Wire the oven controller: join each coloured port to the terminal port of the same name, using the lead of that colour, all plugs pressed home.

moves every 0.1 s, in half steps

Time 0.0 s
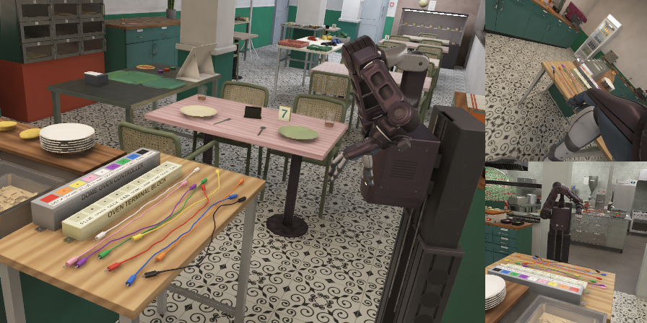C523 R581611504500600500400500510081t513490603i518589604m503590605r489590602l476588586e587540562

hold
R500498500
R500490500e500490500
R500480500e500480500
R500472500e500470500
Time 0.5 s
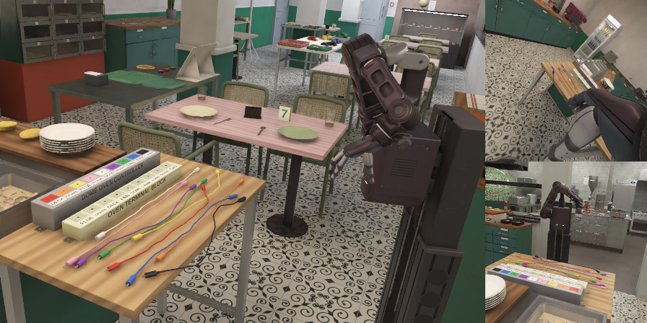C523 R581609504500600500400500510081t513490603i518589604m503590605r489590602l476588586e587538562

R500464500e500464500
R500454500e500458500
R500446500e500454503
R500450500e501454502
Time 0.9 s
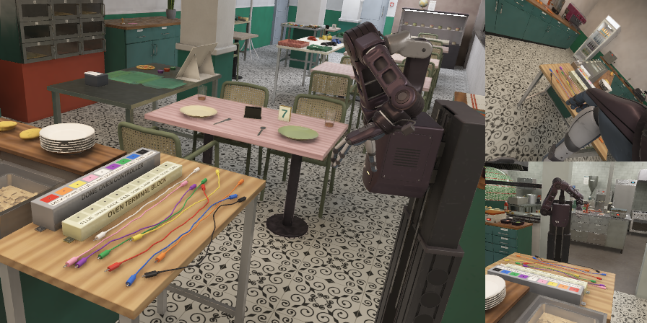C523 R581600504500600500400500510081t513490603i518589604m503590605r489590602l476588586e587530563

R500452500e501454502
R499456498e500456500
R499456498e500456500
R500456500e500456500
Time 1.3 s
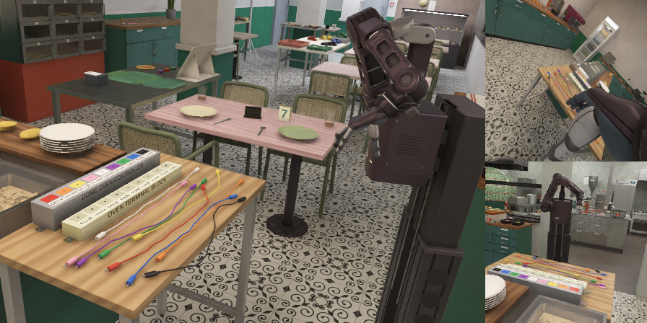C523 R581591504500600500400500510081t513490603i518589604m503590605r489590602l476588586e587520563

R500458500e499456498
R500458500e499456498
R500456500e500456500
R502456499e502456499
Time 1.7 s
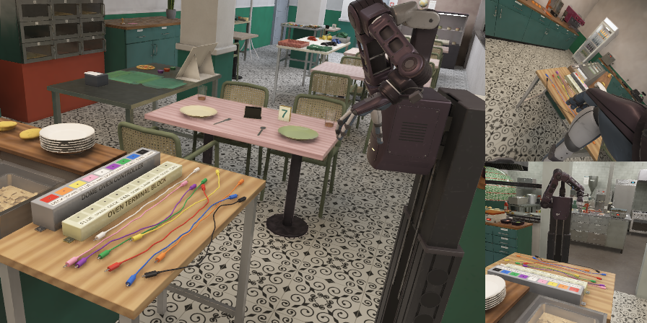C523 R581581505500600500400500510081t513490603i518589604m503590605r489590602l476588586e587511563

R502456499e502456499
R499458498e500456500
R499456498e500456500
R500454500e500456500
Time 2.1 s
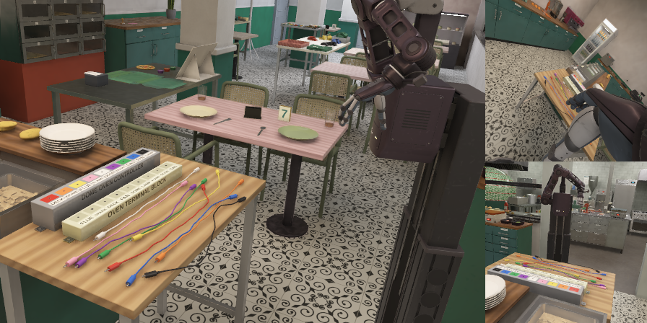C523 R581572504500600500400500510081t513490603i518589604m503590605r489590602l476588586e587502563

R500458500e500456500
R500456500e500456500
R500458500e500458500
R500458500e500458500
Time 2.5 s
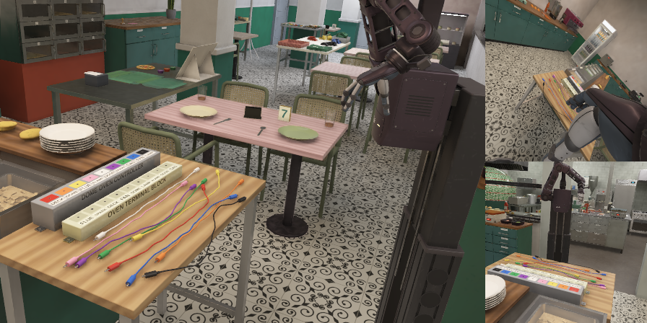C523 R581563504500600500400500510081t513490603i518589604m503590605r489590602l476588586e587493563

R500458500e500458500
R499458498e499458498
R499458498e500458500
R500460500e500458500
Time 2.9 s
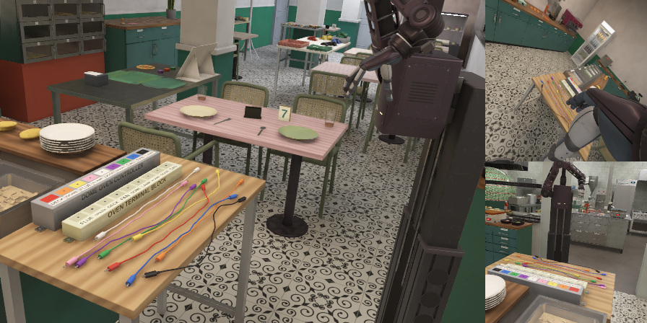C523 R581555504500600500400500510081t513490603i518589604m503590605r489590602l476588586e587484563

R500462500e500458500
R500468500e499460496
R500476500e499468496
R500488500e499480496
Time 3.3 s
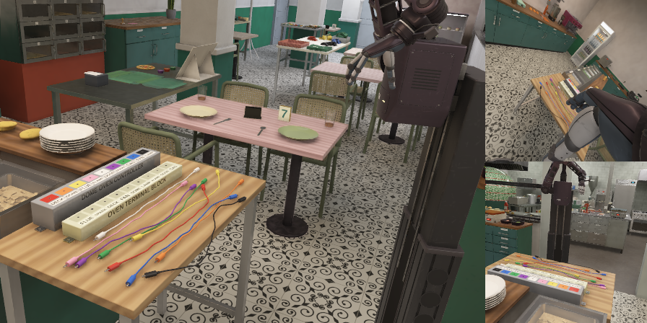C523 R581547504500600500400500510081t513490603i518589604m503590605r489590602l476588586e587476562

R500496500e500494500
hold
hold
hold
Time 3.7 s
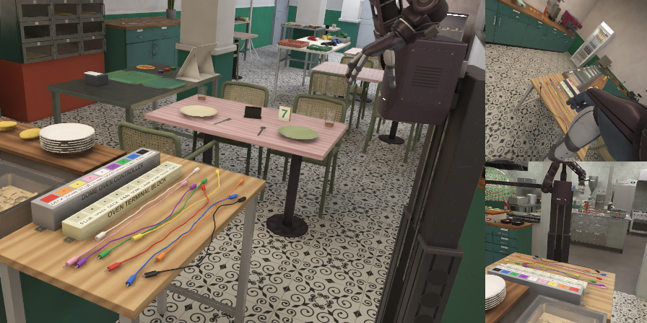C523 R581547504500600500400500510081t513490603i518589604m503590605r489590602l476588586e587476562

hold
B502501500
B507502502
B515505504
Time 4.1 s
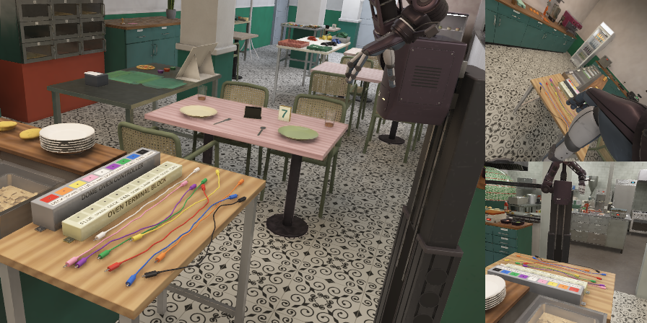C523 R580547504499600500400499509081t513490603i518589604m503590605r489590602l476588586e586476562

B523509506
B531512507
B539514509
B546517511
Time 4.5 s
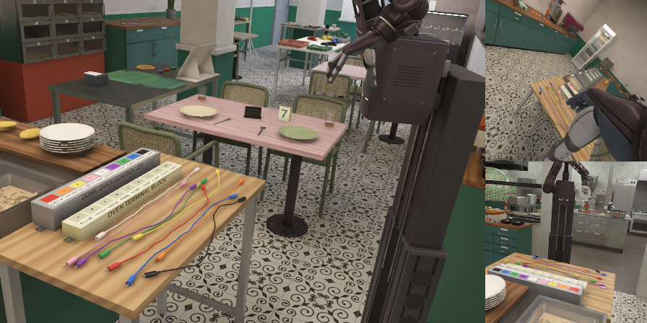C523 R565547499500600500400500507081t513490603i518589604m503590605r489590602l476588586e572476557

B552519513
B557521514
B561522515
B563524516
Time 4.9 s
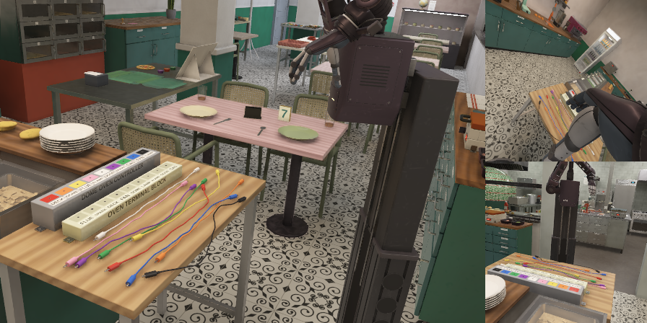C523 R545547490500600500400500503081t513490603i518589604m503590605r489590602l476588586e548476548

B566525517
B567525517
B566525516
B564524516
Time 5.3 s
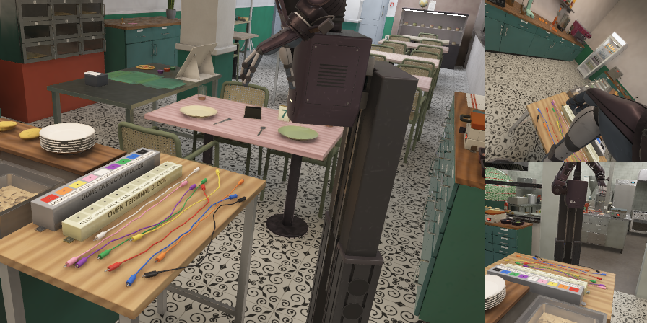C523 R515547476500600500400500498081t513490603i518589604m503590605r489590602l476588586e518476535

B562523515
B559522515
B555520513
B549518512
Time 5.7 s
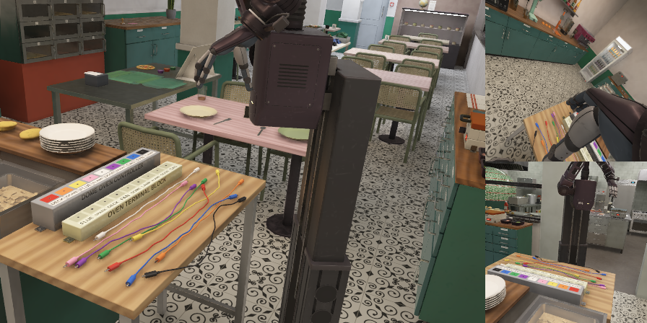C523 R493547464500600500400500493081t513490603i518589604m503590605r489590602l476588586e493476523

B542516511
B535513509
B528510507
B520507505
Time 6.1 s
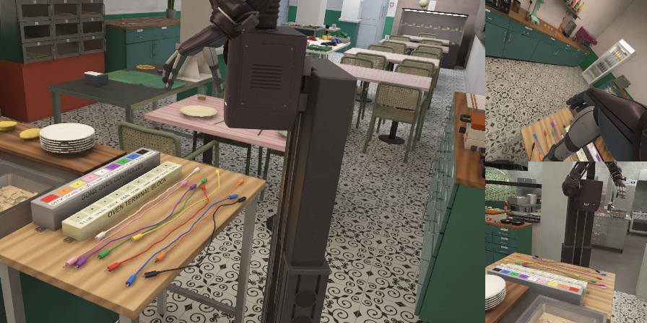C523 R480547456500600500400500491081t513490603i518589604m503590605r489590602l476588586e477475515

B511504502
hold
hold
hold
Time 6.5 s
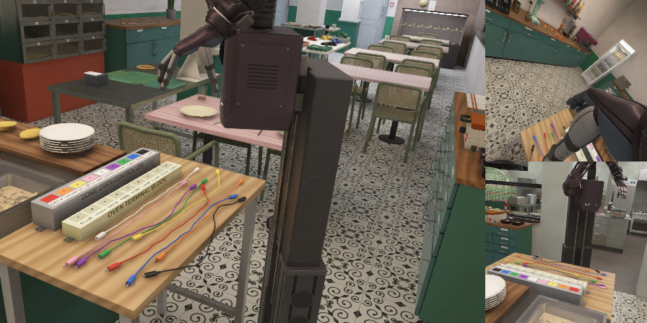C523 R479547456500600500400500491081t513490603i518589604m503590605r489590602l476588586e475475513

hold
hold
hold
hold
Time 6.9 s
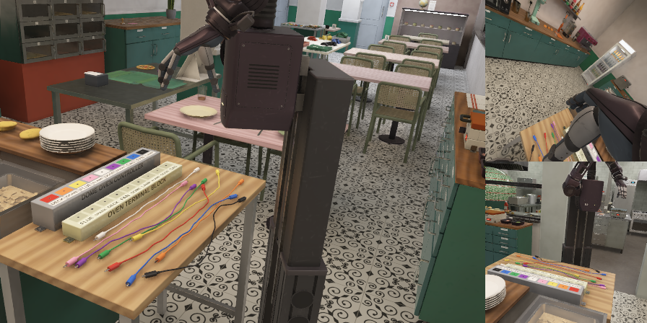C523 R479547455500600500400500491081t513490603i518589604m503590605r489590602l476588586e474476513

hold
hold
hold
Ri499500500m500489500r500496501
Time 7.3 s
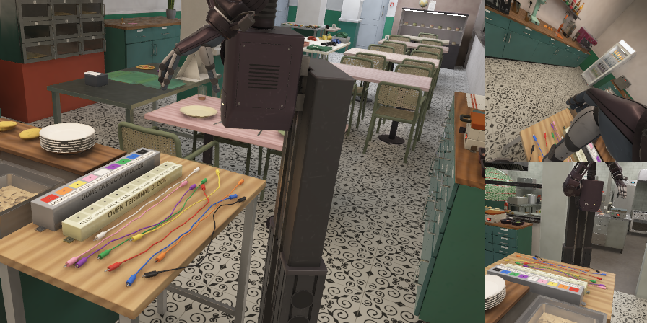C523 R479547456500600500400500491081t513490603i518589604m503589605r489590602l476588586e474476513

Ri497500500m500467492r500476499l501487505
Ri496500500m501453473r501450481l504461502
Ri496500500m502462461r502452459l506448481
Rm502482468r502473457l505462461
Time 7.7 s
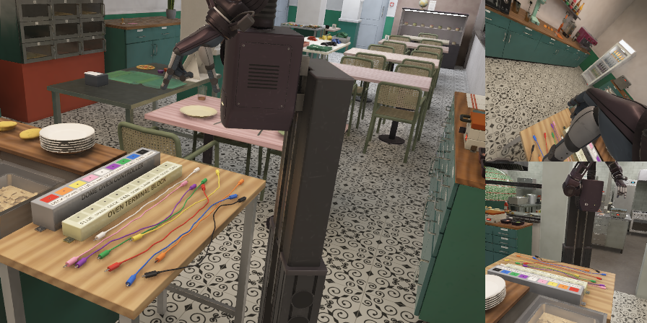C523 R479547456500600500400500491061t513490603i513589604m505538573r491535573l481538578e474476513

Rr501494474l502486467
Rl500499482
Rm500500498l500500496
Rr500500499l501500498
R502502499499500498500r500500499l501500499
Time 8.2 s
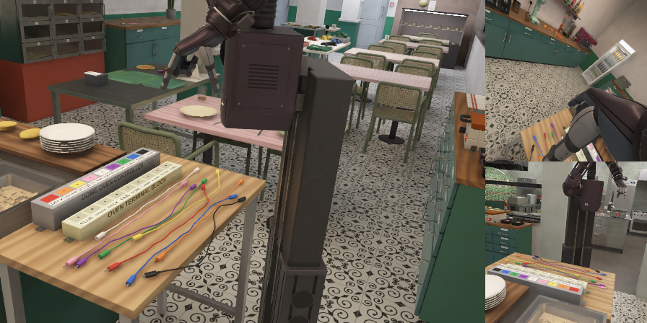C523 R479547456500600500400500491061t513489603i513589604m505537563r491534556l482532552e474476513

R506502498496502493500
R512504498494504487500l500500499
R516506497492506481500
R520506496489510475500e467516504
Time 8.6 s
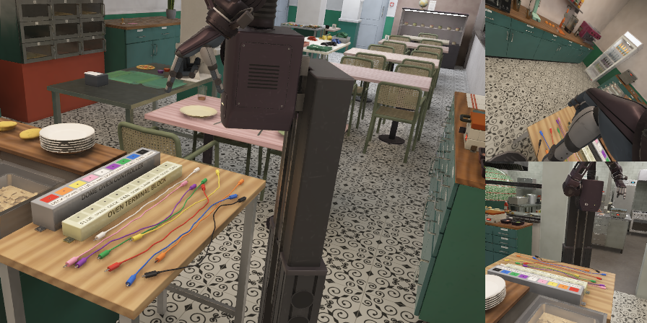C523 R482548455508600496401508493061t513489603i513589604m505537563r491534556l482532551e472476514

R526506494487512469500e457522505
R532504494486514462500e451524508
R536502493484518456500e448528510
R537496494484522451500e442536512
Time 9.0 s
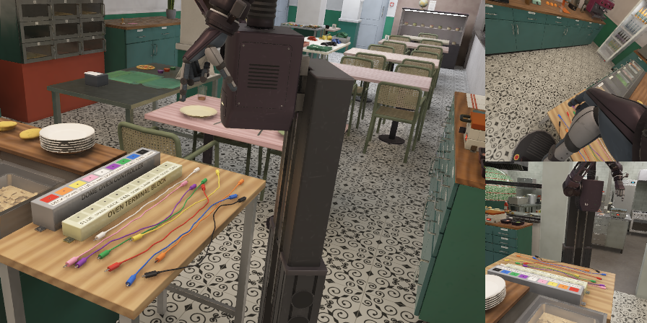C523 R489548453532593484405532501061t513489603i513589604m505537563r491534556l482532551e463481515

R542490493484524445500e436544515
R543484495486528438500e434550515
R541476496488532434500e432560516
R539466496490536427500e430570520
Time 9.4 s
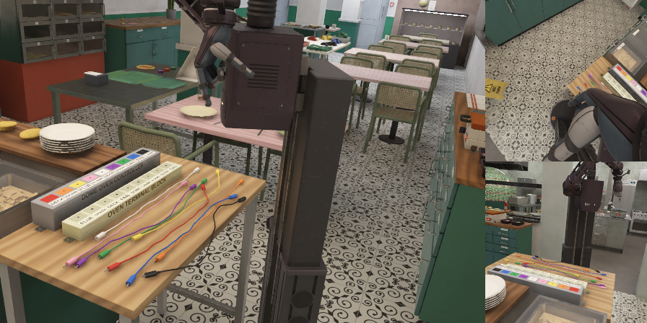C523 R498544452562571466429569513061t513489603i513589604m505537563r491534556l482532551e449491518

R531458497495538420500e432580522
R524450500501540415500e433590523
R514442501506540411500e436602523
R500436503510540407500e443612525
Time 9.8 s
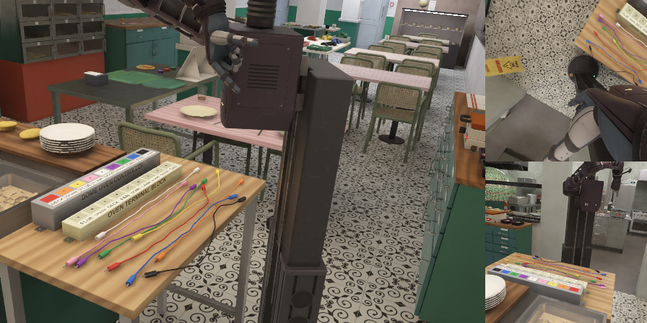C523 R504533451579527444485595526061t513489603i513589604m505537563r491534556l482532551e436509523

R485434505516538405500e452618527
R471436509522536400500e462628530
R454438513528532394500e473632533
R436442518533528391500e486638536
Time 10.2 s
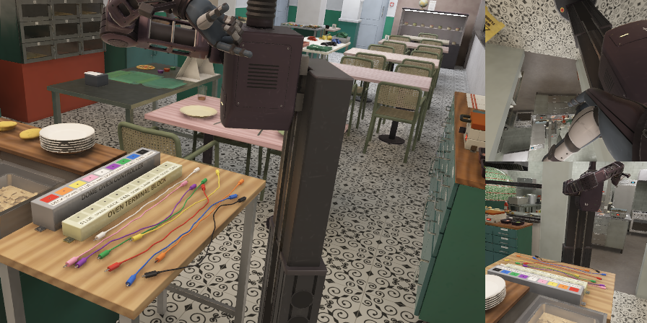C523 R498518452564485425557575534061t513489603i513589604m505537563r491534556l482532551e428534529

R420452521536522388500e500646534
R407466524538516384500e514650541
R396482526538508384500e529646541
R387498531536502382500e545642540
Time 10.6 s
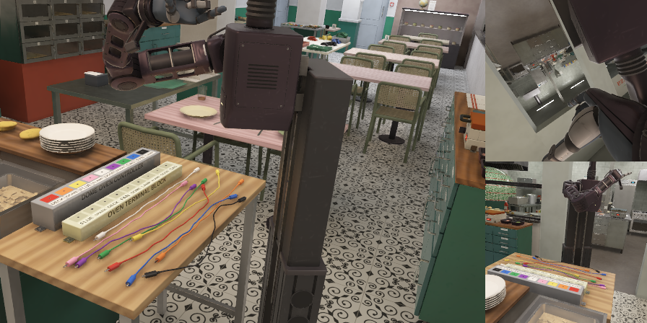C523 R481510456536468413593510535061t513489603i513589604m505537563r491534556l482532551e430563538

R382518535533496382500e560638543
R379538540531490379500e574630547
R382556543526486380500e587620547
R387576549522482381500e598612547
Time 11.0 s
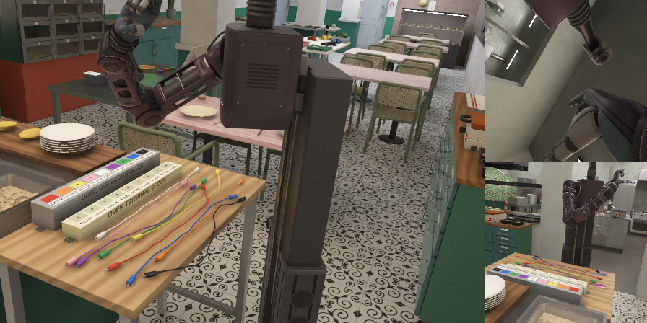C523 R455515464513470405564429531061t513489603i513589604m505537563r491534556l482532551e444590547

R397592551516480384500e606598547
R406608554509480384500e614584547
R413622556505484385500e621570549
R422638559505492388500e624554552
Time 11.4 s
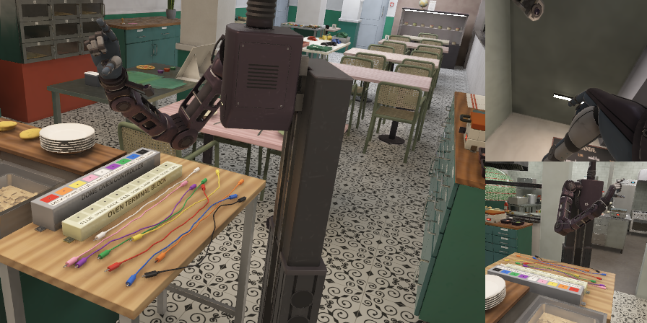C523 R431538477502475403475406524061t513489603i513589604m505537563r491534556l482532551e467607558

R431652564507504394500e622538556
R439670570515518398500e620522563
R451684581526530404500e614506566
R470686591538536415500e604492566
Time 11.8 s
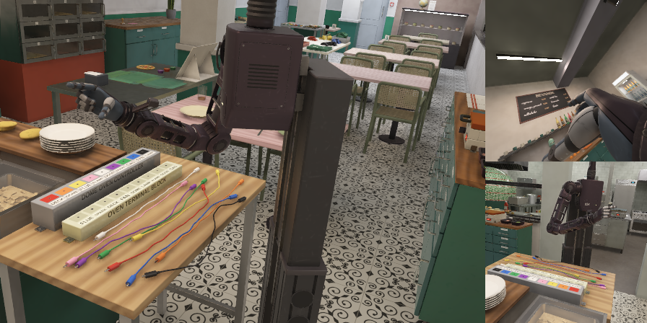C523 R417573492478492403420444522061t513489603i513589604m505537563r491534556l482532551e491612571

R486676601544540425500e591482564
R505662604548538433500e578474560
R520644607547536441500e568470555
R531624607548534448500e558466550
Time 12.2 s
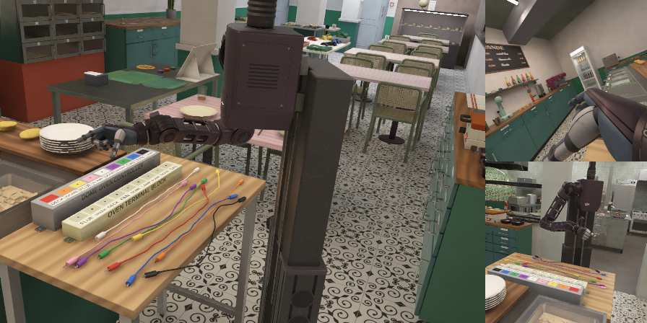C523 R416605511461531413409476532061t513489603i513589604m505537563r491534556l482532551e508607583

R539602604545530454500e549466545
R545586601542526459500e541466542
R547570592538522465500e534468537
R546556582535520467500e527470532
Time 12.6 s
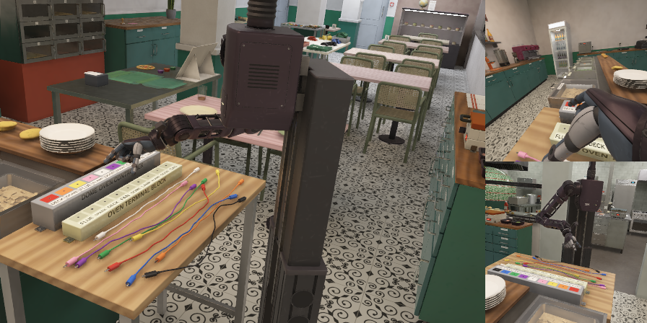C523 R426629536462569439412494548061t513489603i513589604m505537563r491534556l482532551e517600592

R543544571532518473500e522472526
R538532563526514478500
R531524552521512482500
R525516539517510486500
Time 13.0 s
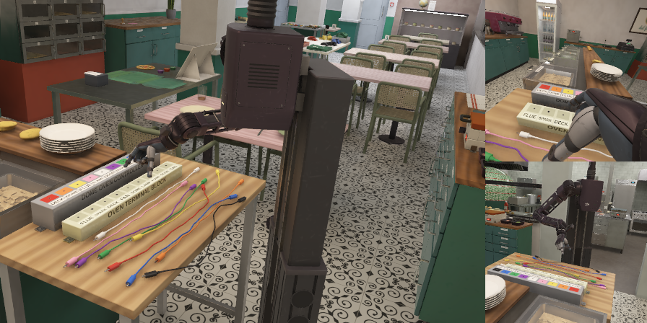C523 R434637551470585457418500557061t513489603i513589604m505537563r491534556l482532551e522595597

R519512528514508488500
R511506517509504492500
R505502506
R500500500
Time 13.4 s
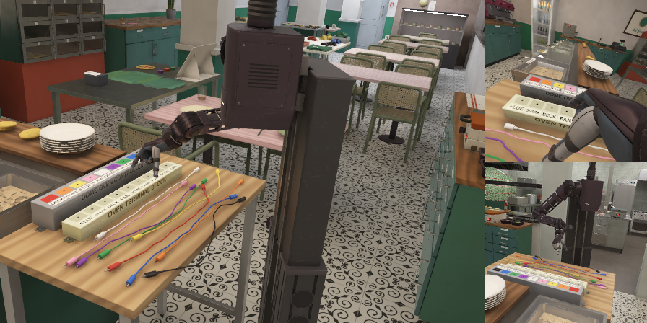C523 R437638556473589463420500560061t513489603i513589604m505537563r491534556l482532551e523593598

hold
hold
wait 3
R498500494
hold
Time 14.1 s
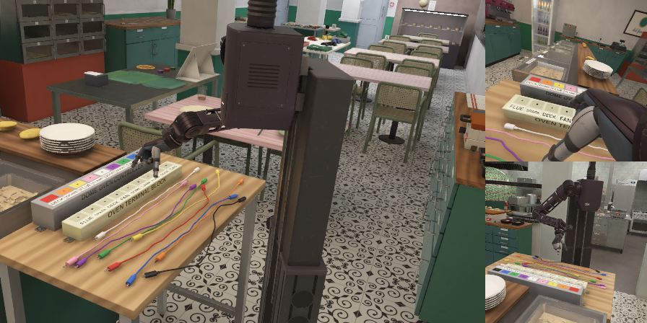C523 R437638555473589463420500560061t513489603i513589604m505537563r491534556l482532551e523594598

hold
hold
R492508488t500501500i500495501
R485518476500498500500t500507502i500489503m500500499r500500499l500500499
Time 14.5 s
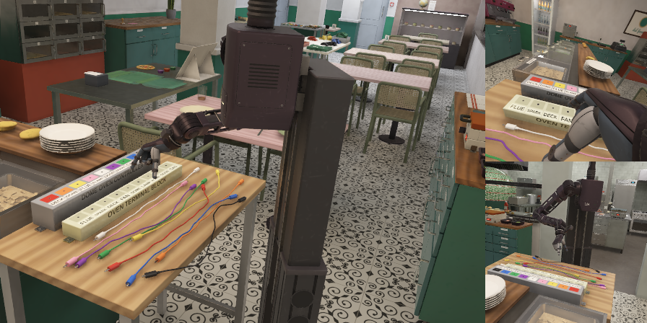C523 R437639555473589463420500560060t513490603i513587604m505537563r491534556l482532551e522595597

R475532458500494497500t500504501i500498501m500499500r500500499e468530478
R467542446499490496500r501500500
R458552436496486493500r500500501
R455558428495482491500
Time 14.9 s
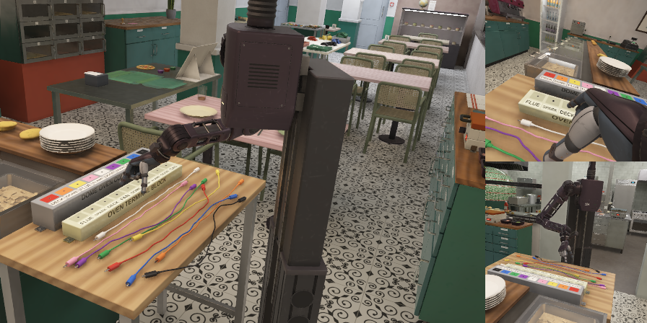C523 R429649543479589460415504553054t513494604i513585605m505536563r492534555l482532550e514602590

R452560425496480493500
R453562427495480494500m500501500
R457568431494482492500
R465574440495482491500
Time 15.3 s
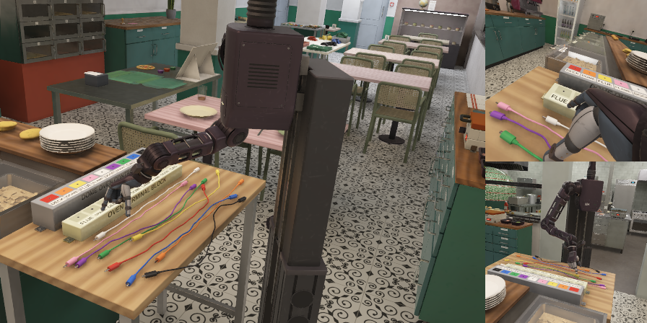C523 R421663528490588454409511540054t513494604i513585605m505537562r492534556l482532550e502609580

R475572458498486494500
R486564478497490497500
R495550491499496498500
R499536498e491504492
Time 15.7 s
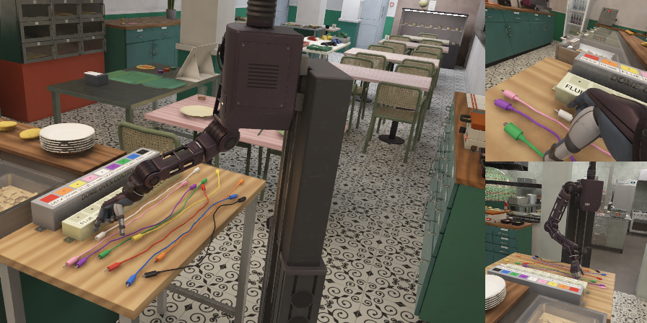C523 R418675524495588453407513535055t513494604i513585605m505537563r492534556l482532550e495612573

R502522499
R506514498
R519506492
R534502484
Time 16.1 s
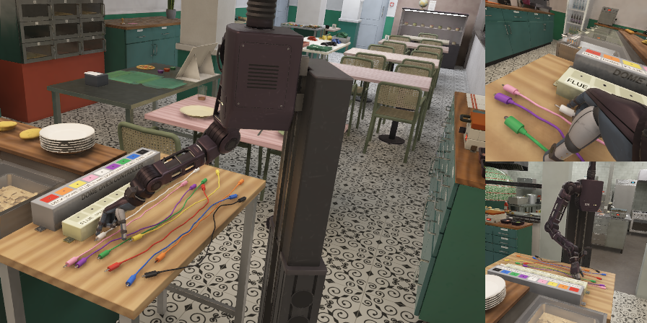C523 R420678523495588453407513535055t513494604i513585605m505537563r492534556l482532550e495612572

R543500479
R541498478t500503500i500496500
R525492486501498502500t500508497i500489493
R507484496501496502500t500511491i500488489
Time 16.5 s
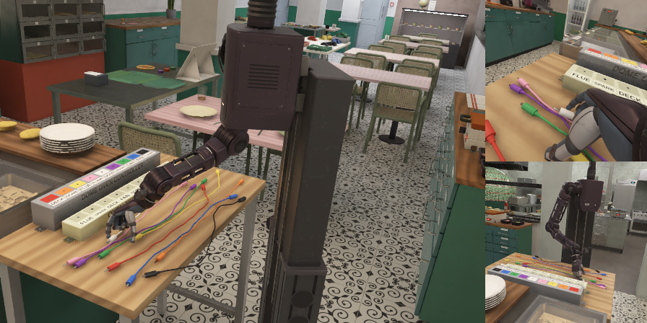C523 R427677520495588453407513535047t513498604i513579605m505537563r492534556l482532550e502613571

R494482502500494503500t500512487i500490487
R491484505501494504500t500510489i501491492
R488488508501494504500t500510494i501492497
R488490508501492504500t500505499i501495498m500500499r500500499
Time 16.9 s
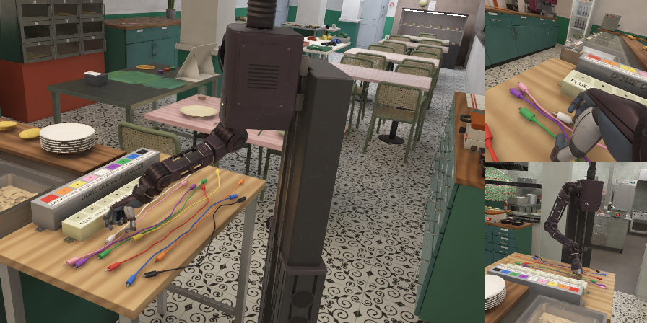C523 R425673521494588454405510530024t513514591i514564592m505537562r492534556l482532550e501612574

R485492507502492506500t500503499i500498500m500499500r500500499
R485494510502492506500t501506498i501493498m500500499
R483498511502492506500t501514496i502486495m500500497r500500498l500501498
R485500510501492504500t500500499i500498500m499500500r500500501l500501500
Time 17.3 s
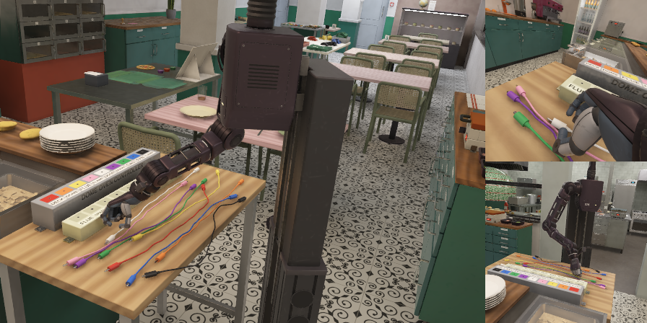C523 R422673524493589455403505525009t514523589i515554588m505537560r492534554l482533549e498611577

R485502510501492504500t500495501i499507502m500500501r500500501l500500501
R485502507501494504500
R488506505502494506500i499504501m500500501
R491508505502494506500
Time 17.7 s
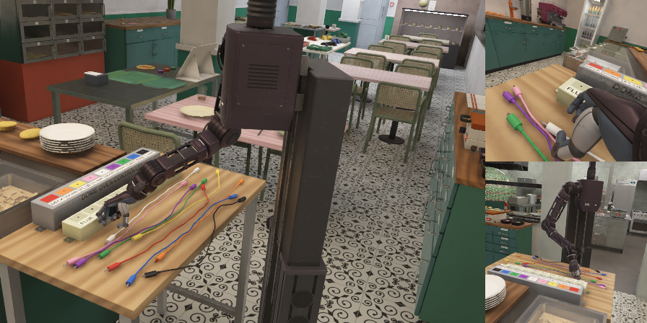C523 R419673525492589455402502520021t514516590i514562591m505537562r492534555l482533550e496610579

R494508505501494504500
R496506501500494503500
R497506500501496502500
hold
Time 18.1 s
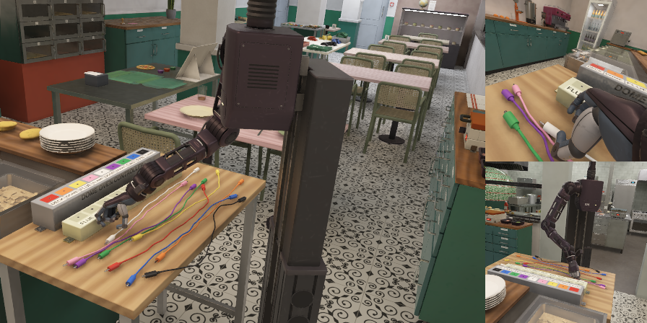C523 R418675526492589455401500517021t514516590i514562591m505537562r492534555l482533550e494609579

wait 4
R502500499
hold
hold
hold
R503506492500508500500t501505500i501495500
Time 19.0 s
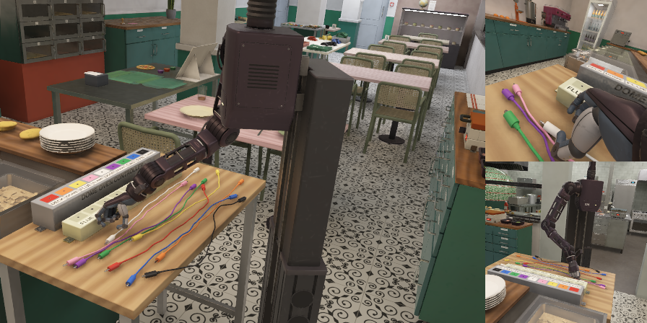C523 R418675526492589455401500517020t514516590i514562591m505537562r492534555l482533550e495609579

R505512488500516500500
R505518485500520500500t500504500
R504522486500518500500t500502500i500498500
R504528489500512500500t499499500i500498500
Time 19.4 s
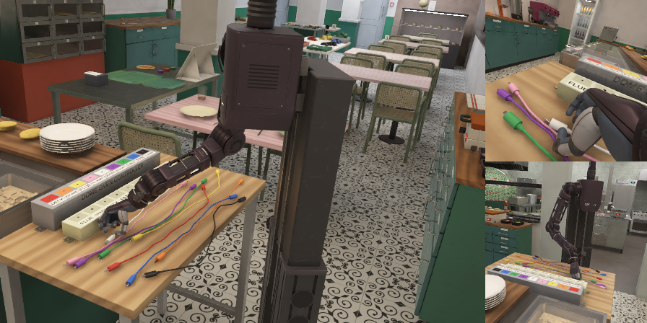C523 R419678524487589456404500528013t514521590i514557591m505537562r492534555l482533550e499613571

R503530492500508500500t500505498i501492497m500500498r500500498l501500499
R502522496t500502500i500499500m501500500r500501500l501500500
R500512497t501509497i501492497m500500499r500500499l500500499
R499504498t500501501i499502502m500500501r500500501l500500501
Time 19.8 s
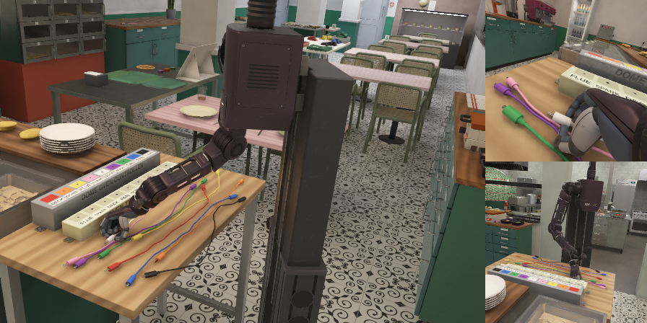C523 R420683523486589456405500532005t515526589i515551590m505536561r492534555l482533549e500615566

Rt501504499i501495499m500500499r500500499l500500499
Rt500497502i499504502m500500501r500500501l500500501
Rt500501500i500497499
Rt501509497i502490496m500500499r500500499l500500499
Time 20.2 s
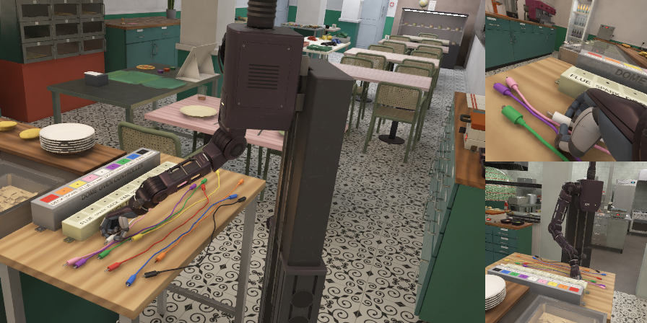C523 R420683523486589457405500532004t515527589i515551591m505536562r492534555l482533550e500615566

Rt502515493i504484491m500500497r500500497l501500498
Ri503486493
Rt503521489i505481487m500500497r500500498l501501498
Rt503523486i505479485m500500497r500500498l501500498
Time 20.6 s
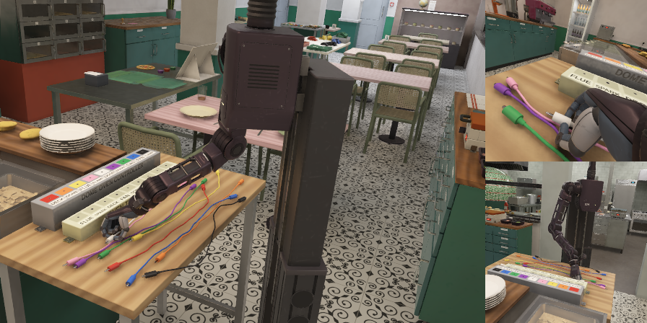C523 R420683523486589457405500532002t515528589i515549591m505536558r492534552l483533547e500615566

Rt503524485i505479483r500500498l500500498
Ri506478483m500500497r500500498l500500498
Rt504524484r500500498l500500498
Rm500500498r500500498
hold
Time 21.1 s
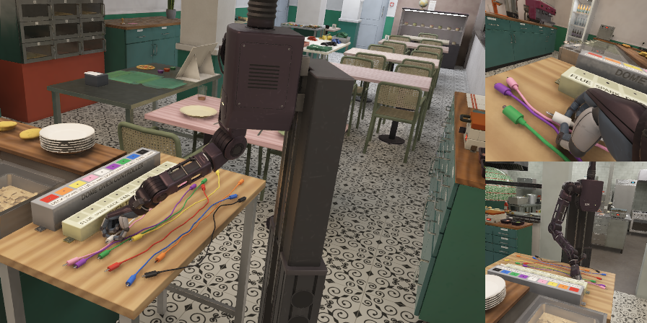C523 R420683523486589457405500532001t514529589i515549591m506536554r492533549l482533544e500615566

Rt504524484i506477482m500501498r500501498l500501499
R499500498
R498488501
R498472504503498500500e500492524
R501448510511496501500e501486536
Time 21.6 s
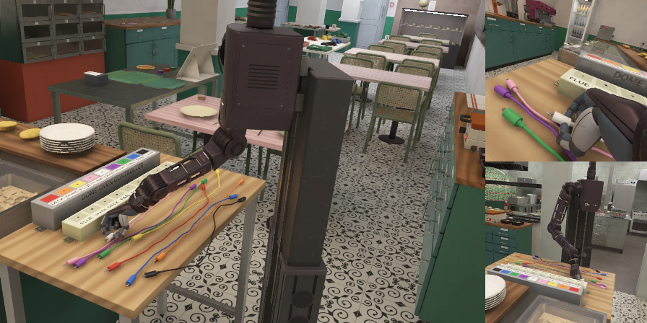C523 R420680524486589457405500531001t514529590i515549592m506537553r492534548l482534544e500614568

R504432517521494500500r499501499l500501499e501484541
R508424530530492501500e500480550
R506424544534490500500
R507430554535490501500
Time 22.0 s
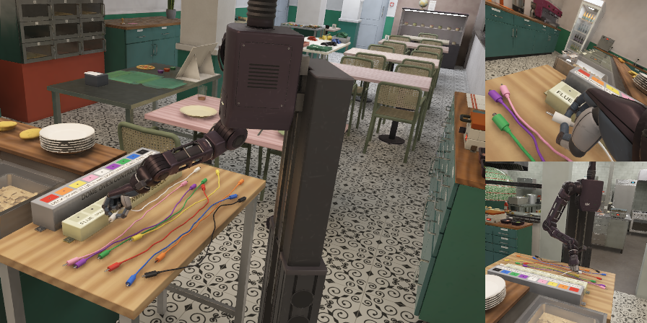C523 R421666531487596474404494526001t514529590i515549592m506537553r491535547l482535543e500610578

R509438560537490500500
R512448563537490500500
R511458565536490499500
R510470567534490500500
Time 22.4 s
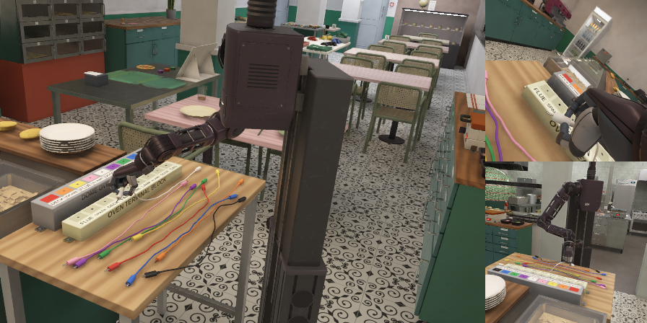C523 R423655543488599496402489517001t514529590i515549592m506537553r491535547l482535543e500604588

R510480570535490501500
R510486573537488500500e499464545
R511492572537490500500e499464543
R513496573537490500500
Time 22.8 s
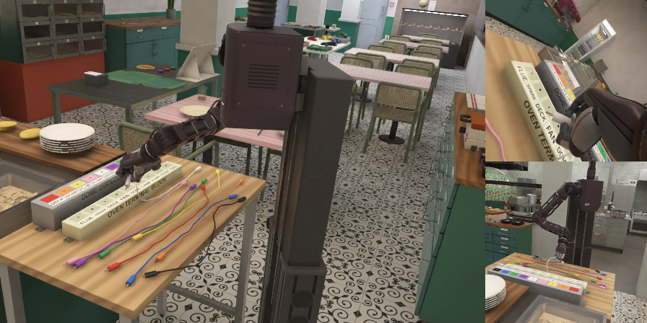C523 R425651561487596523401485505001t514529590i515549592m506537553r491535547l482535543e500597598

R513500573537490500500
R513500573537490500500
R511498575535490501500
R511500575535490501500
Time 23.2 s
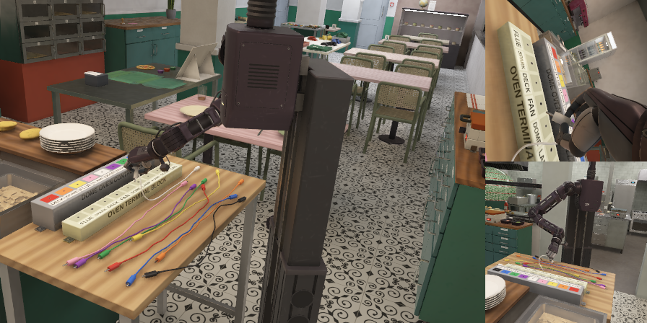C523 R427651577483588545401485494001t514529590i515549592m506537553r491535547l482535543e502590604

R512500576537490500500
R514500575537490500500
R514498578537490500500e501464526
R512500579537490500500
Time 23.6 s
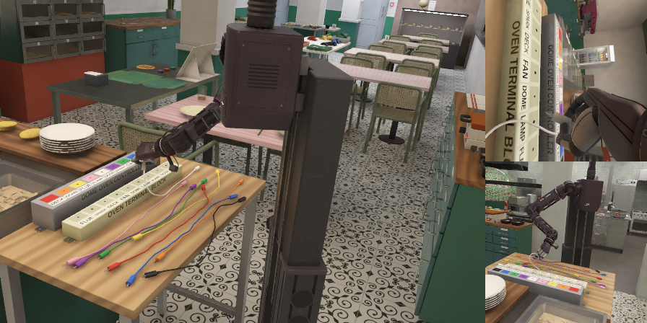C523 R430650594479573565402487483001t514529590i515549592m506537553r491535547l482535543e504584609

R512500582537490500500
R513502583537490500500
R515502585537490500500
R515508582535490501500
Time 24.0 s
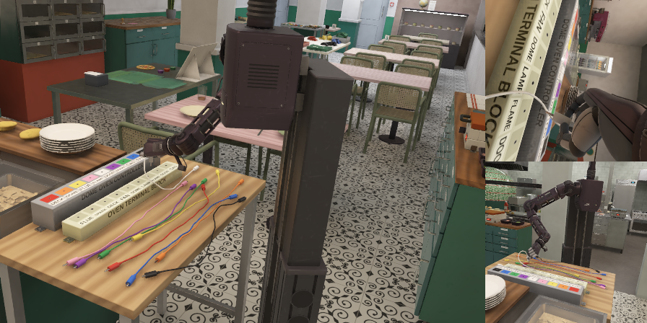C523 R432650613473554580404493473001t514529590i515549592m506537553r491535547l482535543e504579612

R512516576535490501500
R511530559531492500500
R507540539526494499500
R504538523516496500500
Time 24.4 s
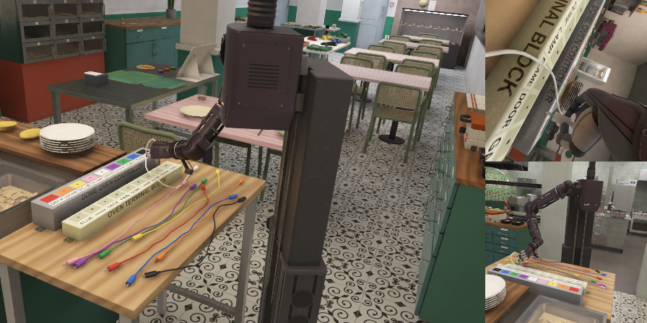C523 R434655626468535588406499466001t514529590i515549592m506537553r491535547l482535543e505583610

R501532510
R500518503
R499506498500500500500
R500500497
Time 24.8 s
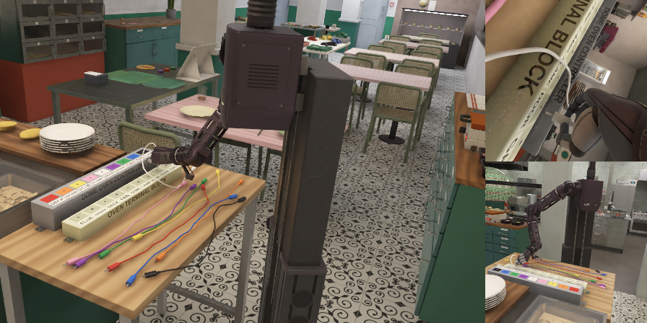C523 R434660628467533589406500465001t514529590i515549592m506537553r491535547l482535543e505586607

hold
hold
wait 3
R500504497497500505500
R500512497492500509500
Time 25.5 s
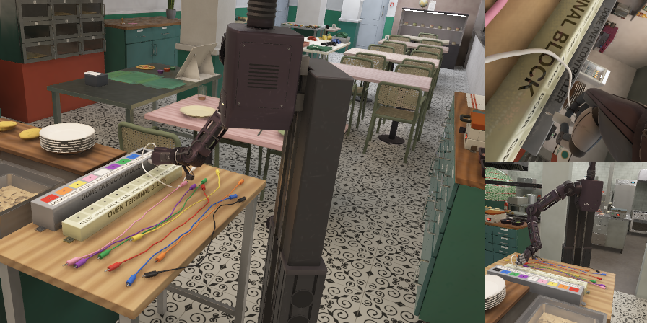C523 R435660628467533588406499465001t514529590i515549592m506537553r491535547l482535543e505587607

R500514497492500506500
R500510497497500503500
R500508497
R500508497
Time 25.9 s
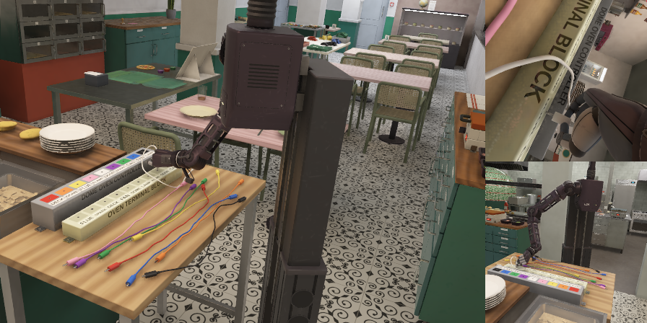C523 R435663628465535587406494465001t514529590i515549592m506537553r491535547l482535543e505589605

R499508498
R499508498
hold
hold
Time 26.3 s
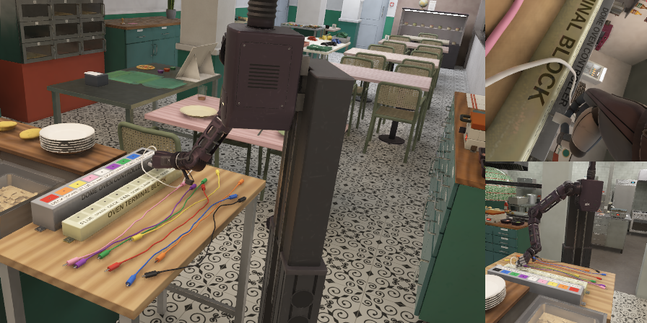C523 R435664628465535587406494465001t513529590i515549592m506537553r491535547l482535543e505590604

hold
hold
hold
hold
R502508499497500500500
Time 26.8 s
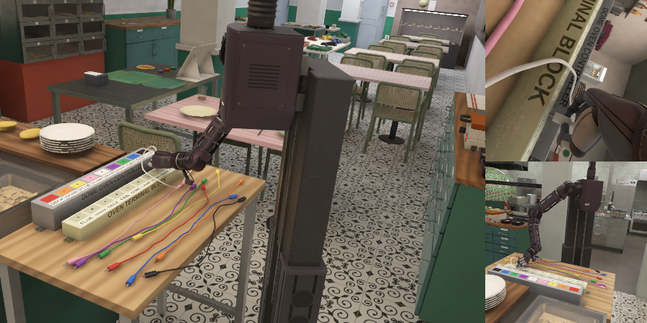C523 R435664628465535587406494465001t513529590i515549592m506537553r491535547l482535543e505590604

R503514500494500502500
R502518499495500504500
R502518499497500505500
R503522497
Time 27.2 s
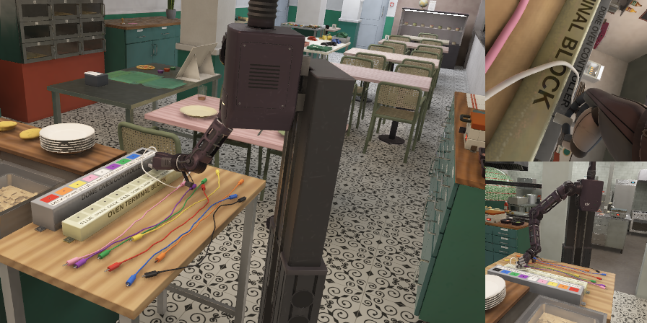C523 R435666628464536586407489466001t511530589i515549592m506537553r491535547l482535543e505592603

R503524497498498501500
R503522497
R502514499499500498500
R502514499
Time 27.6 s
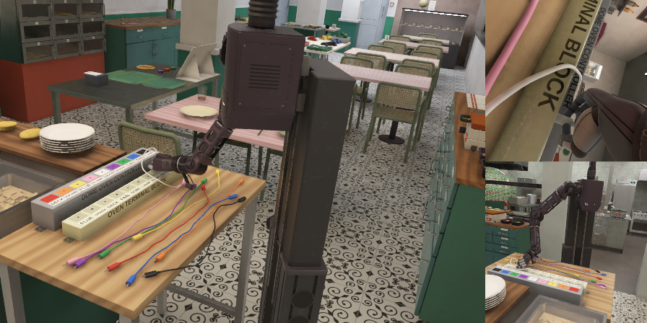C523 R435667628463536586407488465001t511530589i515549592m506537553r491535547l482535543e504593601

hold
hold
hold
hold
R502508499t504513493i503486492
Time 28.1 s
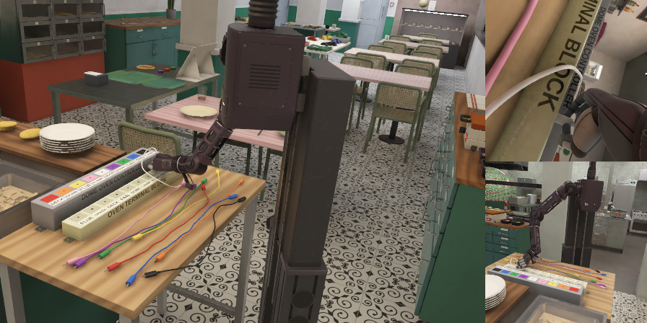C523 R435667628463536586407488465001t511530589i515549592m506537553r491535547l482535543e504593601

R502500499t500499500i500499500
R502498499t500498500i500502500
Rt500496500i500504500
R500498500t500493501i499507500m500499502r500500501l500500501
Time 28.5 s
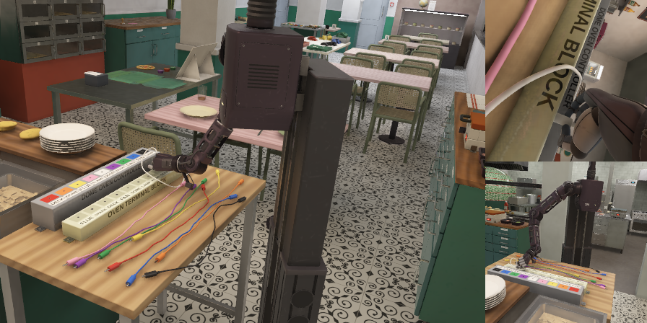C523 R435667628464537586407489465004t511528589i515552592m506537553r491535547l482535543e505593602

R500494497t502493501i499506499m500500505r500499505l501498502
R504484489t502497501m500500506r500499504l500498504
R507474478500504500500t502499500i500500499m500500505l500499503
R512460468497512497500i500499500m500500505r500500502e511472522
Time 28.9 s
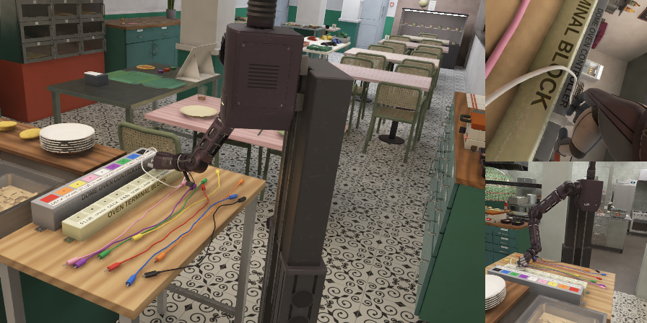C523 R436664626465537586407489466013t513522590i514558591m506537559r491534551l482533546e506591604

R517446464495520494500t501500500l500501503
R519434473494528490500r500500502
R520428486492532488500r500500502l500500501e512460526
R519428507492534488500l501500501e516460525
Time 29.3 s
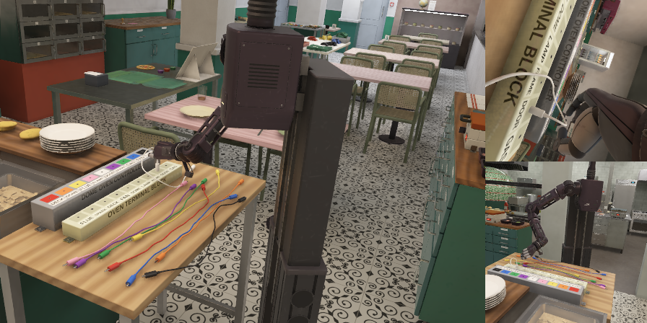C523 R440651621483543589401494484013t514522590i514557591m506537562r491534553l481534549e509582610

R523432527492534488500r500500502e521460522
R530442551491532487500e528460518
R537456568490532488500l500499501e534460515
R543476581489528491500e527458516
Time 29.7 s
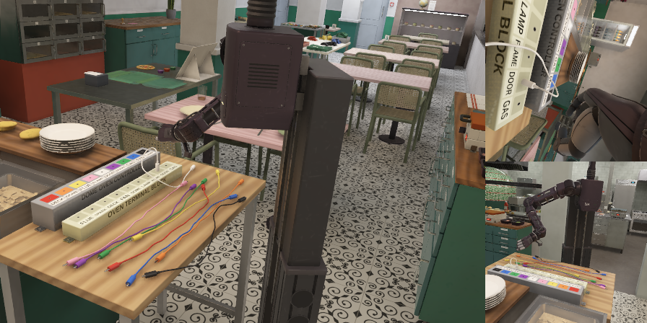C523 R446641629505549587400502504012t514522590i514557591m506537562r491534555l482534549e514573614

R547494586489524493500
R548516588489520496500
R545536583490514501500
R538558570491508505500
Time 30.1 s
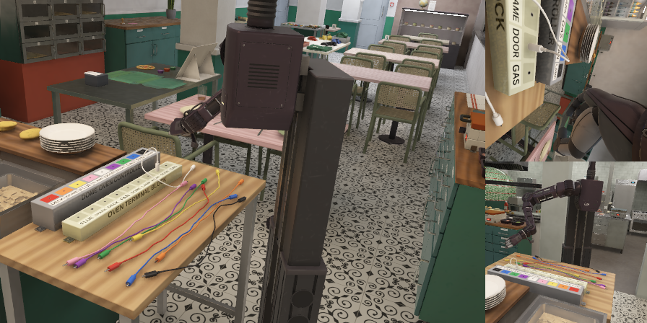C523 R457643648521556580402507521012t514522590i514557591m506537562r491534555l482533550e518567616

R535576560491504508500
R529586546491502508500
R524592537492500509500
R515586524495498510500e488574458
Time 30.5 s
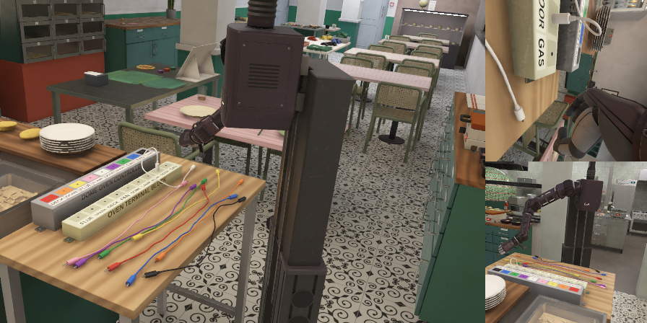C523 R464660660519562576403503523012t514522590i514557591m506537562r491534555l482533550e520579610

R510576512495498507500e481566459
R504558505
R500540500498498501500
R499518498
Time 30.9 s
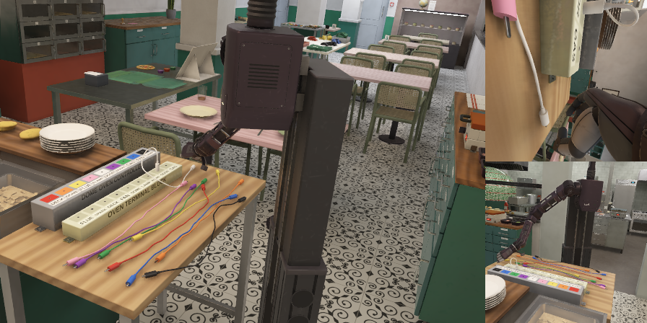C523 R465672662517564575402500522012t514522590i514557591m506537562r491534555l482533550e516590603

hold
hold
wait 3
R497496497
hold
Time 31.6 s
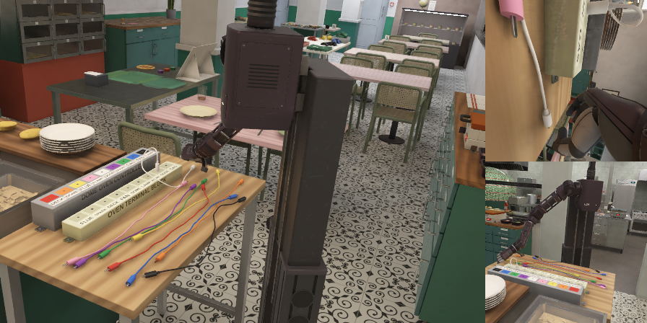C523 R465673662516564575402500521012t514522590i514557591m506537562r491534555l482533550e516591602

hold
hold
R502514499
R502530499500498500500
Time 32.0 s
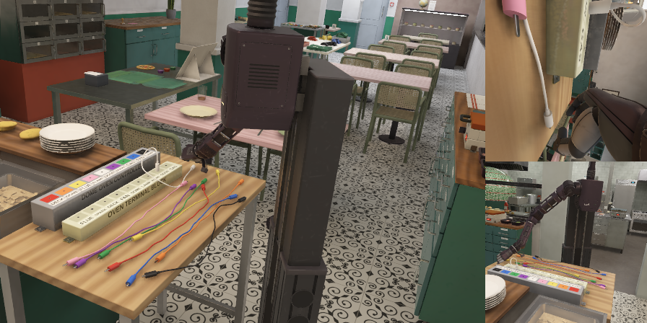C523 R465674662516564575402500521012t514522590i514557591m506537562r491534555l482533550e515592602

R500538497
R499532496t500501500
R499522496t501505499i501496499r500500499l501500499
R500512497t500502500i500498500r501500500l501500500
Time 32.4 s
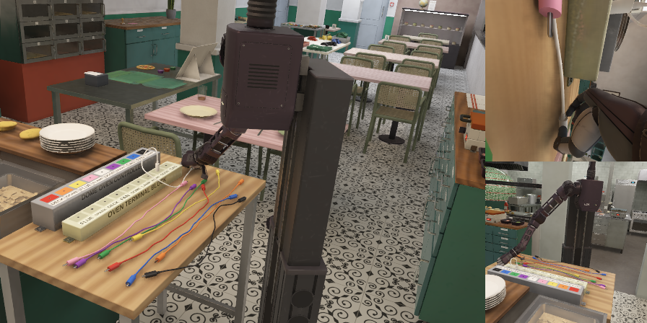C523 R465681662516564575402500520009t514524590i515555591m506537562r491534555l482533550e510598597

Rt501506498i501494498m500500499r500500499l500500499
R500500497t500499500i500500501m500500501r500500501l500500501
Rt501504499i501495499m500500499r500500499l500500499
Rt500501501i500499501m500500501r500500501l500500501
Rt500506498i501493497m500500499r500500499l500500499
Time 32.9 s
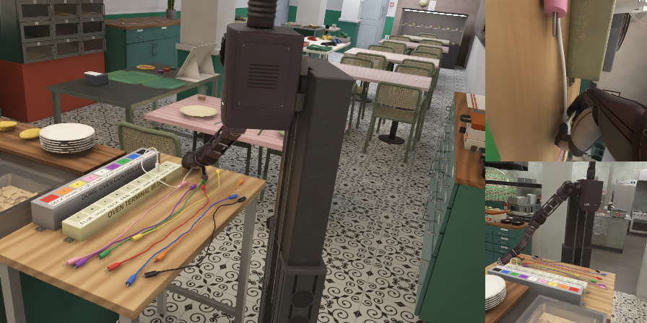C523 R465682662516564575402500520004t515527590i515551591m506537562r492534555l482533550e509598596

Rt501513493i502487492m500500497r500500498l500500498
Rt502515492i503485491l501500498
Rt503519488i502481486m500500497r500500498l501500498
Rt504520487i500481486m500500497r500500498l501500498
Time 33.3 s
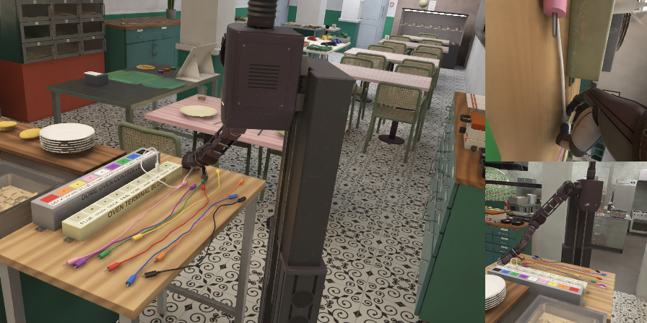C523 R465682662516565575402500520003t514529590i516551591m506537558r492534553l483533547e509598596

Rt504523485i503478484r500500498
Rt504523484i505477483m500500497r500500498l500500498
Rr500500498l500500498
Rt503524482m500500498r500500498
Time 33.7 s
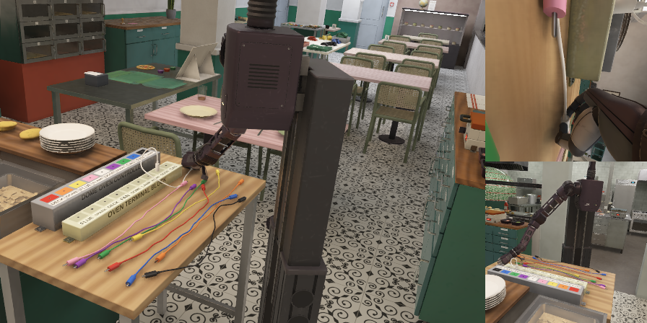C523 R465682662516564575402500520002t515529591i515550592m506537555r492534550l482533545e509598596

hold
Rm500501498r500501498l500501499
hold
hold
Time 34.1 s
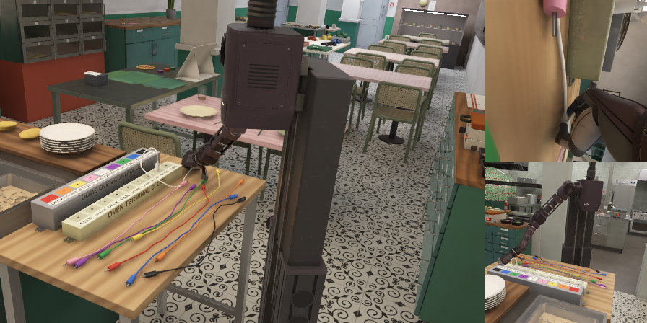C523 R465682662516564575402500520003t515529591i515550592m506538553r492534548l482534544e509598596

R497484497
R497464497498498501500
R496438495494498508500r499501499l500501499
R494418492489496518500
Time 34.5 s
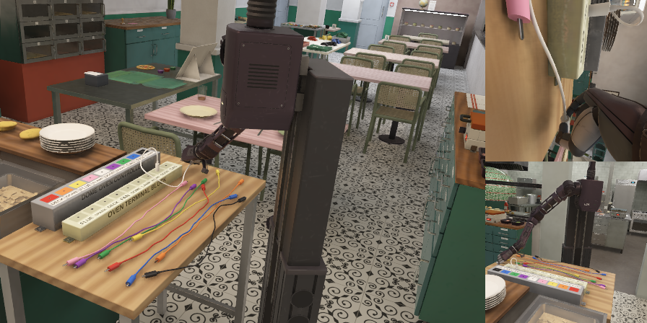C523 R465673661513567573402497520003t515529591i515550592m506538553r492535548l482535543e516593600

R488404486482496526500
R482396482478496529500e555412545
R476396478476496531500e545418535
R475400477478498532500e544432520
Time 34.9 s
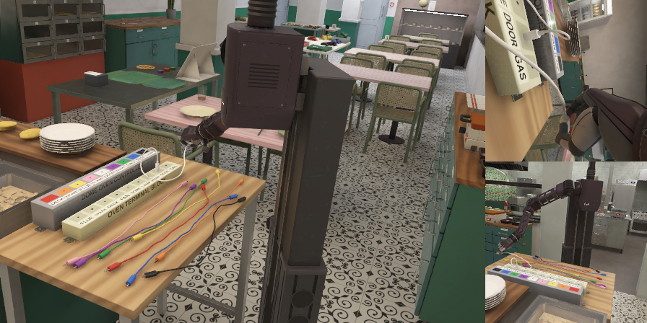C523 R462656658498578563403482519003t515529591i515550592m506538553r491535547l482535543e527576610

R475406477478500532500
R471412475478502532500e548474491
R465422472478504532500e541498481
R460436466478506532500e527510482
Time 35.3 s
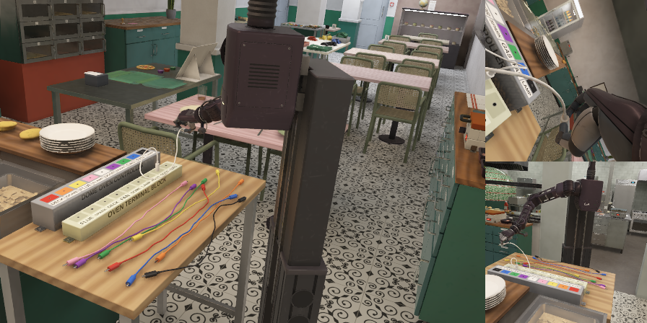C523 R454637652479585548411463525003t515529591i515550592m506538553r491535547l482535543e536568609

R450456456475506529500e507516489
R439474447474508528500e490522495
R429488442472510526500
R427496439471510522500
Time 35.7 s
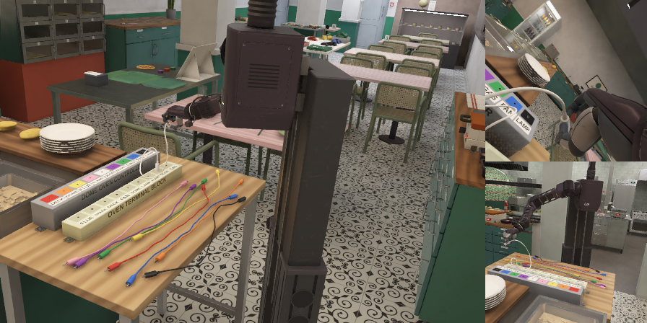C523 R441632641464587533421453539003t515529591i515550592m506538553r491535547l482535543e535572608

R424498436469510519500
R426498435467510517500
R426500435465510514500
R424500436464510513500e443522507
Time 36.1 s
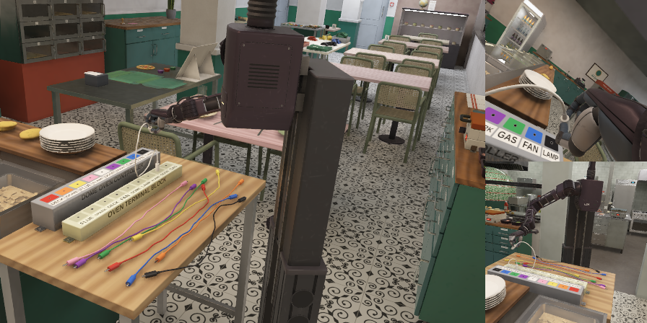C523 R426632627456589515430456555003t515529591i515550592m506538553r491535547l482535543e526579608

R425500437464508510500e438516508
R427502439462508508500
R428506440463506506500
R431512441461504504500
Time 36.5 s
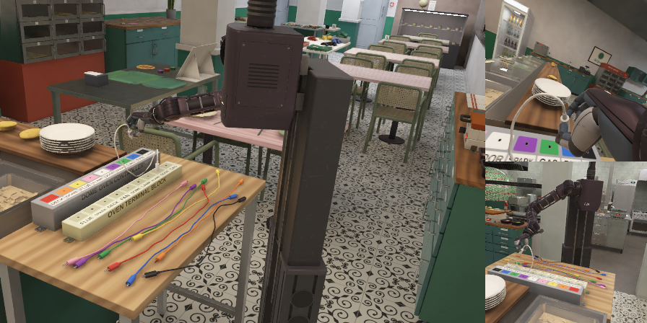C523 R411633614452587494435469569003t515529591i515550592m506538553r491535547l482535543e514584608

R432522442461502504500
R432534442461500504500
R436546447461498504500
R443556452463498506500
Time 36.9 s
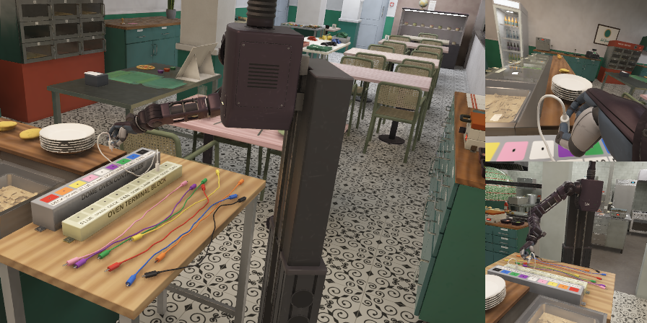C523 R397641602450581470436488576003t515529591i515550592m506538553r491535547l482535543e501590604

R459562464467498504500
R474562475474498504500
R485550486486498502500
R492538491
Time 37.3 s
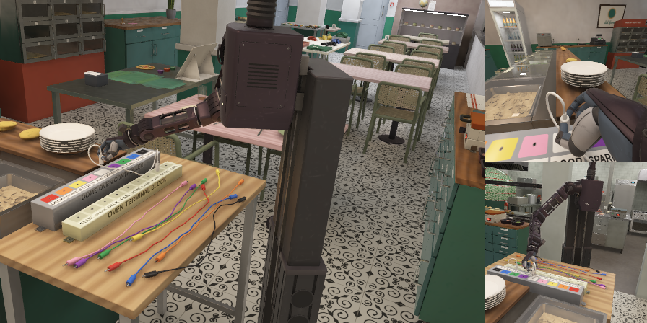C523 R391652597448574458435498576003t515529591i515550592m506538553r491535547l482535543e492595598

R499520496
R502506496500500500500
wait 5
R502500499
hold
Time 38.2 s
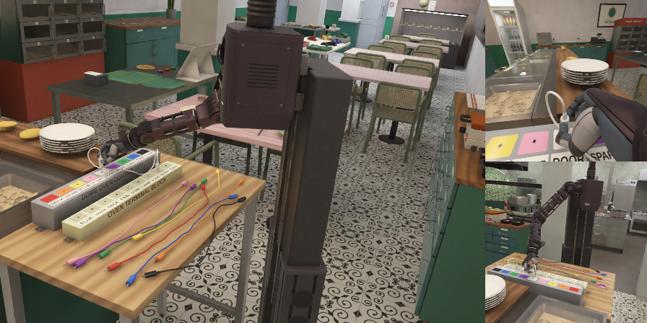C523 R391654597448574457435498576003t515529591i515550592m506538553r491535547l482535543e491597597

R502500499
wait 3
R502502499
R503506500
R502508499
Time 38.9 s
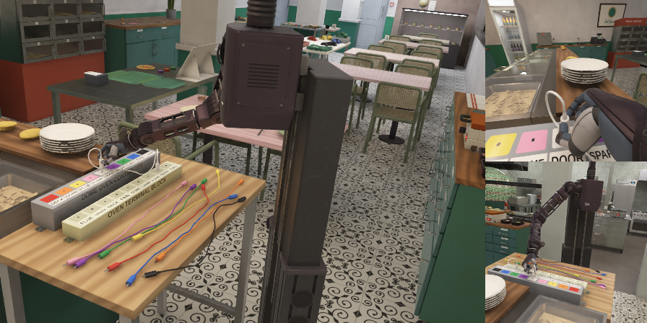C523 R391655597448574457435498576003t515529591i515550592m506538553r491535547l482535543e491597596

R502508499
R500508497
R500508497
R500508497
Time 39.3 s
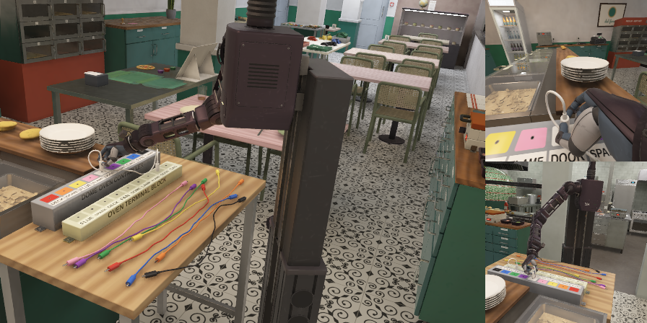C523 R391657597448574457435498576003t515529591i515550592m506538553r491535547l482535543e491597596

R502508499
R502508499
hold
hold
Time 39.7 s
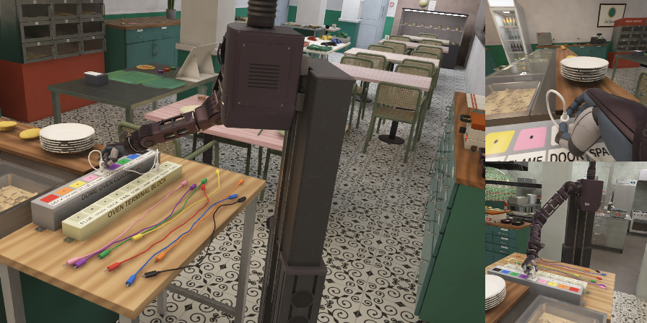C523 R392657597448574457435498576003t516529591i515550592m506538553r491535547l482535543e490598595

R502512496502500499500
R502516496506500498500
R500520494507500499500
R502524496506502500500
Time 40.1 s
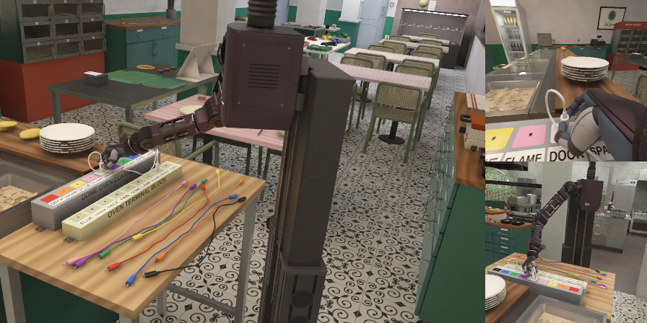C523 R392658597448575459435496576003t517529590i515551592m506538553r491535547l482535543e490599594

R502530496504502502500
R503532497503500500500
hold
R502518496
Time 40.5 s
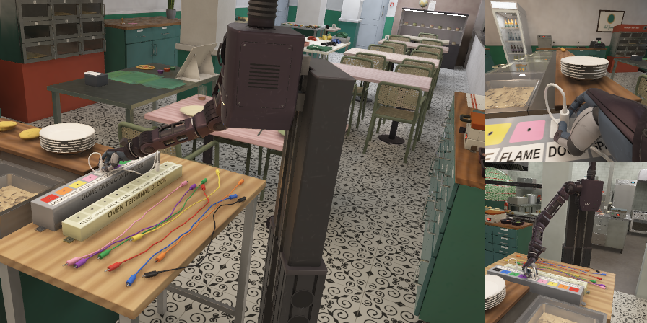C523 R392662597447575461435493576002t518529590i515550592m506538553r491535547l482535543e490601591

R502514496
hold
Rt499523483r500501500
hold
hold
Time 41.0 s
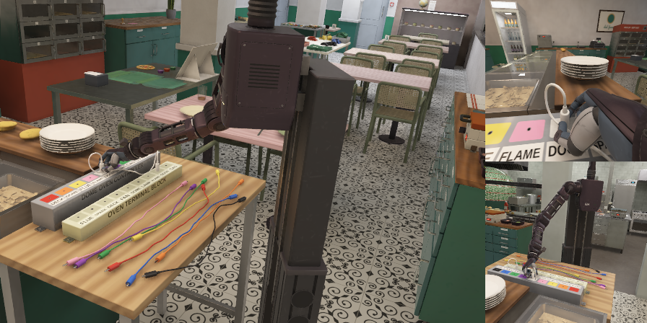C523 R392662597447575461435493576002t518529590i515550592m506538553r491536547l482535543e490601590

R500504497495500497500t499513492i503486492
R500498500490500495500t501500500i500499500r500499500
R500496500t500498500i500502500
R502494499t500496500i499505500
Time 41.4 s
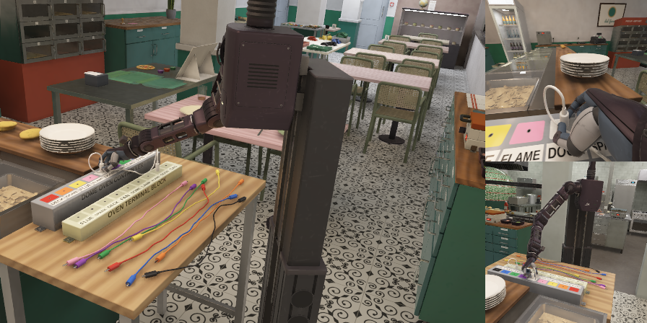C523 R392661597448575458435498576005t518527590i515552592m506538553r491535547l482535543e489599593

R502496496t499495500i499506500m500499502r500500501l500500501
Rt498496500m500500505r500498503l501498502
R500496497t497498500i500501500m500500505r500499505l500498504
R499492498m500500505l500499503
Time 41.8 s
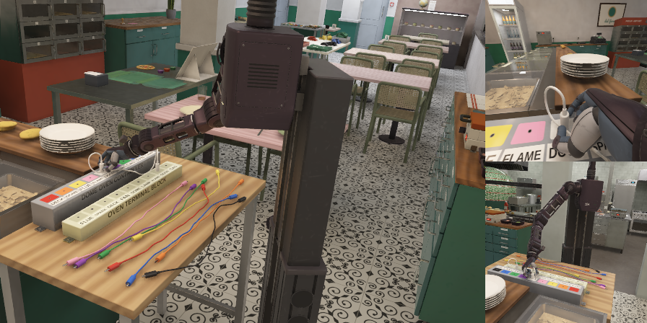C523 R392661597448575458435498576011t516523590i514556592m506538557r492534550l482533545e490599593

R499488498m500499504r500500502
R499488496m500499504r500500502l500500501
Rl500500501
Rr500500502l500500501
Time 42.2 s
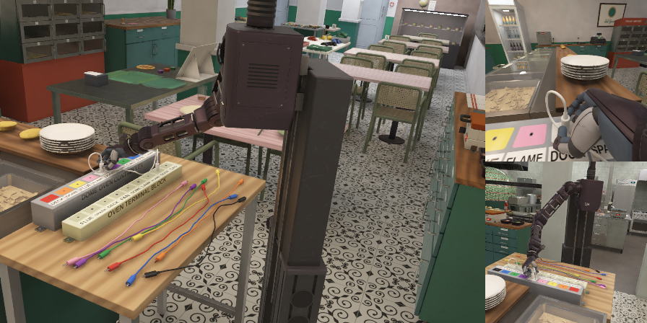C523 R391659597448575458435498576010t515523590i514556592m506536562r492534554l482533548e490599594

Rr500500502l501500501
Rt500502499i501497499l501500502
Rt500509497i501491496m500500498r500500499l501500501
Rt500504499i500496499m499500500r500500501l500500501
Rt501509497i502492497m500500498r500500498l500500499
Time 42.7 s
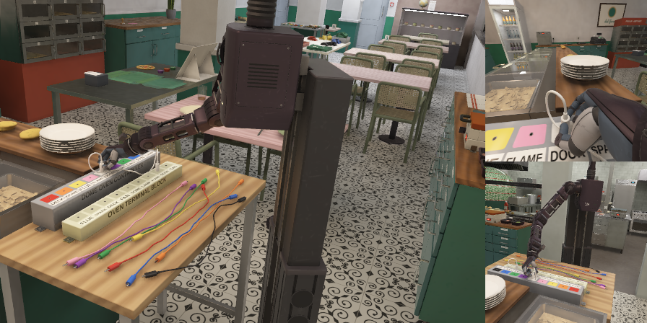C523 R391659597448575458435498576004t515527589i515551590m505536561r492534555l482533549e490599594

Rt502516492i503486492m500500497r500500498l500500498
Rt503522487i504481486
Rm500500497r500500498l501500498
Rt503523485i505478484m500500497r500500498l501501498
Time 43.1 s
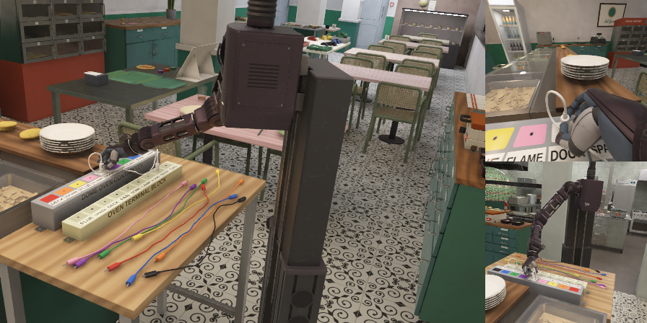C523 R392659597448575458435498576002t515529590i515551591m505536558r492534552l482533547e490598594

Rr500500498
Rm500500497r500500498l500500498
Rt503523484i505478483r500500498l500500498
hold
Rm500501499r500501498
R499500498
R500496500
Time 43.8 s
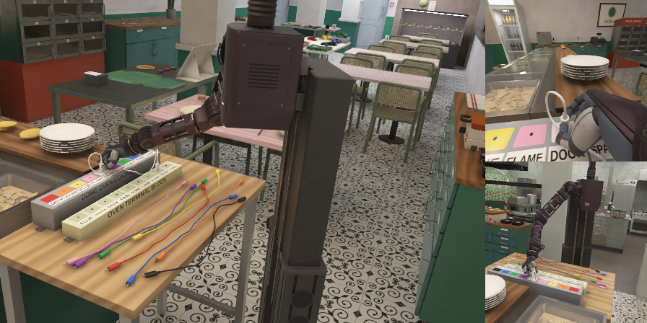C523 R392659597448575458435498576002t515529590i515551592m505537553r492534548l482534544e490598594

R500490500
R500484500e503490513
R502480499e503488516
R500478497
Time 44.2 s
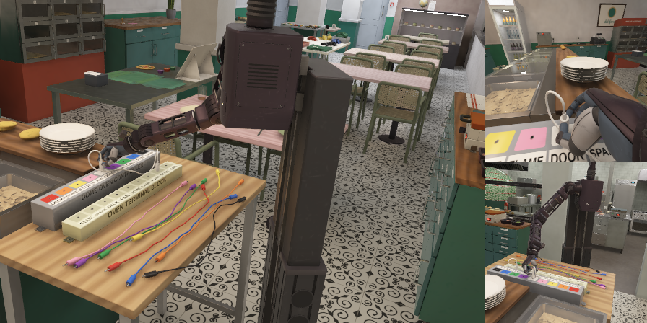C523 R392656597448575458435498576002t515529591i515551592m505537553r492534548l482534544e491597596

R500478497
R500486497
hold
hold
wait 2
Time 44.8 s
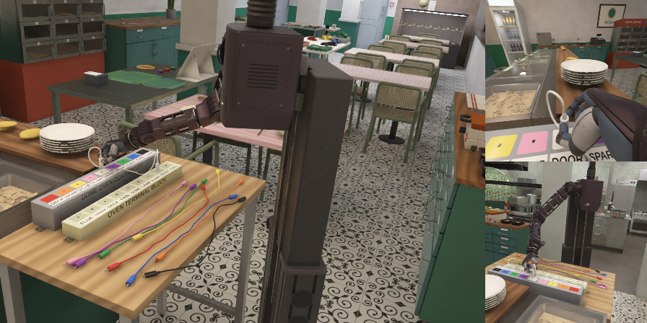C523 R392654597448575458435498576002t515529591i515551592m505537553r492534548l482534544e492596598

hold
R502476499
R503456497
R503448495498500501500
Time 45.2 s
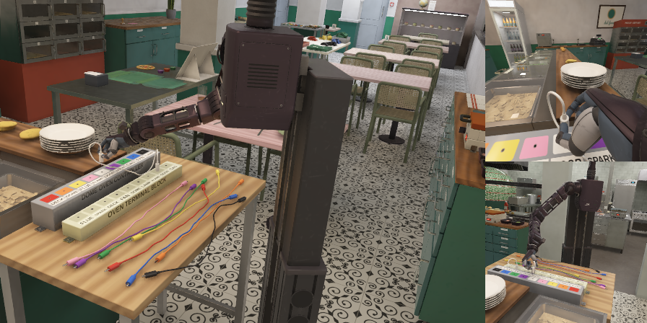C523 R392648597448575458435498576002t515529591i515551592m505537553r492534548l482534544e493594600

R507454489
R507464484
R509478479
Rt503523482i505478482m500500499r500501499l500501499
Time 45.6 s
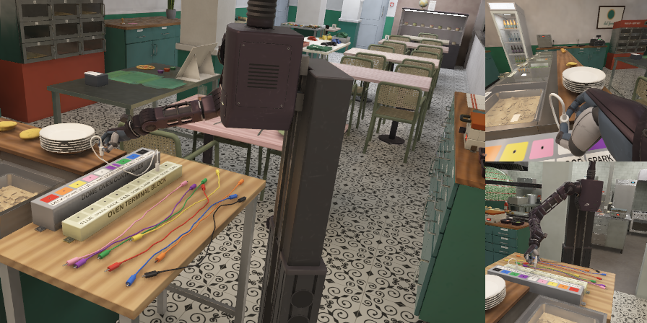C523 R393642594448574457435498576002t515529591i515551592m505537553r492534548l482534544e496592602

R502498493
hold
hold
hold
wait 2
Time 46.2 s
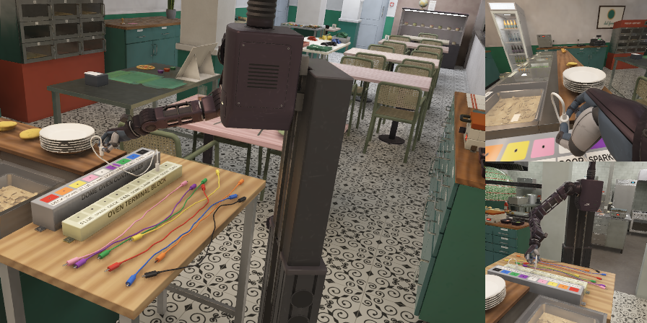C523 R393642594448574457435498576002t515529591i515551592m505537552r492535547l482535543e496592602

R504512489
R508530482
R508548482
R507558486
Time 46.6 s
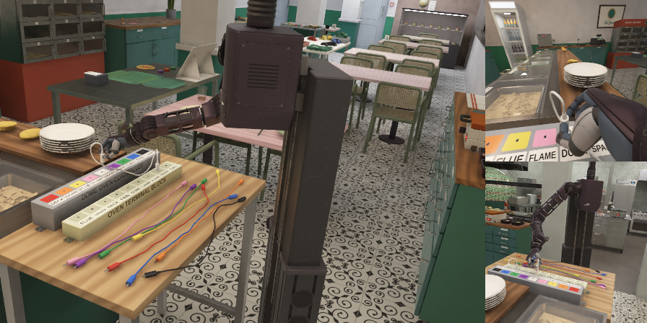C523 R395649592448574457435498576002t515529591i515551592m505537552r492535547l482535543e497596598

R502550493
R500534497
R500518500
hold
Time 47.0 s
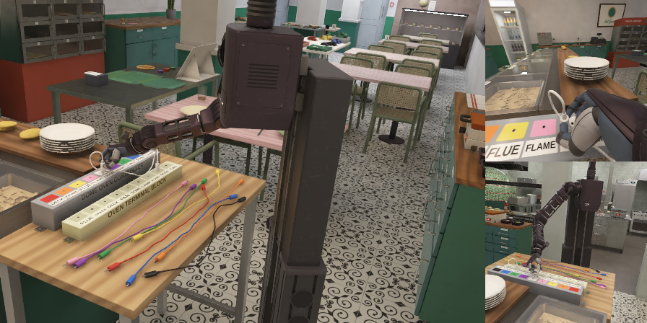C523 R395656591448574457435498576002t515529591i515551592m505537552r492535547l482535543e496600594

hold
hold
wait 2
R493498511
R488500523
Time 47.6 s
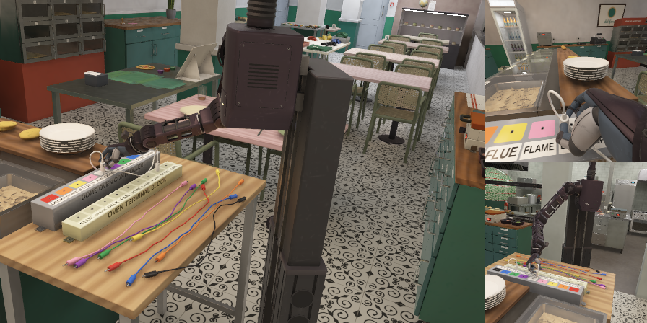C523 R394655593448574457435498576002t515529591i515551592m505537552r492535547l482535543e495599594

R485500531
R483500533
R485498531
R487498527
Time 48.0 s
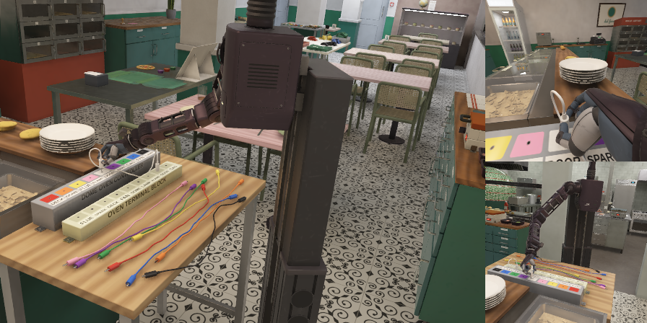C523 R391656600448574457435498576002t515529591i515551592m505537552r492535547l482535543e490596597

R492498515
hold
R507498489
R512498480
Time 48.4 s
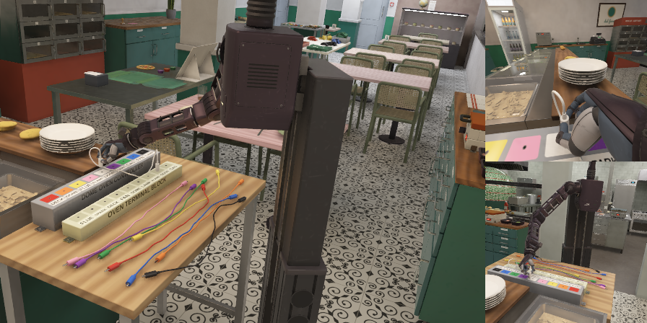C523 R390656600448574457435498576002t515529591i515551592m505537552r492535547l482535543e489595598

R512496477
R510496481
R505498488
hold
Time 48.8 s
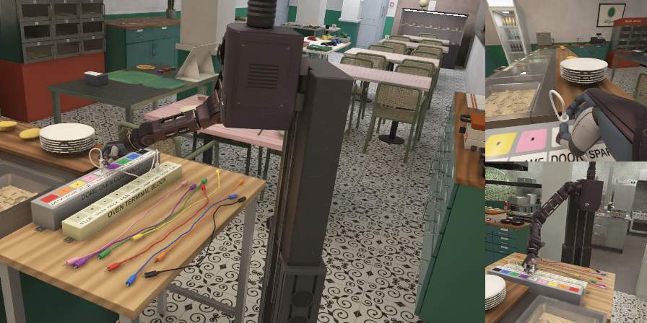C523 R392655597448574457435498576002t515529591i515551592m505537552r492535547l482535543e492597597

hold
hold
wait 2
R501500504501512502500
R502502512501526502500e511532464
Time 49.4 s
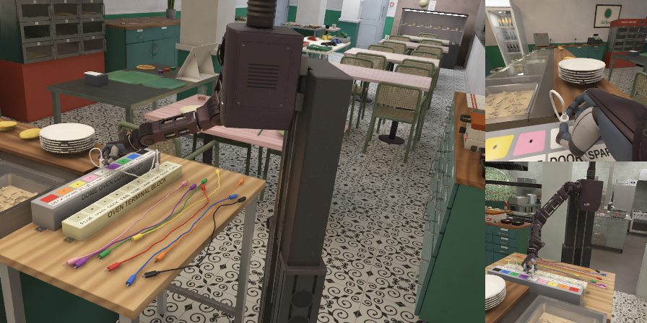C523 R392655598446574460439498579002t515529591i515551592m505537552r492535547l482535543e492598595

R505502515500534500500
R503498516500536500500
R503500513500538500500
R502500509500538500500
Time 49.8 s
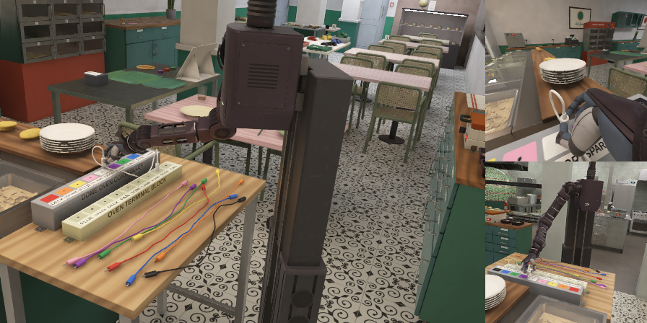C523 R392655602438574473458498591002t515529591i515551592m505537552r492535547l482535543e494606585

R502500499500536500500
R498498488501534502500
R499498480503532500500
R498498473502528499500
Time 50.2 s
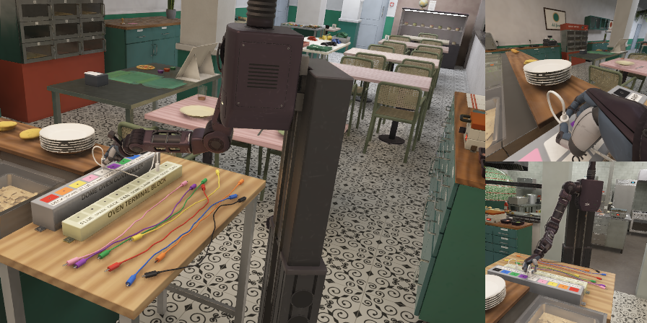C523 R392655601433574491484498599002t515529591i515551592m505537552r492535547l482535543e491612571

R499498474500516500500
R499498480
R499498490
hold
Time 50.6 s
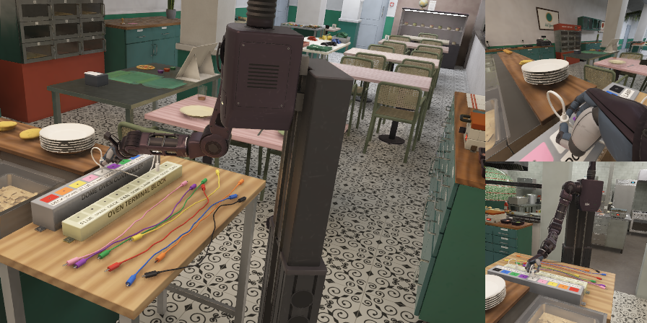C523 R392655598433574494489498599002t515529591i515551592m505537552r492535547l482535543e490614566

hold
hold
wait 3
R500502497
R500506497e500498506
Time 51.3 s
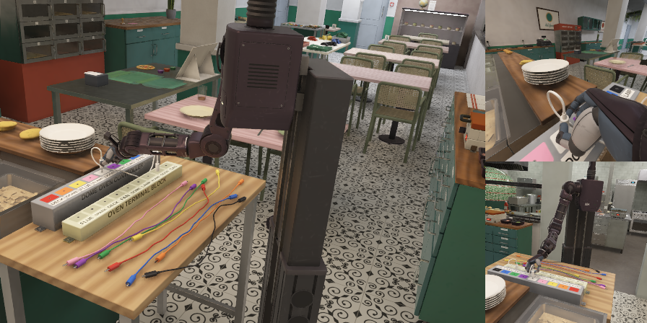C523 R392655597433574494489498599002t515529591i515551592m505537552r492535547l482535543e490614565

R500508497
R502508499
R502508499
R502508499
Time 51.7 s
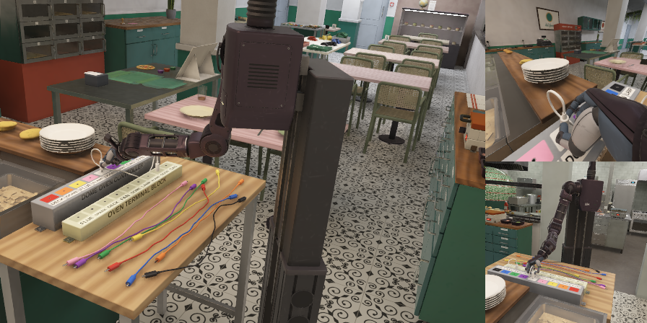C523 R392657597433574494489498599002t515529591i515551592m505537552r492535547l482535543e490613566

R500508497
hold
hold
R500512497500500497500
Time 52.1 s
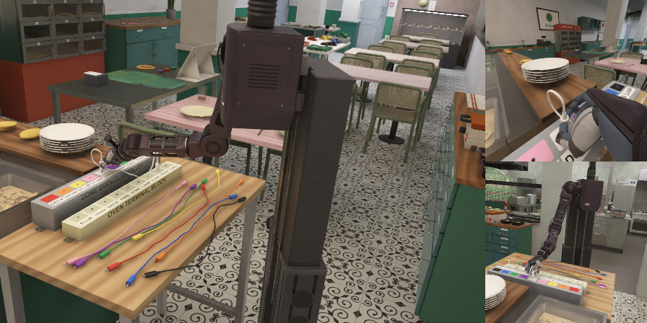C523 R392657597433574494489498599002t515529590i515551592m505537552r492535547l482535543e490613566

R500516497502500496500
R500522497
R502524496506500498500
R502528496
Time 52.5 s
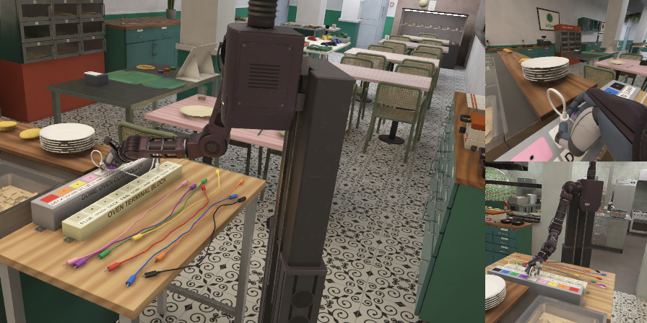C523 R392659597433574496489496599002t517529590i516551591m505537552r492535547l482535543e489614565

R499530496
R497524497
R499518496
Rt502525483i505476483r499501499
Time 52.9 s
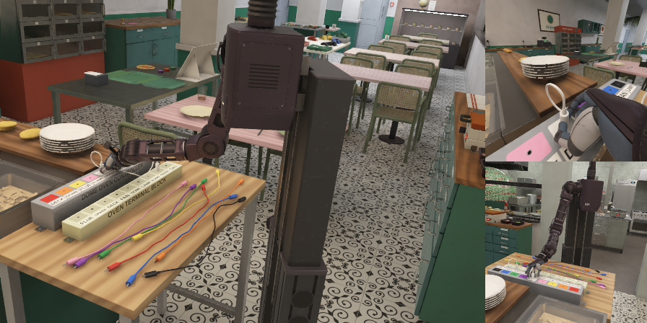C523 R392662597434575496489495599002t517529590i515551591m505537552r492535547l482535543e488614564

hold
hold
Rt501522485i505478485m500500501r500500501
R500508497t499512493i502488493m500499504r500499503l500500502
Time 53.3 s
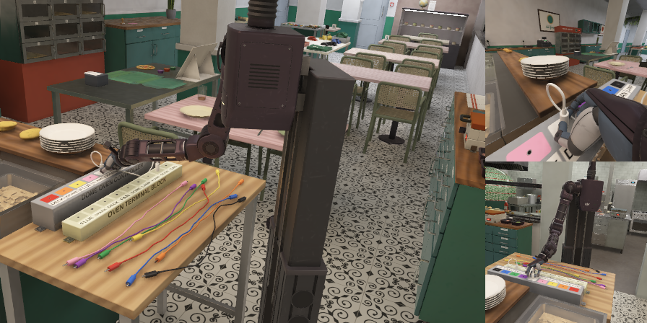C523 R392662597434575496489495599002t517529591i515551592m505537553r491536547l482535543e488614564

R500506497t498498499i500501499m500499508r500498507l501498506
R500504497t497493500i499506500m500500507r500499504
R500504497500500500500t497492501i499507501m500500505l500499504
R502500499t498493501i499506501r500500502l500500503
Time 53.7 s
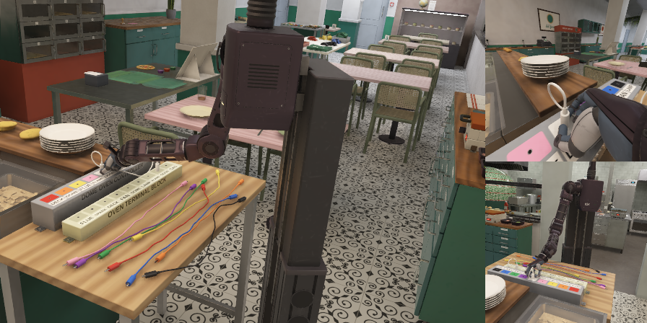C523 R392662597434575496489495599010t515524590i514556591m505537561r491534552l483533548e488614564

R509488498t500498500i500502500m500500502l499500503
R517474499t499494500i499505500l499500504
R527452495500496500500t499486503i499516504r500500501l500500502
R535434489500492497500t499482509i499519511r500500501l501500500e553498534
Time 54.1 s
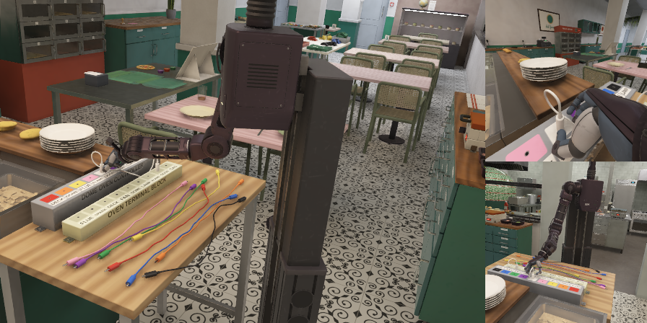C523 R394658597434575496489495599018t514518591i514561592m505536562r491534554l482532551e493614565

R533416474500486494500t499484511
R526410457499482493500i500507505l500500499
R517422433499480493500
R510440413499480493500t500498501i500501501e511498504
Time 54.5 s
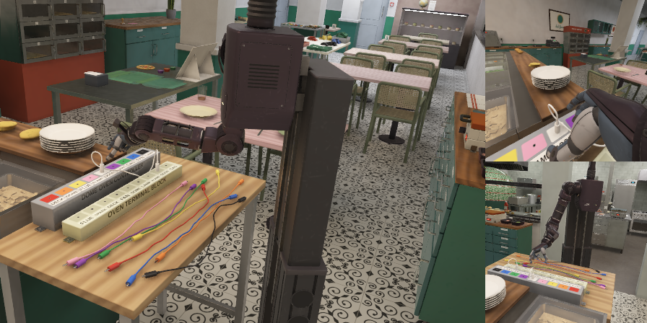C523 R401642591438578490479496598045t513500602i513579603m505537563r492534555l482533551e501613571

R508464398499480493500
R507486391499480493500
R507504389498478491500
R507514389498478491500e498510467
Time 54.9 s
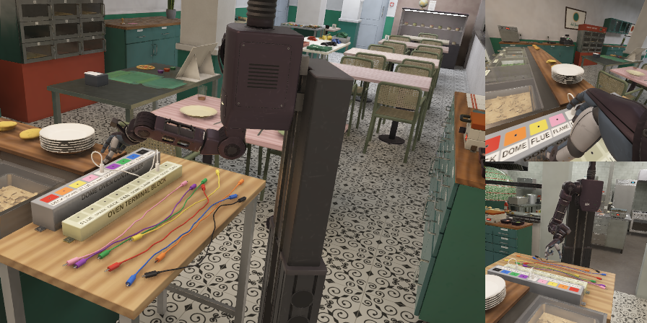C523 R403636568445581480463498593047t513499603i513580603m505537563r492534555l482533550e502615566

R507524391499480493500e500508466
R508532396499480493500e500508463
R508536396498480491500e499508462
R508536396498478491500e496506461
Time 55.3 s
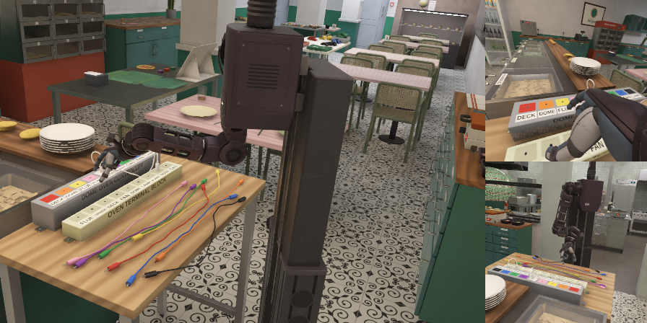C523 R405642546453584472450501587047t513498603i513580603m505537563r492534555l482533550e502617558

R507536394499478493500e495506460
R508536396499480493500e492504460
R508536396499480493500
R508538396498480491500
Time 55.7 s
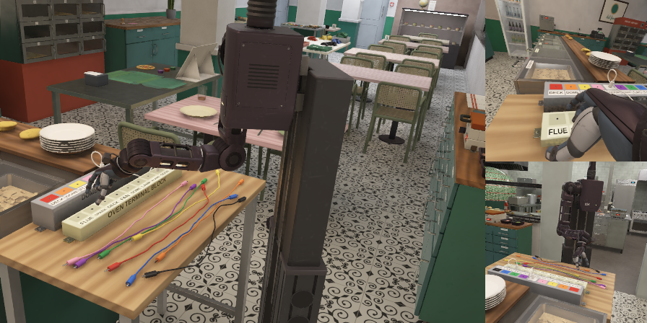C523 R407650524462586465438505578047t513498603i513580603m505537563r492534555l482533550e500617549

R507536397498482491500e483500459
R508536396498482494500e469498473
R508538396499482493500e468496472
R508540398499482493500e463494472
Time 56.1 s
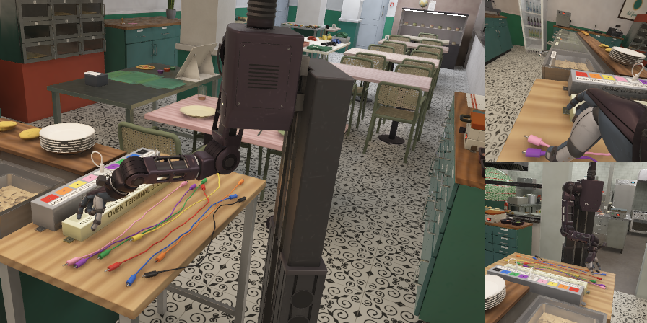C523 R409658502472587461429509570047t513498603i513580603m505537563r492534555l482533550e495617541

R508550404498482491500e457492474
R505560417498482494500e451490479
R505566441499488496500e456488485
R503562466499492496500e459488493
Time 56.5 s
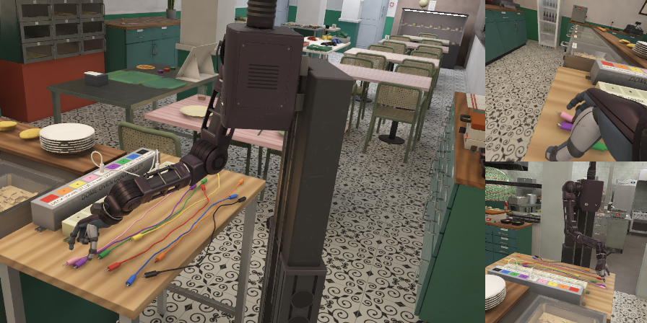C523 R410669485480588457422512561047t513498603i513580603m505537563r492534555l482533550e486615536

R502546487e470492499
R500530497e481496503
R500518500e487496503
R498512501e488496505
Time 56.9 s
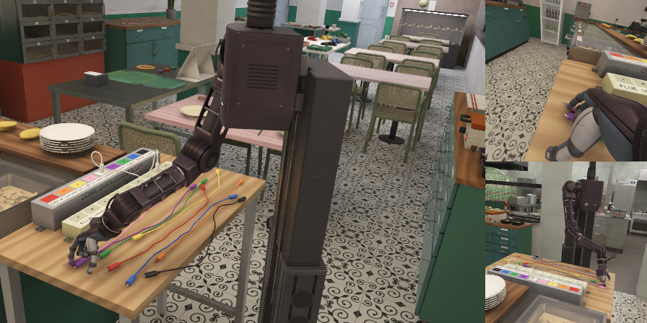C523 R410677484482588456421514560047t513498603i513580603m505537563r492534555l482533550e481614536

R489508509e485496507
R482506518i500501500
R475506524
R474502522501502502500t500502498i500497496
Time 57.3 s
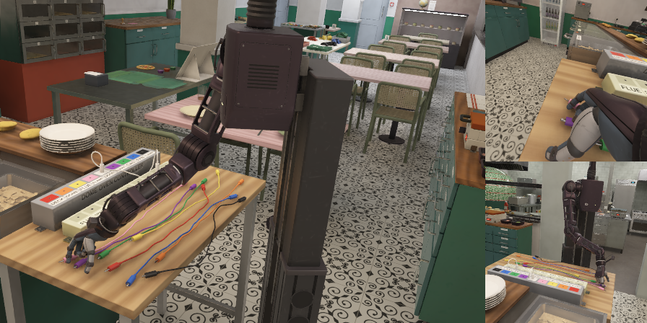C523 R408678486482588456421514560047t513498603i513580604m505537563r492534555l482533550e478613538

R483490514501504502500t500509492i500488488
R492480509503508503500t500512488i500489489
R498476510504512505500t500511490i500491493
R497480515505514506500t500509495i500498498
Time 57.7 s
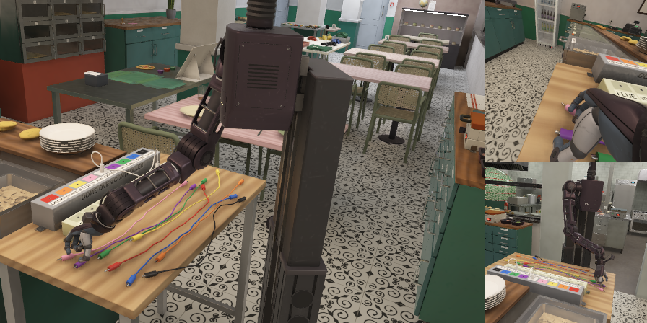C523 R404675490478589459424511564028t513511592i513567592m505537563r492534555l482533550e478613539

R494486521505516506500i501496499
R491492523507516505500t501506499i501493498m500500499l500500499
R490494522505516503500t500501500i500497500m499500500
R491498521504516505500t501505498i501493498m500500499r500500499
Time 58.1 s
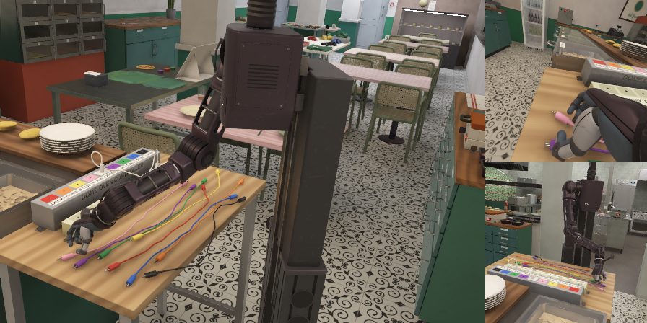C523 R403673494472589464430506571019t513517590i514561591m505537562r492534555l482533550e478613538

R493502519505516506500t500499500i500502501m500500501r500500501
R496506517507514505500r500500501
R495508512505514503500l500500501e487494490
R497512508505512503500e484492493
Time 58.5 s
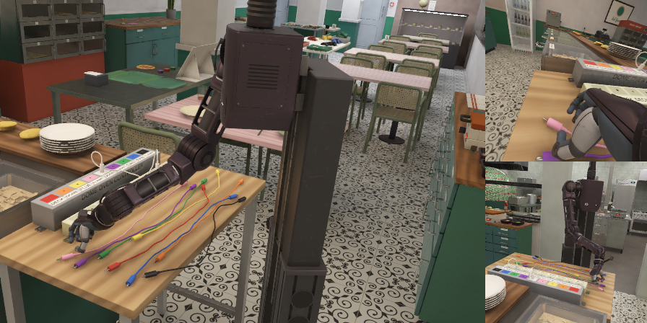C523 R401674499465589472439501580020t513517590i514562592m505537563r492534556l482533550e477613536

Rm500500499
hold
hold
R493516495t501505500i500495500
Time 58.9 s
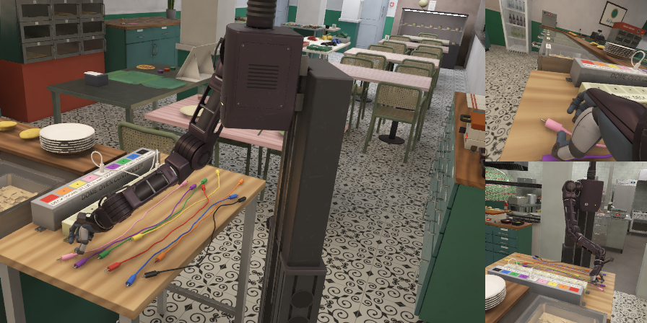C523 R401675499463589474442500581020t513517590i514563592m505537562r492534556l482533550e476612536

R485532492500498500500e466482479
R484536490i501495500e462480477
R490530495i500496500e473484481
R499520498t500501500i500497500e485490486
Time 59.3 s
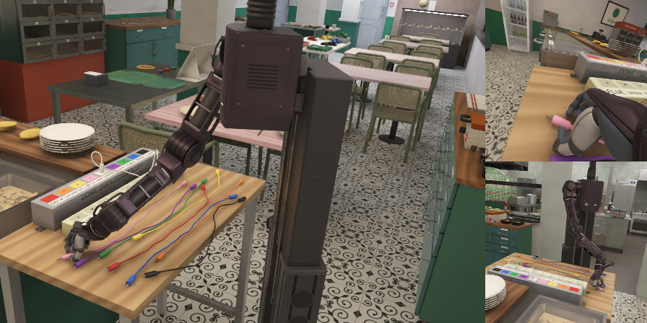C523 R398682498463589474441499581012t514522590i514557592m505537562r492534556l482533550e470609531

R502510499t500502500i500498500e491492492
R503504500t500499500e495496497
Rt500503499i501495498m500500499r500500499l501500499
Rt500507497i501492496m500500497r500500497l501500498
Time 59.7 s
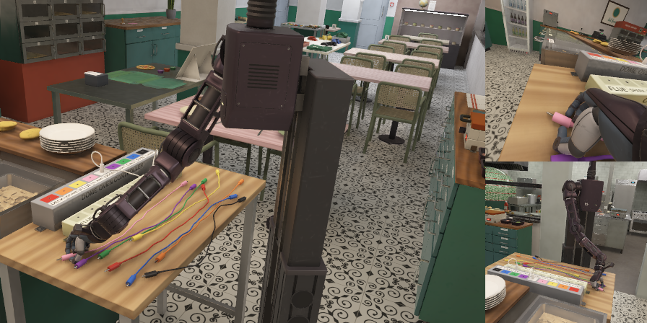C523 R398683498463589473441500581010t515523590i515554591m505536562r492534556l482533550e469608530

Rt500507498i501492497
Rt501510496i502491496m500500497r500500497l501500498
Rt501508498i501492498m500500497l501500498
Rt501509497i501491497r500500498l501500498
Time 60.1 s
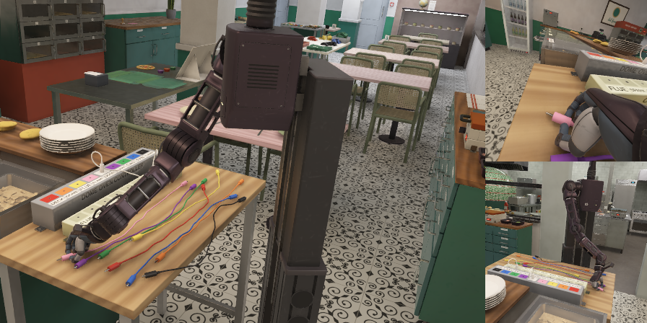C523 R398683498463589474441500581003t515528589i516549590m505536558r492534553l483533548e469608530

Rt501509496i501491495m500500497r500500498l500500498
Rt502512494i503488493r500500498l500500498
Rt502513494i503487493m500500498r500500498l500500498
Rm500501498r500500498
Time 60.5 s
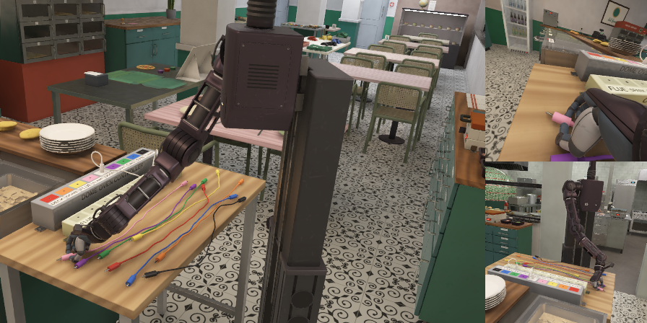C523 R398683498463589474441500581002t515528589i515549591m505536555r492534550l482533545e469608530

Rt502514493i503486492r500501498l500501499
Rl500501499
R500492500t502515492i503485491
R501478502r500501499l500501499
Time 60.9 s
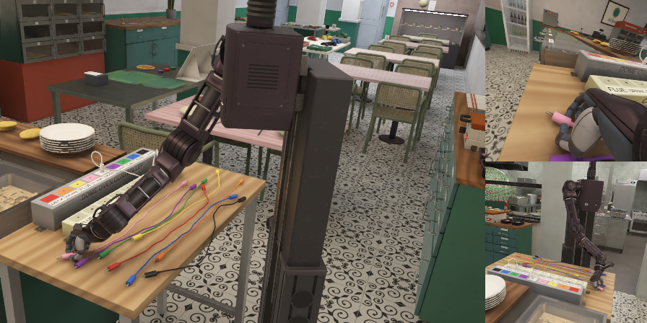C523 R398682499464589474441500581002t515528590i516548591m505537553r492535548l482534544e469608531

R502458506506500500500t502516491e504508539
R505438512516498500500i503484490
R507426520526496499500t502518489i503483488r499501499l500501500
R512420529531494500500t503520487i504481486
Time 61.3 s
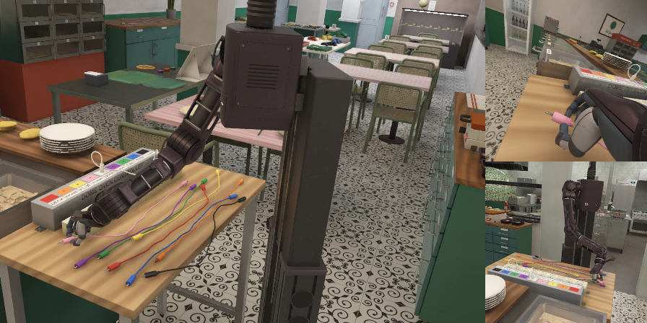C523 R399670502464592484439490579002t515528590i516548591m505537553r491536547l482535543e470610539

R514420538536494499500t503522485i505480484e544520518
R516426549538492499500t503523484i505479483e577530489
R518436561540494500500e585528483
R522444566540492500500e569518494
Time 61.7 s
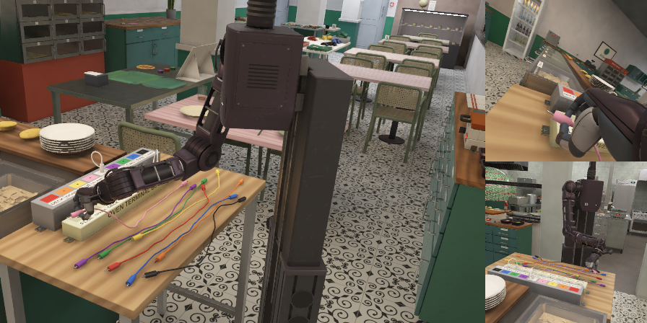C523 R402656512465594503436474572001t515529590i515548591m505537553r491536547l482535543e482614540

R520452567538492499500e553514510
R520460572538490499500e549512521
R520466575538488499500e550510525
R522470576538486499500e555506527
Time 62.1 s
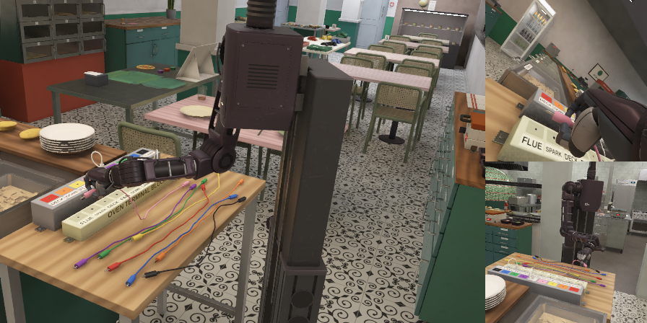C523 R406647529465590527429456555001t515529590i515548591m505537553r491536547l482535543e493617544

R524474577537486497500e555504524
R524474577536486496500e551502532
R522472578536486493500
R522472581535486491500
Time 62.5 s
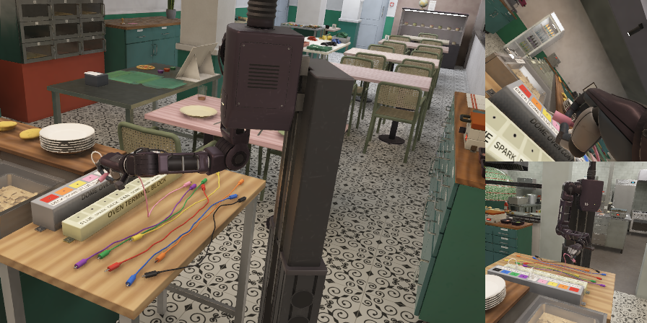C523 R411641546465582546423447535001t515529590i515548591m505537553r491536547l482535543e503617552

R523472583533484490500e535490565
R523472583532484486500e541488560
R525470584532486486500
R525470584533488483500
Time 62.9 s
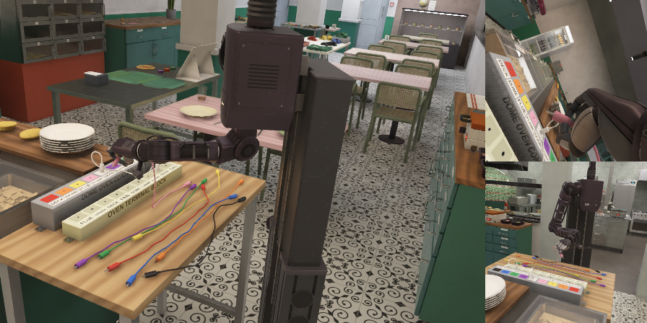C523 R415636562466574558416449516001t515529590i515548591m505537553r491536547l482535543e510615565

R523472586531488481500
R523474588530490480500
R523480588529492478500e515454585
R524488590529494475500
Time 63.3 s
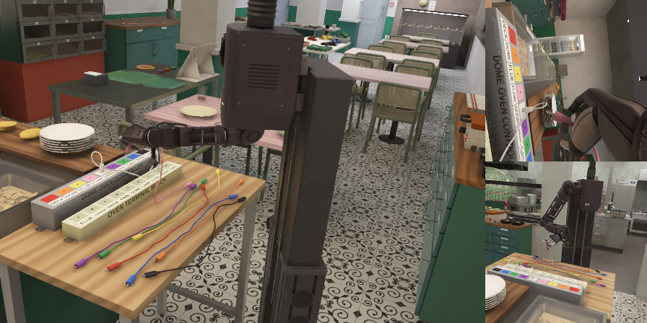C523 R421630584472563572408461498001t515529590i515548591m505537553r491536547l482535543e514607583

R524498593529496475500
R524510593529498475500
R523528586529500475500
R519550578530502474500e499476530
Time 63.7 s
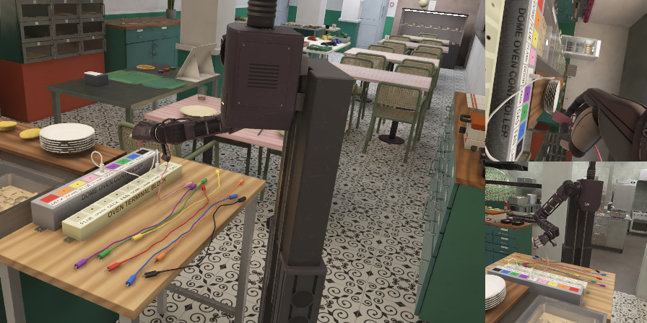C523 R426633603481551584403480490001t515529590i515548591m505537553r491536547l482535543e517598595

R516570565530502477500e489496509
R512586551529502478500e481516487
R510594536526504481500e475528471
R507586520521504485500
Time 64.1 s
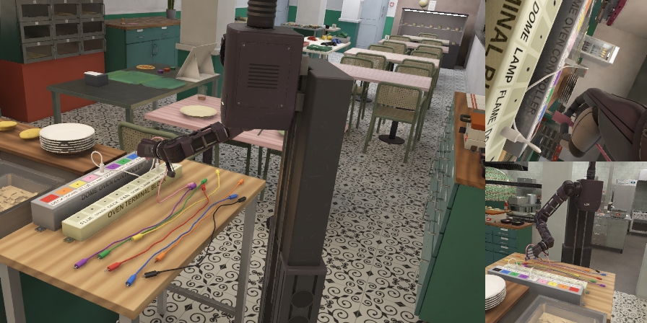C523 R429651614489536593401496490001t515529590i515548591m505537553r491536547l482535543e513600594

R503570510512502490500
R500550503
R501530502
R502514499500500500500
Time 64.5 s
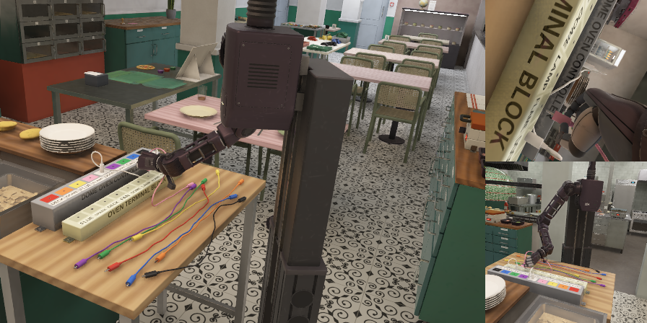C523 R429660615491533594400500490001t515529590i515548591m505537553r491536547l482535543e510604588

hold
hold
R499502496500500503500
R498508494501500507500
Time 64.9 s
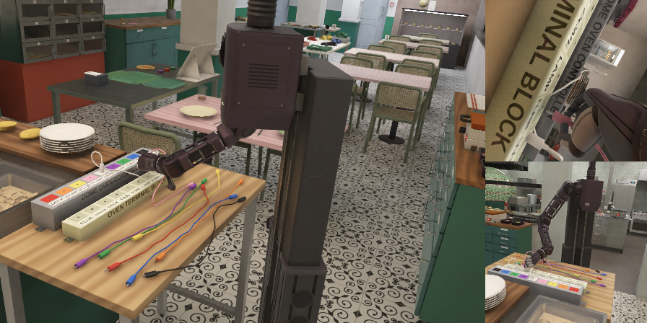C523 R429660615490532594400498490001t515529590i515548591m505537553r491536547l482535543e509604588

R498510494
R499510496
R500508500
R500508500
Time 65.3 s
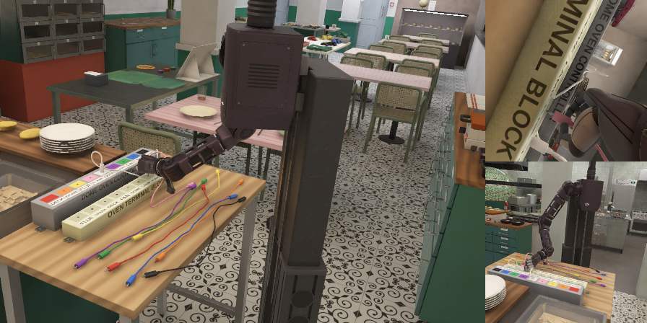C523 R429663615490532594401497490001t515529590i515548591m505537553r491536547l482535543e508606586

R499508498
R500508497
hold
hold
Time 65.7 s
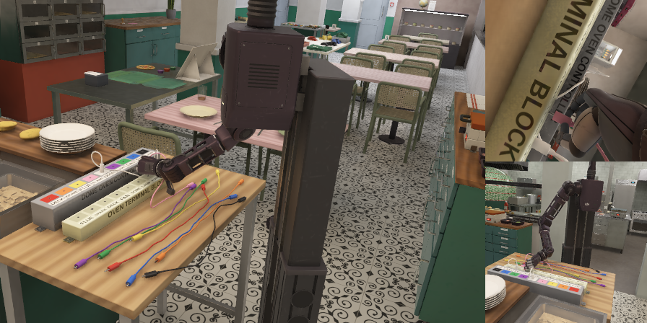C523 R429663615490532594401496490001t514529589i515548591m505537553r491536547l482535543e508606586

hold
R502510499498500501500
R503516497497500503500
R503520497497500505500
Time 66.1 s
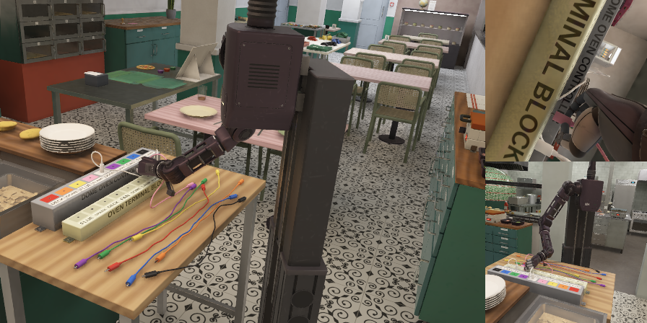C523 R429665615489533594401495491001t514529589i515548591m505537553r491536547l482535543e507606585

R503520497497500505500
R503522497498500504500
R504526499
hold
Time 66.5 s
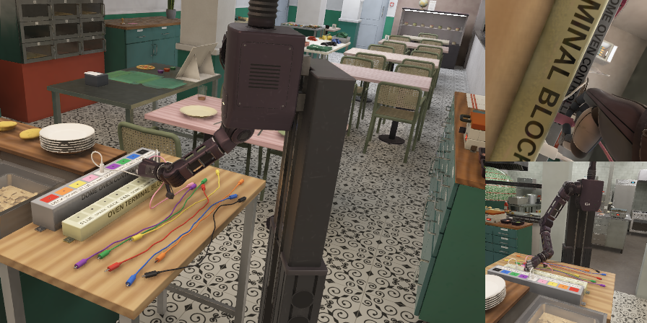C523 R429667615488533594401491491000t511530589i515549591m505537553r491536547l482535543e506607584

hold
hold
R502508499t504512494i503487493
R502500499t500499500i500499500
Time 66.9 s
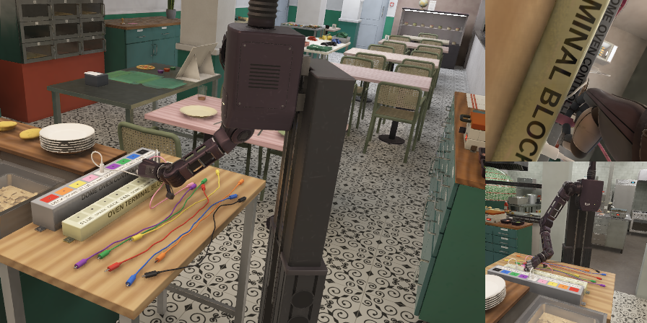C523 R429667615488533594401491491001t511530589i515549591m505537553r491536547l482535543e506607584

R502498499t500498500i500501500
Rt500496500i500503500
R500498500t500493501i499506499m500499502r500500501l500500501
R500494497t502493502i499507500m500500505r501497503l500498504
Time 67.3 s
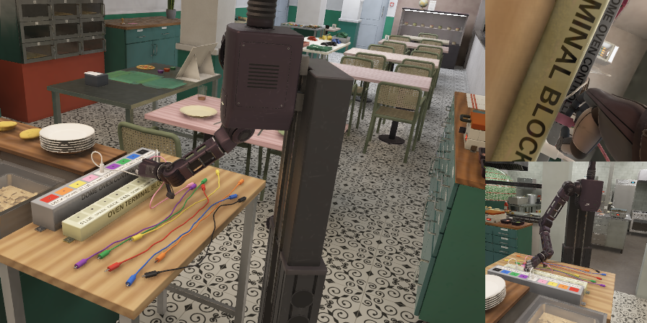C523 R429666615489534593401492491010t511523590i515555591m505537554r491536548l481535544e507607584

R501484486501500502500t502497501i499504500m500499506r500499504l500499503
R505474475500498503500t501494500i499506500m500500505r500499503l501499504
R509458464495496504500t500486503i498516505m500500504l501499503
R513442457494496505500t500483509i499519512m500500503r500501503
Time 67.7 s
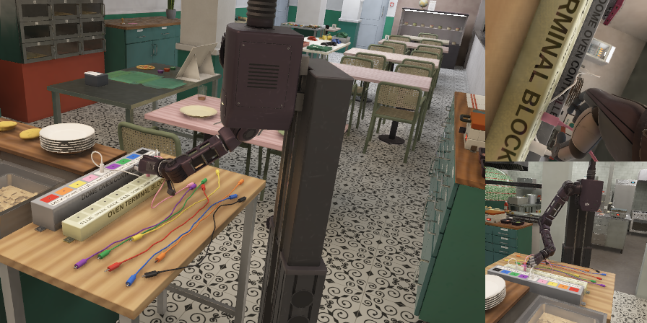C523 R430660610486535593401489489028t513512593i513568595m505537561r491534552l482533548e511606585

R525424458492496509500t500483511r500501503l500499502
R539414469489498512500i500508506r500500502
R558416488488504510500r500500501e565454539
R572430499487510509500i500501500r500499501e574458521
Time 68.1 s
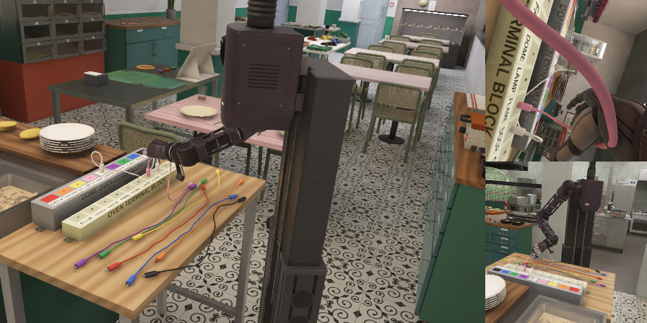C523 R438645605484541590402483490047t513499602i513580604m505536562r492535554l482532550e523599591

R583464508485520505500e581478486
R587496513486528502500e579498451
R576524512487532498500r500500501e554512443
R562540508488534495500e532522439
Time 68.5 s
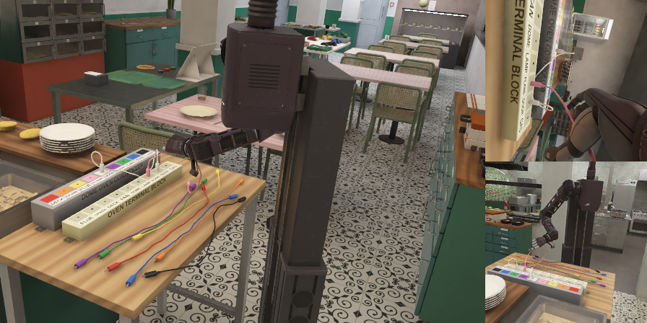C523 R457644607501551586402482512047t513499602i513579603m505536562r492534555l482532550e538597585

R549548508487534490500e515528437
R542550506485534489500e504528444
R538550504485534489500e496532440
R536550506485534489500e489532441
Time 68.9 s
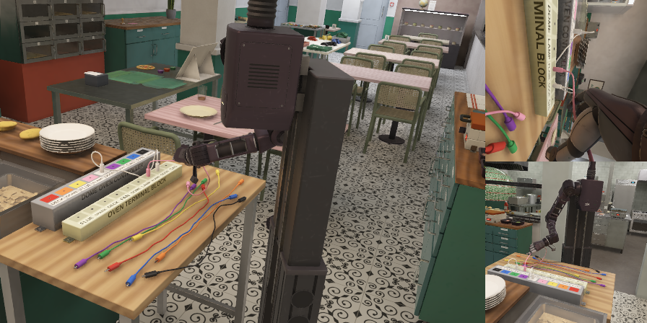C523 R465653609522558578406490534047t513499602i513579603m505536562r492534556l482532550e540603573

R534550505487534488500e481530447
R528552505487532488500e473526462
R522556505485532489500
R518558506485532489500
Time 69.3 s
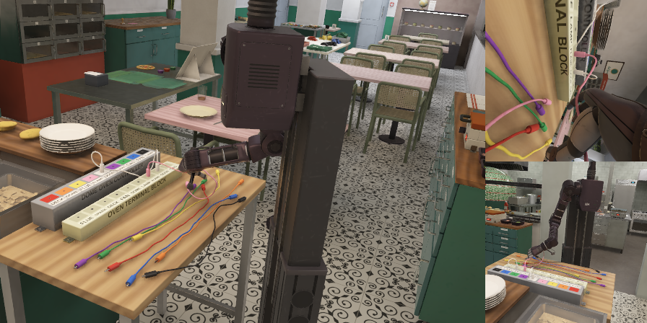C523 R473666610546563563418503557047t513499602i513580603m505536562r492534556l482532550e535608564

R513556502488524489500
R508550501492516494500
R504540499
R500528500499502498500
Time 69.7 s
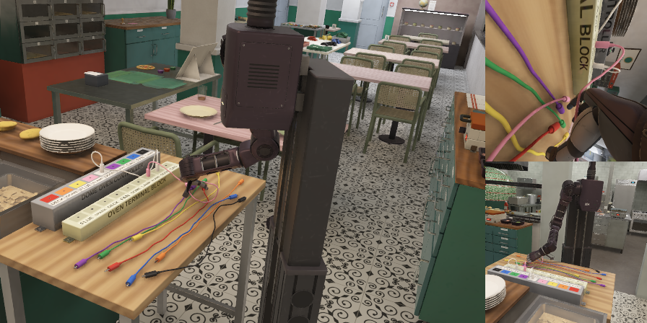C523 R475676610555564554425509565047t513498602i513580603m505536562r492534556l482532550e528612562

R499518498
R502512496
R514508488
R526506481
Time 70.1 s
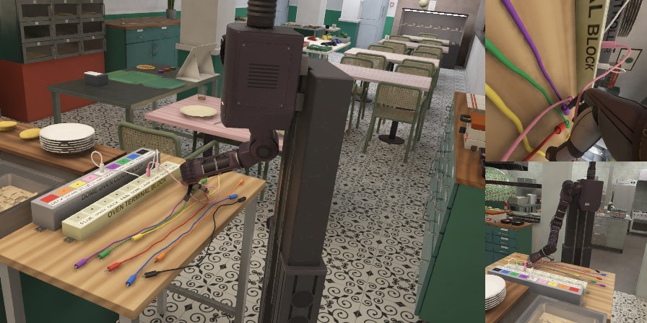C523 R476678609555564554424510565048t513498602i512581603m505536562r492534556l482532550e527612561

R533506474i501499501
R536504474500500500500t500502499i501498501
R520492486500498500500t501509493
R503482500501496502500t500512489
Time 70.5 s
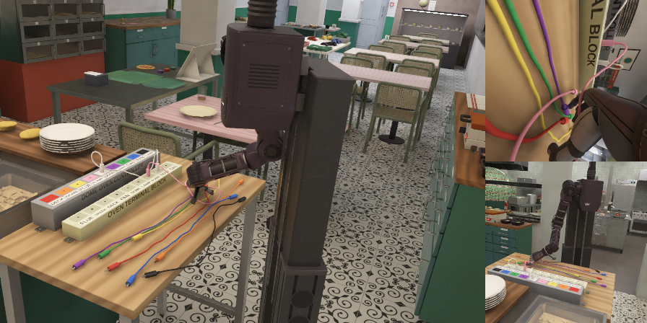C523 R481677606554564555424509564041t513505599i512581603m505536562r492534556l482532550e532611559

R486476515503496503500t500510490
R477476522503496503500t500509494
R468480527503494503500t500507501i501483498m500500499r500500499l501501499
R465484530503494503500t501517496i503466488m500500497r500500497l501501498
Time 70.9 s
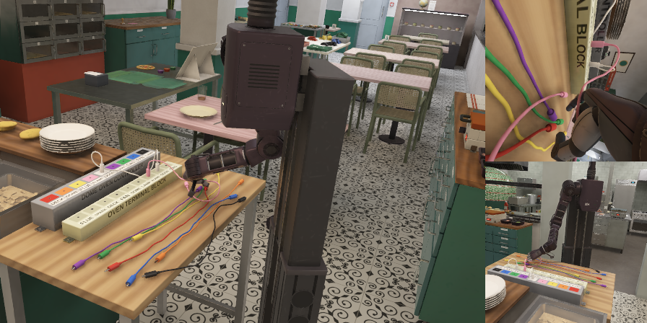C523 R476673611550564558421506561024t513516592i513569603m505536562r492534555l482533549e532610562

R465490533504494505500t502524491i505461479
R466494534504494505500t502520490i504477482m500500497r500500498l500500498
R468498530504494505500t503517493i503489488m500500497r500500498l500500498
R471500525503494503500t502512497i499499498r500500498
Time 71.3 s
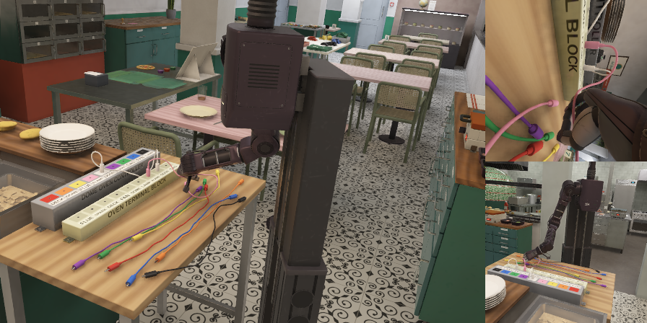C523 R470672617546564561419502559000t515534586i518543587m505537558r492534552l482533547e528611566

R479506518503494503500t501506500i498502501m500500497r500500498l501501498e486498520
R486508512503494503500t501501501i499503501r500500498
R493506504t501500501m500500498r500500498l500500498
Ri500501501m500500498r500500498l500500498
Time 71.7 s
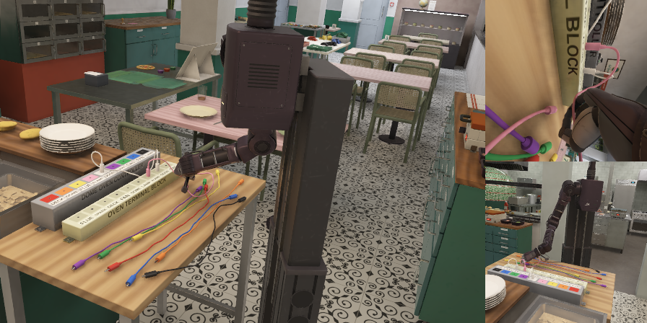C523 R467674620543564564417500556000t515537588i516548589m505537555r492534550l482534544e525610569

Rt500499501m500501499r500501498
Rt500499501i500501501m500501500r500501500l500501500
Rt500498502m500500502r500501501l500500502
Rm500499503r500500502
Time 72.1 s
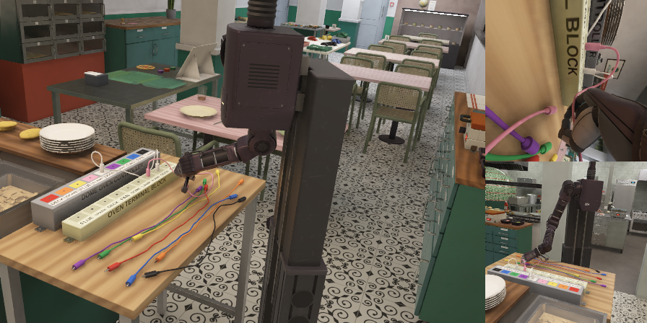C523 R467674620543564564417500556000t515536589i516549590m505537555r492535549l482534545e525610569

Ri499501501m500499503
R499496498500496500500t500496501i499502501m500500503r500500502l500500501
R500494497500490500500t500491501i499505501m500500502r500499504l500500502
R500492497500482500500t499488502i499506501m500500502r500499504l500500503
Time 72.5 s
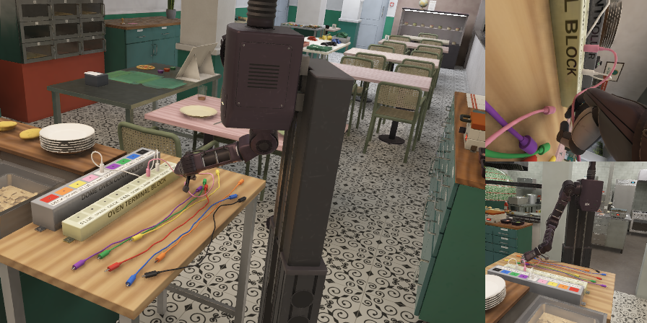C523 R467673620540564566415500552002t515530591i515553591m505536559r492534553l482534547e527610570

R500492497500476500500t499490501i499505500m500500502r500499504
R500492497500470500500m500500504r500500502
R499494498500466500500t500498499l500499502
R497496500500462500500
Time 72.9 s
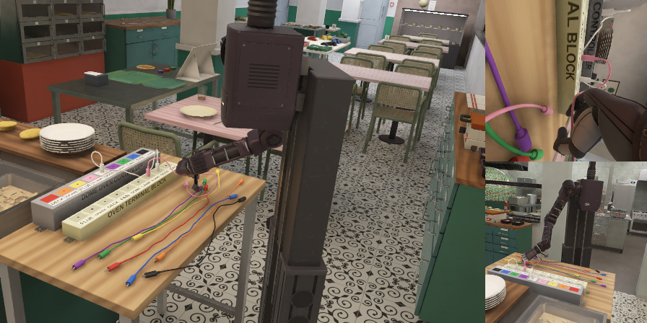C523 R466671620524564573405500532012t514522591i514557591m505536562r492534556l482533549e533606574

R494500500500462500500
R493502498500464500500
R494502500500464500500
R494502500500464500500
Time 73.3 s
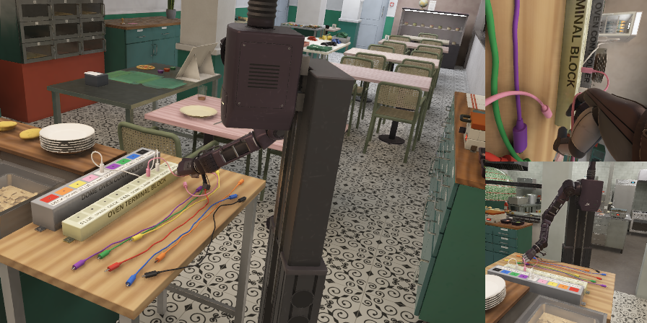C523 R465672621504564577400500506012t514522590i514557591m505536563r492534556l482533550e537600580

R494504500500464500500
R494504500500468500500
R494506500499474498500
R496504498498480501500e500492513
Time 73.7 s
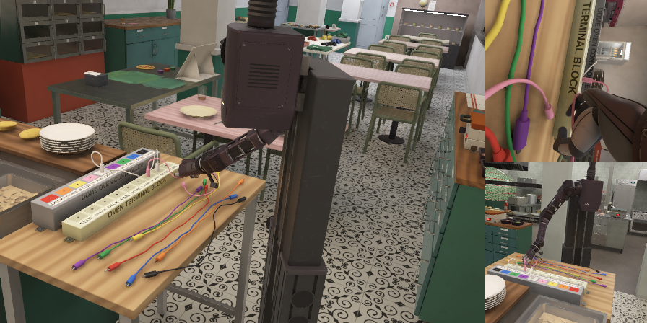C523 R463673621488565575401500485012t514522590i514557591m505536563r492534556l482533550e539597583

R497504500498486501500
hold
hold
hold
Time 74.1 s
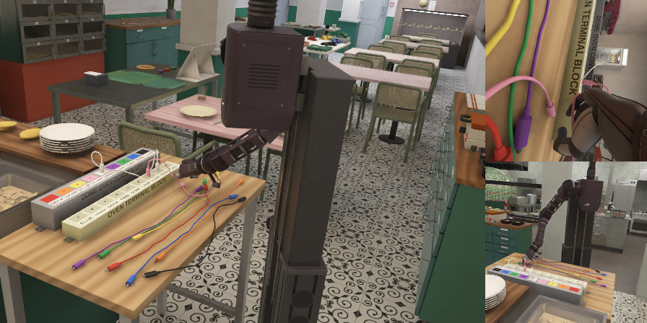C523 R463673621485565574402499480012t514522590i514557591m505536563r492534556l482533550e539596585

hold
hold
R497500497
hold
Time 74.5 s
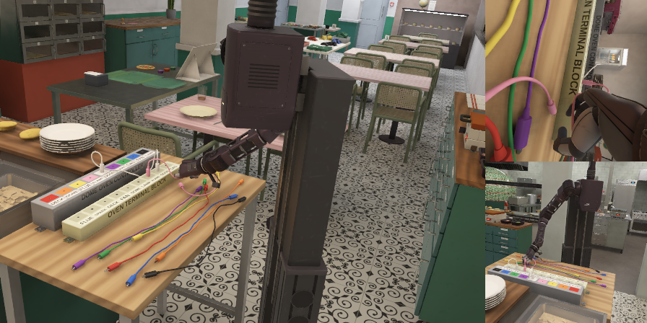C523 R463673621485565574402499480012t514522590i514557591m505536563r492534556l482533550e539597585

hold
hold
hold
hold
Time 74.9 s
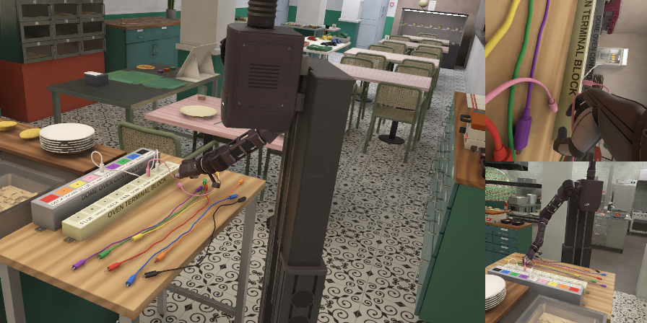C523 R463674621485565574402499480012t514522590i514557591m505536563r492534556l482533550e539597585

hold
hold
hold
hold
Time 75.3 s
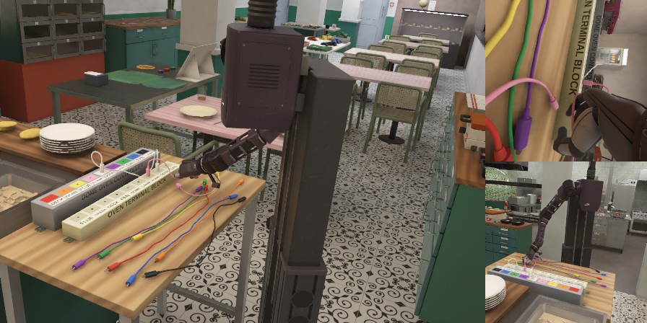C523 R463674621485565574402499480012t514522590i514557591m505536563r492534556l482533550e539597585

hold
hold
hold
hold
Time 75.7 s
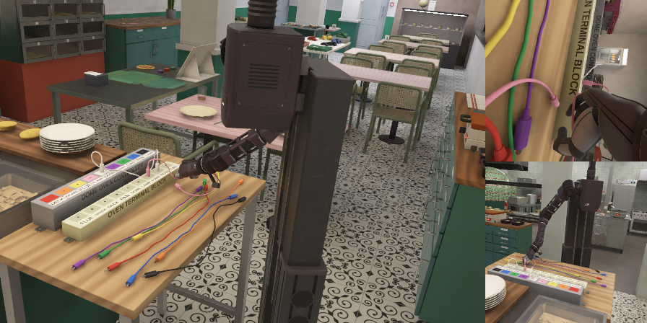C523 R463674621485565574402499480012t514522590i514557591m505536563r492534556l482533550e539597585

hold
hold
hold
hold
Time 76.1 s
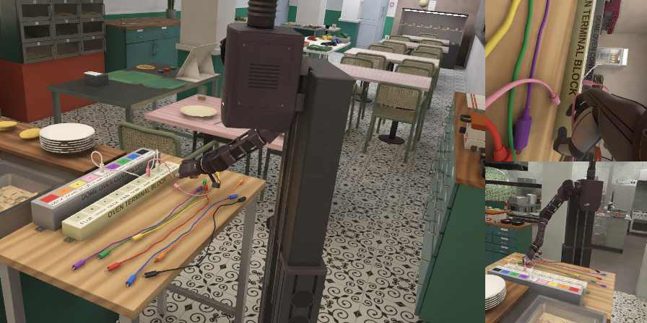C523 R463674621485565574402499480012t514522590i514557591m505536563r492534556l482533550e539597585

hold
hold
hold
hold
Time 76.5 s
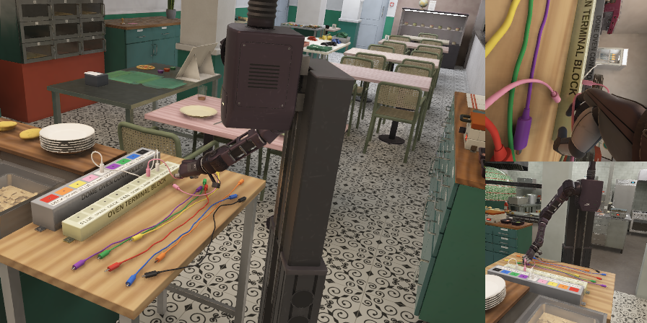C523 R463674621485565574402499480012t514522590i514557591m505536563r492534556l482533550e539597585

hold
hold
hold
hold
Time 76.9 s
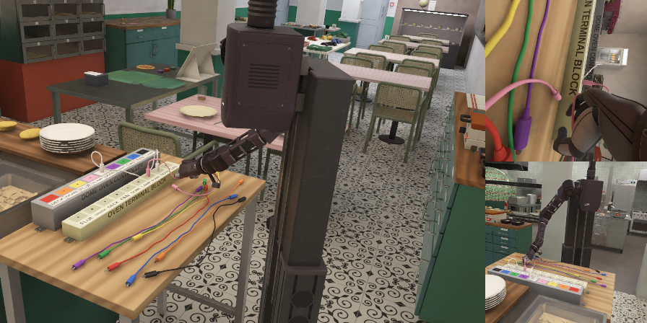C523 R463674621485565574402499480012t514522590i514557591m505536563r492534556l482533550e539597585

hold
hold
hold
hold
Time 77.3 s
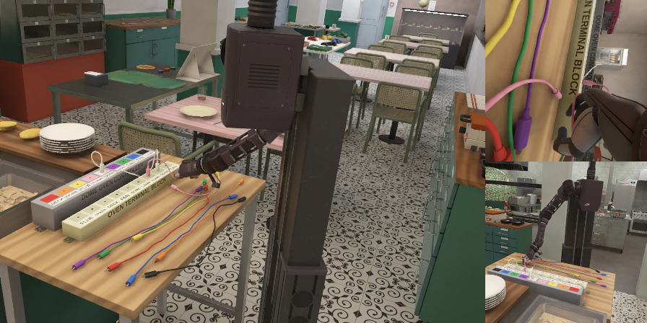C523 R463674621485565574402499480012t514522590i514557591m505536563r492534556l482533550e539597585

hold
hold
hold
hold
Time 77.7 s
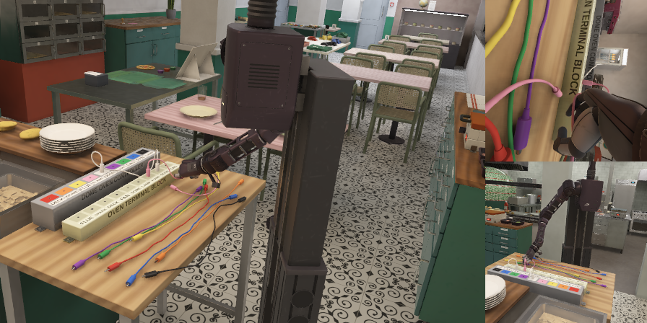C523 R463674621485565574402499480012t514522590i514557591m505536563r492534556l482533550e539597585

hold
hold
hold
R497490497502494499500
R495484497502488499500
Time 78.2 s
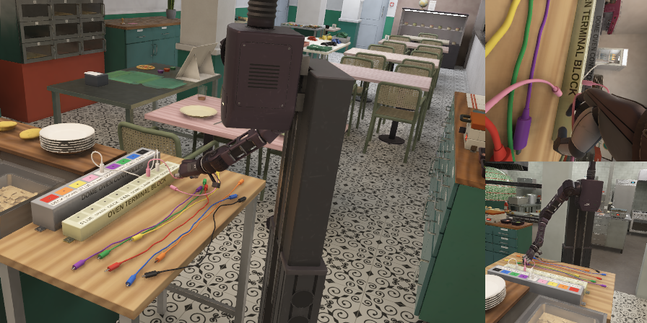C523 R463673621485565574402500480012t514522590i514557591m505536563r492534556l482533550e539596585

R489486493500480500500
R482492489500474500500
R479500484500472500500
R479506481500474500500
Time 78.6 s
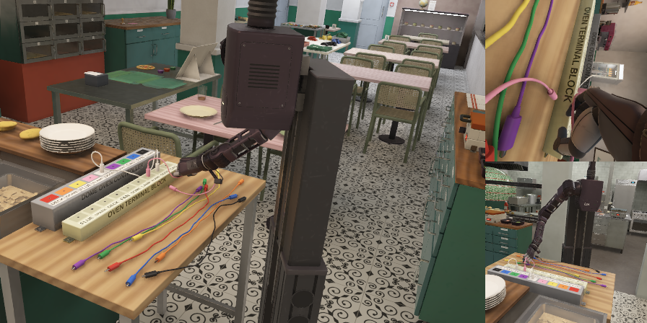C523 R461671620474565572406500466012t514522590i514557591m505536563r492534556l482533550e540595587

R483510486500480500500
R488512492500486500500
R493508495500492500500
hold
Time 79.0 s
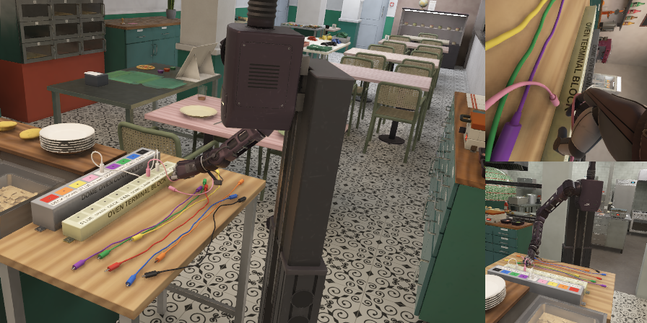C523 R457674617464565567412500453012t514522590i514557591m505536563r492534556l482533550e536593592

hold
hold
hold
hold
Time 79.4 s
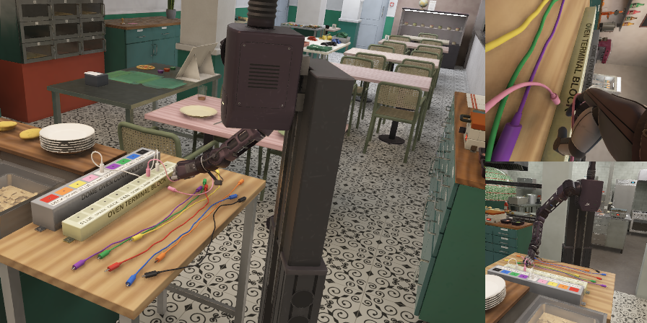C523 R458673617464565567412500453012t514522590i514557591m505536563r492534556l482533550e536593592

hold
hold
hold
hold
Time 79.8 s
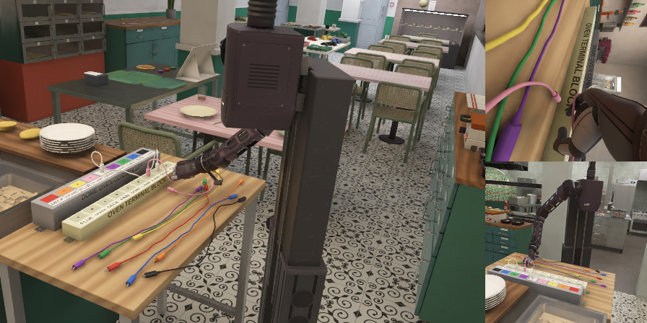C523 R458674617464565567412500453012t514522590i514557591m505536563r492534556l482533550e536593592

hold
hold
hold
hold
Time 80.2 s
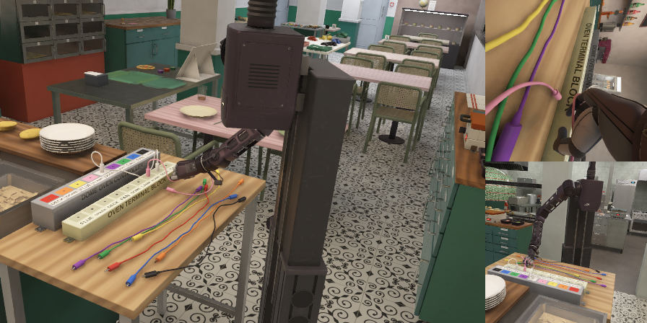C523 R458674617464565567412500453012t514522590i514557591m505536563r492534556l482533550e536593592

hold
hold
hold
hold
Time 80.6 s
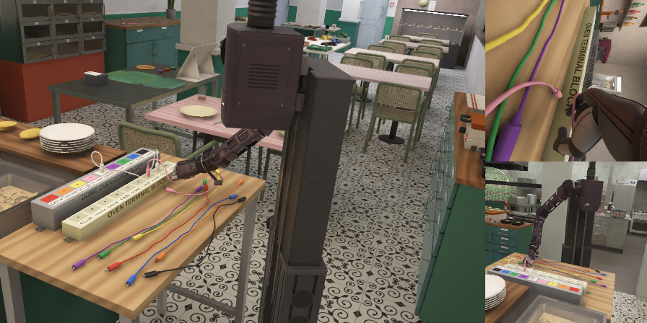C523 R458674617464565567412500453012t514522590i514557591m505536563r492534556l482533550e536593592

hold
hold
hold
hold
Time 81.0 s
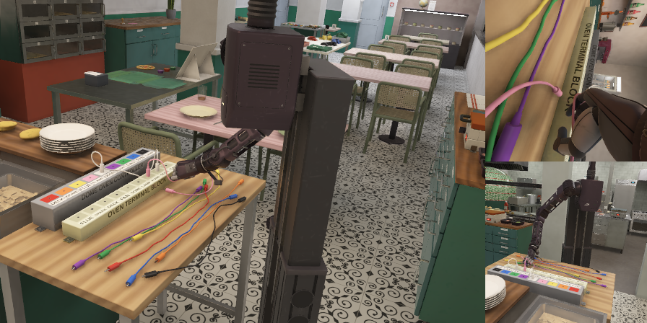C523 R458674617464565567412500453012t514522590i514557591m505536563r492534556l482533550e536593592

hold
R506498492
R514498483
R522496473
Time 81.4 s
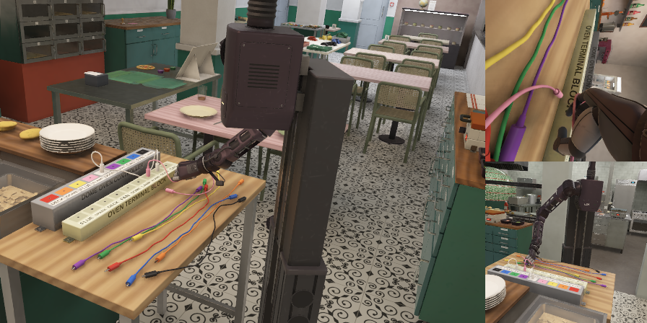C523 R459673616464565567412500453012t514522590i514557591m505536563r492534556l482533550e537593591

R528492468
R534486463e542494472
R536480462
R534466463
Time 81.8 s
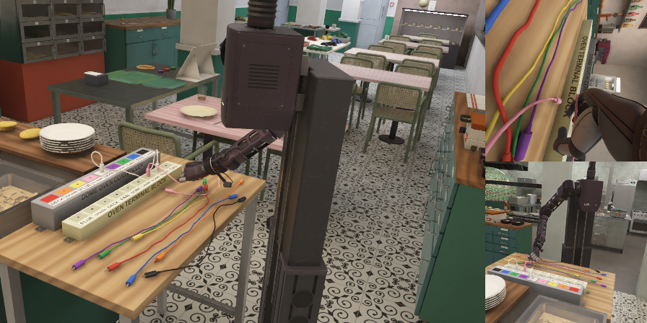C523 R467670608464565567412500453012t514522590i514557591m505536563r492534556l482533550e545591586

R531452466
R523442472
R516436479
R510442484
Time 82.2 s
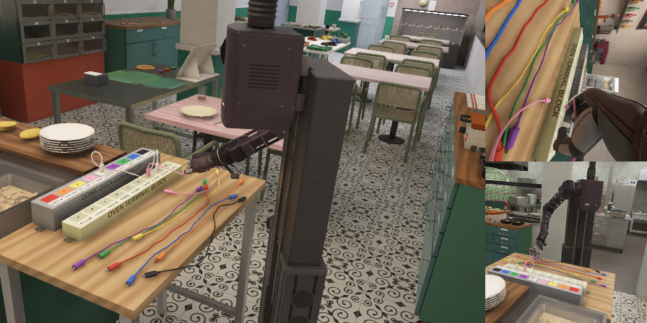C523 R472658603464565567411500454012t514522590i514557591m505536563r492534556l482533550e556586579

R504456489
R500476494
R497490497
hold
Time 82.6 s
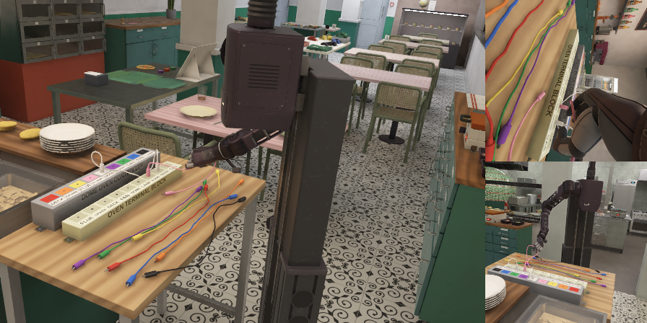C523 R472654603464565567412500453012t514522590i514557591m505536563r492534556l482533550e558580583

hold
hold
hold
R498500501490502495500t499490501i499513500
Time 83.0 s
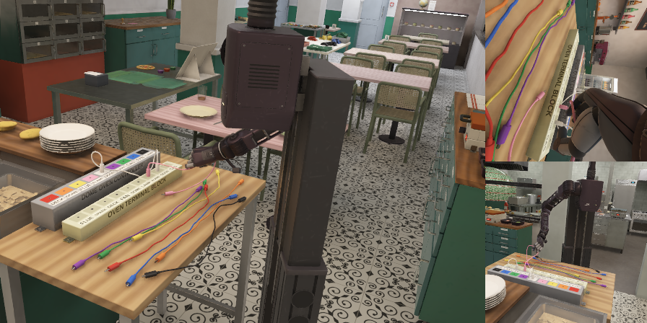C523 R472654603464565567412500453012t514522590i514557591m505536563r492534556l482533550e558580583

R497500505482504492500t499483507i499526509
R495502510478504490500t498479510i499526509
R496506514475506490500t499486508i500515506
R497508518475506490500i500500502
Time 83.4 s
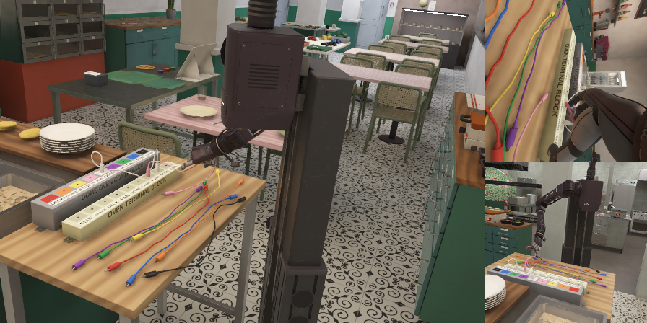C523 R472655605472578556410499457048t513500601i513585601m505536563r492534556l482533550e553574594

R496510520478506490500t500499501i500494501
R495510522478506490500
R495512525477506491500
R496512527477506491500
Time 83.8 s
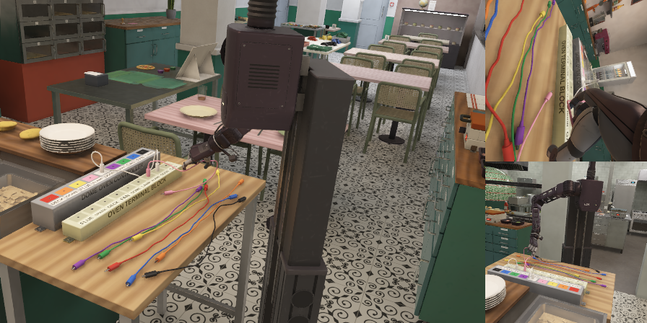C523 R472658610479588544408498461045t513500601i513579602m505536563r492534556l482533550e547570602

R496514527477506488500
R497512524477506488500
R495512522478506490500
R496510520477506491500
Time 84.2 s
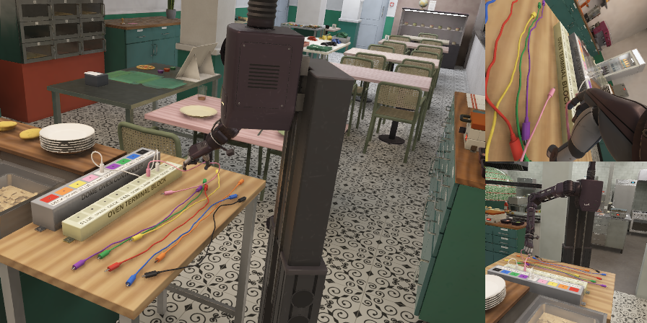C523 R472661615488595529406499465045t513500601i513579602m505536563r492534556l482533550e540567608

R496508517477506491500
R496504514477506488500
R497500508478506490500
R498490501485504495500e495492504
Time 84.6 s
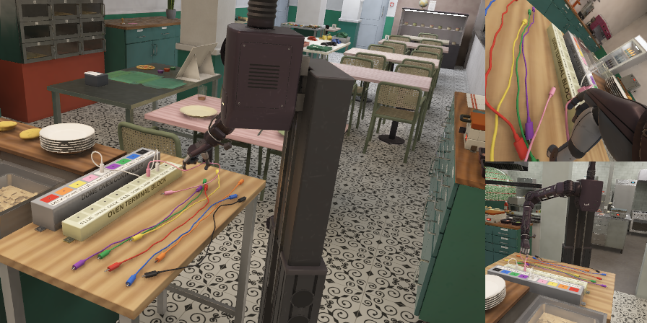C523 R472662617495599515405500469045t513500601i513579602m505536563r492534556l482533550e533564613

R498478491e527506485
R502470487e551520467
R507458486e568524453
R511440482e577526439
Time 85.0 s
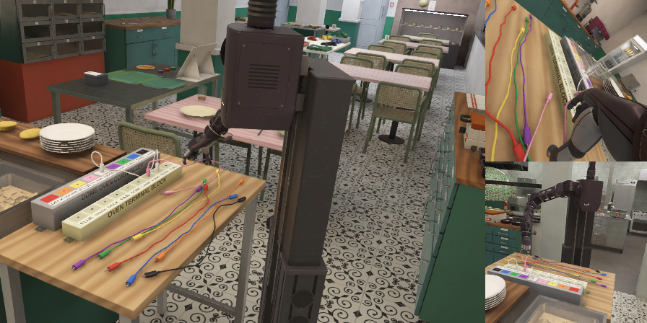C523 R472656615495599512405499469045t513500601i513579602m505536563r492534556l482533550e541566607

R508430475e570522437
R501430465502500499500e554518446
R494442463e536518456
R490458467e524524464
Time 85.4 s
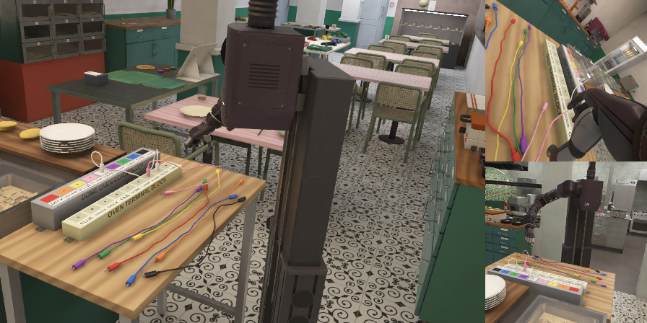C523 R473641609496599513405500470045t513500601i513579602m505536563r492534556l482533550e554570596

R490478477500500500500e510522475
R494492487e504510489
hold
hold
hold
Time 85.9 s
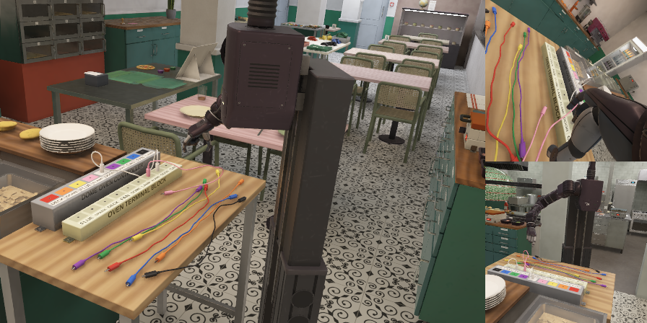C523 R473640607496599513405500470045t513500601i513579602m505536563r492534556l482533550e555573593

hold
R497502497496498501500t500503498i500495495
R495504494491494502500t500512490i500488490e494508502
R491506492484490506500t500511490i500489491e490524495
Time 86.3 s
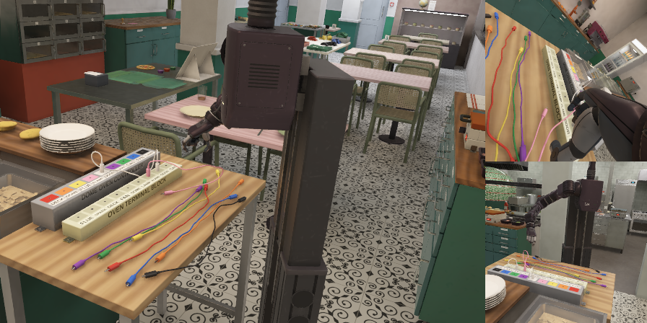C523 R472640606495599509406498467032t513509596i513569594m505536563r492534556l482533550e555573593

R487508488478490508500t501509492i501490495e485538489
R483512483472490511500t501507497i501491499e479548484
R479518478469492513500i501495499e473550484
R474520475466496516500i500495500
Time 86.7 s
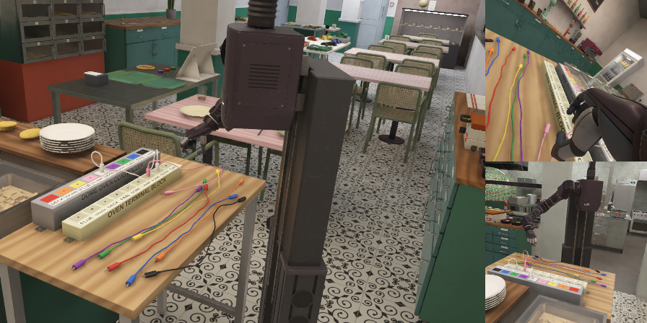C523 R469643603487599491408485463020t514516591i514560592m505536563r492534556l482533550e551582590

R471522472467502517500i500497500
R471524469469510519500
R473524468472516519500t500503500
R471524467475522516500t500504500i500499500
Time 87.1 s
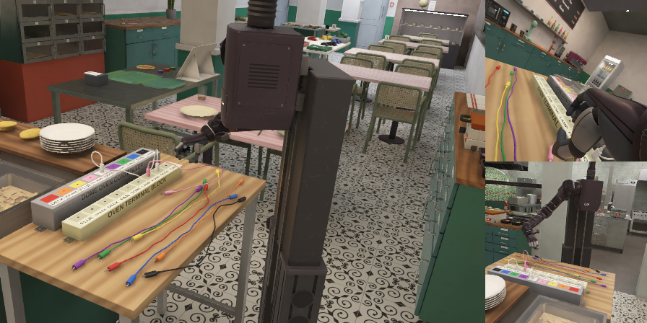C523 R462648596471591469410463476015t514519591i514557592m505536563r492534556l482533550e546592584

R471524467479528513500t500504499i501495498m500500499r500500499l501500499
R474524470482532507500t500502500i500499500r499500500l501500500e498528457
R477524473485534505500t501504499i501496499r500500499l500500499
R478522477488536502500t501500501i500502501r500500501l500500501
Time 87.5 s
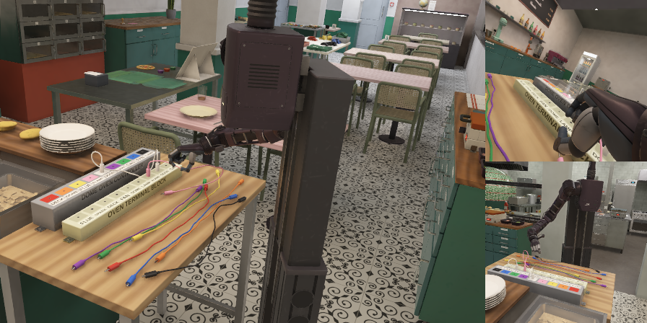C523 R457653590459585466410457502009t514523590i515554591m505536562r492534555l482533550e545598575

R479520478489538499500t500499500m500500501e506512464
R482520482489536496500e509502479
R484524485489536493500e507500486
R488524489491536492500r500500499
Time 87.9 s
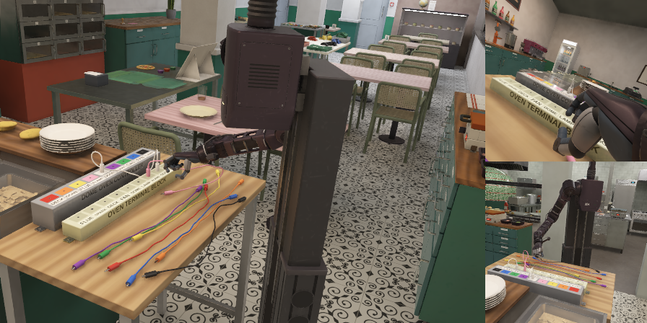C523 R453657587454584471412461529012t514522590i515556592m505536563r492534556l482533551e546600569

R489524493492536491500
R487524498491534489500
R485522497489534491500
R490524501489534491500
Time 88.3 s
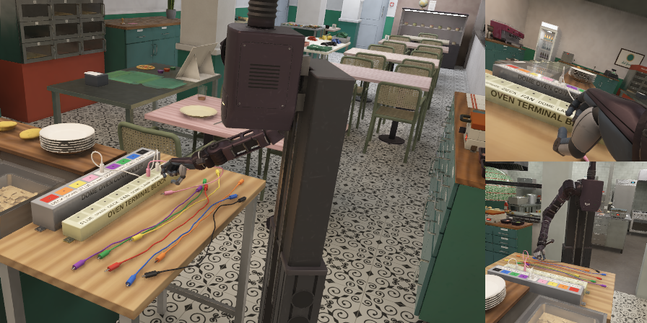C523 R451662586453585475419469549012t514522590i515557592m505536563r492534555l482533551e545596579

R498530507490534488500
R498532507488534486500
R497530505487534485500
R495528507485534486500
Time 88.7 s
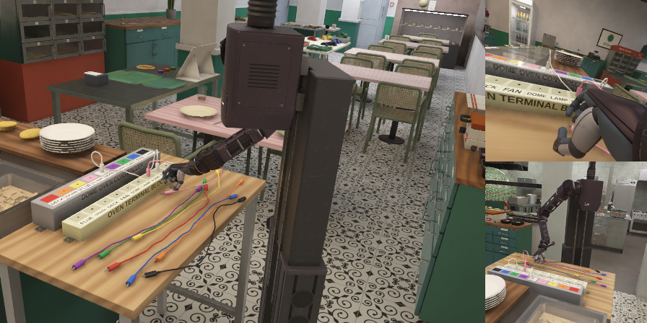C523 R451669588455587479433483572012t514522590i515557592m505536563r492534555l482533551e538593590

R495528510485532486500
R496528514484532485500e469506516
R498526520484530485500e469504519
R500526531488522489500e475500514
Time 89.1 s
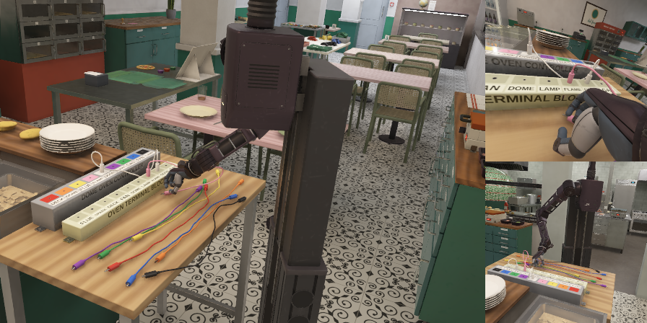C523 R450675592459589479449497586012t514522590i515557592m505536563r492534555l482533551e532595592

R501524544493514495500e481500511
R504518544e488498510
R504510536499502498500e494496508
R503504519e497496505
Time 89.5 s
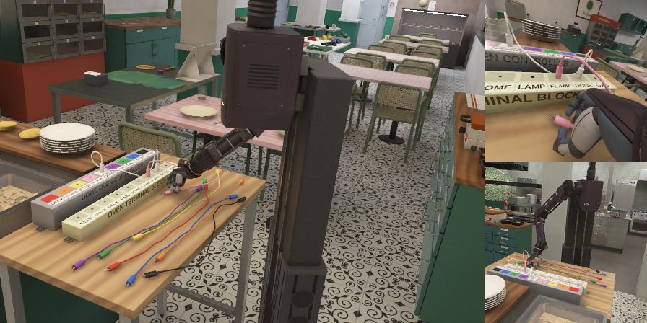C523 R451678600460589478453500588012t514522590i515557592m505536563r492534555l482533551e530595594

hold
R499500498
hold
hold
R495510504500498500500
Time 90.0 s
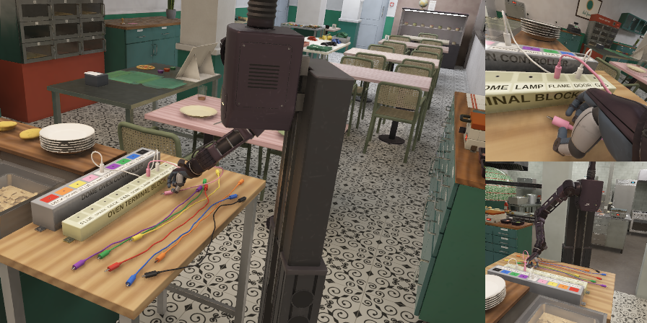C523 R451678601460589478453500588012t514522590i515557592m505536563r492534555l482533551e529594594

R494520508500496500500
R494522505
R496518501t500502500
R499514498t500504499i500496498m500500499l500500499
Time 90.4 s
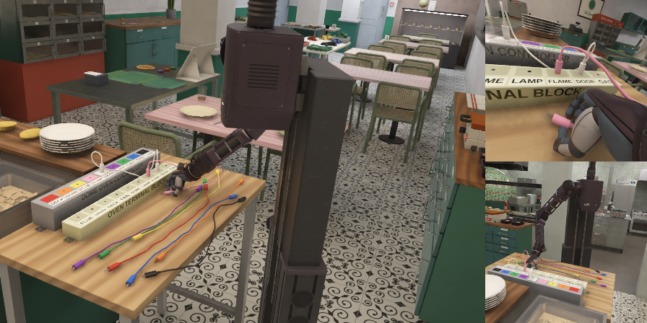C523 R450683603460589478451500587011t514523590i515556592m505536563r492534555l482533551e528597592

R500508497t501502500i500498500
Rt501505499i501495498m500500499r500500499
R499500498t500499501i500501501m500500501r500500501
Rt500504499i500496499m500500499r500500499
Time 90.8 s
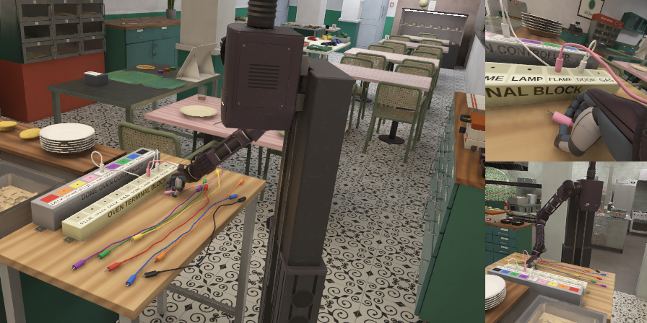C523 R450683602460589478451500587006t515526590i515553590m505536562r492533555l482533550e527598591

R499500498t500501501i500499501m500500501r500500501
Rt500506497i501493497m500500499r500500499
Rt501513493i502487493m500500498r500500498l500500498
Rt502516491i503485491m500500497l501500498
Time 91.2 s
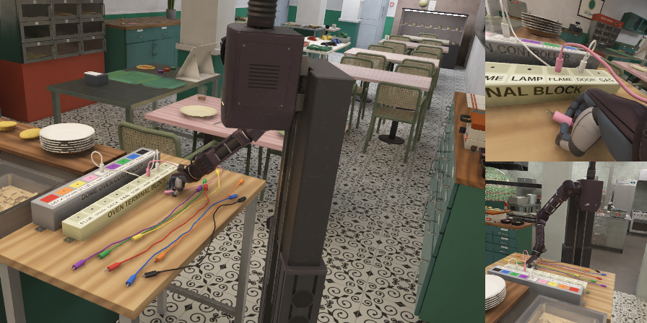C523 R450683602460589478451500587002t515528589i515550590m505536561r492533554l482533549e527598591

Rt503521487i504481487m500500497r500500497l501500498
Rt503522486m500500497l501501498
Rt504522486i505480486r500500498
Rt504522486m500500497r500500498l500500498
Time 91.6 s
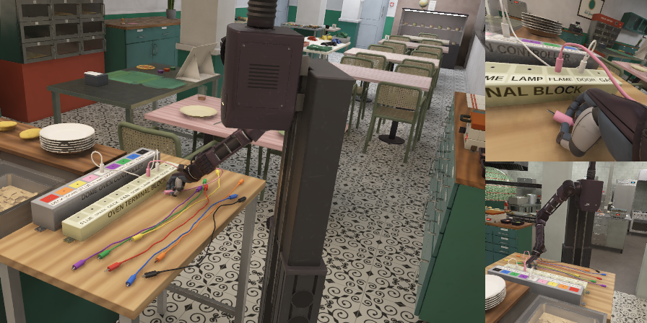C523 R450683602460589478451500587000t514530589i515549590m506536557r492533551l483534546e527598591

Ri505479485r500500498l500500498
hold
Rt504522485m500501498r500501498l500500498
hold
R498494494
R496484483503498500500
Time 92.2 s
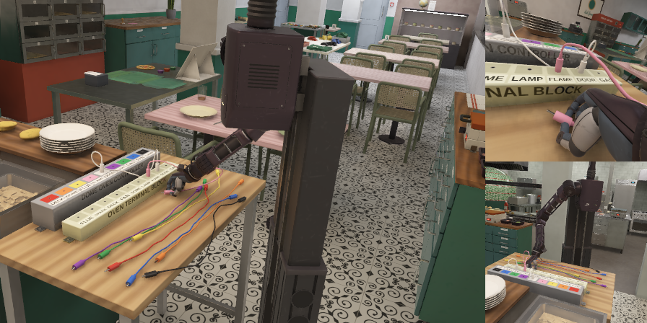C523 R450683602460589478451500587001t514530589i515549590m506537554r492534548l482533543e527598591

R492472472508498501500m500501499r499501499l500501500
R489462465517496499500
R486454462526494499500e507494502
R486446462533492498500
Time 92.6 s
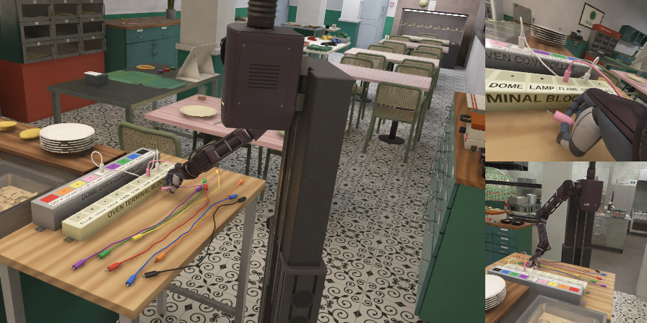C523 R449677597461591484449493586001t514530589i515549590m506538553r491535548l482534543e529596592

R486442468536490499500
R485442473537490500500
R486442480537490500500
R485442486535488501500
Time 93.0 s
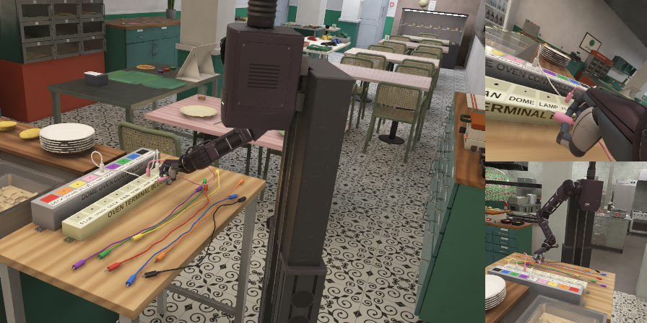C523 R446664592462592508443470577001t514530589i515549590m506538553r491535548l482534543e531596591

R485440489534486500500e496492511
R485440492536486499500e495490515
R486442493536486499500e493490516
R486442493534484500500
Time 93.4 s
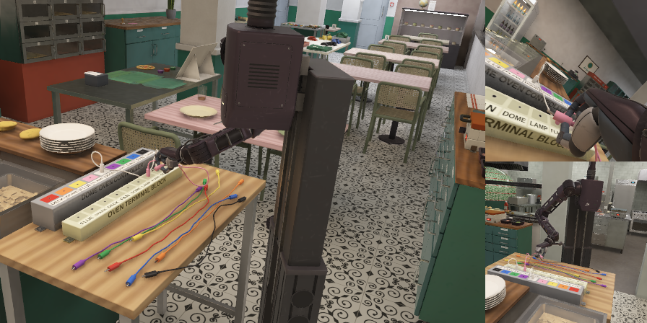C523 R443651591461588527436453561001t514530589i515549590m506538553r491535548l482534543e530595593

R484444493534484500500
R481444493533484498500
R478446493534482497500e497494508
R475452495533482496500e497496505
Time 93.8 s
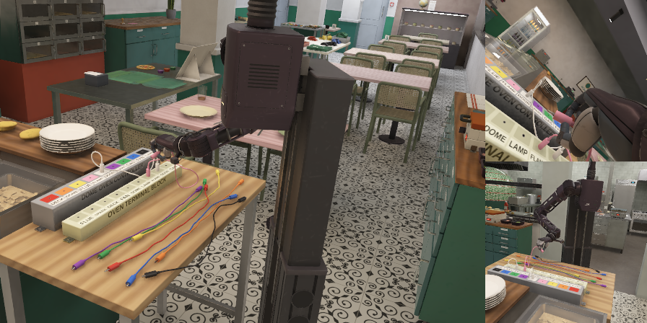C523 R440640590457580542429442540001t514530589i515549590m506538553r491535548l482534543e529593596

R469458495532482494500
R459464493532480491500
R451472492531480490500
R444478493531482490500
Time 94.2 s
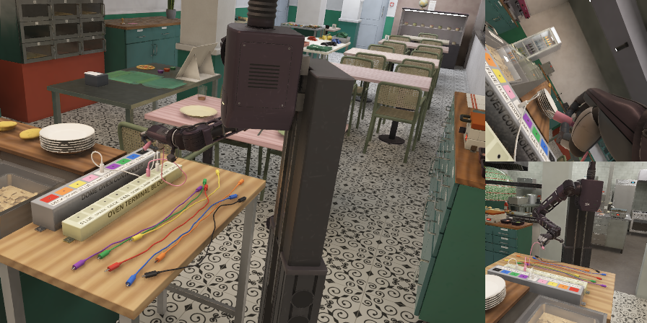C523 R433632590455573552423439519001t514530589i515549590m506538553r491535548l482534543e524592599

R438486492531482487500
R435490492530482485500
R433494492530484482500
R431496490530486482500e433506505
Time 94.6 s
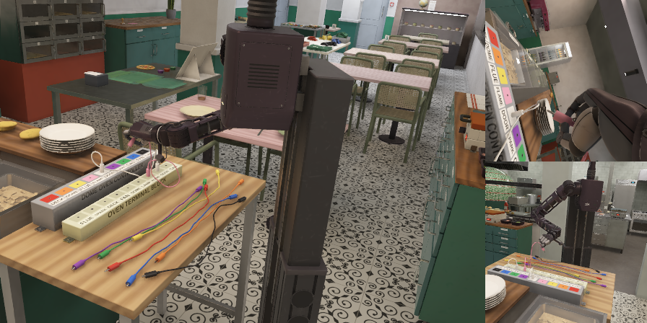C523 R420629589455564562417445496001t514530589i515549590m506538553r491535548l482534543e512594600

R428500490528486481500
R427502491530488480500
R428506490529490478500
R431510490529492478500
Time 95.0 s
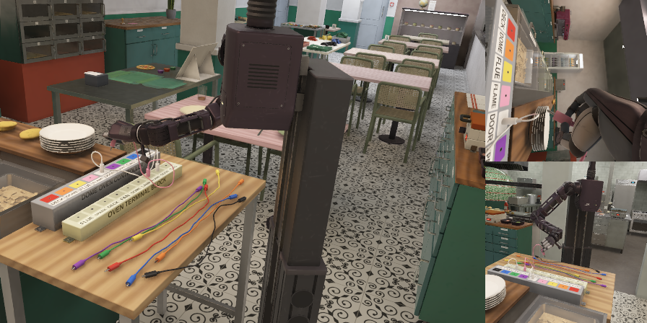C523 R406629588457556571411460478001t514530589i515549590m506538553r491535548l482534543e498596598

R435518492529494478500
R438530492530494480500
R445546491530496480500
R454560492530498480500
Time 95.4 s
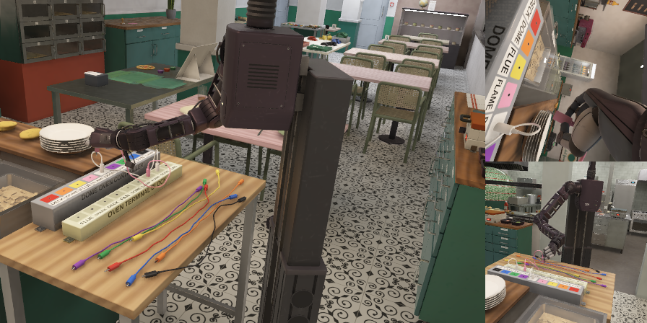C523 R391636587463544581407482467001t514530589i515549590m506538553r491535548l482534543e485600591

R465564493528498481500
R476566494525498484500
R488558495518500490500
R495546497509500495500
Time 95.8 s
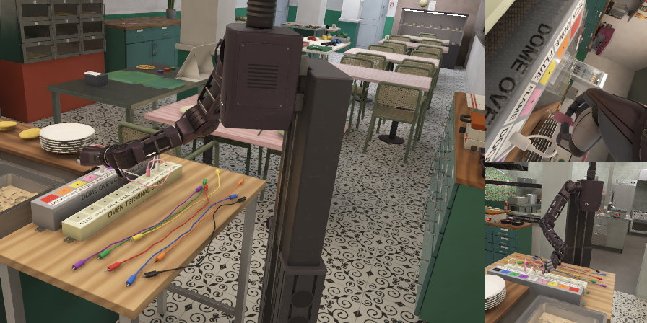C523 R385648586467533588406499465001t514530589i515549590m506538553r491535548l482534543e478604581

R499528498
hold
R502502499
hold
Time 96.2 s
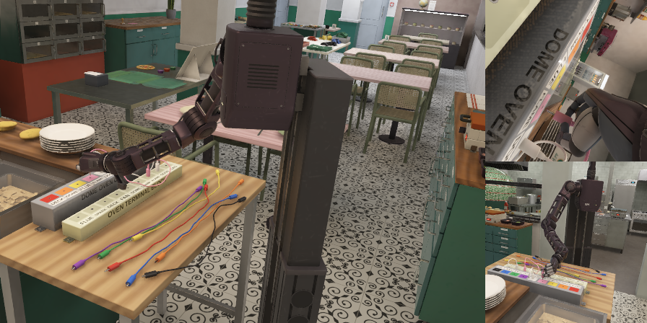C523 R385652586467532589406500465001t514530589i515549590m506538553r491535548l482534543e476605578

hold
R500498497
hold
R502498499
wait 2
R503504497500500503500
R503510497498500507500
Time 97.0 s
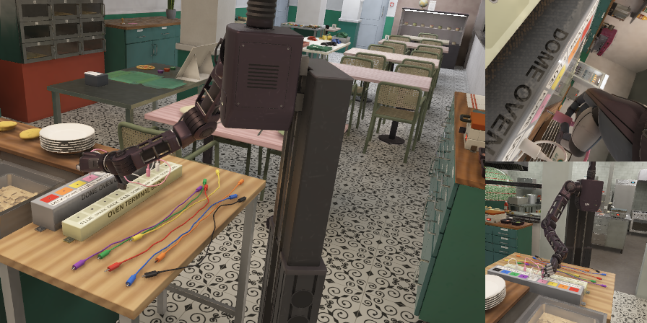C523 R385652586467533588406500465001t514530589i515549590m506538553r491535548l482534543e477605578

R503512497
R500508497
R500508497
R502506499
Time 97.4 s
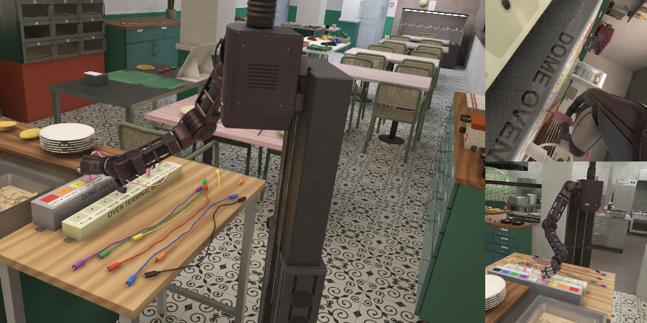C523 R385655586466532588406497465001t514530589i515549590m506538553r491535548l482534543e476605577

R502508499
R502508499
hold
R503506497
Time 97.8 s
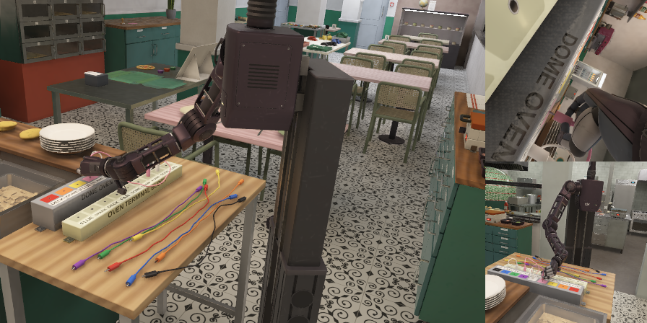C523 R385656586466532588406497465001t514530589i515549590m506538553r491535548l482534543e476606576

hold
hold
R502504499
R502506499498500501500
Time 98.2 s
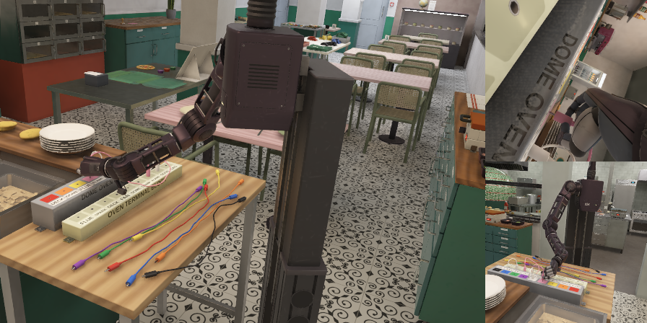C523 R385656586466532588406496465001t513530589i515549590m506538553r491535548l482534543e476606576

R504510499495500504500
R506514500494500505500
R506520500497500505500
R503520497498500504500
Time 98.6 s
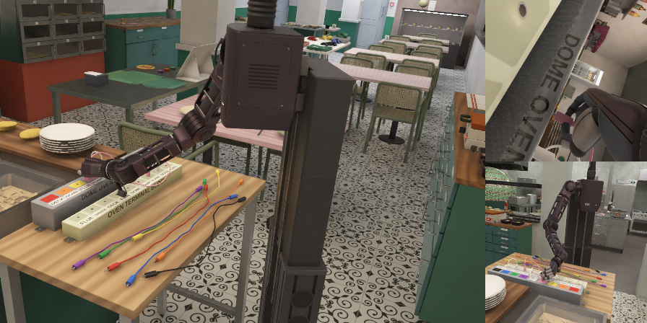C523 R386657587464533587407491465001t513530589i515549590m506538553r491535548l482534543e476606575

R505524496497500503500
R504524499
hold
hold
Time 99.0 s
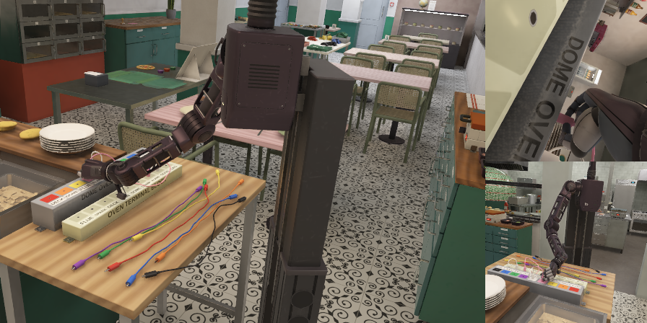C523 R385659586464534587407489465001t511531589i515550591m506538553r491535548l482534543e475606574

hold
R504508499t505517490i504483489r500501499
R503504497t501506497i501493497r500501500
R502502499t500499500i500501500r500499500
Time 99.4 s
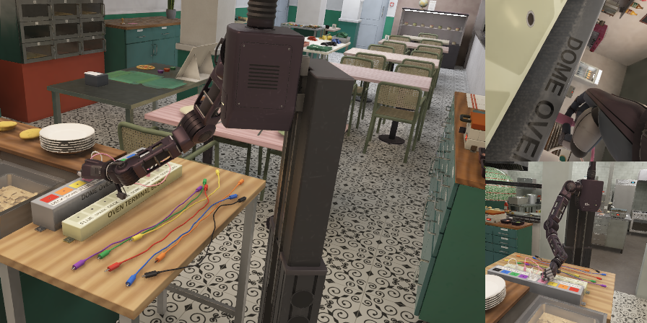C523 R385659586464534587407489465002t511530589i515550591m506538553r491536547l482534543e475606574

Rt500497500i500502500r500499500
R502500499t500495500i500504500
R503498497t501492502i499506500m500499504r500500503l500500501
R507486489t502494501m500498506r500499503l500499505
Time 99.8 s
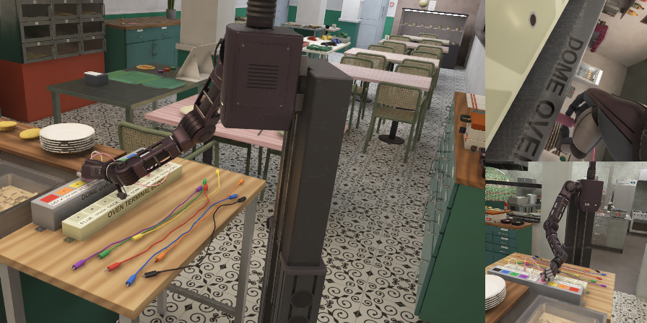C523 R386659586464534587407490465011t512523590i514556591m506537555r491535549l482534544e476606574

R510474478498500501500t502497501i499502500m500499506r500499506e510496515
R514458464490502501500t502500500m500500505l500500502
R518448453480506501500m500500504r500500503l500500501
R519436445472510501500r500500502l500500501
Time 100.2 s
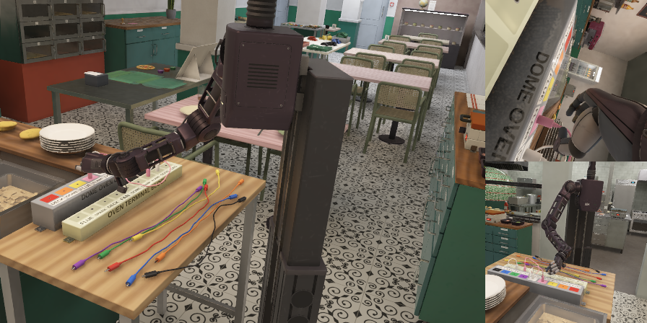C523 R389650579466543584406486469012t514522590i514557591m506537561r491534554l481534548e480606578

R517432443469510500500
R516434442466510500500l501500501
R516446442465510499500
R515458437463512500500
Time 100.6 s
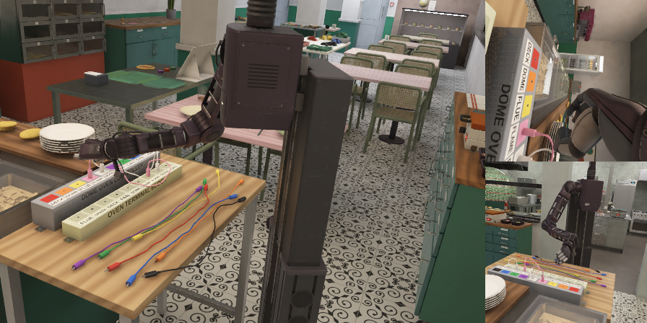C523 R392640568471560575404481478012t514522590i514557591m506536562r491534555l482533549e482607578

R514470436464512501500l500500501e509524455
R514484433466512500500e520534431
R515498432466510500500l500499501e528534416
R517508433466510500500e526528417
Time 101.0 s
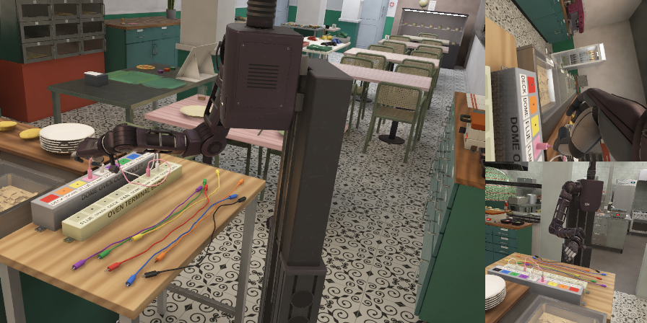C523 R395636552477579557403477493012t514522590i514557591m506536562r491533555l482533550e486613565

R517518433466512500500e516516442
R515524435464512501500e509510458
R513528439466510500500
R515530440466510500500
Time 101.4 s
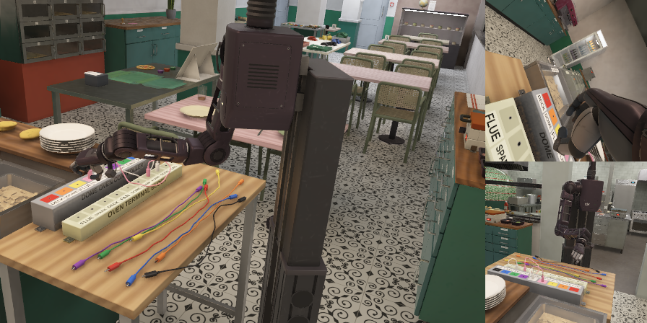C523 R398642539481591537403477507012t514522590i514557591m506536562r491533555l482533550e488616554

R516530436463510500500
R517532433463510500500
R516532436466510500500
R515532437466510500500e508502482
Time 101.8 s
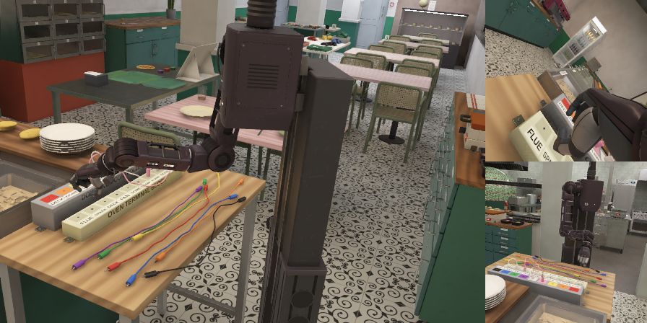C523 R401648527483597517404480518012t514522590i514557591m506536562r491533555l482533550e492617546

R515534435463510500500e500500503
R515536437464510501500e495500510
R516536436464512501500e495500507
R518538432465510499500e493498504
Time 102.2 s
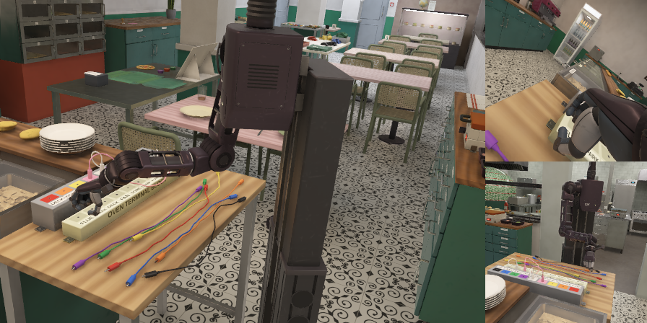C523 R405656511483598490406486531012t514522590i514557591m506536562r491533555l482533550e492617546

R517540430465510499500e491498502
R517548433463510500500e491498502
R515552440464510501500e488498502
R512556456469510500500e490498501
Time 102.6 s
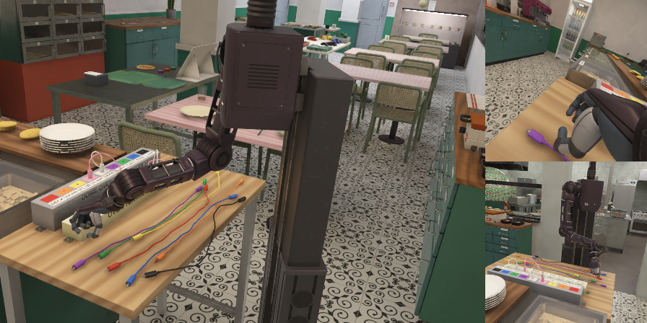C523 R408666498481593467409496540012t514522590i514557591m506536562r491533555l482533550e490616546

R508556469474508501500
R506546482484504500500
R504536489
R502518493
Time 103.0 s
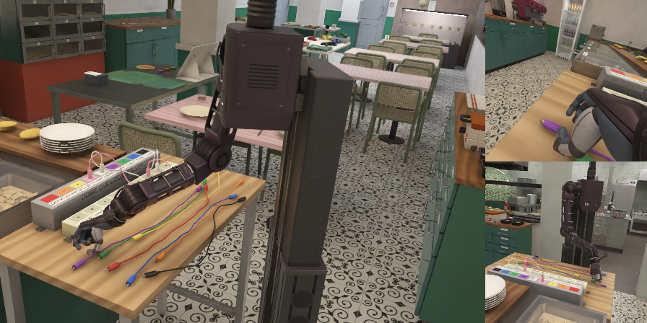C523 R409675494481589459410500543012t514522590i514557591m506536562r491533555l482533550e489616544

R500506497500500500500
hold
hold
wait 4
R494516490
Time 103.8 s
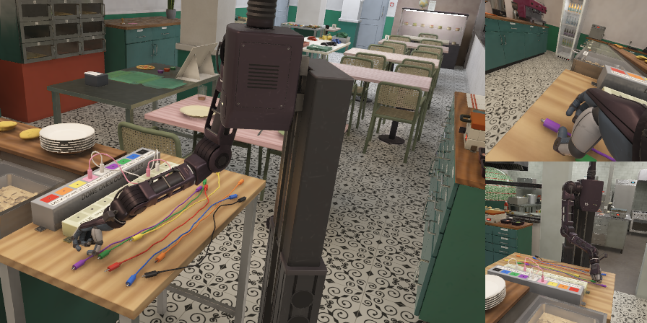C523 R409675494481589459410500543012t514522590i514557591m506536562r491533555l482533550e489616543

R490532479500502500500
R490536479
R495532488t500501500
R499522496t501505499i501496499l500500499e485496492
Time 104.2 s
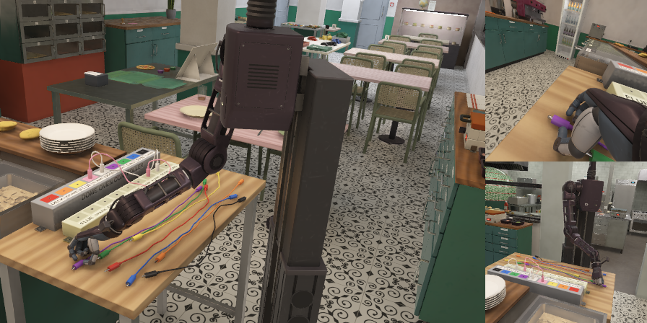C523 R407682491480589459410500544012t514522590i514557591m506536562r491533555l482533550e486615537

R502514499t500502500i500498500l501500500e488496502
Rt501506498i501494498m500500499r500500499l501500499
Rt501511495i502489495m500500497r500500498l501500498
Rt501513494i502488494r500500497
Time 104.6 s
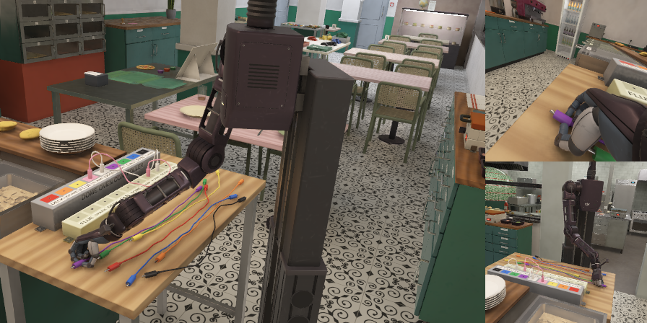C523 R407683491480589459410500544005t515527589i515552590m506536561r492533555l482533549e484615537

Rt500497501i500500501m500500502r500500501l500500501
Rt500504499i501494499m500500501r500501500l500501500
Rt501511495i502488494m500500498r500501498l500501498
Rt502513493
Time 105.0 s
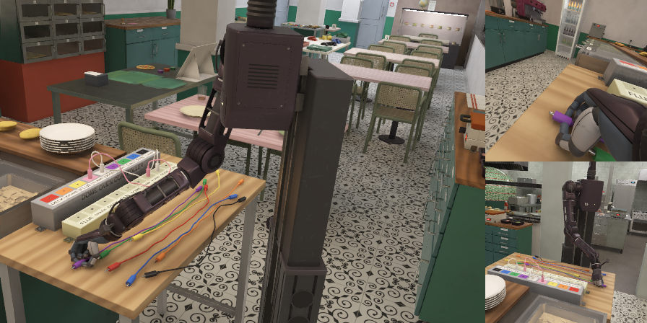C523 R407683491480589459410500544002t515528589i516550590m506536561r492534554l482533549e484615537

Rt502514492i502487492m500500497r500500498
Rt503518489i503483489m500500497r500500498l500500498
Rt503519488i503482487r500500498
Rt503522486i503480486m500500497r500500498l500501498
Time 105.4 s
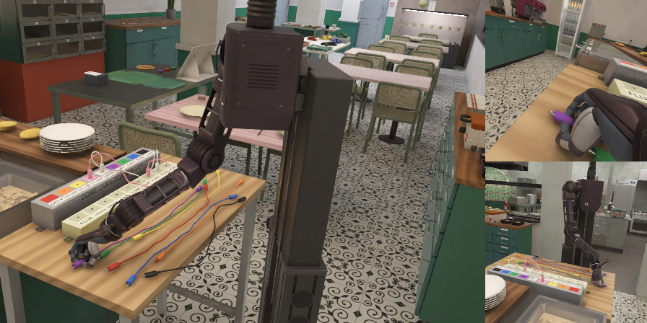C523 R407683491480589459410500544001t515530588i516549590m506536556r492534550l482534545e484615537

Rt503522486i504479486r500500498l500501498
Rr500501498
Rm500501499
hold
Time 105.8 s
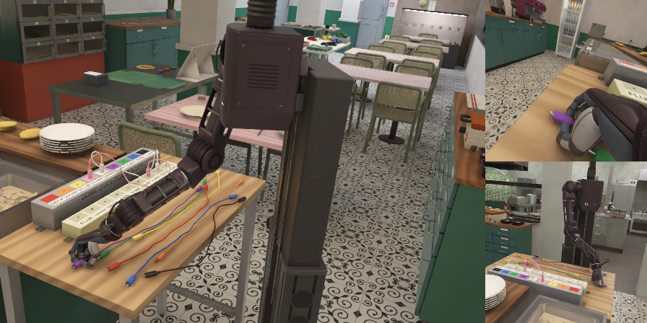C523 R407683491480589459410500544001t515530589i516549590m506537554r492535548l482535543e484615537

hold
R500488500501500502500i505479484m500501499r500501499l500501499
R501474502505500503500
R500462503514498507500
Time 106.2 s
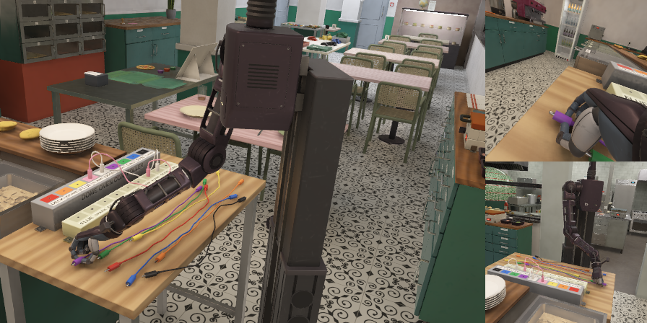C523 R407680492479590462410497544001t514530589i515549590m506538553r492536547l481536543e485615538

R501458504522496510500
R500458506529494515500
R498456510533494517500
R499458514536492517500
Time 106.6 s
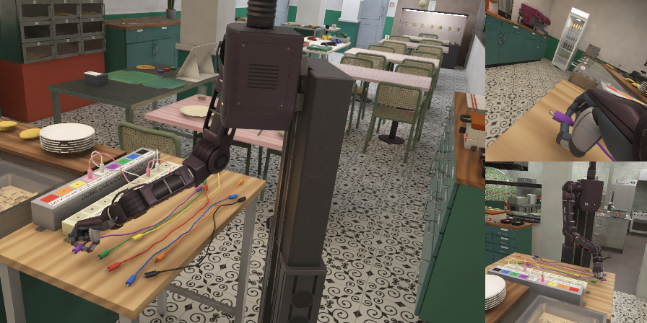C523 R407671494471593480410480537001t514530589i515549590m506538553r492536547l481536543e488616539

R498460520536492517500e503502516
R498464523534490518500
R498466525533490517500
R496468527534488515500
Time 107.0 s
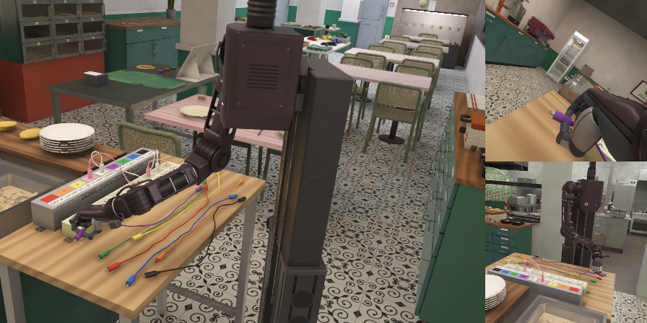C523 R406664500460592500411461524001t514530589i515549590m506538553r492536547l481536543e489616543

R495468528534486515500
R496470529534486515500
R498472531533486514500
R495474534533484511500
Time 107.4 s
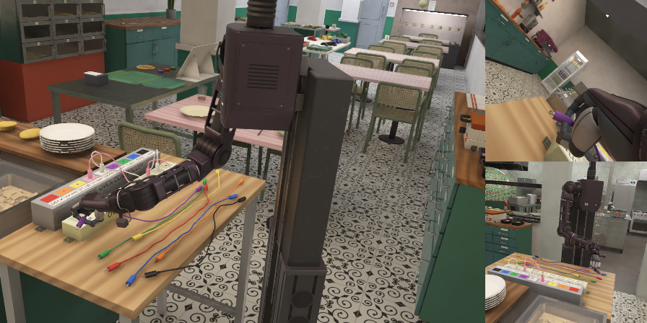C523 R405657507450585517414449504001t514530589i515549590m506538553r492536547l481536543e489616549

R495476534535484510500
R494480536536484509500
R494484539535484507500e489490549
R494488542535484504500
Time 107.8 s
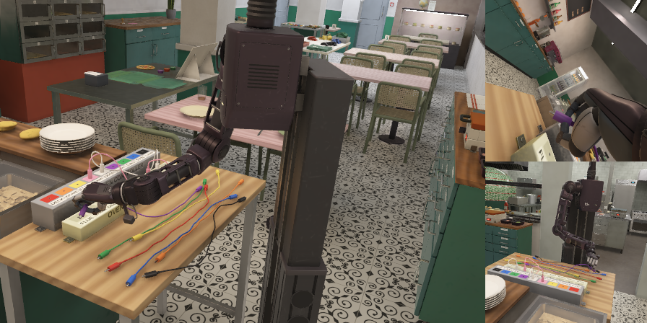C523 R403653516442576531418446480001t514530589i515549590m506538553r492536547l481536543e488615558

R494492545537484500500
R494494545537486497500
R492496546536488496500
R491498547536490496500
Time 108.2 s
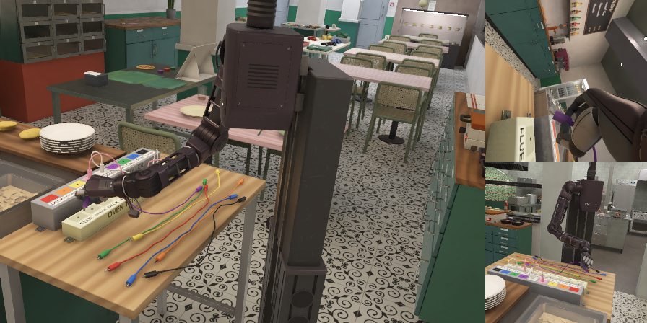C523 R402652526440567544420455459001t514530589i515549590m506538553r492536547l481536543e486612567

R491498547537490494500
R492500549539492493500
R492502549538496492500
R491506547538498492500t505522485
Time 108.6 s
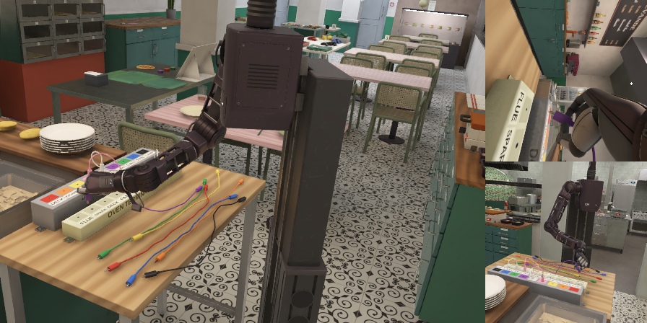C523 R400652537441556558421472446001t514530589i515549590m506538553r492536547l481536543e484610574

R492508543539500493500
R493516541539502493500e483492504
R495522534539502493500
R495528525535502494500
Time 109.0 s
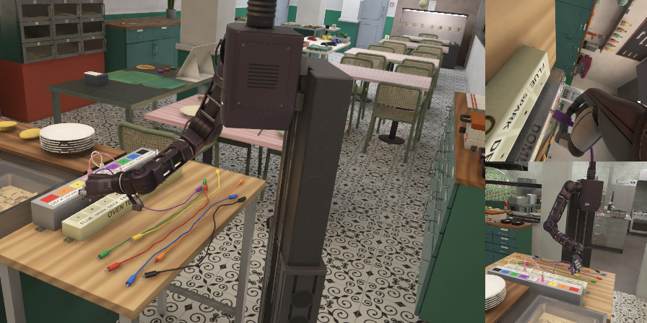C523 R398655546443541572420492441001t516530589i515549590m506538553r492536547l481536543e481608575

R497532515529502497500
R498532510519504497500
R500526506510502499500
R500516503504500499500
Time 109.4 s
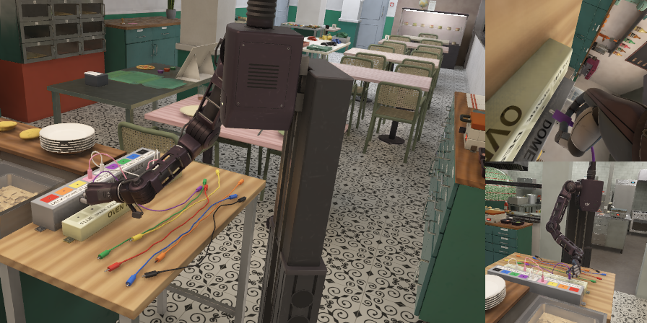C523 R398661548445532577419500442001t516530589i515549590m506538553r492536547l481536543e480609570

hold
hold
hold
hold
R502504496503500500500
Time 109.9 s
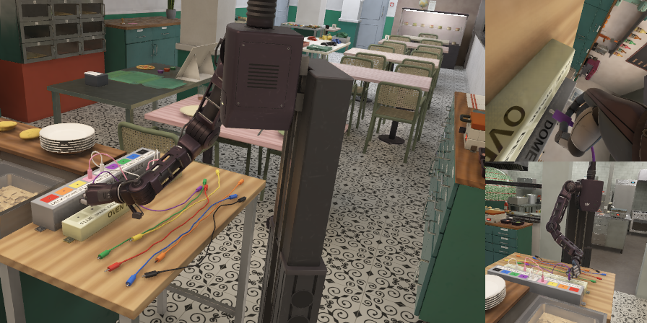C523 R398661548445533577419500442001t516530589i515549590m506538553r492536547l481536543e479609570

R502508496506500500500
R500510497506500500500
R502510499
R502508499
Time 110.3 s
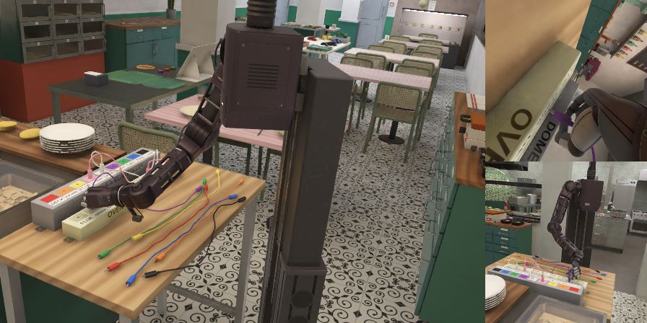C523 R398663548445530578419502442001t516530589i515549590m506538553r492536547l481536543e479610568

R502508499
R500508497
R500510497
hold
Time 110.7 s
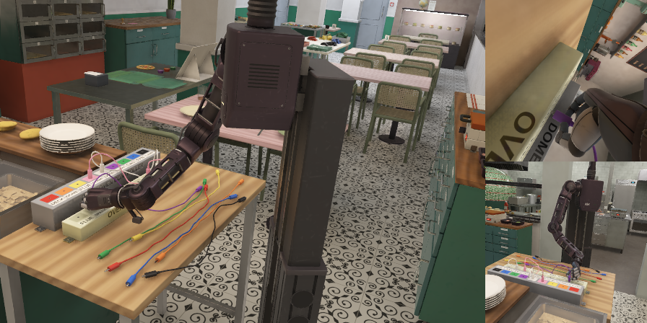C523 R398664548445530578419502442001t515530589i515549590m506538553r492536547l481536543e479610567

R500508500
hold
hold
Rt503522486
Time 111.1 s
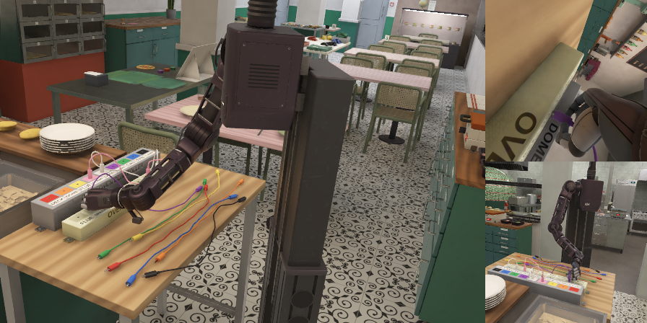C523 R398664548445530578419502442001t515530589i515549590m506538553r492536547l481536543e479610567

hold
R503506500497500500500
R503508500494500502500
R504514502494500502500
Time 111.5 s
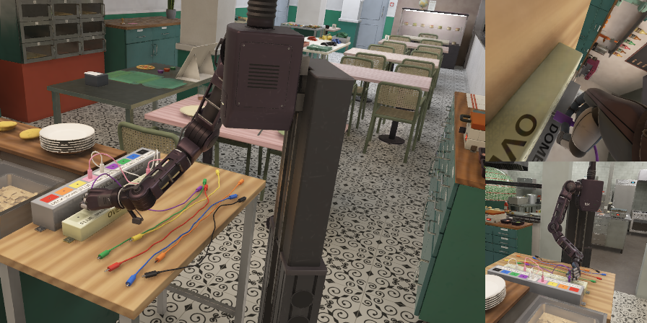C523 R398665548444531577419499442001t514530589i515549590m506538553r492536547l481536543e479610567

R504520502495500504500
R504524502
R504526502498500501500
R503520503
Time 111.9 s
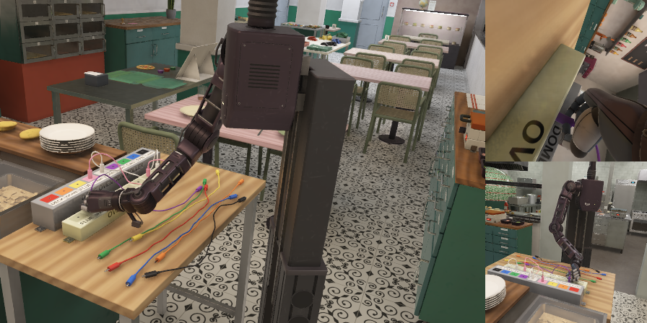C523 R398667548444531576419495442001t511530589i515549590m506538553r492536547l481536543e479611565

hold
hold
R503508500t503512494i502488493
R502502499t500501500i500499500
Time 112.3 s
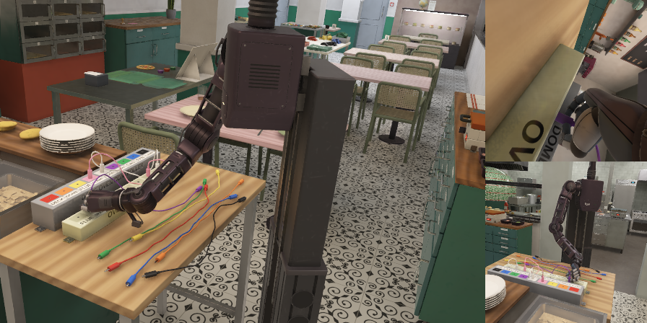C523 R398666548444532576419495442001t512530589i517550591m506538553r492536547l481536543e479611566

R502500499t500498500i499501500
Rt499496500i498503499
R500498500t500493501i498505500m500499502r500500501l500500501
R500496497t502493501i499506500m500500505r500497503l501498504
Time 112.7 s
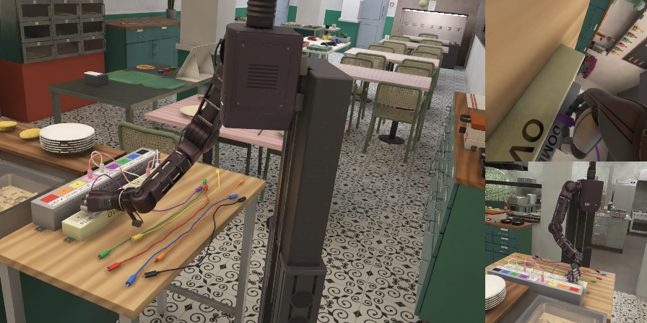C523 R398667548444532576419496442008t511526589i515553591m506538553r492536547l481536543e479611566

R507486489t502496501i499504501m500500505r500498505l500499503
R516474481500502500500t502499501m500500505r500499503l500498504
R525458471499506498500m500499504r500500502l500500502
R532442467496512498500i500499500m500499504r500501503
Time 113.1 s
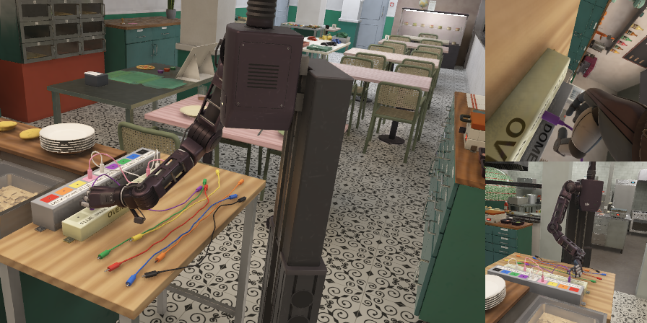C523 R401660544446533577417496444013t514522591i514557592m506537560r492534552l482534547e481611567

R539424475494516500500t501500500l500500501e548514498
R543412492492522499500r500500503l500500501e570520490
R549416521492526499500l501499502e583518487
R555428545492526499500e590514486
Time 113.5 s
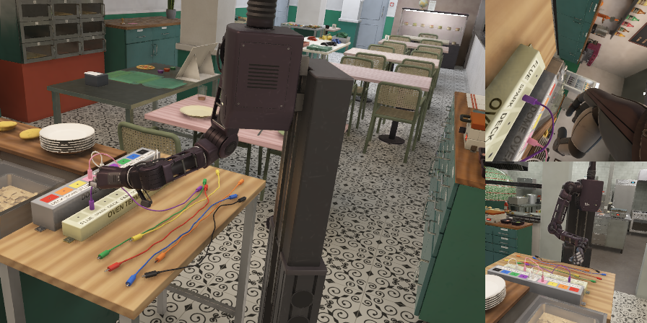C523 R411643545459539582410494458012t514522591i514557592m506537562r492534555l482533549e494614566

R562452563492526499500e596508483
R568476573492528499500e604504477
R572498578493528498500e602498468
R573512577493528498500e590492476
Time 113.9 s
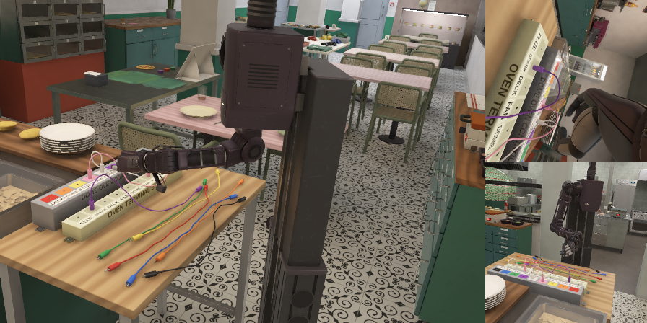C523 R425640561476546586403493476012t514522591i514557592m506537562r492534555l482533550e514615562

R572524575493528498500e573486496
R568528573492526499500
R565532573492526499500
R567534572490526498500
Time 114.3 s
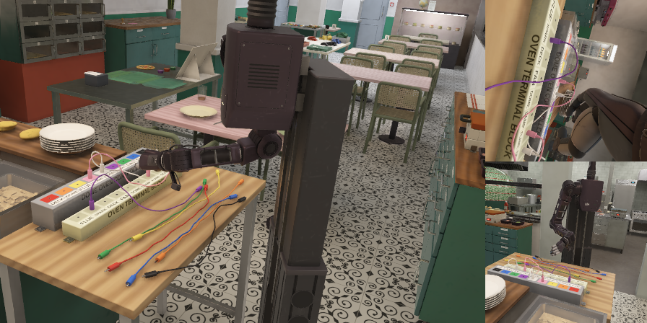C523 R440646576492552585400493495012t514522591i514557592m506537562r492534555l482533550e527611564

R568534571492526497500
R568532571492526497500
R568534573492526497500
R566534575490526498500
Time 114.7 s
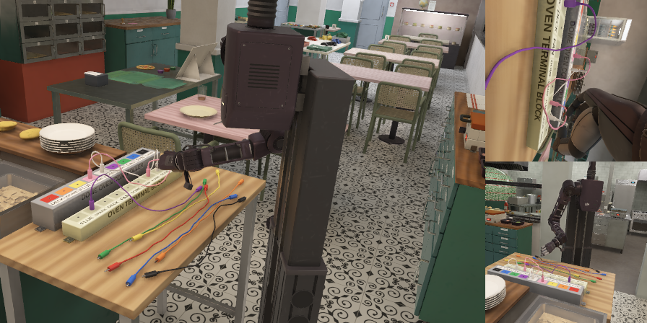C523 R455653592508557582401495513012t514522591i514557592m506537562r492534555l482533550e536607567

R568534573490524498500e529476522
R567534572493524498500e525478523
R565538570493524498500
R560546567492522499500
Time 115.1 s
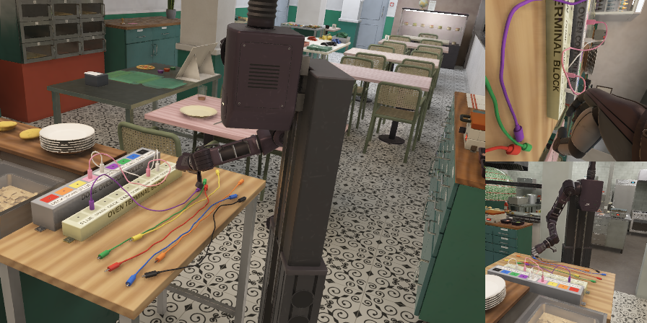C523 R468660605521561576404497528012t514522591i514557592m506537562r492534555l482533550e541603571

R547554552493520498500
R531556534495516497500
R516548518
R508536509
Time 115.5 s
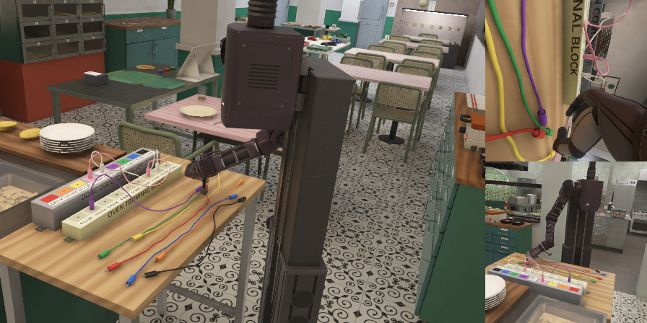C523 R476672614530564571408500539012t514522591i514557592m506537562r492534555l482533550e540603571

R501520502500500500500
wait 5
R497498497
hold
hold
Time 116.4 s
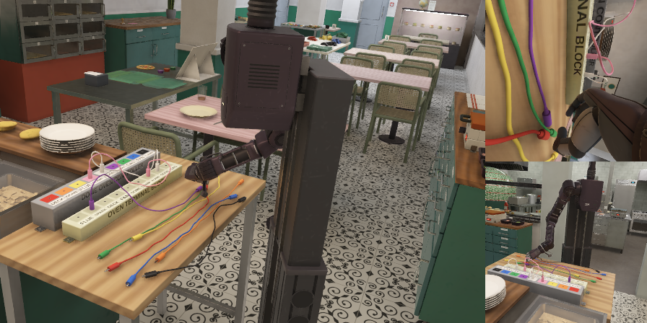C523 R476673614530564571408500539012t514522591i514557592m506537562r492534555l482533550e539604571

hold
R500516497498500501500
R500532497498498501500
R500536497
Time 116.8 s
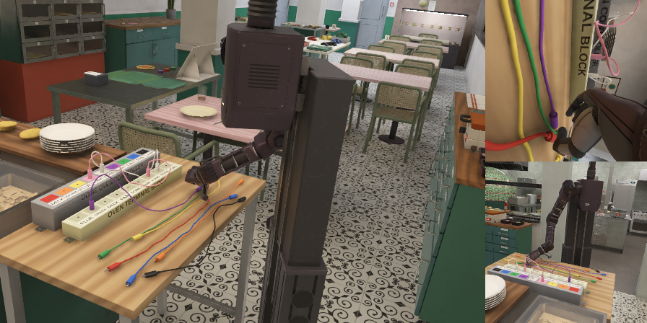C523 R476676614529565571408500538012t514522591i514557592m506537562r492534555l482533550e538605570

R499532498t500501500
R499522498t500505498i501496498r500500499
R497514497t500502500i500499500r499500500
Rt501505498i501495498m500500499r500500499
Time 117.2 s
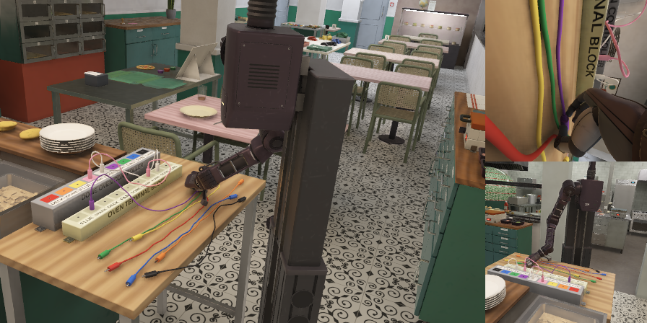C523 R476682614529565571407500538008t514525590i515554591m506537562r492534555l482533550e535607569

Rt500499501i500501501m500500501r500500501
Rt501504499i501496499m500500499r500500499
Rt501501501i500499501m500500501r500500501
Rt501506498i501493497m500500499r500500499
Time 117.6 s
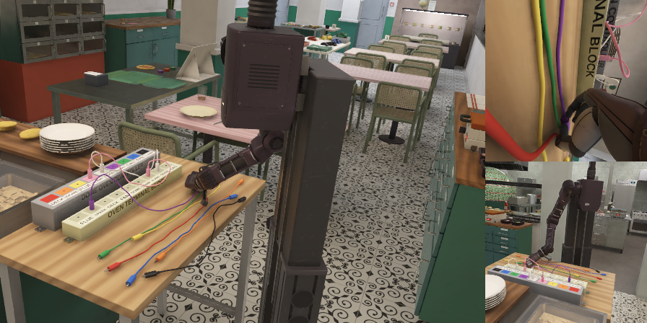C523 R476682614529565571407500538005t514527589i515552591m506537562r492534555l482533550e535607569

Rt502514493i502487493m500500497r500500498l500500498
Rt503519490i503483490
Rt504522487i505480486m500500497r500500497
Rt504523486i505479485m500500497l501500498
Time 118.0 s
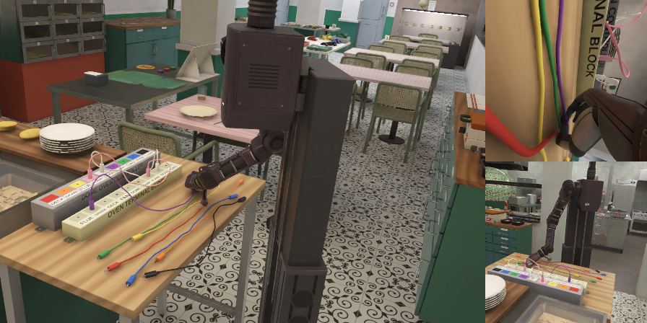C523 R476682614529565571407500538003t514529590i515551591m506537558r492534552l482533548e535607569

Rt504524484i505478483r500500498
Ri505477483m500500497r500500498l501500498
Rr500500498l500500498
hold
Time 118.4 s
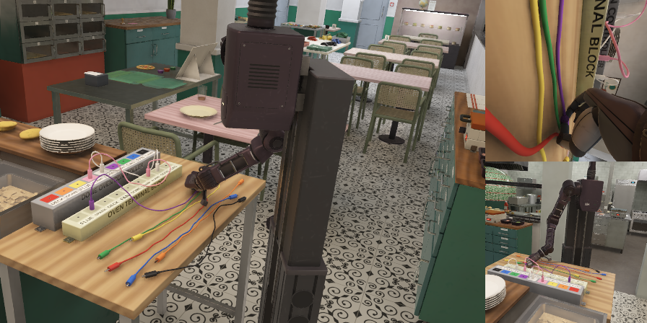C523 R476682614529565571407500538002t513529590i515551592m506537555r492533550l483533545e535607569

R500502500t505525483i505476481m500501498r500501498l500500498
hold
hold
hold
R498486501r499501499l500501500
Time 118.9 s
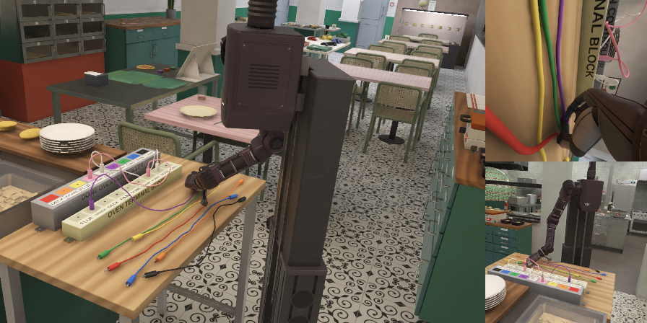C523 R476682614529565571407500538002t513530590i515551592m506538553r492534548l482533544e535607569

R497468500498500501500
R492446499495498510500e532474522
R487430498490494519500
R479418497485494526500
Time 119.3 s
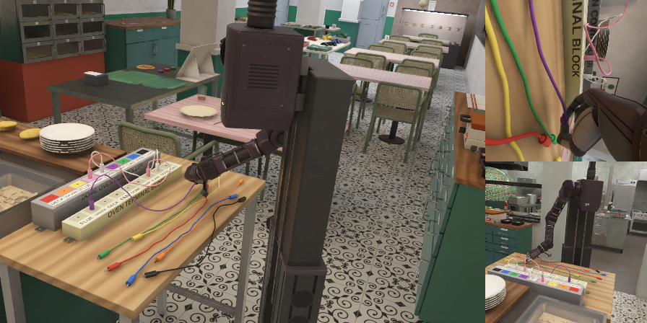C523 R474672614523569568407495536002t513530590i516551593m506538553r491535548l482534543e541602573

R472416498483494530500
R465418499482494531500
R459420498482494534500
R459422498483496533500e516470525
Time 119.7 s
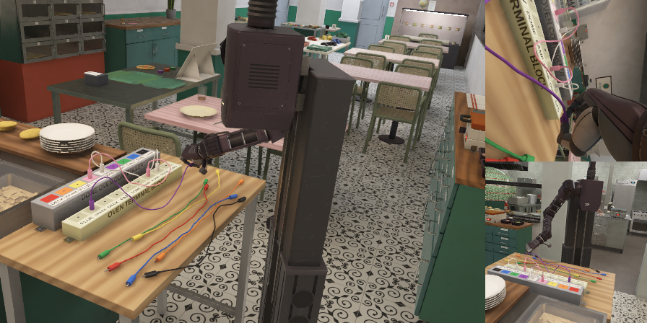C523 R467655613504581559408479534002t513530590i516551593m506538553r491535548l482534543e548594578

R459424498483498533500e511474525
R456428498480500533500
R453432498479502531500
R449438499478504529500
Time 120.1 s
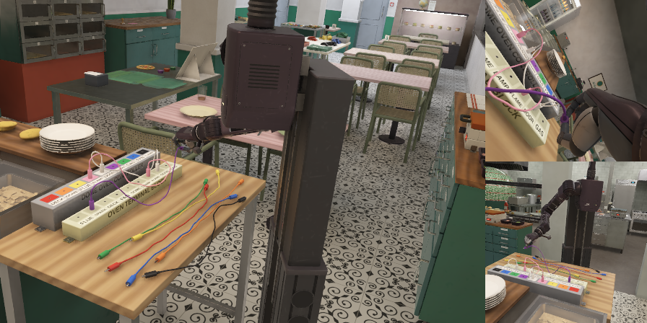C523 R458640613484587547415464538002t513530590i516551593m506538553r491535548l482534543e549590583

R443448498477506528500
R435460498475508526500
R425470496474508525500e453520522
R420480495473508523500e443522525
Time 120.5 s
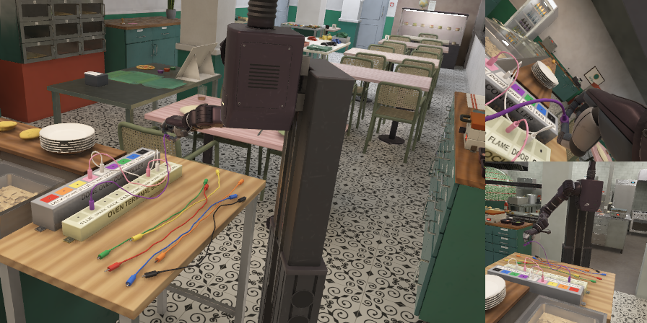C523 R445632612470590532425457550002t513530590i516551593m506538553r491535548l482534543e543592586

R415486496470508520500e434524525
R414490497467508517500
R416492498466506516500
R416494498466504513500
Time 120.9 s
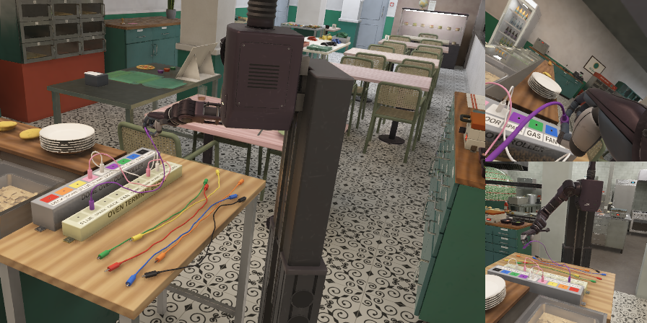C523 R427630612459590513434460563002t513530590i516551593m506538553r491535548l482534543e529597591

R416496498465504511500
R419504498464502510500
R426516497462502508500
R435532498463500506500
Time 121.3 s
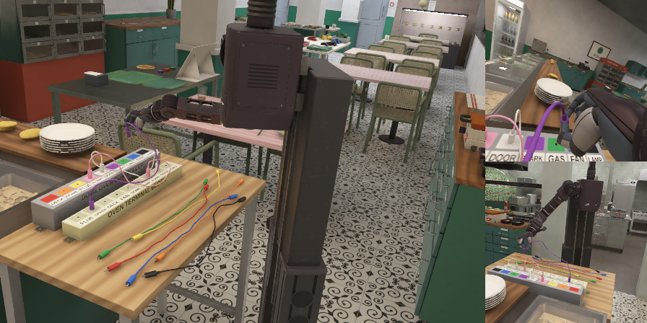C523 R411631611453588491437474573002t513530590i516551593m506538553r491535548l482534543e514599594

R443546498463498506500e445492518
R453560501464496507500e449488517
R463572500464496507500
R473576499468496506500
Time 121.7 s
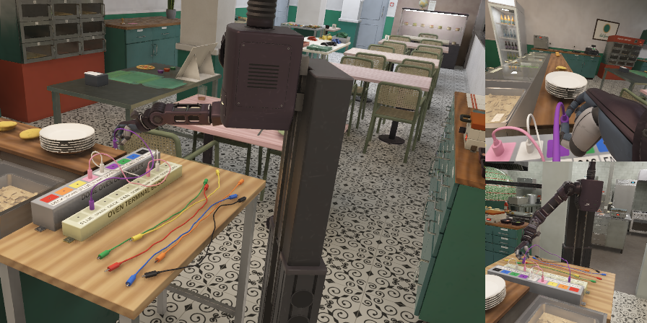C523 R400642610449580467436491577002t513530590i516551593m506538553r491535548l482534543e503597597

R484572500475496505500
R494556502487498503500
R498538501
R500520497
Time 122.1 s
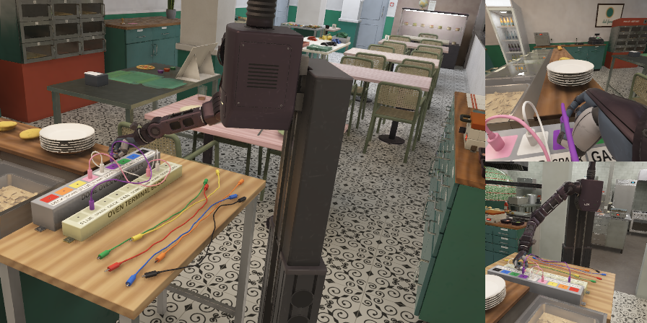C523 R397654611448574458435498576002t513530590i516551593m506538553r491535548l482534543e495595599

hold
hold
hold
hold
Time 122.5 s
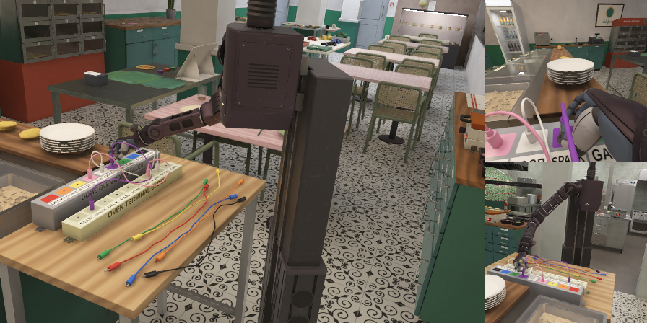C523 R397655610448574458435498576002t513530590i516551593m506538553r491535548l482534543e495595599

hold
R502498496
hold
R502498496
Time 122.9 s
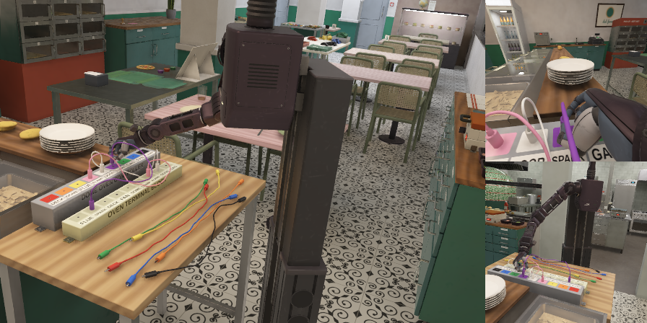C523 R398655610448574458435498576002t513530590i516551593m506538553r491535548l482534543e495595599

hold
hold
R500500497498500501500
R502502499497500500500
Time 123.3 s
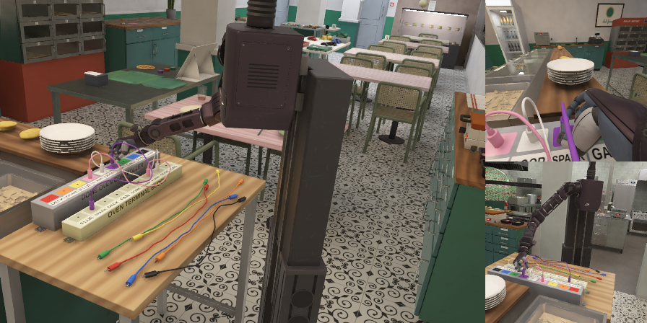C523 R398655610448574457435498576002t513530590i516551593m506538553r491535548l482534543e495595599

R502506499
R502508499
R502508499
R502506496
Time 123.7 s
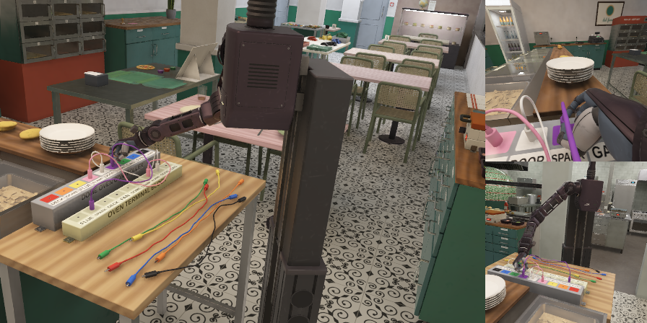C523 R398657610448574457435499576002t513530590i516551593m506538553r491535548l482534543e494595599

R502510496
R500512497
R500512497
hold
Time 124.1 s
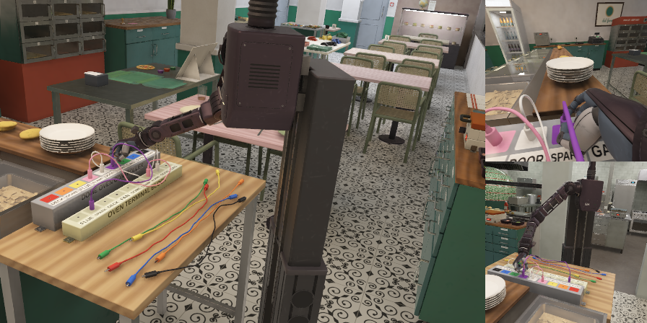C523 R398657610448574457435499576002t514530590i516551593m506538553r491535548l482534543e494594599

R499512496
hold
hold
R499502496
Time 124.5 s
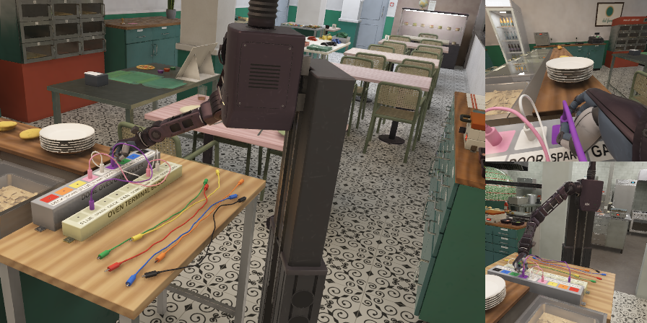C523 R398657611448574457435499576002t514530590i516551593m506538553r491535548l482534543e493594599

R499496496
R499492496
R502488496502500499500
R503492495503500497500
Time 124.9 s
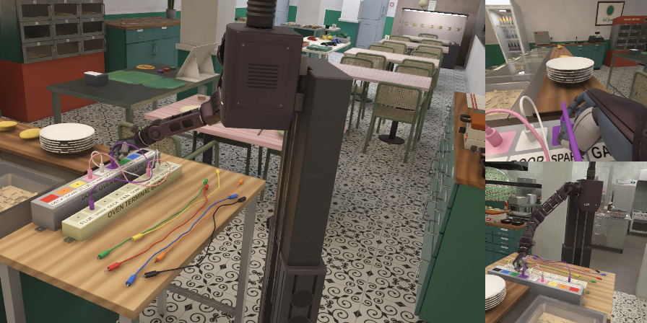C523 R398656610449574457435499576002t513530590i516551593m506538553r491535548l482534543e495595599

R502498496
R500504497
R500506497
R500508497
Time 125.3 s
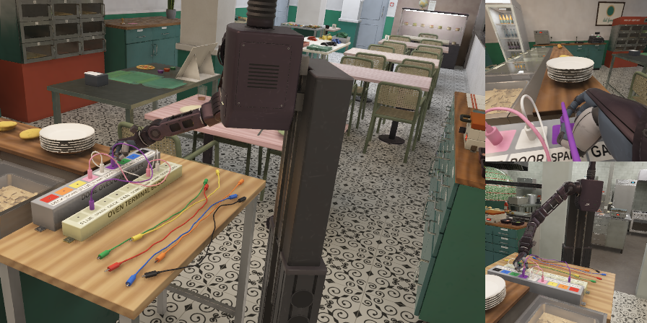C523 R398656610449575458435499576002t513530590i516551593m506538553r491535548l482534543e495595599

R500508497
R500510497
R500512497502500499500
R500512497
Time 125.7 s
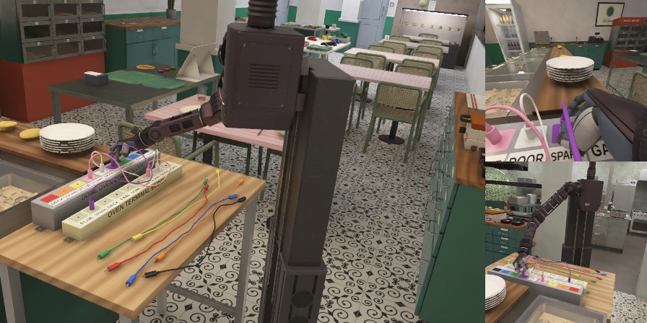C523 R398657610449575458435499576002t514530590i516551593m506538553r491535548l482534543e494595598

R500510497
hold
hold
hold
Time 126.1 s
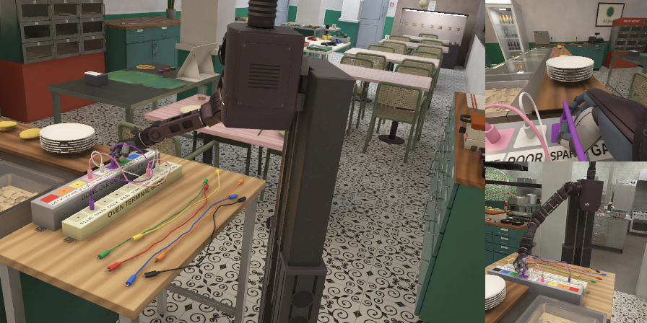C523 R398658610449575458435498576002t514530590i516551593m506538553r491535548l482534543e494596598

R499508496500500494500
R500510494501500492500
R500518494503500495500
R500526494504500499500
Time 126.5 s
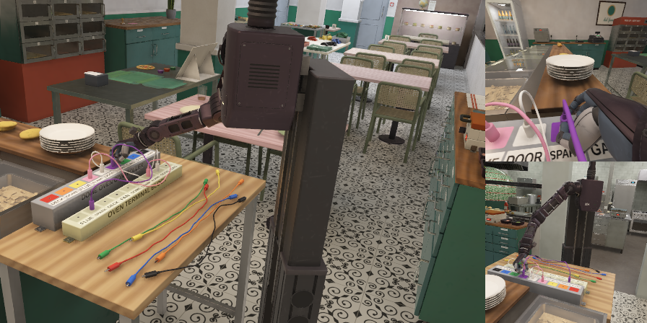C523 R398658610451577459435499576002t515530590i516551592m506538553r491535548l482534543e494596598

R500530494504500502500
R500530494
R502522496502500499500
R502514496
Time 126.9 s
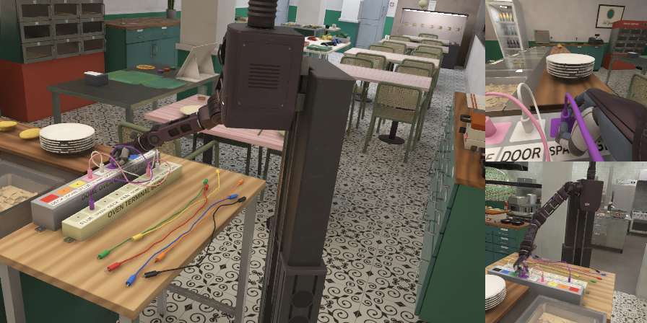C523 R398661610450577461435497576002t515530590i516551592m506538553r491535548l482534543e492597596

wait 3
Rt501514493i502485492
R502508496t500501500i500499500
Rt500498500i500502500
R500506494t499496500i499504500
R500502494t499493500i499506500m500499502r500500501l500500501
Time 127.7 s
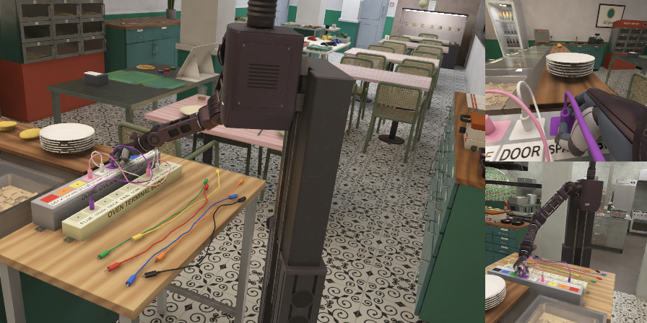C523 R398662610451578461435497576005t516528590i516554592m506538553r491535548l482534543e492598596

R500494497i499505499m500500505r500500503l500499503
R508482501i499502499m500500505r500499503
R515468505m500500505r501498503l500499505
R523450509502498499500m500499504r500498503
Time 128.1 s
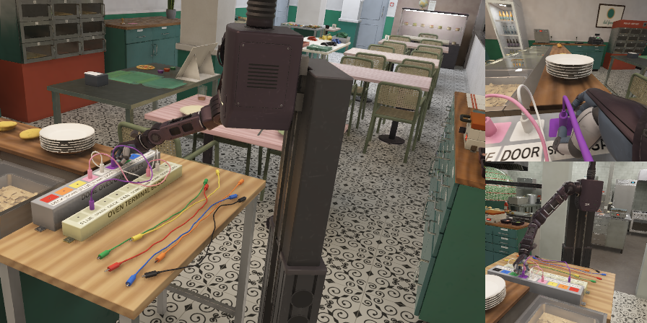C523 R399659611450578461435497576012t515522590i514557591m506537559r492534551l482533547e495597597

R528434505502494499500m500499503
R526416488503492497500r500500502
R523408465503492497500l501500501
R519420436503492497500
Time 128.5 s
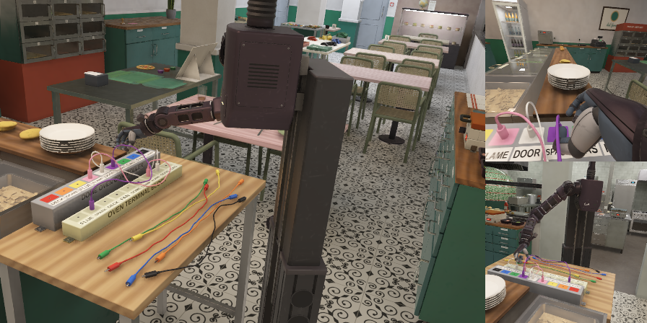C523 R404646611453579460432497574012t515522590i514557591m506536562r492533554l482533550e506593602

R517440415503490497500r500501501e530502495
R515466400503490497500m500500501
R514484393502490496500
R514496390502490496500r500500501
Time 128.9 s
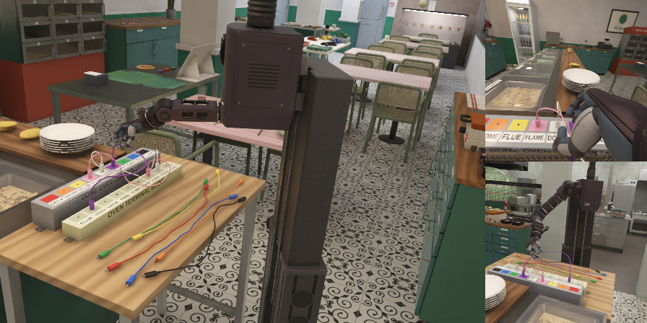C523 R409635591458581459428497569012t515522590i514557591m506536562r492534555l482533550e512596598

R515498388505490496500
R516502389505488496500
R516502389503488497500e499532459
R516506389502490496500e496530456
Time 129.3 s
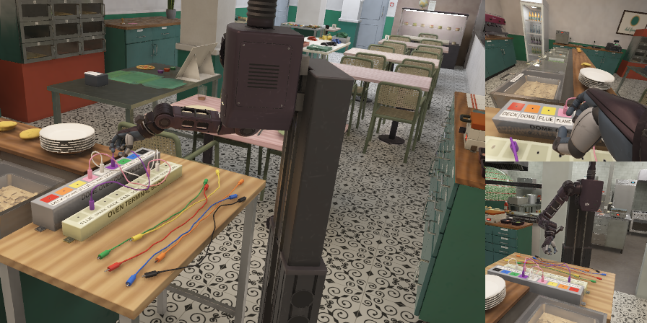C523 R412635568463583459423497563012t515522590i514557591m506536563r492534556l482533550e512604588

R516508389503490495500
R514508390505490496500
R514510390503490497500
R517516391502490496500
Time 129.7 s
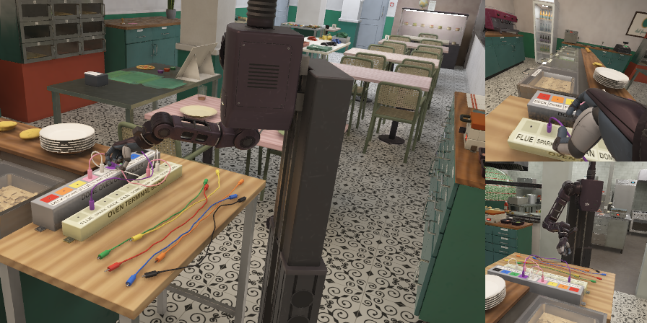C523 R415637549468585459419497559012t515522590i514557591m506536563r492534556l482533550e511611575

R515524395503490495500
R515540403505490496500e498520442
R513558407503490497500
R512572419502490496500e496510461
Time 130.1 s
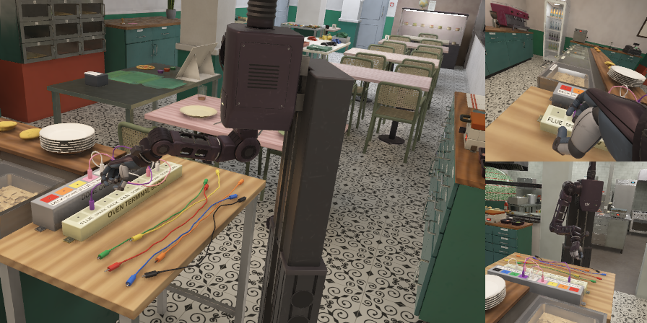C523 R419643528473587459415498553012t515522590i514557591m506536563r492534556l482533550e511615562

R512578424502490496500e486506475
R511582433503492497500e476504487
R509586440503492497500e470504489
R506582455503494497500e468502490
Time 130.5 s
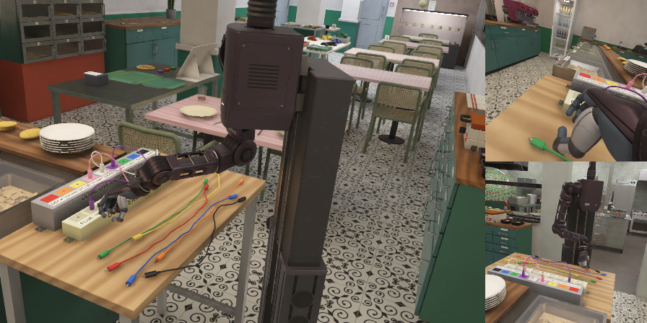C523 R421662512478589459412499547012t515522590i514557591m506536563r492534556l482533550e507617558

R505574469500496497500e471502493
R501556483e473500499
R501540492500498500500e483500499
R502520496
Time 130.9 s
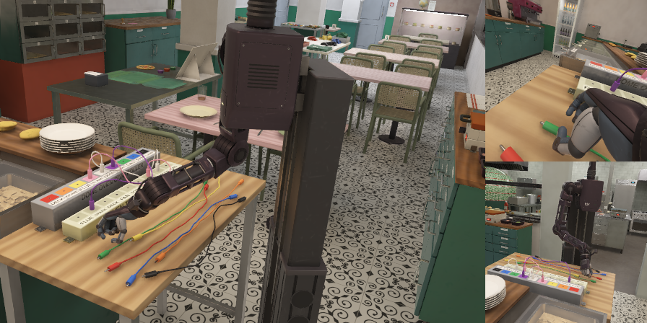C523 R422674507479589459411500545012t515522590i514557591m506536563r492534556l482533550e502617557

hold
hold
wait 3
R498500501
hold
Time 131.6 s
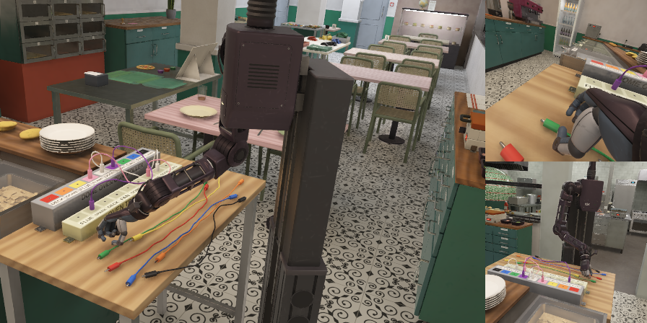C523 R422675507479589459410500545012t515522590i514557591m506536563r492534556l482533550e502617557

hold
hold
R494516487502504499500
R488532476502506499500
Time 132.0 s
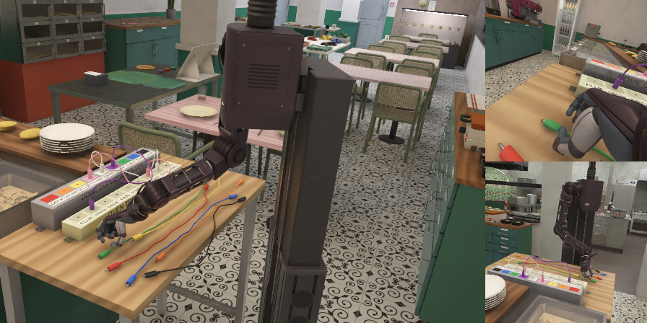C523 R421677506479589460411500546012t515522590i514557591m506536563r492534556l482533550e501617555

R490536477
R497530487500502500500t499501500i500499500
R500522497t500505499i501495498m500500499r500500499l500500499
R502514499t500502500i500498500m499500500r499500500l500501500
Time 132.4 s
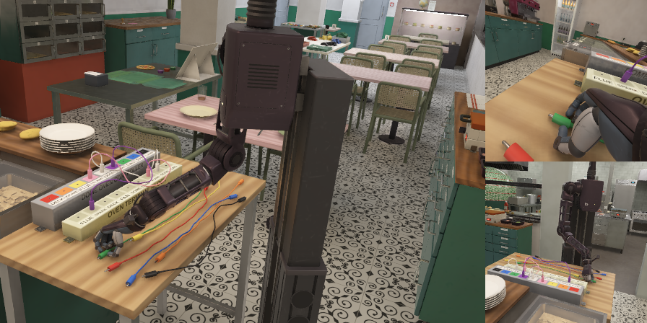C523 R420682504479589460412500547010t514524590i515556591m506536562r492534555l482533550e499617549

Rt501506498i501494498m500500499r500500499l500500499
Rt500499501i500501501m500501500r500500501l500500501
Rt500503499i501495499m500500499r500500499l500500499
Rt501510496i502490496m500500498r500500498l500500498
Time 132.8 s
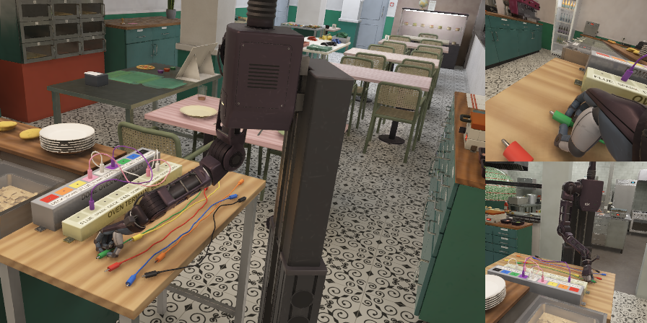C523 R420683504479589460412500547004t515527589i515551590m505536561r492534555l482533550e499617549

Rt502518491i503483490m500500497l501500498
Rr500500498l501500498
Rt502514493i502487493m500500497r500500498l501501498
Rt503520488i503481488r500500498
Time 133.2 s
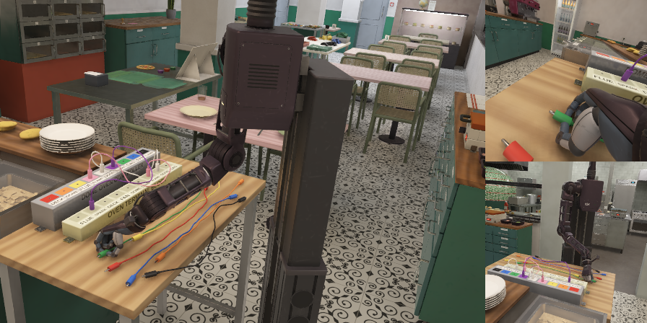C523 R420683504479589460412500547001t515530589i516550590m505537558r492533552l483533547e499617549

Rt503521486i504480486m500500497r500500498l500500498
Rt504522485i505479485r500500498l500500498
Rm500500498r500500498
hold
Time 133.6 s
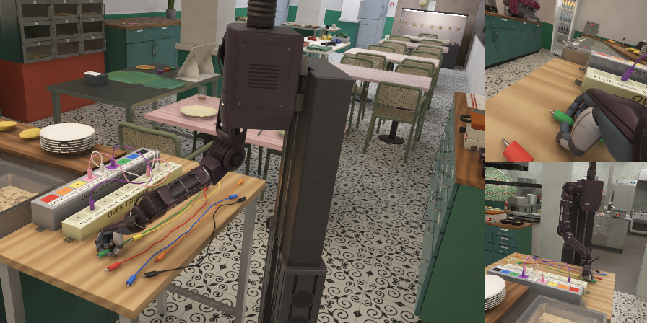C523 R420683504479589460412500547000t515530589i515550590m505537555r492533550l482534545e499617549

Rm500501498r500501498l500501498
hold
R499498498
R500484500
R501466504501500502500i505478484m500500499r500501499
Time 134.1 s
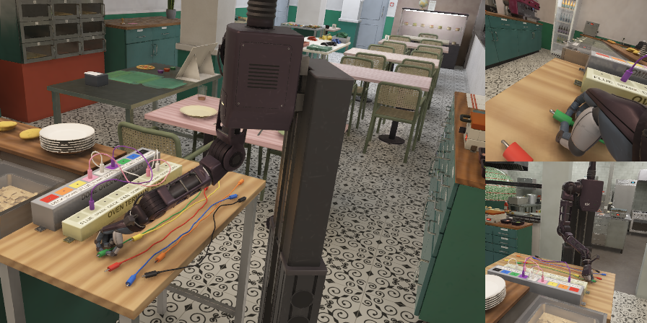C523 R420682504479589460412500547001t515531589i515550590m505538553r492534548l482535543e500617549

R503446513510498505500e513498528
R504428520518496508500e516498534
R508420538526496512500e522496541
R510418555533494514500e526492549
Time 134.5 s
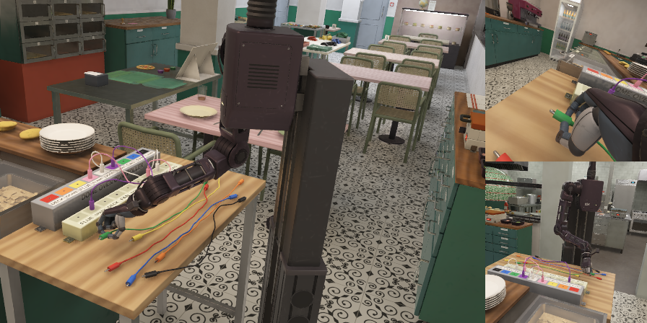C523 R421669509475592469411490545001t515530589i515550591m505538552r492535547l482535543e503617556

R512424569536492517500e525488557
R513430573536492517500e523484564
R514436575536490517500
R513438573536490517500
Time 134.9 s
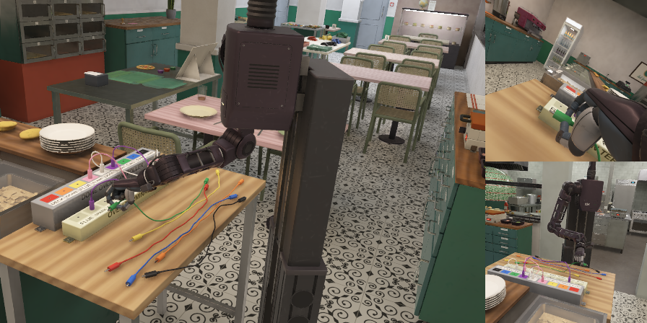C523 R423655523466593488411472537001t515530589i515550591m505538552r492535547l482535543e508614569

R513440573536488517500
R513440573534488515500
R512442576534486515500e511456580
R512444576534486513500
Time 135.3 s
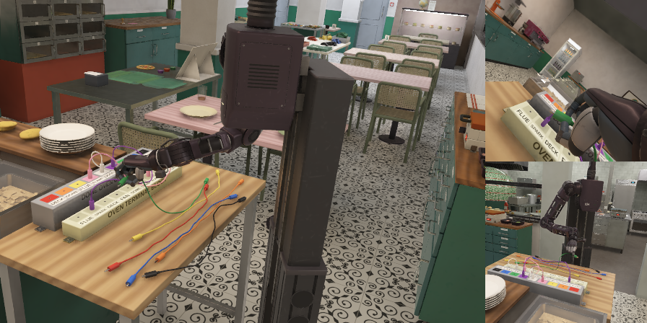C523 R426641542454588509413453517001t515530589i515550591m505538552r492535547l482535543e512607584

R512452579536484511500
R513462583535484510500
R514476588535484510500e508420583
R514486593535484507500
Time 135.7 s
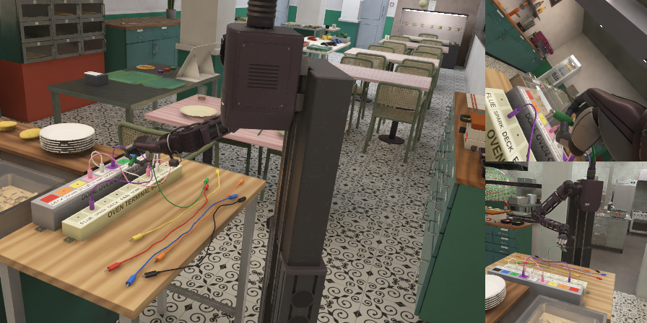C523 R428633560446580524416445495001t515530589i515550591m505538552r492535547l482535543e514593601

R515494598535484504500
R516500602535484501500
R516502605537486500500
R516502605537486497500e474408546
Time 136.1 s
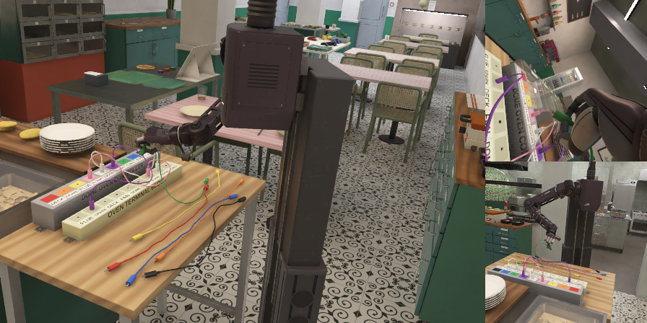C523 R432632582441572537419448471001t515530589i515550591m505538552r492535547l482535543e513574614

R516502605539488496500e462412538
R516502608539490493500
R513500607539494493500
R514502609538496492500
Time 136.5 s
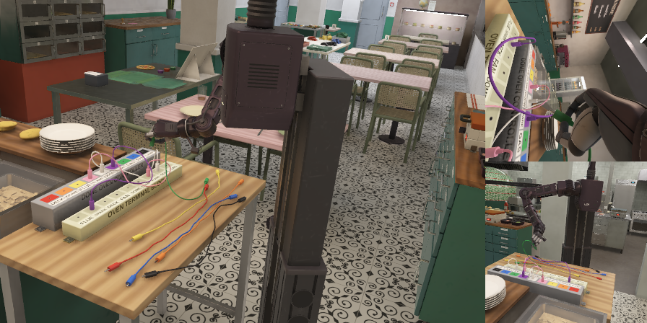C523 R435632604440562550421461452000t516530589i515550591m505538552r492535547l482535543e504556621

R517504609538498492500
R517510609538498492500e469476500
R515526603540500492500
R514548593540502492500
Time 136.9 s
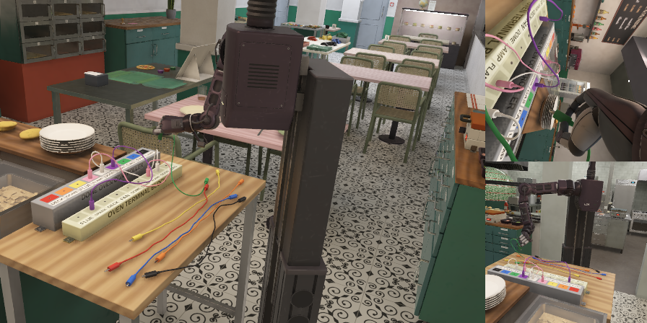C523 R437634627441550563421480442000t516530589i515550591m505538552r492535547l482535543e499551622

R515576576539504493500
R511592553533506496500
R508596530526506496500
R502586512519504497500
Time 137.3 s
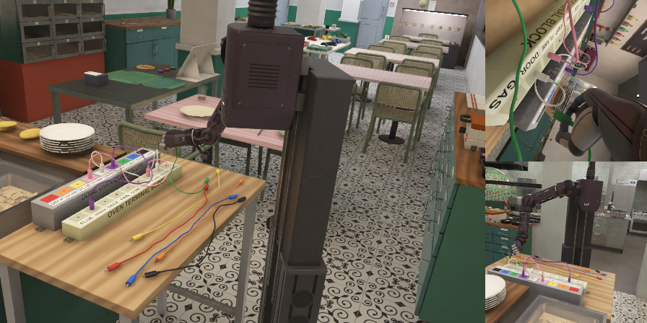C523 R440651641444536575419496442000t516530589i515550591m505538552r492535547l482535543e510573615

R500566500512502498500
R500544497
R500522497t503523484r499501500l500501500
R499508498499500498500
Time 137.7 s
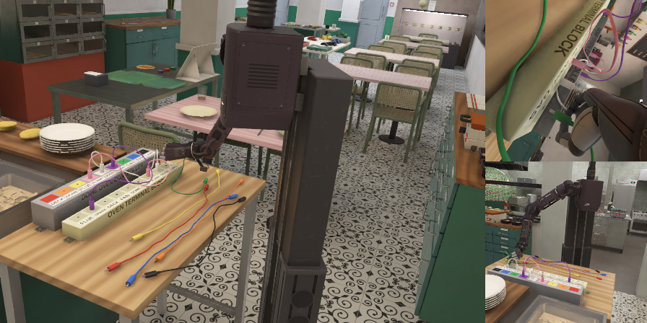C523 R440661641445532577419500442000t516531589i515550591m505538552r492535547l482535543e509585608

hold
hold
R500498497
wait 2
R500496497
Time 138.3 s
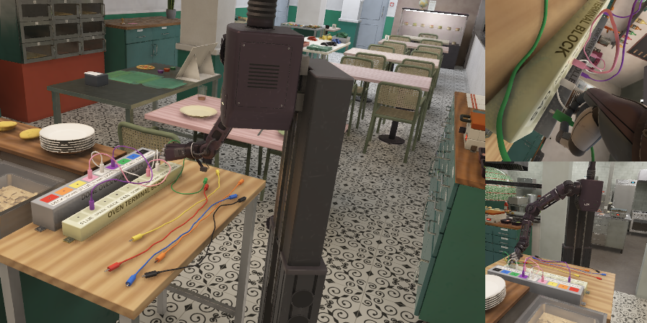C523 R440661641445533577419500442000t515531589i515550591m505538552r491536547l482536543e509584608

hold
R500498497
hold
hold
R500504497502500499500
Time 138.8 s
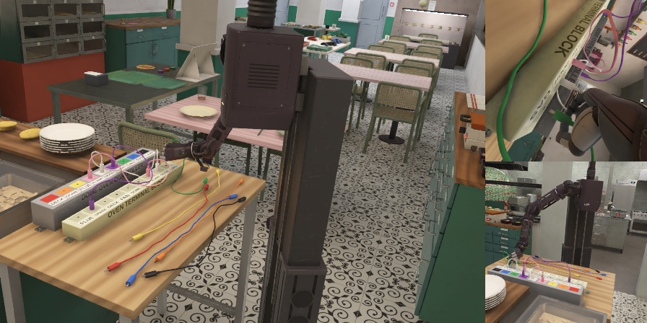C523 R440661641445533577419500442000t515531589i515550591m505538552r491536547l482536543e509584609

R500510497503500497500
R500512497503500497500
R500508497
R500506497
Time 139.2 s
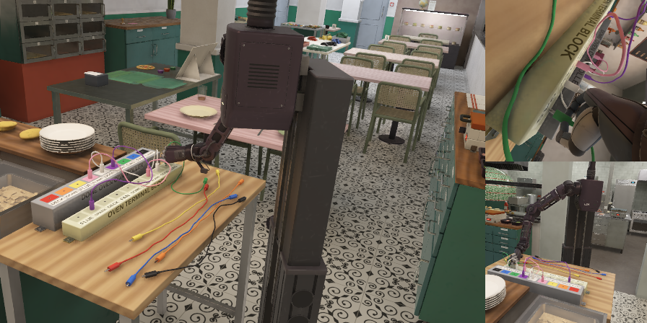C523 R440663641446532577419502442000t515531589i515550591m505538552r491536547l482536543e508586607

R499506498
R499508498
R500510497
R500508497
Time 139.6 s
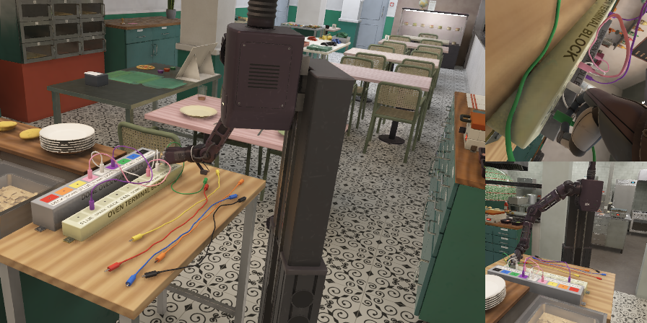C523 R440664641445532577419502442000t514531589i515550591m505538552r491536547l482536543e507588606

hold
hold
hold
R502504499496500501500
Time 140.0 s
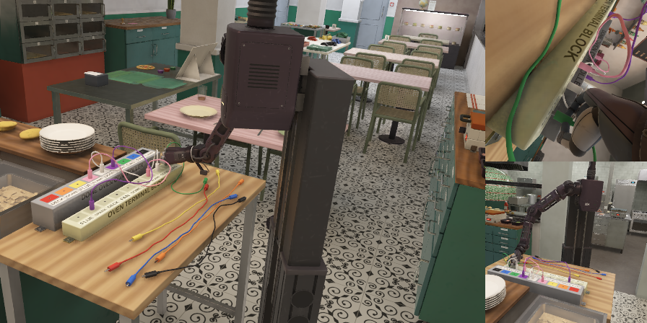C523 R440665641445532577419501442000t514531589i515550591m505538552r491536547l482536543e507588606

R503506500491500502500
R503512500493500504500
R502518499495500504500
R502524499497500503500
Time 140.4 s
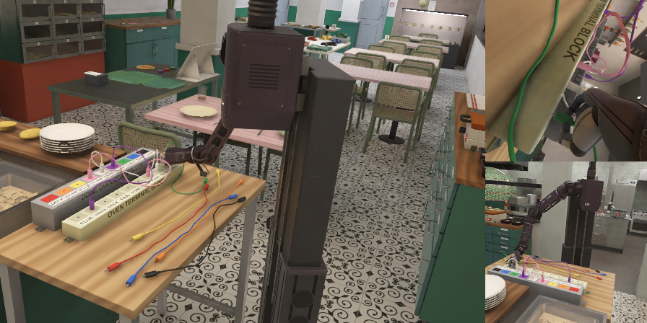C523 R440665641444534576419496442000t513531589i515550591m505538552r491536547l482536543e506590605

R503526497497500500500
R502520499
hold
hold
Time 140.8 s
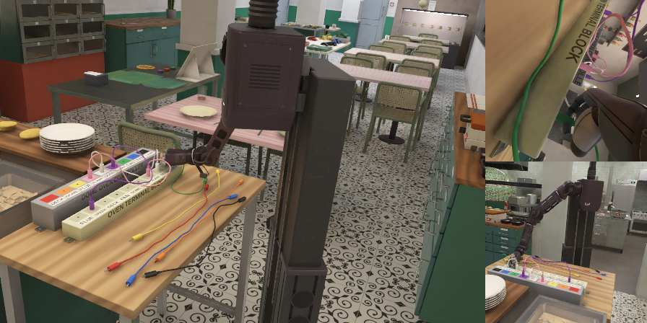C523 R440667641444534575419494442000t511531588i515550591m505538552r491536547l482536543e504592603

R502508499t505517490i504481489
R500500497t502506497i501493497
R500498497t500499500i500501500
R499498498t500497500i500502500
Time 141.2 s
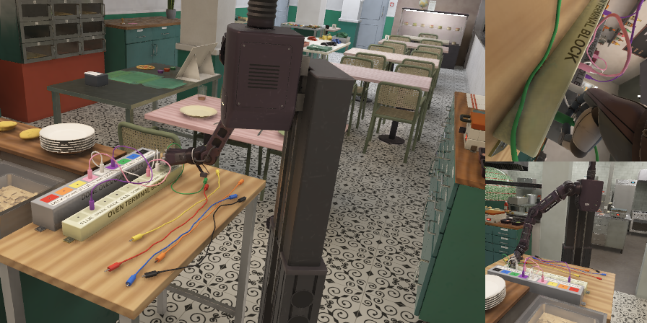C523 R440667641444535575419495442002t512530589i515551591m505538552r491536547l482536543e506590604

R499496498t499495500i499504499
R500494497t501493502i500505500m500499504r500500501l500499503
R507486489t502494501i499505500m500500505r500498505
R514474480500504500500t502497501i499502501m500500505r500499504l500499503
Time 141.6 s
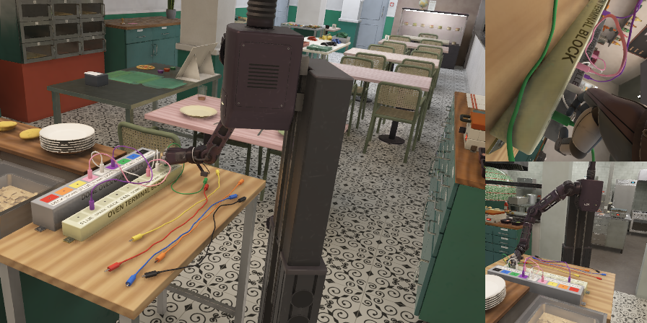C523 R441665640445535576418495442012t513523590i514557591m505537556r491535550l481535546e507589605

R524456469496510498500m500500505
R533440461493518498500t501500500i500499500m500500505r500499503l501498503
R540422461489526496500t501500500m500500504
R546412468486530496500r500499503l501499502e513402546
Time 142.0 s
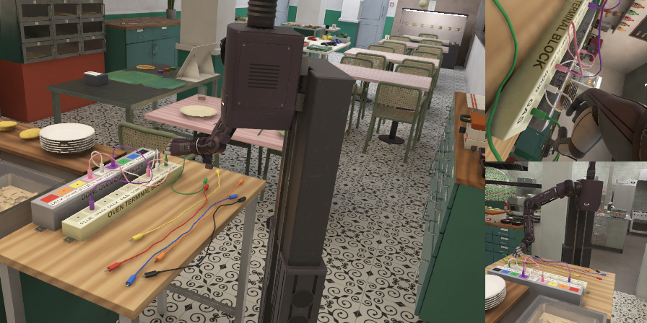C523 R449652634457541580411494455012t514522590i514557591m505537562r491533554l482533549e516575613

R553420479486532496500l500500501e491400542
R556438489486534496500l500500501e479418531
R561472498486536493500e492454515
R565506499486536493500
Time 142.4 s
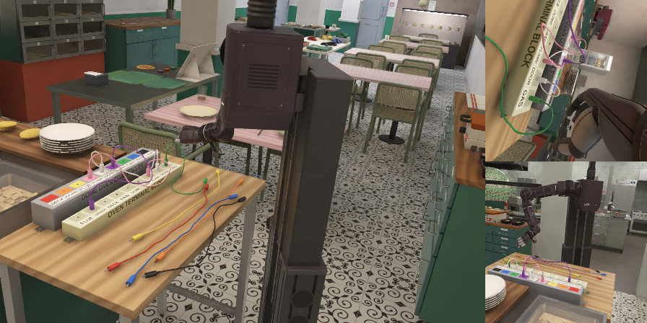C523 R460642632476550583403494475012t514522590i514557591m505537562r491533555l482532550e513558620

R565540502486536496500
R562566502486536496500
R554584501488534495500
R547590499488532495500
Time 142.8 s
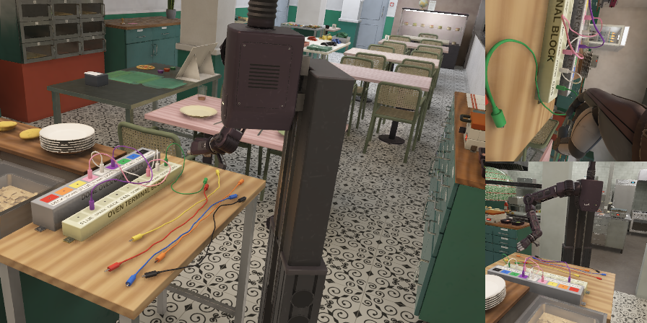C523 R475657633501559580400497503012t514522590i514557591m505537562r491533555l482532550e523568615

R536588499488528495500
R524578498489522496500
R512558498493512498500
R506538498
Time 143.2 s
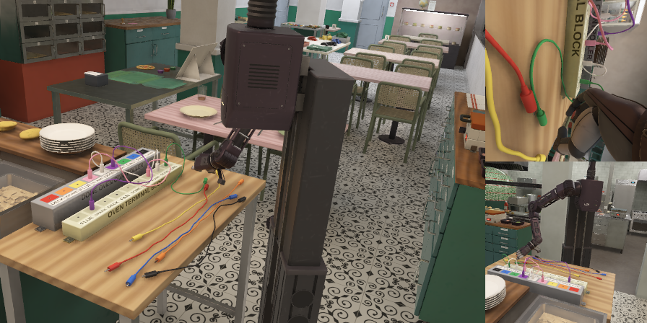C523 R480672633512564576401500516012t514522590i514557591m505537562r491533555l482532550e526581606

R502518499
hold
hold
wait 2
R499500498500502500500
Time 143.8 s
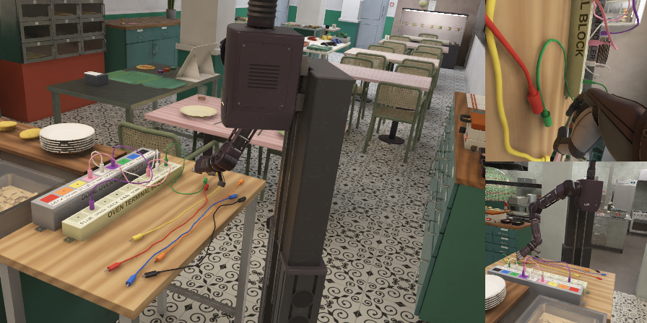C523 R480673633512564576401500516012t514522590i514557591m505537562r491533555l482532550e526583605

R497500497e491500502
hold
hold
hold
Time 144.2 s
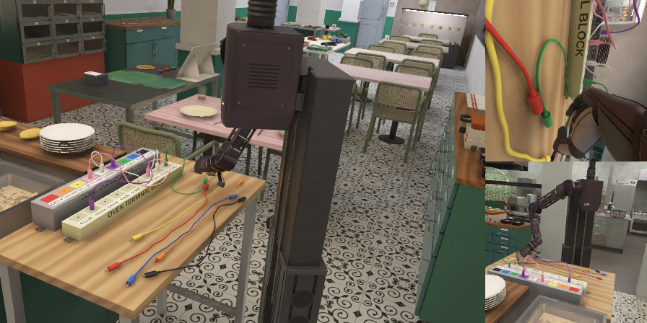C523 R480674633513564575401500517012t514522590i514557591m505537562r491533555l482532550e525583605

R500514500500488500500
R502530499500478500500
R503536497500480500500
R502532496499490498500
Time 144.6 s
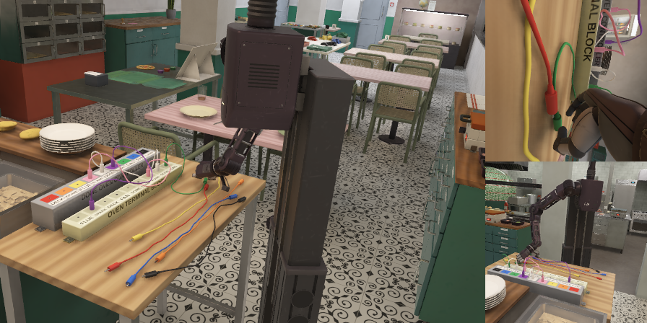C523 R480678633505564576400500506012t514522590i514557591m505537562r491533555l482532550e525586603

R500522497t500504499i500496499m500500499r500501500
R499514498t500501500i500499500m500499500
Rt501506498i501494498m500500499r500500499l501501499
Rt500499500i500500501m500500501r500500501l501500500
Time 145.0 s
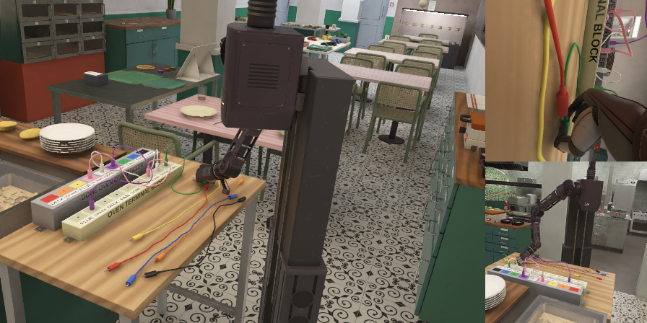C523 R481682633504565576400500505006t515526589i515553590m506537562r491534555l482533549e525589601

Rt500503499i500496499m500500499r500500499l500500499
Rt500501501i500499501m500500501r500500501l500500501
Rt500505499i501494498m500500499r500500499l500500499
Rt501512495i502488494m500500497r500500498l500500498
Rt502512494i503487493l501500498
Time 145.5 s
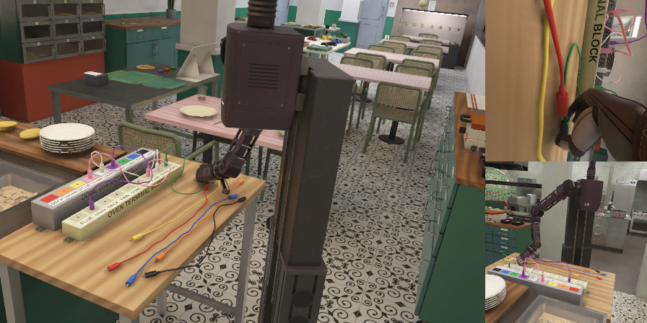C523 R481682633504565576400500505003t515528590i515550591m506537560r491534553l482533548e525589601

Rt503518489i504483488m500500497r500500498l501501498
Rt503521486i505480485m500500497r500500498l501501498
Rt503524485i505478484r500500498
Rt503524484m500500497r500500498l500500498
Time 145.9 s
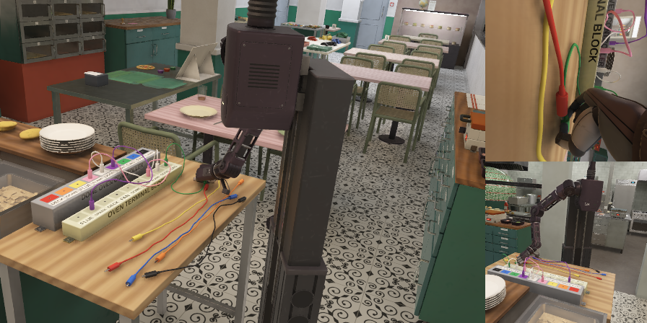C523 R481682633504565576400500505002t515529590i515550592m506537556r492534551l482534546e525589601

Ri505477483r500500498l500500498
Rm500500498r500500498
hold
R499498498i505477482m500501498r500501498l500501499
R499484498
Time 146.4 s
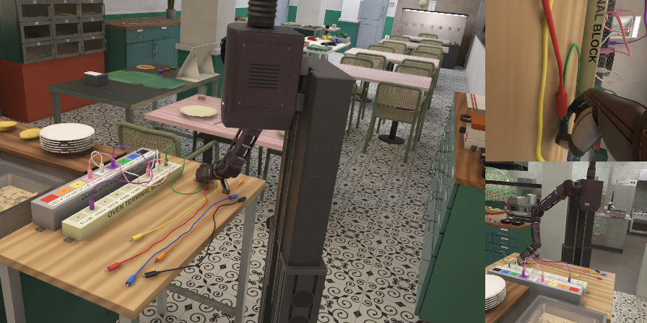C523 R481682633504565576400500505002t515529591i515550592m506537554r492534549l482534544e525589602

R496468498500498503500
R494452500496496511500
R494440500491494521500
R490434498487492527500
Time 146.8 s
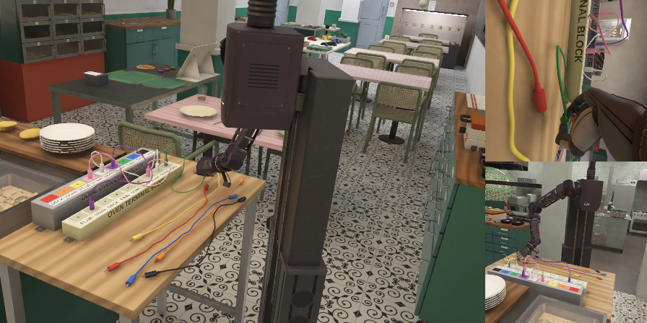C523 R480673633498567574400493503003t515529591i515550592m506538553r492535548l482535544e527581607

R485430497483490533500
R479430497483492536500
R476430497484494537500e497454524
R476434497487494537500e493462519
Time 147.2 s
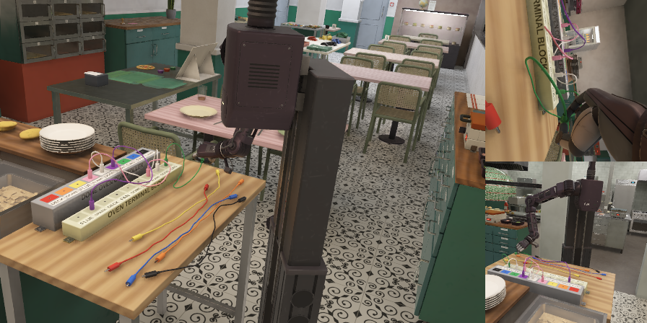C523 R476659632477573565405470500003t515529591i515550592m506538553r492535548l482535544e528569613

R475436495487496537500
R473436496486498539500
R473438496484500537500
R469438495484502537500
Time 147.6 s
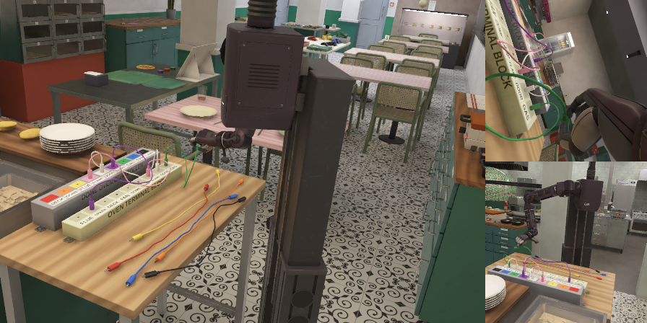C523 R470646631457570557416446503003t515529591i515550592m506538553r492535548l482535544e527563615

R466440495486506536500e522494495
R458446494485508534500e540510482
R452454493482510534500e543526474
R443464491480512533500e528538474
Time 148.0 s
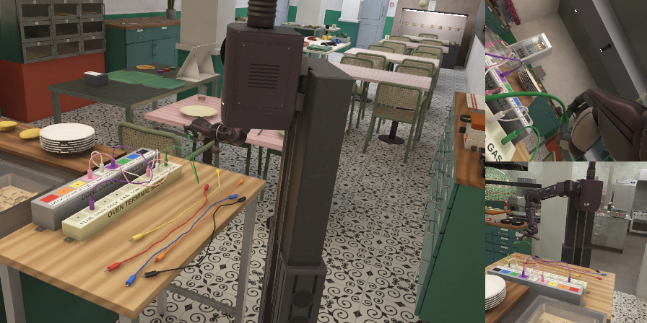C523 R462635630443565551432428515003t515529591i515550592m506538553r492535548l482535544e533564613

R434474491478516529500
R424482491475516524500
R417488489472516519500
R417490489468516514500
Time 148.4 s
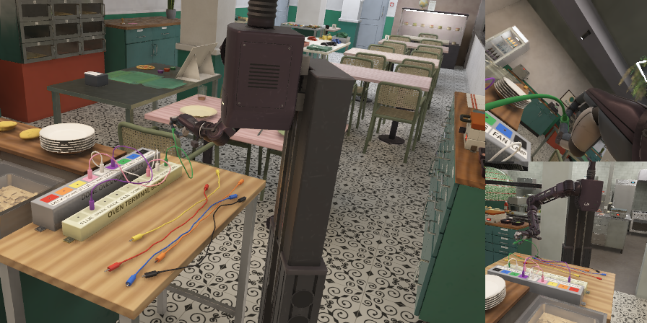C523 R449631629438562547447422532003t515529591i515550592m506538553r492535548l482535544e531573609

R421492488465516511500
R424492488464514507500e459526501
R426492490464512504500e453518506
R427494491463510503500e450512509
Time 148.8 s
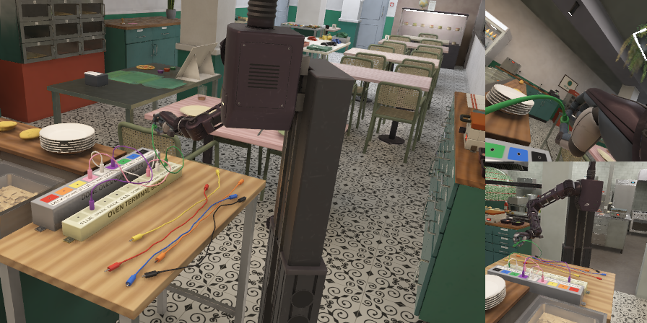C523 R431629627438569536458431559003t515528591i515550592m506538553r492535548l482535544e523579609

R431498493462508501500e451508508
R435502495460506500500e451504508
R439508494460504500500e453502506
R444518496462502498500e454504505
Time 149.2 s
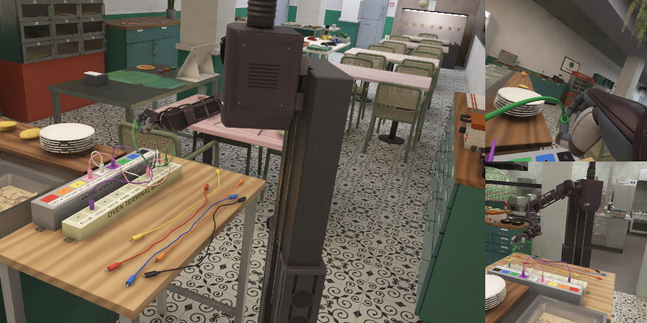C523 R419630625439576521462448576003t515528591i515550592m506538553r492535548l482535544e513581610

R452528496462500498500e459504504
R458538497460498500500
R463546497460496500500
R470556499460494500500
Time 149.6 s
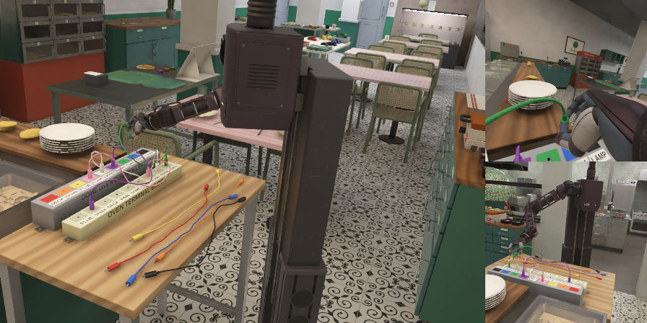C523 R408638624439579496461474588003t515528591i515550592m506538553r492535548l482535544e505583610

R477560501460494500500
R484560500466496500500
R489554499474496501500
R493546498486496502500
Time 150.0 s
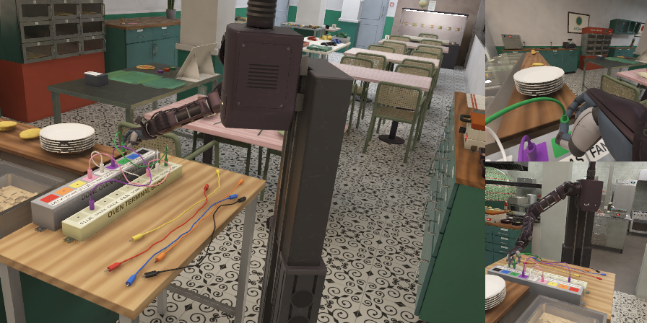C523 R404650624439575475457496590003t515529591i515550592m506538553r492535548l482535544e499587607

R496536498
R500520497499500498500
R500506497
hold
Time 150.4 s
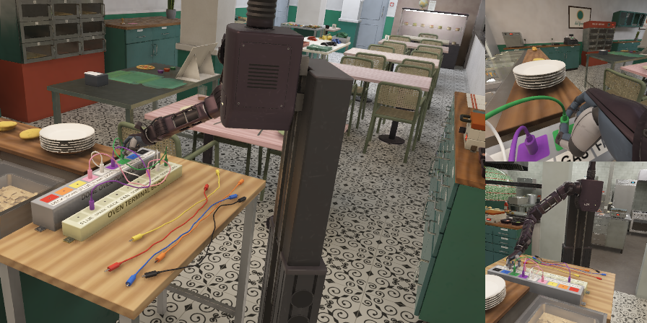C523 R403655623439574472457498590003t515529591i515550592m506538553r492535548l482535544e497590604

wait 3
R502500499
hold
hold
Rt504524482r500501499l500501499
hold
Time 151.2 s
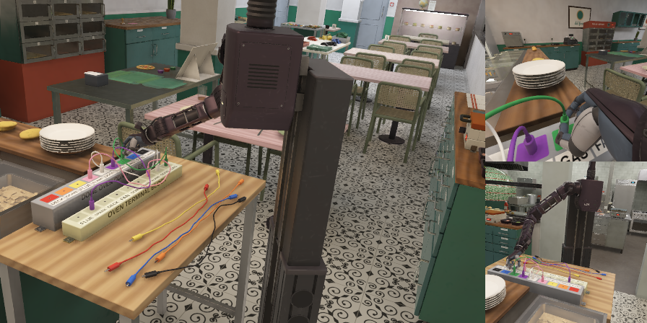C523 R403655624439575472457498590003t515529591i515550592m506538553r492535547l482535543e497590604

hold
R503498497
R504500499502500499500
R503504500
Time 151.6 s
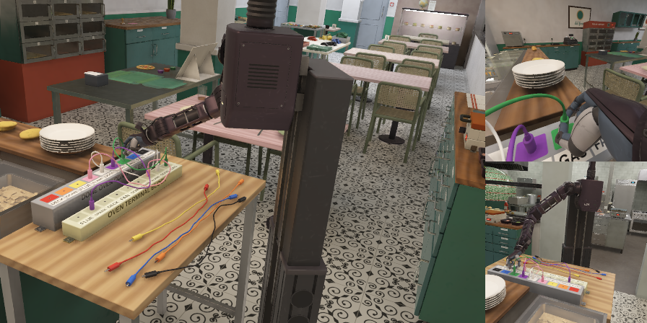C523 R404656624440575473457498590003t516529591i515550592m506538553r492535547l482536543e497590604

R502506499
R500508497
R500508497
R500508497
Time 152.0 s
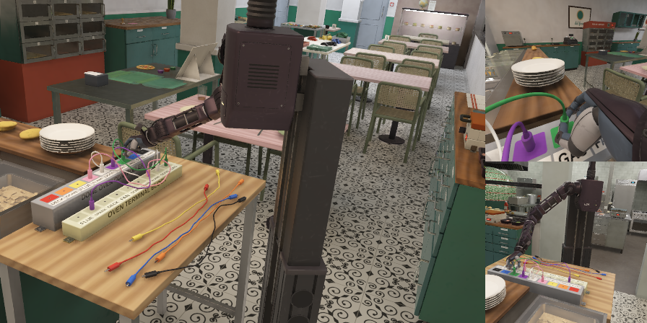C523 R404657624440575473457498590003t516529591i515550592m506538553r492535547l482536543e497591604

R500510497
hold
hold
hold
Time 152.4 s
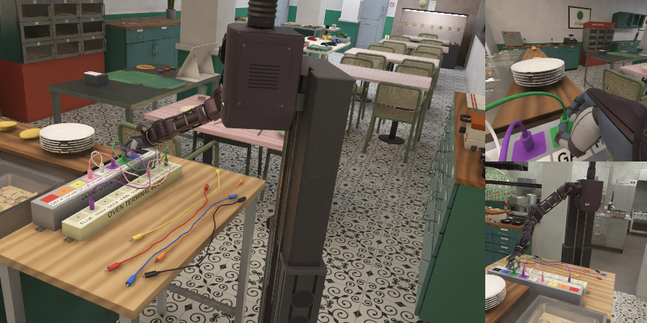C523 R404657624440575473457498590003t516529591i515550592m506538553r492535547l482536543e496591603

R500508494502500496500
R500510494505500493500
R500514494505500496500
R500522494506500500500
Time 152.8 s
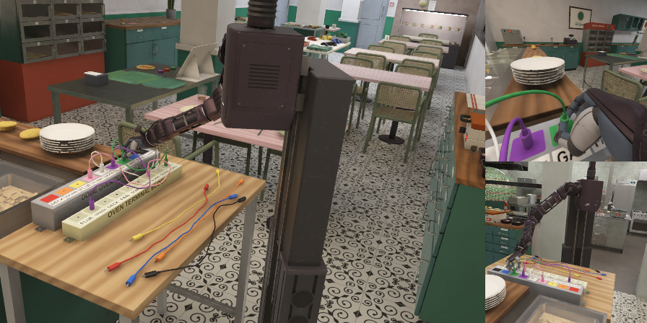C523 R404659624441577475457496590002t518529590i515550592m506538553r492535547l482536543e496591603

R500526494
R502530496504500499500
R502526496502500499500
hold
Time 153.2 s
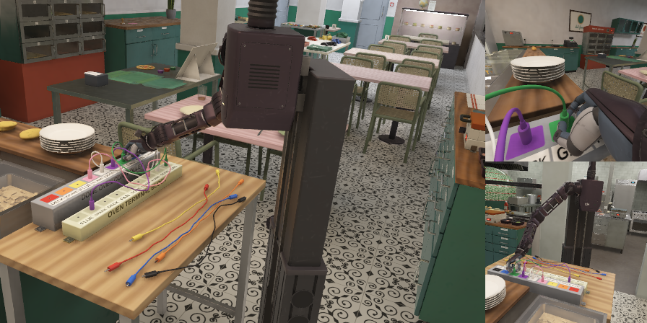C523 R404661624440577477457494590002t519529590i515550592m506538553r492535547l482536543e496595599

hold
hold
R500518494
R500522494
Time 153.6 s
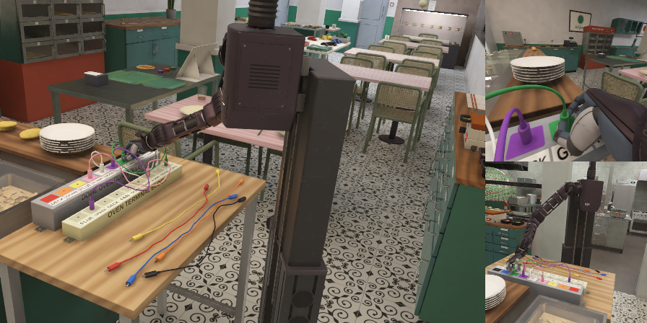C523 R404661624440577477457494590002t519529590i515550592m506538553r492535547l482536543e495595599

hold
hold
R500514497t500518489i504481488
R500506497t499507497i501493497
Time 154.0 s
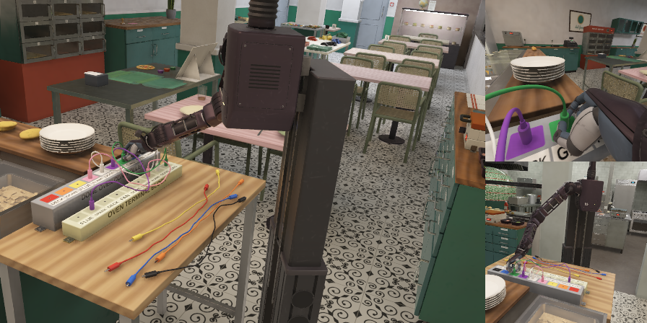C523 R404661624440577477457494590002t519529590i515550592m506538553r492535547l482536543e495595599

R500504497t500499500i500501500
Rt500497500i500503500
R500502497t500495501i499505501
R502496496t497493501i499507500m500499504r500500503l500498502
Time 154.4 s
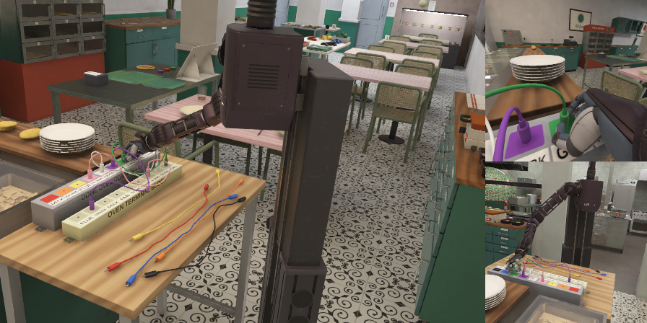C523 R404662624441577477457494590007t519526590i515553592m506538553r492535547l482536543e496595600

R507482499t496496501i499504500m500498506r500499503l501497503e510482518
R517468501m500499507r500499506l500499503
R528448502502498499500m500500505r500500504l500500502
R534430497502496499500t499500500m500501503l500500502
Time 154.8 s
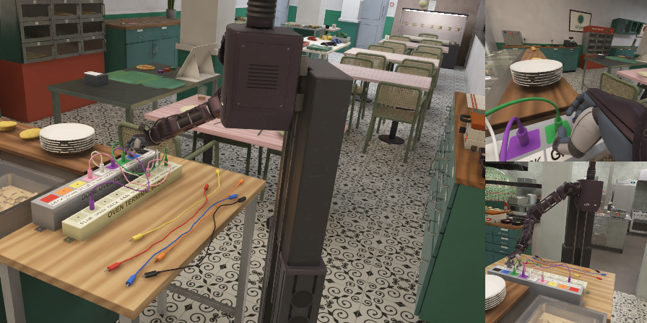C523 R408654625442578477456494590012t515522591i514557592m506536561r492535553l482534546e500589605

R531414478500494497500m500501502r500500502
R525412455502492496500e529416549
R519424426502490496500l500500501
R516444405502490496500r500499501l500500501
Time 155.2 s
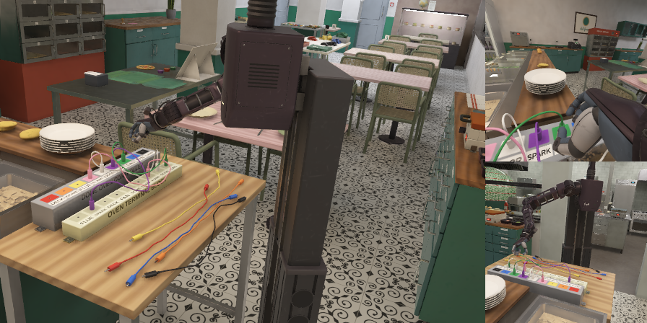C523 R414638614445579474451494587013t515522591i514557592m506537562r492534554l482533548e507574615

R516470392502490496500l500500501e507490505
R516486389502490496500l501500502
R516496386502490496500
R516500386500490494500
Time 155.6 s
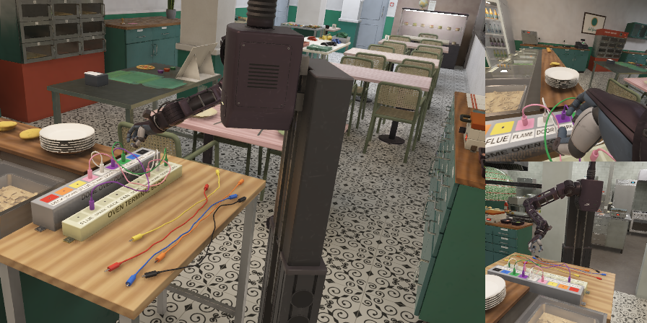C523 R417635594449581473446495584013t515522591i514557592m506537562r492534555l482533549e509576614

R515502385500490494500e494550471
R515506385502490496500e491554465
R516510386502490496500e491560458
R516512386502490496500e491564450
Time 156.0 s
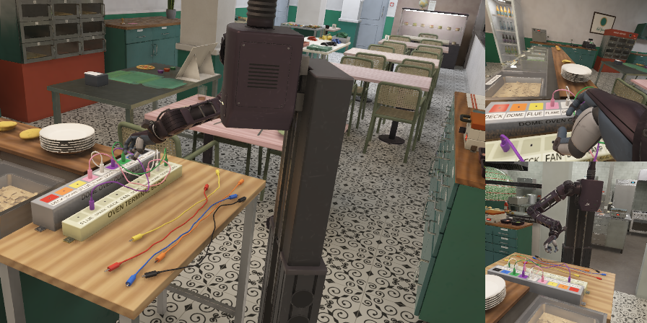C523 R421636568454584470440496580013t514522591i514557592m506537562r492534555l482533550e507588606

R516516389500490494500e492566441
R516522389500490494500e491564434
R517530391502490496500
R516536392502490496500e511566409
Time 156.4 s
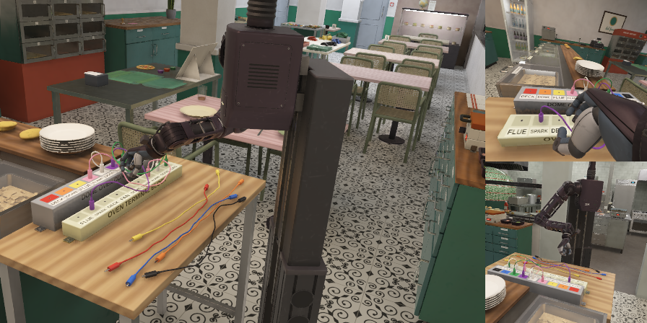C523 R424640548458585468435496576013t514522591i514557592m506537562r492534555l482533550e506602592

R515542395502492496500e521562401
R515546395500492494500
R515546398502492496500
R515548400502490496500
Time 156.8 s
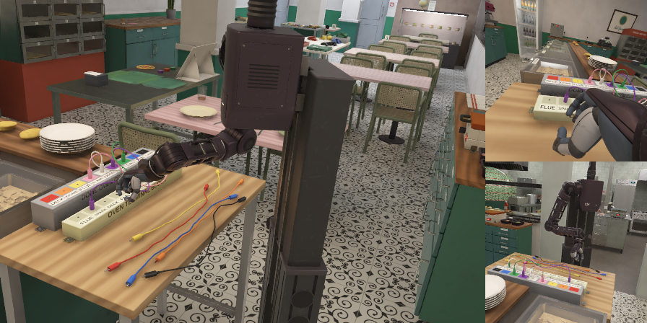C523 R428651524463587467430498572013t514522591i514557592m506537562r492534555l482533550e508612573

R516550399502492496500
R515550398502492496500e489518425
R515552400502492496500e486514428
R514558409502492496500e487510432
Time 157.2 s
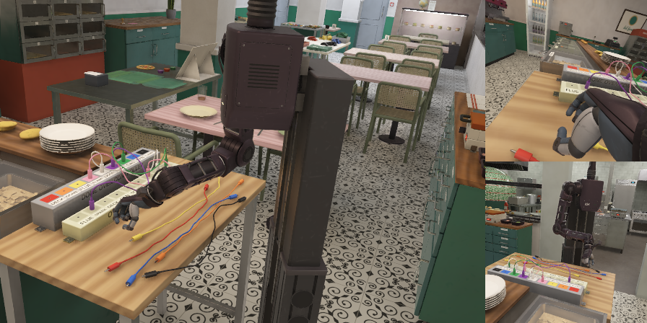C523 R431662504468589466426499567013t515522591i514557592m506537562r492534555l482533550e507617557

R511564427499494496500e488508442
R508564451500494497500
R504552473
R501538486
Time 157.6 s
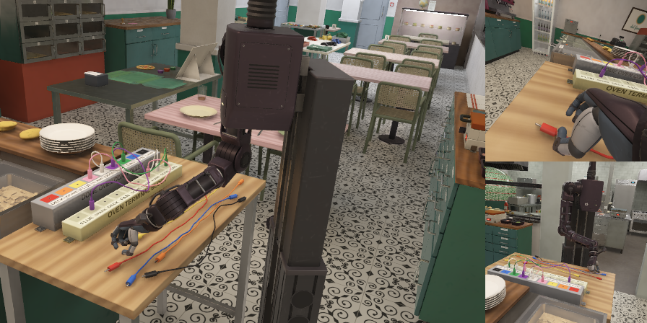C523 R433673495470589466424499565013t514522591i514557592m506537562r492534555l482533550e504618547

R500520494
hold
hold
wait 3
R499502498
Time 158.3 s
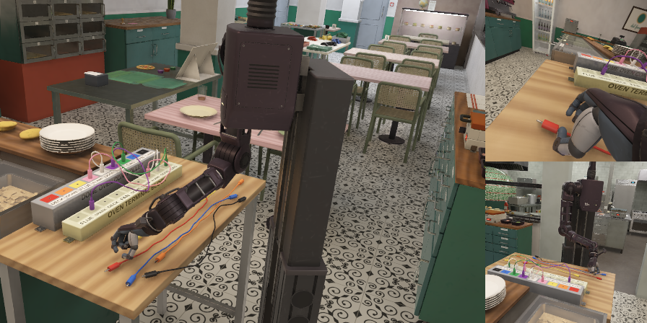C523 R433675494470589466424500565013t514522591i514557592m506537562r492534555l482533550e504618546

hold
hold
hold
R492516488500496500500
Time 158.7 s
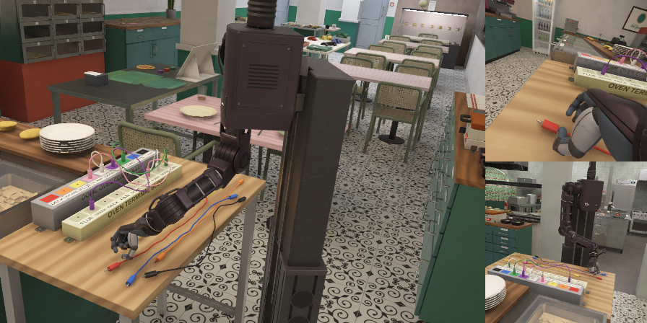C523 R433676494470589466424500565013t514522591i514557592m506537562r492534555l482533550e504618546

R485530479500492500500
R486536480499492498500
R492530488i500499500
R499522496t500505498i501495498m500500499
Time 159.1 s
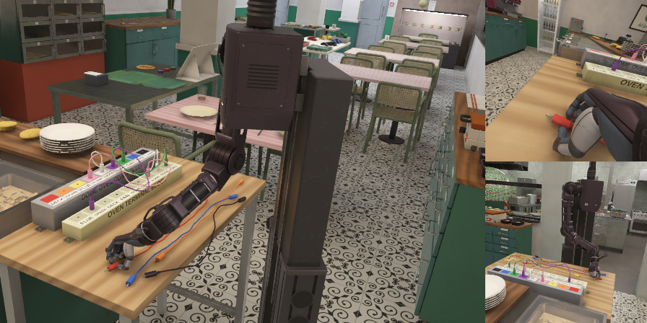C523 R430682491472589464421501562012t514522591i514557592m506537562r492534555l482533550e500618542

R502512499t500502500i500499500m499500500
Rt500506498i501494498m500500499r500500499l500500499
R499502498t500499501i500501501m500500501r500500501l500499500
R499502498t500503499i501495499m500499500r500500499
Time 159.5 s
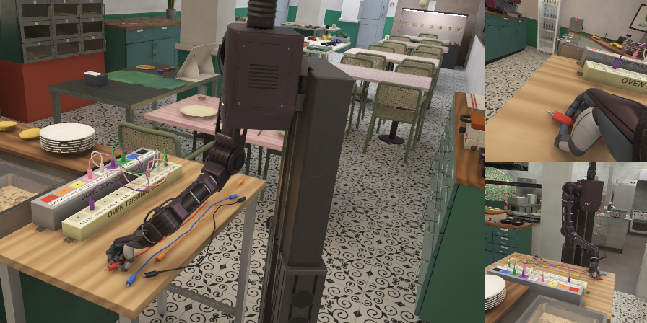C523 R431683491472589464421500562006t515526589i515553591m505537561r492534555l482533549e499618542

Rt501511496i502489495m500500498r500500498l500500498
Rt503519490i504482489
Rt502515492i503487492m500500497r500500497l501500498
Rt501511495i502490495m500500497l501501498
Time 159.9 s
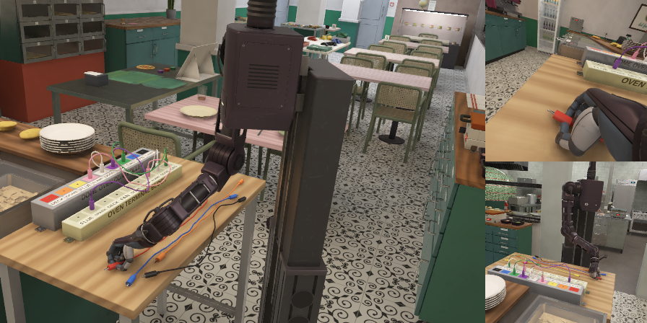C523 R431683491472589464421501562001t515529589i515549590m505537559r492533553l482533547e499618542

Rt501508497i502492497r500500498
Ri502491496m500500497r500500498l500500498
Rt501509496r500500498l500500498
Rm500500498r500500498
Rm500500498r500501498l500500498
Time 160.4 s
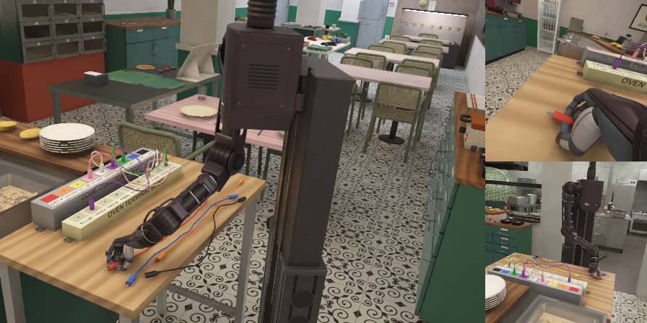C523 R431683491472589464421501562001t515529589i517550591m505537555r492533549l482534544e499618542

Rl500501499
hold
R500492500m500501499r499501499l500501499
R498476501503500500500
R497458505507496502500
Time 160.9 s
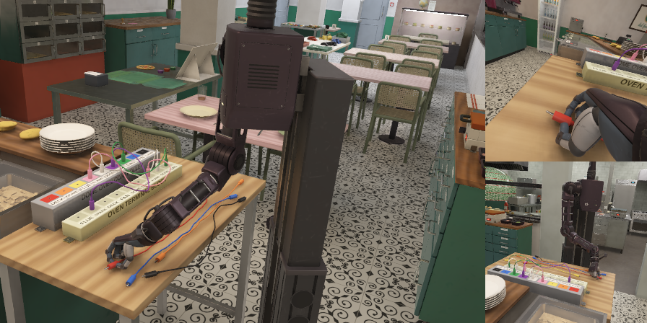C523 R430681491472589464421500562002t515529589i517550591m505538553r492535548l482535543e500618542

R495446510515490503500e498500525
R493438516524484503500
R487432524531480505500t502510494i501489494r500501499
R483434533534480505500t502513493i501487493
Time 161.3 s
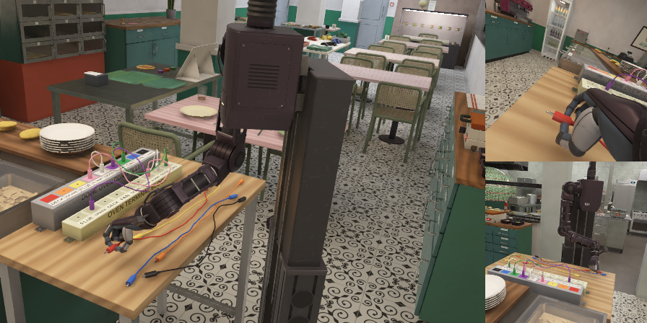C523 R429669495473593475416490553002t515529589i517550591m505538553r491535547l482535543e500618548

R481436540534478505500t503515491i501485490
R483442541534478505500t503517490i501483489
R483446541532478504500t504519488i503482487e499496527
R483446541534480505500t504521485i504480485e513498515
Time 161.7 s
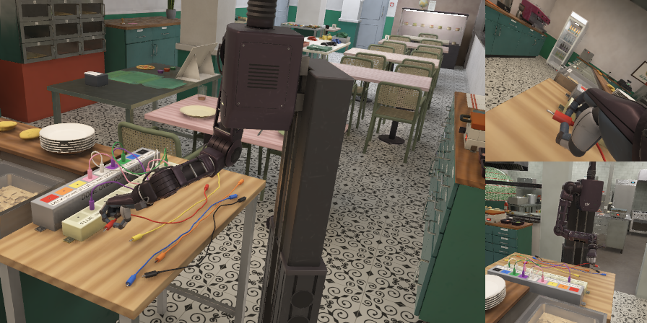C523 R426658503472596491410477537001t515530589i516549590m505538553r492536547l482535543e497617556

R484448540534480505500t504521486e521500509
R483450538534478505500i505480486e518500508
R483452538535478504500e518500508
R483452538534480505500e516500507
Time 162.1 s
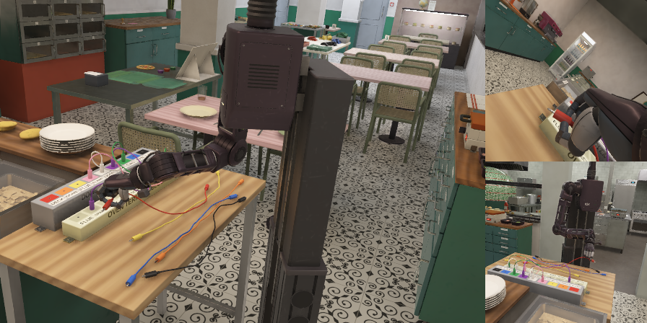C523 R421646514468594512407467514001t516530589i515549590m505538553r492536547l482535543e501617558

R484454540534480505500e518498508
R483456541534478505500e518498511
R484460543535478504500e511496517
R482466544534478505500e499492535
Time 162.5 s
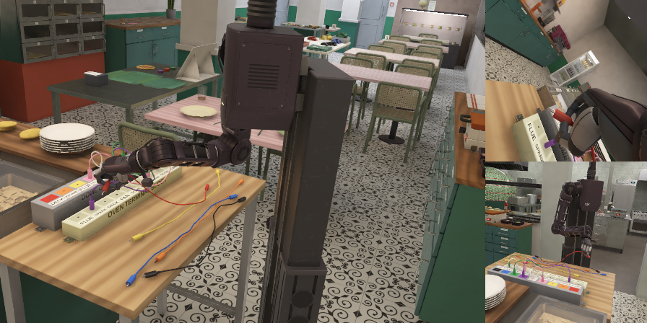C523 R418637523462588528408463491001t516530589i515549590m505538553r492536547l482535543e504616560

R481472548534480505500e485488553
R479478549534480505500t502519488i504481487
R477484554534478505500t501515491i503485490m500501499r500501499l500501500
R479488555534478505500t500510495i502489494m500501498l500501499
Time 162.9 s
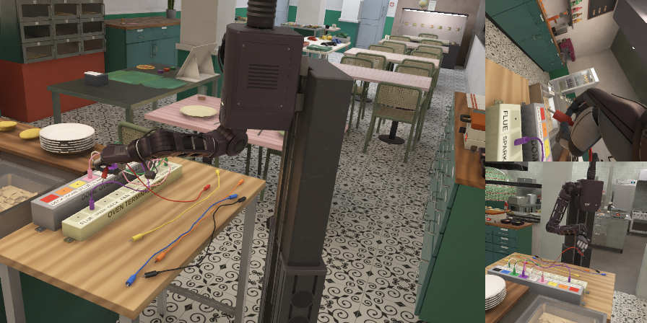C523 R413632534453578541412464468001t515530589i516549590m505538553r492536547l482535542e501613572

R478494558534478505500t501508496i502491495m500500499
R479498555534480505500
R480504554534480505500i501491495l500500501
R480514551534478505500
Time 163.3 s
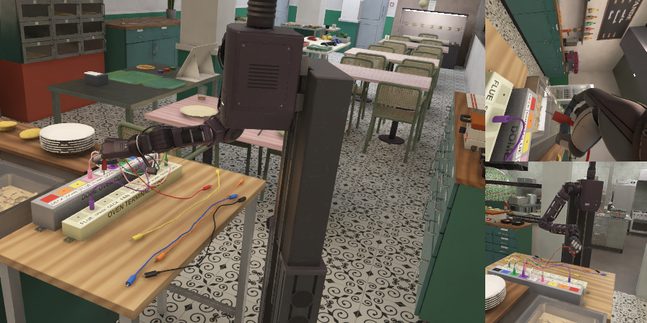C523 R409631545445567550419470450002t515529589i518549591m505538552r492537546l482536542e498606585

R482528547534478505500
R484540540532480504500
R489554536532480504500e495482522
R491564529534478505500
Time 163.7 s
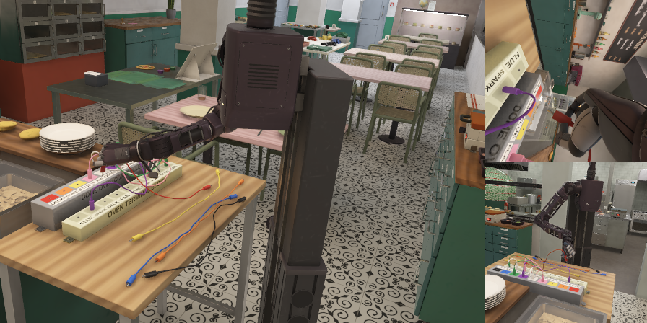C523 R405638556433550555430482431002t515529589i515549590m505538552r492537546l481536543e497601592

R491574526534478505500
R494578518531480502500
R496572511525484502500t501511495i502490495m500500501r500500501
R498562507518488503500t502513493i503488493
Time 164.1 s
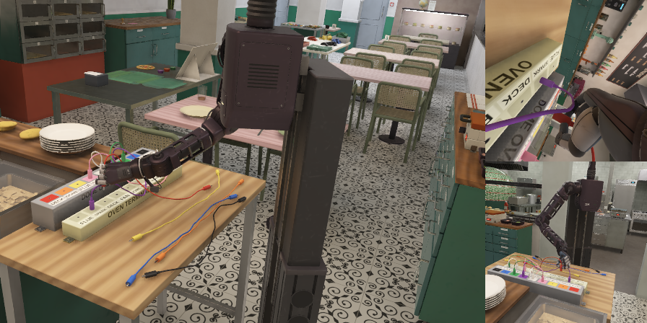C523 R403653560424535554441497419002t515529589i515549591m505538552r492537546l481536543e497603589

R500548503510494502500t501513494i502488494
R500530500t502515492i503486492
Rt502518491i503484490
R499504498t503520489i502482488
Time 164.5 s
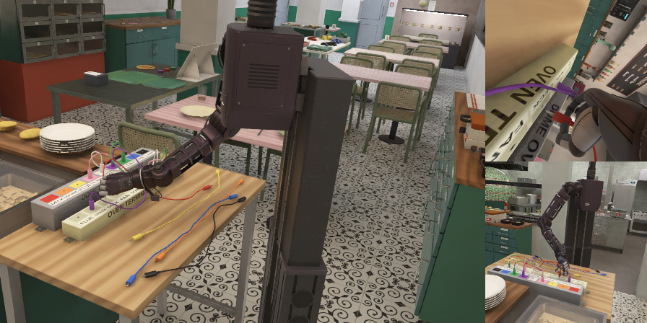C523 R403660561422532554443500418002t514529589i516549591m505538552r492537547l481536543e496605586

Rt503519489
Rt502515492i502486492m500500499r500500499l500500499
Rt502511495i502489494
hold
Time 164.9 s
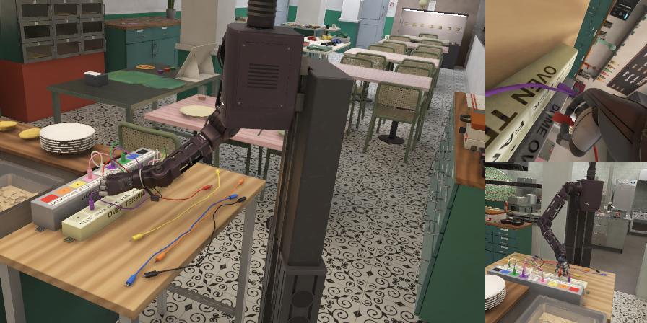C523 R403660561422533554443500418002t514529590i517549591m505538552r492536546l481536542e496606586

Rl501500500
R500500497497500500500
R502502496491500502500
R502506496488500502500
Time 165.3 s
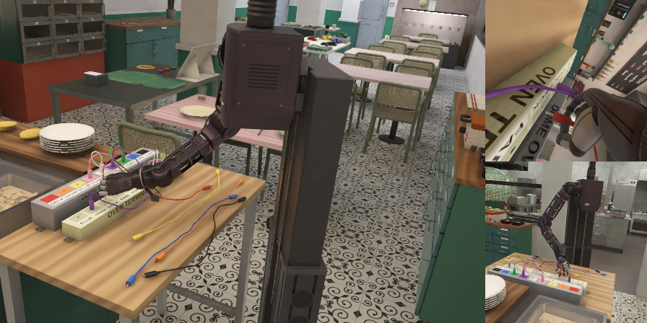C523 R403660561422534553443497418002t514529590i517549591m505538552r492536546l482536542e496605586

R500508497491500502500
R499506498494500502500t503515493i502486492m500500501r500500501l500499501
R499508498t503517491i502484490
R500508497t503516491
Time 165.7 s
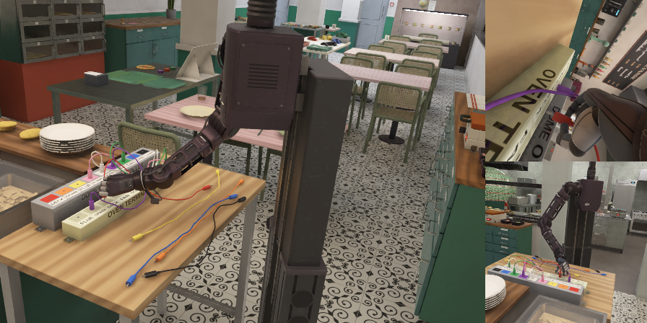C523 R403662561421535551443492418002t514529590i515549591m505538552r492536547l482535543e496606586

R500508497t502512494i502488494
R500508497t502513493i502487493
R499510498t502516492i501485491
R501510502t503518489i500483488
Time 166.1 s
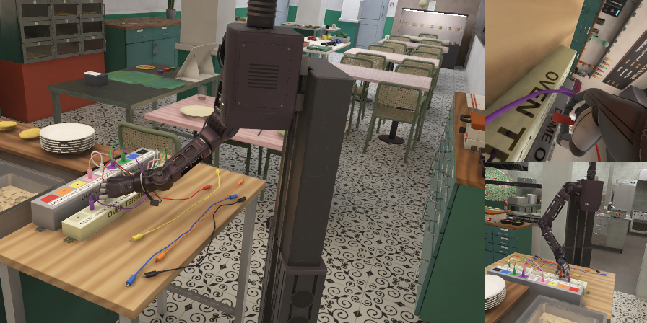C523 R403663560421535551443492418001t513530590i518549592m505538552r492536547l482535543e495606585

Rt504520488i501480486
R500504500t505522486i504478484
Rt506524484i505477482
hold
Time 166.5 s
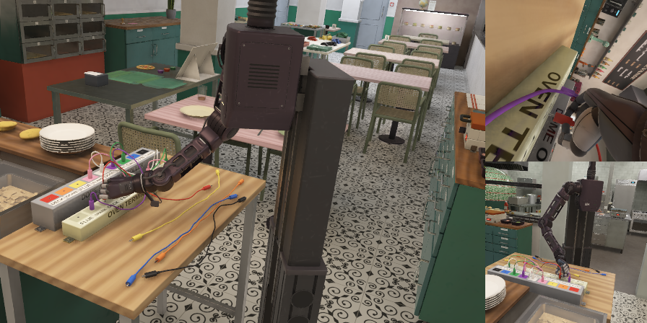C523 R403664560421535551444492418001t512530590i516549591m505538552r492536547l482535543e495606584

hold
R501510502494500502500
R503516503488500505500
R503522503490500503500
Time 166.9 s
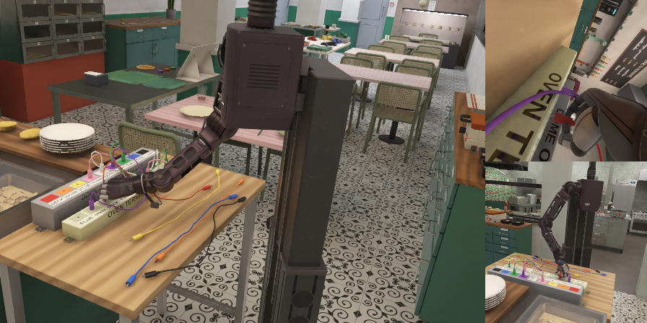C523 R403665561421536550444489418000t512531590i516549591m505538552r492536547l482535543e494606584

R501522502493500501500
R501524502496500501500
R501526502497500500500
hold
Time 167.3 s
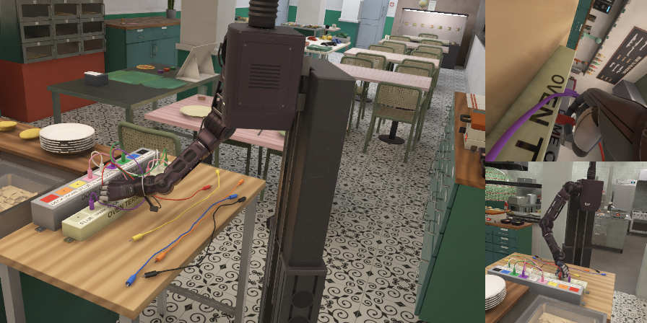C523 R403667561420536548444482419000t509532589i515550591m505538552r492536547l482535543e492607583

R501520502
hold
hold
R500510500t509520487i505479485m500500501
R499502498t507510495i503489493m500499504r499500502l501499502
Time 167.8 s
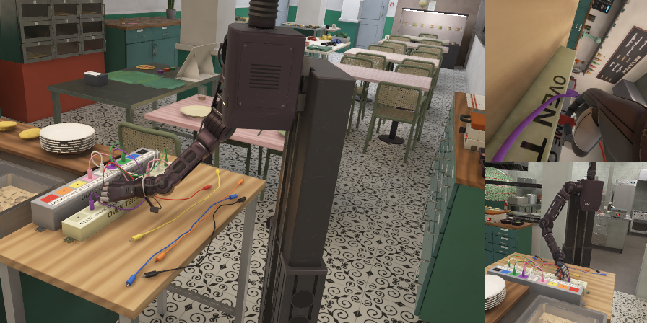C523 R403667561420536547444482419000t509531589i515549591m505538553r492536547l482535543e492607583

R499502498t505496501i500502499m500498508r500497505l500499504
R500504497t503491502i496507500m500500506r500498507l500499504
Rt502490503i492508500m500500505
R502496496t502493501i496507500m500500503r500500504
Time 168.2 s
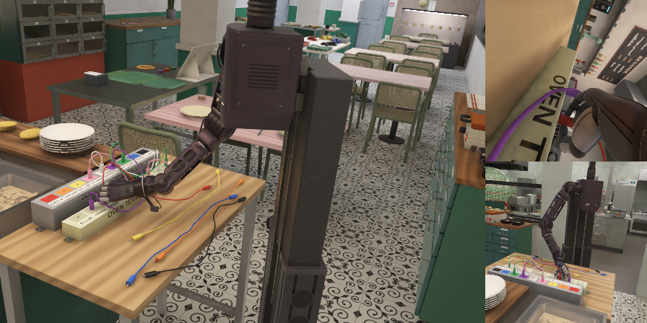C523 R403667561420537547444483419010t514523591i515555591m505537560r492534554l482534547e493607583

R510486494t500498500i497504500m500500502r500500502l500500501
R519474489500502500500m500500502l500500501
R531458481497512500500t500501499m500500501l500500501
R541442478496520498500l501499502
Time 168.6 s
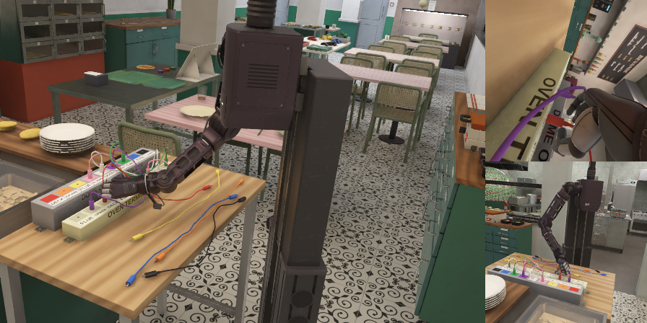C523 R407662559422537550441482421014t514521591i514559592m505537563r492534556l481533548e498606585

R548426485495528497500i498499500
R547416497495534497500i499498500
R544420512493538495500i500498500e548494504
R543432526493538495500
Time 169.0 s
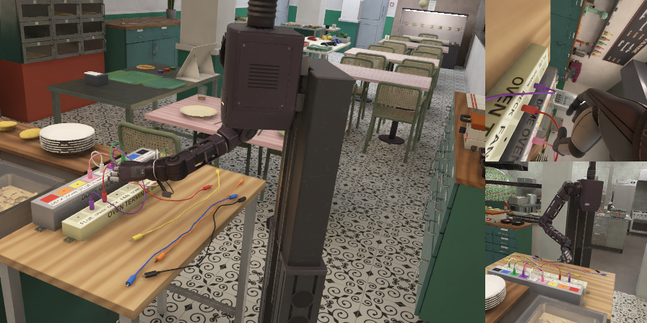C523 R417646559436542564425481437013t514522590i514558592m505537563r492534556l482532550e511606585

R547450539495538494500i500499500
R552468545495538494500
R557486551493538495500
R560500554495538497500
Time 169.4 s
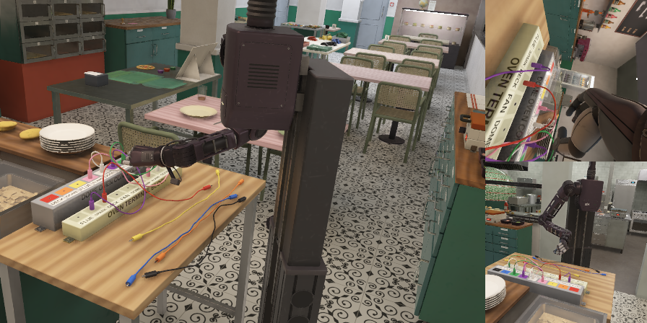C523 R428639568457549576410482460012t515522590i514557592m505537563r492534556l482532550e519604586

R558510553495538497500
R558518553493538495500e551502470
R555524553493538495500e551504459
R555526553493538495500e551506451
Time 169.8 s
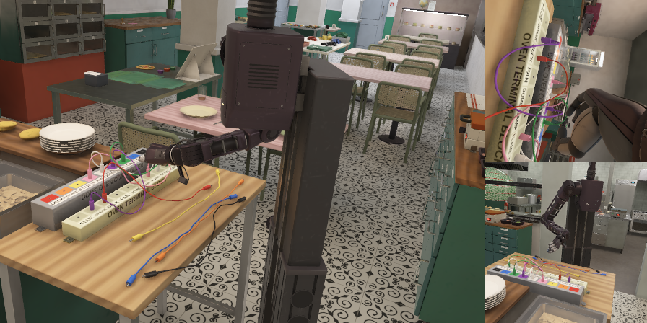C523 R441643581480554582402484486012t515522590i514557592m505537563r492534556l482532550e529604580

R555528553493538495500e540502461
R557530554493538495500e536504459
R558530556495538494500e530504458
R558532556494536492500e523504462
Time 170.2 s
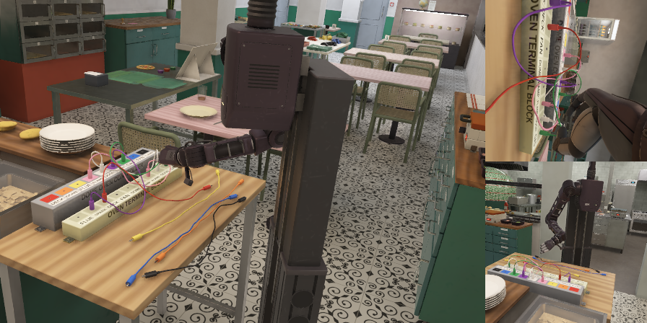C523 R454649592504558581402487513012t515522590i514557592m505537563r492534556l482532550e537605572

R558532556492536494500e519504458
R559532557493538495500e514504464
R561532559493538495500
R563534562493538495500
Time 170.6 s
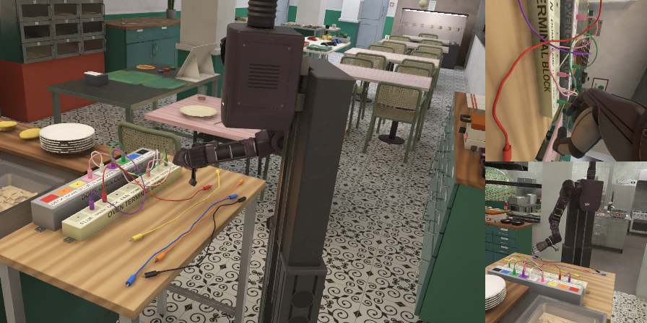C523 R467656604527562574408493539012t515522590i514557592m505537563r492534556l482532550e540605566

R562540560493536495500
R559546557495536494500
R543552545495532494500e476510512
R529556531495526497500e468512512
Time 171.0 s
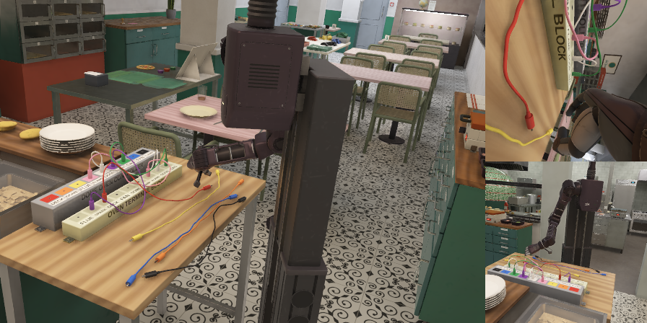C523 R480665616546564562421498561012t515522590i514557592m505537563r492534556l482532550e538606566

R514548517496516498500e471512506
R508536506
R503518500
hold
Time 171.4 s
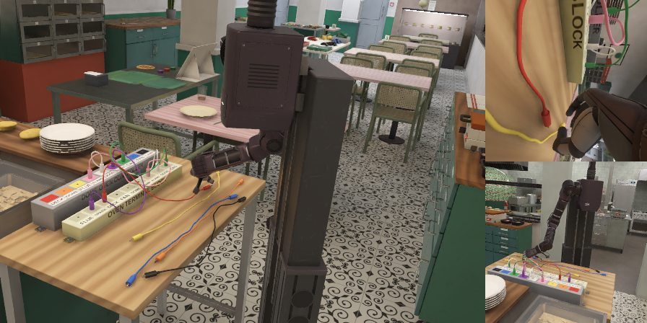C523 R483673618551564557425500567012t515522590i514557592m505537563r492534556l482532550e534608567

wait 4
R497498497
hold
hold
hold
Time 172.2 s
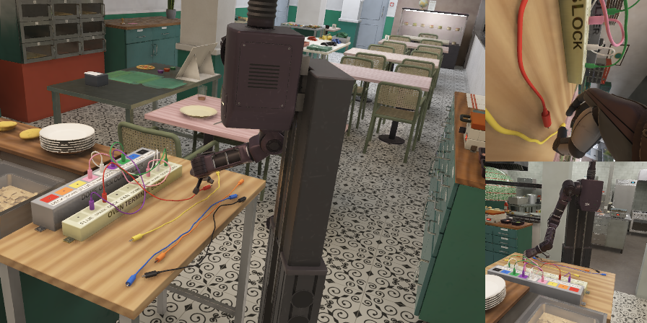C523 R482673618551564557425500566012t515522590i514557592m505537563r492534556l482532550e534608567

R500516497500498500500
R500532497500496500500
R500538497500496500500
R500532497t500501500
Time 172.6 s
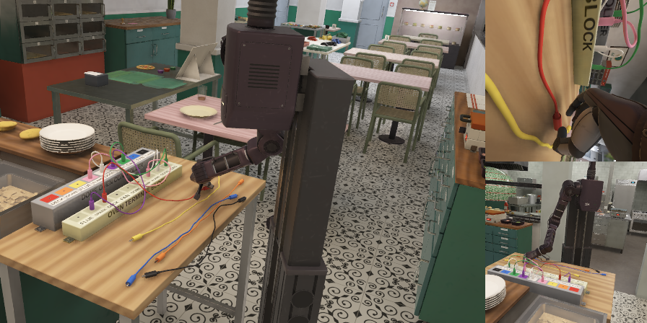C523 R483679618550564558424500565012t515522590i514557592m505537563r492534556l482532550e532609566

R499524498500498500500t500504499i501495498m500500499r500500499
R499514498t500502500i500498500r500499500
Rt500505499i501494498m500500499r500500499l500500499
Rt500499501i500500501m500500501r500500501l500501500
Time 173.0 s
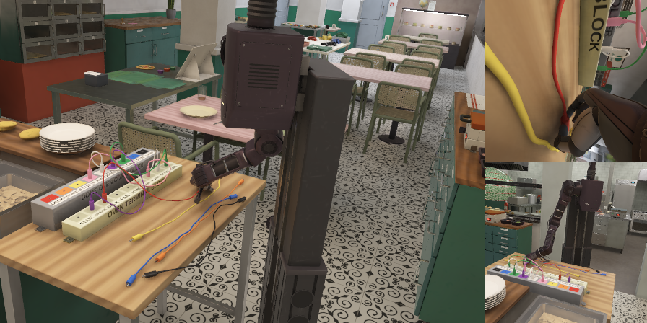C523 R483682618549564559423500564006t515526590i515552591m505537562r492534555l482533549e530610566

R499500498t500504498i501495498m500500499r500500499l500500499
Rt500501501i500499501m500500501r500500501l500500501
Rt501505498i501494498m500500499r500500499l500500499
Rt501511495i502489494m500500497r500500498l500500498
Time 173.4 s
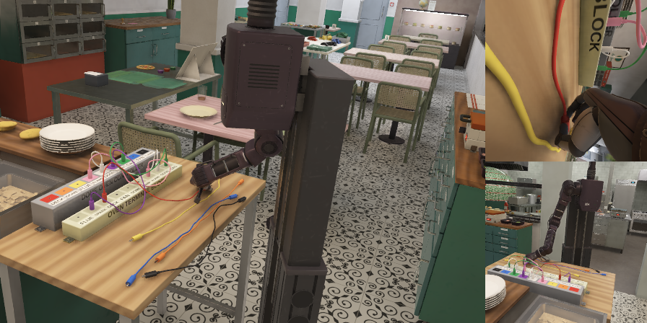C523 R483682618549565559423500564003t515528590i515550591m505536561r492534555l482533549e530610566

Rt502517491i503484490l501500498
Rt503521487i505481486m500500497r500500497l501500498
Rt503522486i505480485m500500497l501501498
Rt503524484i505478484r500500498
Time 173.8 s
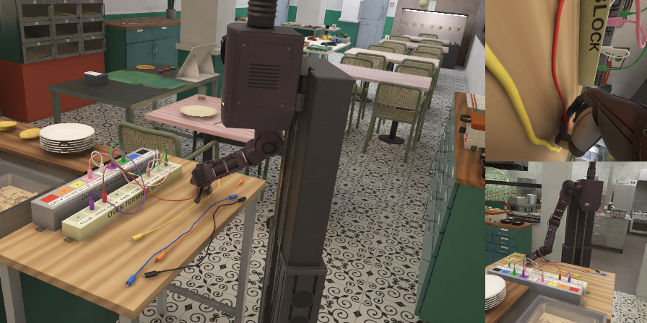C523 R483682618549565559423500564003t515528590i515550591m506537558r492534552l483533547e530610566

Rm500500497r500500498l500500498
Ri505478483r500500498l500500498
Rm500500498r500500498
hold
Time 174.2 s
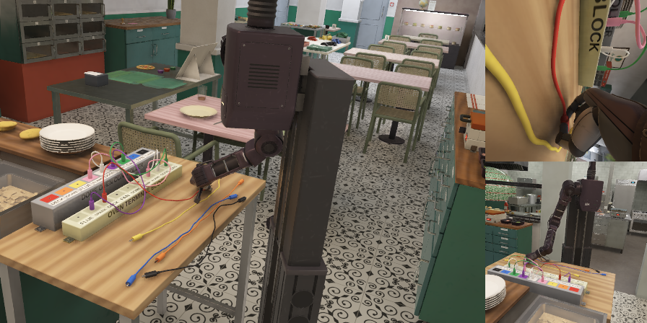C523 R483682618549565559423500564002t515528590i515550592m506537555r492534550l482534544e530610566

R500492497498500501500i505477482m500501498r500501498l500501499
R501478492497500503500
R501458483492500506500
R498438473487500509500
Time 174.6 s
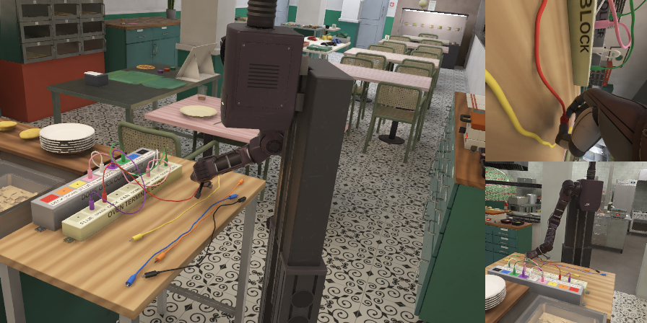C523 R483676616547569556423500564003t515528591i515550592m506538553r492534548l482534543e534608566

R486430456483498511500
R468434438482498516500t503524482r499501499l500501499e530486495
R451446424479498518500
R441458419476498518500
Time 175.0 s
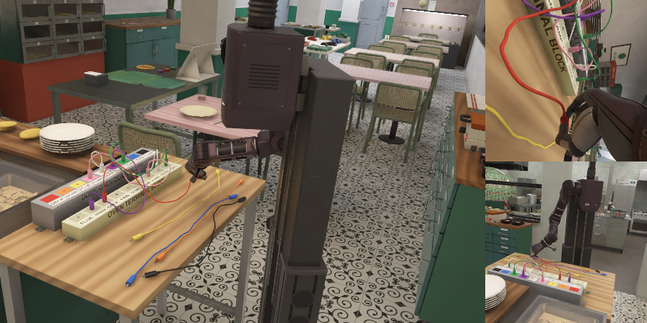C523 R476664603538581546422501563003t515529591i515550592m506538553r491535547l482535543e541605564

R436464415476498518500
R436466415476498518500
R436466415474500519500
R436464418474500519500
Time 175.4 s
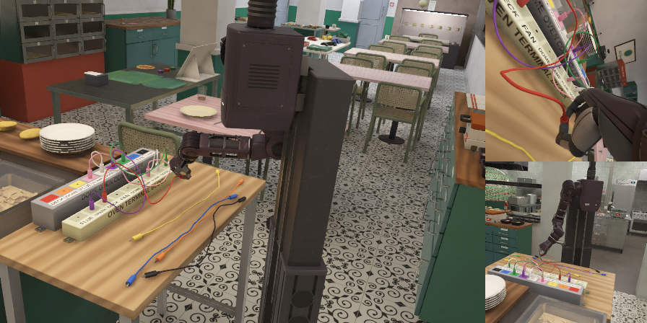C523 R464658588527591532422501562003t515529591i515550592m506538553r491535547l482535543e538609558

R432460424474498519500e466518482
R429456429473498521500
R427452439473498521500
R425450440473498521500e447524456
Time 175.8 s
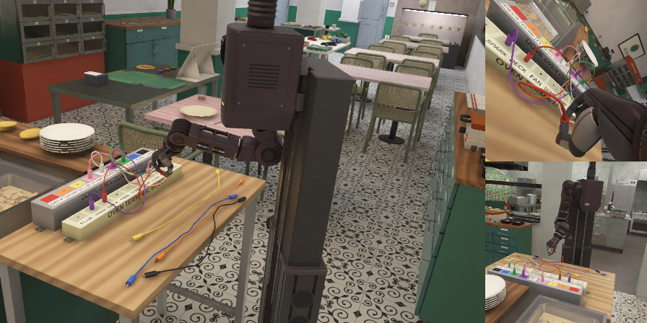C523 R449649573514598515421502561003t515529591i515550592m506538553r491535547l482535543e530613554

R419448443474498522500e435524424
R419450445474498522500e426518408
R413456451473498521500e419512424
R408466460473498521500e420508468
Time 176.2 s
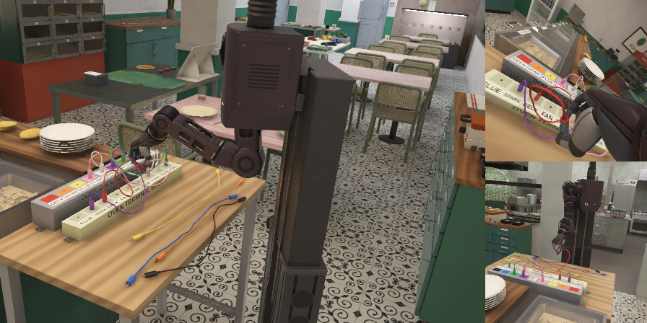C523 R432639561499600496420501560003t515529591i515550592m506538553r491535547l482535543e515616538

R400476469474498522500e425508520
R395482476474498522500e430506557
R395486479476498521500e432502574
R395488479474498519500e434494577
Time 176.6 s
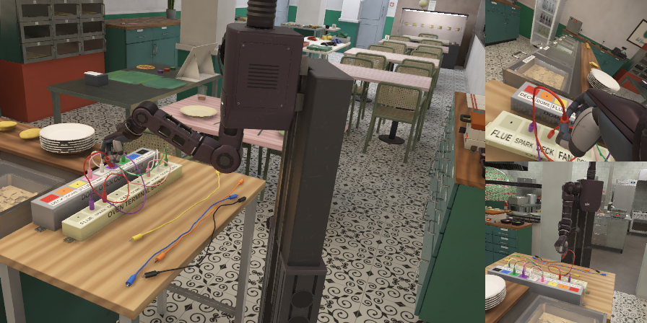C523 R411635555484596477419500558003t515529591i515550592m506538553r491535547l482535543e500618546

R395490479474498519500e433488576
R397492478476500521500e434480567
R397502475476500521500e435478550
R400518475477498519500e436478536
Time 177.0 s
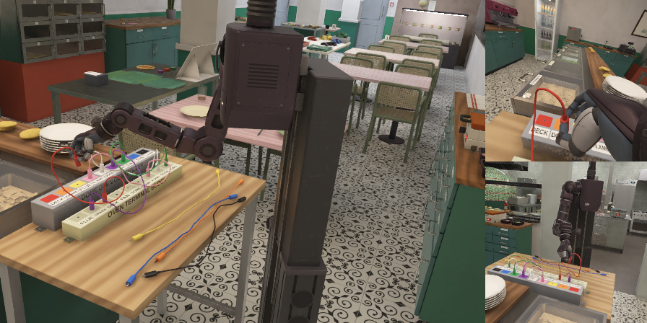C523 R386634549471586459418500557003t515529591i515550592m506538553r491535547l482535543e485614559

R408538476476498518500e442482512
R417558476477500517500e448484492
R435570479482500516500
R457576484489500512500
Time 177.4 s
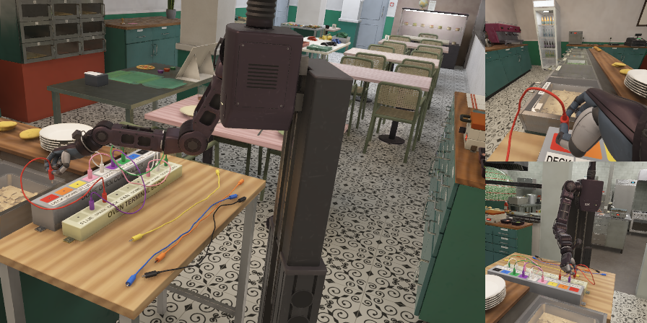C523 R369645544463576447417499556003t515529591i515550592m506538553r491535547l482535543e474610559

R479568491
R492552497
R499532498500500500500
R502516499
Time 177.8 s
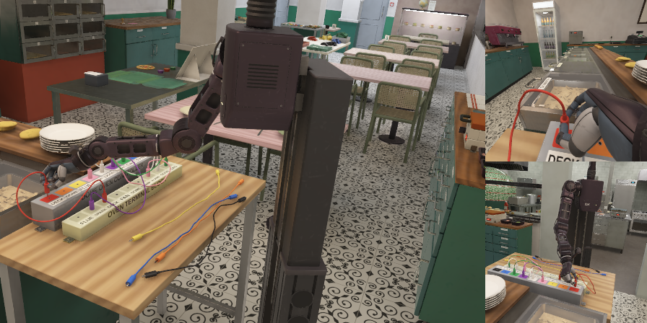C523 R367654543461575446417499556003t515529591i515550592m506538553r491535547l482535543e469609557

R504504499
hold
hold
hold
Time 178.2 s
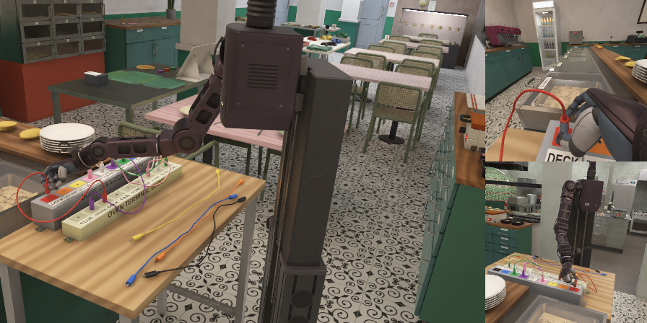C523 R367654544462575446418499557003t515529591i515550592m506538553r491535547l482535543e469609557

hold
hold
R504500499
hold
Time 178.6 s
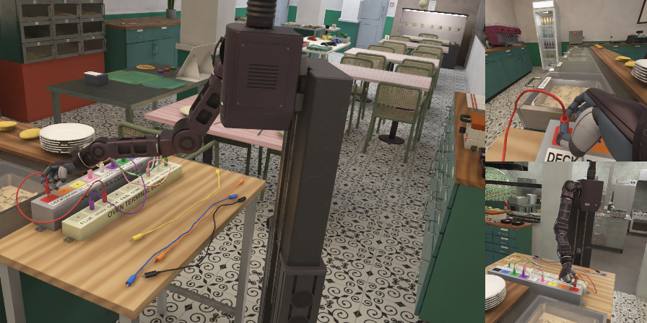C523 R367655544462575446418499557003t515529591i515550592m506538553r491535547l482535543e469609557

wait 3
R502498499
R503498500
R503502500503500500500t504523483i505477480r500501500
R502506499
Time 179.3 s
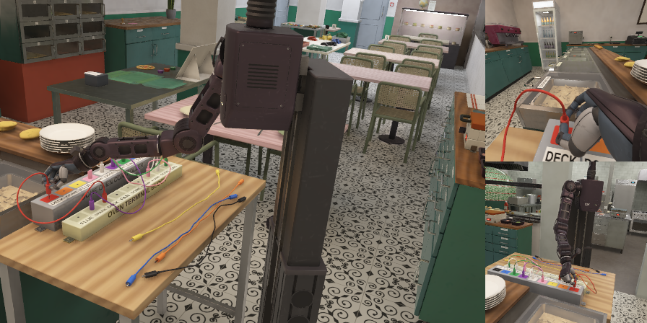C523 R368655544462575446418498557003t515529591i516550592m506538553r491536547l482535543e470609557

R502508496
R503508497
R502508499
R502508499
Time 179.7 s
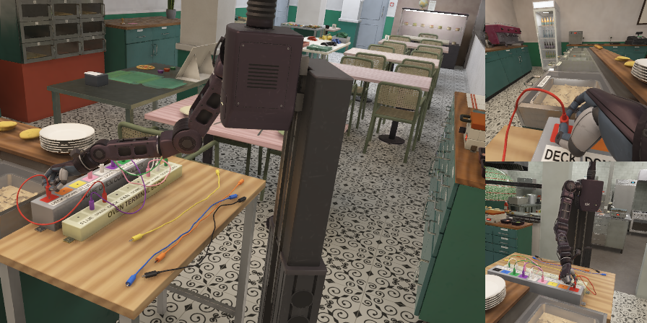C523 R367656544461575446418498557003t516528591i516550592m506538553r491536547l482535543e469609557

hold
hold
hold
hold
R502510496
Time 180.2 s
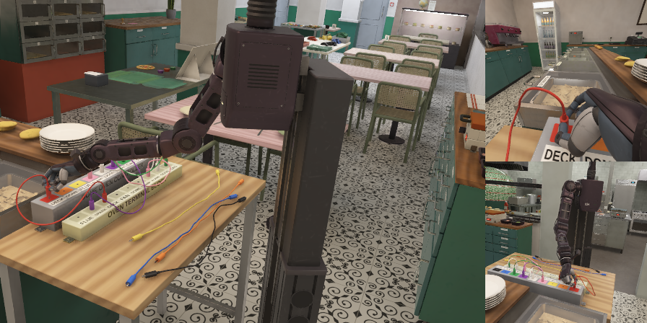C523 R368657544461575446418498557003t516528591i516550592m506538553r491536547l482535543e469609557

R503516497500500500500
R505522496503500503500
R503524495504500505500
R505530496
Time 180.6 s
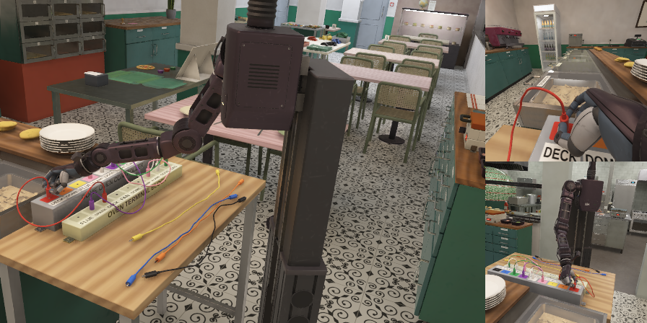C523 R368659544459575447418495557003t518528590i516550591m506538553r491536547l482535543e469609556

R503532497503500500500i505478482
R503528497
hold
hold
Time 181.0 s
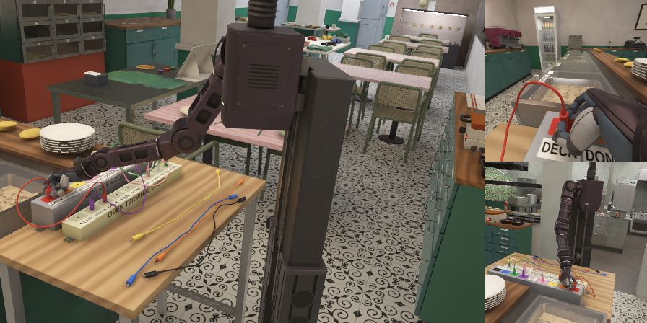C523 R368661544458575448418493557003t519528590i515550591m506538553r491536547l482535543e468608556

hold
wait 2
R503514495
R503518495t498523483
hold
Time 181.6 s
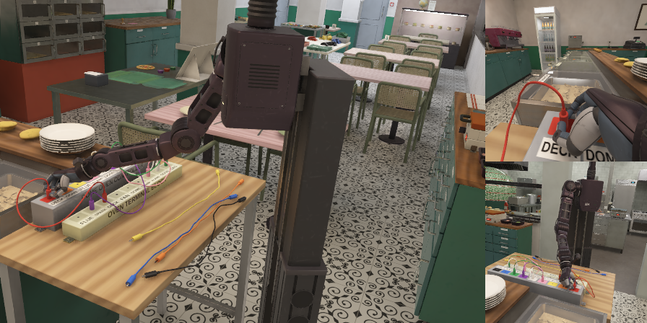C523 R368662544458575448418493557003t519528590i515550591m506538553r491536547l482535543e468608556

hold
R502514496t498518489i504482488
R502510496t499507497i502493497
R502508496t500499500i500501500
Rt500497500i499503500
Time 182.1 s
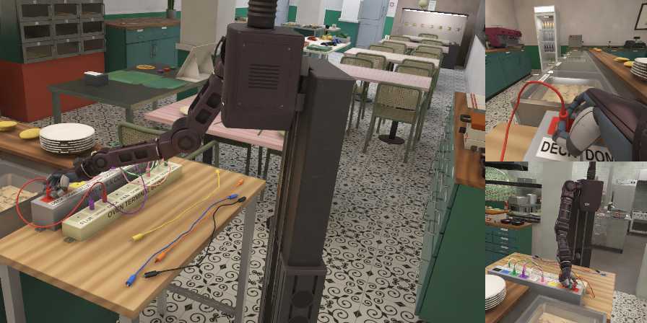C523 R368662544458575448418493557003t520528590i516550591m506538553r491536547l482535543e468608556

R502504496t500494501i499505500
R500498497t497493501i499506501m500499504r500500501l500499503
R505488503497496497500t496496500m500498506r500498505
R509476511496494493500t496499500m500499507r500499504l501498505
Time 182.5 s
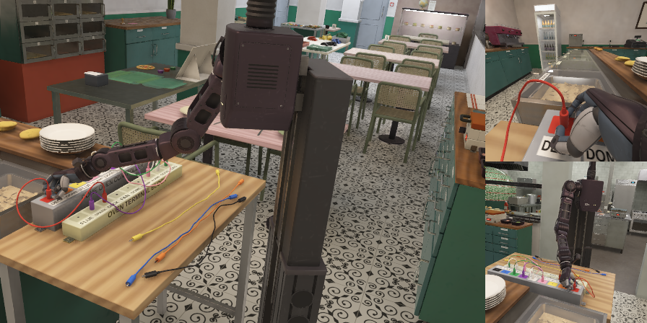C523 R368662544460575448417495556012t517521590i515556592m506536556r491535549l482535545e468608557

R518456521494490487500m500500505r500498504l500499502
R526438525494488484500m500501503r500498503l500500501
R538420520494488481500t499500500m500501502r500499503l500500501
R546406511496488480500
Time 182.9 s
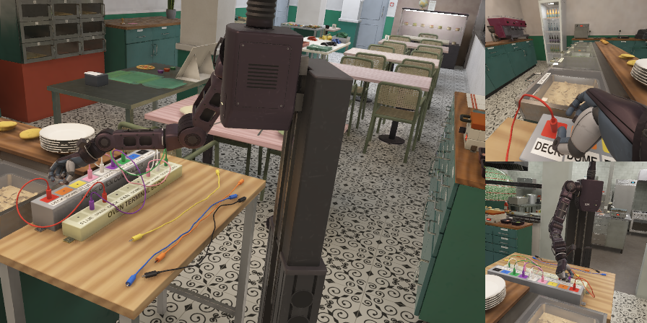C523 R373650549472577442414506550012t515522590i514557592m506537561r492533554l482534547e473608568

R559412495497492481500l500500501e533494551
R572426483500494484500r500501501l500500501
R589456472502498487500l500500501
R601482464506502492500
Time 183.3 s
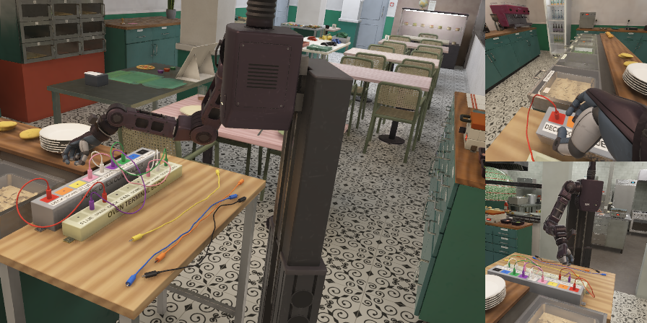C523 R388636547483579442413516547013t515522590i514557592m506537562r492534555l482533549e482608575

R607500459509506495500l501500501
R607508459509508498500
R605514460511508501500
R604524461513510502500l500499501
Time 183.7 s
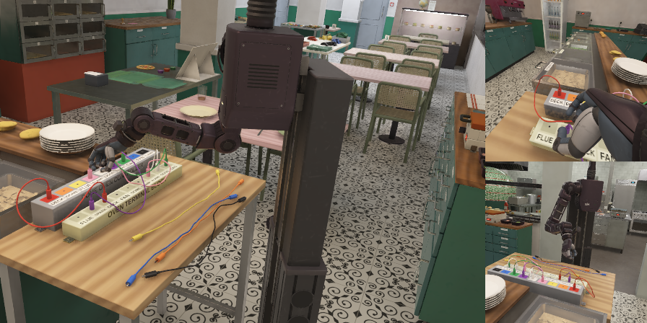C523 R409637539482583448416514552013t515522590i514557592m506537562r492534556l482533549e500613572

R595540466514512504500
R586560468514512504500
R579574472515512505500e591494462
R571580476515510505500e571486487
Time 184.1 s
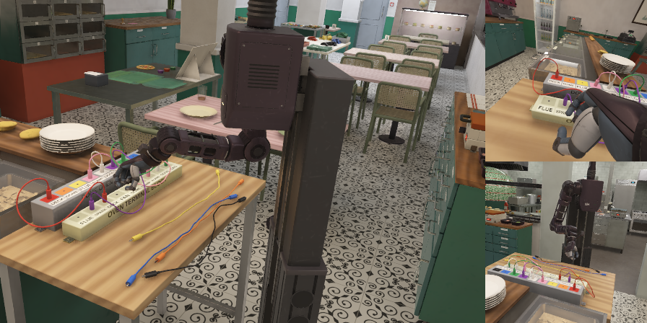C523 R428648534475587459420506560013t515522590i514557592m506537562r492534556l482533550e521614563

R567586480511508504500e553486497
R558588482507506502500e534490500
R539584487504504502500e516496494
R519576492e497502497
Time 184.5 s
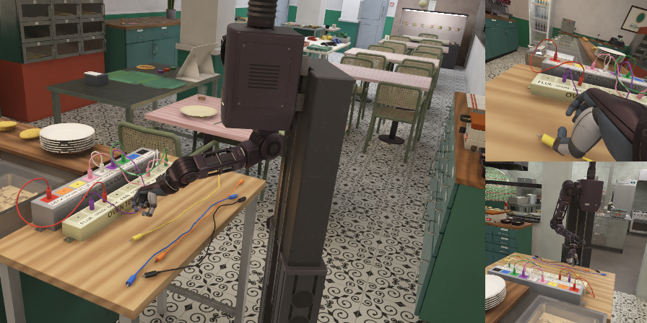C523 R439666531471589465423500564013t515522590i514557592m506537562r492534556l482533550e529611562

R506560495e484504503
R500542497e485504505
R500520500
hold
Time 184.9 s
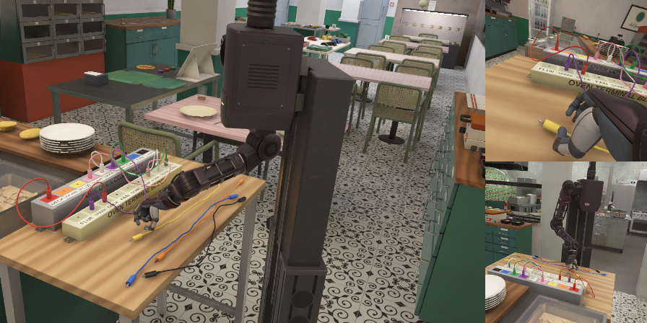C523 R440675530471589465423500564013t515522590i514557592m506537562r492534556l482533550e526612562

R500500497
hold
hold
hold
R497500500
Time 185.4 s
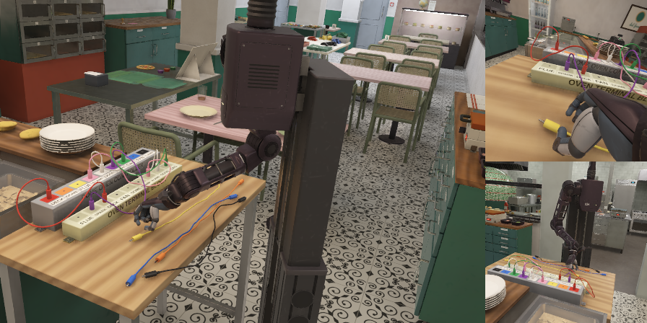C523 R440675530471589465423500564013t515522590i514557592m506537562r492534556l482533550e526612562

R496500498
R496500498
hold
hold
R494516490500498500500
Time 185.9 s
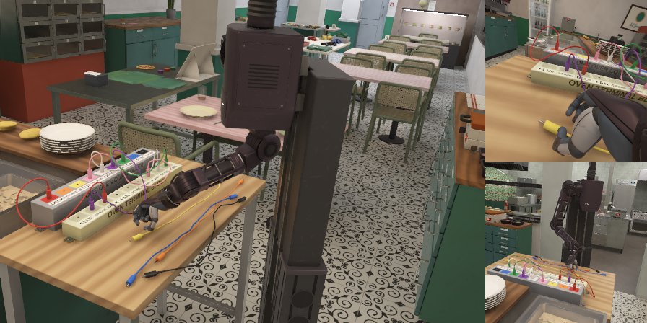C523 R440675530471589465423500564013t515522590i514557592m506537562r492534556l482533550e526612562

R487532482e474508491
R489538483500498500500e469508498
R492532491t500501500i500499500e479506500
R497522497t500505498i501495498m500500499r500500499l500500499
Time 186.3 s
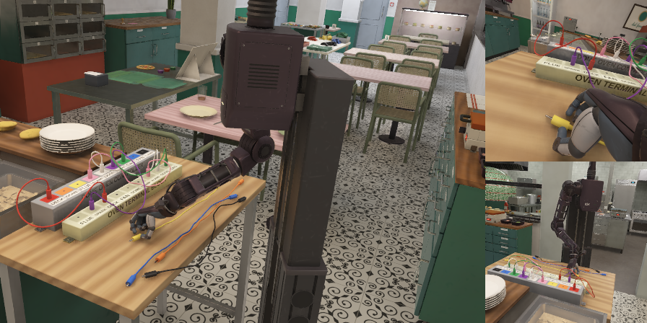C523 R438682528471589465422500563012t515522590i514557592m506537562r492534556l482533550e521614561

R500512497t500502500i500499500m499500500r500499500l501500500
R500506497t500506498i501495498m500500499r500500499l500500499
Rt500499501i500501501m500500501r500500501l501500500
Rt500503499i500496499m500499500r500500499l500500499
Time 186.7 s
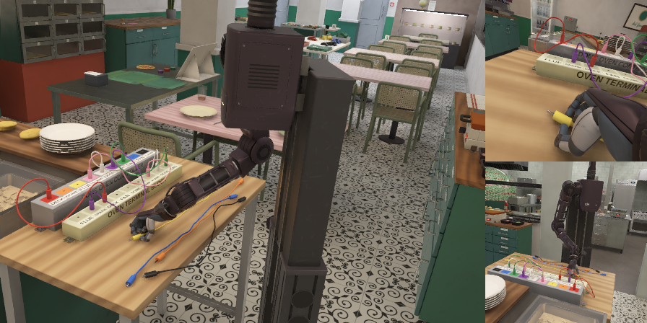C523 R438683528471589465422500563006t515527589i515553591m505537561r492534555l482533550e521614560

Rt500501501i500499501m500500501r500500501l500500501
Rt500503499i500495499m499500500r500500499l500501500
Rt501509496i502491496m500500498r500500498l500501498
Rt501511495i502489494m500500497l501500498
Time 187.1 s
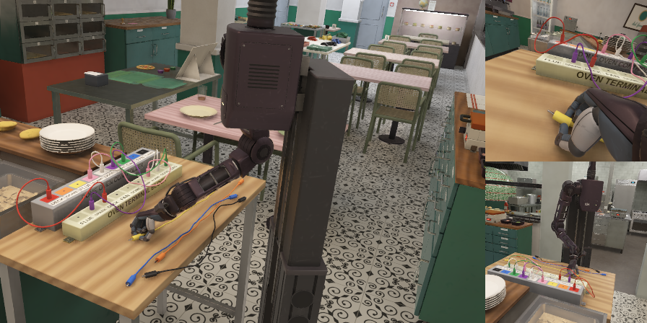C523 R438683528471589465422500563003t515528589i515550591m505536561r492534554l482533549e521614560

R499500498i502491495r500500497l501500498
Rt501507497i501493496m500500497l501500498
Rt501510496i502490496r500500498
Rm500500497r500500498l500500498
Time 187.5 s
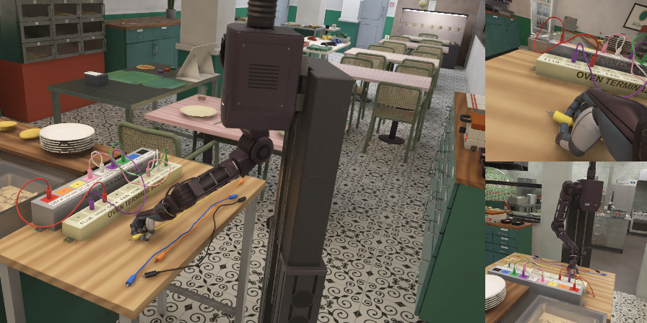C523 R438683528471589465422500563002t515529589i516550591m505537557r492534552l483533546e520614560

Rt501511495r500500498l500500498
Ri501489494m500500498r500500498
hold
Rt502511495m500501498r500501498l500501499
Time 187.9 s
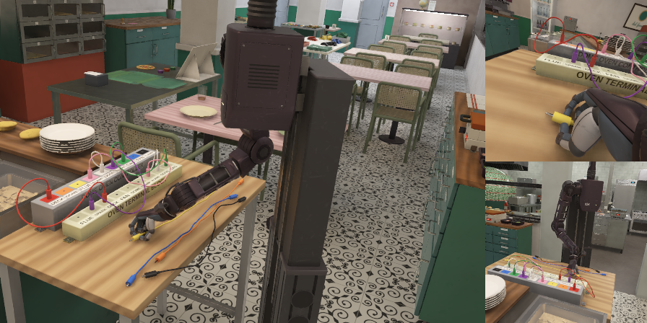C523 R438683528471589465422500563001t514529590i518549591m505537555r492533549l482533545e520614560

hold
hold
R499492496506498500500
R498482494511494501500m500500499r500501499l500501499
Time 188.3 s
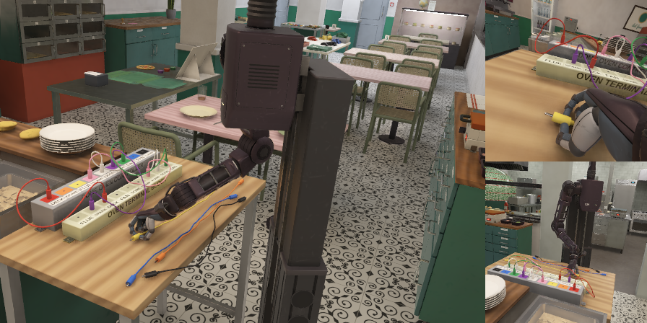C523 R438682527471590466422498562002t514529590i518549591m505538553r492534548l482534544e521614560

R494472490517490501500
R492466488521486500500
R489458483527484501500
R487456482531482502500
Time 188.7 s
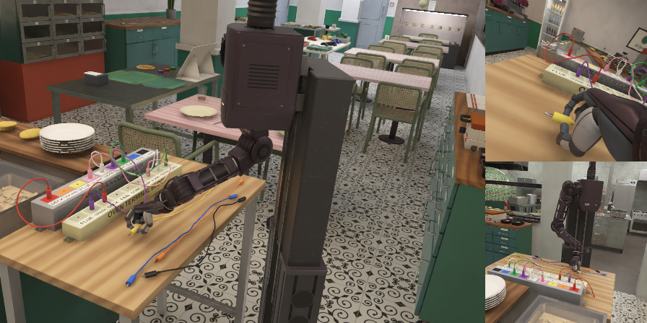C523 R436675526474594479416488553002t514529590i518549591m505537552r492535547l482535543e520614560

R486458480533482501500t503511495r499501500
R486462478533482501500e479504497
R484466475533482501500
R482468473533480501500
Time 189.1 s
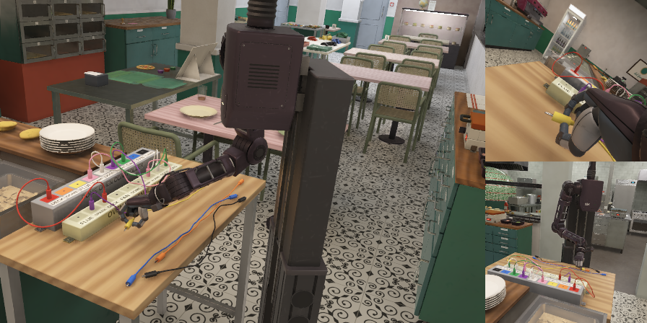C523 R433667522474597498410477537002t515529590i518549591m505537552r491536547l482535543e516615559

R482470473531480502500
R482472473531480502500t504511494
R481476474533482501500
R479478476533482501500
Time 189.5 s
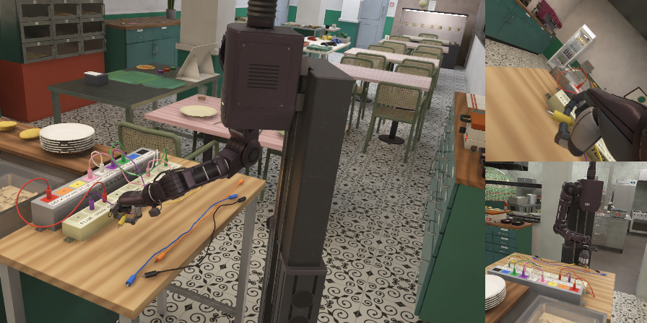C523 R430662518472595514407470520002t516529590i518549591m505537552r491536547l482535543e511616556

R477482480533480501500
R479484484531480502500
R475486490533482501500
R476490494533482501500
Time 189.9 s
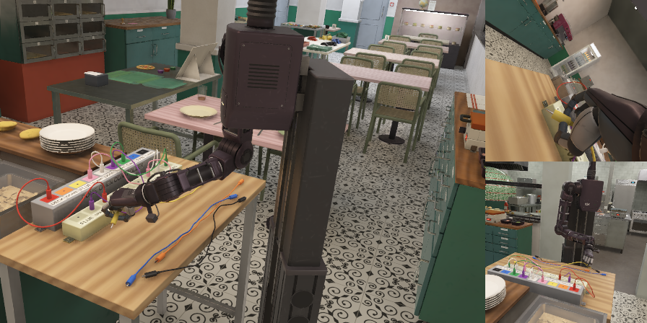C523 R425658516468589531406466500002t517529589i518549591m505537552r491536547l482535543e506617553

R473492499533480501500
R473496505533480501500
R471498509531480502500e465498514
R471500512531482502500e465496517
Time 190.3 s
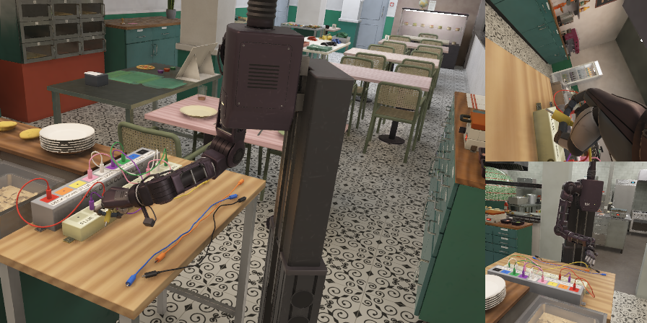C523 R419657517460578548408467477002t517529589i518549591m505537552r491536547l482535543e499617555

R468500514533482501500
R467502517533480501500
R469504519533480501500
R470506520531482502500
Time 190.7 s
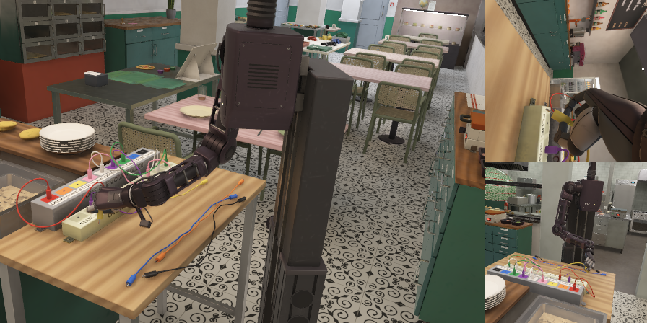C523 R412657522452565559413474458002t517529589i518549591m505537552r491536547l482535543e493616558

R466506521531482502500
R466506521533480501500
R464506523533480501500
R464508523533480501500
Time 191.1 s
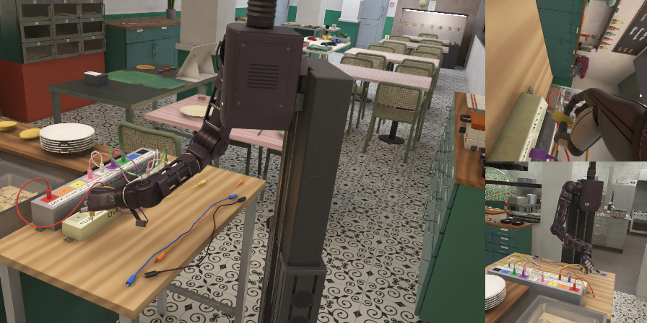C523 R404658527443550565420485441002t517529589i518549591m505537552r491536547l482535543e487614562

R463508524533482501500
R461508522531482502500
R461506522528484502500
R466506519523486502500
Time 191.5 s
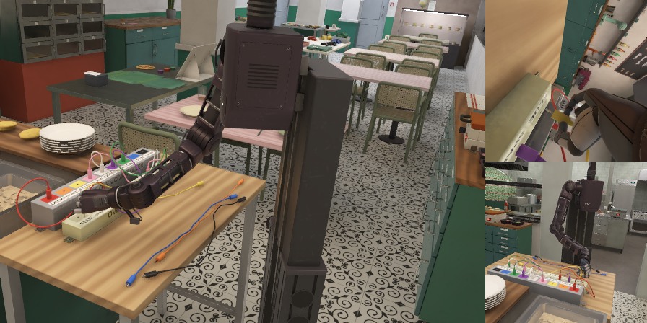C523 R396659532434535566428497430002t517529589i518549591m505537552r491536547l482535543e481612564

R469504516513492500500t502511495i499488493
R472502513
R482500507
hold
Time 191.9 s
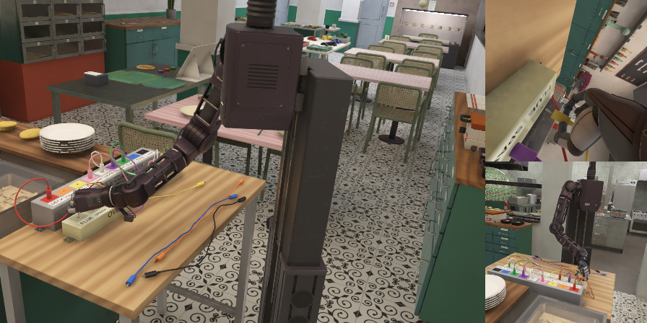C523 R391660535433533566430500429002t518529590i519549591m505537552r491536547l482535543e478611564

hold
R502498499
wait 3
R503500497
hold
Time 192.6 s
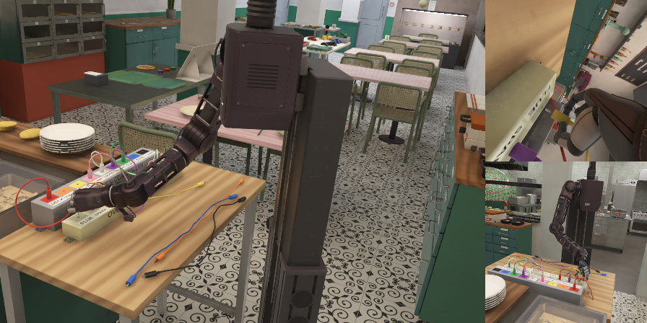C523 R391660535433533566430500429002t518529590i519549591m505537552r491536547l482535543e478611564

hold
R502498499
hold
R502500499501500502500
hold
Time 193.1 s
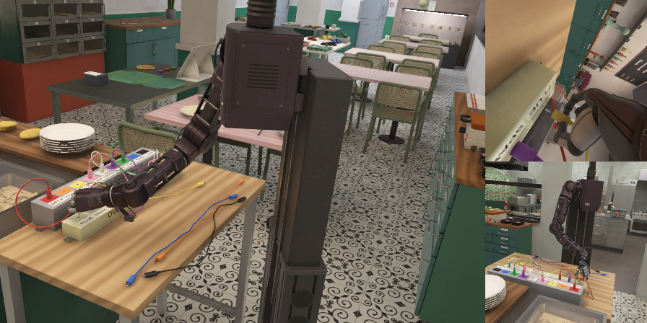C523 R391660535432532566430500429002t518529590i519549591m505537552r491536547l482535543e478611564

R500504497500500506500
R500506497500500506500
R500508497
R500508497
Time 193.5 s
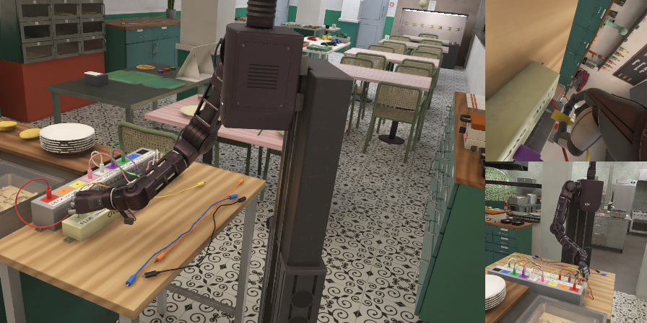C523 R391661535432531566430498429002t518529590i519549591m505537552r491536547l482535543e478611563

R502508499
R502508499
R502510499
R502508499
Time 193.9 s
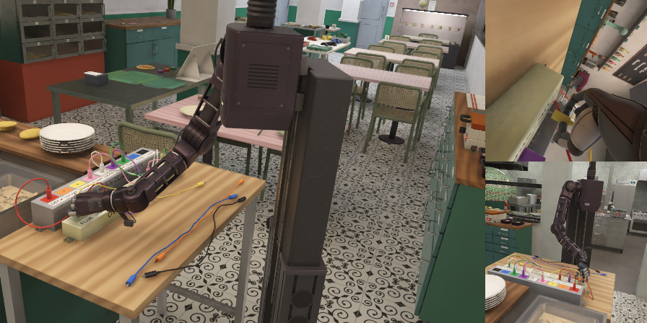C523 R391663535432531566430498429002t517529590i519549591m505537552r491536547l482535543e477611562

Rt503512495i499487491
R502504499500500500500t504515493i500485489
Rt503518491i501483488
Rt504520489
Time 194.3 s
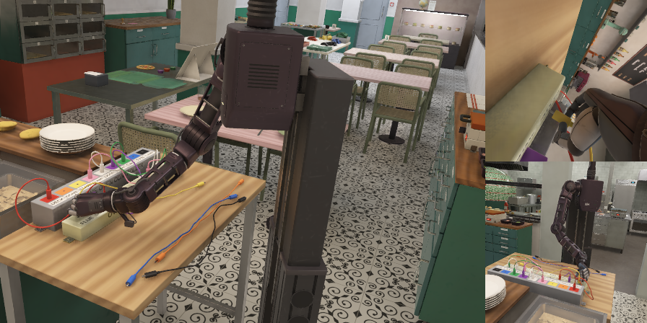C523 R392663535431531566430498429002t517529590i516548590m505537552r491536547l482535543e477611562

Rt504523485i505481486
R500508497503500500500t504524484i505480485
R502514499504500499500
R502518499502500499500t504524485
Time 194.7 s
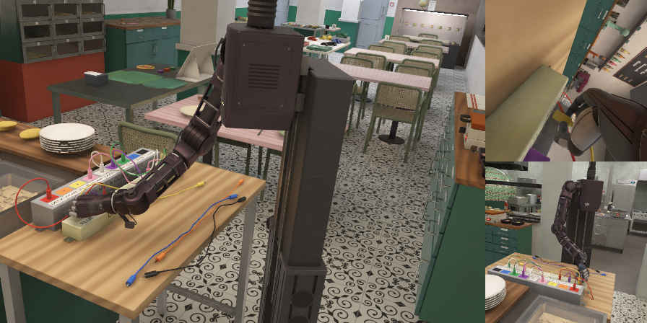C523 R392664535431530567430499428001t517529589i515548590m505537552r491536547l482535543e477611561

R500520497497500503500
R502522499t502524484i505479484
R500524500498500501500
R502520499
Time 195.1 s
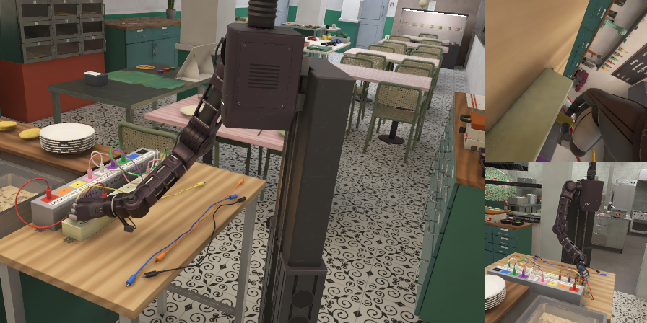C523 R391666535431529566430496429000t512530589i515549591m505537552r491536547l482535543e476611559

hold
R503514500
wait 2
R502506499t503513493i503487493
R502502499t500499500i500499500
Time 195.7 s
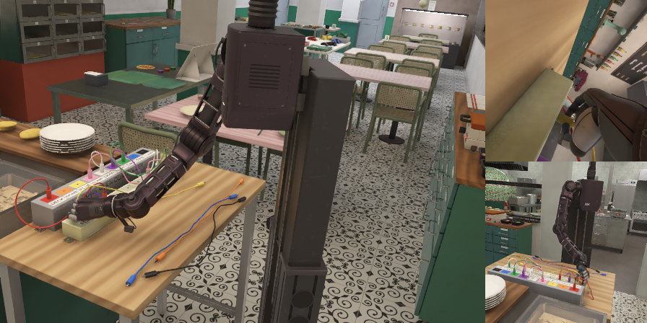C523 R391666534431530566430496429001t512530589i515549591m505537552r491536547l482535543e476611559

R500500500t500498500i500501500
R500500500t500496500i500503500
R500498500t500494501i499506499m500499502r500500501l500500501
R503494497t501493502i499506500m500499506r500499504l500500503
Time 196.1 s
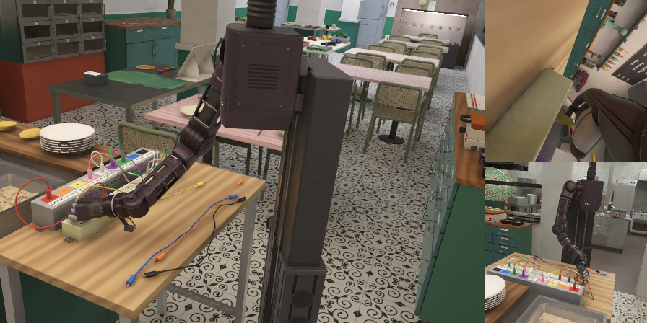C523 R391666535431530566430497428007t512525590i515553591m505537553r491536547l482535543e477612559

R509486492t502496500m500498506r500499503l500499503
R518476484498500501500t502499500m500500505r500499505l501498505
R529458475496502501500m500501504l501498503
R539440472494504502500i500499500m500501503r500499504l500500502e529502525
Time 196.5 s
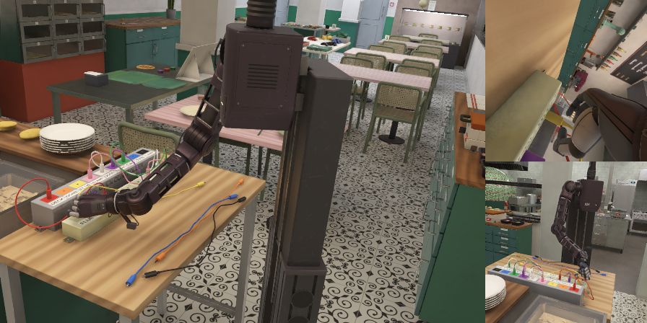C523 R395661532431531566430495429013t514522591i514557591m505536560r491534553l482533548e480612562

R547422484491508505500r500500502l500500501e533500535
R549412502490510506500m500500501l500500501
R552414530487512506500r500500501
R554428554488514508500
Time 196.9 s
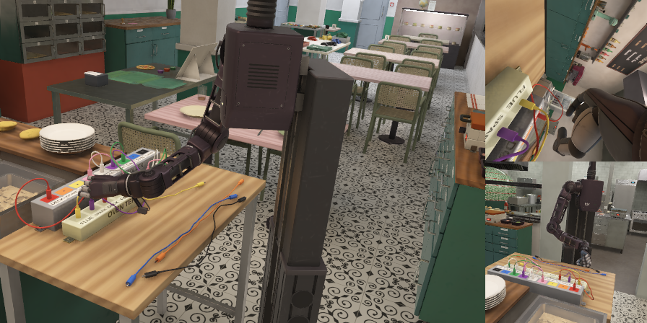C523 R403647531434533567427489433012t514522591i514557591m505537562r491534555l482533549e488611571

R560452570488516508500e562486557
R565476579490518506500l501500501e574486550
R567490585490520506500e583486539
R568496586490522506500e587484531
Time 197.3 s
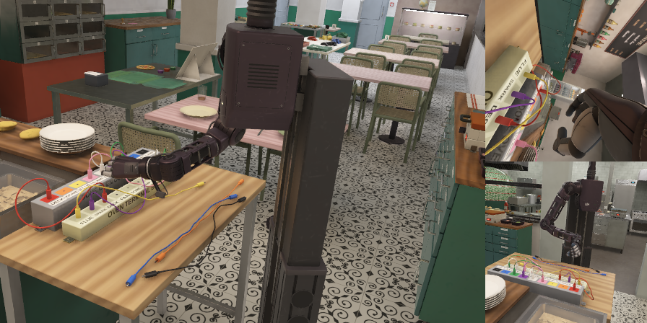C523 R418638549441538572419479445012t514522591i514557591m505537562r491534556l482533550e502608582

R566500583491526505500e588484517
R566504583493528504500e589486506
R564510582491532502500e581486499
R564518582490534501500e573488490
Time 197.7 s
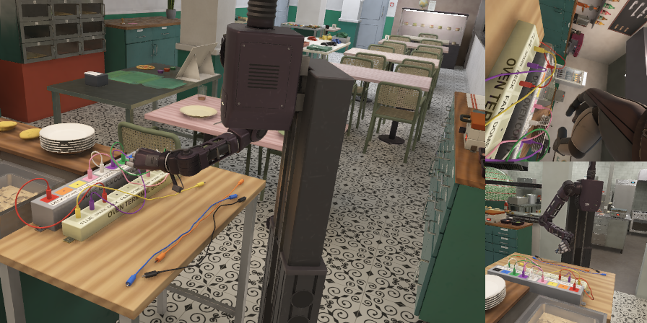C523 R432639566455542579411474463012t514522591i514557591m505537562r491534556l482533550e520605584

R560524580490536498500e565490481
R555528574492536497500e556496470
R553532571490538495500e547498465
R550532568490538495500e535500470
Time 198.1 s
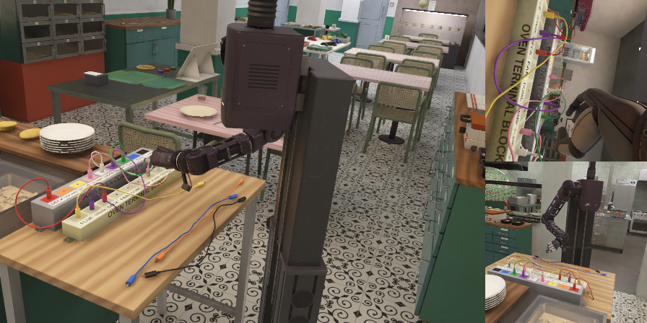C523 R443644581474548584405474485012t514522591i514557591m505537562r491534556l482533550e532603580

R547530565490538495500e530502467
R546528563491536492500e522504468
R546528560489536491500e514502480
R545528562489536491500e505504488
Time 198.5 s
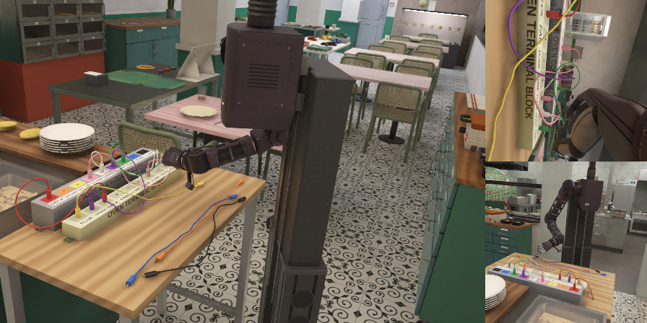C523 R455651597501555583403479516012t514522591i514557591m505537562r491534556l482533550e537604574

R542526561489536491500e505508478
R543526563488536492500e502510475
R543528560488536492500e495508488
R543530560488534492500
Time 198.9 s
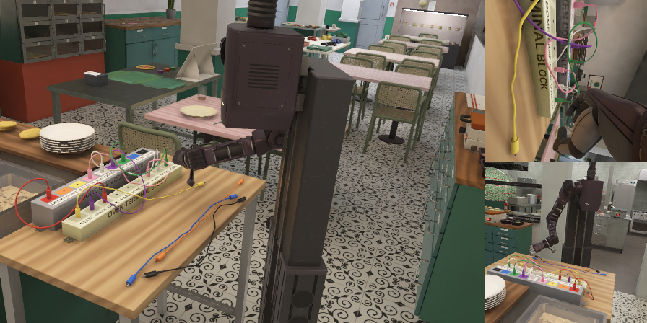C523 R464656609523561576409486538012t514522591i514557591m505537562r491534556l482533550e537605571

R539534558489534491500
R537540555489534491500
R527546540488530492500
R518548527490524495500
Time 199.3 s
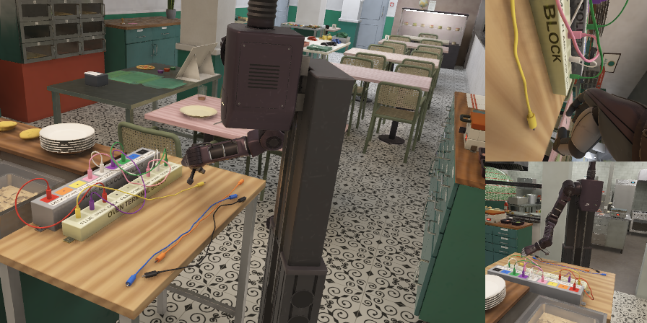C523 R474666621545565561422497562012t514522591i514557591m505537562r491534556l482533550e533607572

R509542516495514497500
R505534509
R503520503
hold
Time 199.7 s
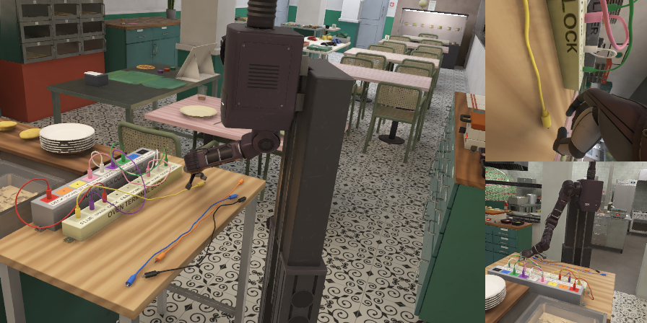C523 R476673624550566556426500567012t514522591i514557591m505537562r491534556l482533550e528609571

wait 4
R497498497
hold
hold
R499500498
hold
hold
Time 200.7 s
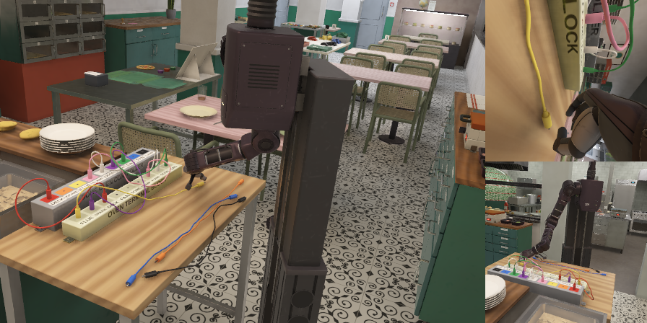C523 R475673624550566556425500567012t514522591i514557591m505537562r491534556l482533550e528609571

R502516499502496499500
R503532497503492497500
R503538497503492497500
R500532497t500501500
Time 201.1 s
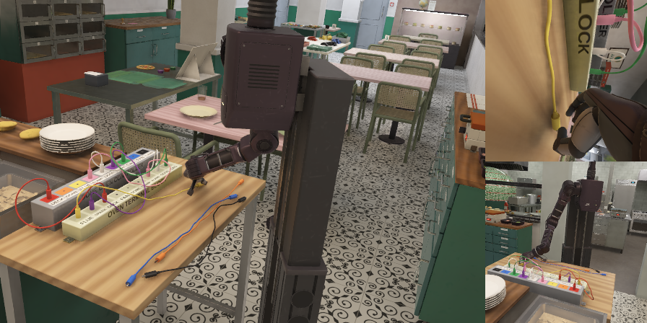C523 R476678624549565559423500564012t514522591i514557591m505537562r491534556l482533550e527610571

R499522496500498500500t501505499i501496499r500500499l500500499
R500514497t500502500i500499500l500499500
Rt500506498i501495498m500500499r500500499l500500499
Rt500499500i500500501m500500501r500500501l500500501
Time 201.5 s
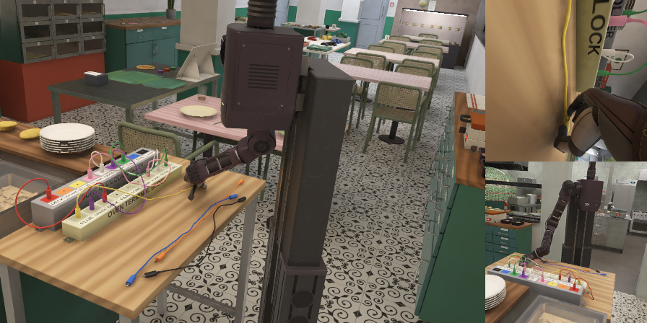C523 R476682624548564560422500563007t514525590i515554591m505537562r491534555l482533550e525610570

Rt500503499i500496499m500500499r500500499l500500499
Rt500501501i500499501m500500501r500500501l500500501
Rt501505498i501494497m500500499r500500499l500500499
Rt501512494i502488493m500500498r500500498l500500498
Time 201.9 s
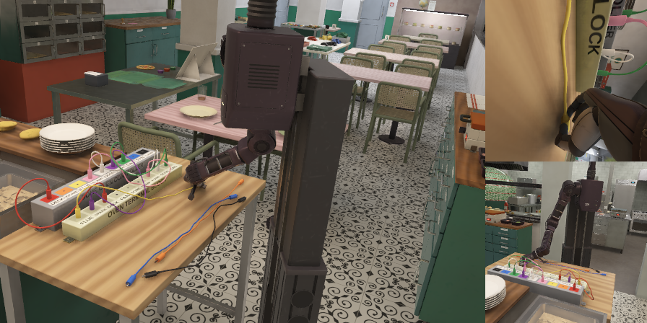C523 R476682624548564560422500563004t515527590i515552591m505536562r491534555l482533550e525610570

Rt501512493i502487493m500500497l501500498
Rt502518489i504483489m500500497r500500498l501500498
Rt503521486i505480486m500500497r500500498l501501498
Rt504523485i504478484r500500498
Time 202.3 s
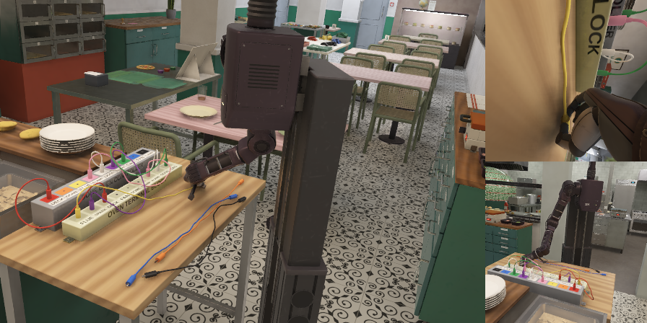C523 R476682624548564560422500563002t514529589i516551591m505536558r492534553l482533547e525610570

Rm500500497r500500498l500500498
Ri505477483r500500498l500500498
R499500498t503524483m500500498r500500498
hold
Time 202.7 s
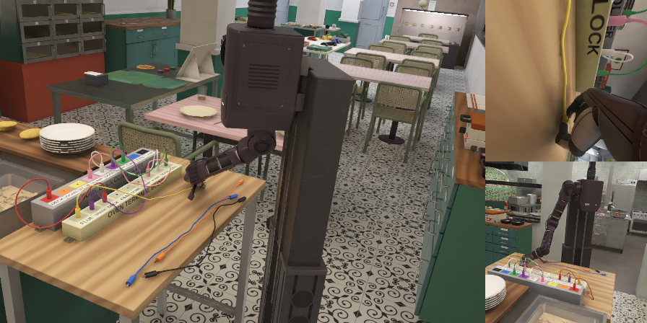C523 R476682624548564560422500563002t515529590i515550592m505536555r492534550l482534545e525610570

R499498498m500501498r500501498l500501498
R500486494497500503500
R504468489494500505500
R506446479488500508500e549476511
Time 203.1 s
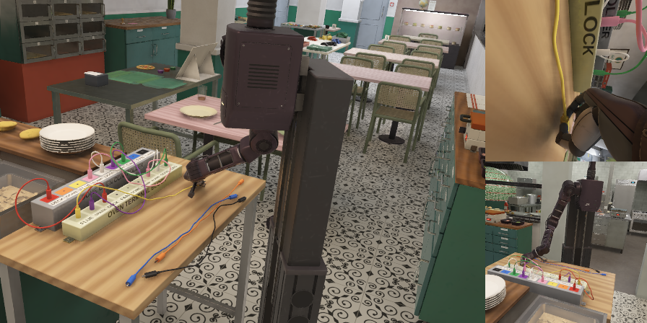C523 R476679623547567558422500563002t515529591i516550592m505537553r492534548l482535543e528609570

R501430467483498511500r500501499e557472512
R486430446480498514500e548478501
R470438425477498519500e534488487
R459450412474498519500e516498479
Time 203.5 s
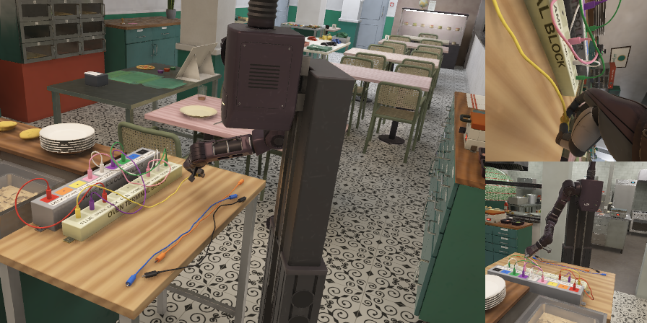C523 R475667615540577550422500562002t515529591i516550592m505537553r492535547l482535543e538605570

R452460407474498519500e504506473
R449466407474500519500e497512471
R449466407474500519500e491514471
R449464409474498519500
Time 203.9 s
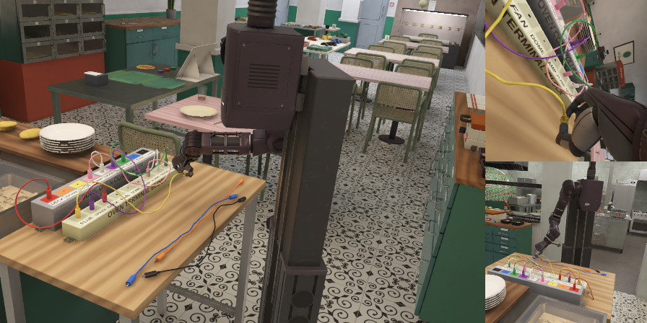C523 R464658593526591533421501561002t514529591i516550592m505537553r492535547l482535543e538607564

R446464412473498521500
R438460419471498522500
R435456424471498522500
R430454431471498522500
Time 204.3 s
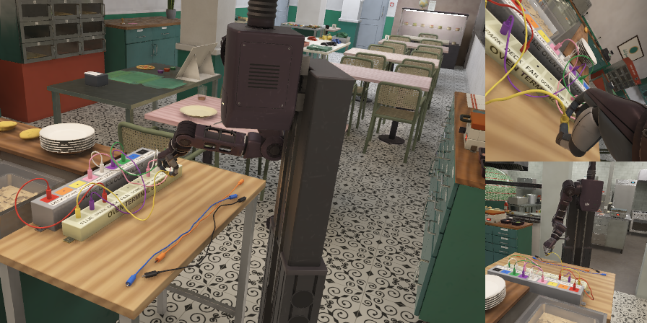C523 R452650576512598515420501560002t514529591i516550592m505537553r492535547l482535543e533610558

R426452435471498522500
R421450438471498522500e443522488
R421452444471498522500e439518494
R414458458470498523500e434512525
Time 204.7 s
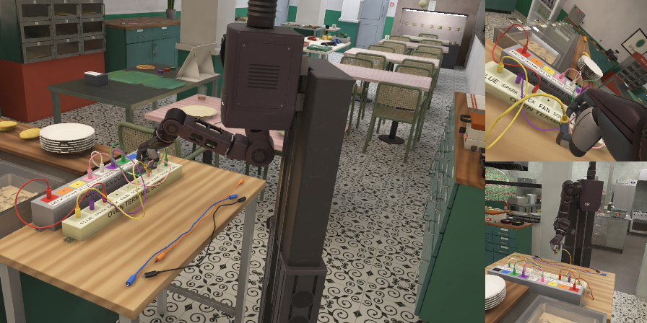C523 R436640563496600494419500559002t514529591i516550592m505537553r492535547l482535543e522615555

R404464474468498524500e428504554
R398474498470498523500e426498555
R393480513471498522500e423498537
R393486520473498521500e424496522
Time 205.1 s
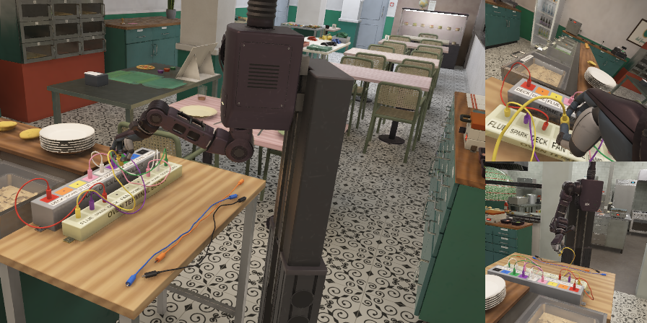C523 R415634560481594473418500557002t514529591i516550592m505537553r492535547l482535543e506615564

R393490523474500519500e426494518
R396504529476500521500
R398522532476500521500
R409548535476498521500
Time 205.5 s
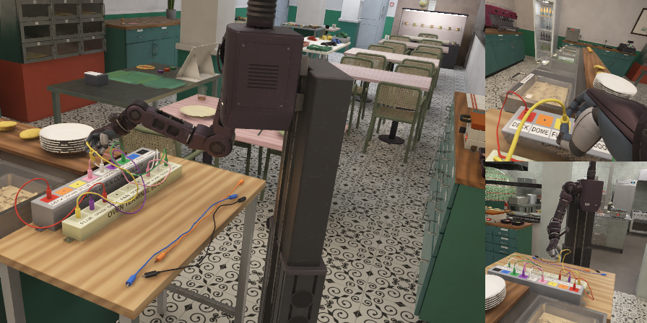C523 R395634564471586458418500557002t514529590i516550592m505537553r492535547l482535543e491613567

R425566532477498519500
R448576526483500514500
R470574518491502508500
R488560510t506523482r500501499
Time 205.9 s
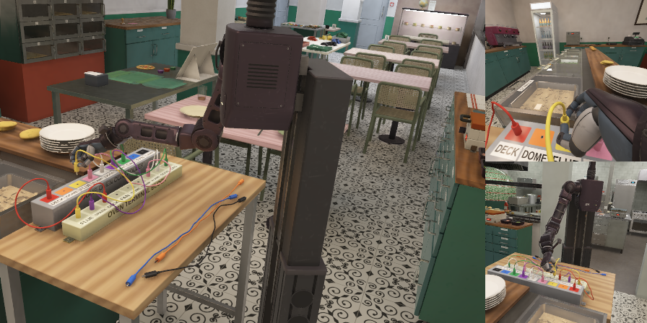C523 R380648569462575445417499556002t514529590i516550592m505537553r492535547l482535543e482610570

R497544505501502502500
R501526502t504525482i505475481
hold
hold
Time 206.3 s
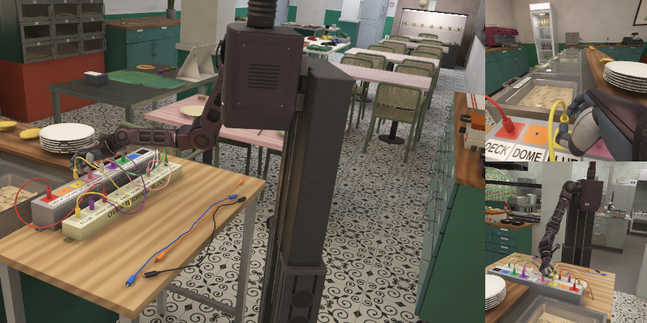C523 R379653570461575446417498556002t515529591i516550592m505537553r492536547l482535543e481610570

Rt504526481i506475480
hold
hold
R506498495497506500500
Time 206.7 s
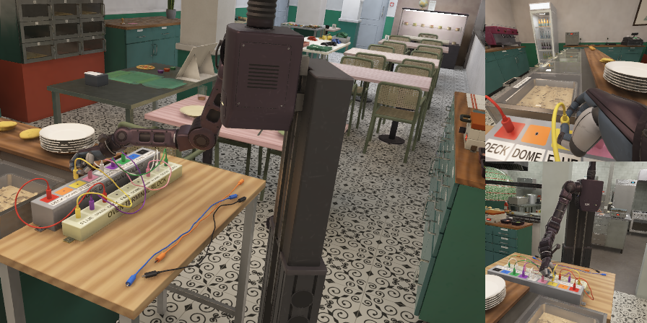C523 R379653570461575446417498556002t513530591i515551593m505537553r492536547l482535543e481610570

R508490494497514500500
R508486494500526500500
R507486496500536500500e512520434
R507492496500542500500e508516433
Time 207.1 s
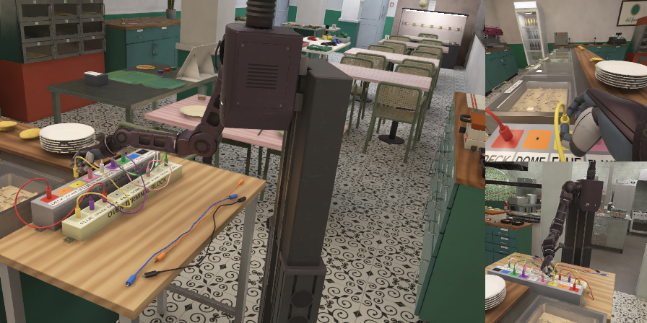C523 R379651570453575452427498569002t513530591i515551593m505537553r492536547l482535543e483613561

R506498498500544500500e504512436
R503504497500544500500e496506437
R500506497500542500500e491502440
R499508496503540500500e486498441
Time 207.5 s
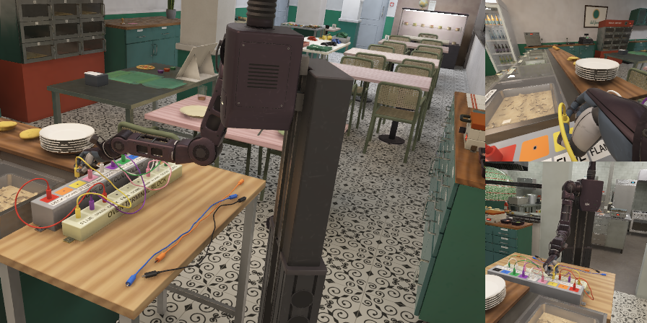C523 R380651570441574468451499587002t513530591i515551593m505537553r492536547l482535543e483615549

R502510496503540500500e483496446
R502510496502536499500e483494459
R502510496500528500500e485494473
R500506497500516500500e490496485
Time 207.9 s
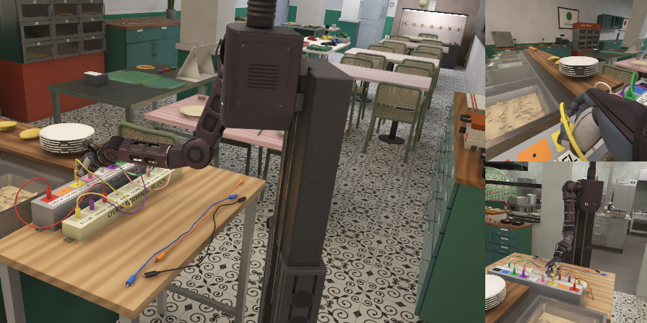C523 R380653570436575482472499596002t513530591i515551593m505537553r492536547l482535543e480614540

hold
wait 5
R502498499
hold
hold
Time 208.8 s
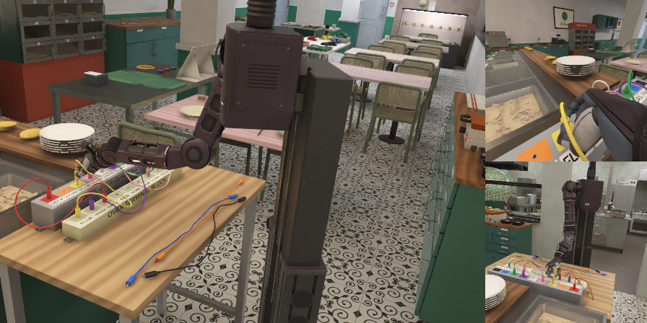C523 R380654570435575485476499597002t513530591i515551593m505537553r492536547l482535543e480614539

hold
R503500500500500503500
R501502502e505502515
R501506502e503502519
R500508500e501502517
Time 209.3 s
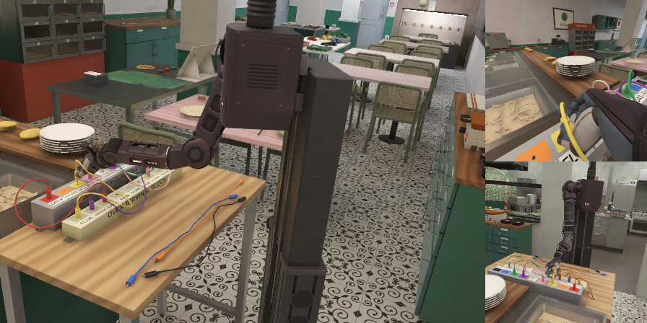C523 R380655571434574485476499597002t513530591i515551593m505537553r492536547l482535543e480614541

R500508497e500502513
R500508497e500500513
R503510497e502500512
R502508499e500500513
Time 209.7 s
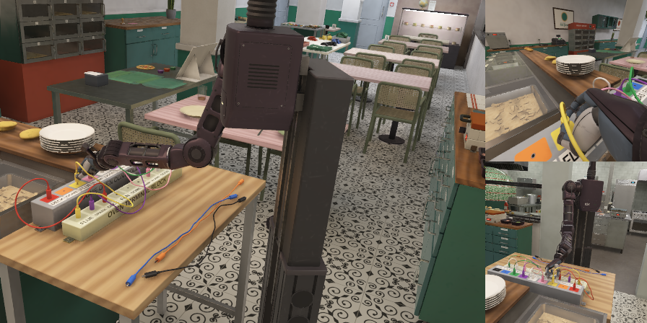C523 R379656571434574485476498597002t513530591i515551593m505537553r492536547l482535543e480614544

R502508499
hold
hold
R500512497494500505500
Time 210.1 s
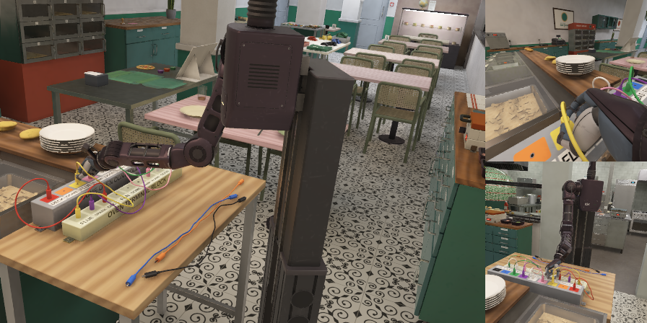C523 R380656571434574485476498597002t513530591i515551593m505537553r492536547l482535543e480614545

R502518496491500508500e506502510
R502522496495500507500e505502512
R502524496503500503500e498500507
R500530494504500502500e495498504
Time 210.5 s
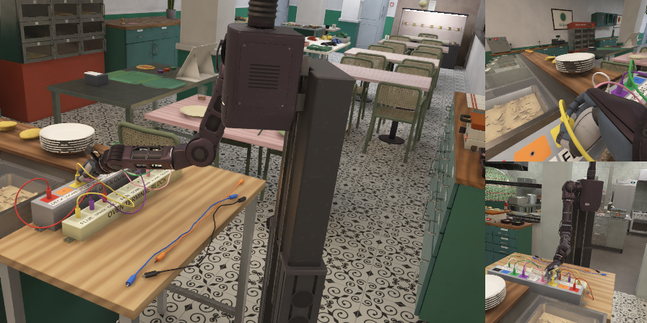C523 R380658571430570483476499597002t515530590i515551593m505537553r492536547l482535543e481614547

R498532494e493498504
R498530494500500497500e494500502
Re497500500
hold
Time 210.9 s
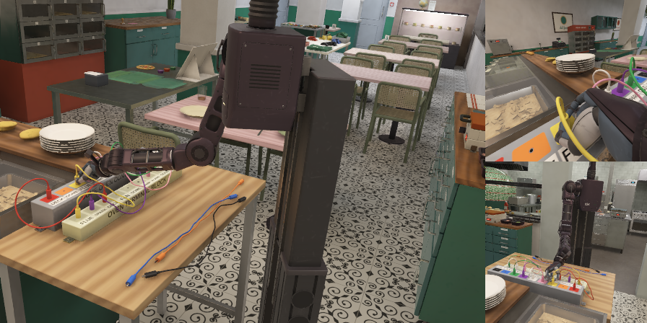C523 R380660570430569484476498597002t516530590i515552592m505537553r492536547l482535543e480614548

hold
R500524494
R500528494e495498504
Re497498505
R500528497
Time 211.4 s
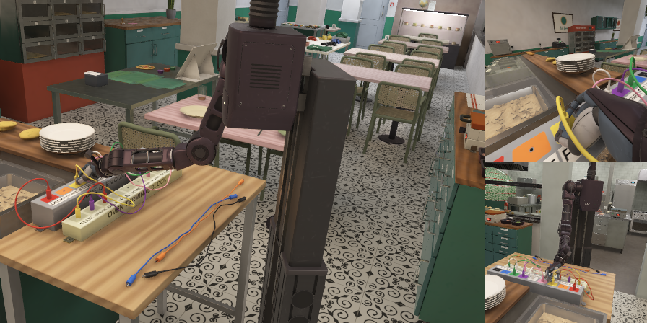C523 R380660570429569485476497597002t517531589i515552592m505537553r492536547l482535543e480614549

hold
hold
hold
R502514499t501522486i505475483r499500501
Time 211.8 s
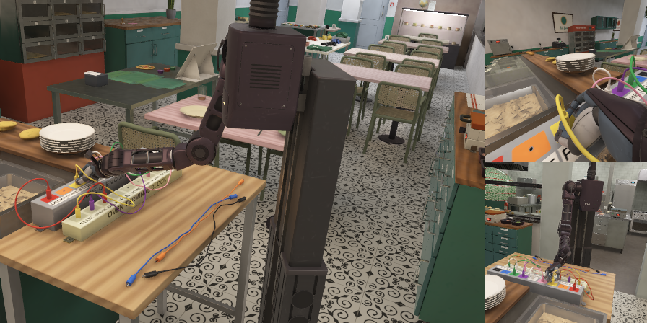C523 R380661570430569484476497597002t517531589i515552592m505537553r492536547l482535543e480614549

R502506499t499511494i502485491m500499504l500500501e508502509
R502502499t498497501i500499498m500501506r500498505l500499504e506502513
Rt496492501i497505499m500500508r500498507l501498507e502500514
R500500497t496491501i496506499m500500506
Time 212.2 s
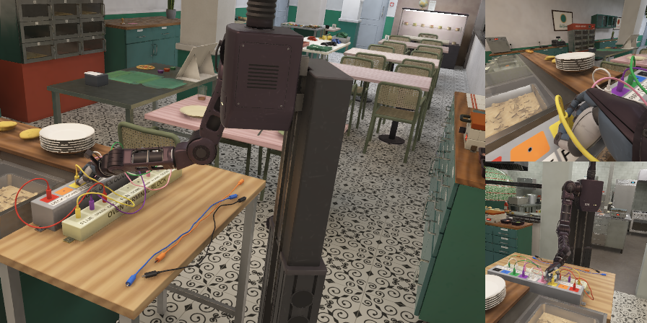C523 R380661570431570484476498597008t515526590i515554591m505537560r491534553l482533548e481614551

R502496496i497506500r500500504e502498514
R510482497t499498500i499502500l500500501e514500525
R520470502e527502535
R533452501502494499500t500501500i500499500e542504540
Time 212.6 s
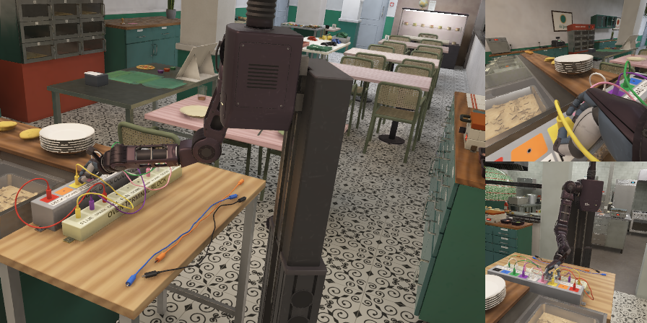C523 R382657571431570484476498597013t514522590i514558591m505537562r492534555l482533550e484615555

R541436496503488497500e553504544
R547420484505482496500e556500547
R547416465505476496500e550496544
R548426443505472493500e544496533
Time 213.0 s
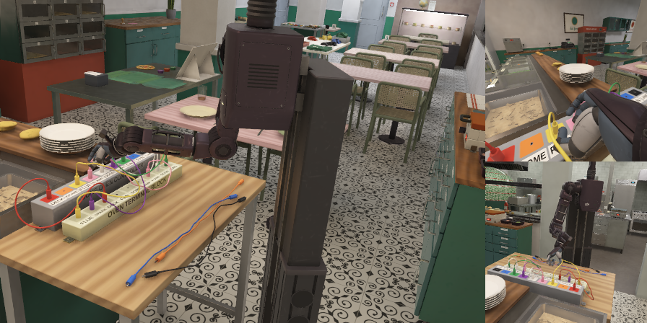C523 R391643568435573478465497594012t514522590i514557591m505537562r492534555l482533550e495615564

R551444425505472493500e541498520
R554468412505472493500e539500506
R555488408506472495500e539502496
R557502404506472495500e538502492
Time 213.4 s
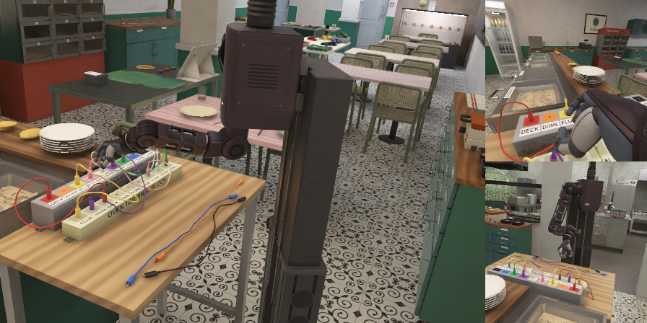C523 R404635548444577468445495584012t514522590i514557591m505537562r492534555l482533550e503615566

R556508405505472493500
R556514405506472492500
R557520407506472492500
R554528409505472493500e528502487
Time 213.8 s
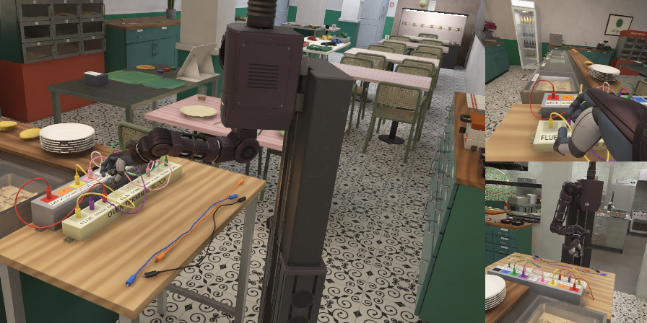C523 R416639529455581462430495571012t514522590i514557591m505537562r492534555l482533550e510615562

R552536411505472493500e522500489
R552544413505472493500e518500490
R551548415505472493500e509500492
R548548414505472493500e505502488
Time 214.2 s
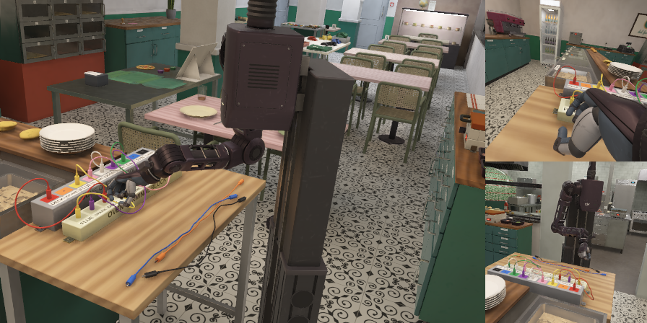C523 R426647513466584458418496558012t514522590i514557591m505537562r492534555l482533550e514615560

R548548414505472493500e497502490
R549550413505474493500e488504489
R551552415506476495500e490504482
R549556419505476493500
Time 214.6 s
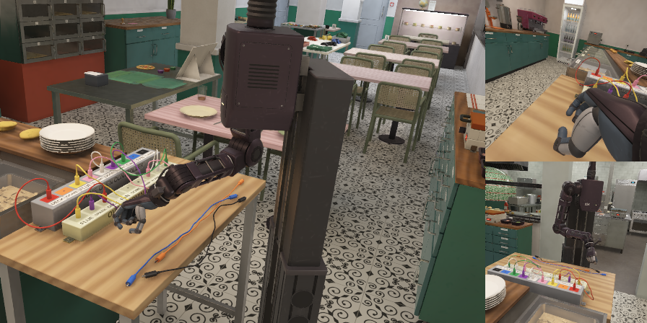C523 R438658494478587456408497540012t514522590i514557591m505537562r492534555l482533550e513616557

R546560424505476493500
R535564439503480495500
R523564459503484495500
R512554477502490496500
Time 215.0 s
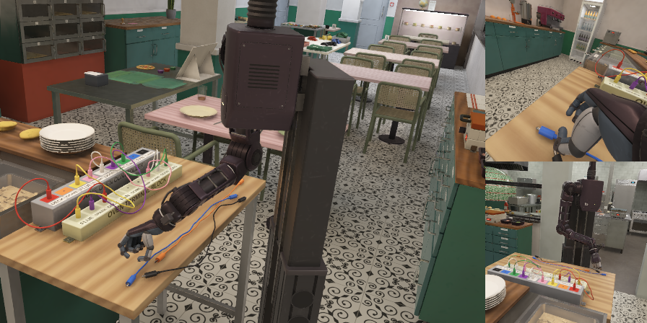C523 R445670483487589456404499528012t514522590i514557591m505537562r492534555l482533550e512617550

R505538488
R502520496
hold
hold
hold
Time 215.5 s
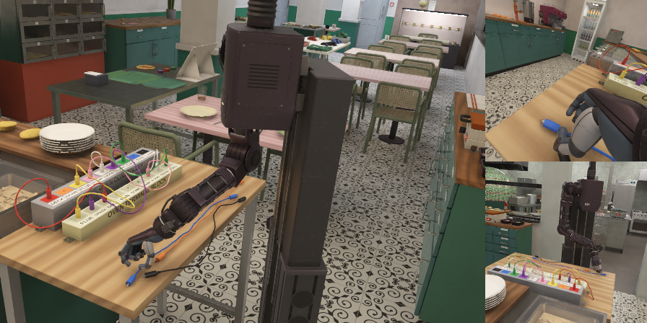C523 R445675482488589456403500526012t514522590i514557591m505537562r492534555l482533550e512617548

hold
hold
R499502498
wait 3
R497516487501498502500
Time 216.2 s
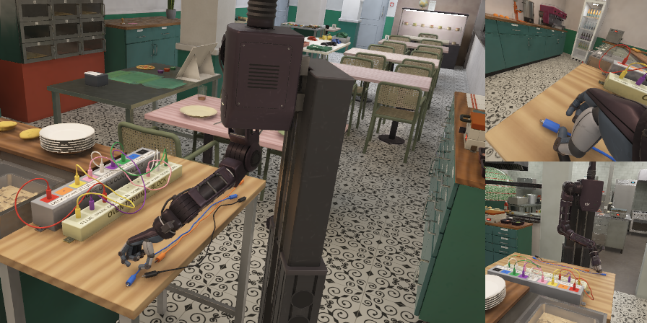C523 R445675482488589456403500526012t514522590i514557591m505537562r492534555l482533550e512617548

R493530477
R495536478500498500500e479502478
R495532488t500501500e484502487
R497522497500498500500t501504498i501495498m500500499r500500499e491500492
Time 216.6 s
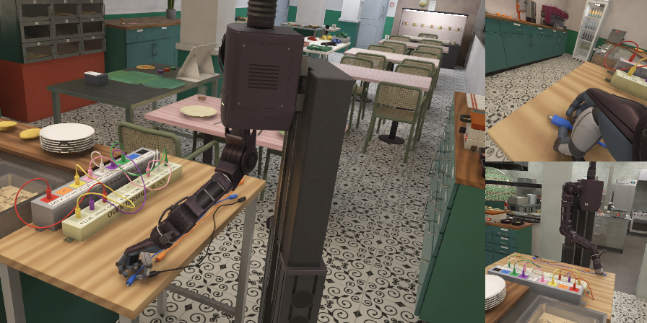C523 R444682479489589456403500525012t514523590i514557591m505537562r492534555l482533550e508618544

R500512500t500502500i500498500m500499500r500499500e496500495
R502506499t501506498i501494498m500500499r500500499l500500499
Rt500499501i500501501m500500501r500500501l500501500
Rt501504499i501495499m500500499r500500499l500500499
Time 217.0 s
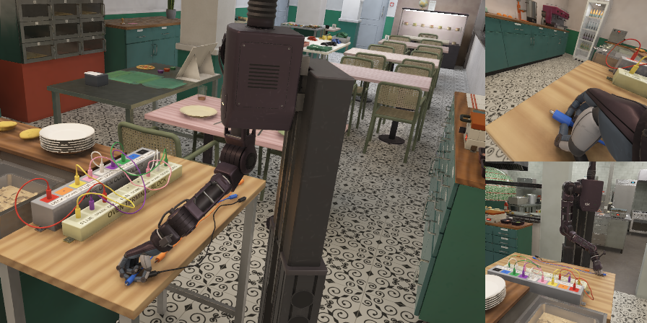C523 R444683479489589456403500524005t515527589i515553590m505537561r492534555l482533549e508617543

Rt500500502i500499502m500500501r500500501l500500501
Rt501506498i501493498m500500499r500500499l501500500
Rt501513493i502487493m500500498r500500498l501500498
Rt502516491i503485490m500500497
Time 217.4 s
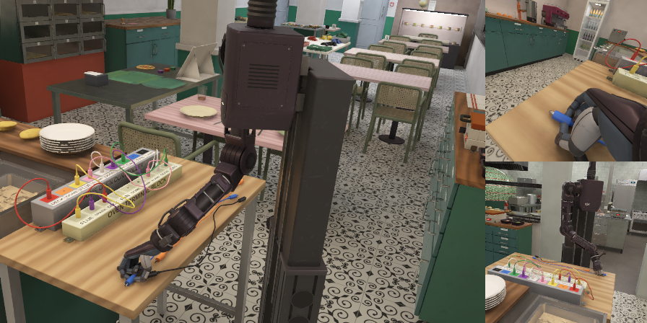C523 R444683479489589456403500524002t515529589i516550590m505537560r492534554l482533549e508618543

Rt501511495i502490494m500500497r500500498
Rt500508497i501492497m500500497r500500498l501500498
Rt501509496i501491496r500500498
Ri501490495m500500497r500500498l500500498
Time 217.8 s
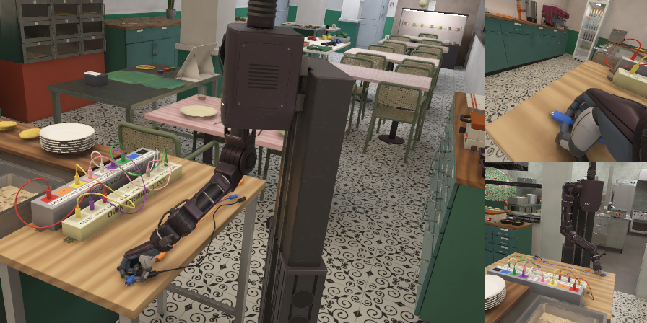C523 R444683479489589456403500524001t515529589i515550591m505537557r492534551l483533546e508617543

Rr500500498l500500498
Rm500500498r500500498
hold
Rm500501498r500501498l500501499
hold
R498494501503500500500
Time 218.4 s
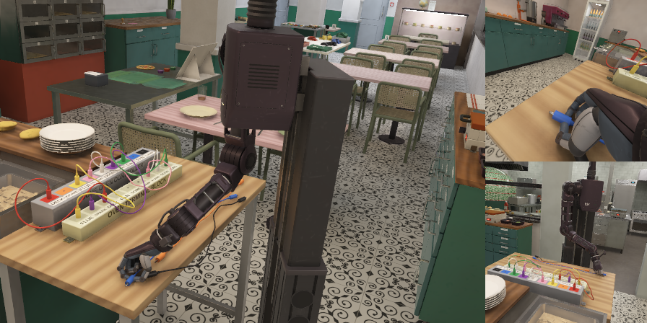C523 R444683479489589456403500524002t515529589i515550591m505538553r492534548l482534544e508617543

R495480504507496502500
R492462509512494505500
R489448515519490507500
R488440526525486508500t501510496r499501499l500501499
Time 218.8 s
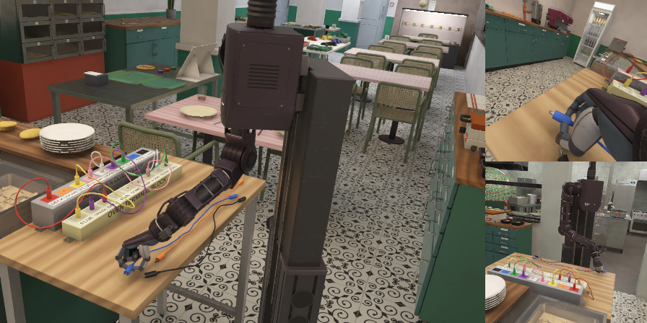C523 R443675482487593465402494519002t515529589i515550591m505538553r492535548l482534544e508618546

R487438540529484509500
R487448553532484512500t502512494i503487493e490496553
R488456563532484512500t502515492i503485491r500501499
R490464569532482512500t503517490i504484489
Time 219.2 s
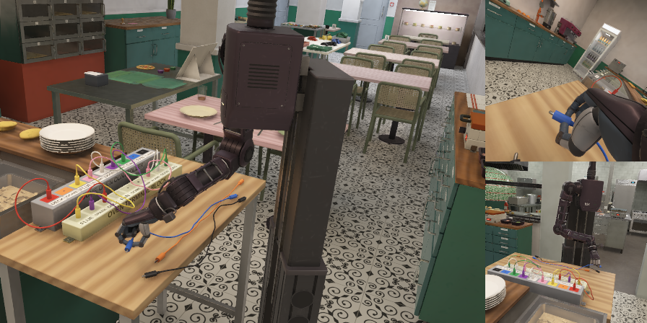C523 R440665494483597484402483505002t515529589i515549591m505538553r491536547l482535543e506617556

R492468570532482512500t502519488i504482487r500501500
R493470569534484513500i504482488
R493470566534484513500t502514493i503486492m500501499r500501499l500501499
R492472565532484512500t502510495i502489494e487482559
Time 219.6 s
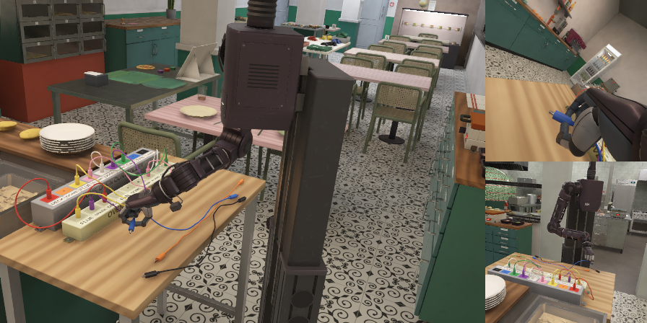C523 R439659507476597502403476490001t514530589i515549591m505538552r491536547l482535543e505614568

R492474565532482512500t502509496i502490495e485478563
R492474565533482511500i502490494e487476559
R492474565533484511500t501510495r500500501l500499501e491472557
R494474563532484512500
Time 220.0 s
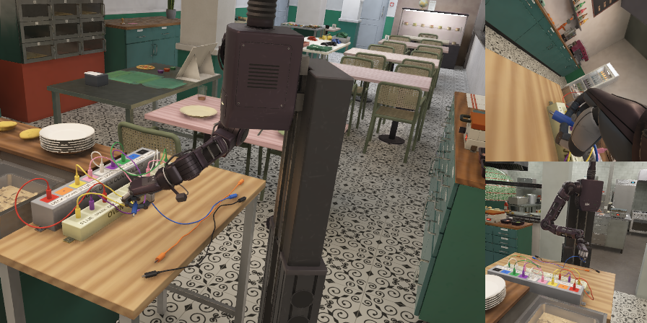C523 R437653522466592520408472472002t515529590i515549591m505539552r492537546l481536542e503609580

R494474563532484512500
R492476565533482511500
R489476564534482513500
R486482564532484512500
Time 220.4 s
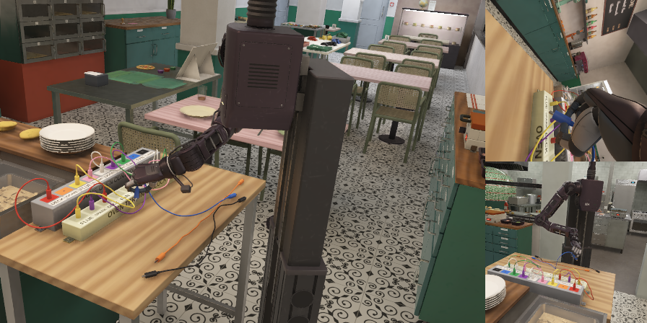C523 R434647538453580537416473452002t515529590i515549591m505539552r492537547l481535543e502602592

R482486565532484512500
R476490565533484511500e482458547
R471494564533484511500
R466498568532484512500
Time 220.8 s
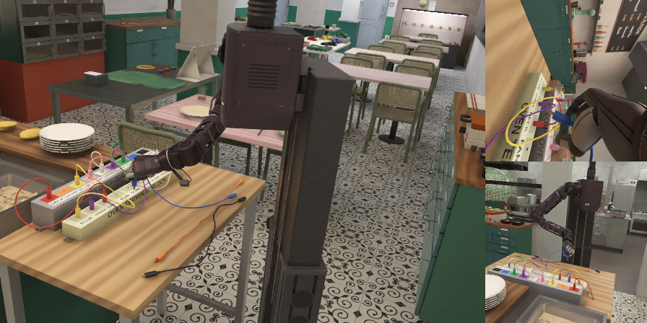C523 R429645552442566548425479437002t515529589i515549591m505539552r492537547l481535543e499594601

R465502567532484512500
R461504565532484512500
R457510563533482511500
R453522556533482511500
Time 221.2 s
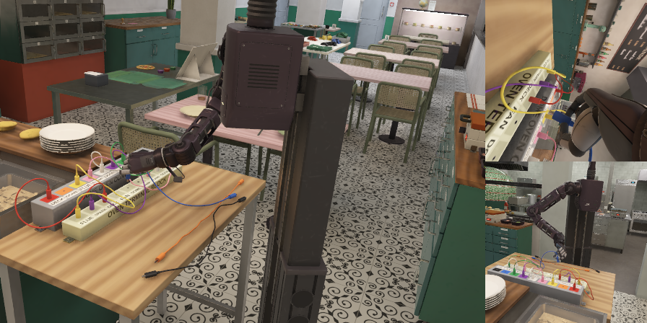C523 R420646566431549553435489425002t515529589i515549591m505539552r492537547l481535543e496587606

R449536549533484511500
R452550536528486511500
R461558525521488509500t502512494i503488493m500499501
R473554515514492504500t502515492i503486491
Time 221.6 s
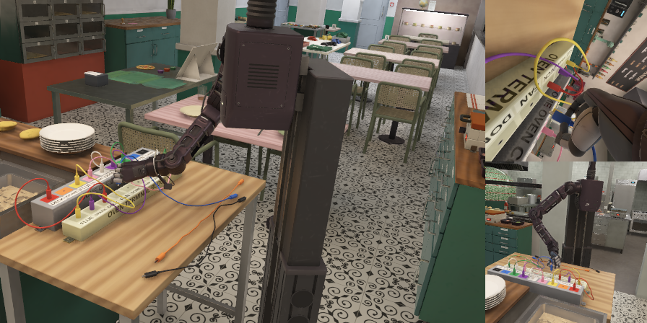C523 R411655573423534554442498418002t515529589i515549591m505538552r492537547l481535543e493591602

R484542506t502517490i504484489
R493528501t502519488i504482487
R496512498500500500500t502515492i503485491m500500499r500500499
Rt501510495i502489494m500501499l500501499
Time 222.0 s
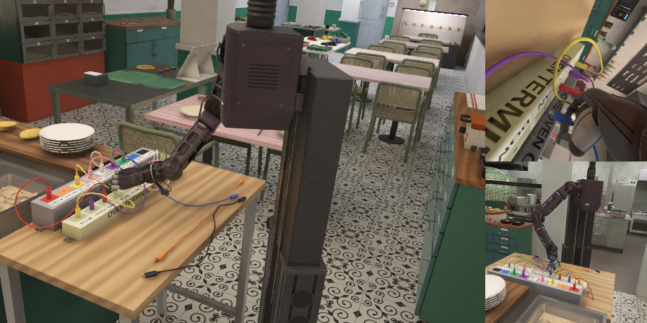C523 R409661574422532553444500417001t515530589i516549591m505538552r492537547l481535543e491595598

Rt502509496i502490495
Ri502490494l501500500
Rt501512494i501489494m500500501
hold
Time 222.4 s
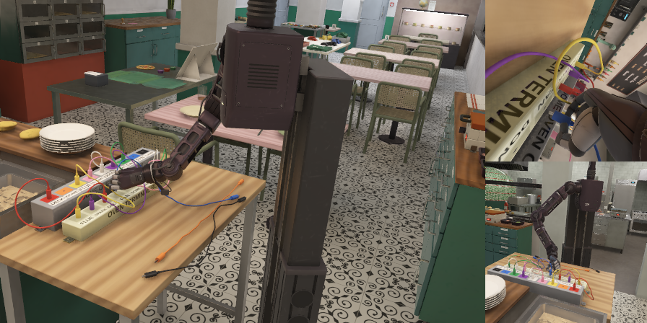C523 R409661574422533553444500417002t515529590i515549591m505538552r492537546l482535542e491595598

R502498499
R503498497
hold
hold
hold
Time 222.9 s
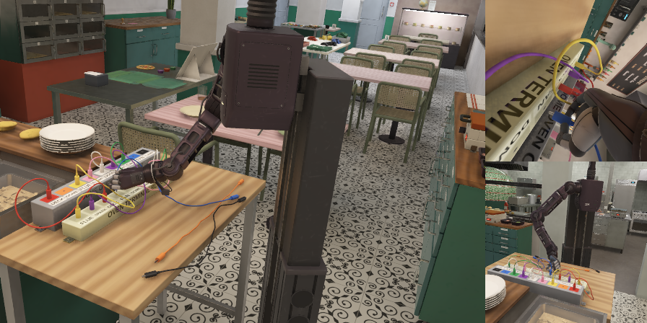C523 R409661574422533553444500417002t514529590i515549591m505538553r492537546l482535542e491595598

R500504497494500500500
R500508497490500501500
R500510497492500499500
R500510497
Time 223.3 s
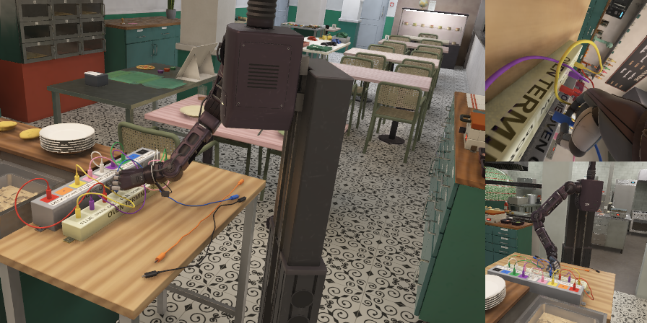C523 R409663574422535552443496418002t514529590i515549591m505538553r492537546l482535542e491595598

R500510497
R502508499
R502508499
R502510499t502513494i502488493r500500501
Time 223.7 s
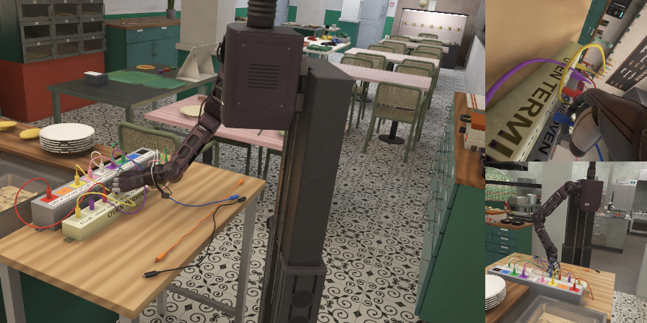C523 R409664574422535552443496418002t514529589i515549591m505538553r492537546l482535542e491596597

R502508499500500500500t503515492i503485491
R500508500t504517490i502483489
Rt504519488i501481487
Rt505521486i504479485
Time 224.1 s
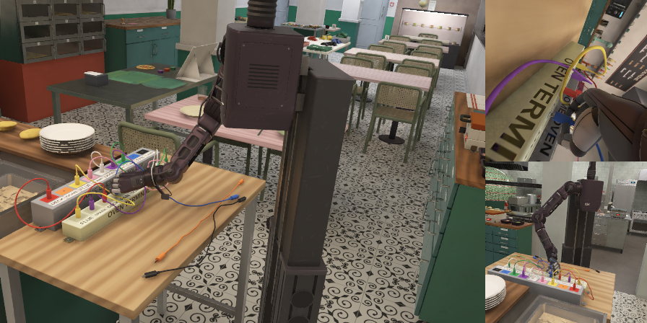C523 R409665574422535552443495418001t513530589i516550591m505538553r492537547l482535543e490597596

Rt506523484i505478483
R500504500497500500500
R501506502491500502500i505478484
R501510502488500505500
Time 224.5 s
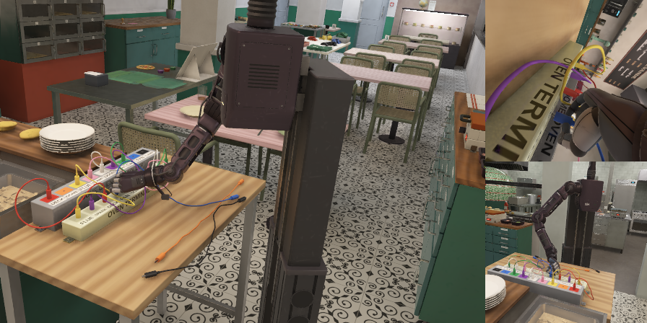C523 R409665574422536550444492418001t512531589i515550591m505538553r492537547l482535543e490597596

R501516502491500505500
R501520502494500502500
R501524502496500501500
R503526500
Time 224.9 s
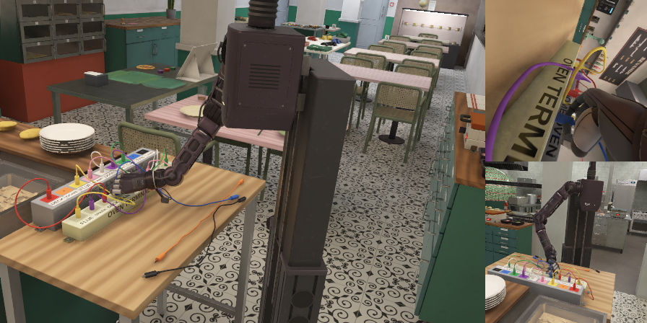C523 R409667574420536549444486419000t510531589i515550591m505538553r492537547l482535543e490598594

hold
hold
hold
R502508499t508522486
R500500497t507516491i504483489m500499502r500499501l500500501
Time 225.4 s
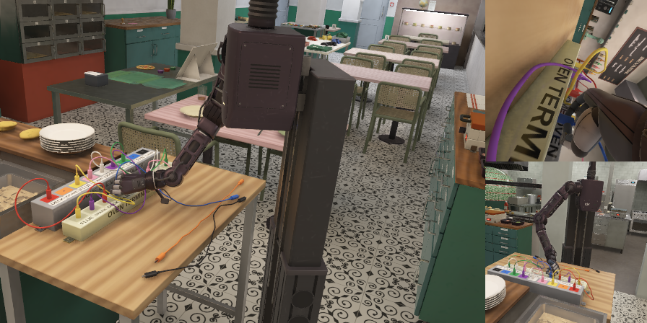C523 R409667574420536548444485419000t510531588i515550591m505538553r492537547l482535543e490599594

R499498498t505503498i501496497m500500505r500498505l501498505
Rt503492503i499506501m500498507l500499505
R500500500t503491502i499507501m500500505l500499505
R502496499t503491502i499507501m500500504r500500502l500499503
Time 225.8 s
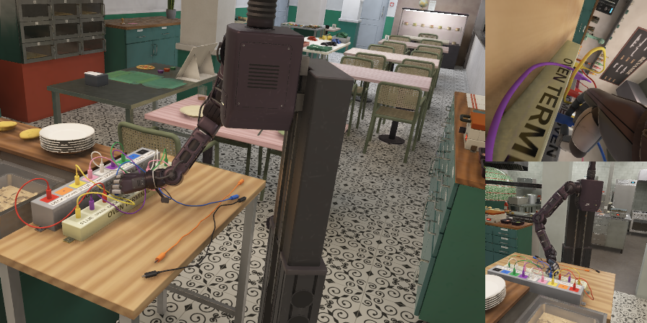C523 R409667574421537548444486418008t514525591i515554591m505537559r492535552l482534548e490598595

R509486492t501496500i500503500m500500503
R520474486500502500500r500500502
R533458480500510500500t499501499i500499500l500500501e524482525
R543444476497520500500e531482524
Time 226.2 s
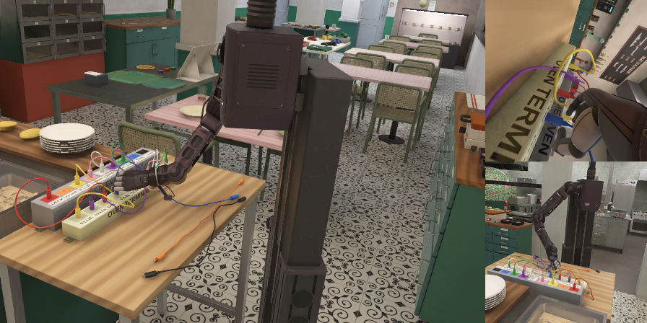C523 R412663573421537549443486419013t515521591i514557591m505537562r492535554l482533550e493596598

R550430478495530497500r500500501e535482523
R549422487493536498500e534482521
R550426497493538498500r500499501
R551434507495538497500e538492510
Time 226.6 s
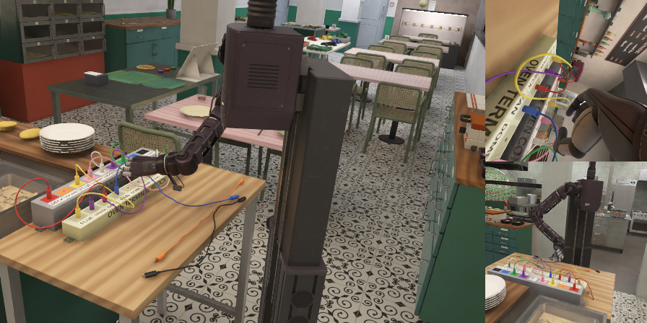C523 R424647570437542565424484437012t514522590i514557592m505537562r492534555l482533550e500592602

R554450514495538497500e553502497
R558466519493538498500e566512485
R564486522493538498500e576518475
R569500525493538498500e582520467
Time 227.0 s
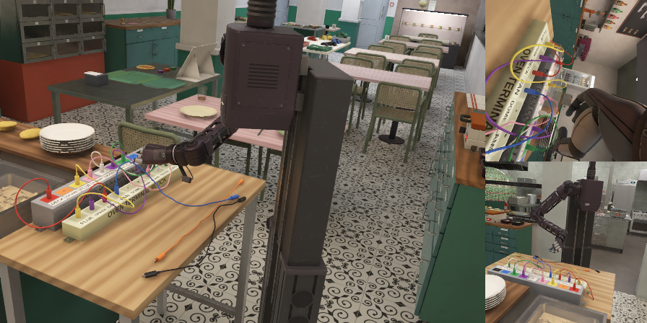C523 R435640574454546576411484457012t514522590i514557592m505537562r492534555l482533550e512594600

R570512524493538498500e584520457
R570518524495538497500e583518450
R569522525495536497500e580516442
R569524525495538497500e580512437
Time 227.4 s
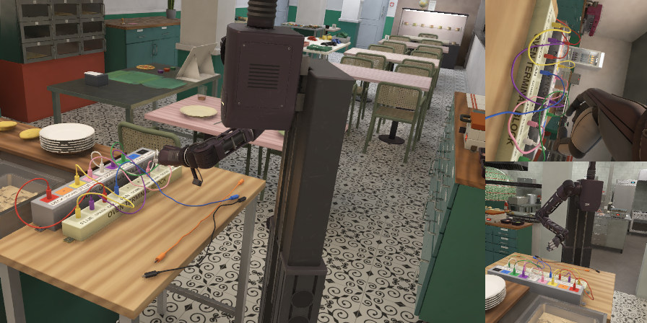C523 R452643581479552583402485485012t514522590i514557592m505537562r492534555l482533550e529597591

R569524525493538498500e575510431
R566524525492538497500e568506429
R567526527493536495500e561504424
R567526527493536495500e554502422
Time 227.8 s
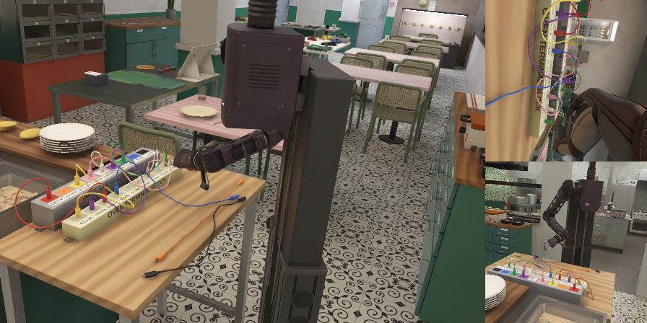C523 R467648587503557582402487513012t514522590i514557592m505537562r492534555l482533550e544599576

R570526527495538497500e544498428
R570526527495538497500e531496450
R572528528493538495500
R571528531492536497500e523494462
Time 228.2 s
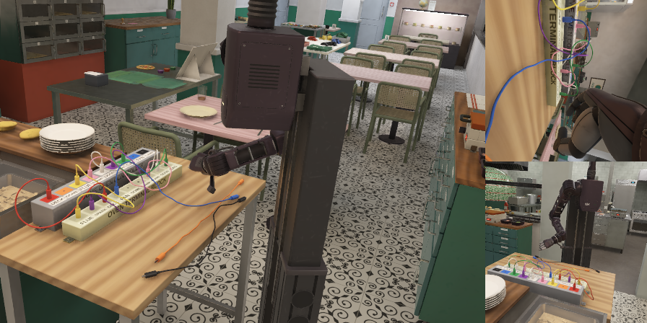C523 R483654593526560575408491539012t514522590i514557592m505537562r492534555l482533550e551598565

R574528531492536497500e522494452
R577530529493538495500e516496463
R574534529493538495500
R568542531495536497500
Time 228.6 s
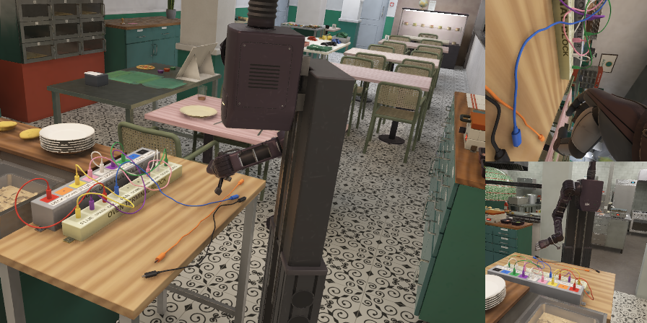C523 R499661599546563562422496562012t514522590i514557592m505537562r492534555l482533550e555597558

R552550524495532497500
R534552515495526497500
R519546507496516498500
R510534502
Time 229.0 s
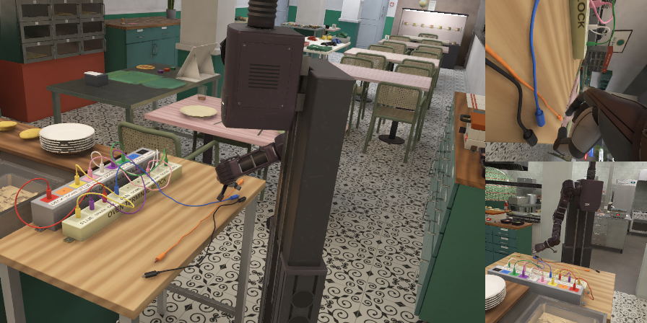C523 R508671603557564550434500575012t514522590i514557592m505537562r492534555l482533550e552600556

R504520499500502500500
hold
hold
hold
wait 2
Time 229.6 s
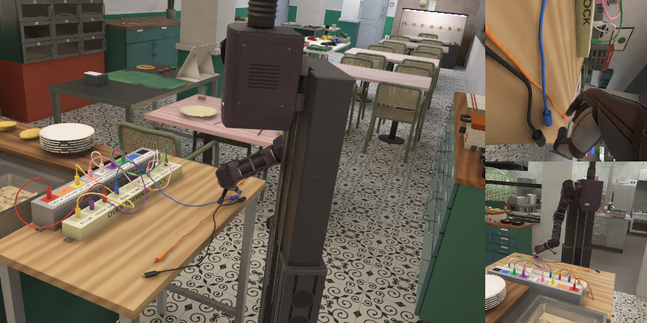C523 R509674603558565550435500576012t514522590i514557592m505537562r492534555l482533550e551601556

R496498498
hold
R496500498
hold
hold
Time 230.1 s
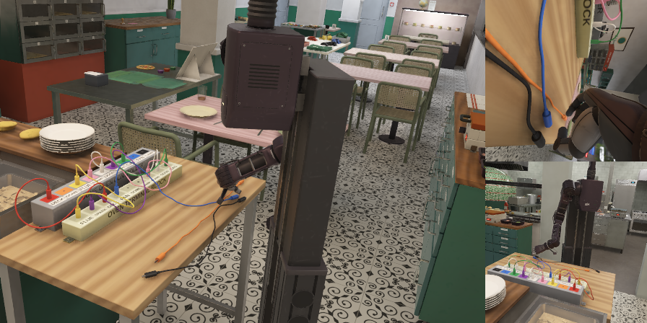C523 R509674603558565550435500576012t514522590i514557592m505537562r492534555l482533550e550601556

hold
R499504498499508498500
R500510500495516497500
R497518500493520495500
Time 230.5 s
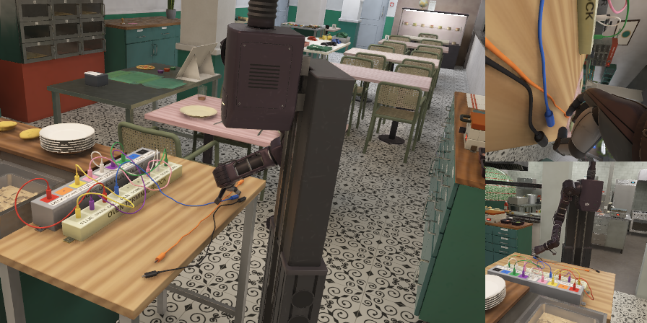C523 R509675603561565546439502579012t514522590i514557592m505537562r492534555l482533550e549602555

R497524500492522494500
R499528498495518497500t501504499i501496498m500500499r500500499l501500499
R499528498496510498500t500503500i500497500m500500501r499500500l501500500
R499520498499504498500t501507498i501493498m500500499r500500499l500500499
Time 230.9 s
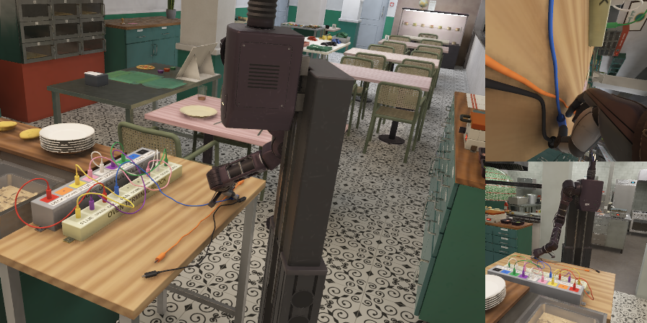C523 R509681603568565535449507586008t514525590i515554591m505537562r491534555l482533550e543606554

R497512500t500501501i500499501m500500501r500500501l500500501
R499506498t501506498i501494497m500500499r500500499l500500499
Rt501507497i501493496m500500497r500500497l501500498
Rt501506498i501494498
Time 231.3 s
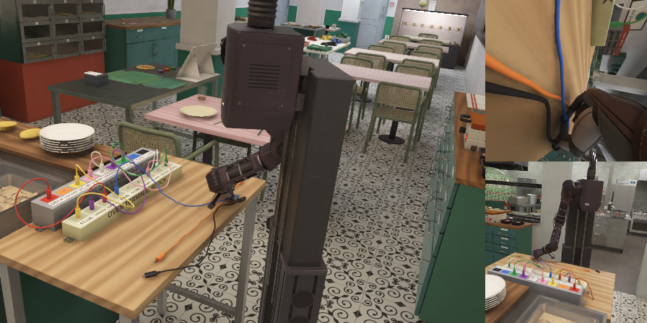C523 R509682603568564535450507586003t514528589i515551590m506537560r492534553l482533548e541607554

Rt501506498i501493497m500500497l501500498
Rt502513494i503487493m500500497r500500498l500500498
Rt503518490i504482489r500500498l500500498
Rt503522486i505479485m500500497r500500498l500500498
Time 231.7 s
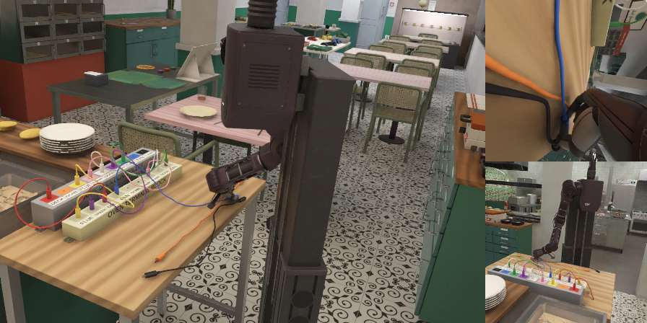C523 R509682603568565535449507586003t514529589i515551591m506537557r492533551l482533546e541607554

Ri505478484r500500498l500501498
Rt504523485m500500498r500501498
Ri505477483m500501498l500501498
Rt504523484r500501499
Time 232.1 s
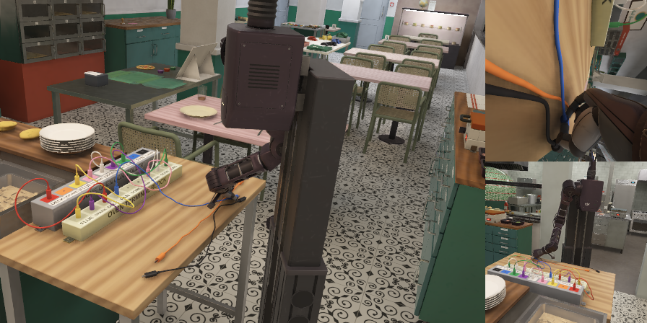C523 R509682603568565535449507586003t514529589i515551592m506537554r492534549l482534544e541607555

hold
Rt504524484i505476482m500500499r500501499l500501499
R499494498500498503500
R496478501499496508500
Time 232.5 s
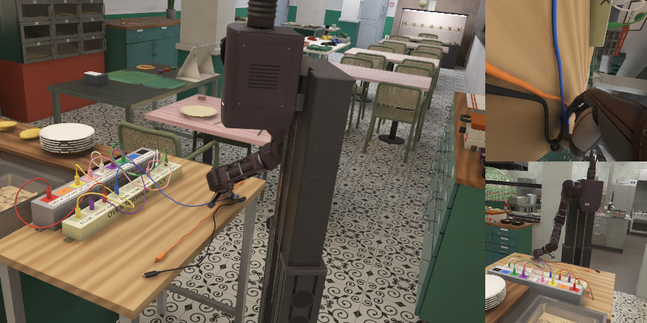C523 R509681603567566535449506586002t514530590i515551593m506538553r492535548l482535543e542607554

R487456503499494514500t504522485r499501499e533478511
R477438507500492521500t504518489i504479485m500501499
R467428510499492527500t503514492i503483489r500501498l500501499
R453422516500490534500r500501499
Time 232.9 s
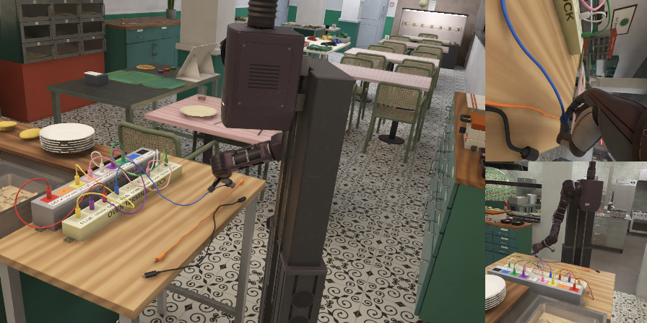C523 R503668605553576538444498583002t514530590i515551593m506538552r491536546l481536542e550601557

R442426521500490537500t503517490i504481487
R433432523501490538500t503519488i504479485l500499501
R430436526501492538500t504521486i505477483m500499501e506488529
R429438524498494538500t505523484i506476481e500490531
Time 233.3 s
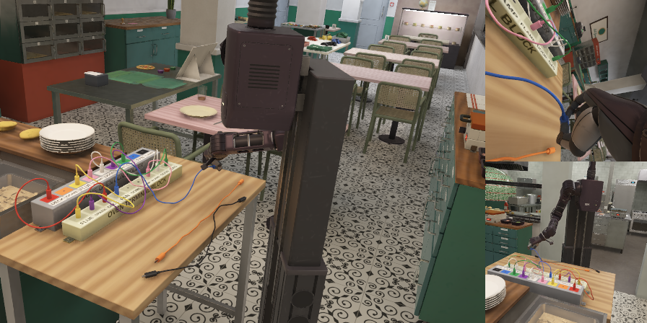C523 R489655610528587540442482579002t514529590i515551593m506538552r491537546l481535542e553597561

R430440526497496539500t504523484e496488545
R427442525497498539500t503519488i504480485m500500499l501501500e491486555
R426442527494498539500t502515492i503484489m500501498l500501499e483498538
R423444527491500539500t502512494i503486491m500501499
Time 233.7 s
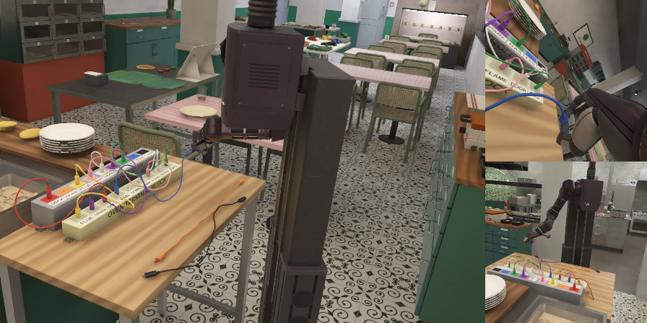C523 R473643616502593537447470579002t514530590i516551593m506538551r491537546l481536542e551596570

R421450528487502537500
R418460530486502536500m500500501l501499501
R412470533482502534500
R409478535479502534500e442514547
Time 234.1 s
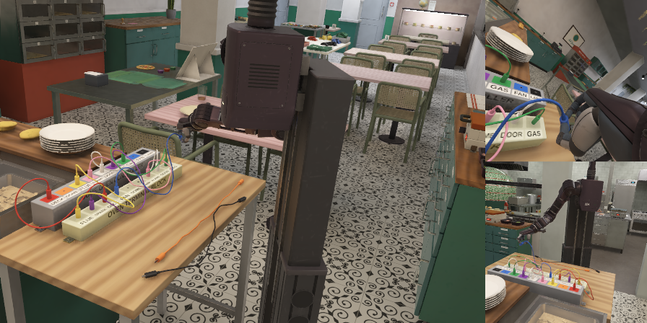C523 R455635622479594525457468584003t514529590i515551593m506538552r491537546l482535542e543599576

R406484535476502531500t503515491i504484489
R406488535474500528500t503518489i504482487
R406490535471498527500t503520487i505480485
R409492535470496526500t503522485i505478483
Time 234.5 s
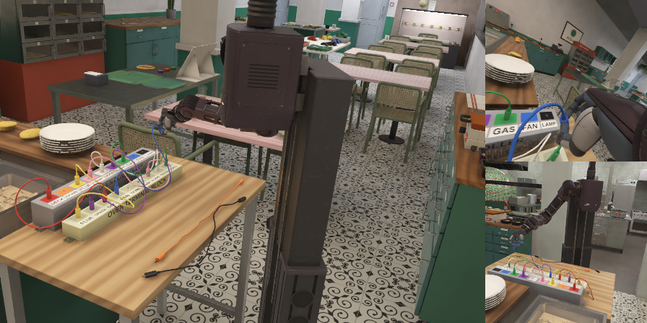C523 R438633629462592509462475589003t514529590i515551593m506538552r491537546l482535543e529601586

R409502533471496525500t504524483i505476480
R411516528470494523500t505525482i506475479e431486546
R417538523469492522500
R425560520469490522500
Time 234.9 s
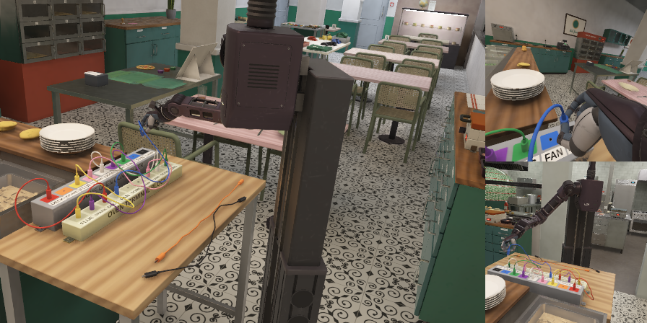C523 R417638635446583485460491591002t513530590i515551593m506538552r491537546l482535543e515599595

R441574514473490521500
R462578508482492516500
R483570504489496509500
R494554502
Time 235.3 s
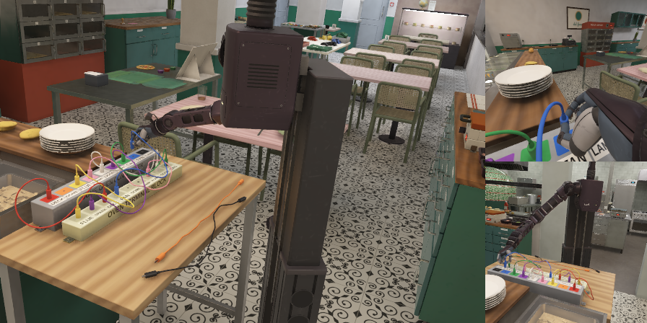C523 R409652637439574472457498590002t513530590i515551593m506538552r491537546l482535543e503595600

R499532498
Rt505523484i506476480
R502502496t504519488i504479485l500501499
Rt503514492i503483489m500500499r500500499
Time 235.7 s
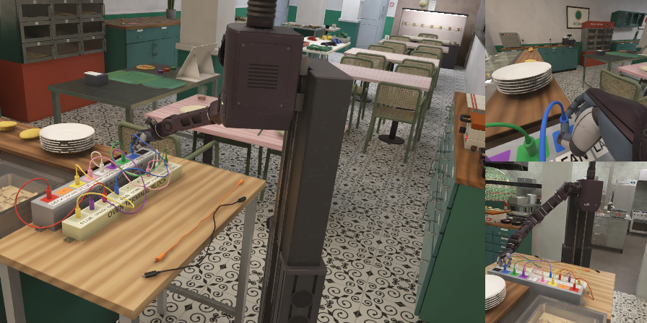C523 R409655637439574472457498590002t513530590i515551593m506538552r491537546l481536542e500595600

R502500496t503512493i503486491
Rm500499500r500500501
Rr500500501l500499501
R500498494
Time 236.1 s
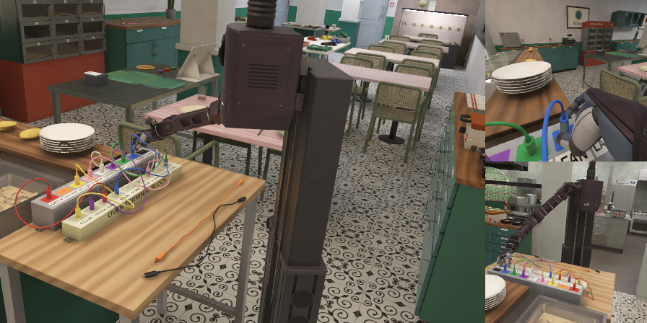C523 R409655637439574472457498590002t514529590i515551593m506538552r491537546l481536542e500595600

R502498493
hold
hold
hold
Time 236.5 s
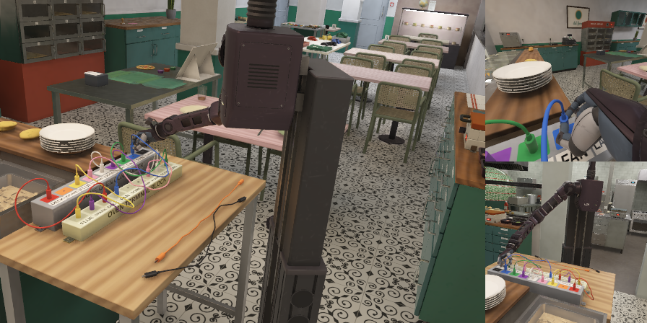C523 R409655637439574472457498590002t514529590i515551593m506537552r491537547l481535543e500595599

R500502497498500504500
R503504500497500508500
R504506502
R503506500
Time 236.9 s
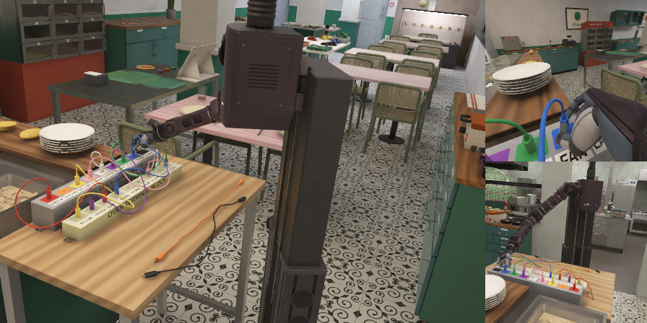C523 R410656637436571471457498590002t514529590i515551593m506537552r491537547l481535543e499593602

R500508494
R499506496
R502508496
R502510496t501515491i504484490m500500501l501500500
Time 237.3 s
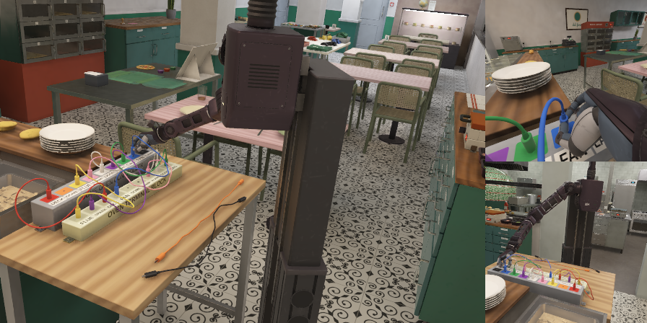C523 R410657637436571471457498590003t515529590i515551593m506537552r491537547l481535543e498592602

R499510496t501518490i504482488
R499508496t501520488i504480486
Rt501522486i505478484
Rt502524483i506476481
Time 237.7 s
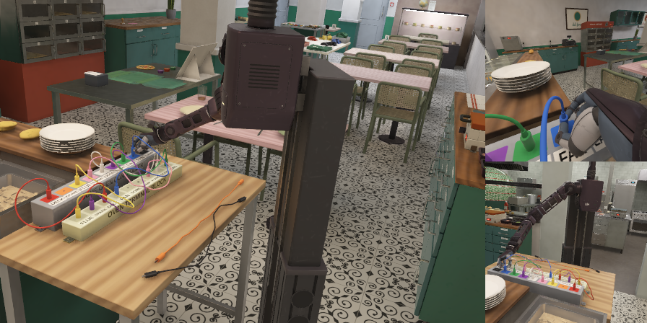C523 R410658637436571471457498590002t515529590i515551593m506537553r492537547l482535542e497591603

Rt502525482
hold
Ri506475480
R500508494499500496500
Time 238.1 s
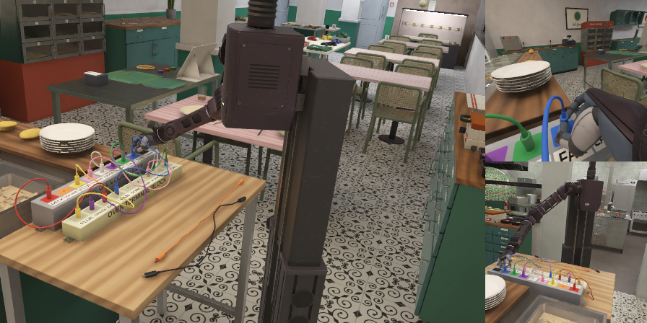C523 R410658637436571471457498590002t515529590i515551593m506537553r492537547l482535542e497591603

R500514494502500496500
R499520493504500499500
R501528492504500499500
R501534492503500497500
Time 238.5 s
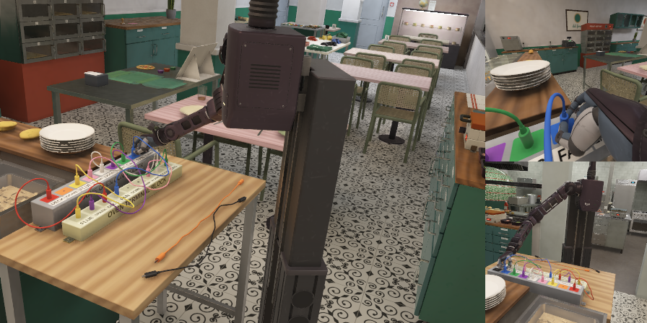C523 R410660637436572473457496590002t516530590i515551593m506537553r492537547l482535542e496592602

R499530493502500499500t503524483
hold
hold
R498520494
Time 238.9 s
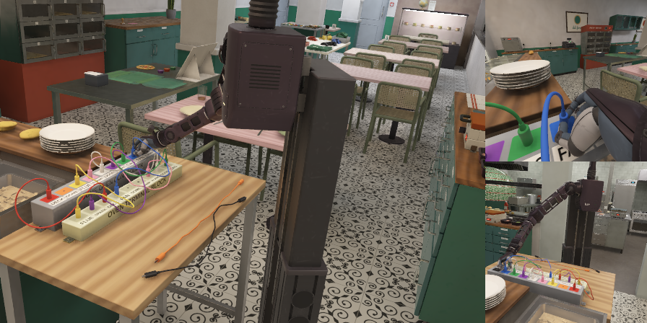C523 R410661637436572474457495590002t516529590i516551592m506537553r492537547l482535542e494592602

hold
hold
hold
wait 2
Re499512490
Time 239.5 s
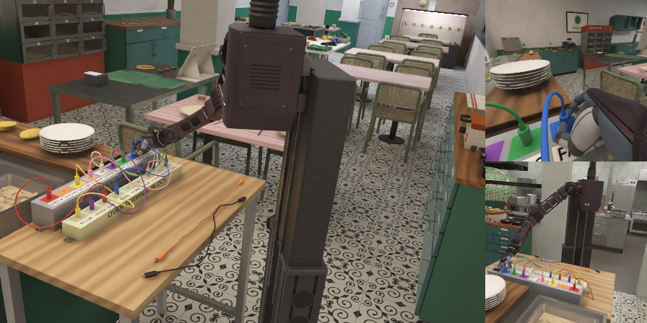C523 R410661637436572474457495590003t517529590i516550592m506537553r492537547l482535542e494592602

hold
hold
hold
Re498510488
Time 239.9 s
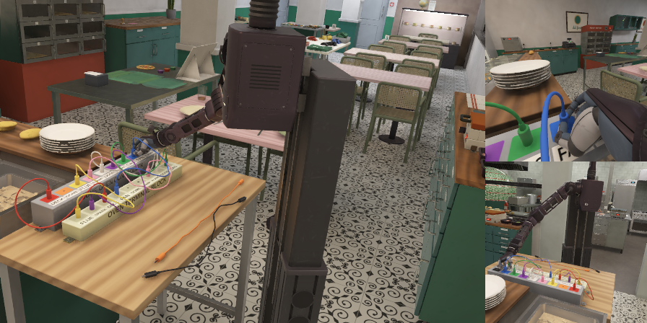C523 R410661637436572474457495590003t517529590i516550592m506537553r492537547l482535542e494592602

R500518494t501520488i503480487
R499512496t500507497i501492497
R499504496t500499500i500501500
R499502496t499497500i499503500
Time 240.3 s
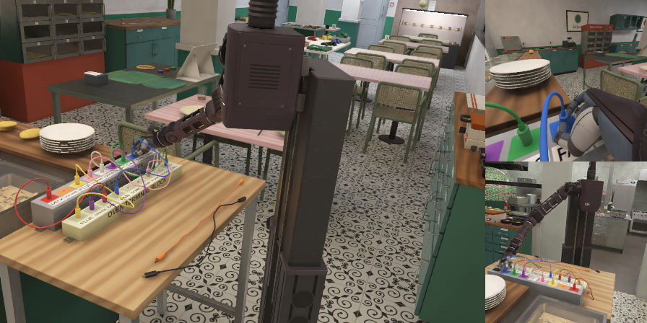C523 R410661637436572473457495590003t517528590i516550592m506537553r492537547l482535542e495593601

Rt500495501i499506500
R500498494t499493501i499507500m500499504r500498502l500499503
R502492496t498496501i499504500m500498506r500499503
R510484499498498504500m500499506r500498505l500499505
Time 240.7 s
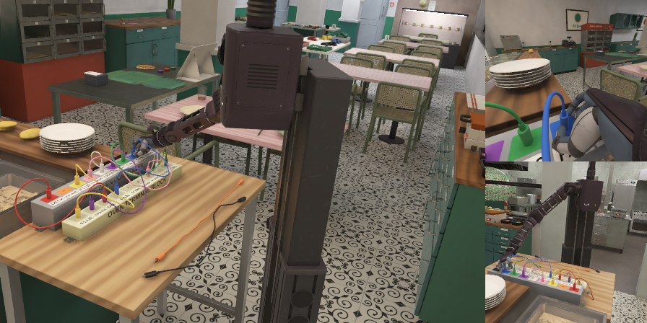C523 R410661637437573473457496590012t516522590i515557592m506536556r492535549l482534545e497593601

R518474503497496508500m500500505r500499503l500499502
R532456507495492512500m500501504r500498503l500500501
R539438506495490515500r500499503l501500501e559462532
R542420488493488516500
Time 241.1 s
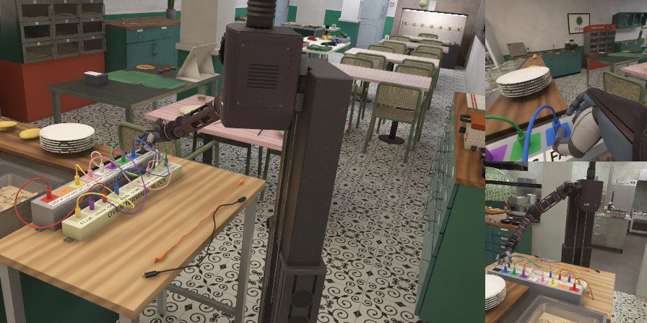C523 R414654639433568469454496589013t515522591i514557592m506536561r492533552l481533547e505587607

R538414465493484514500
R534418442493482511500r500500501l500500501
R532436423495482510500l500500501
R534464408495482507500l500500501
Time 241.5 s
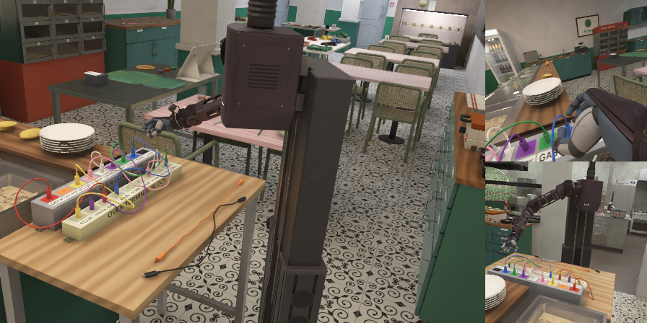C523 R423636628432560458444495583013t515522591i514557592m506537562r492533555l482533549e521579610

R535488399498482504500r500501501l500500501
R534502395498482501500
R534504395502482499500
R534506395503482495500
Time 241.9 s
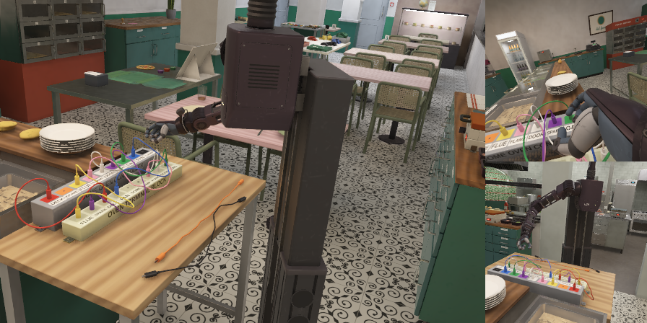C523 R431635608437559449434495575013t515522591i514557592m506537562r492534556l482533550e532581604

R535508394505482493500
R534506395506482492500
R533506393508482491500
R533510393509482489500e523508475
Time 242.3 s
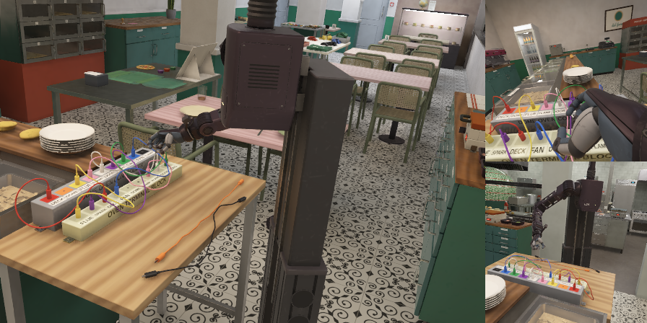C523 R438637586447565445426495567013t515522591i514557592m506537562r492534556l482533550e540584598

R531516395511482488500e518512474
R528524397514484488500e511522470
R525532397514484488500e509530464
R524536398515484487500e505536459
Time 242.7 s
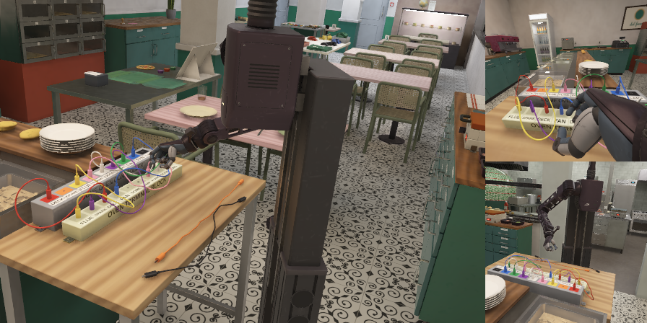C523 R445642565459573446418496557013t515522591i514557592m506537562r492534556l482533550e544589590

R522538397515482487500e501538455
R522538397515484487500
R524538398515484487500
R524538398515484487500
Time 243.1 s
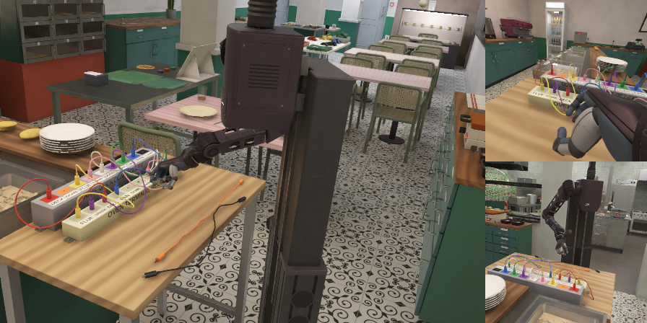C523 R451650544471582451412498547013t515522591i514557592m506537562r492534556l482533550e544597578

R522538400514486488500
R524540398513488491500e500530426
R525540397512490492500e492526438
R525546400508494494500e485522452
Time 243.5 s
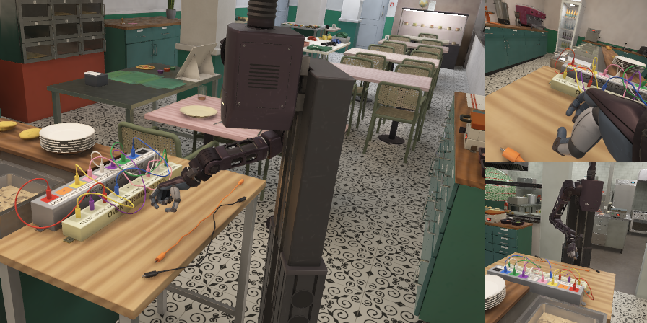C523 R456658524481588457408499539013t515522591i514557592m506537562r492534556l482533550e544603564

R523552410e482522460
R517560433500498500500e476520475
R509564458e471518491
R503556482e471514503
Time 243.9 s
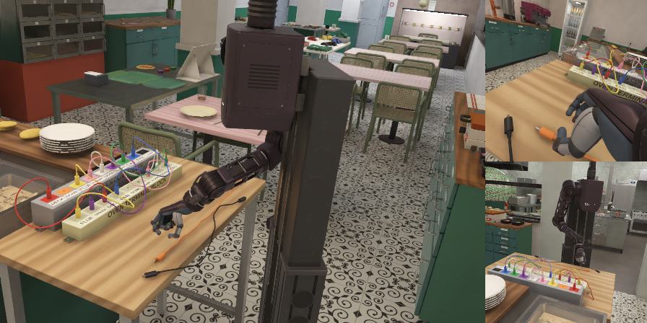C523 R460668510482589458408499538013t515522591i514557592m506537562r492534556l482533550e540607558

R500540494e474512509
R499522498e484506509
Re494502505
hold
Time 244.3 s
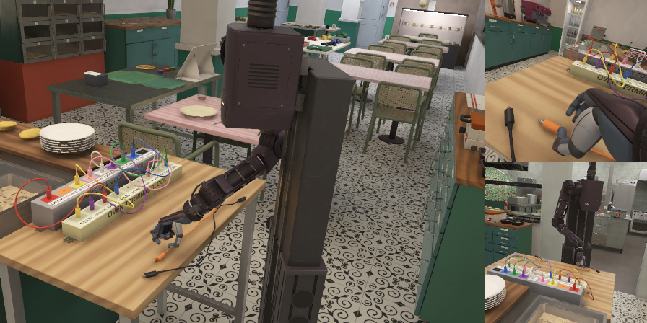C523 R460675509482589458407500538013t515522591i514557592m506537562r492534556l482533550e536609559

hold
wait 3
R498502501
hold
hold
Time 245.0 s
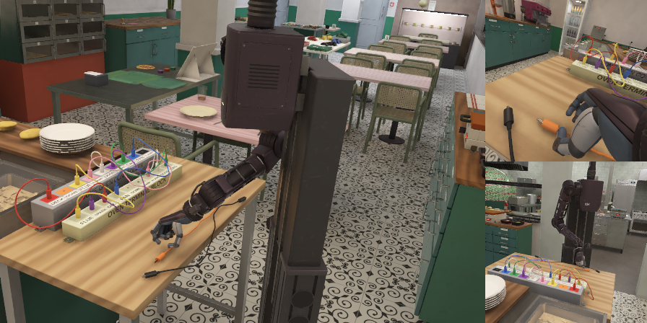C523 R460675509483589458407500538013t515522591i514557592m506537562r492534556l482533550e536609559

hold
R494516484500502500500e487508490
R492530472e474514482
R492534475e473514484
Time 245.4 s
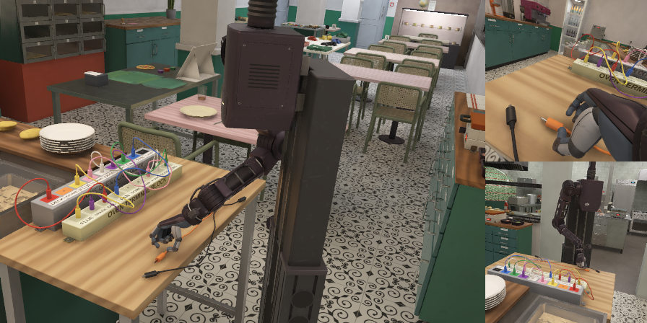C523 R459678507482589458408500539013t515522591i514557592m506537562r492534556l482533550e534610557

R494530487t500501500i500499500e479510491
R496522495t500505498i501495498m500500499r500500499e486506496
R499514498t500502500i500499500m499500500e493504498
Rt500506498i501494498m500500499r500500499
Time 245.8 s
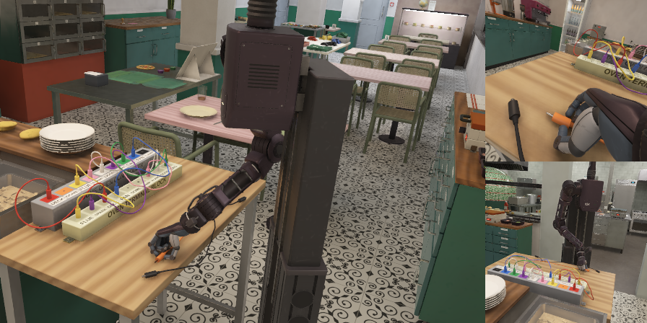C523 R459683505482589458408500539008t515525590i515554591m505537562r492534555l482533550e530612556

Rt500499501i500500501m500500501r500500501
Rt500503499i501495499m500500499r500500499
R499502498t501509496i502490496m500500498r500500497l501500498
Rt502517491i503483490m500500497
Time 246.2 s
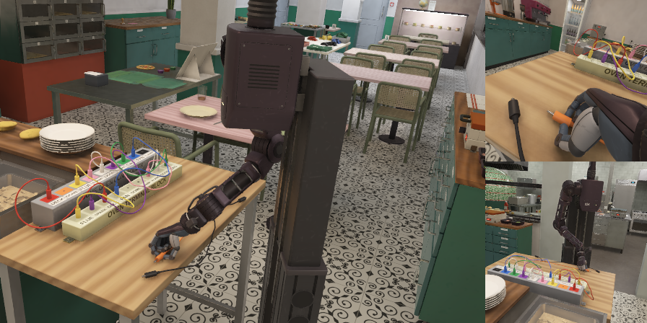C523 R459683505482589458408500539003t515528589i516550590m505537561r492534554l482533549e530612556

Rt501512494i501489494m500500497
Rt500506498i500495498m500500497r500500498l500500498
Rt501511495i502490495r500500498
Rt502515492i503486491m500500497r500500498l500500498
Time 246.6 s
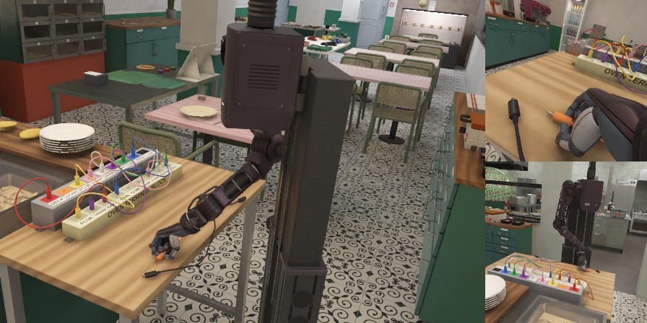C523 R459683505482589458408500539002t515529589i515549590m505537557r492534551l482533546e530612556

Rt502516491i503485490r500500498l500500498
Rt503519490i504482489m500500498r500500498
Rm500501498r500501498l500501498
Rt503519489i504482488
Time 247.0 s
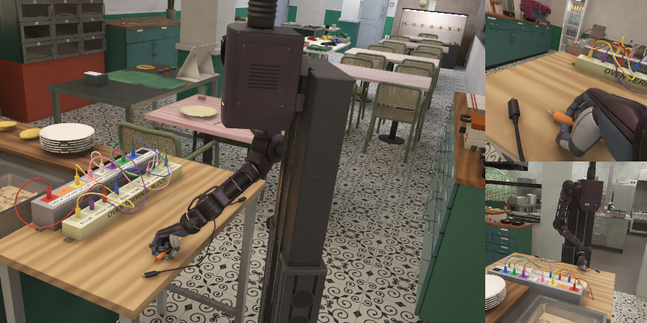C523 R459683505482589458408500539001t515529589i516549590m505537554r492534549l482534545e530612556

Rt503520488i504481487r500501499
R499498498m500500499l500501499
R497488500506498500500t503521487i504480486r499501499
R493474504510496502500
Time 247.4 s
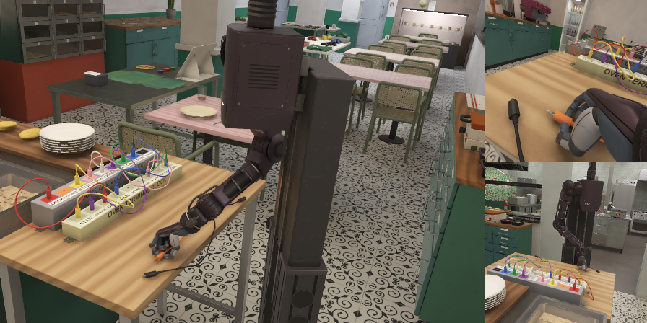C523 R459682506482590459408499538001t515530589i516549591m505538553r492535548l482535543e531612556

R489456509517490504500t503521486i504480485
R487444516522486507500t504522486
R484440527528484508500t504522485i504479484
R481442537532482510500t504523485
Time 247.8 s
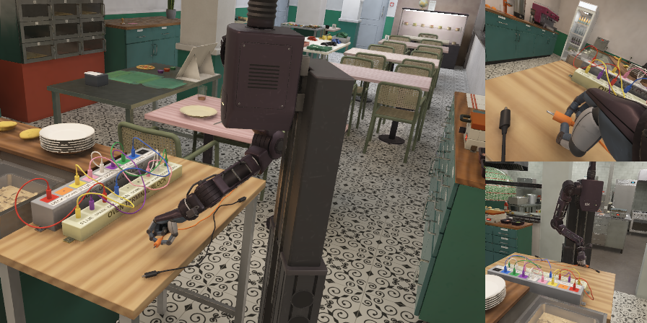C523 R456672510481594471405490529001t514530589i516549591m505538553r491536547l482535543e531611562

R480448544535482510500e485490550
R480454551535480510500
R480460554533480508500
R481464555532482510500
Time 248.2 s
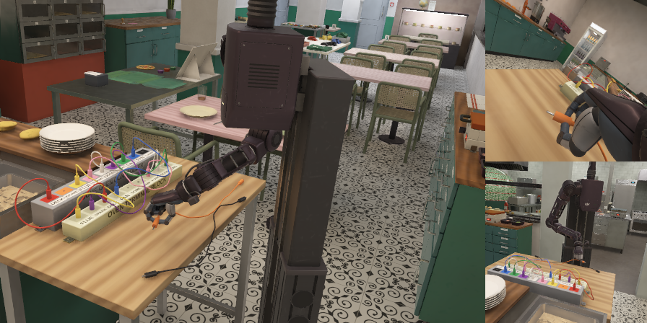C523 R452662521477597491403479512001t514530589i516549591m505538553r491536547l482535543e527608573

R481466555533482511500
R481468555535480510500
R481468555535480510500
R483468554535482510500
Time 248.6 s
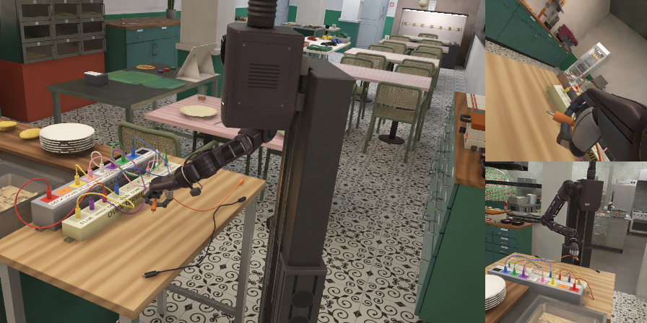C523 R449655533470595511405471493001t514530589i516549591m505538553r491536547l482535543e525604583

R483468554535482510500e479474552
R482470552532482510500
R480472551532480510500
R480476554535480510500
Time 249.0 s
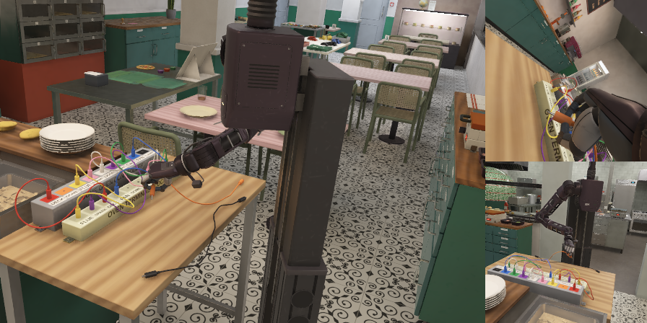C523 R445649545461588528409468473001t514530589i516549591m505538553r491536547l482535543e520598593

R477480554535482510500
R473482555535482510500
R470488554533482508500
R467490554535482510500
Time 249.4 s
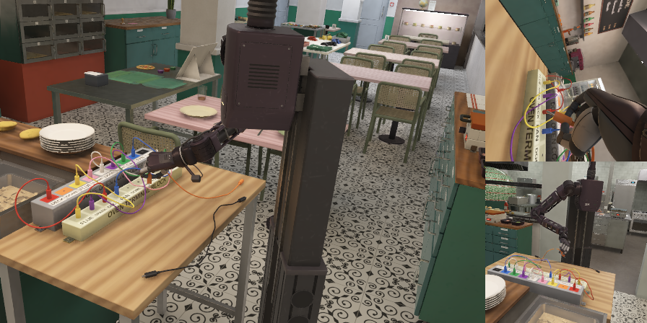C523 R440645556452578540415470456001t514530589i516549591m505538553r491536547l482535543e516592602

R465494554533482511500e469466534
R464496557532482510500e469466532
R462500557533480508500
R460504555533480508500
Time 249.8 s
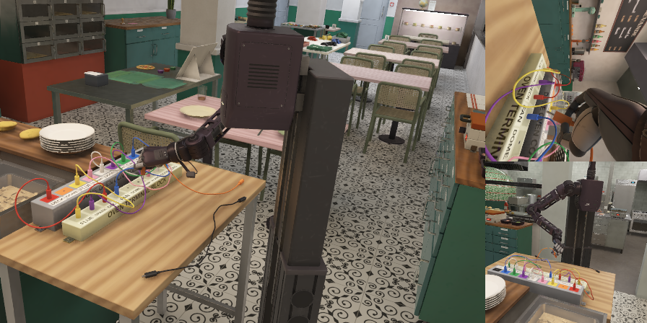C523 R431644570439561551426479436001t514530589i516549591m505538553r491536547l482535543e510585608

R456510553533482508500
R453516550533482508500
R454530545535482510500t506522484i505479484
R456544540532482510500
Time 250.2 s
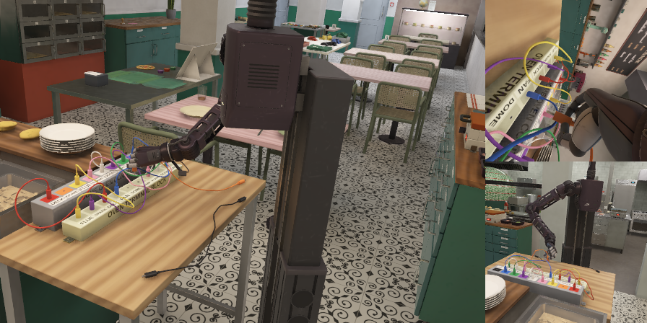C523 R422647581428544555436491423001t514530589i516549591m505538553r491536547l482535543e506585608

R463554531525484508500
R474556525520488504500
R483548517511494504500t501523485i505478484
R491536511
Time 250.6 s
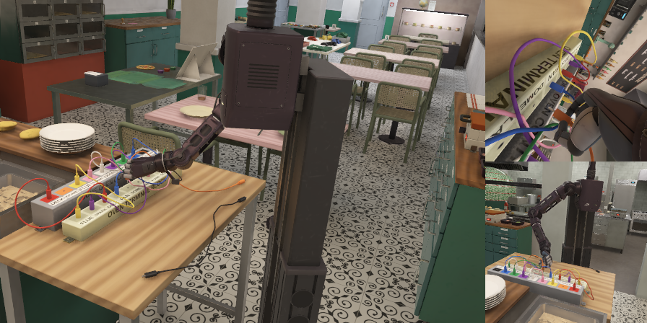C523 R416657587422532554443500418001t517530589i515549591m505538553r491536547l482535543e502591603

R495518504500500500500
R498506501t503523484i506477482
hold
hold
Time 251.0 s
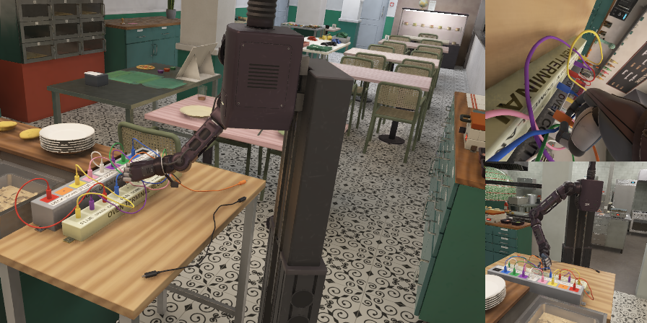C523 R415660588422532553443500418001t516530589i515549591m505538553r491536547l482535543e501593602

hold
hold
hold
R500498497
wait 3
R502504499504500499500
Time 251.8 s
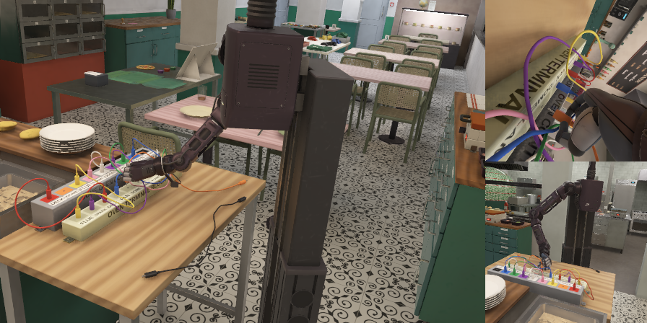C523 R415660588422532554443500418001t516530589i515549591m505538553r491536547l482535543e501593602

R502510499507500499500
R502512499
R500508497
R500508497
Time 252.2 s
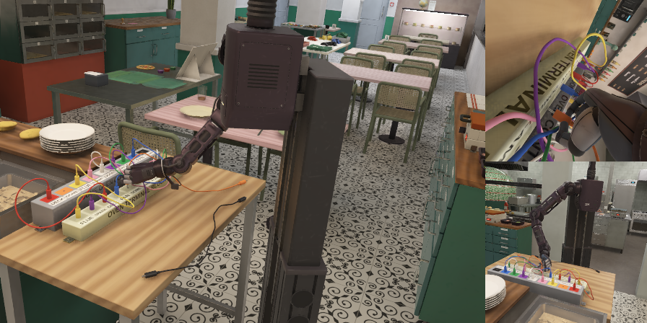C523 R415662588422531554443502418001t516530589i515549591m505538553r491536547l482535543e501594601

R500508497
R502508499
R502510499
hold
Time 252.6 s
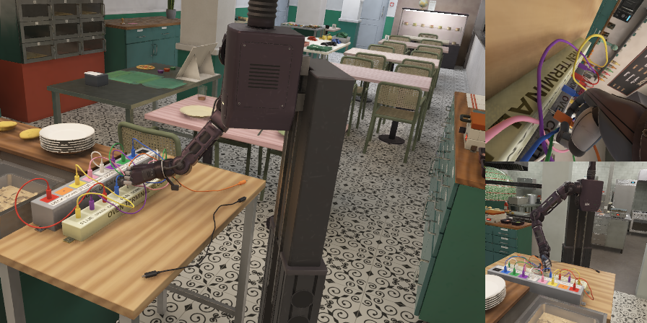C523 R415663588422530555443502418000t515531589i515550591m505538553r491536547l482535543e501595600

R499510498
hold
hold
hold
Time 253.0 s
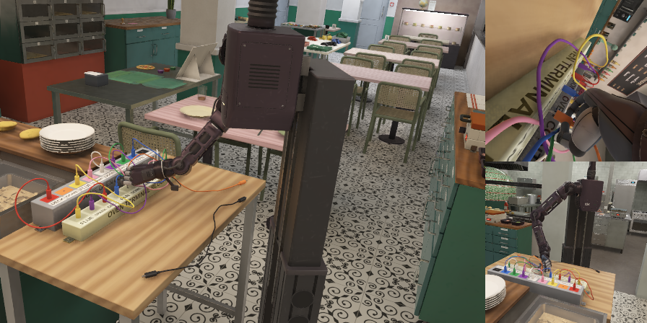C523 R415663588422531554443502418000t514531589i515550591m505538553r491536547l482535543e500595600

R502502499
R502494499
R499490498500500497500
R500488497502500496500
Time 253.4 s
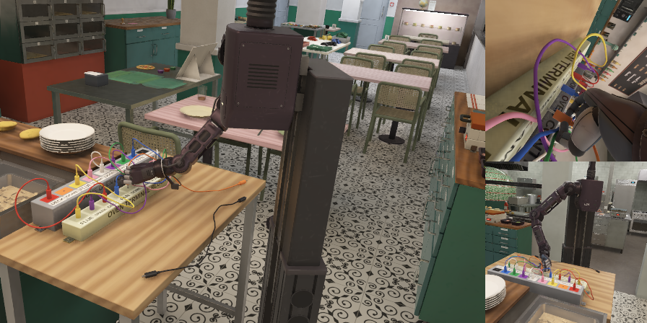C523 R415662588423532554443503418000t515530589i515549591m505538553r491536547l482535543e501594601

R503494497500500494500
hold
R499504498
R499508498
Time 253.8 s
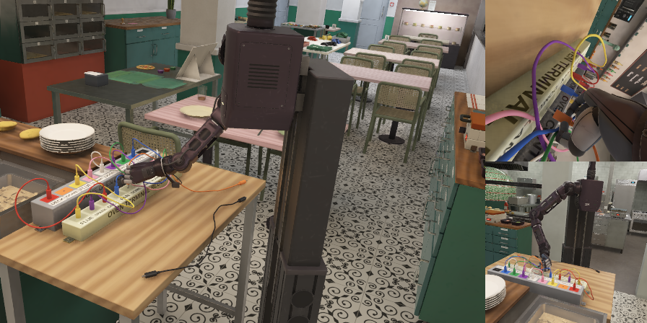C523 R416662588423534554443504418000t515530589i515549591m505538553r491536547l482535543e501593602

R499510498
R500508497
R502508499
R502510499
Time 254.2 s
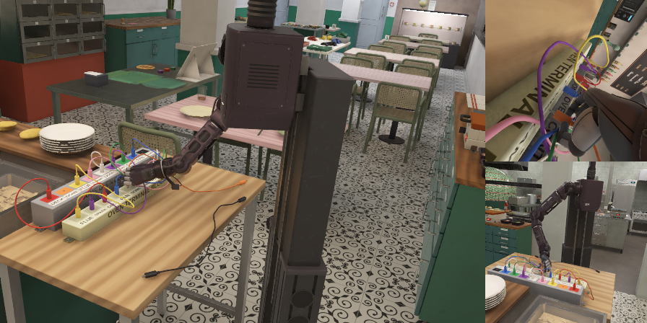C523 R416663588423533554443504418000t515530589i515549591m505538553r491536547l482535543e501594601

hold
hold
hold
R500510500499500496500
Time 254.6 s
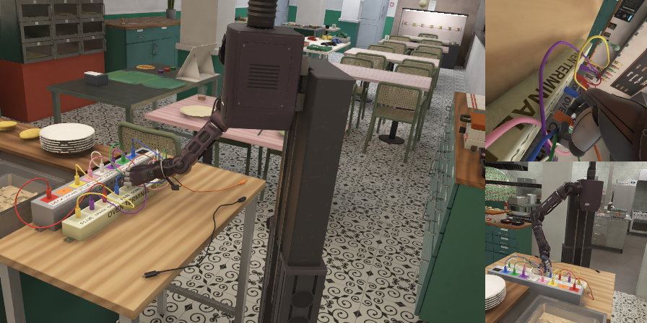C523 R415664588423534554443504418000t515531589i515550591m505538553r491536547l482535543e501595600

R498514501498500494500
R498516501496500498500
R500520500494500500500
R502524499496500501500
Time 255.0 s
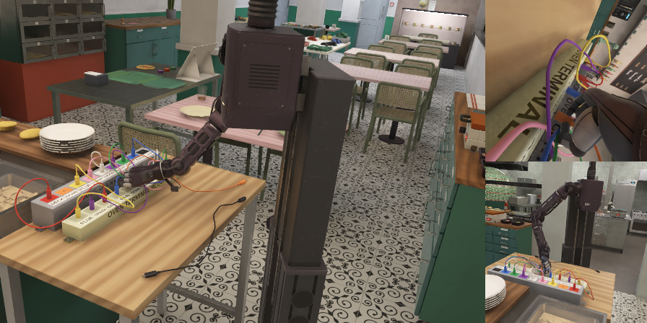C523 R415666588423536553443501418000t513531588i515550591m505538553r491536547l482535543e499595599

R503526500497498500500
R504524499
hold
hold
R500510500t505521488i505479485m500500501
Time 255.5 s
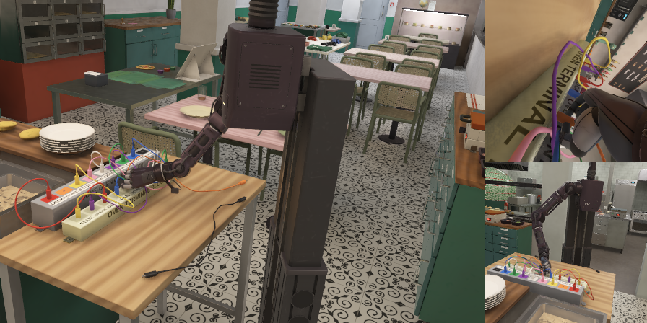C523 R415667588423536552444500417000t512531588i515550591m505538553r491536547l482535543e498596599

R500502500t504510495i503488493m500499504r501499502l501498502
R500500500t502497501i500502499m500498507r500499506l500499504
Rt501491503i499507500m500500505r500499507l500499504
R499500498t501490503i499507500m500500505l500499503
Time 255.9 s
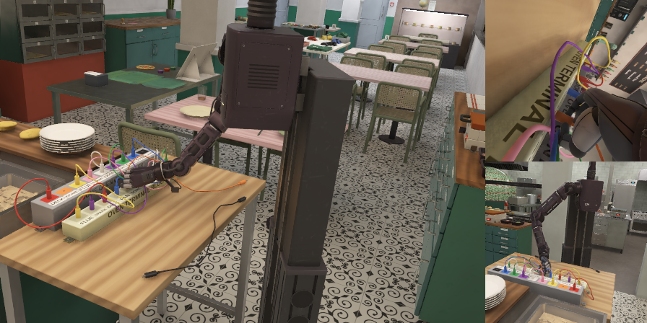C523 R415667588423537552444500417004t514528589i515553591m505536559r491534552l482534546e499595599

R502496496t501491502i499506501m500501504r500499503l500500502
R511486491500502500500t501493500i500502500m500500503r500500501
R520474486500504500500t501495500i500499500r500500501l500500501
R533456480497510500500
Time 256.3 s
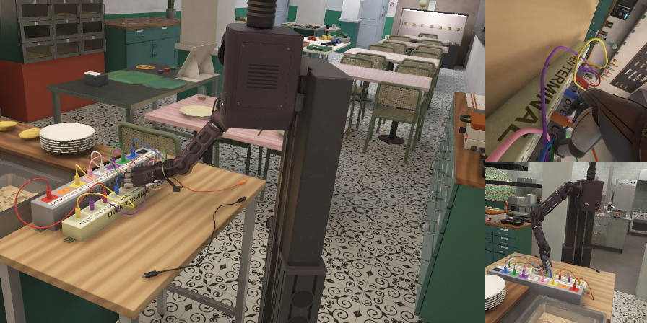C523 R417665587424537553443501418015t514520590i514558591m505537562r492534555l481534548e502594601

R545438475497520500500t500499500l501500501
R551422480494530500500t500503500e546468524
R553414491493536501500e537462528
R555418509493538501500t500503500l500499501
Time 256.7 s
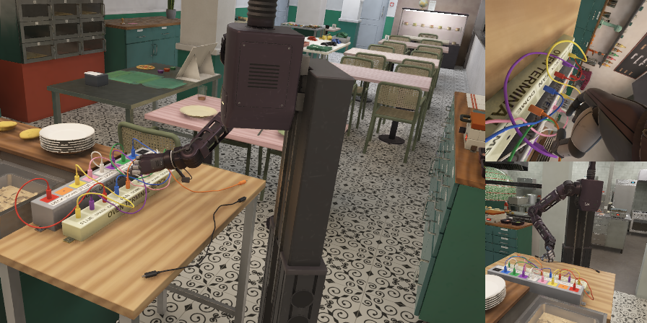C523 R427649584435540565429498430014t515520591i514557591m505536562r492534556l482534549e511588606

R556432523493540501500
R564456535493540501500
R571476540493540501500
R576496543493540501500e559492489
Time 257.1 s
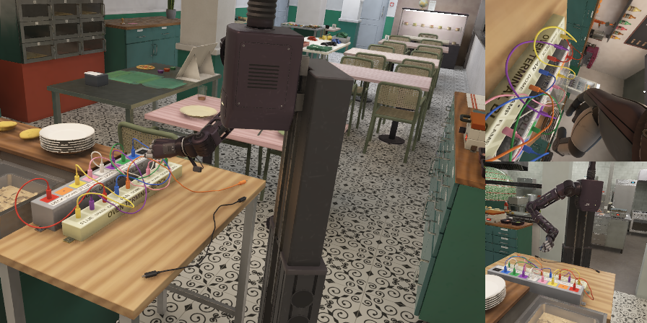C523 R441640591455544577412495452013t515521591i514557591m505536562r492534556l482533550e518581609

R575510544493540501500e575506470
R576520546494540500500e580512461
R577524544493542498500e579514454
R577526544492540499500e570510456
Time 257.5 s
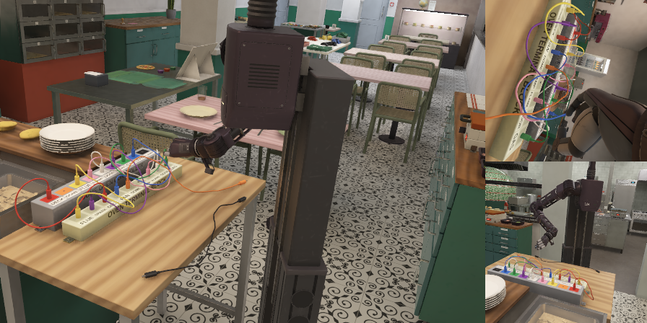C523 R458643601479549584402493479013t515521591i514557591m505536562r492534556l482533550e534583602

R573526543493540501500e565510450
R572526544494540500500e555506456
R572526544493538498500e543502464
R573526545492538499500e543504458
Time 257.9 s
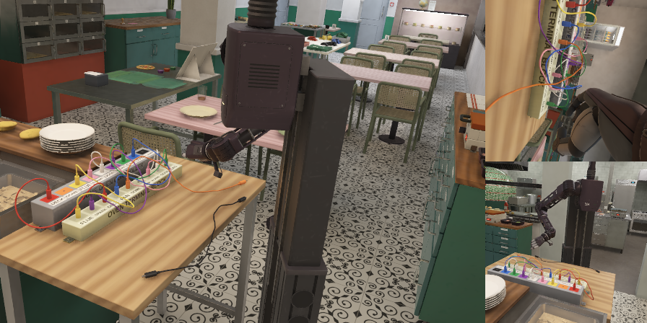C523 R474649610502554584400493507013t515521591i514557591m505536562r492534556l482533550e545584594

R576528546492540499500e540504458
R579528546492540499500e529500470
R577528547493538498500e520496483
R580528550493538498500e514494488
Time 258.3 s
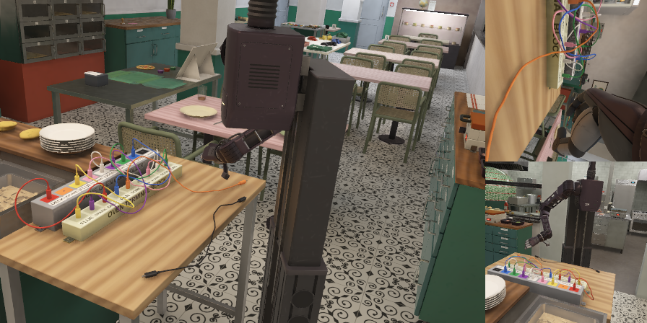C523 R491655620525559577406495534013t515521591i514557591m505536562r492534556l482533550e552584587

R582530553492540499500e512496490
R581536552492540499500e506502492
R577542547493538498500e499510493
R561548537494534500500e487522490
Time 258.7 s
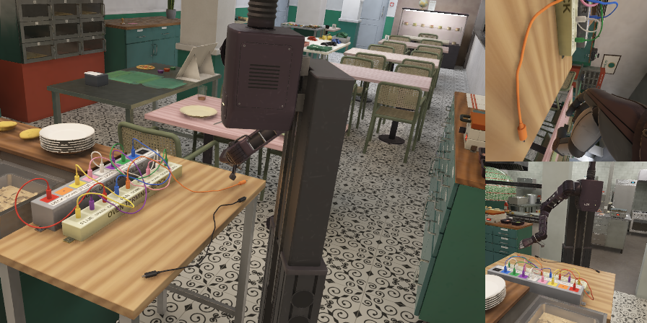C523 R509662631545563563419498559013t515521591i514557591m505536562r492534556l482533550e553584585

R542554527494528500500
R520548514497516500500
R510536505499506498500
R503520500
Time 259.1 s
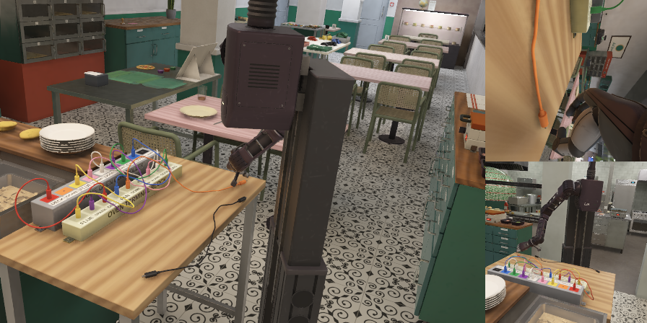C523 R516672635553564555428500570013t515521591i514557591m505536562r492534556l482533550e549590583

hold
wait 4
R497498497
hold
hold
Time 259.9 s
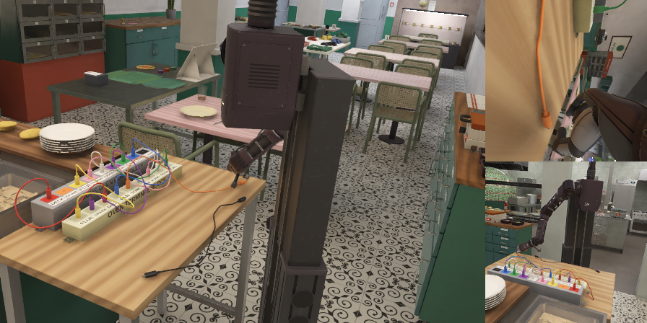C523 R516673635553564555428500569013t515521591i514557591m505536562r492534556l482533550e549590583

hold
R499516498500498500500
R502532499500494500500
R502538499
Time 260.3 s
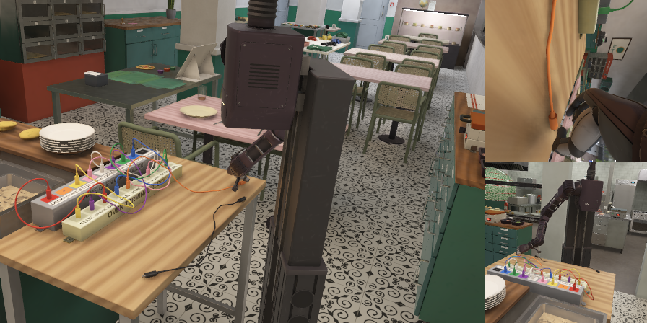C523 R516676635552564556427500568013t515521591i514557591m505536562r492534556l482533550e548592582

R502532499t500502500
R499522498t500505498i501495498m500500499r500500499l501500499
R497512497t499502500i500498500m499500500r500500499l501500500
R497504497t500506498i501493498m500500499l500500499
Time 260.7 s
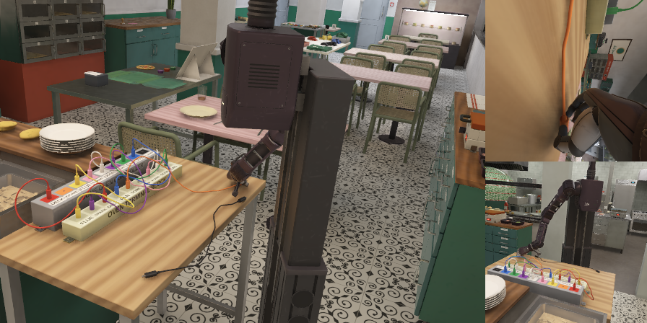C523 R516682635552564557426500567008t515525590i515554591m505536562r492534555l482533550e545595581

R500502497t500499501i500501501m500500501r500500501l500500501
Rt501504498i501495498m500500499r500500499l500500499
Rt500501501i500500501m500500501r500500501l500500501
Rt500505498i501494498m500500499r500500499l500500499
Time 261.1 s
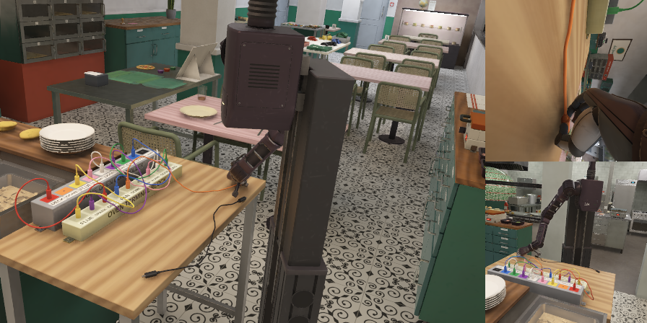C523 R516682635552564556426500567004t515527589i515551590m505536562r492534555l482533549e544595581

Rt501512494i502488494m500500498r500500498l500501498
Rt502514492i503486491m500500497l501500498
Rt502515491i503485491m500500497r500500498l501501498
Rt503520487i505481486m500500497r500500498l501500498
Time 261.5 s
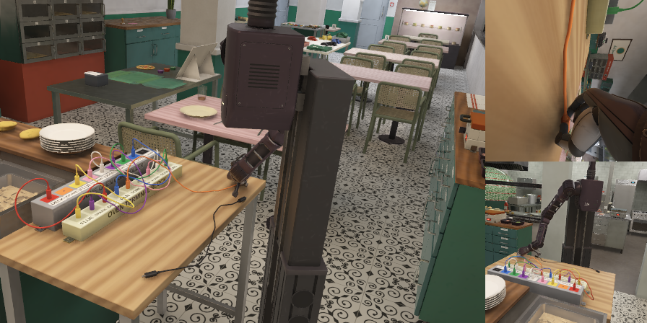C523 R516682635552564556426500567003t515528590i515550590m505536559r492534553l482533547e544595581

Rt503521486i505480485r500500498
Rt503523484i505478484m500500497r500500498l500500498
Rr500500498
Rm500500498r500500498l500500498
Rm500501498r500500498l500501498
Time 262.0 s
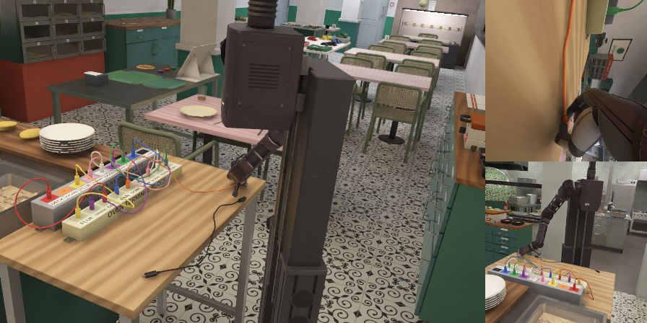C523 R516682635552564556426500567002t515529590i515550591m505536555r492533550l482533544e545595581

hold
R496492498500498503500
R492478497500498506500t503523483m500501499r500501499l500501499
R486456493498498510500
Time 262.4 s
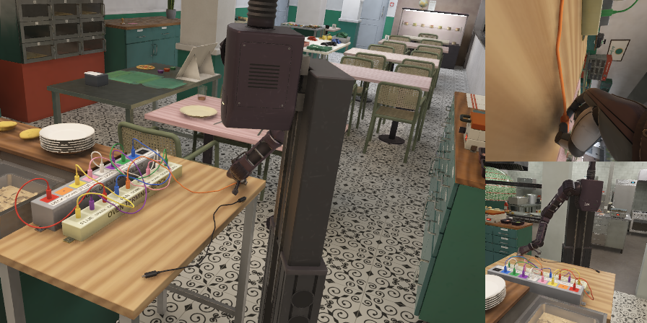C523 R516680635550566557426499567003t516529590i515550591m505538553r492534548l482535543e546594581

R477438488497498515500e537456516
R465426480497496521500e539452514
R450424466496494527500i505477483r500501499e536458506
R437428454496494529500e527472495
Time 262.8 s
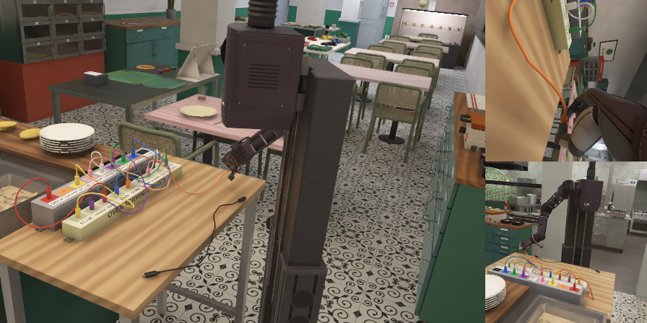C523 R509666631539574556425490565003t516529591i515550591m505538553r492535548l482535543e554585583

R426438445498496531500e518490487
R422448440498498531500
R421456438495498531500
R421456438495498531500
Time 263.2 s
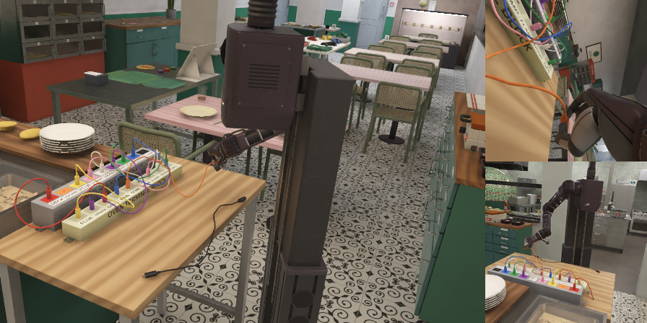C523 R493655619520582554427476564003t516528591i516550592m505538553r492535547l482535542e557585579

R423456437496500532500e492526475
R423456437496502532500
R420456437493502532500
R420460437492502531500
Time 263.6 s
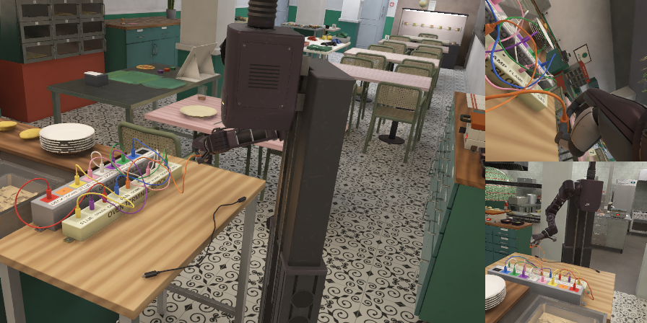C523 R476646606501586550435462566003t516528591i516550592m505538553r492535547l482535542e554591573

R418464438491504529500e464546470
R416470438489506528500e454552468
R413474438487506527500e445554463
R411478439487506527500e438554458
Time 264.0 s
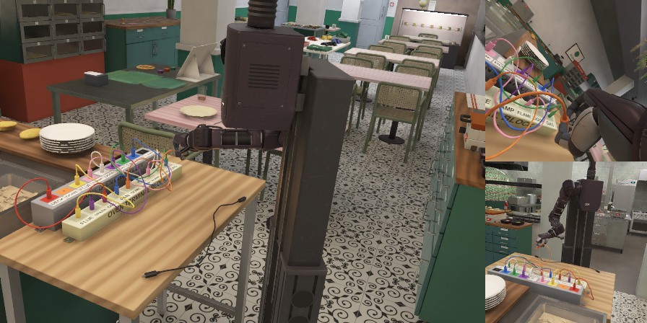C523 R456639592484589543447455573003t516528591i516550592m505538553r492535547l482535542e545602566

R411480439484508527500e432550458
R411482439482508526500e428546456
R411482439481506524500e423542456
R412484441478506521500e423536456
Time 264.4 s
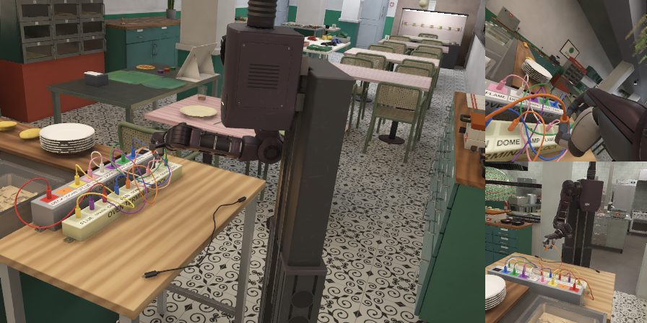C523 R438635580470590533459457581003t516528591i516550592m505538553r492535547l482535542e531612557

R411484442476506521500e418530457
R406484446476504521500e417522461
R403488451476504521500e415518465
R403490457474502519500
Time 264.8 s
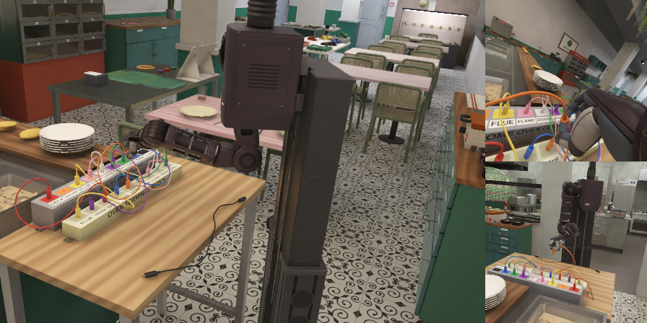C523 R418633569458589518468467589003t516528591i516550592m505538553r492535547l482535542e513617548

R399494462472502519500
R398496466473500518500
R399498468473498518500
R399506471473498518500e421490494
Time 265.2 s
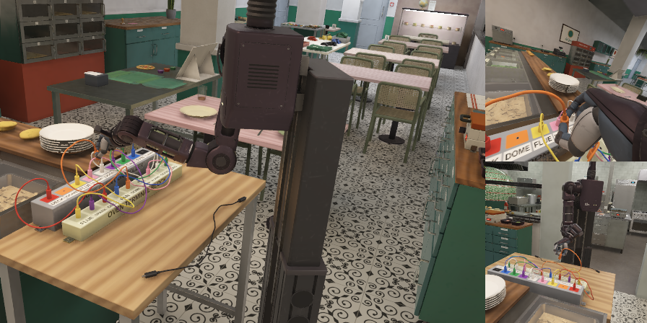C523 R397632561447585501471481594003t516528591i516550592m505538553r492535547l482535542e495617542

R400520475473498518500t502523482i505478481r499501500e425486514
R406540483475496516500e433484542
R416560491475496516500e441484561
R436572496480496514500e451482560
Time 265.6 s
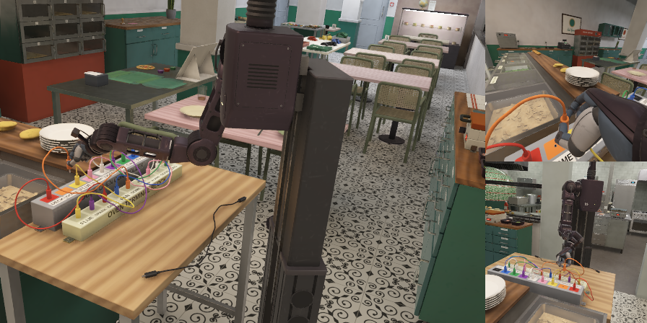C523 R379639557439578487471493595003t516528591i515550592m505538553r491536547l482535542e481614549

R457576499487498509500e462482548
R482566500e473486533
R494550500t503526481i506476481e482490526
R498530501e489492518
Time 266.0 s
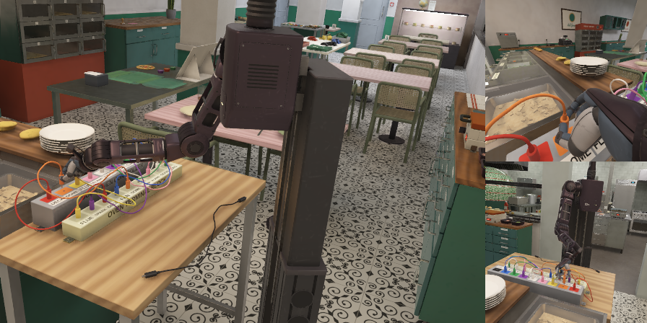C523 R373652557436575482470498595003t516529591i515550592m505538553r491536547l482535542e474611556

hold
hold
R502500499
hold
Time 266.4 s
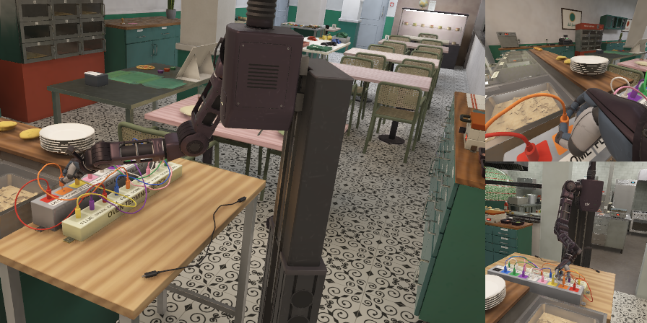C523 R372654557436575482470498595003t516529591i515550592m505538553r491536547l482535542e473611557

hold
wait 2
R504500499
R507500499502500496500
R507502499
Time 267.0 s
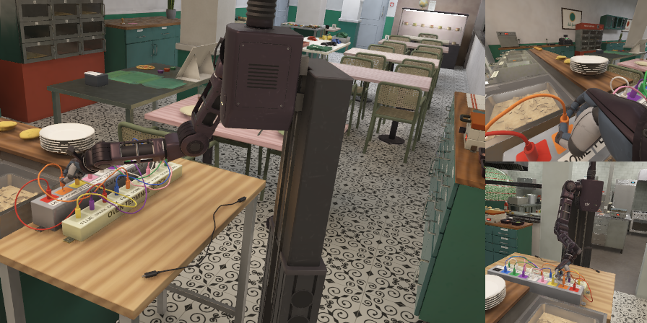C523 R373654557436575482470498595003t516529591i515550592m505538553r491536547l482535542e473611557

R503502497500500497500
R503506497
R502508499
R502510499
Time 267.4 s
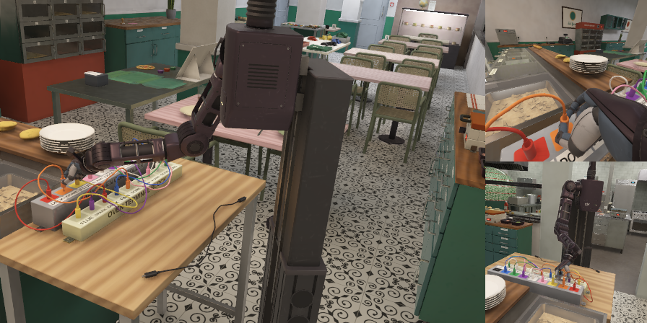C523 R374656557438576482470498595003t516529591i515550592m505538553r491536547l482535542e473611556

R500508497
R500508497
R500510497
R503510497
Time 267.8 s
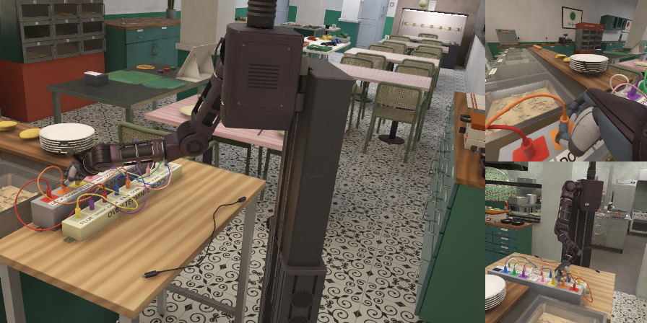C523 R373656558438576482470498595003t516529591i515550592m505538553r491536547l482535542e473610556

hold
hold
R500508497
hold
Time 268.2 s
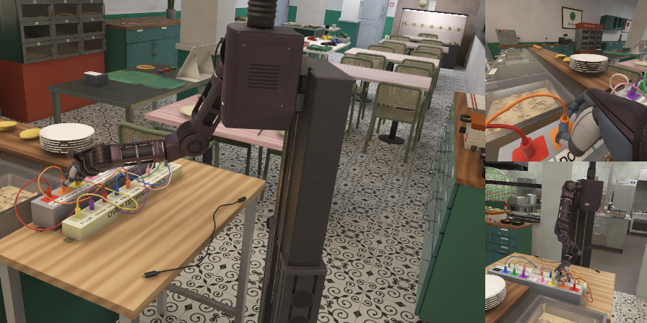C523 R373657558438576482470498595003t516529591i515550592m505538553r491536547l482535542e473610556

R500510497500500497500
R502514496502500496500
R500518494505500496500
R503522495506500498500
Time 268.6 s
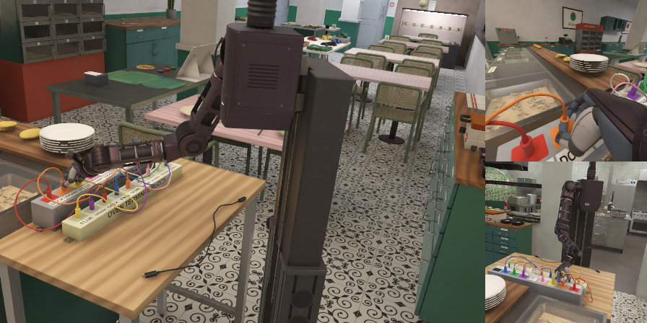C523 R373658557439577484470496595003t516529591i515550592m505538553r491536547l482535542e472610555

R503528495504500499500
R502532496
R502532496502500499500
hold
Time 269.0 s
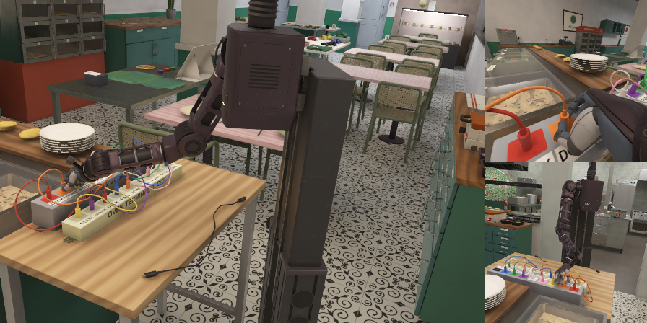C523 R374661557438578486470494595002t518529590i515550592m505538553r491536547l482535542e471610554

hold
hold
R499518496
R499522496
hold
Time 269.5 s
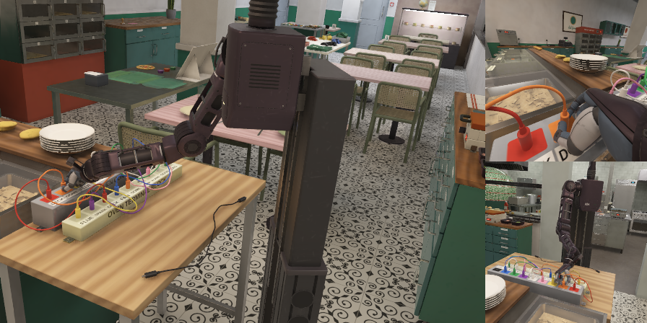C523 R374661557438577486470493595002t518529590i515551592m505538553r491536547l482535542e471610554

hold
R500516497t501525483i506475482
R500508497t499518489i504480488m500499502r500500501l500500501
R500506497t497505498i501494496m500498506r500499503l501498504
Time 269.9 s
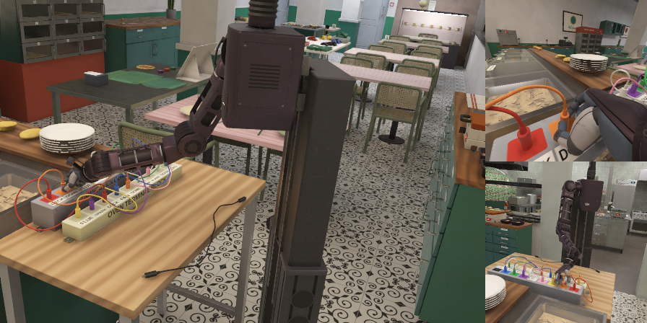C523 R374661557438577486470494595002t518529590i515551592m505538553r491536547l482535542e471610554

R500506497t496494500i499505499m500500506r501497506l501497505
R500504497t496492501i499507500m500500508r500498506l501498505
R503500497t496491501i499507501m500500503
R510484499t498496501m500500504r500501503l500500502
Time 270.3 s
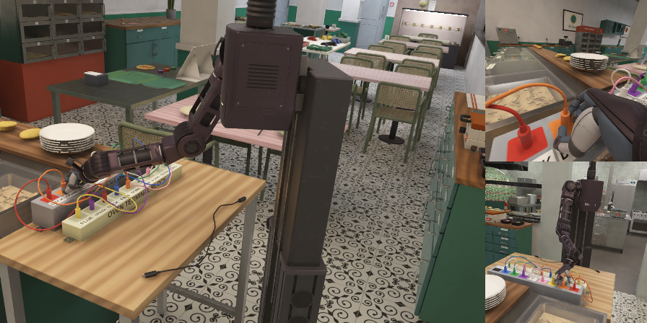C523 R374662557439578486470494595012t514522591i514557591m505537561r491533554l482532548e471610554

R520470504t500499500i500501500m500500503r500500502
R532452507506500498500t500501500i500499500m500500503r500500501l500500501
R541436507512502492500e536508527
R550422510521502487500t500501500e535506528
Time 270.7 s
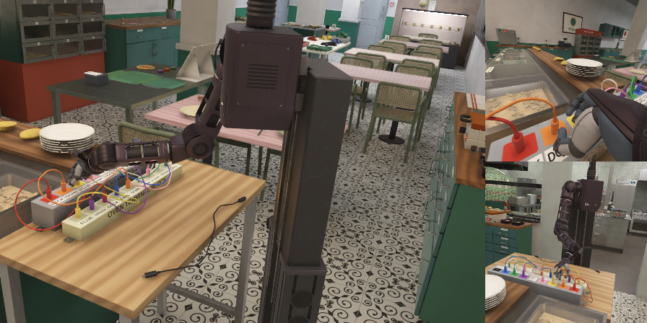C523 R379653559441580489470491595012t514522591i514557592m505536564r492534556l482532550e478612558

R559416510525502484500e537510513
R571422513530502482500m500500499e546514495
R580438516531502481500e556518479
R591462520534502481500e571520466
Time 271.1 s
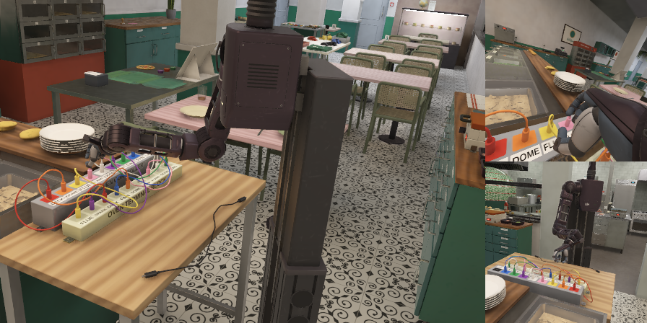C523 R394638563451587506469476592012t514522591i514557592m505536564r492534555l482532550e487615558

R599482523533500480500m500500499e587518457
R604498527531498481500e597512454
R604504529530496480500e600504457
R603510528529496478500e597496481
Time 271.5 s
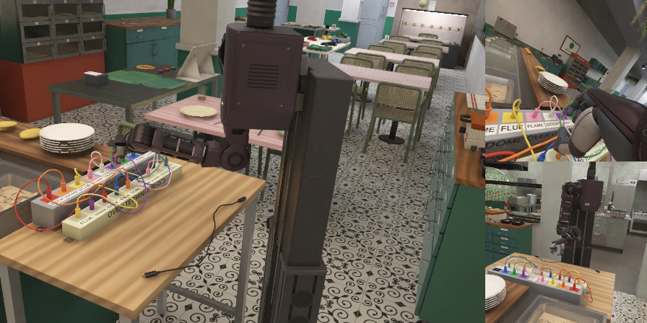C523 R412636568461589523465463586012t514522591i514557592m505536563r492534555l482532550e506617550

R604512527529494478500e593488507
R601516526527494477500e594484509
R601518526523492475500e594478499
R601522526521492472500e589472506
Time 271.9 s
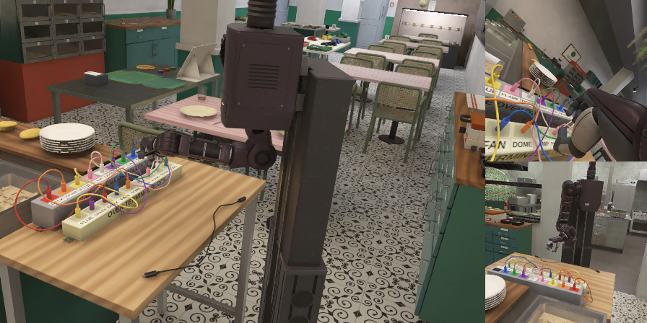C523 R436639576476589540453454575012t514522591i514557592m505536563r492534556l482532550e526614550

R601526526519492470500e585464519
R597530528517494470500e576462527
R594532527514494470500
R594534527512494468500
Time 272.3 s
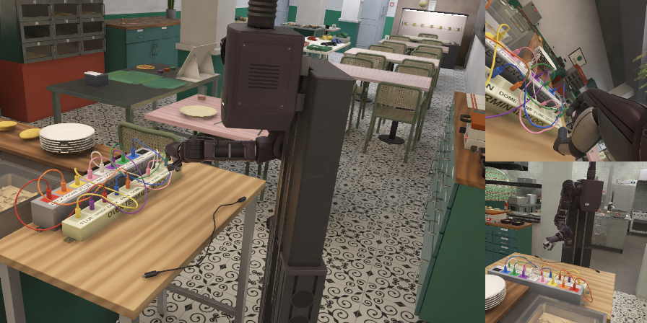C523 R457644582492587549439456566012t514522591i514557592m505536563r492534555l482532550e542606555

R596534526510496465500
R595534524507498465500e551458522
R596532526507498465500
R596534529506500464500
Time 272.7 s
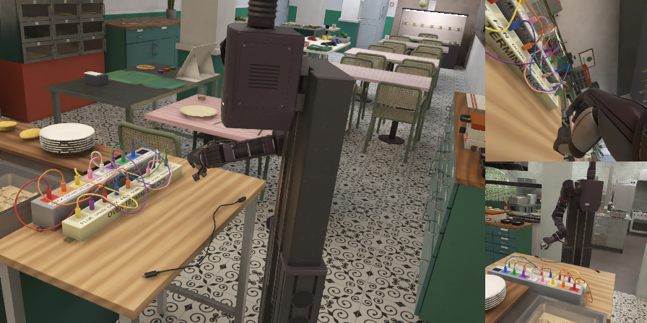C523 R478651588511583555428468562012t514522591i514557592m505536563r492534556l482532550e554597559

R596534529504502465500
R594534527504504465500e527468513
R593534526505504466500e522472513
R590540526505504466500e515480508
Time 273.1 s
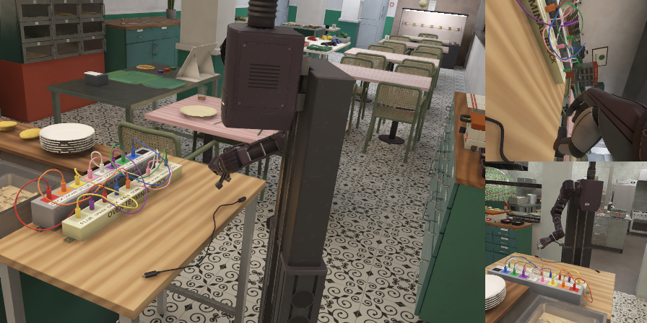C523 R499658594531576557424485563012t514522591i514557592m505536563r492534555l482532550e560591562

R587546525505506466500e507492505
R567554519504506471500
R546558514503506476500
R525550505
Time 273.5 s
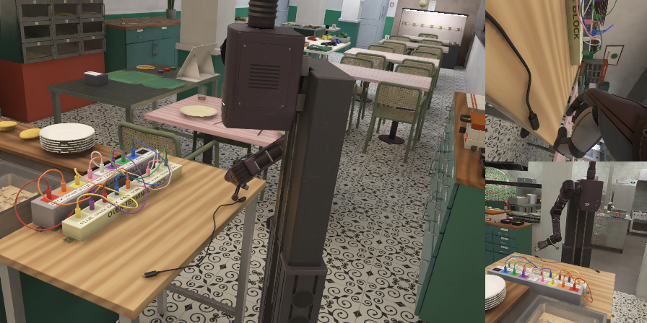C523 R514669599548566558424498565012t514522591i514557592m505536563r492534555l482532550e559591562

R511538501500502494500
R503520497
hold
hold
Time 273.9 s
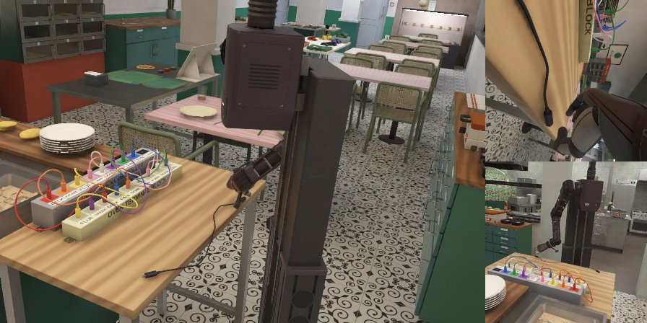C523 R516674599550565558425500566012t514522591i514557592m505536563r492534555l482532550e557594561

hold
R497514500
R496530498500498500500
R496534498
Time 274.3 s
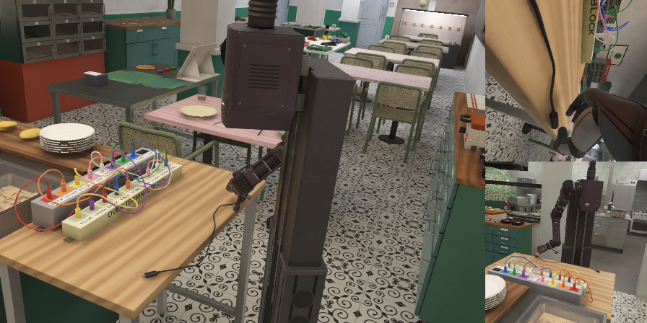C523 R516678600550565558424500565012t514522591i514557592m505536563r492534555l482532550e556595561

R496530498
R499520498t501504498i501496498m500500499r500500499
R497512497t500501500i500499500r500501500
Rt501506498i501494498m500500499r500500499l500501499
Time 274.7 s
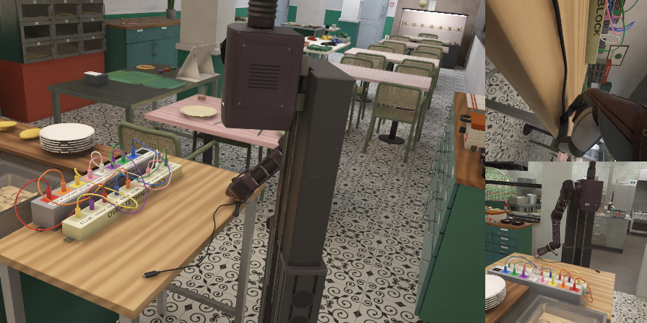C523 R516682600549565558424500565009t514524590i515555591m505536562r492534555l482532550e553598560

R499502498t500499501i500501501m500500501r500500501l500501500
Rt501504499i501496499m500500499r500500499l500500499
Rt500501501i500499501m500500501r500500501l500500501
Rt501506498i501493498m500500499r500500499l501500500
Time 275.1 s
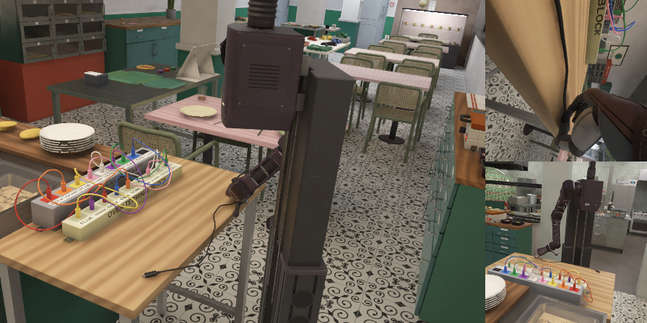C523 R516682600549565558424500565004t515527590i515552591m505536562r492534555l482533550e553598560

Rt501513493i502487493m500500498r500500498l501500498
Rt502514492i503487492m500500497
Rt502519487i504482487m500500497r500500498
Rt503521486i505480486m500500497r500500498l500500498
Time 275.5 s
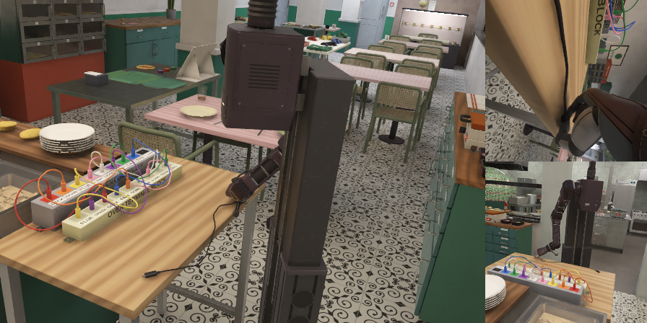C523 R516682600549565558424500565002t515529590i515551591m505536559r492534553l482533548e553598561

Rt503523484i505478484r500500498
Rm500500497r500500498l500500498
Rr500500498l500501498
Ri505477483m500500497r500500498
Rr500500498l500501498
R499498498
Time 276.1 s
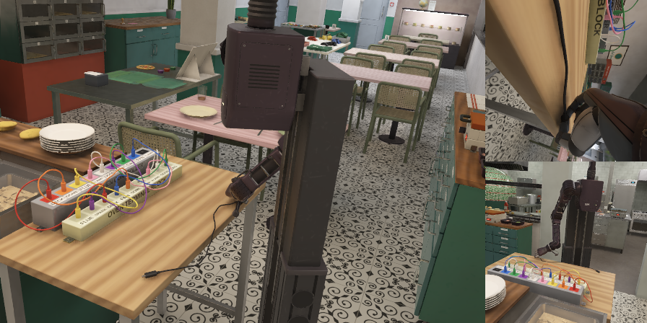C523 R516682600549565558424500565002t515529590i515551592m505536554r492534549l482534544e553598561

R494486500501498504500i505477482m500501499r500501498l500501499
R488468505501498510500
R479448510497498518500
R469434513495496525500e533458527
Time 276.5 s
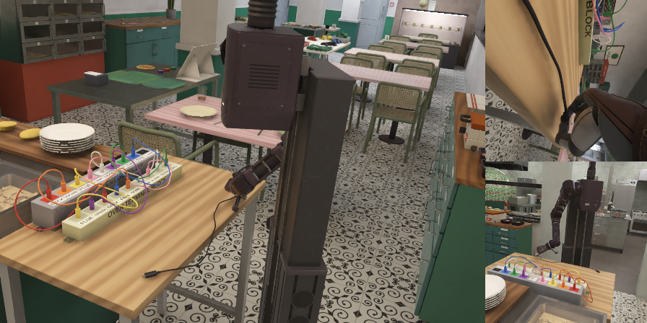C523 R514676601544569558423495564002t515529590i515551592m505537553r492535547l482535543e556595562

R457426521496496532500r500501499e530456532
R447426527497498537500e522462531
R438432532498498538500
R434438533497498537500
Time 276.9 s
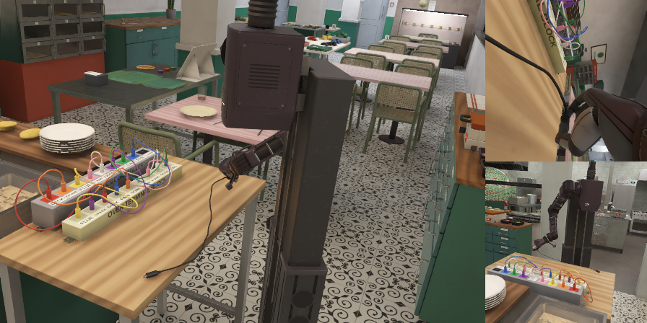C523 R505663605528578556425481563002t515529590i515551592m505537553r492535547l482535543e561587568

R432442534496500538500
R432444537494504539500
R433446536494506539500
R429444537494506539500e485502526
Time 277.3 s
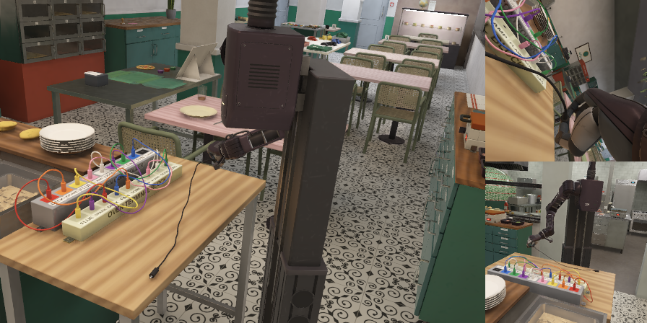C523 R489650614504585552435462566002t515529590i515551592m505537553r492535547l482535543e560585573

R429444537493508538500e479504531
R429448537490510535500
R427454538486510533500
R425460538485510531500
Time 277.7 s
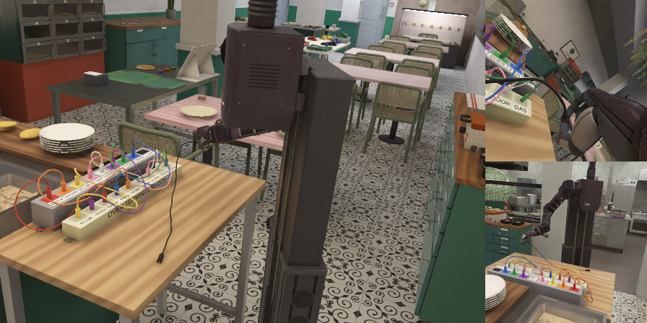C523 R475641621487587547449453572002t515529590i515551592m505537553r492535547l482535543e555587579

R422468541482512531500e453520537
R420478542479512531500e446520541
R417484545477510528500
R416488543475508526500
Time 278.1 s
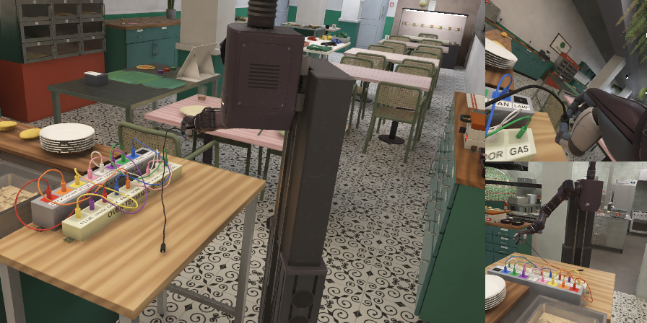C523 R457635631469589535467456583002t515529591i515551592m505537553r492535547l482535543e544591587

R416490543472508526500
R417492542471506525500e433506542
R419494543470506523500e433498544
R420500542470504523500e432494540
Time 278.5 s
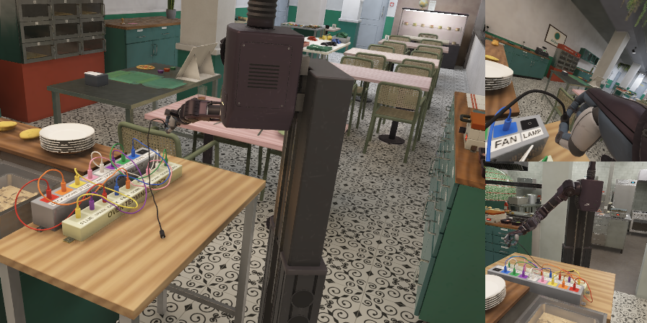C523 R439634639455587518478469593002t515529591i515551592m505537553r492535547l482535543e530593595

R422512541470502523500e429496534
R425528538469500522500
R431548533469498522500
R437562528471498522500
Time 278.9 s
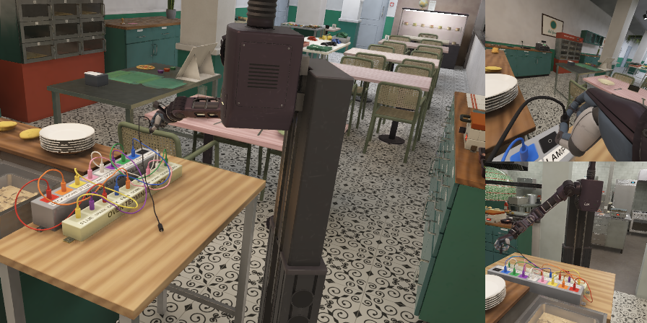C523 R423639647441581499482488598002t515529591i515551592m505537553r492535547l482535543e515593601

R454570521477498517500
R471570512485498510500
R485558505494498505500
R494540500498500501500
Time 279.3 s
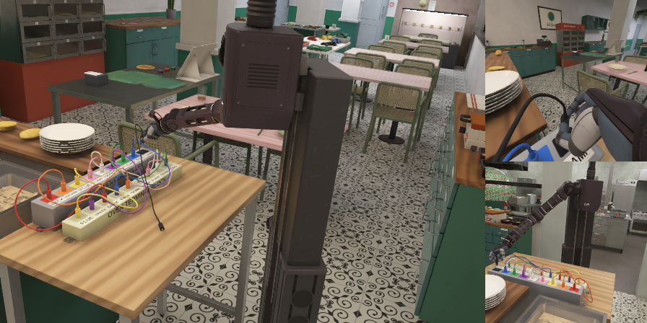C523 R415652650434574489481498598002t515529591i515551592m505537553r492535547l482535543e502595600

R500520497
R500506497
hold
R500500497
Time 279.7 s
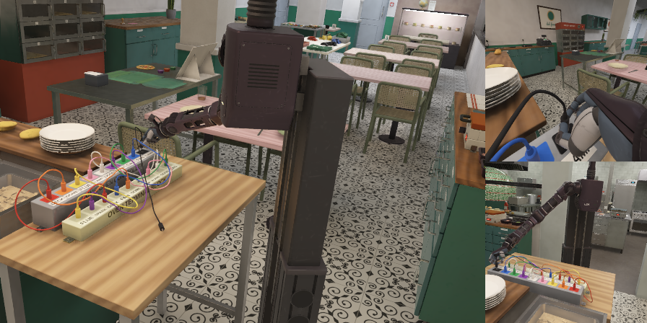C523 R415655651434574489482498598002t515529591i515551592m505537553r492535547l482535543e500595599

hold
R502500496
R505502496502500499500
R505504496502500496500
R502504496
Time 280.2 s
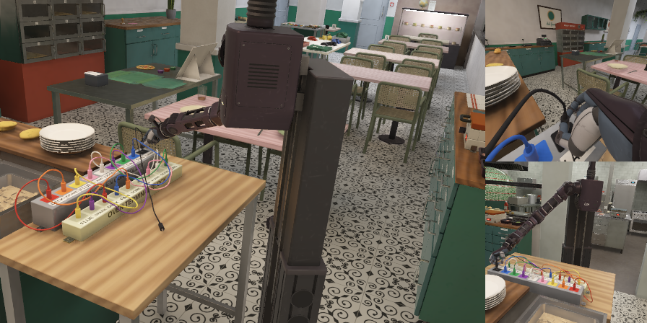C523 R416656650435575490482498598002t515529591i515551592m505537553r492535547l482535543e500596599

R500504497
R500508497
R500508497
R500508497
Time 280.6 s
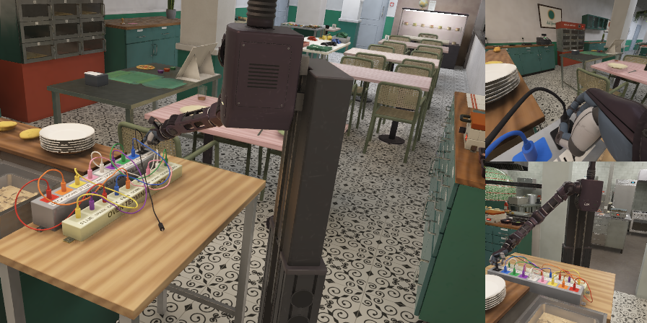C523 R416657650435576490482498598002t515529591i515551592m505537553r492535547l482535543e499596598

R500508497
R500510497
R500512497
hold
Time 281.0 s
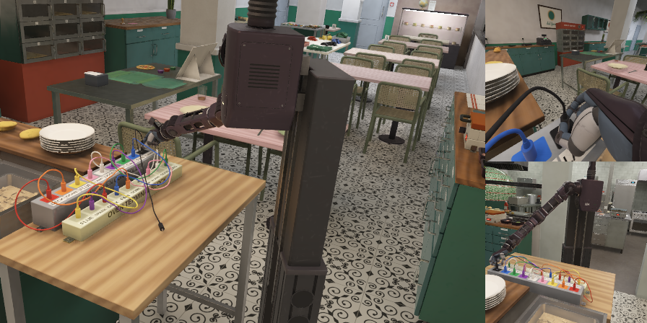C523 R416658650435575490482498598002t516529590i515551592m505537553r492535547l482535543e498596598

Rt501522484i505477481r499501500
hold
hold
hold
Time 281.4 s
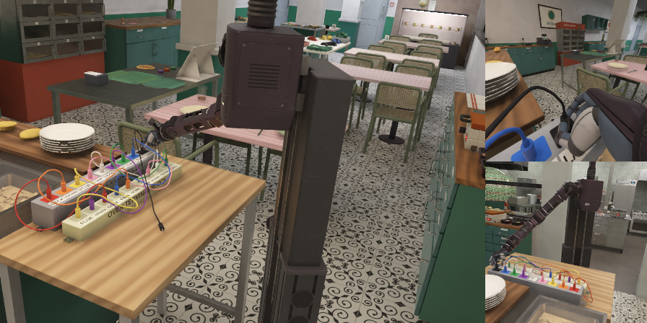C523 R416659650435575490482498598002t516529590i515551592m505537553r491536547l482535543e498596598

R500506494498500501500
R500508494
R502514496501500502500
R500522494504500502500
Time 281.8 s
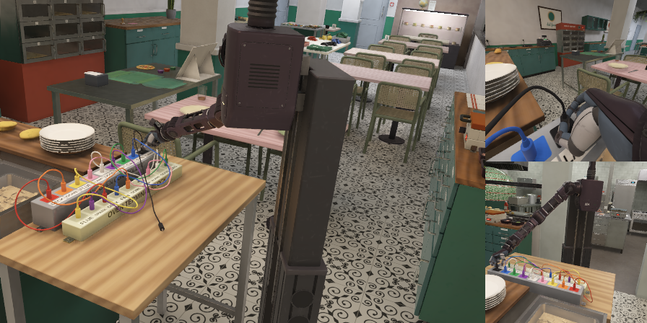C523 R416659650434575490481497598002t516529590i515551592m505537553r491536547l482535543e498597598

R500530494
R500534494502500499500
R500528494
Rt502524484i505478484
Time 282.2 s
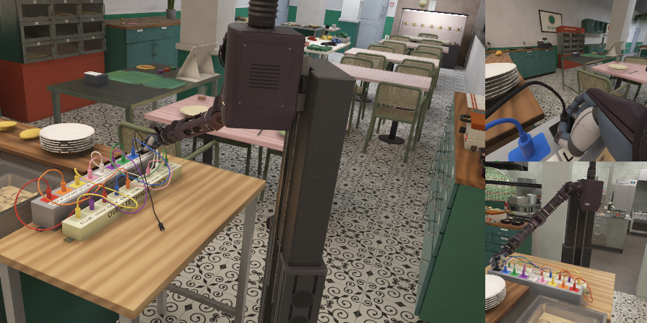C523 R416661651433574491481495598003t517529590i516550591m505537553r491536547l482535543e495598596

hold
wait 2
R500512494500502497500t500513493i502487493
R500506494t499500500i500499500
R499504496t499498500i499502500
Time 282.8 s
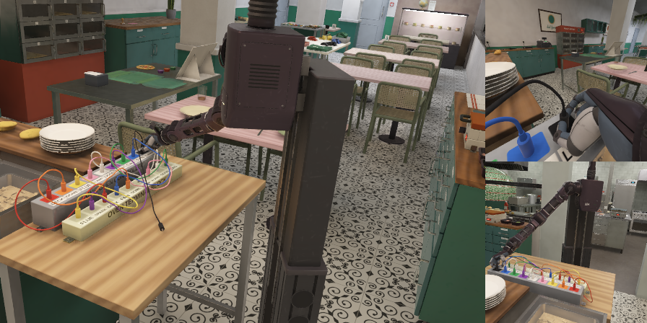C523 R416661651434574492482495598003t518529590i517551591m505537553r491536547l482535543e496599595

R499502496t499495500i498504500
R499500496t499493502i499506501m500500502r500500501l500500501
R502492496t498495501i499505501m500500505r501497503l500500503
R510482497i499502500m500499506r500499504l500499503
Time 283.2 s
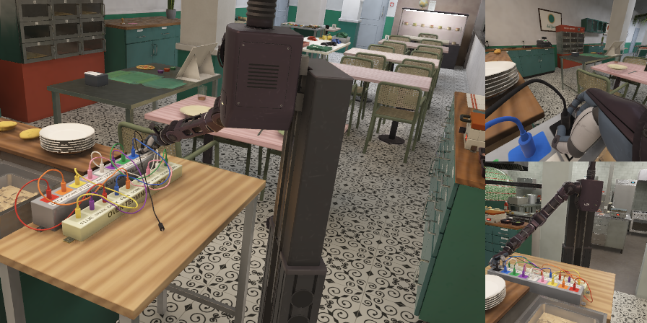C523 R416661650434575492482495598012t516522591i515556592m505537555r491535548l481535544e497599595

R519470497500498500500t498500500m500499506r500499503l501497503
R530452498502490499500m500500504r500501504l501498503
R536434493503480497500m500500503l501499503
R536420480503470497500r500500503
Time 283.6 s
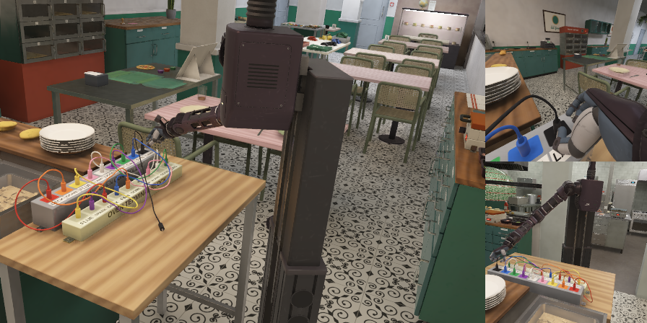C523 R421652650435575488476494597012t515522591i514557591m505536561r492535553l482533548e508594601

R531416463503464497500
R524428445505462496500l500500501e555410553
R518442429505462496500r500499501e544420539
R516464418505462496500e532438525
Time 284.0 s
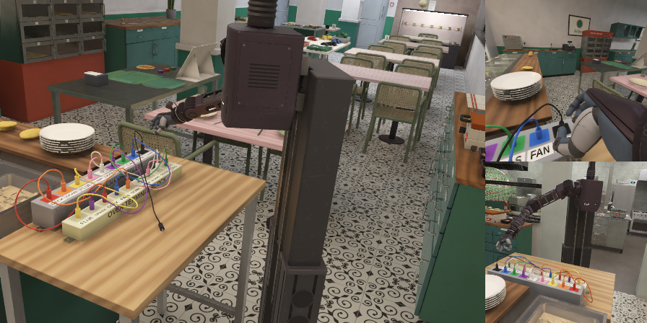C523 R427638640442578475452492587012t515522591i514557591m505536562r492534555l482533550e521577611

R518480413505460496500
R520492412505462496500
R520498412505462496500
R520502409505462496500
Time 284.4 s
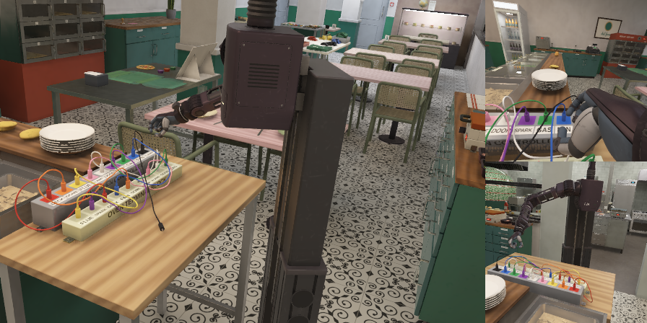C523 R432635622453580464430491571012t515522591i514557591m505536562r492534555l482533550e526569613

R518504411505462496500
R518506411505462496500
R520506412505462496500
R520510412505462496500
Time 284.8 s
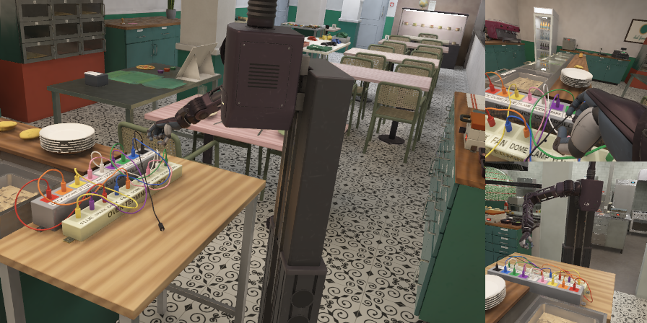C523 R437636604466583456414491550012t515522591i514557591m505536562r492534555l482533550e527565615

R518512413505462496500
R517516415503462495500
R518522416503462495500
R516532420505462496500
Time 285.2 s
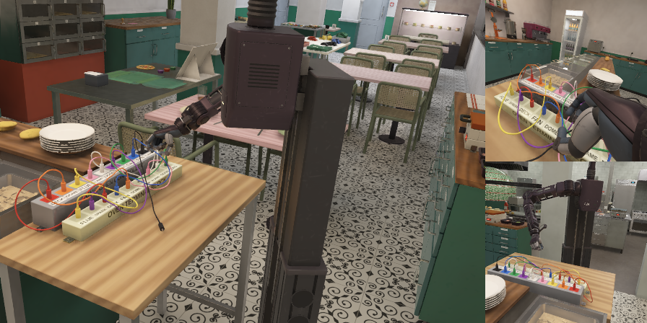C523 R441640586481585451403492525012t515522591i514557591m505536562r492534555l482533550e522564616

R516540420505462496500
R516548420505462496500
R516552420505462496500
R516556420506462495500
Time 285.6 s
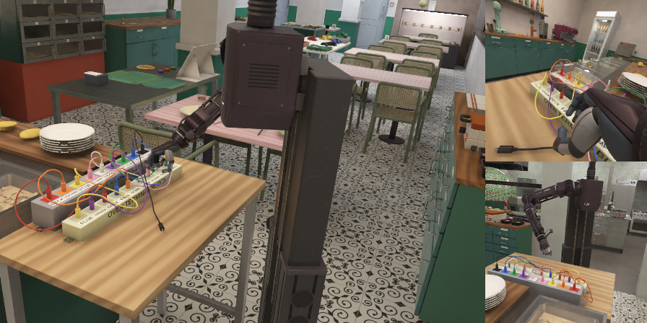C523 R445650570496587451400494498012t515522591i514557591m505536562r492534555l482533550e513569616

R516558420506464495500
R516564420503464495500
R516570423503464495500
R513572439505468496500
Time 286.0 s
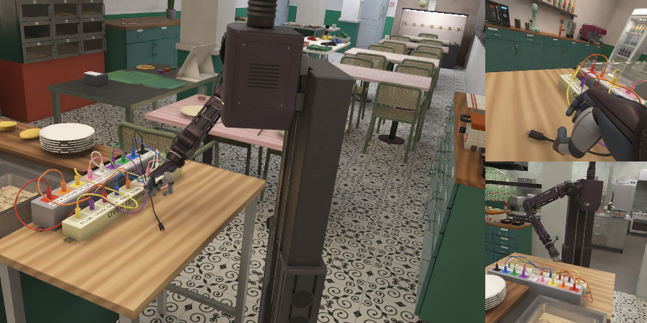C523 R449663554511588455404498472012t515522591i514557591m505536562r492534555l482533550e500578613

R509568458505474496500
R506554476503484497500
R504538489
R505520493
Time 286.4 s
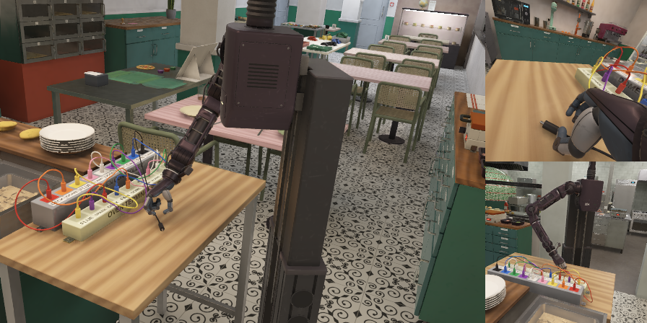C523 R451674548518589458408500460012t515522591i514557591m505536562r492534555l482533550e492585607

hold
hold
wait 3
R502500499
hold
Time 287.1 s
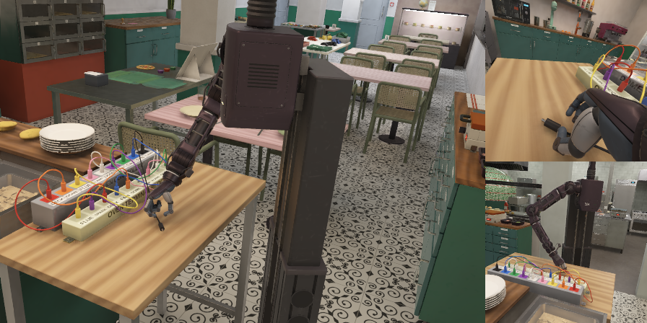C523 R451675548518589458408500460012t515522591i514557591m505536562r492534555l482533550e492585607

hold
hold
R502516487
R505530478500502500500
R506534479
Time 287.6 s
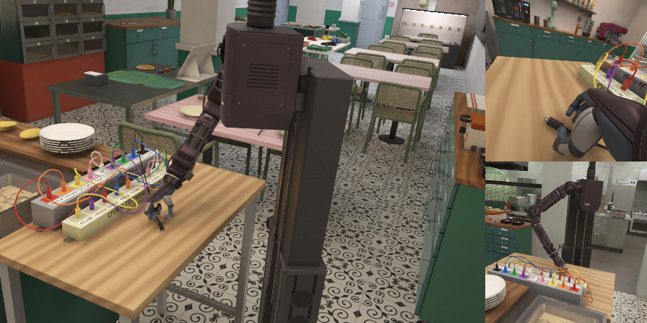C523 R451677547518589458408500460012t515522591i514557591m505536562r492534555l482533550e493588605

R504530489
R502522496t500505498i501496499m500500499r500500499l500500499
R500512497t500502499i500499500m500501500r500501500l501500500
R499506498t501506498i501495498m500500499r500500499l500500499
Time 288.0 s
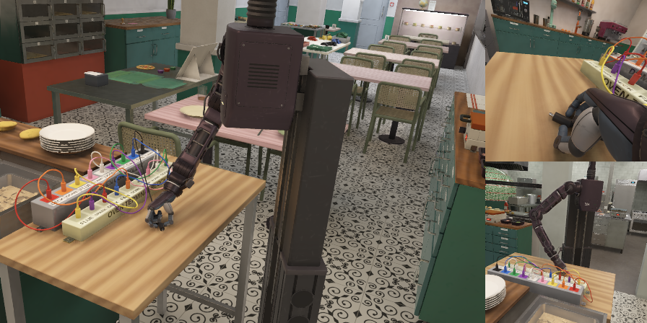C523 R452683545517589458408500461008t515525590i515554591m505536562r492534555l482533550e493592602

R499502498t500499501i500501501m500500501r500500501l500500501
Rt500503499i500496499m500500499r500500499l500500499
Rt500508497i501492497m500500497r500500498l501500498
Rt501515493i503485492
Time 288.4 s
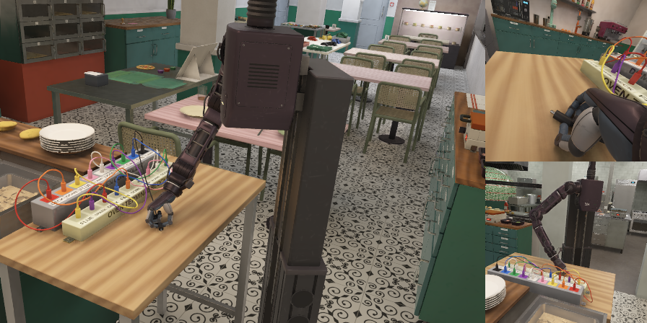C523 R452683545517589458408500461003t515528589i515551590m505537560r492534554l482533549e493592602

Rt502516492i503485492m500500497r500500498l501500498
Rt502511495i502489495m500500497r500500498l500500498
Rt502514493i503487493r500500498
Rt503520487i504481487m500500497r500500498l500500498
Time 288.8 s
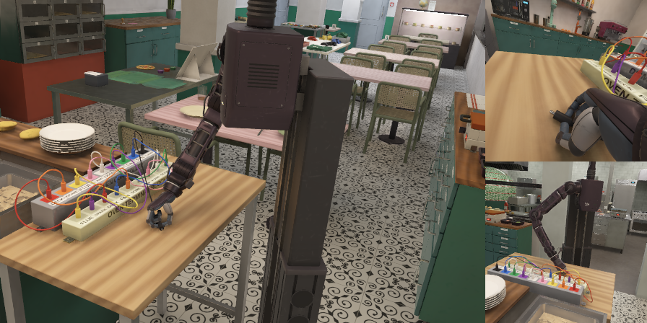C523 R452683545517589458408500461001t515530589i515550590m506537557r492534552l482533547e493592602

Rt503521486r500500498
Rt504522485i505479485m500500498r500500498l500501498
Rt504522486m500501498r500501498
hold
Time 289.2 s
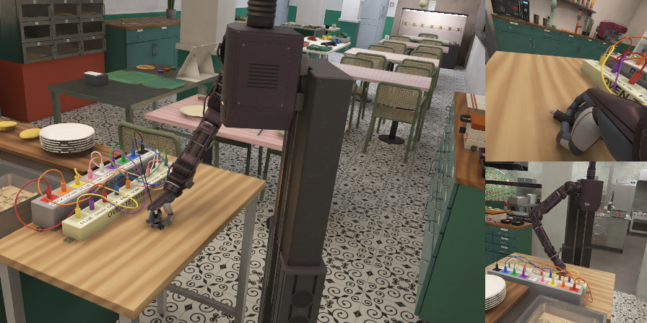C523 R452683545517589458408500461000t515531589i515550590m506537554r492534549l482533544e493592602

hold
R500486500504498502500
R498470504508496506500r499501499l500501499
R497454508516496513500
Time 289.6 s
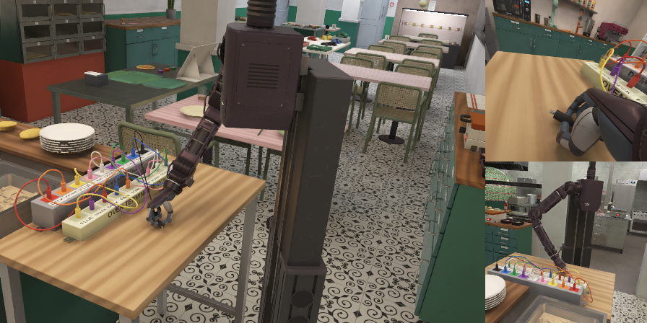C523 R452681546516591461408499460001t515531589i515550590m506538553r492535548l482534544e494590603

R495444510520494517500
R495436515525492520500
R492434525528492523500e523458533
R490440532529490522500e518456530
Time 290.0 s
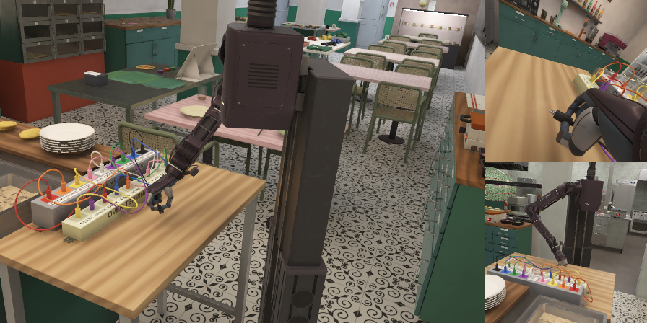C523 R450668550505597478411494455001t515531589i515550590m506538553r491535548l482535543e500583609

R484446537528490523500e516460525
R485450541529490525500e517462523
R487454543529490525500e515462521
R487456543531492524500
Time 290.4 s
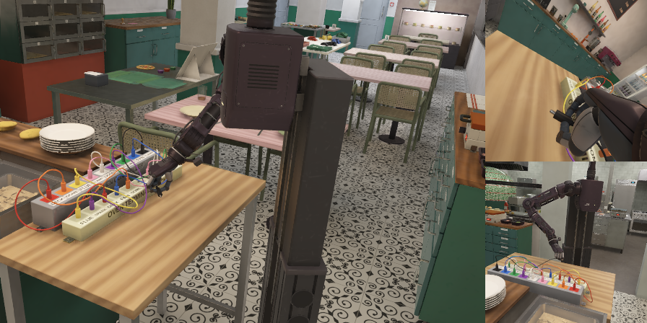C523 R447658559488599498416489447001t515531589i515550590m506538553r491535548l482535543e503575614

R487460543529492522500
R485462544528490523500
R484464546529490525500
R481468545531492524500
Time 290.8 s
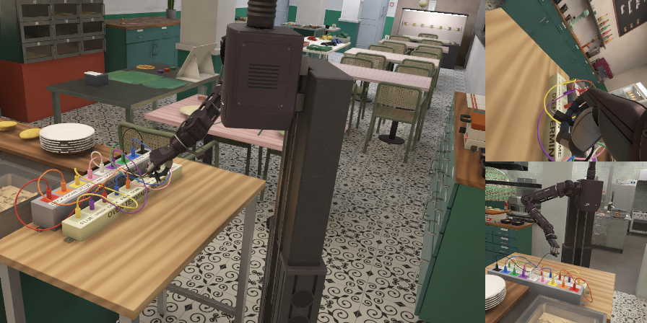C523 R444650570471594517422487439001t515531589i515550590m506538553r491535548l482535543e505567618

R481472545531492524500
R476478546531490524500
R473484549529490525500
R470488552529492525500e501494502
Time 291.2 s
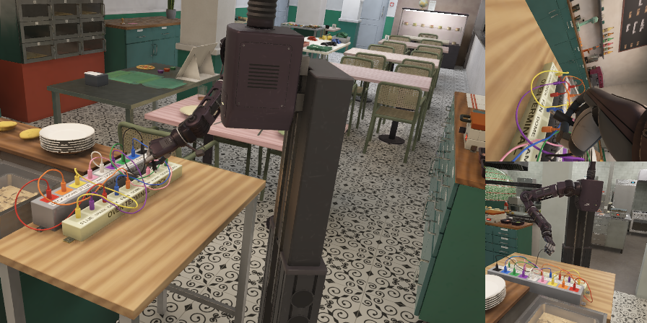C523 R439645579456584531428488432001t515531589i515550590m506538553r491535548l482535543e506564619

R469492553531492524500
R468498551531490524500
R466502550531490524500
R466512550529492525500
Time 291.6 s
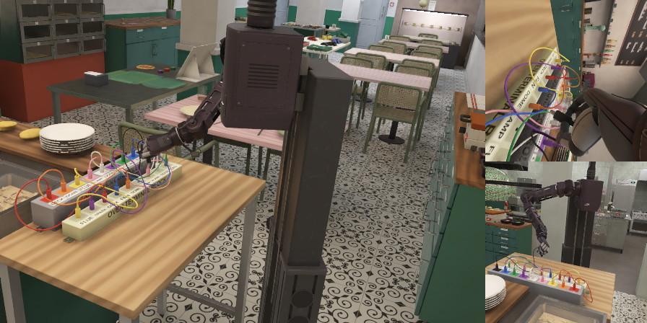C523 R431643592439565545435491424001t515531589i515550590m506538553r491535548l482535543e507565618

R465522545529492525500
R466538537531492524500
R470552526529492522500
R476562512525492520500
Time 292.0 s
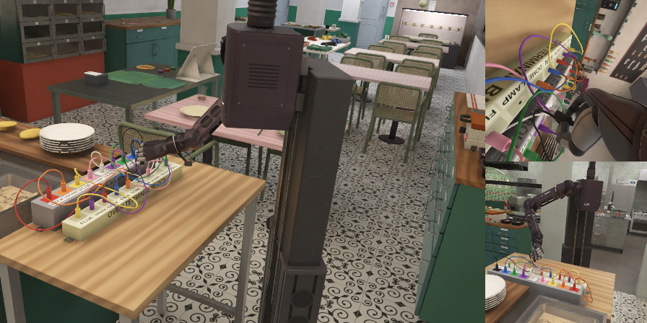C523 R424650601427543553441497420001t515531589i515550590m506538553r491535548l482535543e510579612

R483560501519492516500
R488550495512496508500
R492538494t503523484i505478484r500501499
R496520495
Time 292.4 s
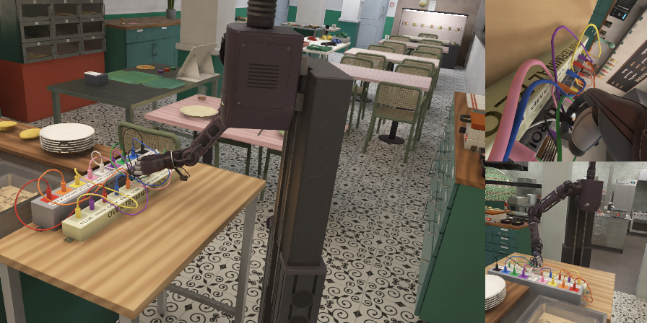C523 R421660601422532554443500418000t515531589i515550590m506538553r491535547l482535543e506590604

R500506497
hold
hold
hold
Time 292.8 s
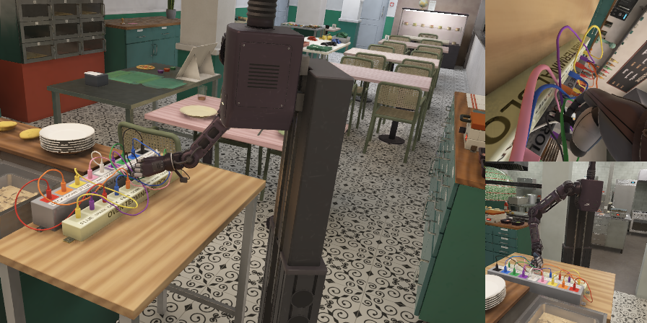C523 R421661601422533554443500418000t513531589i516550590m506538553r491536547l482535543e506590604

hold
R499506498494500502500
R502512499490500503500
R502512499491500502500
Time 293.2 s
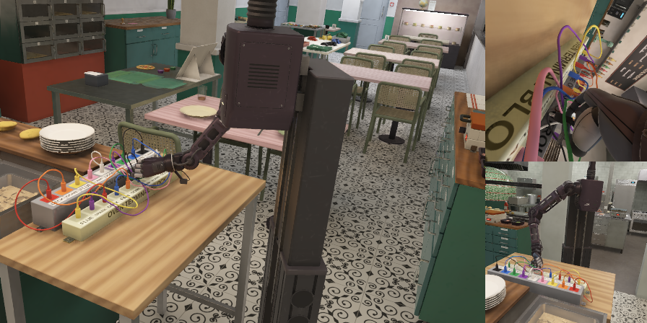C523 R421662601422534552443496418000t512531589i516550590m506538553r491536547l482535543e505591603

R500510497
R500510497
R500508497
R500508497
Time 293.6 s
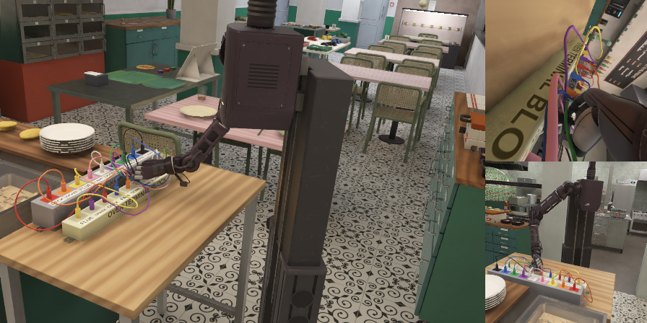C523 R421664601422534552443495418000t512531589i516550590m506538553r491536547l482535543e504592602

R500510497
hold
R501508502
hold
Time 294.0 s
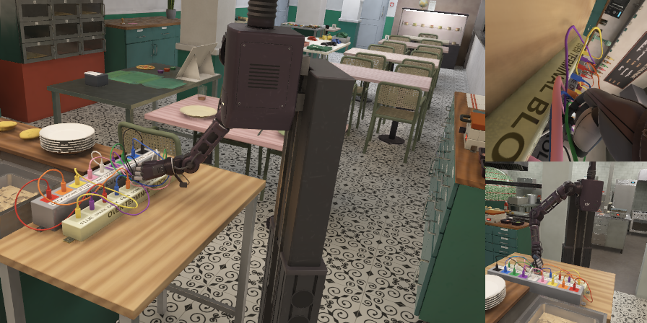C523 R421665600421534552443494418000t510531589i515550590m506538553r491536547l482535543e504593602

hold
R500504503487500500500
R501504504477500501500
R501510504479498503500
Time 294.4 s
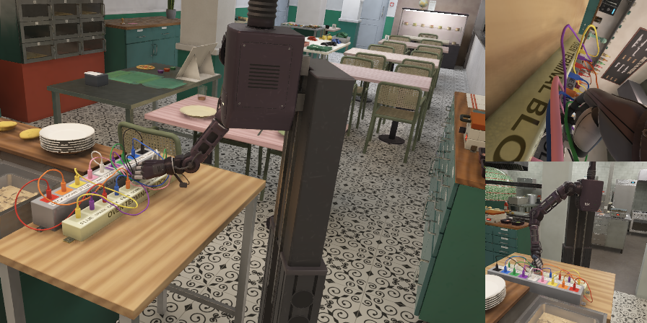C523 R421665601421537549443487419000t510531589i516550590m506538553r491536547l482535543e503593602

R501516502488498502500
R502522499494500502500
R500524500
R503520500
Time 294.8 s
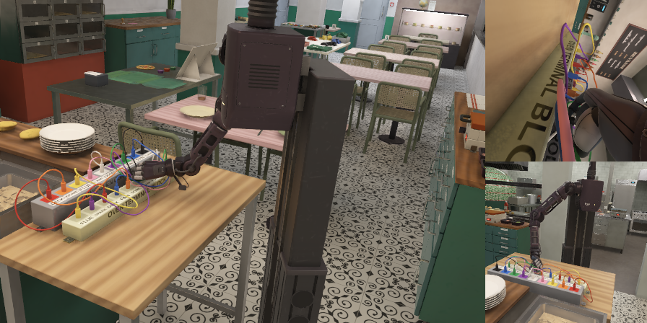C523 R421666600420538546444480419000t509532588i515550590m506538553r491536547l482535543e501595600

hold
hold
hold
hold
R504520505
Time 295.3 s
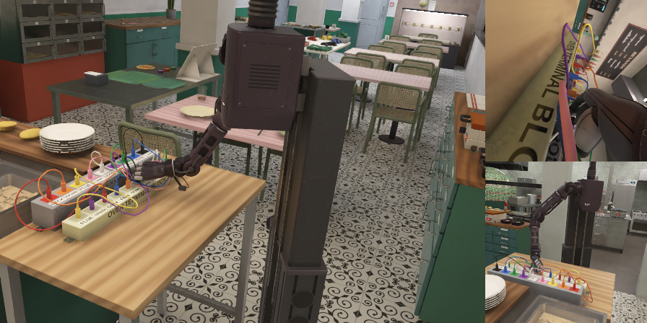C523 R421667600420538546444480419000t508533588i515550590m506538553r491536547l482535543e500595600

R504524505
hold
hold
R505526503
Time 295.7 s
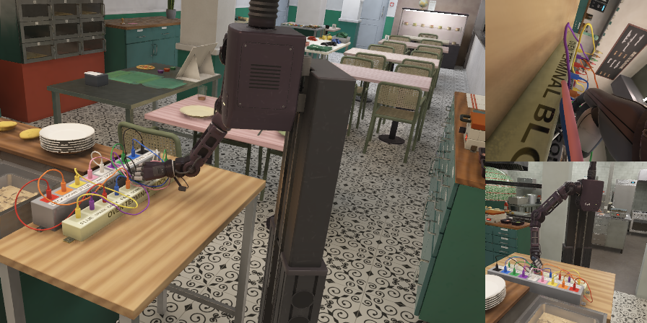C523 R421667600420538546444480419000t507533587i515550590m506538553r491536547l482535543e500595599

R505530503
R505530503
hold
Rt512520488i505476484
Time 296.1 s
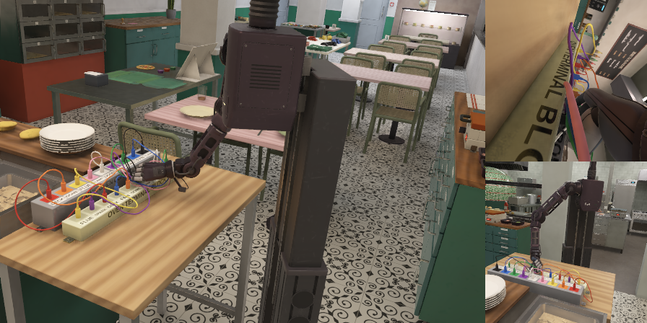C523 R421668600420538546444479420000t505534587i515550591m506538553r491536547l482535543e499596599

hold
hold
R503508503509500495500
R500494500515500493500
R500486500520500493500
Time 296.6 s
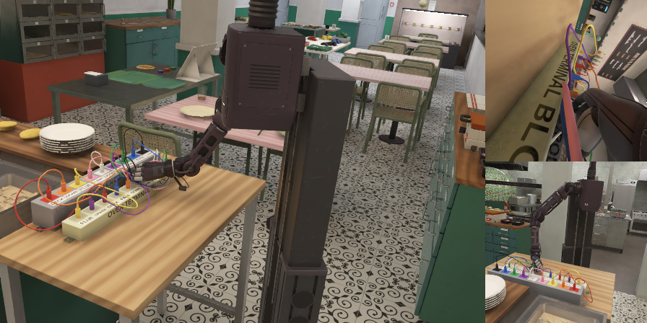C523 R421667600421538548444484419000t507533588i516550591m506538553r491536547l482535543e501594600

R500482500523500493500t511521485i505476482
R500480500523500496500
R502478499520500496500
R502482499
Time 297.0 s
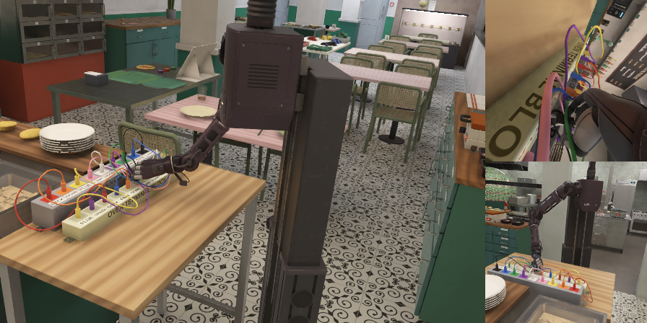C523 R421664601422534552443497418000t509532589i516550592m506538553r491536547l482535543e505592603

R499486498506498500500
hold
R500498497500500500500
hold
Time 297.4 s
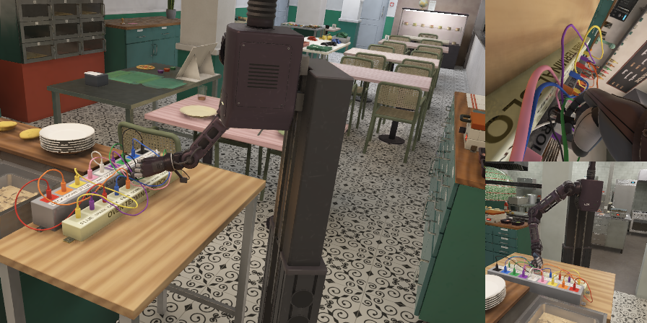C523 R421662601422532553444500417000t509532589i516550592m506538553r491536547l482535543e505590604

hold
hold
hold
hold
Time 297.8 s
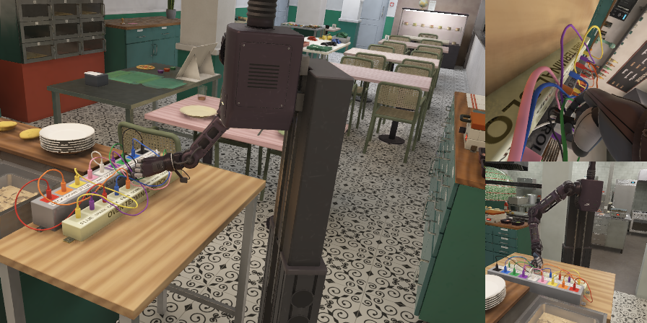C523 R421661601422533553444500417000t509532589i516550592m506538553r491536547l482535543e506590604

R499502498491500502500
R499504498481500506500
R499506498475500508500
R499508498472500508500
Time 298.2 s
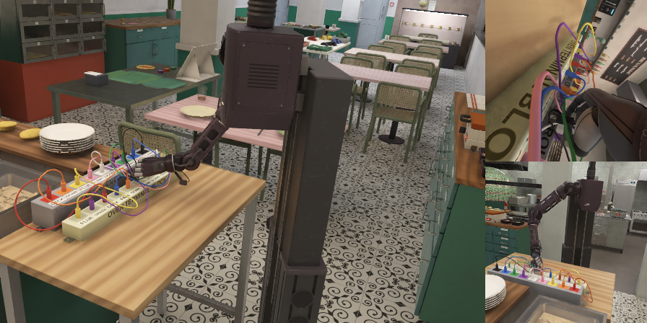C523 R421663601421536549444486418000t509532589i516550592m506538553r491536547l482535543e504591604

R499508498477500507500
R499506498483500504500
hold
hold
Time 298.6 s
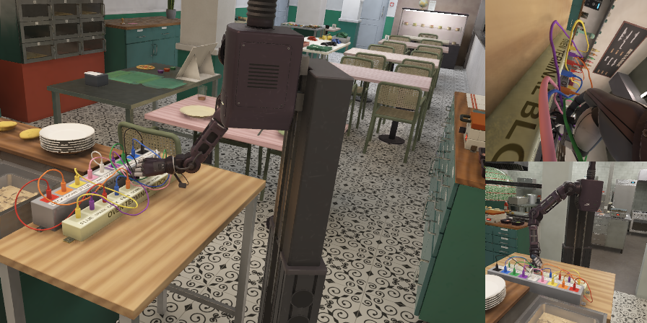C523 R421664601420539545444476420000t509532589i516550592m506538553r491536547l482535543e502592602

hold
hold
hold
R502504499
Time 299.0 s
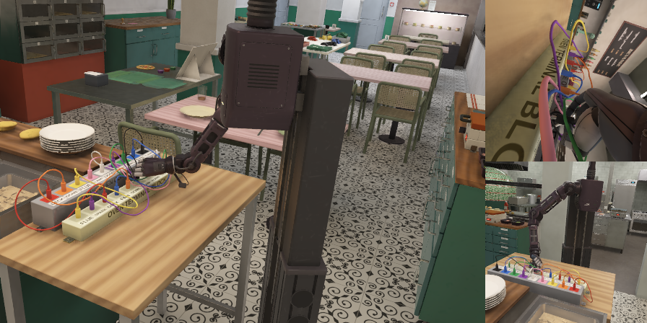C523 R421664601420539545444477420000t509532589i516550592m506538553r491536547l482535543e502592602

R503506500
R502508499
R500506497
R500508497
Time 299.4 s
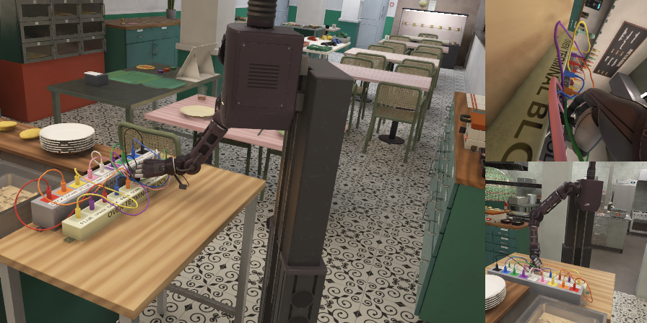C523 R421665601420539545444476420000t508532589i516550591m506538553r491536547l482535543e501593601

R500510497
R500510497500500500500
hold
hold
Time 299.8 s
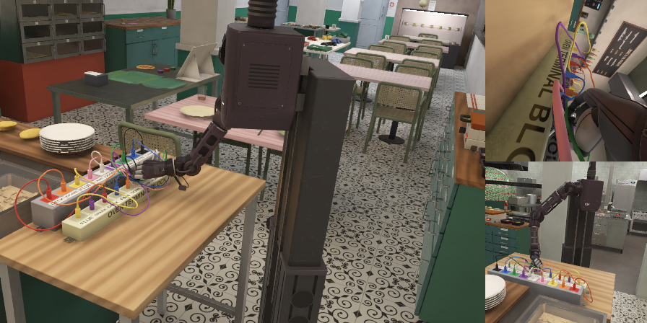C523 R421666601419539545444476420000t507533588i516550591m506538553r491536547l482535543e501594600

hold
R501506504
R501508504
R501512504
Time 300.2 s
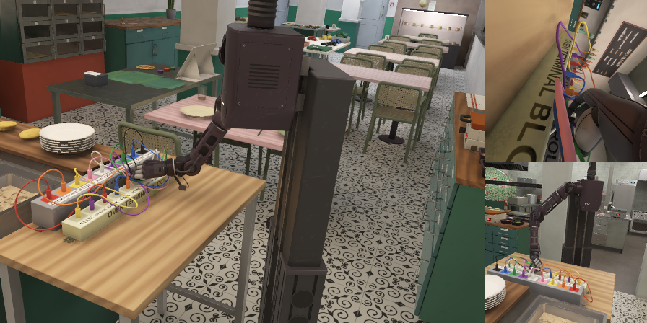C523 R421666601419538545444476420000t507533588i516550591m506538553r491536547l482535543e500594600

R501516504
R502520506
R504522505
R503518503
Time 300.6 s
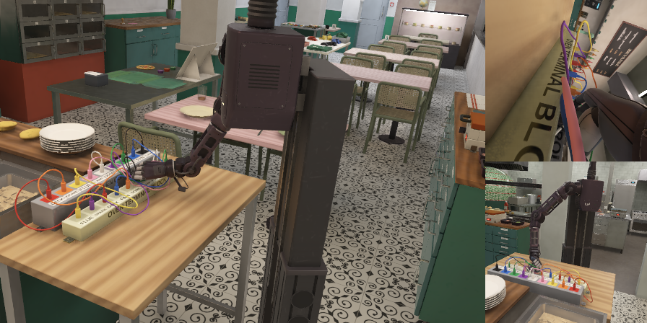C523 R421667601419538545445475421000t507534588i515550591m506538553r491536547l482535543e499595599

R504518502
hold
R505516503
hold
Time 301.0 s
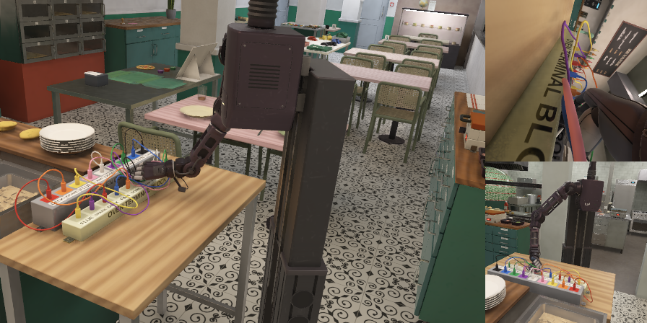C523 R420667601419538545445475421000t506534588i515550591m506538553r491536547l482535543e499596599

R508514503
R512510505
R512510505
R511516504
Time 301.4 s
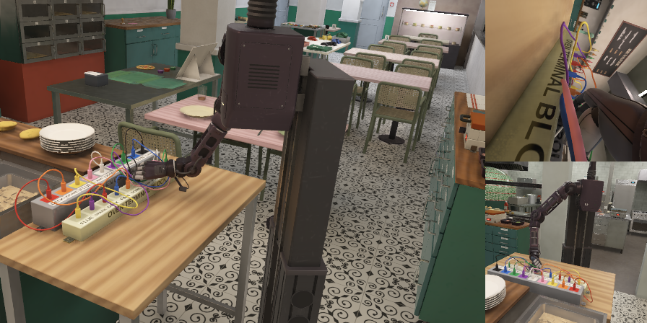C523 R421667601419539545444475421000t507534588i515551592m506538553r491536547l482535543e500595599

R508518503
R507518502
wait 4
R504514502
Rt510520487i506475482
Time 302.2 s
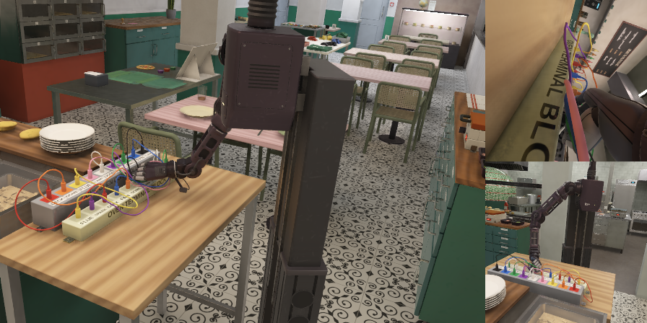C523 R422668602419538545444475421000t508534588i515552592m506538553r491536547l482535543e500596599

R503510500t508511496i503482490m500500502r500500501l500500501
R500506497t505492506i500503501m500500505r500499503l500499503
R499504498t504476506i498519503m500499508r500498507l500499504
R499502498t503473505i497523503r500499504
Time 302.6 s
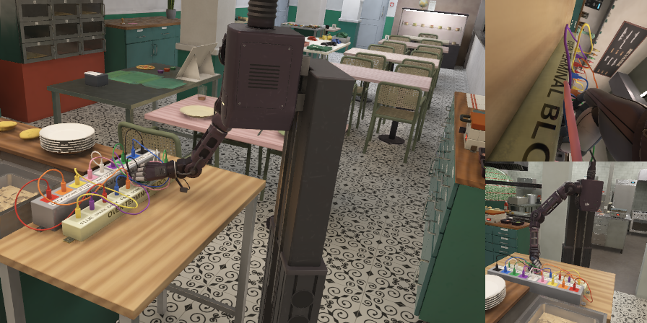C523 R422668601420539545444476421018t512519594i514562595m506537559r491534552l481534546e500596599

Rt501480501i497521501m500500502
R497496497i498514499m500500503r500500502l500500501
R499496496t500498500l500500501
R503494495m499500503l501500501
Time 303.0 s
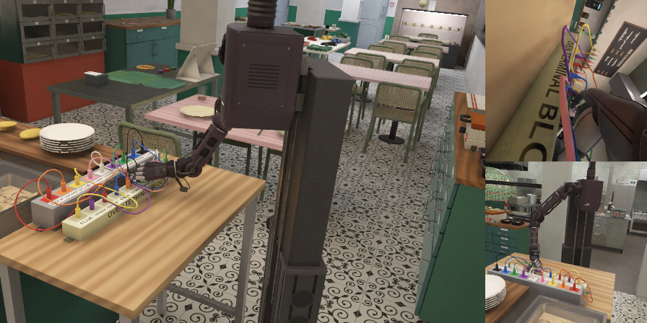C523 R422668601420539545444476420039t512506594i511579595m506536562r491534554l481534548e501595600

R511494491i500501500m499500503r500500502l501500501
R520492486i501499500m500500501
R531488481i501497500l500500501
R536482477i501497500m500500499
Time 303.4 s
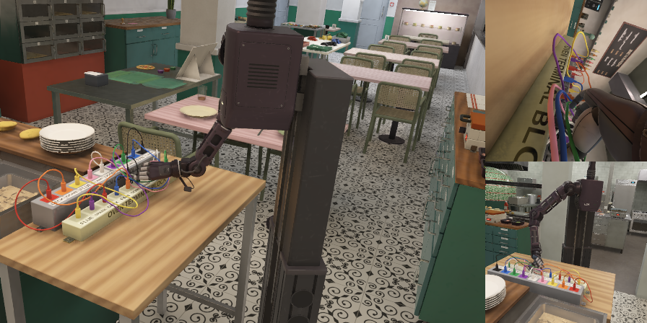C523 R426666599420539545444476420039t512506594i512578594m505536563r491534556l482534549e504593602

R542478475i501496501m500500499
R543476474i500496501
R530482482
hold
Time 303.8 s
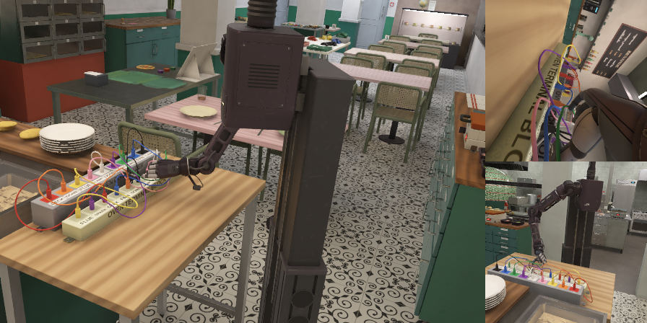C523 R434662595420539545444476420036t512506594i512573595m505537562r491534556l482534549e510589605

hold
hold
hold
hold
hold
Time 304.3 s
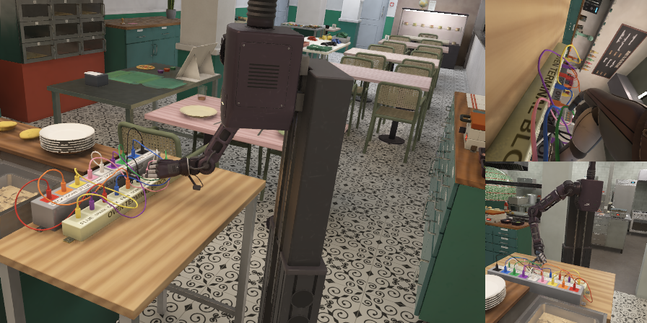C523 R434662595419539545444476420036t512506594i512573595m505537562r491534556l482534549e510589605

R502486496e510492505
R506470492e517480514
R517452489
R525440484t500498503i500504505
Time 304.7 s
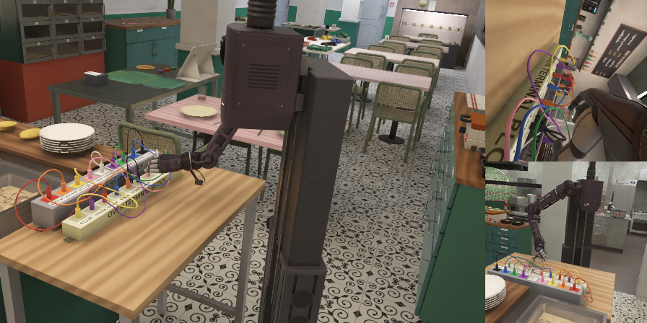C523 R436655593420539545444476420036t512506594i512573596m505537562r491534556l482534549e513585608

R540430476t501493508i500512509
R552426469t501486509i501512508
R558428463t503486505i501507503
R564432461t500492501i501504500
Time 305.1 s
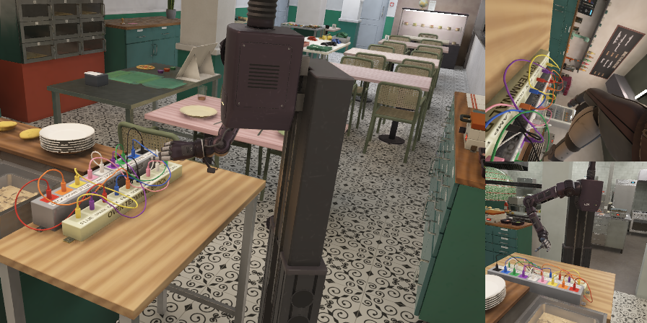C523 R447640587420539545444477420058t514491604i513587604m505537562r491534556l482534549e518572614

R566434460t499497499
R568436460
R560442465
R548452470
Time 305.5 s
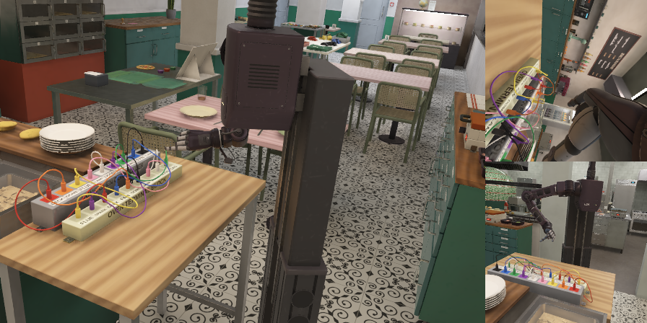C523 R459629581420540545444477420060t513489603i513588604m505537562r491534556l482534549e519561618

R534462479
R521474485
R509486492
hold
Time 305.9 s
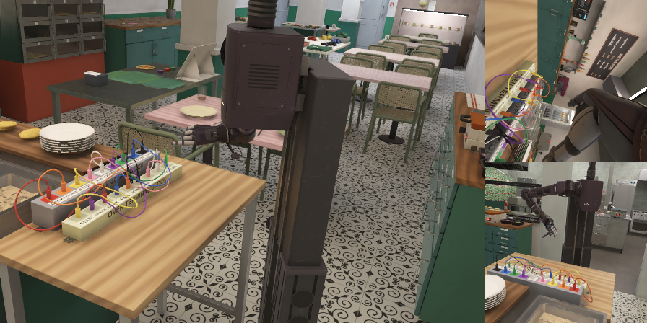C523 R465623578420539545444476420060t513489603i513588604m505537562r491534556l482534549e518557619

hold
hold
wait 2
R499502496
hold
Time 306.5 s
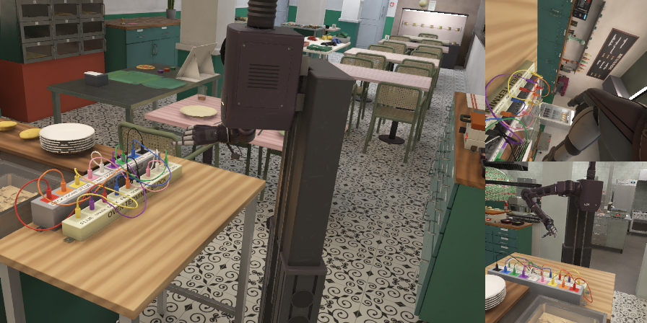C523 R465623578419539545444476420060t513489603i513588604m505537562r491534556l482534549e519558619

R497500497
hold
hold
hold
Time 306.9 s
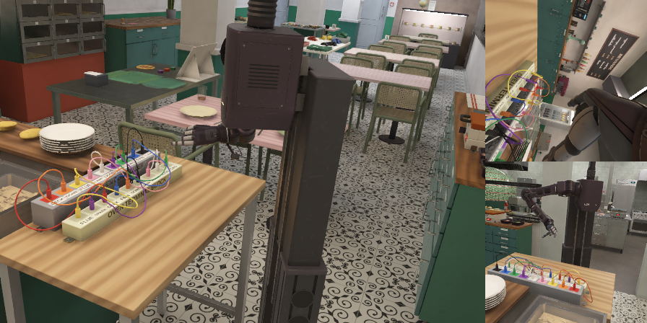C523 R464623578419539545444476420060t513489603i513588604m505537562r491534556l482534549e519558619

hold
hold
hold
hold
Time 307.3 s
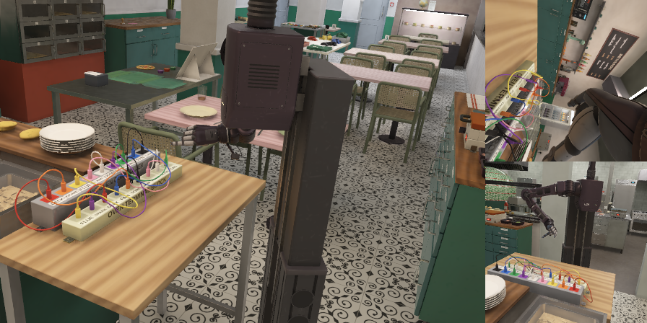C523 R464623578419539545444476420060t513489603i513588604m505537562r491534556l482534549e519558619

hold
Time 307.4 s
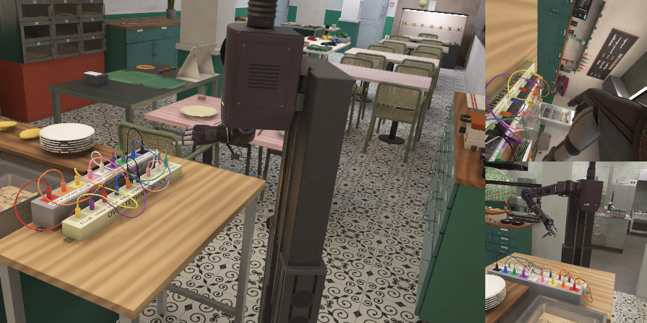C523 R464623578419539545444476420060t513489603i513588604m505537562r491534556l482534549e519558619

hold
hold
hold
hold
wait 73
done
